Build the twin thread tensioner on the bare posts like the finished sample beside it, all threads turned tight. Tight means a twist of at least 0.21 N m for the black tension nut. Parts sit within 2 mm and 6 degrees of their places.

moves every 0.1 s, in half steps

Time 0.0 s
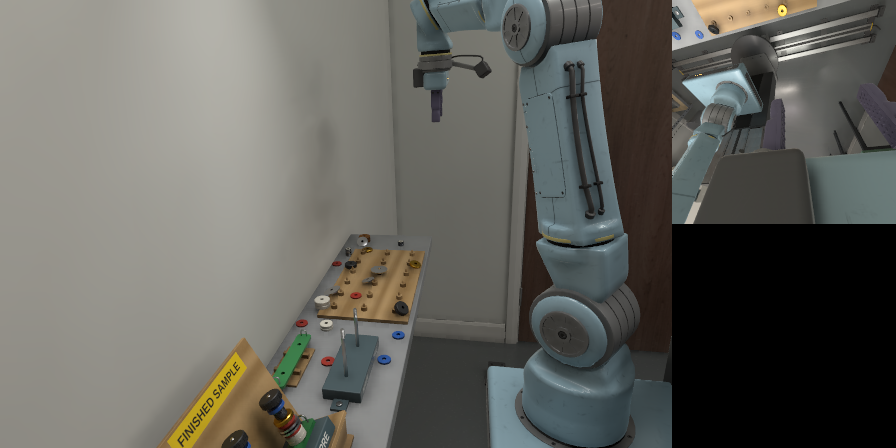C520 R553539492500600500527500596072e574499413

hold
B500497500
B500489500
B500478500
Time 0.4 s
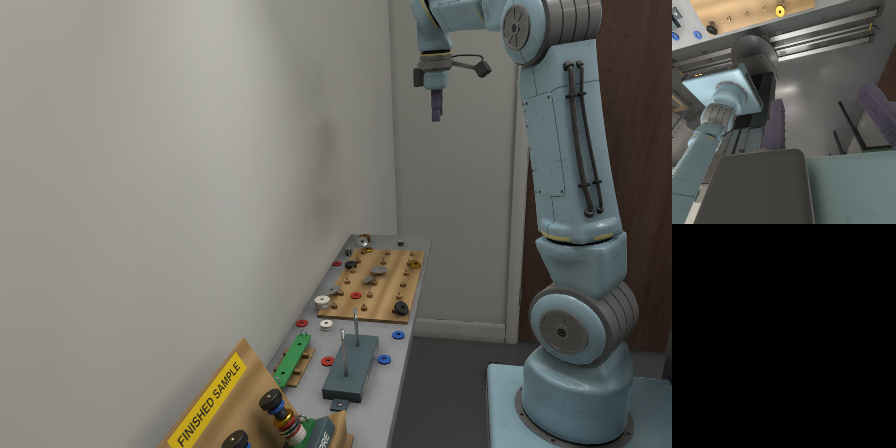C520 R553539495500600501527499596072e575499415

B500467500
B500458500
B500450500
B500445499
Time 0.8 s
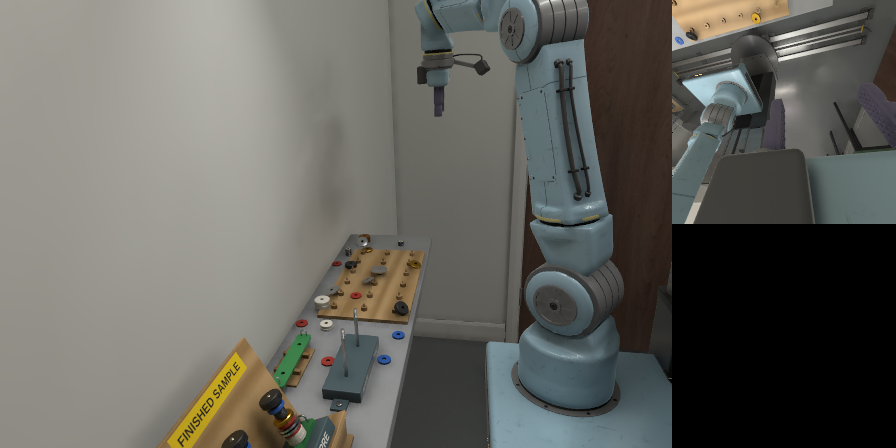C520 R559539514500600500527500596072e579499432

B499441499
B499436500
B501436500
B500438500
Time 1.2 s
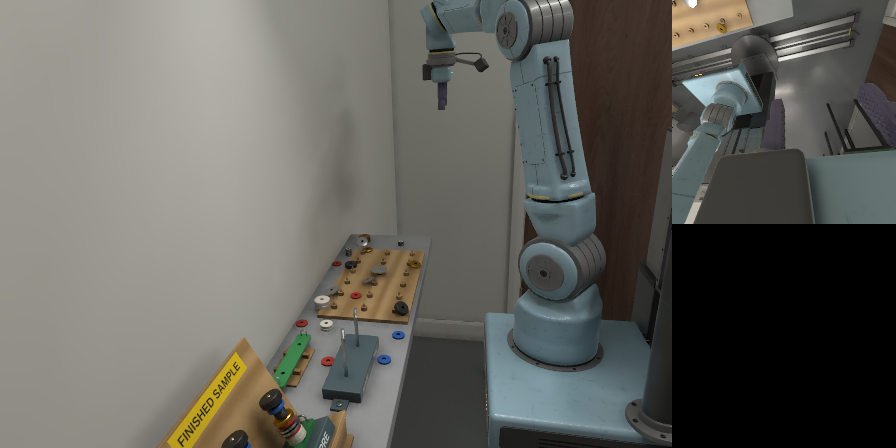C520 R566539538500600500527500596072e587499459

B499441500
B500446500
B500452499
B500460499
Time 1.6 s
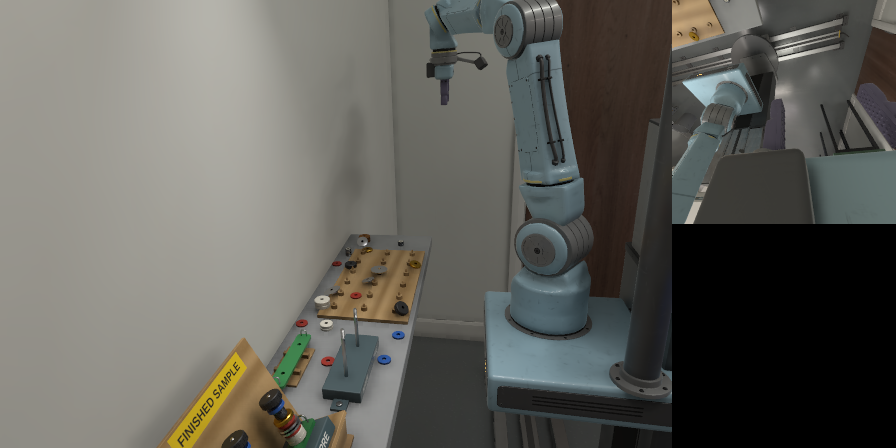C520 R573539563500600500527500596072e593499482

B500468500
B500479500
B500489500
hold
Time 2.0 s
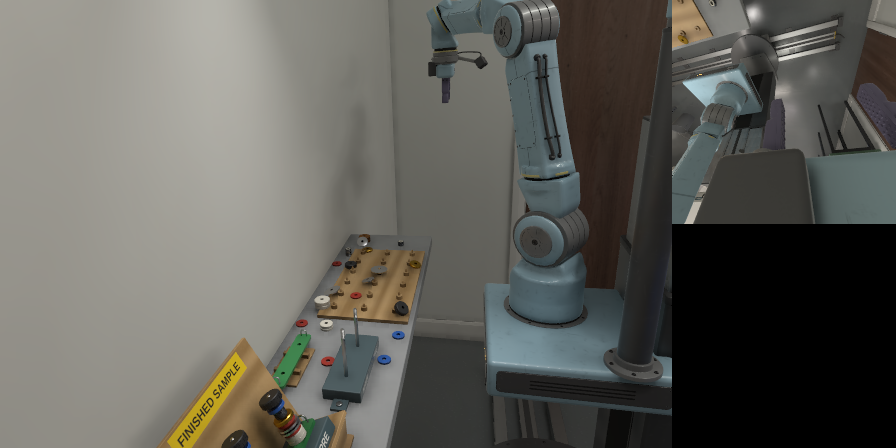C520 R575539571500600500527500596072e596499492

hold
hold
hold
hold
R500506500
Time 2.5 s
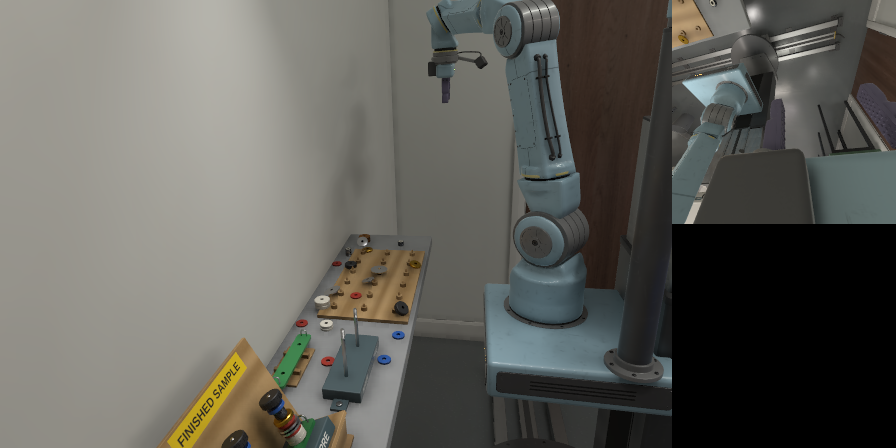C520 R575539571500600500527500596072e596499492

R500518500e500518500
R500534500e500536500
R500548500e500544500
R500550500e500542500
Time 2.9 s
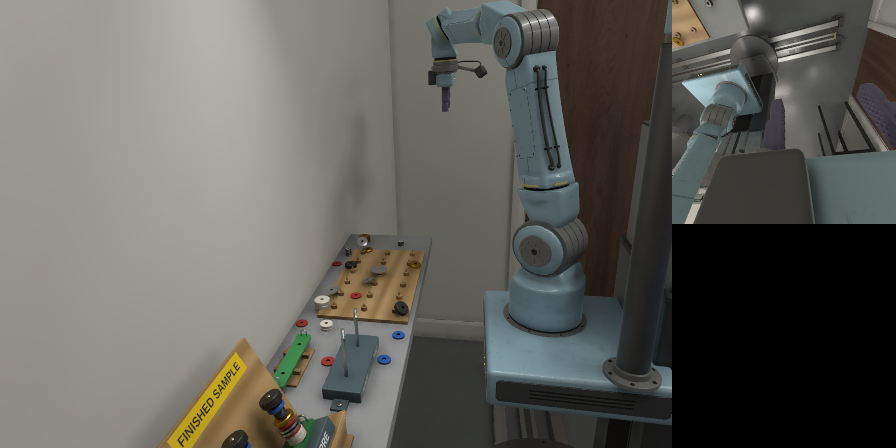C520 R575547571500600500527500596072e596505492

R500546500e500540500
R500538500e500540500
R500534500e500540500
R500522500e500536500
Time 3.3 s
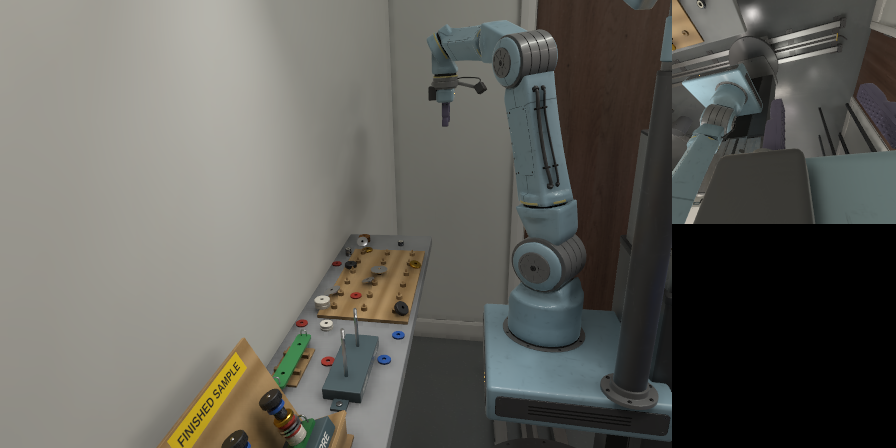C520 R575555571500600500527500596072e596514492

hold
hold
hold
R500502500
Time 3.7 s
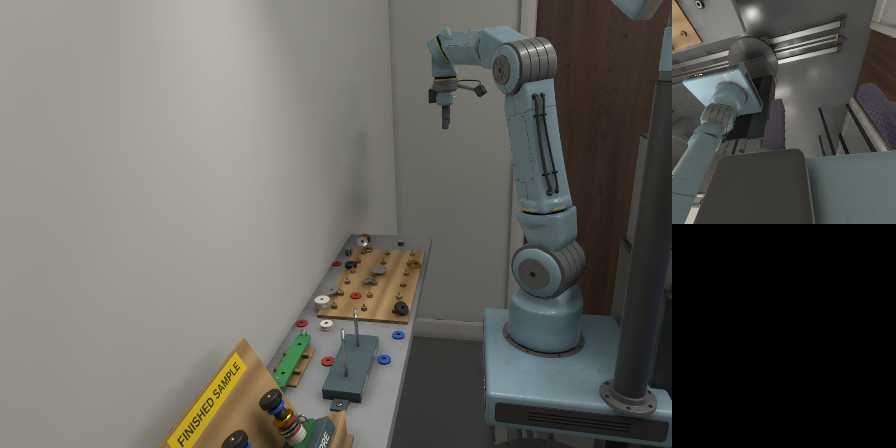C520 R575557571500600500527500596072e596516492

hold
R499498498
R494490491
R487486481500500500461
R478492466500502500500
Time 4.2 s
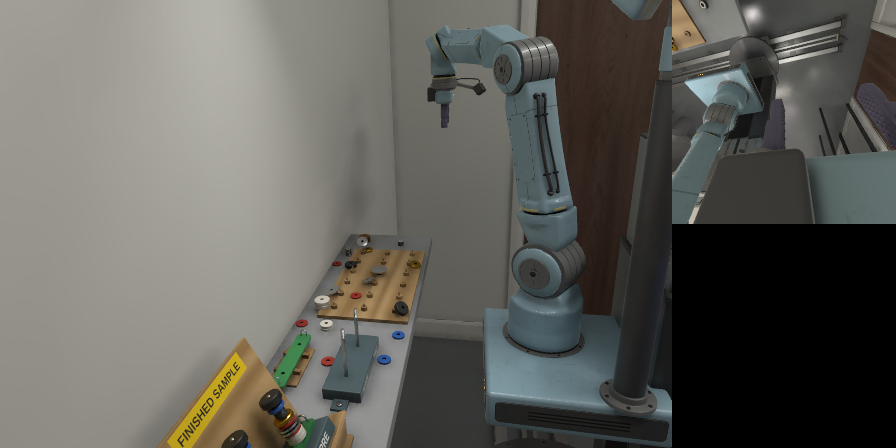C520 R574555569500600500527500596072e597516490

R471504454501508502500
R462514442501520504500
R455522433501528504500
R448528423499528504500
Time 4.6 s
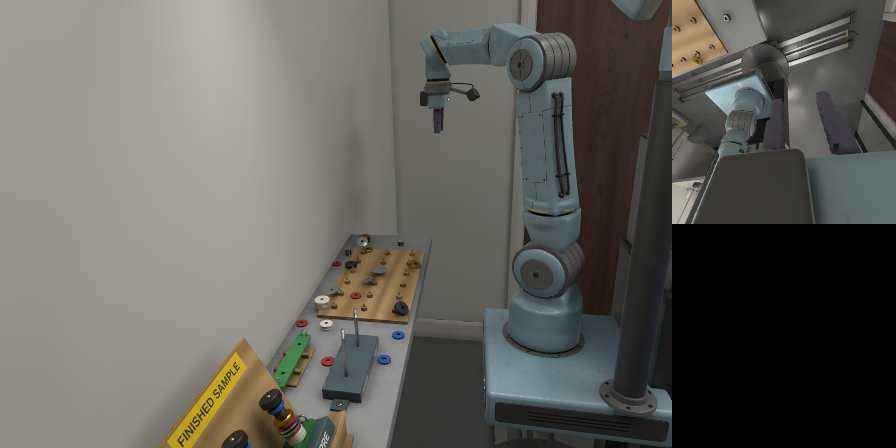C520 R566558557498600501540500592033e602514482

R444530416499526504500
R444532414501526504500
R444532414501526504500
R442530414501526504500
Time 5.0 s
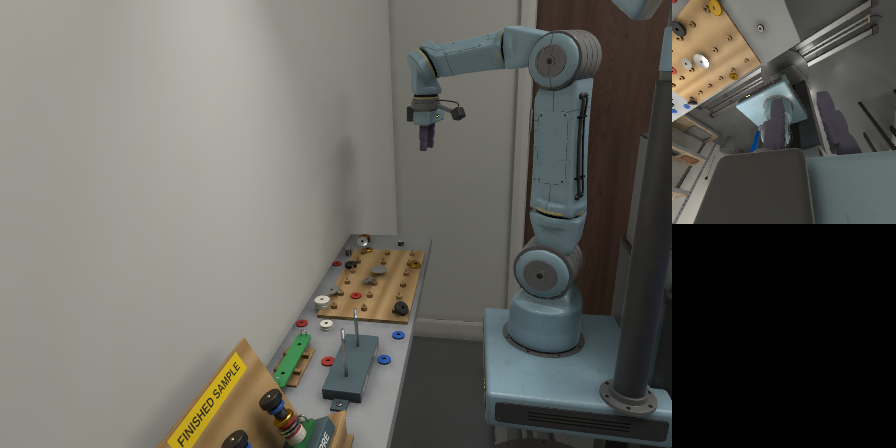C520 R553565538495600502557501582033e609514474

R442530414499526504500
R444532414499526504500
R444532416501526504500
R444530416501526504500
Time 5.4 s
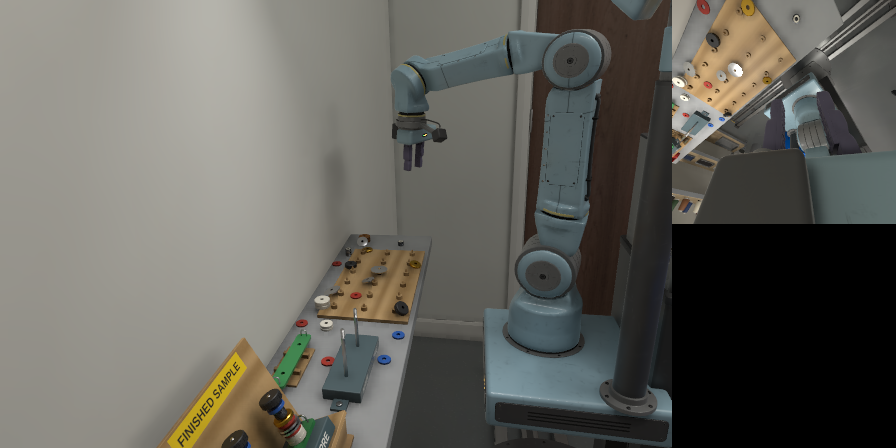C520 R540571519493600504572502570033e612514470

R442530416499526504500
R442530414499526504500
R442532414501526504500
R442532414501526504500
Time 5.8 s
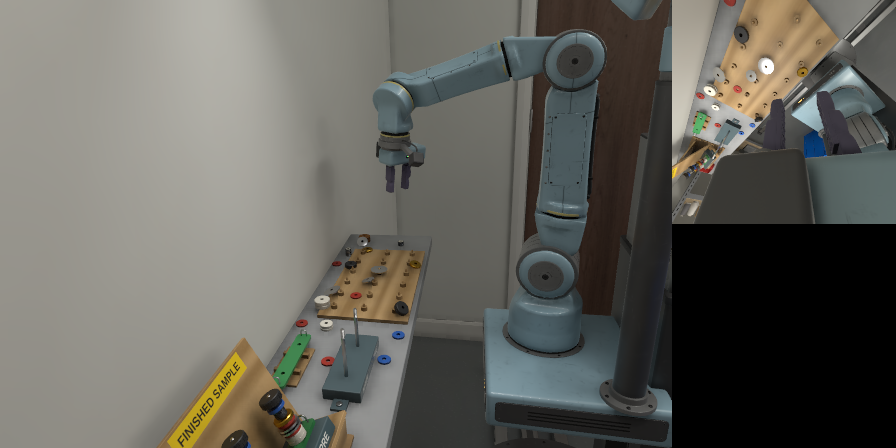C520 R528578500491599506584504555033e609514470

R444532414499526504500
R444530416499524504500
R442530416501524504500
R442532414501526504500
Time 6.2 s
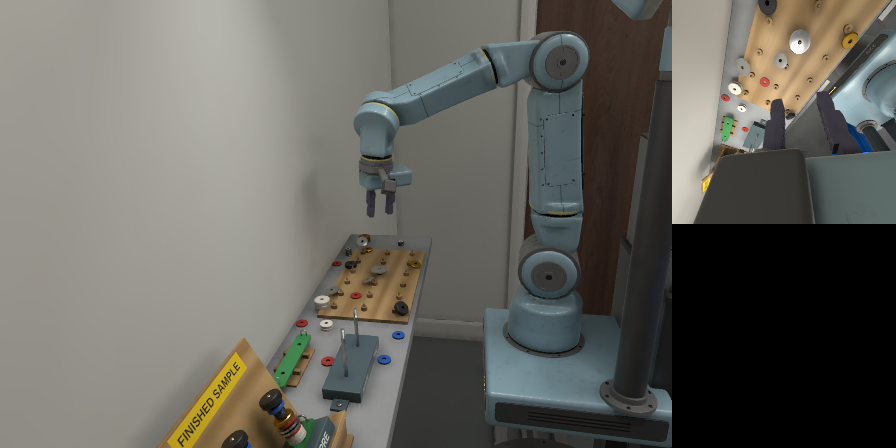C520 R517584483489599508591507540033e600514472

R442530416500526506500
R442530416500526506500
R442532414501526504500
R442532414501526504500
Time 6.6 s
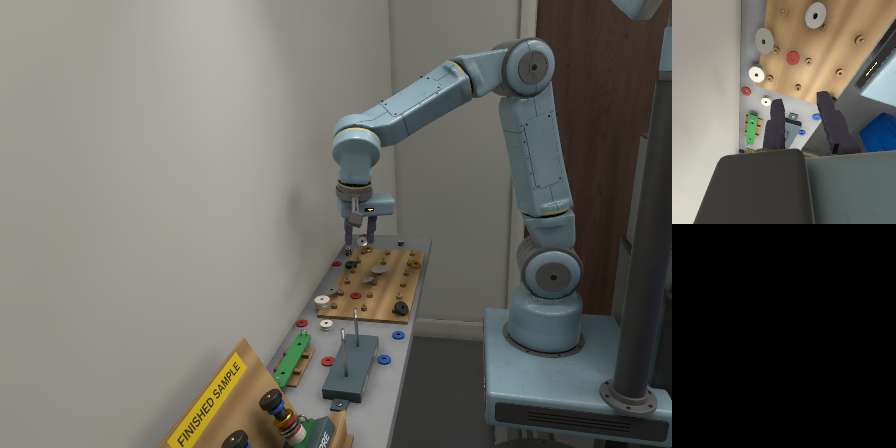C520 R502592461488599511598510519033e584516473

R442530416500524506500
R442530416500524506500
R442532414501526504500
R442530414501526504500
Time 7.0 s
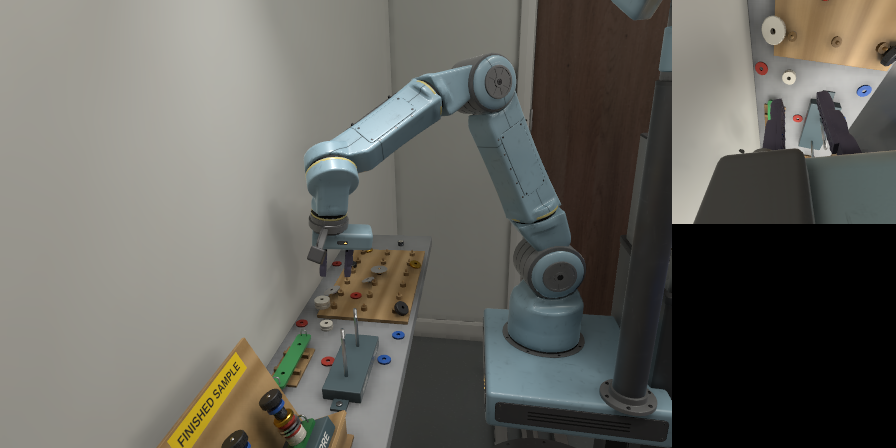C520 R489599442487598514599513500033e566522468

R443530418500526506500
R448528423500528506500
R452528428499528504500
R458528435501520504500
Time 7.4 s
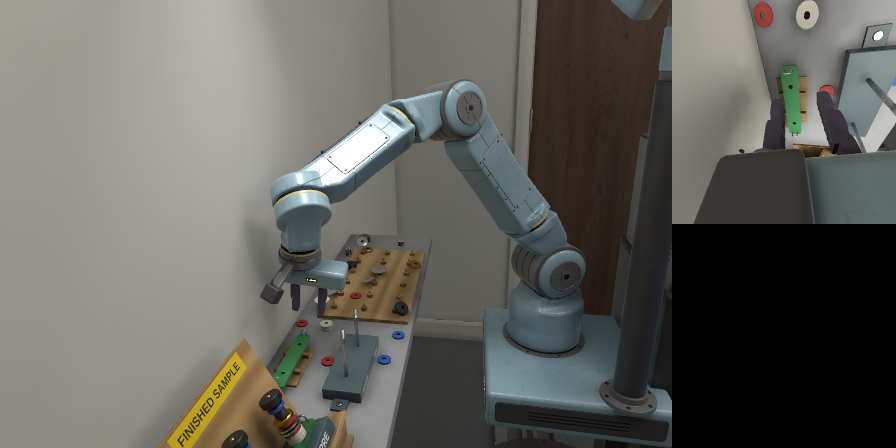C520 R478606425488598517597516479033e551532458

R463528448501512504500
R476530463501506502500
R487528481
R494522493
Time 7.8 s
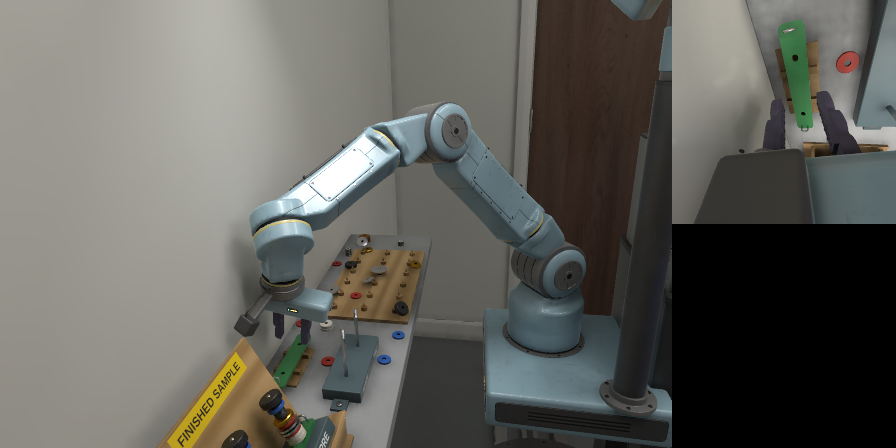C520 R472612416488597519595517473033e544539451

R499516498
hold
R500502500
hold
hold
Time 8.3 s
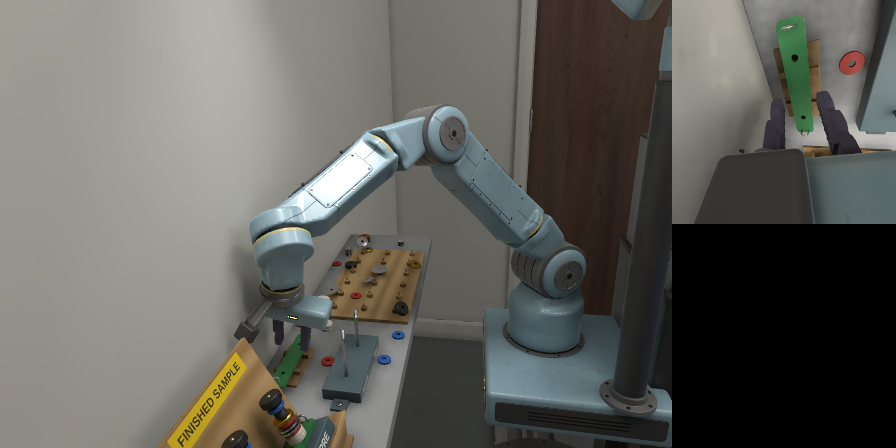C520 R472614416487597518595517474033e543539450

hold
R498508499498500501500
R497518495
R497526497
R498528499
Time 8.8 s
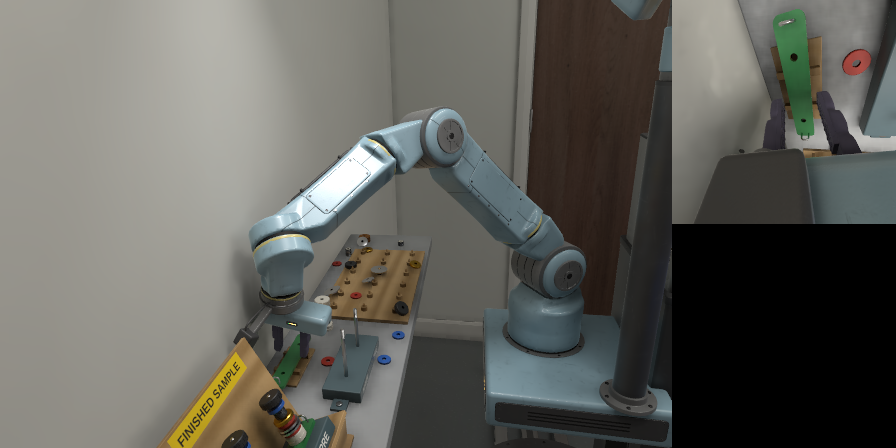C520 R471618415487598518595517473033e542540450

R498524501
R500514500
R504506499
R504502499
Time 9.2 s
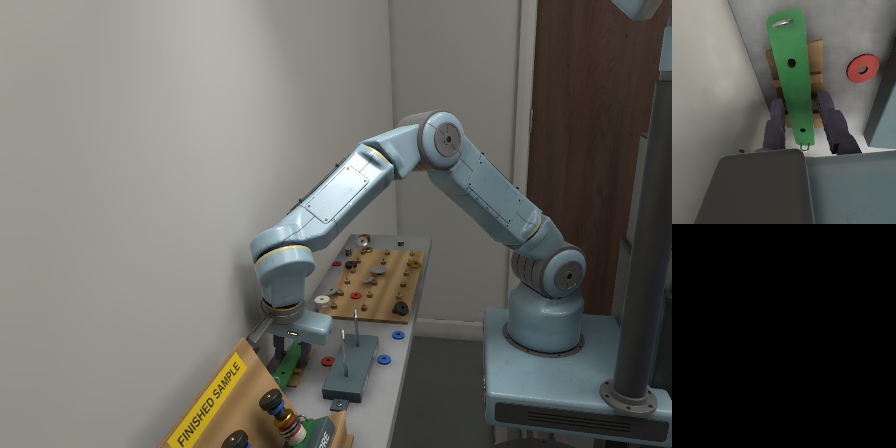C520 R471621415487598518595517473033e541541450

hold
R500500500
R500500500500500500467
hold
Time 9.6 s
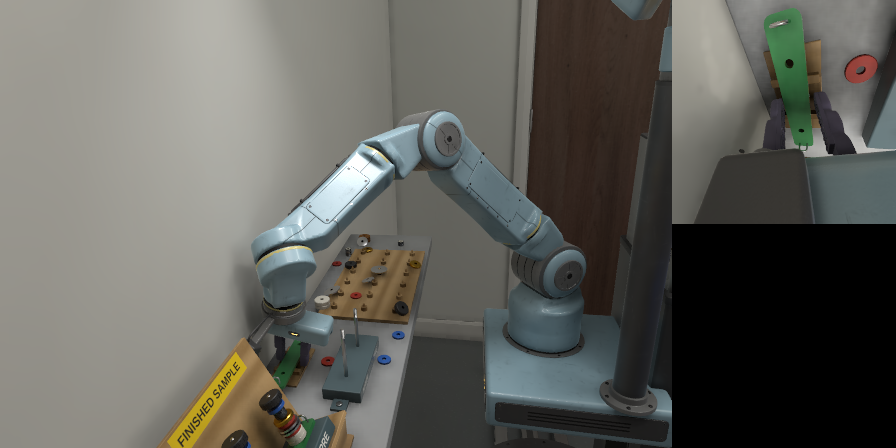C520 R472621415487598518595517474026e541541450

hold
hold
hold
hold
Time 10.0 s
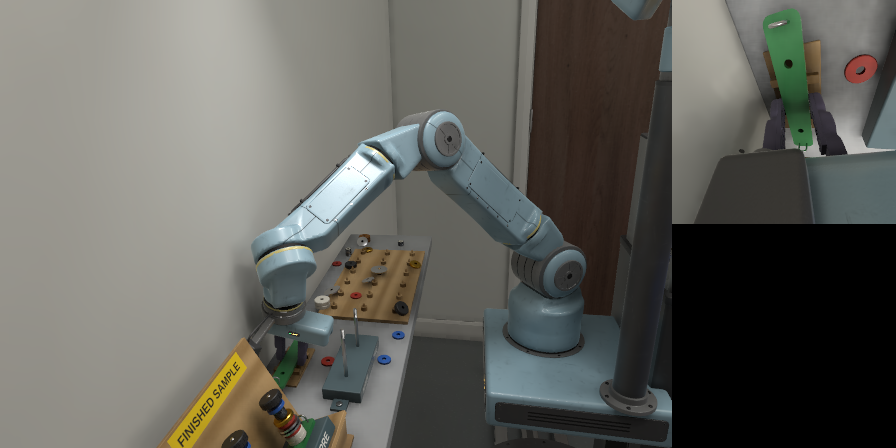C520 R472621415487598518595517474025e541541450

hold
hold
R500486500
R500468500
R502442499e513486509
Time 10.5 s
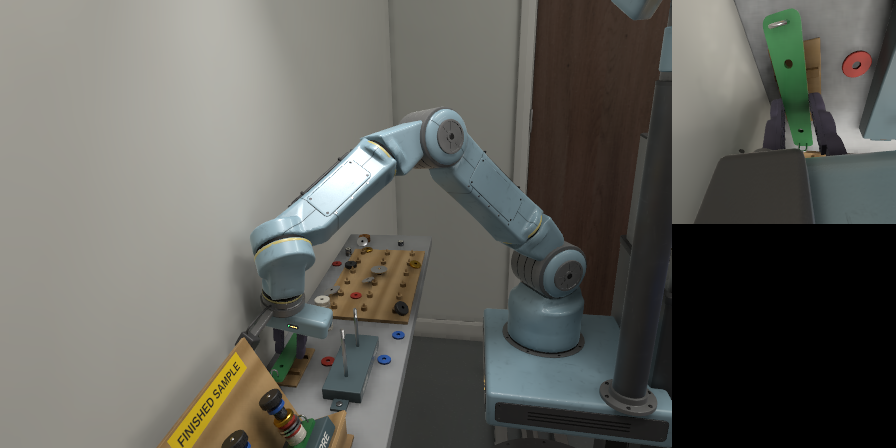C520 R472617415487598518595517474025e542540450

R506422498
R516408498
R529408494
R549426489
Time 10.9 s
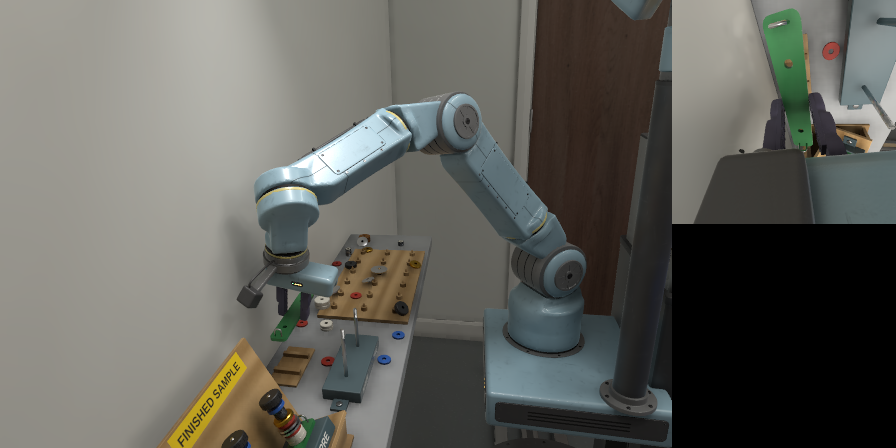C520 R476598414487598517595517474025e548535451

R566442484
R584462481
R590482482
R585498483
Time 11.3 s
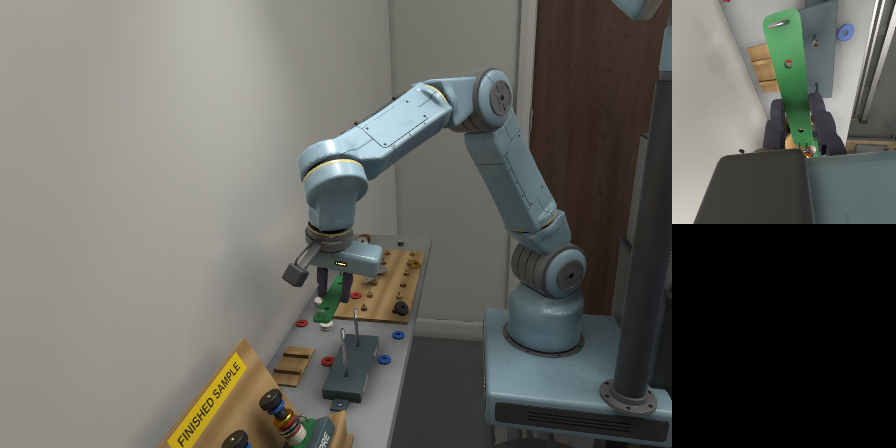C520 R494591410487598518595518474025e562526453

R571508485
R545514490
R522520496
R508520498
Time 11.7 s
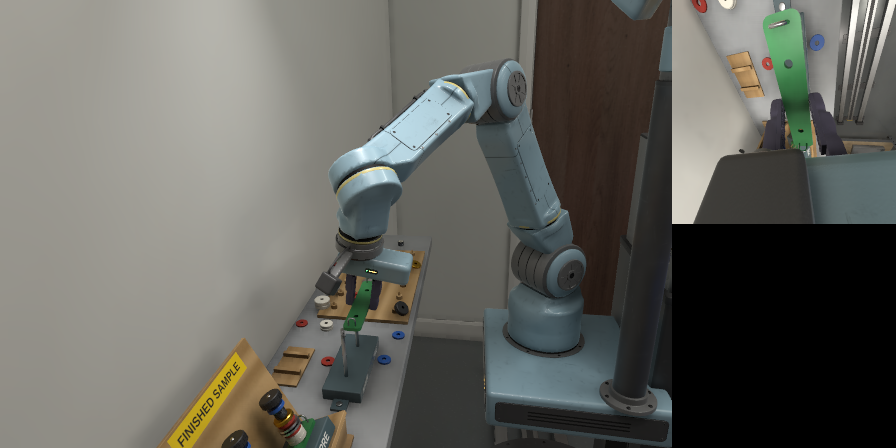C520 R503595409487598518595517474025e568523453

R503516497
R499506498500502500500
hold
hold
R500500500
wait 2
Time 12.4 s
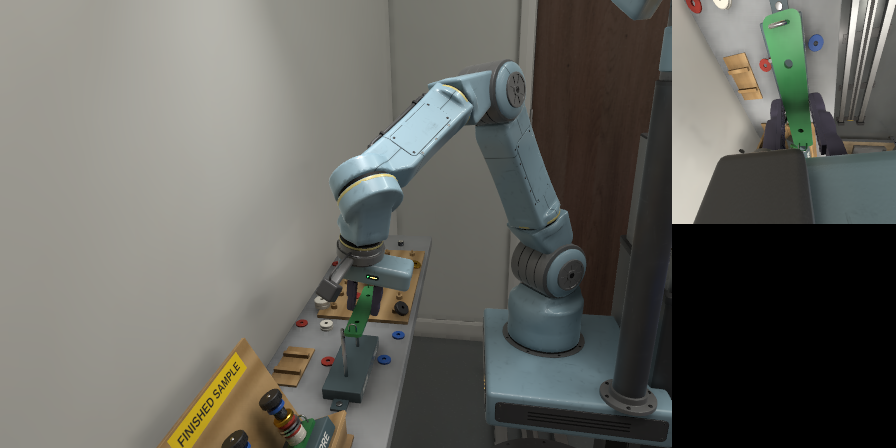C520 R503596408487598518595517473025e568524453

hold
R486498504
R471498506500498500500
R470500504
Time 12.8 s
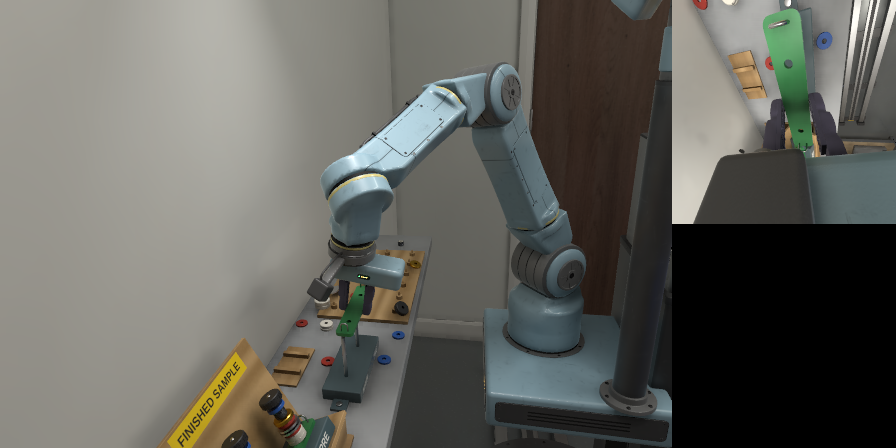C520 R499596409487598518595517473025e566525453

R480502501
R490504503
R495508503e489504505
R501508502
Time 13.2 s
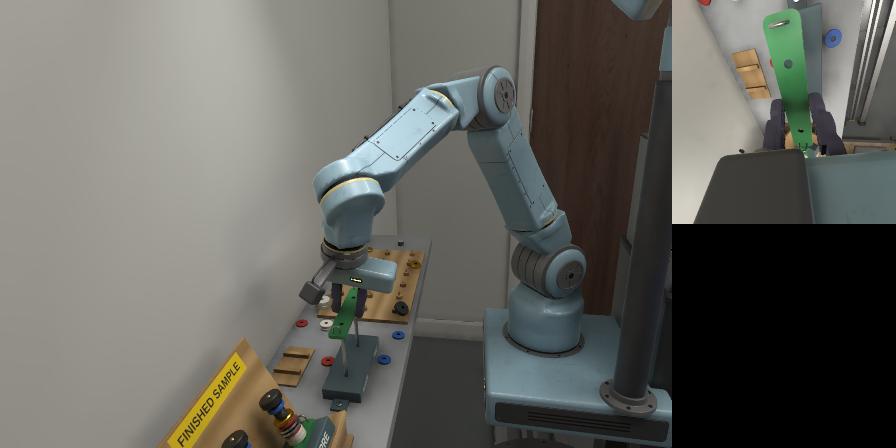C520 R497597409487598518595517473025e563526453

R501506502
R502502501
R501502504
R501504502
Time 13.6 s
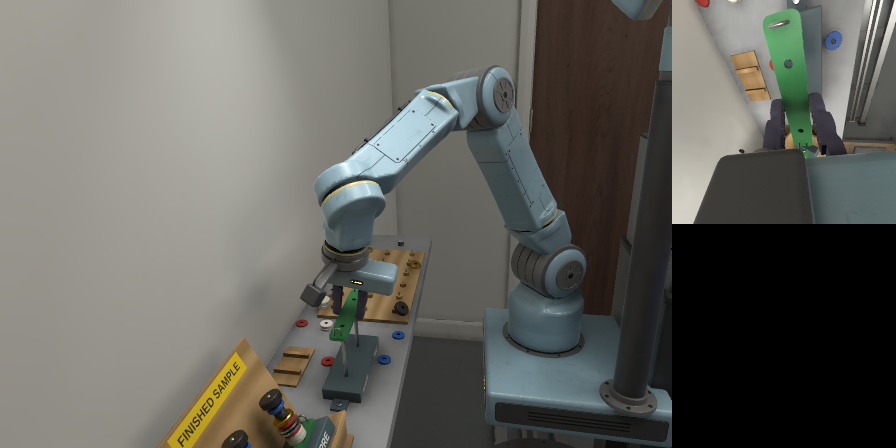C520 R497598410487598517595517474025e563526453

R501504502
R500506500
R500506500
hold
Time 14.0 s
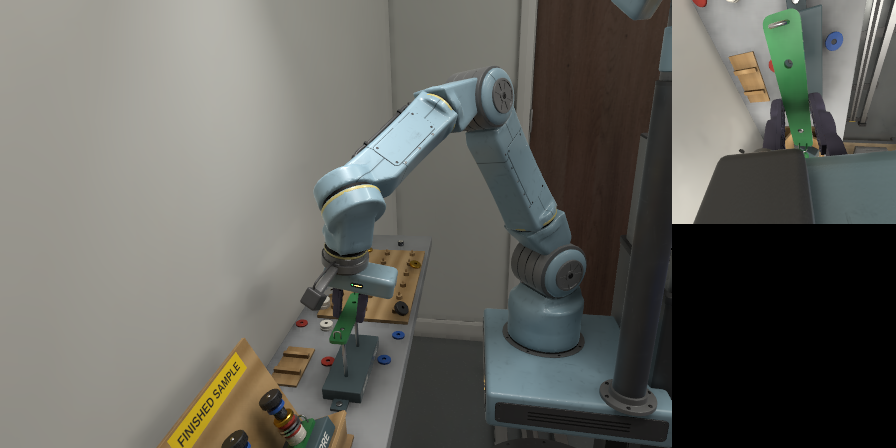C520 R497600410487598518595517473025e563526453

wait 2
R499502498
R499504498
R500508500
R502510501
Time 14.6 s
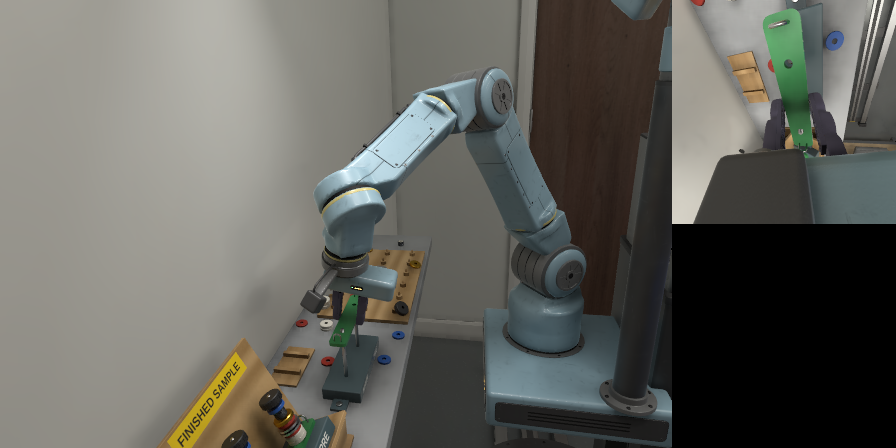C520 R497601410487598518595517474025e562526453

R500508500
R500506500
hold
R500500500
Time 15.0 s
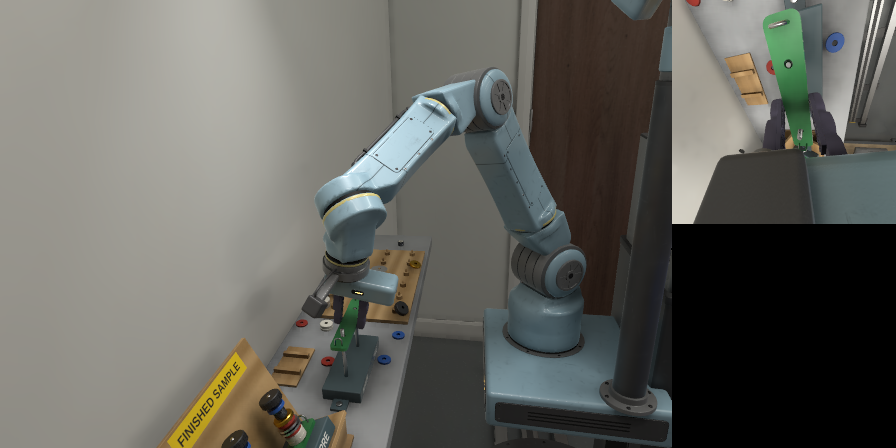C520 R497603410487598518595517474025e562526453

hold
hold
R500514500
R500528500
R500542500
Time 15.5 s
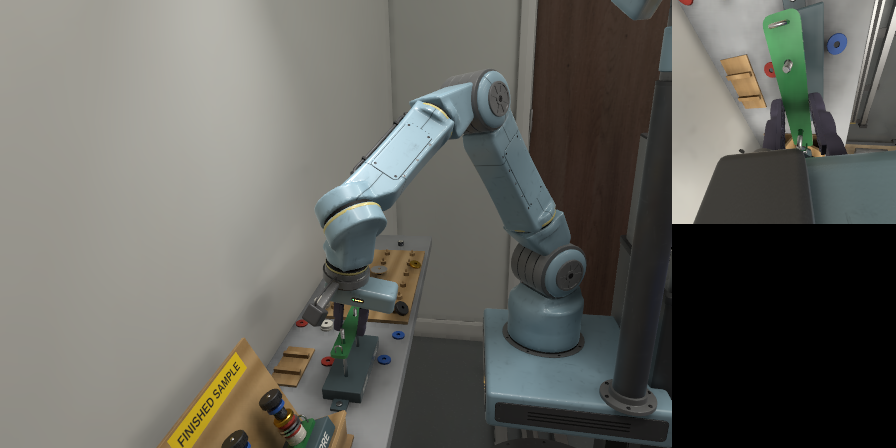C520 R497607410487598518595517473025e561527452

R502546499
R502546499
R500542500
R500532500
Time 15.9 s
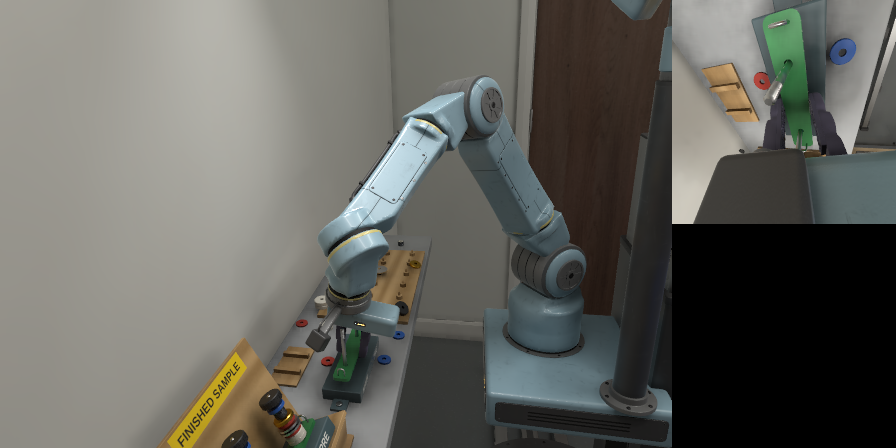C520 R497617410487598518595517474025e558529451

R499518498
R502506499
hold
hold
hold
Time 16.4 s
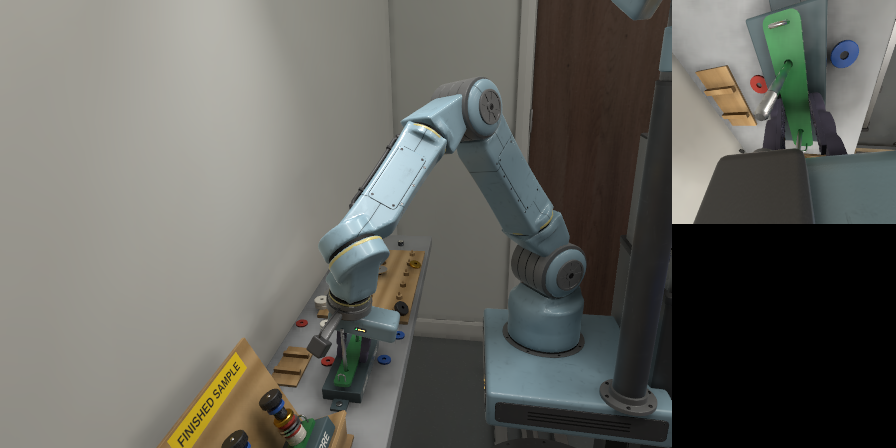C520 R497618410487598518595517473025e557530450

R498500501500500500510
R498498501500500500506
R498482501
R500464500
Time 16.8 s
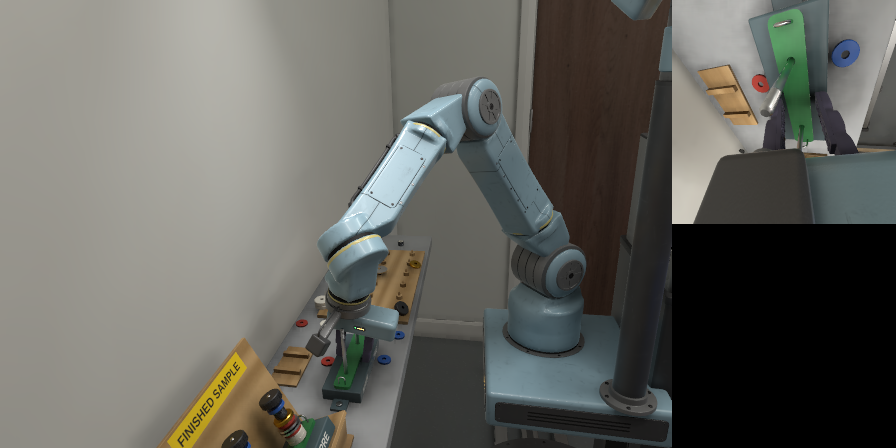C520 R497617410487598518595517474031e557529451

R500436500
R500416500
R501420502
R499438504502500499508
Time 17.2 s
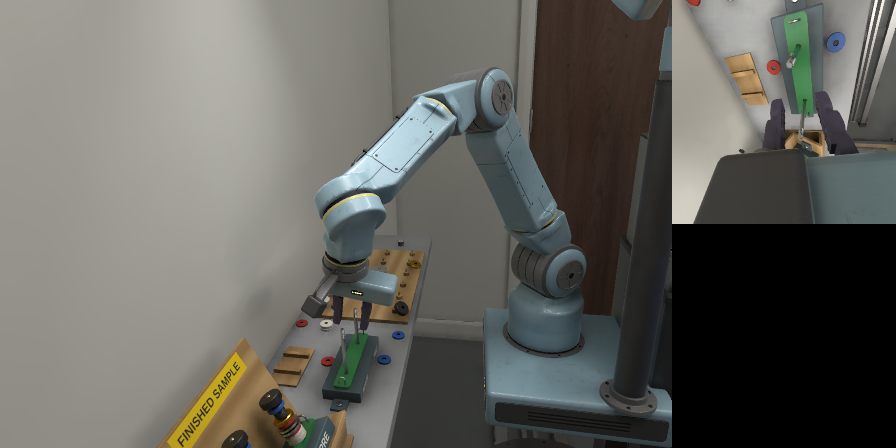C520 R497601410487598517595517474031e563526452

R497462511502494499500
R496482522502484499500
R491498536506462498500
R489506544508438498500
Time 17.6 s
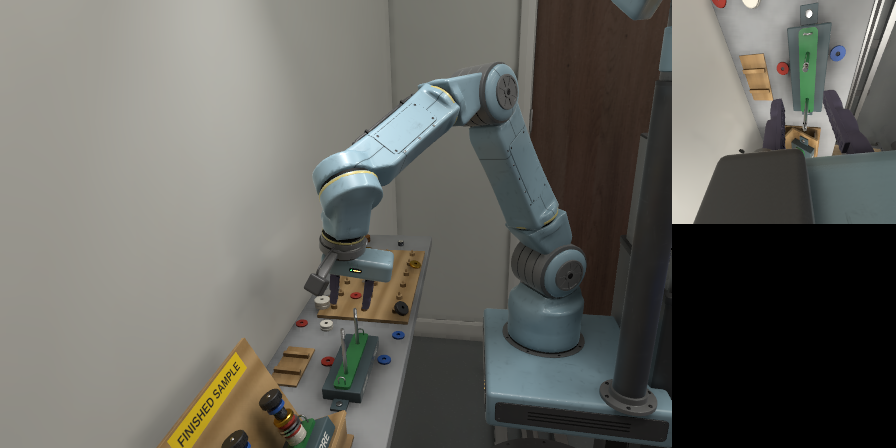C520 R496596415485597518598517488039e565524455

R487512553510422497500e513488542
R486518564510416497500
R485522568512414497500
R487522566512414497500
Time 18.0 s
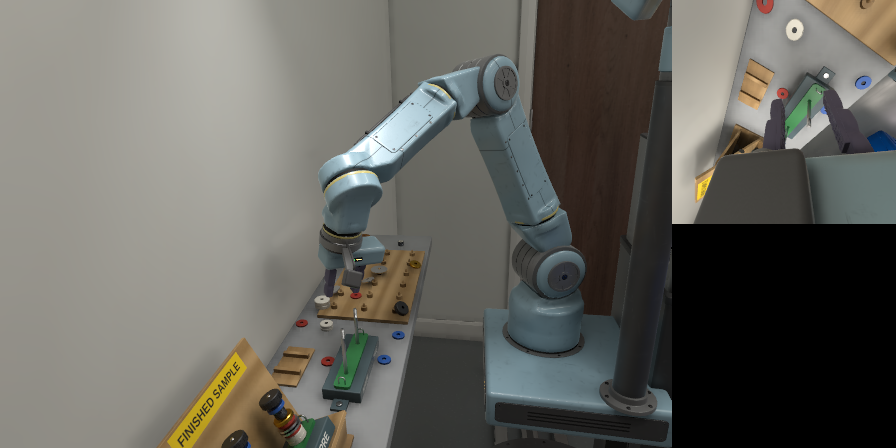C520 R493599426478597514590515541039e569522464

R487522566510416497500
R487522566510418497500
R487520559512418497500
R489518551510420497500
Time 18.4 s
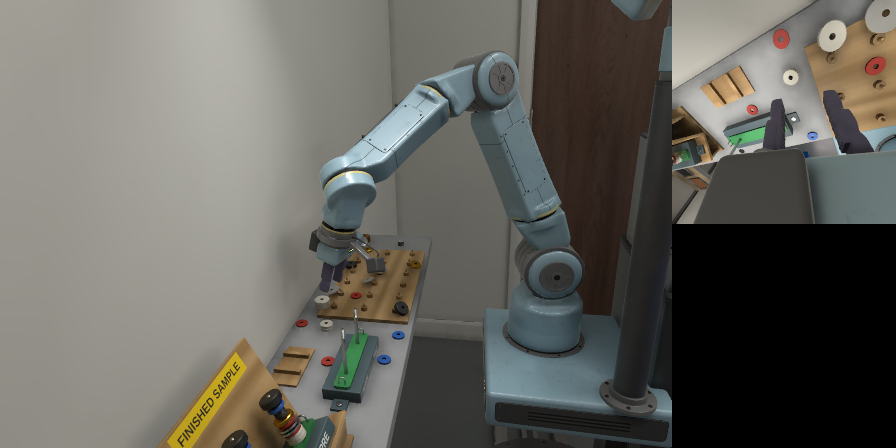C520 R490604442473596504541507591039e571520473

R493516543510422497500
R494514533510428497500e492506539
R495514528508444498500e489508536
R494516533504468499500
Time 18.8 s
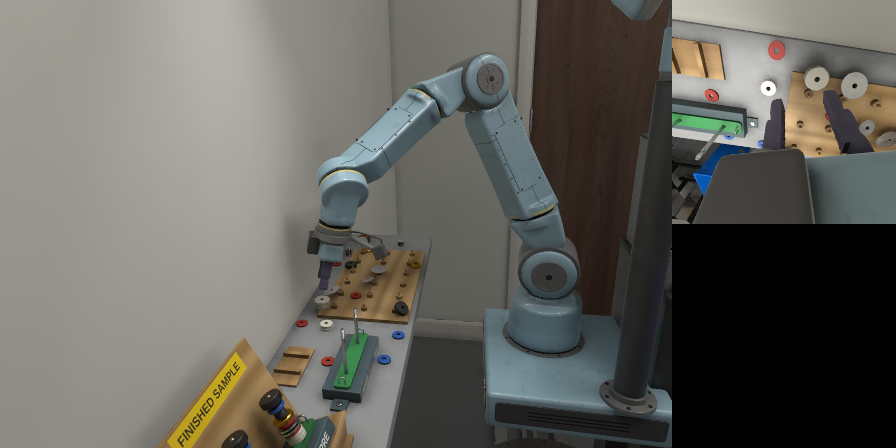C520 R488607450474597497490501599039e569522481

R495520528502486499500
R496526524
R496526518
R498522509
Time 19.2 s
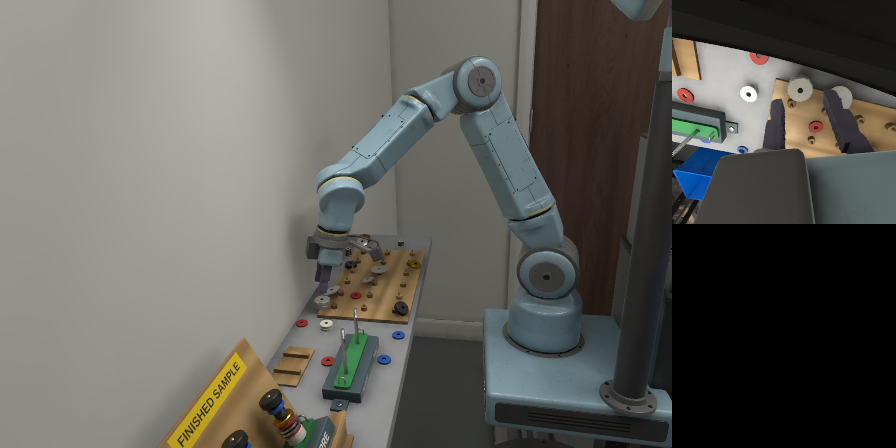C520 R487612456475597496484500599039e567523484

R500514500
hold
hold
hold
hold
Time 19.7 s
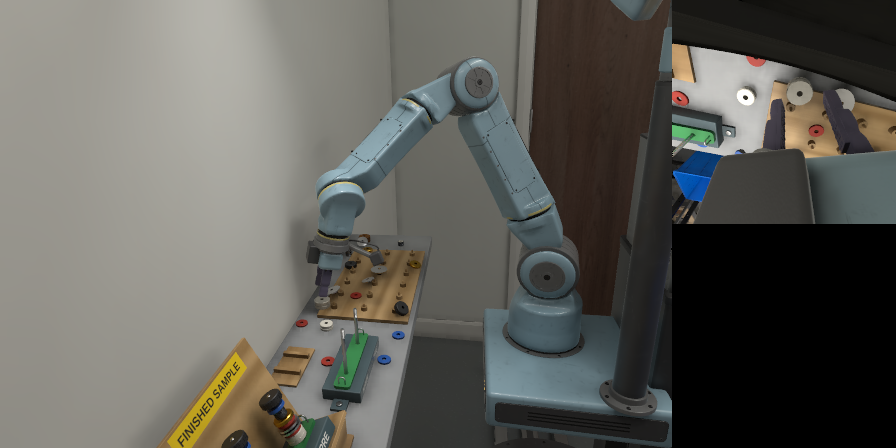C520 R487614456475597496484500599039e566523484

R498508501499500502500
R498516501
R498522501
R499522498
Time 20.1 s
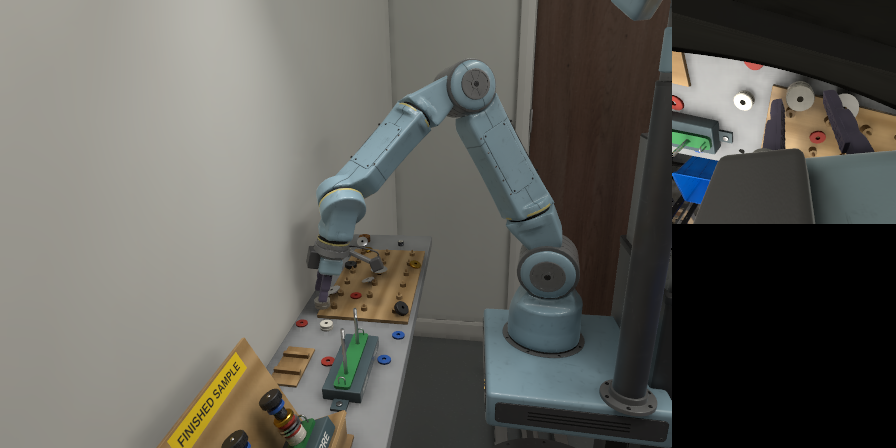C520 R487617456474596495484501599039e565524484

R500518500
R500512500501500502500
R499506502
R499502502
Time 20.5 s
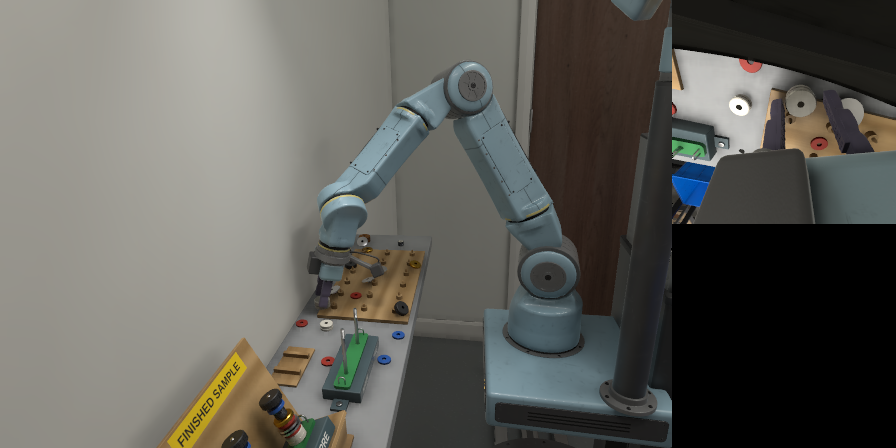C520 R487620456473596495484500599039e563525484

hold
R501500502500500500461
hold
hold
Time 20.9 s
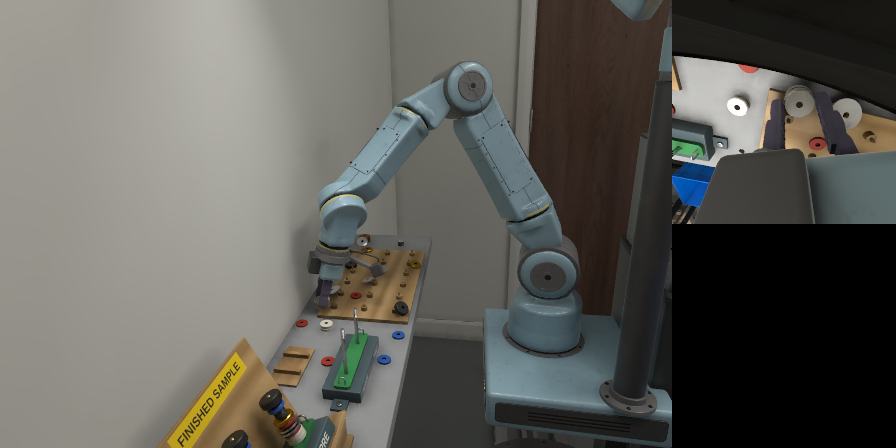C520 R487620456473596495484500599031e563525484

hold
hold
hold
hold
hold
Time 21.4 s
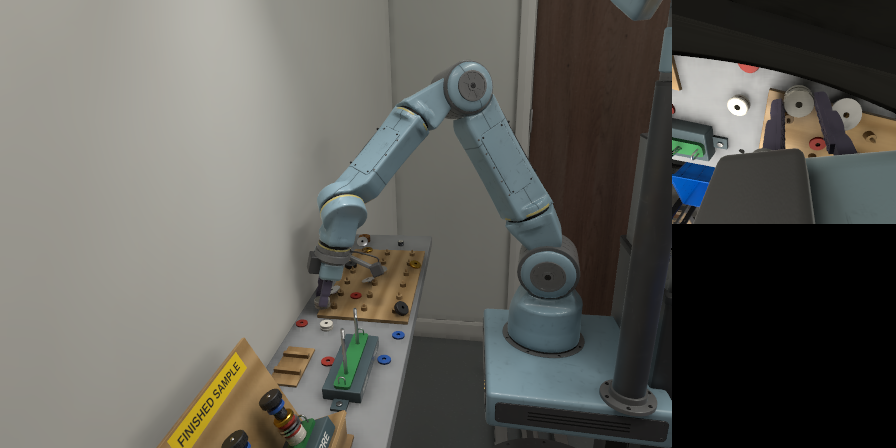C520 R487620456473596495484500599030e563525484

R499484498
R500468494
R504456476
R508450452
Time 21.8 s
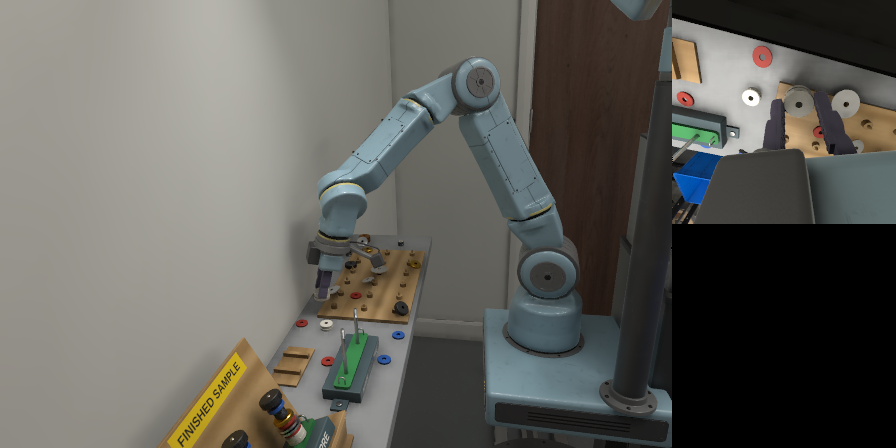C520 R488613452473596495484500599030e566523483

R513452426
R517454408
R517456402499500498500
R517458402
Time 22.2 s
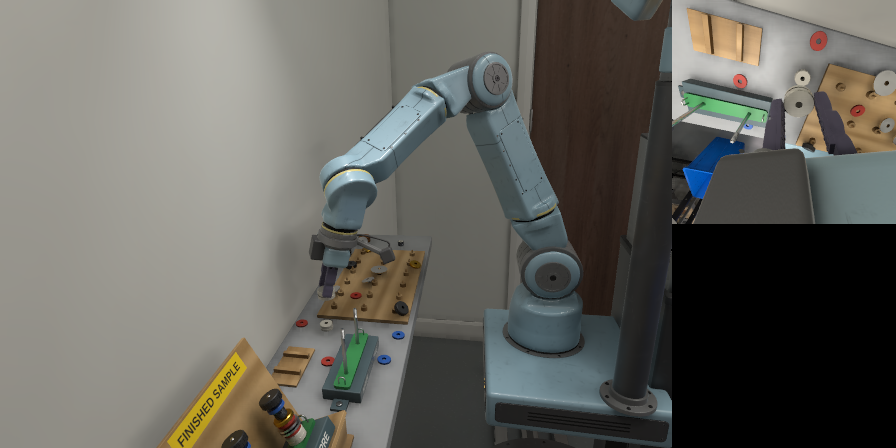C520 R491602433474596495484500599030e569521476

R517460400
R517460402
R518460404
R517460402e478510466
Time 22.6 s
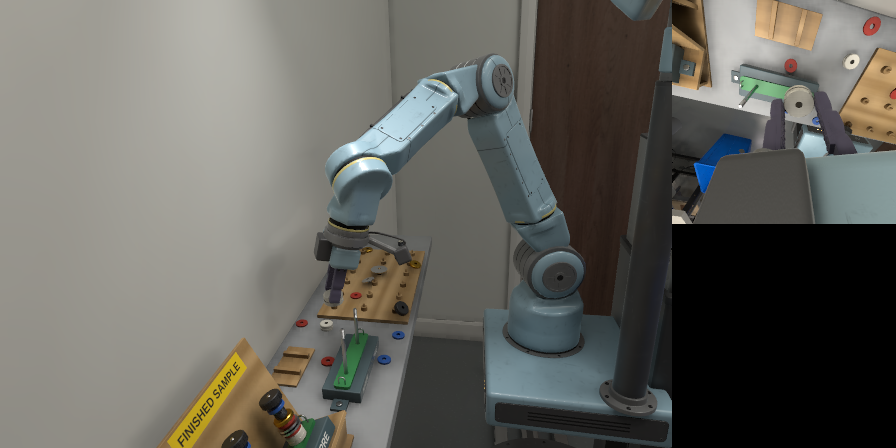C520 R495595413474596495484500599030e568522467

R515466411
R512476422
R510494445
R505508472
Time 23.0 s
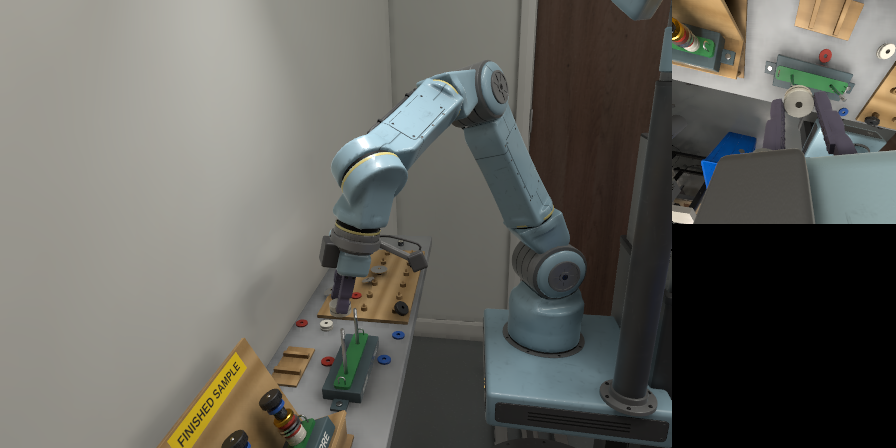C520 R498590397474596495484500599030e563524460

R501514489
R499516496
R498512501
hold
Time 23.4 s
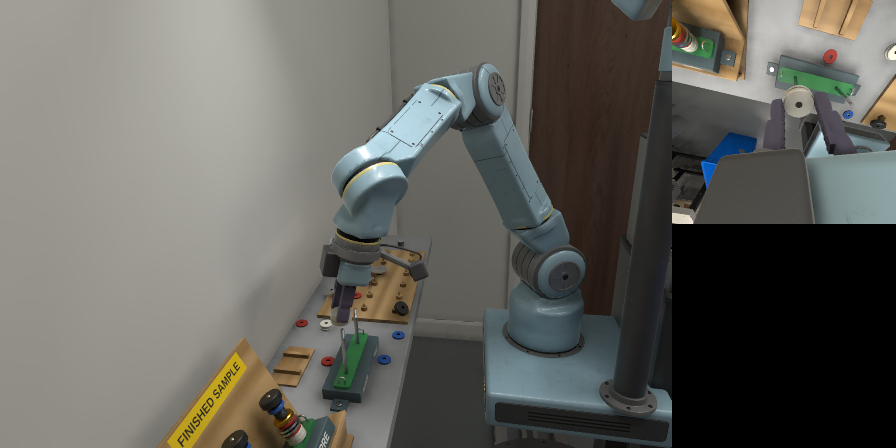C520 R498593395474596495484501599030e562525460

hold
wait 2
R502508499
R501516498
R501518498
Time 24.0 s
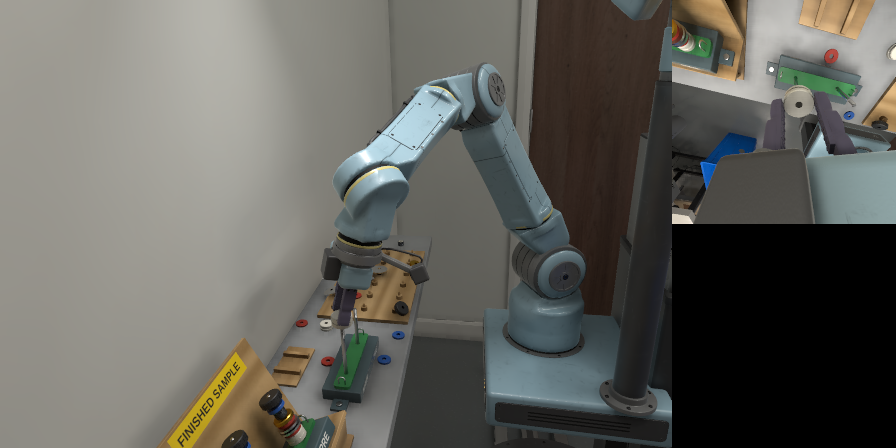C520 R498594395474596495484501599030e561525459

R500520500
R500530500
R500542500
R500554500
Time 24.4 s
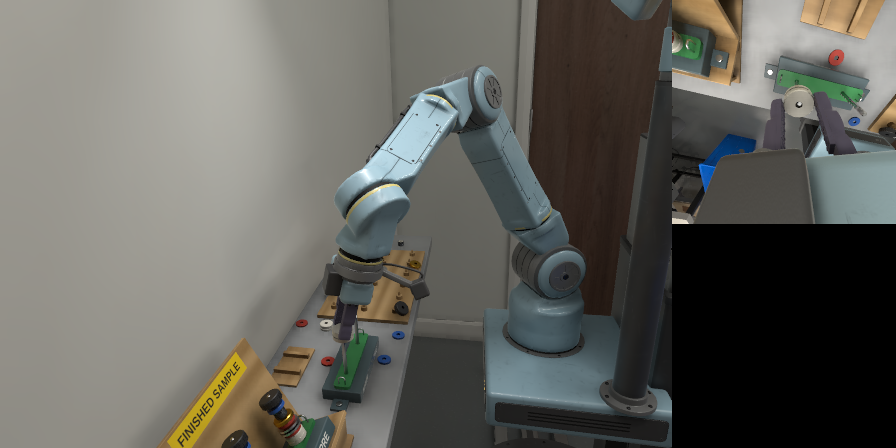C520 R498600395474596495484501599031e560526459

R501566502
R499570498
R502546499
R500532500
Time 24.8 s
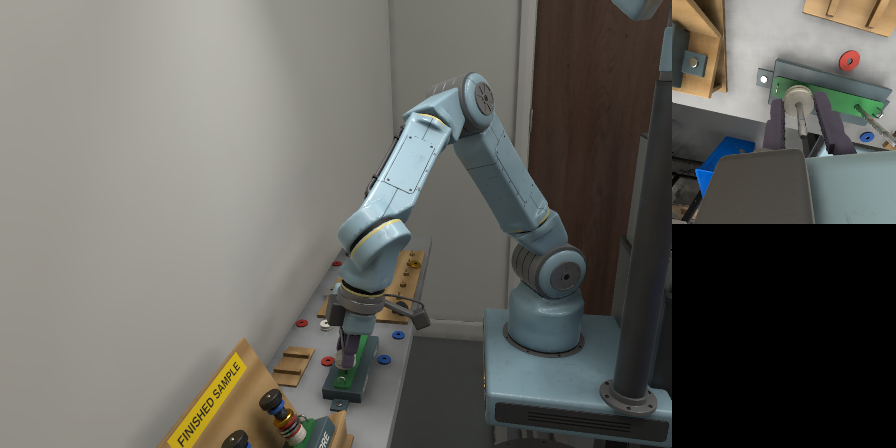C520 R498613395474596495484501599030e556529457

R500520500
hold
R500502500
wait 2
R499502498499500498510
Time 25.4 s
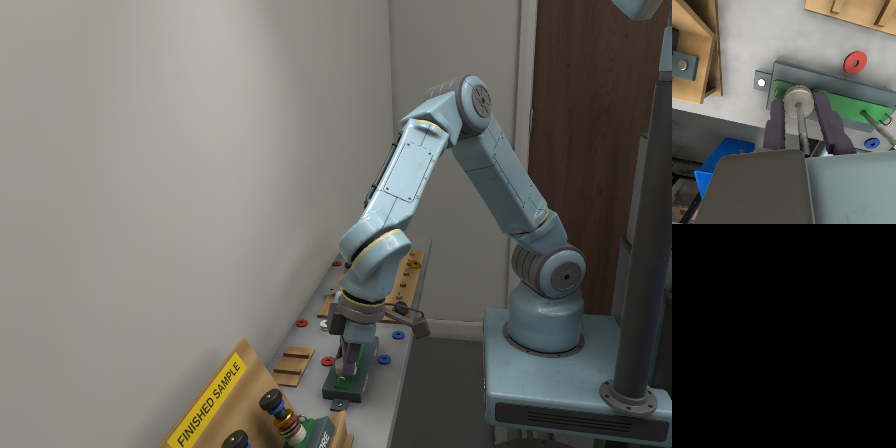C520 R498615395474596495484501599030e555530457

R499498498499500498507
R499486498
R500468500
R500440500
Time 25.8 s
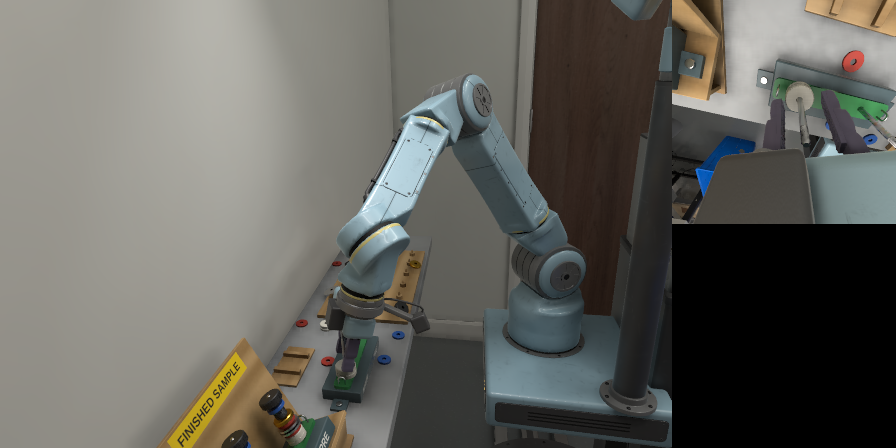C520 R498613395475597495484501599037e556529457

R500420500500500500495e524484512
R501424504e522486513
R497442513502500499500e518490512
R493464535503494495500
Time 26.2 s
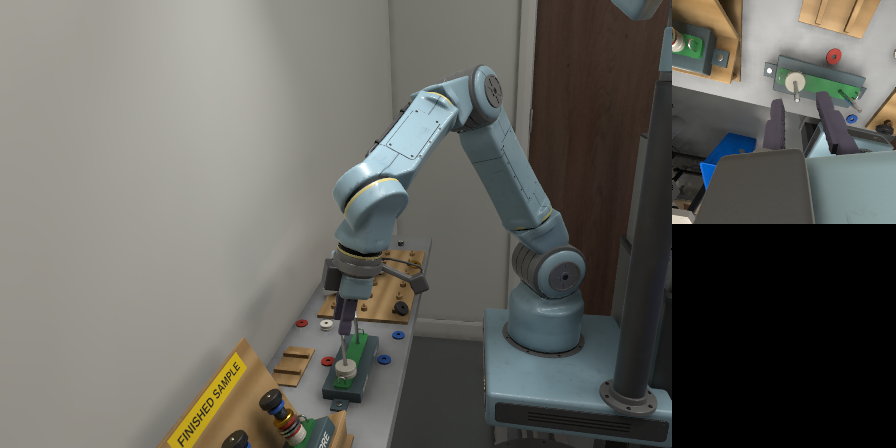C520 R498597396475597495484500599032e561526460

R489484559503488489500
R486510580505486486500
R485528591505486486500
R483542592504484484500
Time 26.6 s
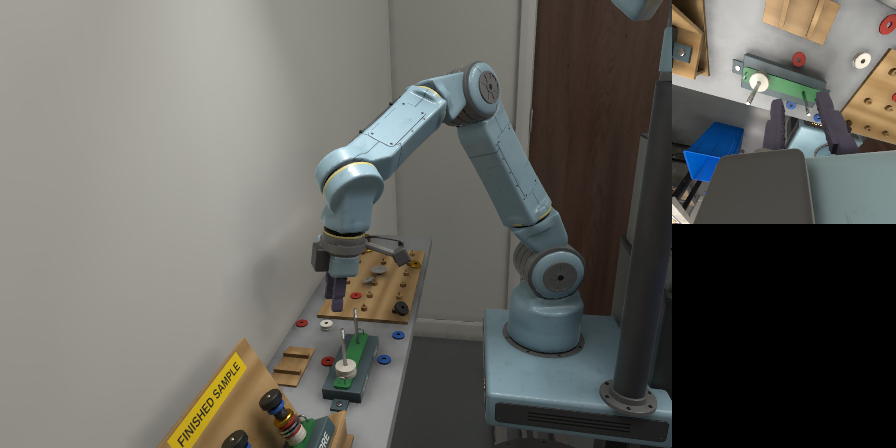C520 R495597412484599496474499597032e561525468

R485550589505482482500
R487550582506484484500
R487546576506484484500
R490540563505488488500
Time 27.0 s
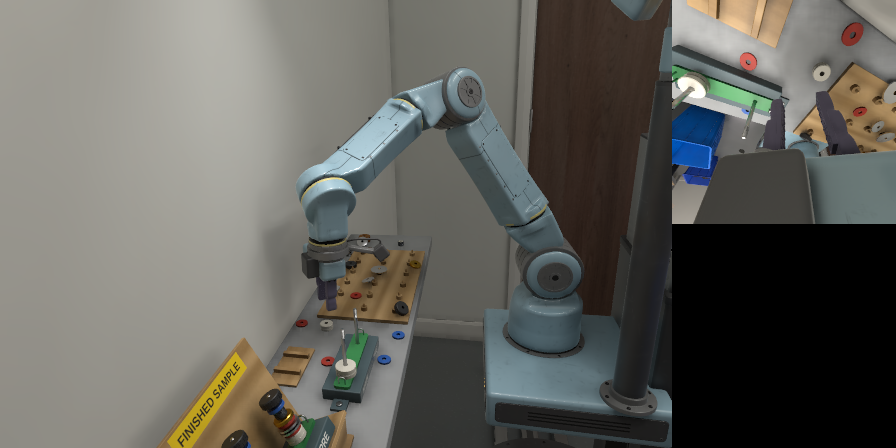C520 R492608430497600499462500593032e556528476

R492536548502492493500e479514529
R496532530
R495532520
R498526509
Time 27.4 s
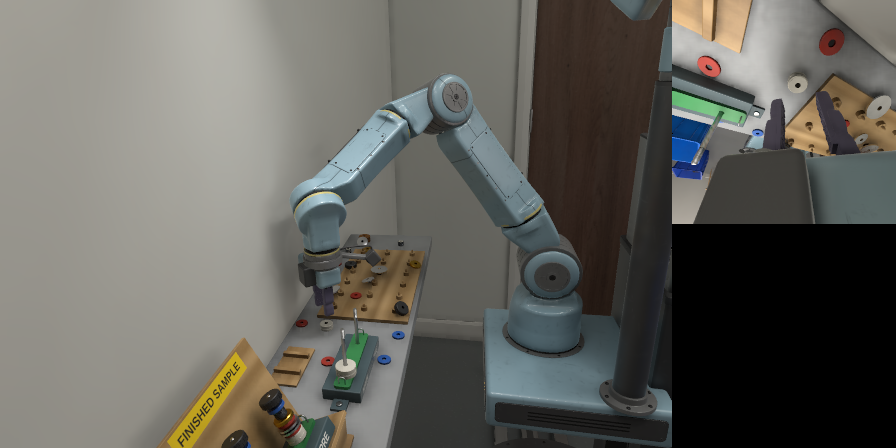C520 R491615438500600500459500591032e552530480

R499516502
R500508500
R500504500
hold
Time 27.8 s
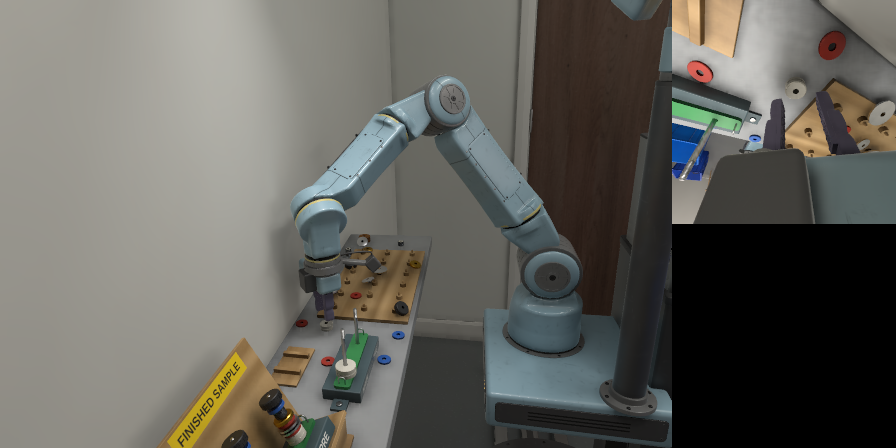C520 R490618439500600500459500591032e551531480

hold
hold
R500508500499500498500
R502518499
R502524499
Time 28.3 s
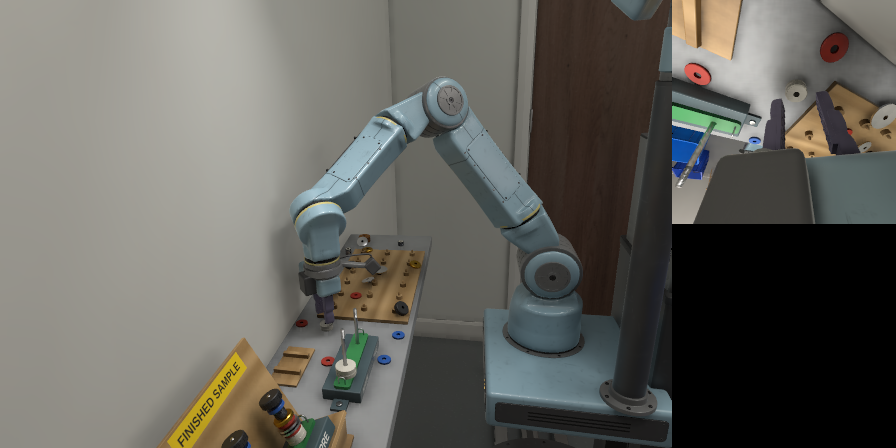C520 R490620439500600499459501591032e550531481

R502522499
R500518500
R498512501
R499506502
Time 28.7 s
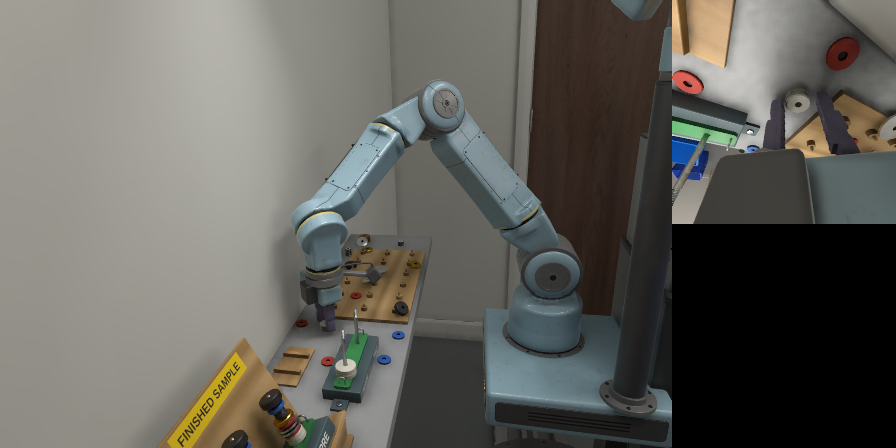C520 R491624439500600500459501591032e549533481

R499502504
hold
hold
R500500500500500500468
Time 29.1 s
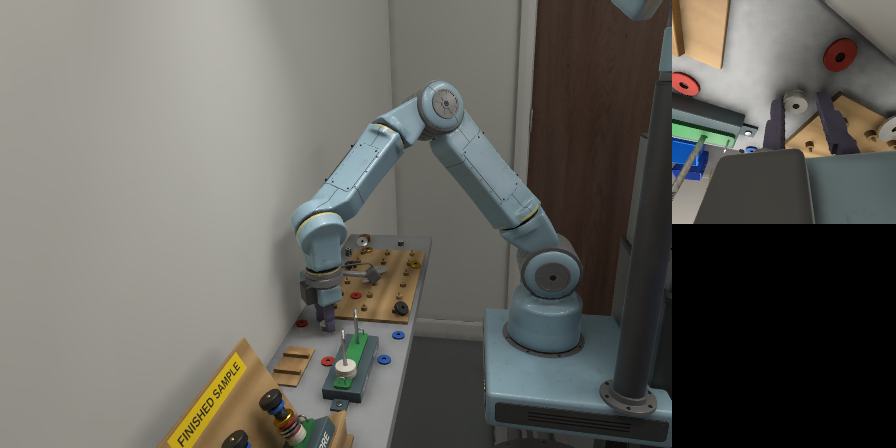C520 R490624439500600500459501591032e549533481

hold
hold
hold
hold
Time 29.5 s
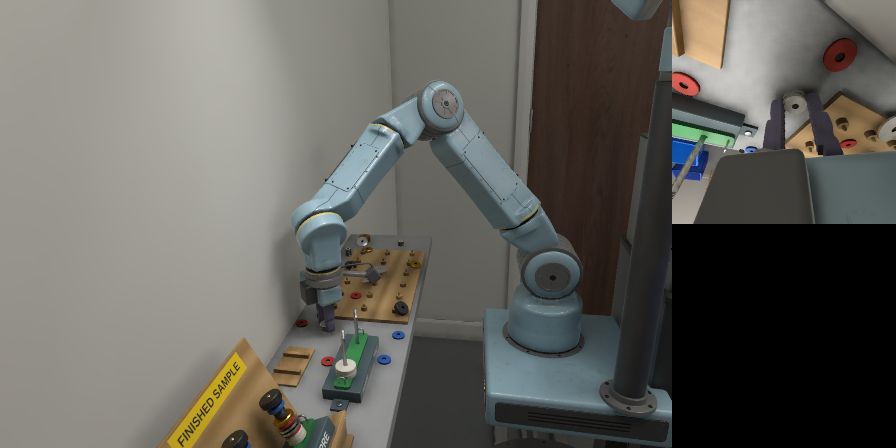C520 R490624439500600500459501591023e549533481

hold
hold
hold
R500486500
R501470498
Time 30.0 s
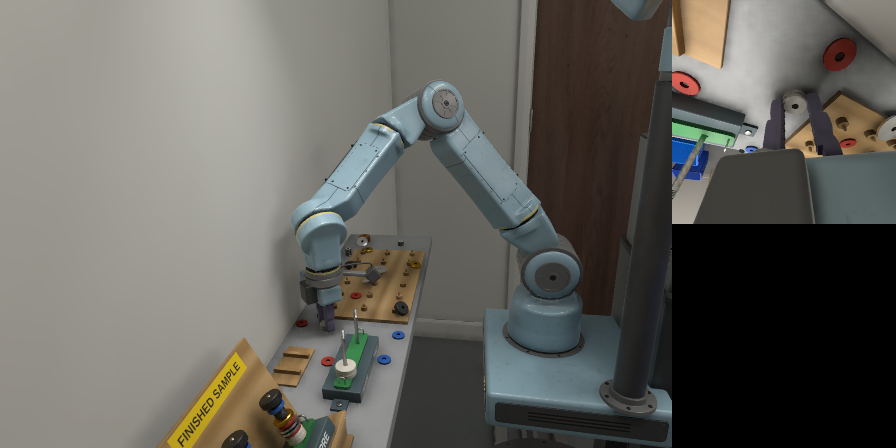C520 R490624439500600500459501591023e549532481

R510450483
R518436468
R529430453
R534428441
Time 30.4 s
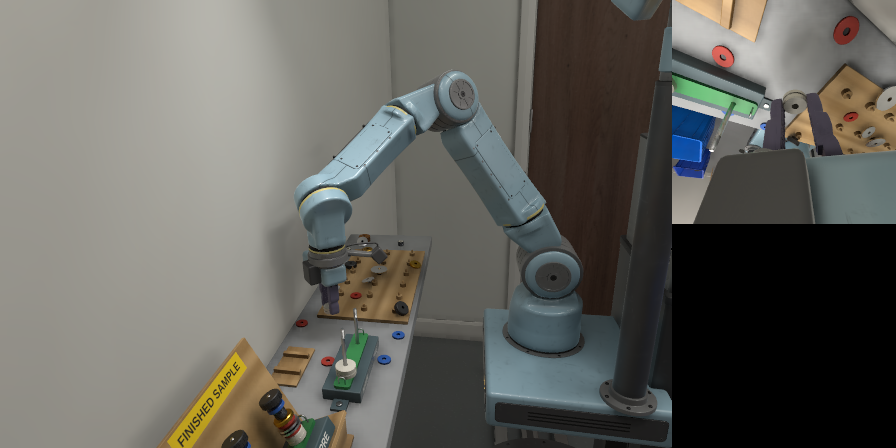C520 R494610433500600499459501591023e556528477

R535432439
R535436439
R531448446500502500500
R526464458
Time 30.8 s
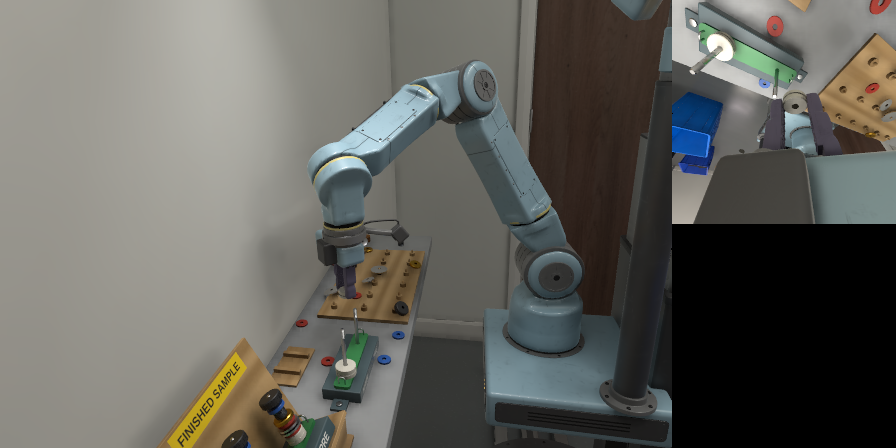C520 R502596420500600500459500591023e562524471

R515486473
R508504485
R501514496
R500516500
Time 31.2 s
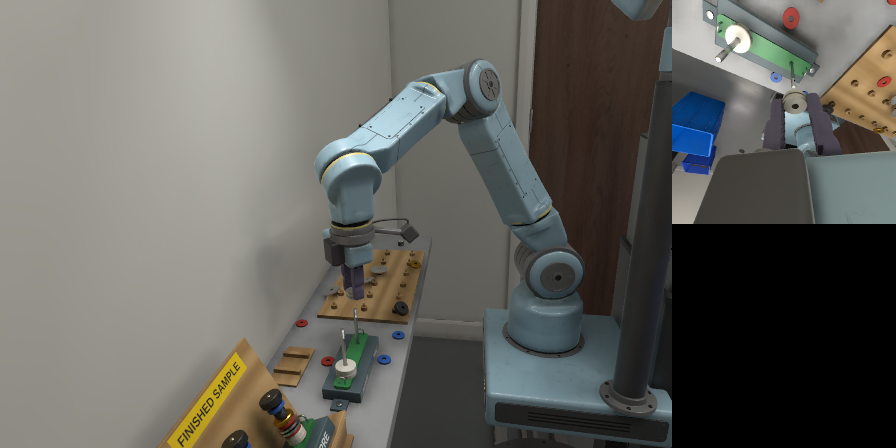C520 R504595416500600500460500591023e563524470

R500510500
hold
hold
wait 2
R500508500
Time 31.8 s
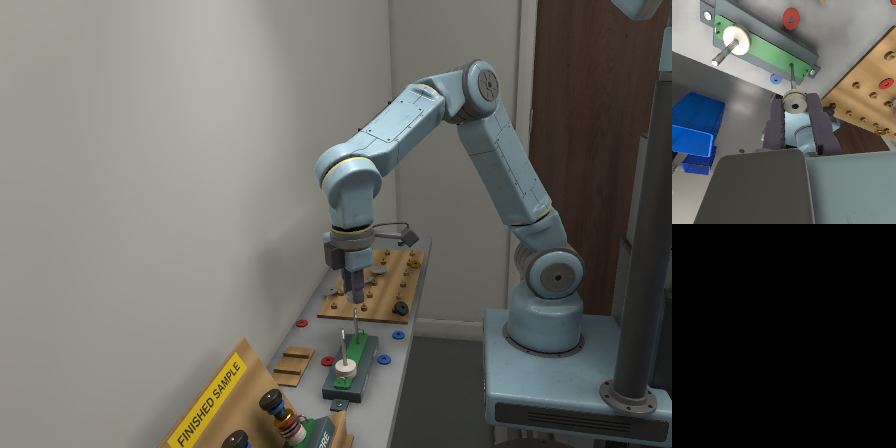C520 R504597416500600500460500592023e562524470

R501518502
R501520502
R500520500
R499524498e487506506
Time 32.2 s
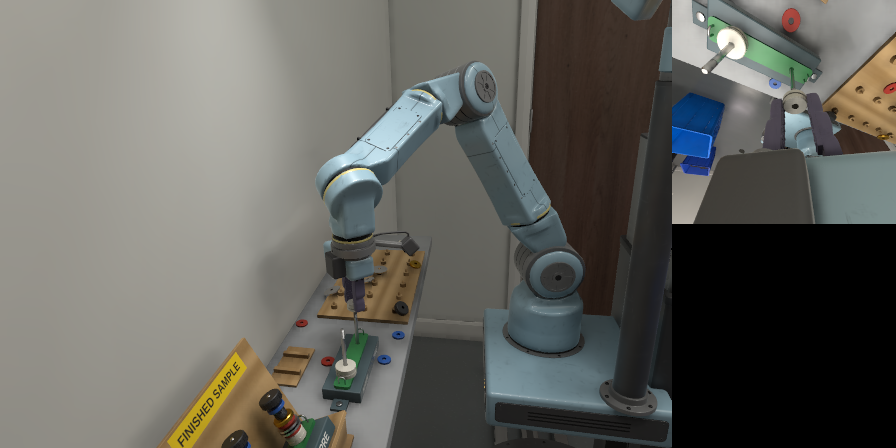C520 R504601416500600500460500592023e561525470

R500530500
R501544502
R500556500
R499554498
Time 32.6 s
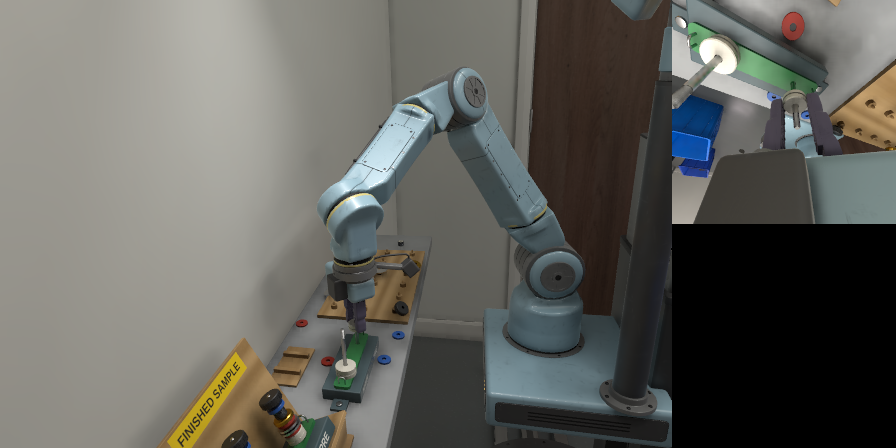C520 R504612416500600500460501592023e557527470

R500542500
R500530500
R500518500
R500508500
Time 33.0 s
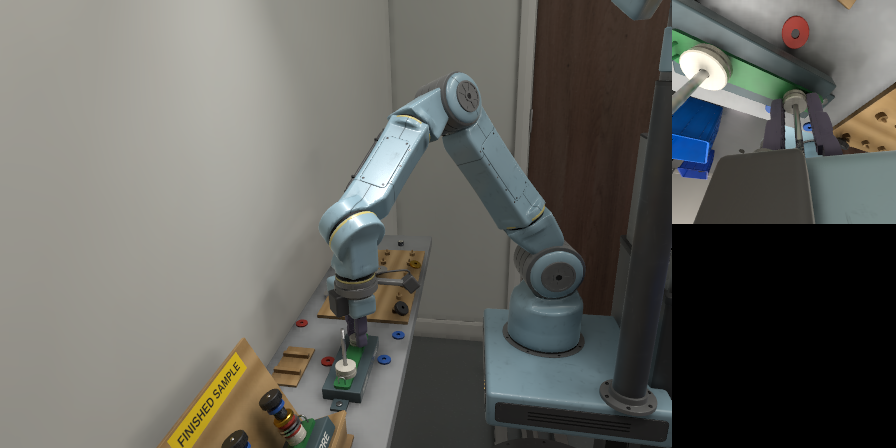C520 R504617415500600500460500591023e554529469

hold
hold
hold
R500500500500500500510
R501496498500500500507
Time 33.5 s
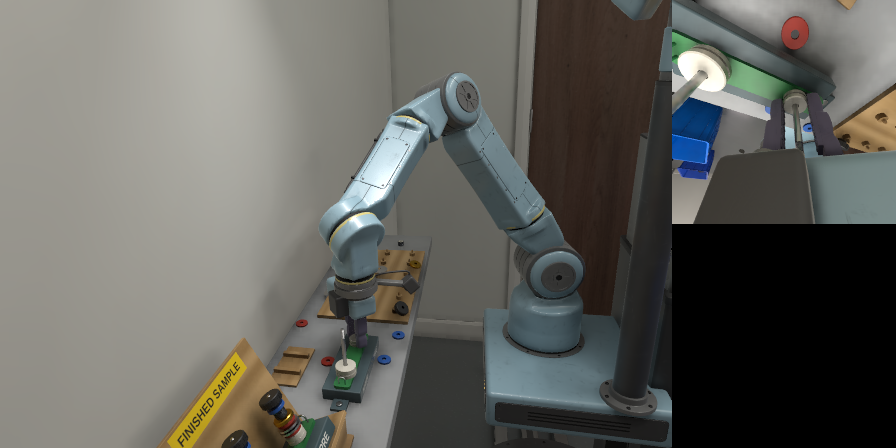C520 R504618416500600500460500592027e554529469

R501482498
R499462498
R500438500
R500426500
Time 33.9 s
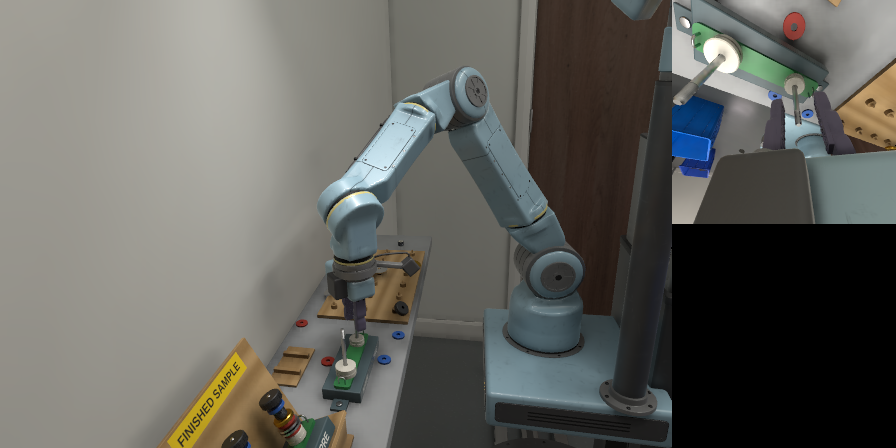C520 R504609415500600499460501592030e557527470

R496440499
R491464498
R489484497500508500500
R487500497500518500500
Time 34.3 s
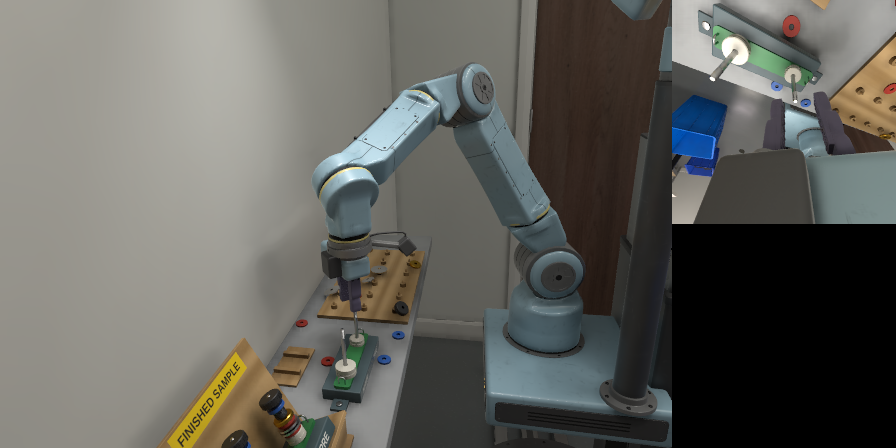C520 R503600415500600499462500592030e560525469

R482512496500528500500
R478518496500534500500
R476522494500538500500
R473526493500538500500e471518491
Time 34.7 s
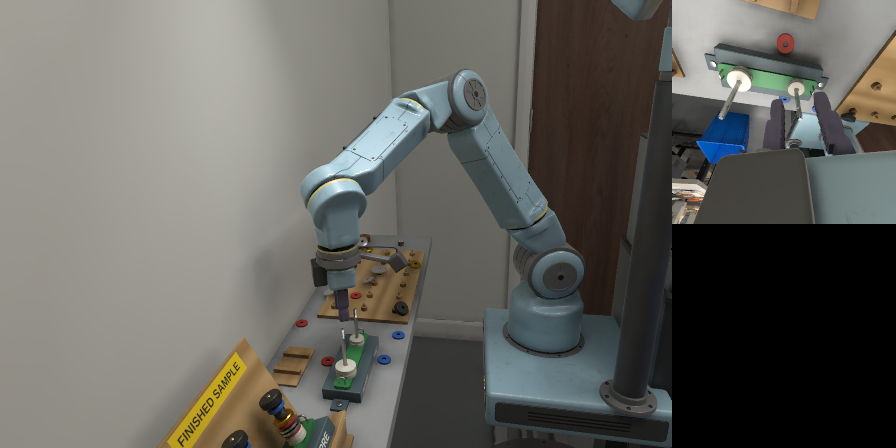C520 R498604414500600500489500599030e556528467

R473528493500538500500
R476526496500538500500
R482522496500536500500
R484518496501532502500
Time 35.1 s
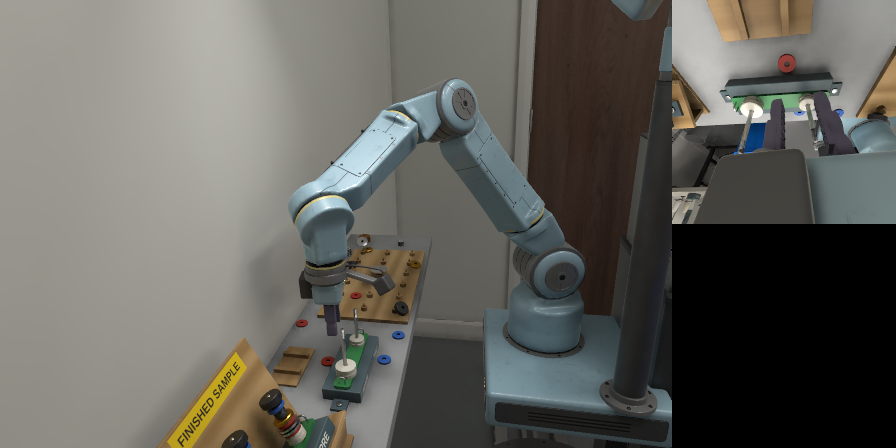C520 R493610413500600500517500599030e551531465

R484518496501524502500
R487518497500516500500
R487526497
R487534497
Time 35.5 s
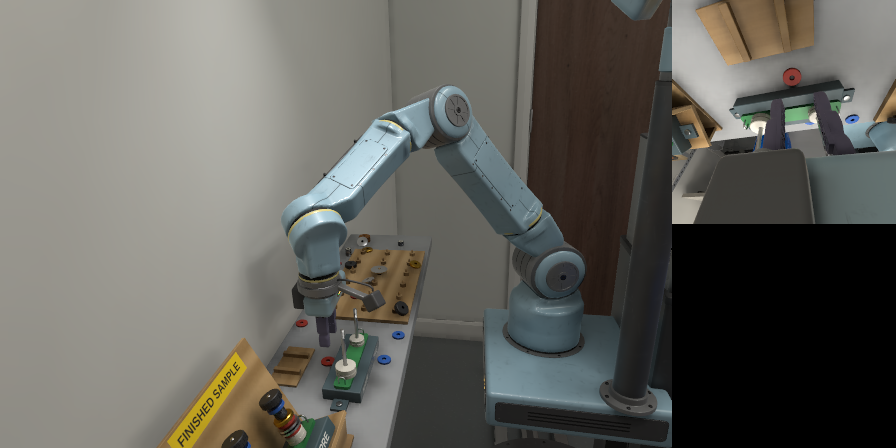C520 R490615412500600500527500596030e548533463

R491532498
R496522499
R500510500
hold
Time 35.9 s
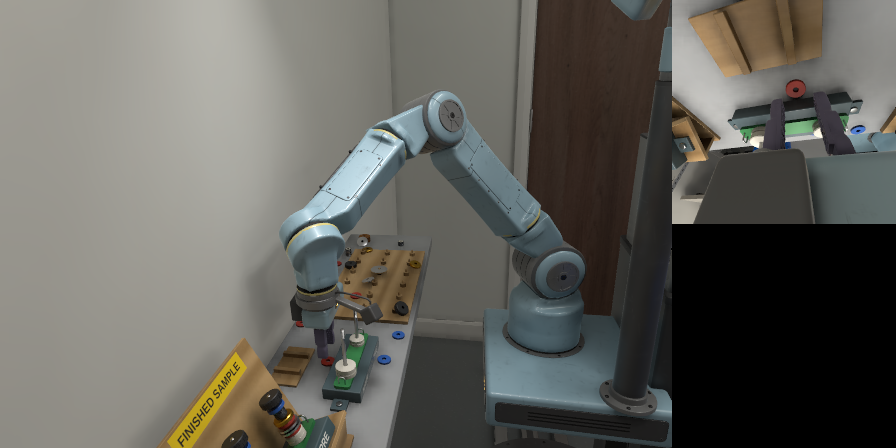C520 R489619412500600500527500596030e545535462

hold
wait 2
R500508500
R502518499
R502524499498500499500
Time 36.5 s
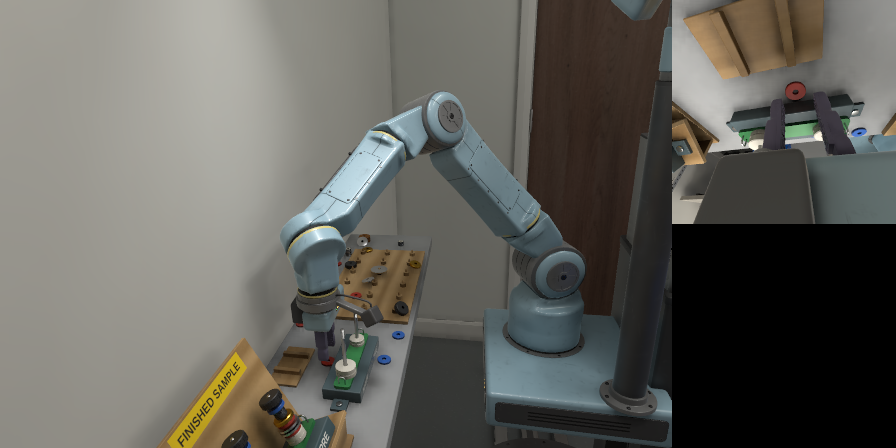C520 R489621412500600500527500596030e545536462

R500522500
R498518501
R500512500
R501506502
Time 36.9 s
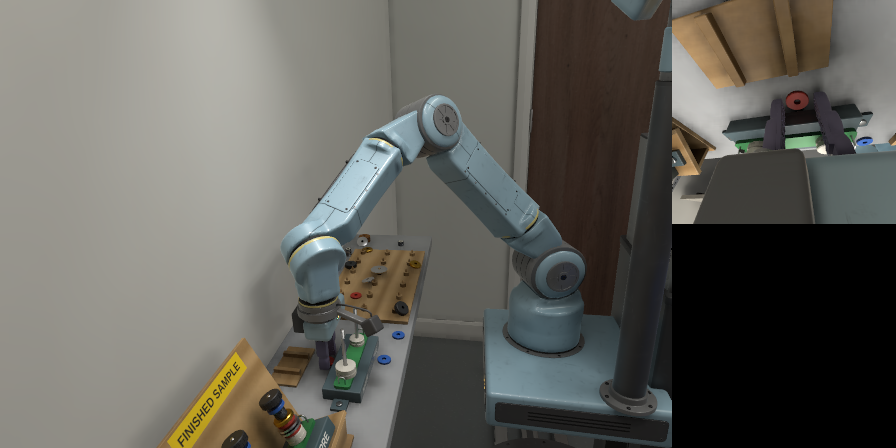C520 R489625412501600499527501596030e543537462

R501502504
hold
hold
R500500500500500500470
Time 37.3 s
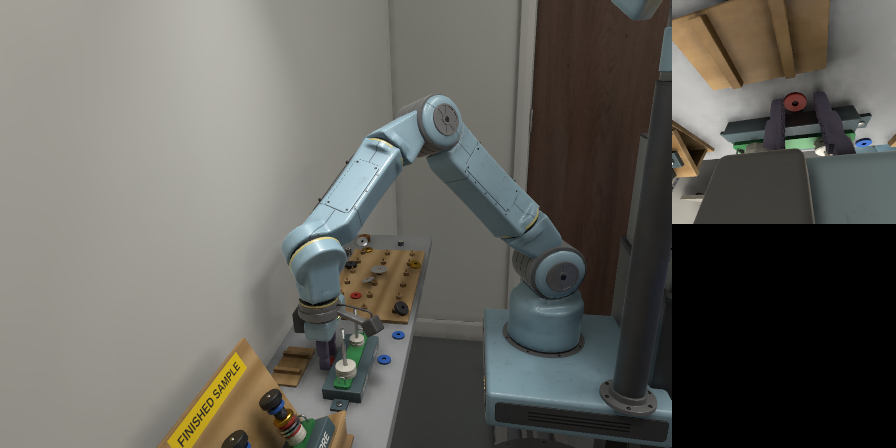C520 R489625412501600499527501596030e543537462

hold
hold
hold
hold
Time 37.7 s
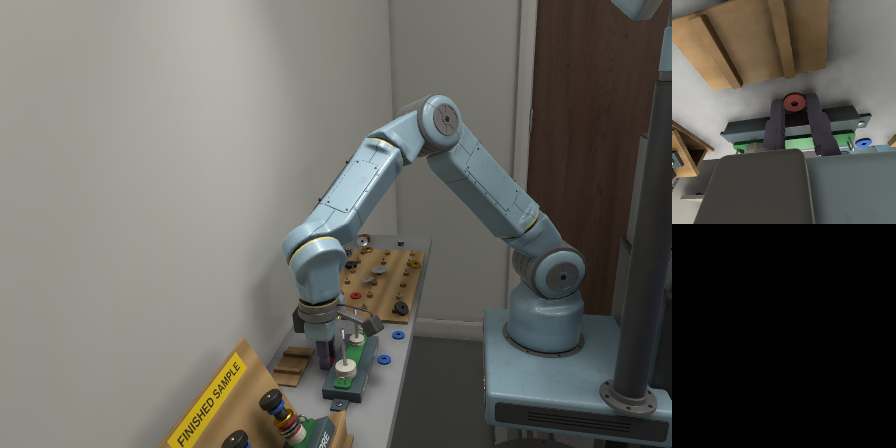C520 R489625412500600499527501596022e543537462

hold
hold
hold
R500486500
R500470500
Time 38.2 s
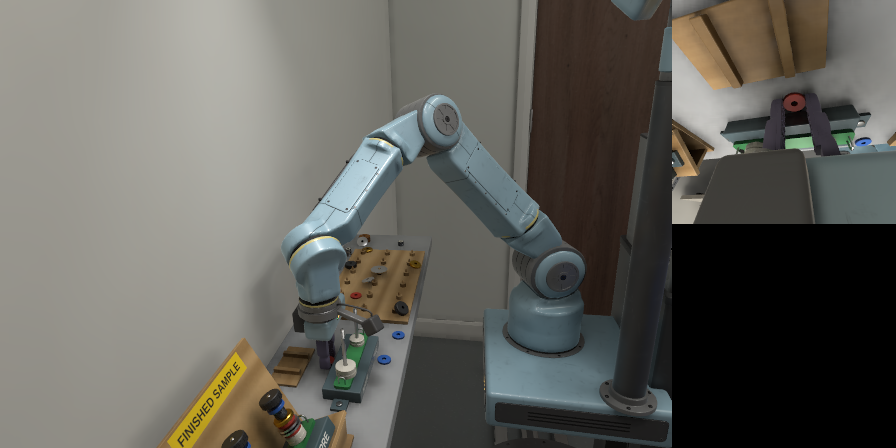C520 R489624412501600499527501596022e544537463

R501444498
R504422493e526480503
R511412480e526482497
R514414467e525484487
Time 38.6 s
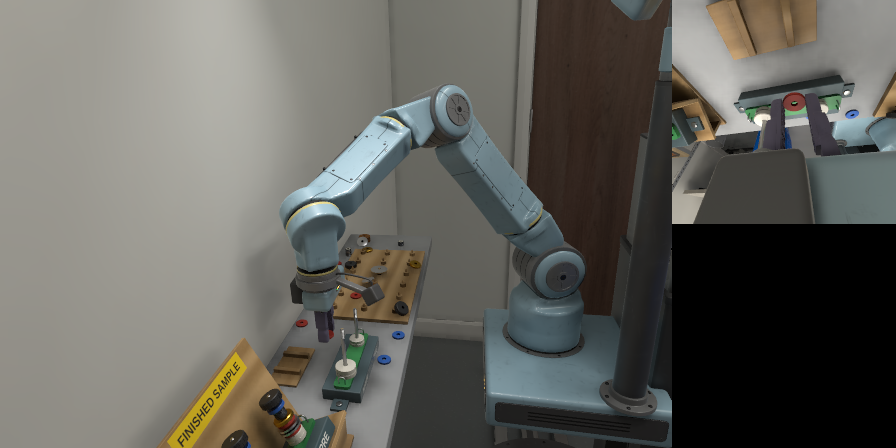C520 R490608411500600499527501596022e549533463

R520424453502502499500e521488478
R525432446
R524452452
R518468460
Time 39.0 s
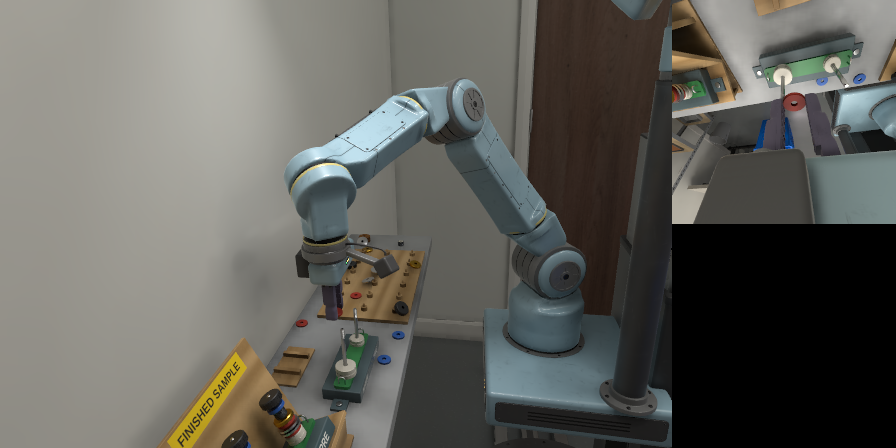C520 R495594400501600500528500596022e553531457

R512488474
R505506486
R501514498
R500514500
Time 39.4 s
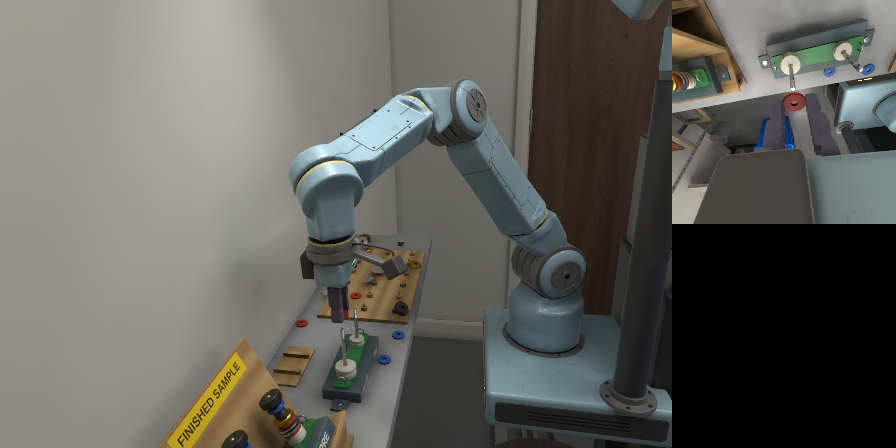C520 R497594396501600500527500596022e553531455

R500510500499500502500
hold
hold
hold
hold
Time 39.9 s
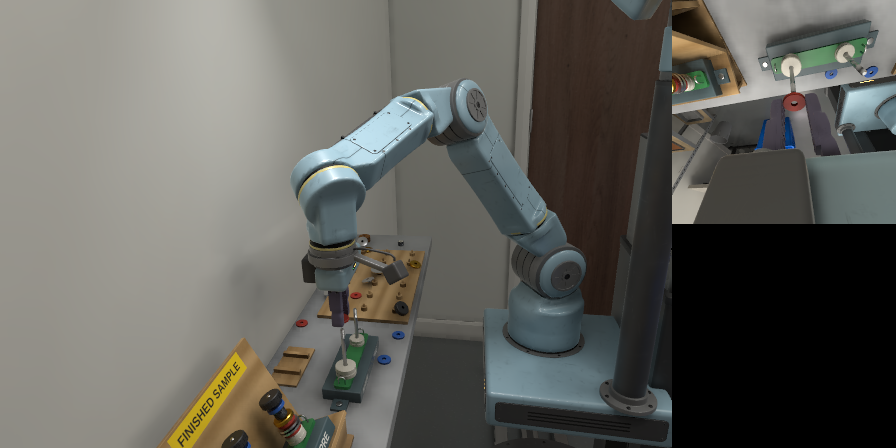C520 R497595396500600499527501596022e553531456

R500508500
R501518502
R501520502
R500518500
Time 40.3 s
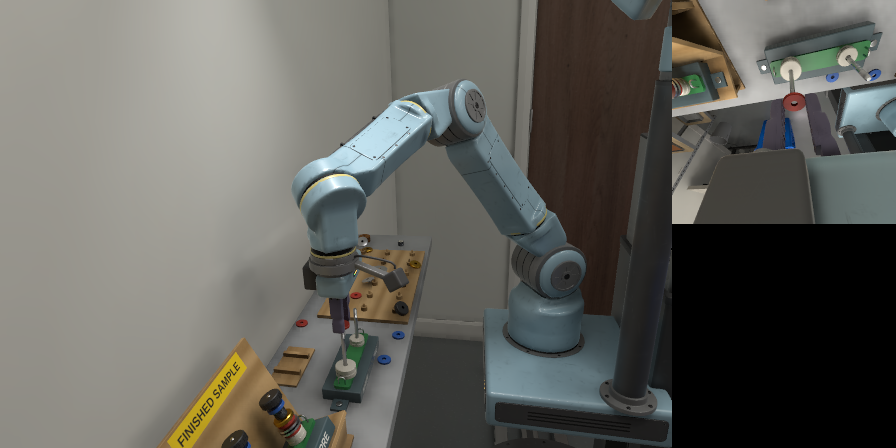C520 R497598397500600499527501596022e552531456

R500522500
R500528500
R500542500
R499554498
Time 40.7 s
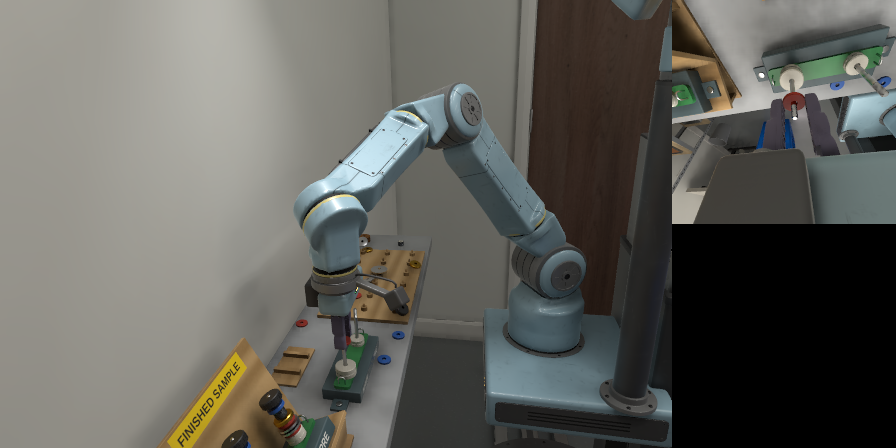C520 R497605397500600499527501596021e551532456

R500550500
R500542500
R500528500
R500518500
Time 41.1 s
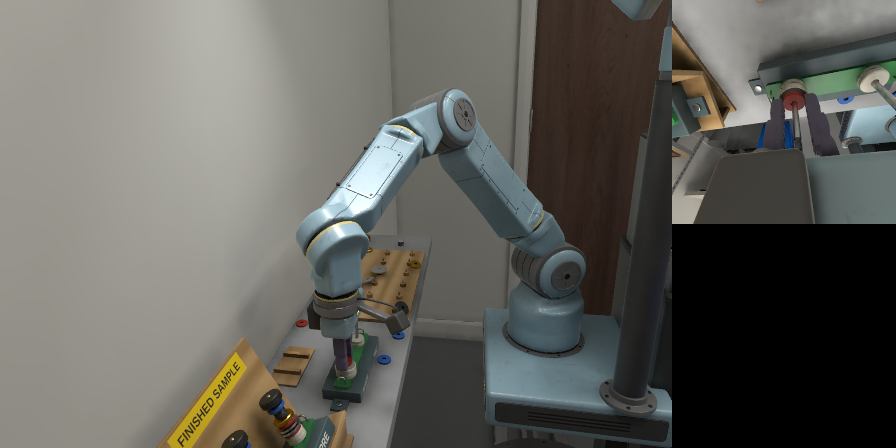C520 R497614396500600499527501596021e548535455

hold
hold
hold
R499500498500500500510
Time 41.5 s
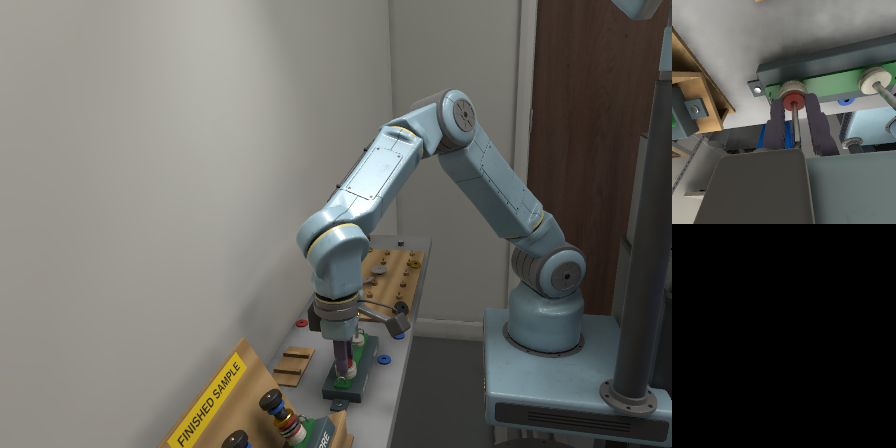C520 R497615396500600499528501596021e548535455

R499498498500500500508
R499486498
R500468500
R500442500
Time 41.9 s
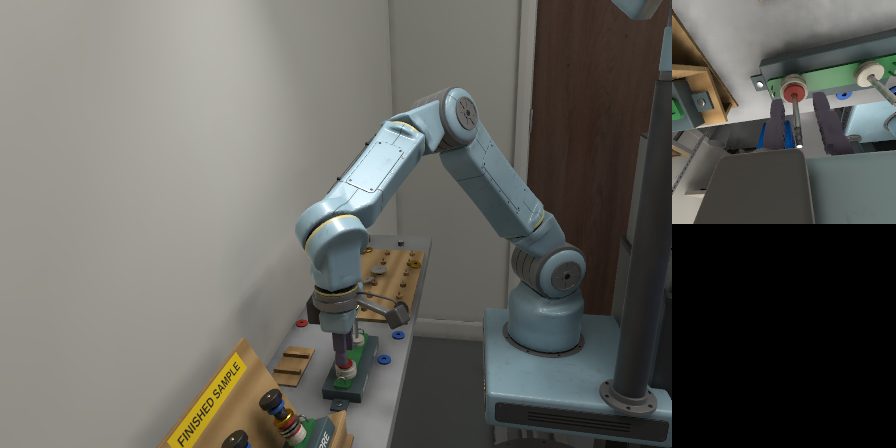C520 R497612396500600499527501596029e549534455

R500424500
R502432506e515490508
R500448515502502499503
R501468533502510499503
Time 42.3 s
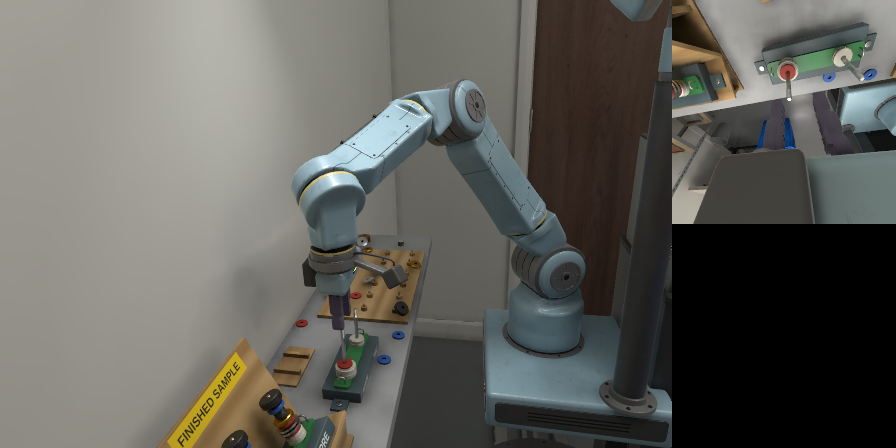C520 R497596398500600500529500596029e553531456

R503482549500516500503
R506494575500522500503
R506504590500524500500
R507510587500522500500
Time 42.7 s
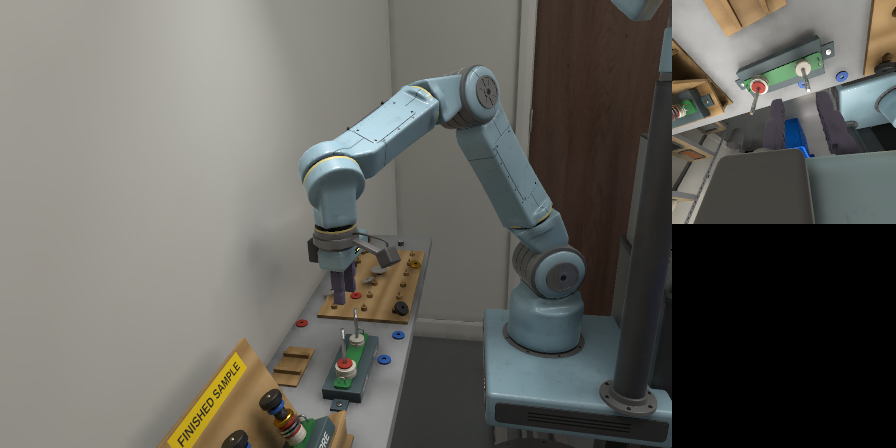C520 R498595415499600500544501590032e560526464

R506514577500520500500
R507520579499524498500
R506526590499530498500
R505532596502530499500
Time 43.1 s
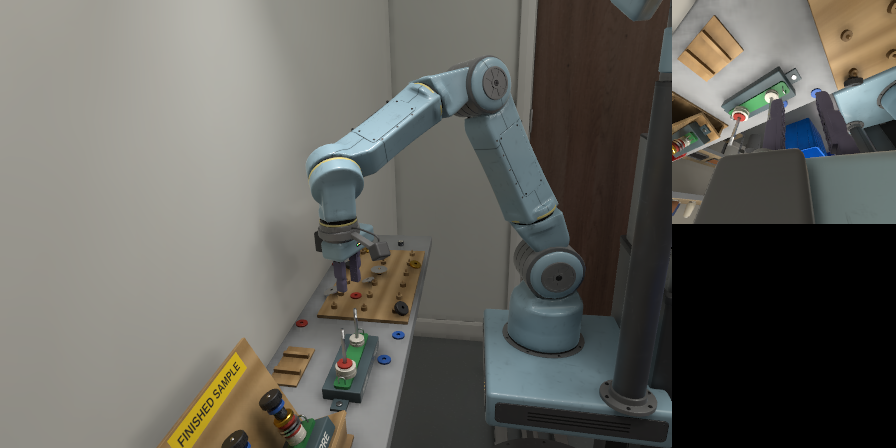C520 R499600434500600499561501579032e567522470

R508534597502528499500
R508532597500528500500
R506532592500528500500
R505526571500528500500
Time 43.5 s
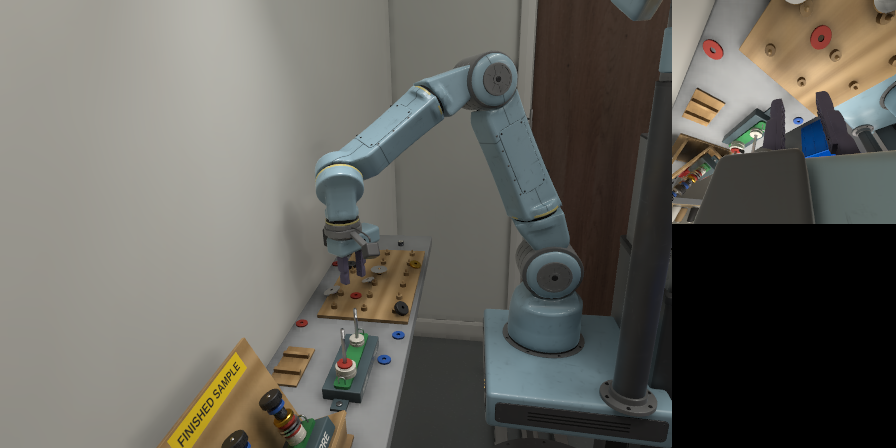C520 R501608454500600499576500565032e571521475

R504520553502524499500
R503518543502516499500
R502520537
R500524531500502500500e492502517
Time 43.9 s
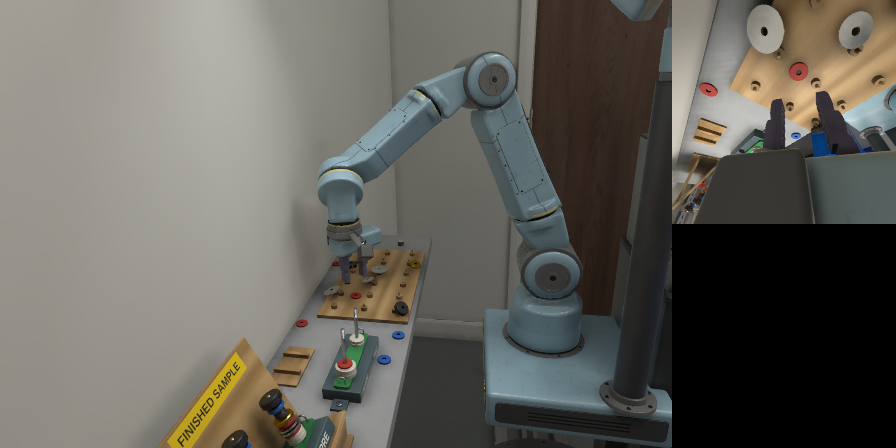C520 R501612463500600500582500557032e572521477

R501526520
R501524512
R501518504
R500510500
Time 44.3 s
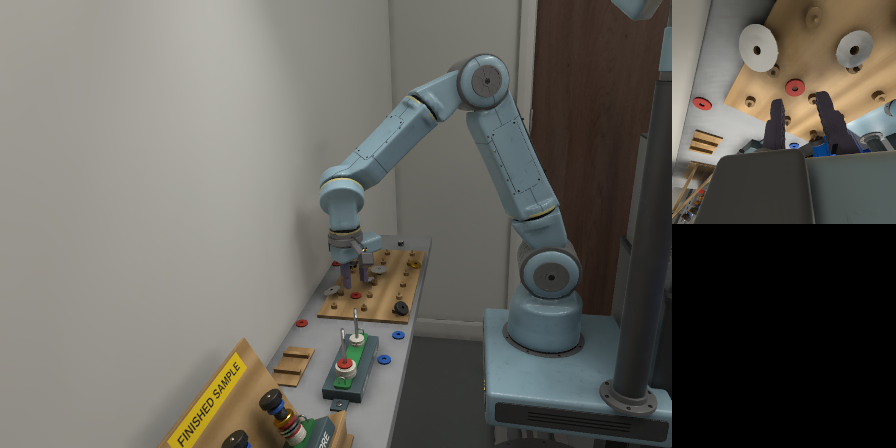C520 R501617465500600500582500557032e569521479

hold
hold
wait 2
R499508498
R501518498498500501500
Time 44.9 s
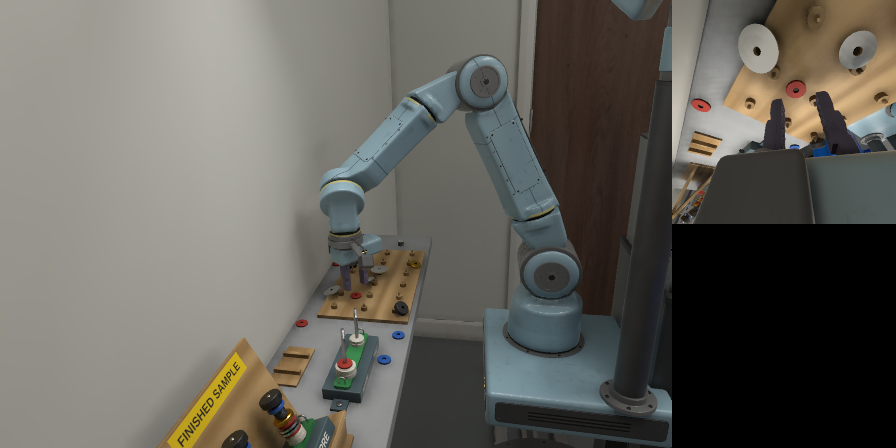C520 R501618465500600500582500557032e569522479

R501524498
R500524500
R500518500
R500512500
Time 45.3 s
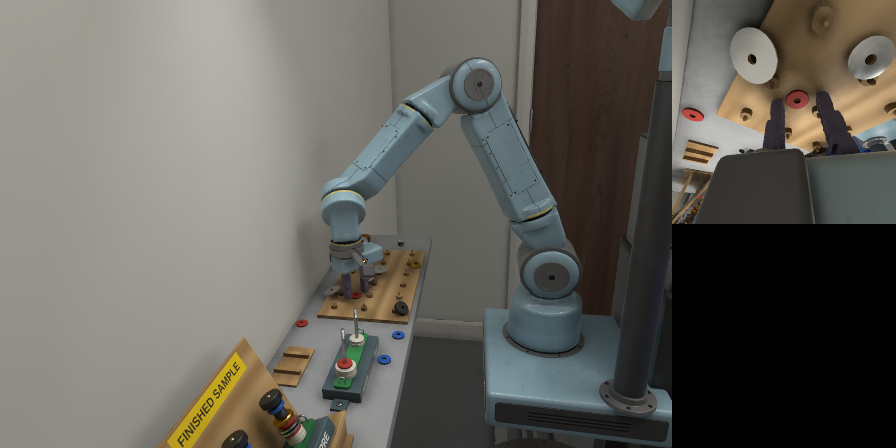C520 R501622465500600499582501557032e566523480

R502506499
R502502501
hold
R501500502
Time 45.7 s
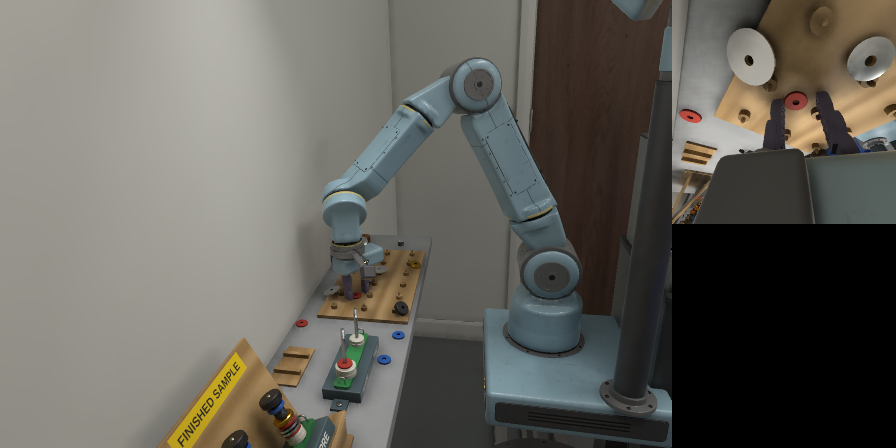C520 R502623465500600499582501557032e566523480

R500500500500500500468
R500500500
hold
hold
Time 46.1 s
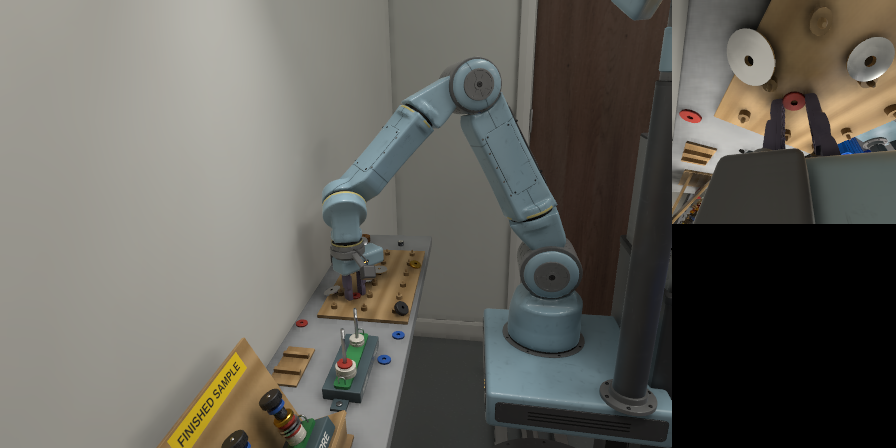C520 R502623465500600499582501557021e566523480

hold
hold
hold
hold
R500486500
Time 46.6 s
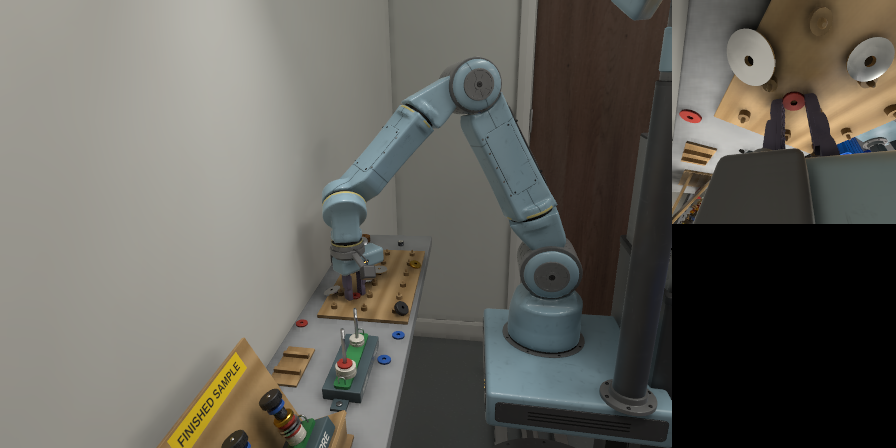C520 R502623465500600499582501557021e566523480

R499470496
R500454475
R500448452
R499448428
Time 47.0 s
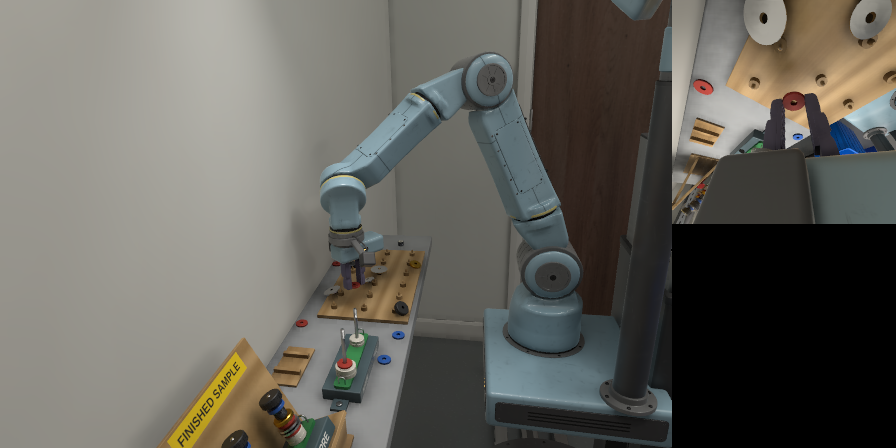C520 R502613458500600499582501557021e570521477

R497452414
R496452402500502500500
R499454403
R499456405
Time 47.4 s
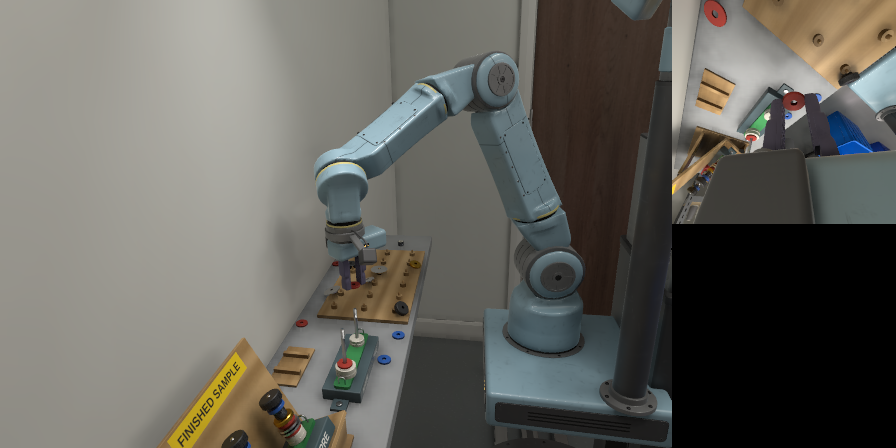C520 R501602437500600500583500556021e571521471

R497456405
R497462412
R499474426
R499492451
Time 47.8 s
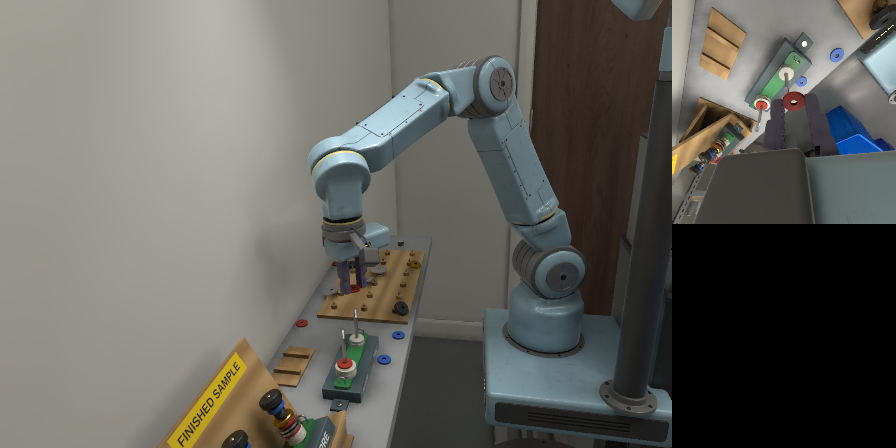C520 R501595419500600499583501556021e567522465

R498506471
R497516490
R499516498
R500510500
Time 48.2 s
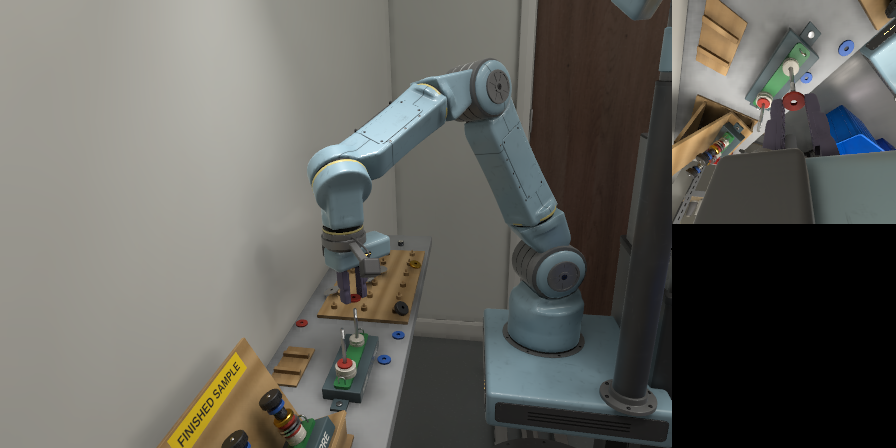C520 R501597417500600499583501556021e565523463

hold
hold
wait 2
R502510499
R502520499e491504505
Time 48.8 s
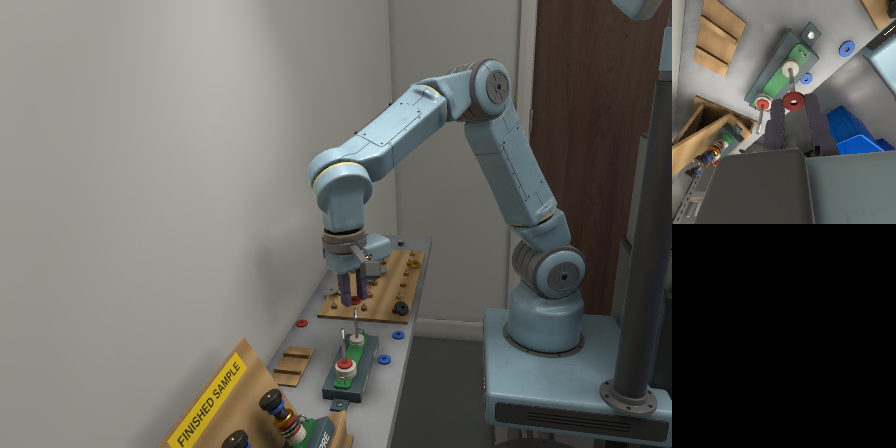C520 R501599417500600499583501556021e565523463

R502524499
R500522500
R500532500
R498544501
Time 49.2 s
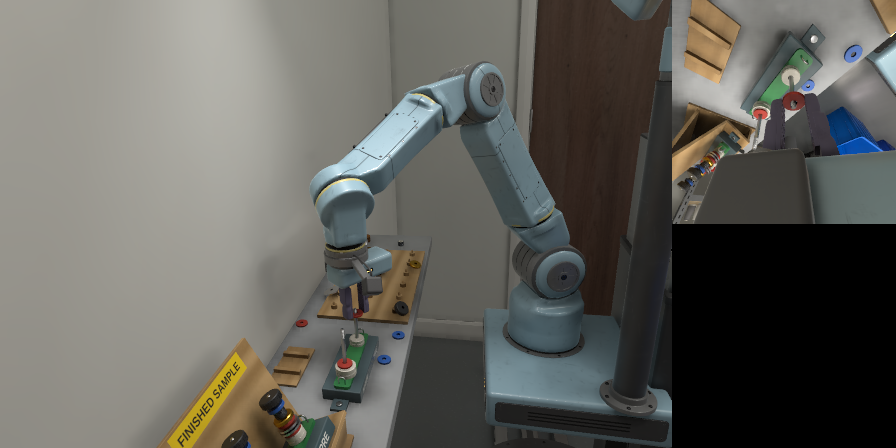C520 R501606417500600499583501556021e562525464

R498550501
R500550500
R500536500
R502522499
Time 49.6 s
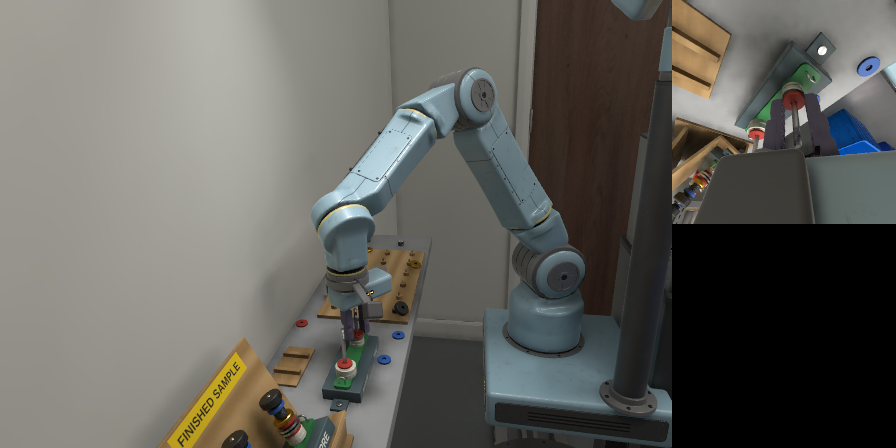C520 R501615417500600499583501556021e558527463

R502510499
R500504500
hold
hold
R500500500500500500510
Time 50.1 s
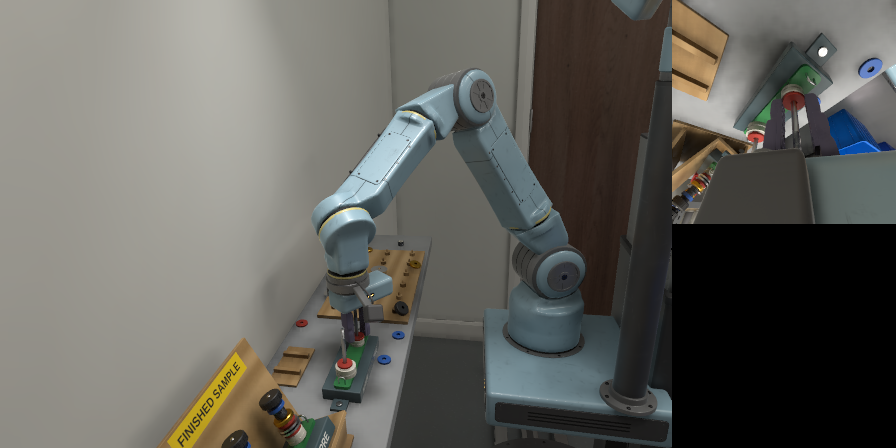C520 R501616417500600499583501556021e558527463

R498498499500500500508
R498484499
R500468500
R502446499
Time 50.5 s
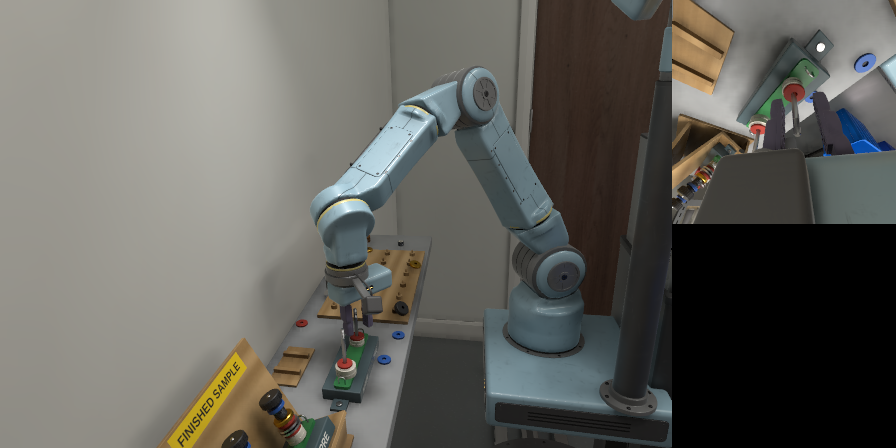C520 R501612416500600499583501556029e559526463

R500432500
R502440508
R505460517500500500516
R505480526500496500500
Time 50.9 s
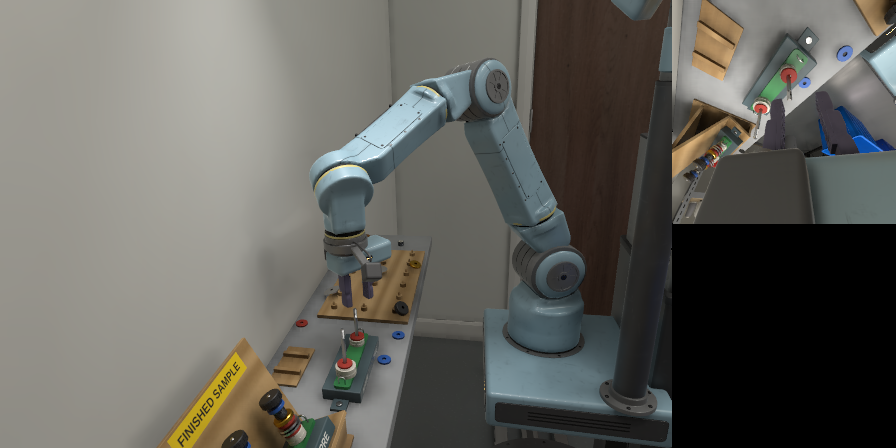C520 R501600418500600499583501556032e565523464

R507492533500490500500
R513502555500482500500
R519508578502474499500
R523514593502472499500
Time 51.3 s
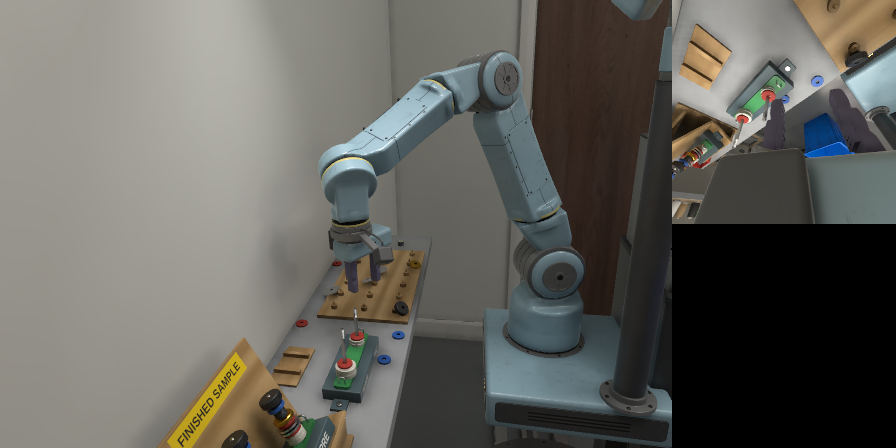C520 R504600430500600499575501566045e571520469

R524516597500472500500
R523516600500470500500
R523516601500470500500
R525518599501472498500
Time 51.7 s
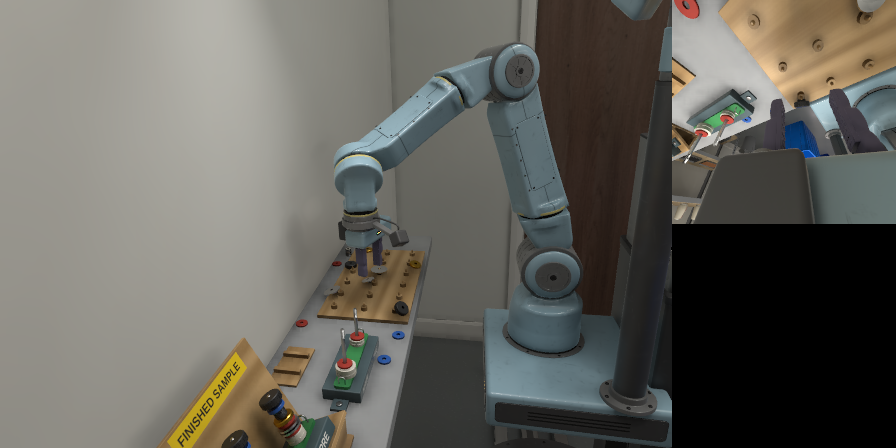C520 R510604455500600499556501583045e581517474

R524516597502472499500
R521516594500472500500
R522514587500472500500
R516512568502474499500
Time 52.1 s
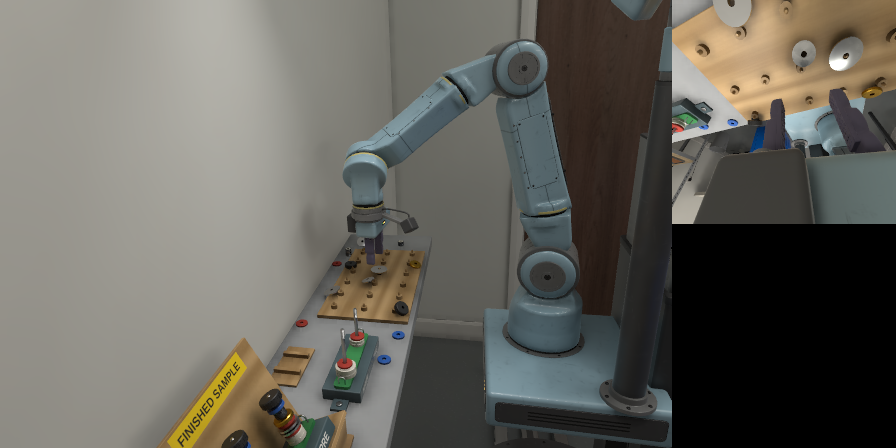C520 R514607473500600499540501592045e586516477

R512510551502474499500
R510512543500482500500
R510516543
R509520535500498500500
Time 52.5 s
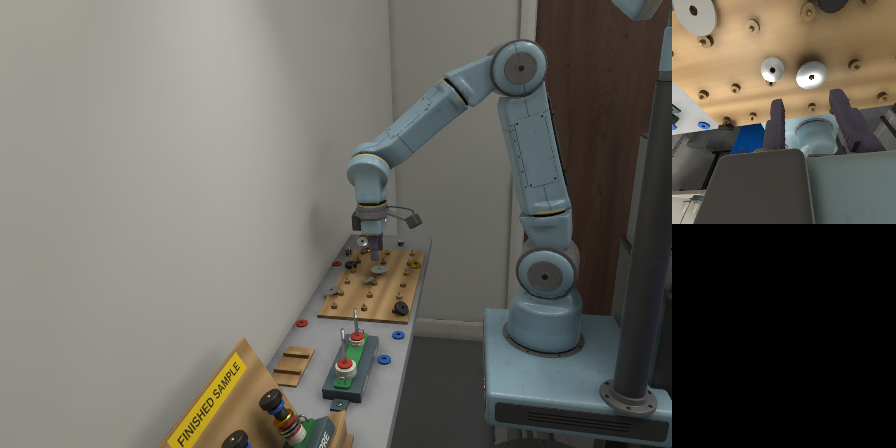C520 R517610484500600500527500596045e587516479

R506522523
R504522514
R501518504e491504513
hold
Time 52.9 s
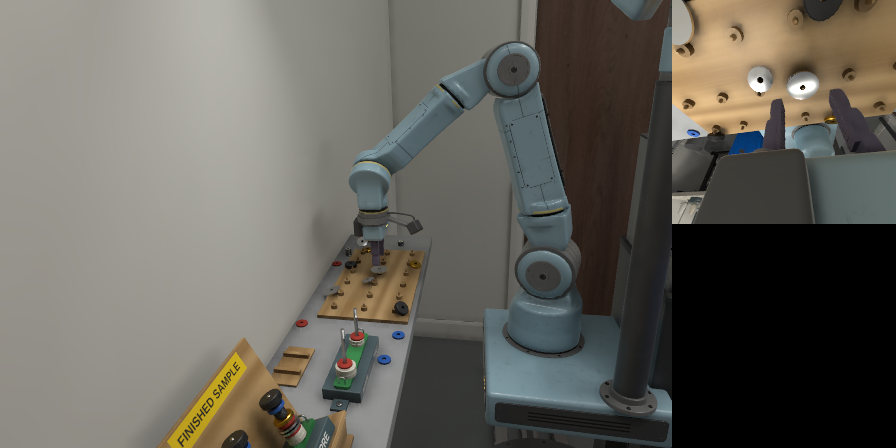C520 R517615487500600500527500596045e585517481

R500502500
hold
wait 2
R500508500
R500518500
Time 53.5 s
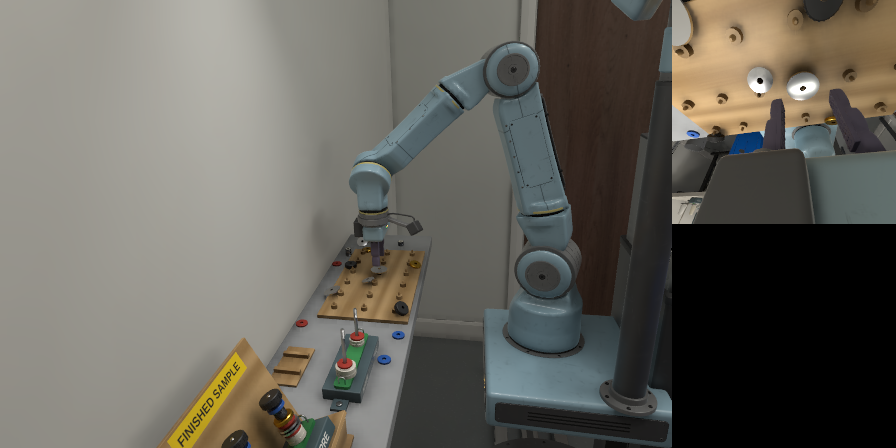C520 R517615487500600500527500596045e585517482

R501524502
R501524502
R500520500
R500512500
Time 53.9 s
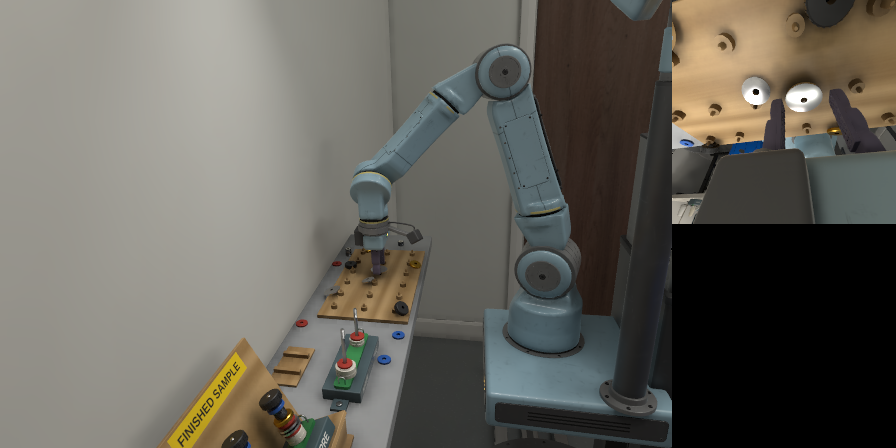C520 R517620487500600500527500596045e581518483

hold
R501502502
R501502502500500500460
R501500502500500500460
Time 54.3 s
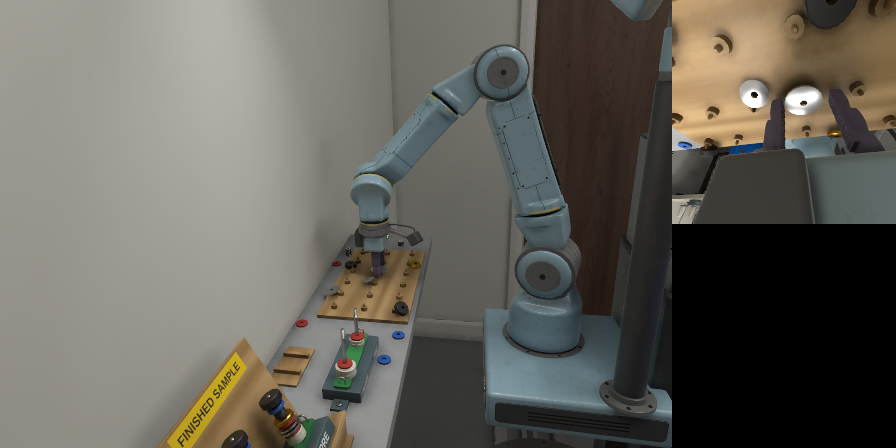C520 R518621487500600500527500596042e581518484

R500500500500500500460
R500500500500500500490
R500500500500500500490
R500500500500500500490
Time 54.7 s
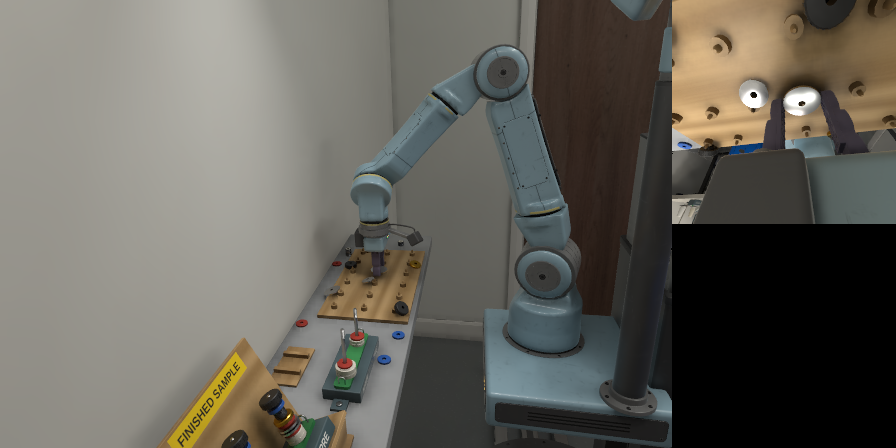C520 R518621487500600500527500596037e581518484

hold
hold
R500484500
R499470496
R496462478
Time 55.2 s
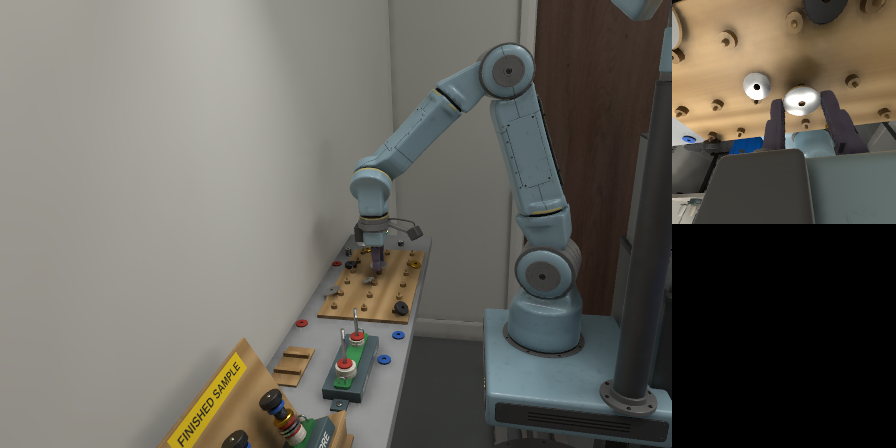C520 R517617487500600500527500596037e583517483

R490460455
R485460429
R478466413
R476472403
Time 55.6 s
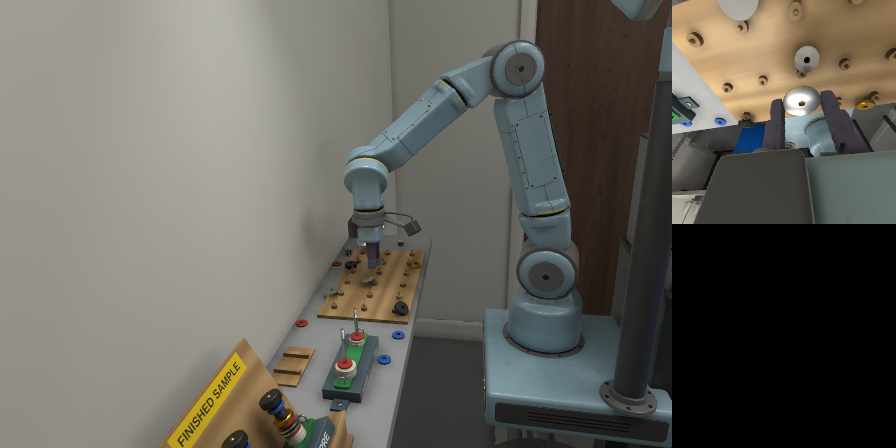C520 R514609473500600500527500596037e585516478

R477474400500500500500
R478474402
R478474402
R477474400
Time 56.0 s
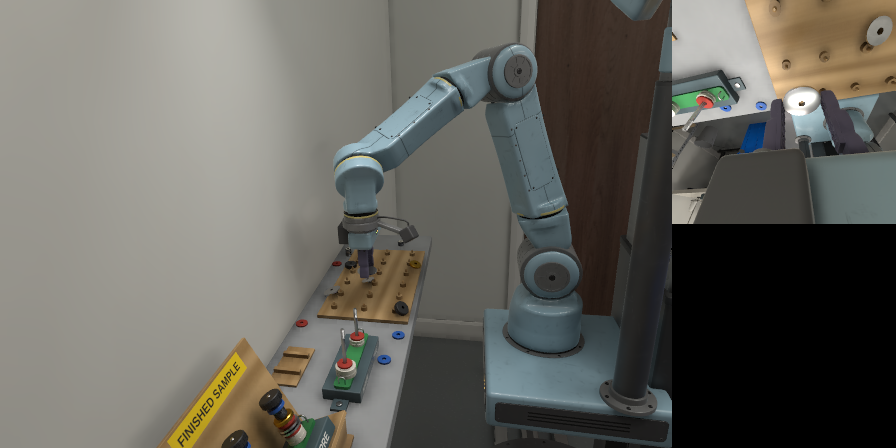C520 R509603448500600500527500596037e580518475

R477474400
R475474401
R475474401
R477474400
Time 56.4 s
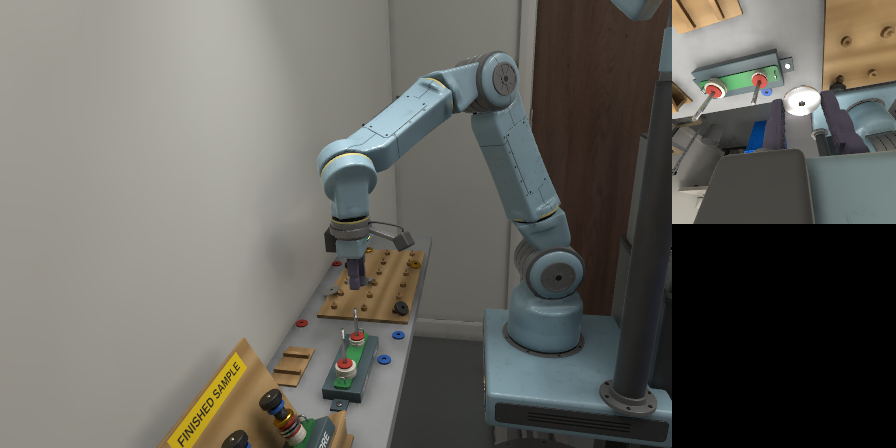C520 R504598429500600500527500596037e570521470

R478474402
R475474401
R475474401
R480480410e454530459
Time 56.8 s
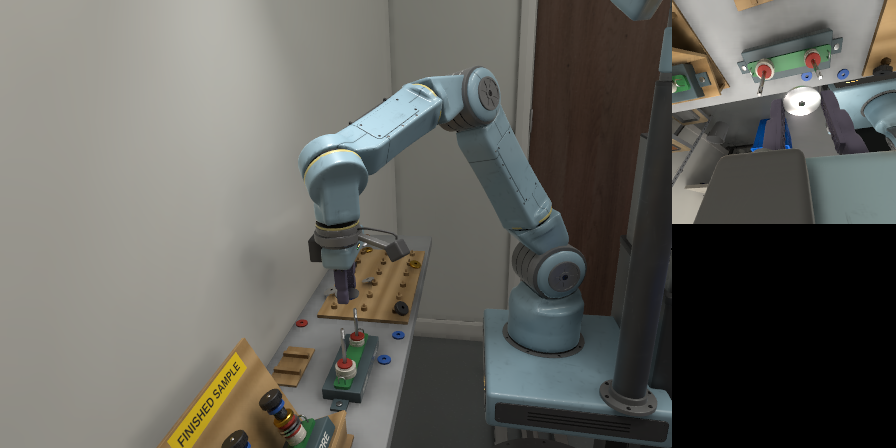C520 R499592407500600500527500596037e560526461

R483488422499502502500e459530461
R488502447e474522472
R494512471
R497516490
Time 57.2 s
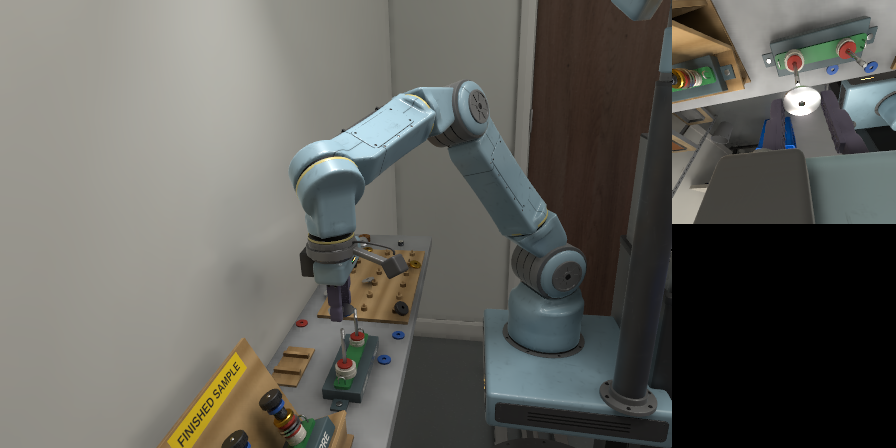C520 R497592395499600500528500596037e553531454

R498516499
R500510500
R500504500
hold
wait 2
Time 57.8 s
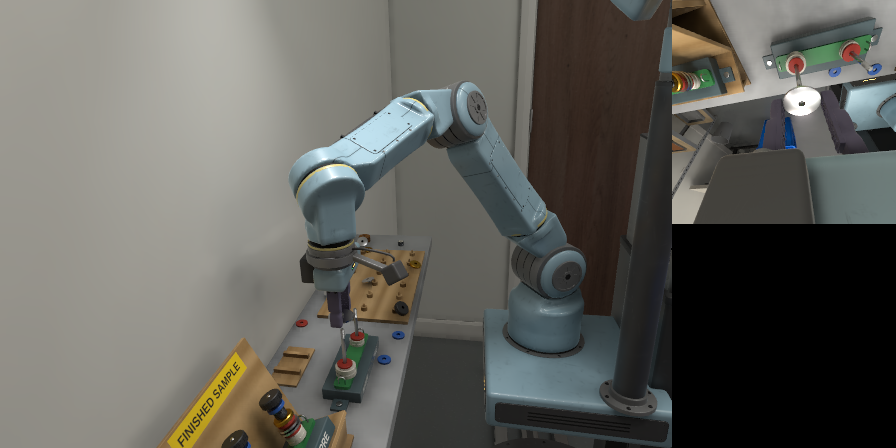C520 R496594394499600499528501596037e552532454

R501510502
R501520502
R501524502
R500520500
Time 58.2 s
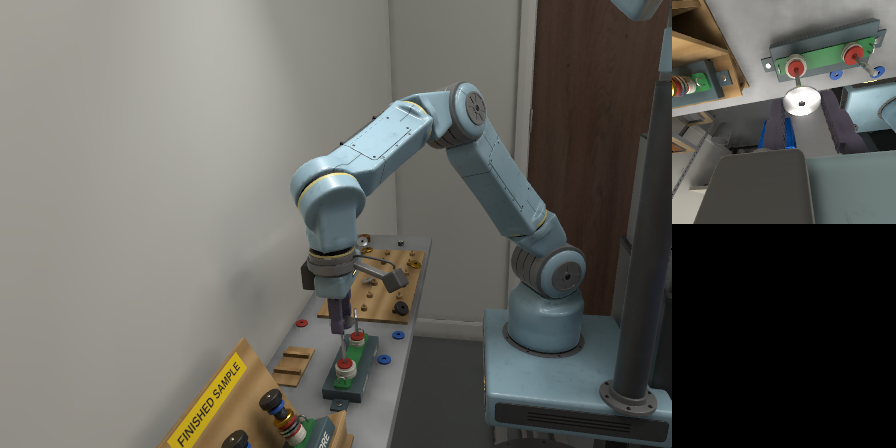C520 R496597395499600499528501596037e552532454

R500520500
R500524500
R500538500
R500550500
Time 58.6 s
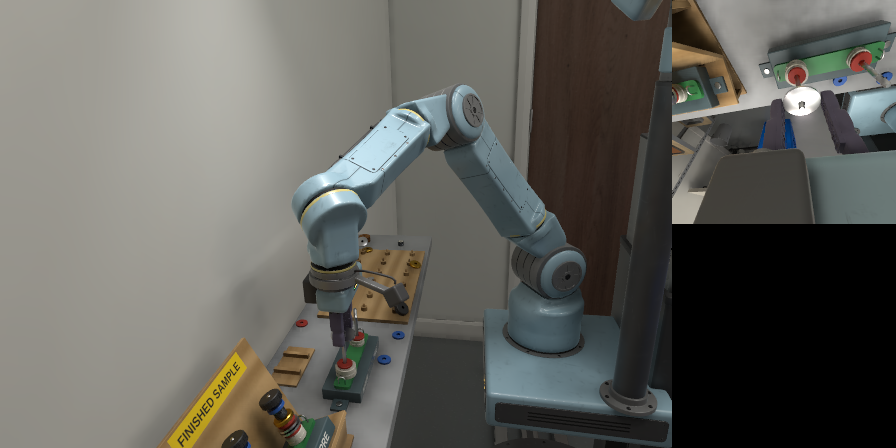C520 R496603395499600499528501596037e550533454

R500552500
R500546500
R500528500
R500516500
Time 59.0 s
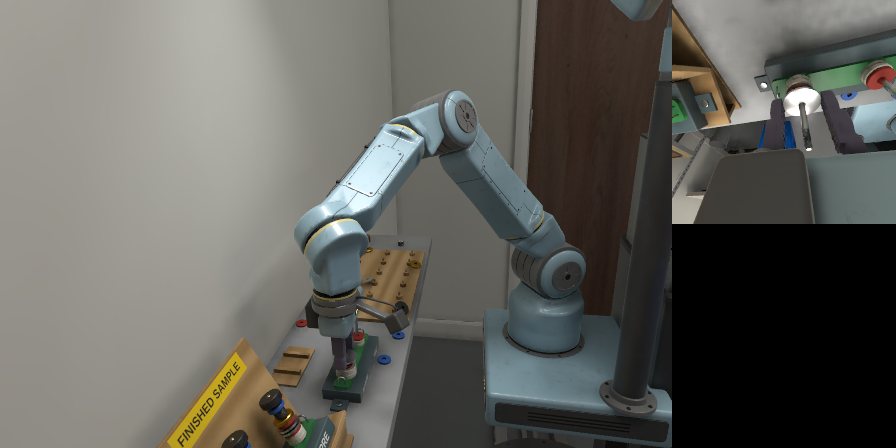C520 R496613395499600499528501596037e548535453

R500508500
hold
hold
R499500498500498500510
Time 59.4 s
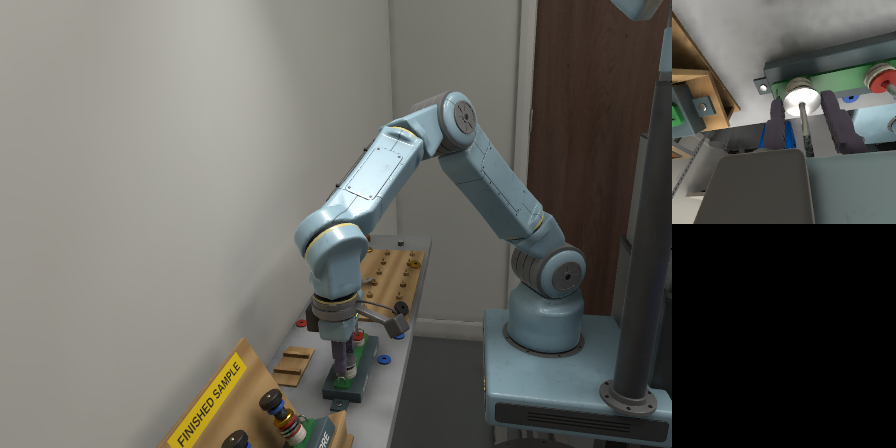C520 R496614395499600499528501596037e548535453

R499498498500498500506
R499484498
R500464500
R500440500
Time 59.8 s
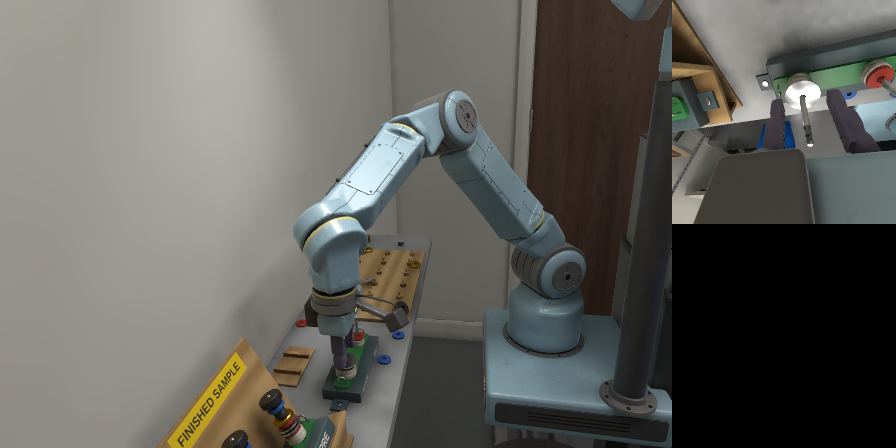C520 R496611394499600499527501596043e549535453

R501426502500500500493
R503436510
R503454526499502498500
R509472558497502495500
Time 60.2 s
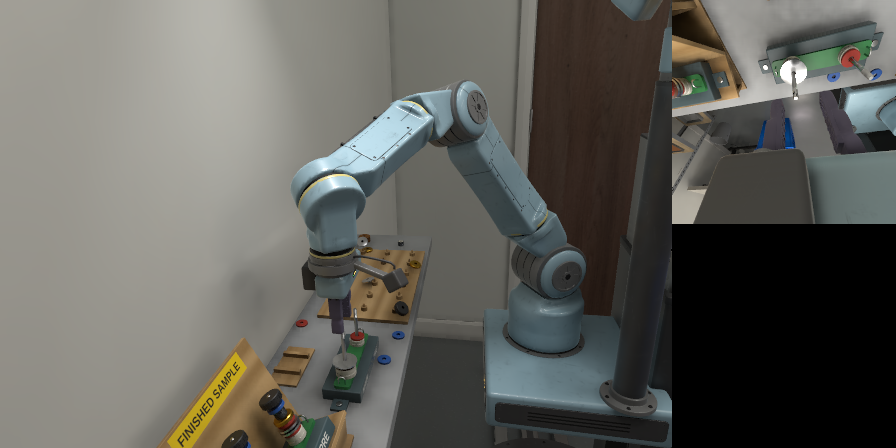C520 R497597397500600499528501596036e553531455

R515486585496502493500
R516498599496502493500e535472561
R519506607496504493500
R519514609495504491500
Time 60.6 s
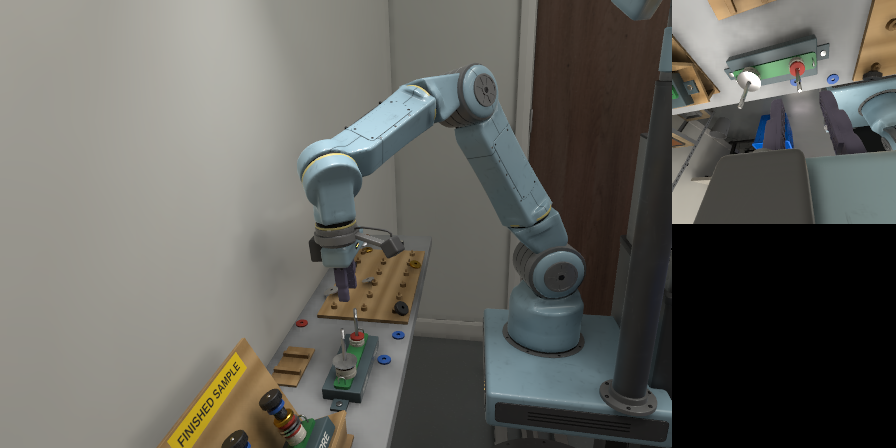C520 R500595418505600496530503595036e561525468

R519518607495504491500
R516522605495504491500
R518524605495502491500
R517526603495502491500
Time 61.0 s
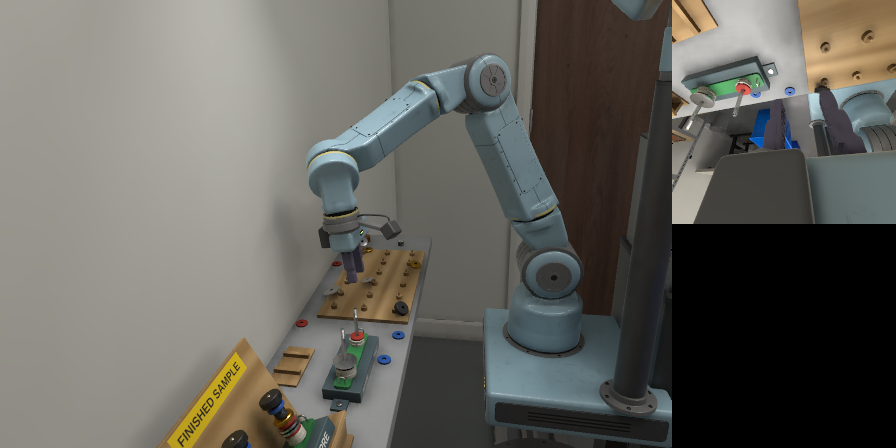C520 R504600441511599492532504595036e569521476

R517526601496502493500
R517528603496504493500
R517526601496504493500
R516528597495502491500
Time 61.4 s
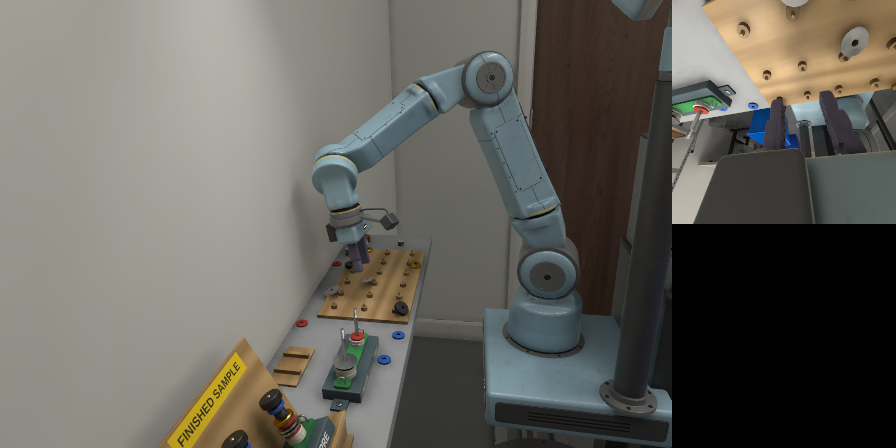C520 R508606464516598488535506594036e572520483

R515530587495502491500e496508540
R510530559
R506530536
R501524512
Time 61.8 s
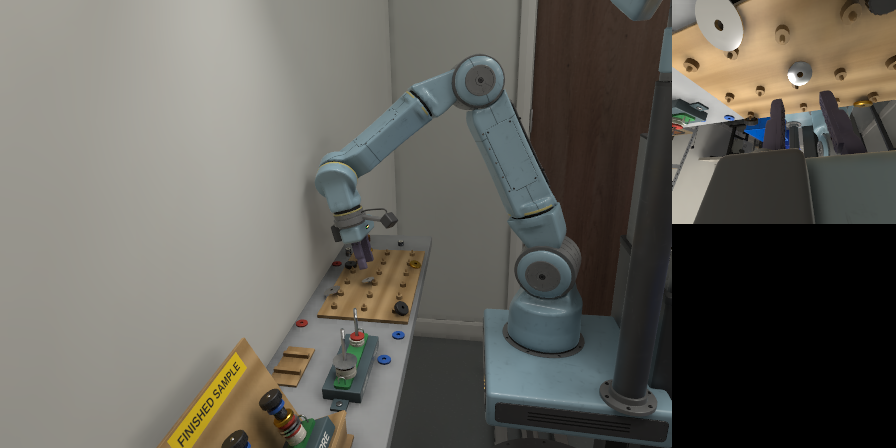C520 R510613478520597485536507593036e571522489

R501518504
R499510498
R499504498
hold
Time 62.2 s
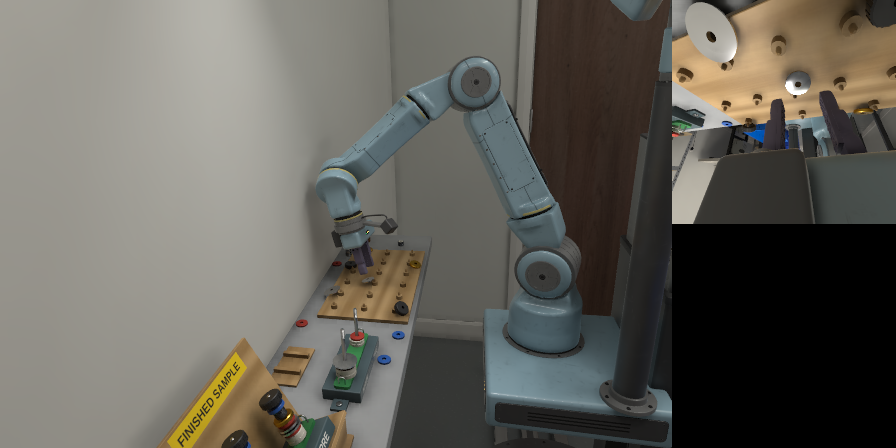C520 R510615478520597485536506593036e570523490

hold
hold
R500508500
R500518500499500502500
R500524500
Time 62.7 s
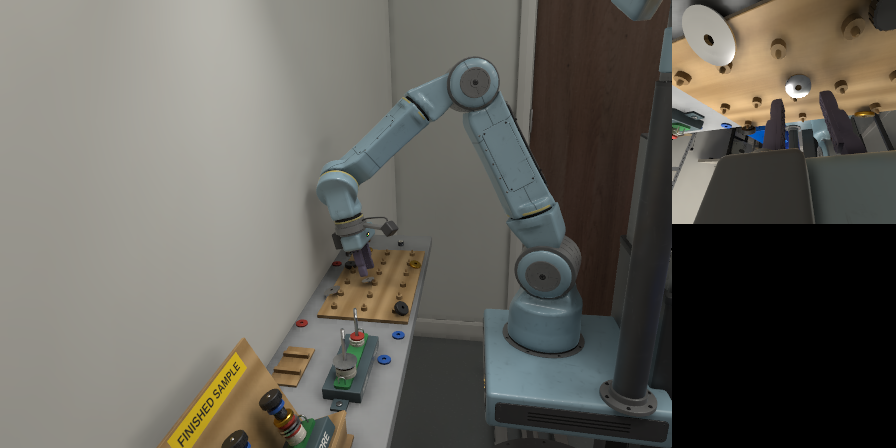C520 R510617478520597485536507593036e569523490

R500524500
R499520498
R499514498
R501506502
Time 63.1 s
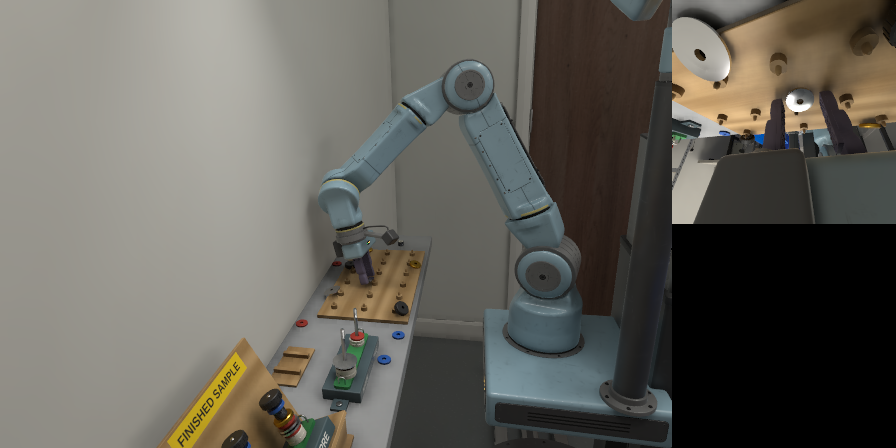C520 R510621478519597485536507593036e567524491

R501502504
hold
hold
R500500500500500500464
hold
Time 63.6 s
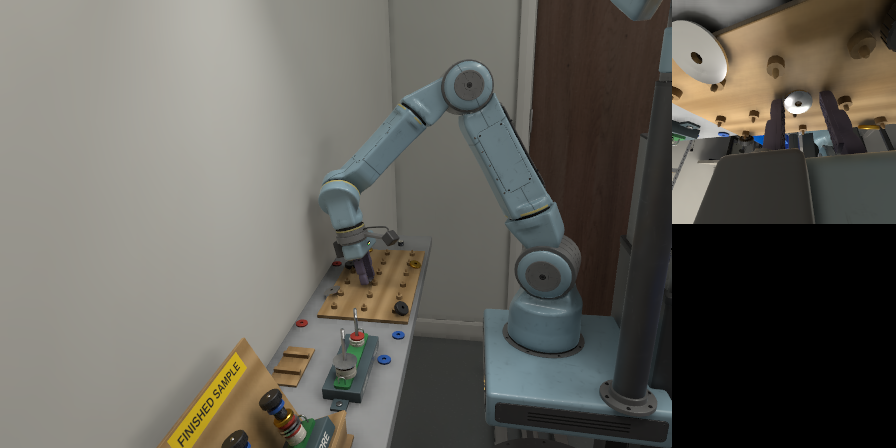C520 R510622478519597485536507593036e567524492

hold
hold
hold
hold
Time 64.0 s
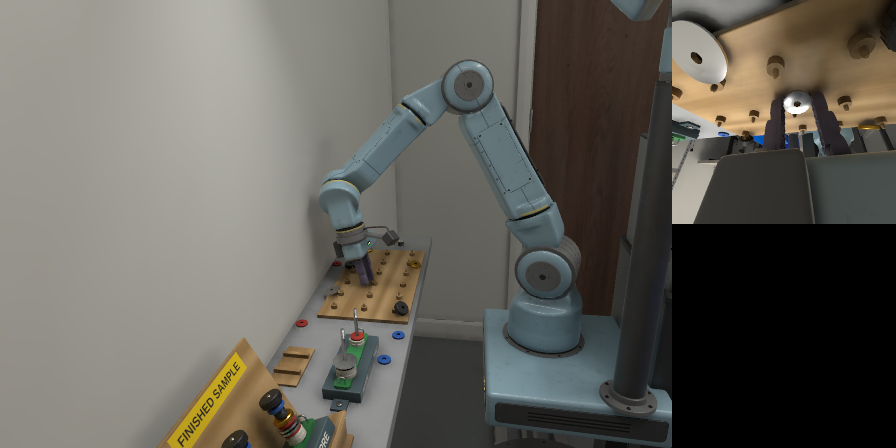C520 R510622478519597485536507593027e567524492

hold
hold
R500486500
R499472498
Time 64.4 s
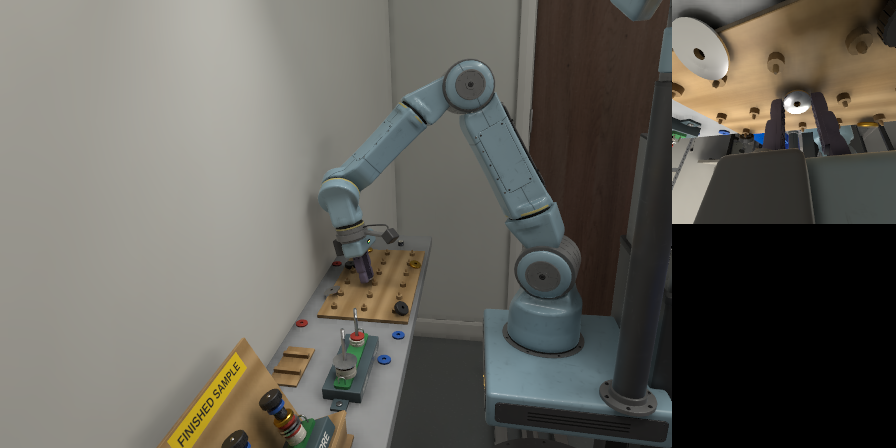C520 R510620478519597485536507593027e568524491

R500460484
R496458462501500502500
R492460438504498507500
R489464422508498512500
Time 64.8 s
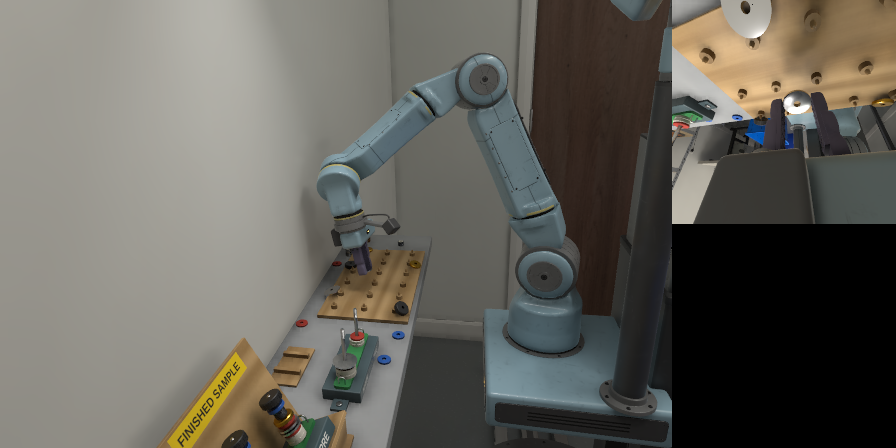C520 R509611468516598487535507593027e572521486

R488466408508496514500
R487466406508496514500
R487468404508496512500
R486466402508496512500
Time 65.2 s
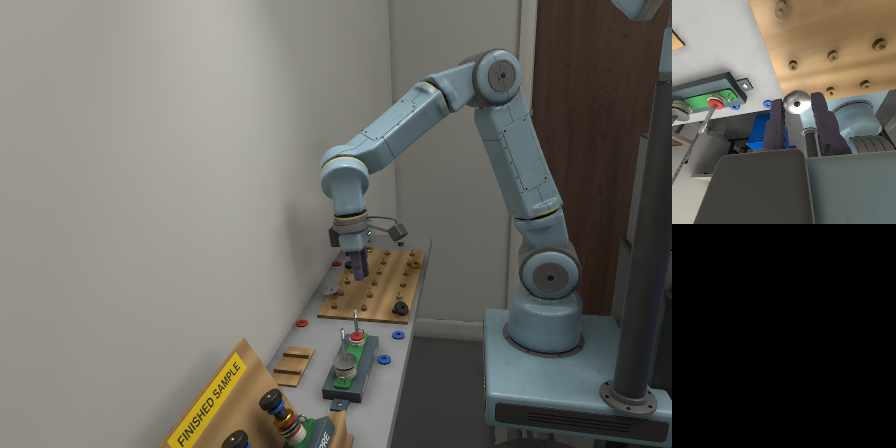C520 R506603447506600494532504595027e574520478

R487468404506496513500
R487466404506496513500
R488470410508496514500
R488474416508496514500
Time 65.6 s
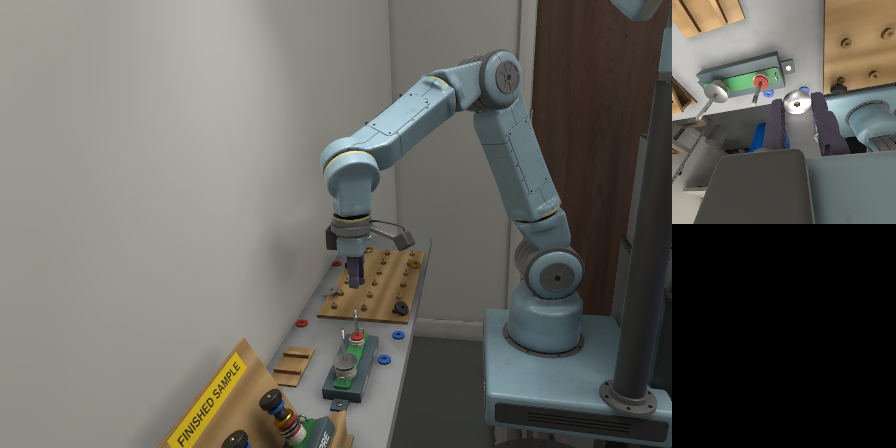C520 R504596427496600500528502596027e572520471

R491480428505498511500
R491488442504498507500
R494502462
R498512478
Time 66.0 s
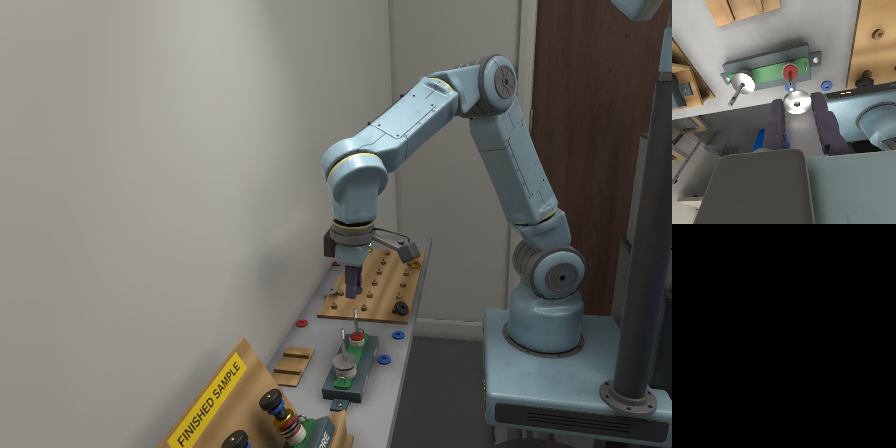C520 R502595416491600502527500596027e568522465

R499516490
R499516496
hold
R501502502
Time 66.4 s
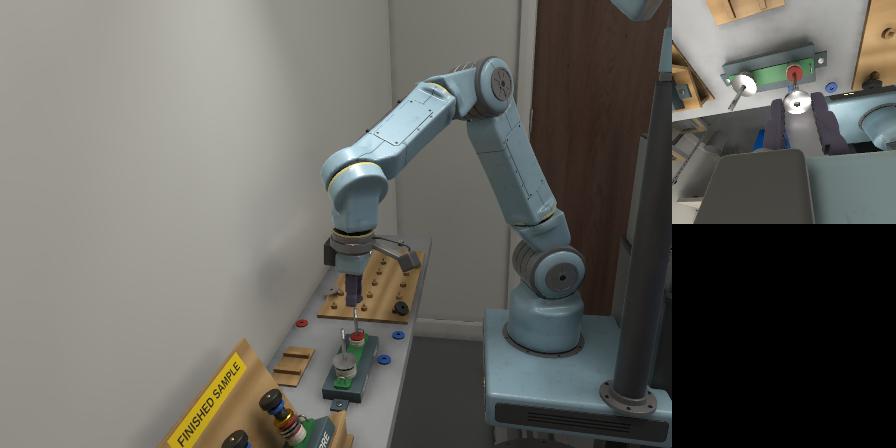C520 R502598415491600502527501596027e566523465

R501500502
hold
hold
R500510500
R500518500
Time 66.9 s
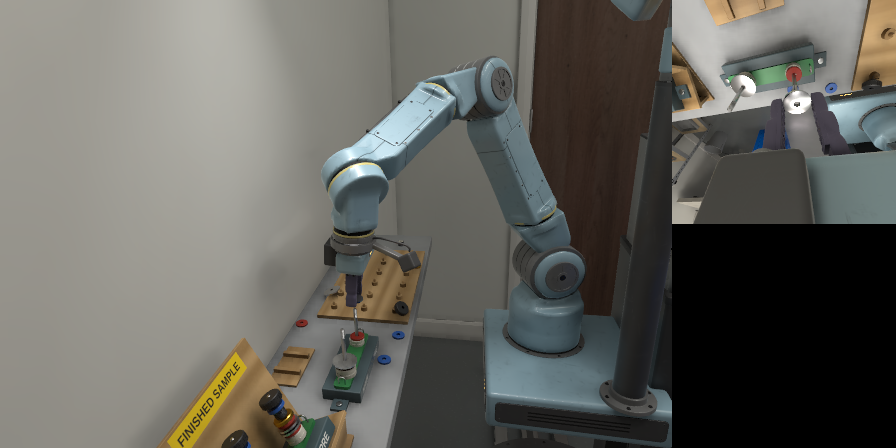C520 R502598415491600502527501596027e566523465

R500522500e489504505
R501522502
R501530502
R500540500
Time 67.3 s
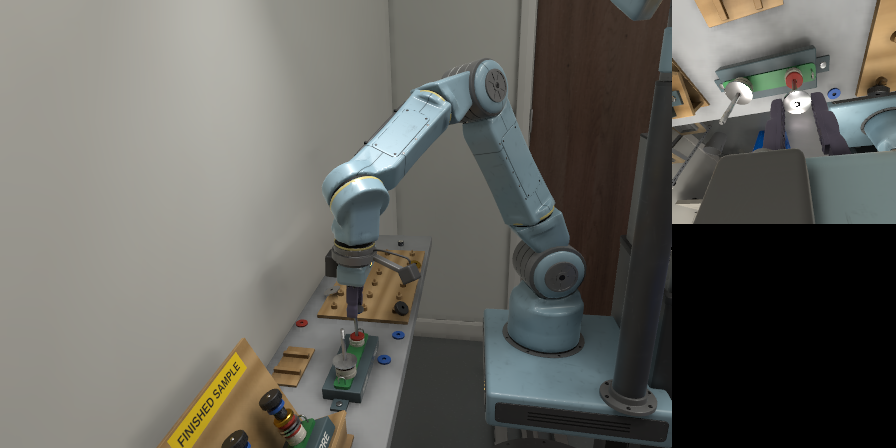C520 R502604415491600502527501596027e564524465

R500548500
R500548500
R499536498
R500522500
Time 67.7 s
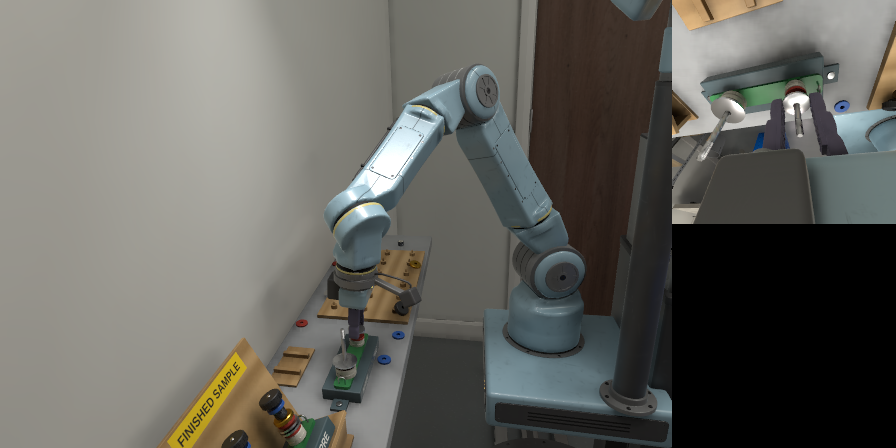C520 R502613415492600502527500596026e560526464

hold
R500502500
hold
hold
R500500500500500500510
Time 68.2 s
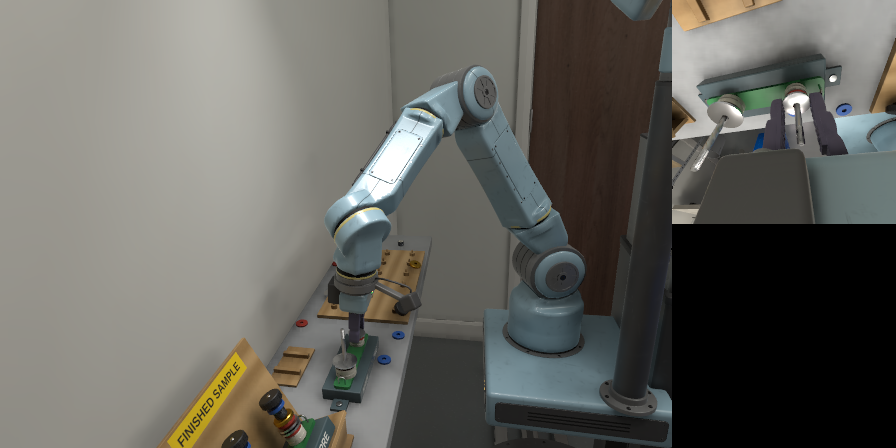C520 R502615415491600502527501596026e559526464

R499496498500500500508
R499484498
R499468498
R500448500
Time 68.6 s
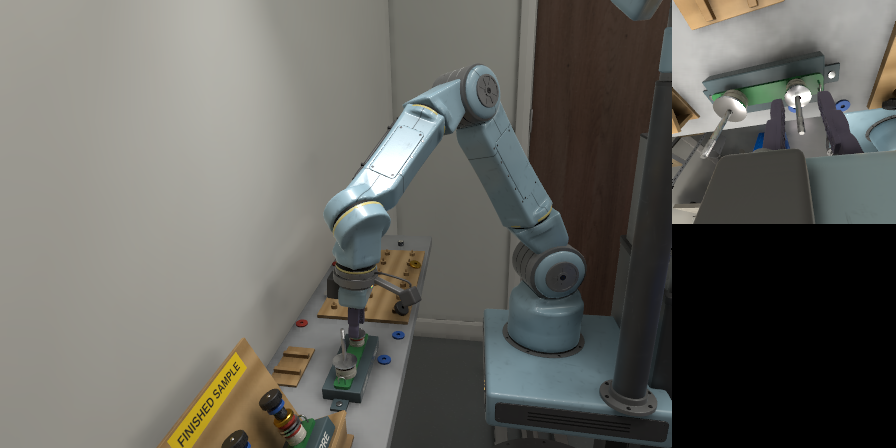C520 R502611415492600502527500596034e561525464

R501434502500500500511
R499440511
R494458524
R487478551501500502500
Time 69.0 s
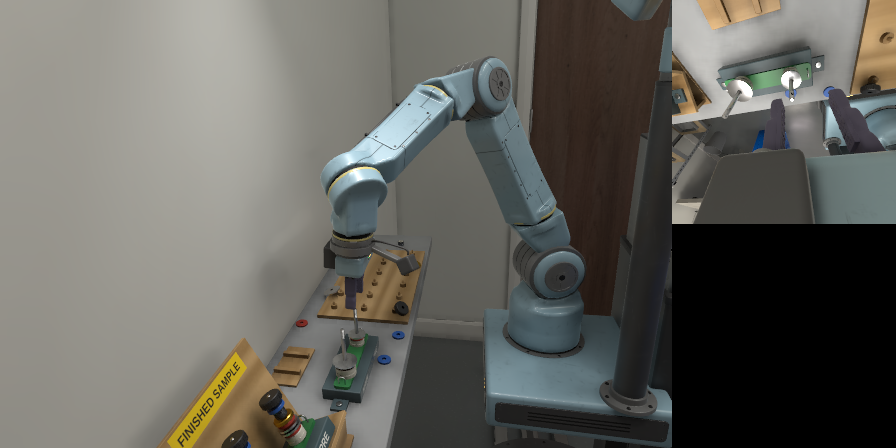C520 R501599417491600502527501596045e566523466

R481492576501500504500
R477506591503500503500
R476518596503500503500
R477526597503500503500
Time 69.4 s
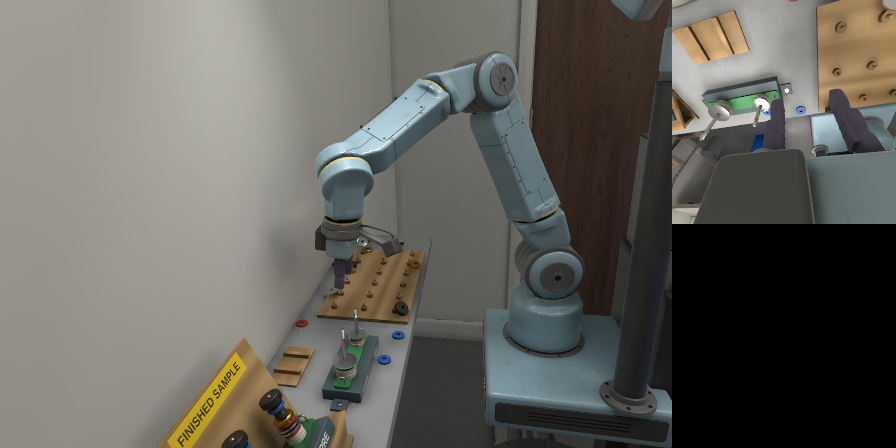C520 R497600436489599503527500596045e570521472

R478530595503500503500
R478532595503500503500e495502535
R478532593501500504500
R480534586501500504500
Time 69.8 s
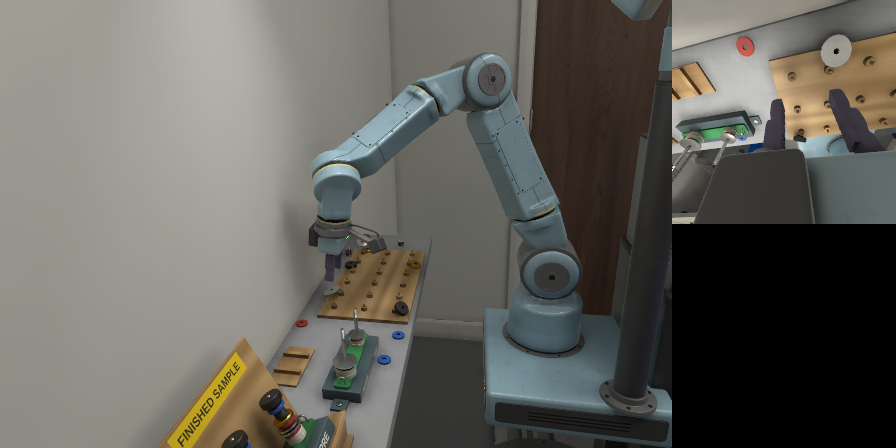C520 R492606457486599505527499596045e569521479

R483536575503500503500
R488532549
R492528525
R496522509
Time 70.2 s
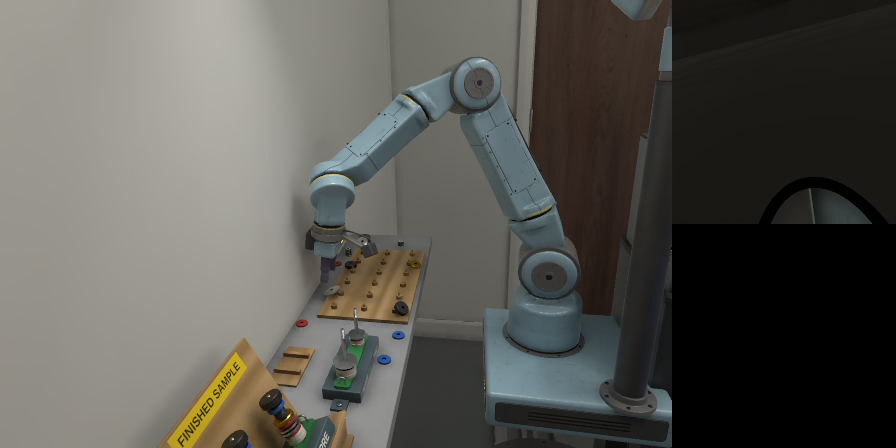C520 R489613468485599506527499596045e566523483

R501516502
R502510499
hold
hold
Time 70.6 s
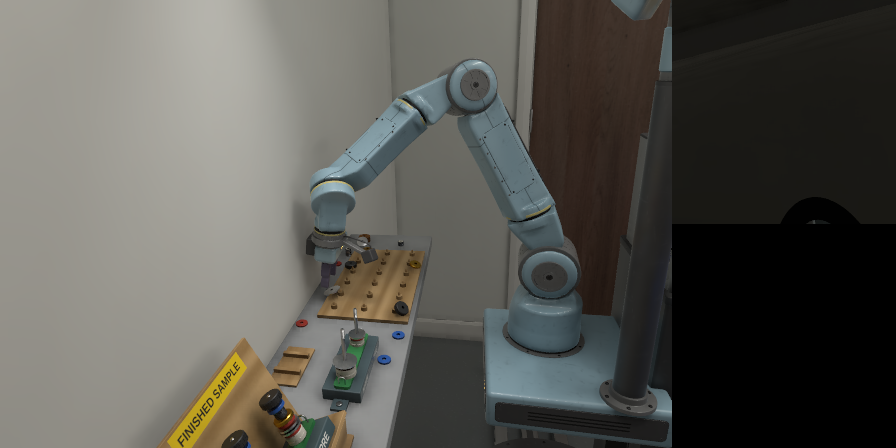C520 R489616469485599506527498596045e565523483

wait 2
R502504499498500499500
R503512497495500497500
R501518498495500497500
R501520498497500497500
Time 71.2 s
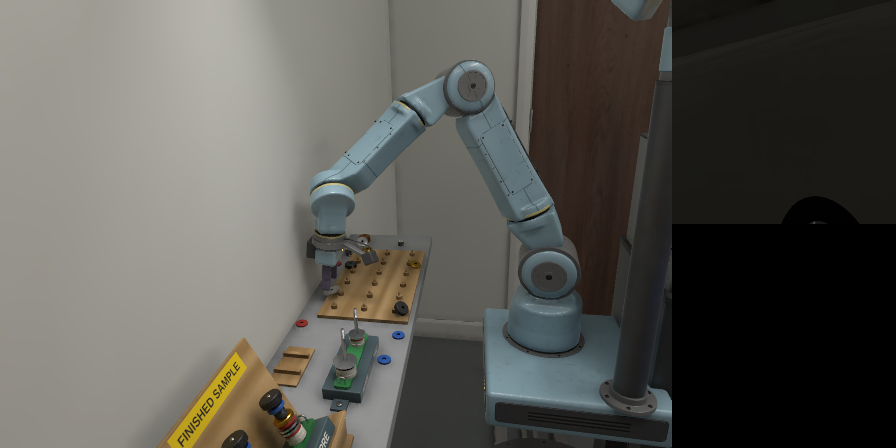C520 R489618469486599504527500596045e564524484

R502518499
R500514500
R501508502
R501504504
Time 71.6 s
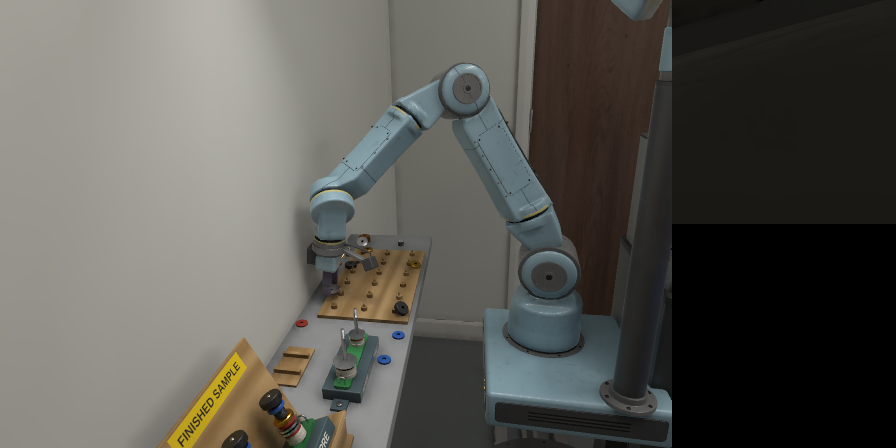C520 R489621469487599503527501596045e562525484

hold
hold
R500500500500500500460
R500500500500500500460
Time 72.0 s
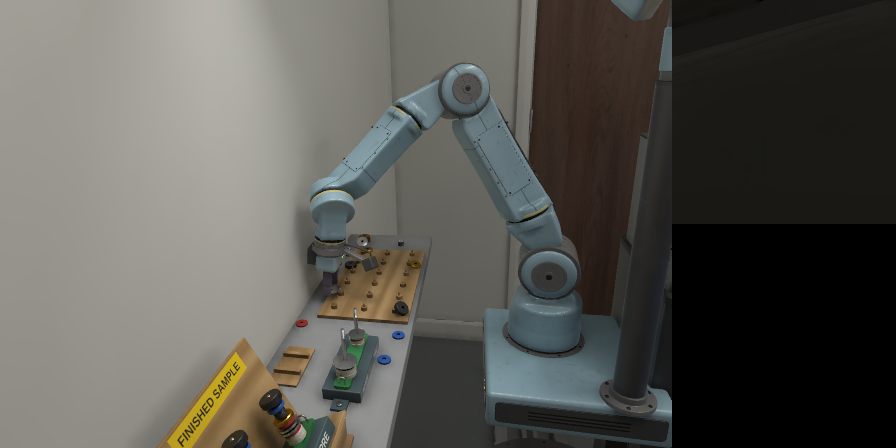C520 R489621469487599503527501596042e562525484

R500500500500500500460
R502500499500500500462
hold
hold
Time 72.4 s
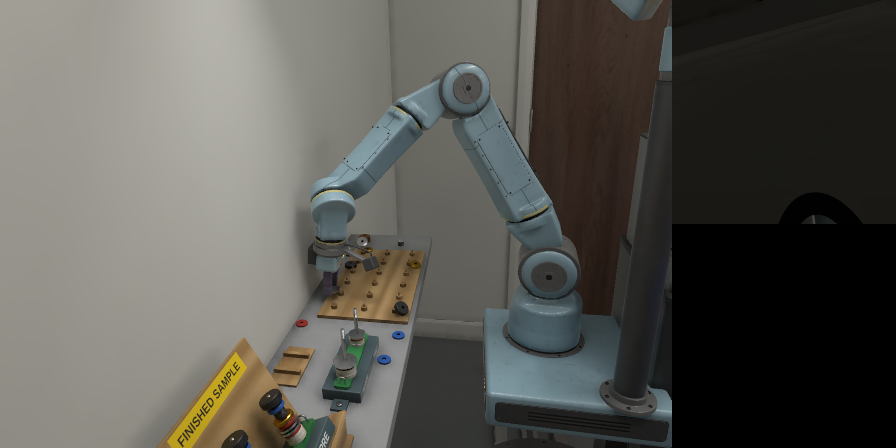C520 R490621469487599503527501596036e562525484

hold
hold
R500486500
R499472496
R501460481
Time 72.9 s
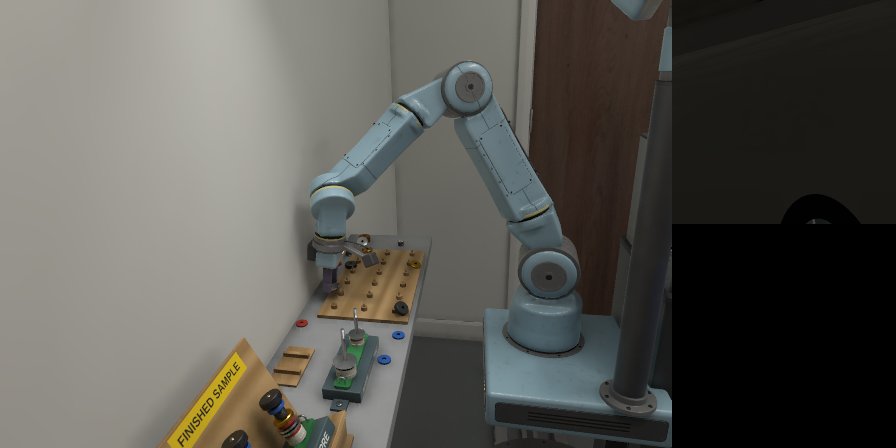C520 R490619469487599503527501596036e564524484

R504456460501500502500
R505458432502500508500
R506464415504500514500
R505468405504500515500
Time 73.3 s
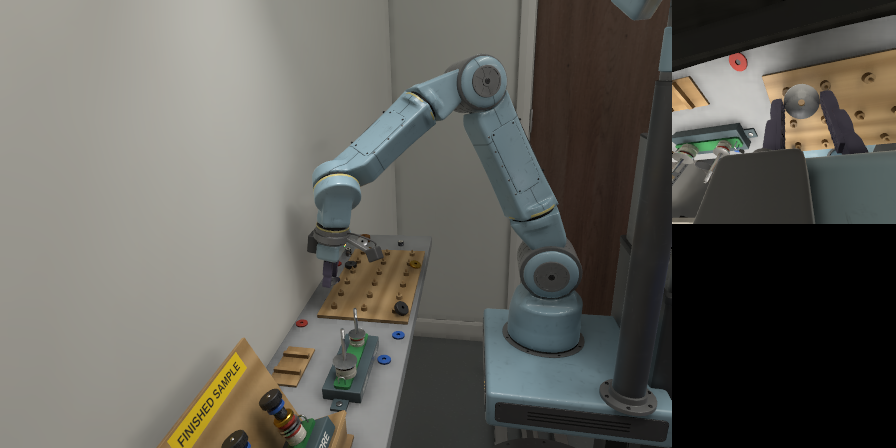C520 R491609455482598505527501596036e569521477

R507468405504500515500
R505470405504500514500
R507468405504500514500
R507470403504500514500
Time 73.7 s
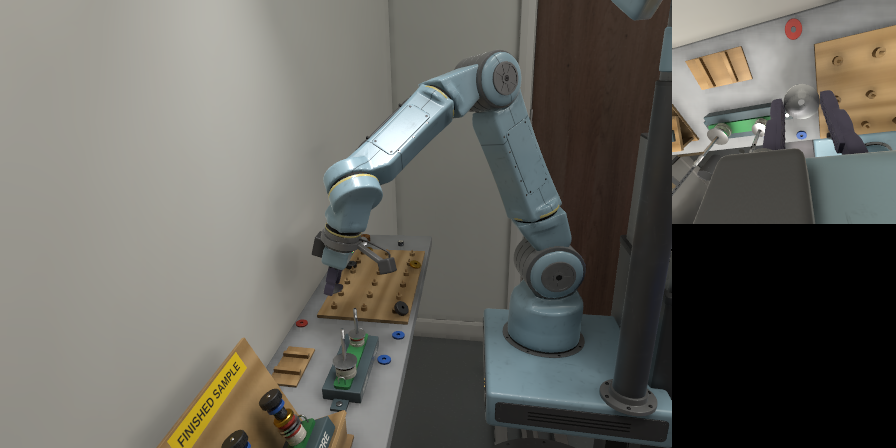C520 R492603434471595508527500596036e571520469

R506468401504500514500
R505470405503500512500
R506470407502500514500
R506472414502500516500
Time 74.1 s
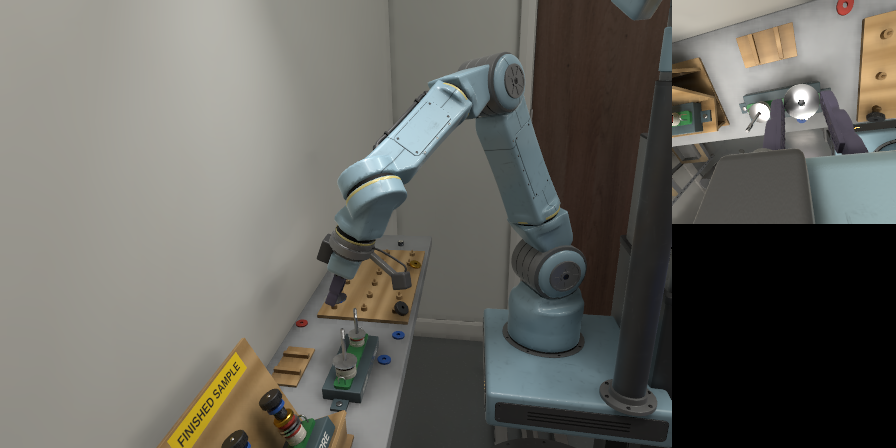C520 R494596415463592510527500596036e570521460

R504478424504500514500e487510468
R505484434503500510500e483512469
R504492445502500506500e484512473
R504502462
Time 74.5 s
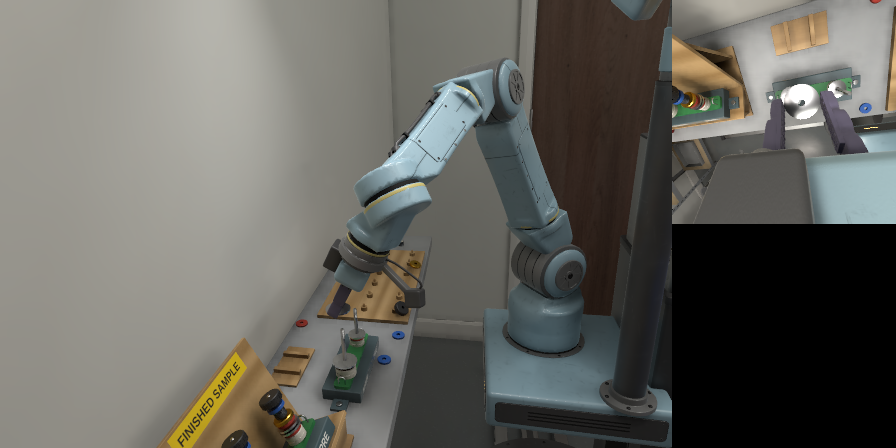C520 R495592398455588512528501596036e567524453

R502514477
R500516492
R499514498
R500510500
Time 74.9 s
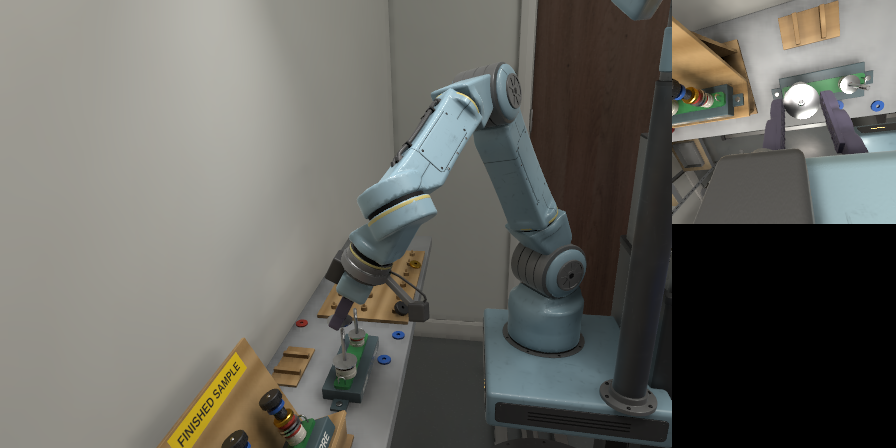C520 R495595395455588512528501596036e565525451

hold
hold
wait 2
R502502499
R504506499502500499500
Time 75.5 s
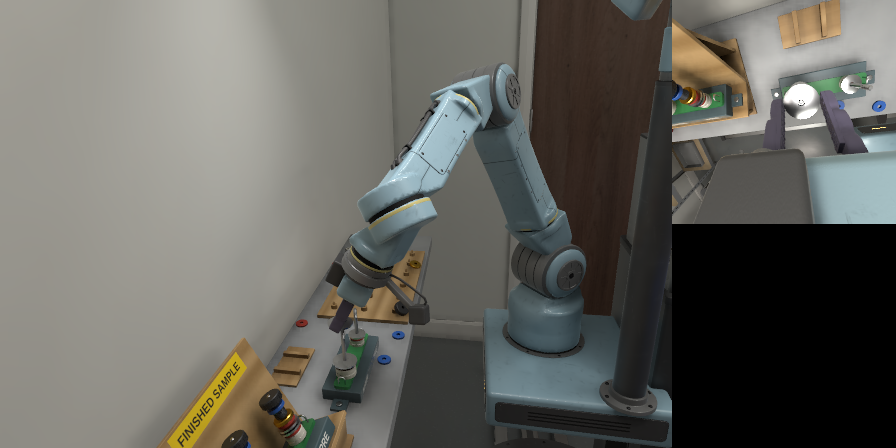C520 R495596395455588512528501596036e565525451

R504510499
R502514499
R501512502
R498510501
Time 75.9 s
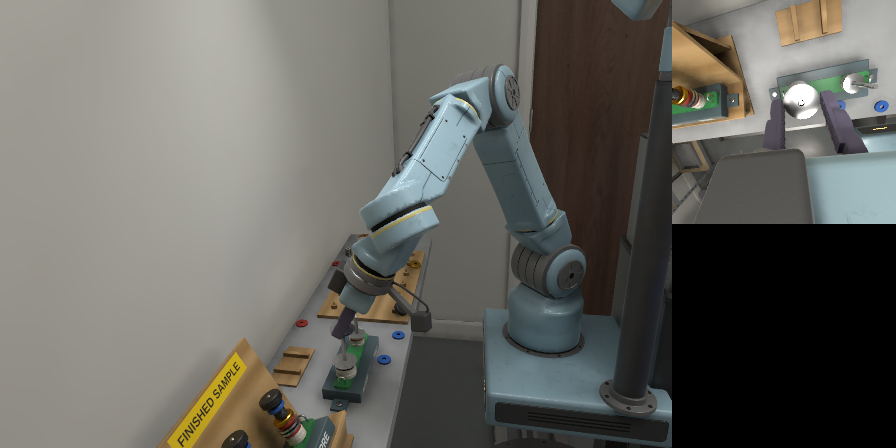C520 R496598395455588513527500596036e565526451

hold
hold
hold
R500510500
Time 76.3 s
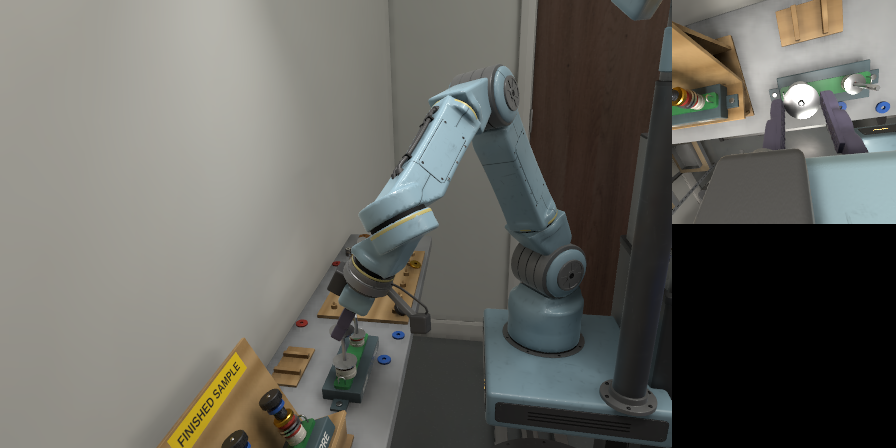C520 R496599395455588513527500596036e564526450

R500522500
R500536500
R500544500
R500542500
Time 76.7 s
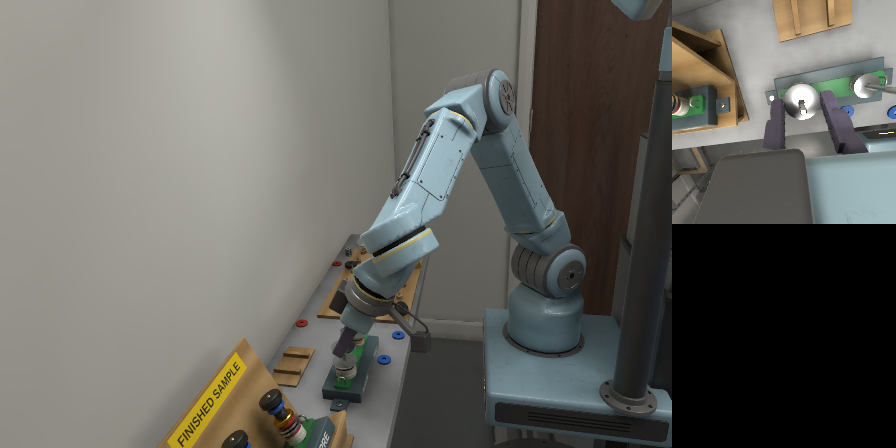C520 R496607395455588513528500596036e562527449

R500530500
R500520500
R500514500
R500508500
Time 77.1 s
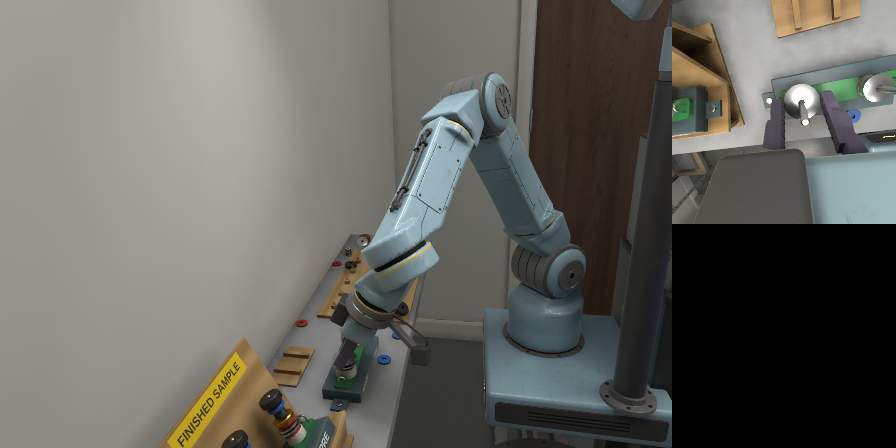C520 R496611395455588513527500596036e560528448

hold
hold
R500500500499500498510
R499498498499500498507
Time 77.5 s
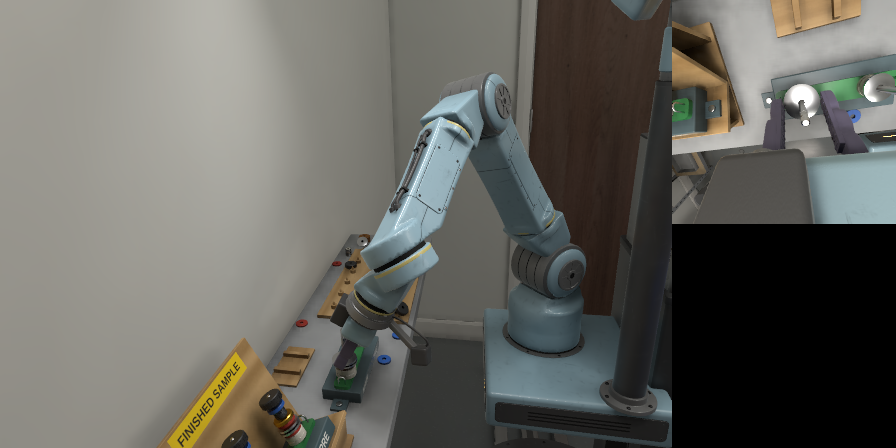C520 R496611395455589513527500596039e560528448

R499486498
R499468498
R500444500
R501430502
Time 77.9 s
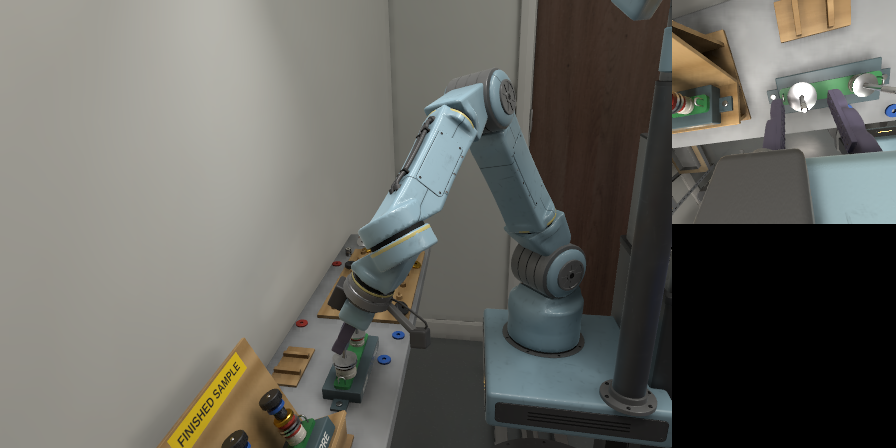C520 R496602394456589513527500596043e562527449

R503440510
R503460520500500500493
R502478529502498499500
R504492538503494497500
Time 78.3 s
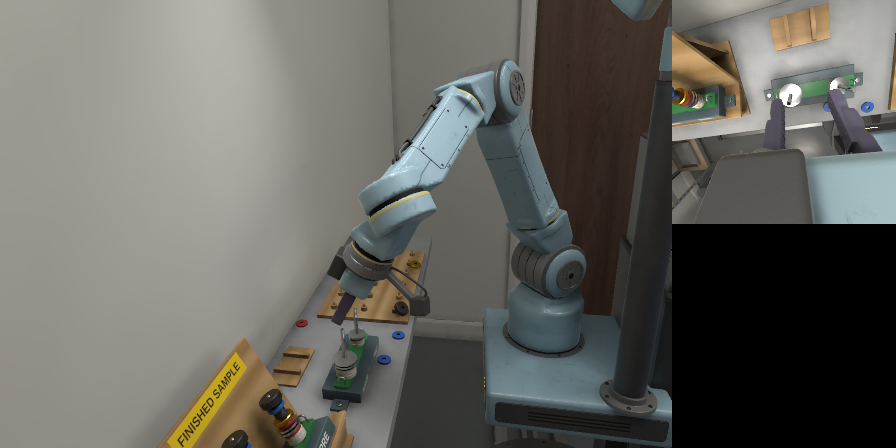C520 R496595399456589513526499597043e567524453

R509504556507488494500
R513508577509482494500
R515512593510480491500
R515514602510480491500
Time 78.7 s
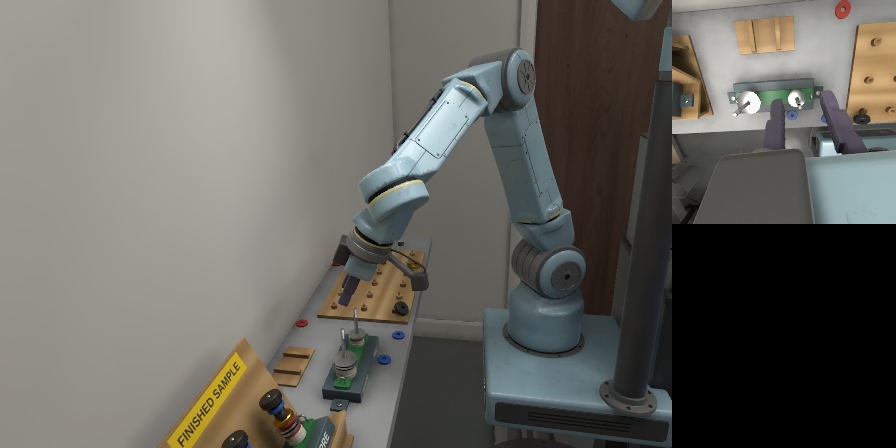C520 R499597417459590513513491599036e574520461

R515514602510480491500
R517514603510480491500
R517514603510480491500
R515514602510480491500
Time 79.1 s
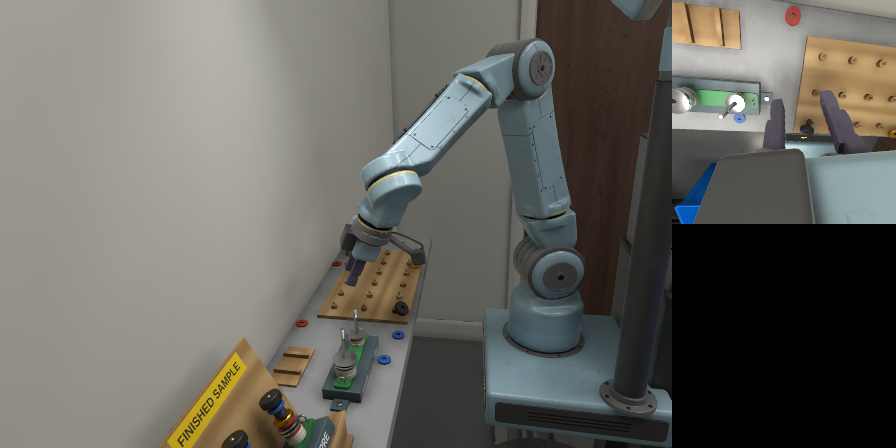C520 R502600440463592513496484599036e585516468

R516514605510480491500
R516516605510480491500
R516514604510480491500
R515514602510480491500
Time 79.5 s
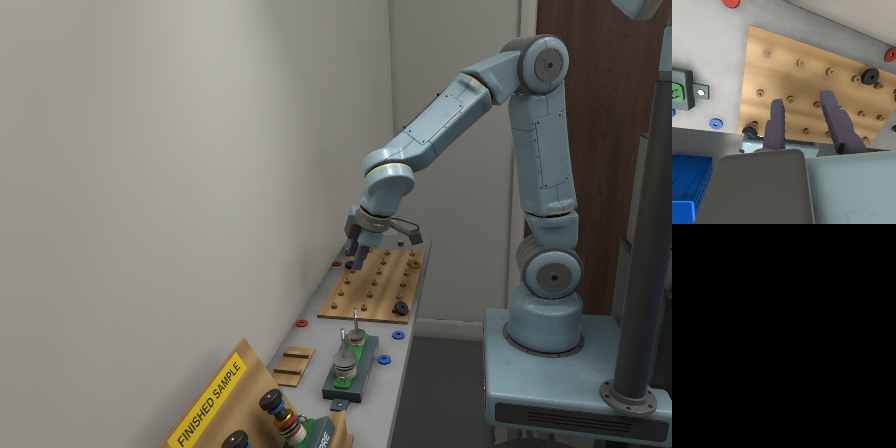C520 R505603460466593515482478596036e592515471

R517514601512480491500
R516514604512478491500
R515514602510478491500
R516514605511480493500
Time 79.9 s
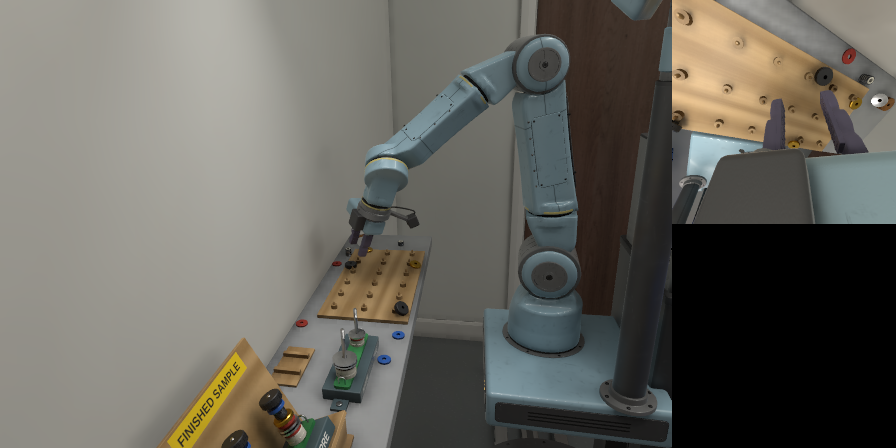C520 R509606483470594517465473590036e594515474

R516514604511480493500
R516514604510480491500
R516514605510480491500
R516514604510480491500
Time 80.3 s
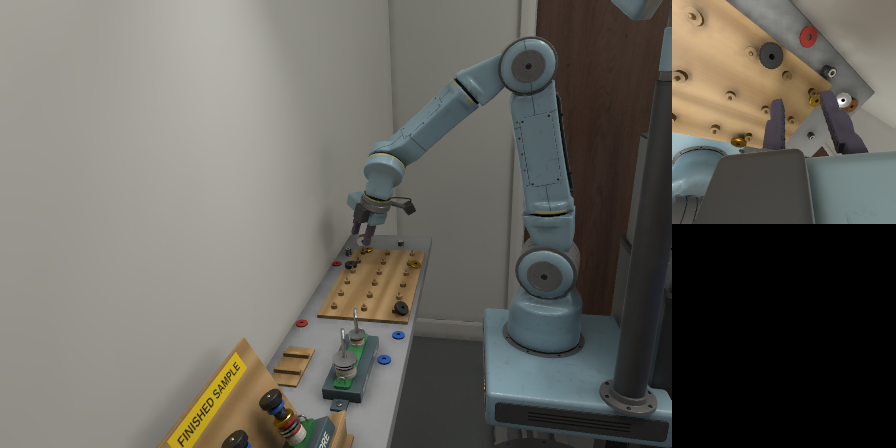C520 R513609509473594520449469580036e592515478

R513512596510480491500
R510512584511480493500
R508508560511480493500
R505506542509482494500e494504524
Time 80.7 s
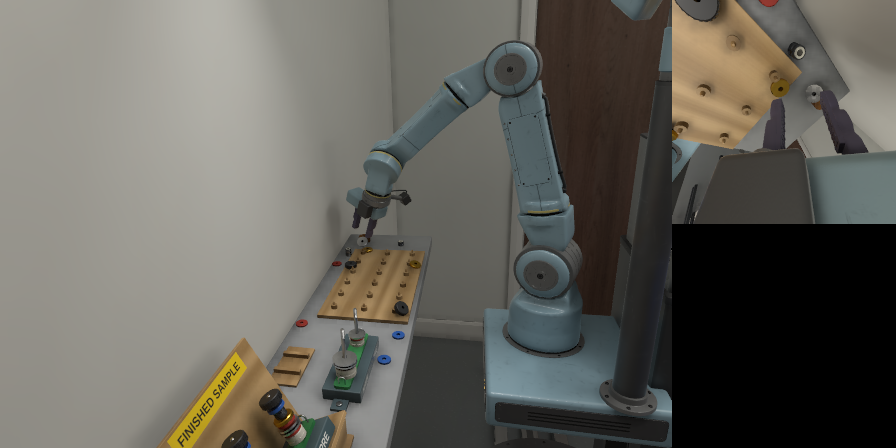C520 R515612525475594523436467569036e588516484

R505508542505490497500
R505514550
R501520543
R500522531500500500500
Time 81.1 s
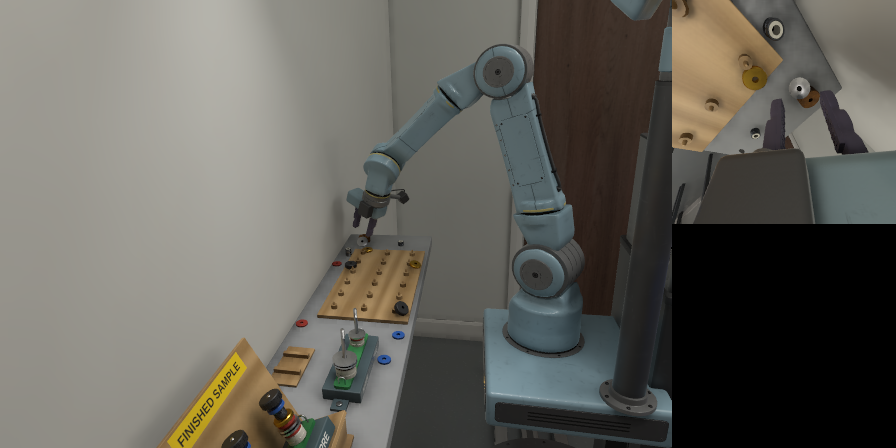C520 R516614534476594523434466567036e586518490

R496520518
R496516507
R499510502
hold
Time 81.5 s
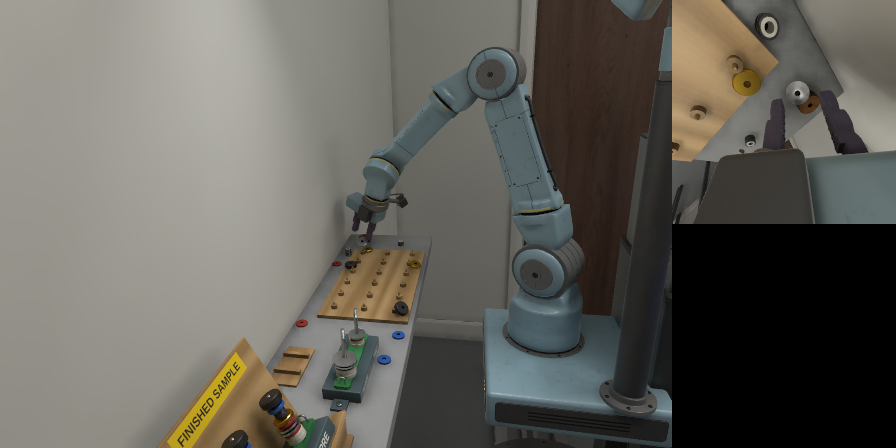C520 R515618536476594523434466567036e584519493

R500500500
hold
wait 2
R500500500502498501500
R502502501503498503500
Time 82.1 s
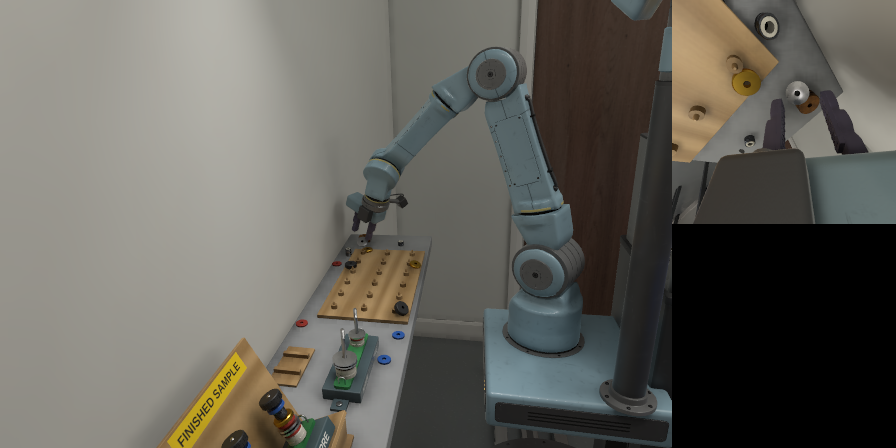C520 R515618536475594524433466566036e584519492

R503506503503498505500
R501514504503498505500
R495522505
R493526506
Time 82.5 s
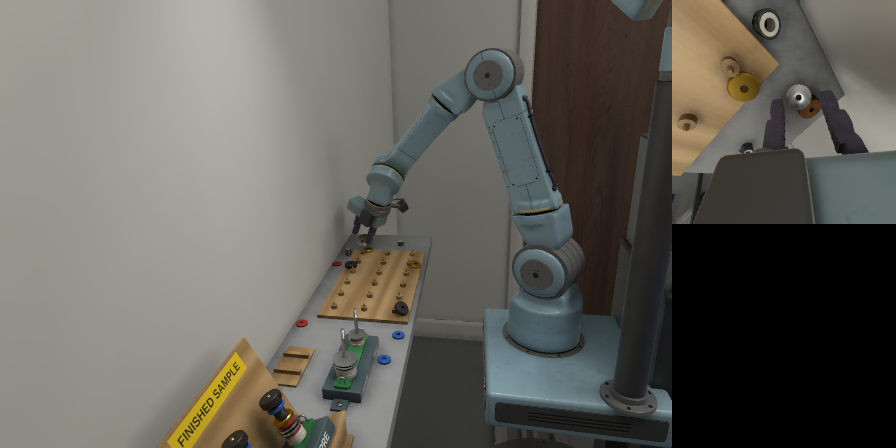C520 R515622537472592526434462564036e583519493

R495520505
R497512505
hold
R497500503
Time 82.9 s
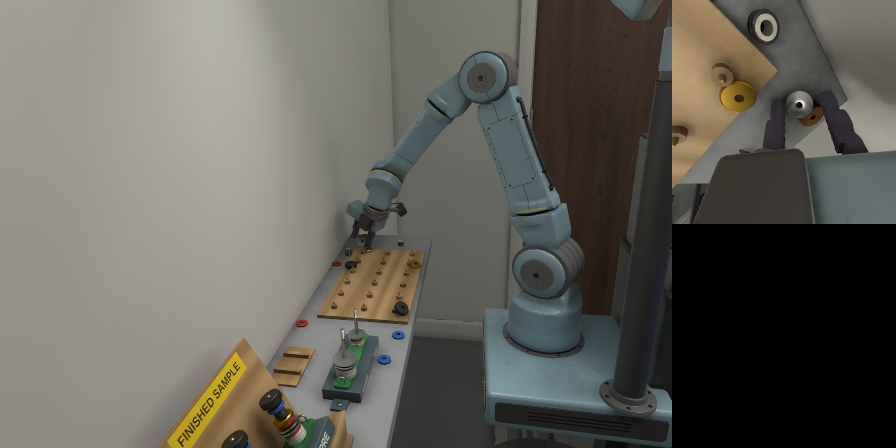C520 R514624538472592526434462564036e580520495

R498500501500500500464
hold
R500500500
hold
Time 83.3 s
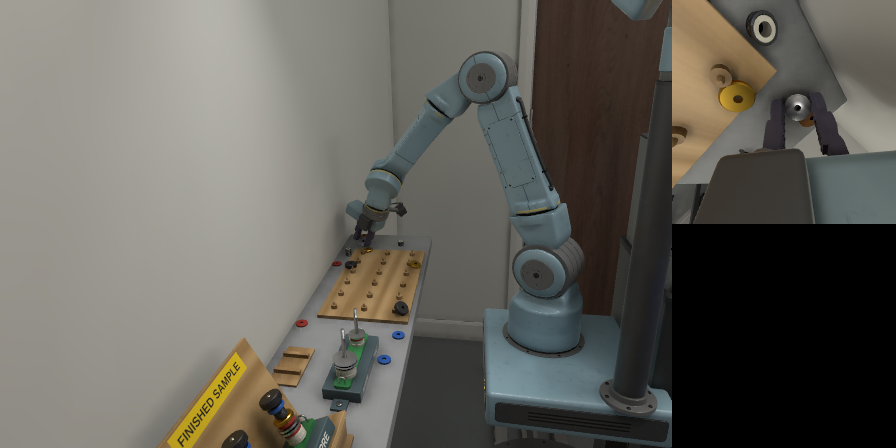C520 R514624538472592526434462564026e580520495

hold
hold
hold
hold
R503486495
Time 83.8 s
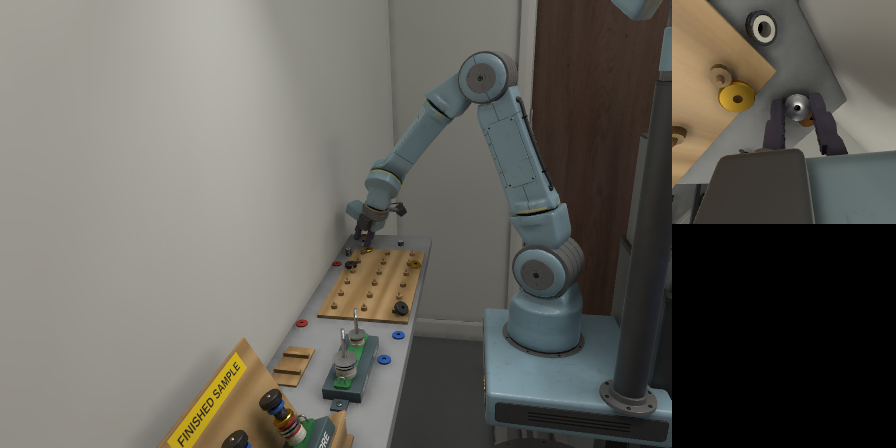C520 R514624538472593526434462565026e580520495

R507472488
R507464473
R504466460500502500500
R499476457496506501500
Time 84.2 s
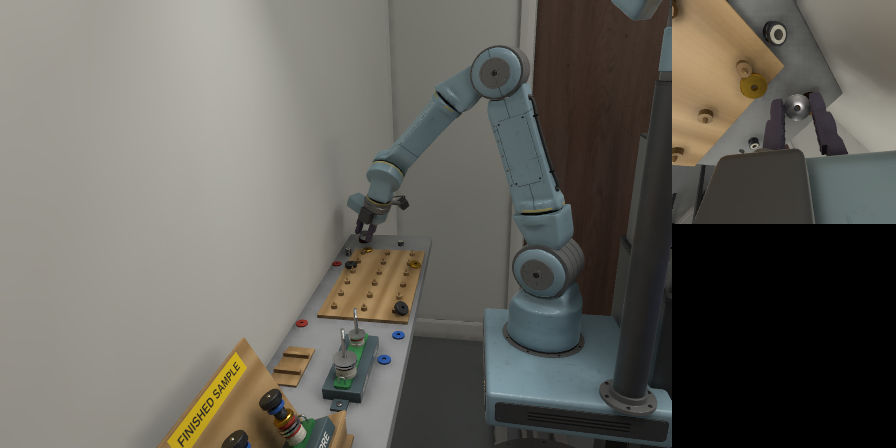C520 R515617533472592526434462565026e585518489

R498486461493510504500
R495488450491516506500
R492484432490520509500
R489482412489522511500
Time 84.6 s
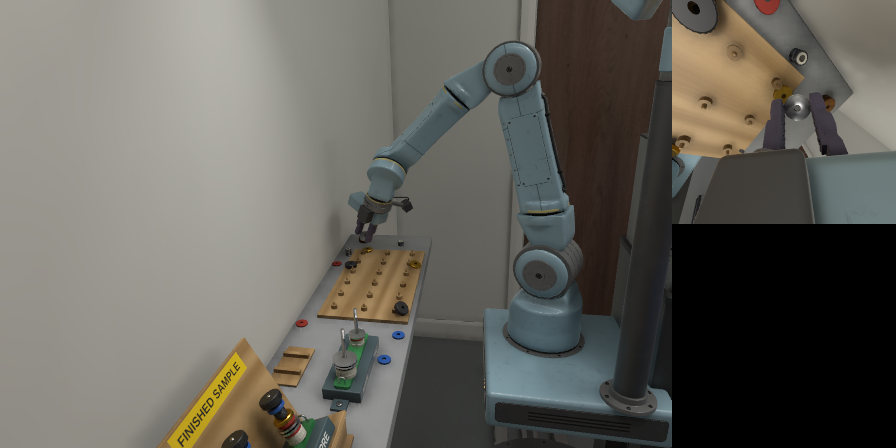C520 R514614523471593524442463573026e589516484

R490482401487522512500
R488480393486524510500
R486480394486524510500
R485480392485524512500
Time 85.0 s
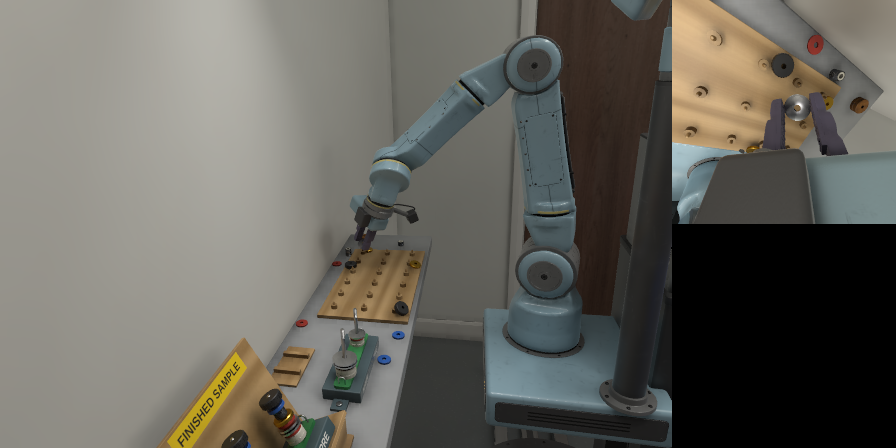C520 R511609498466592520461467586026e594515476

R487480392485524512500
R488478393487524512500
R485478392487524512500
R486480394486524510500
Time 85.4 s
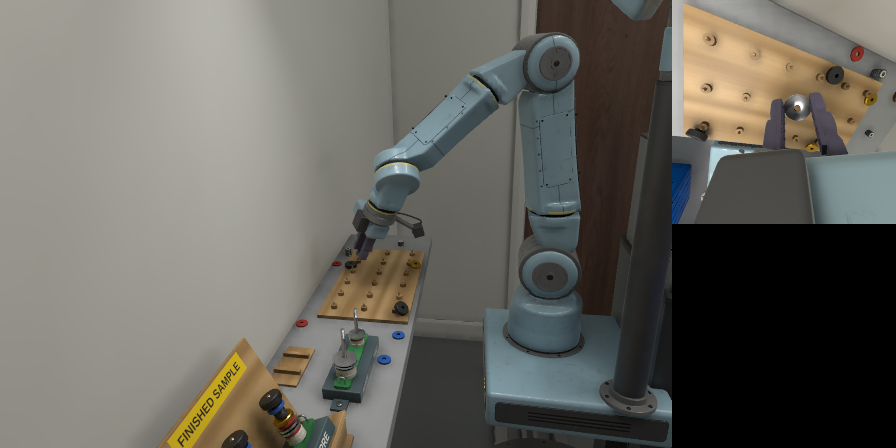C520 R508605474461590517480474594026e597514472

R485480392484524510500
R485478392485524512500
R486480396487524512500
R486480394487524512500
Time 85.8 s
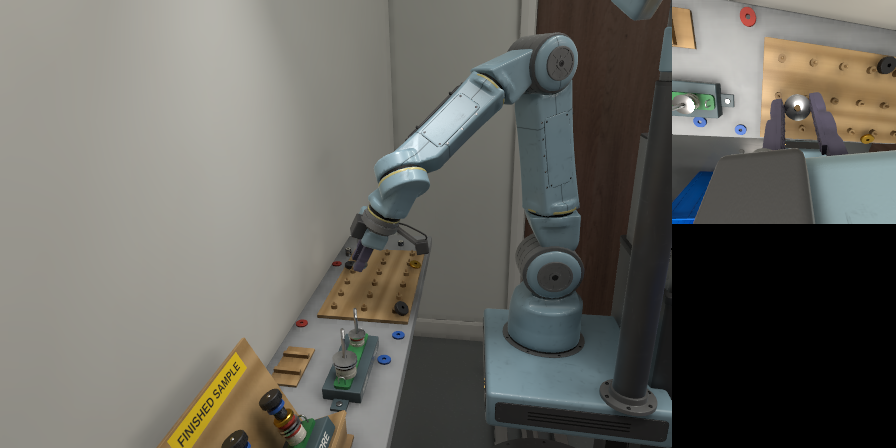C520 R506600454457589515497482598026e594515469

R486478396487524512500
R487480404486522510500
R488484416486520510500
R492488438489520511500
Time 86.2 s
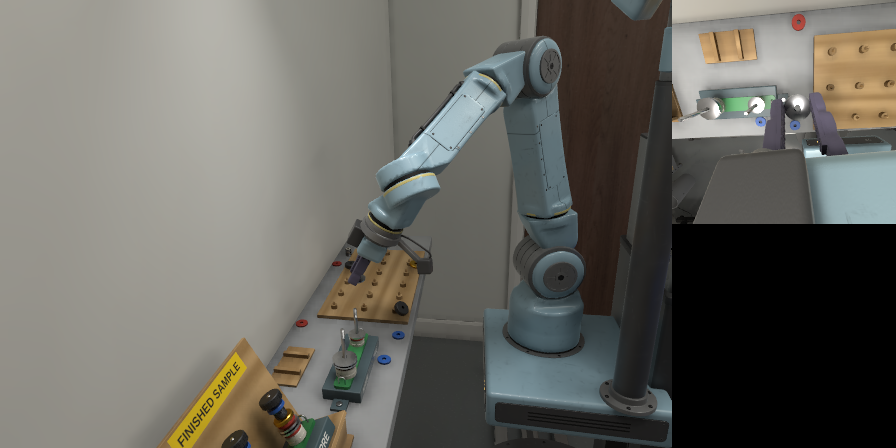C520 R503596432452587514515492599026e587516467

R494492456490518509500
R494494456491514506500
R493500452
R495506458499502502500
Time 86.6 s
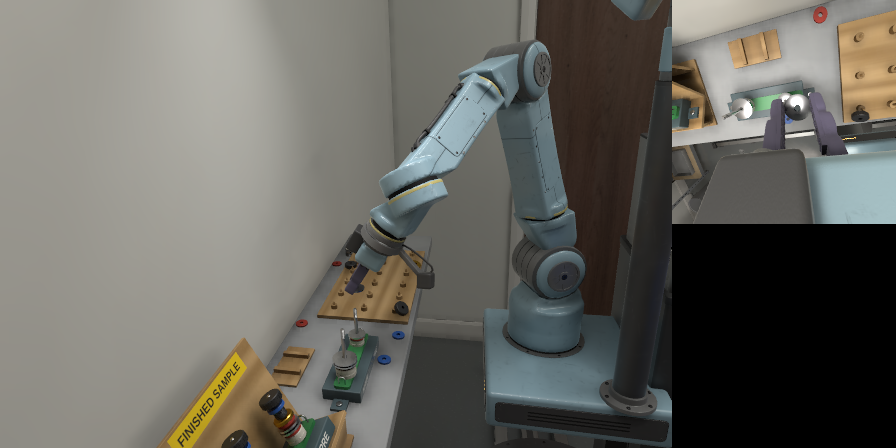C520 R501594421449585514527500596026e581517464

R495514474
R499518488
R499518496
R502510499
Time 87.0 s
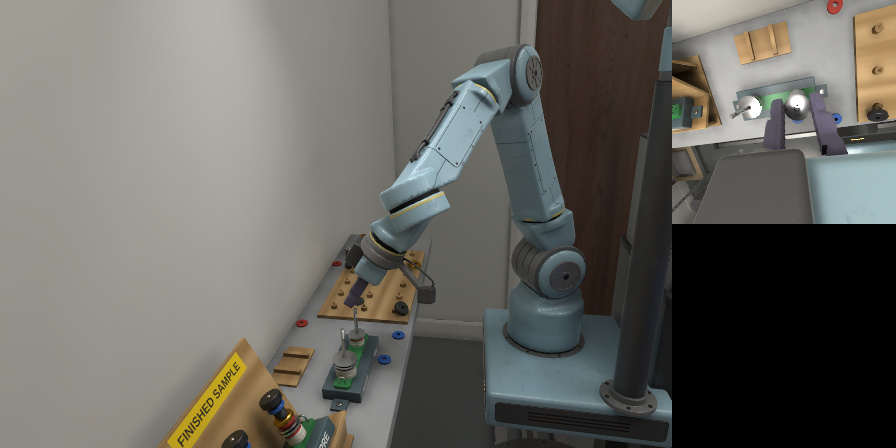C520 R501598416449585514528501596026e578519462

hold
hold
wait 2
R498506501
R496512499499500498500
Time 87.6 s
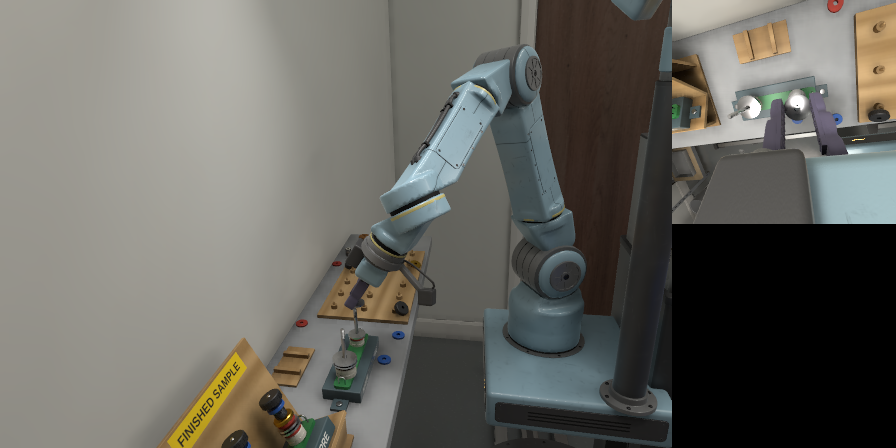C520 R501599416449585514528501596026e577519462

R496516499
R498514501
hold
hold
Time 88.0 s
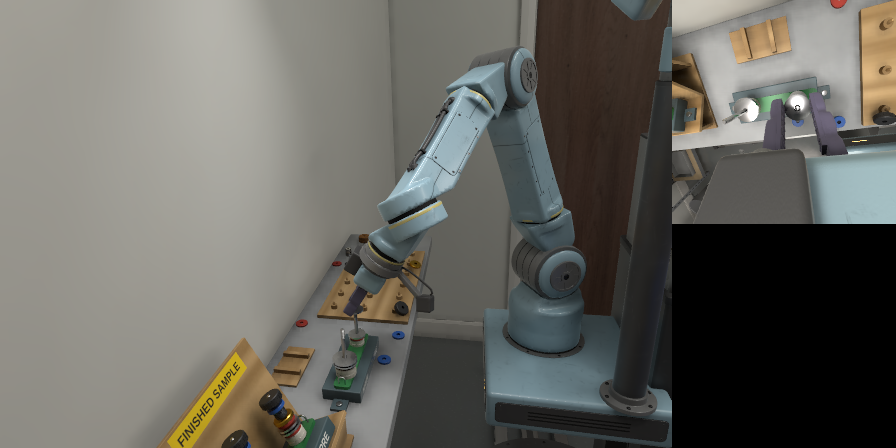C520 R500602415449585514528501596026e576519461

hold
R500516500
R500532500
R500542500
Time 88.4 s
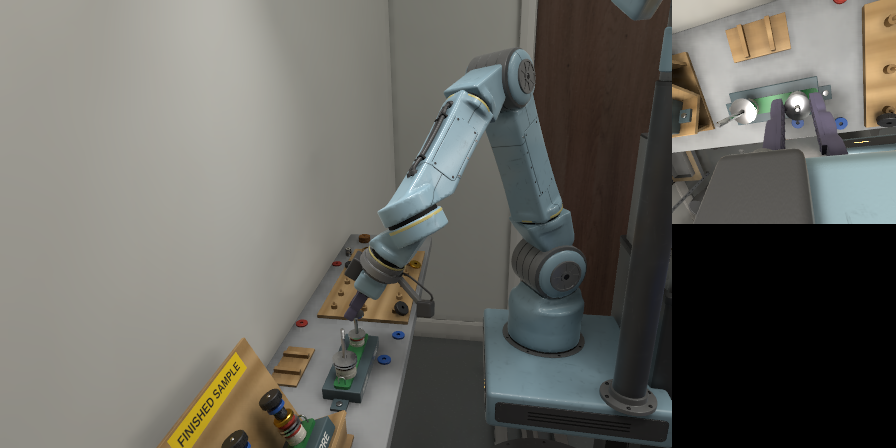C520 R500605415449585514528501596026e574520461

R500540500
R500532500
R500520500
hold
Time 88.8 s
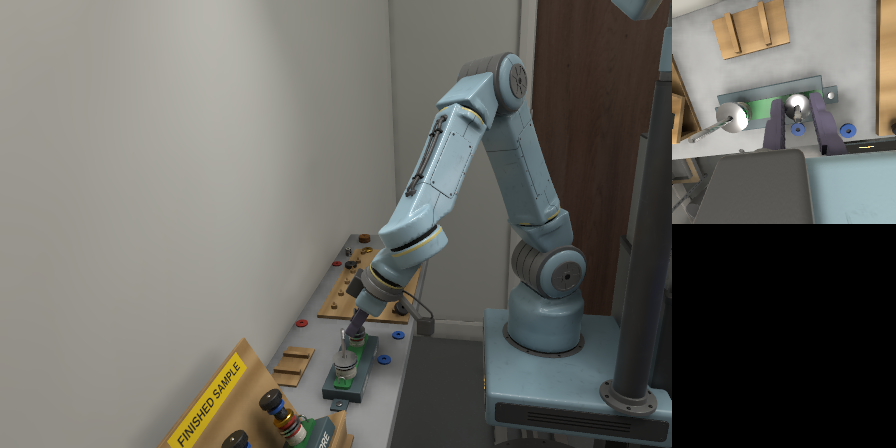C520 R500612415449585514528501596026e570521459

R500502500
hold
hold
R500500500500500500510
R499498498500500500508
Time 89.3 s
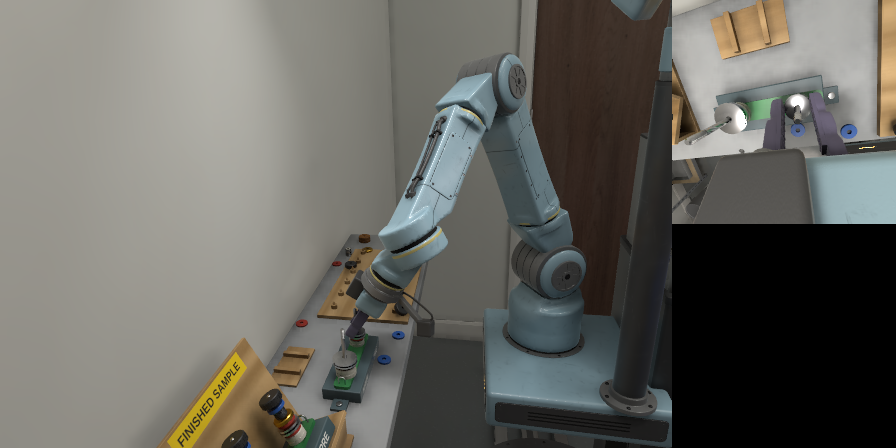C520 R500612415449585514528501596026e570522459

R499484498
R500466500
R500446500
R498440501500500500497
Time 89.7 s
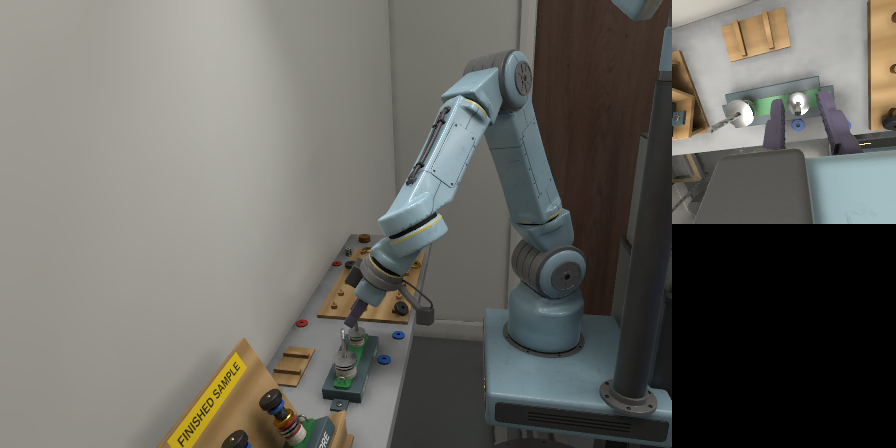C520 R500607415449585514528501596034e574520461

R489454513
R475480530499500498500
R455508549499500496500
R443528563501500496500
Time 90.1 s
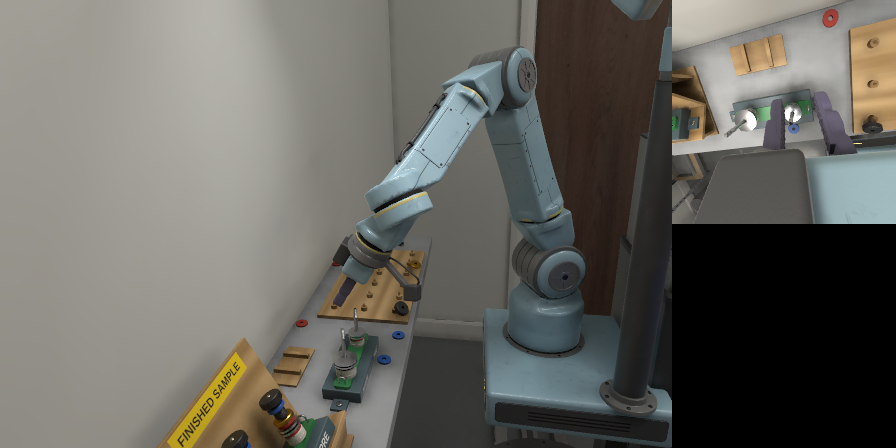C520 R495600421450586514528501596031e575519463

R435538574499500496500
R433542574498498494500
R436544571498498494500e445522534
R444544563499500496500
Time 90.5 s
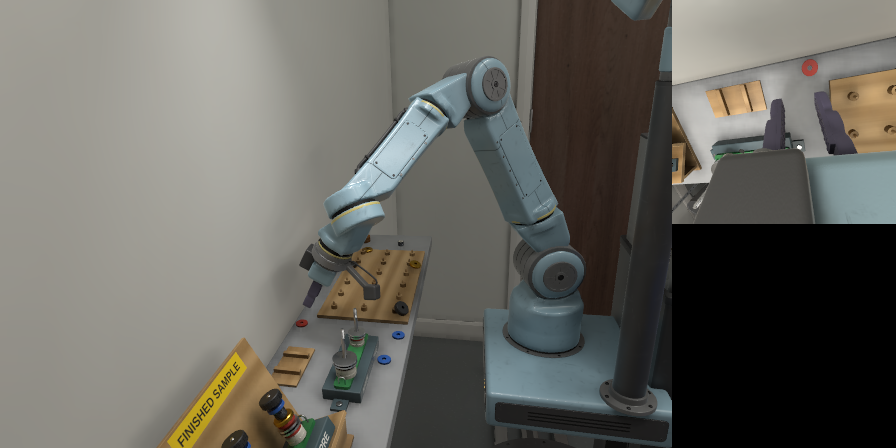C520 R480609437454588513527500596031e564523469

R463538545
R478532525500500500500
R491526511
R497520503
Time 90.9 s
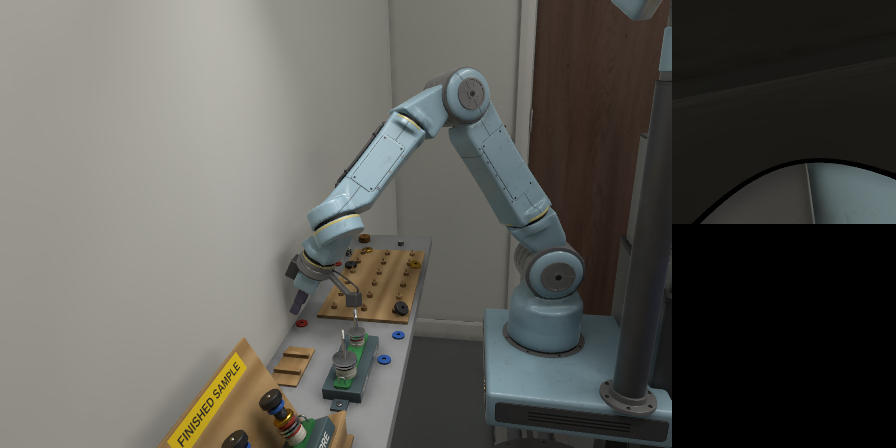C520 R475616444455588513527500596031e558527472

R501510498
hold
hold
R500500500
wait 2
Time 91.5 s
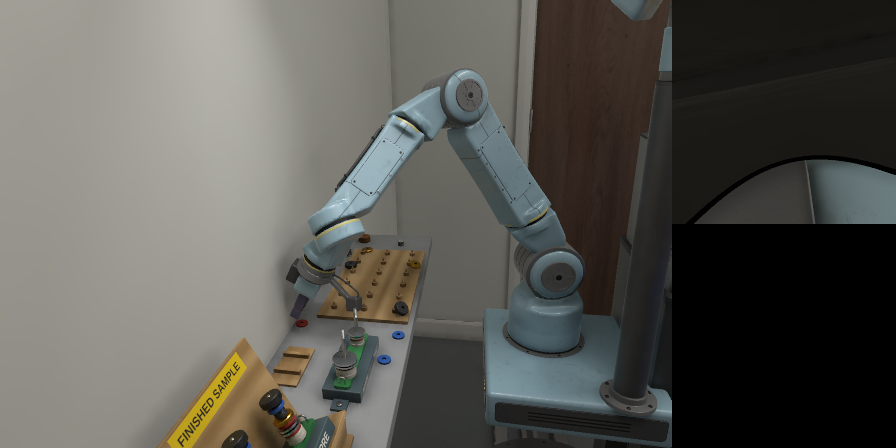C520 R474618444455588513527500596031e557527471

R500510500
R500518500
R500522500501500502500
R500524500
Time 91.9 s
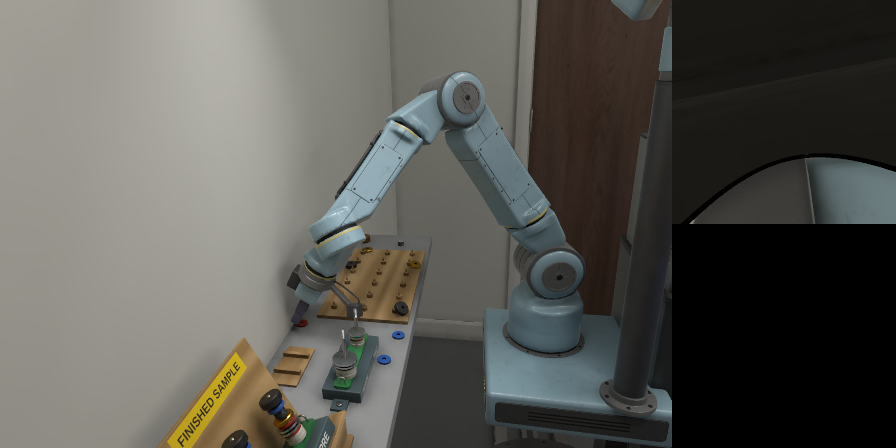C520 R475622444454588513527500596031e556528471

R499520498
R500512500
R502506501
R501502504
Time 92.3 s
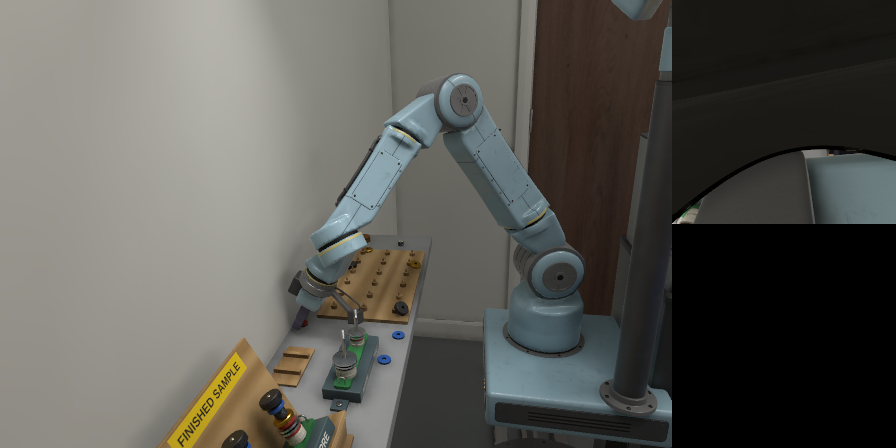C520 R475624444454588513527500596031e554529470

hold
hold
R500500500500500500469
hold
hold
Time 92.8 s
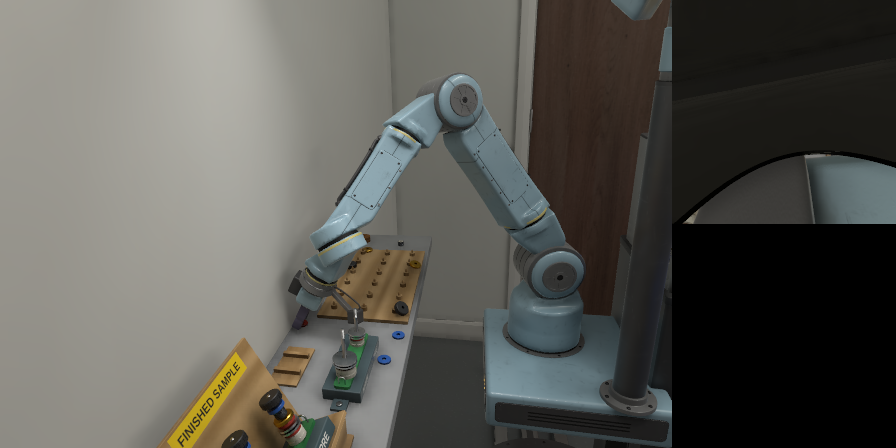C520 R475624445454588513527500596024e554529470

hold
hold
hold
hold
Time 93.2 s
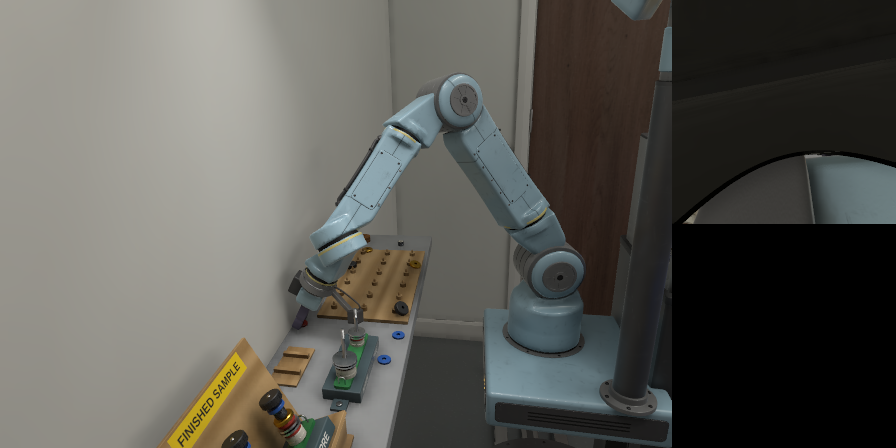C520 R475624445454588513527500596022e554529470

hold
R500484500
R501466498
R507444486
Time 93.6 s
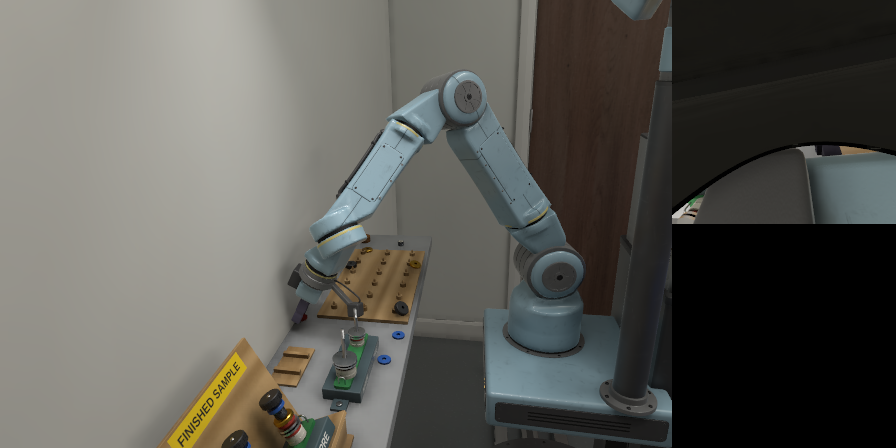C520 R475619444454588513527500596022e556527471

R511428472
R522428451
R528434436
R532440425
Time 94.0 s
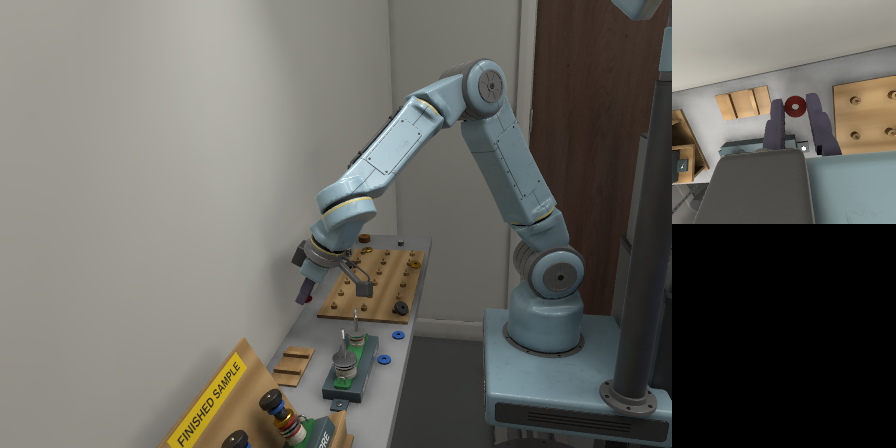C520 R480604432454588513527500596022e564523468

R533444423
R532448421
R534452420
R535464416e500504475
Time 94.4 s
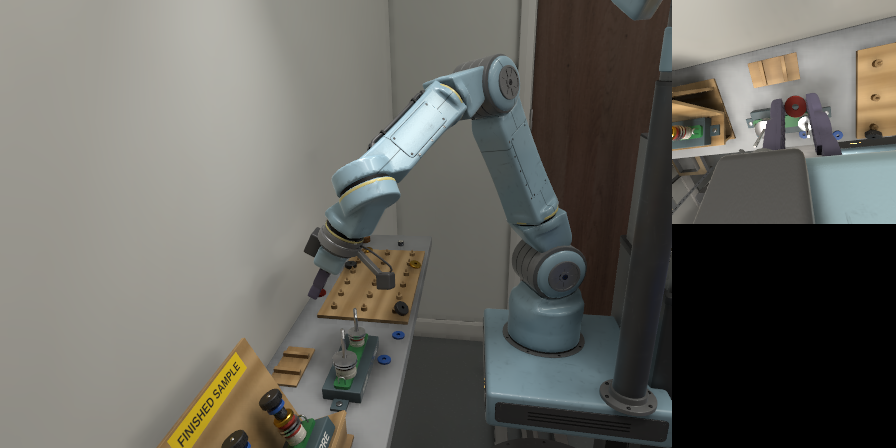C520 R488593415454588513527500596022e568522462

R537474413499502498500
R534490420
R531504430
R519516455
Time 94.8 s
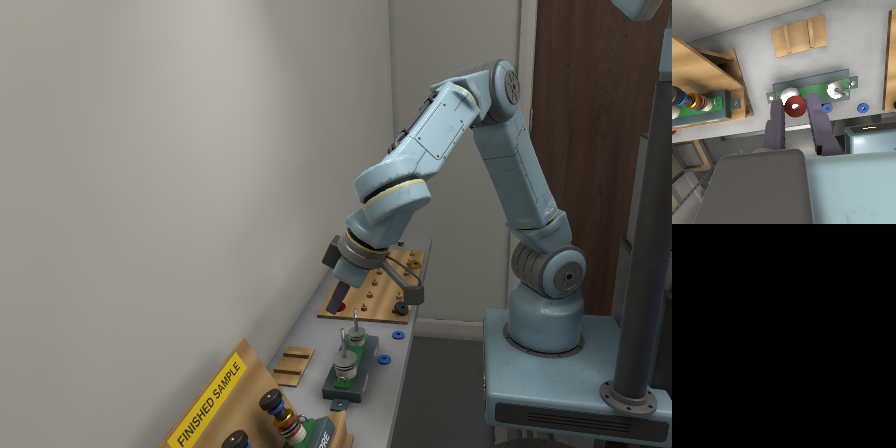C520 R495591398455588513528500596022e566524455

R509522479
R502522491
R501518498
R501510502
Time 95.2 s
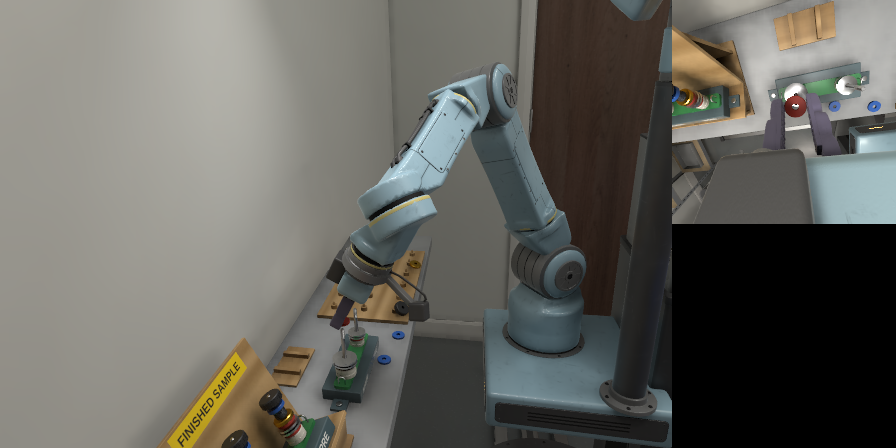C520 R496595397455588513528500596022e565525453

hold
hold
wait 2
R499506498498500501500
R499512498498500499500
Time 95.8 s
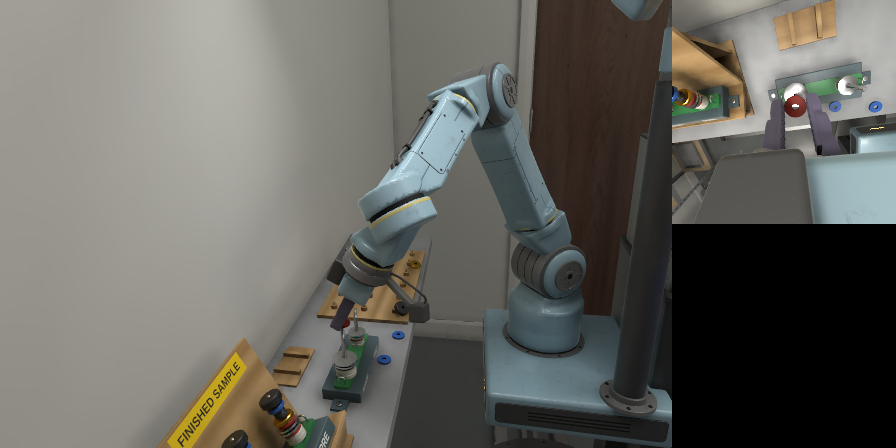C520 R496596396455588512528501596022e565525453

R498516501
R498518501
R500530500
R502542499
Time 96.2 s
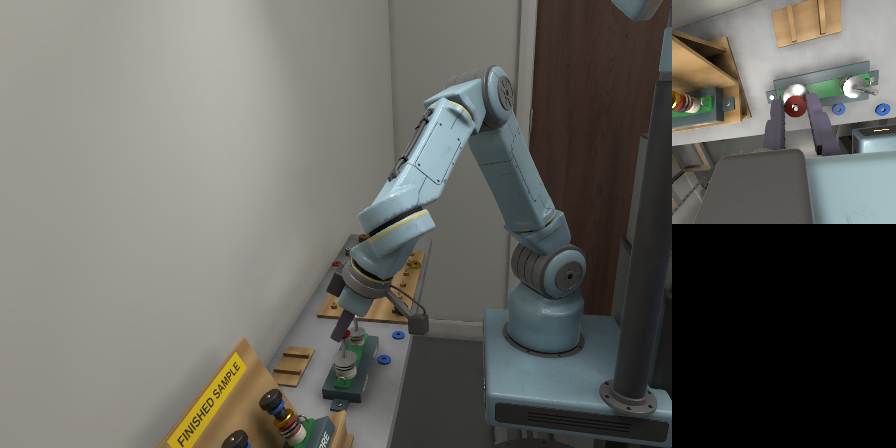C520 R495602397456589512528501596022e563526453

R500546500
R500542500
R500530500
R500518500
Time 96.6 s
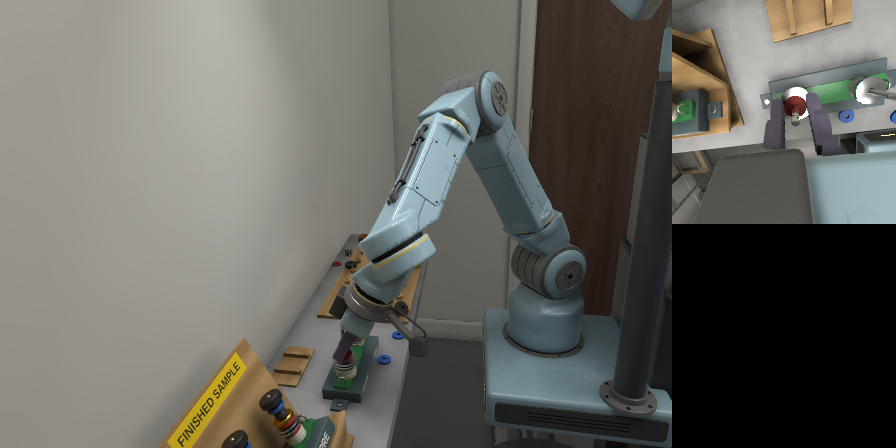C520 R495609397456589512528501596022e560528451

R500508500
hold
hold
hold
R500500500500500500510
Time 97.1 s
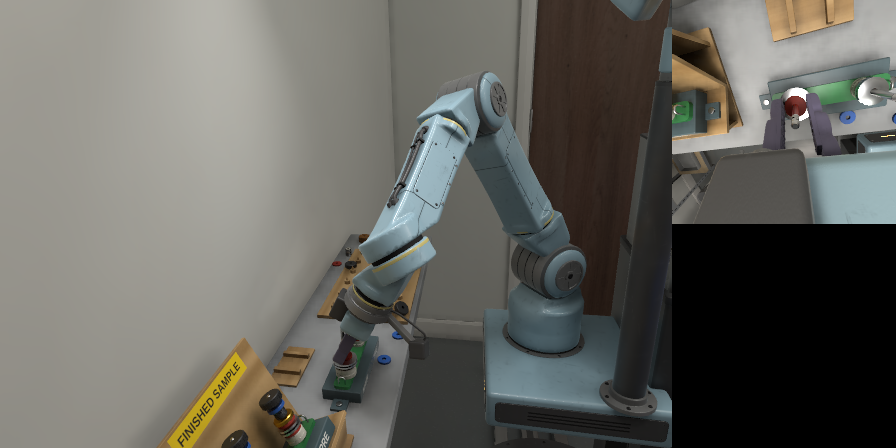C520 R495610397456589512528501596022e560528451

R499500498500500500506
hold
hold
R500498500
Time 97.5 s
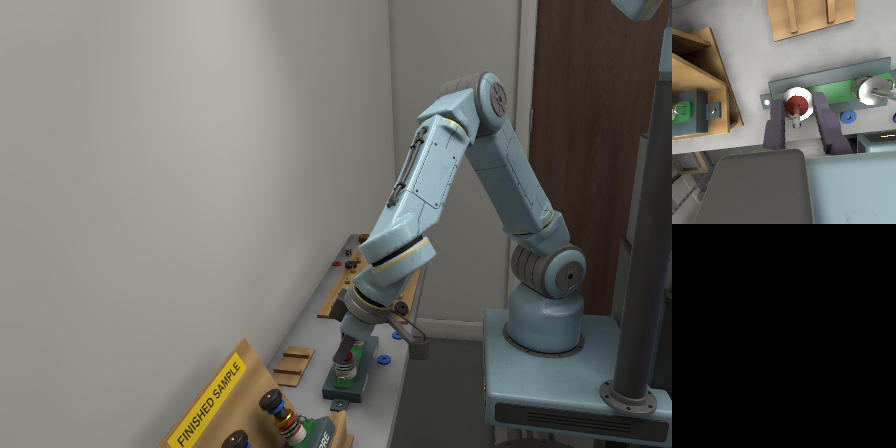C520 R495610396456589512528501596029e559528451

R500484500
R500468500
R500448500
R501436502500500500505
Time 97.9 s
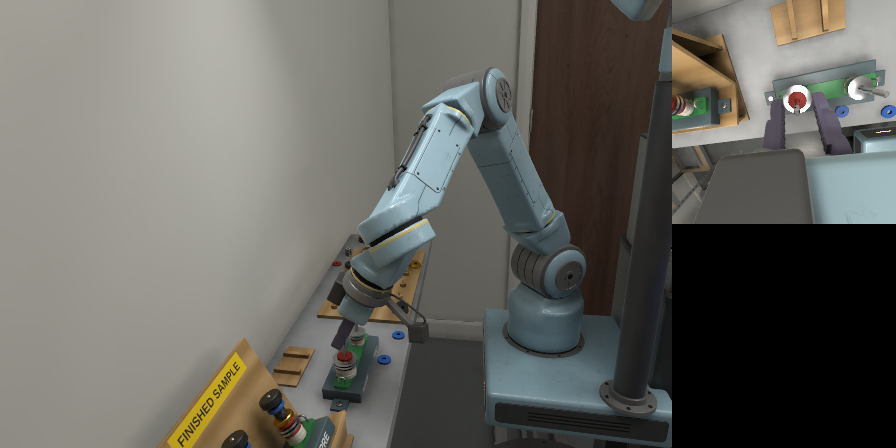C520 R495602396455589512528501596029e562527452

R505442511
R512460528499500498500
R525478555500502494500
R535488577499502490500
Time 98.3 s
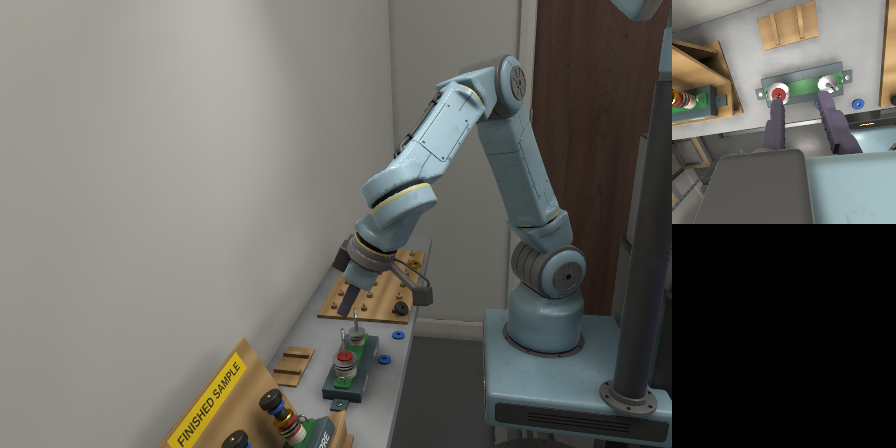C520 R498594403457590512529501596034e569522457

R541496590499502488500
R543502596499504488500
R544508594499504488500
R544514594499502488500
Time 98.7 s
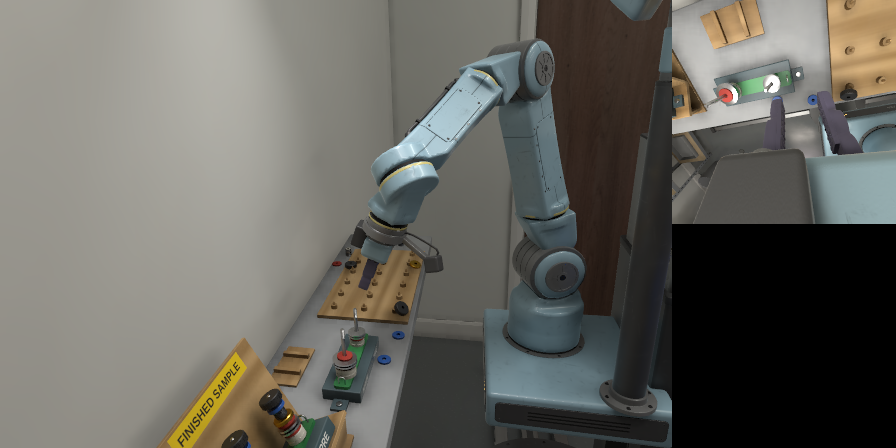C520 R509595426467594512530499595034e584517466

R545518598501502487500
R542520592501504487500
R542522594498504486500
R543522592498502486500
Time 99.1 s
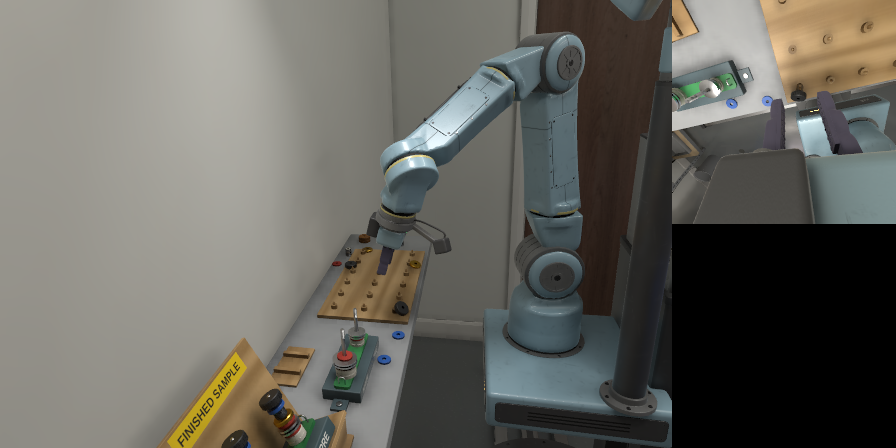C520 R518599447476596511532497595034e598514468

R543522592499502488500
R541522590499504488500
R542524592501504487500
R542524594501502487500
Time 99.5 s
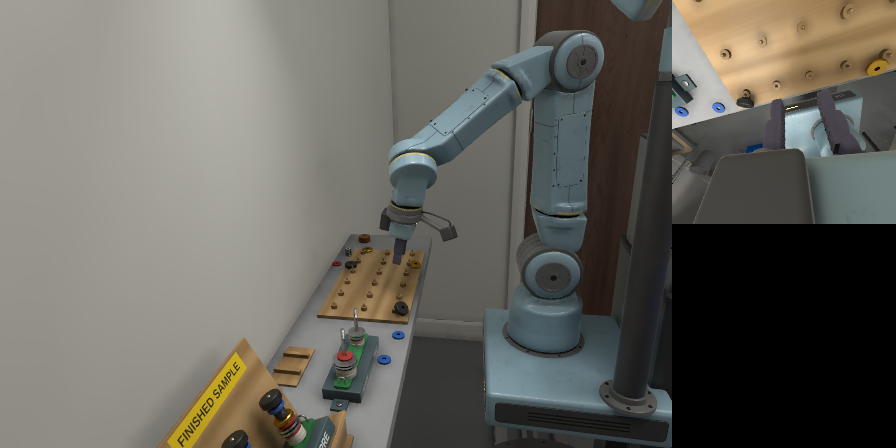C520 R527605467485598511534494594034e606514469

R543524590499502488500
R543524590499504488500
R539524585501504487500
R533526576499502490500
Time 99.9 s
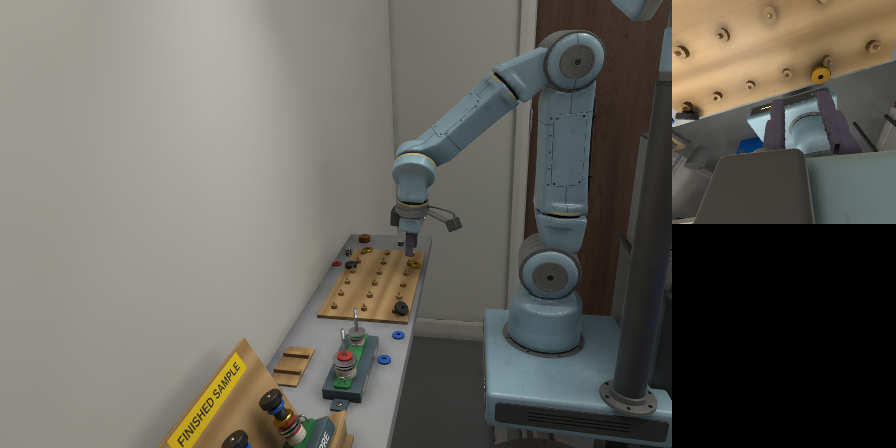C520 R536610487494599510535492593034e607514470

R522528552
R514526529501500498500
R506522513
R501518504
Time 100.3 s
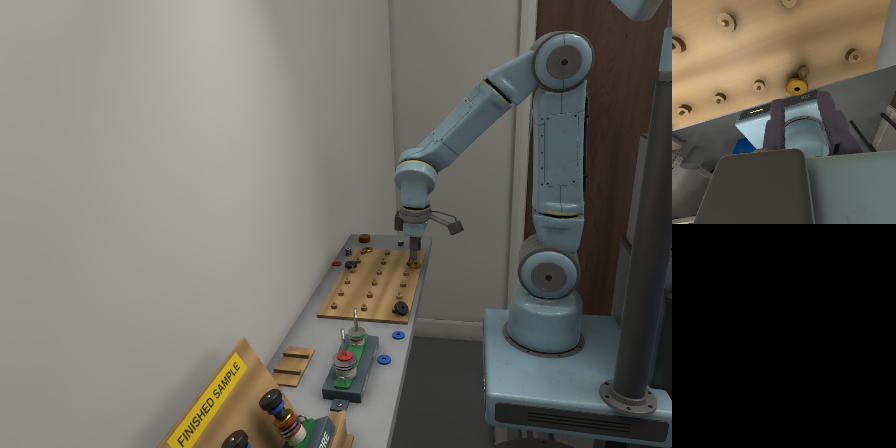C520 R539615493496599510535492593034e604514472

R500510500
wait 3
R500500500
hold
hold
R500506500501502504500
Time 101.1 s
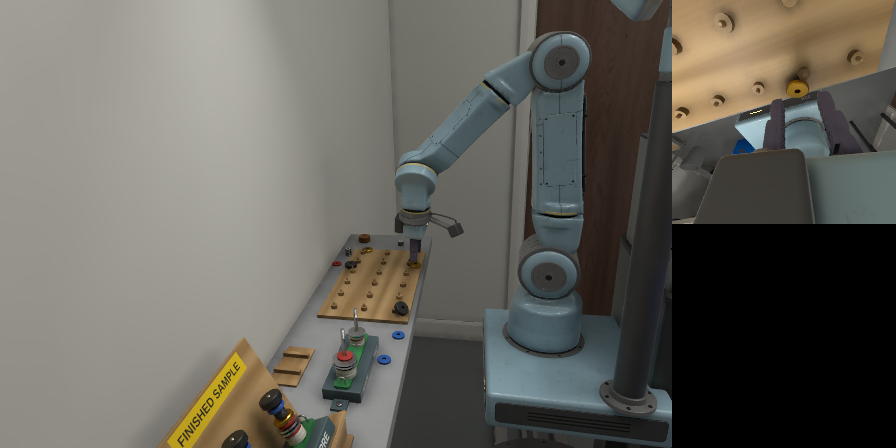C520 R539616493496599511535491593034e603514472

R501514502502502508500
R501518502
R501520502501500504500
R500518500
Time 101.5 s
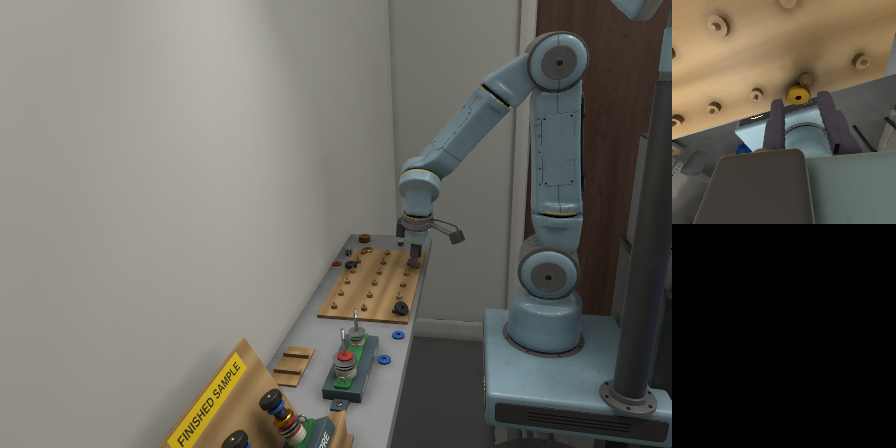C520 R539620493492599512536492593034e602514473

R501514502
hold
R501502504
hold
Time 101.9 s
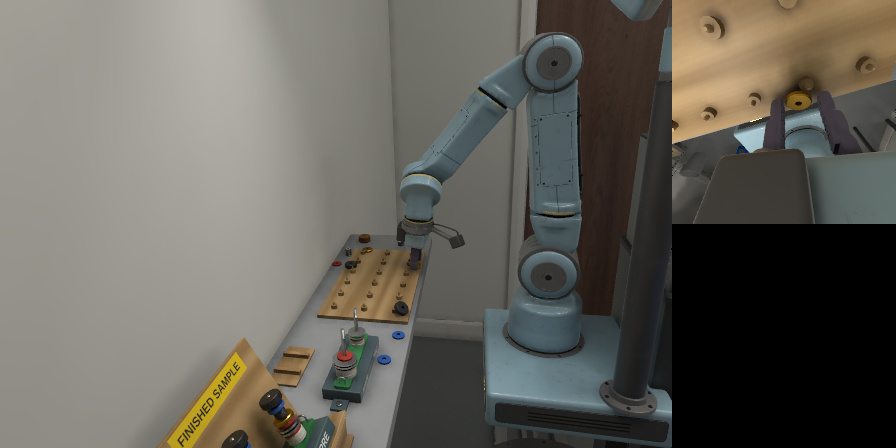C520 R539622494491599512536492593034e601514473

R501500502500500500466
hold
hold
hold
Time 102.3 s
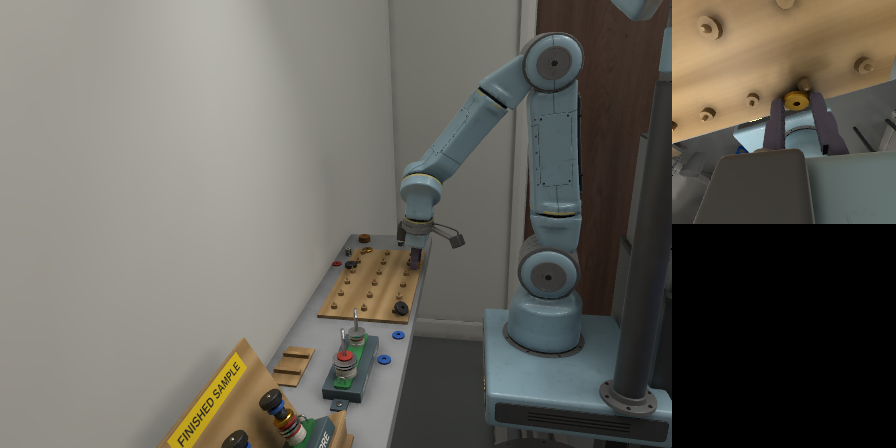C520 R539622494491599512536492593026e601514473

hold
hold
hold
hold
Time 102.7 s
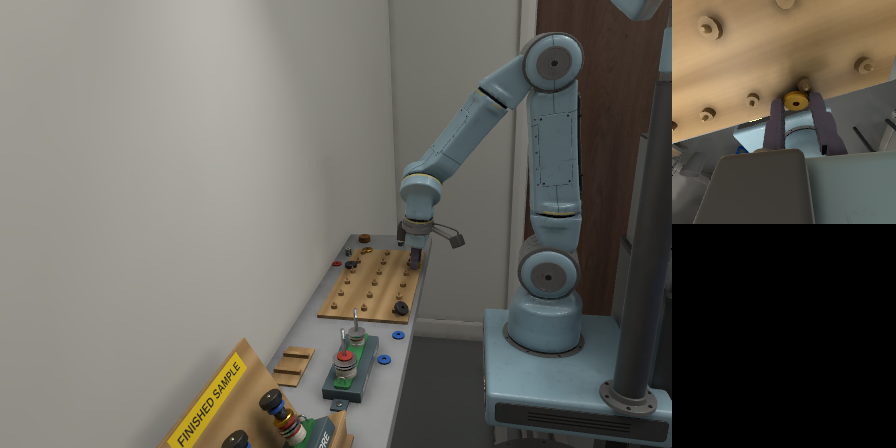C520 R539622494491599512536492593026e601514473

R499486498
R498472494
R490462478
R480458456
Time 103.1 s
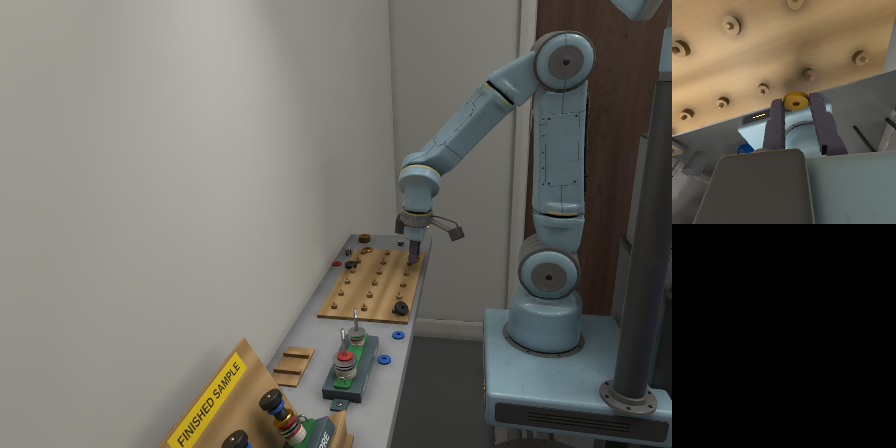C520 R538615490491599512536492593026e605514471

R471462431497498495500
R463470417494498491500
R457474408494498491500
R460476405494496491500
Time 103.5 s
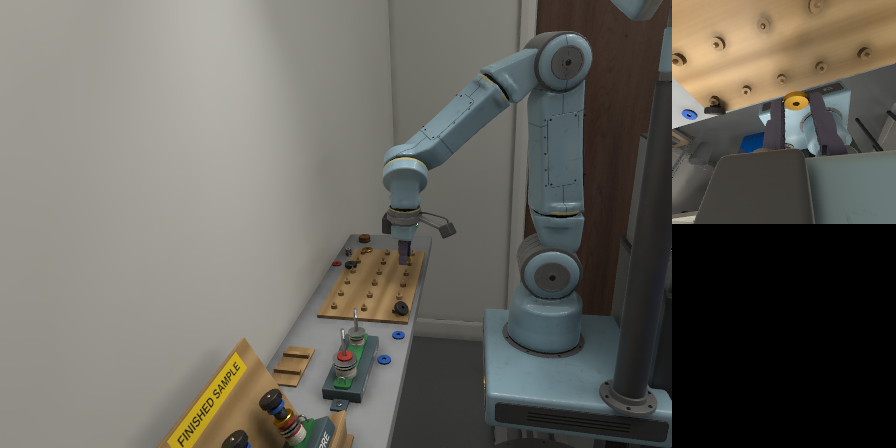C520 R531609474496600509535493593026e602514471

R460476407494496493500
R458476408494498493500
R458476408494498493500
R458476408494498493500
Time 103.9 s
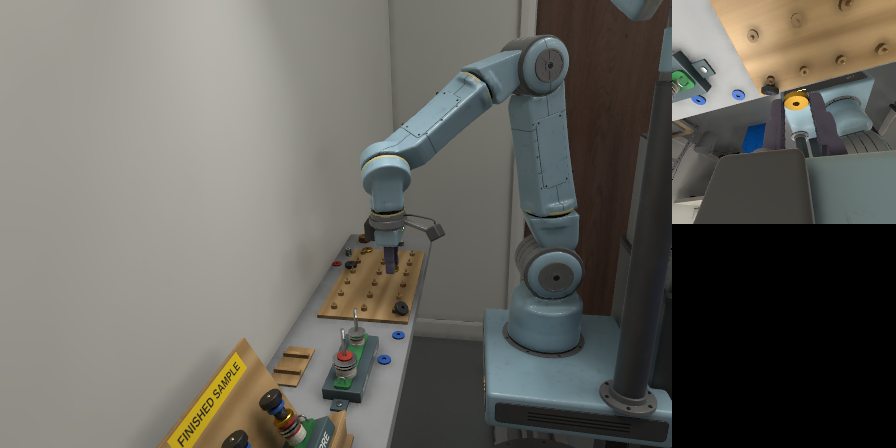C520 R521603451502600504532495595026e592515471

R458476406494498493500
R458476408494498493500e431516498
R458476408494498493500
R458474408494498493500
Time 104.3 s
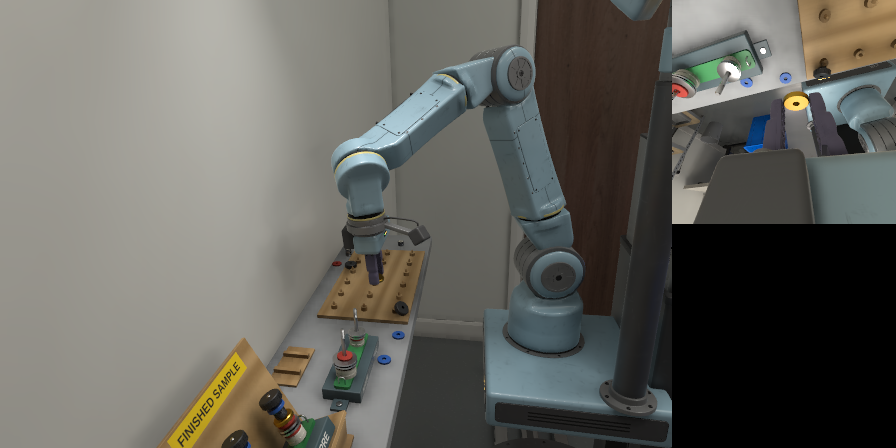C520 R513598433507600501531497595026e577518470

R460474405494496493500
R460476407494498493500
R458476406494498493500
R458478408494496493500
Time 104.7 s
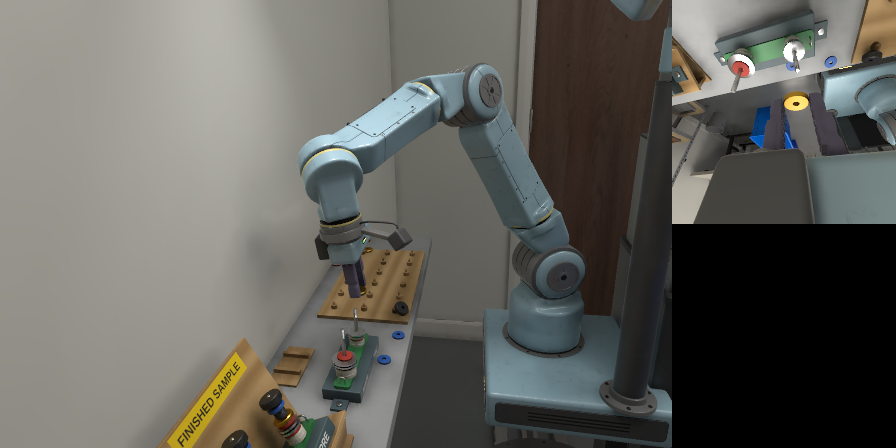C520 R503592410513599497529499596026e561525463

R462482415494498493500
R468490428497498495500
R479502454
R489512476498500499500
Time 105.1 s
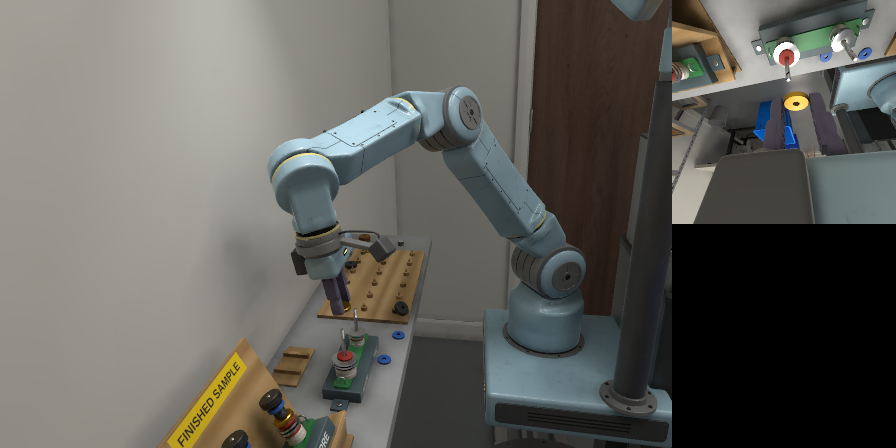C520 R497591397516599495528500596026e550533454

R495516491
R499516496500500500500
R500510500
hold
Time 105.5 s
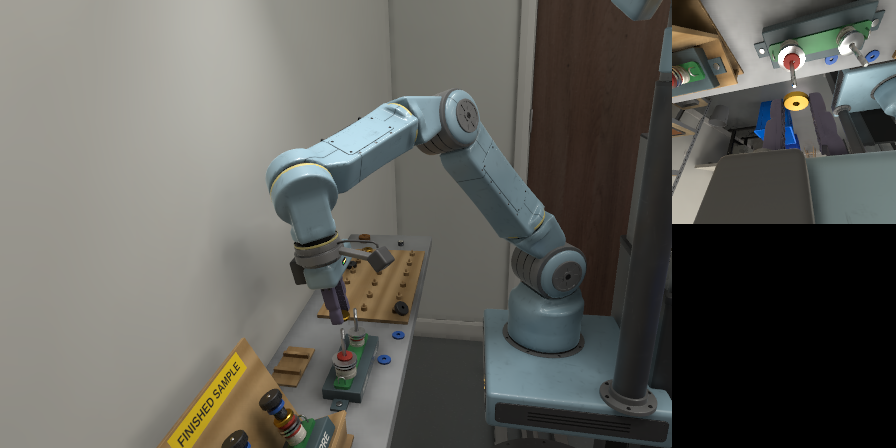C520 R497594396517598495528500596026e549534454

hold
hold
hold
R500512500
R500522500
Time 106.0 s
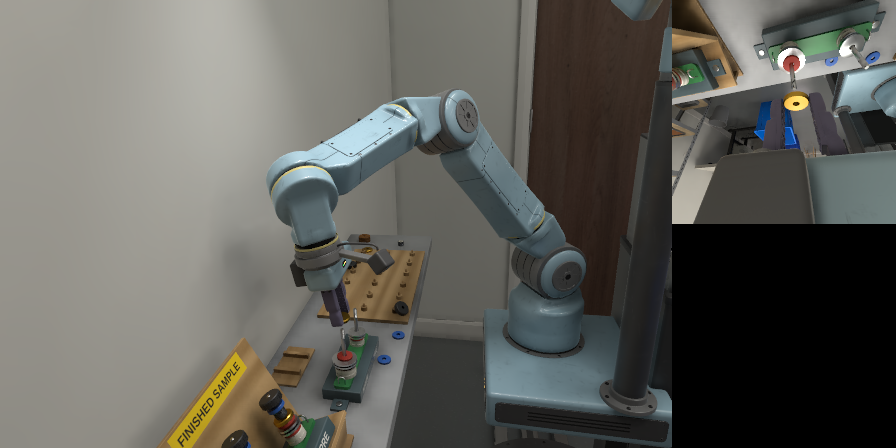C520 R497595396517598495528501596026e549535454

R501524502
R501522502
R500526500
R500534500
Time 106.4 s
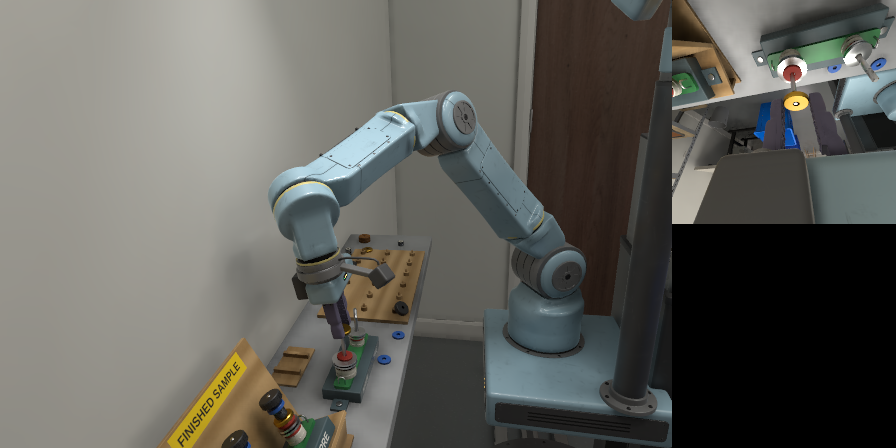C520 R497600396517598495528501596026e548535454

R500544500
R500546500
R500548500
R498532501
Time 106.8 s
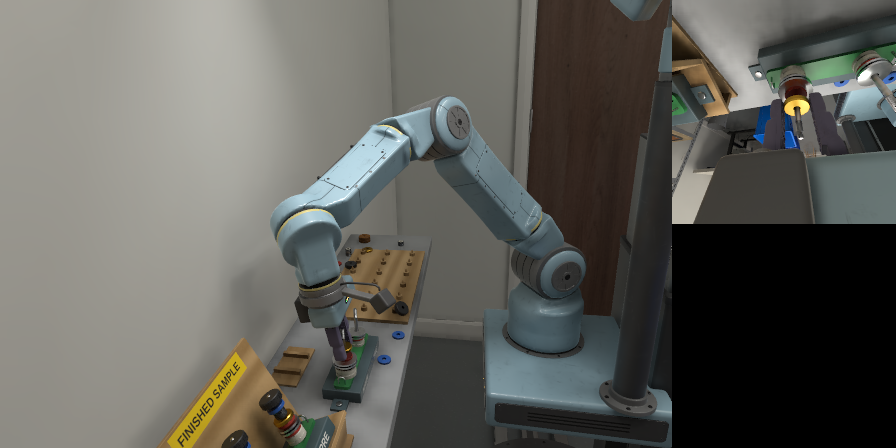C520 R497610396517598495528500596026e545537453

hold
R498502501
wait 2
R500500500500500500510
R499498498500500500506
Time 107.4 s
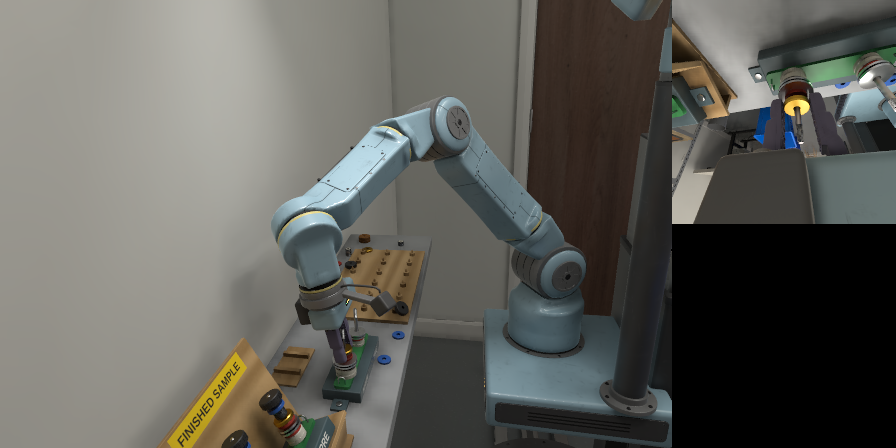C520 R497610396517598495528501596026e545537453

R499482498
R499464498
R500446500
R501440504500500500491e512488507
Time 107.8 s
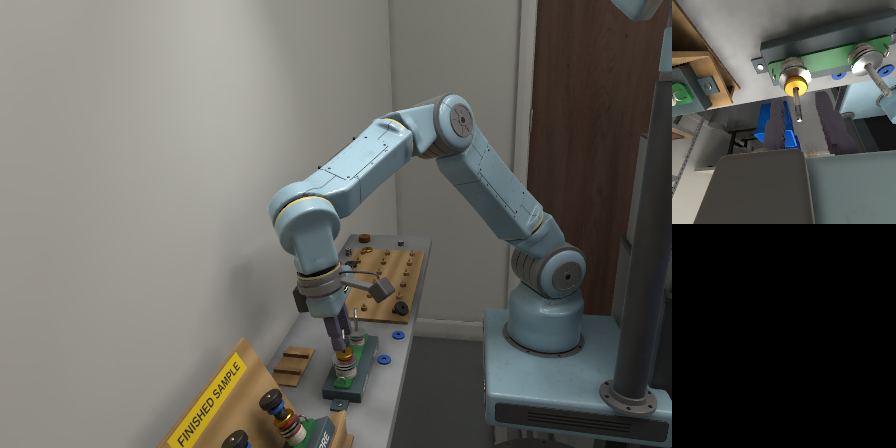C520 R497603396517598495528501596032e547536453

R501450520e515484519
R501470543501500502500e520480528
R504492576502500508500
R504506598503500512500
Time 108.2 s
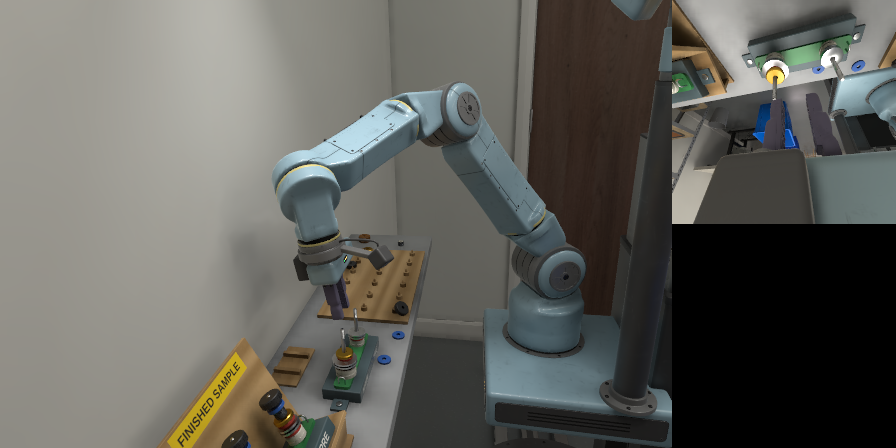C520 R497596403515599495528501596023e552531460

R503512609503500512500
R505516609505500509500
R505516609505500509500
R505516609503500512500
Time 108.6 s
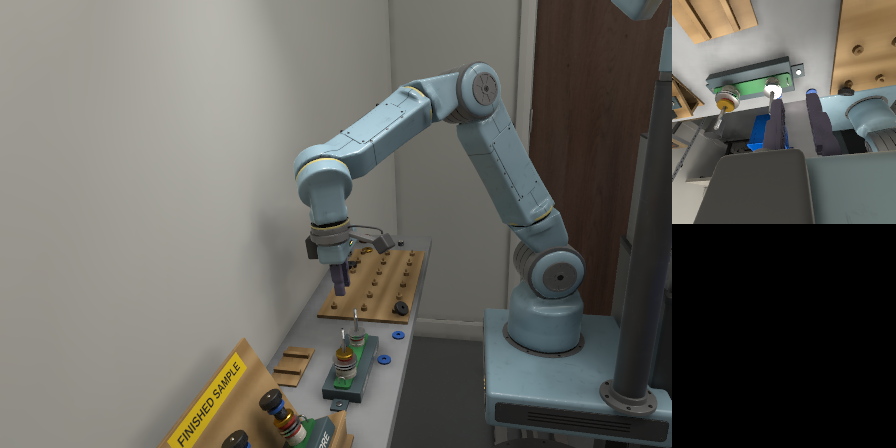C520 R498599426507600497528501596023e563524469

R505514609503500512500
R505514611505500509500
R503516609505500509500
R505516609503500510500
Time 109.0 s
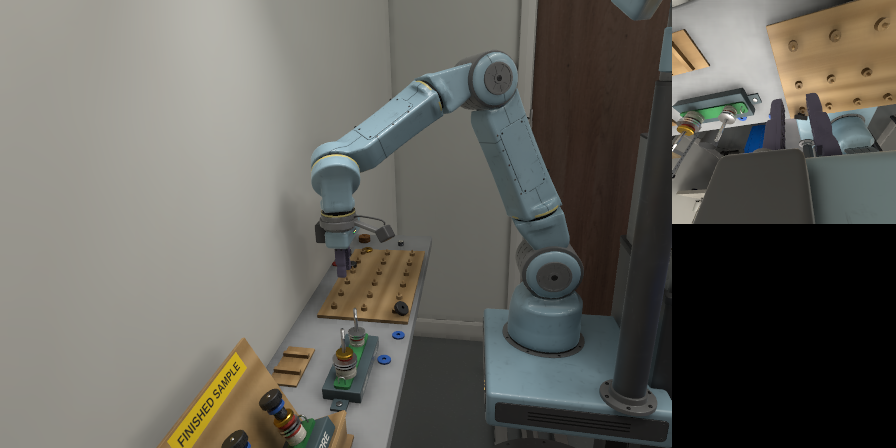C520 R499603453498600500528501596023e572520476

R504514607503500510500
R504514607505500511500
R503516609505500511500
R505516611503500510500
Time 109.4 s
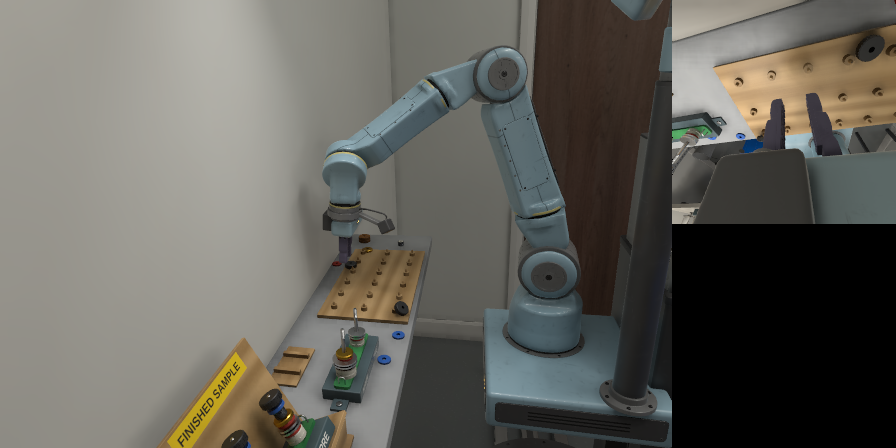C520 R500606477490599503527500596023e578518480

R505516609503500510500
R503514605505500511500
R503514609505500511500
R502516607503500510500e502506539
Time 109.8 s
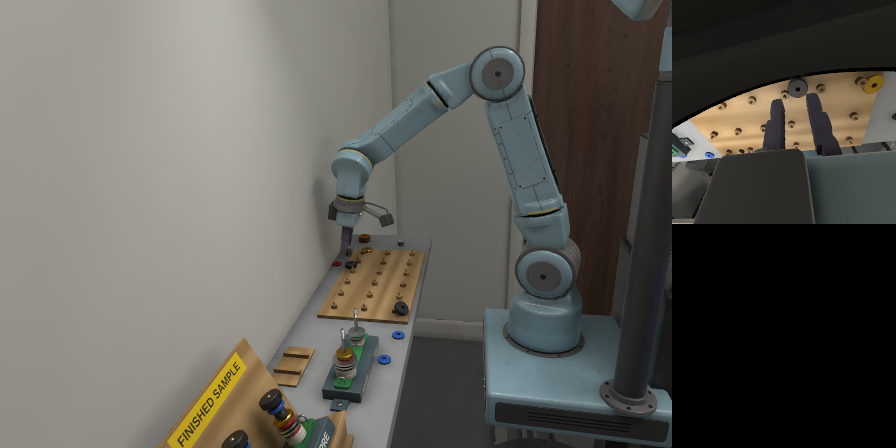C520 R500609499483598505527500596023e580518486

R504518600503500510500e501508541
R504518590503500512500e498508538
R503522564
R502526539
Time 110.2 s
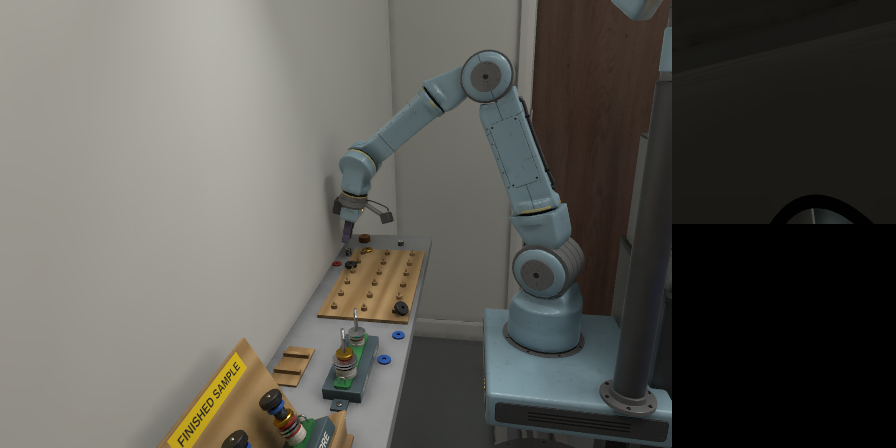C520 R501614521475597506527500596023e579520494

R500524516
R501518504
R499510498
hold
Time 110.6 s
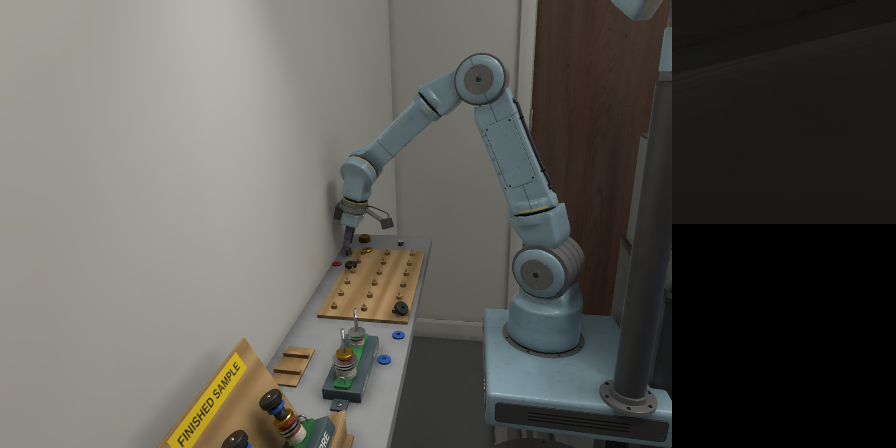C520 R501618523475597507527500596023e577521496

R500500500
hold
hold
R502508499
R502518501
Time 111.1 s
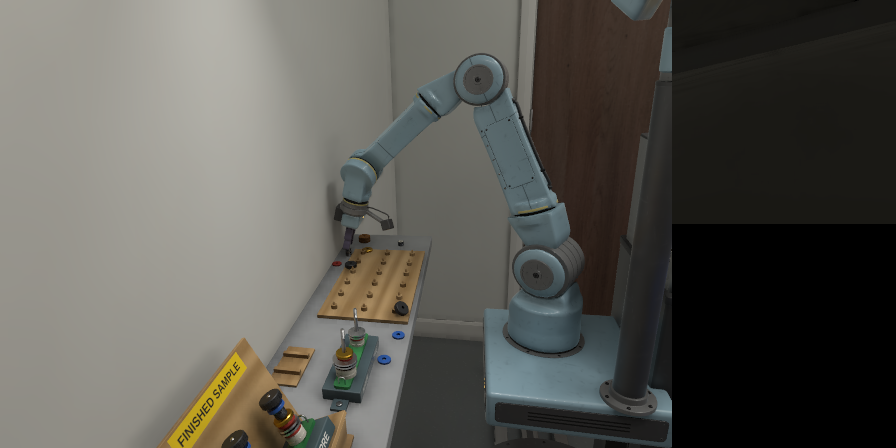C520 R502619523475597507527500596023e577521496

R502524501501500502500
R502524499
R502518499
R500512500
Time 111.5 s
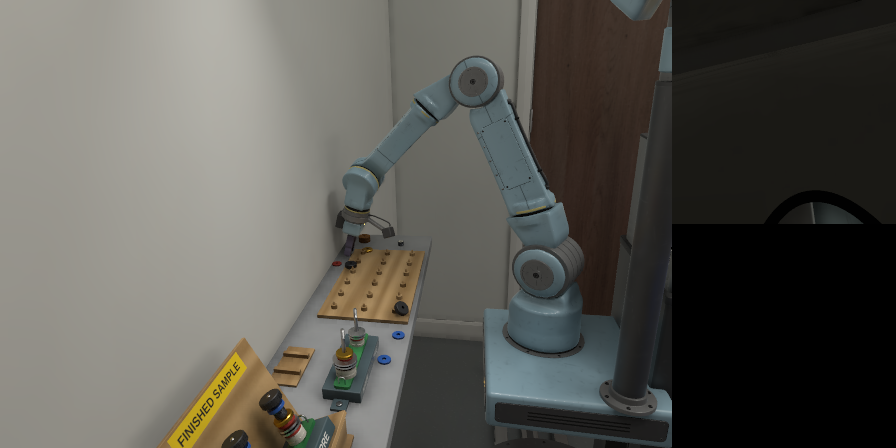C520 R502623523474596507527500596023e575522498

R501506502
hold
R501500502
R501500502500500500477
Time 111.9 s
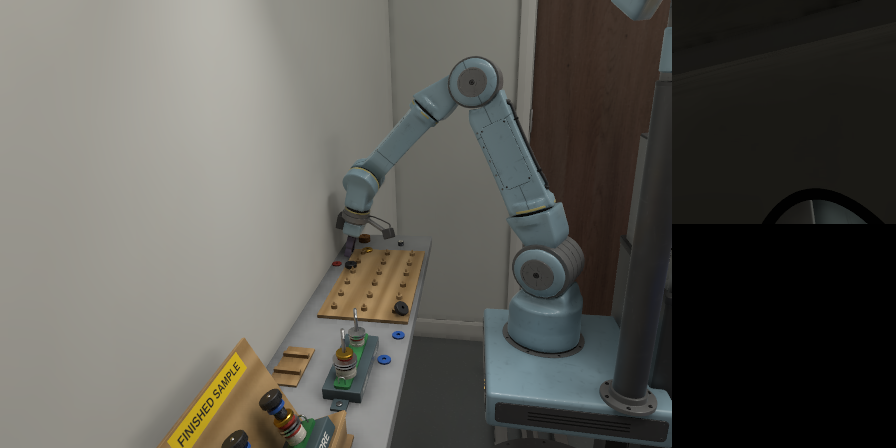C520 R502624524474596507527500596023e575523498

hold
R500500500
hold
hold
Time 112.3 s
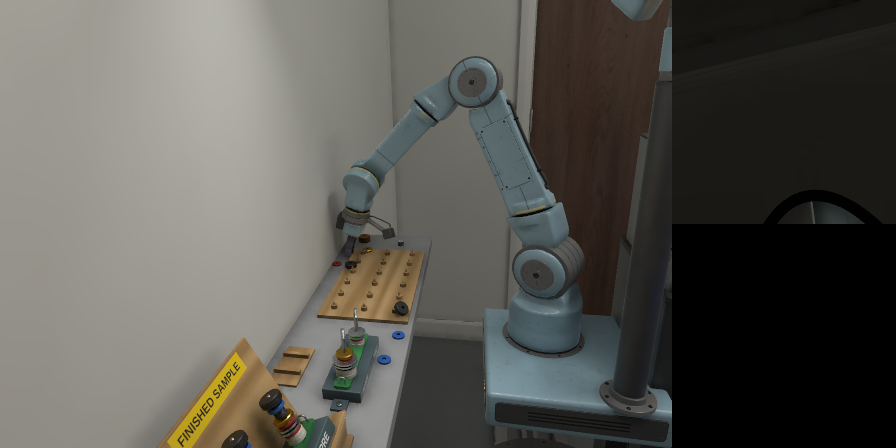C520 R502624524474596507527500596014e575523498

hold
hold
hold
R500486500
R501470496
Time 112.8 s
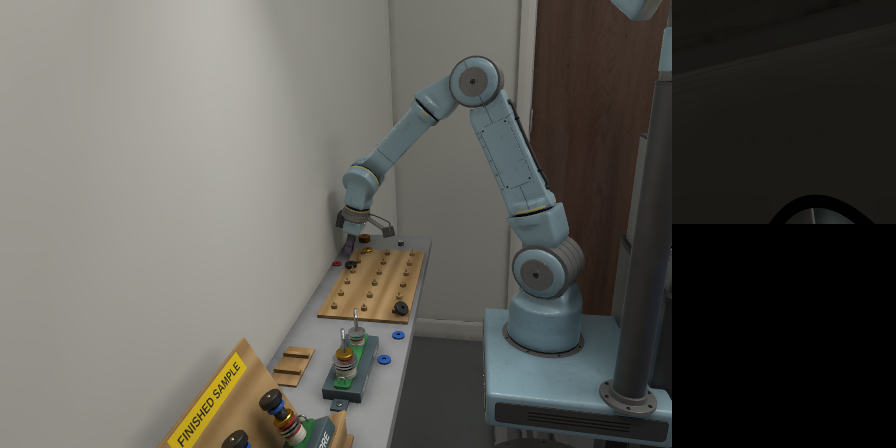C520 R502622524474596507527500596014e576522498

R499460473
R496458447
R497464420
R497472404
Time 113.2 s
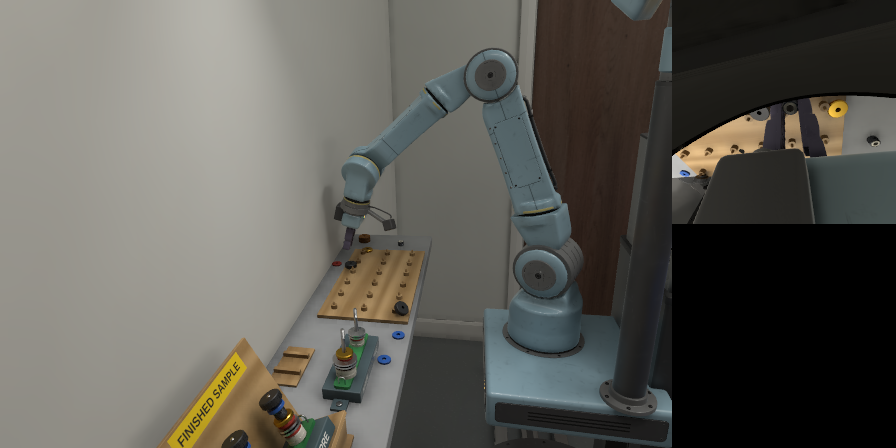C520 R502614513474596507527500596014e580519490

R496476393
R495478391
R496478393
R497480395
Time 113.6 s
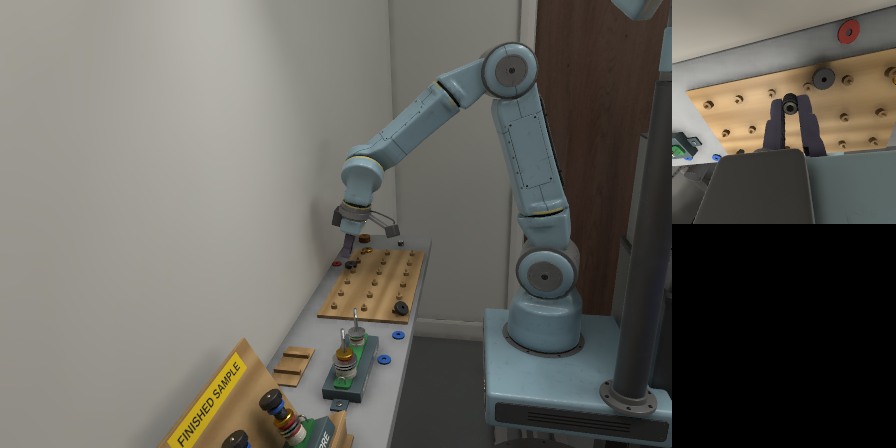C520 R500609486474596507527500596014e584517481

R495478391
R494478392
R494478394
R496478393
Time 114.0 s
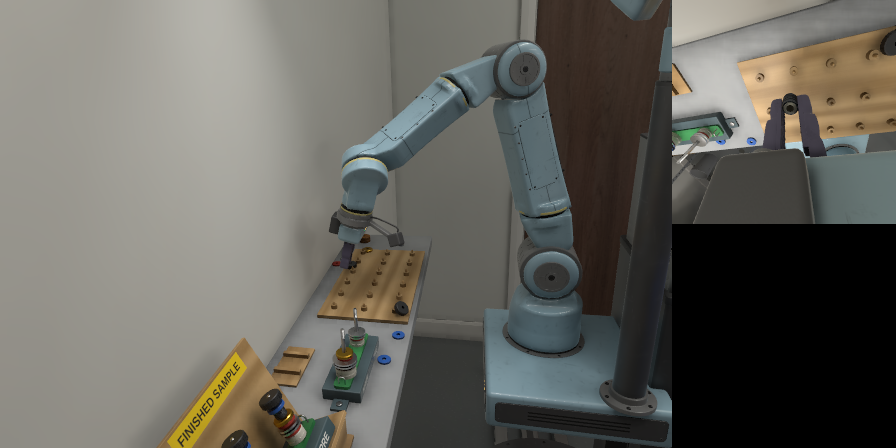C520 R500604465474596507527500596014e584516475

R496478393
R496478393
R495478396
R494478392
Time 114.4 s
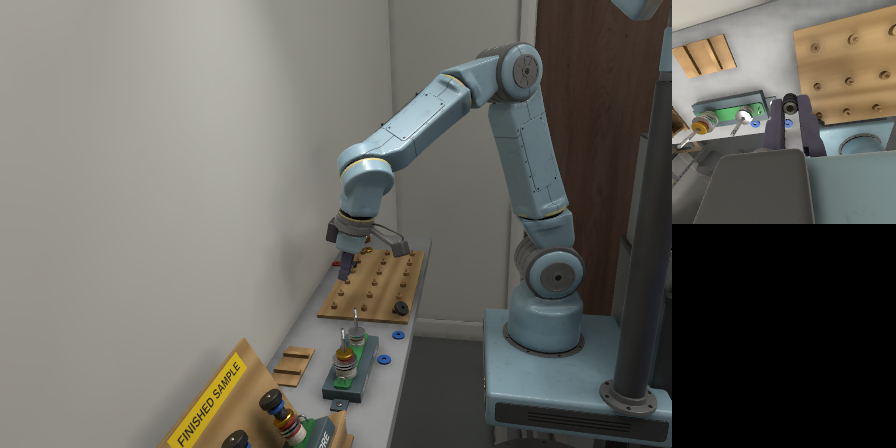C520 R499599439475596507527500596014e580517470

R495478391
R495478391
R495478396
R494480394
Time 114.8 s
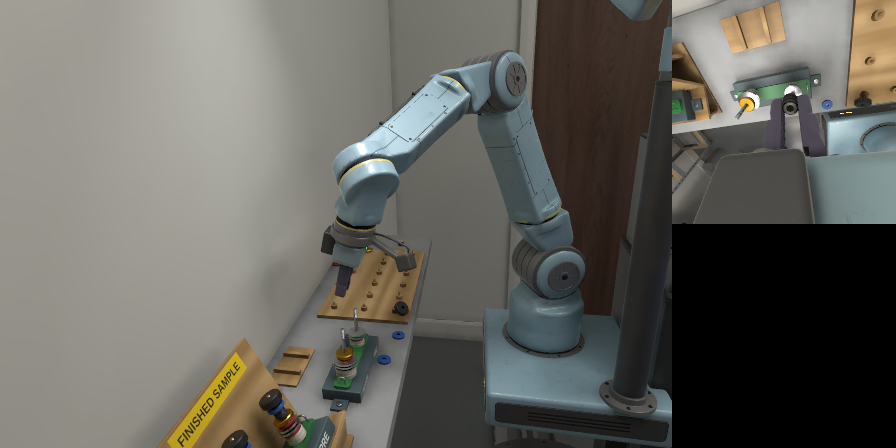C520 R498594415475597507527500596014e572520463

R496484400
R496490410e457524462
R496502439
R497512468498502501500
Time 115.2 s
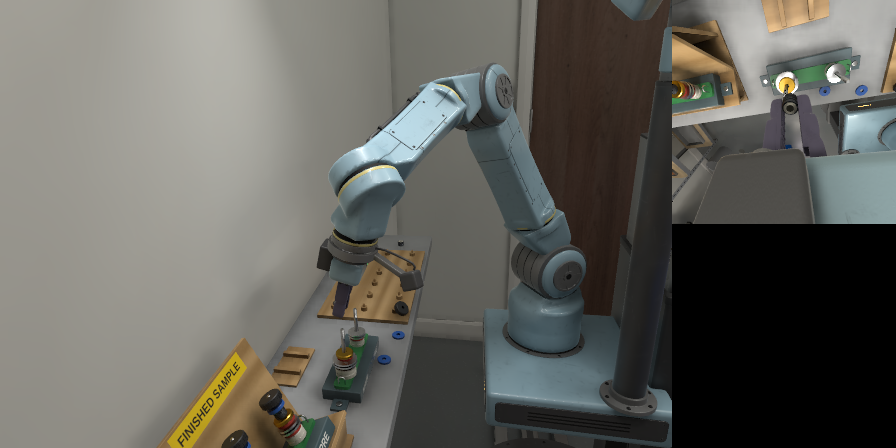C520 R497593398475597507527500596014e563525455

R500518485
R499516498500500500500
R501510502
R500504500
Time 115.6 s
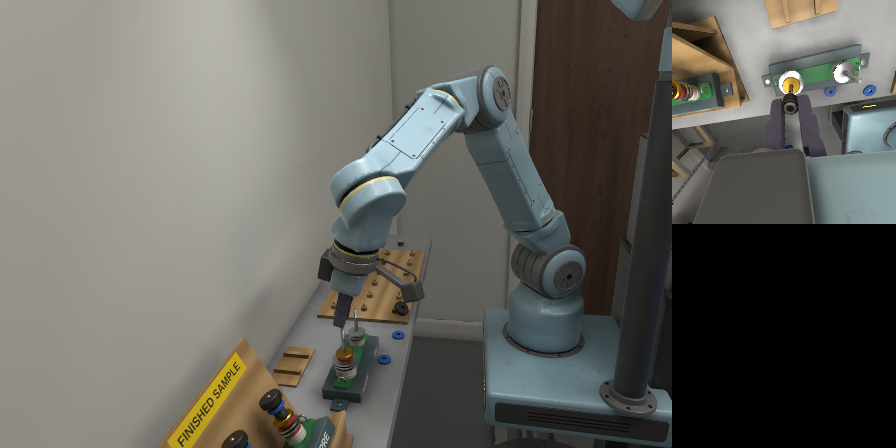C520 R497596397475597507528501596014e562526454

hold
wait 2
R500506500
R502512499
R502516499
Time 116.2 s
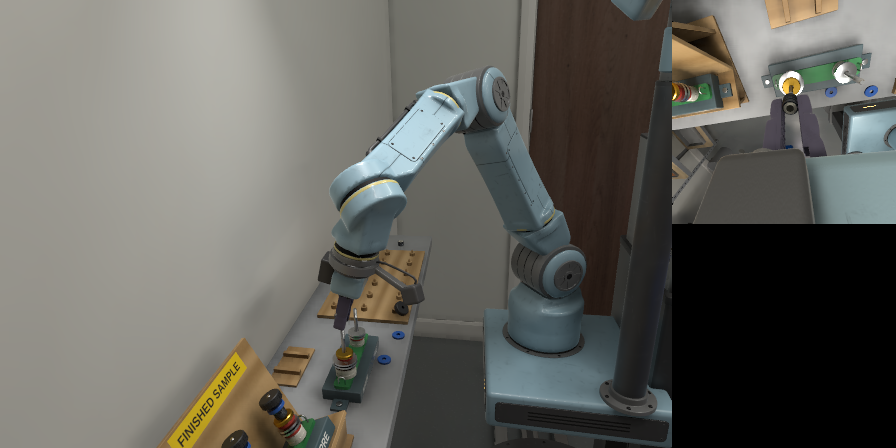C520 R497597397475597507528501596014e562526454

R500516500
R500524500
R500534500
R498536501
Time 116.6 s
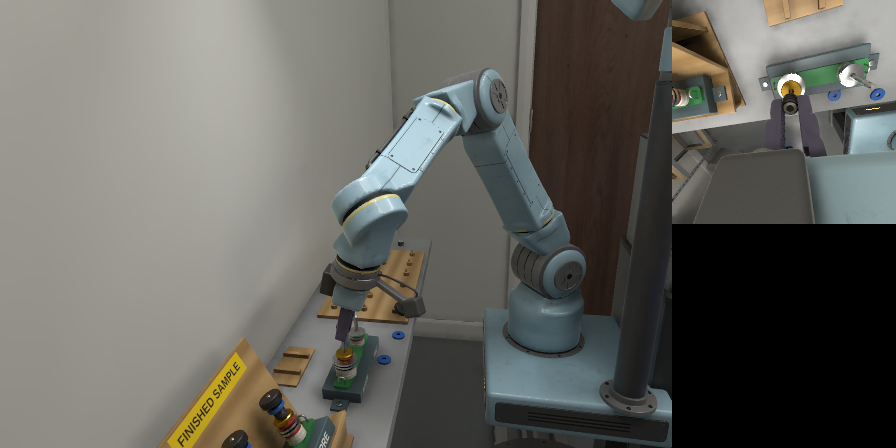C520 R497602397475597507528501596014e560527453

R498532501
R498524501
R498516501
R498508501
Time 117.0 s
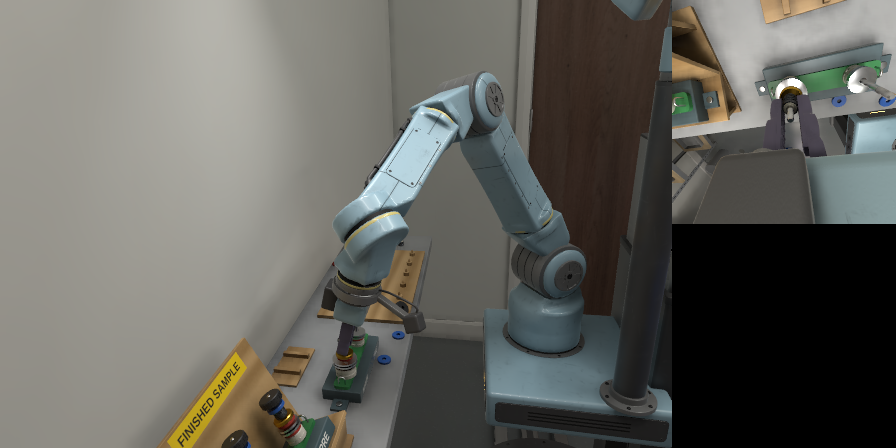C520 R497608397475597507528501596014e559528453

hold
hold
R498500501500500500510
R499498498500500500507
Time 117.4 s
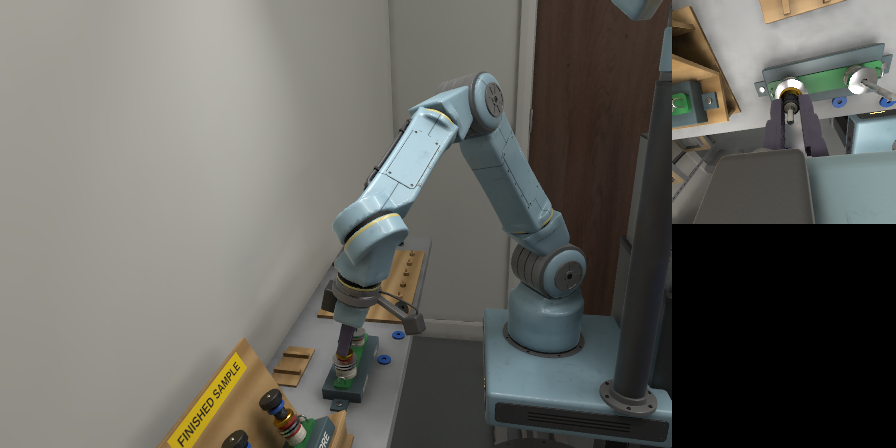C520 R497608397475597507528501596019e559528453

R499484498
R501464498
R502446501
R504438507500500500509
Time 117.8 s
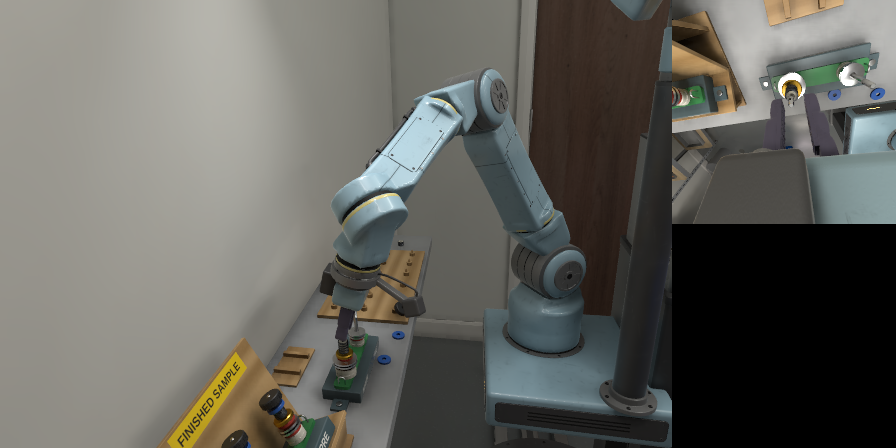C520 R497599397475597507528501596021e561527453

R519454524498500494500
R532480541497500488500
R545508560496500486500
R557534572496500485500
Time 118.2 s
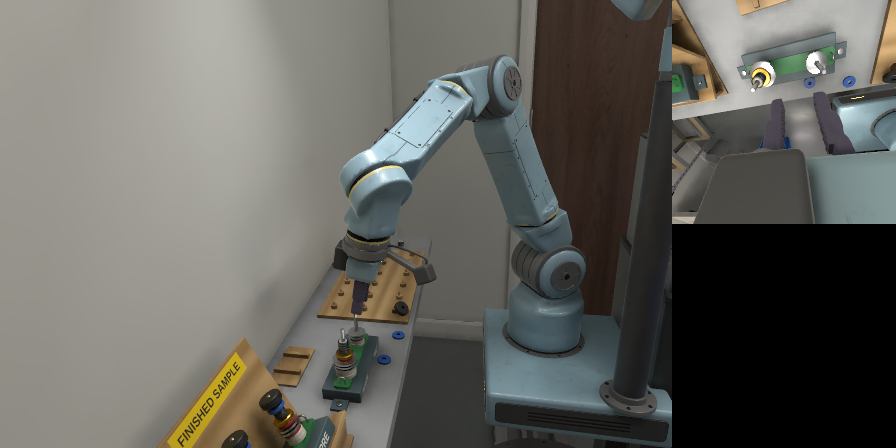C520 R505597408483598504528501596030e568522459

R559550573495500483500
R557560572497498480500
R553562566497498480500
R547560558495500483500
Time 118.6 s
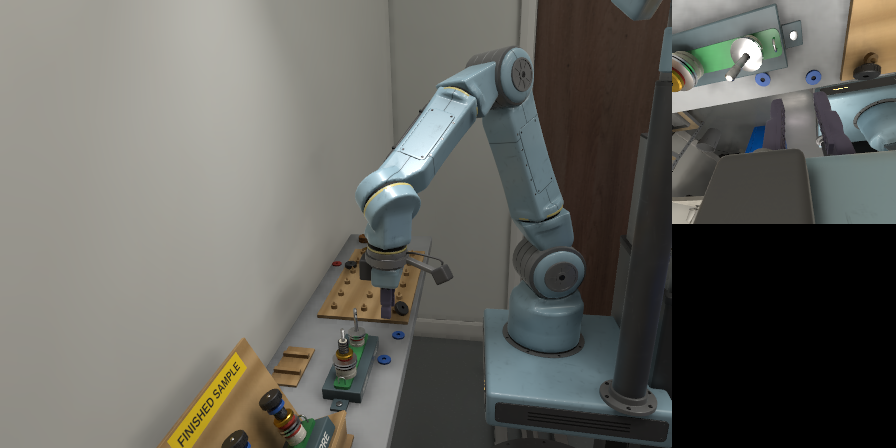C520 R517610423497600501527500596030e575519466

R532552543497500488500
R517540524
R506530509
R502520501
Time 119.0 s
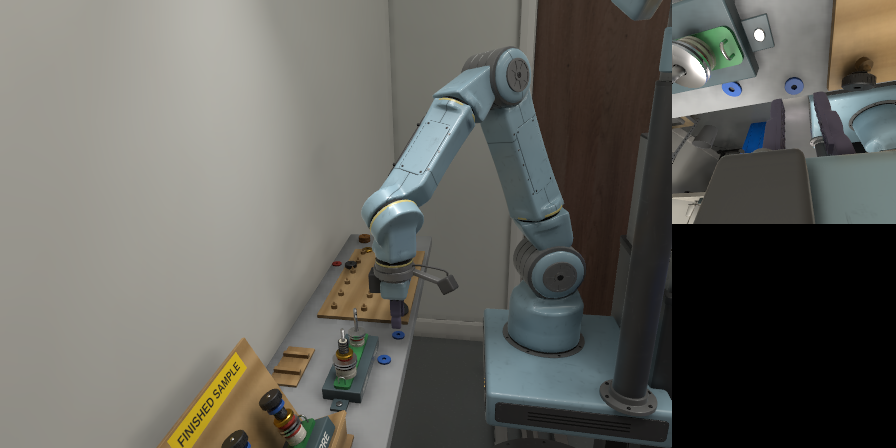C520 R521618427500600500527500596030e575519468

R500510500
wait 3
R500500500
hold
hold
R500508500e489504507
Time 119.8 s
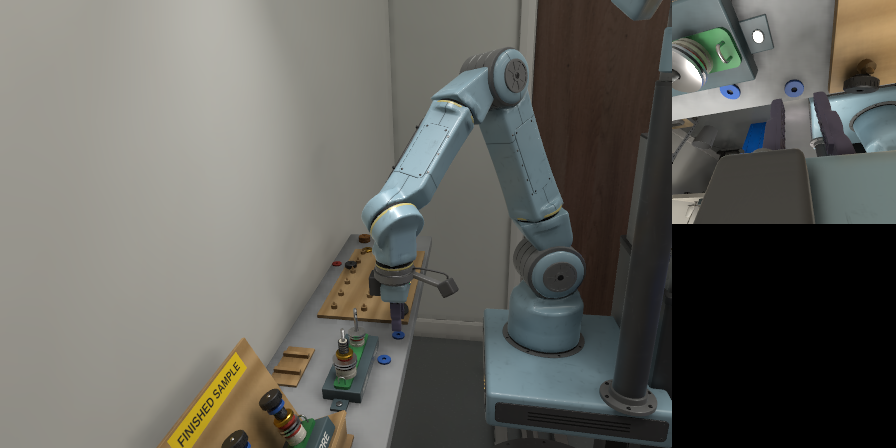C520 R521619427500600500527500596030e574519468

R499518498498500499500e483506507
R498524499e482506501
R499524498e483506498
R500518500
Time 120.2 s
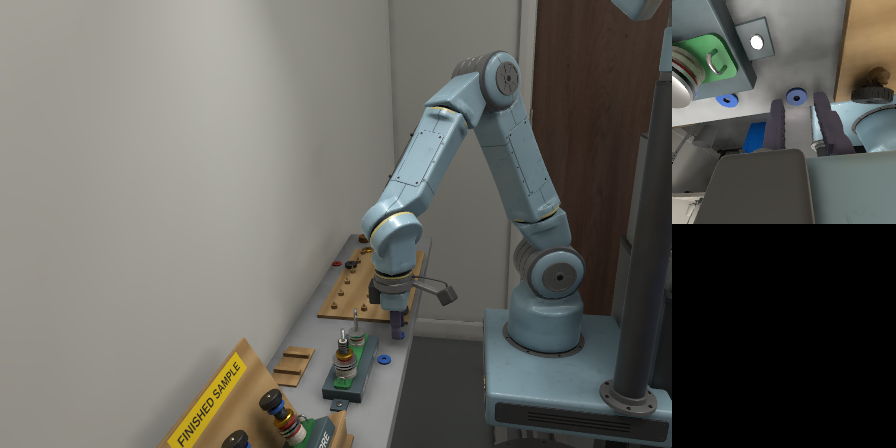C520 R521623427501600499527501596030e570521468

R501512502
R501506502
R501502504
hold
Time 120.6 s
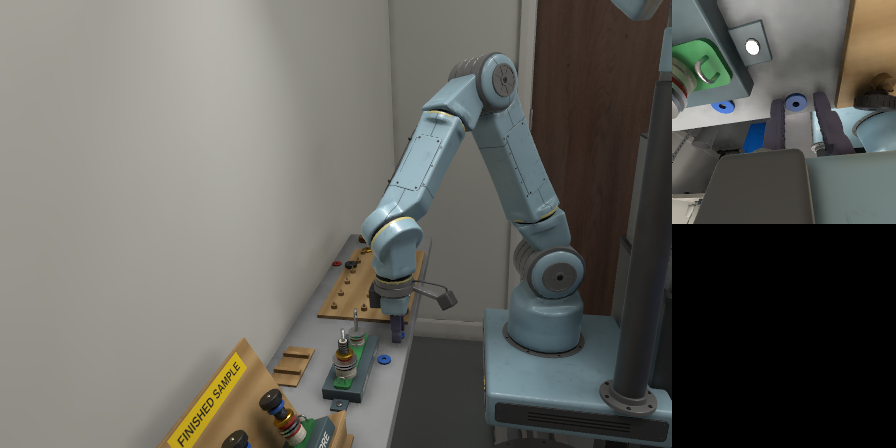C520 R521625428501600499527501596030e569521468

R500500500500500500470
hold
R500500500
hold
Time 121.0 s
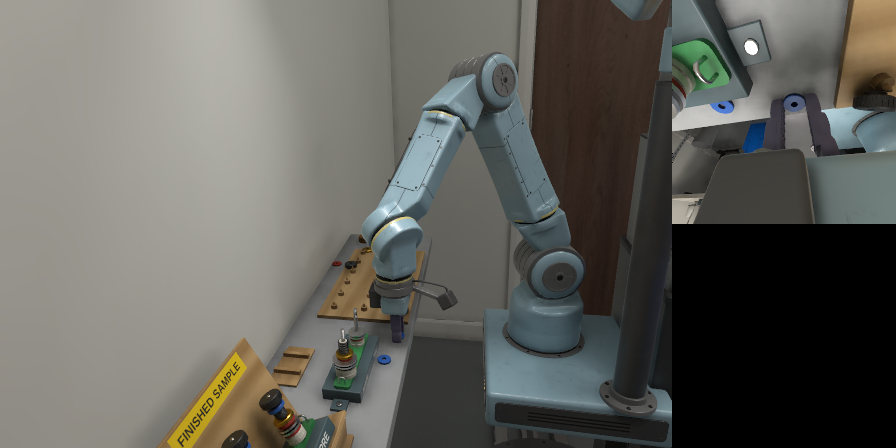C520 R521625428501600499527501596021e569521468

hold
hold
hold
hold
R500486500
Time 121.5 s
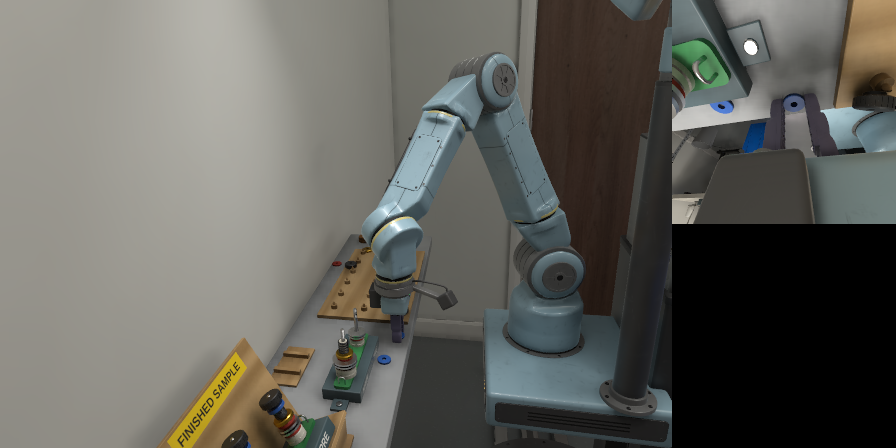C520 R521625428501600499527501596021e569521468

R497470497
R488454485
R475442469
R464438452
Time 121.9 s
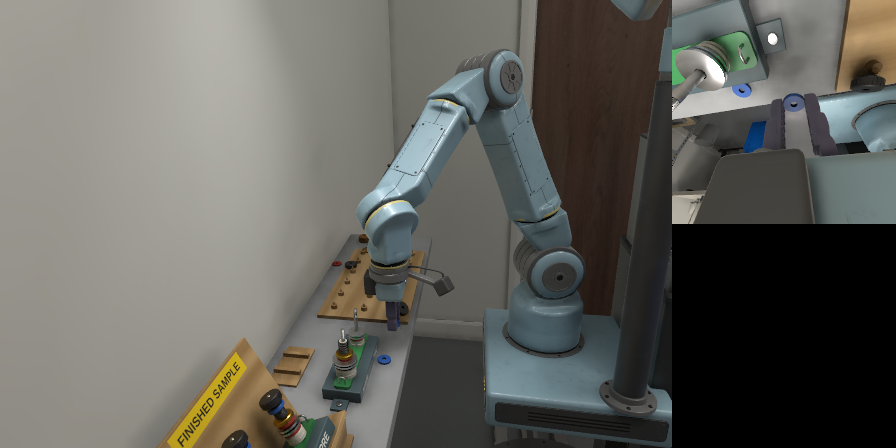C520 R519617425501600499527501596021e572520468

R455440442
R449442435501502502500
R449444435
R449444433
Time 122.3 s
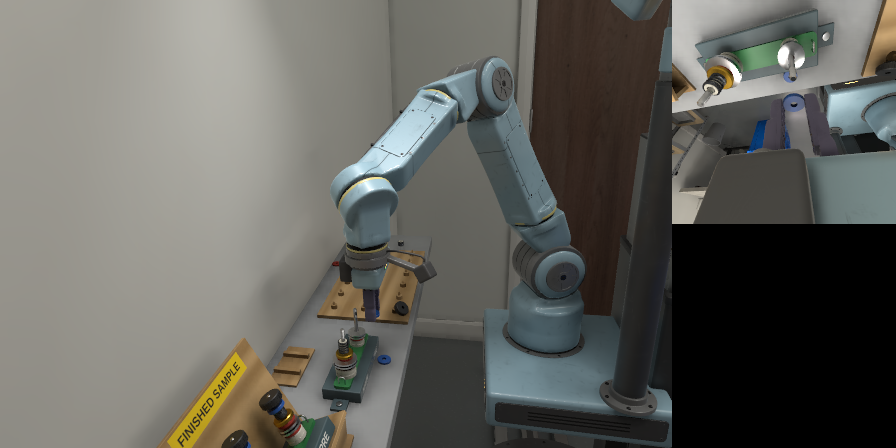C520 R508602411500600499528501596021e565523463

R449446435
R458456443
R465470454
R475490469
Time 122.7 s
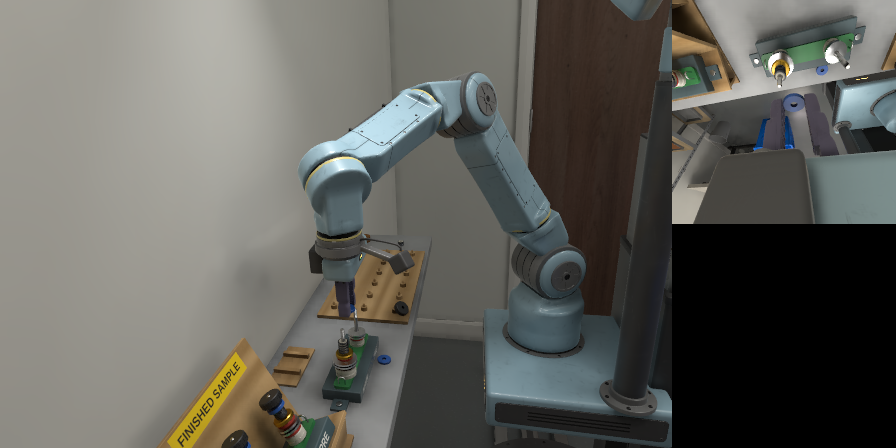C520 R499592399500600499528501596021e556529456

R488506485
R497514495
R499516498
hold
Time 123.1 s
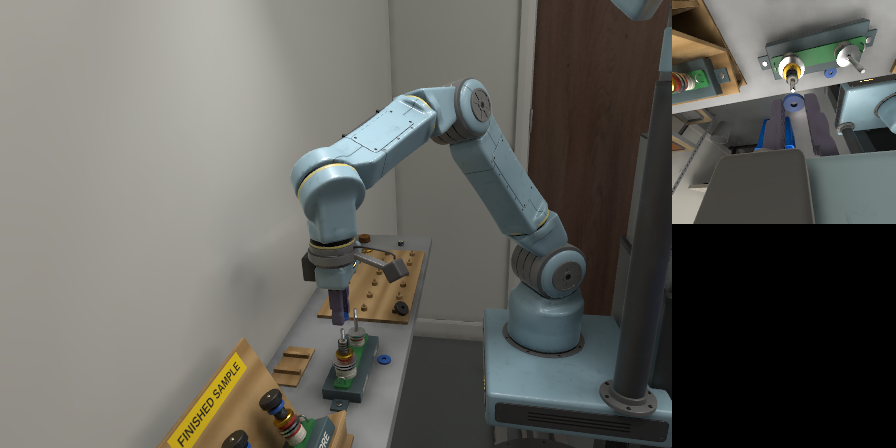C520 R497595396500600499528501596021e554531454

hold
R501500502
hold
R500500500
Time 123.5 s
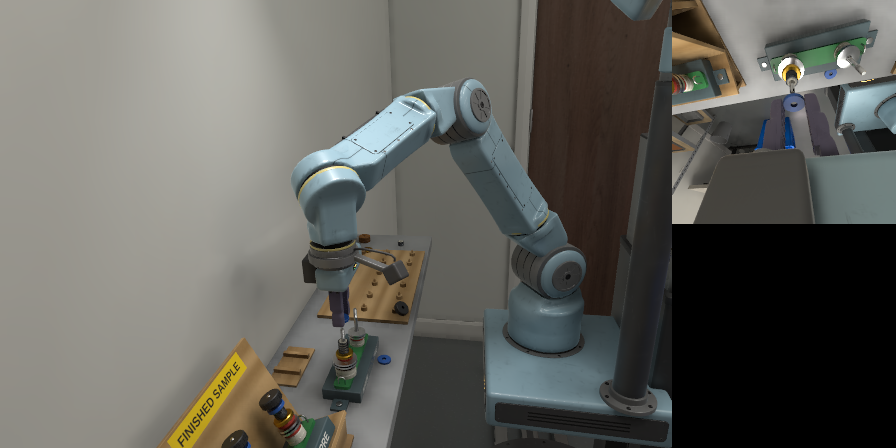C520 R497595397500600499528501596021e554531455

hold
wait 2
R500508500
R498518501
R498520501
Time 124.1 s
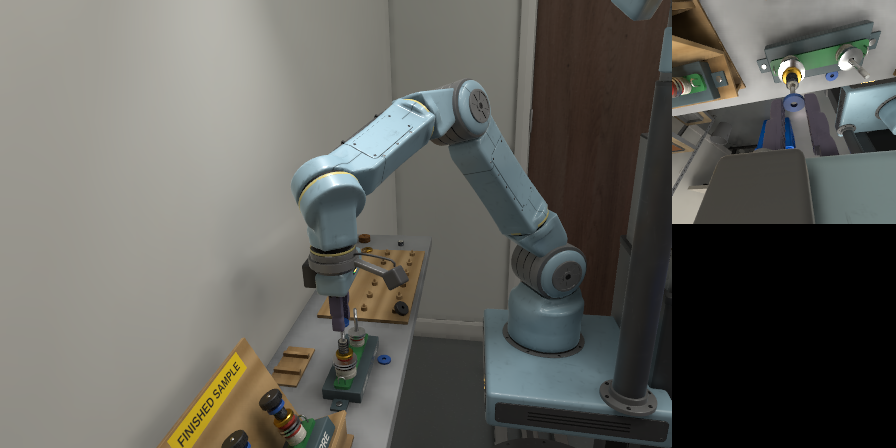C520 R497597397500600499528501596021e554531454

R500520500
R502522499
R499524498
R500520500
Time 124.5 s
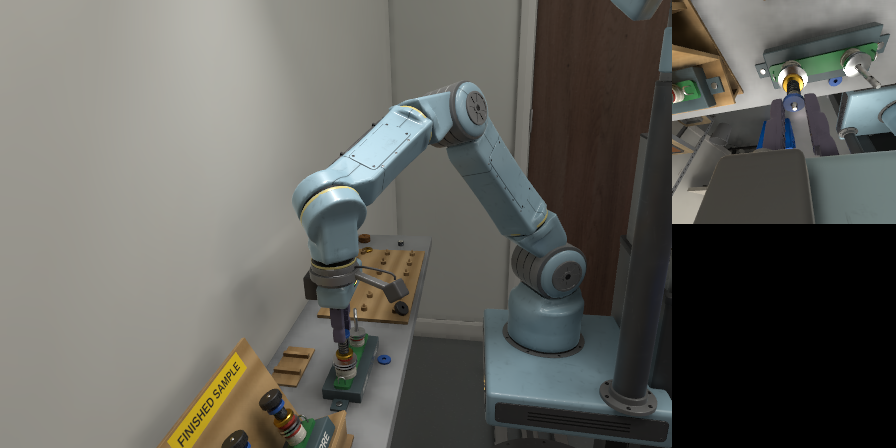C520 R497602396500600499528501596021e552532454

R500516500
R500508500
hold
R500500500
hold
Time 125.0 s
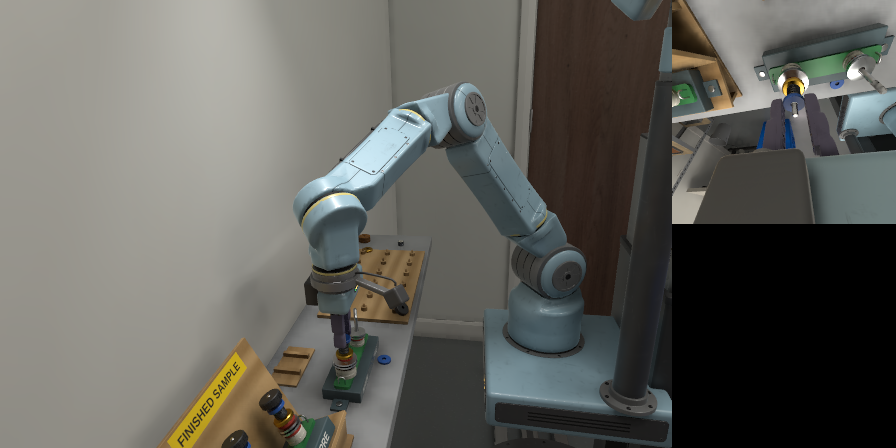C520 R497604396500600499528501596021e552532454

R500500500500500500510
R499500498500500500507
R499496498
R499484498
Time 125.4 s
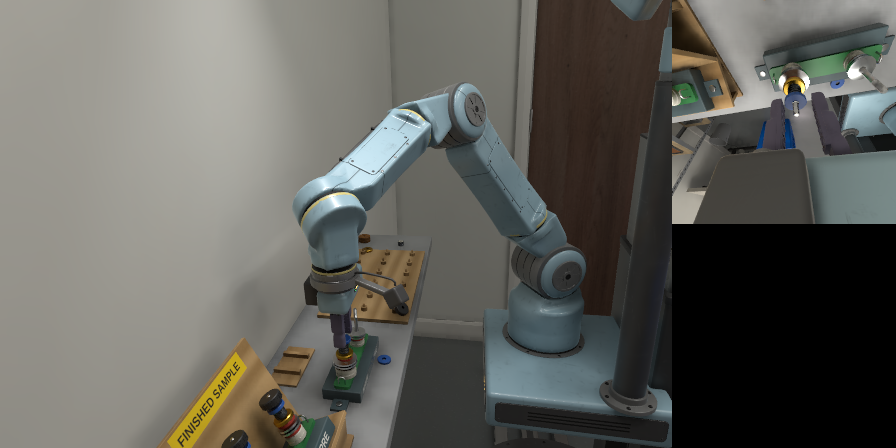C520 R497603396500600499528501596028e552532454

R501470502e504496507
R501464510
R499464527501500502472
R499472556502500506500
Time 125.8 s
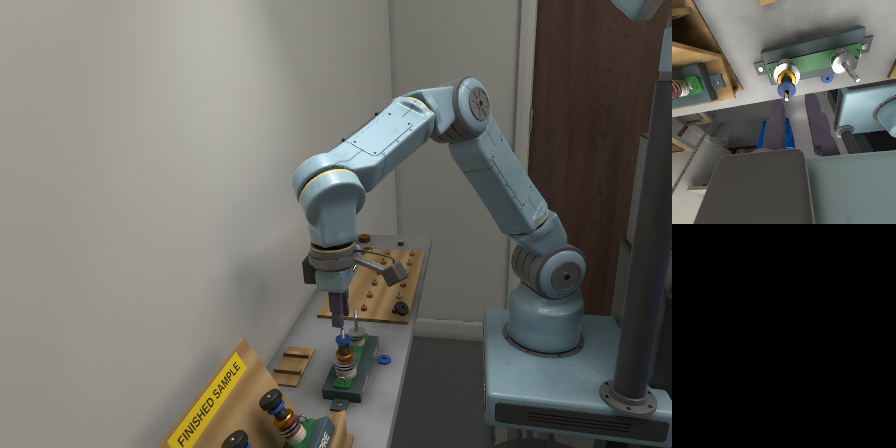C520 R497596400498600500528501596016e554530456

R498484585503500512500
R499494602504500514500
R500500606505500511500
R499504610505500509500
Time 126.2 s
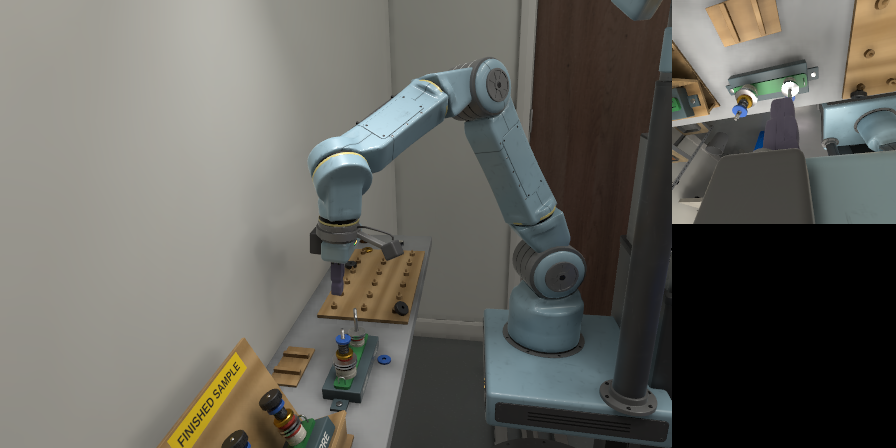C520 R496595422490599502527501596000e565523466

R498508606503500510500
R500512606503500512500
R499514604506500513500
R497518604506500513500
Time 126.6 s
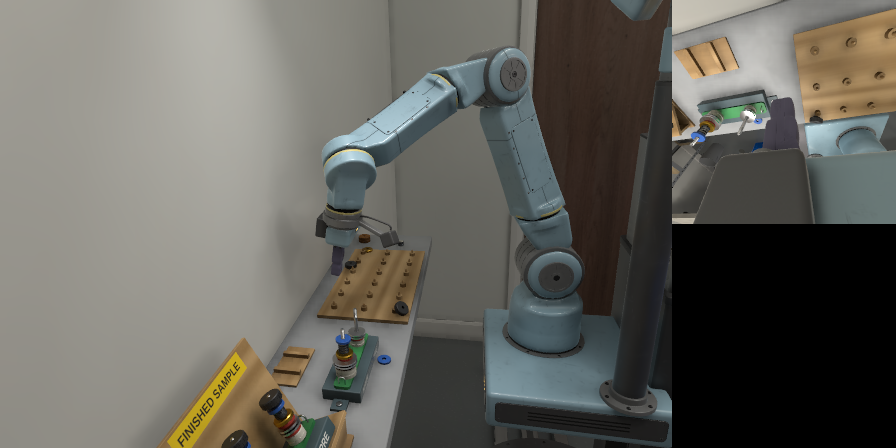C520 R496597446481598505527500596000e576519472

R498522606504500514500
R498522606504500514500
R499520604504500514500
R499520604503500512500
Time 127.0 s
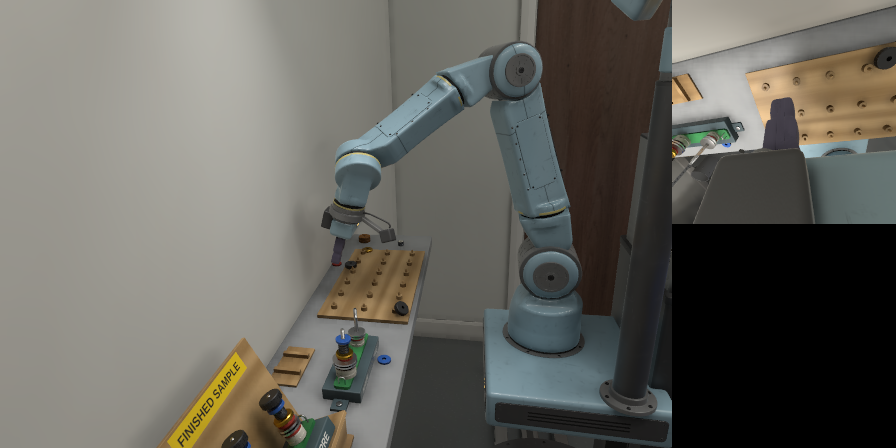C520 R495602469471595507527501596000e583517476

R499520602505500511500
R499522604505500511500
R499522602503500512500
R497522604504500514500
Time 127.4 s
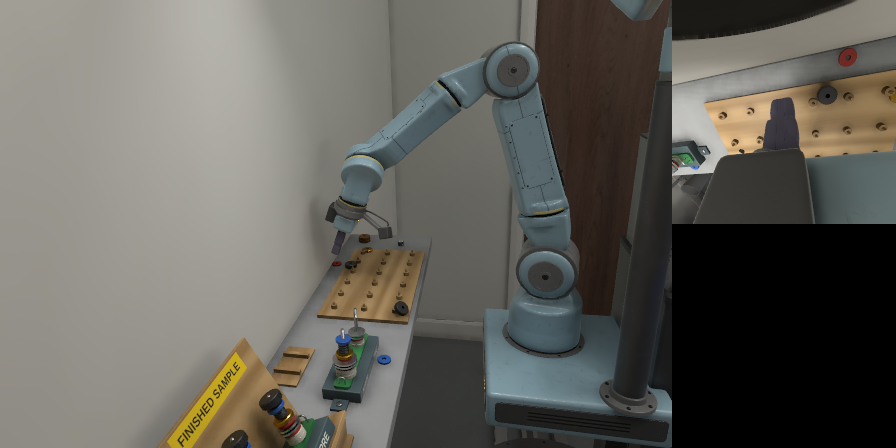C520 R495607492462592510527500596000e584517480

R498520600504500514500
R499520587503500512500e494506539
R499524575505502509500
R500526552
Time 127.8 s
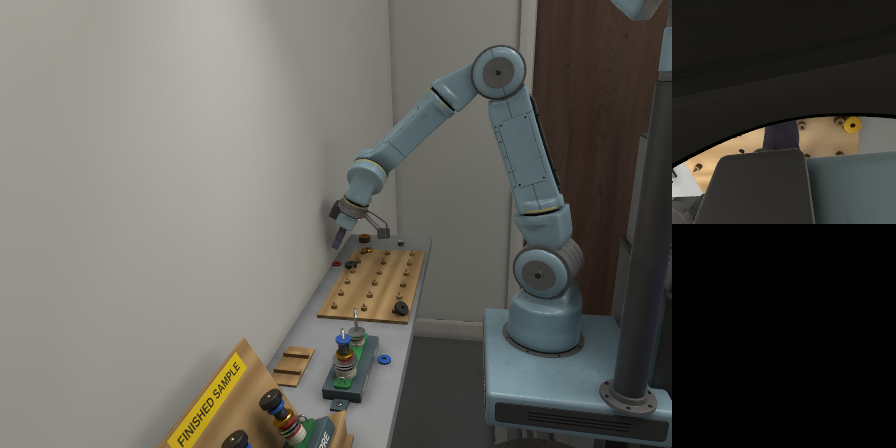C520 R495612511455589513527500596000e582518488

R499526527501500502500
R500522515
R501516504
R499510498
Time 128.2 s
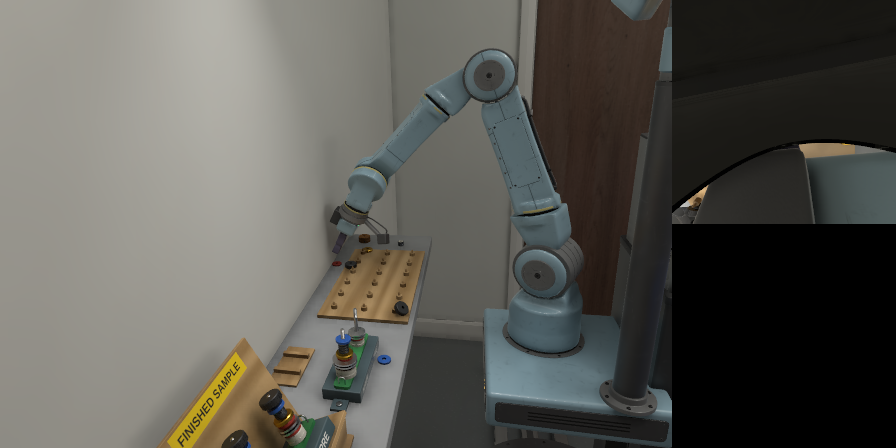C520 R495617513455588513527500596000e580519491

hold
R500500500
hold
hold
R500514500
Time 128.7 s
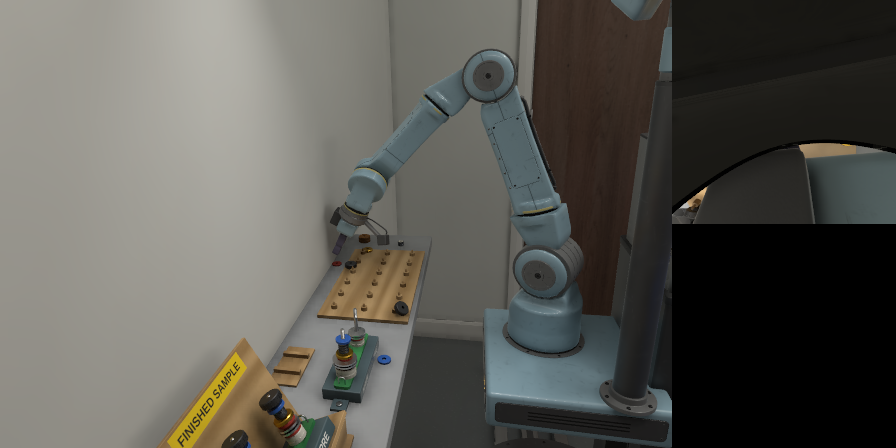C520 R495617513455588513527500596000e579520491

R501528502
R501530502
R502524499
R508516500
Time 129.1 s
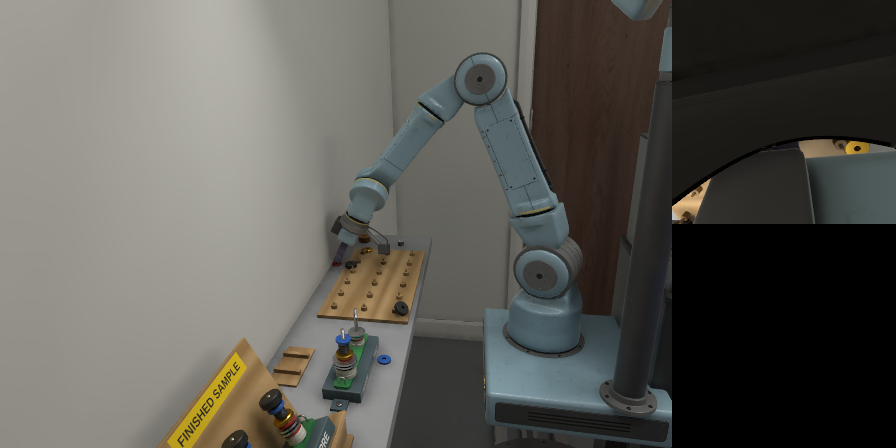C520 R495622513455588513527500596000e576521492

R513508503
R518504505
R516504506
R511504503
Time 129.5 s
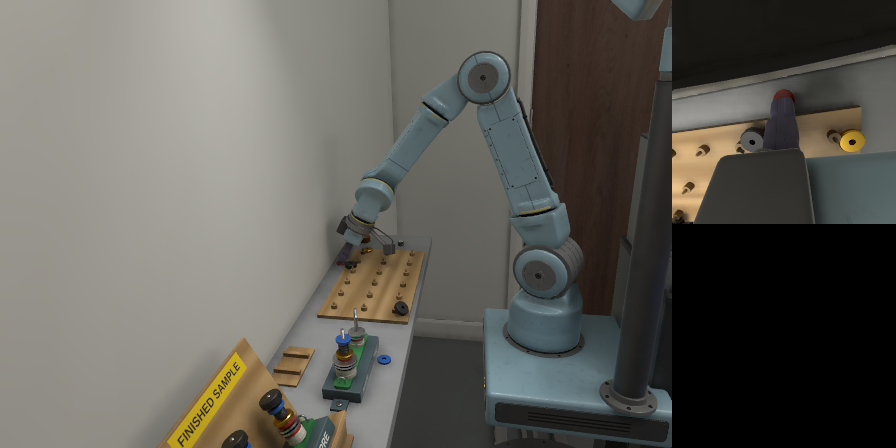C520 R498623514455588513527500596000e578520493

R504504501
hold
hold
R500498500
R500492500
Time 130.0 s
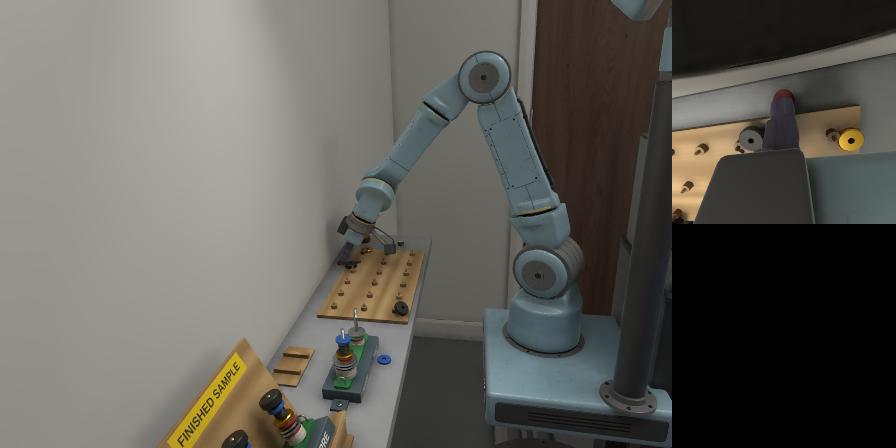C520 R498623514455588513527500596000e578520493

R500488500
R500484500
R498478499
R498474499500500500531
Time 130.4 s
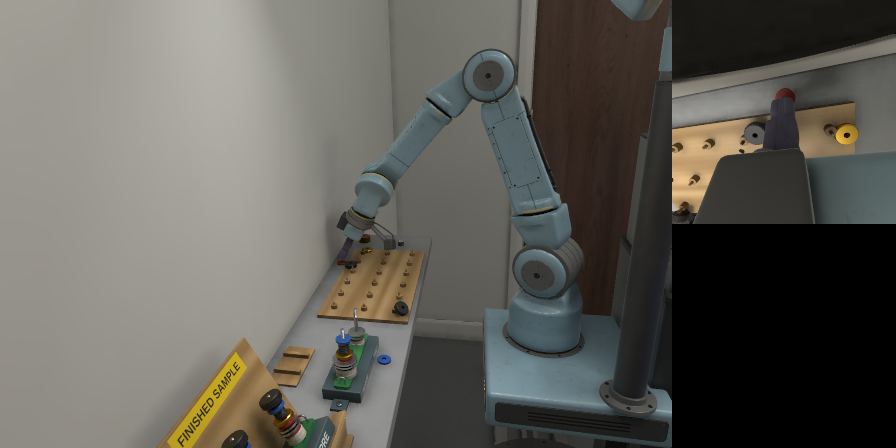C520 R498619514455588513527500596000e580519492

R495472495499500496500
R491474490498500494500
R489480489498500492500
R489490489497500490500
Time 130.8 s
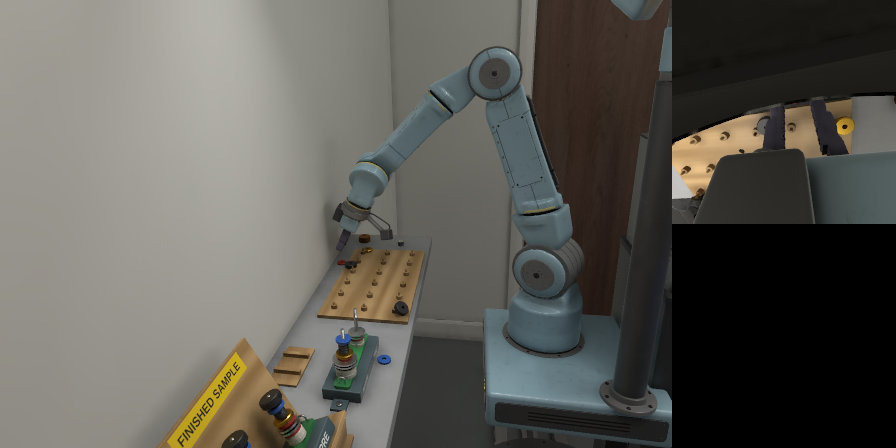C520 R497614513458590512527500596031e582519490

R492506492
R495518495
R499520498
R499516498
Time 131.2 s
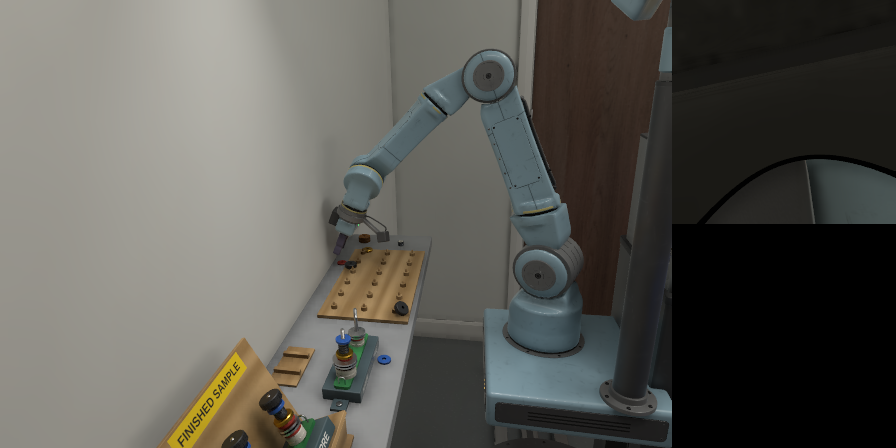C520 R495616511461591511527500596031e579520491

R500508500
hold
hold
R500500500
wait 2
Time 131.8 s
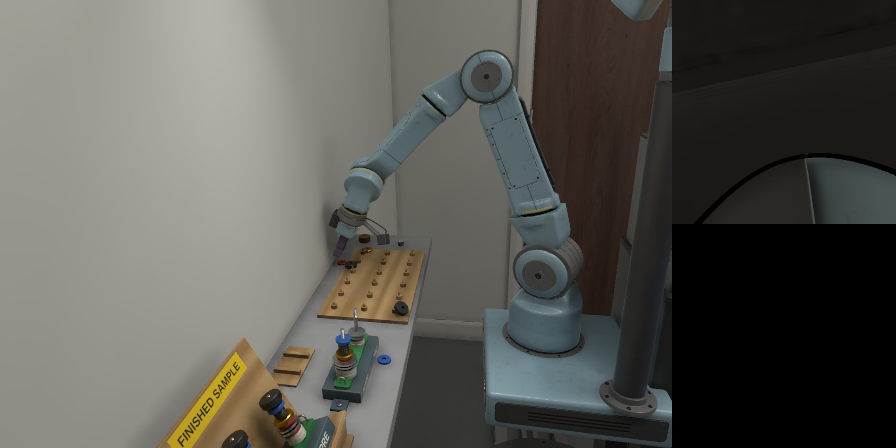C520 R495618511461591511527500596031e578520491

R502510499
R502518501
R502524501
R502524499
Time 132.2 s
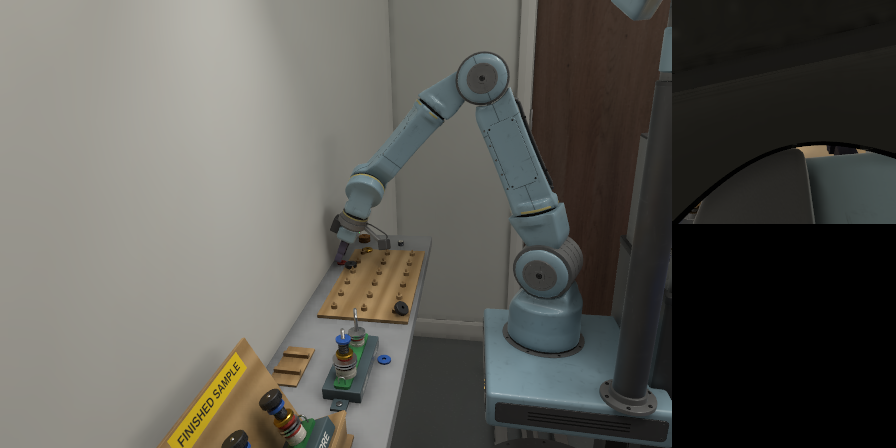C520 R496622511461591511527500596031e576521492

R500520500
R500512500
R501506502
R501502504
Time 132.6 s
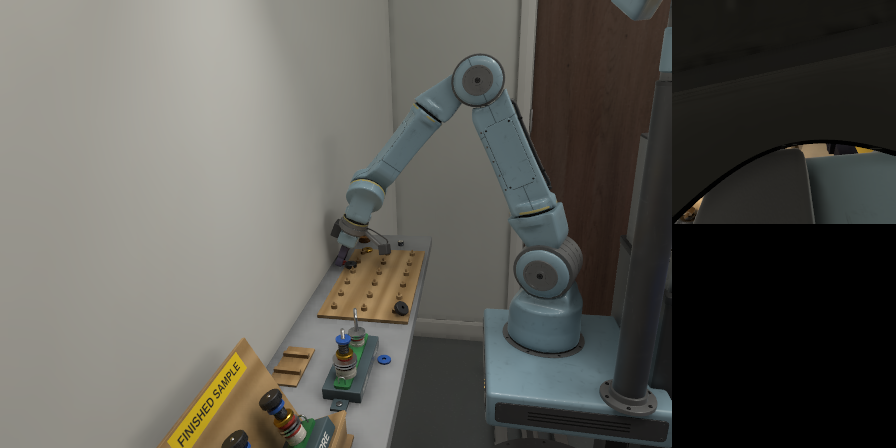C520 R496624512461591511527500596031e575521493

hold
hold
R500500500500500500469
hold
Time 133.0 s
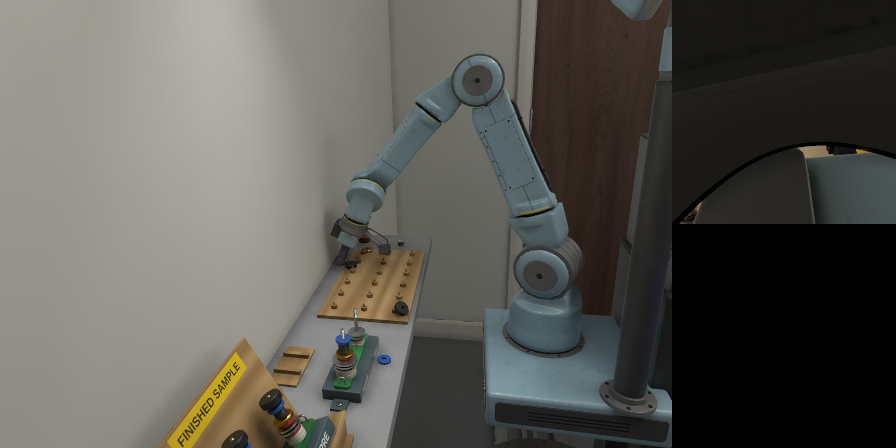C520 R496624512461591511527500596031e575521493

hold
hold
hold
hold
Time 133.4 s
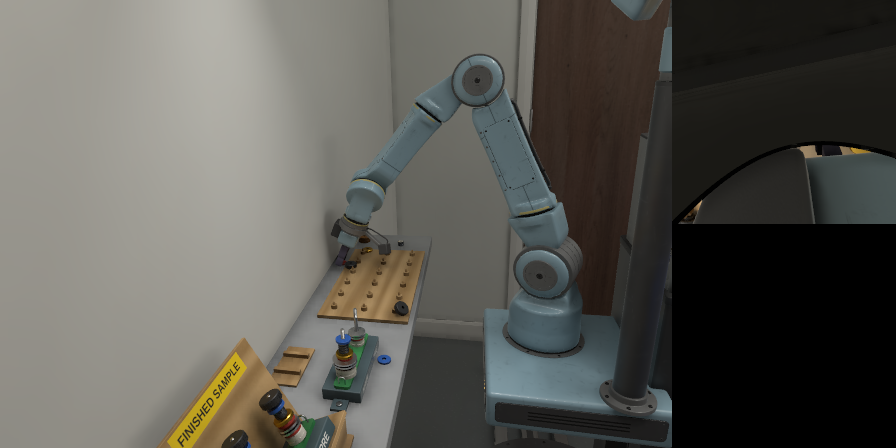C520 R496624512461591511527500596022e575521493

hold
hold
R499486498
R500472494
R503462479
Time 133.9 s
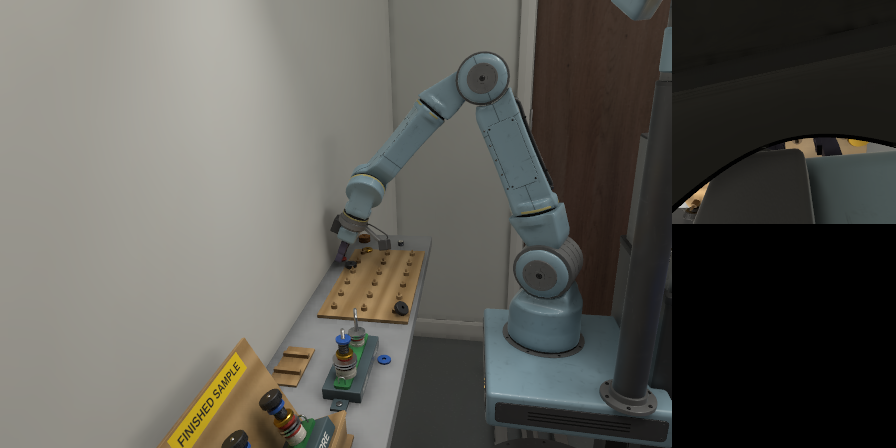C520 R496621511461591511527500596022e576521492

R503458456
R503462427
R504468408
R506472399
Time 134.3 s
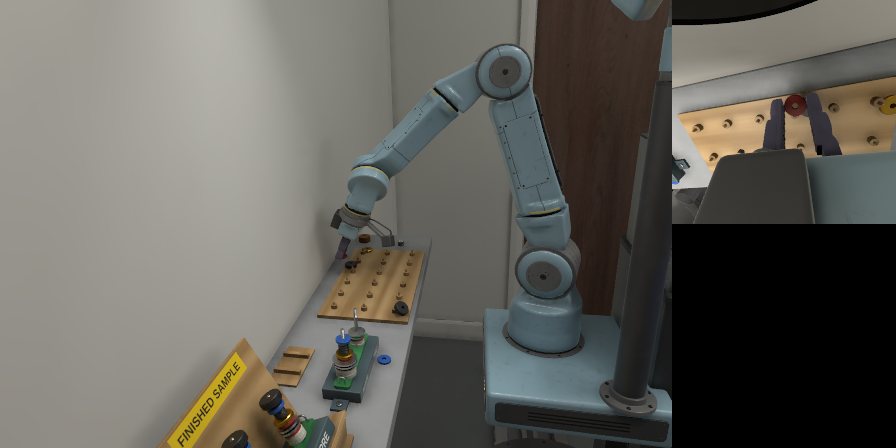C520 R497612494461591511527500596022e582517483

R507474397
R506476399
R505476397
R505476397
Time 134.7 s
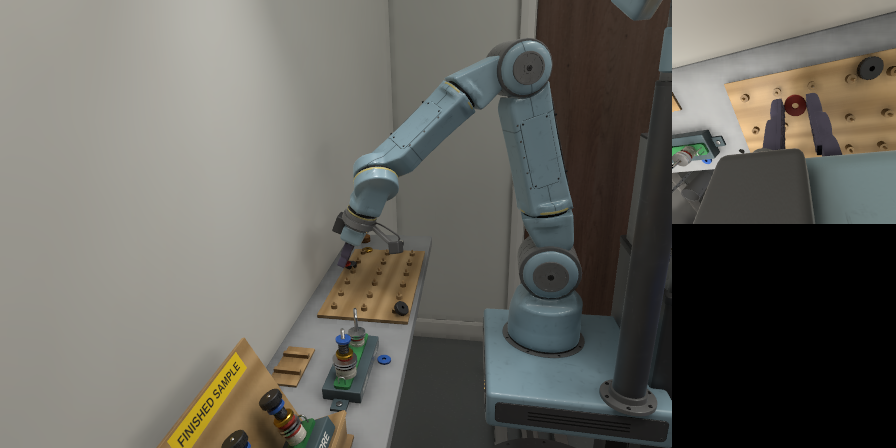C520 R498607471461591511527500596022e587516475

R504476399
R504476399
R504476399
R504474399
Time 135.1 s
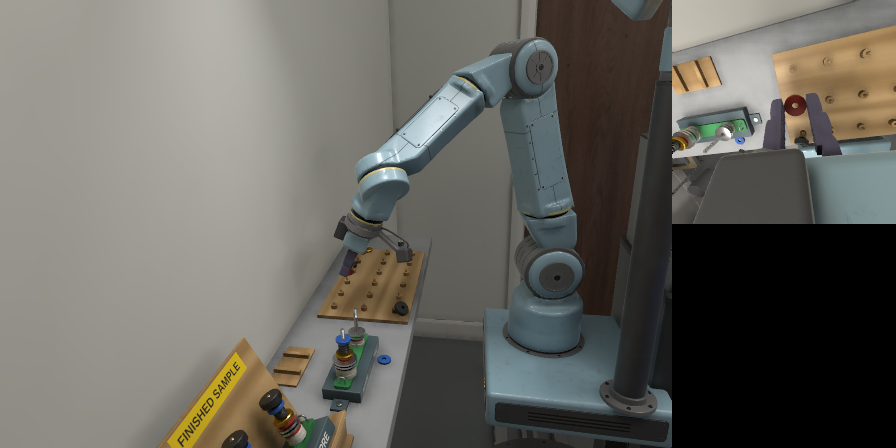C520 R499601449461591511527500596022e587516471

R505476397
R505476397
R504476399
R504482406
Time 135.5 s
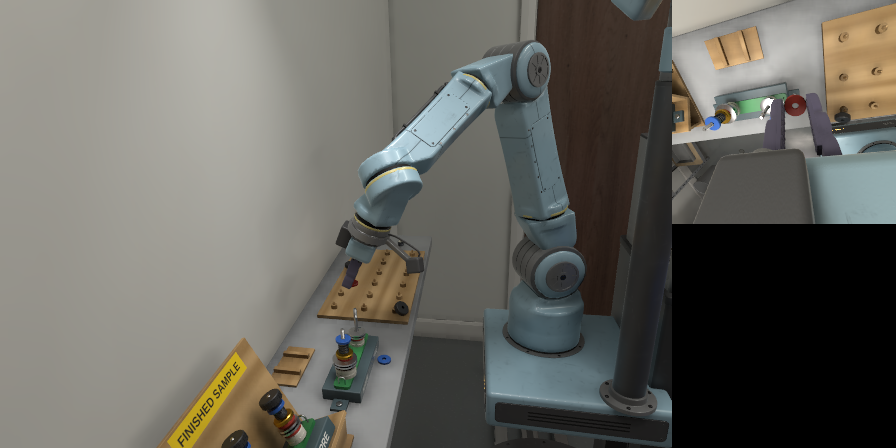C520 R501596426461591511527500596022e582517466

R503490420
R502502448e472508489
R500512471499500502500
R499516490
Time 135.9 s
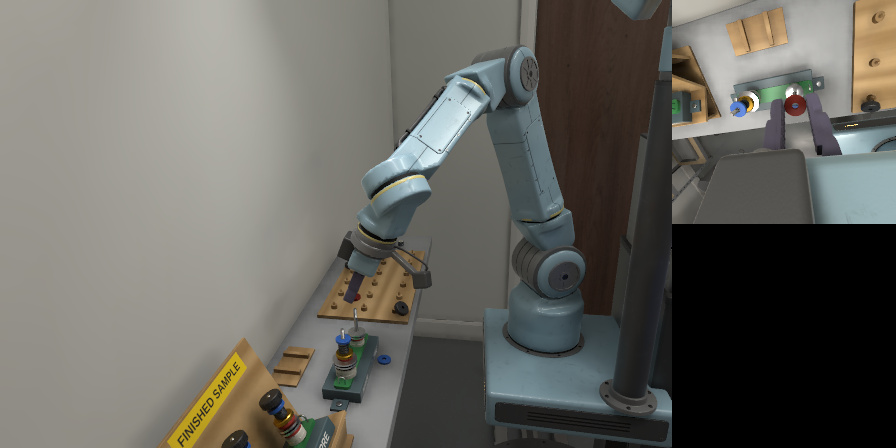C520 R501597416460591511528501596022e577519463

R501516498500500500500
R501512502
hold
hold
hold
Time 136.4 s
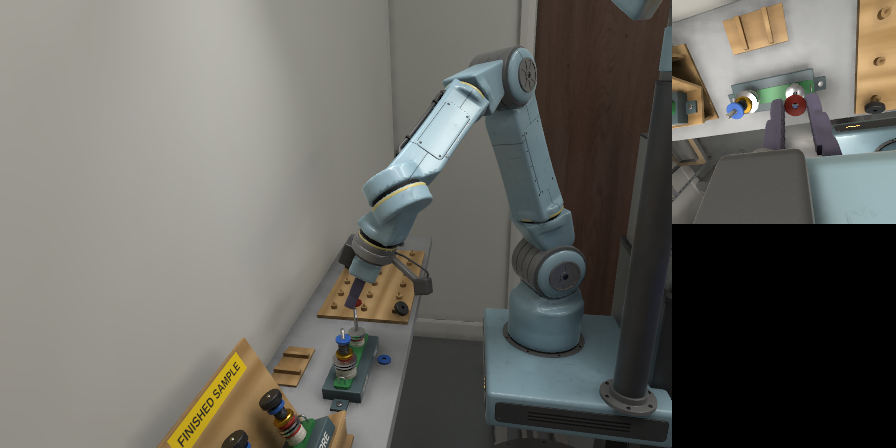C520 R501599416461591511528501596022e576519462

hold
R500506500499500498500
R499512498
R499514498
R500516500
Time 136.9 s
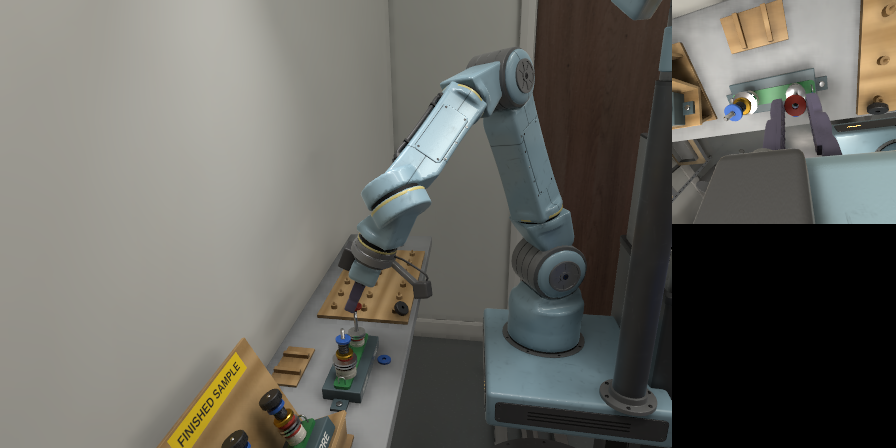C520 R501600416461592511528501596022e575520462

R500528500
R500538500
R500538500
R500530500
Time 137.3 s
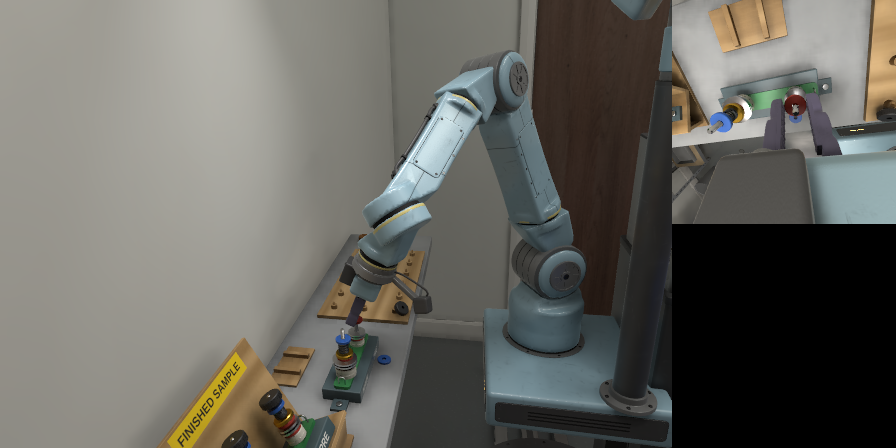C520 R501608416461592511528501596022e571521461

R500524500
R500516500
hold
hold
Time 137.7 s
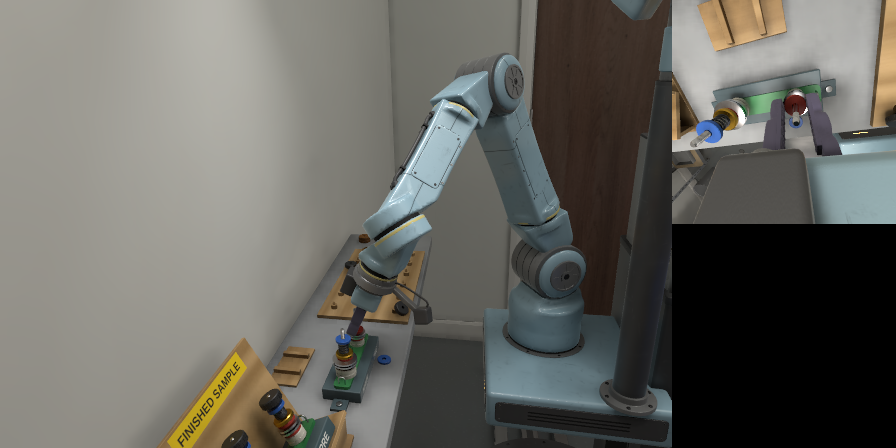C520 R501611416461592511528501596022e570522460

hold
R500500500500500500510
R499498498500500500506
R499484498
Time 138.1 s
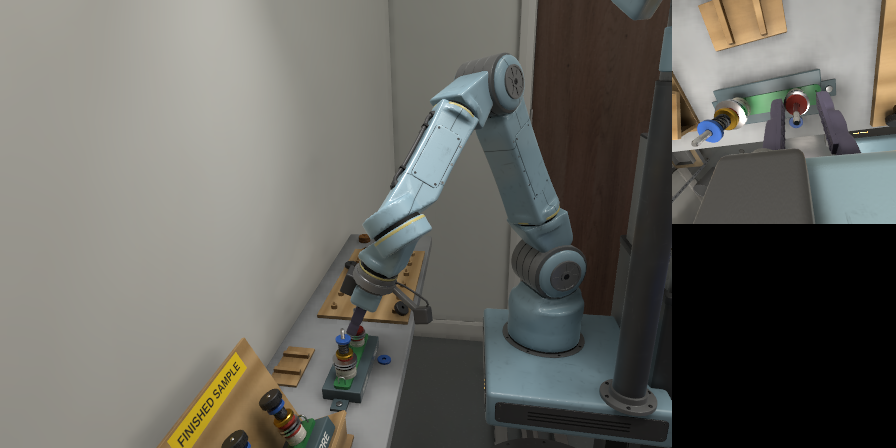C520 R501611415461592511528500596031e570522460

R499466498
R500450500
R501446504
R503456518
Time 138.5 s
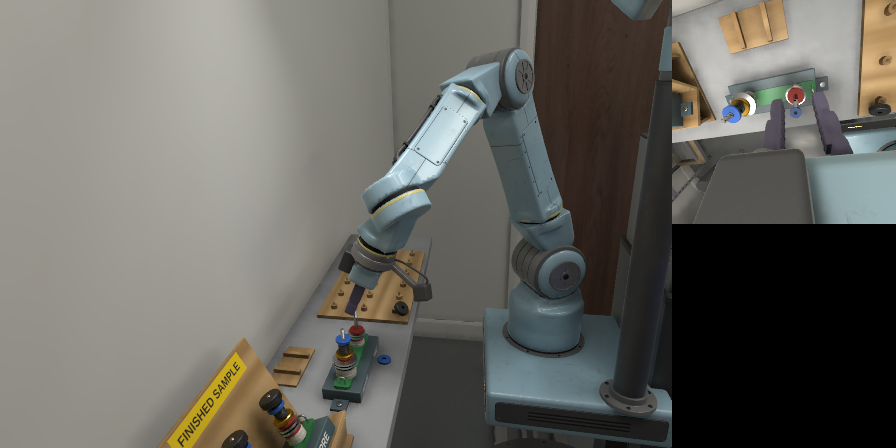C520 R501601416461592511528501596029e574520462

R505472534499500498505
R505488550500494494500
R508500562499488490500
R511510580499486490500
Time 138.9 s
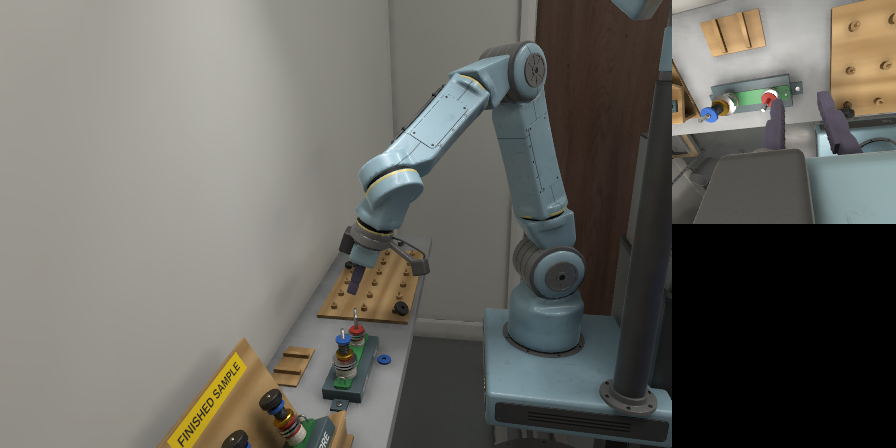C520 R502598426465593509523500597034e581517466

R513514596501486489500
R516514604501484487500
R516514605501484487500
R516514604501486487500
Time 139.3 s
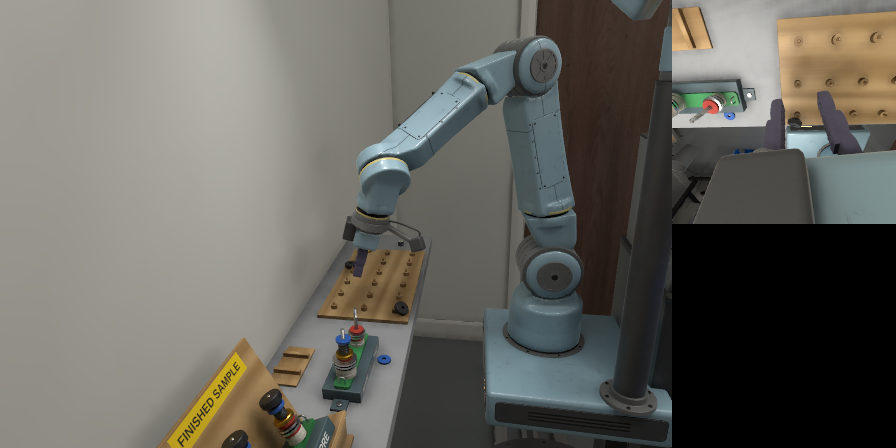C520 R506601451473596505510498599034e589515471

R514514604501486487500
R514514604499484488500
R516514605499484488500
R516514604501486487500
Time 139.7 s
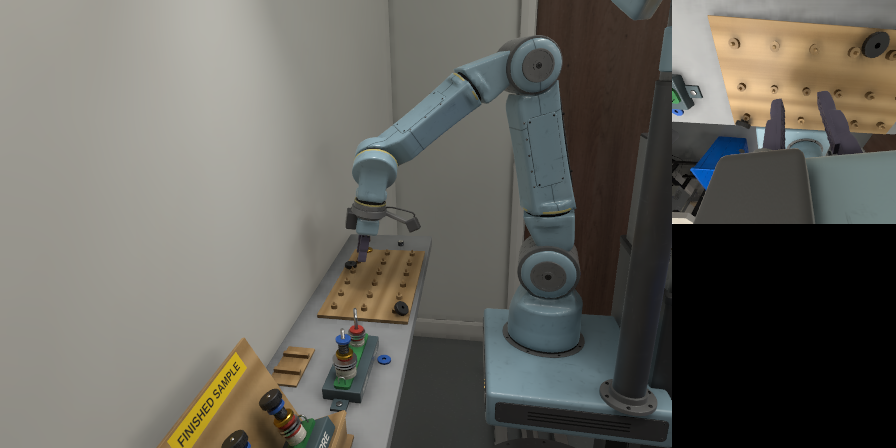C520 R509604474481598502499498600034e591515475

R514516606501484487500
R514516606501484487500
R514514604501486489500
R516512604501486489500
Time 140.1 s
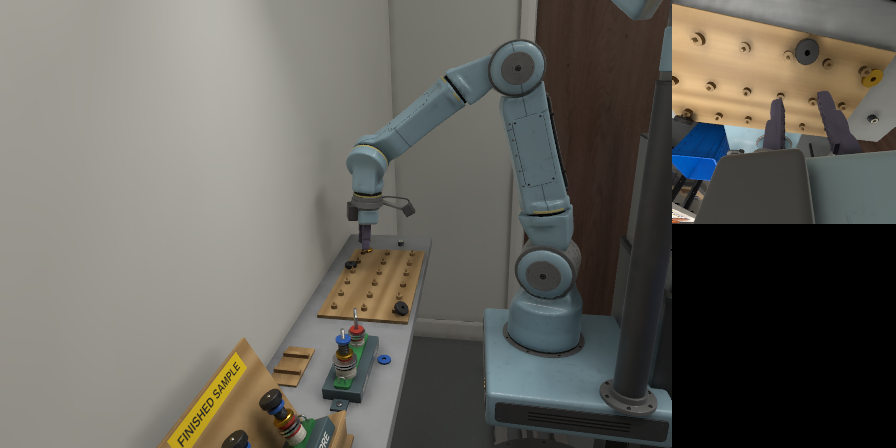C520 R512608497490600500488498599034e588516481

R515512600501484487500e479510545
R511512580501484487500
R510510566501486487500
R506512554500490492500
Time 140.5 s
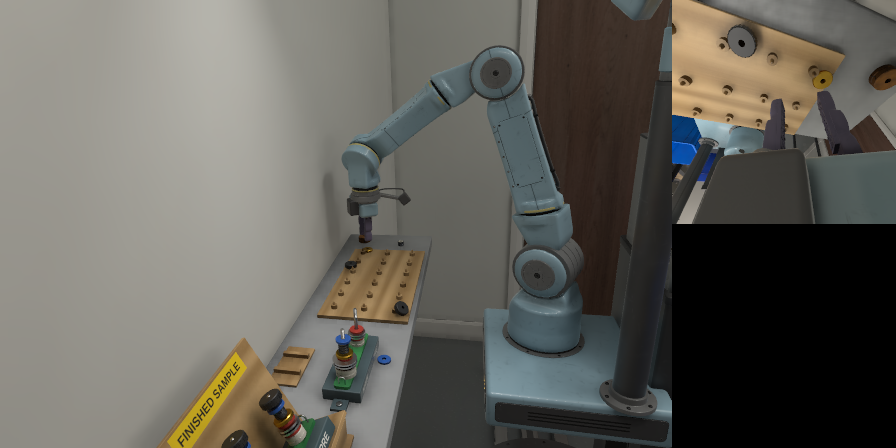C520 R515610513498600500478500597034e583518489

R505514550
R505518540502498499500
R503522528
R502524514
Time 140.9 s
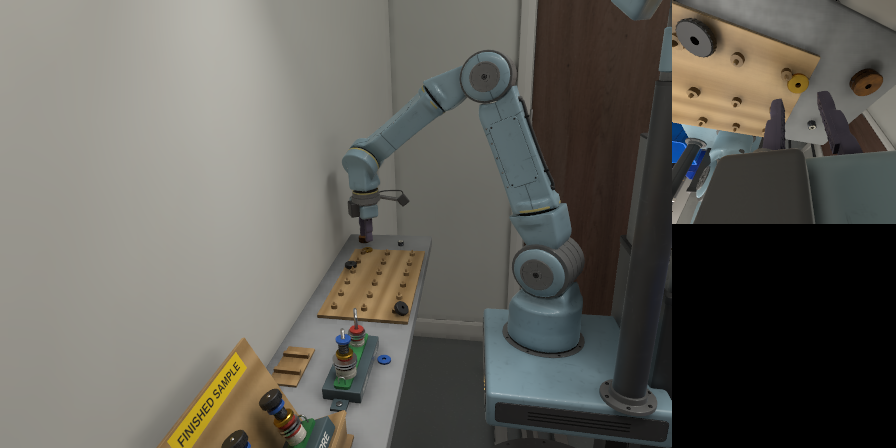C520 R516614522500600500475500597034e580520494

R501518504
R499510498
hold
hold
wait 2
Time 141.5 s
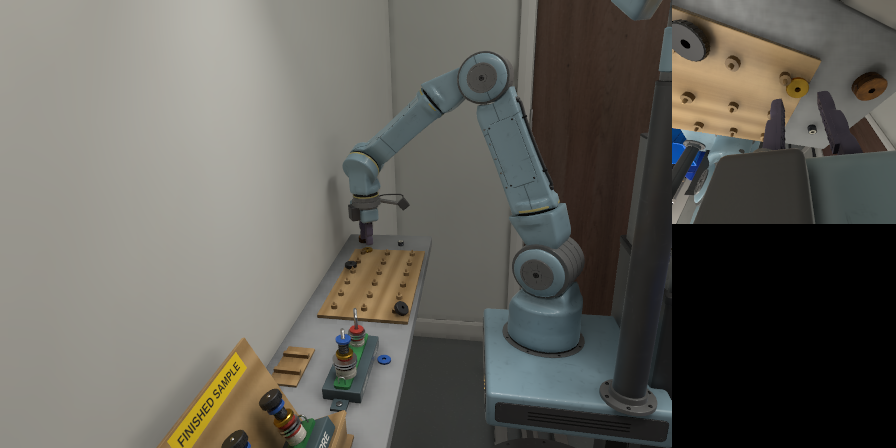C520 R516617522500600500475500597034e579520495

R500508500498500499500
R502518499
R501524502
R502524499
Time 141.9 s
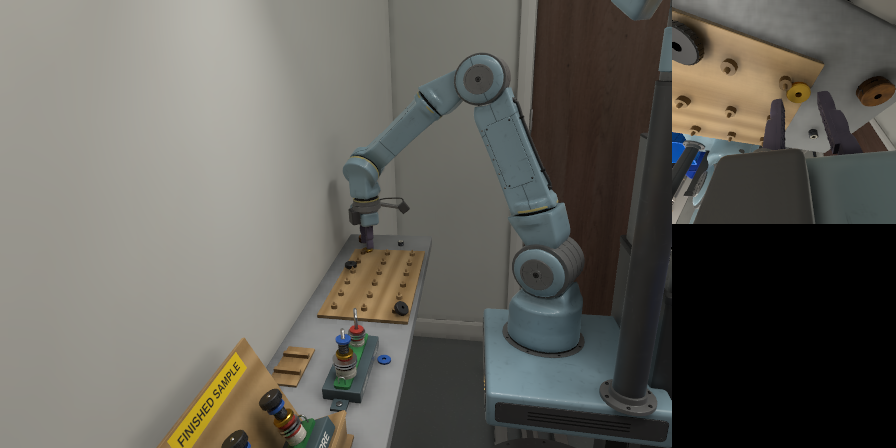C520 R516620522501600499475501597034e577521497

R500520500
R500512500
R499506502
hold
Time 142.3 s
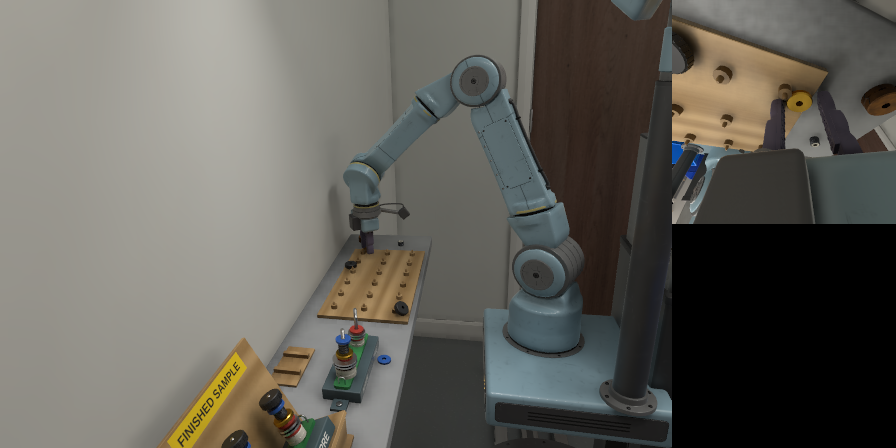C520 R516623523501600499475501597034e576522498

R499500502
R501500502500500500466
hold
hold
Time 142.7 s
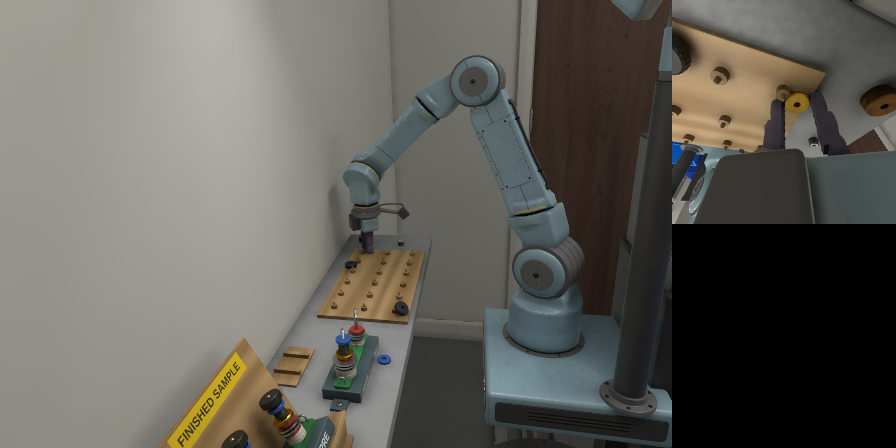C520 R516623523501600499475501597026e576522498

hold
hold
hold
hold
hold
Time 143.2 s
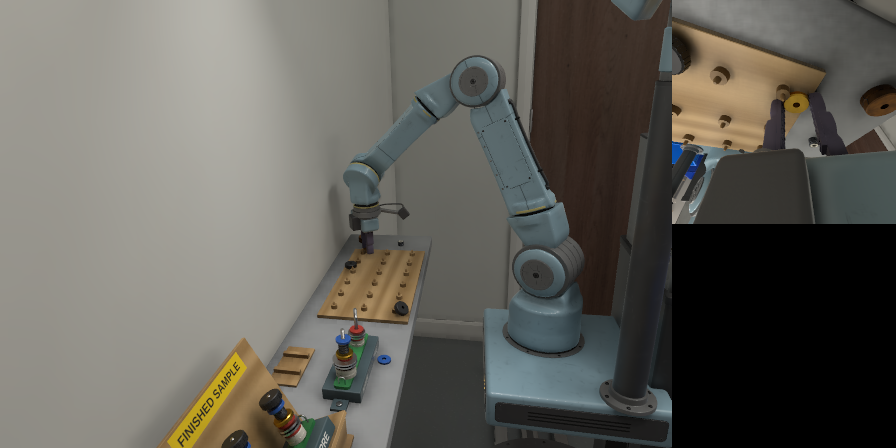C520 R516623523501600499475501597026e576522498

R500482500
R499464496
R497450482
R496448468
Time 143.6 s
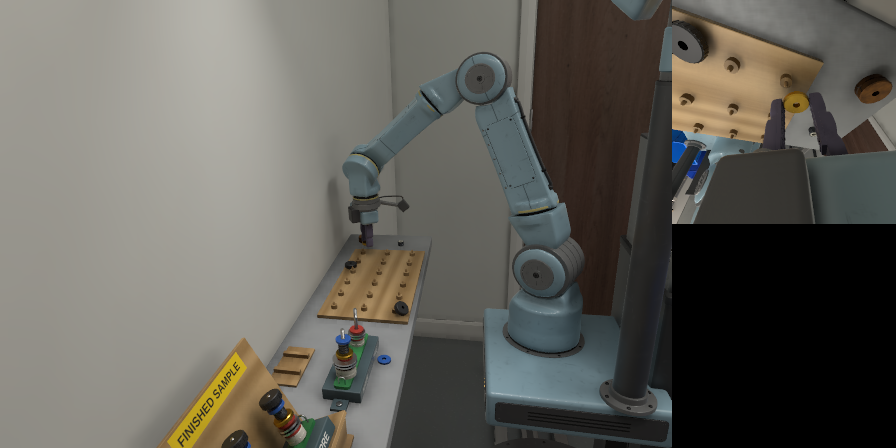C520 R516616521500600499475501597026e579520495

R495456458500504500500
R494470448500510500500
R491480428500514500500
R488480408500514500500
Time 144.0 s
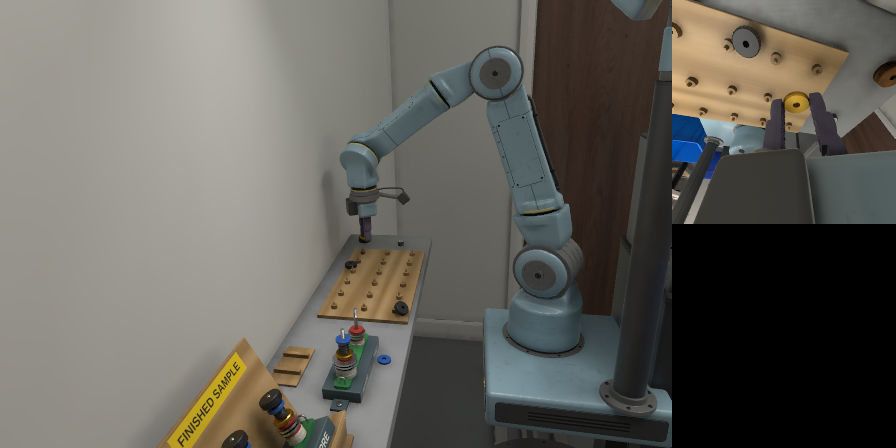C520 R514609509500600499482501598026e583518488

R487482398500514500500
R486482396500516500500
R487482398500516500500
R487482398500514500500
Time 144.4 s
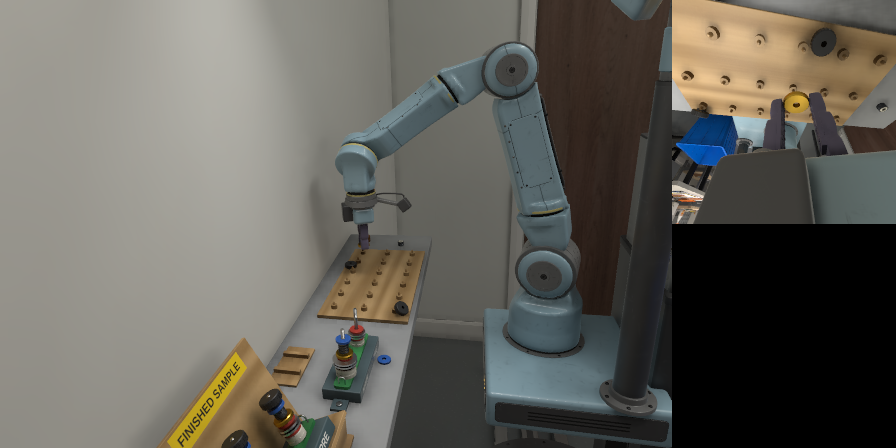C520 R511605486500600500493500600026e584517481

R487482398500514500500
R486482396498514501500
R486482396498514501500
R486482396500514500500
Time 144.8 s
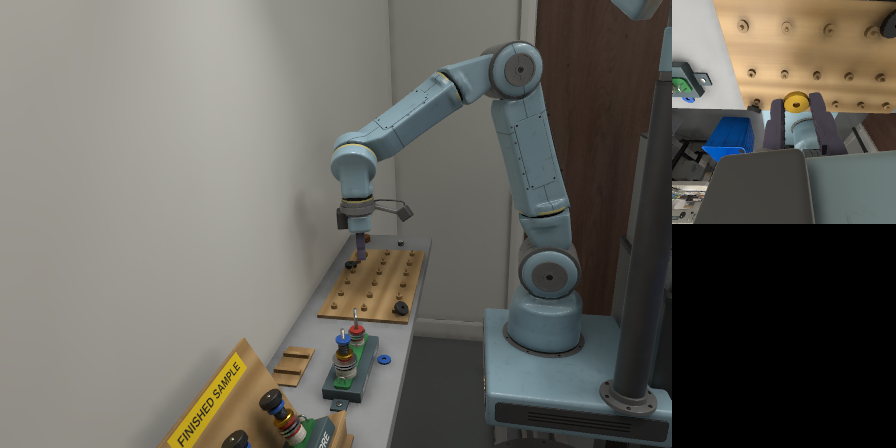C520 R509601466500600499503501600026e583517476

R486480396500516500500
R486482396500516500500
R486482396500514500500
R487482398498514501500
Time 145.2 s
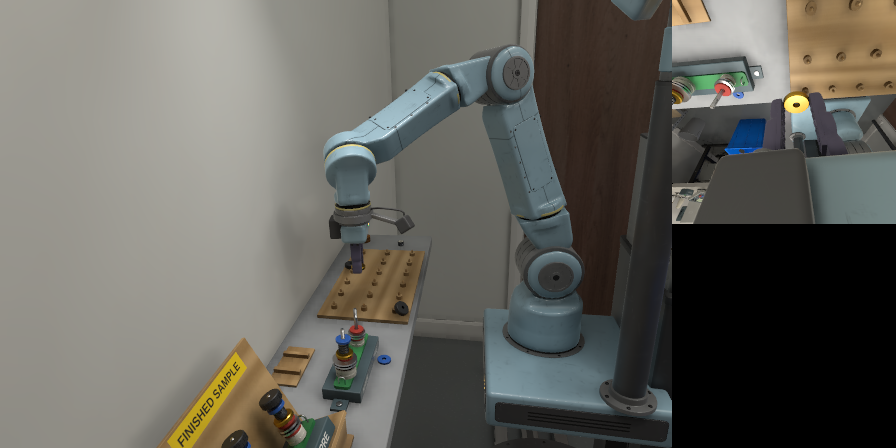C520 R505596440500600500516500599026e576518471

R488484408498516501500
R488488418500516500500
R489492430500512500500
R493496442
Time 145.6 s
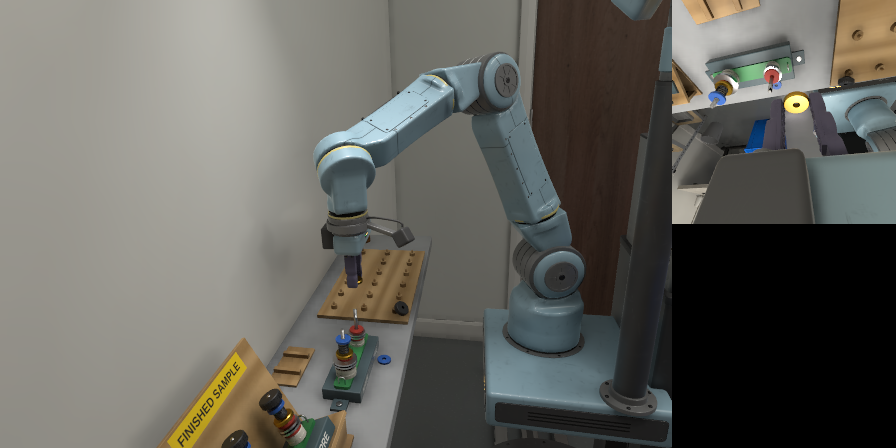C520 R503594422500600500526500596026e569521466

R495506460498502501500
R495516474
R497518488
R499516496
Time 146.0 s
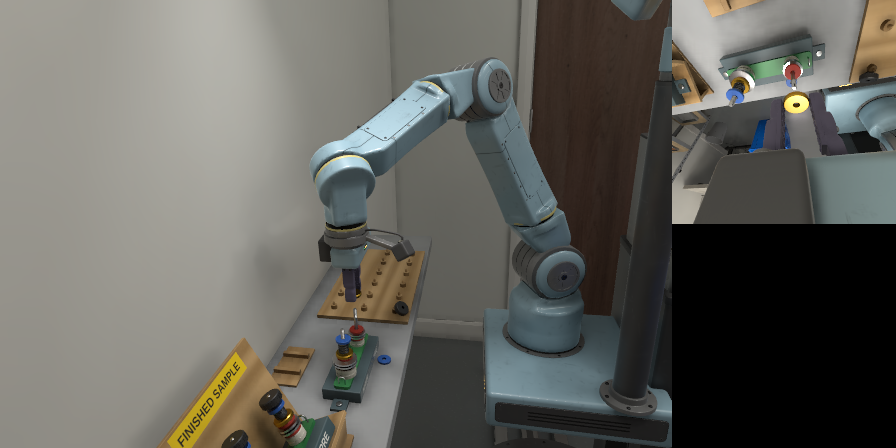C520 R502596415500600499527501596026e565523463

R502510499
hold
hold
hold
hold
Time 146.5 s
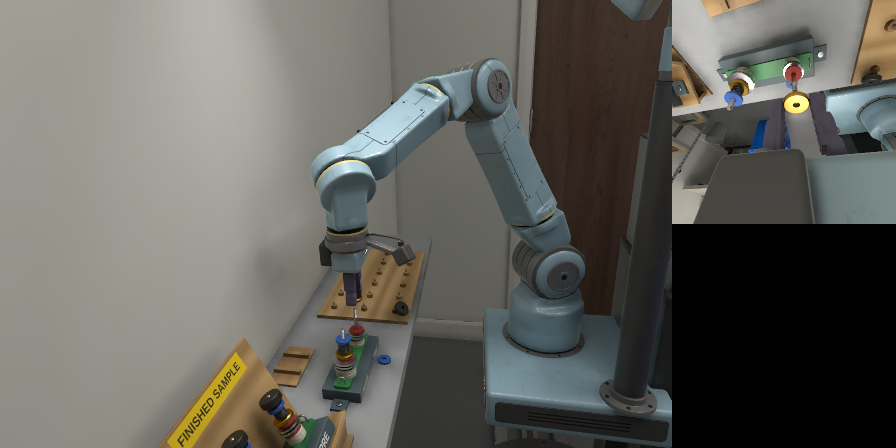C520 R502598415500600499527501596026e565523463

R501510502
R501518502
R500520500
R500520500
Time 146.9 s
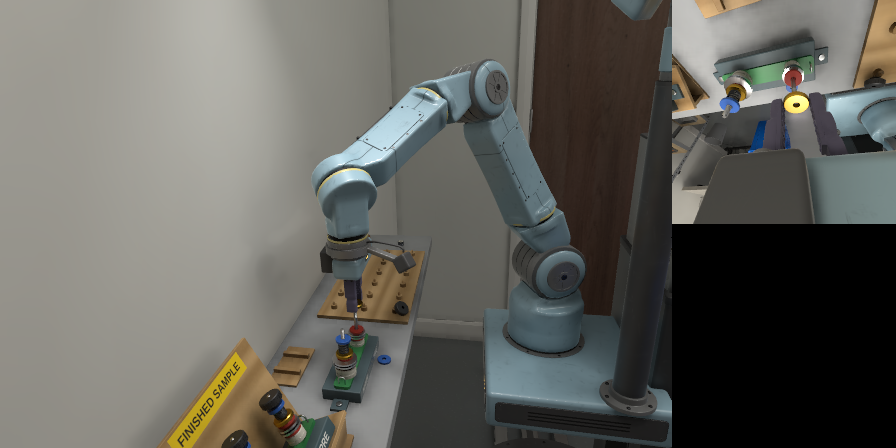C520 R502601415500600499527501596026e564524463

R500524500e488506503
R500528500e486506504
R500532500e485506500
R500536500e487508497
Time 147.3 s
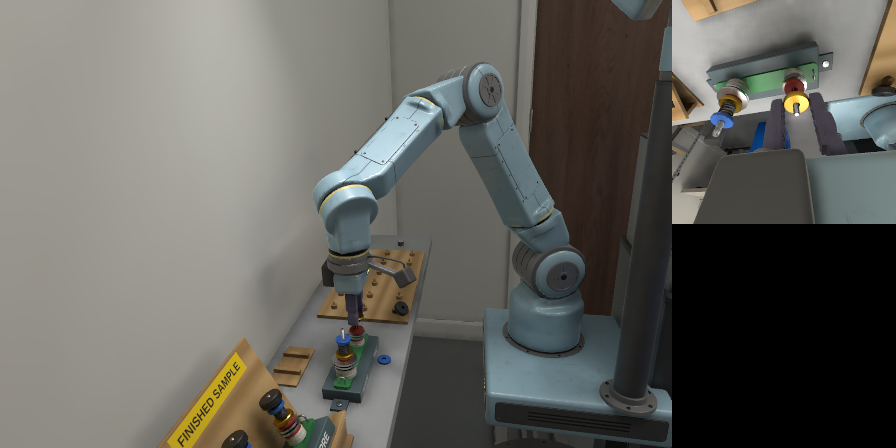C520 R502608415500600499527501596026e562525464

R500530500e487508497
R500520500
hold
hold
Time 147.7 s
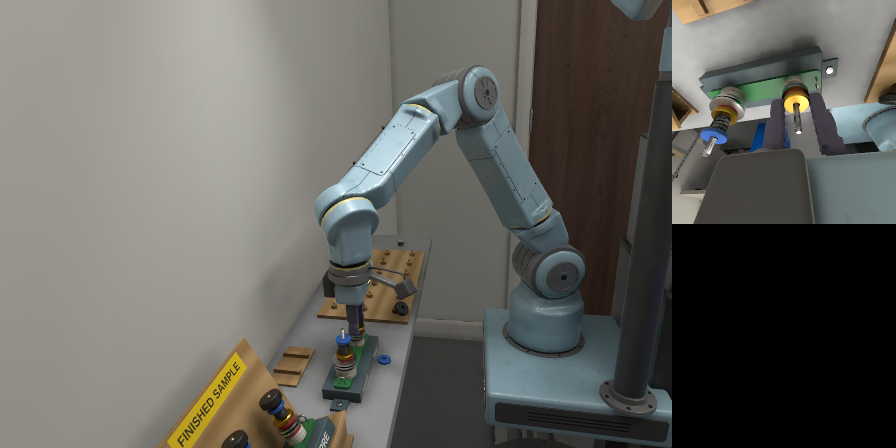C520 R502611415500600499527501596026e560526463

hold
hold
R500500500500500500510
R499498498500500500506
R499484498
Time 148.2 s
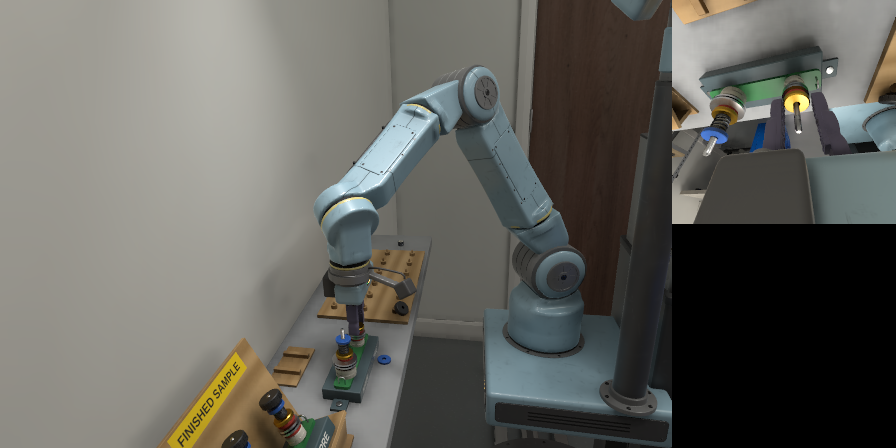C520 R502611415500600499527501596032e560526463

R500468500
R501452502
R502448506500500500491
R507456525
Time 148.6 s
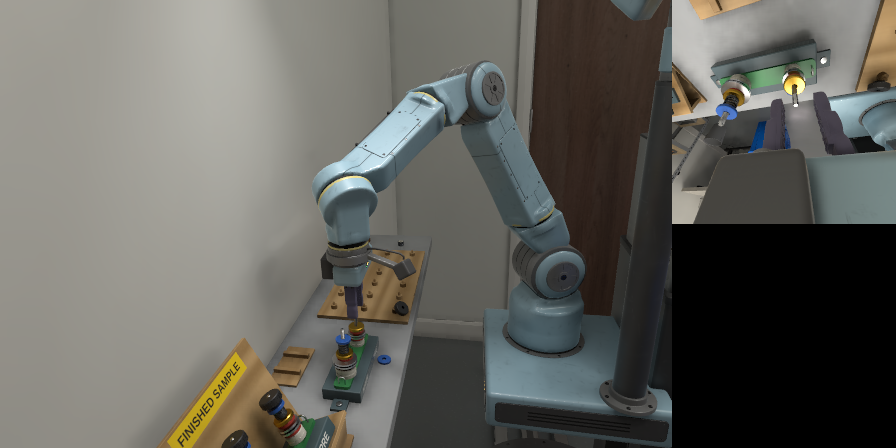C520 R502602416500600499527501596025e564524464

R516468550
R523482577
R527494592
R529500600
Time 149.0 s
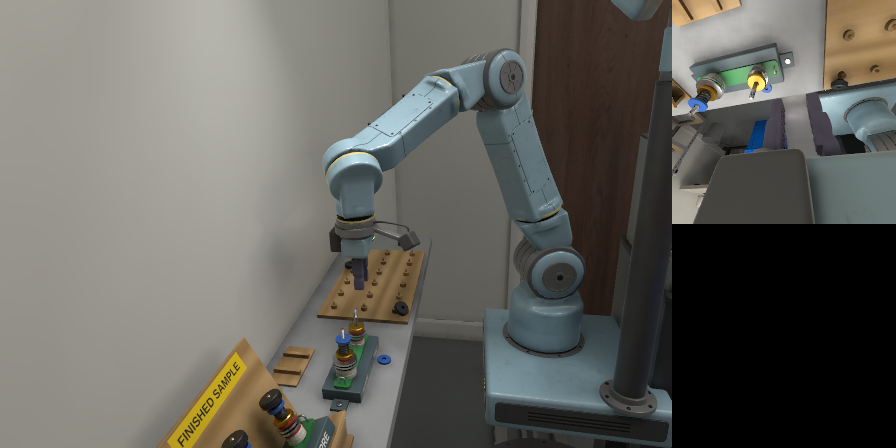C520 R507597431500600499527501596023e575519469

R532502601502500499500
R532506601
R530508602
R529512600
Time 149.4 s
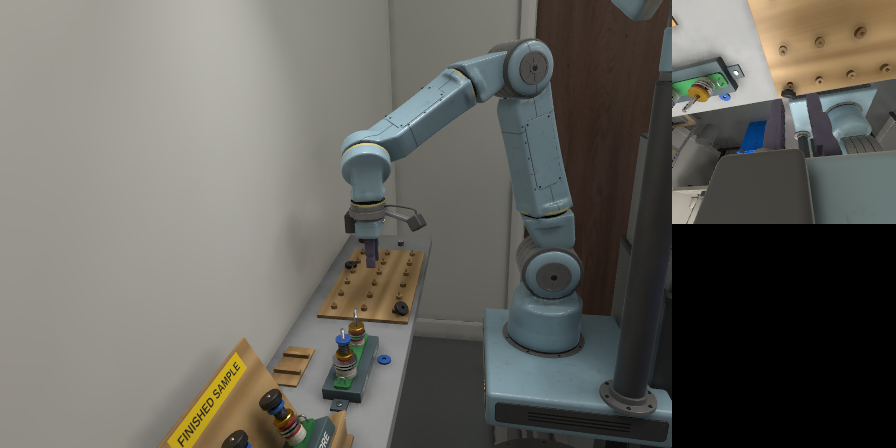C520 R513599453500600499527501596023e587516473

R529514600
R529516598
R529518600
R531518599
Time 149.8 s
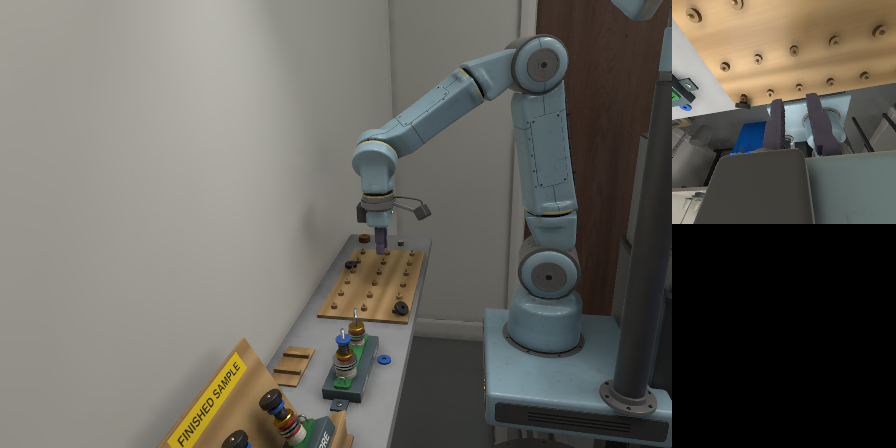C520 R520602476499600500527501596023e594515474

R529518598
R529518598
R529518598
R529518598
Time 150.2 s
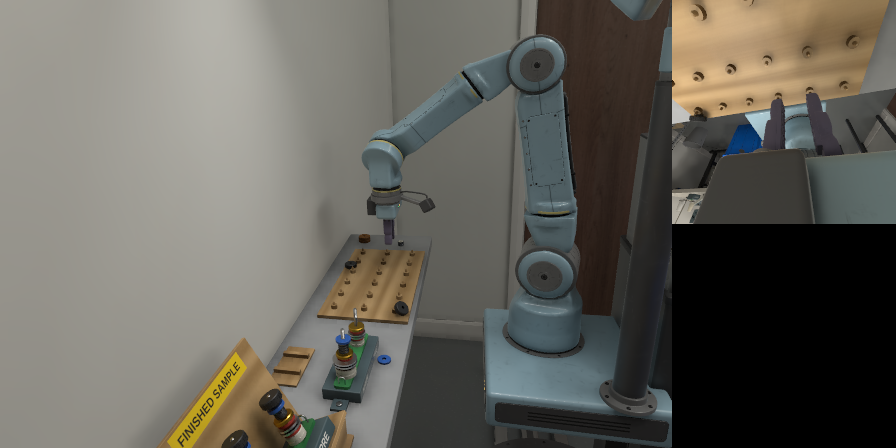C520 R526606495500600500527500596023e595515477

R529518598
R529518600
R529518600
R527520592
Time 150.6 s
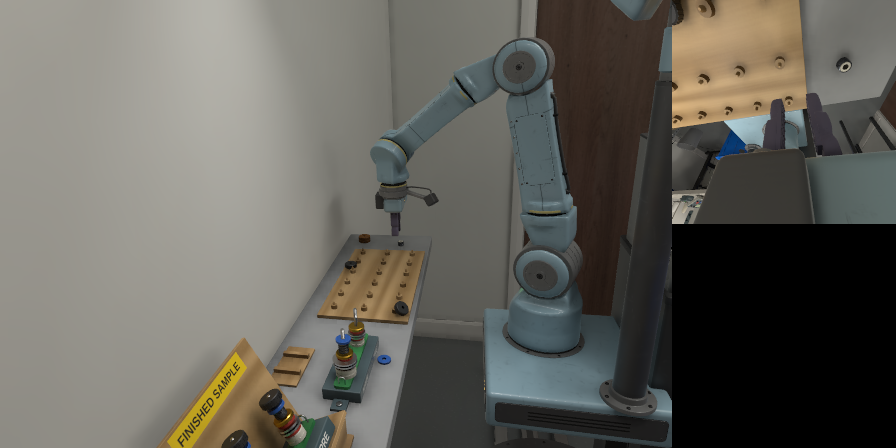C520 R533610519500600500527500596023e592515483

R524524582
R515526556
R508526531
R504522514
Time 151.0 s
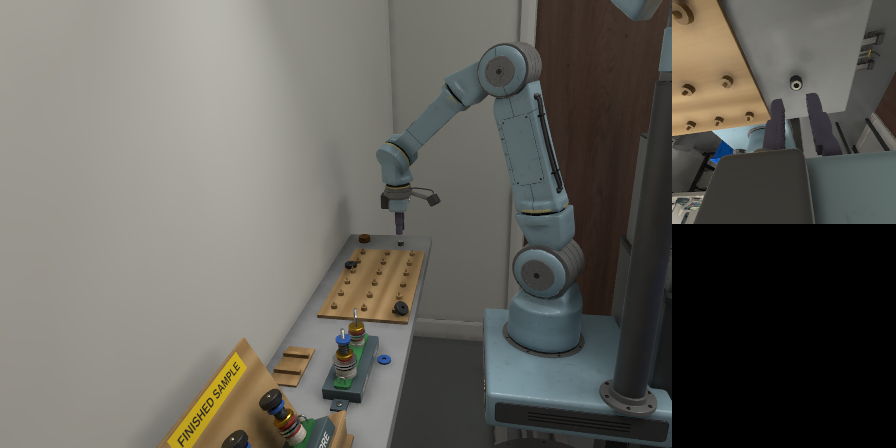C520 R537615532500600500527500596023e588517489

R501518504
hold
hold
R499500498
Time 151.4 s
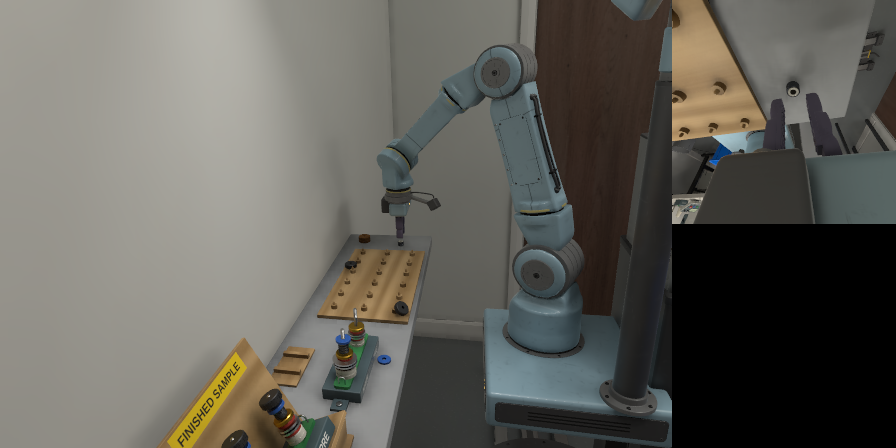C520 R537618533500600500527500596023e587517490

hold
hold
hold
R500508500
R500518500
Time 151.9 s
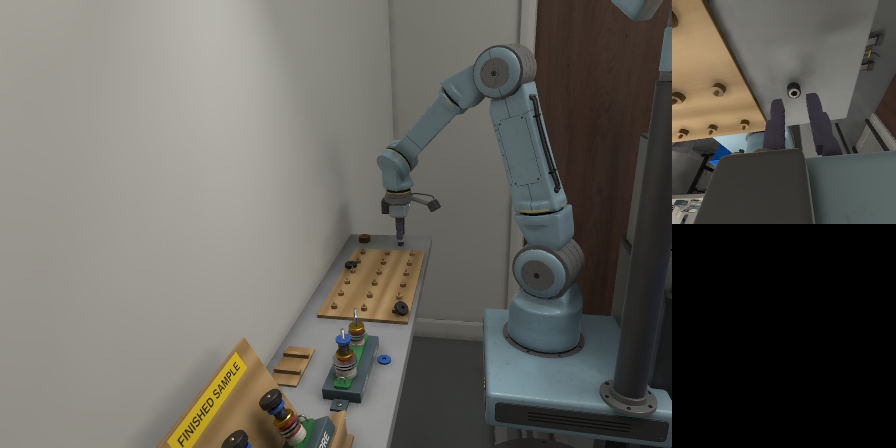C520 R537619533500600500527500596023e587518491

R501524502
R502524499
R500518500
R500512500
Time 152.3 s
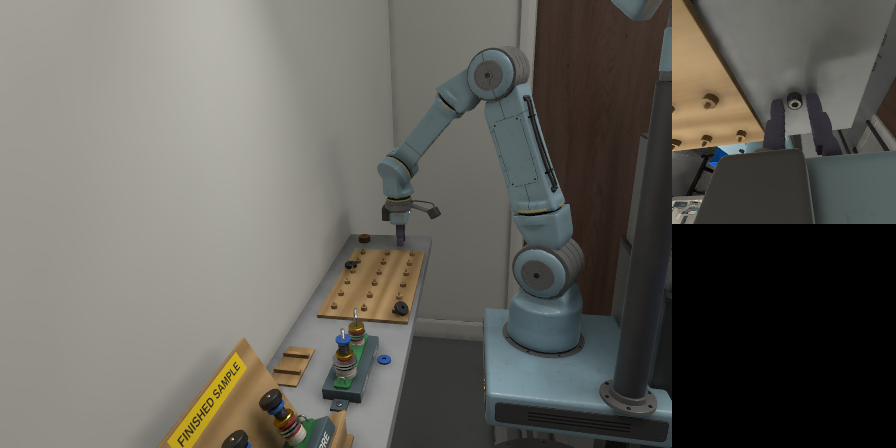C520 R537624533500600500527500596023e584519493

R501506502
R501502504
hold
hold
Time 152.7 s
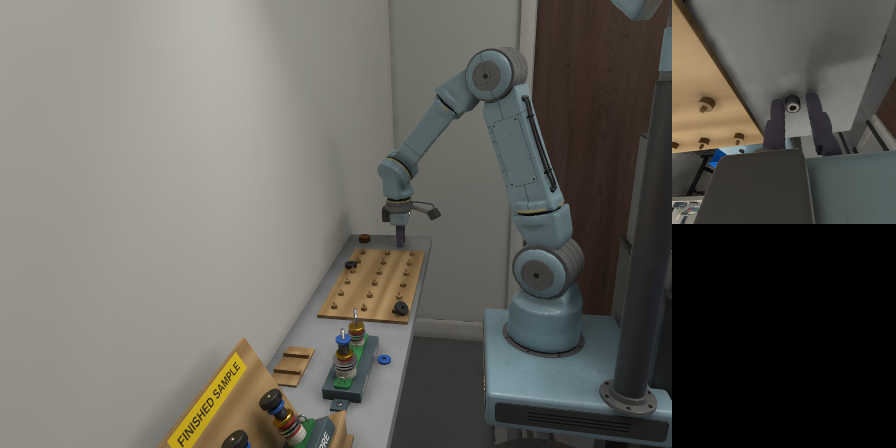C520 R537625534500600500527500596023e584519493

R500500500498500501477
hold
hold
hold
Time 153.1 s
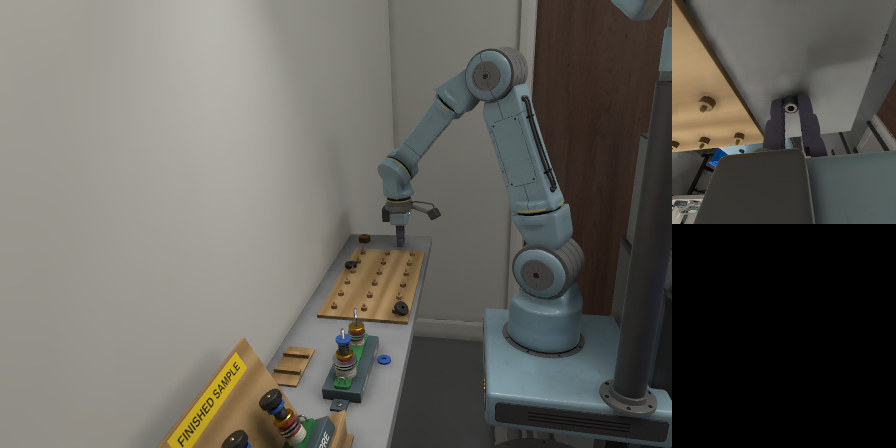C520 R537625534500600499527501596014e584519494

hold
hold
hold
hold
R500484500
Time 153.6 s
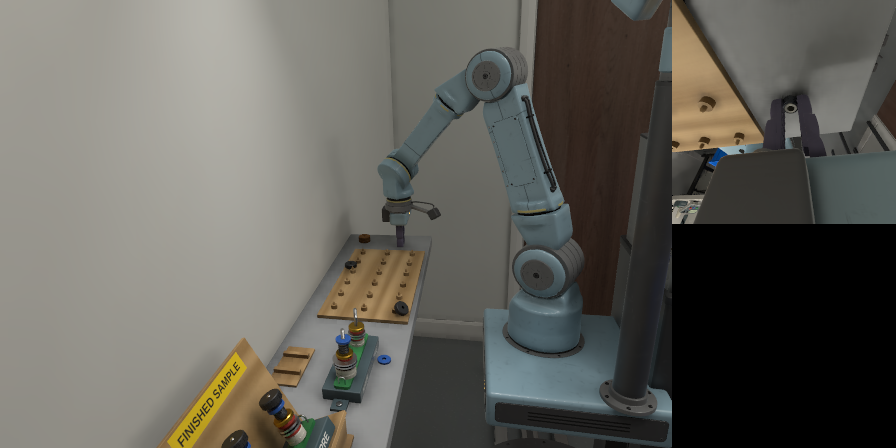C520 R537625534499600499527501596014e584519494

R499470496
R494462477
R487462454
R480466427
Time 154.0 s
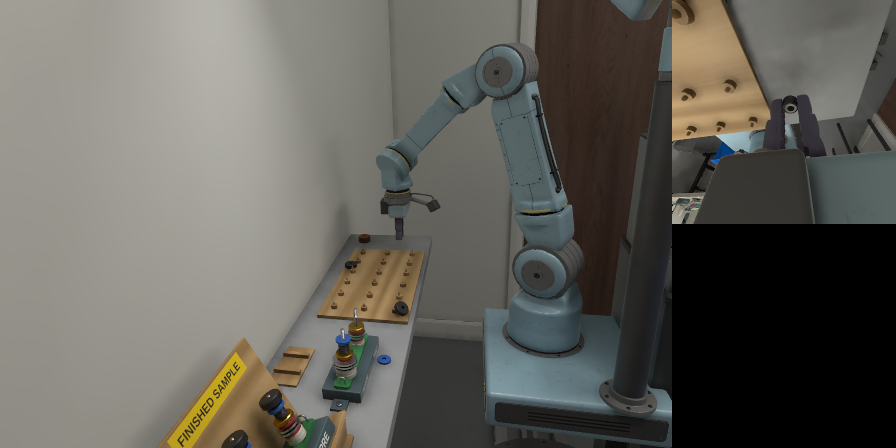C520 R536618530499600500527501596014e588517488

R474474412500500500500
R470478403
R471480400
R471480400
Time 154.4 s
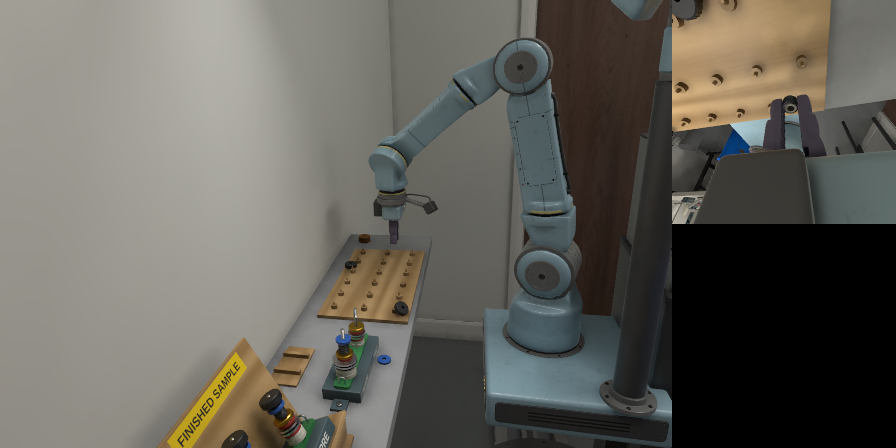C520 R530612511499600500527500596014e592515480

R470480398
R471480400
R471480402
R469480401500500500500
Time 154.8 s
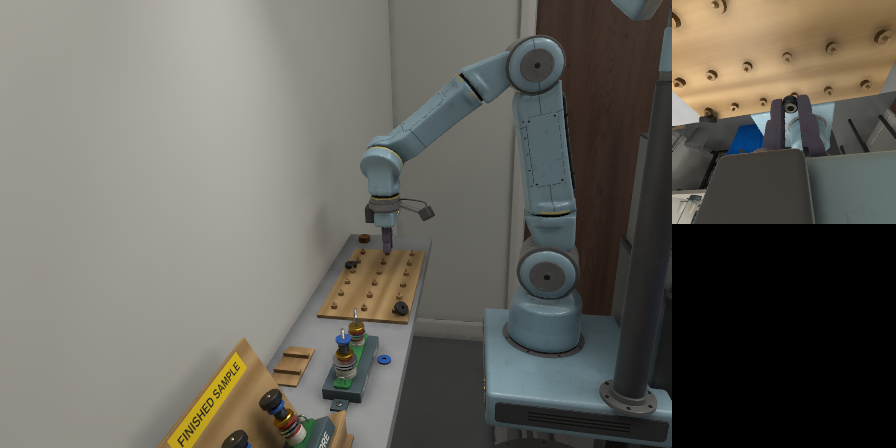C520 R524608488499600500527500596014e594515475

R468480399
R470480403
R469480401
R470480398
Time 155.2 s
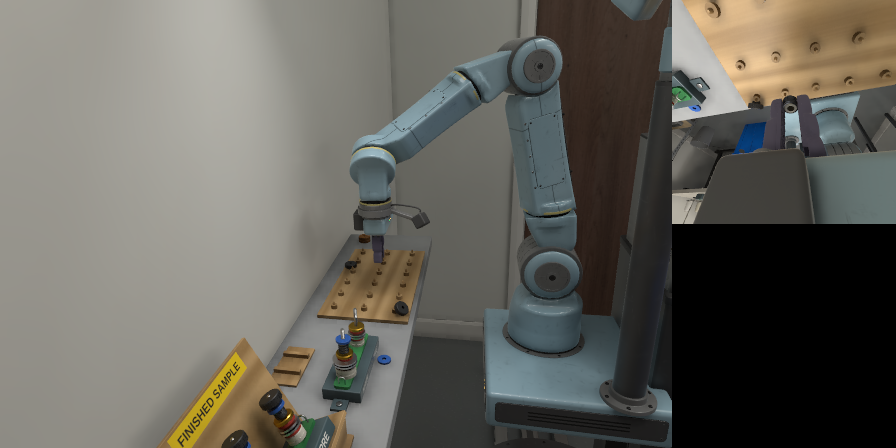C520 R516602463499600500527500596014e590515473

R471480400
R469480401
R470480403e450512493
R468480399
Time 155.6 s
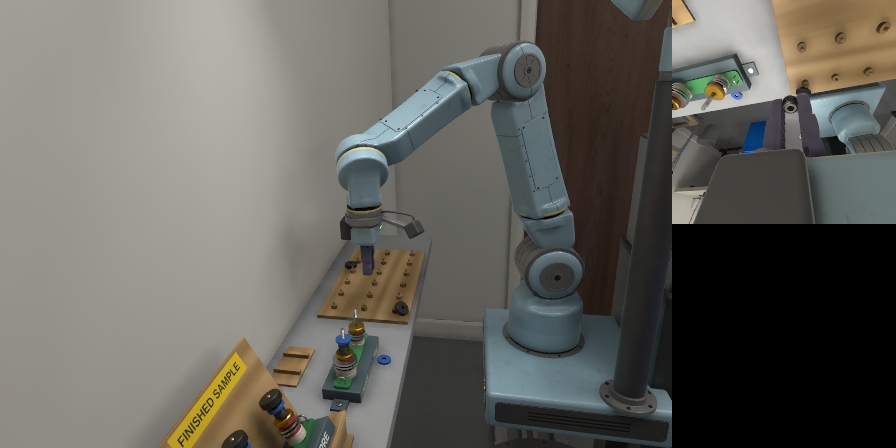C520 R510598441500600500527500596014e580517471

R470480403
R473486408
R476492419
R483504445
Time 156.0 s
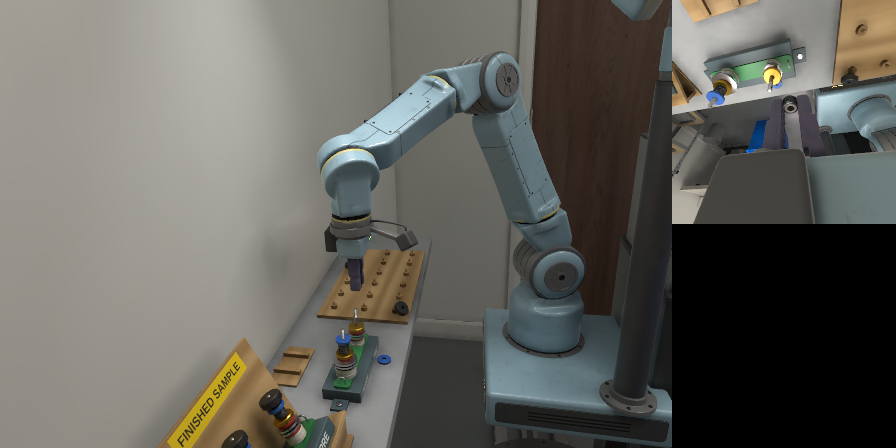C520 R504595421500600500527500596014e569521466

R490514470
R497518488
R499516498
R501510502
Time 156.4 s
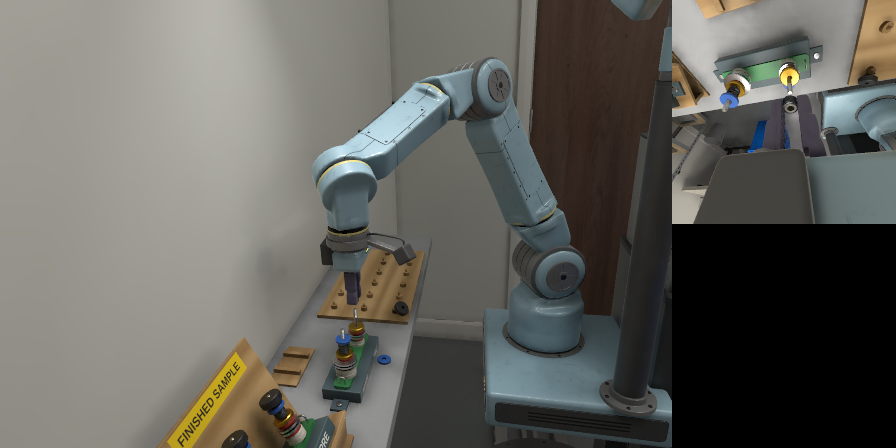C520 R503598417500600499527501596014e565523464

hold
R500500500
hold
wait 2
R500508500
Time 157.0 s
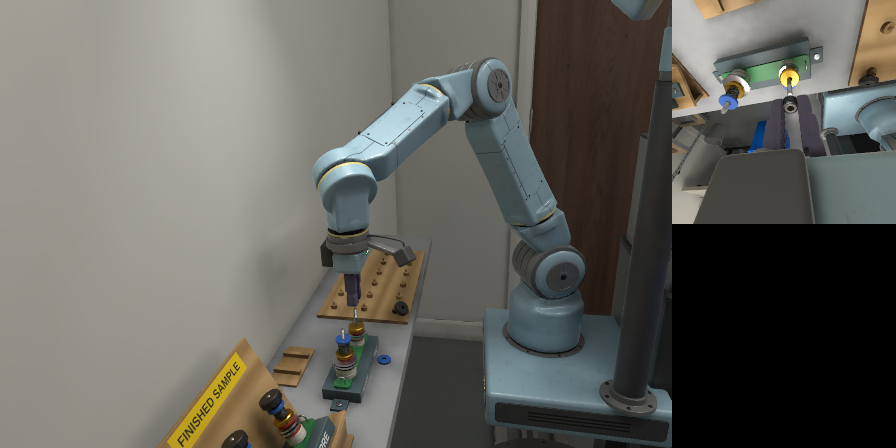C520 R503599417500600499527501596014e565523464

R500516500
R500520500
R500522500
R500530500
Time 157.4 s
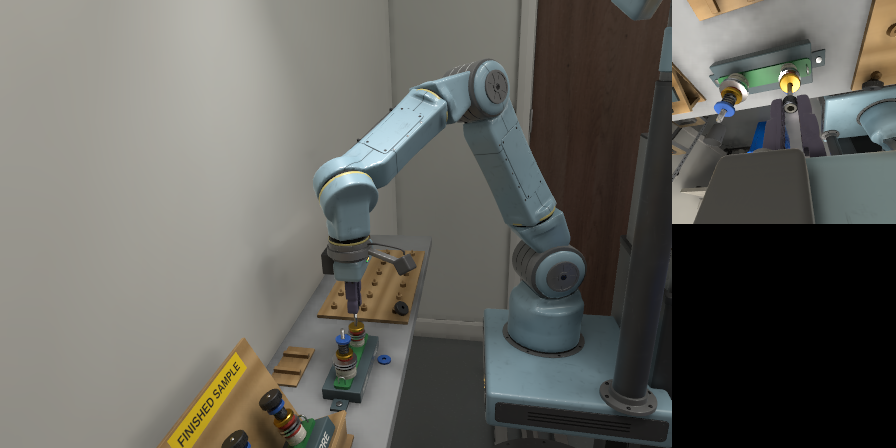C520 R502603417500600499527501596014e564524464

R500536500
R500532500
R500520500
hold
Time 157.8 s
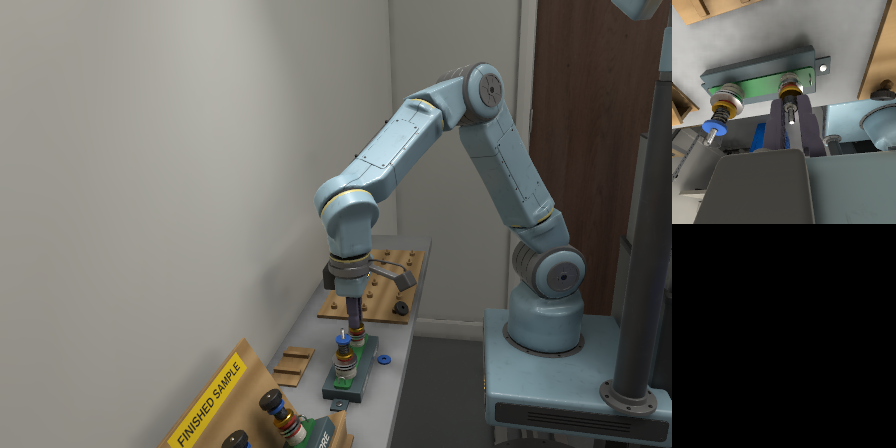C520 R502609417500600500527501596014e562525463

R500502500
hold
hold
R500500500500500500510
R499496498500500500507
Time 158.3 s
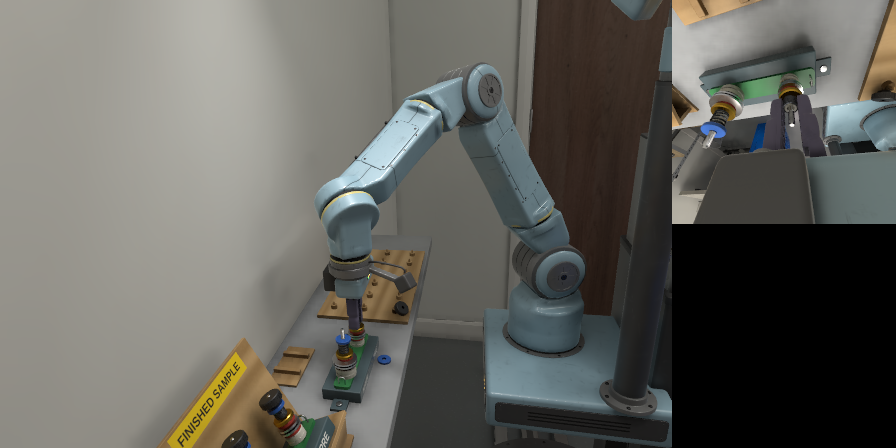C520 R502609416500600500527501596017e562525463

R499482498
R499468498
R502458499
R505460497500500500509
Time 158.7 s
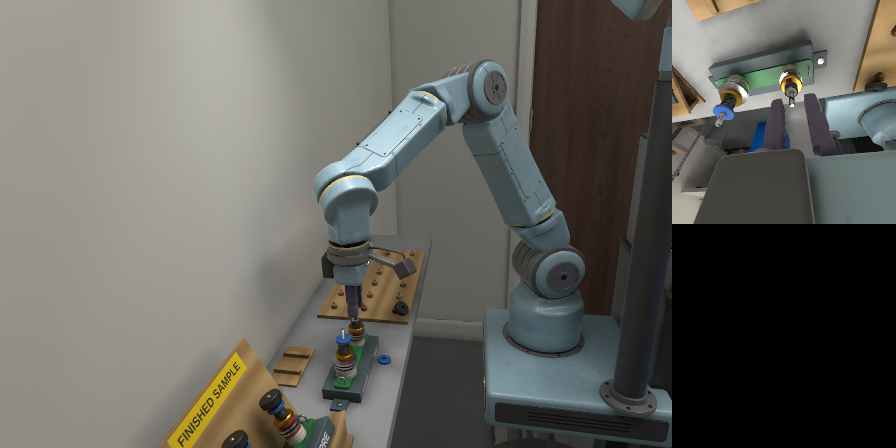C520 R502603416500600499527501596021e564524464

R518488491501500504500
R529522484502500508500
R537552477505500509500
R539568477505498511500
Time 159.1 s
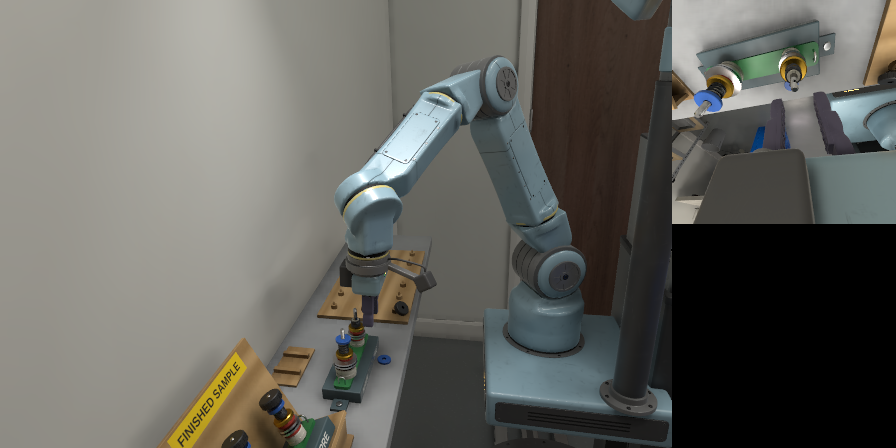C520 R508606413495600501528500596030e567522462

R530564481
R518544491
R507532496
R502520499
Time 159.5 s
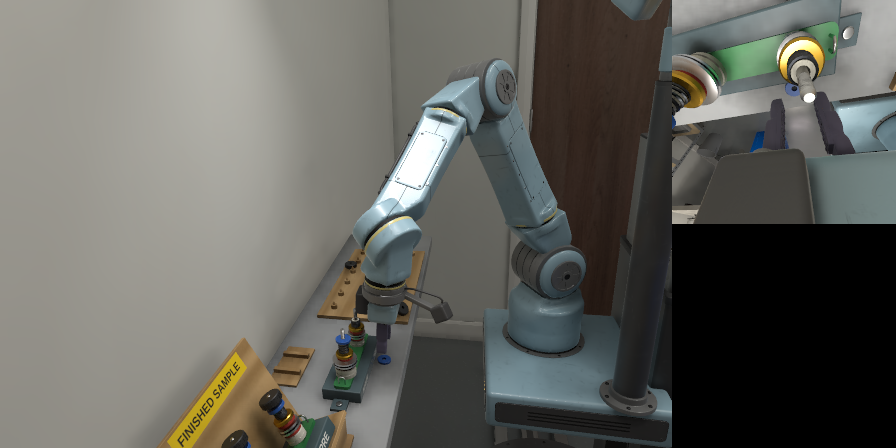C520 R513617410492600502527500596030e566523459

R500510500
hold
hold
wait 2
R500508500
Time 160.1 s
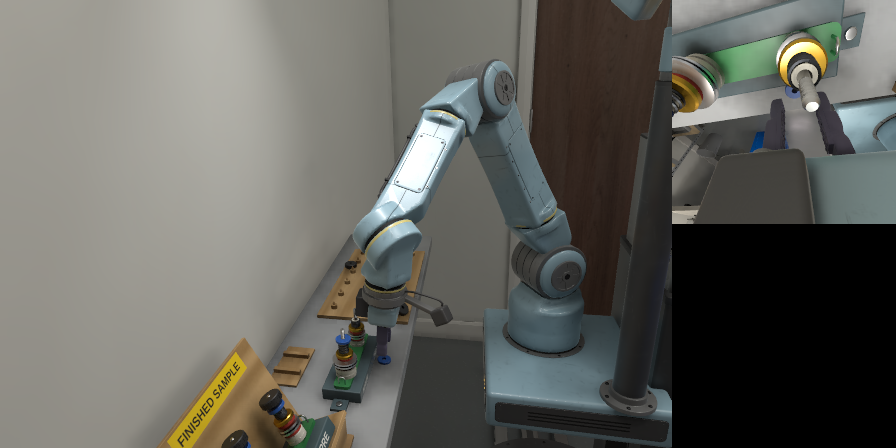C520 R513619410492600502527500596030e565524459

R499518498498500501500
R499524498
R502524499
R500518500
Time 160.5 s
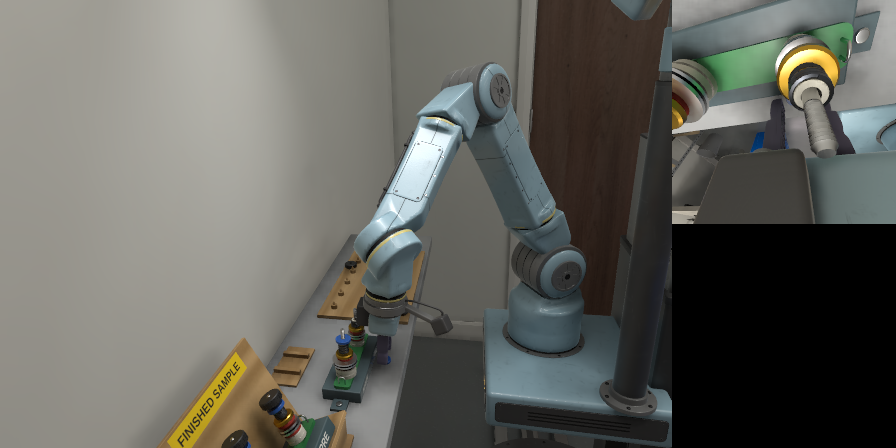C520 R513623410492600502527501596030e563525458

R500512500
R501506502
R501502504
hold
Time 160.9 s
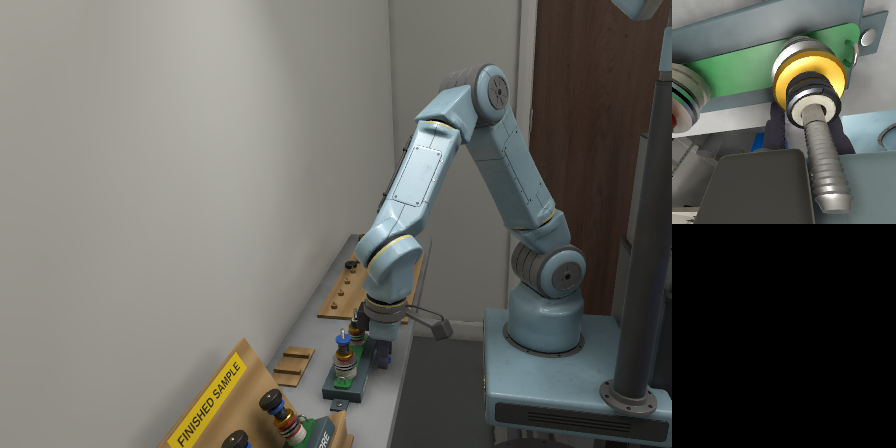C520 R513625410492600502527501596030e562525458

hold
R500500500500500500470
hold
hold
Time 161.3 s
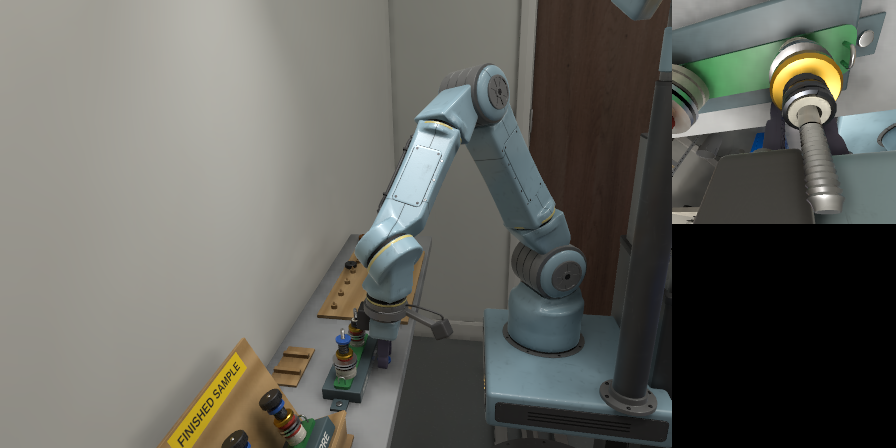C520 R513625410492600502527501596021e562525458

hold
hold
hold
hold
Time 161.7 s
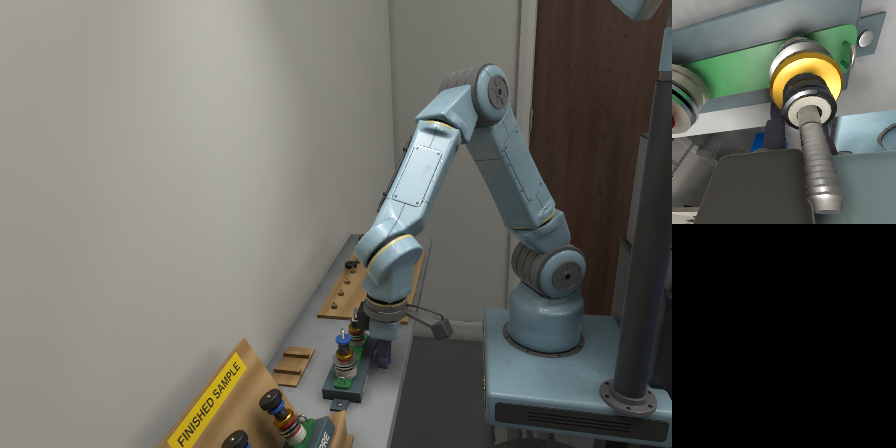C520 R513625410492600502527501596020e562525458

hold
R500484500
R500464500
R498436501e526486518
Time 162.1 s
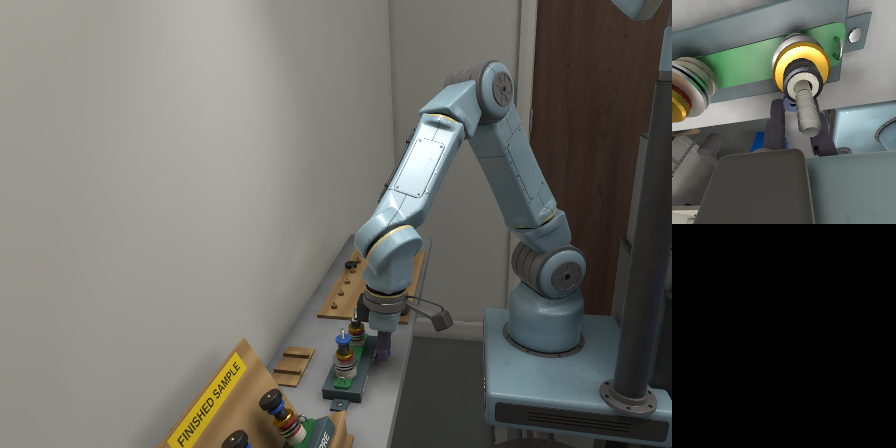C520 R513619410492600502527501596020e564524459

R490414503
R478408512500502500500
R467412517
R460428519
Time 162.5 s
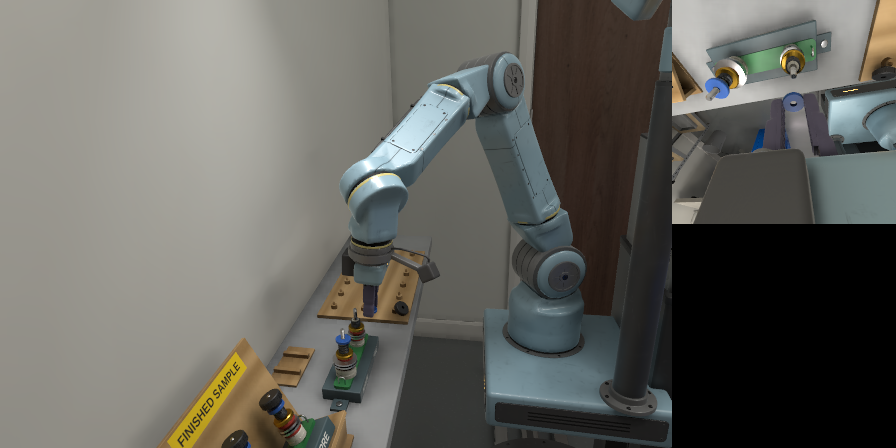C520 R509602413491600502527501596020e570521463

R462452519
R471482514
R484504509
R494514502
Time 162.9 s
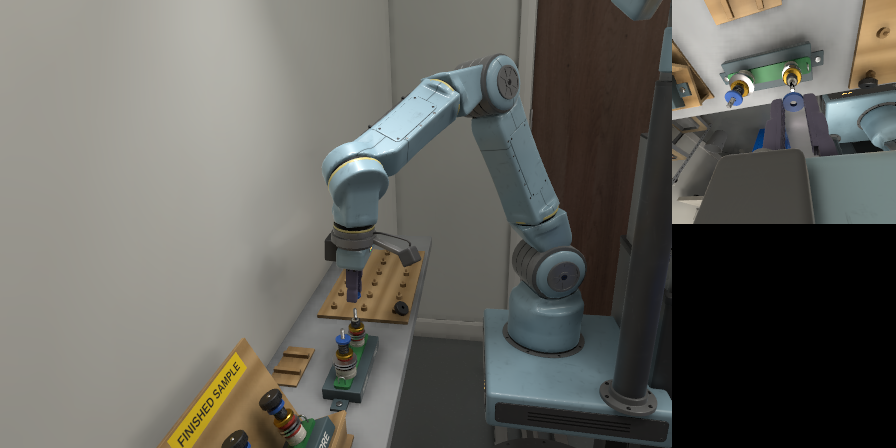C520 R502597416492600502527501596020e569522463

R500514500
R500510500
R500504500
hold
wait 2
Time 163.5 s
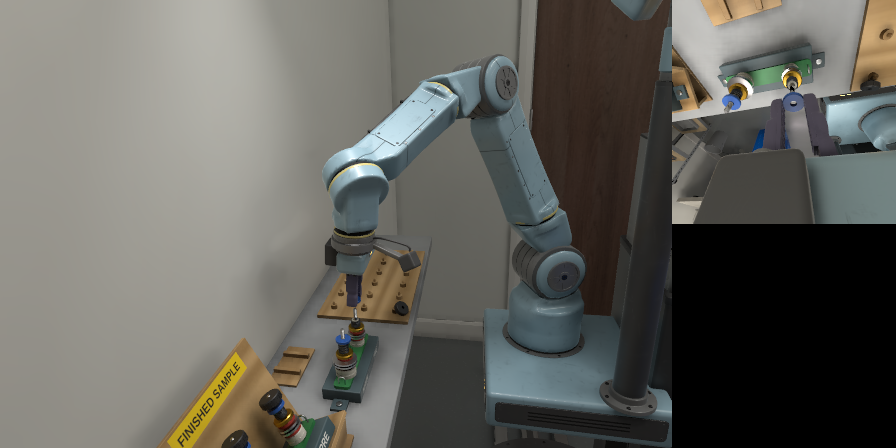C520 R502598416492600502527501596020e568522463

R500508500
R500516500
R500520500
R500518500
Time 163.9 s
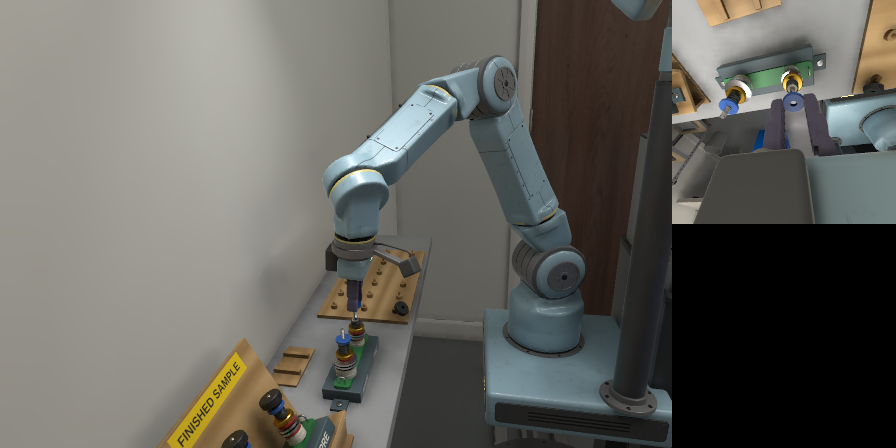C520 R502601416492600502527501596020e567522463

R500520500
R500524500
R500522500
R500516500
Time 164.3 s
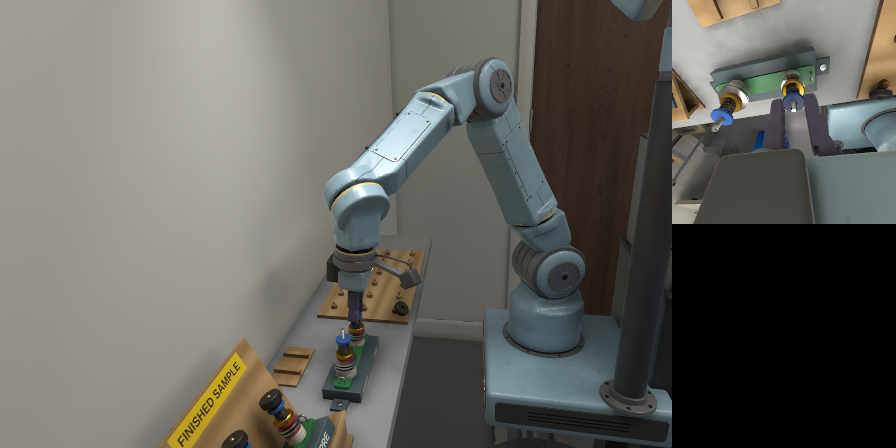C520 R502606416492600502527501596020e565523463

hold
hold
hold
R499500498500502500510
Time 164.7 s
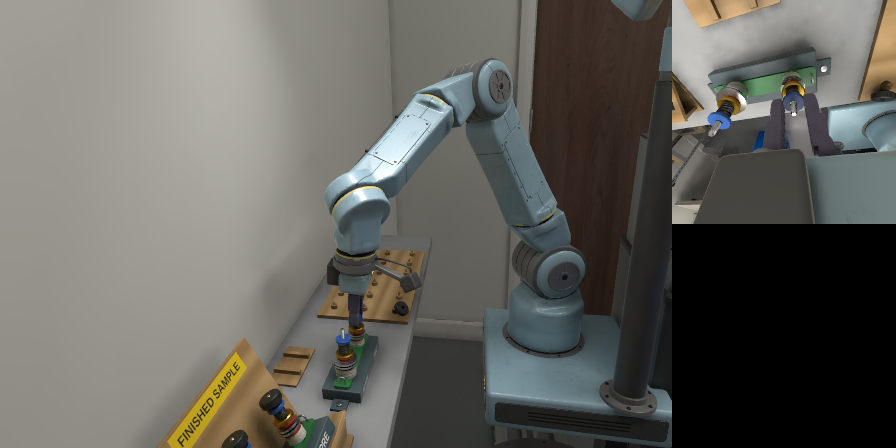C520 R502607416492600502527501596020e565523463

R499498498500502500508
R499486498
R500470500500498500507
R503462503
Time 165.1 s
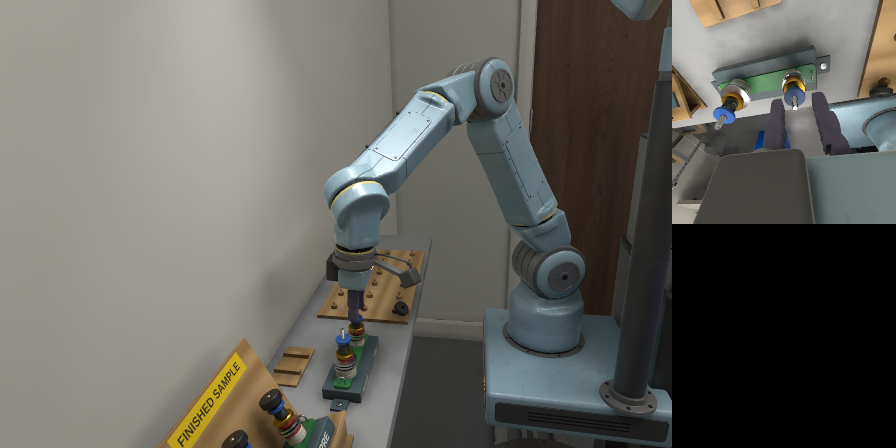C520 R502604415492600502528501596029e566523463

R506462509501500502500
R509474512504504507500
R510486516508508512500
R517496526511510518500
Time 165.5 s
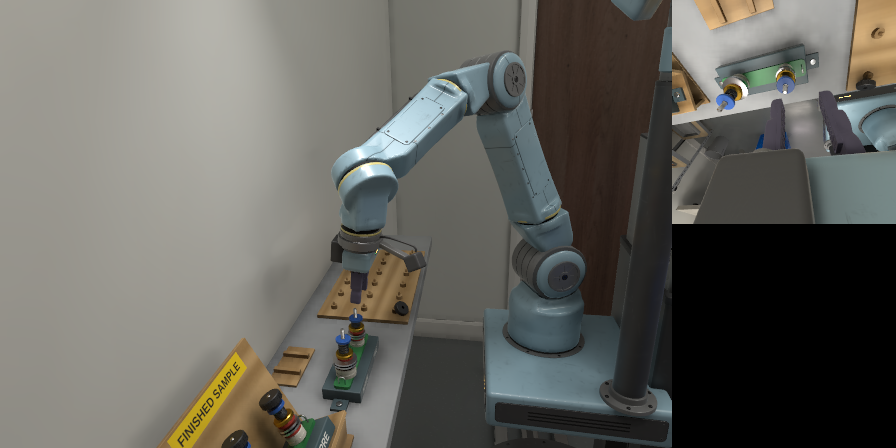C520 R504598418487599505530499595035e572520463

R524502535512512520500
R528506534511510518500
R522510529510508514500
R520512528510510516500
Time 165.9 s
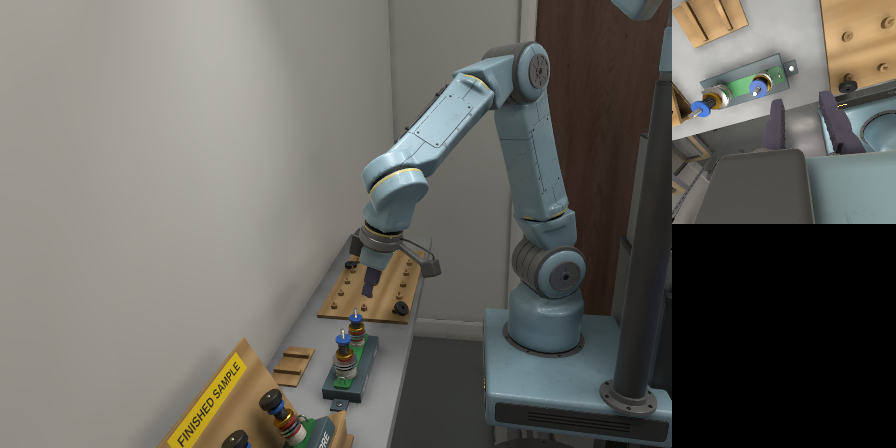C520 R509599424475596513537497593035e582517464

R520514530512512522500
R524518535515514525500
R527524538515516525500
R529524538516516527500
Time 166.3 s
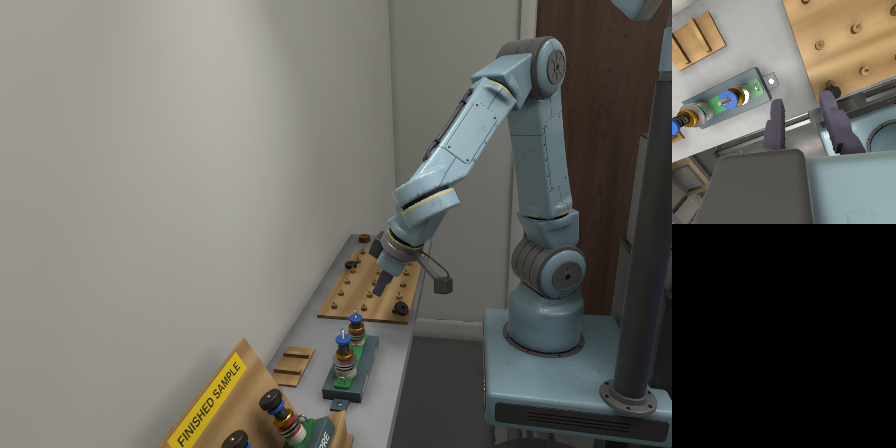C520 R514603433460588527548495588035e589516464

R526522536516516527500
R518516528515514525500
R514514521513512519500
R515516519508508514500
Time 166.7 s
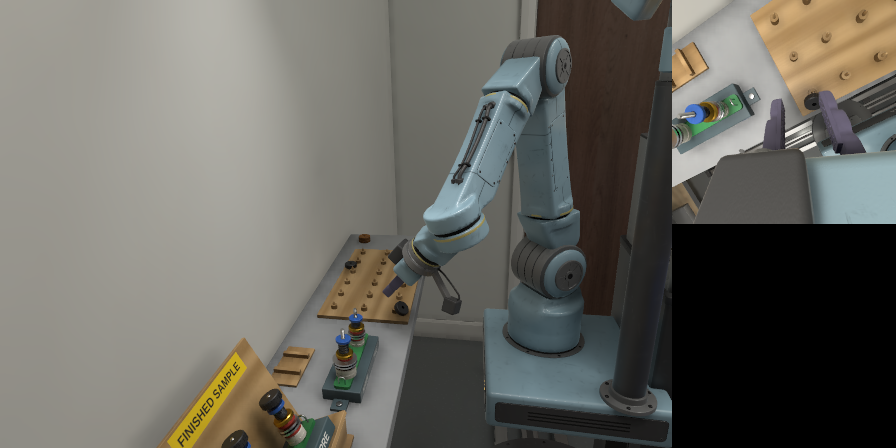C520 R519607439449576541558495581035e590516462

R515520519504504507500
R513524517
R510528514
R506524509500502500500
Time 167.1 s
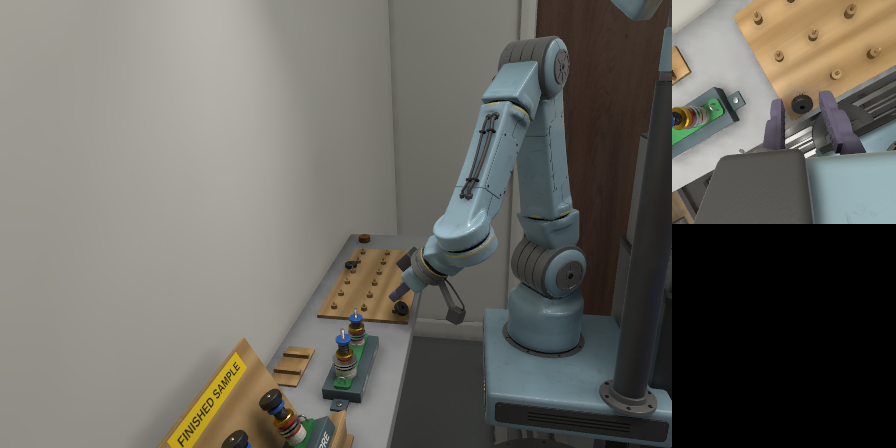C520 R522612443447573543559495580035e589516462

R503518503
R502510499500500500500
hold
hold
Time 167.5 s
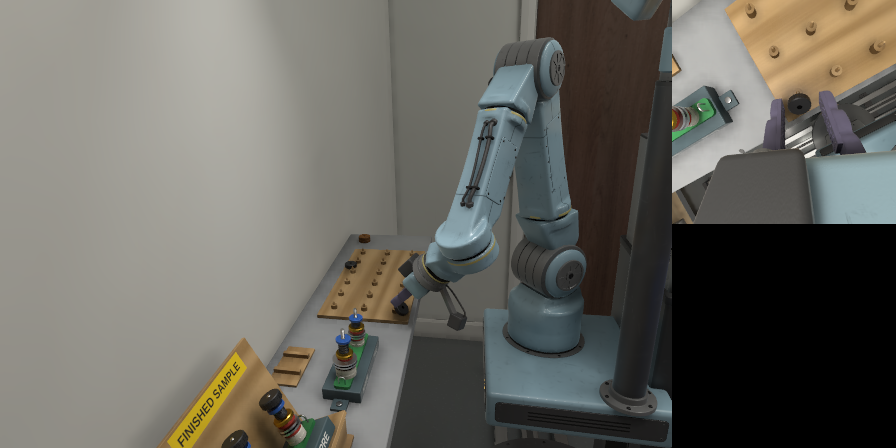C520 R523615443447573544560495580035e587516461

hold
hold
R499510498498500501500
R501518498496498499500
R502522499
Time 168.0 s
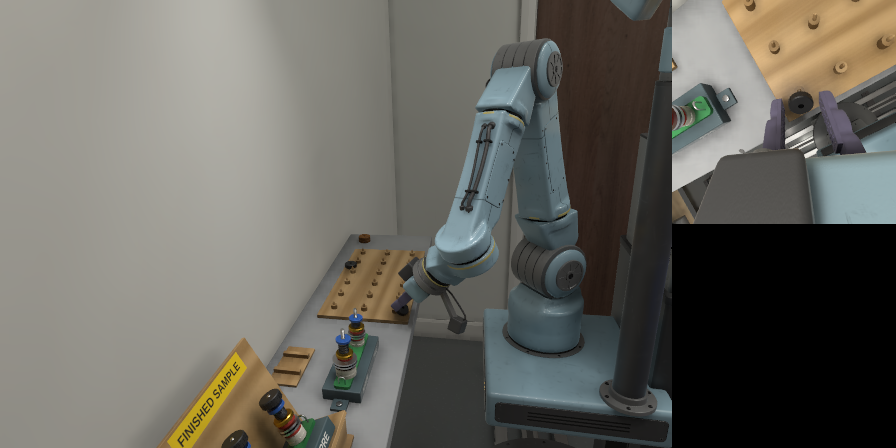C520 R523617443447574542559497581035e586517460

R502524499
R500520500498500501500
R500512500
R502504501500500500500
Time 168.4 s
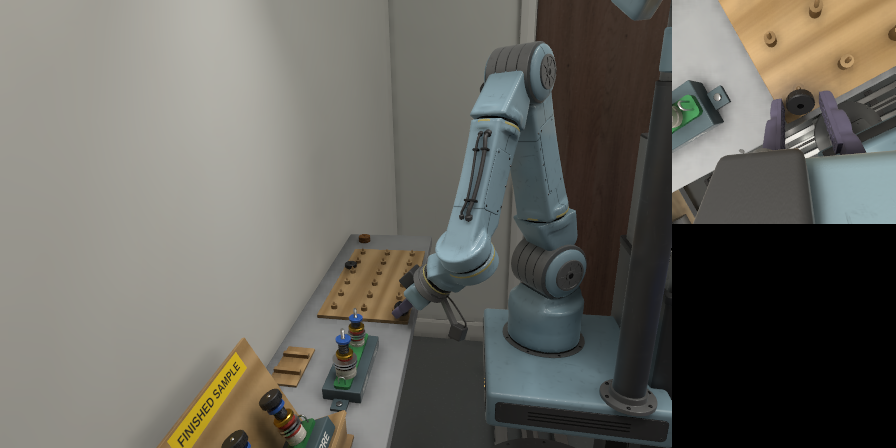C520 R523621443447574541559498581035e582518459

R502502501
hold
R501500502
R501500502500500500465
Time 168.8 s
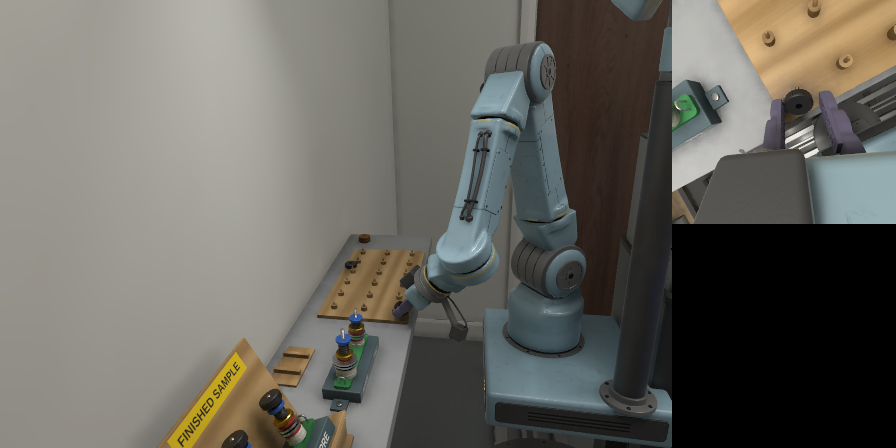C520 R523621443447574541559497581035e582518459

hold
hold
hold
hold
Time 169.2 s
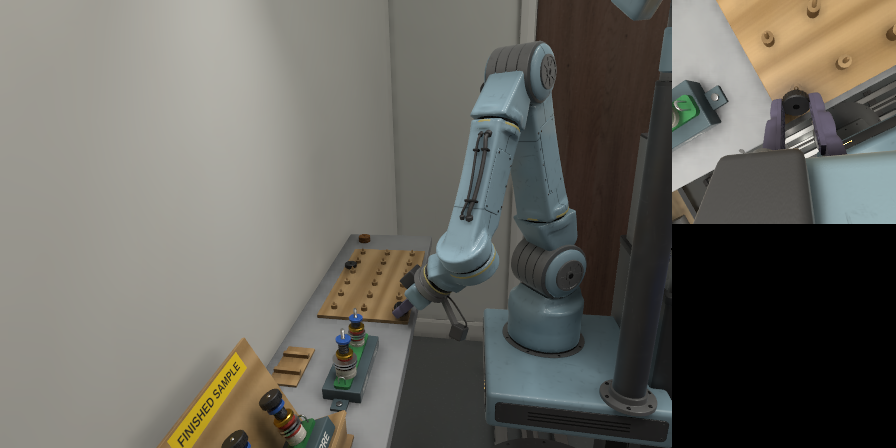C520 R523621443447574541559497581025e583518459

hold
hold
hold
R499486498
R499472496
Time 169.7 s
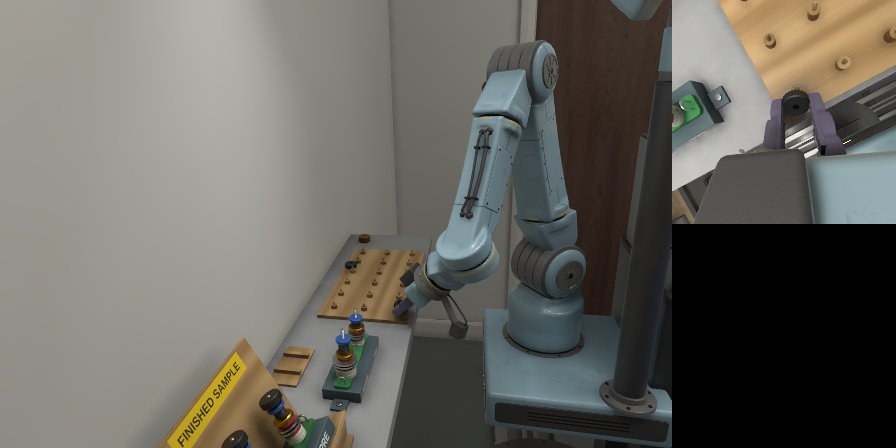C520 R523619443447574541559497581025e584517460

R492462488
R484458478
R485470475498498494500
R487480476495494489500
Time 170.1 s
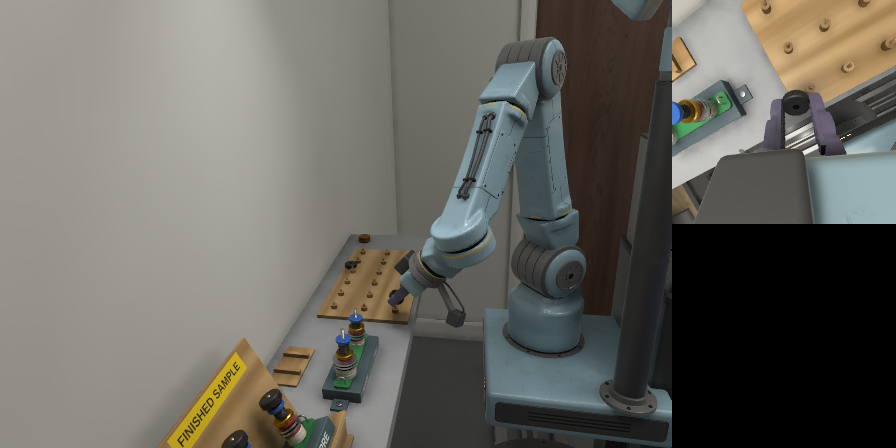C520 R521612439448575541558497581025e587516461

R481480470490492484500
R475474455485488477500
R468470442484486473500
R461466434484486471500
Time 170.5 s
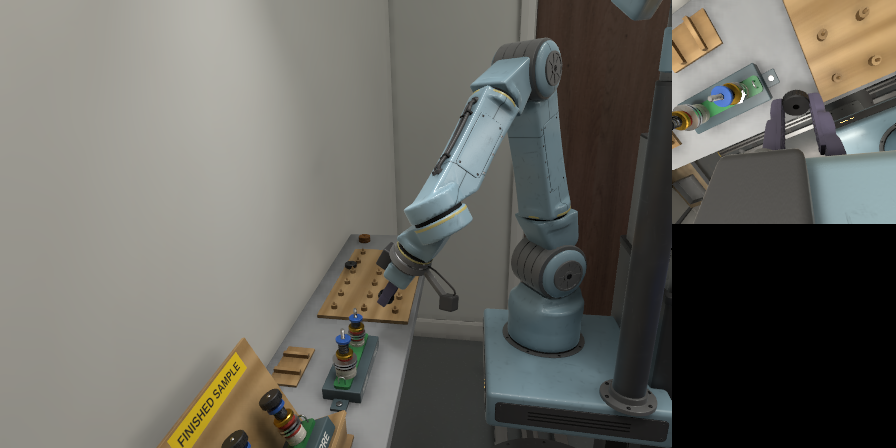C520 R516606430458586529551496586025e586517462

R461464432486486473500
R460462430484484473500
R460462430484484473500
R460462430484486471500
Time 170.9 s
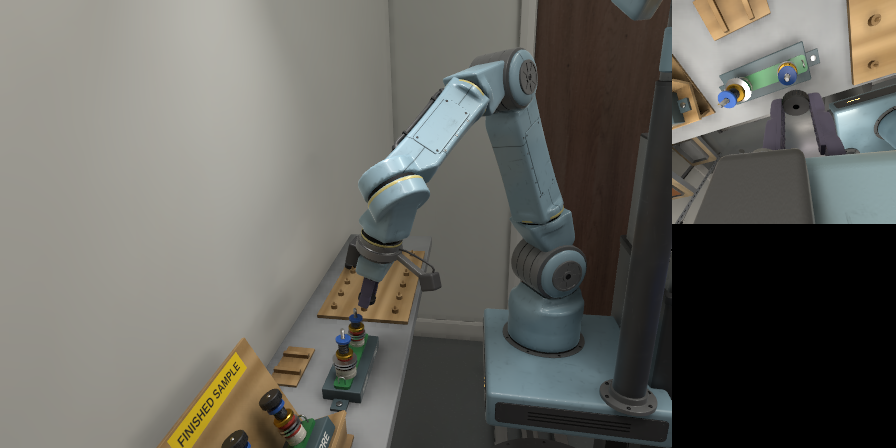C520 R507598414475596515540496591025e575520460

R464468437484486471500e430528492
R471474448485486475500e434530495
R479482462487488476500
R488488472488490480500
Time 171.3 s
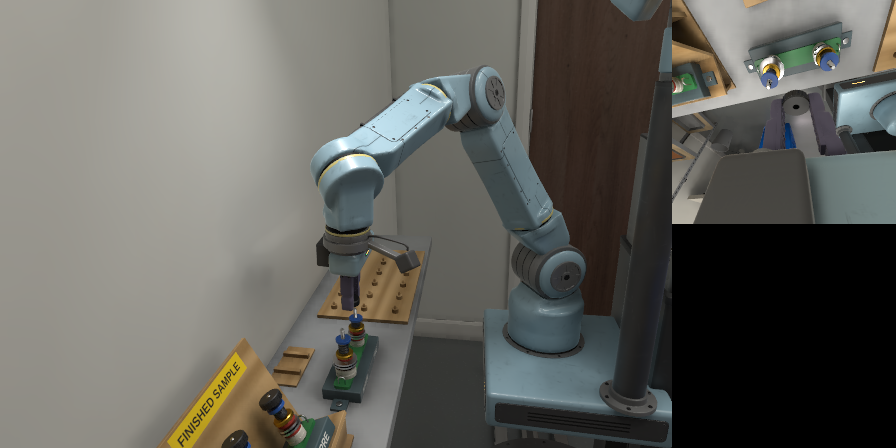C520 R500592402496600502530500595025e561526458

R486488473493494489500
R481492470
R484500473499498498500
R490510486
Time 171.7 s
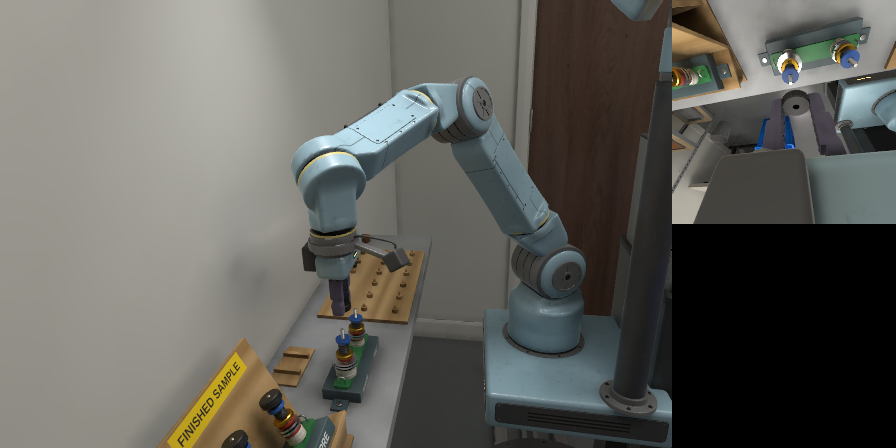C520 R497591397500600499527501596025e555530455

R495514495
R499516498
R500510500
hold
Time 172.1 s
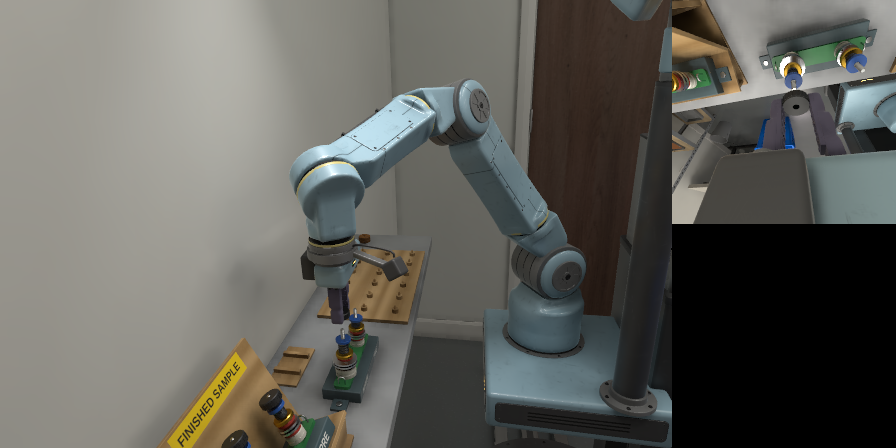C520 R497594396500600499527501596025e554531455

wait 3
R500508500
R500518500
R500522500
R500518500
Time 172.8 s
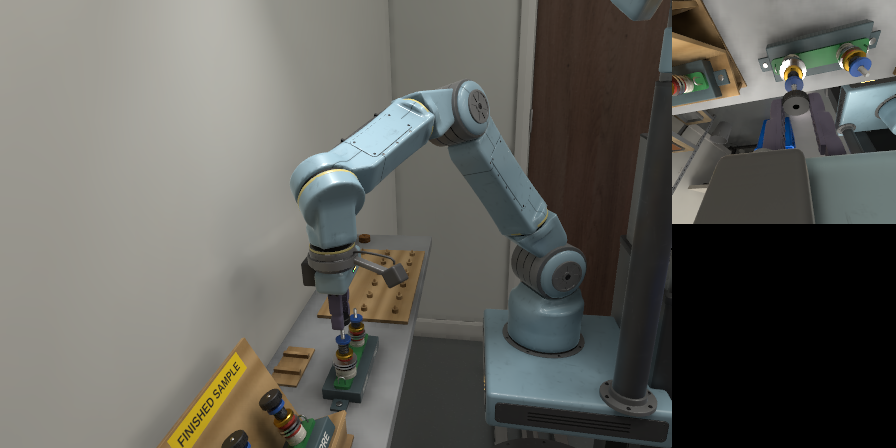C520 R497597396500600499528501596025e553531454

R500516500
R500518500
R500518500
R500514500
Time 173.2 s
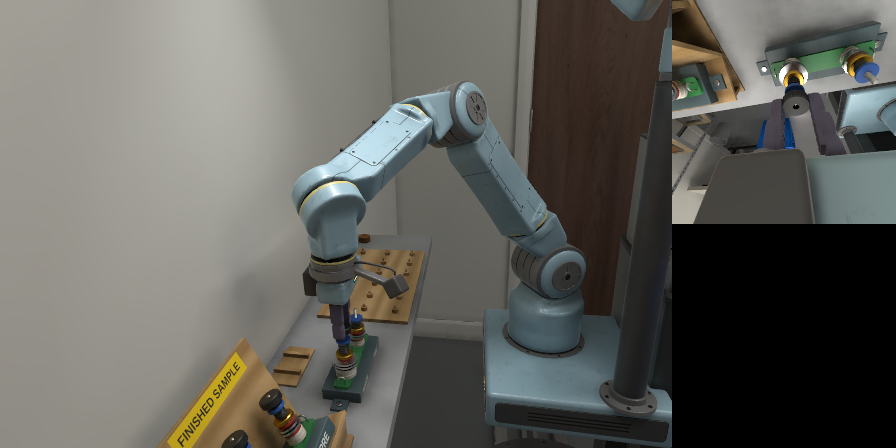C520 R497600396500600499528501596025e552532454

hold
hold
R496502501500528500500
R492502502500556500500
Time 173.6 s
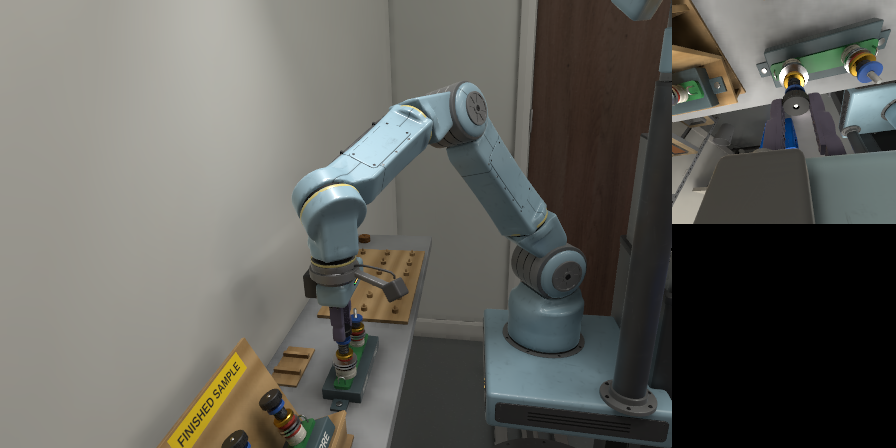C520 R497601396500600499536501593025e552532454

R491502505500578500500
R491502506500594500500
R492504508500600500500
R492504510500602500500
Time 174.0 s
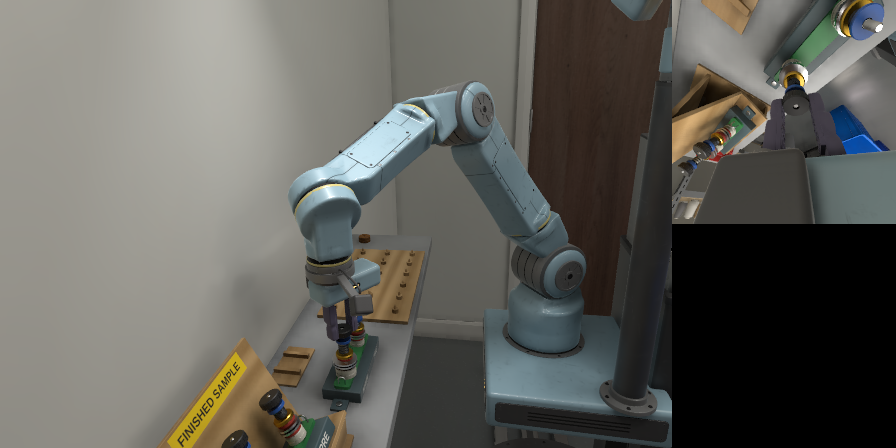C520 R495601397500600499585501553025e555531451

R495502512500604500500e509496494
R497502511500604500500
R499502513500604500500
R501502512500600500500
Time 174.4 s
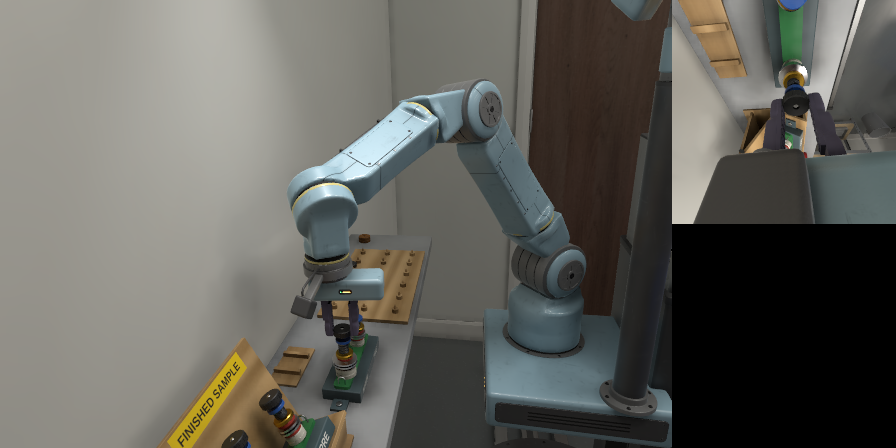C520 R494601400500600500597500477025e557530449

R503502512500600500500
R505502509500598500500
R506502507500586500500
R505502505500566500500
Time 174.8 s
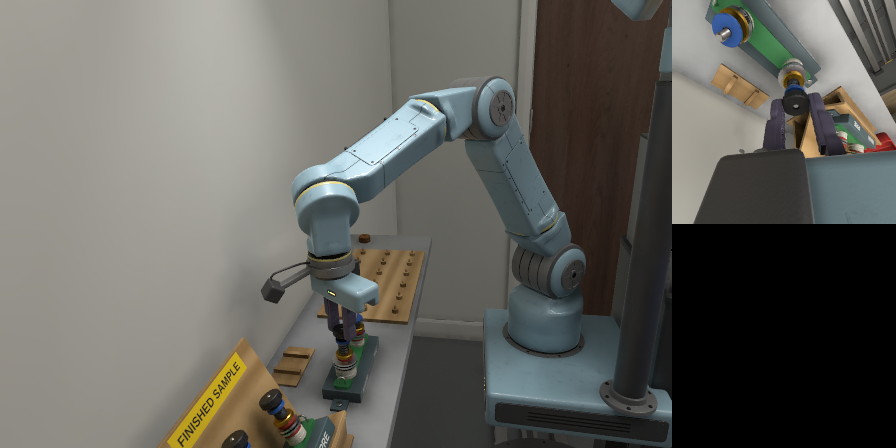C520 R495601401500600500564500423025e561529447

R503502503500538500500
hold
hold
R494502502500470500510
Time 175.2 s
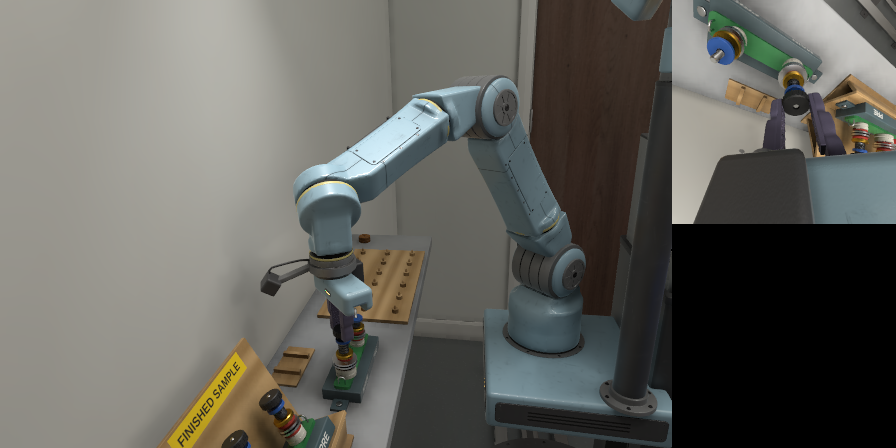C520 R496601402500600500544500410025e562528446

R490502501500436500500
R487502497500412500500
R489500491500402500500e475508515
R492500488500396500500
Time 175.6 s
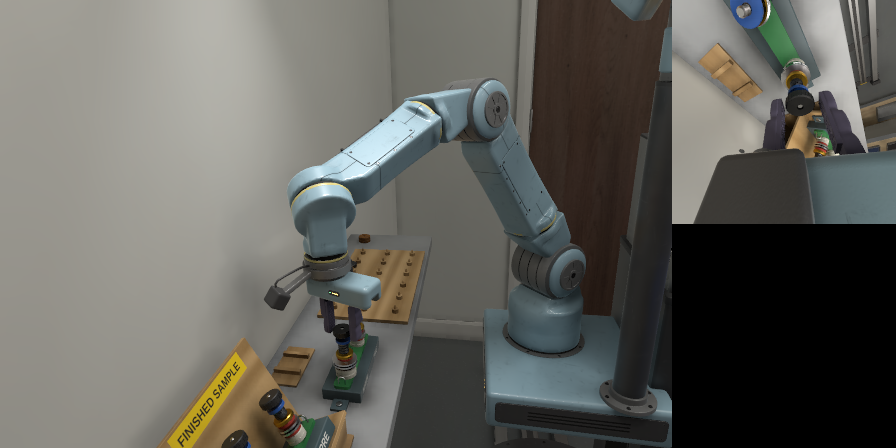C520 R494601401500600500587500450035e558530448

R496500486500392500500
R502500483500392500500
R502500483500392500500
R505500486500390500500
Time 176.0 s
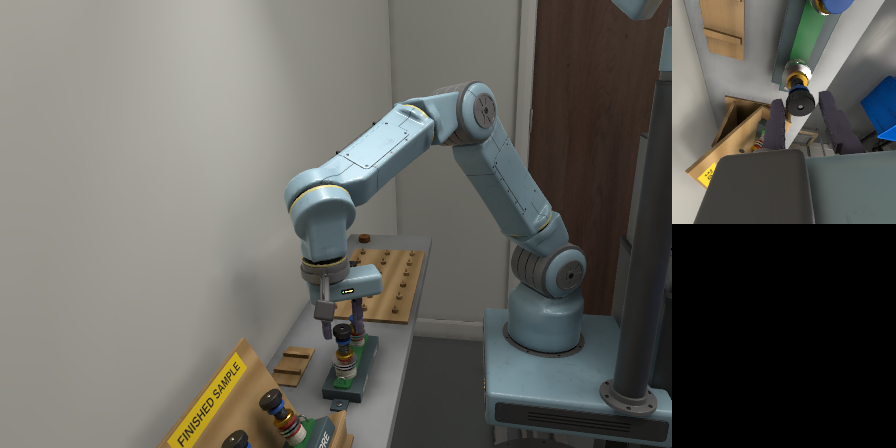C520 R494601398500600499595500531035e554531450

R509500487500392500500
R511500489500392500500e486506516
R512500492500392500500
R514500496500390500500
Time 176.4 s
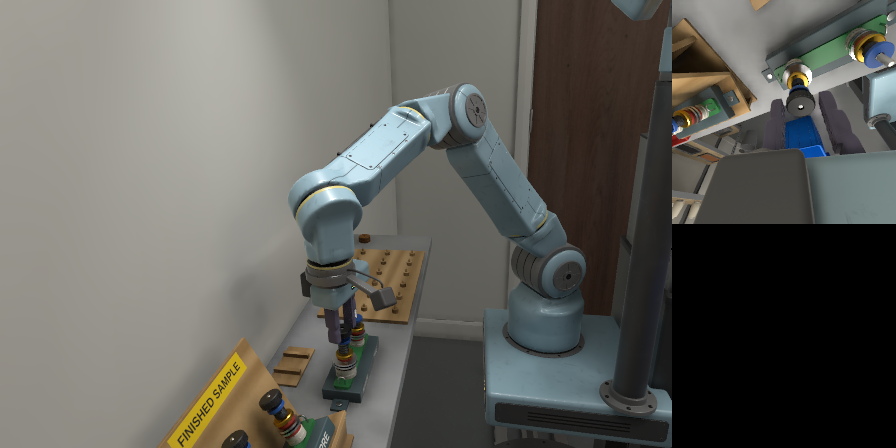C520 R496601395500600499542501591035e552532453

R515500496502392499500
R516500498502392499500
R516500504500392500500
R515500508500392500500e493500527
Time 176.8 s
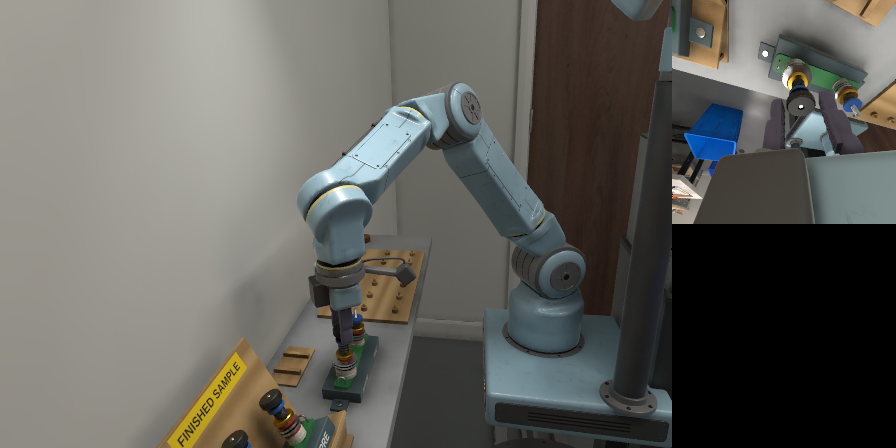C520 R499601395500600500463500593035e551532457

R511500509500392500500e489502530
R509502510500396500500e491502527
R508502512500396500500e492504525
R506500513500396500500e490504525
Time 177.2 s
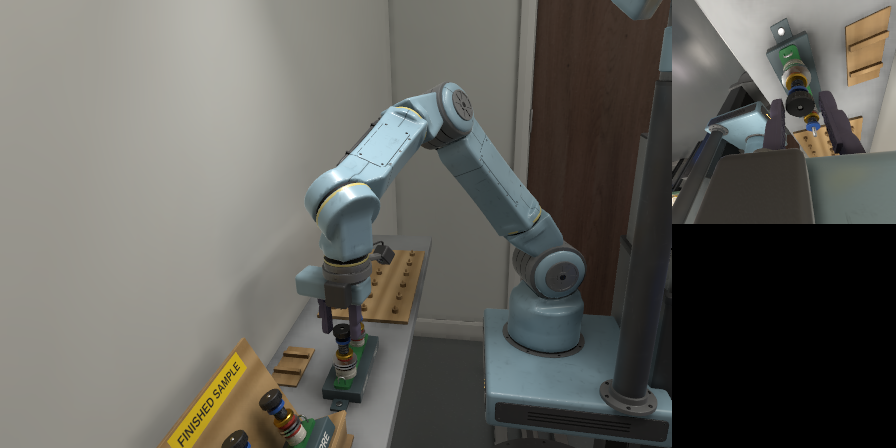C520 R501601398500600500407500537035e548533463

R502500514500398500500e488506526
R500500515500400500500e486508525
R495502514500400500500
R493500512500400500500
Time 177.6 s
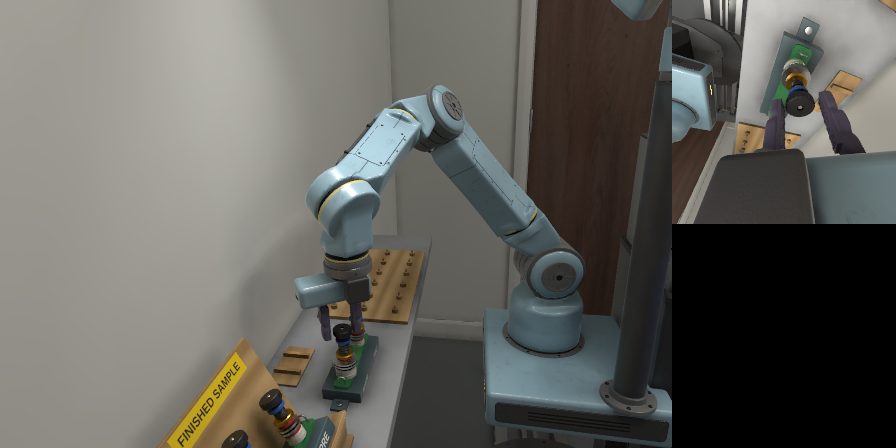C520 R501601400500600499404500471035e545535468

R492500510500400500500
R490500509502400499500e471522524
R488500508502400499500e469526523
R485502506499400498500e466530522
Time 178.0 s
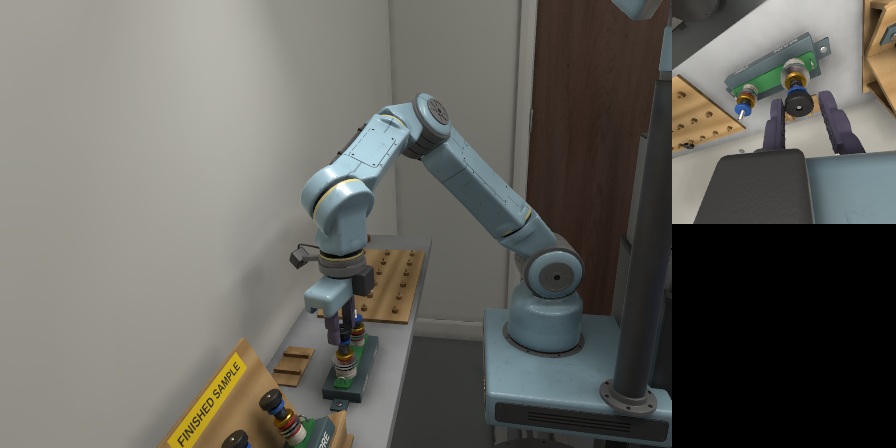C520 R499601403500600500459500409035e540539473

R488500501500400500500e452548528
R485500500500408500500e450550524
R487500499500420500465e470532510
R495500495500446500500
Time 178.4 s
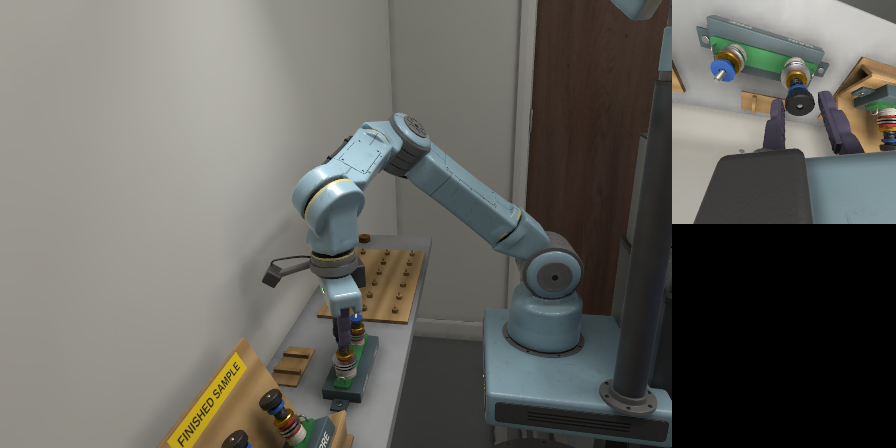C520 R496601403500600499519499402034e532547477

R498500494500476500500
R501500498
R501500498502500499500
hold
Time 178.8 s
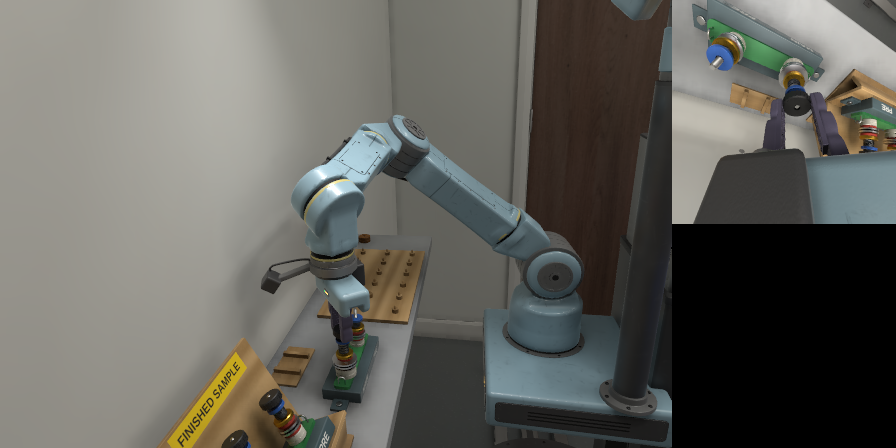C520 R496601402500600499536499407026e531548476

R500500500500500500500
hold
hold
R502500499500518500500
R506500500500548500500
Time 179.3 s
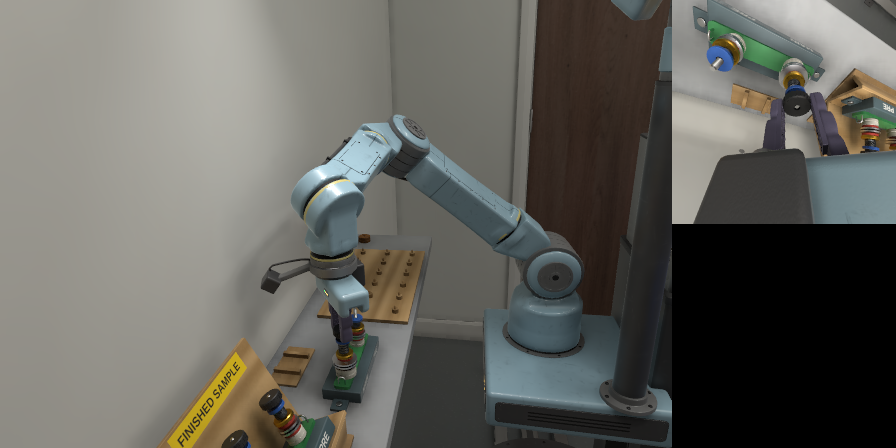C520 R496601402500600499535499406026e531547476

R510502499500576500500e525474491
R512502499500594500500e555446473
R512502497500602500500e568436459
R511502495500602500500e553456465
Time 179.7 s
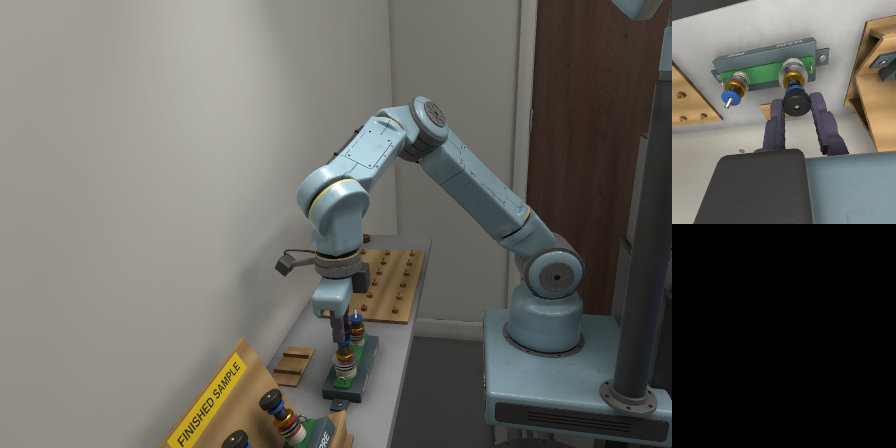C520 R498601402500600499466500406026e541538471

R511500493500604500500e533474477
R510500491500602500500e522486482
R508500490500602500500
R505500488500600500500
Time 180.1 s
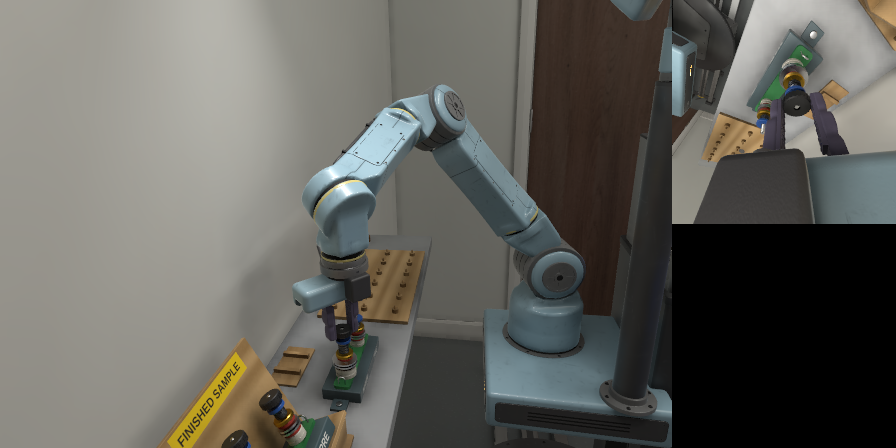C520 R500601401500600500409500458026e547534466

R503500487501602502500
R501500487501602502500
R498500486500602500500
R496500486500602500500
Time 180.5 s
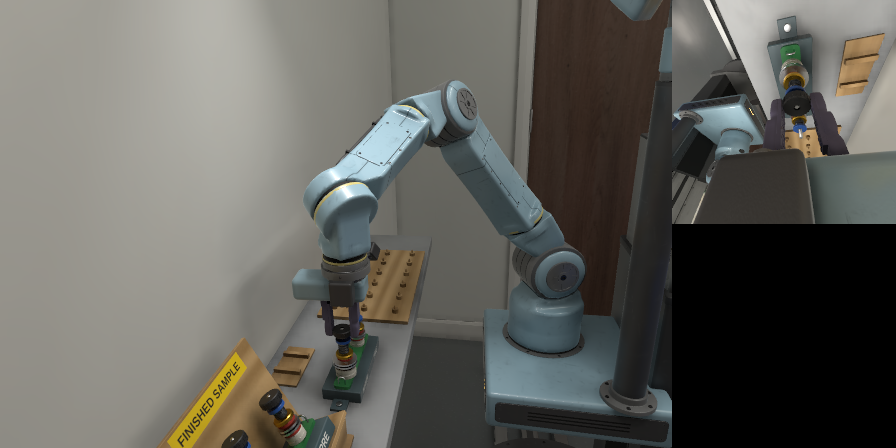C520 R501601398500600500406501533026e551532461

R492500488501606502500e507498479
R491500490501606502500
R489500491500608500500
R488500493500606500500
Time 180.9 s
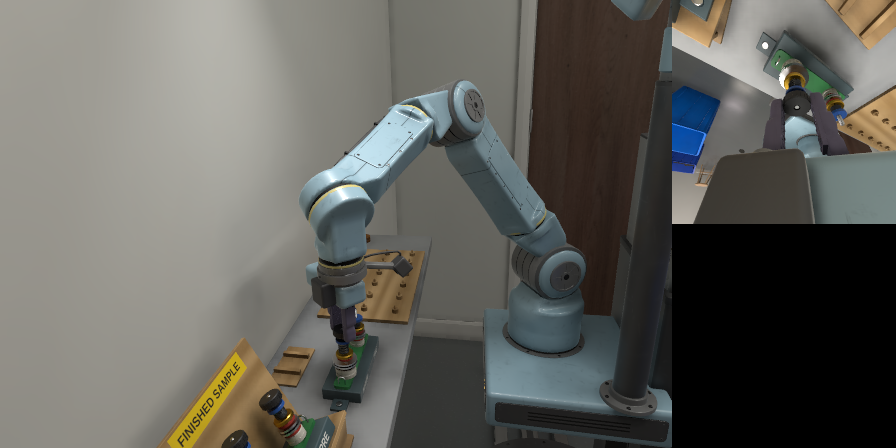C520 R499601396500600500458501591026e552531456

R486500495501608502500
R485500500501606502500
R486500502500606500500
R486500504500606500500
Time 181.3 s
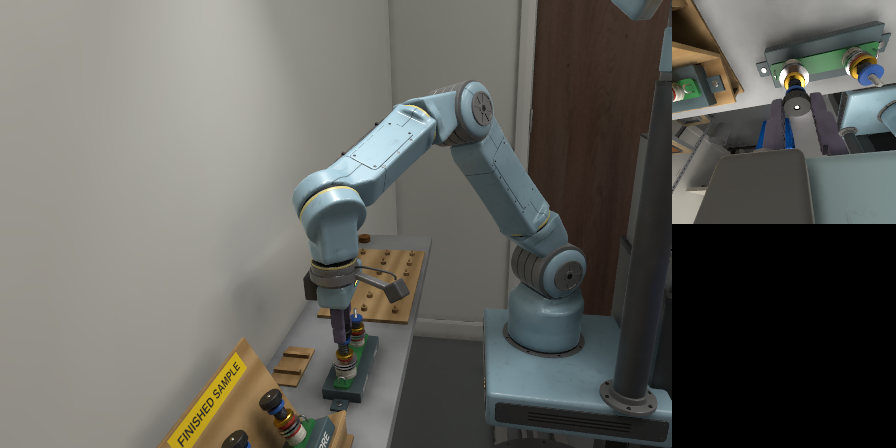C520 R497601396500600500527500596026e554531451

R488500508500608500500
R490500509500606500500e506498492
R491500511500608500500
R493500512500608500500
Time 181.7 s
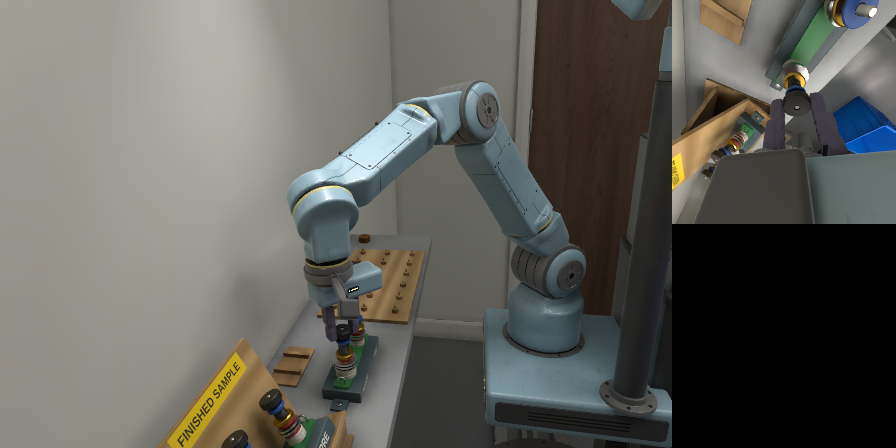C520 R495601398500600499593500537026e556531449

R495500514500608500500
R500500515500608500500
R502500514500606500500
R504500514500606500500
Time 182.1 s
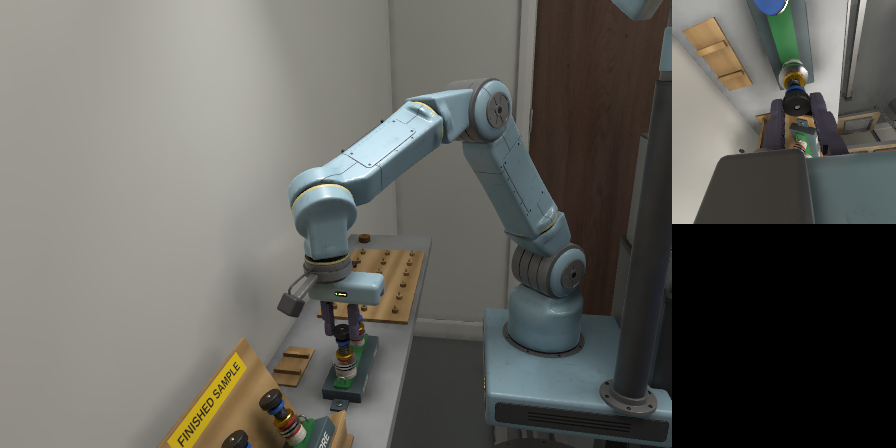C520 R494602400500600499590500457026e560529446

R505500511500592500500
R506500509500576500500
R503500505500546500500
hold
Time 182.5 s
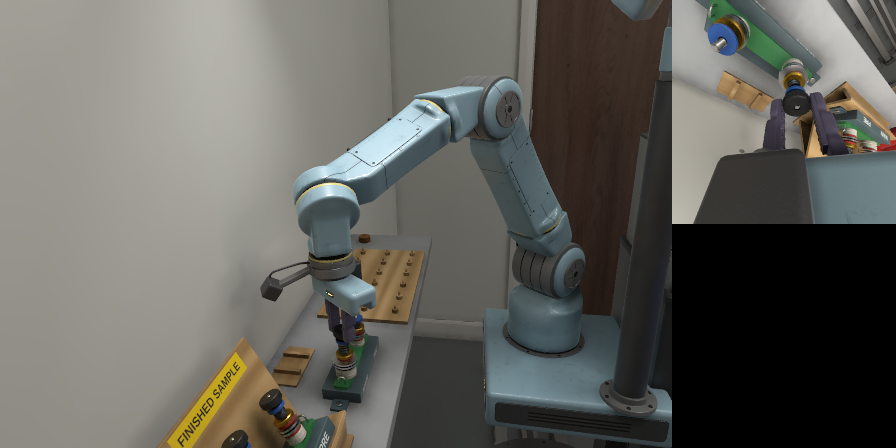C520 R496602402499600500556500417026e563528444

hold
R494500500500456500510
R489500497500412500509
R488500493500396500500e474510517
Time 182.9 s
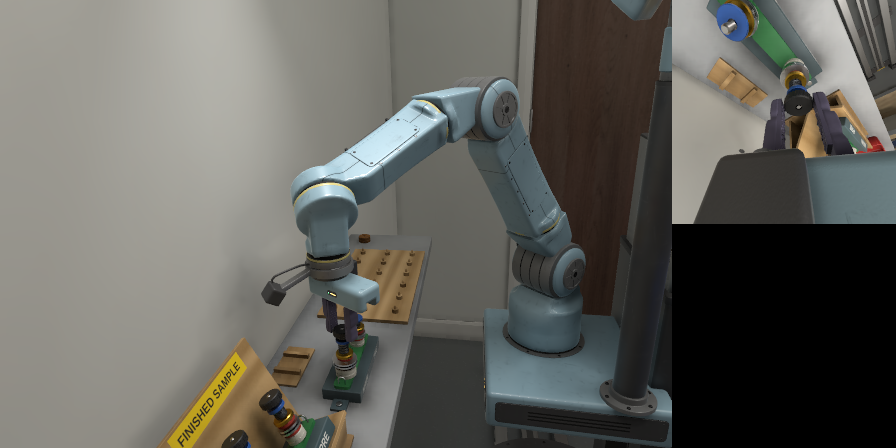C520 R495601401499600500570500429029e561529445

R492500488500392500500
R496500486500390500500
R500500484502392499500
R502500483502390499500
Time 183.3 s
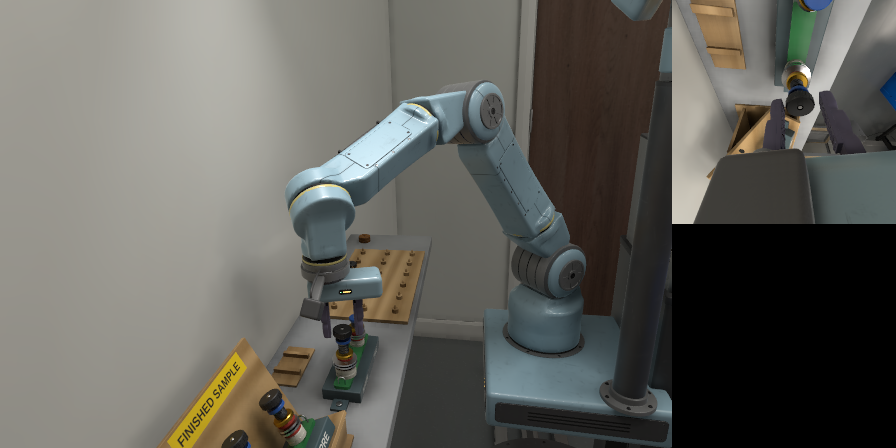C520 R493601398500600500599500514035e556531448

R507502486500390500500
R509500487500390500500
R511500489500390500500
R514500492500390500500
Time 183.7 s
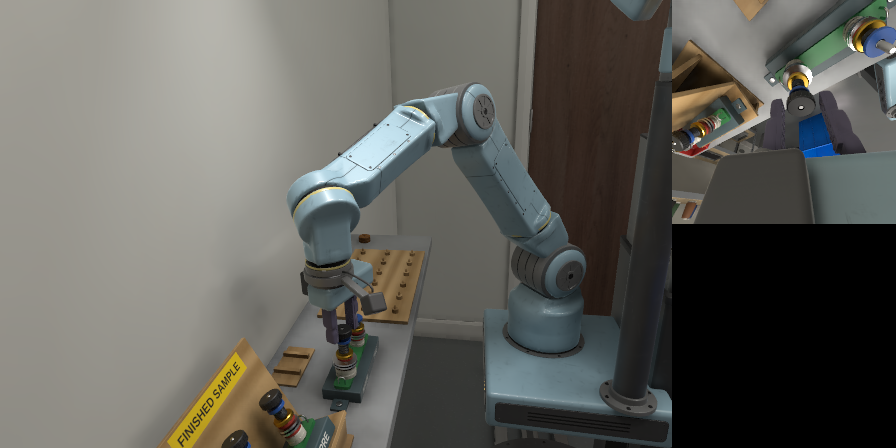C520 R495601396500600499564501577035e554532450

R515500496500390500500e491500521
R514500498500392500500e489500522
R515500502500392500500e491500521
R516500504500394500500
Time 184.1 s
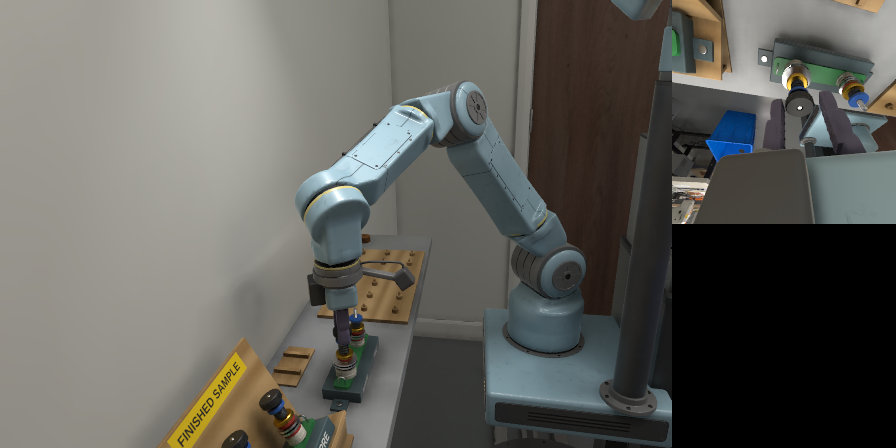C520 R498601395500600499476501597035e552532455

R512502507500396500500
R511502509501394502500
R509500512501394502500
R508498512500394500500
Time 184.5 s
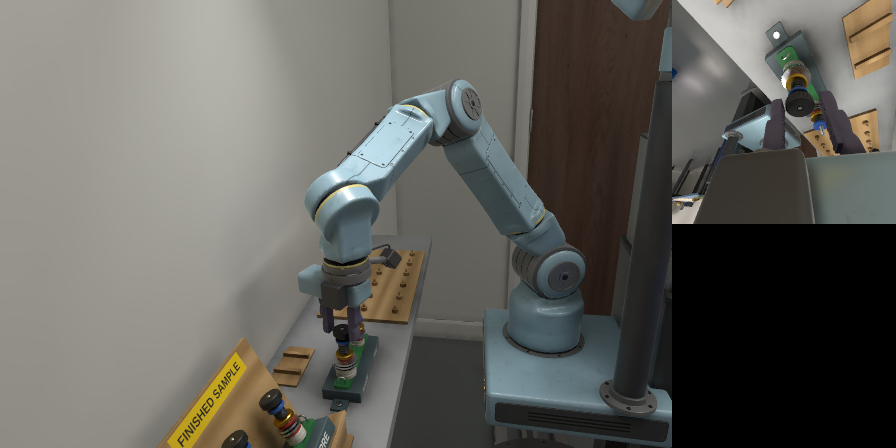C520 R501602397500600499419500559035e551531460

R504500514502398499500e486506526
R502500514500396500500
R498500515500398500500
R495502514500400500500
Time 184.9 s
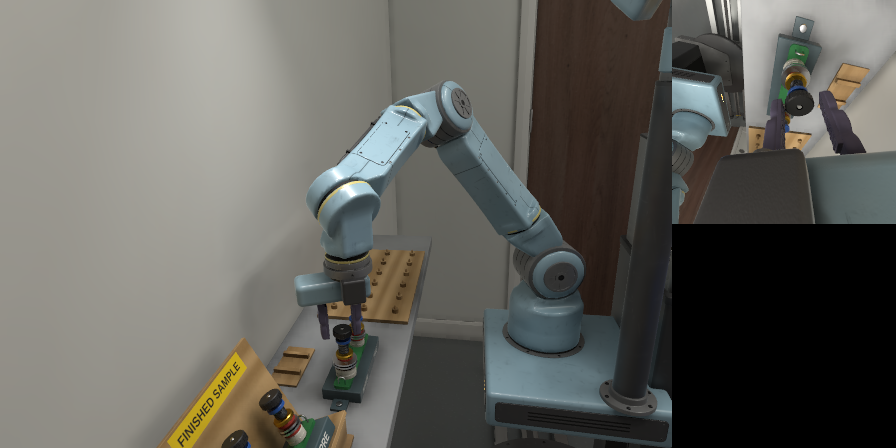C520 R501601400500600499403499476035e549533465

R493502512500398500500
R491500511500400500500
R489500507502400499500e473520522
R489500505502402499500e467526523
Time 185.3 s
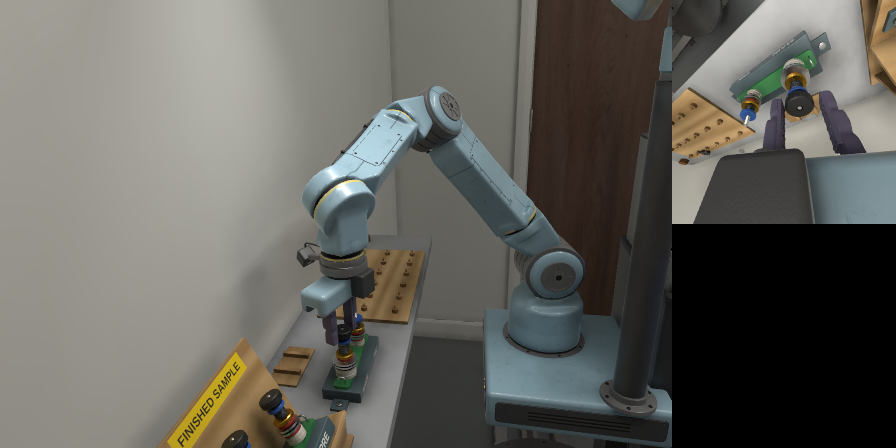C520 R500602402500600499439499421035e544536470

R487500506500402500500e458536528
R486500502500404500500e443552534
R485500498500402500500e432568531
R488500495500418500465e443560520
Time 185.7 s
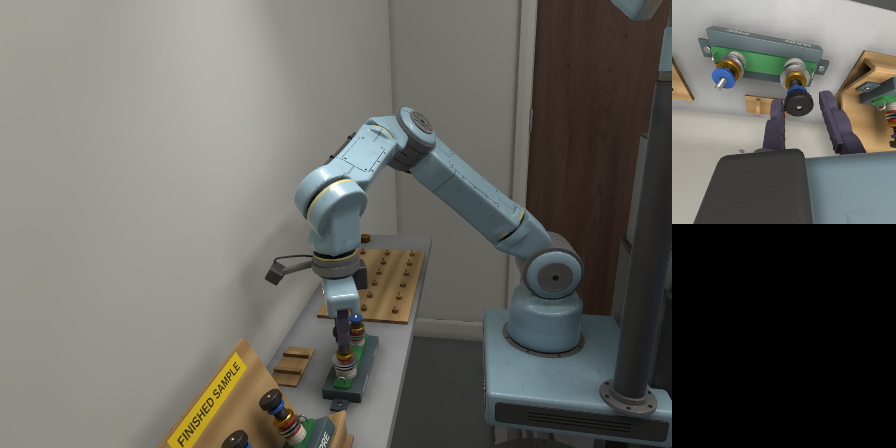C520 R496601403499600499519499402035e532547477

R497500495502460499500e472532505
R503500495502502499500
R506500498500540500500
R508502500500570500500e519478495
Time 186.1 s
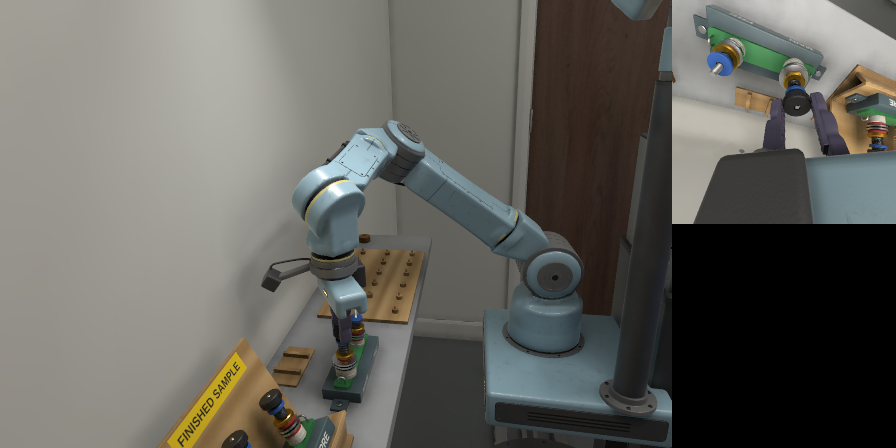C520 R496601403500600500523500403026e529550477

R512502499500588500500e545450482
R512502497500598500500e569430465
R514502496500604500500e573434455
R511502495500604500500e553456465
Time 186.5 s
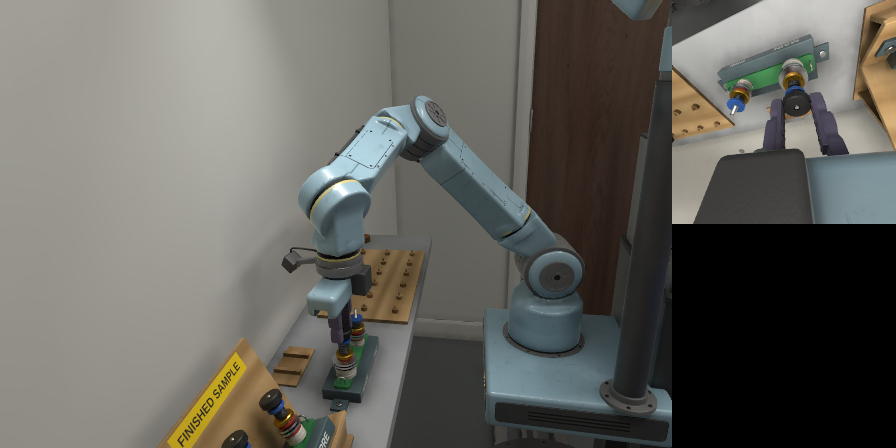C520 R499601402500600499453499412026e542538471

R510500491500600500500e529478476
R508500490500604500500
R507500488500604500500
R503500487500602500500
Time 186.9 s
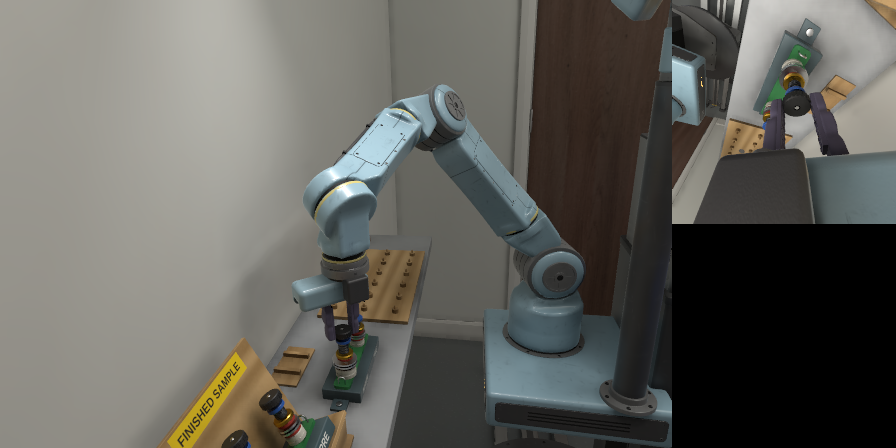C520 R500601401500600499408500461026e547534466

R501500487500602500500
R499500488500600500500
R496500486500602500500
R494500487500604500500e505498480
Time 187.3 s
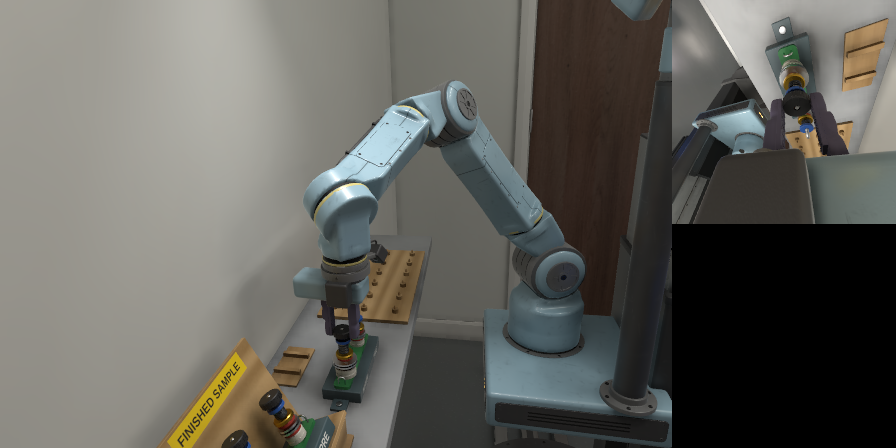C520 R501602398500600499407500537026e550532460

R491500490500606500500
R489500491500606500500
R488500493500608500500
R486500495500608500500
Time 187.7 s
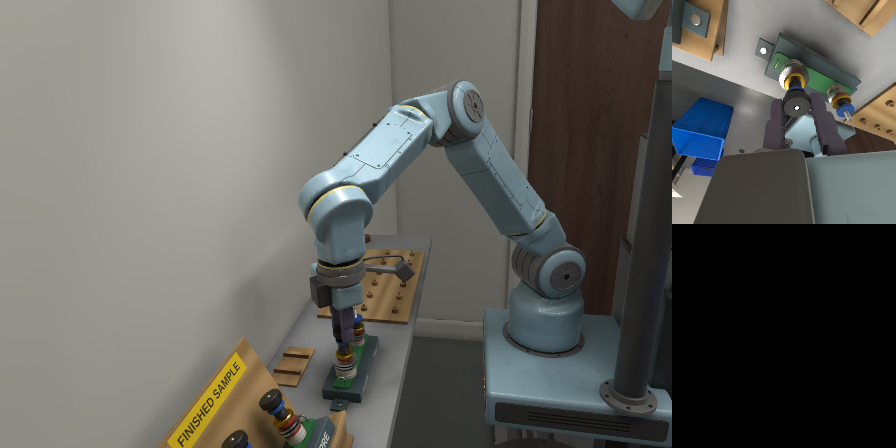C520 R499602396500600499462501593026e552532456

R487500497500606500500
R486500502500608500500
R486500504500606500500
R487500506500608500500e505500488
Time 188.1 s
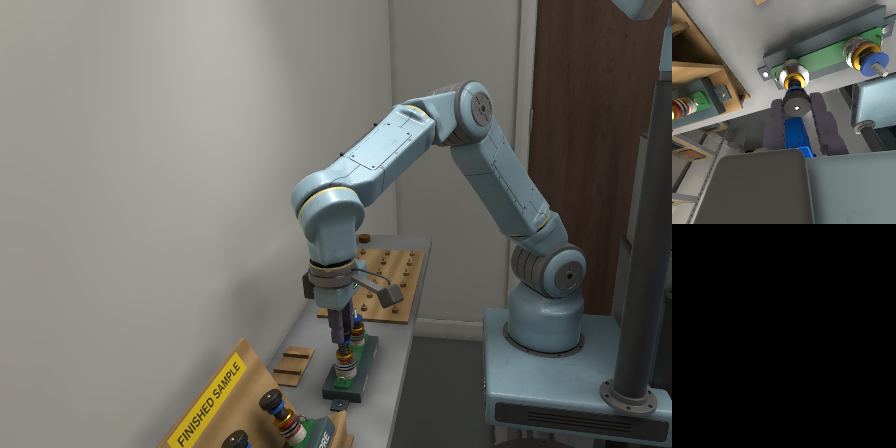C520 R496602396500600499541500591026e554531451

R489500507500606500500e506500492
R491500511500608500500
R493500512500608500500
R495500514500606500500
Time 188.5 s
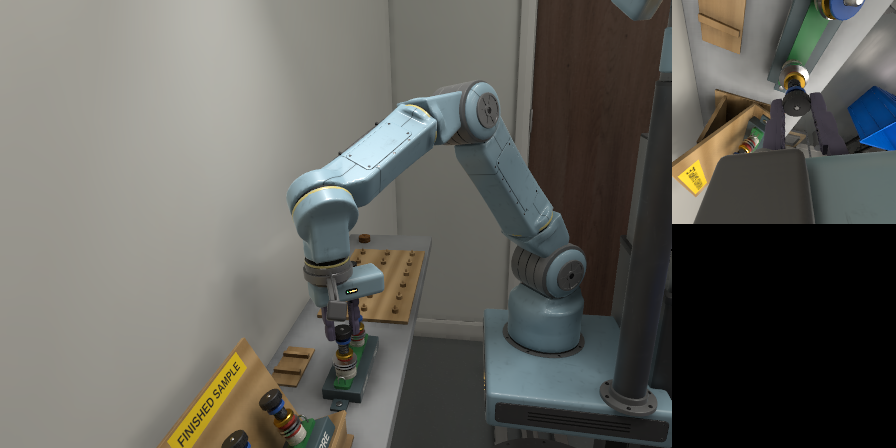C520 R495602398500600499595500532026e556531449

R497500513500606500500
R502500514500608500500
R504500514500608500500
R505500511500598500500
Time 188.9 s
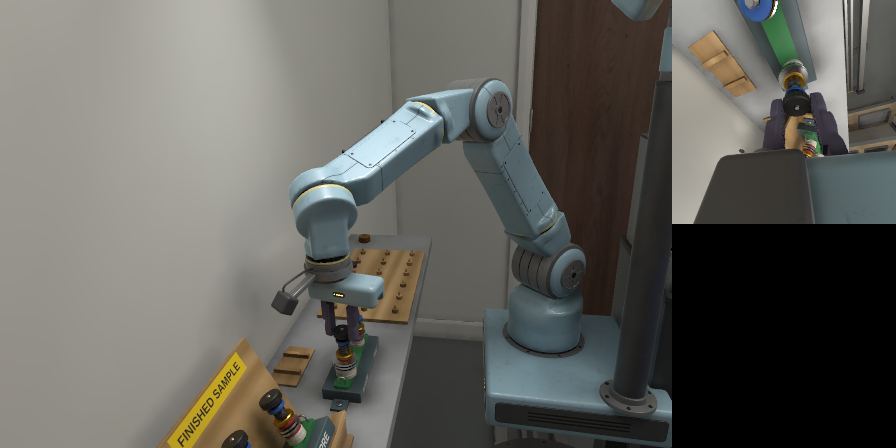C520 R495602401500600499584500446026e560529446

R505500509500584500500
R503500505500554500500
R501500504500524500500
hold
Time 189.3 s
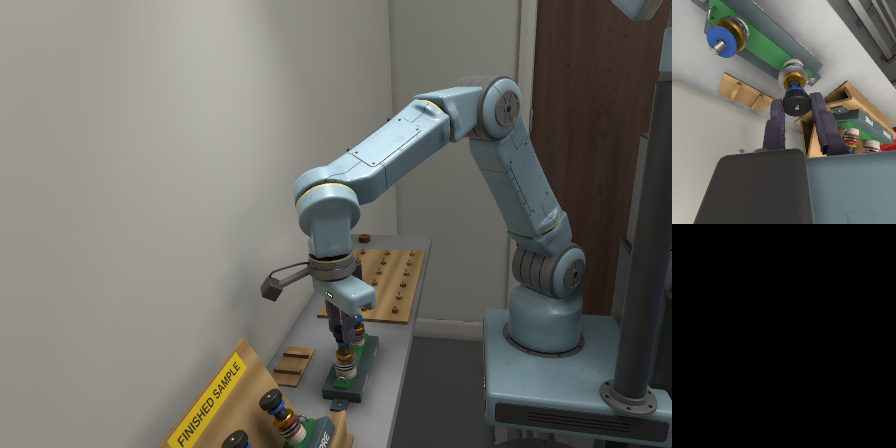C520 R496602402499600499554500416026e562528445

hold
R494500500500456500510
R487500497500412500509
R490500492500396500500e473510516
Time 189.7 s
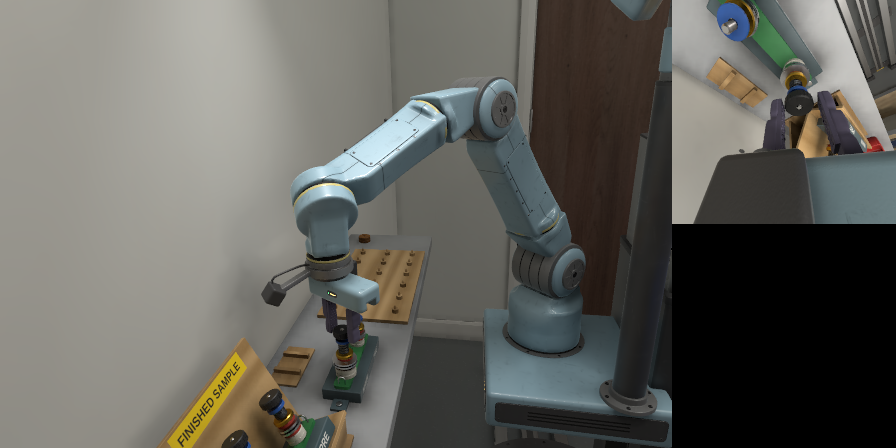C520 R494602402499600499577500436036e561529446

R494500485502392499500e473510516
R496500485502392499500
R500500484500392500500
R504500484500390500500
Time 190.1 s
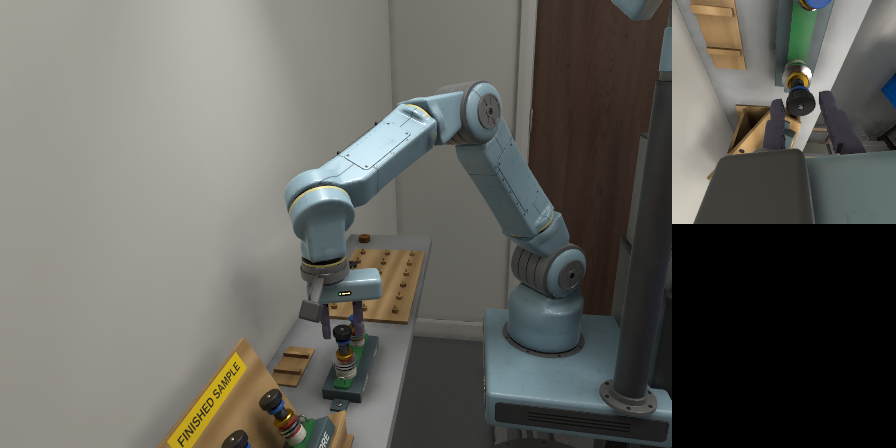C520 R493602398500600500599501513035e556531449

R507500486500388500500
R509500487500390500500
R511500489500388500500
R514502492502390499500
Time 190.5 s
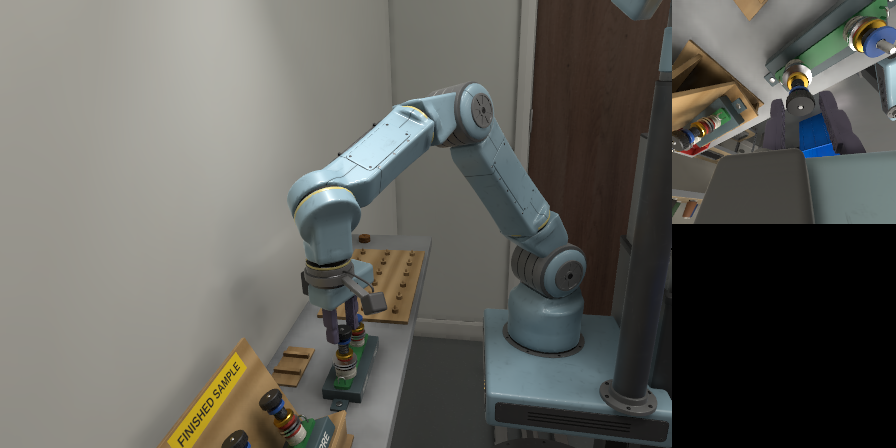C520 R495602395500600499556501583035e553532451

R515502496502390499500
R514500498500392500500
R515500502500392500500e490502525
R516500504500392500500
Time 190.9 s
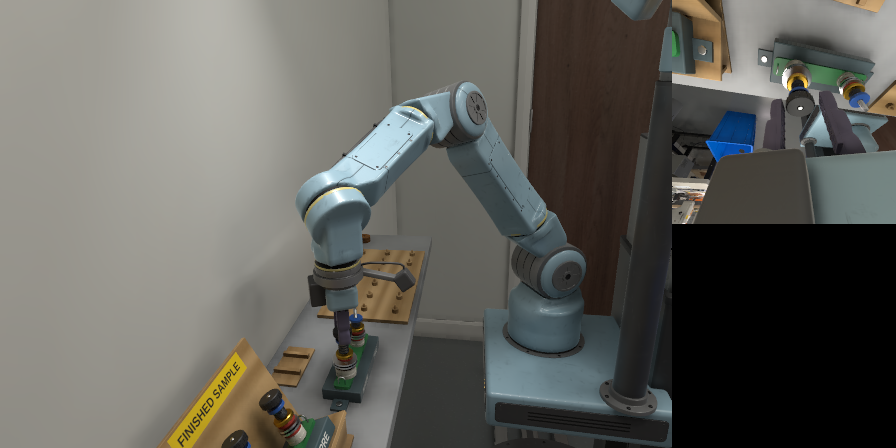C520 R499602395500600500477500597035e552532455

R512500507500394500500
R511500509500394500500
R509500512500396500500
R508500512500394500500
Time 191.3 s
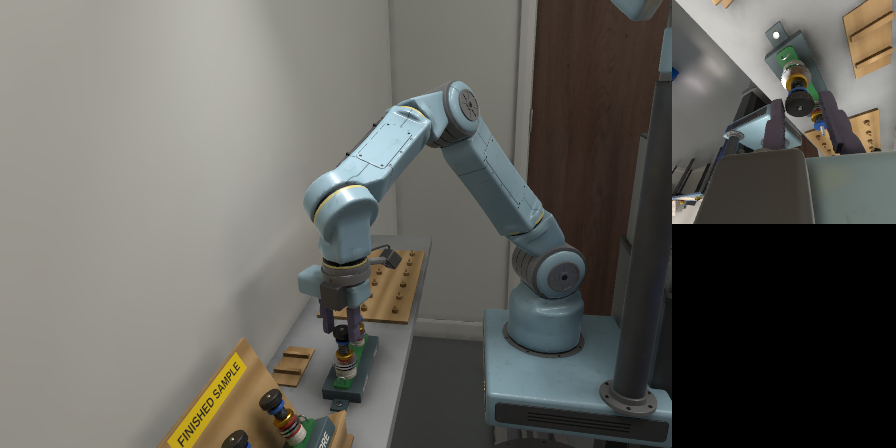C520 R501602397500600499414500551035e550532460

R506500513500394500500
R500500515500396500500e485506529
R498500515500400500500e481510530
R495502514500398500500
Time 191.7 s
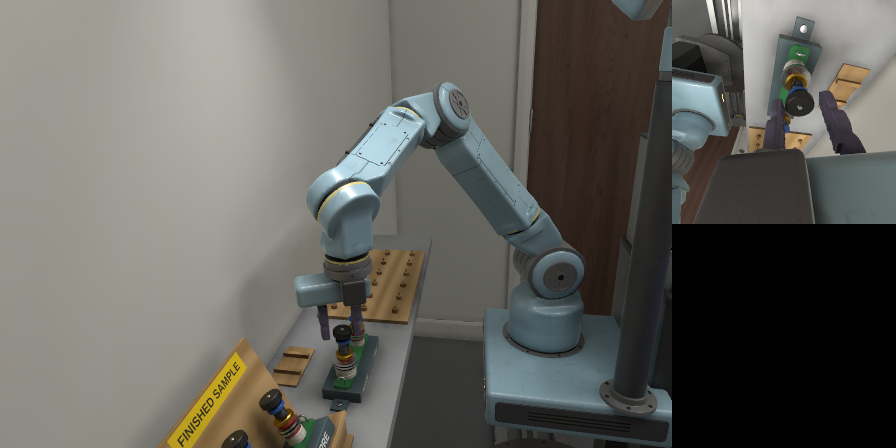C520 R501602400500600499403500476035e547533466

R493500512500398500500
R491500511500400500500
R490500509500400500500e473520524
R489500505500402500500e467526523
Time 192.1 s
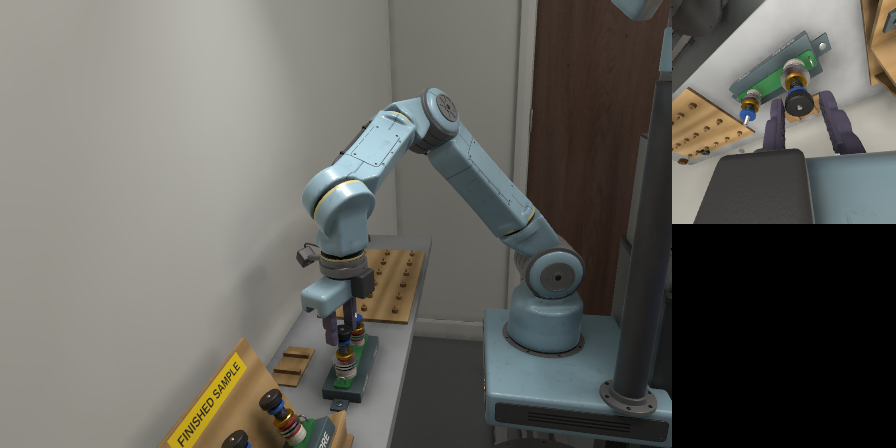C520 R500602402500600499440499420035e543537471

R486502504502402499500e454540529
R486500502502402499500e439560533
R484500500500406500500e437566529
R489500497500422500465e455550516
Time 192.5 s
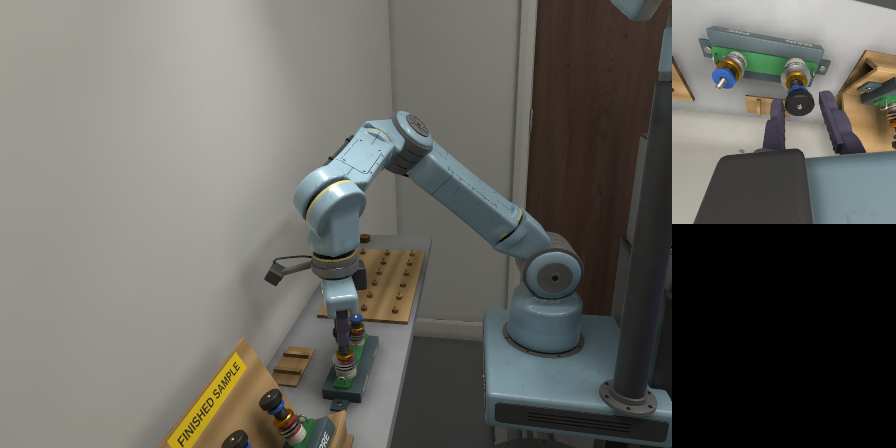C520 R496602403500600500518500402035e531548477

R496500493500456500500e478526502
R502500493500500500500e495506497
R506500500500538500500e502496499
R509500502500568500500e515480496
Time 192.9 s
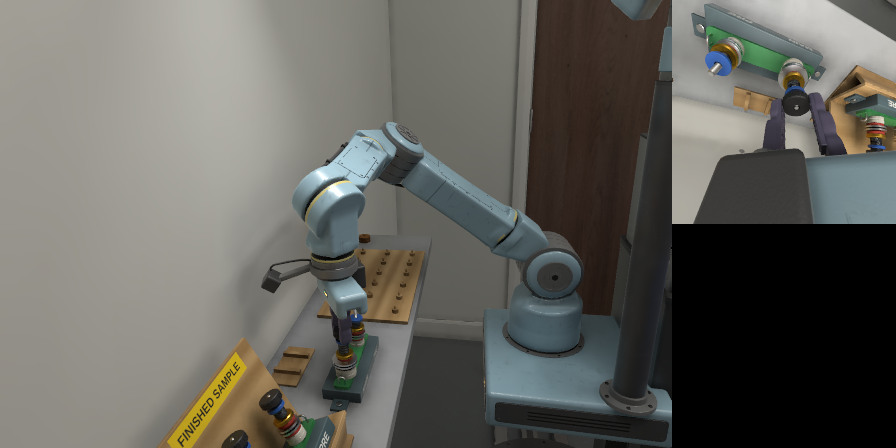C520 R496602402500600499530499405025e529551478

R513502501500588500500e543452482
R514502498500598500500e567430465
R514502496500600500500e571432458
R511502495500598500500e553454465
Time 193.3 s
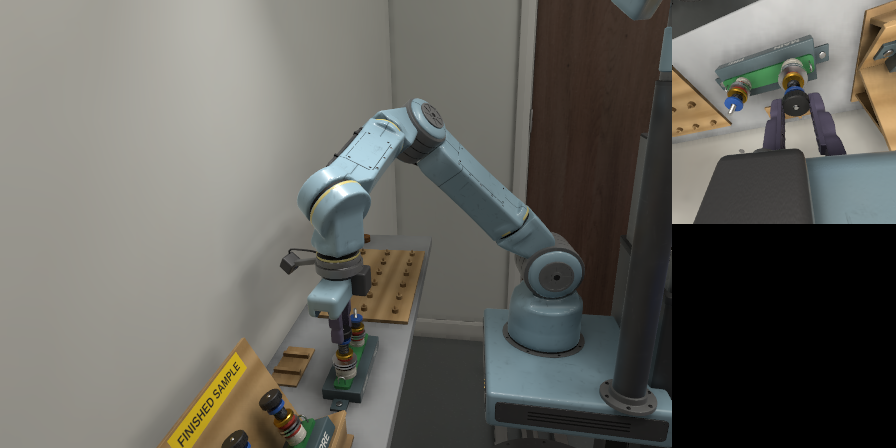C520 R499602402500600499456499410025e540539472

R511502493500602500500
R510502491500602500500
R508502490500604500500
R505500488500602500500
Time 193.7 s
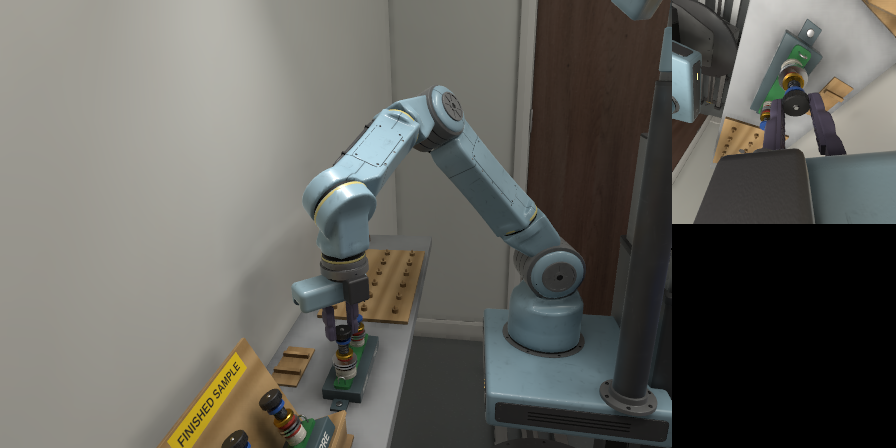C520 R500602401500600499406500466025e546534466

R505500486500604500500
R500500485500604500500e511494478
R498500486500604500500e509498479
R496500486500604500500e510496477
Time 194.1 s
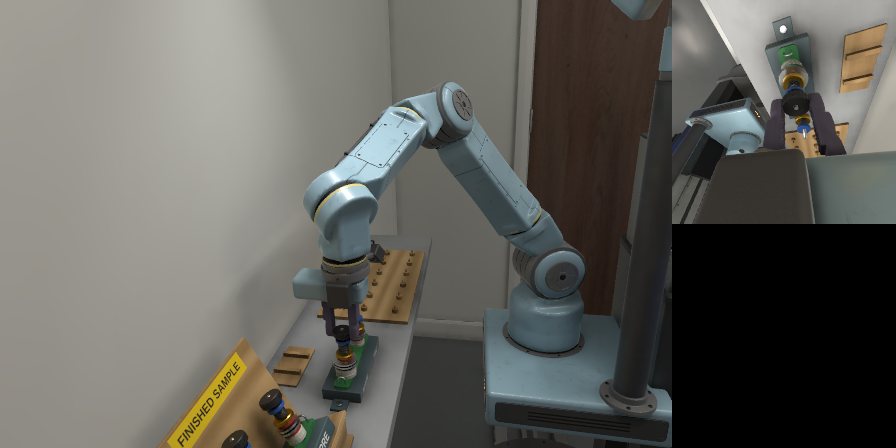C520 R500602398500600500409500541025e549533462

R492500488500608500500e510496475
R491500488500606500500e508498475
R489500491500608500500e508500477
R486500493500608500500
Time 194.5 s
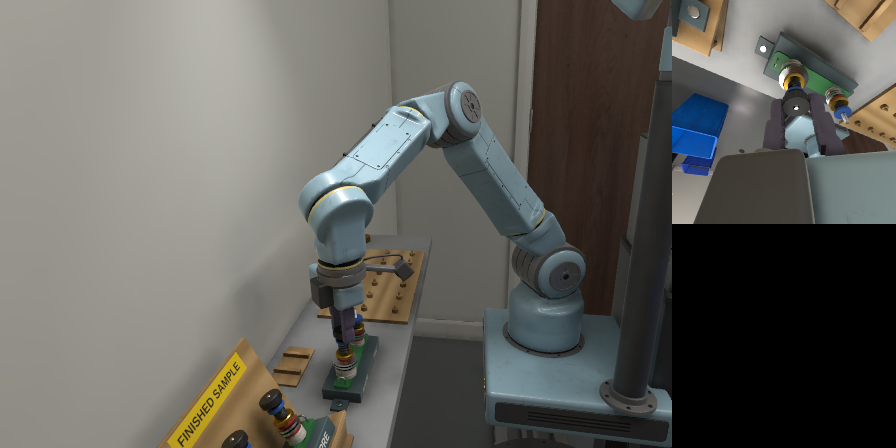C520 R499602396500600500457500590025e551532457

R484500496500610500500
R485500498501608502500
R486500502501608502500
R486500504500608500500
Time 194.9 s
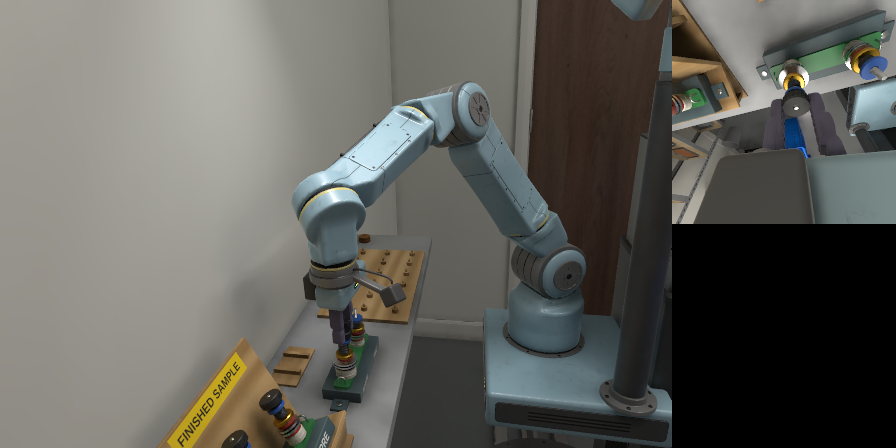C520 R497602396500600500537500593025e553532452

R488500508500608500500
R488500509500606500500
R491500511500610500500e508496492
R493500512500608500500e511496493
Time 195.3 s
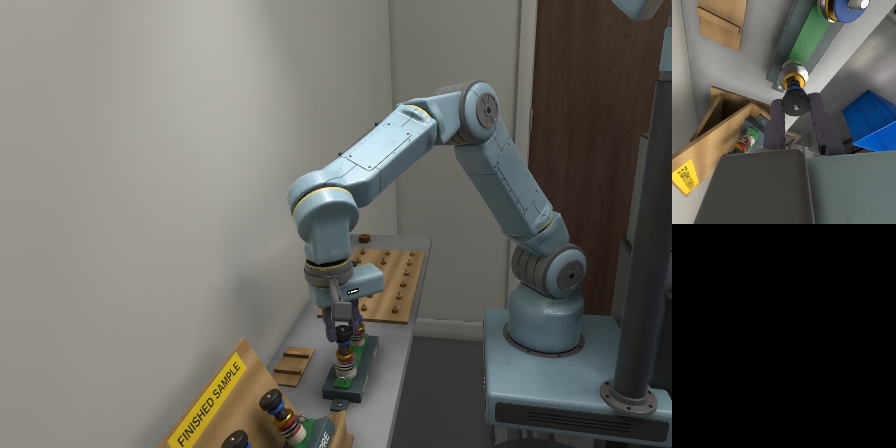C520 R495602398500600500593500537025e555531449

R495500514500608500500e514494492
R500500515500606500500
R502500514500610500500
R503500512500600500500
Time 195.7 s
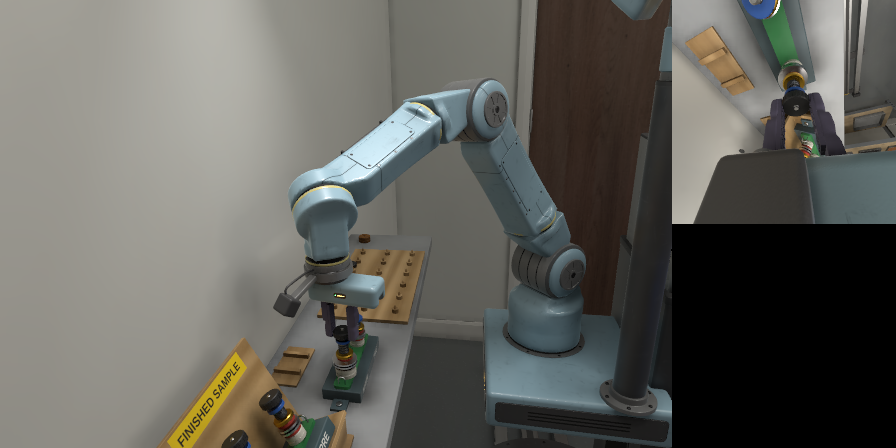C520 R495602400500600499586500449025e559529447

R505500511500588500500
R504500507500562500500
R502500506500530500500
hold
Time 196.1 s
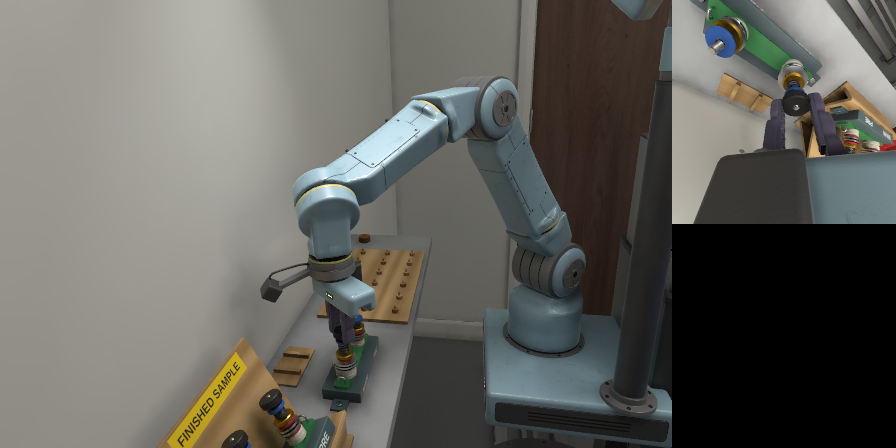C520 R496602401500600500554500416025e562528445

R499500502500500500500
hold
R497500503500486500510
R492500502500458500500
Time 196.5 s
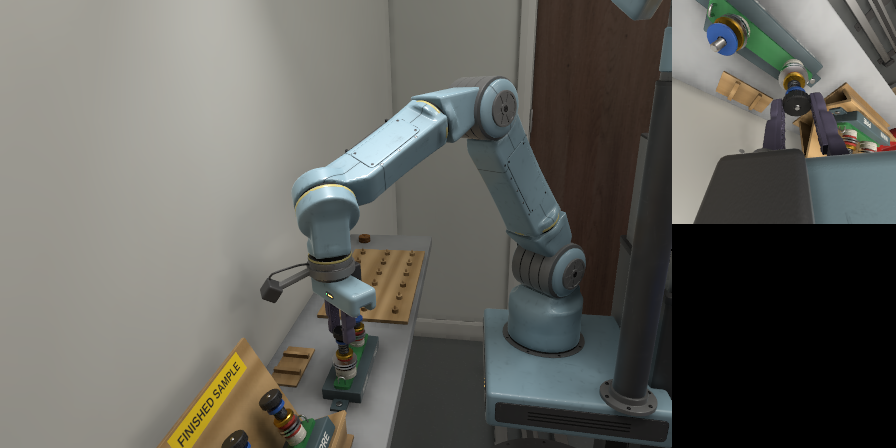C520 R495602402500600500560500420030e561529446

R489500499500428500500
R491500490500406500500
R492500488500394500500
R496500486500392500500e479510514
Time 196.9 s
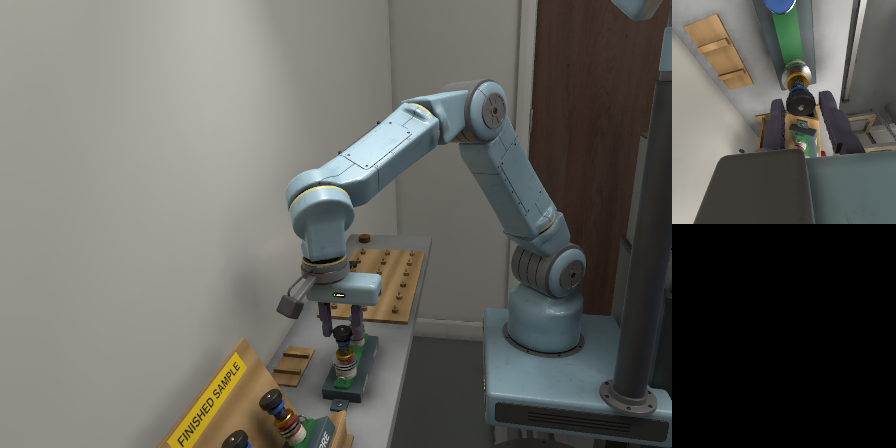C520 R493602400500600500598500479035e558530447

R500500485500392500500e479508514
R502500485500392500500e482508511
R506500484500390500500e486506510
R509500487500390500500e489506511
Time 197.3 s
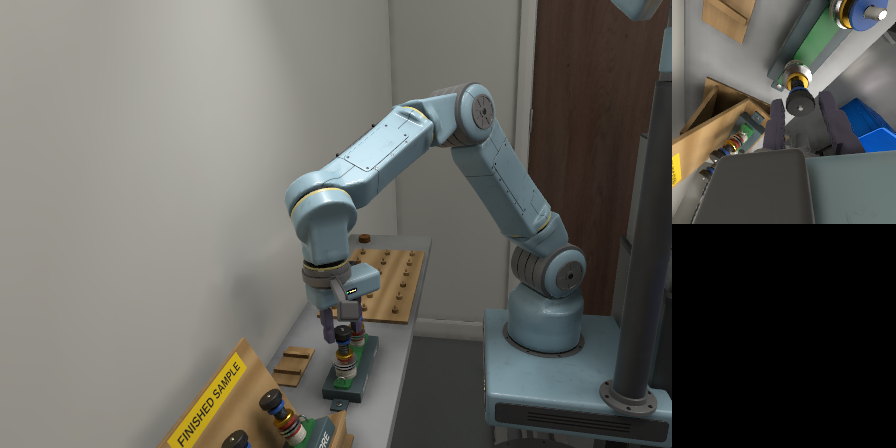C520 R494602397500600499581501558035e554532450

R511500489500390500500e489504513
R512500491500392500500e491502513
R513500494500392500500e492500515
R516500498501392502500e493500519
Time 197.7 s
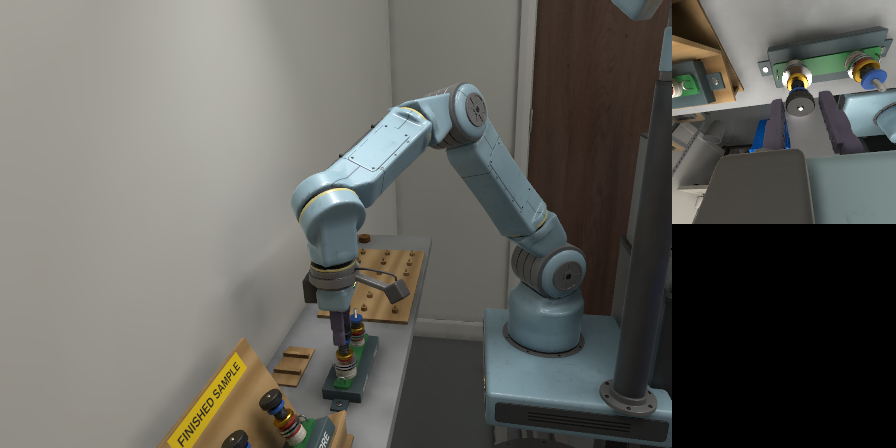C520 R497602395500600499523501597035e552532453

R515500500501392502500
R516500504500392500500
R514500507502390499500
R513500509502392499500
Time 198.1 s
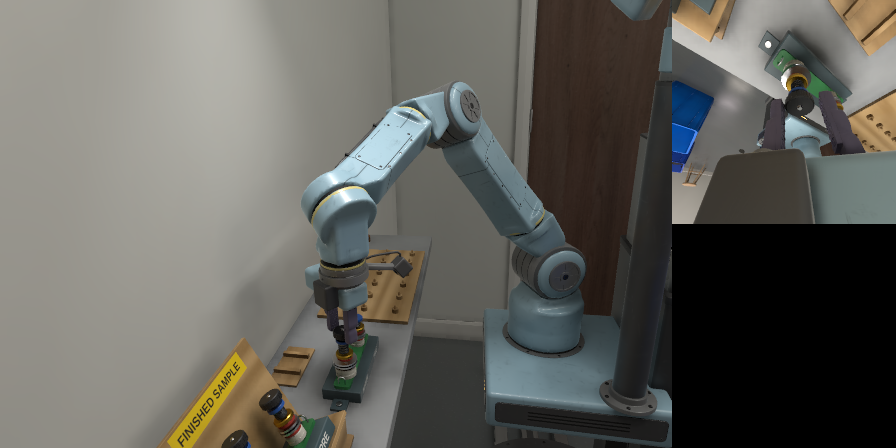C520 R500602396500600500436500577035e551532458

R509502510500396500500
R508500512500396500500
R506500515500396500500e487506528
R502500514500396500500e484508531
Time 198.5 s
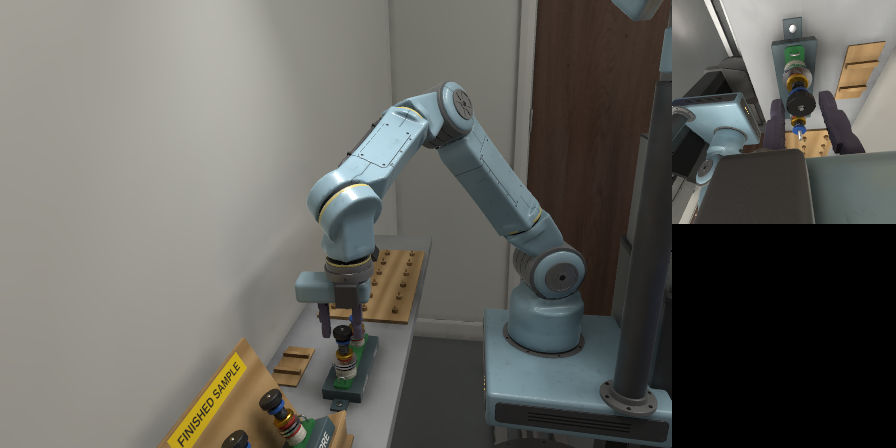C520 R502602398500600500402500517035e549533463

R496502516500398500500
R497500513500396500500
R493500514500396500500
R491500511502400499500
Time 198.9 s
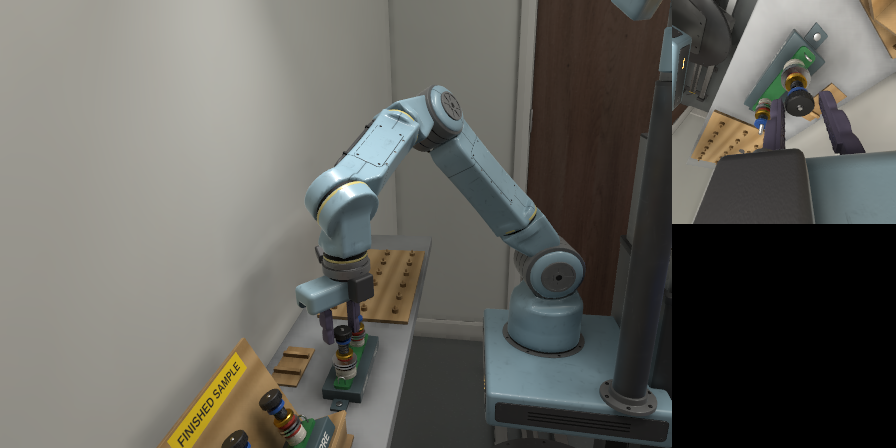C520 R500602402500600499424499436035e546535469

R489500507502400499500e471522522
R489500505500402500500e466528526
R485502506499402498500e453542531
R488500501500400500500e437562534
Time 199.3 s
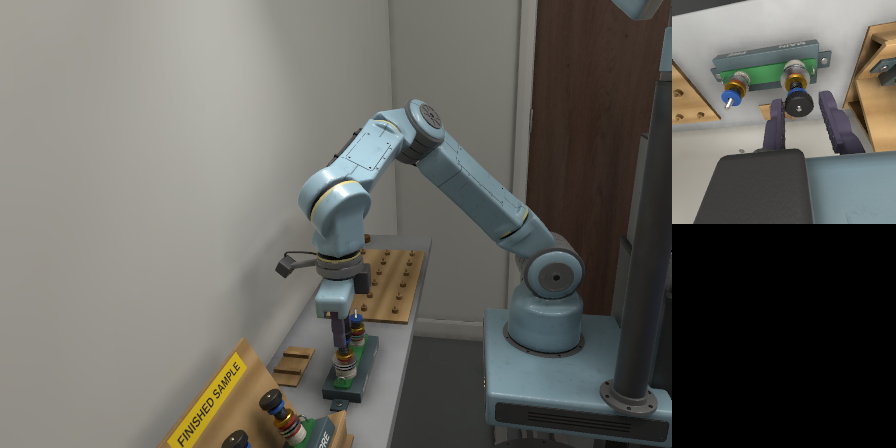C520 R498602403500600500479500402035e538541474

R485500500500404500500e437566529
R487500499500416500500e461542510
R490500494502434499465e485518498
R498500494502464499500
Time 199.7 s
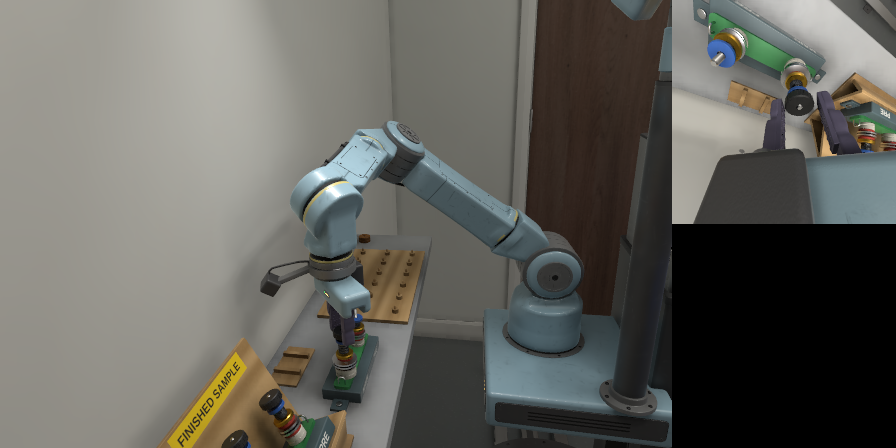C520 R496602402500600500544500410029e529551477

R502500493
hold
hold
hold
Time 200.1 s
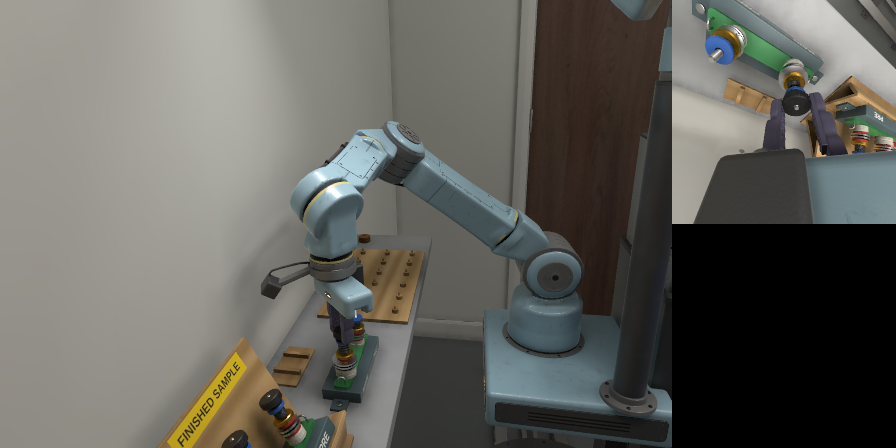C520 R496602402500600500545500411026e529551477

hold
R504500501500530500500
R507502502498560501500
R511502501498580501500e529468494
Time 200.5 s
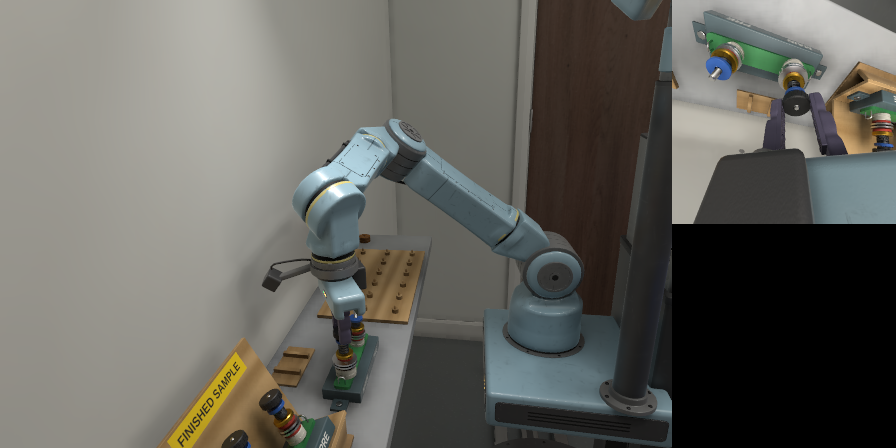C520 R497602402500600499517499402025e530550477

R513502501500594500500e553442475
R514502498502604499500e570430458
R514502496500606500500e575434449
R513502494500606500500e560452455
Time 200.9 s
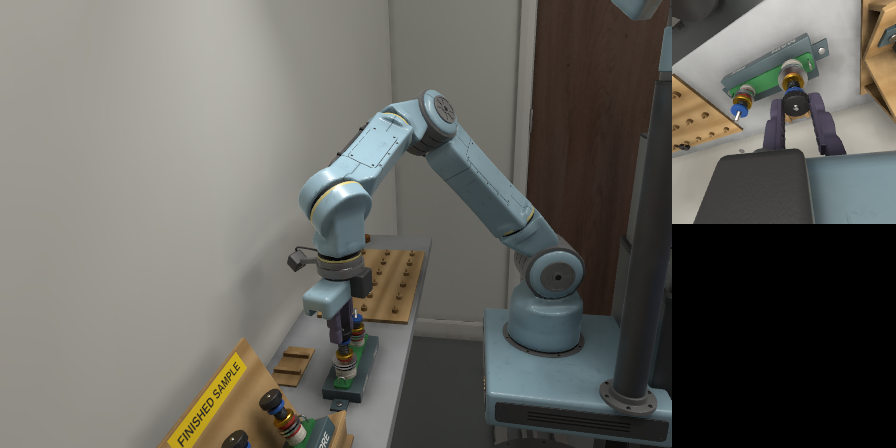C520 R499602402500600499443499418025e543536470

R511502493500604500500
R510502491500602500500
R508500490500604500500
R505500488500606500500
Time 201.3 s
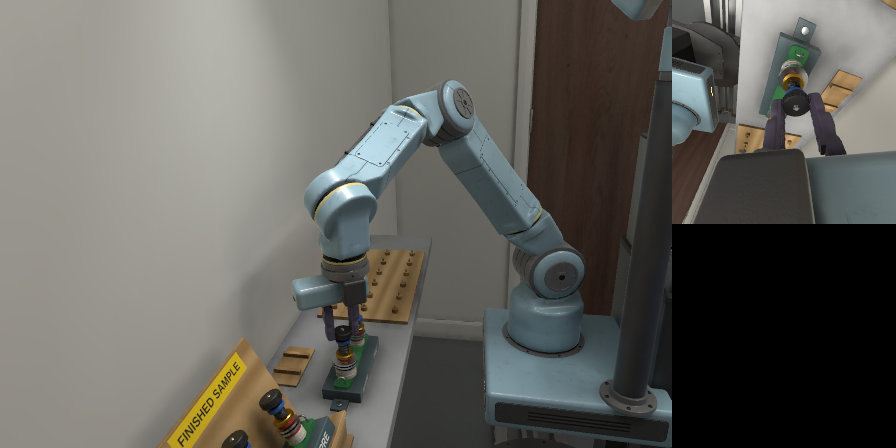C520 R501602400500600499402500482025e550532464

R503500487500604500500
R500500485500606500500
R496500486500606500500
R494500487500604500500
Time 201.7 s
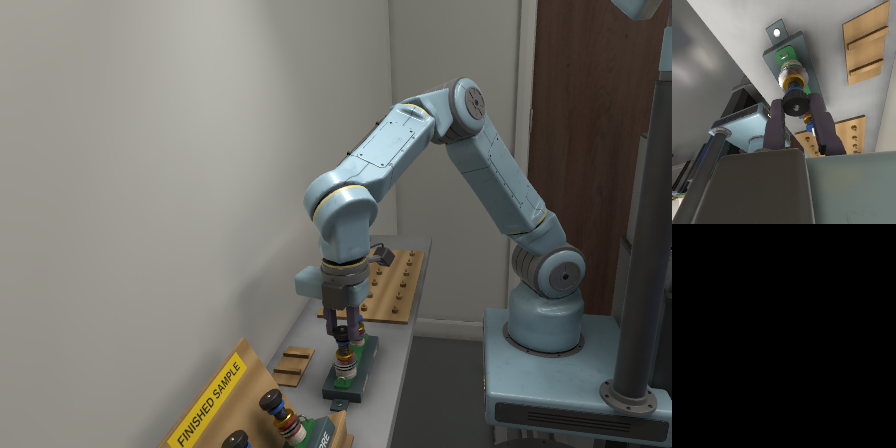C520 R500602397500600500419500558025e553531458

R493500489500604500500
R489500491500606500500
R488500493500608500500e502504483
R486500495500608500500
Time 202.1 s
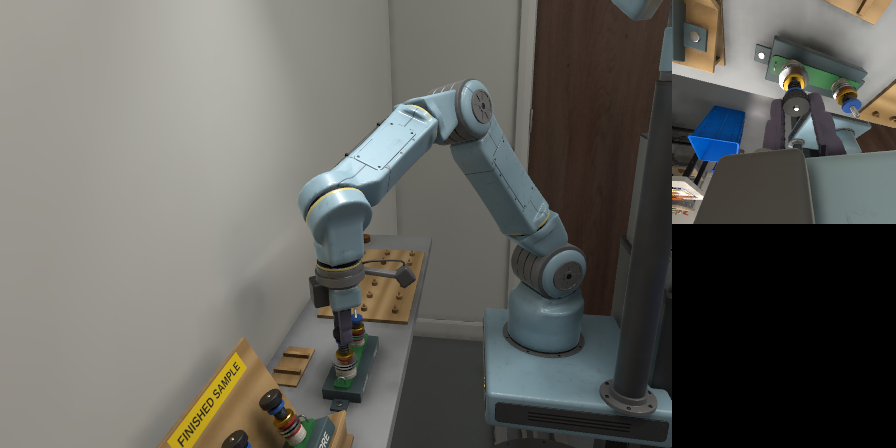C520 R499602396500600500475500597025e554531453

R485500498498610501500
R485500500498608501500
R486500504500610500500
R487500506500610500500
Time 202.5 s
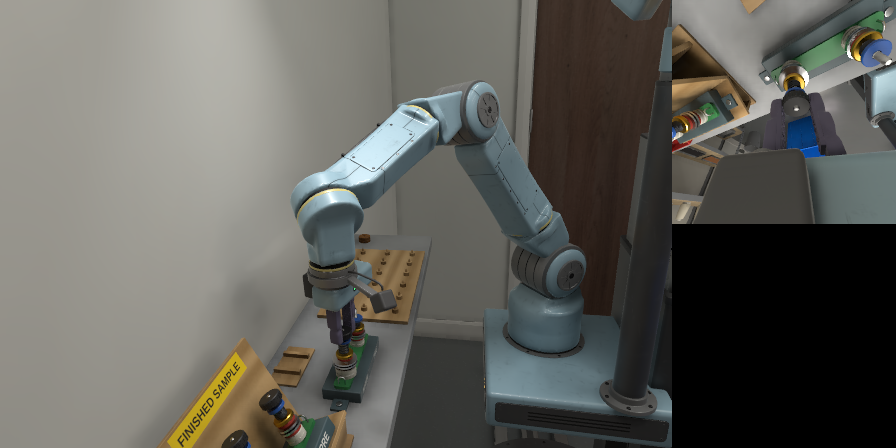C520 R496602396500600500563500578025e556531449

R488500508500612500500
R491500511500610500500
R493500512500610500500
R495500514500610500500
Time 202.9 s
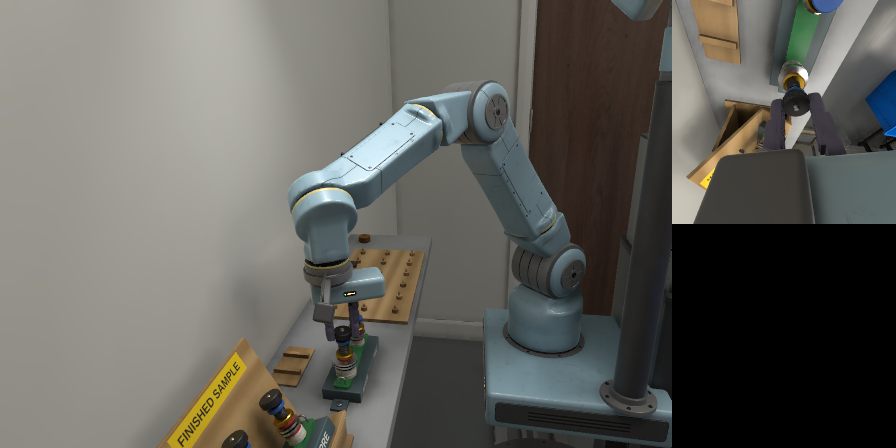C520 R495602398500600500599500516025e558530446

R498500515500612500500
R499500513500602500500
R501500510500582500500
R502500508500562500500
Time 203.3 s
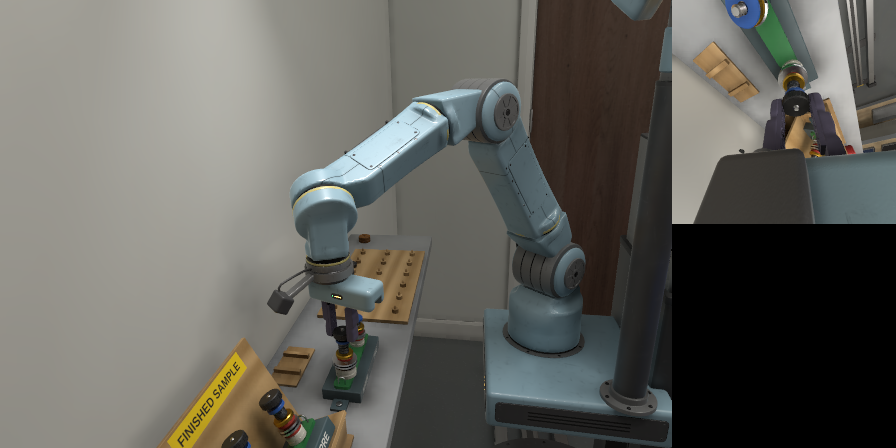C520 R495602401500600500581500441025e562529443

R502500508500554500500
R502500508500550500500
R501500504500530500500e501498504
hold
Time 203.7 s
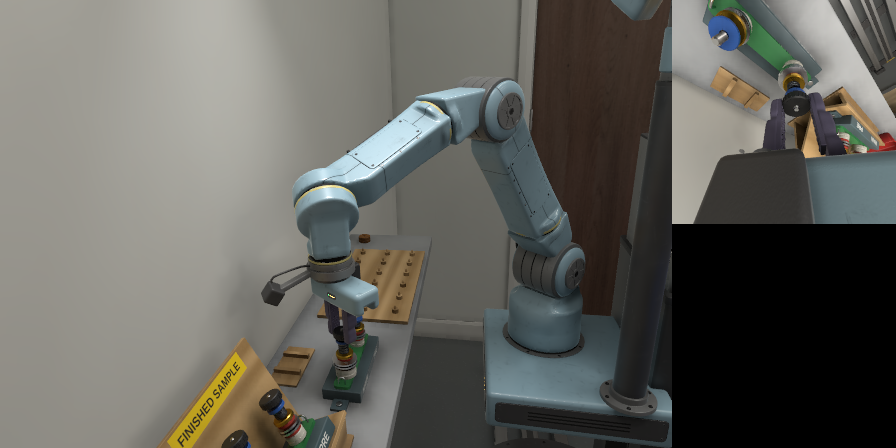C520 R495602401500600500563500422025e563529443

R499500502
hold
R497500503500504500510
R495500505
R496496507
R496482507
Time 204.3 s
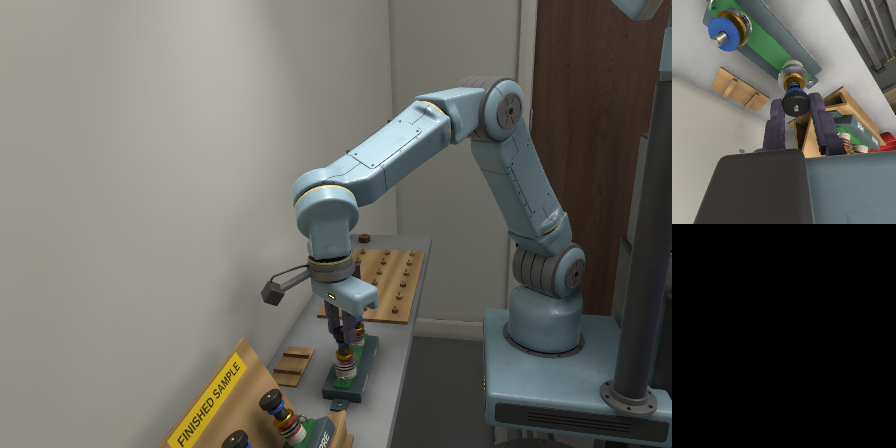C520 R495602401500600500562500422025e563529443

R495468512
R497458526
R502472537500496500500
R502490547502482499500
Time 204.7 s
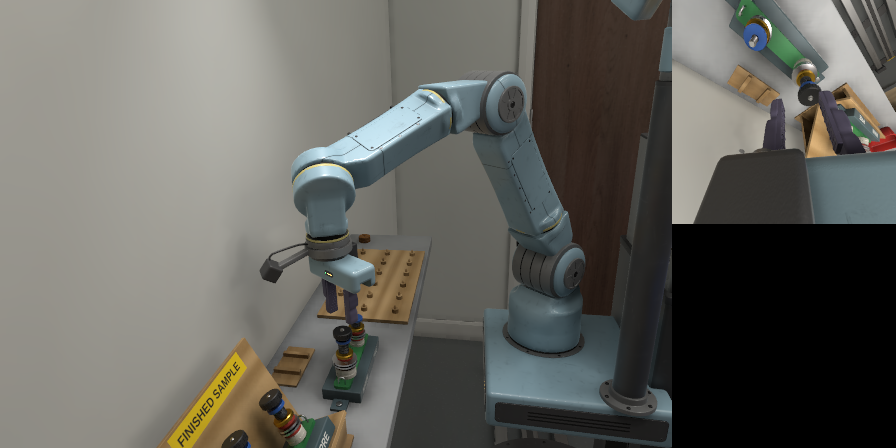C520 R495596408500600500564500423035e565527446

R504502559504470499500
R505512579506462498500
R506516600508458498500
R506516608508456498500
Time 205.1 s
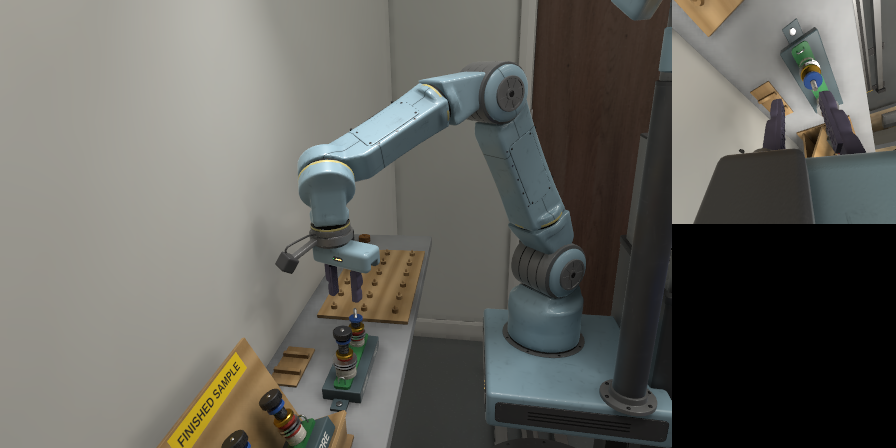C520 R496598427500600504583502445035e568523454

R506516606506458498500
R506518608506458498500
R506516608506458498500
R504518607508458498500
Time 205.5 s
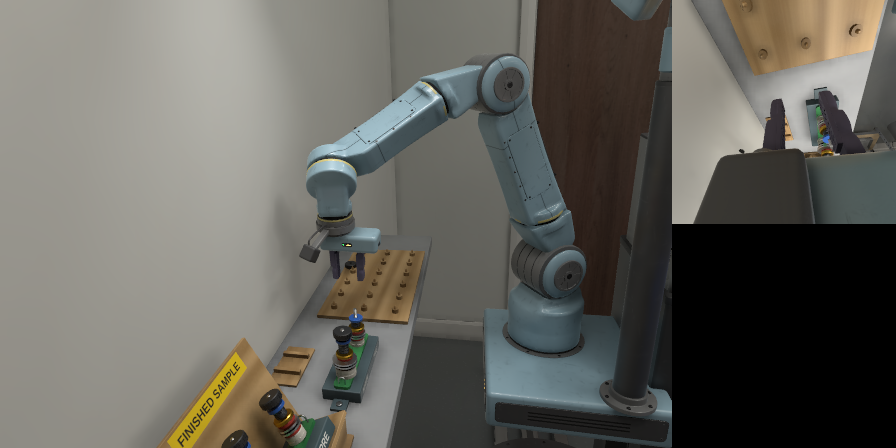C520 R497602450499600508597503475035e572521462

R505518609508458498500
R505518609506458498500
R506516606506458498500
R506516606506458498500
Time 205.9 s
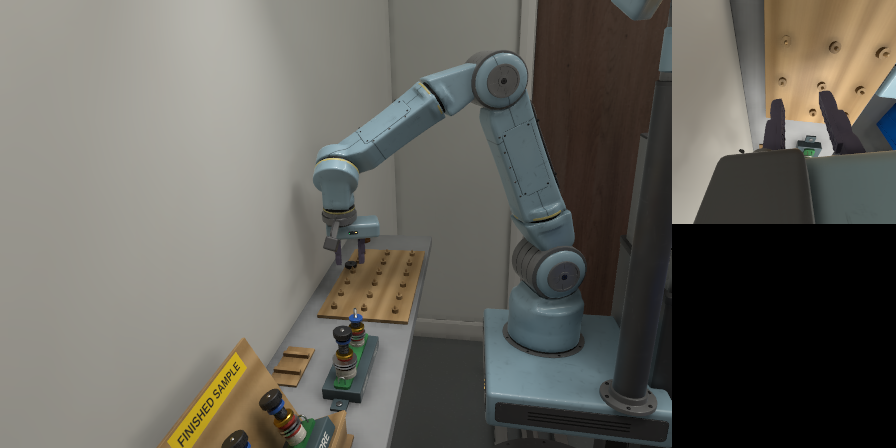C520 R499606474497599512600503507035e574519469

R505516602506458498500
R504514590508456498500
R503514572508458498500
R502514560504470499500
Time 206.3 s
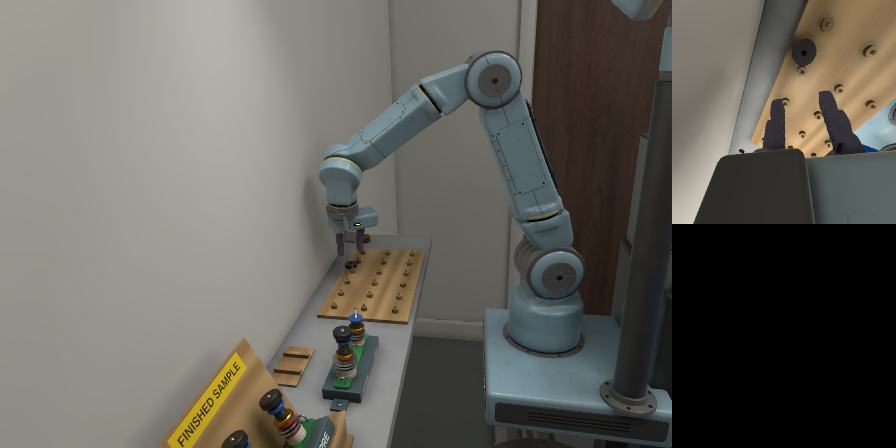C520 R499609493493599515593500538035e574519475

R501516551502484499500
R502522537
R501524527
R501522512
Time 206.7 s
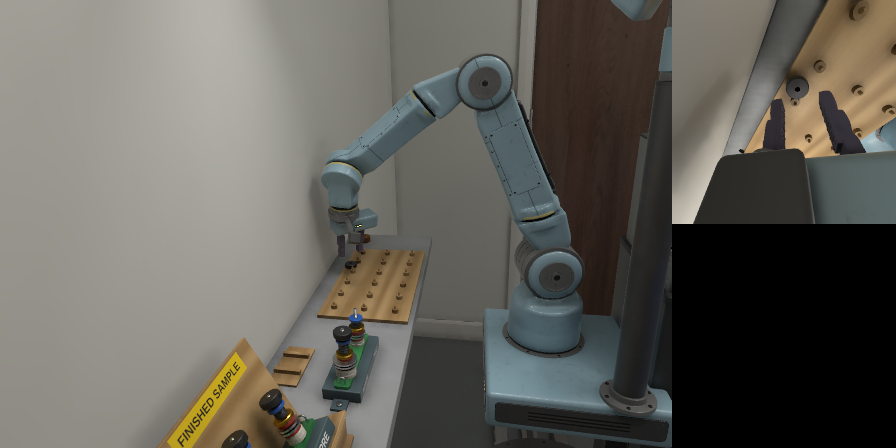C520 R500613500493599515591500541035e572520478

R501516504
R500510500
hold
hold
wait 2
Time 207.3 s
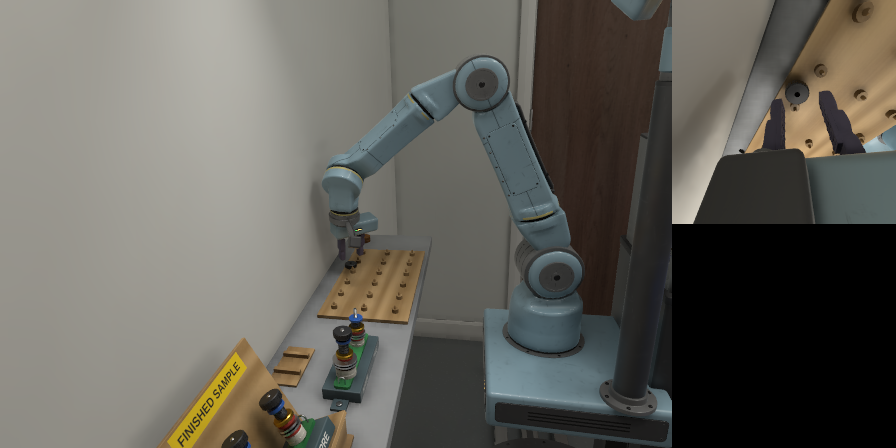C520 R500616501493599516591500541035e571521478

R499508498
R499516498
R499522498
R498524501
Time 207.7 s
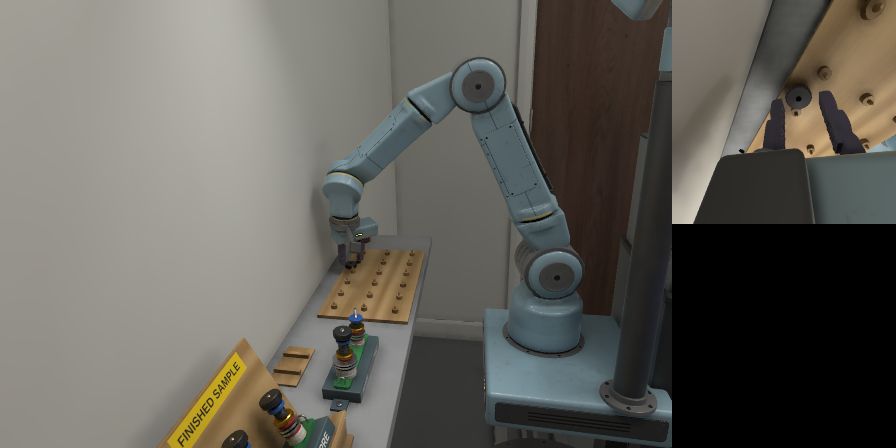C520 R499619500493599516591500541035e569521478

R500520500
R500512500
R502504499
R502502501
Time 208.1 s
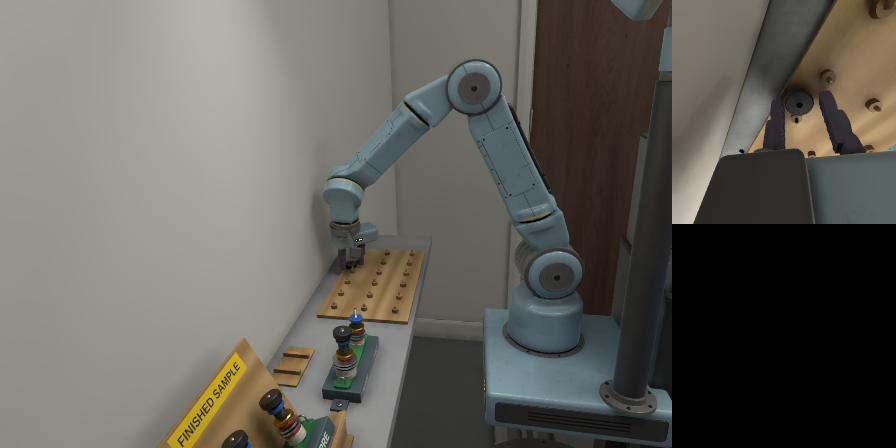C520 R500622500493599516591500541035e567522478

hold
hold
R500500500500500500465
hold
hold
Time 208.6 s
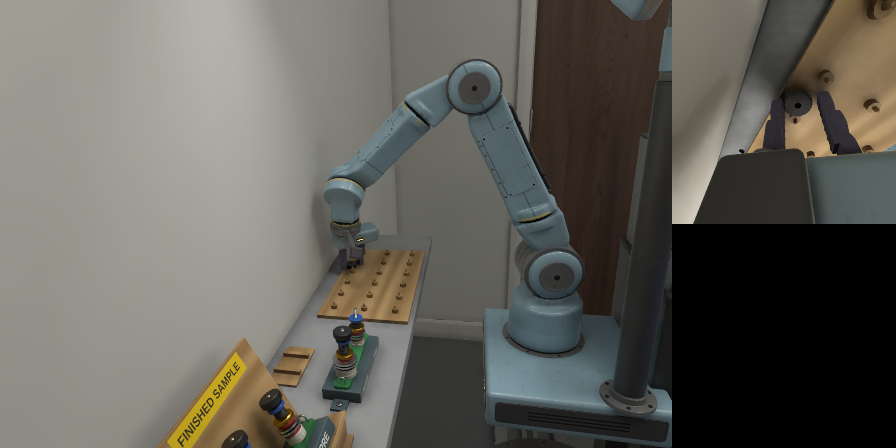C520 R500622501493599516591500541029e568522478

hold
hold
hold
hold
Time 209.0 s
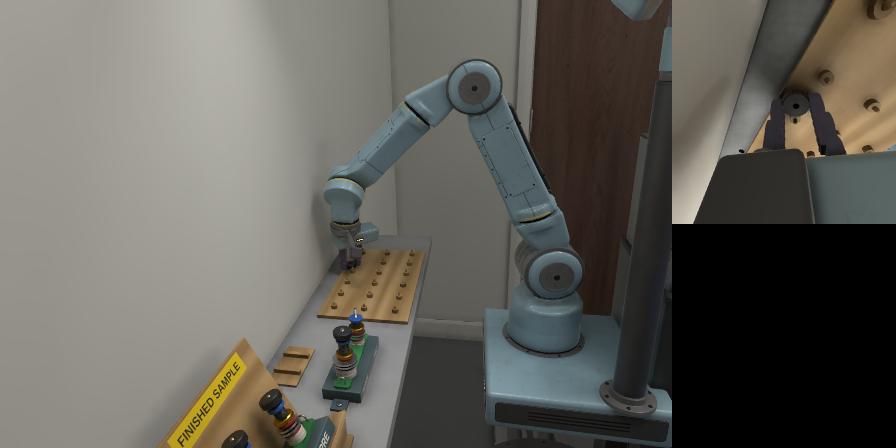C520 R500622501493599516591500541025e568522478

hold
R500486500
R501470498
R502460485
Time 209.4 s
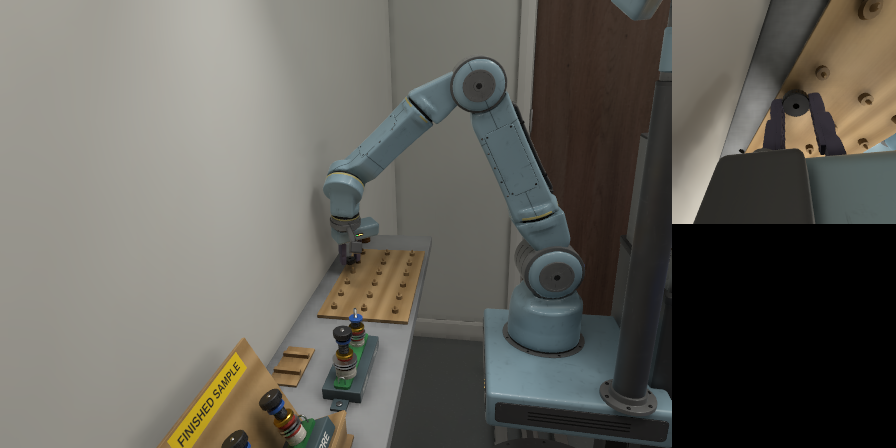C520 R500619500493599516591500541025e569521478

R500462471500498500500
R501468465500492500500
R500476463500486500500
R499472444500478500500
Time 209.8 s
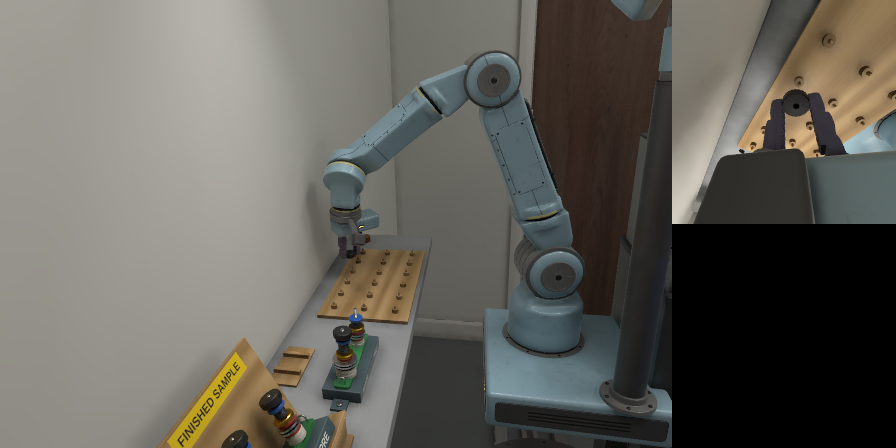C520 R500611492491598515588500548025e574519475

R502466423500474500500
R503462410500472500500
R503462404498470501500
R502462402498472501500
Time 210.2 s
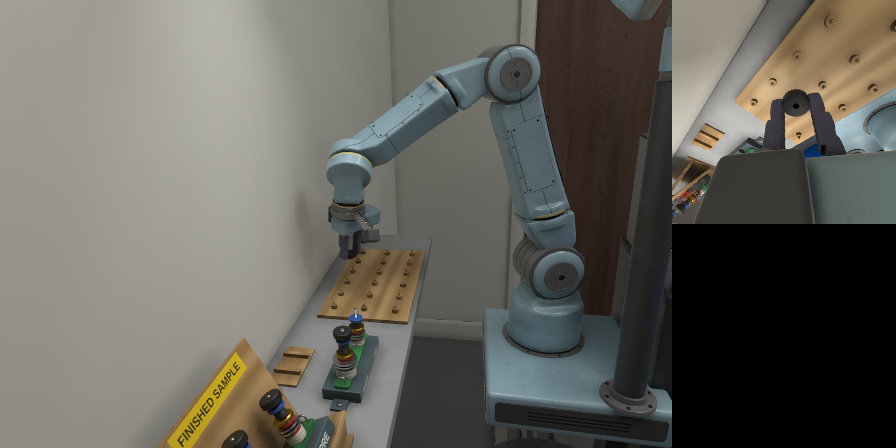C520 R501602472488599512575501566025e580517471

R502460402500472500500
R501462402500470500500
R502466406500470500500
R501474413500472500500
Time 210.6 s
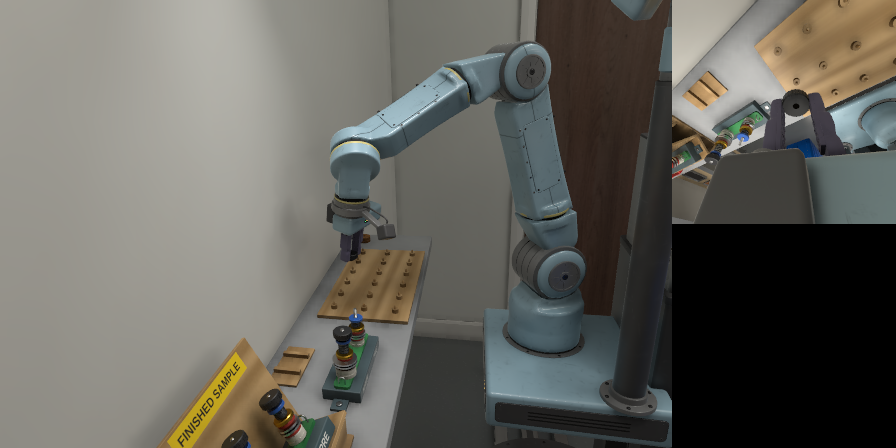C520 R501594450486598510559500581025e583517468

R502482415500474500500
R501488411500474500500
R502492402500474500500
R502496406498472501500
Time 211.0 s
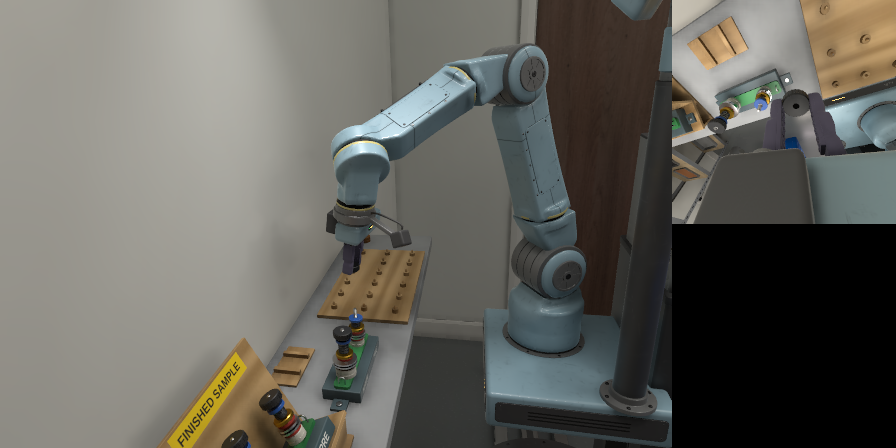C520 R502592433484598508544500590025e580518464

R501500421498472501500
R501504442500478500500
R500508454500486500500
R501514466
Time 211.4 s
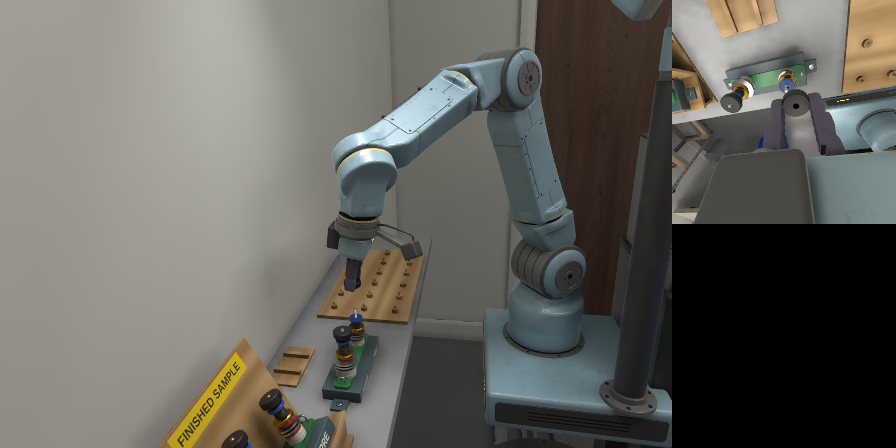C520 R502593417483598504528501596025e576519460

R501520479
R501522489
R501518496
hold
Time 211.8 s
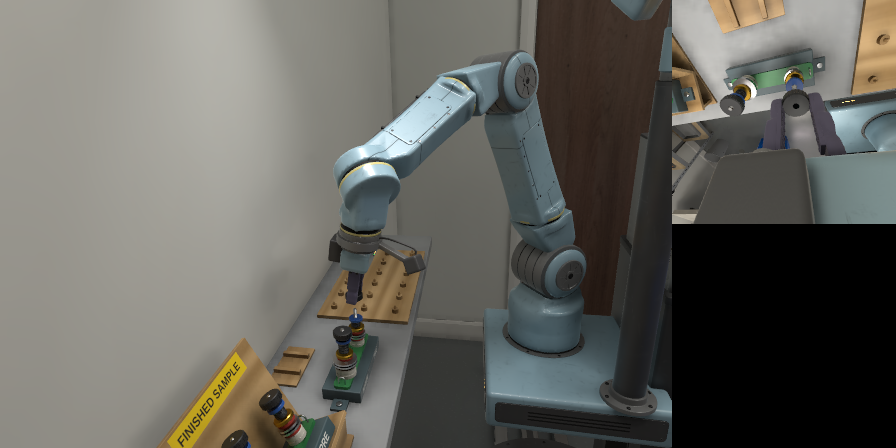C520 R502597415483598504528501596025e574520458

hold
hold
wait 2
R498508501
R498516501
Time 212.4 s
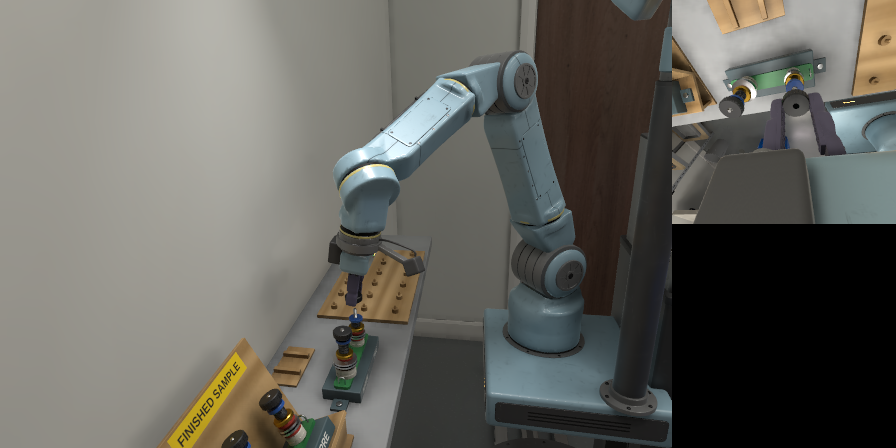C520 R502598415483598504528501596025e574520458

R500518500
R500514500
R500514500
R500516500
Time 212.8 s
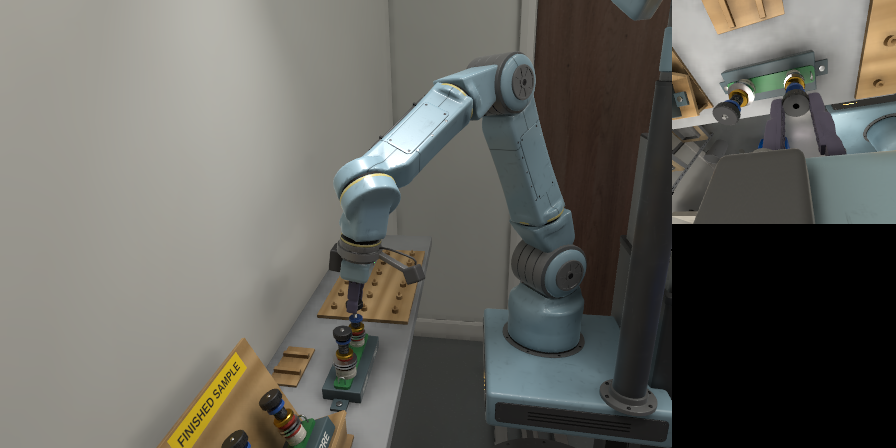C520 R502601415483598504528501596025e573521458

R500518500
R500514500
hold
hold
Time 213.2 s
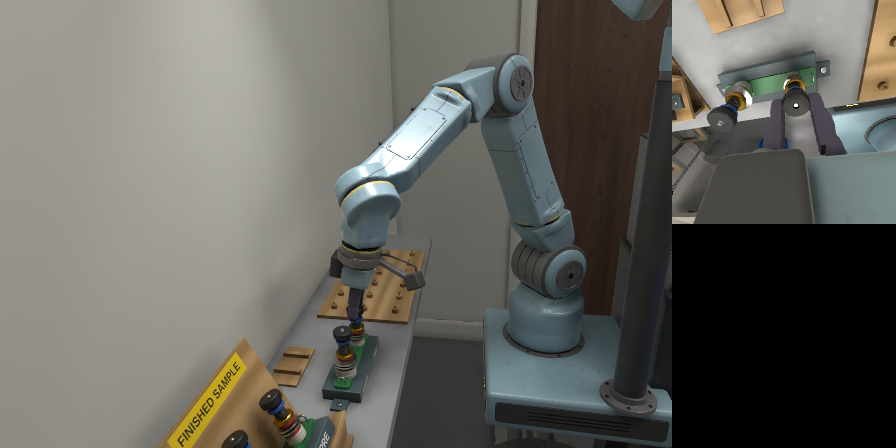C520 R502604415483598504528501596025e572521457

R501502498499470498510
R505502495499440496500
R509502495500424494500
R512500499502416493500
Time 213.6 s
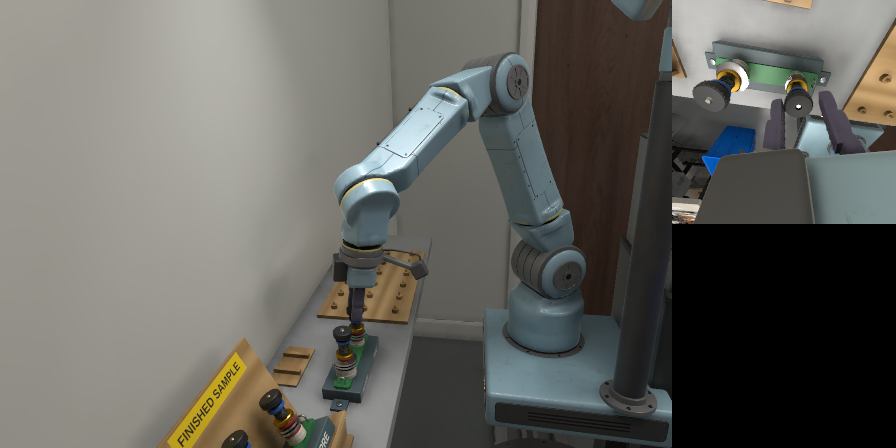C520 R503604414486599498491500600035e572521460

R513500503502412493500
R512502505503410495500e488502526
R510500508503410495500
R508500508505408495500
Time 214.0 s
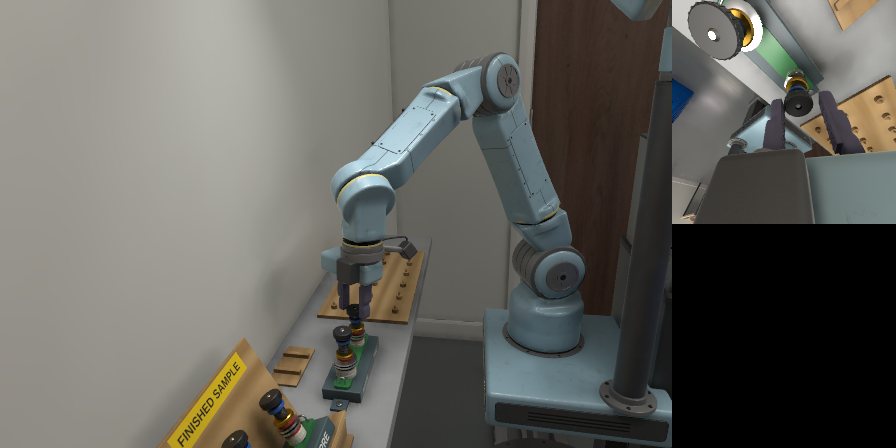C520 R506604416493599493431500572035e570521465

R508500508507404496500
R505500511508404498500
R504500514508402498500
R500500515508400498500
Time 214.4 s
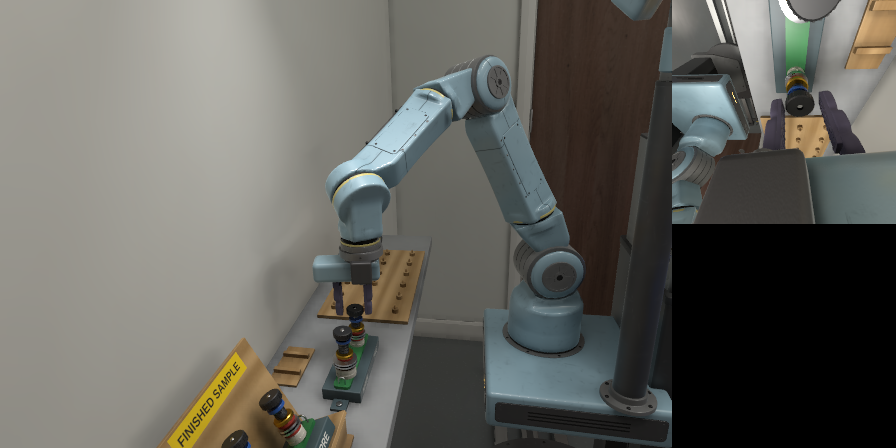C520 R507604418499600496400499508035e566522468

R498500515506396500500
R495500514504396501500
R493502512502394501500
R489502511500396500500
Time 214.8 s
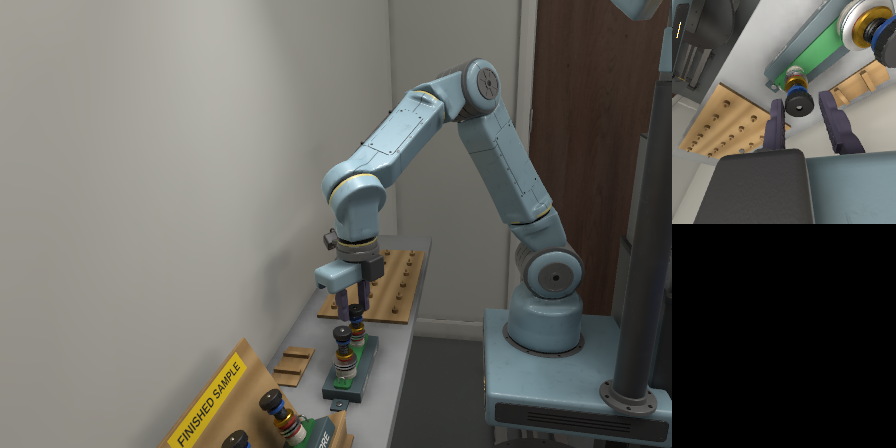C520 R506604421500600500431500428035e563524472

R488500509500396500500
R487500506500402500500
R488500503500414500500
R492500500500438500465
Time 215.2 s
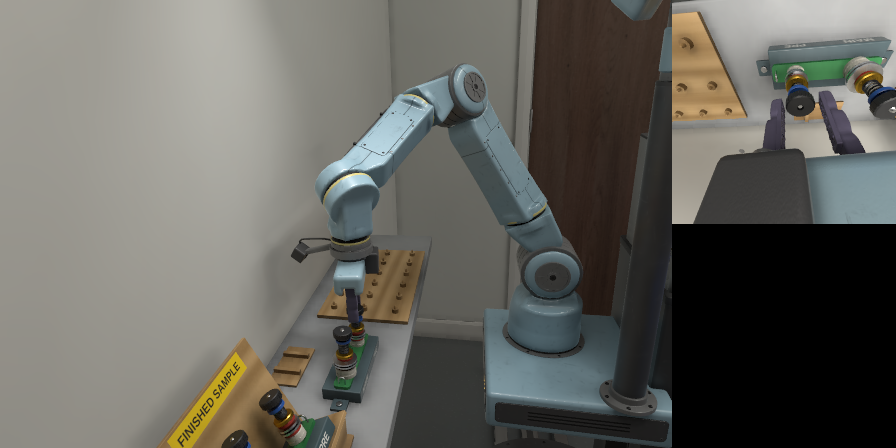C520 R503604422500600499493499400034e559526477

R495500495500468500500
R500500494500504500500
R506500498500540500500
R508500498500568500500
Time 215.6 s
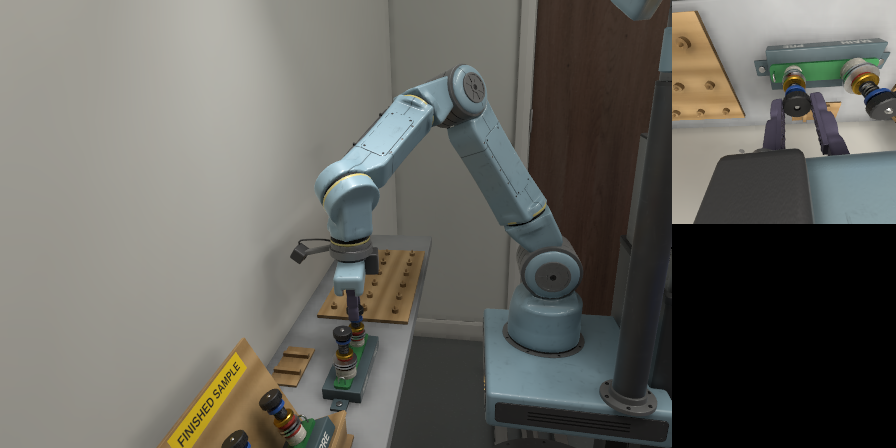C520 R503604422500600499481499402026e558526476

R510500497500590500500
R511500495500602500500
R510500491500606500500
R508500490500604500500
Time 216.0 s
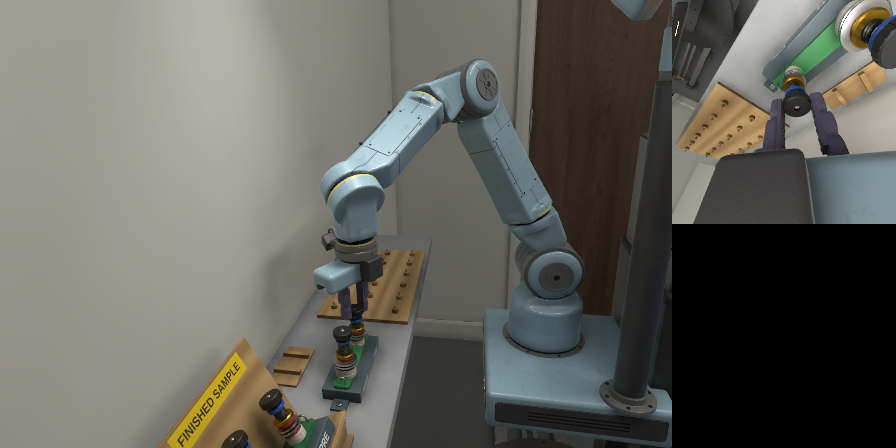C520 R506604420500600500419500442026e563524472

R505500488500606500500
R503500487500606500500
R501500487501606502500
R498500486501604502500
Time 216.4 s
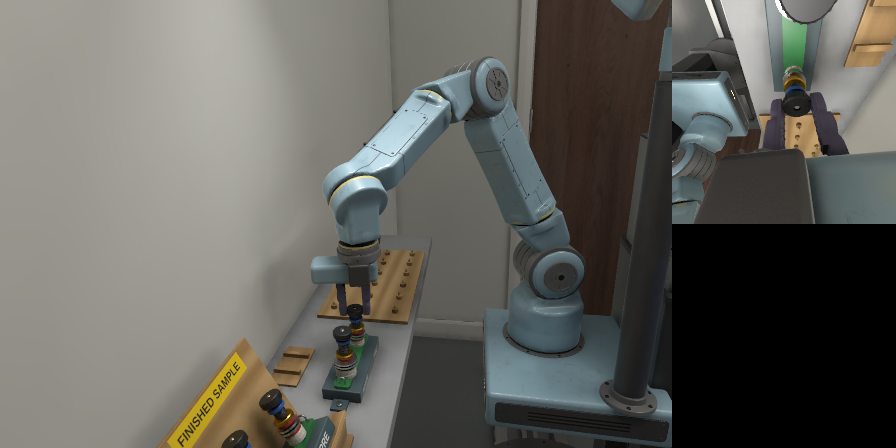C520 R506604418500600500402500518026e565523467

R494500487500602500500
R492498488500604500500
R491500490501604502500
R489498491501604502500
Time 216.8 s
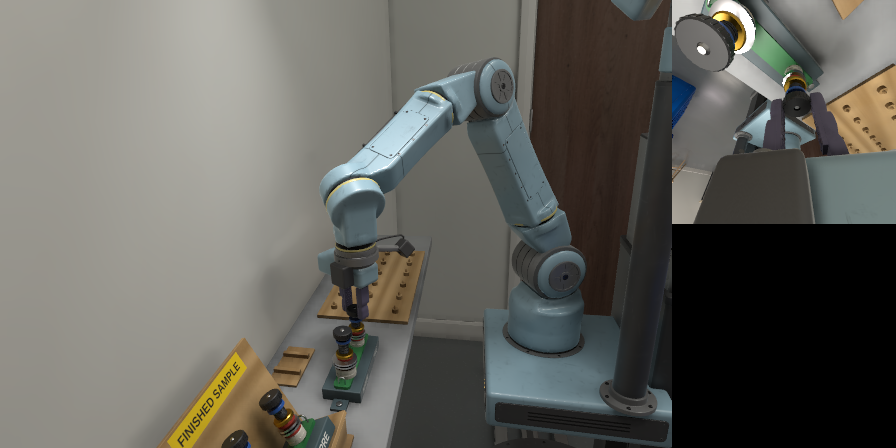C520 R505604416500600500435500576026e566523462

R488498493501604502500
R486498495501604502500
R485498498500606500500
R484498502500608500500
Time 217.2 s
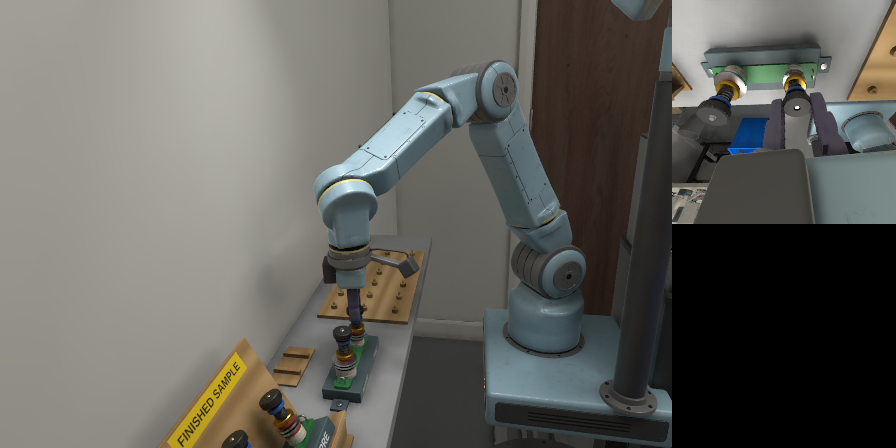C520 R502604415501600499519500598026e566524458

R486498504501606502500
R488498508501610502500
R488498509500612500500
R491498511500610500500
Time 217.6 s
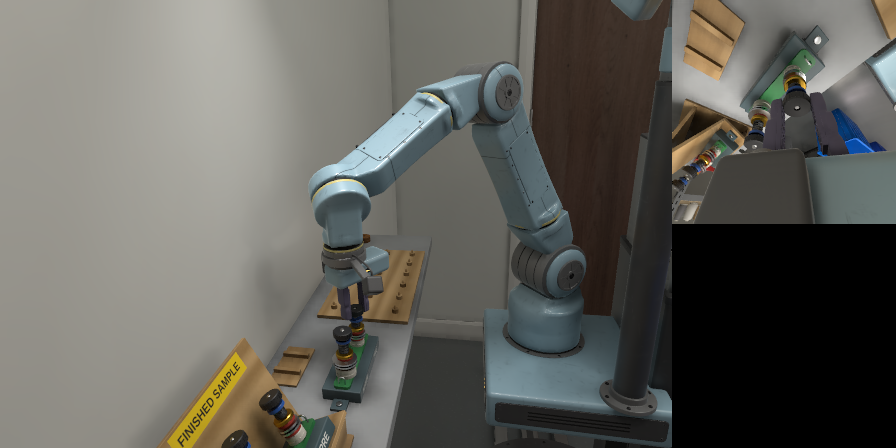C520 R500604416500600499585500552026e567524455

R493498512500608500500
R495498514500610500500
R498498515500608500500
R499498513500596500500
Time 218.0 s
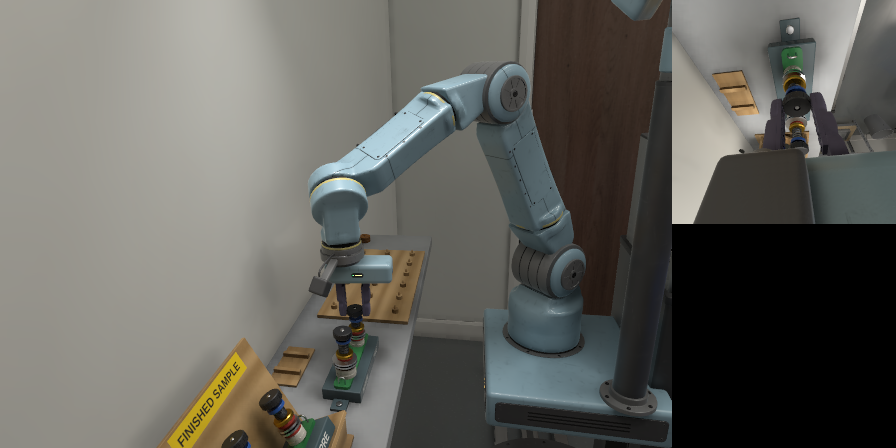C520 R500604419500600499599500483026e569523453

R503498512500586500500
R502498508500564500500
R502498506500532500500
hold
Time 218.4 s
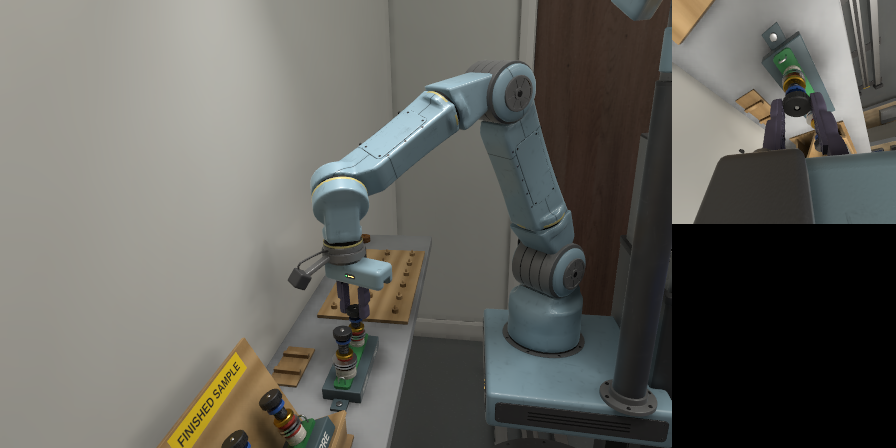C520 R500604420499600499580500440026e570523452

hold
R494498500500468500510
R491498496500436500509
R492498492500412500500e483504513
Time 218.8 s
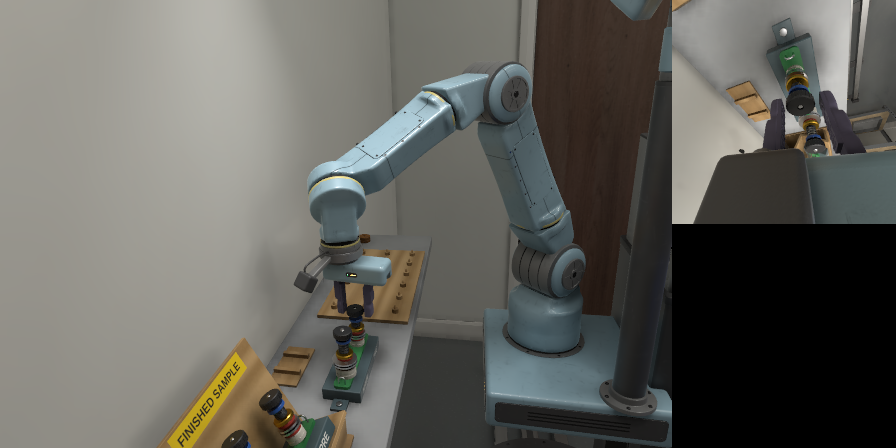C520 R499604420500600499591500459035e569523452

R496500486500396500500e483504515
R500500485500390500500
R504502484502390499500
R507502486500390500500
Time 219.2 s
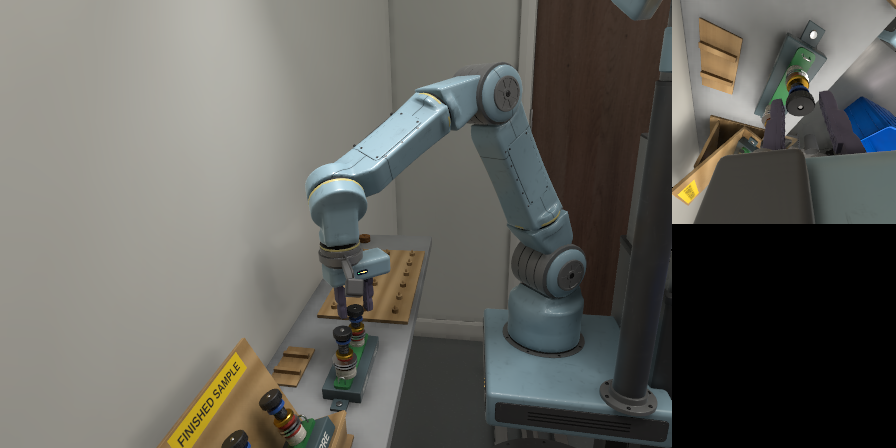C520 R499604416500600500588500548035e566524455

R509500487500392500500
R512500491500392500500
R514500492500392500500
R514500496500390500500
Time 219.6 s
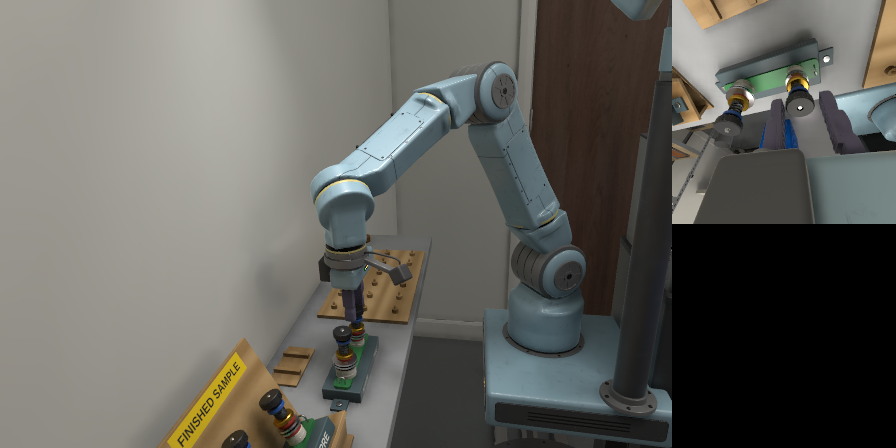C520 R501604415500600499535500594035e565524457

R516500498500392500500
R515500500500394500500
R514500505500394500500
R512500507500396500500
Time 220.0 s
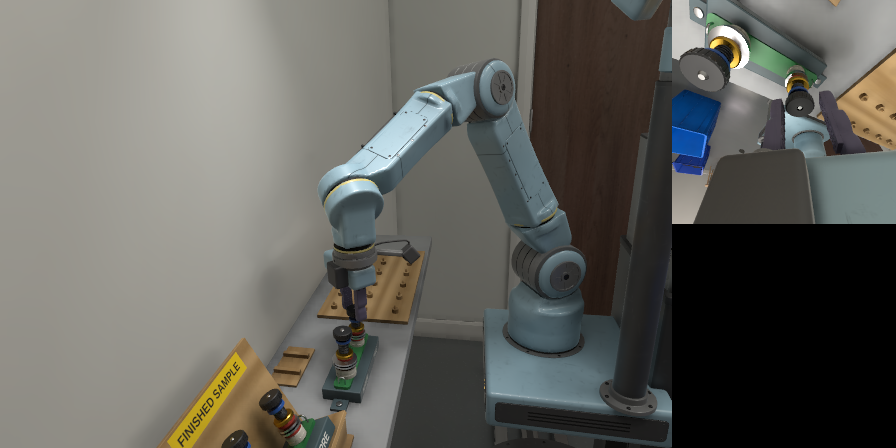C520 R505604415500600500448500585035e566523461

R511500509501396502500
R509500512500394500500
R508500512500396500500
R504500514500400500500e495500526
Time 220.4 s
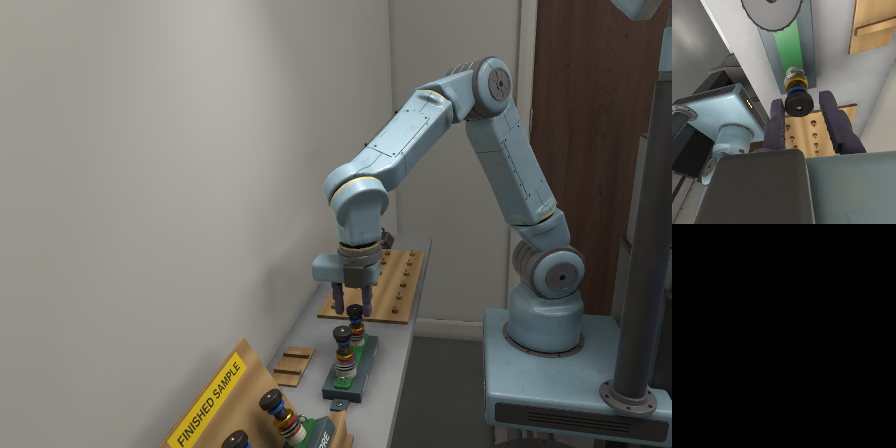C520 R507604417500600500403500523035e566523465

R502500514500402500500
R498502515500400500500
R497500513500398500500
R495500512500396500500
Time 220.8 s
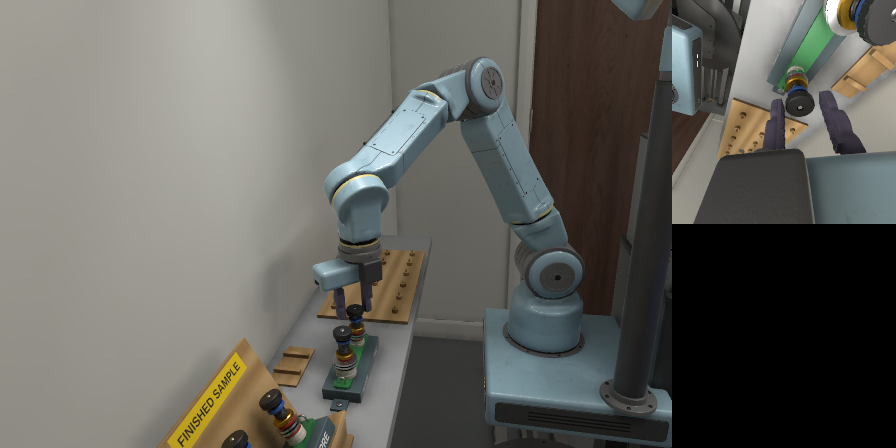C520 R506604420499600500414499449035e564523470

R491500511500394500500
R488500509499398498500
R486500508499398498500
R487502506500408500500
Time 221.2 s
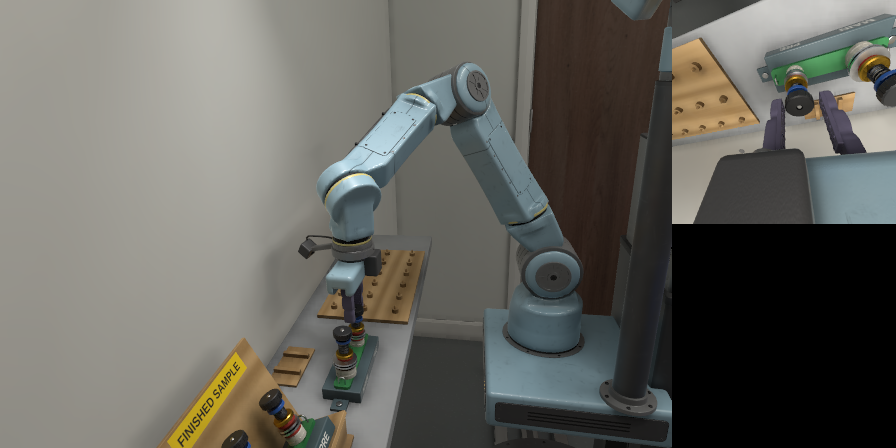C520 R504604422500600499466499406035e560525476

R490500503500426500465
R495500497500458500500
R498500494500492500500
R505500495500528500500
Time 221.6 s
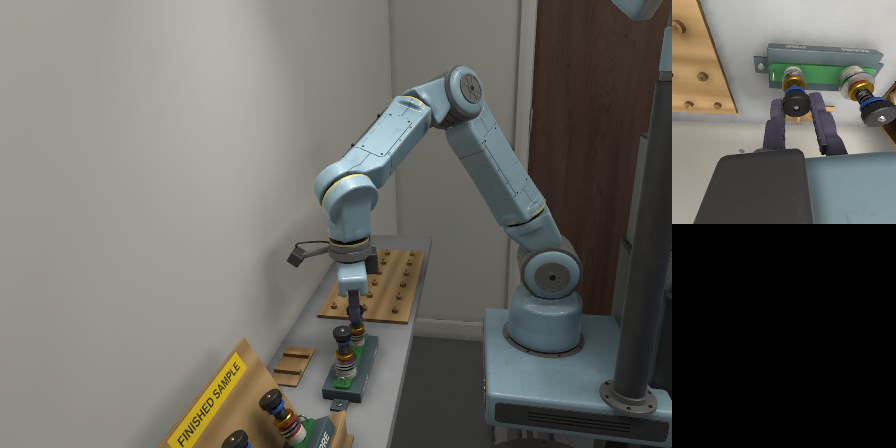C520 R503604422500600499499499400025e557527477

R508500500500560500500
R510500497500586500500
R512500497500602500500
R511500493500606500500
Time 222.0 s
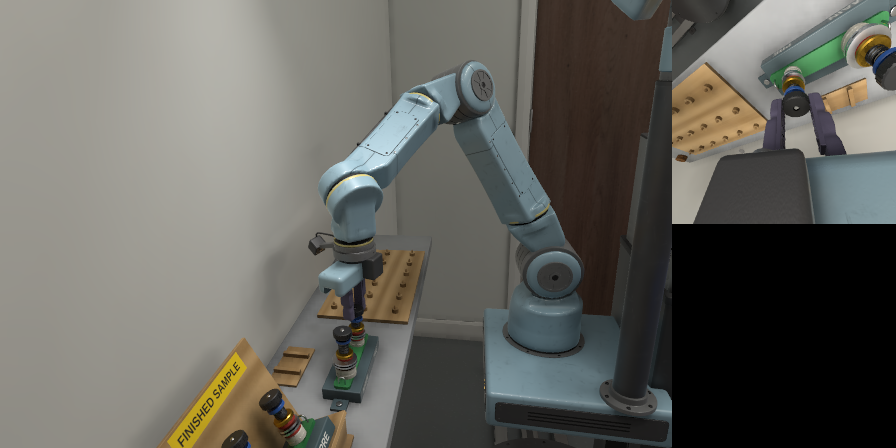C520 R505604421500600499436499423025e561525474

R510500491500606500500
R508500490500604500500
R505500488500606500500
R503500487500604500500
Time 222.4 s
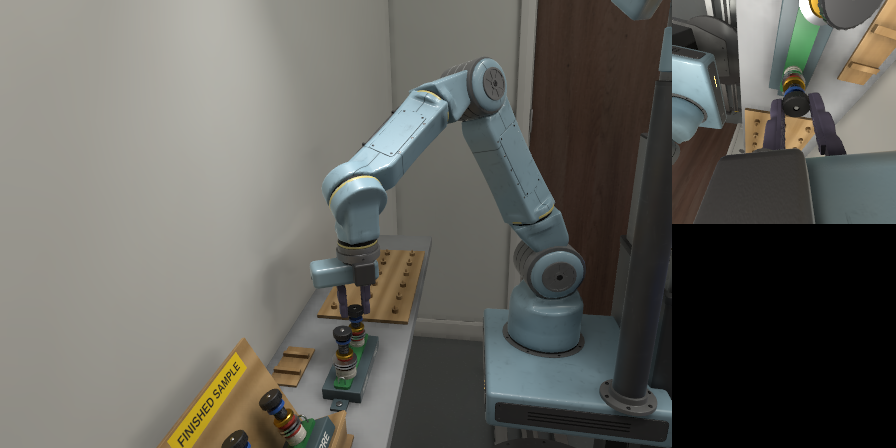C520 R506604419500600500400500492025e565523468

R501498487500602500500
R498498486500604500500
R494498487500604500500
R493498489500604500500
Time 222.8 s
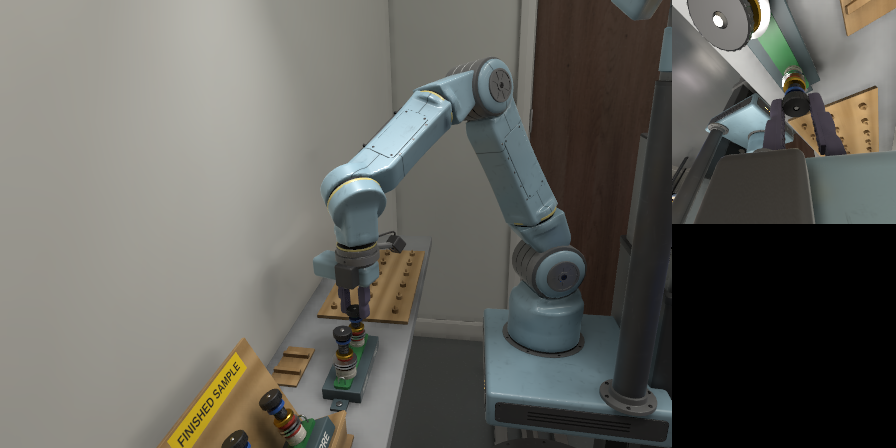C520 R506604417500600500419500558025e566523464

R491498490500604500500
R488498493500604500500
R486498493500604500500
R486498495500604500500
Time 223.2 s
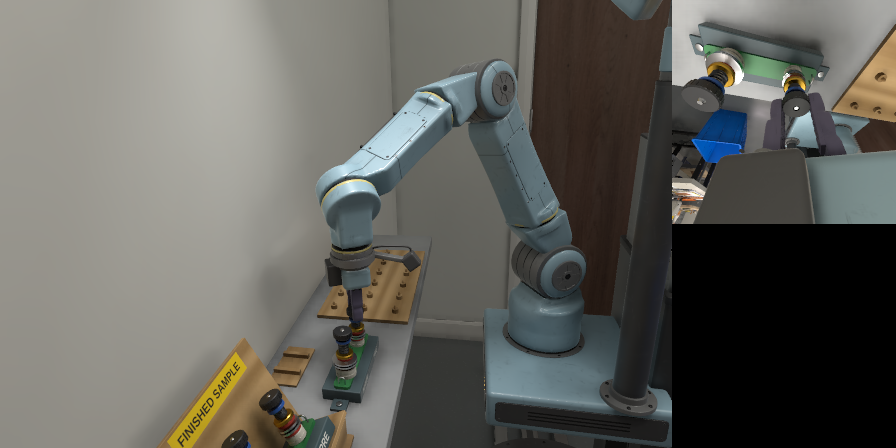C520 R504605415500600500484500599025e566523460

R485498500500606500500
R484498502500608500500
R485498504500608500500
R488498508500608500500
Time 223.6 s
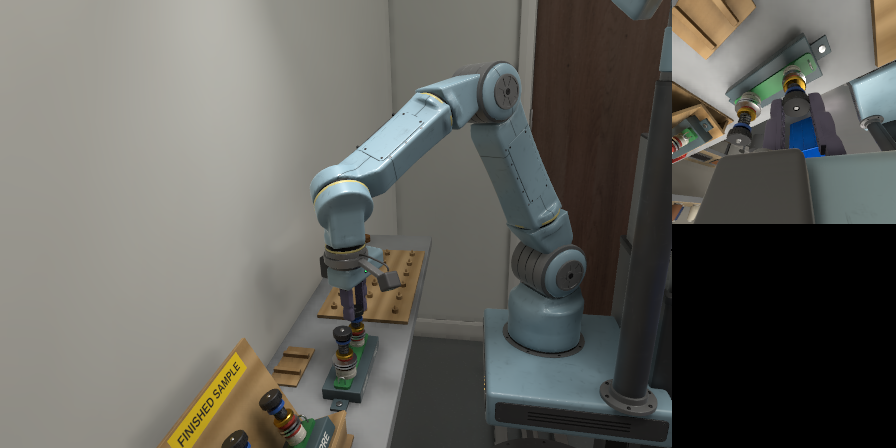C520 R501605416500600500568500573025e566524456

R488498509500610500500
R491498511500610500500
R493498512500608500500
R495498514500608500500
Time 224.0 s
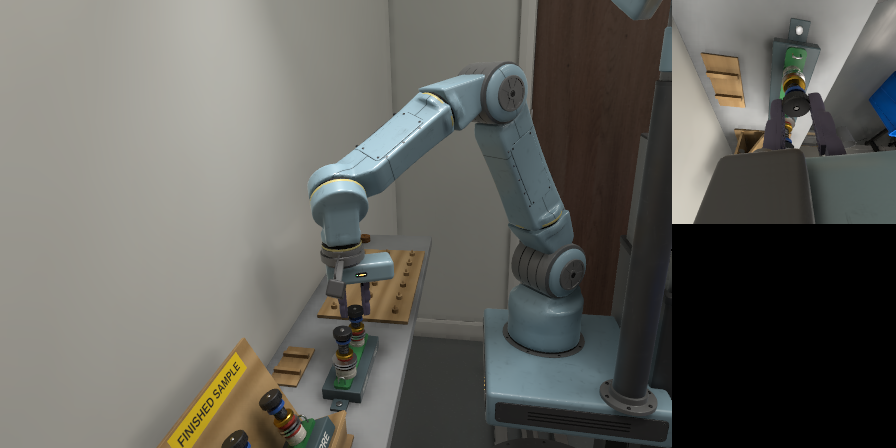C520 R500605418500600499600500498025e568524453

R497498513500600500500
R499498513500590500500
R501498510500570500500
R500498506500538500500
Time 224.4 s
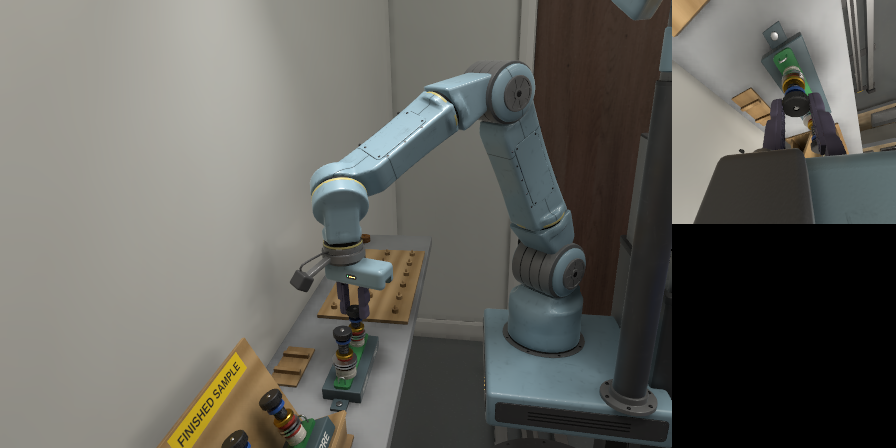C520 R500605420500600499584500445025e570523452

hold
R499498502500502500500
hold
hold
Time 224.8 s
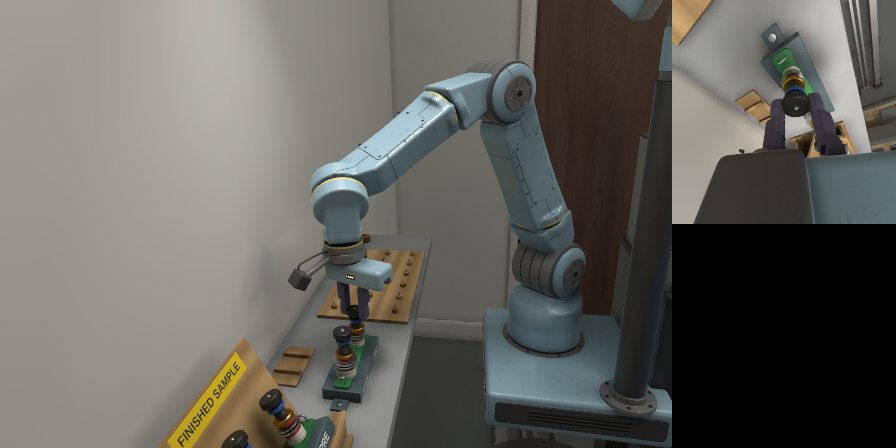C520 R500605420500600499580500440025e570523452

R494498502500468500510
R489498499500436500500
R490500492500412500500
R496500485500396500500e483506515
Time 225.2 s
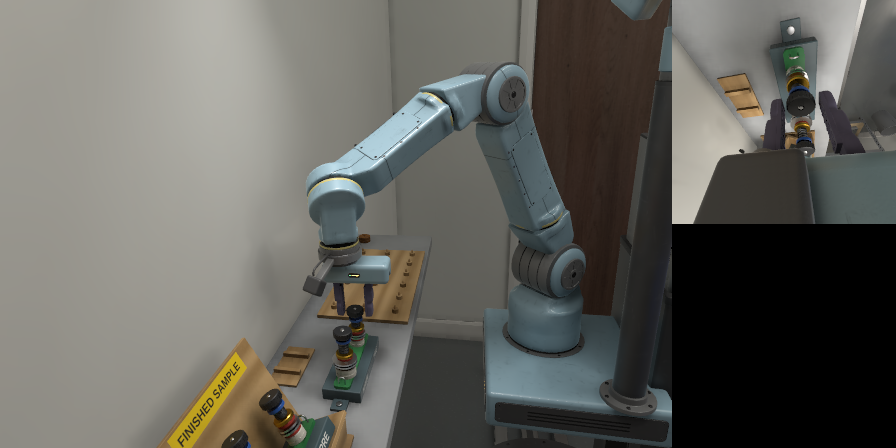C520 R499605419500600499599500487035e568524453

R500500485500390500500
R503500487500390500500
R507500486501392502500
R509500487501390502500
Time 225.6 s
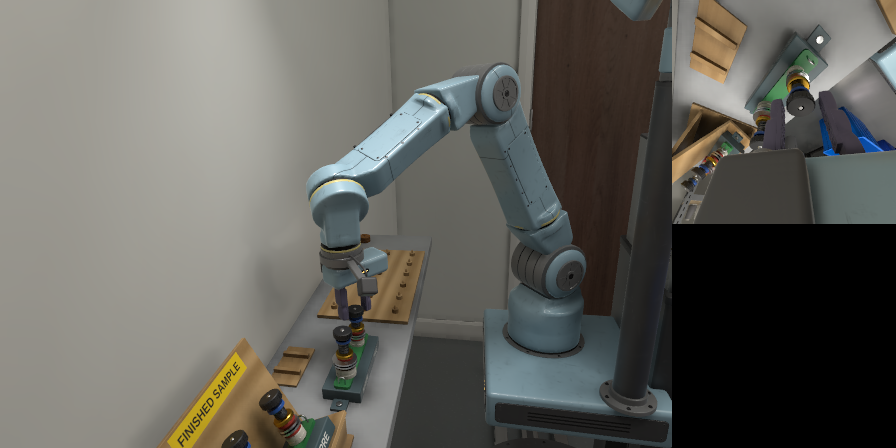C520 R500604416499600499576501565035e566524456

R511500489502388499500
R514500492502390499500
R515500496500392500500
R516500498500396500500
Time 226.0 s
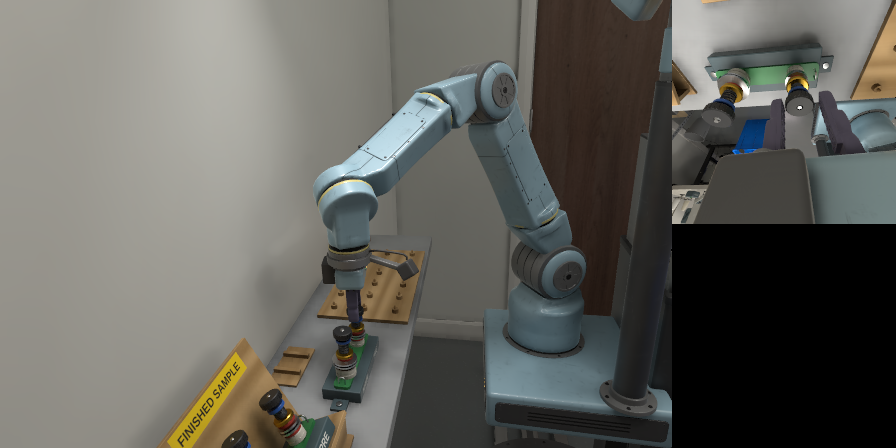C520 R503604414500600500504500600035e565524458

R515500500500394500500
R514500505500396500500
R513500509500396500500
R511500509500396500500
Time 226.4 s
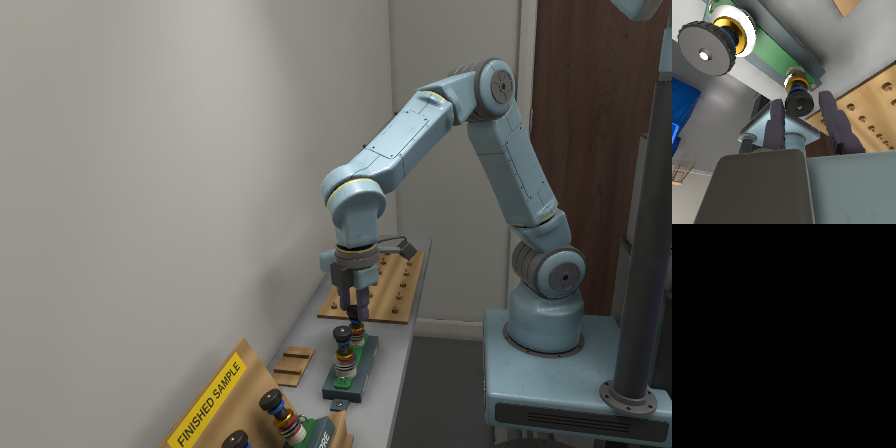C520 R506604415500600500431500573035e566523462

R509500510500396500500
R506500513500398500500
R504500514500400500500
R502500514500400500500e493502527
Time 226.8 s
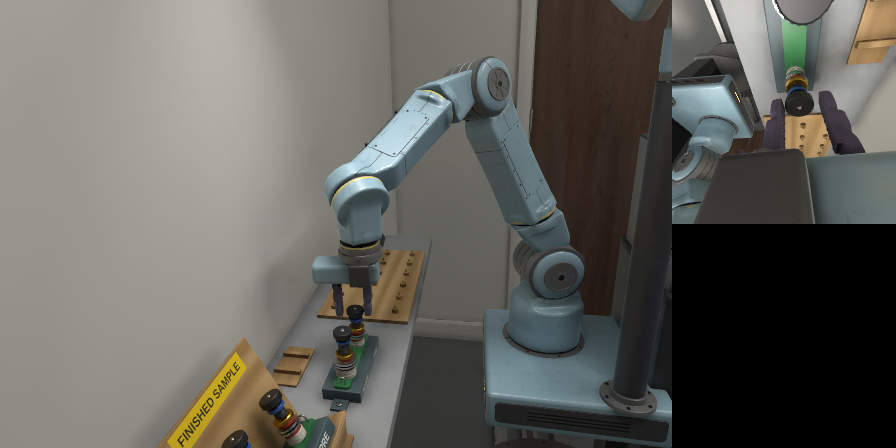C520 R507604418500600499401500514035e566523466

R500502515500400500500e489502528
R495500514500400500500
R493500512500398500500
R491500511500398500500
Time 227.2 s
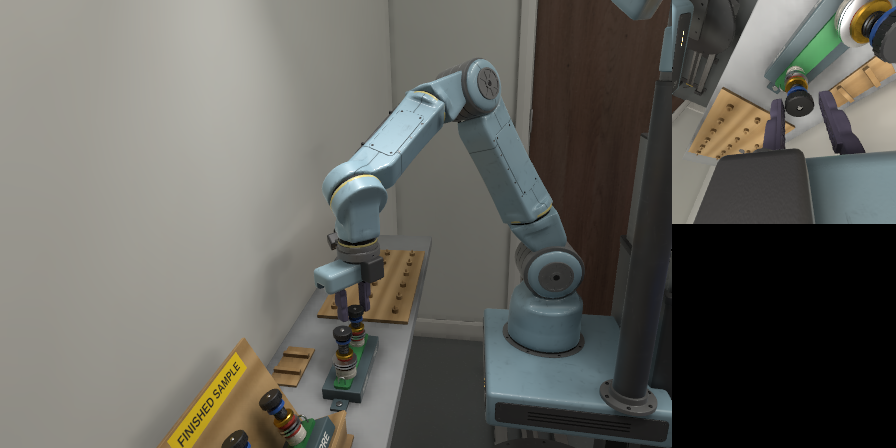C520 R506605421500600500425500433035e563524472

R490500509500398500500
R488500508500396500500
R487502506500410500500
R490500501500428500465
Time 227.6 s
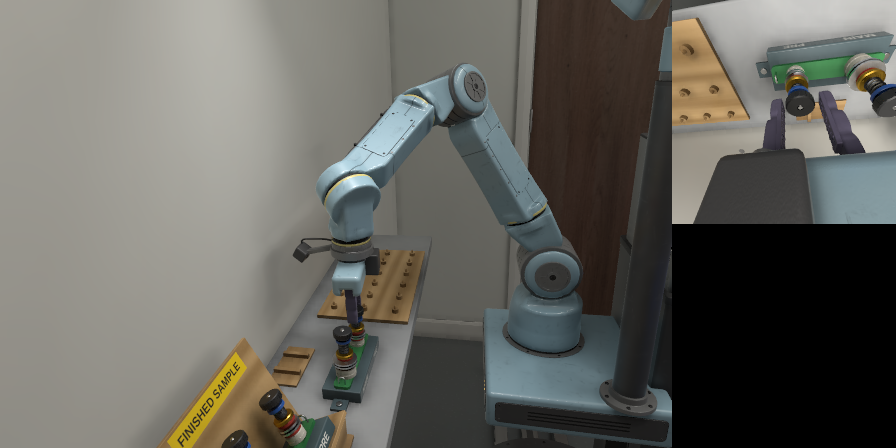C520 R503605422499600499488499401035e559526477

R495500497502458499500
R499500496500490500500
R503500495500528500500
R508500498500562500500
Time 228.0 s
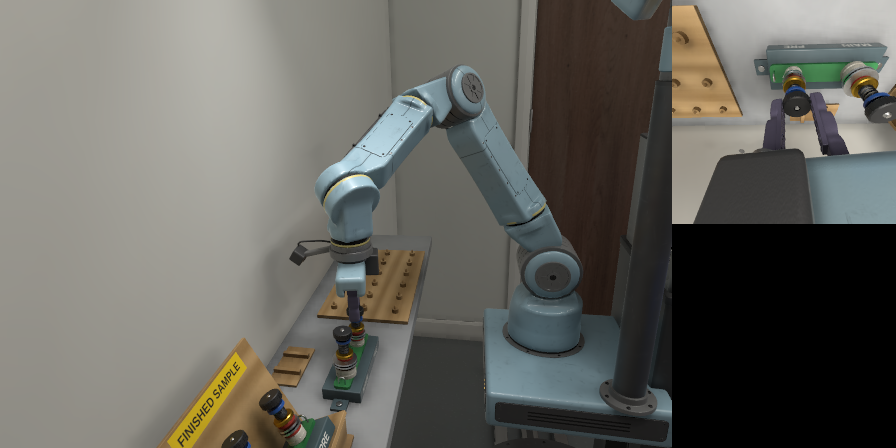C520 R503604422499600500485500401026e558527477

R510500497500586500500
R511500495500598500500
R511500493500604500500
R508500492500604500500
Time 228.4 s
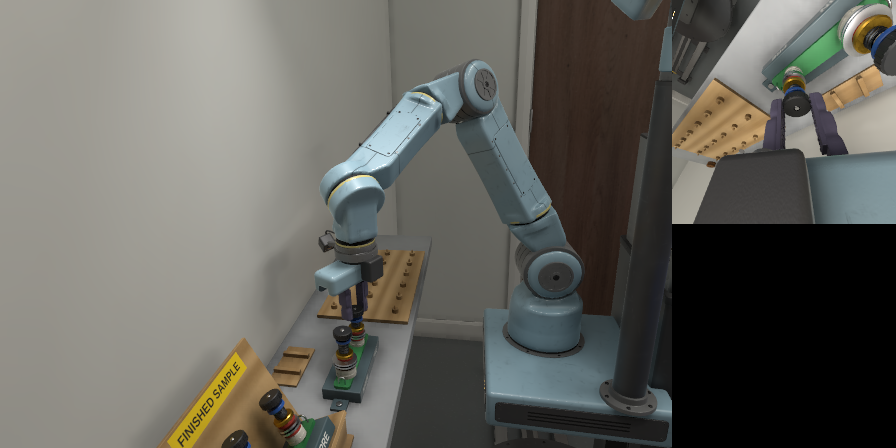C520 R505605420500600500422500437026e562524472

R506500490500606500500
R503500489500604500500
R501500487500606500500
R499500488500604500500
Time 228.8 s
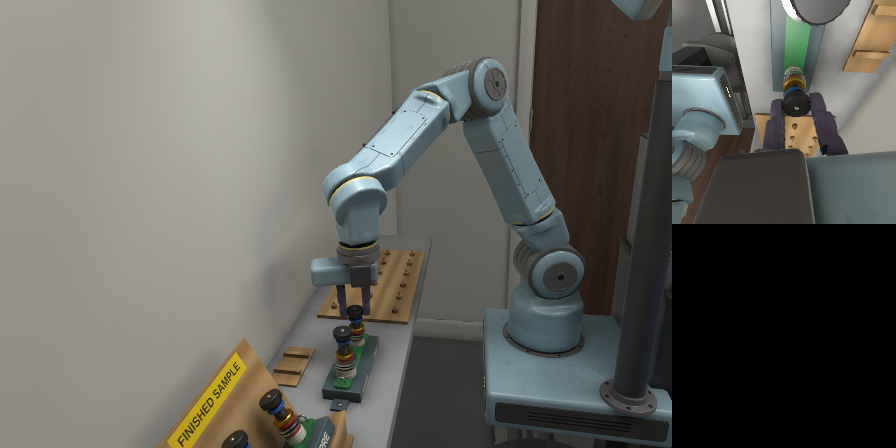C520 R506605418500600500400500501026e565523467

R496500486500606500500
R495500489500604500500
R493500489501604502500
R489500491501604502500
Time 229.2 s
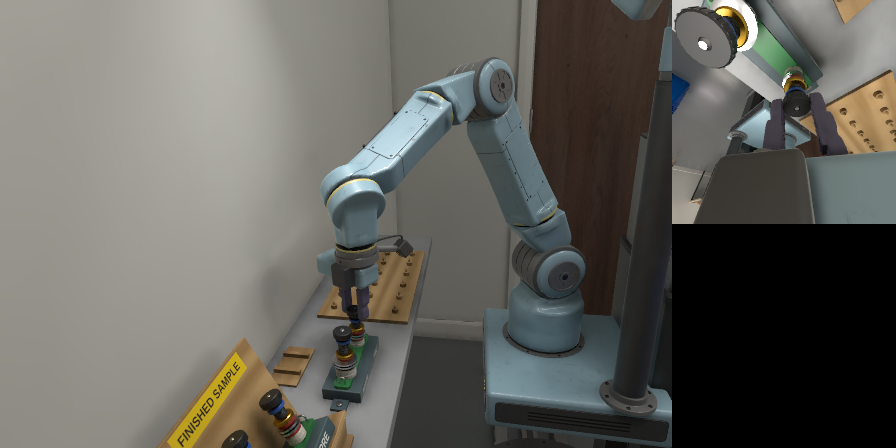C520 R505605416500600500439500579026e566523463

R488500493500604500500
R486498495500604500500
R487498497500604500500
R485498500500604500500
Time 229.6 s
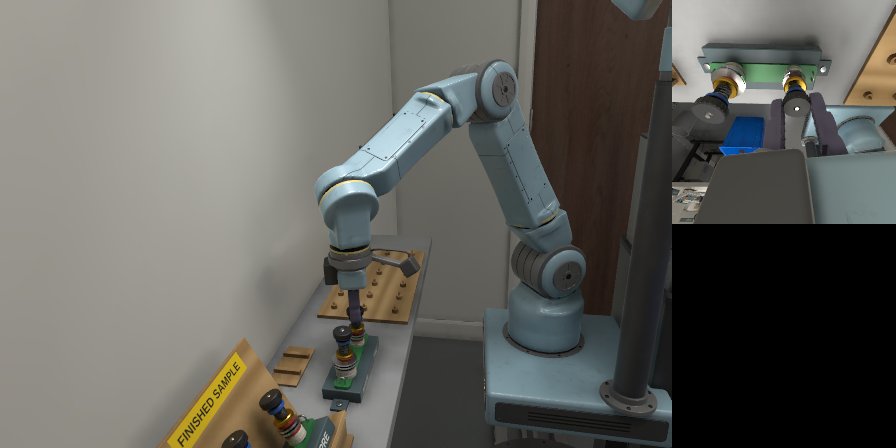C520 R503605415500600499514500599026e566523459

R486498504500608500500
R487498506500608500500
R488498508500610500500
R490498509500608500500
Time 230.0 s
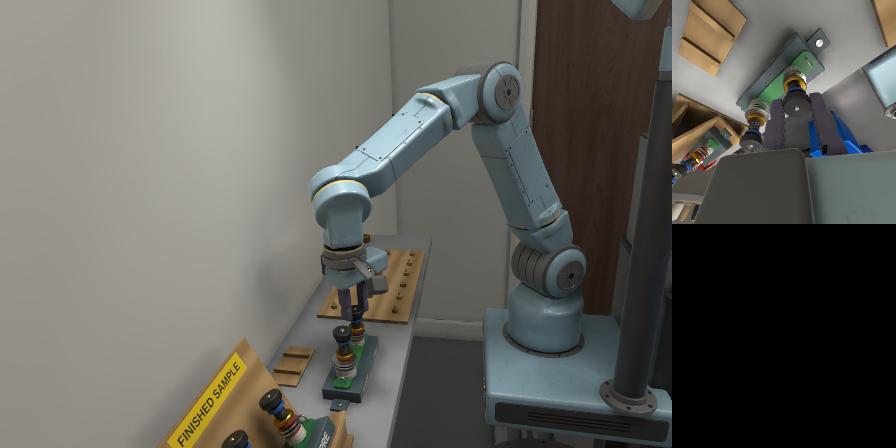C520 R500605416500600499582500557026e566524455

R493498512500610500500
R495498514500610500500
R497498513500608500500
R499498513500604500500
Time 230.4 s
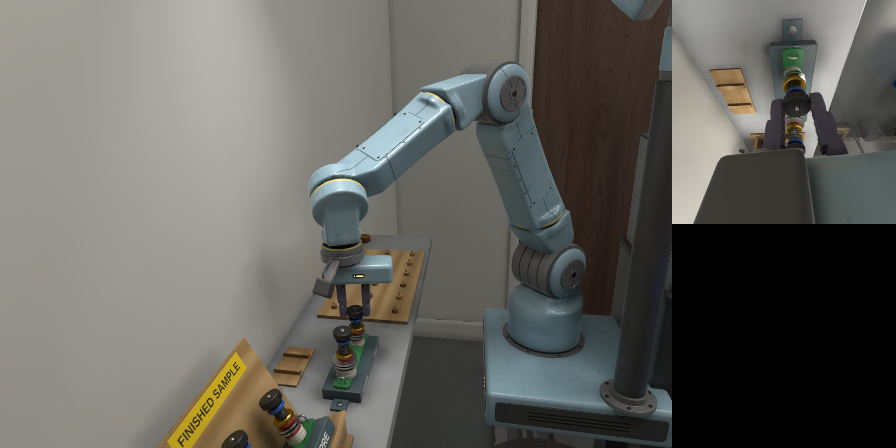C520 R500605419500600499598500479026e568523453

R501498512500590500500
R502498508500568500500
R500498506499540498500
hold
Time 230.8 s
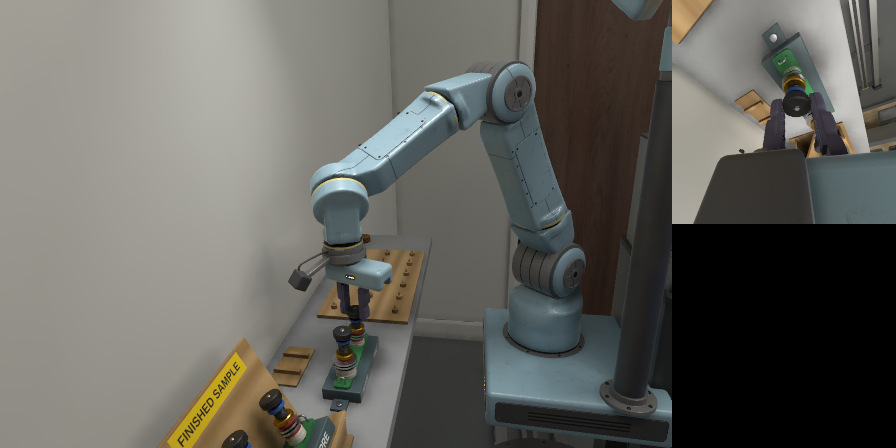C520 R500605420500600500581500441026e570523451

hold
R494498500500468500510
R489498497500436500509
R492500492500412500500
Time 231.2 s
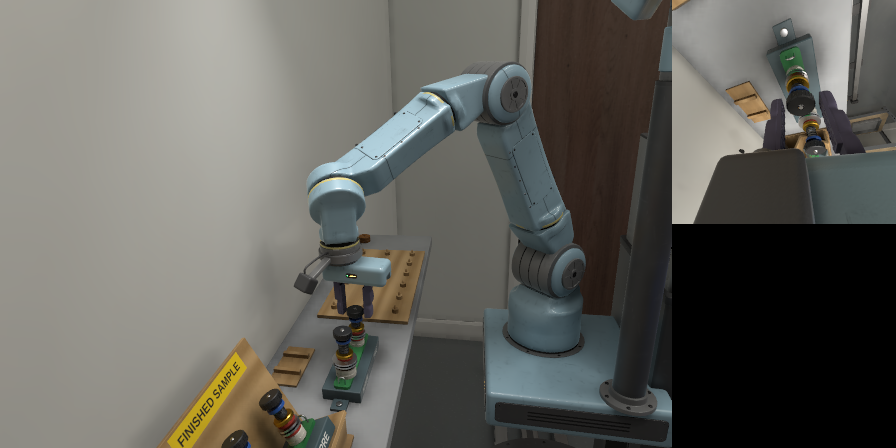C520 R499605420500600500595500468035e569523452

R496500486500398500500
R500500485500390500500e486504516
R504502484500390500500
R507502486500390500500
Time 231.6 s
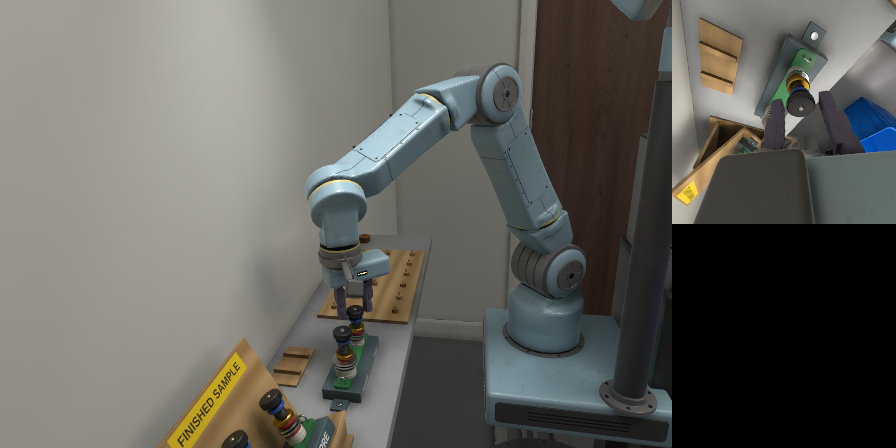C520 R499605416500600500588500548035e566524455

R509500487500392500500
R512500491500390500500
R514500492500390500500
R515500494500392500500
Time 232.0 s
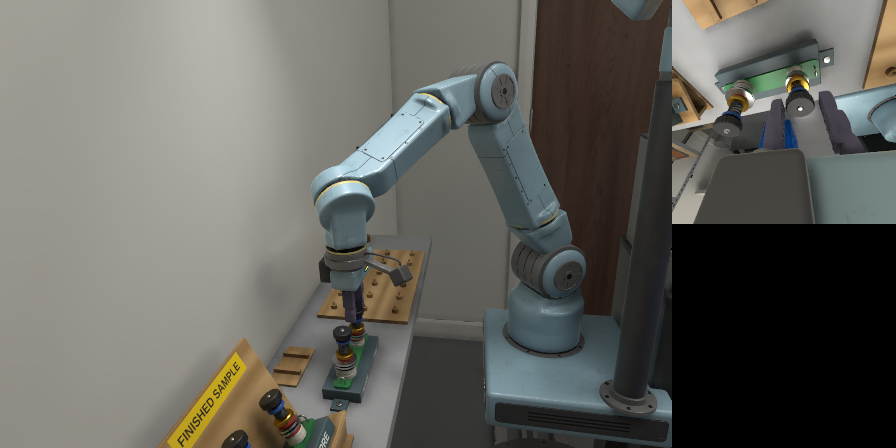C520 R502605414500600499524501597035e565524458

R514500498500394500500
R515500502500394500500
R516500504500396500500
R512500507500396500500
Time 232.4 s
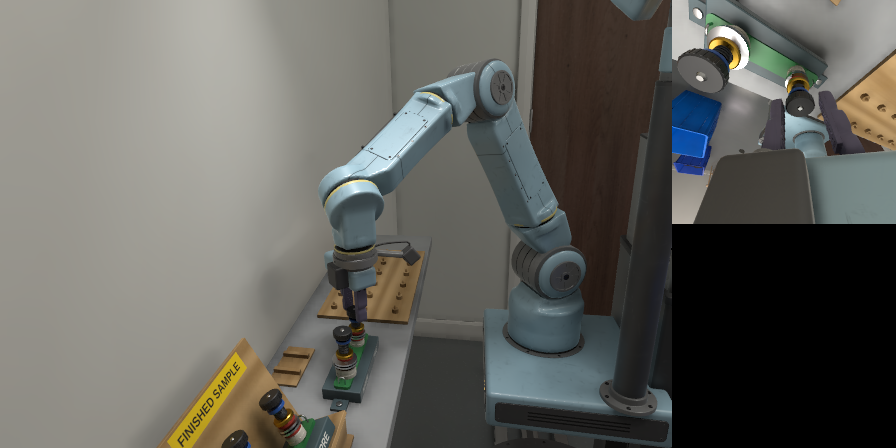C520 R505605415500600499447501585035e566523461

R511500509501394502500
R509500512500398500500
R508500512500398500500
R504500514500400500500
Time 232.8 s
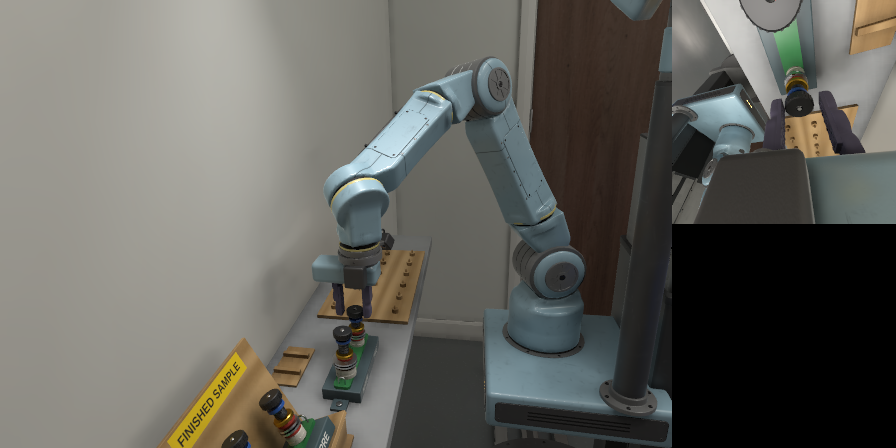C520 R507605417500600499403500523035e566523465

R502500514500400500500e492502525
R500500515500398500500e489504528
R495500514500400500500
R493500512500398500500
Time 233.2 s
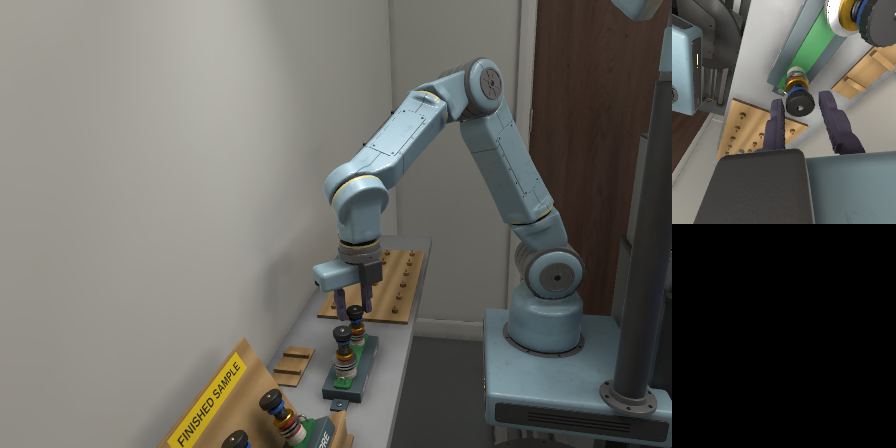C520 R506605420500600500414500449035e564523471

R491502511500396500500
R488500509500396500500
R488500508500400500500
R487500506500410500500
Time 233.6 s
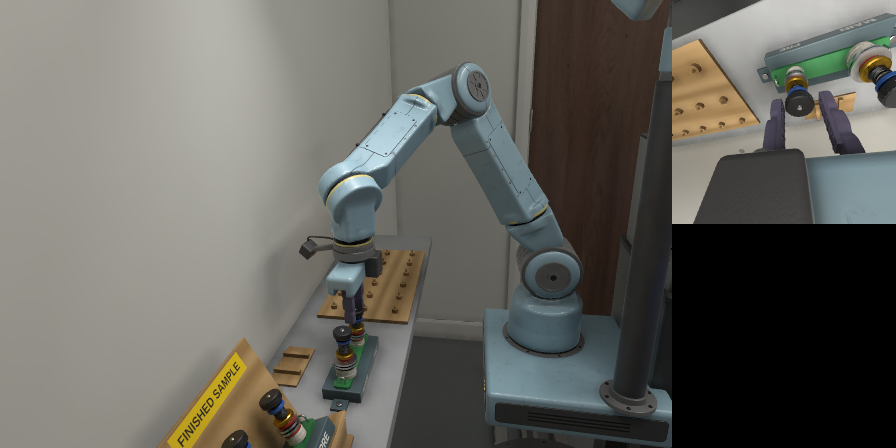C520 R504605422499600499465499406035e560525476

R490500501500426500465
R495500497502458499500
R499500496500492500500
R503500497500528500500
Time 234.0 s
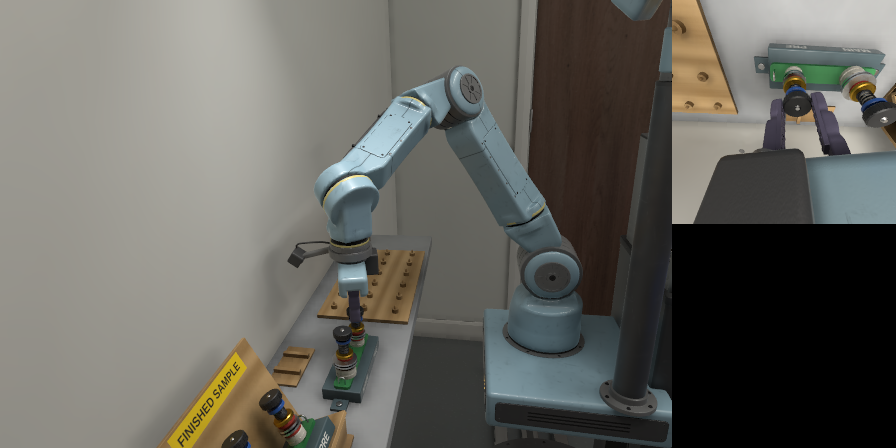C520 R503605422499600499496499400027e557527478

R508500498500560500500
R510500497500586500500
R511500495500600500500
R511500493500604500500
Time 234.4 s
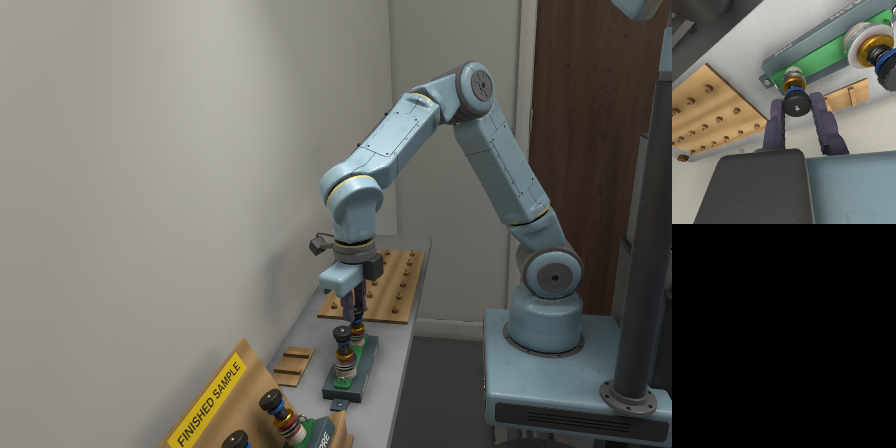C520 R505605421500600500436500423026e561525474

R508500490500604500500
R505500488500604500500
R503500489500604500500
R501500487500604500500
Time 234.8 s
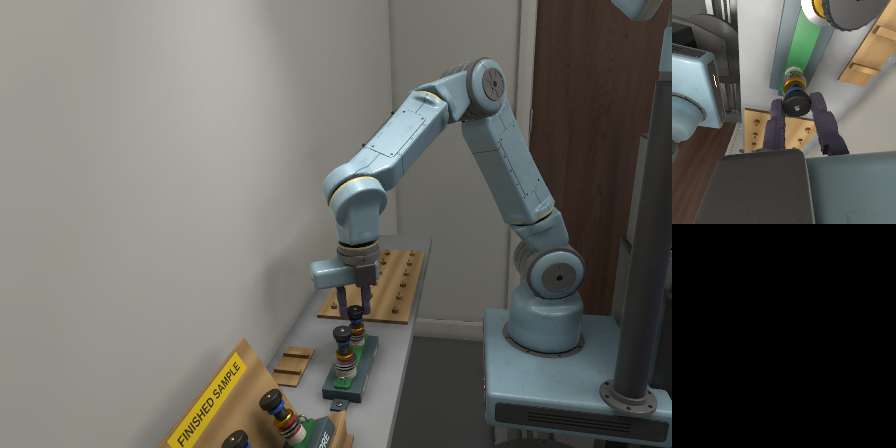C520 R506605419500600500402500482026e564523468

R499500488500604500500
R496500486501602502500
R494500487501604502500
R491500490500606500500
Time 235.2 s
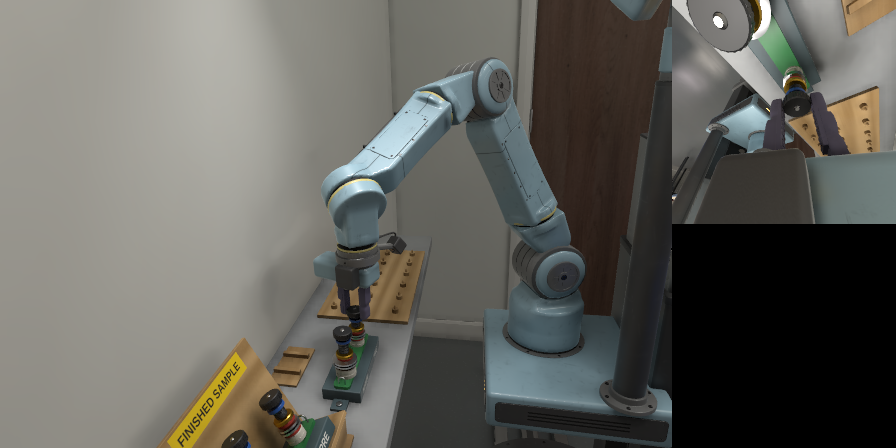C520 R506605416500600500425500566026e566523464

R489500491500602500500
R488500493501602502500
R486500495501604502500
R485498498500604500500
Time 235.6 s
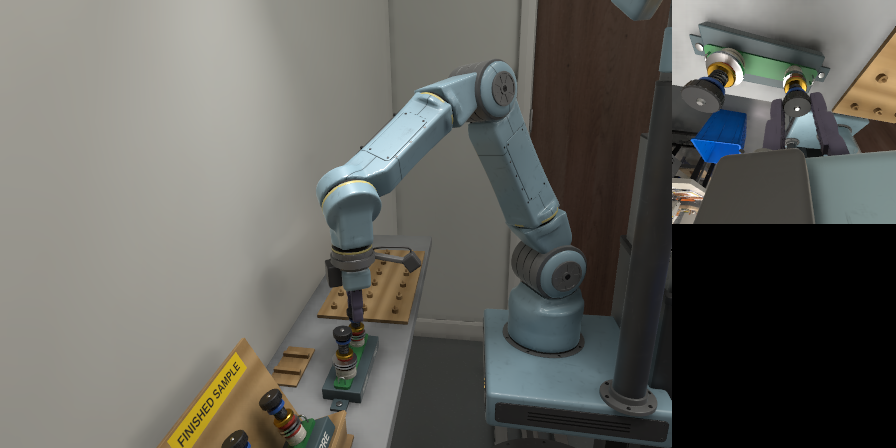C520 R503605415500600499493501600026e566523460

R485498500500608500500
R485498504500608500500
R487498506500608500500
R488498509500610500500
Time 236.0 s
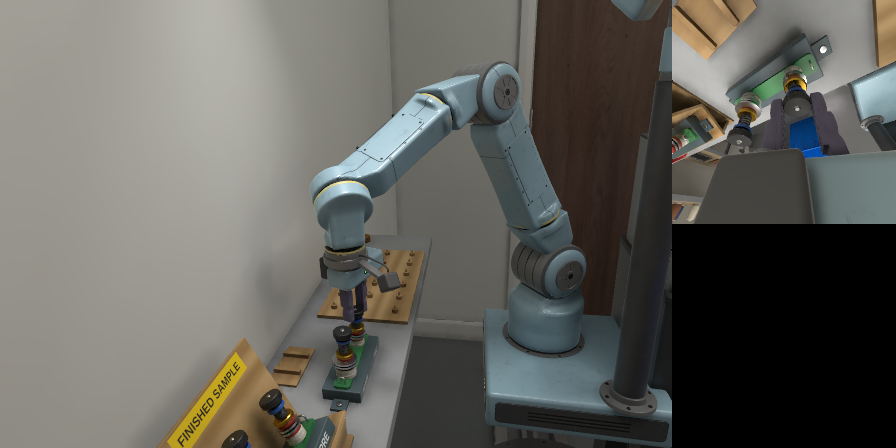C520 R501605416500600499568500573026e566524456

R491498511500610500500
R493498512500610500500
R495498514500608500500
R497498513500606500500
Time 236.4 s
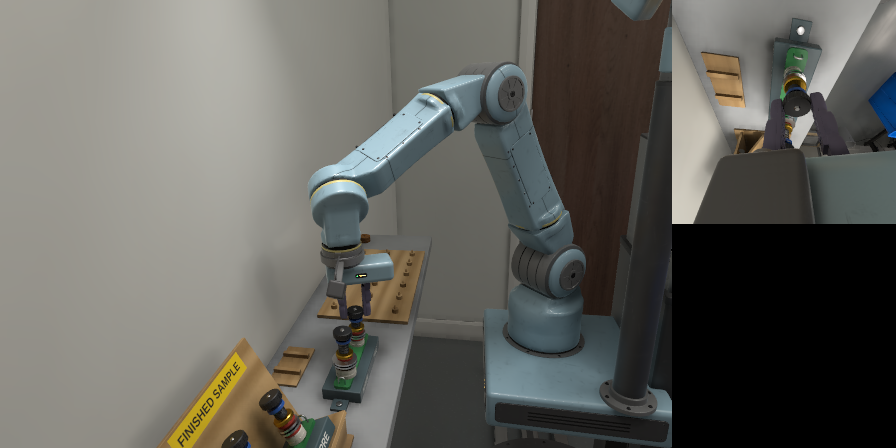C520 R500605418500600499600500509026e568524454

R499498513500602500500
R501498512500592500500
R503498510500572500500
R502498506500540500500
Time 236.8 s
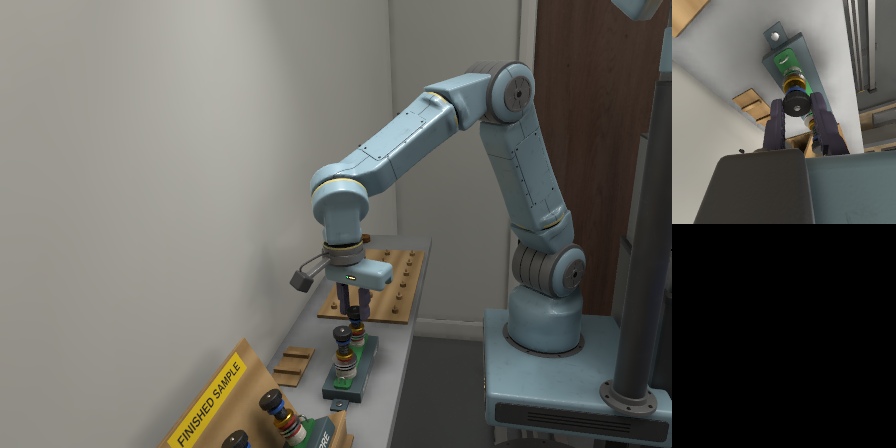C520 R500605420499600500584500445026e570523452

hold
hold
R498498501500494500510
R494498500500470500508
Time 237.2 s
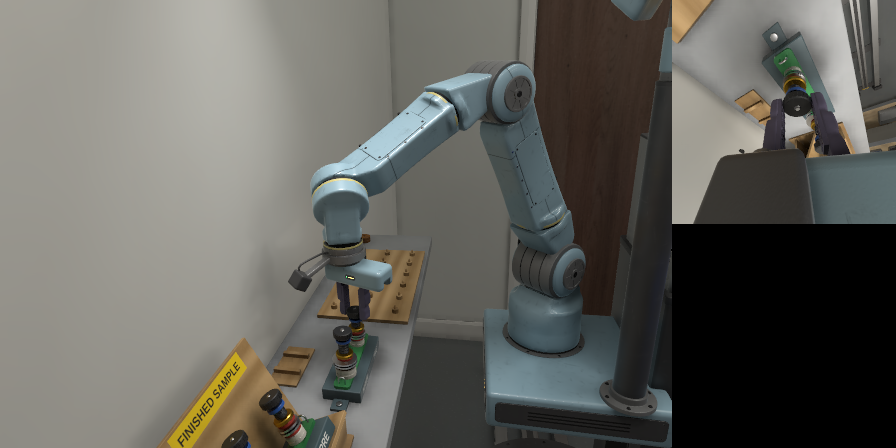C520 R500605420499600500583500444030e570523452

R491498496500440500500
R494502491499414498500
R496502486500398500500
R500500485500390500500
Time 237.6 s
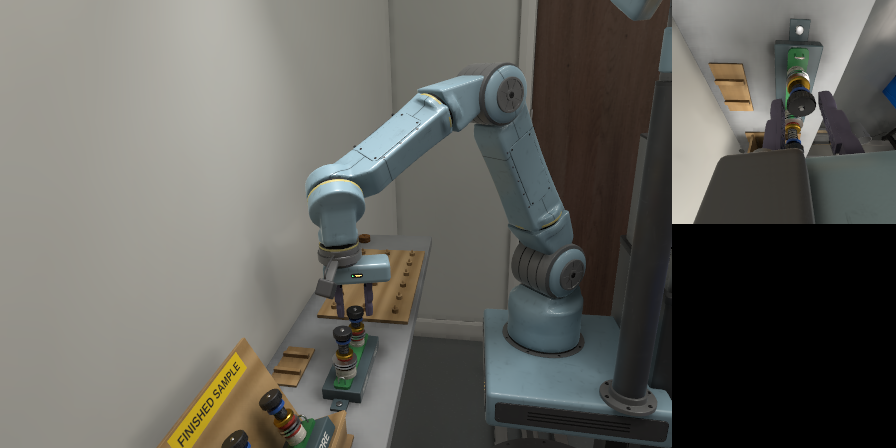C520 R499605418500600499600500508035e567524453

R504500484502390499500
R507500486500392500500e490502515
R509500487500392500500e491500519
R512500491500392500500
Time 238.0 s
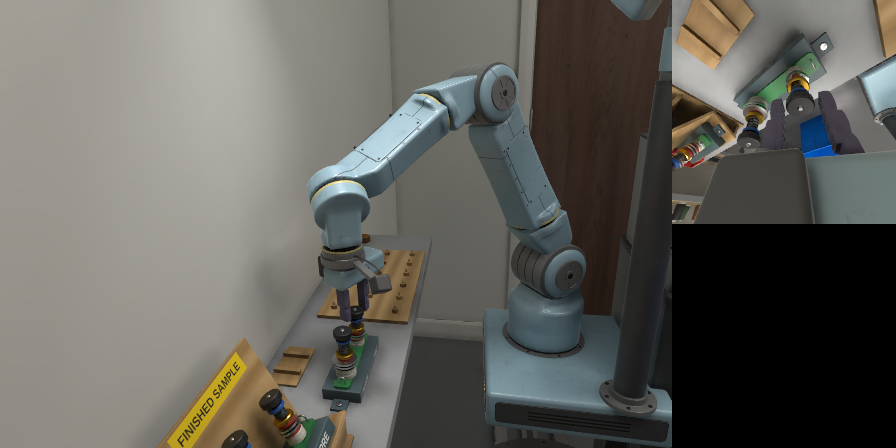C520 R500605415500600499569500572035e565524456

R514502492500390500500
R514500496500392500500
R514500498500396500500
R515500500500396500500
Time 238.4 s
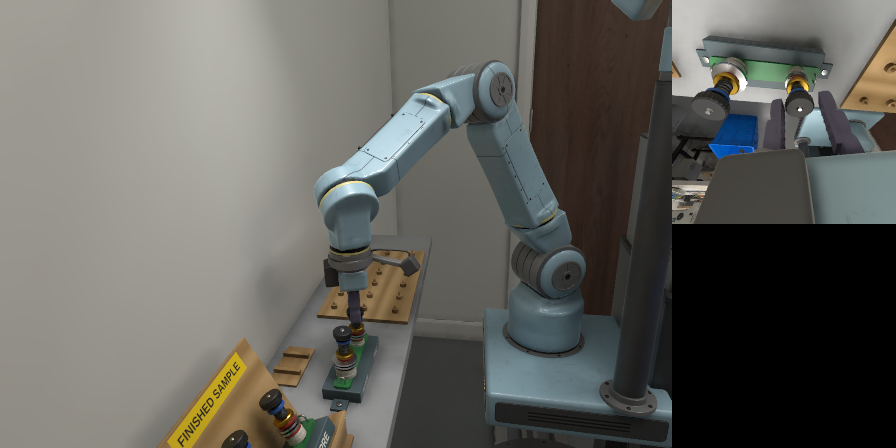C520 R503605414500600500484500599035e565524459

R516500504500394500500
R512500507501398502500
R510500508500396500500
R509500512500396500500
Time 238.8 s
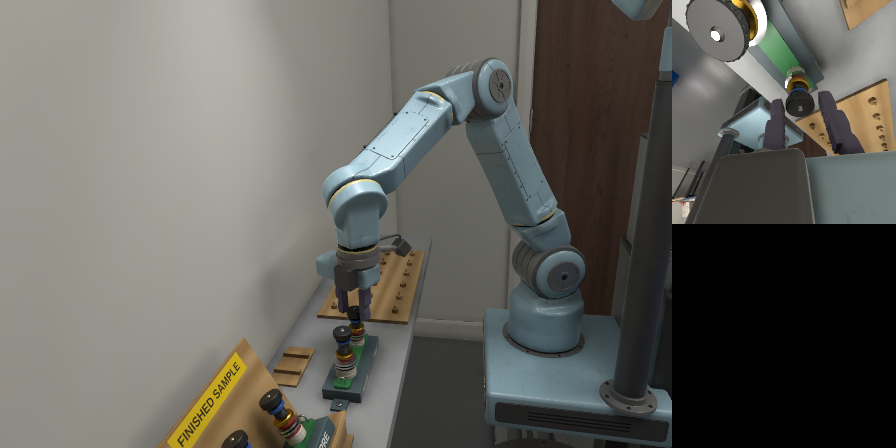C520 R506605416500600500419500559035e565523463

R508500514500396500500
R506500513500396500500
R502500514500398500500
R498500515500398500500
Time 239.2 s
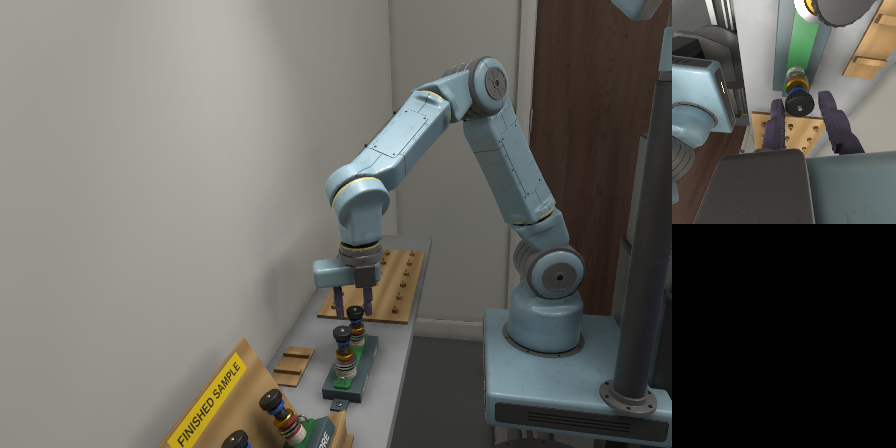C520 R507605419500600500401500483035e565523468

R495500514500400500500
R493502512500398500500
R491500511500398500500e479510529
R488500509500396500500
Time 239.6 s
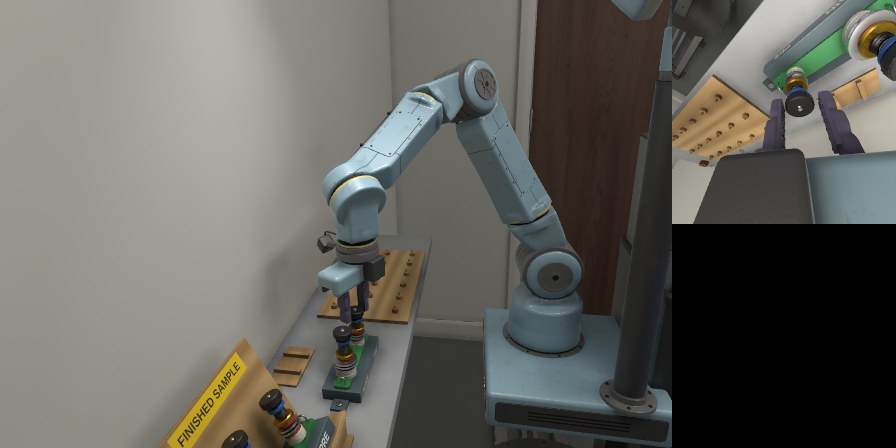C520 R505605421499600500441499419035e562524473

R486500508499394498500
R486500504501396498500
R486500502500400500500
R489500499500418500500
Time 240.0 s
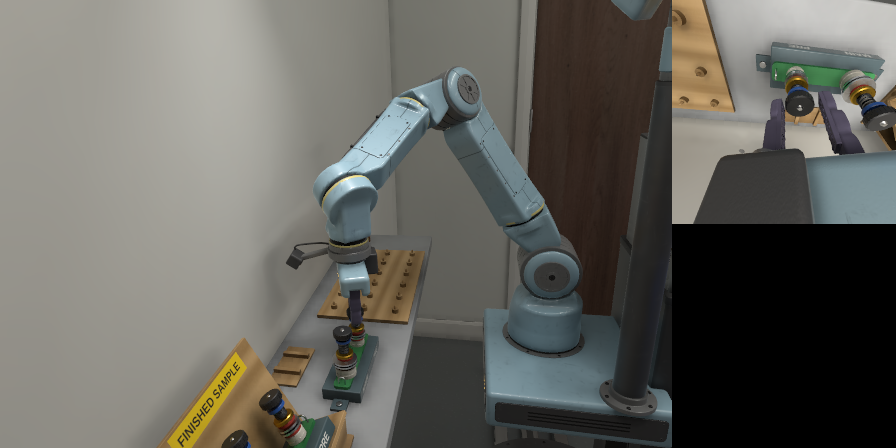C520 R502605422500600499513500401035e556527479

R491500498500440500500
R493502496500454500465e469522525
R497502497500470500500e469524529
R499500496
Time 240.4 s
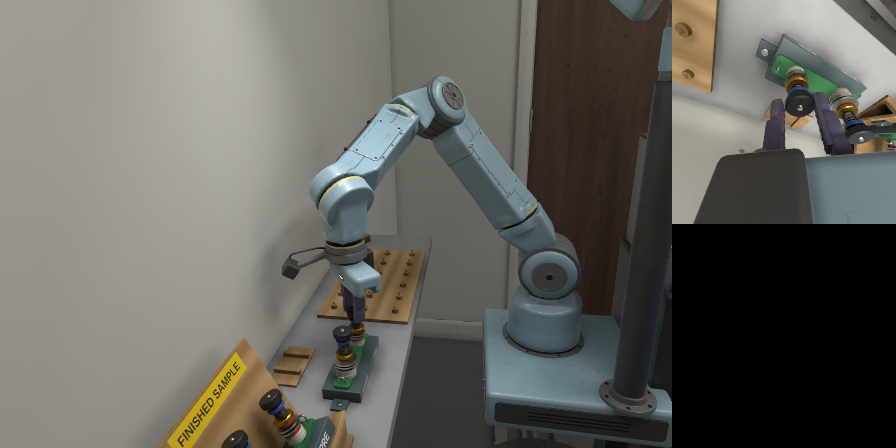C520 R501605421500600499541499409027e551532483

R507498496500522500500
R507498502500554500500
R511498503500580500500
R513498501500598500500
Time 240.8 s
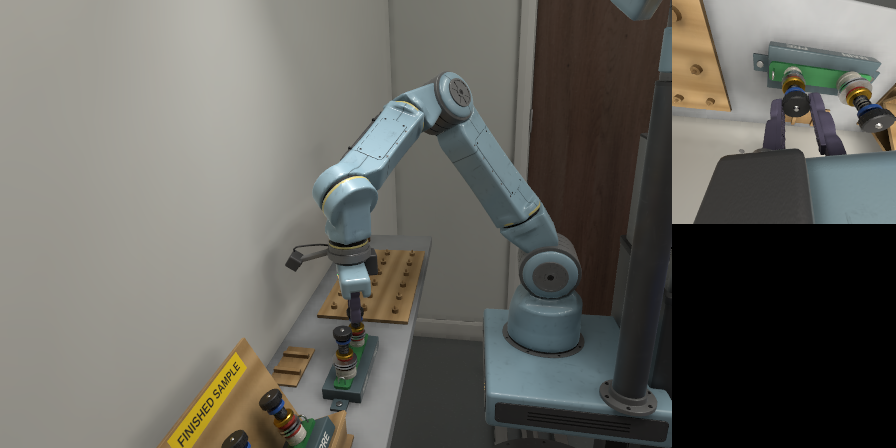C520 R503605422500600499498499400025e553530481

R514500498500608500500
R514498496500608500500
R513498494500606500500
R510498491500608500500
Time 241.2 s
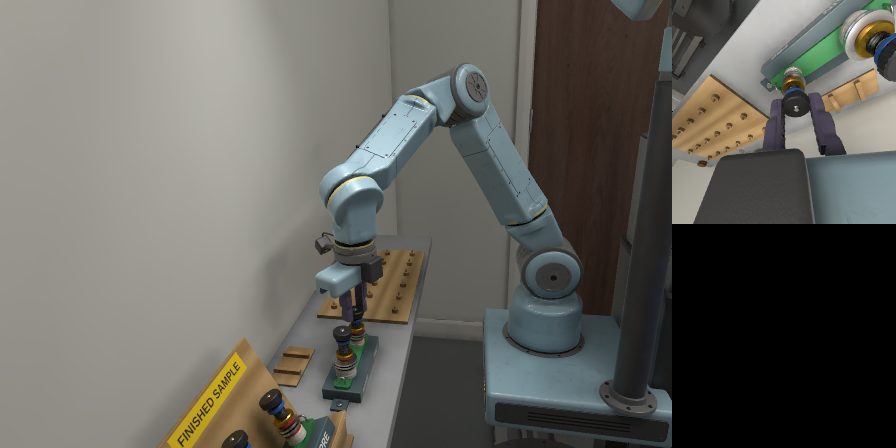C520 R505605421500600499427500432025e559526476

R509498489500604500500
R507498488500604500500
R505498486500604500500
R501498487500602500500
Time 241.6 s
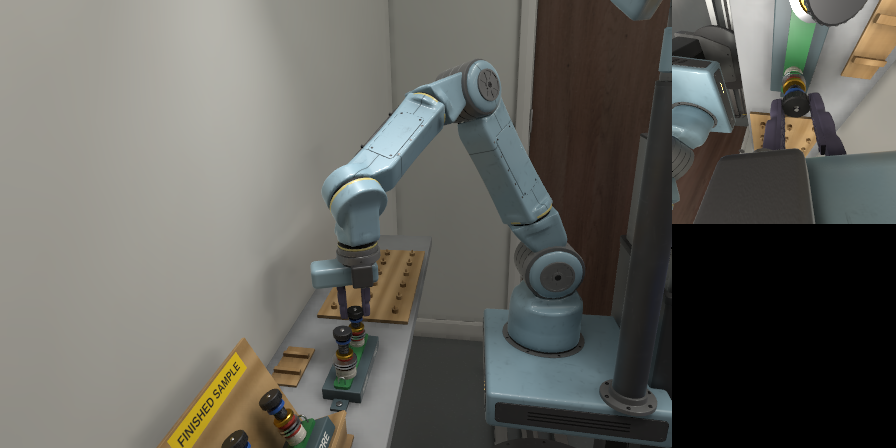C520 R506605419500600499400500503025e563524470

R498498486500604500500
R496498486500604500500
R494498487500604500500
R491498488500606500500
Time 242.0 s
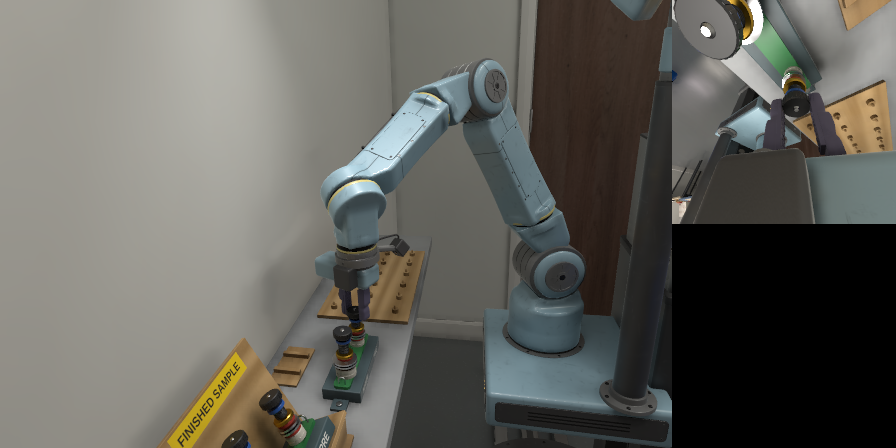C520 R506605416500600499424501565025e564524465

R489498491500606500500
R485498492500608500500
R486498495500606500500
R485498498500608500500
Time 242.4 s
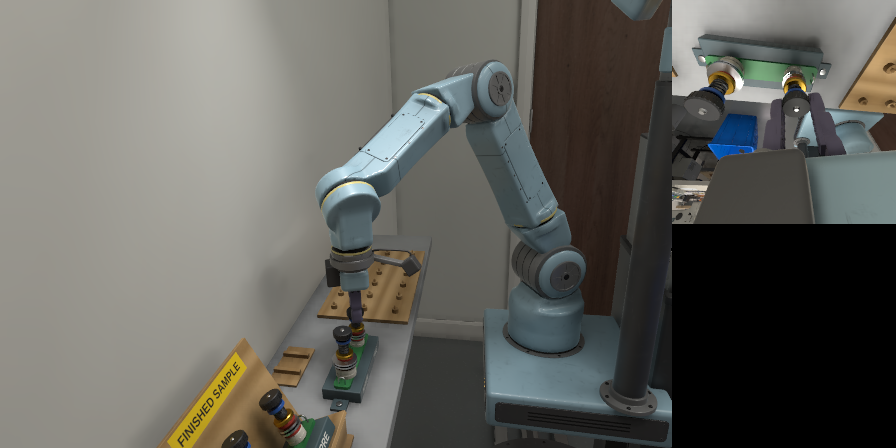C520 R503605415500600499504501600025e565524461

R484498500500606500500e497502488
R485498504500610500500e497502488
R485498506500608500500e501502487
R488498509500606500500
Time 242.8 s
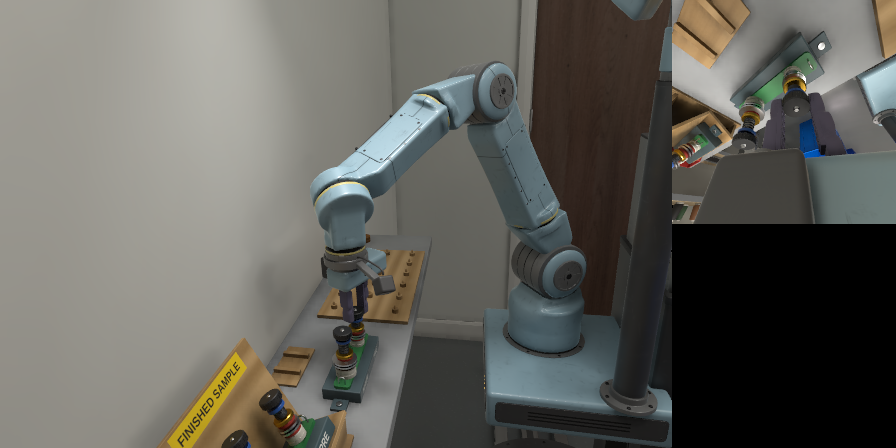C520 R501605416500600499569501573025e565524458

R489498511500608500500
R491496513500598500500
R494496510500578500500
R496496509500562500500
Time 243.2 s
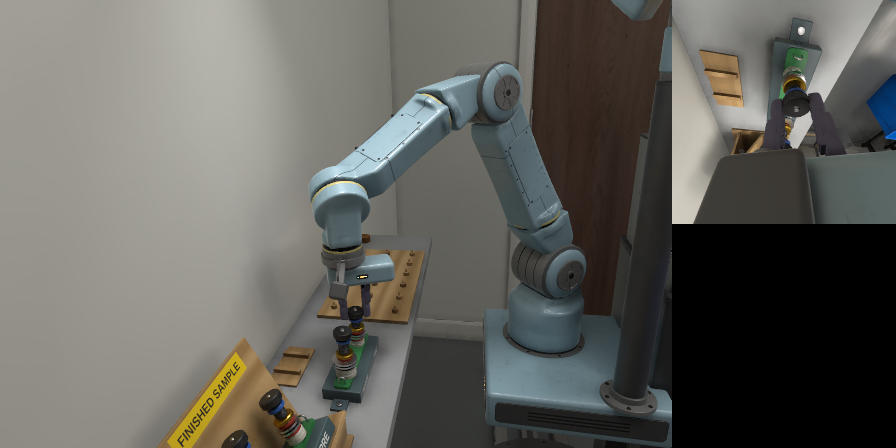C520 R500605418499600499600501506025e566524456

R496496509500556500500
R498498509500548500500
R497498505500528500500
hold
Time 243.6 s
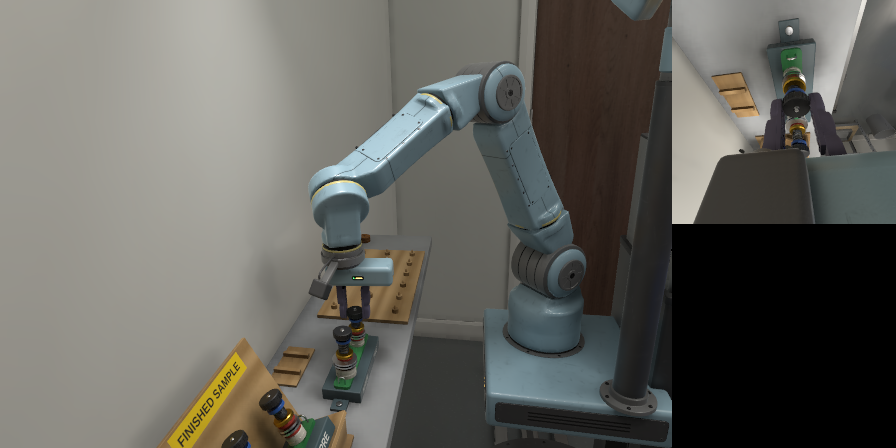C520 R500606419500600500598500482025e567524455

hold
R495498503500506500510
R493494504
R494486502
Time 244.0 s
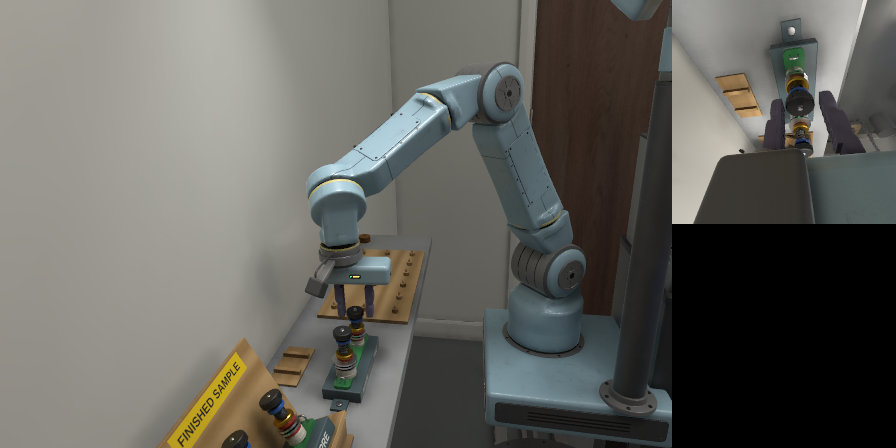C520 R499605419500600500598500479035e567524455

R498472501
R504454499500500500500
R514440496500500500525
R535436491
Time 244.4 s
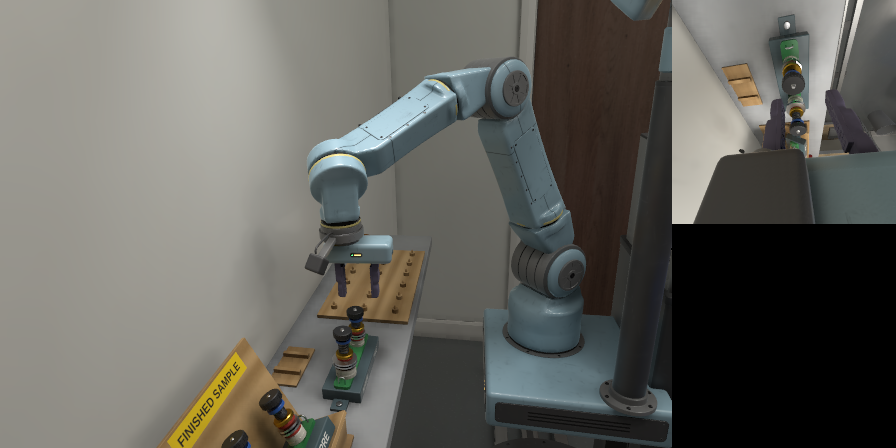C520 R501594418500600499598500479047e570522456

R554440485
R562450483
R558464484
R541476489
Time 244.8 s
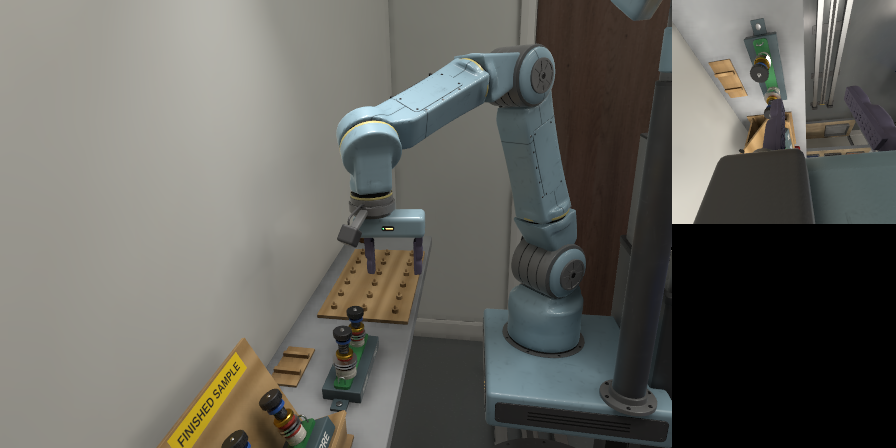C520 R513584415500600499598500479060e581518459

R525486491
R512494497
R504498499
hold
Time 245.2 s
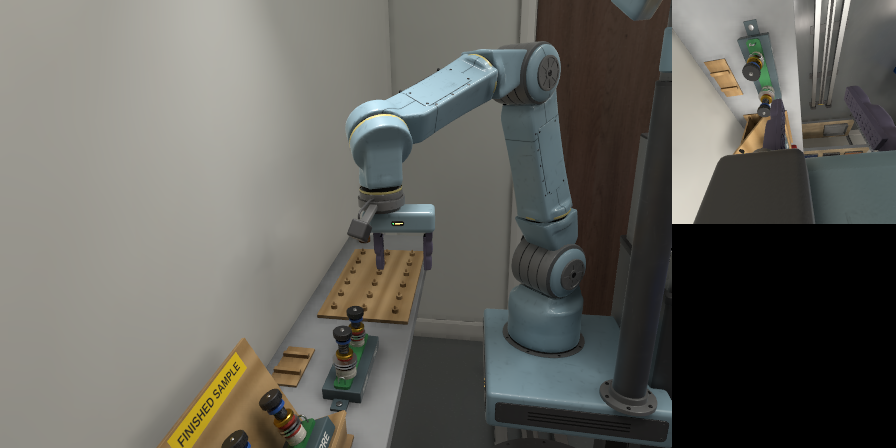C520 R516583414500600500598500479060e584517459

hold
hold
hold
hold
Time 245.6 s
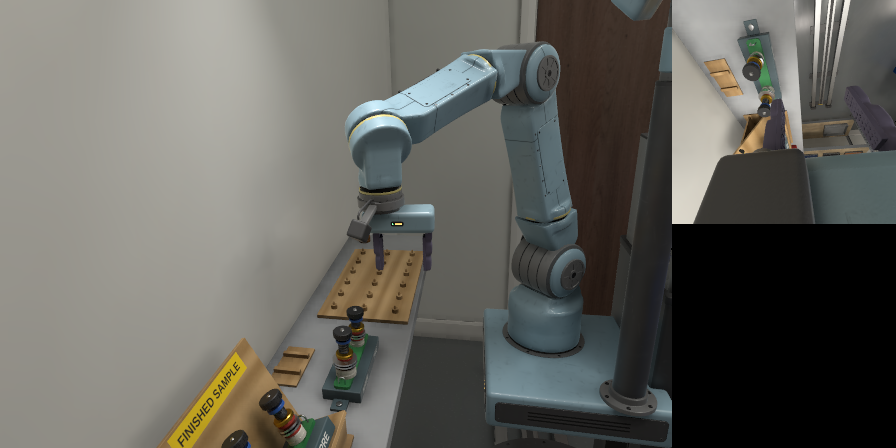C520 R516583414500600500598500479060e584517459

hold
hold
hold
hold
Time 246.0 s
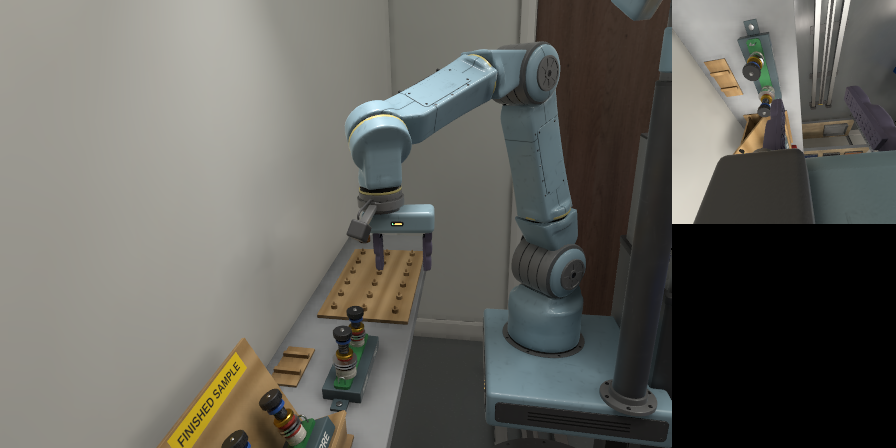C520 R516583414500600500598500479060e583517459

done
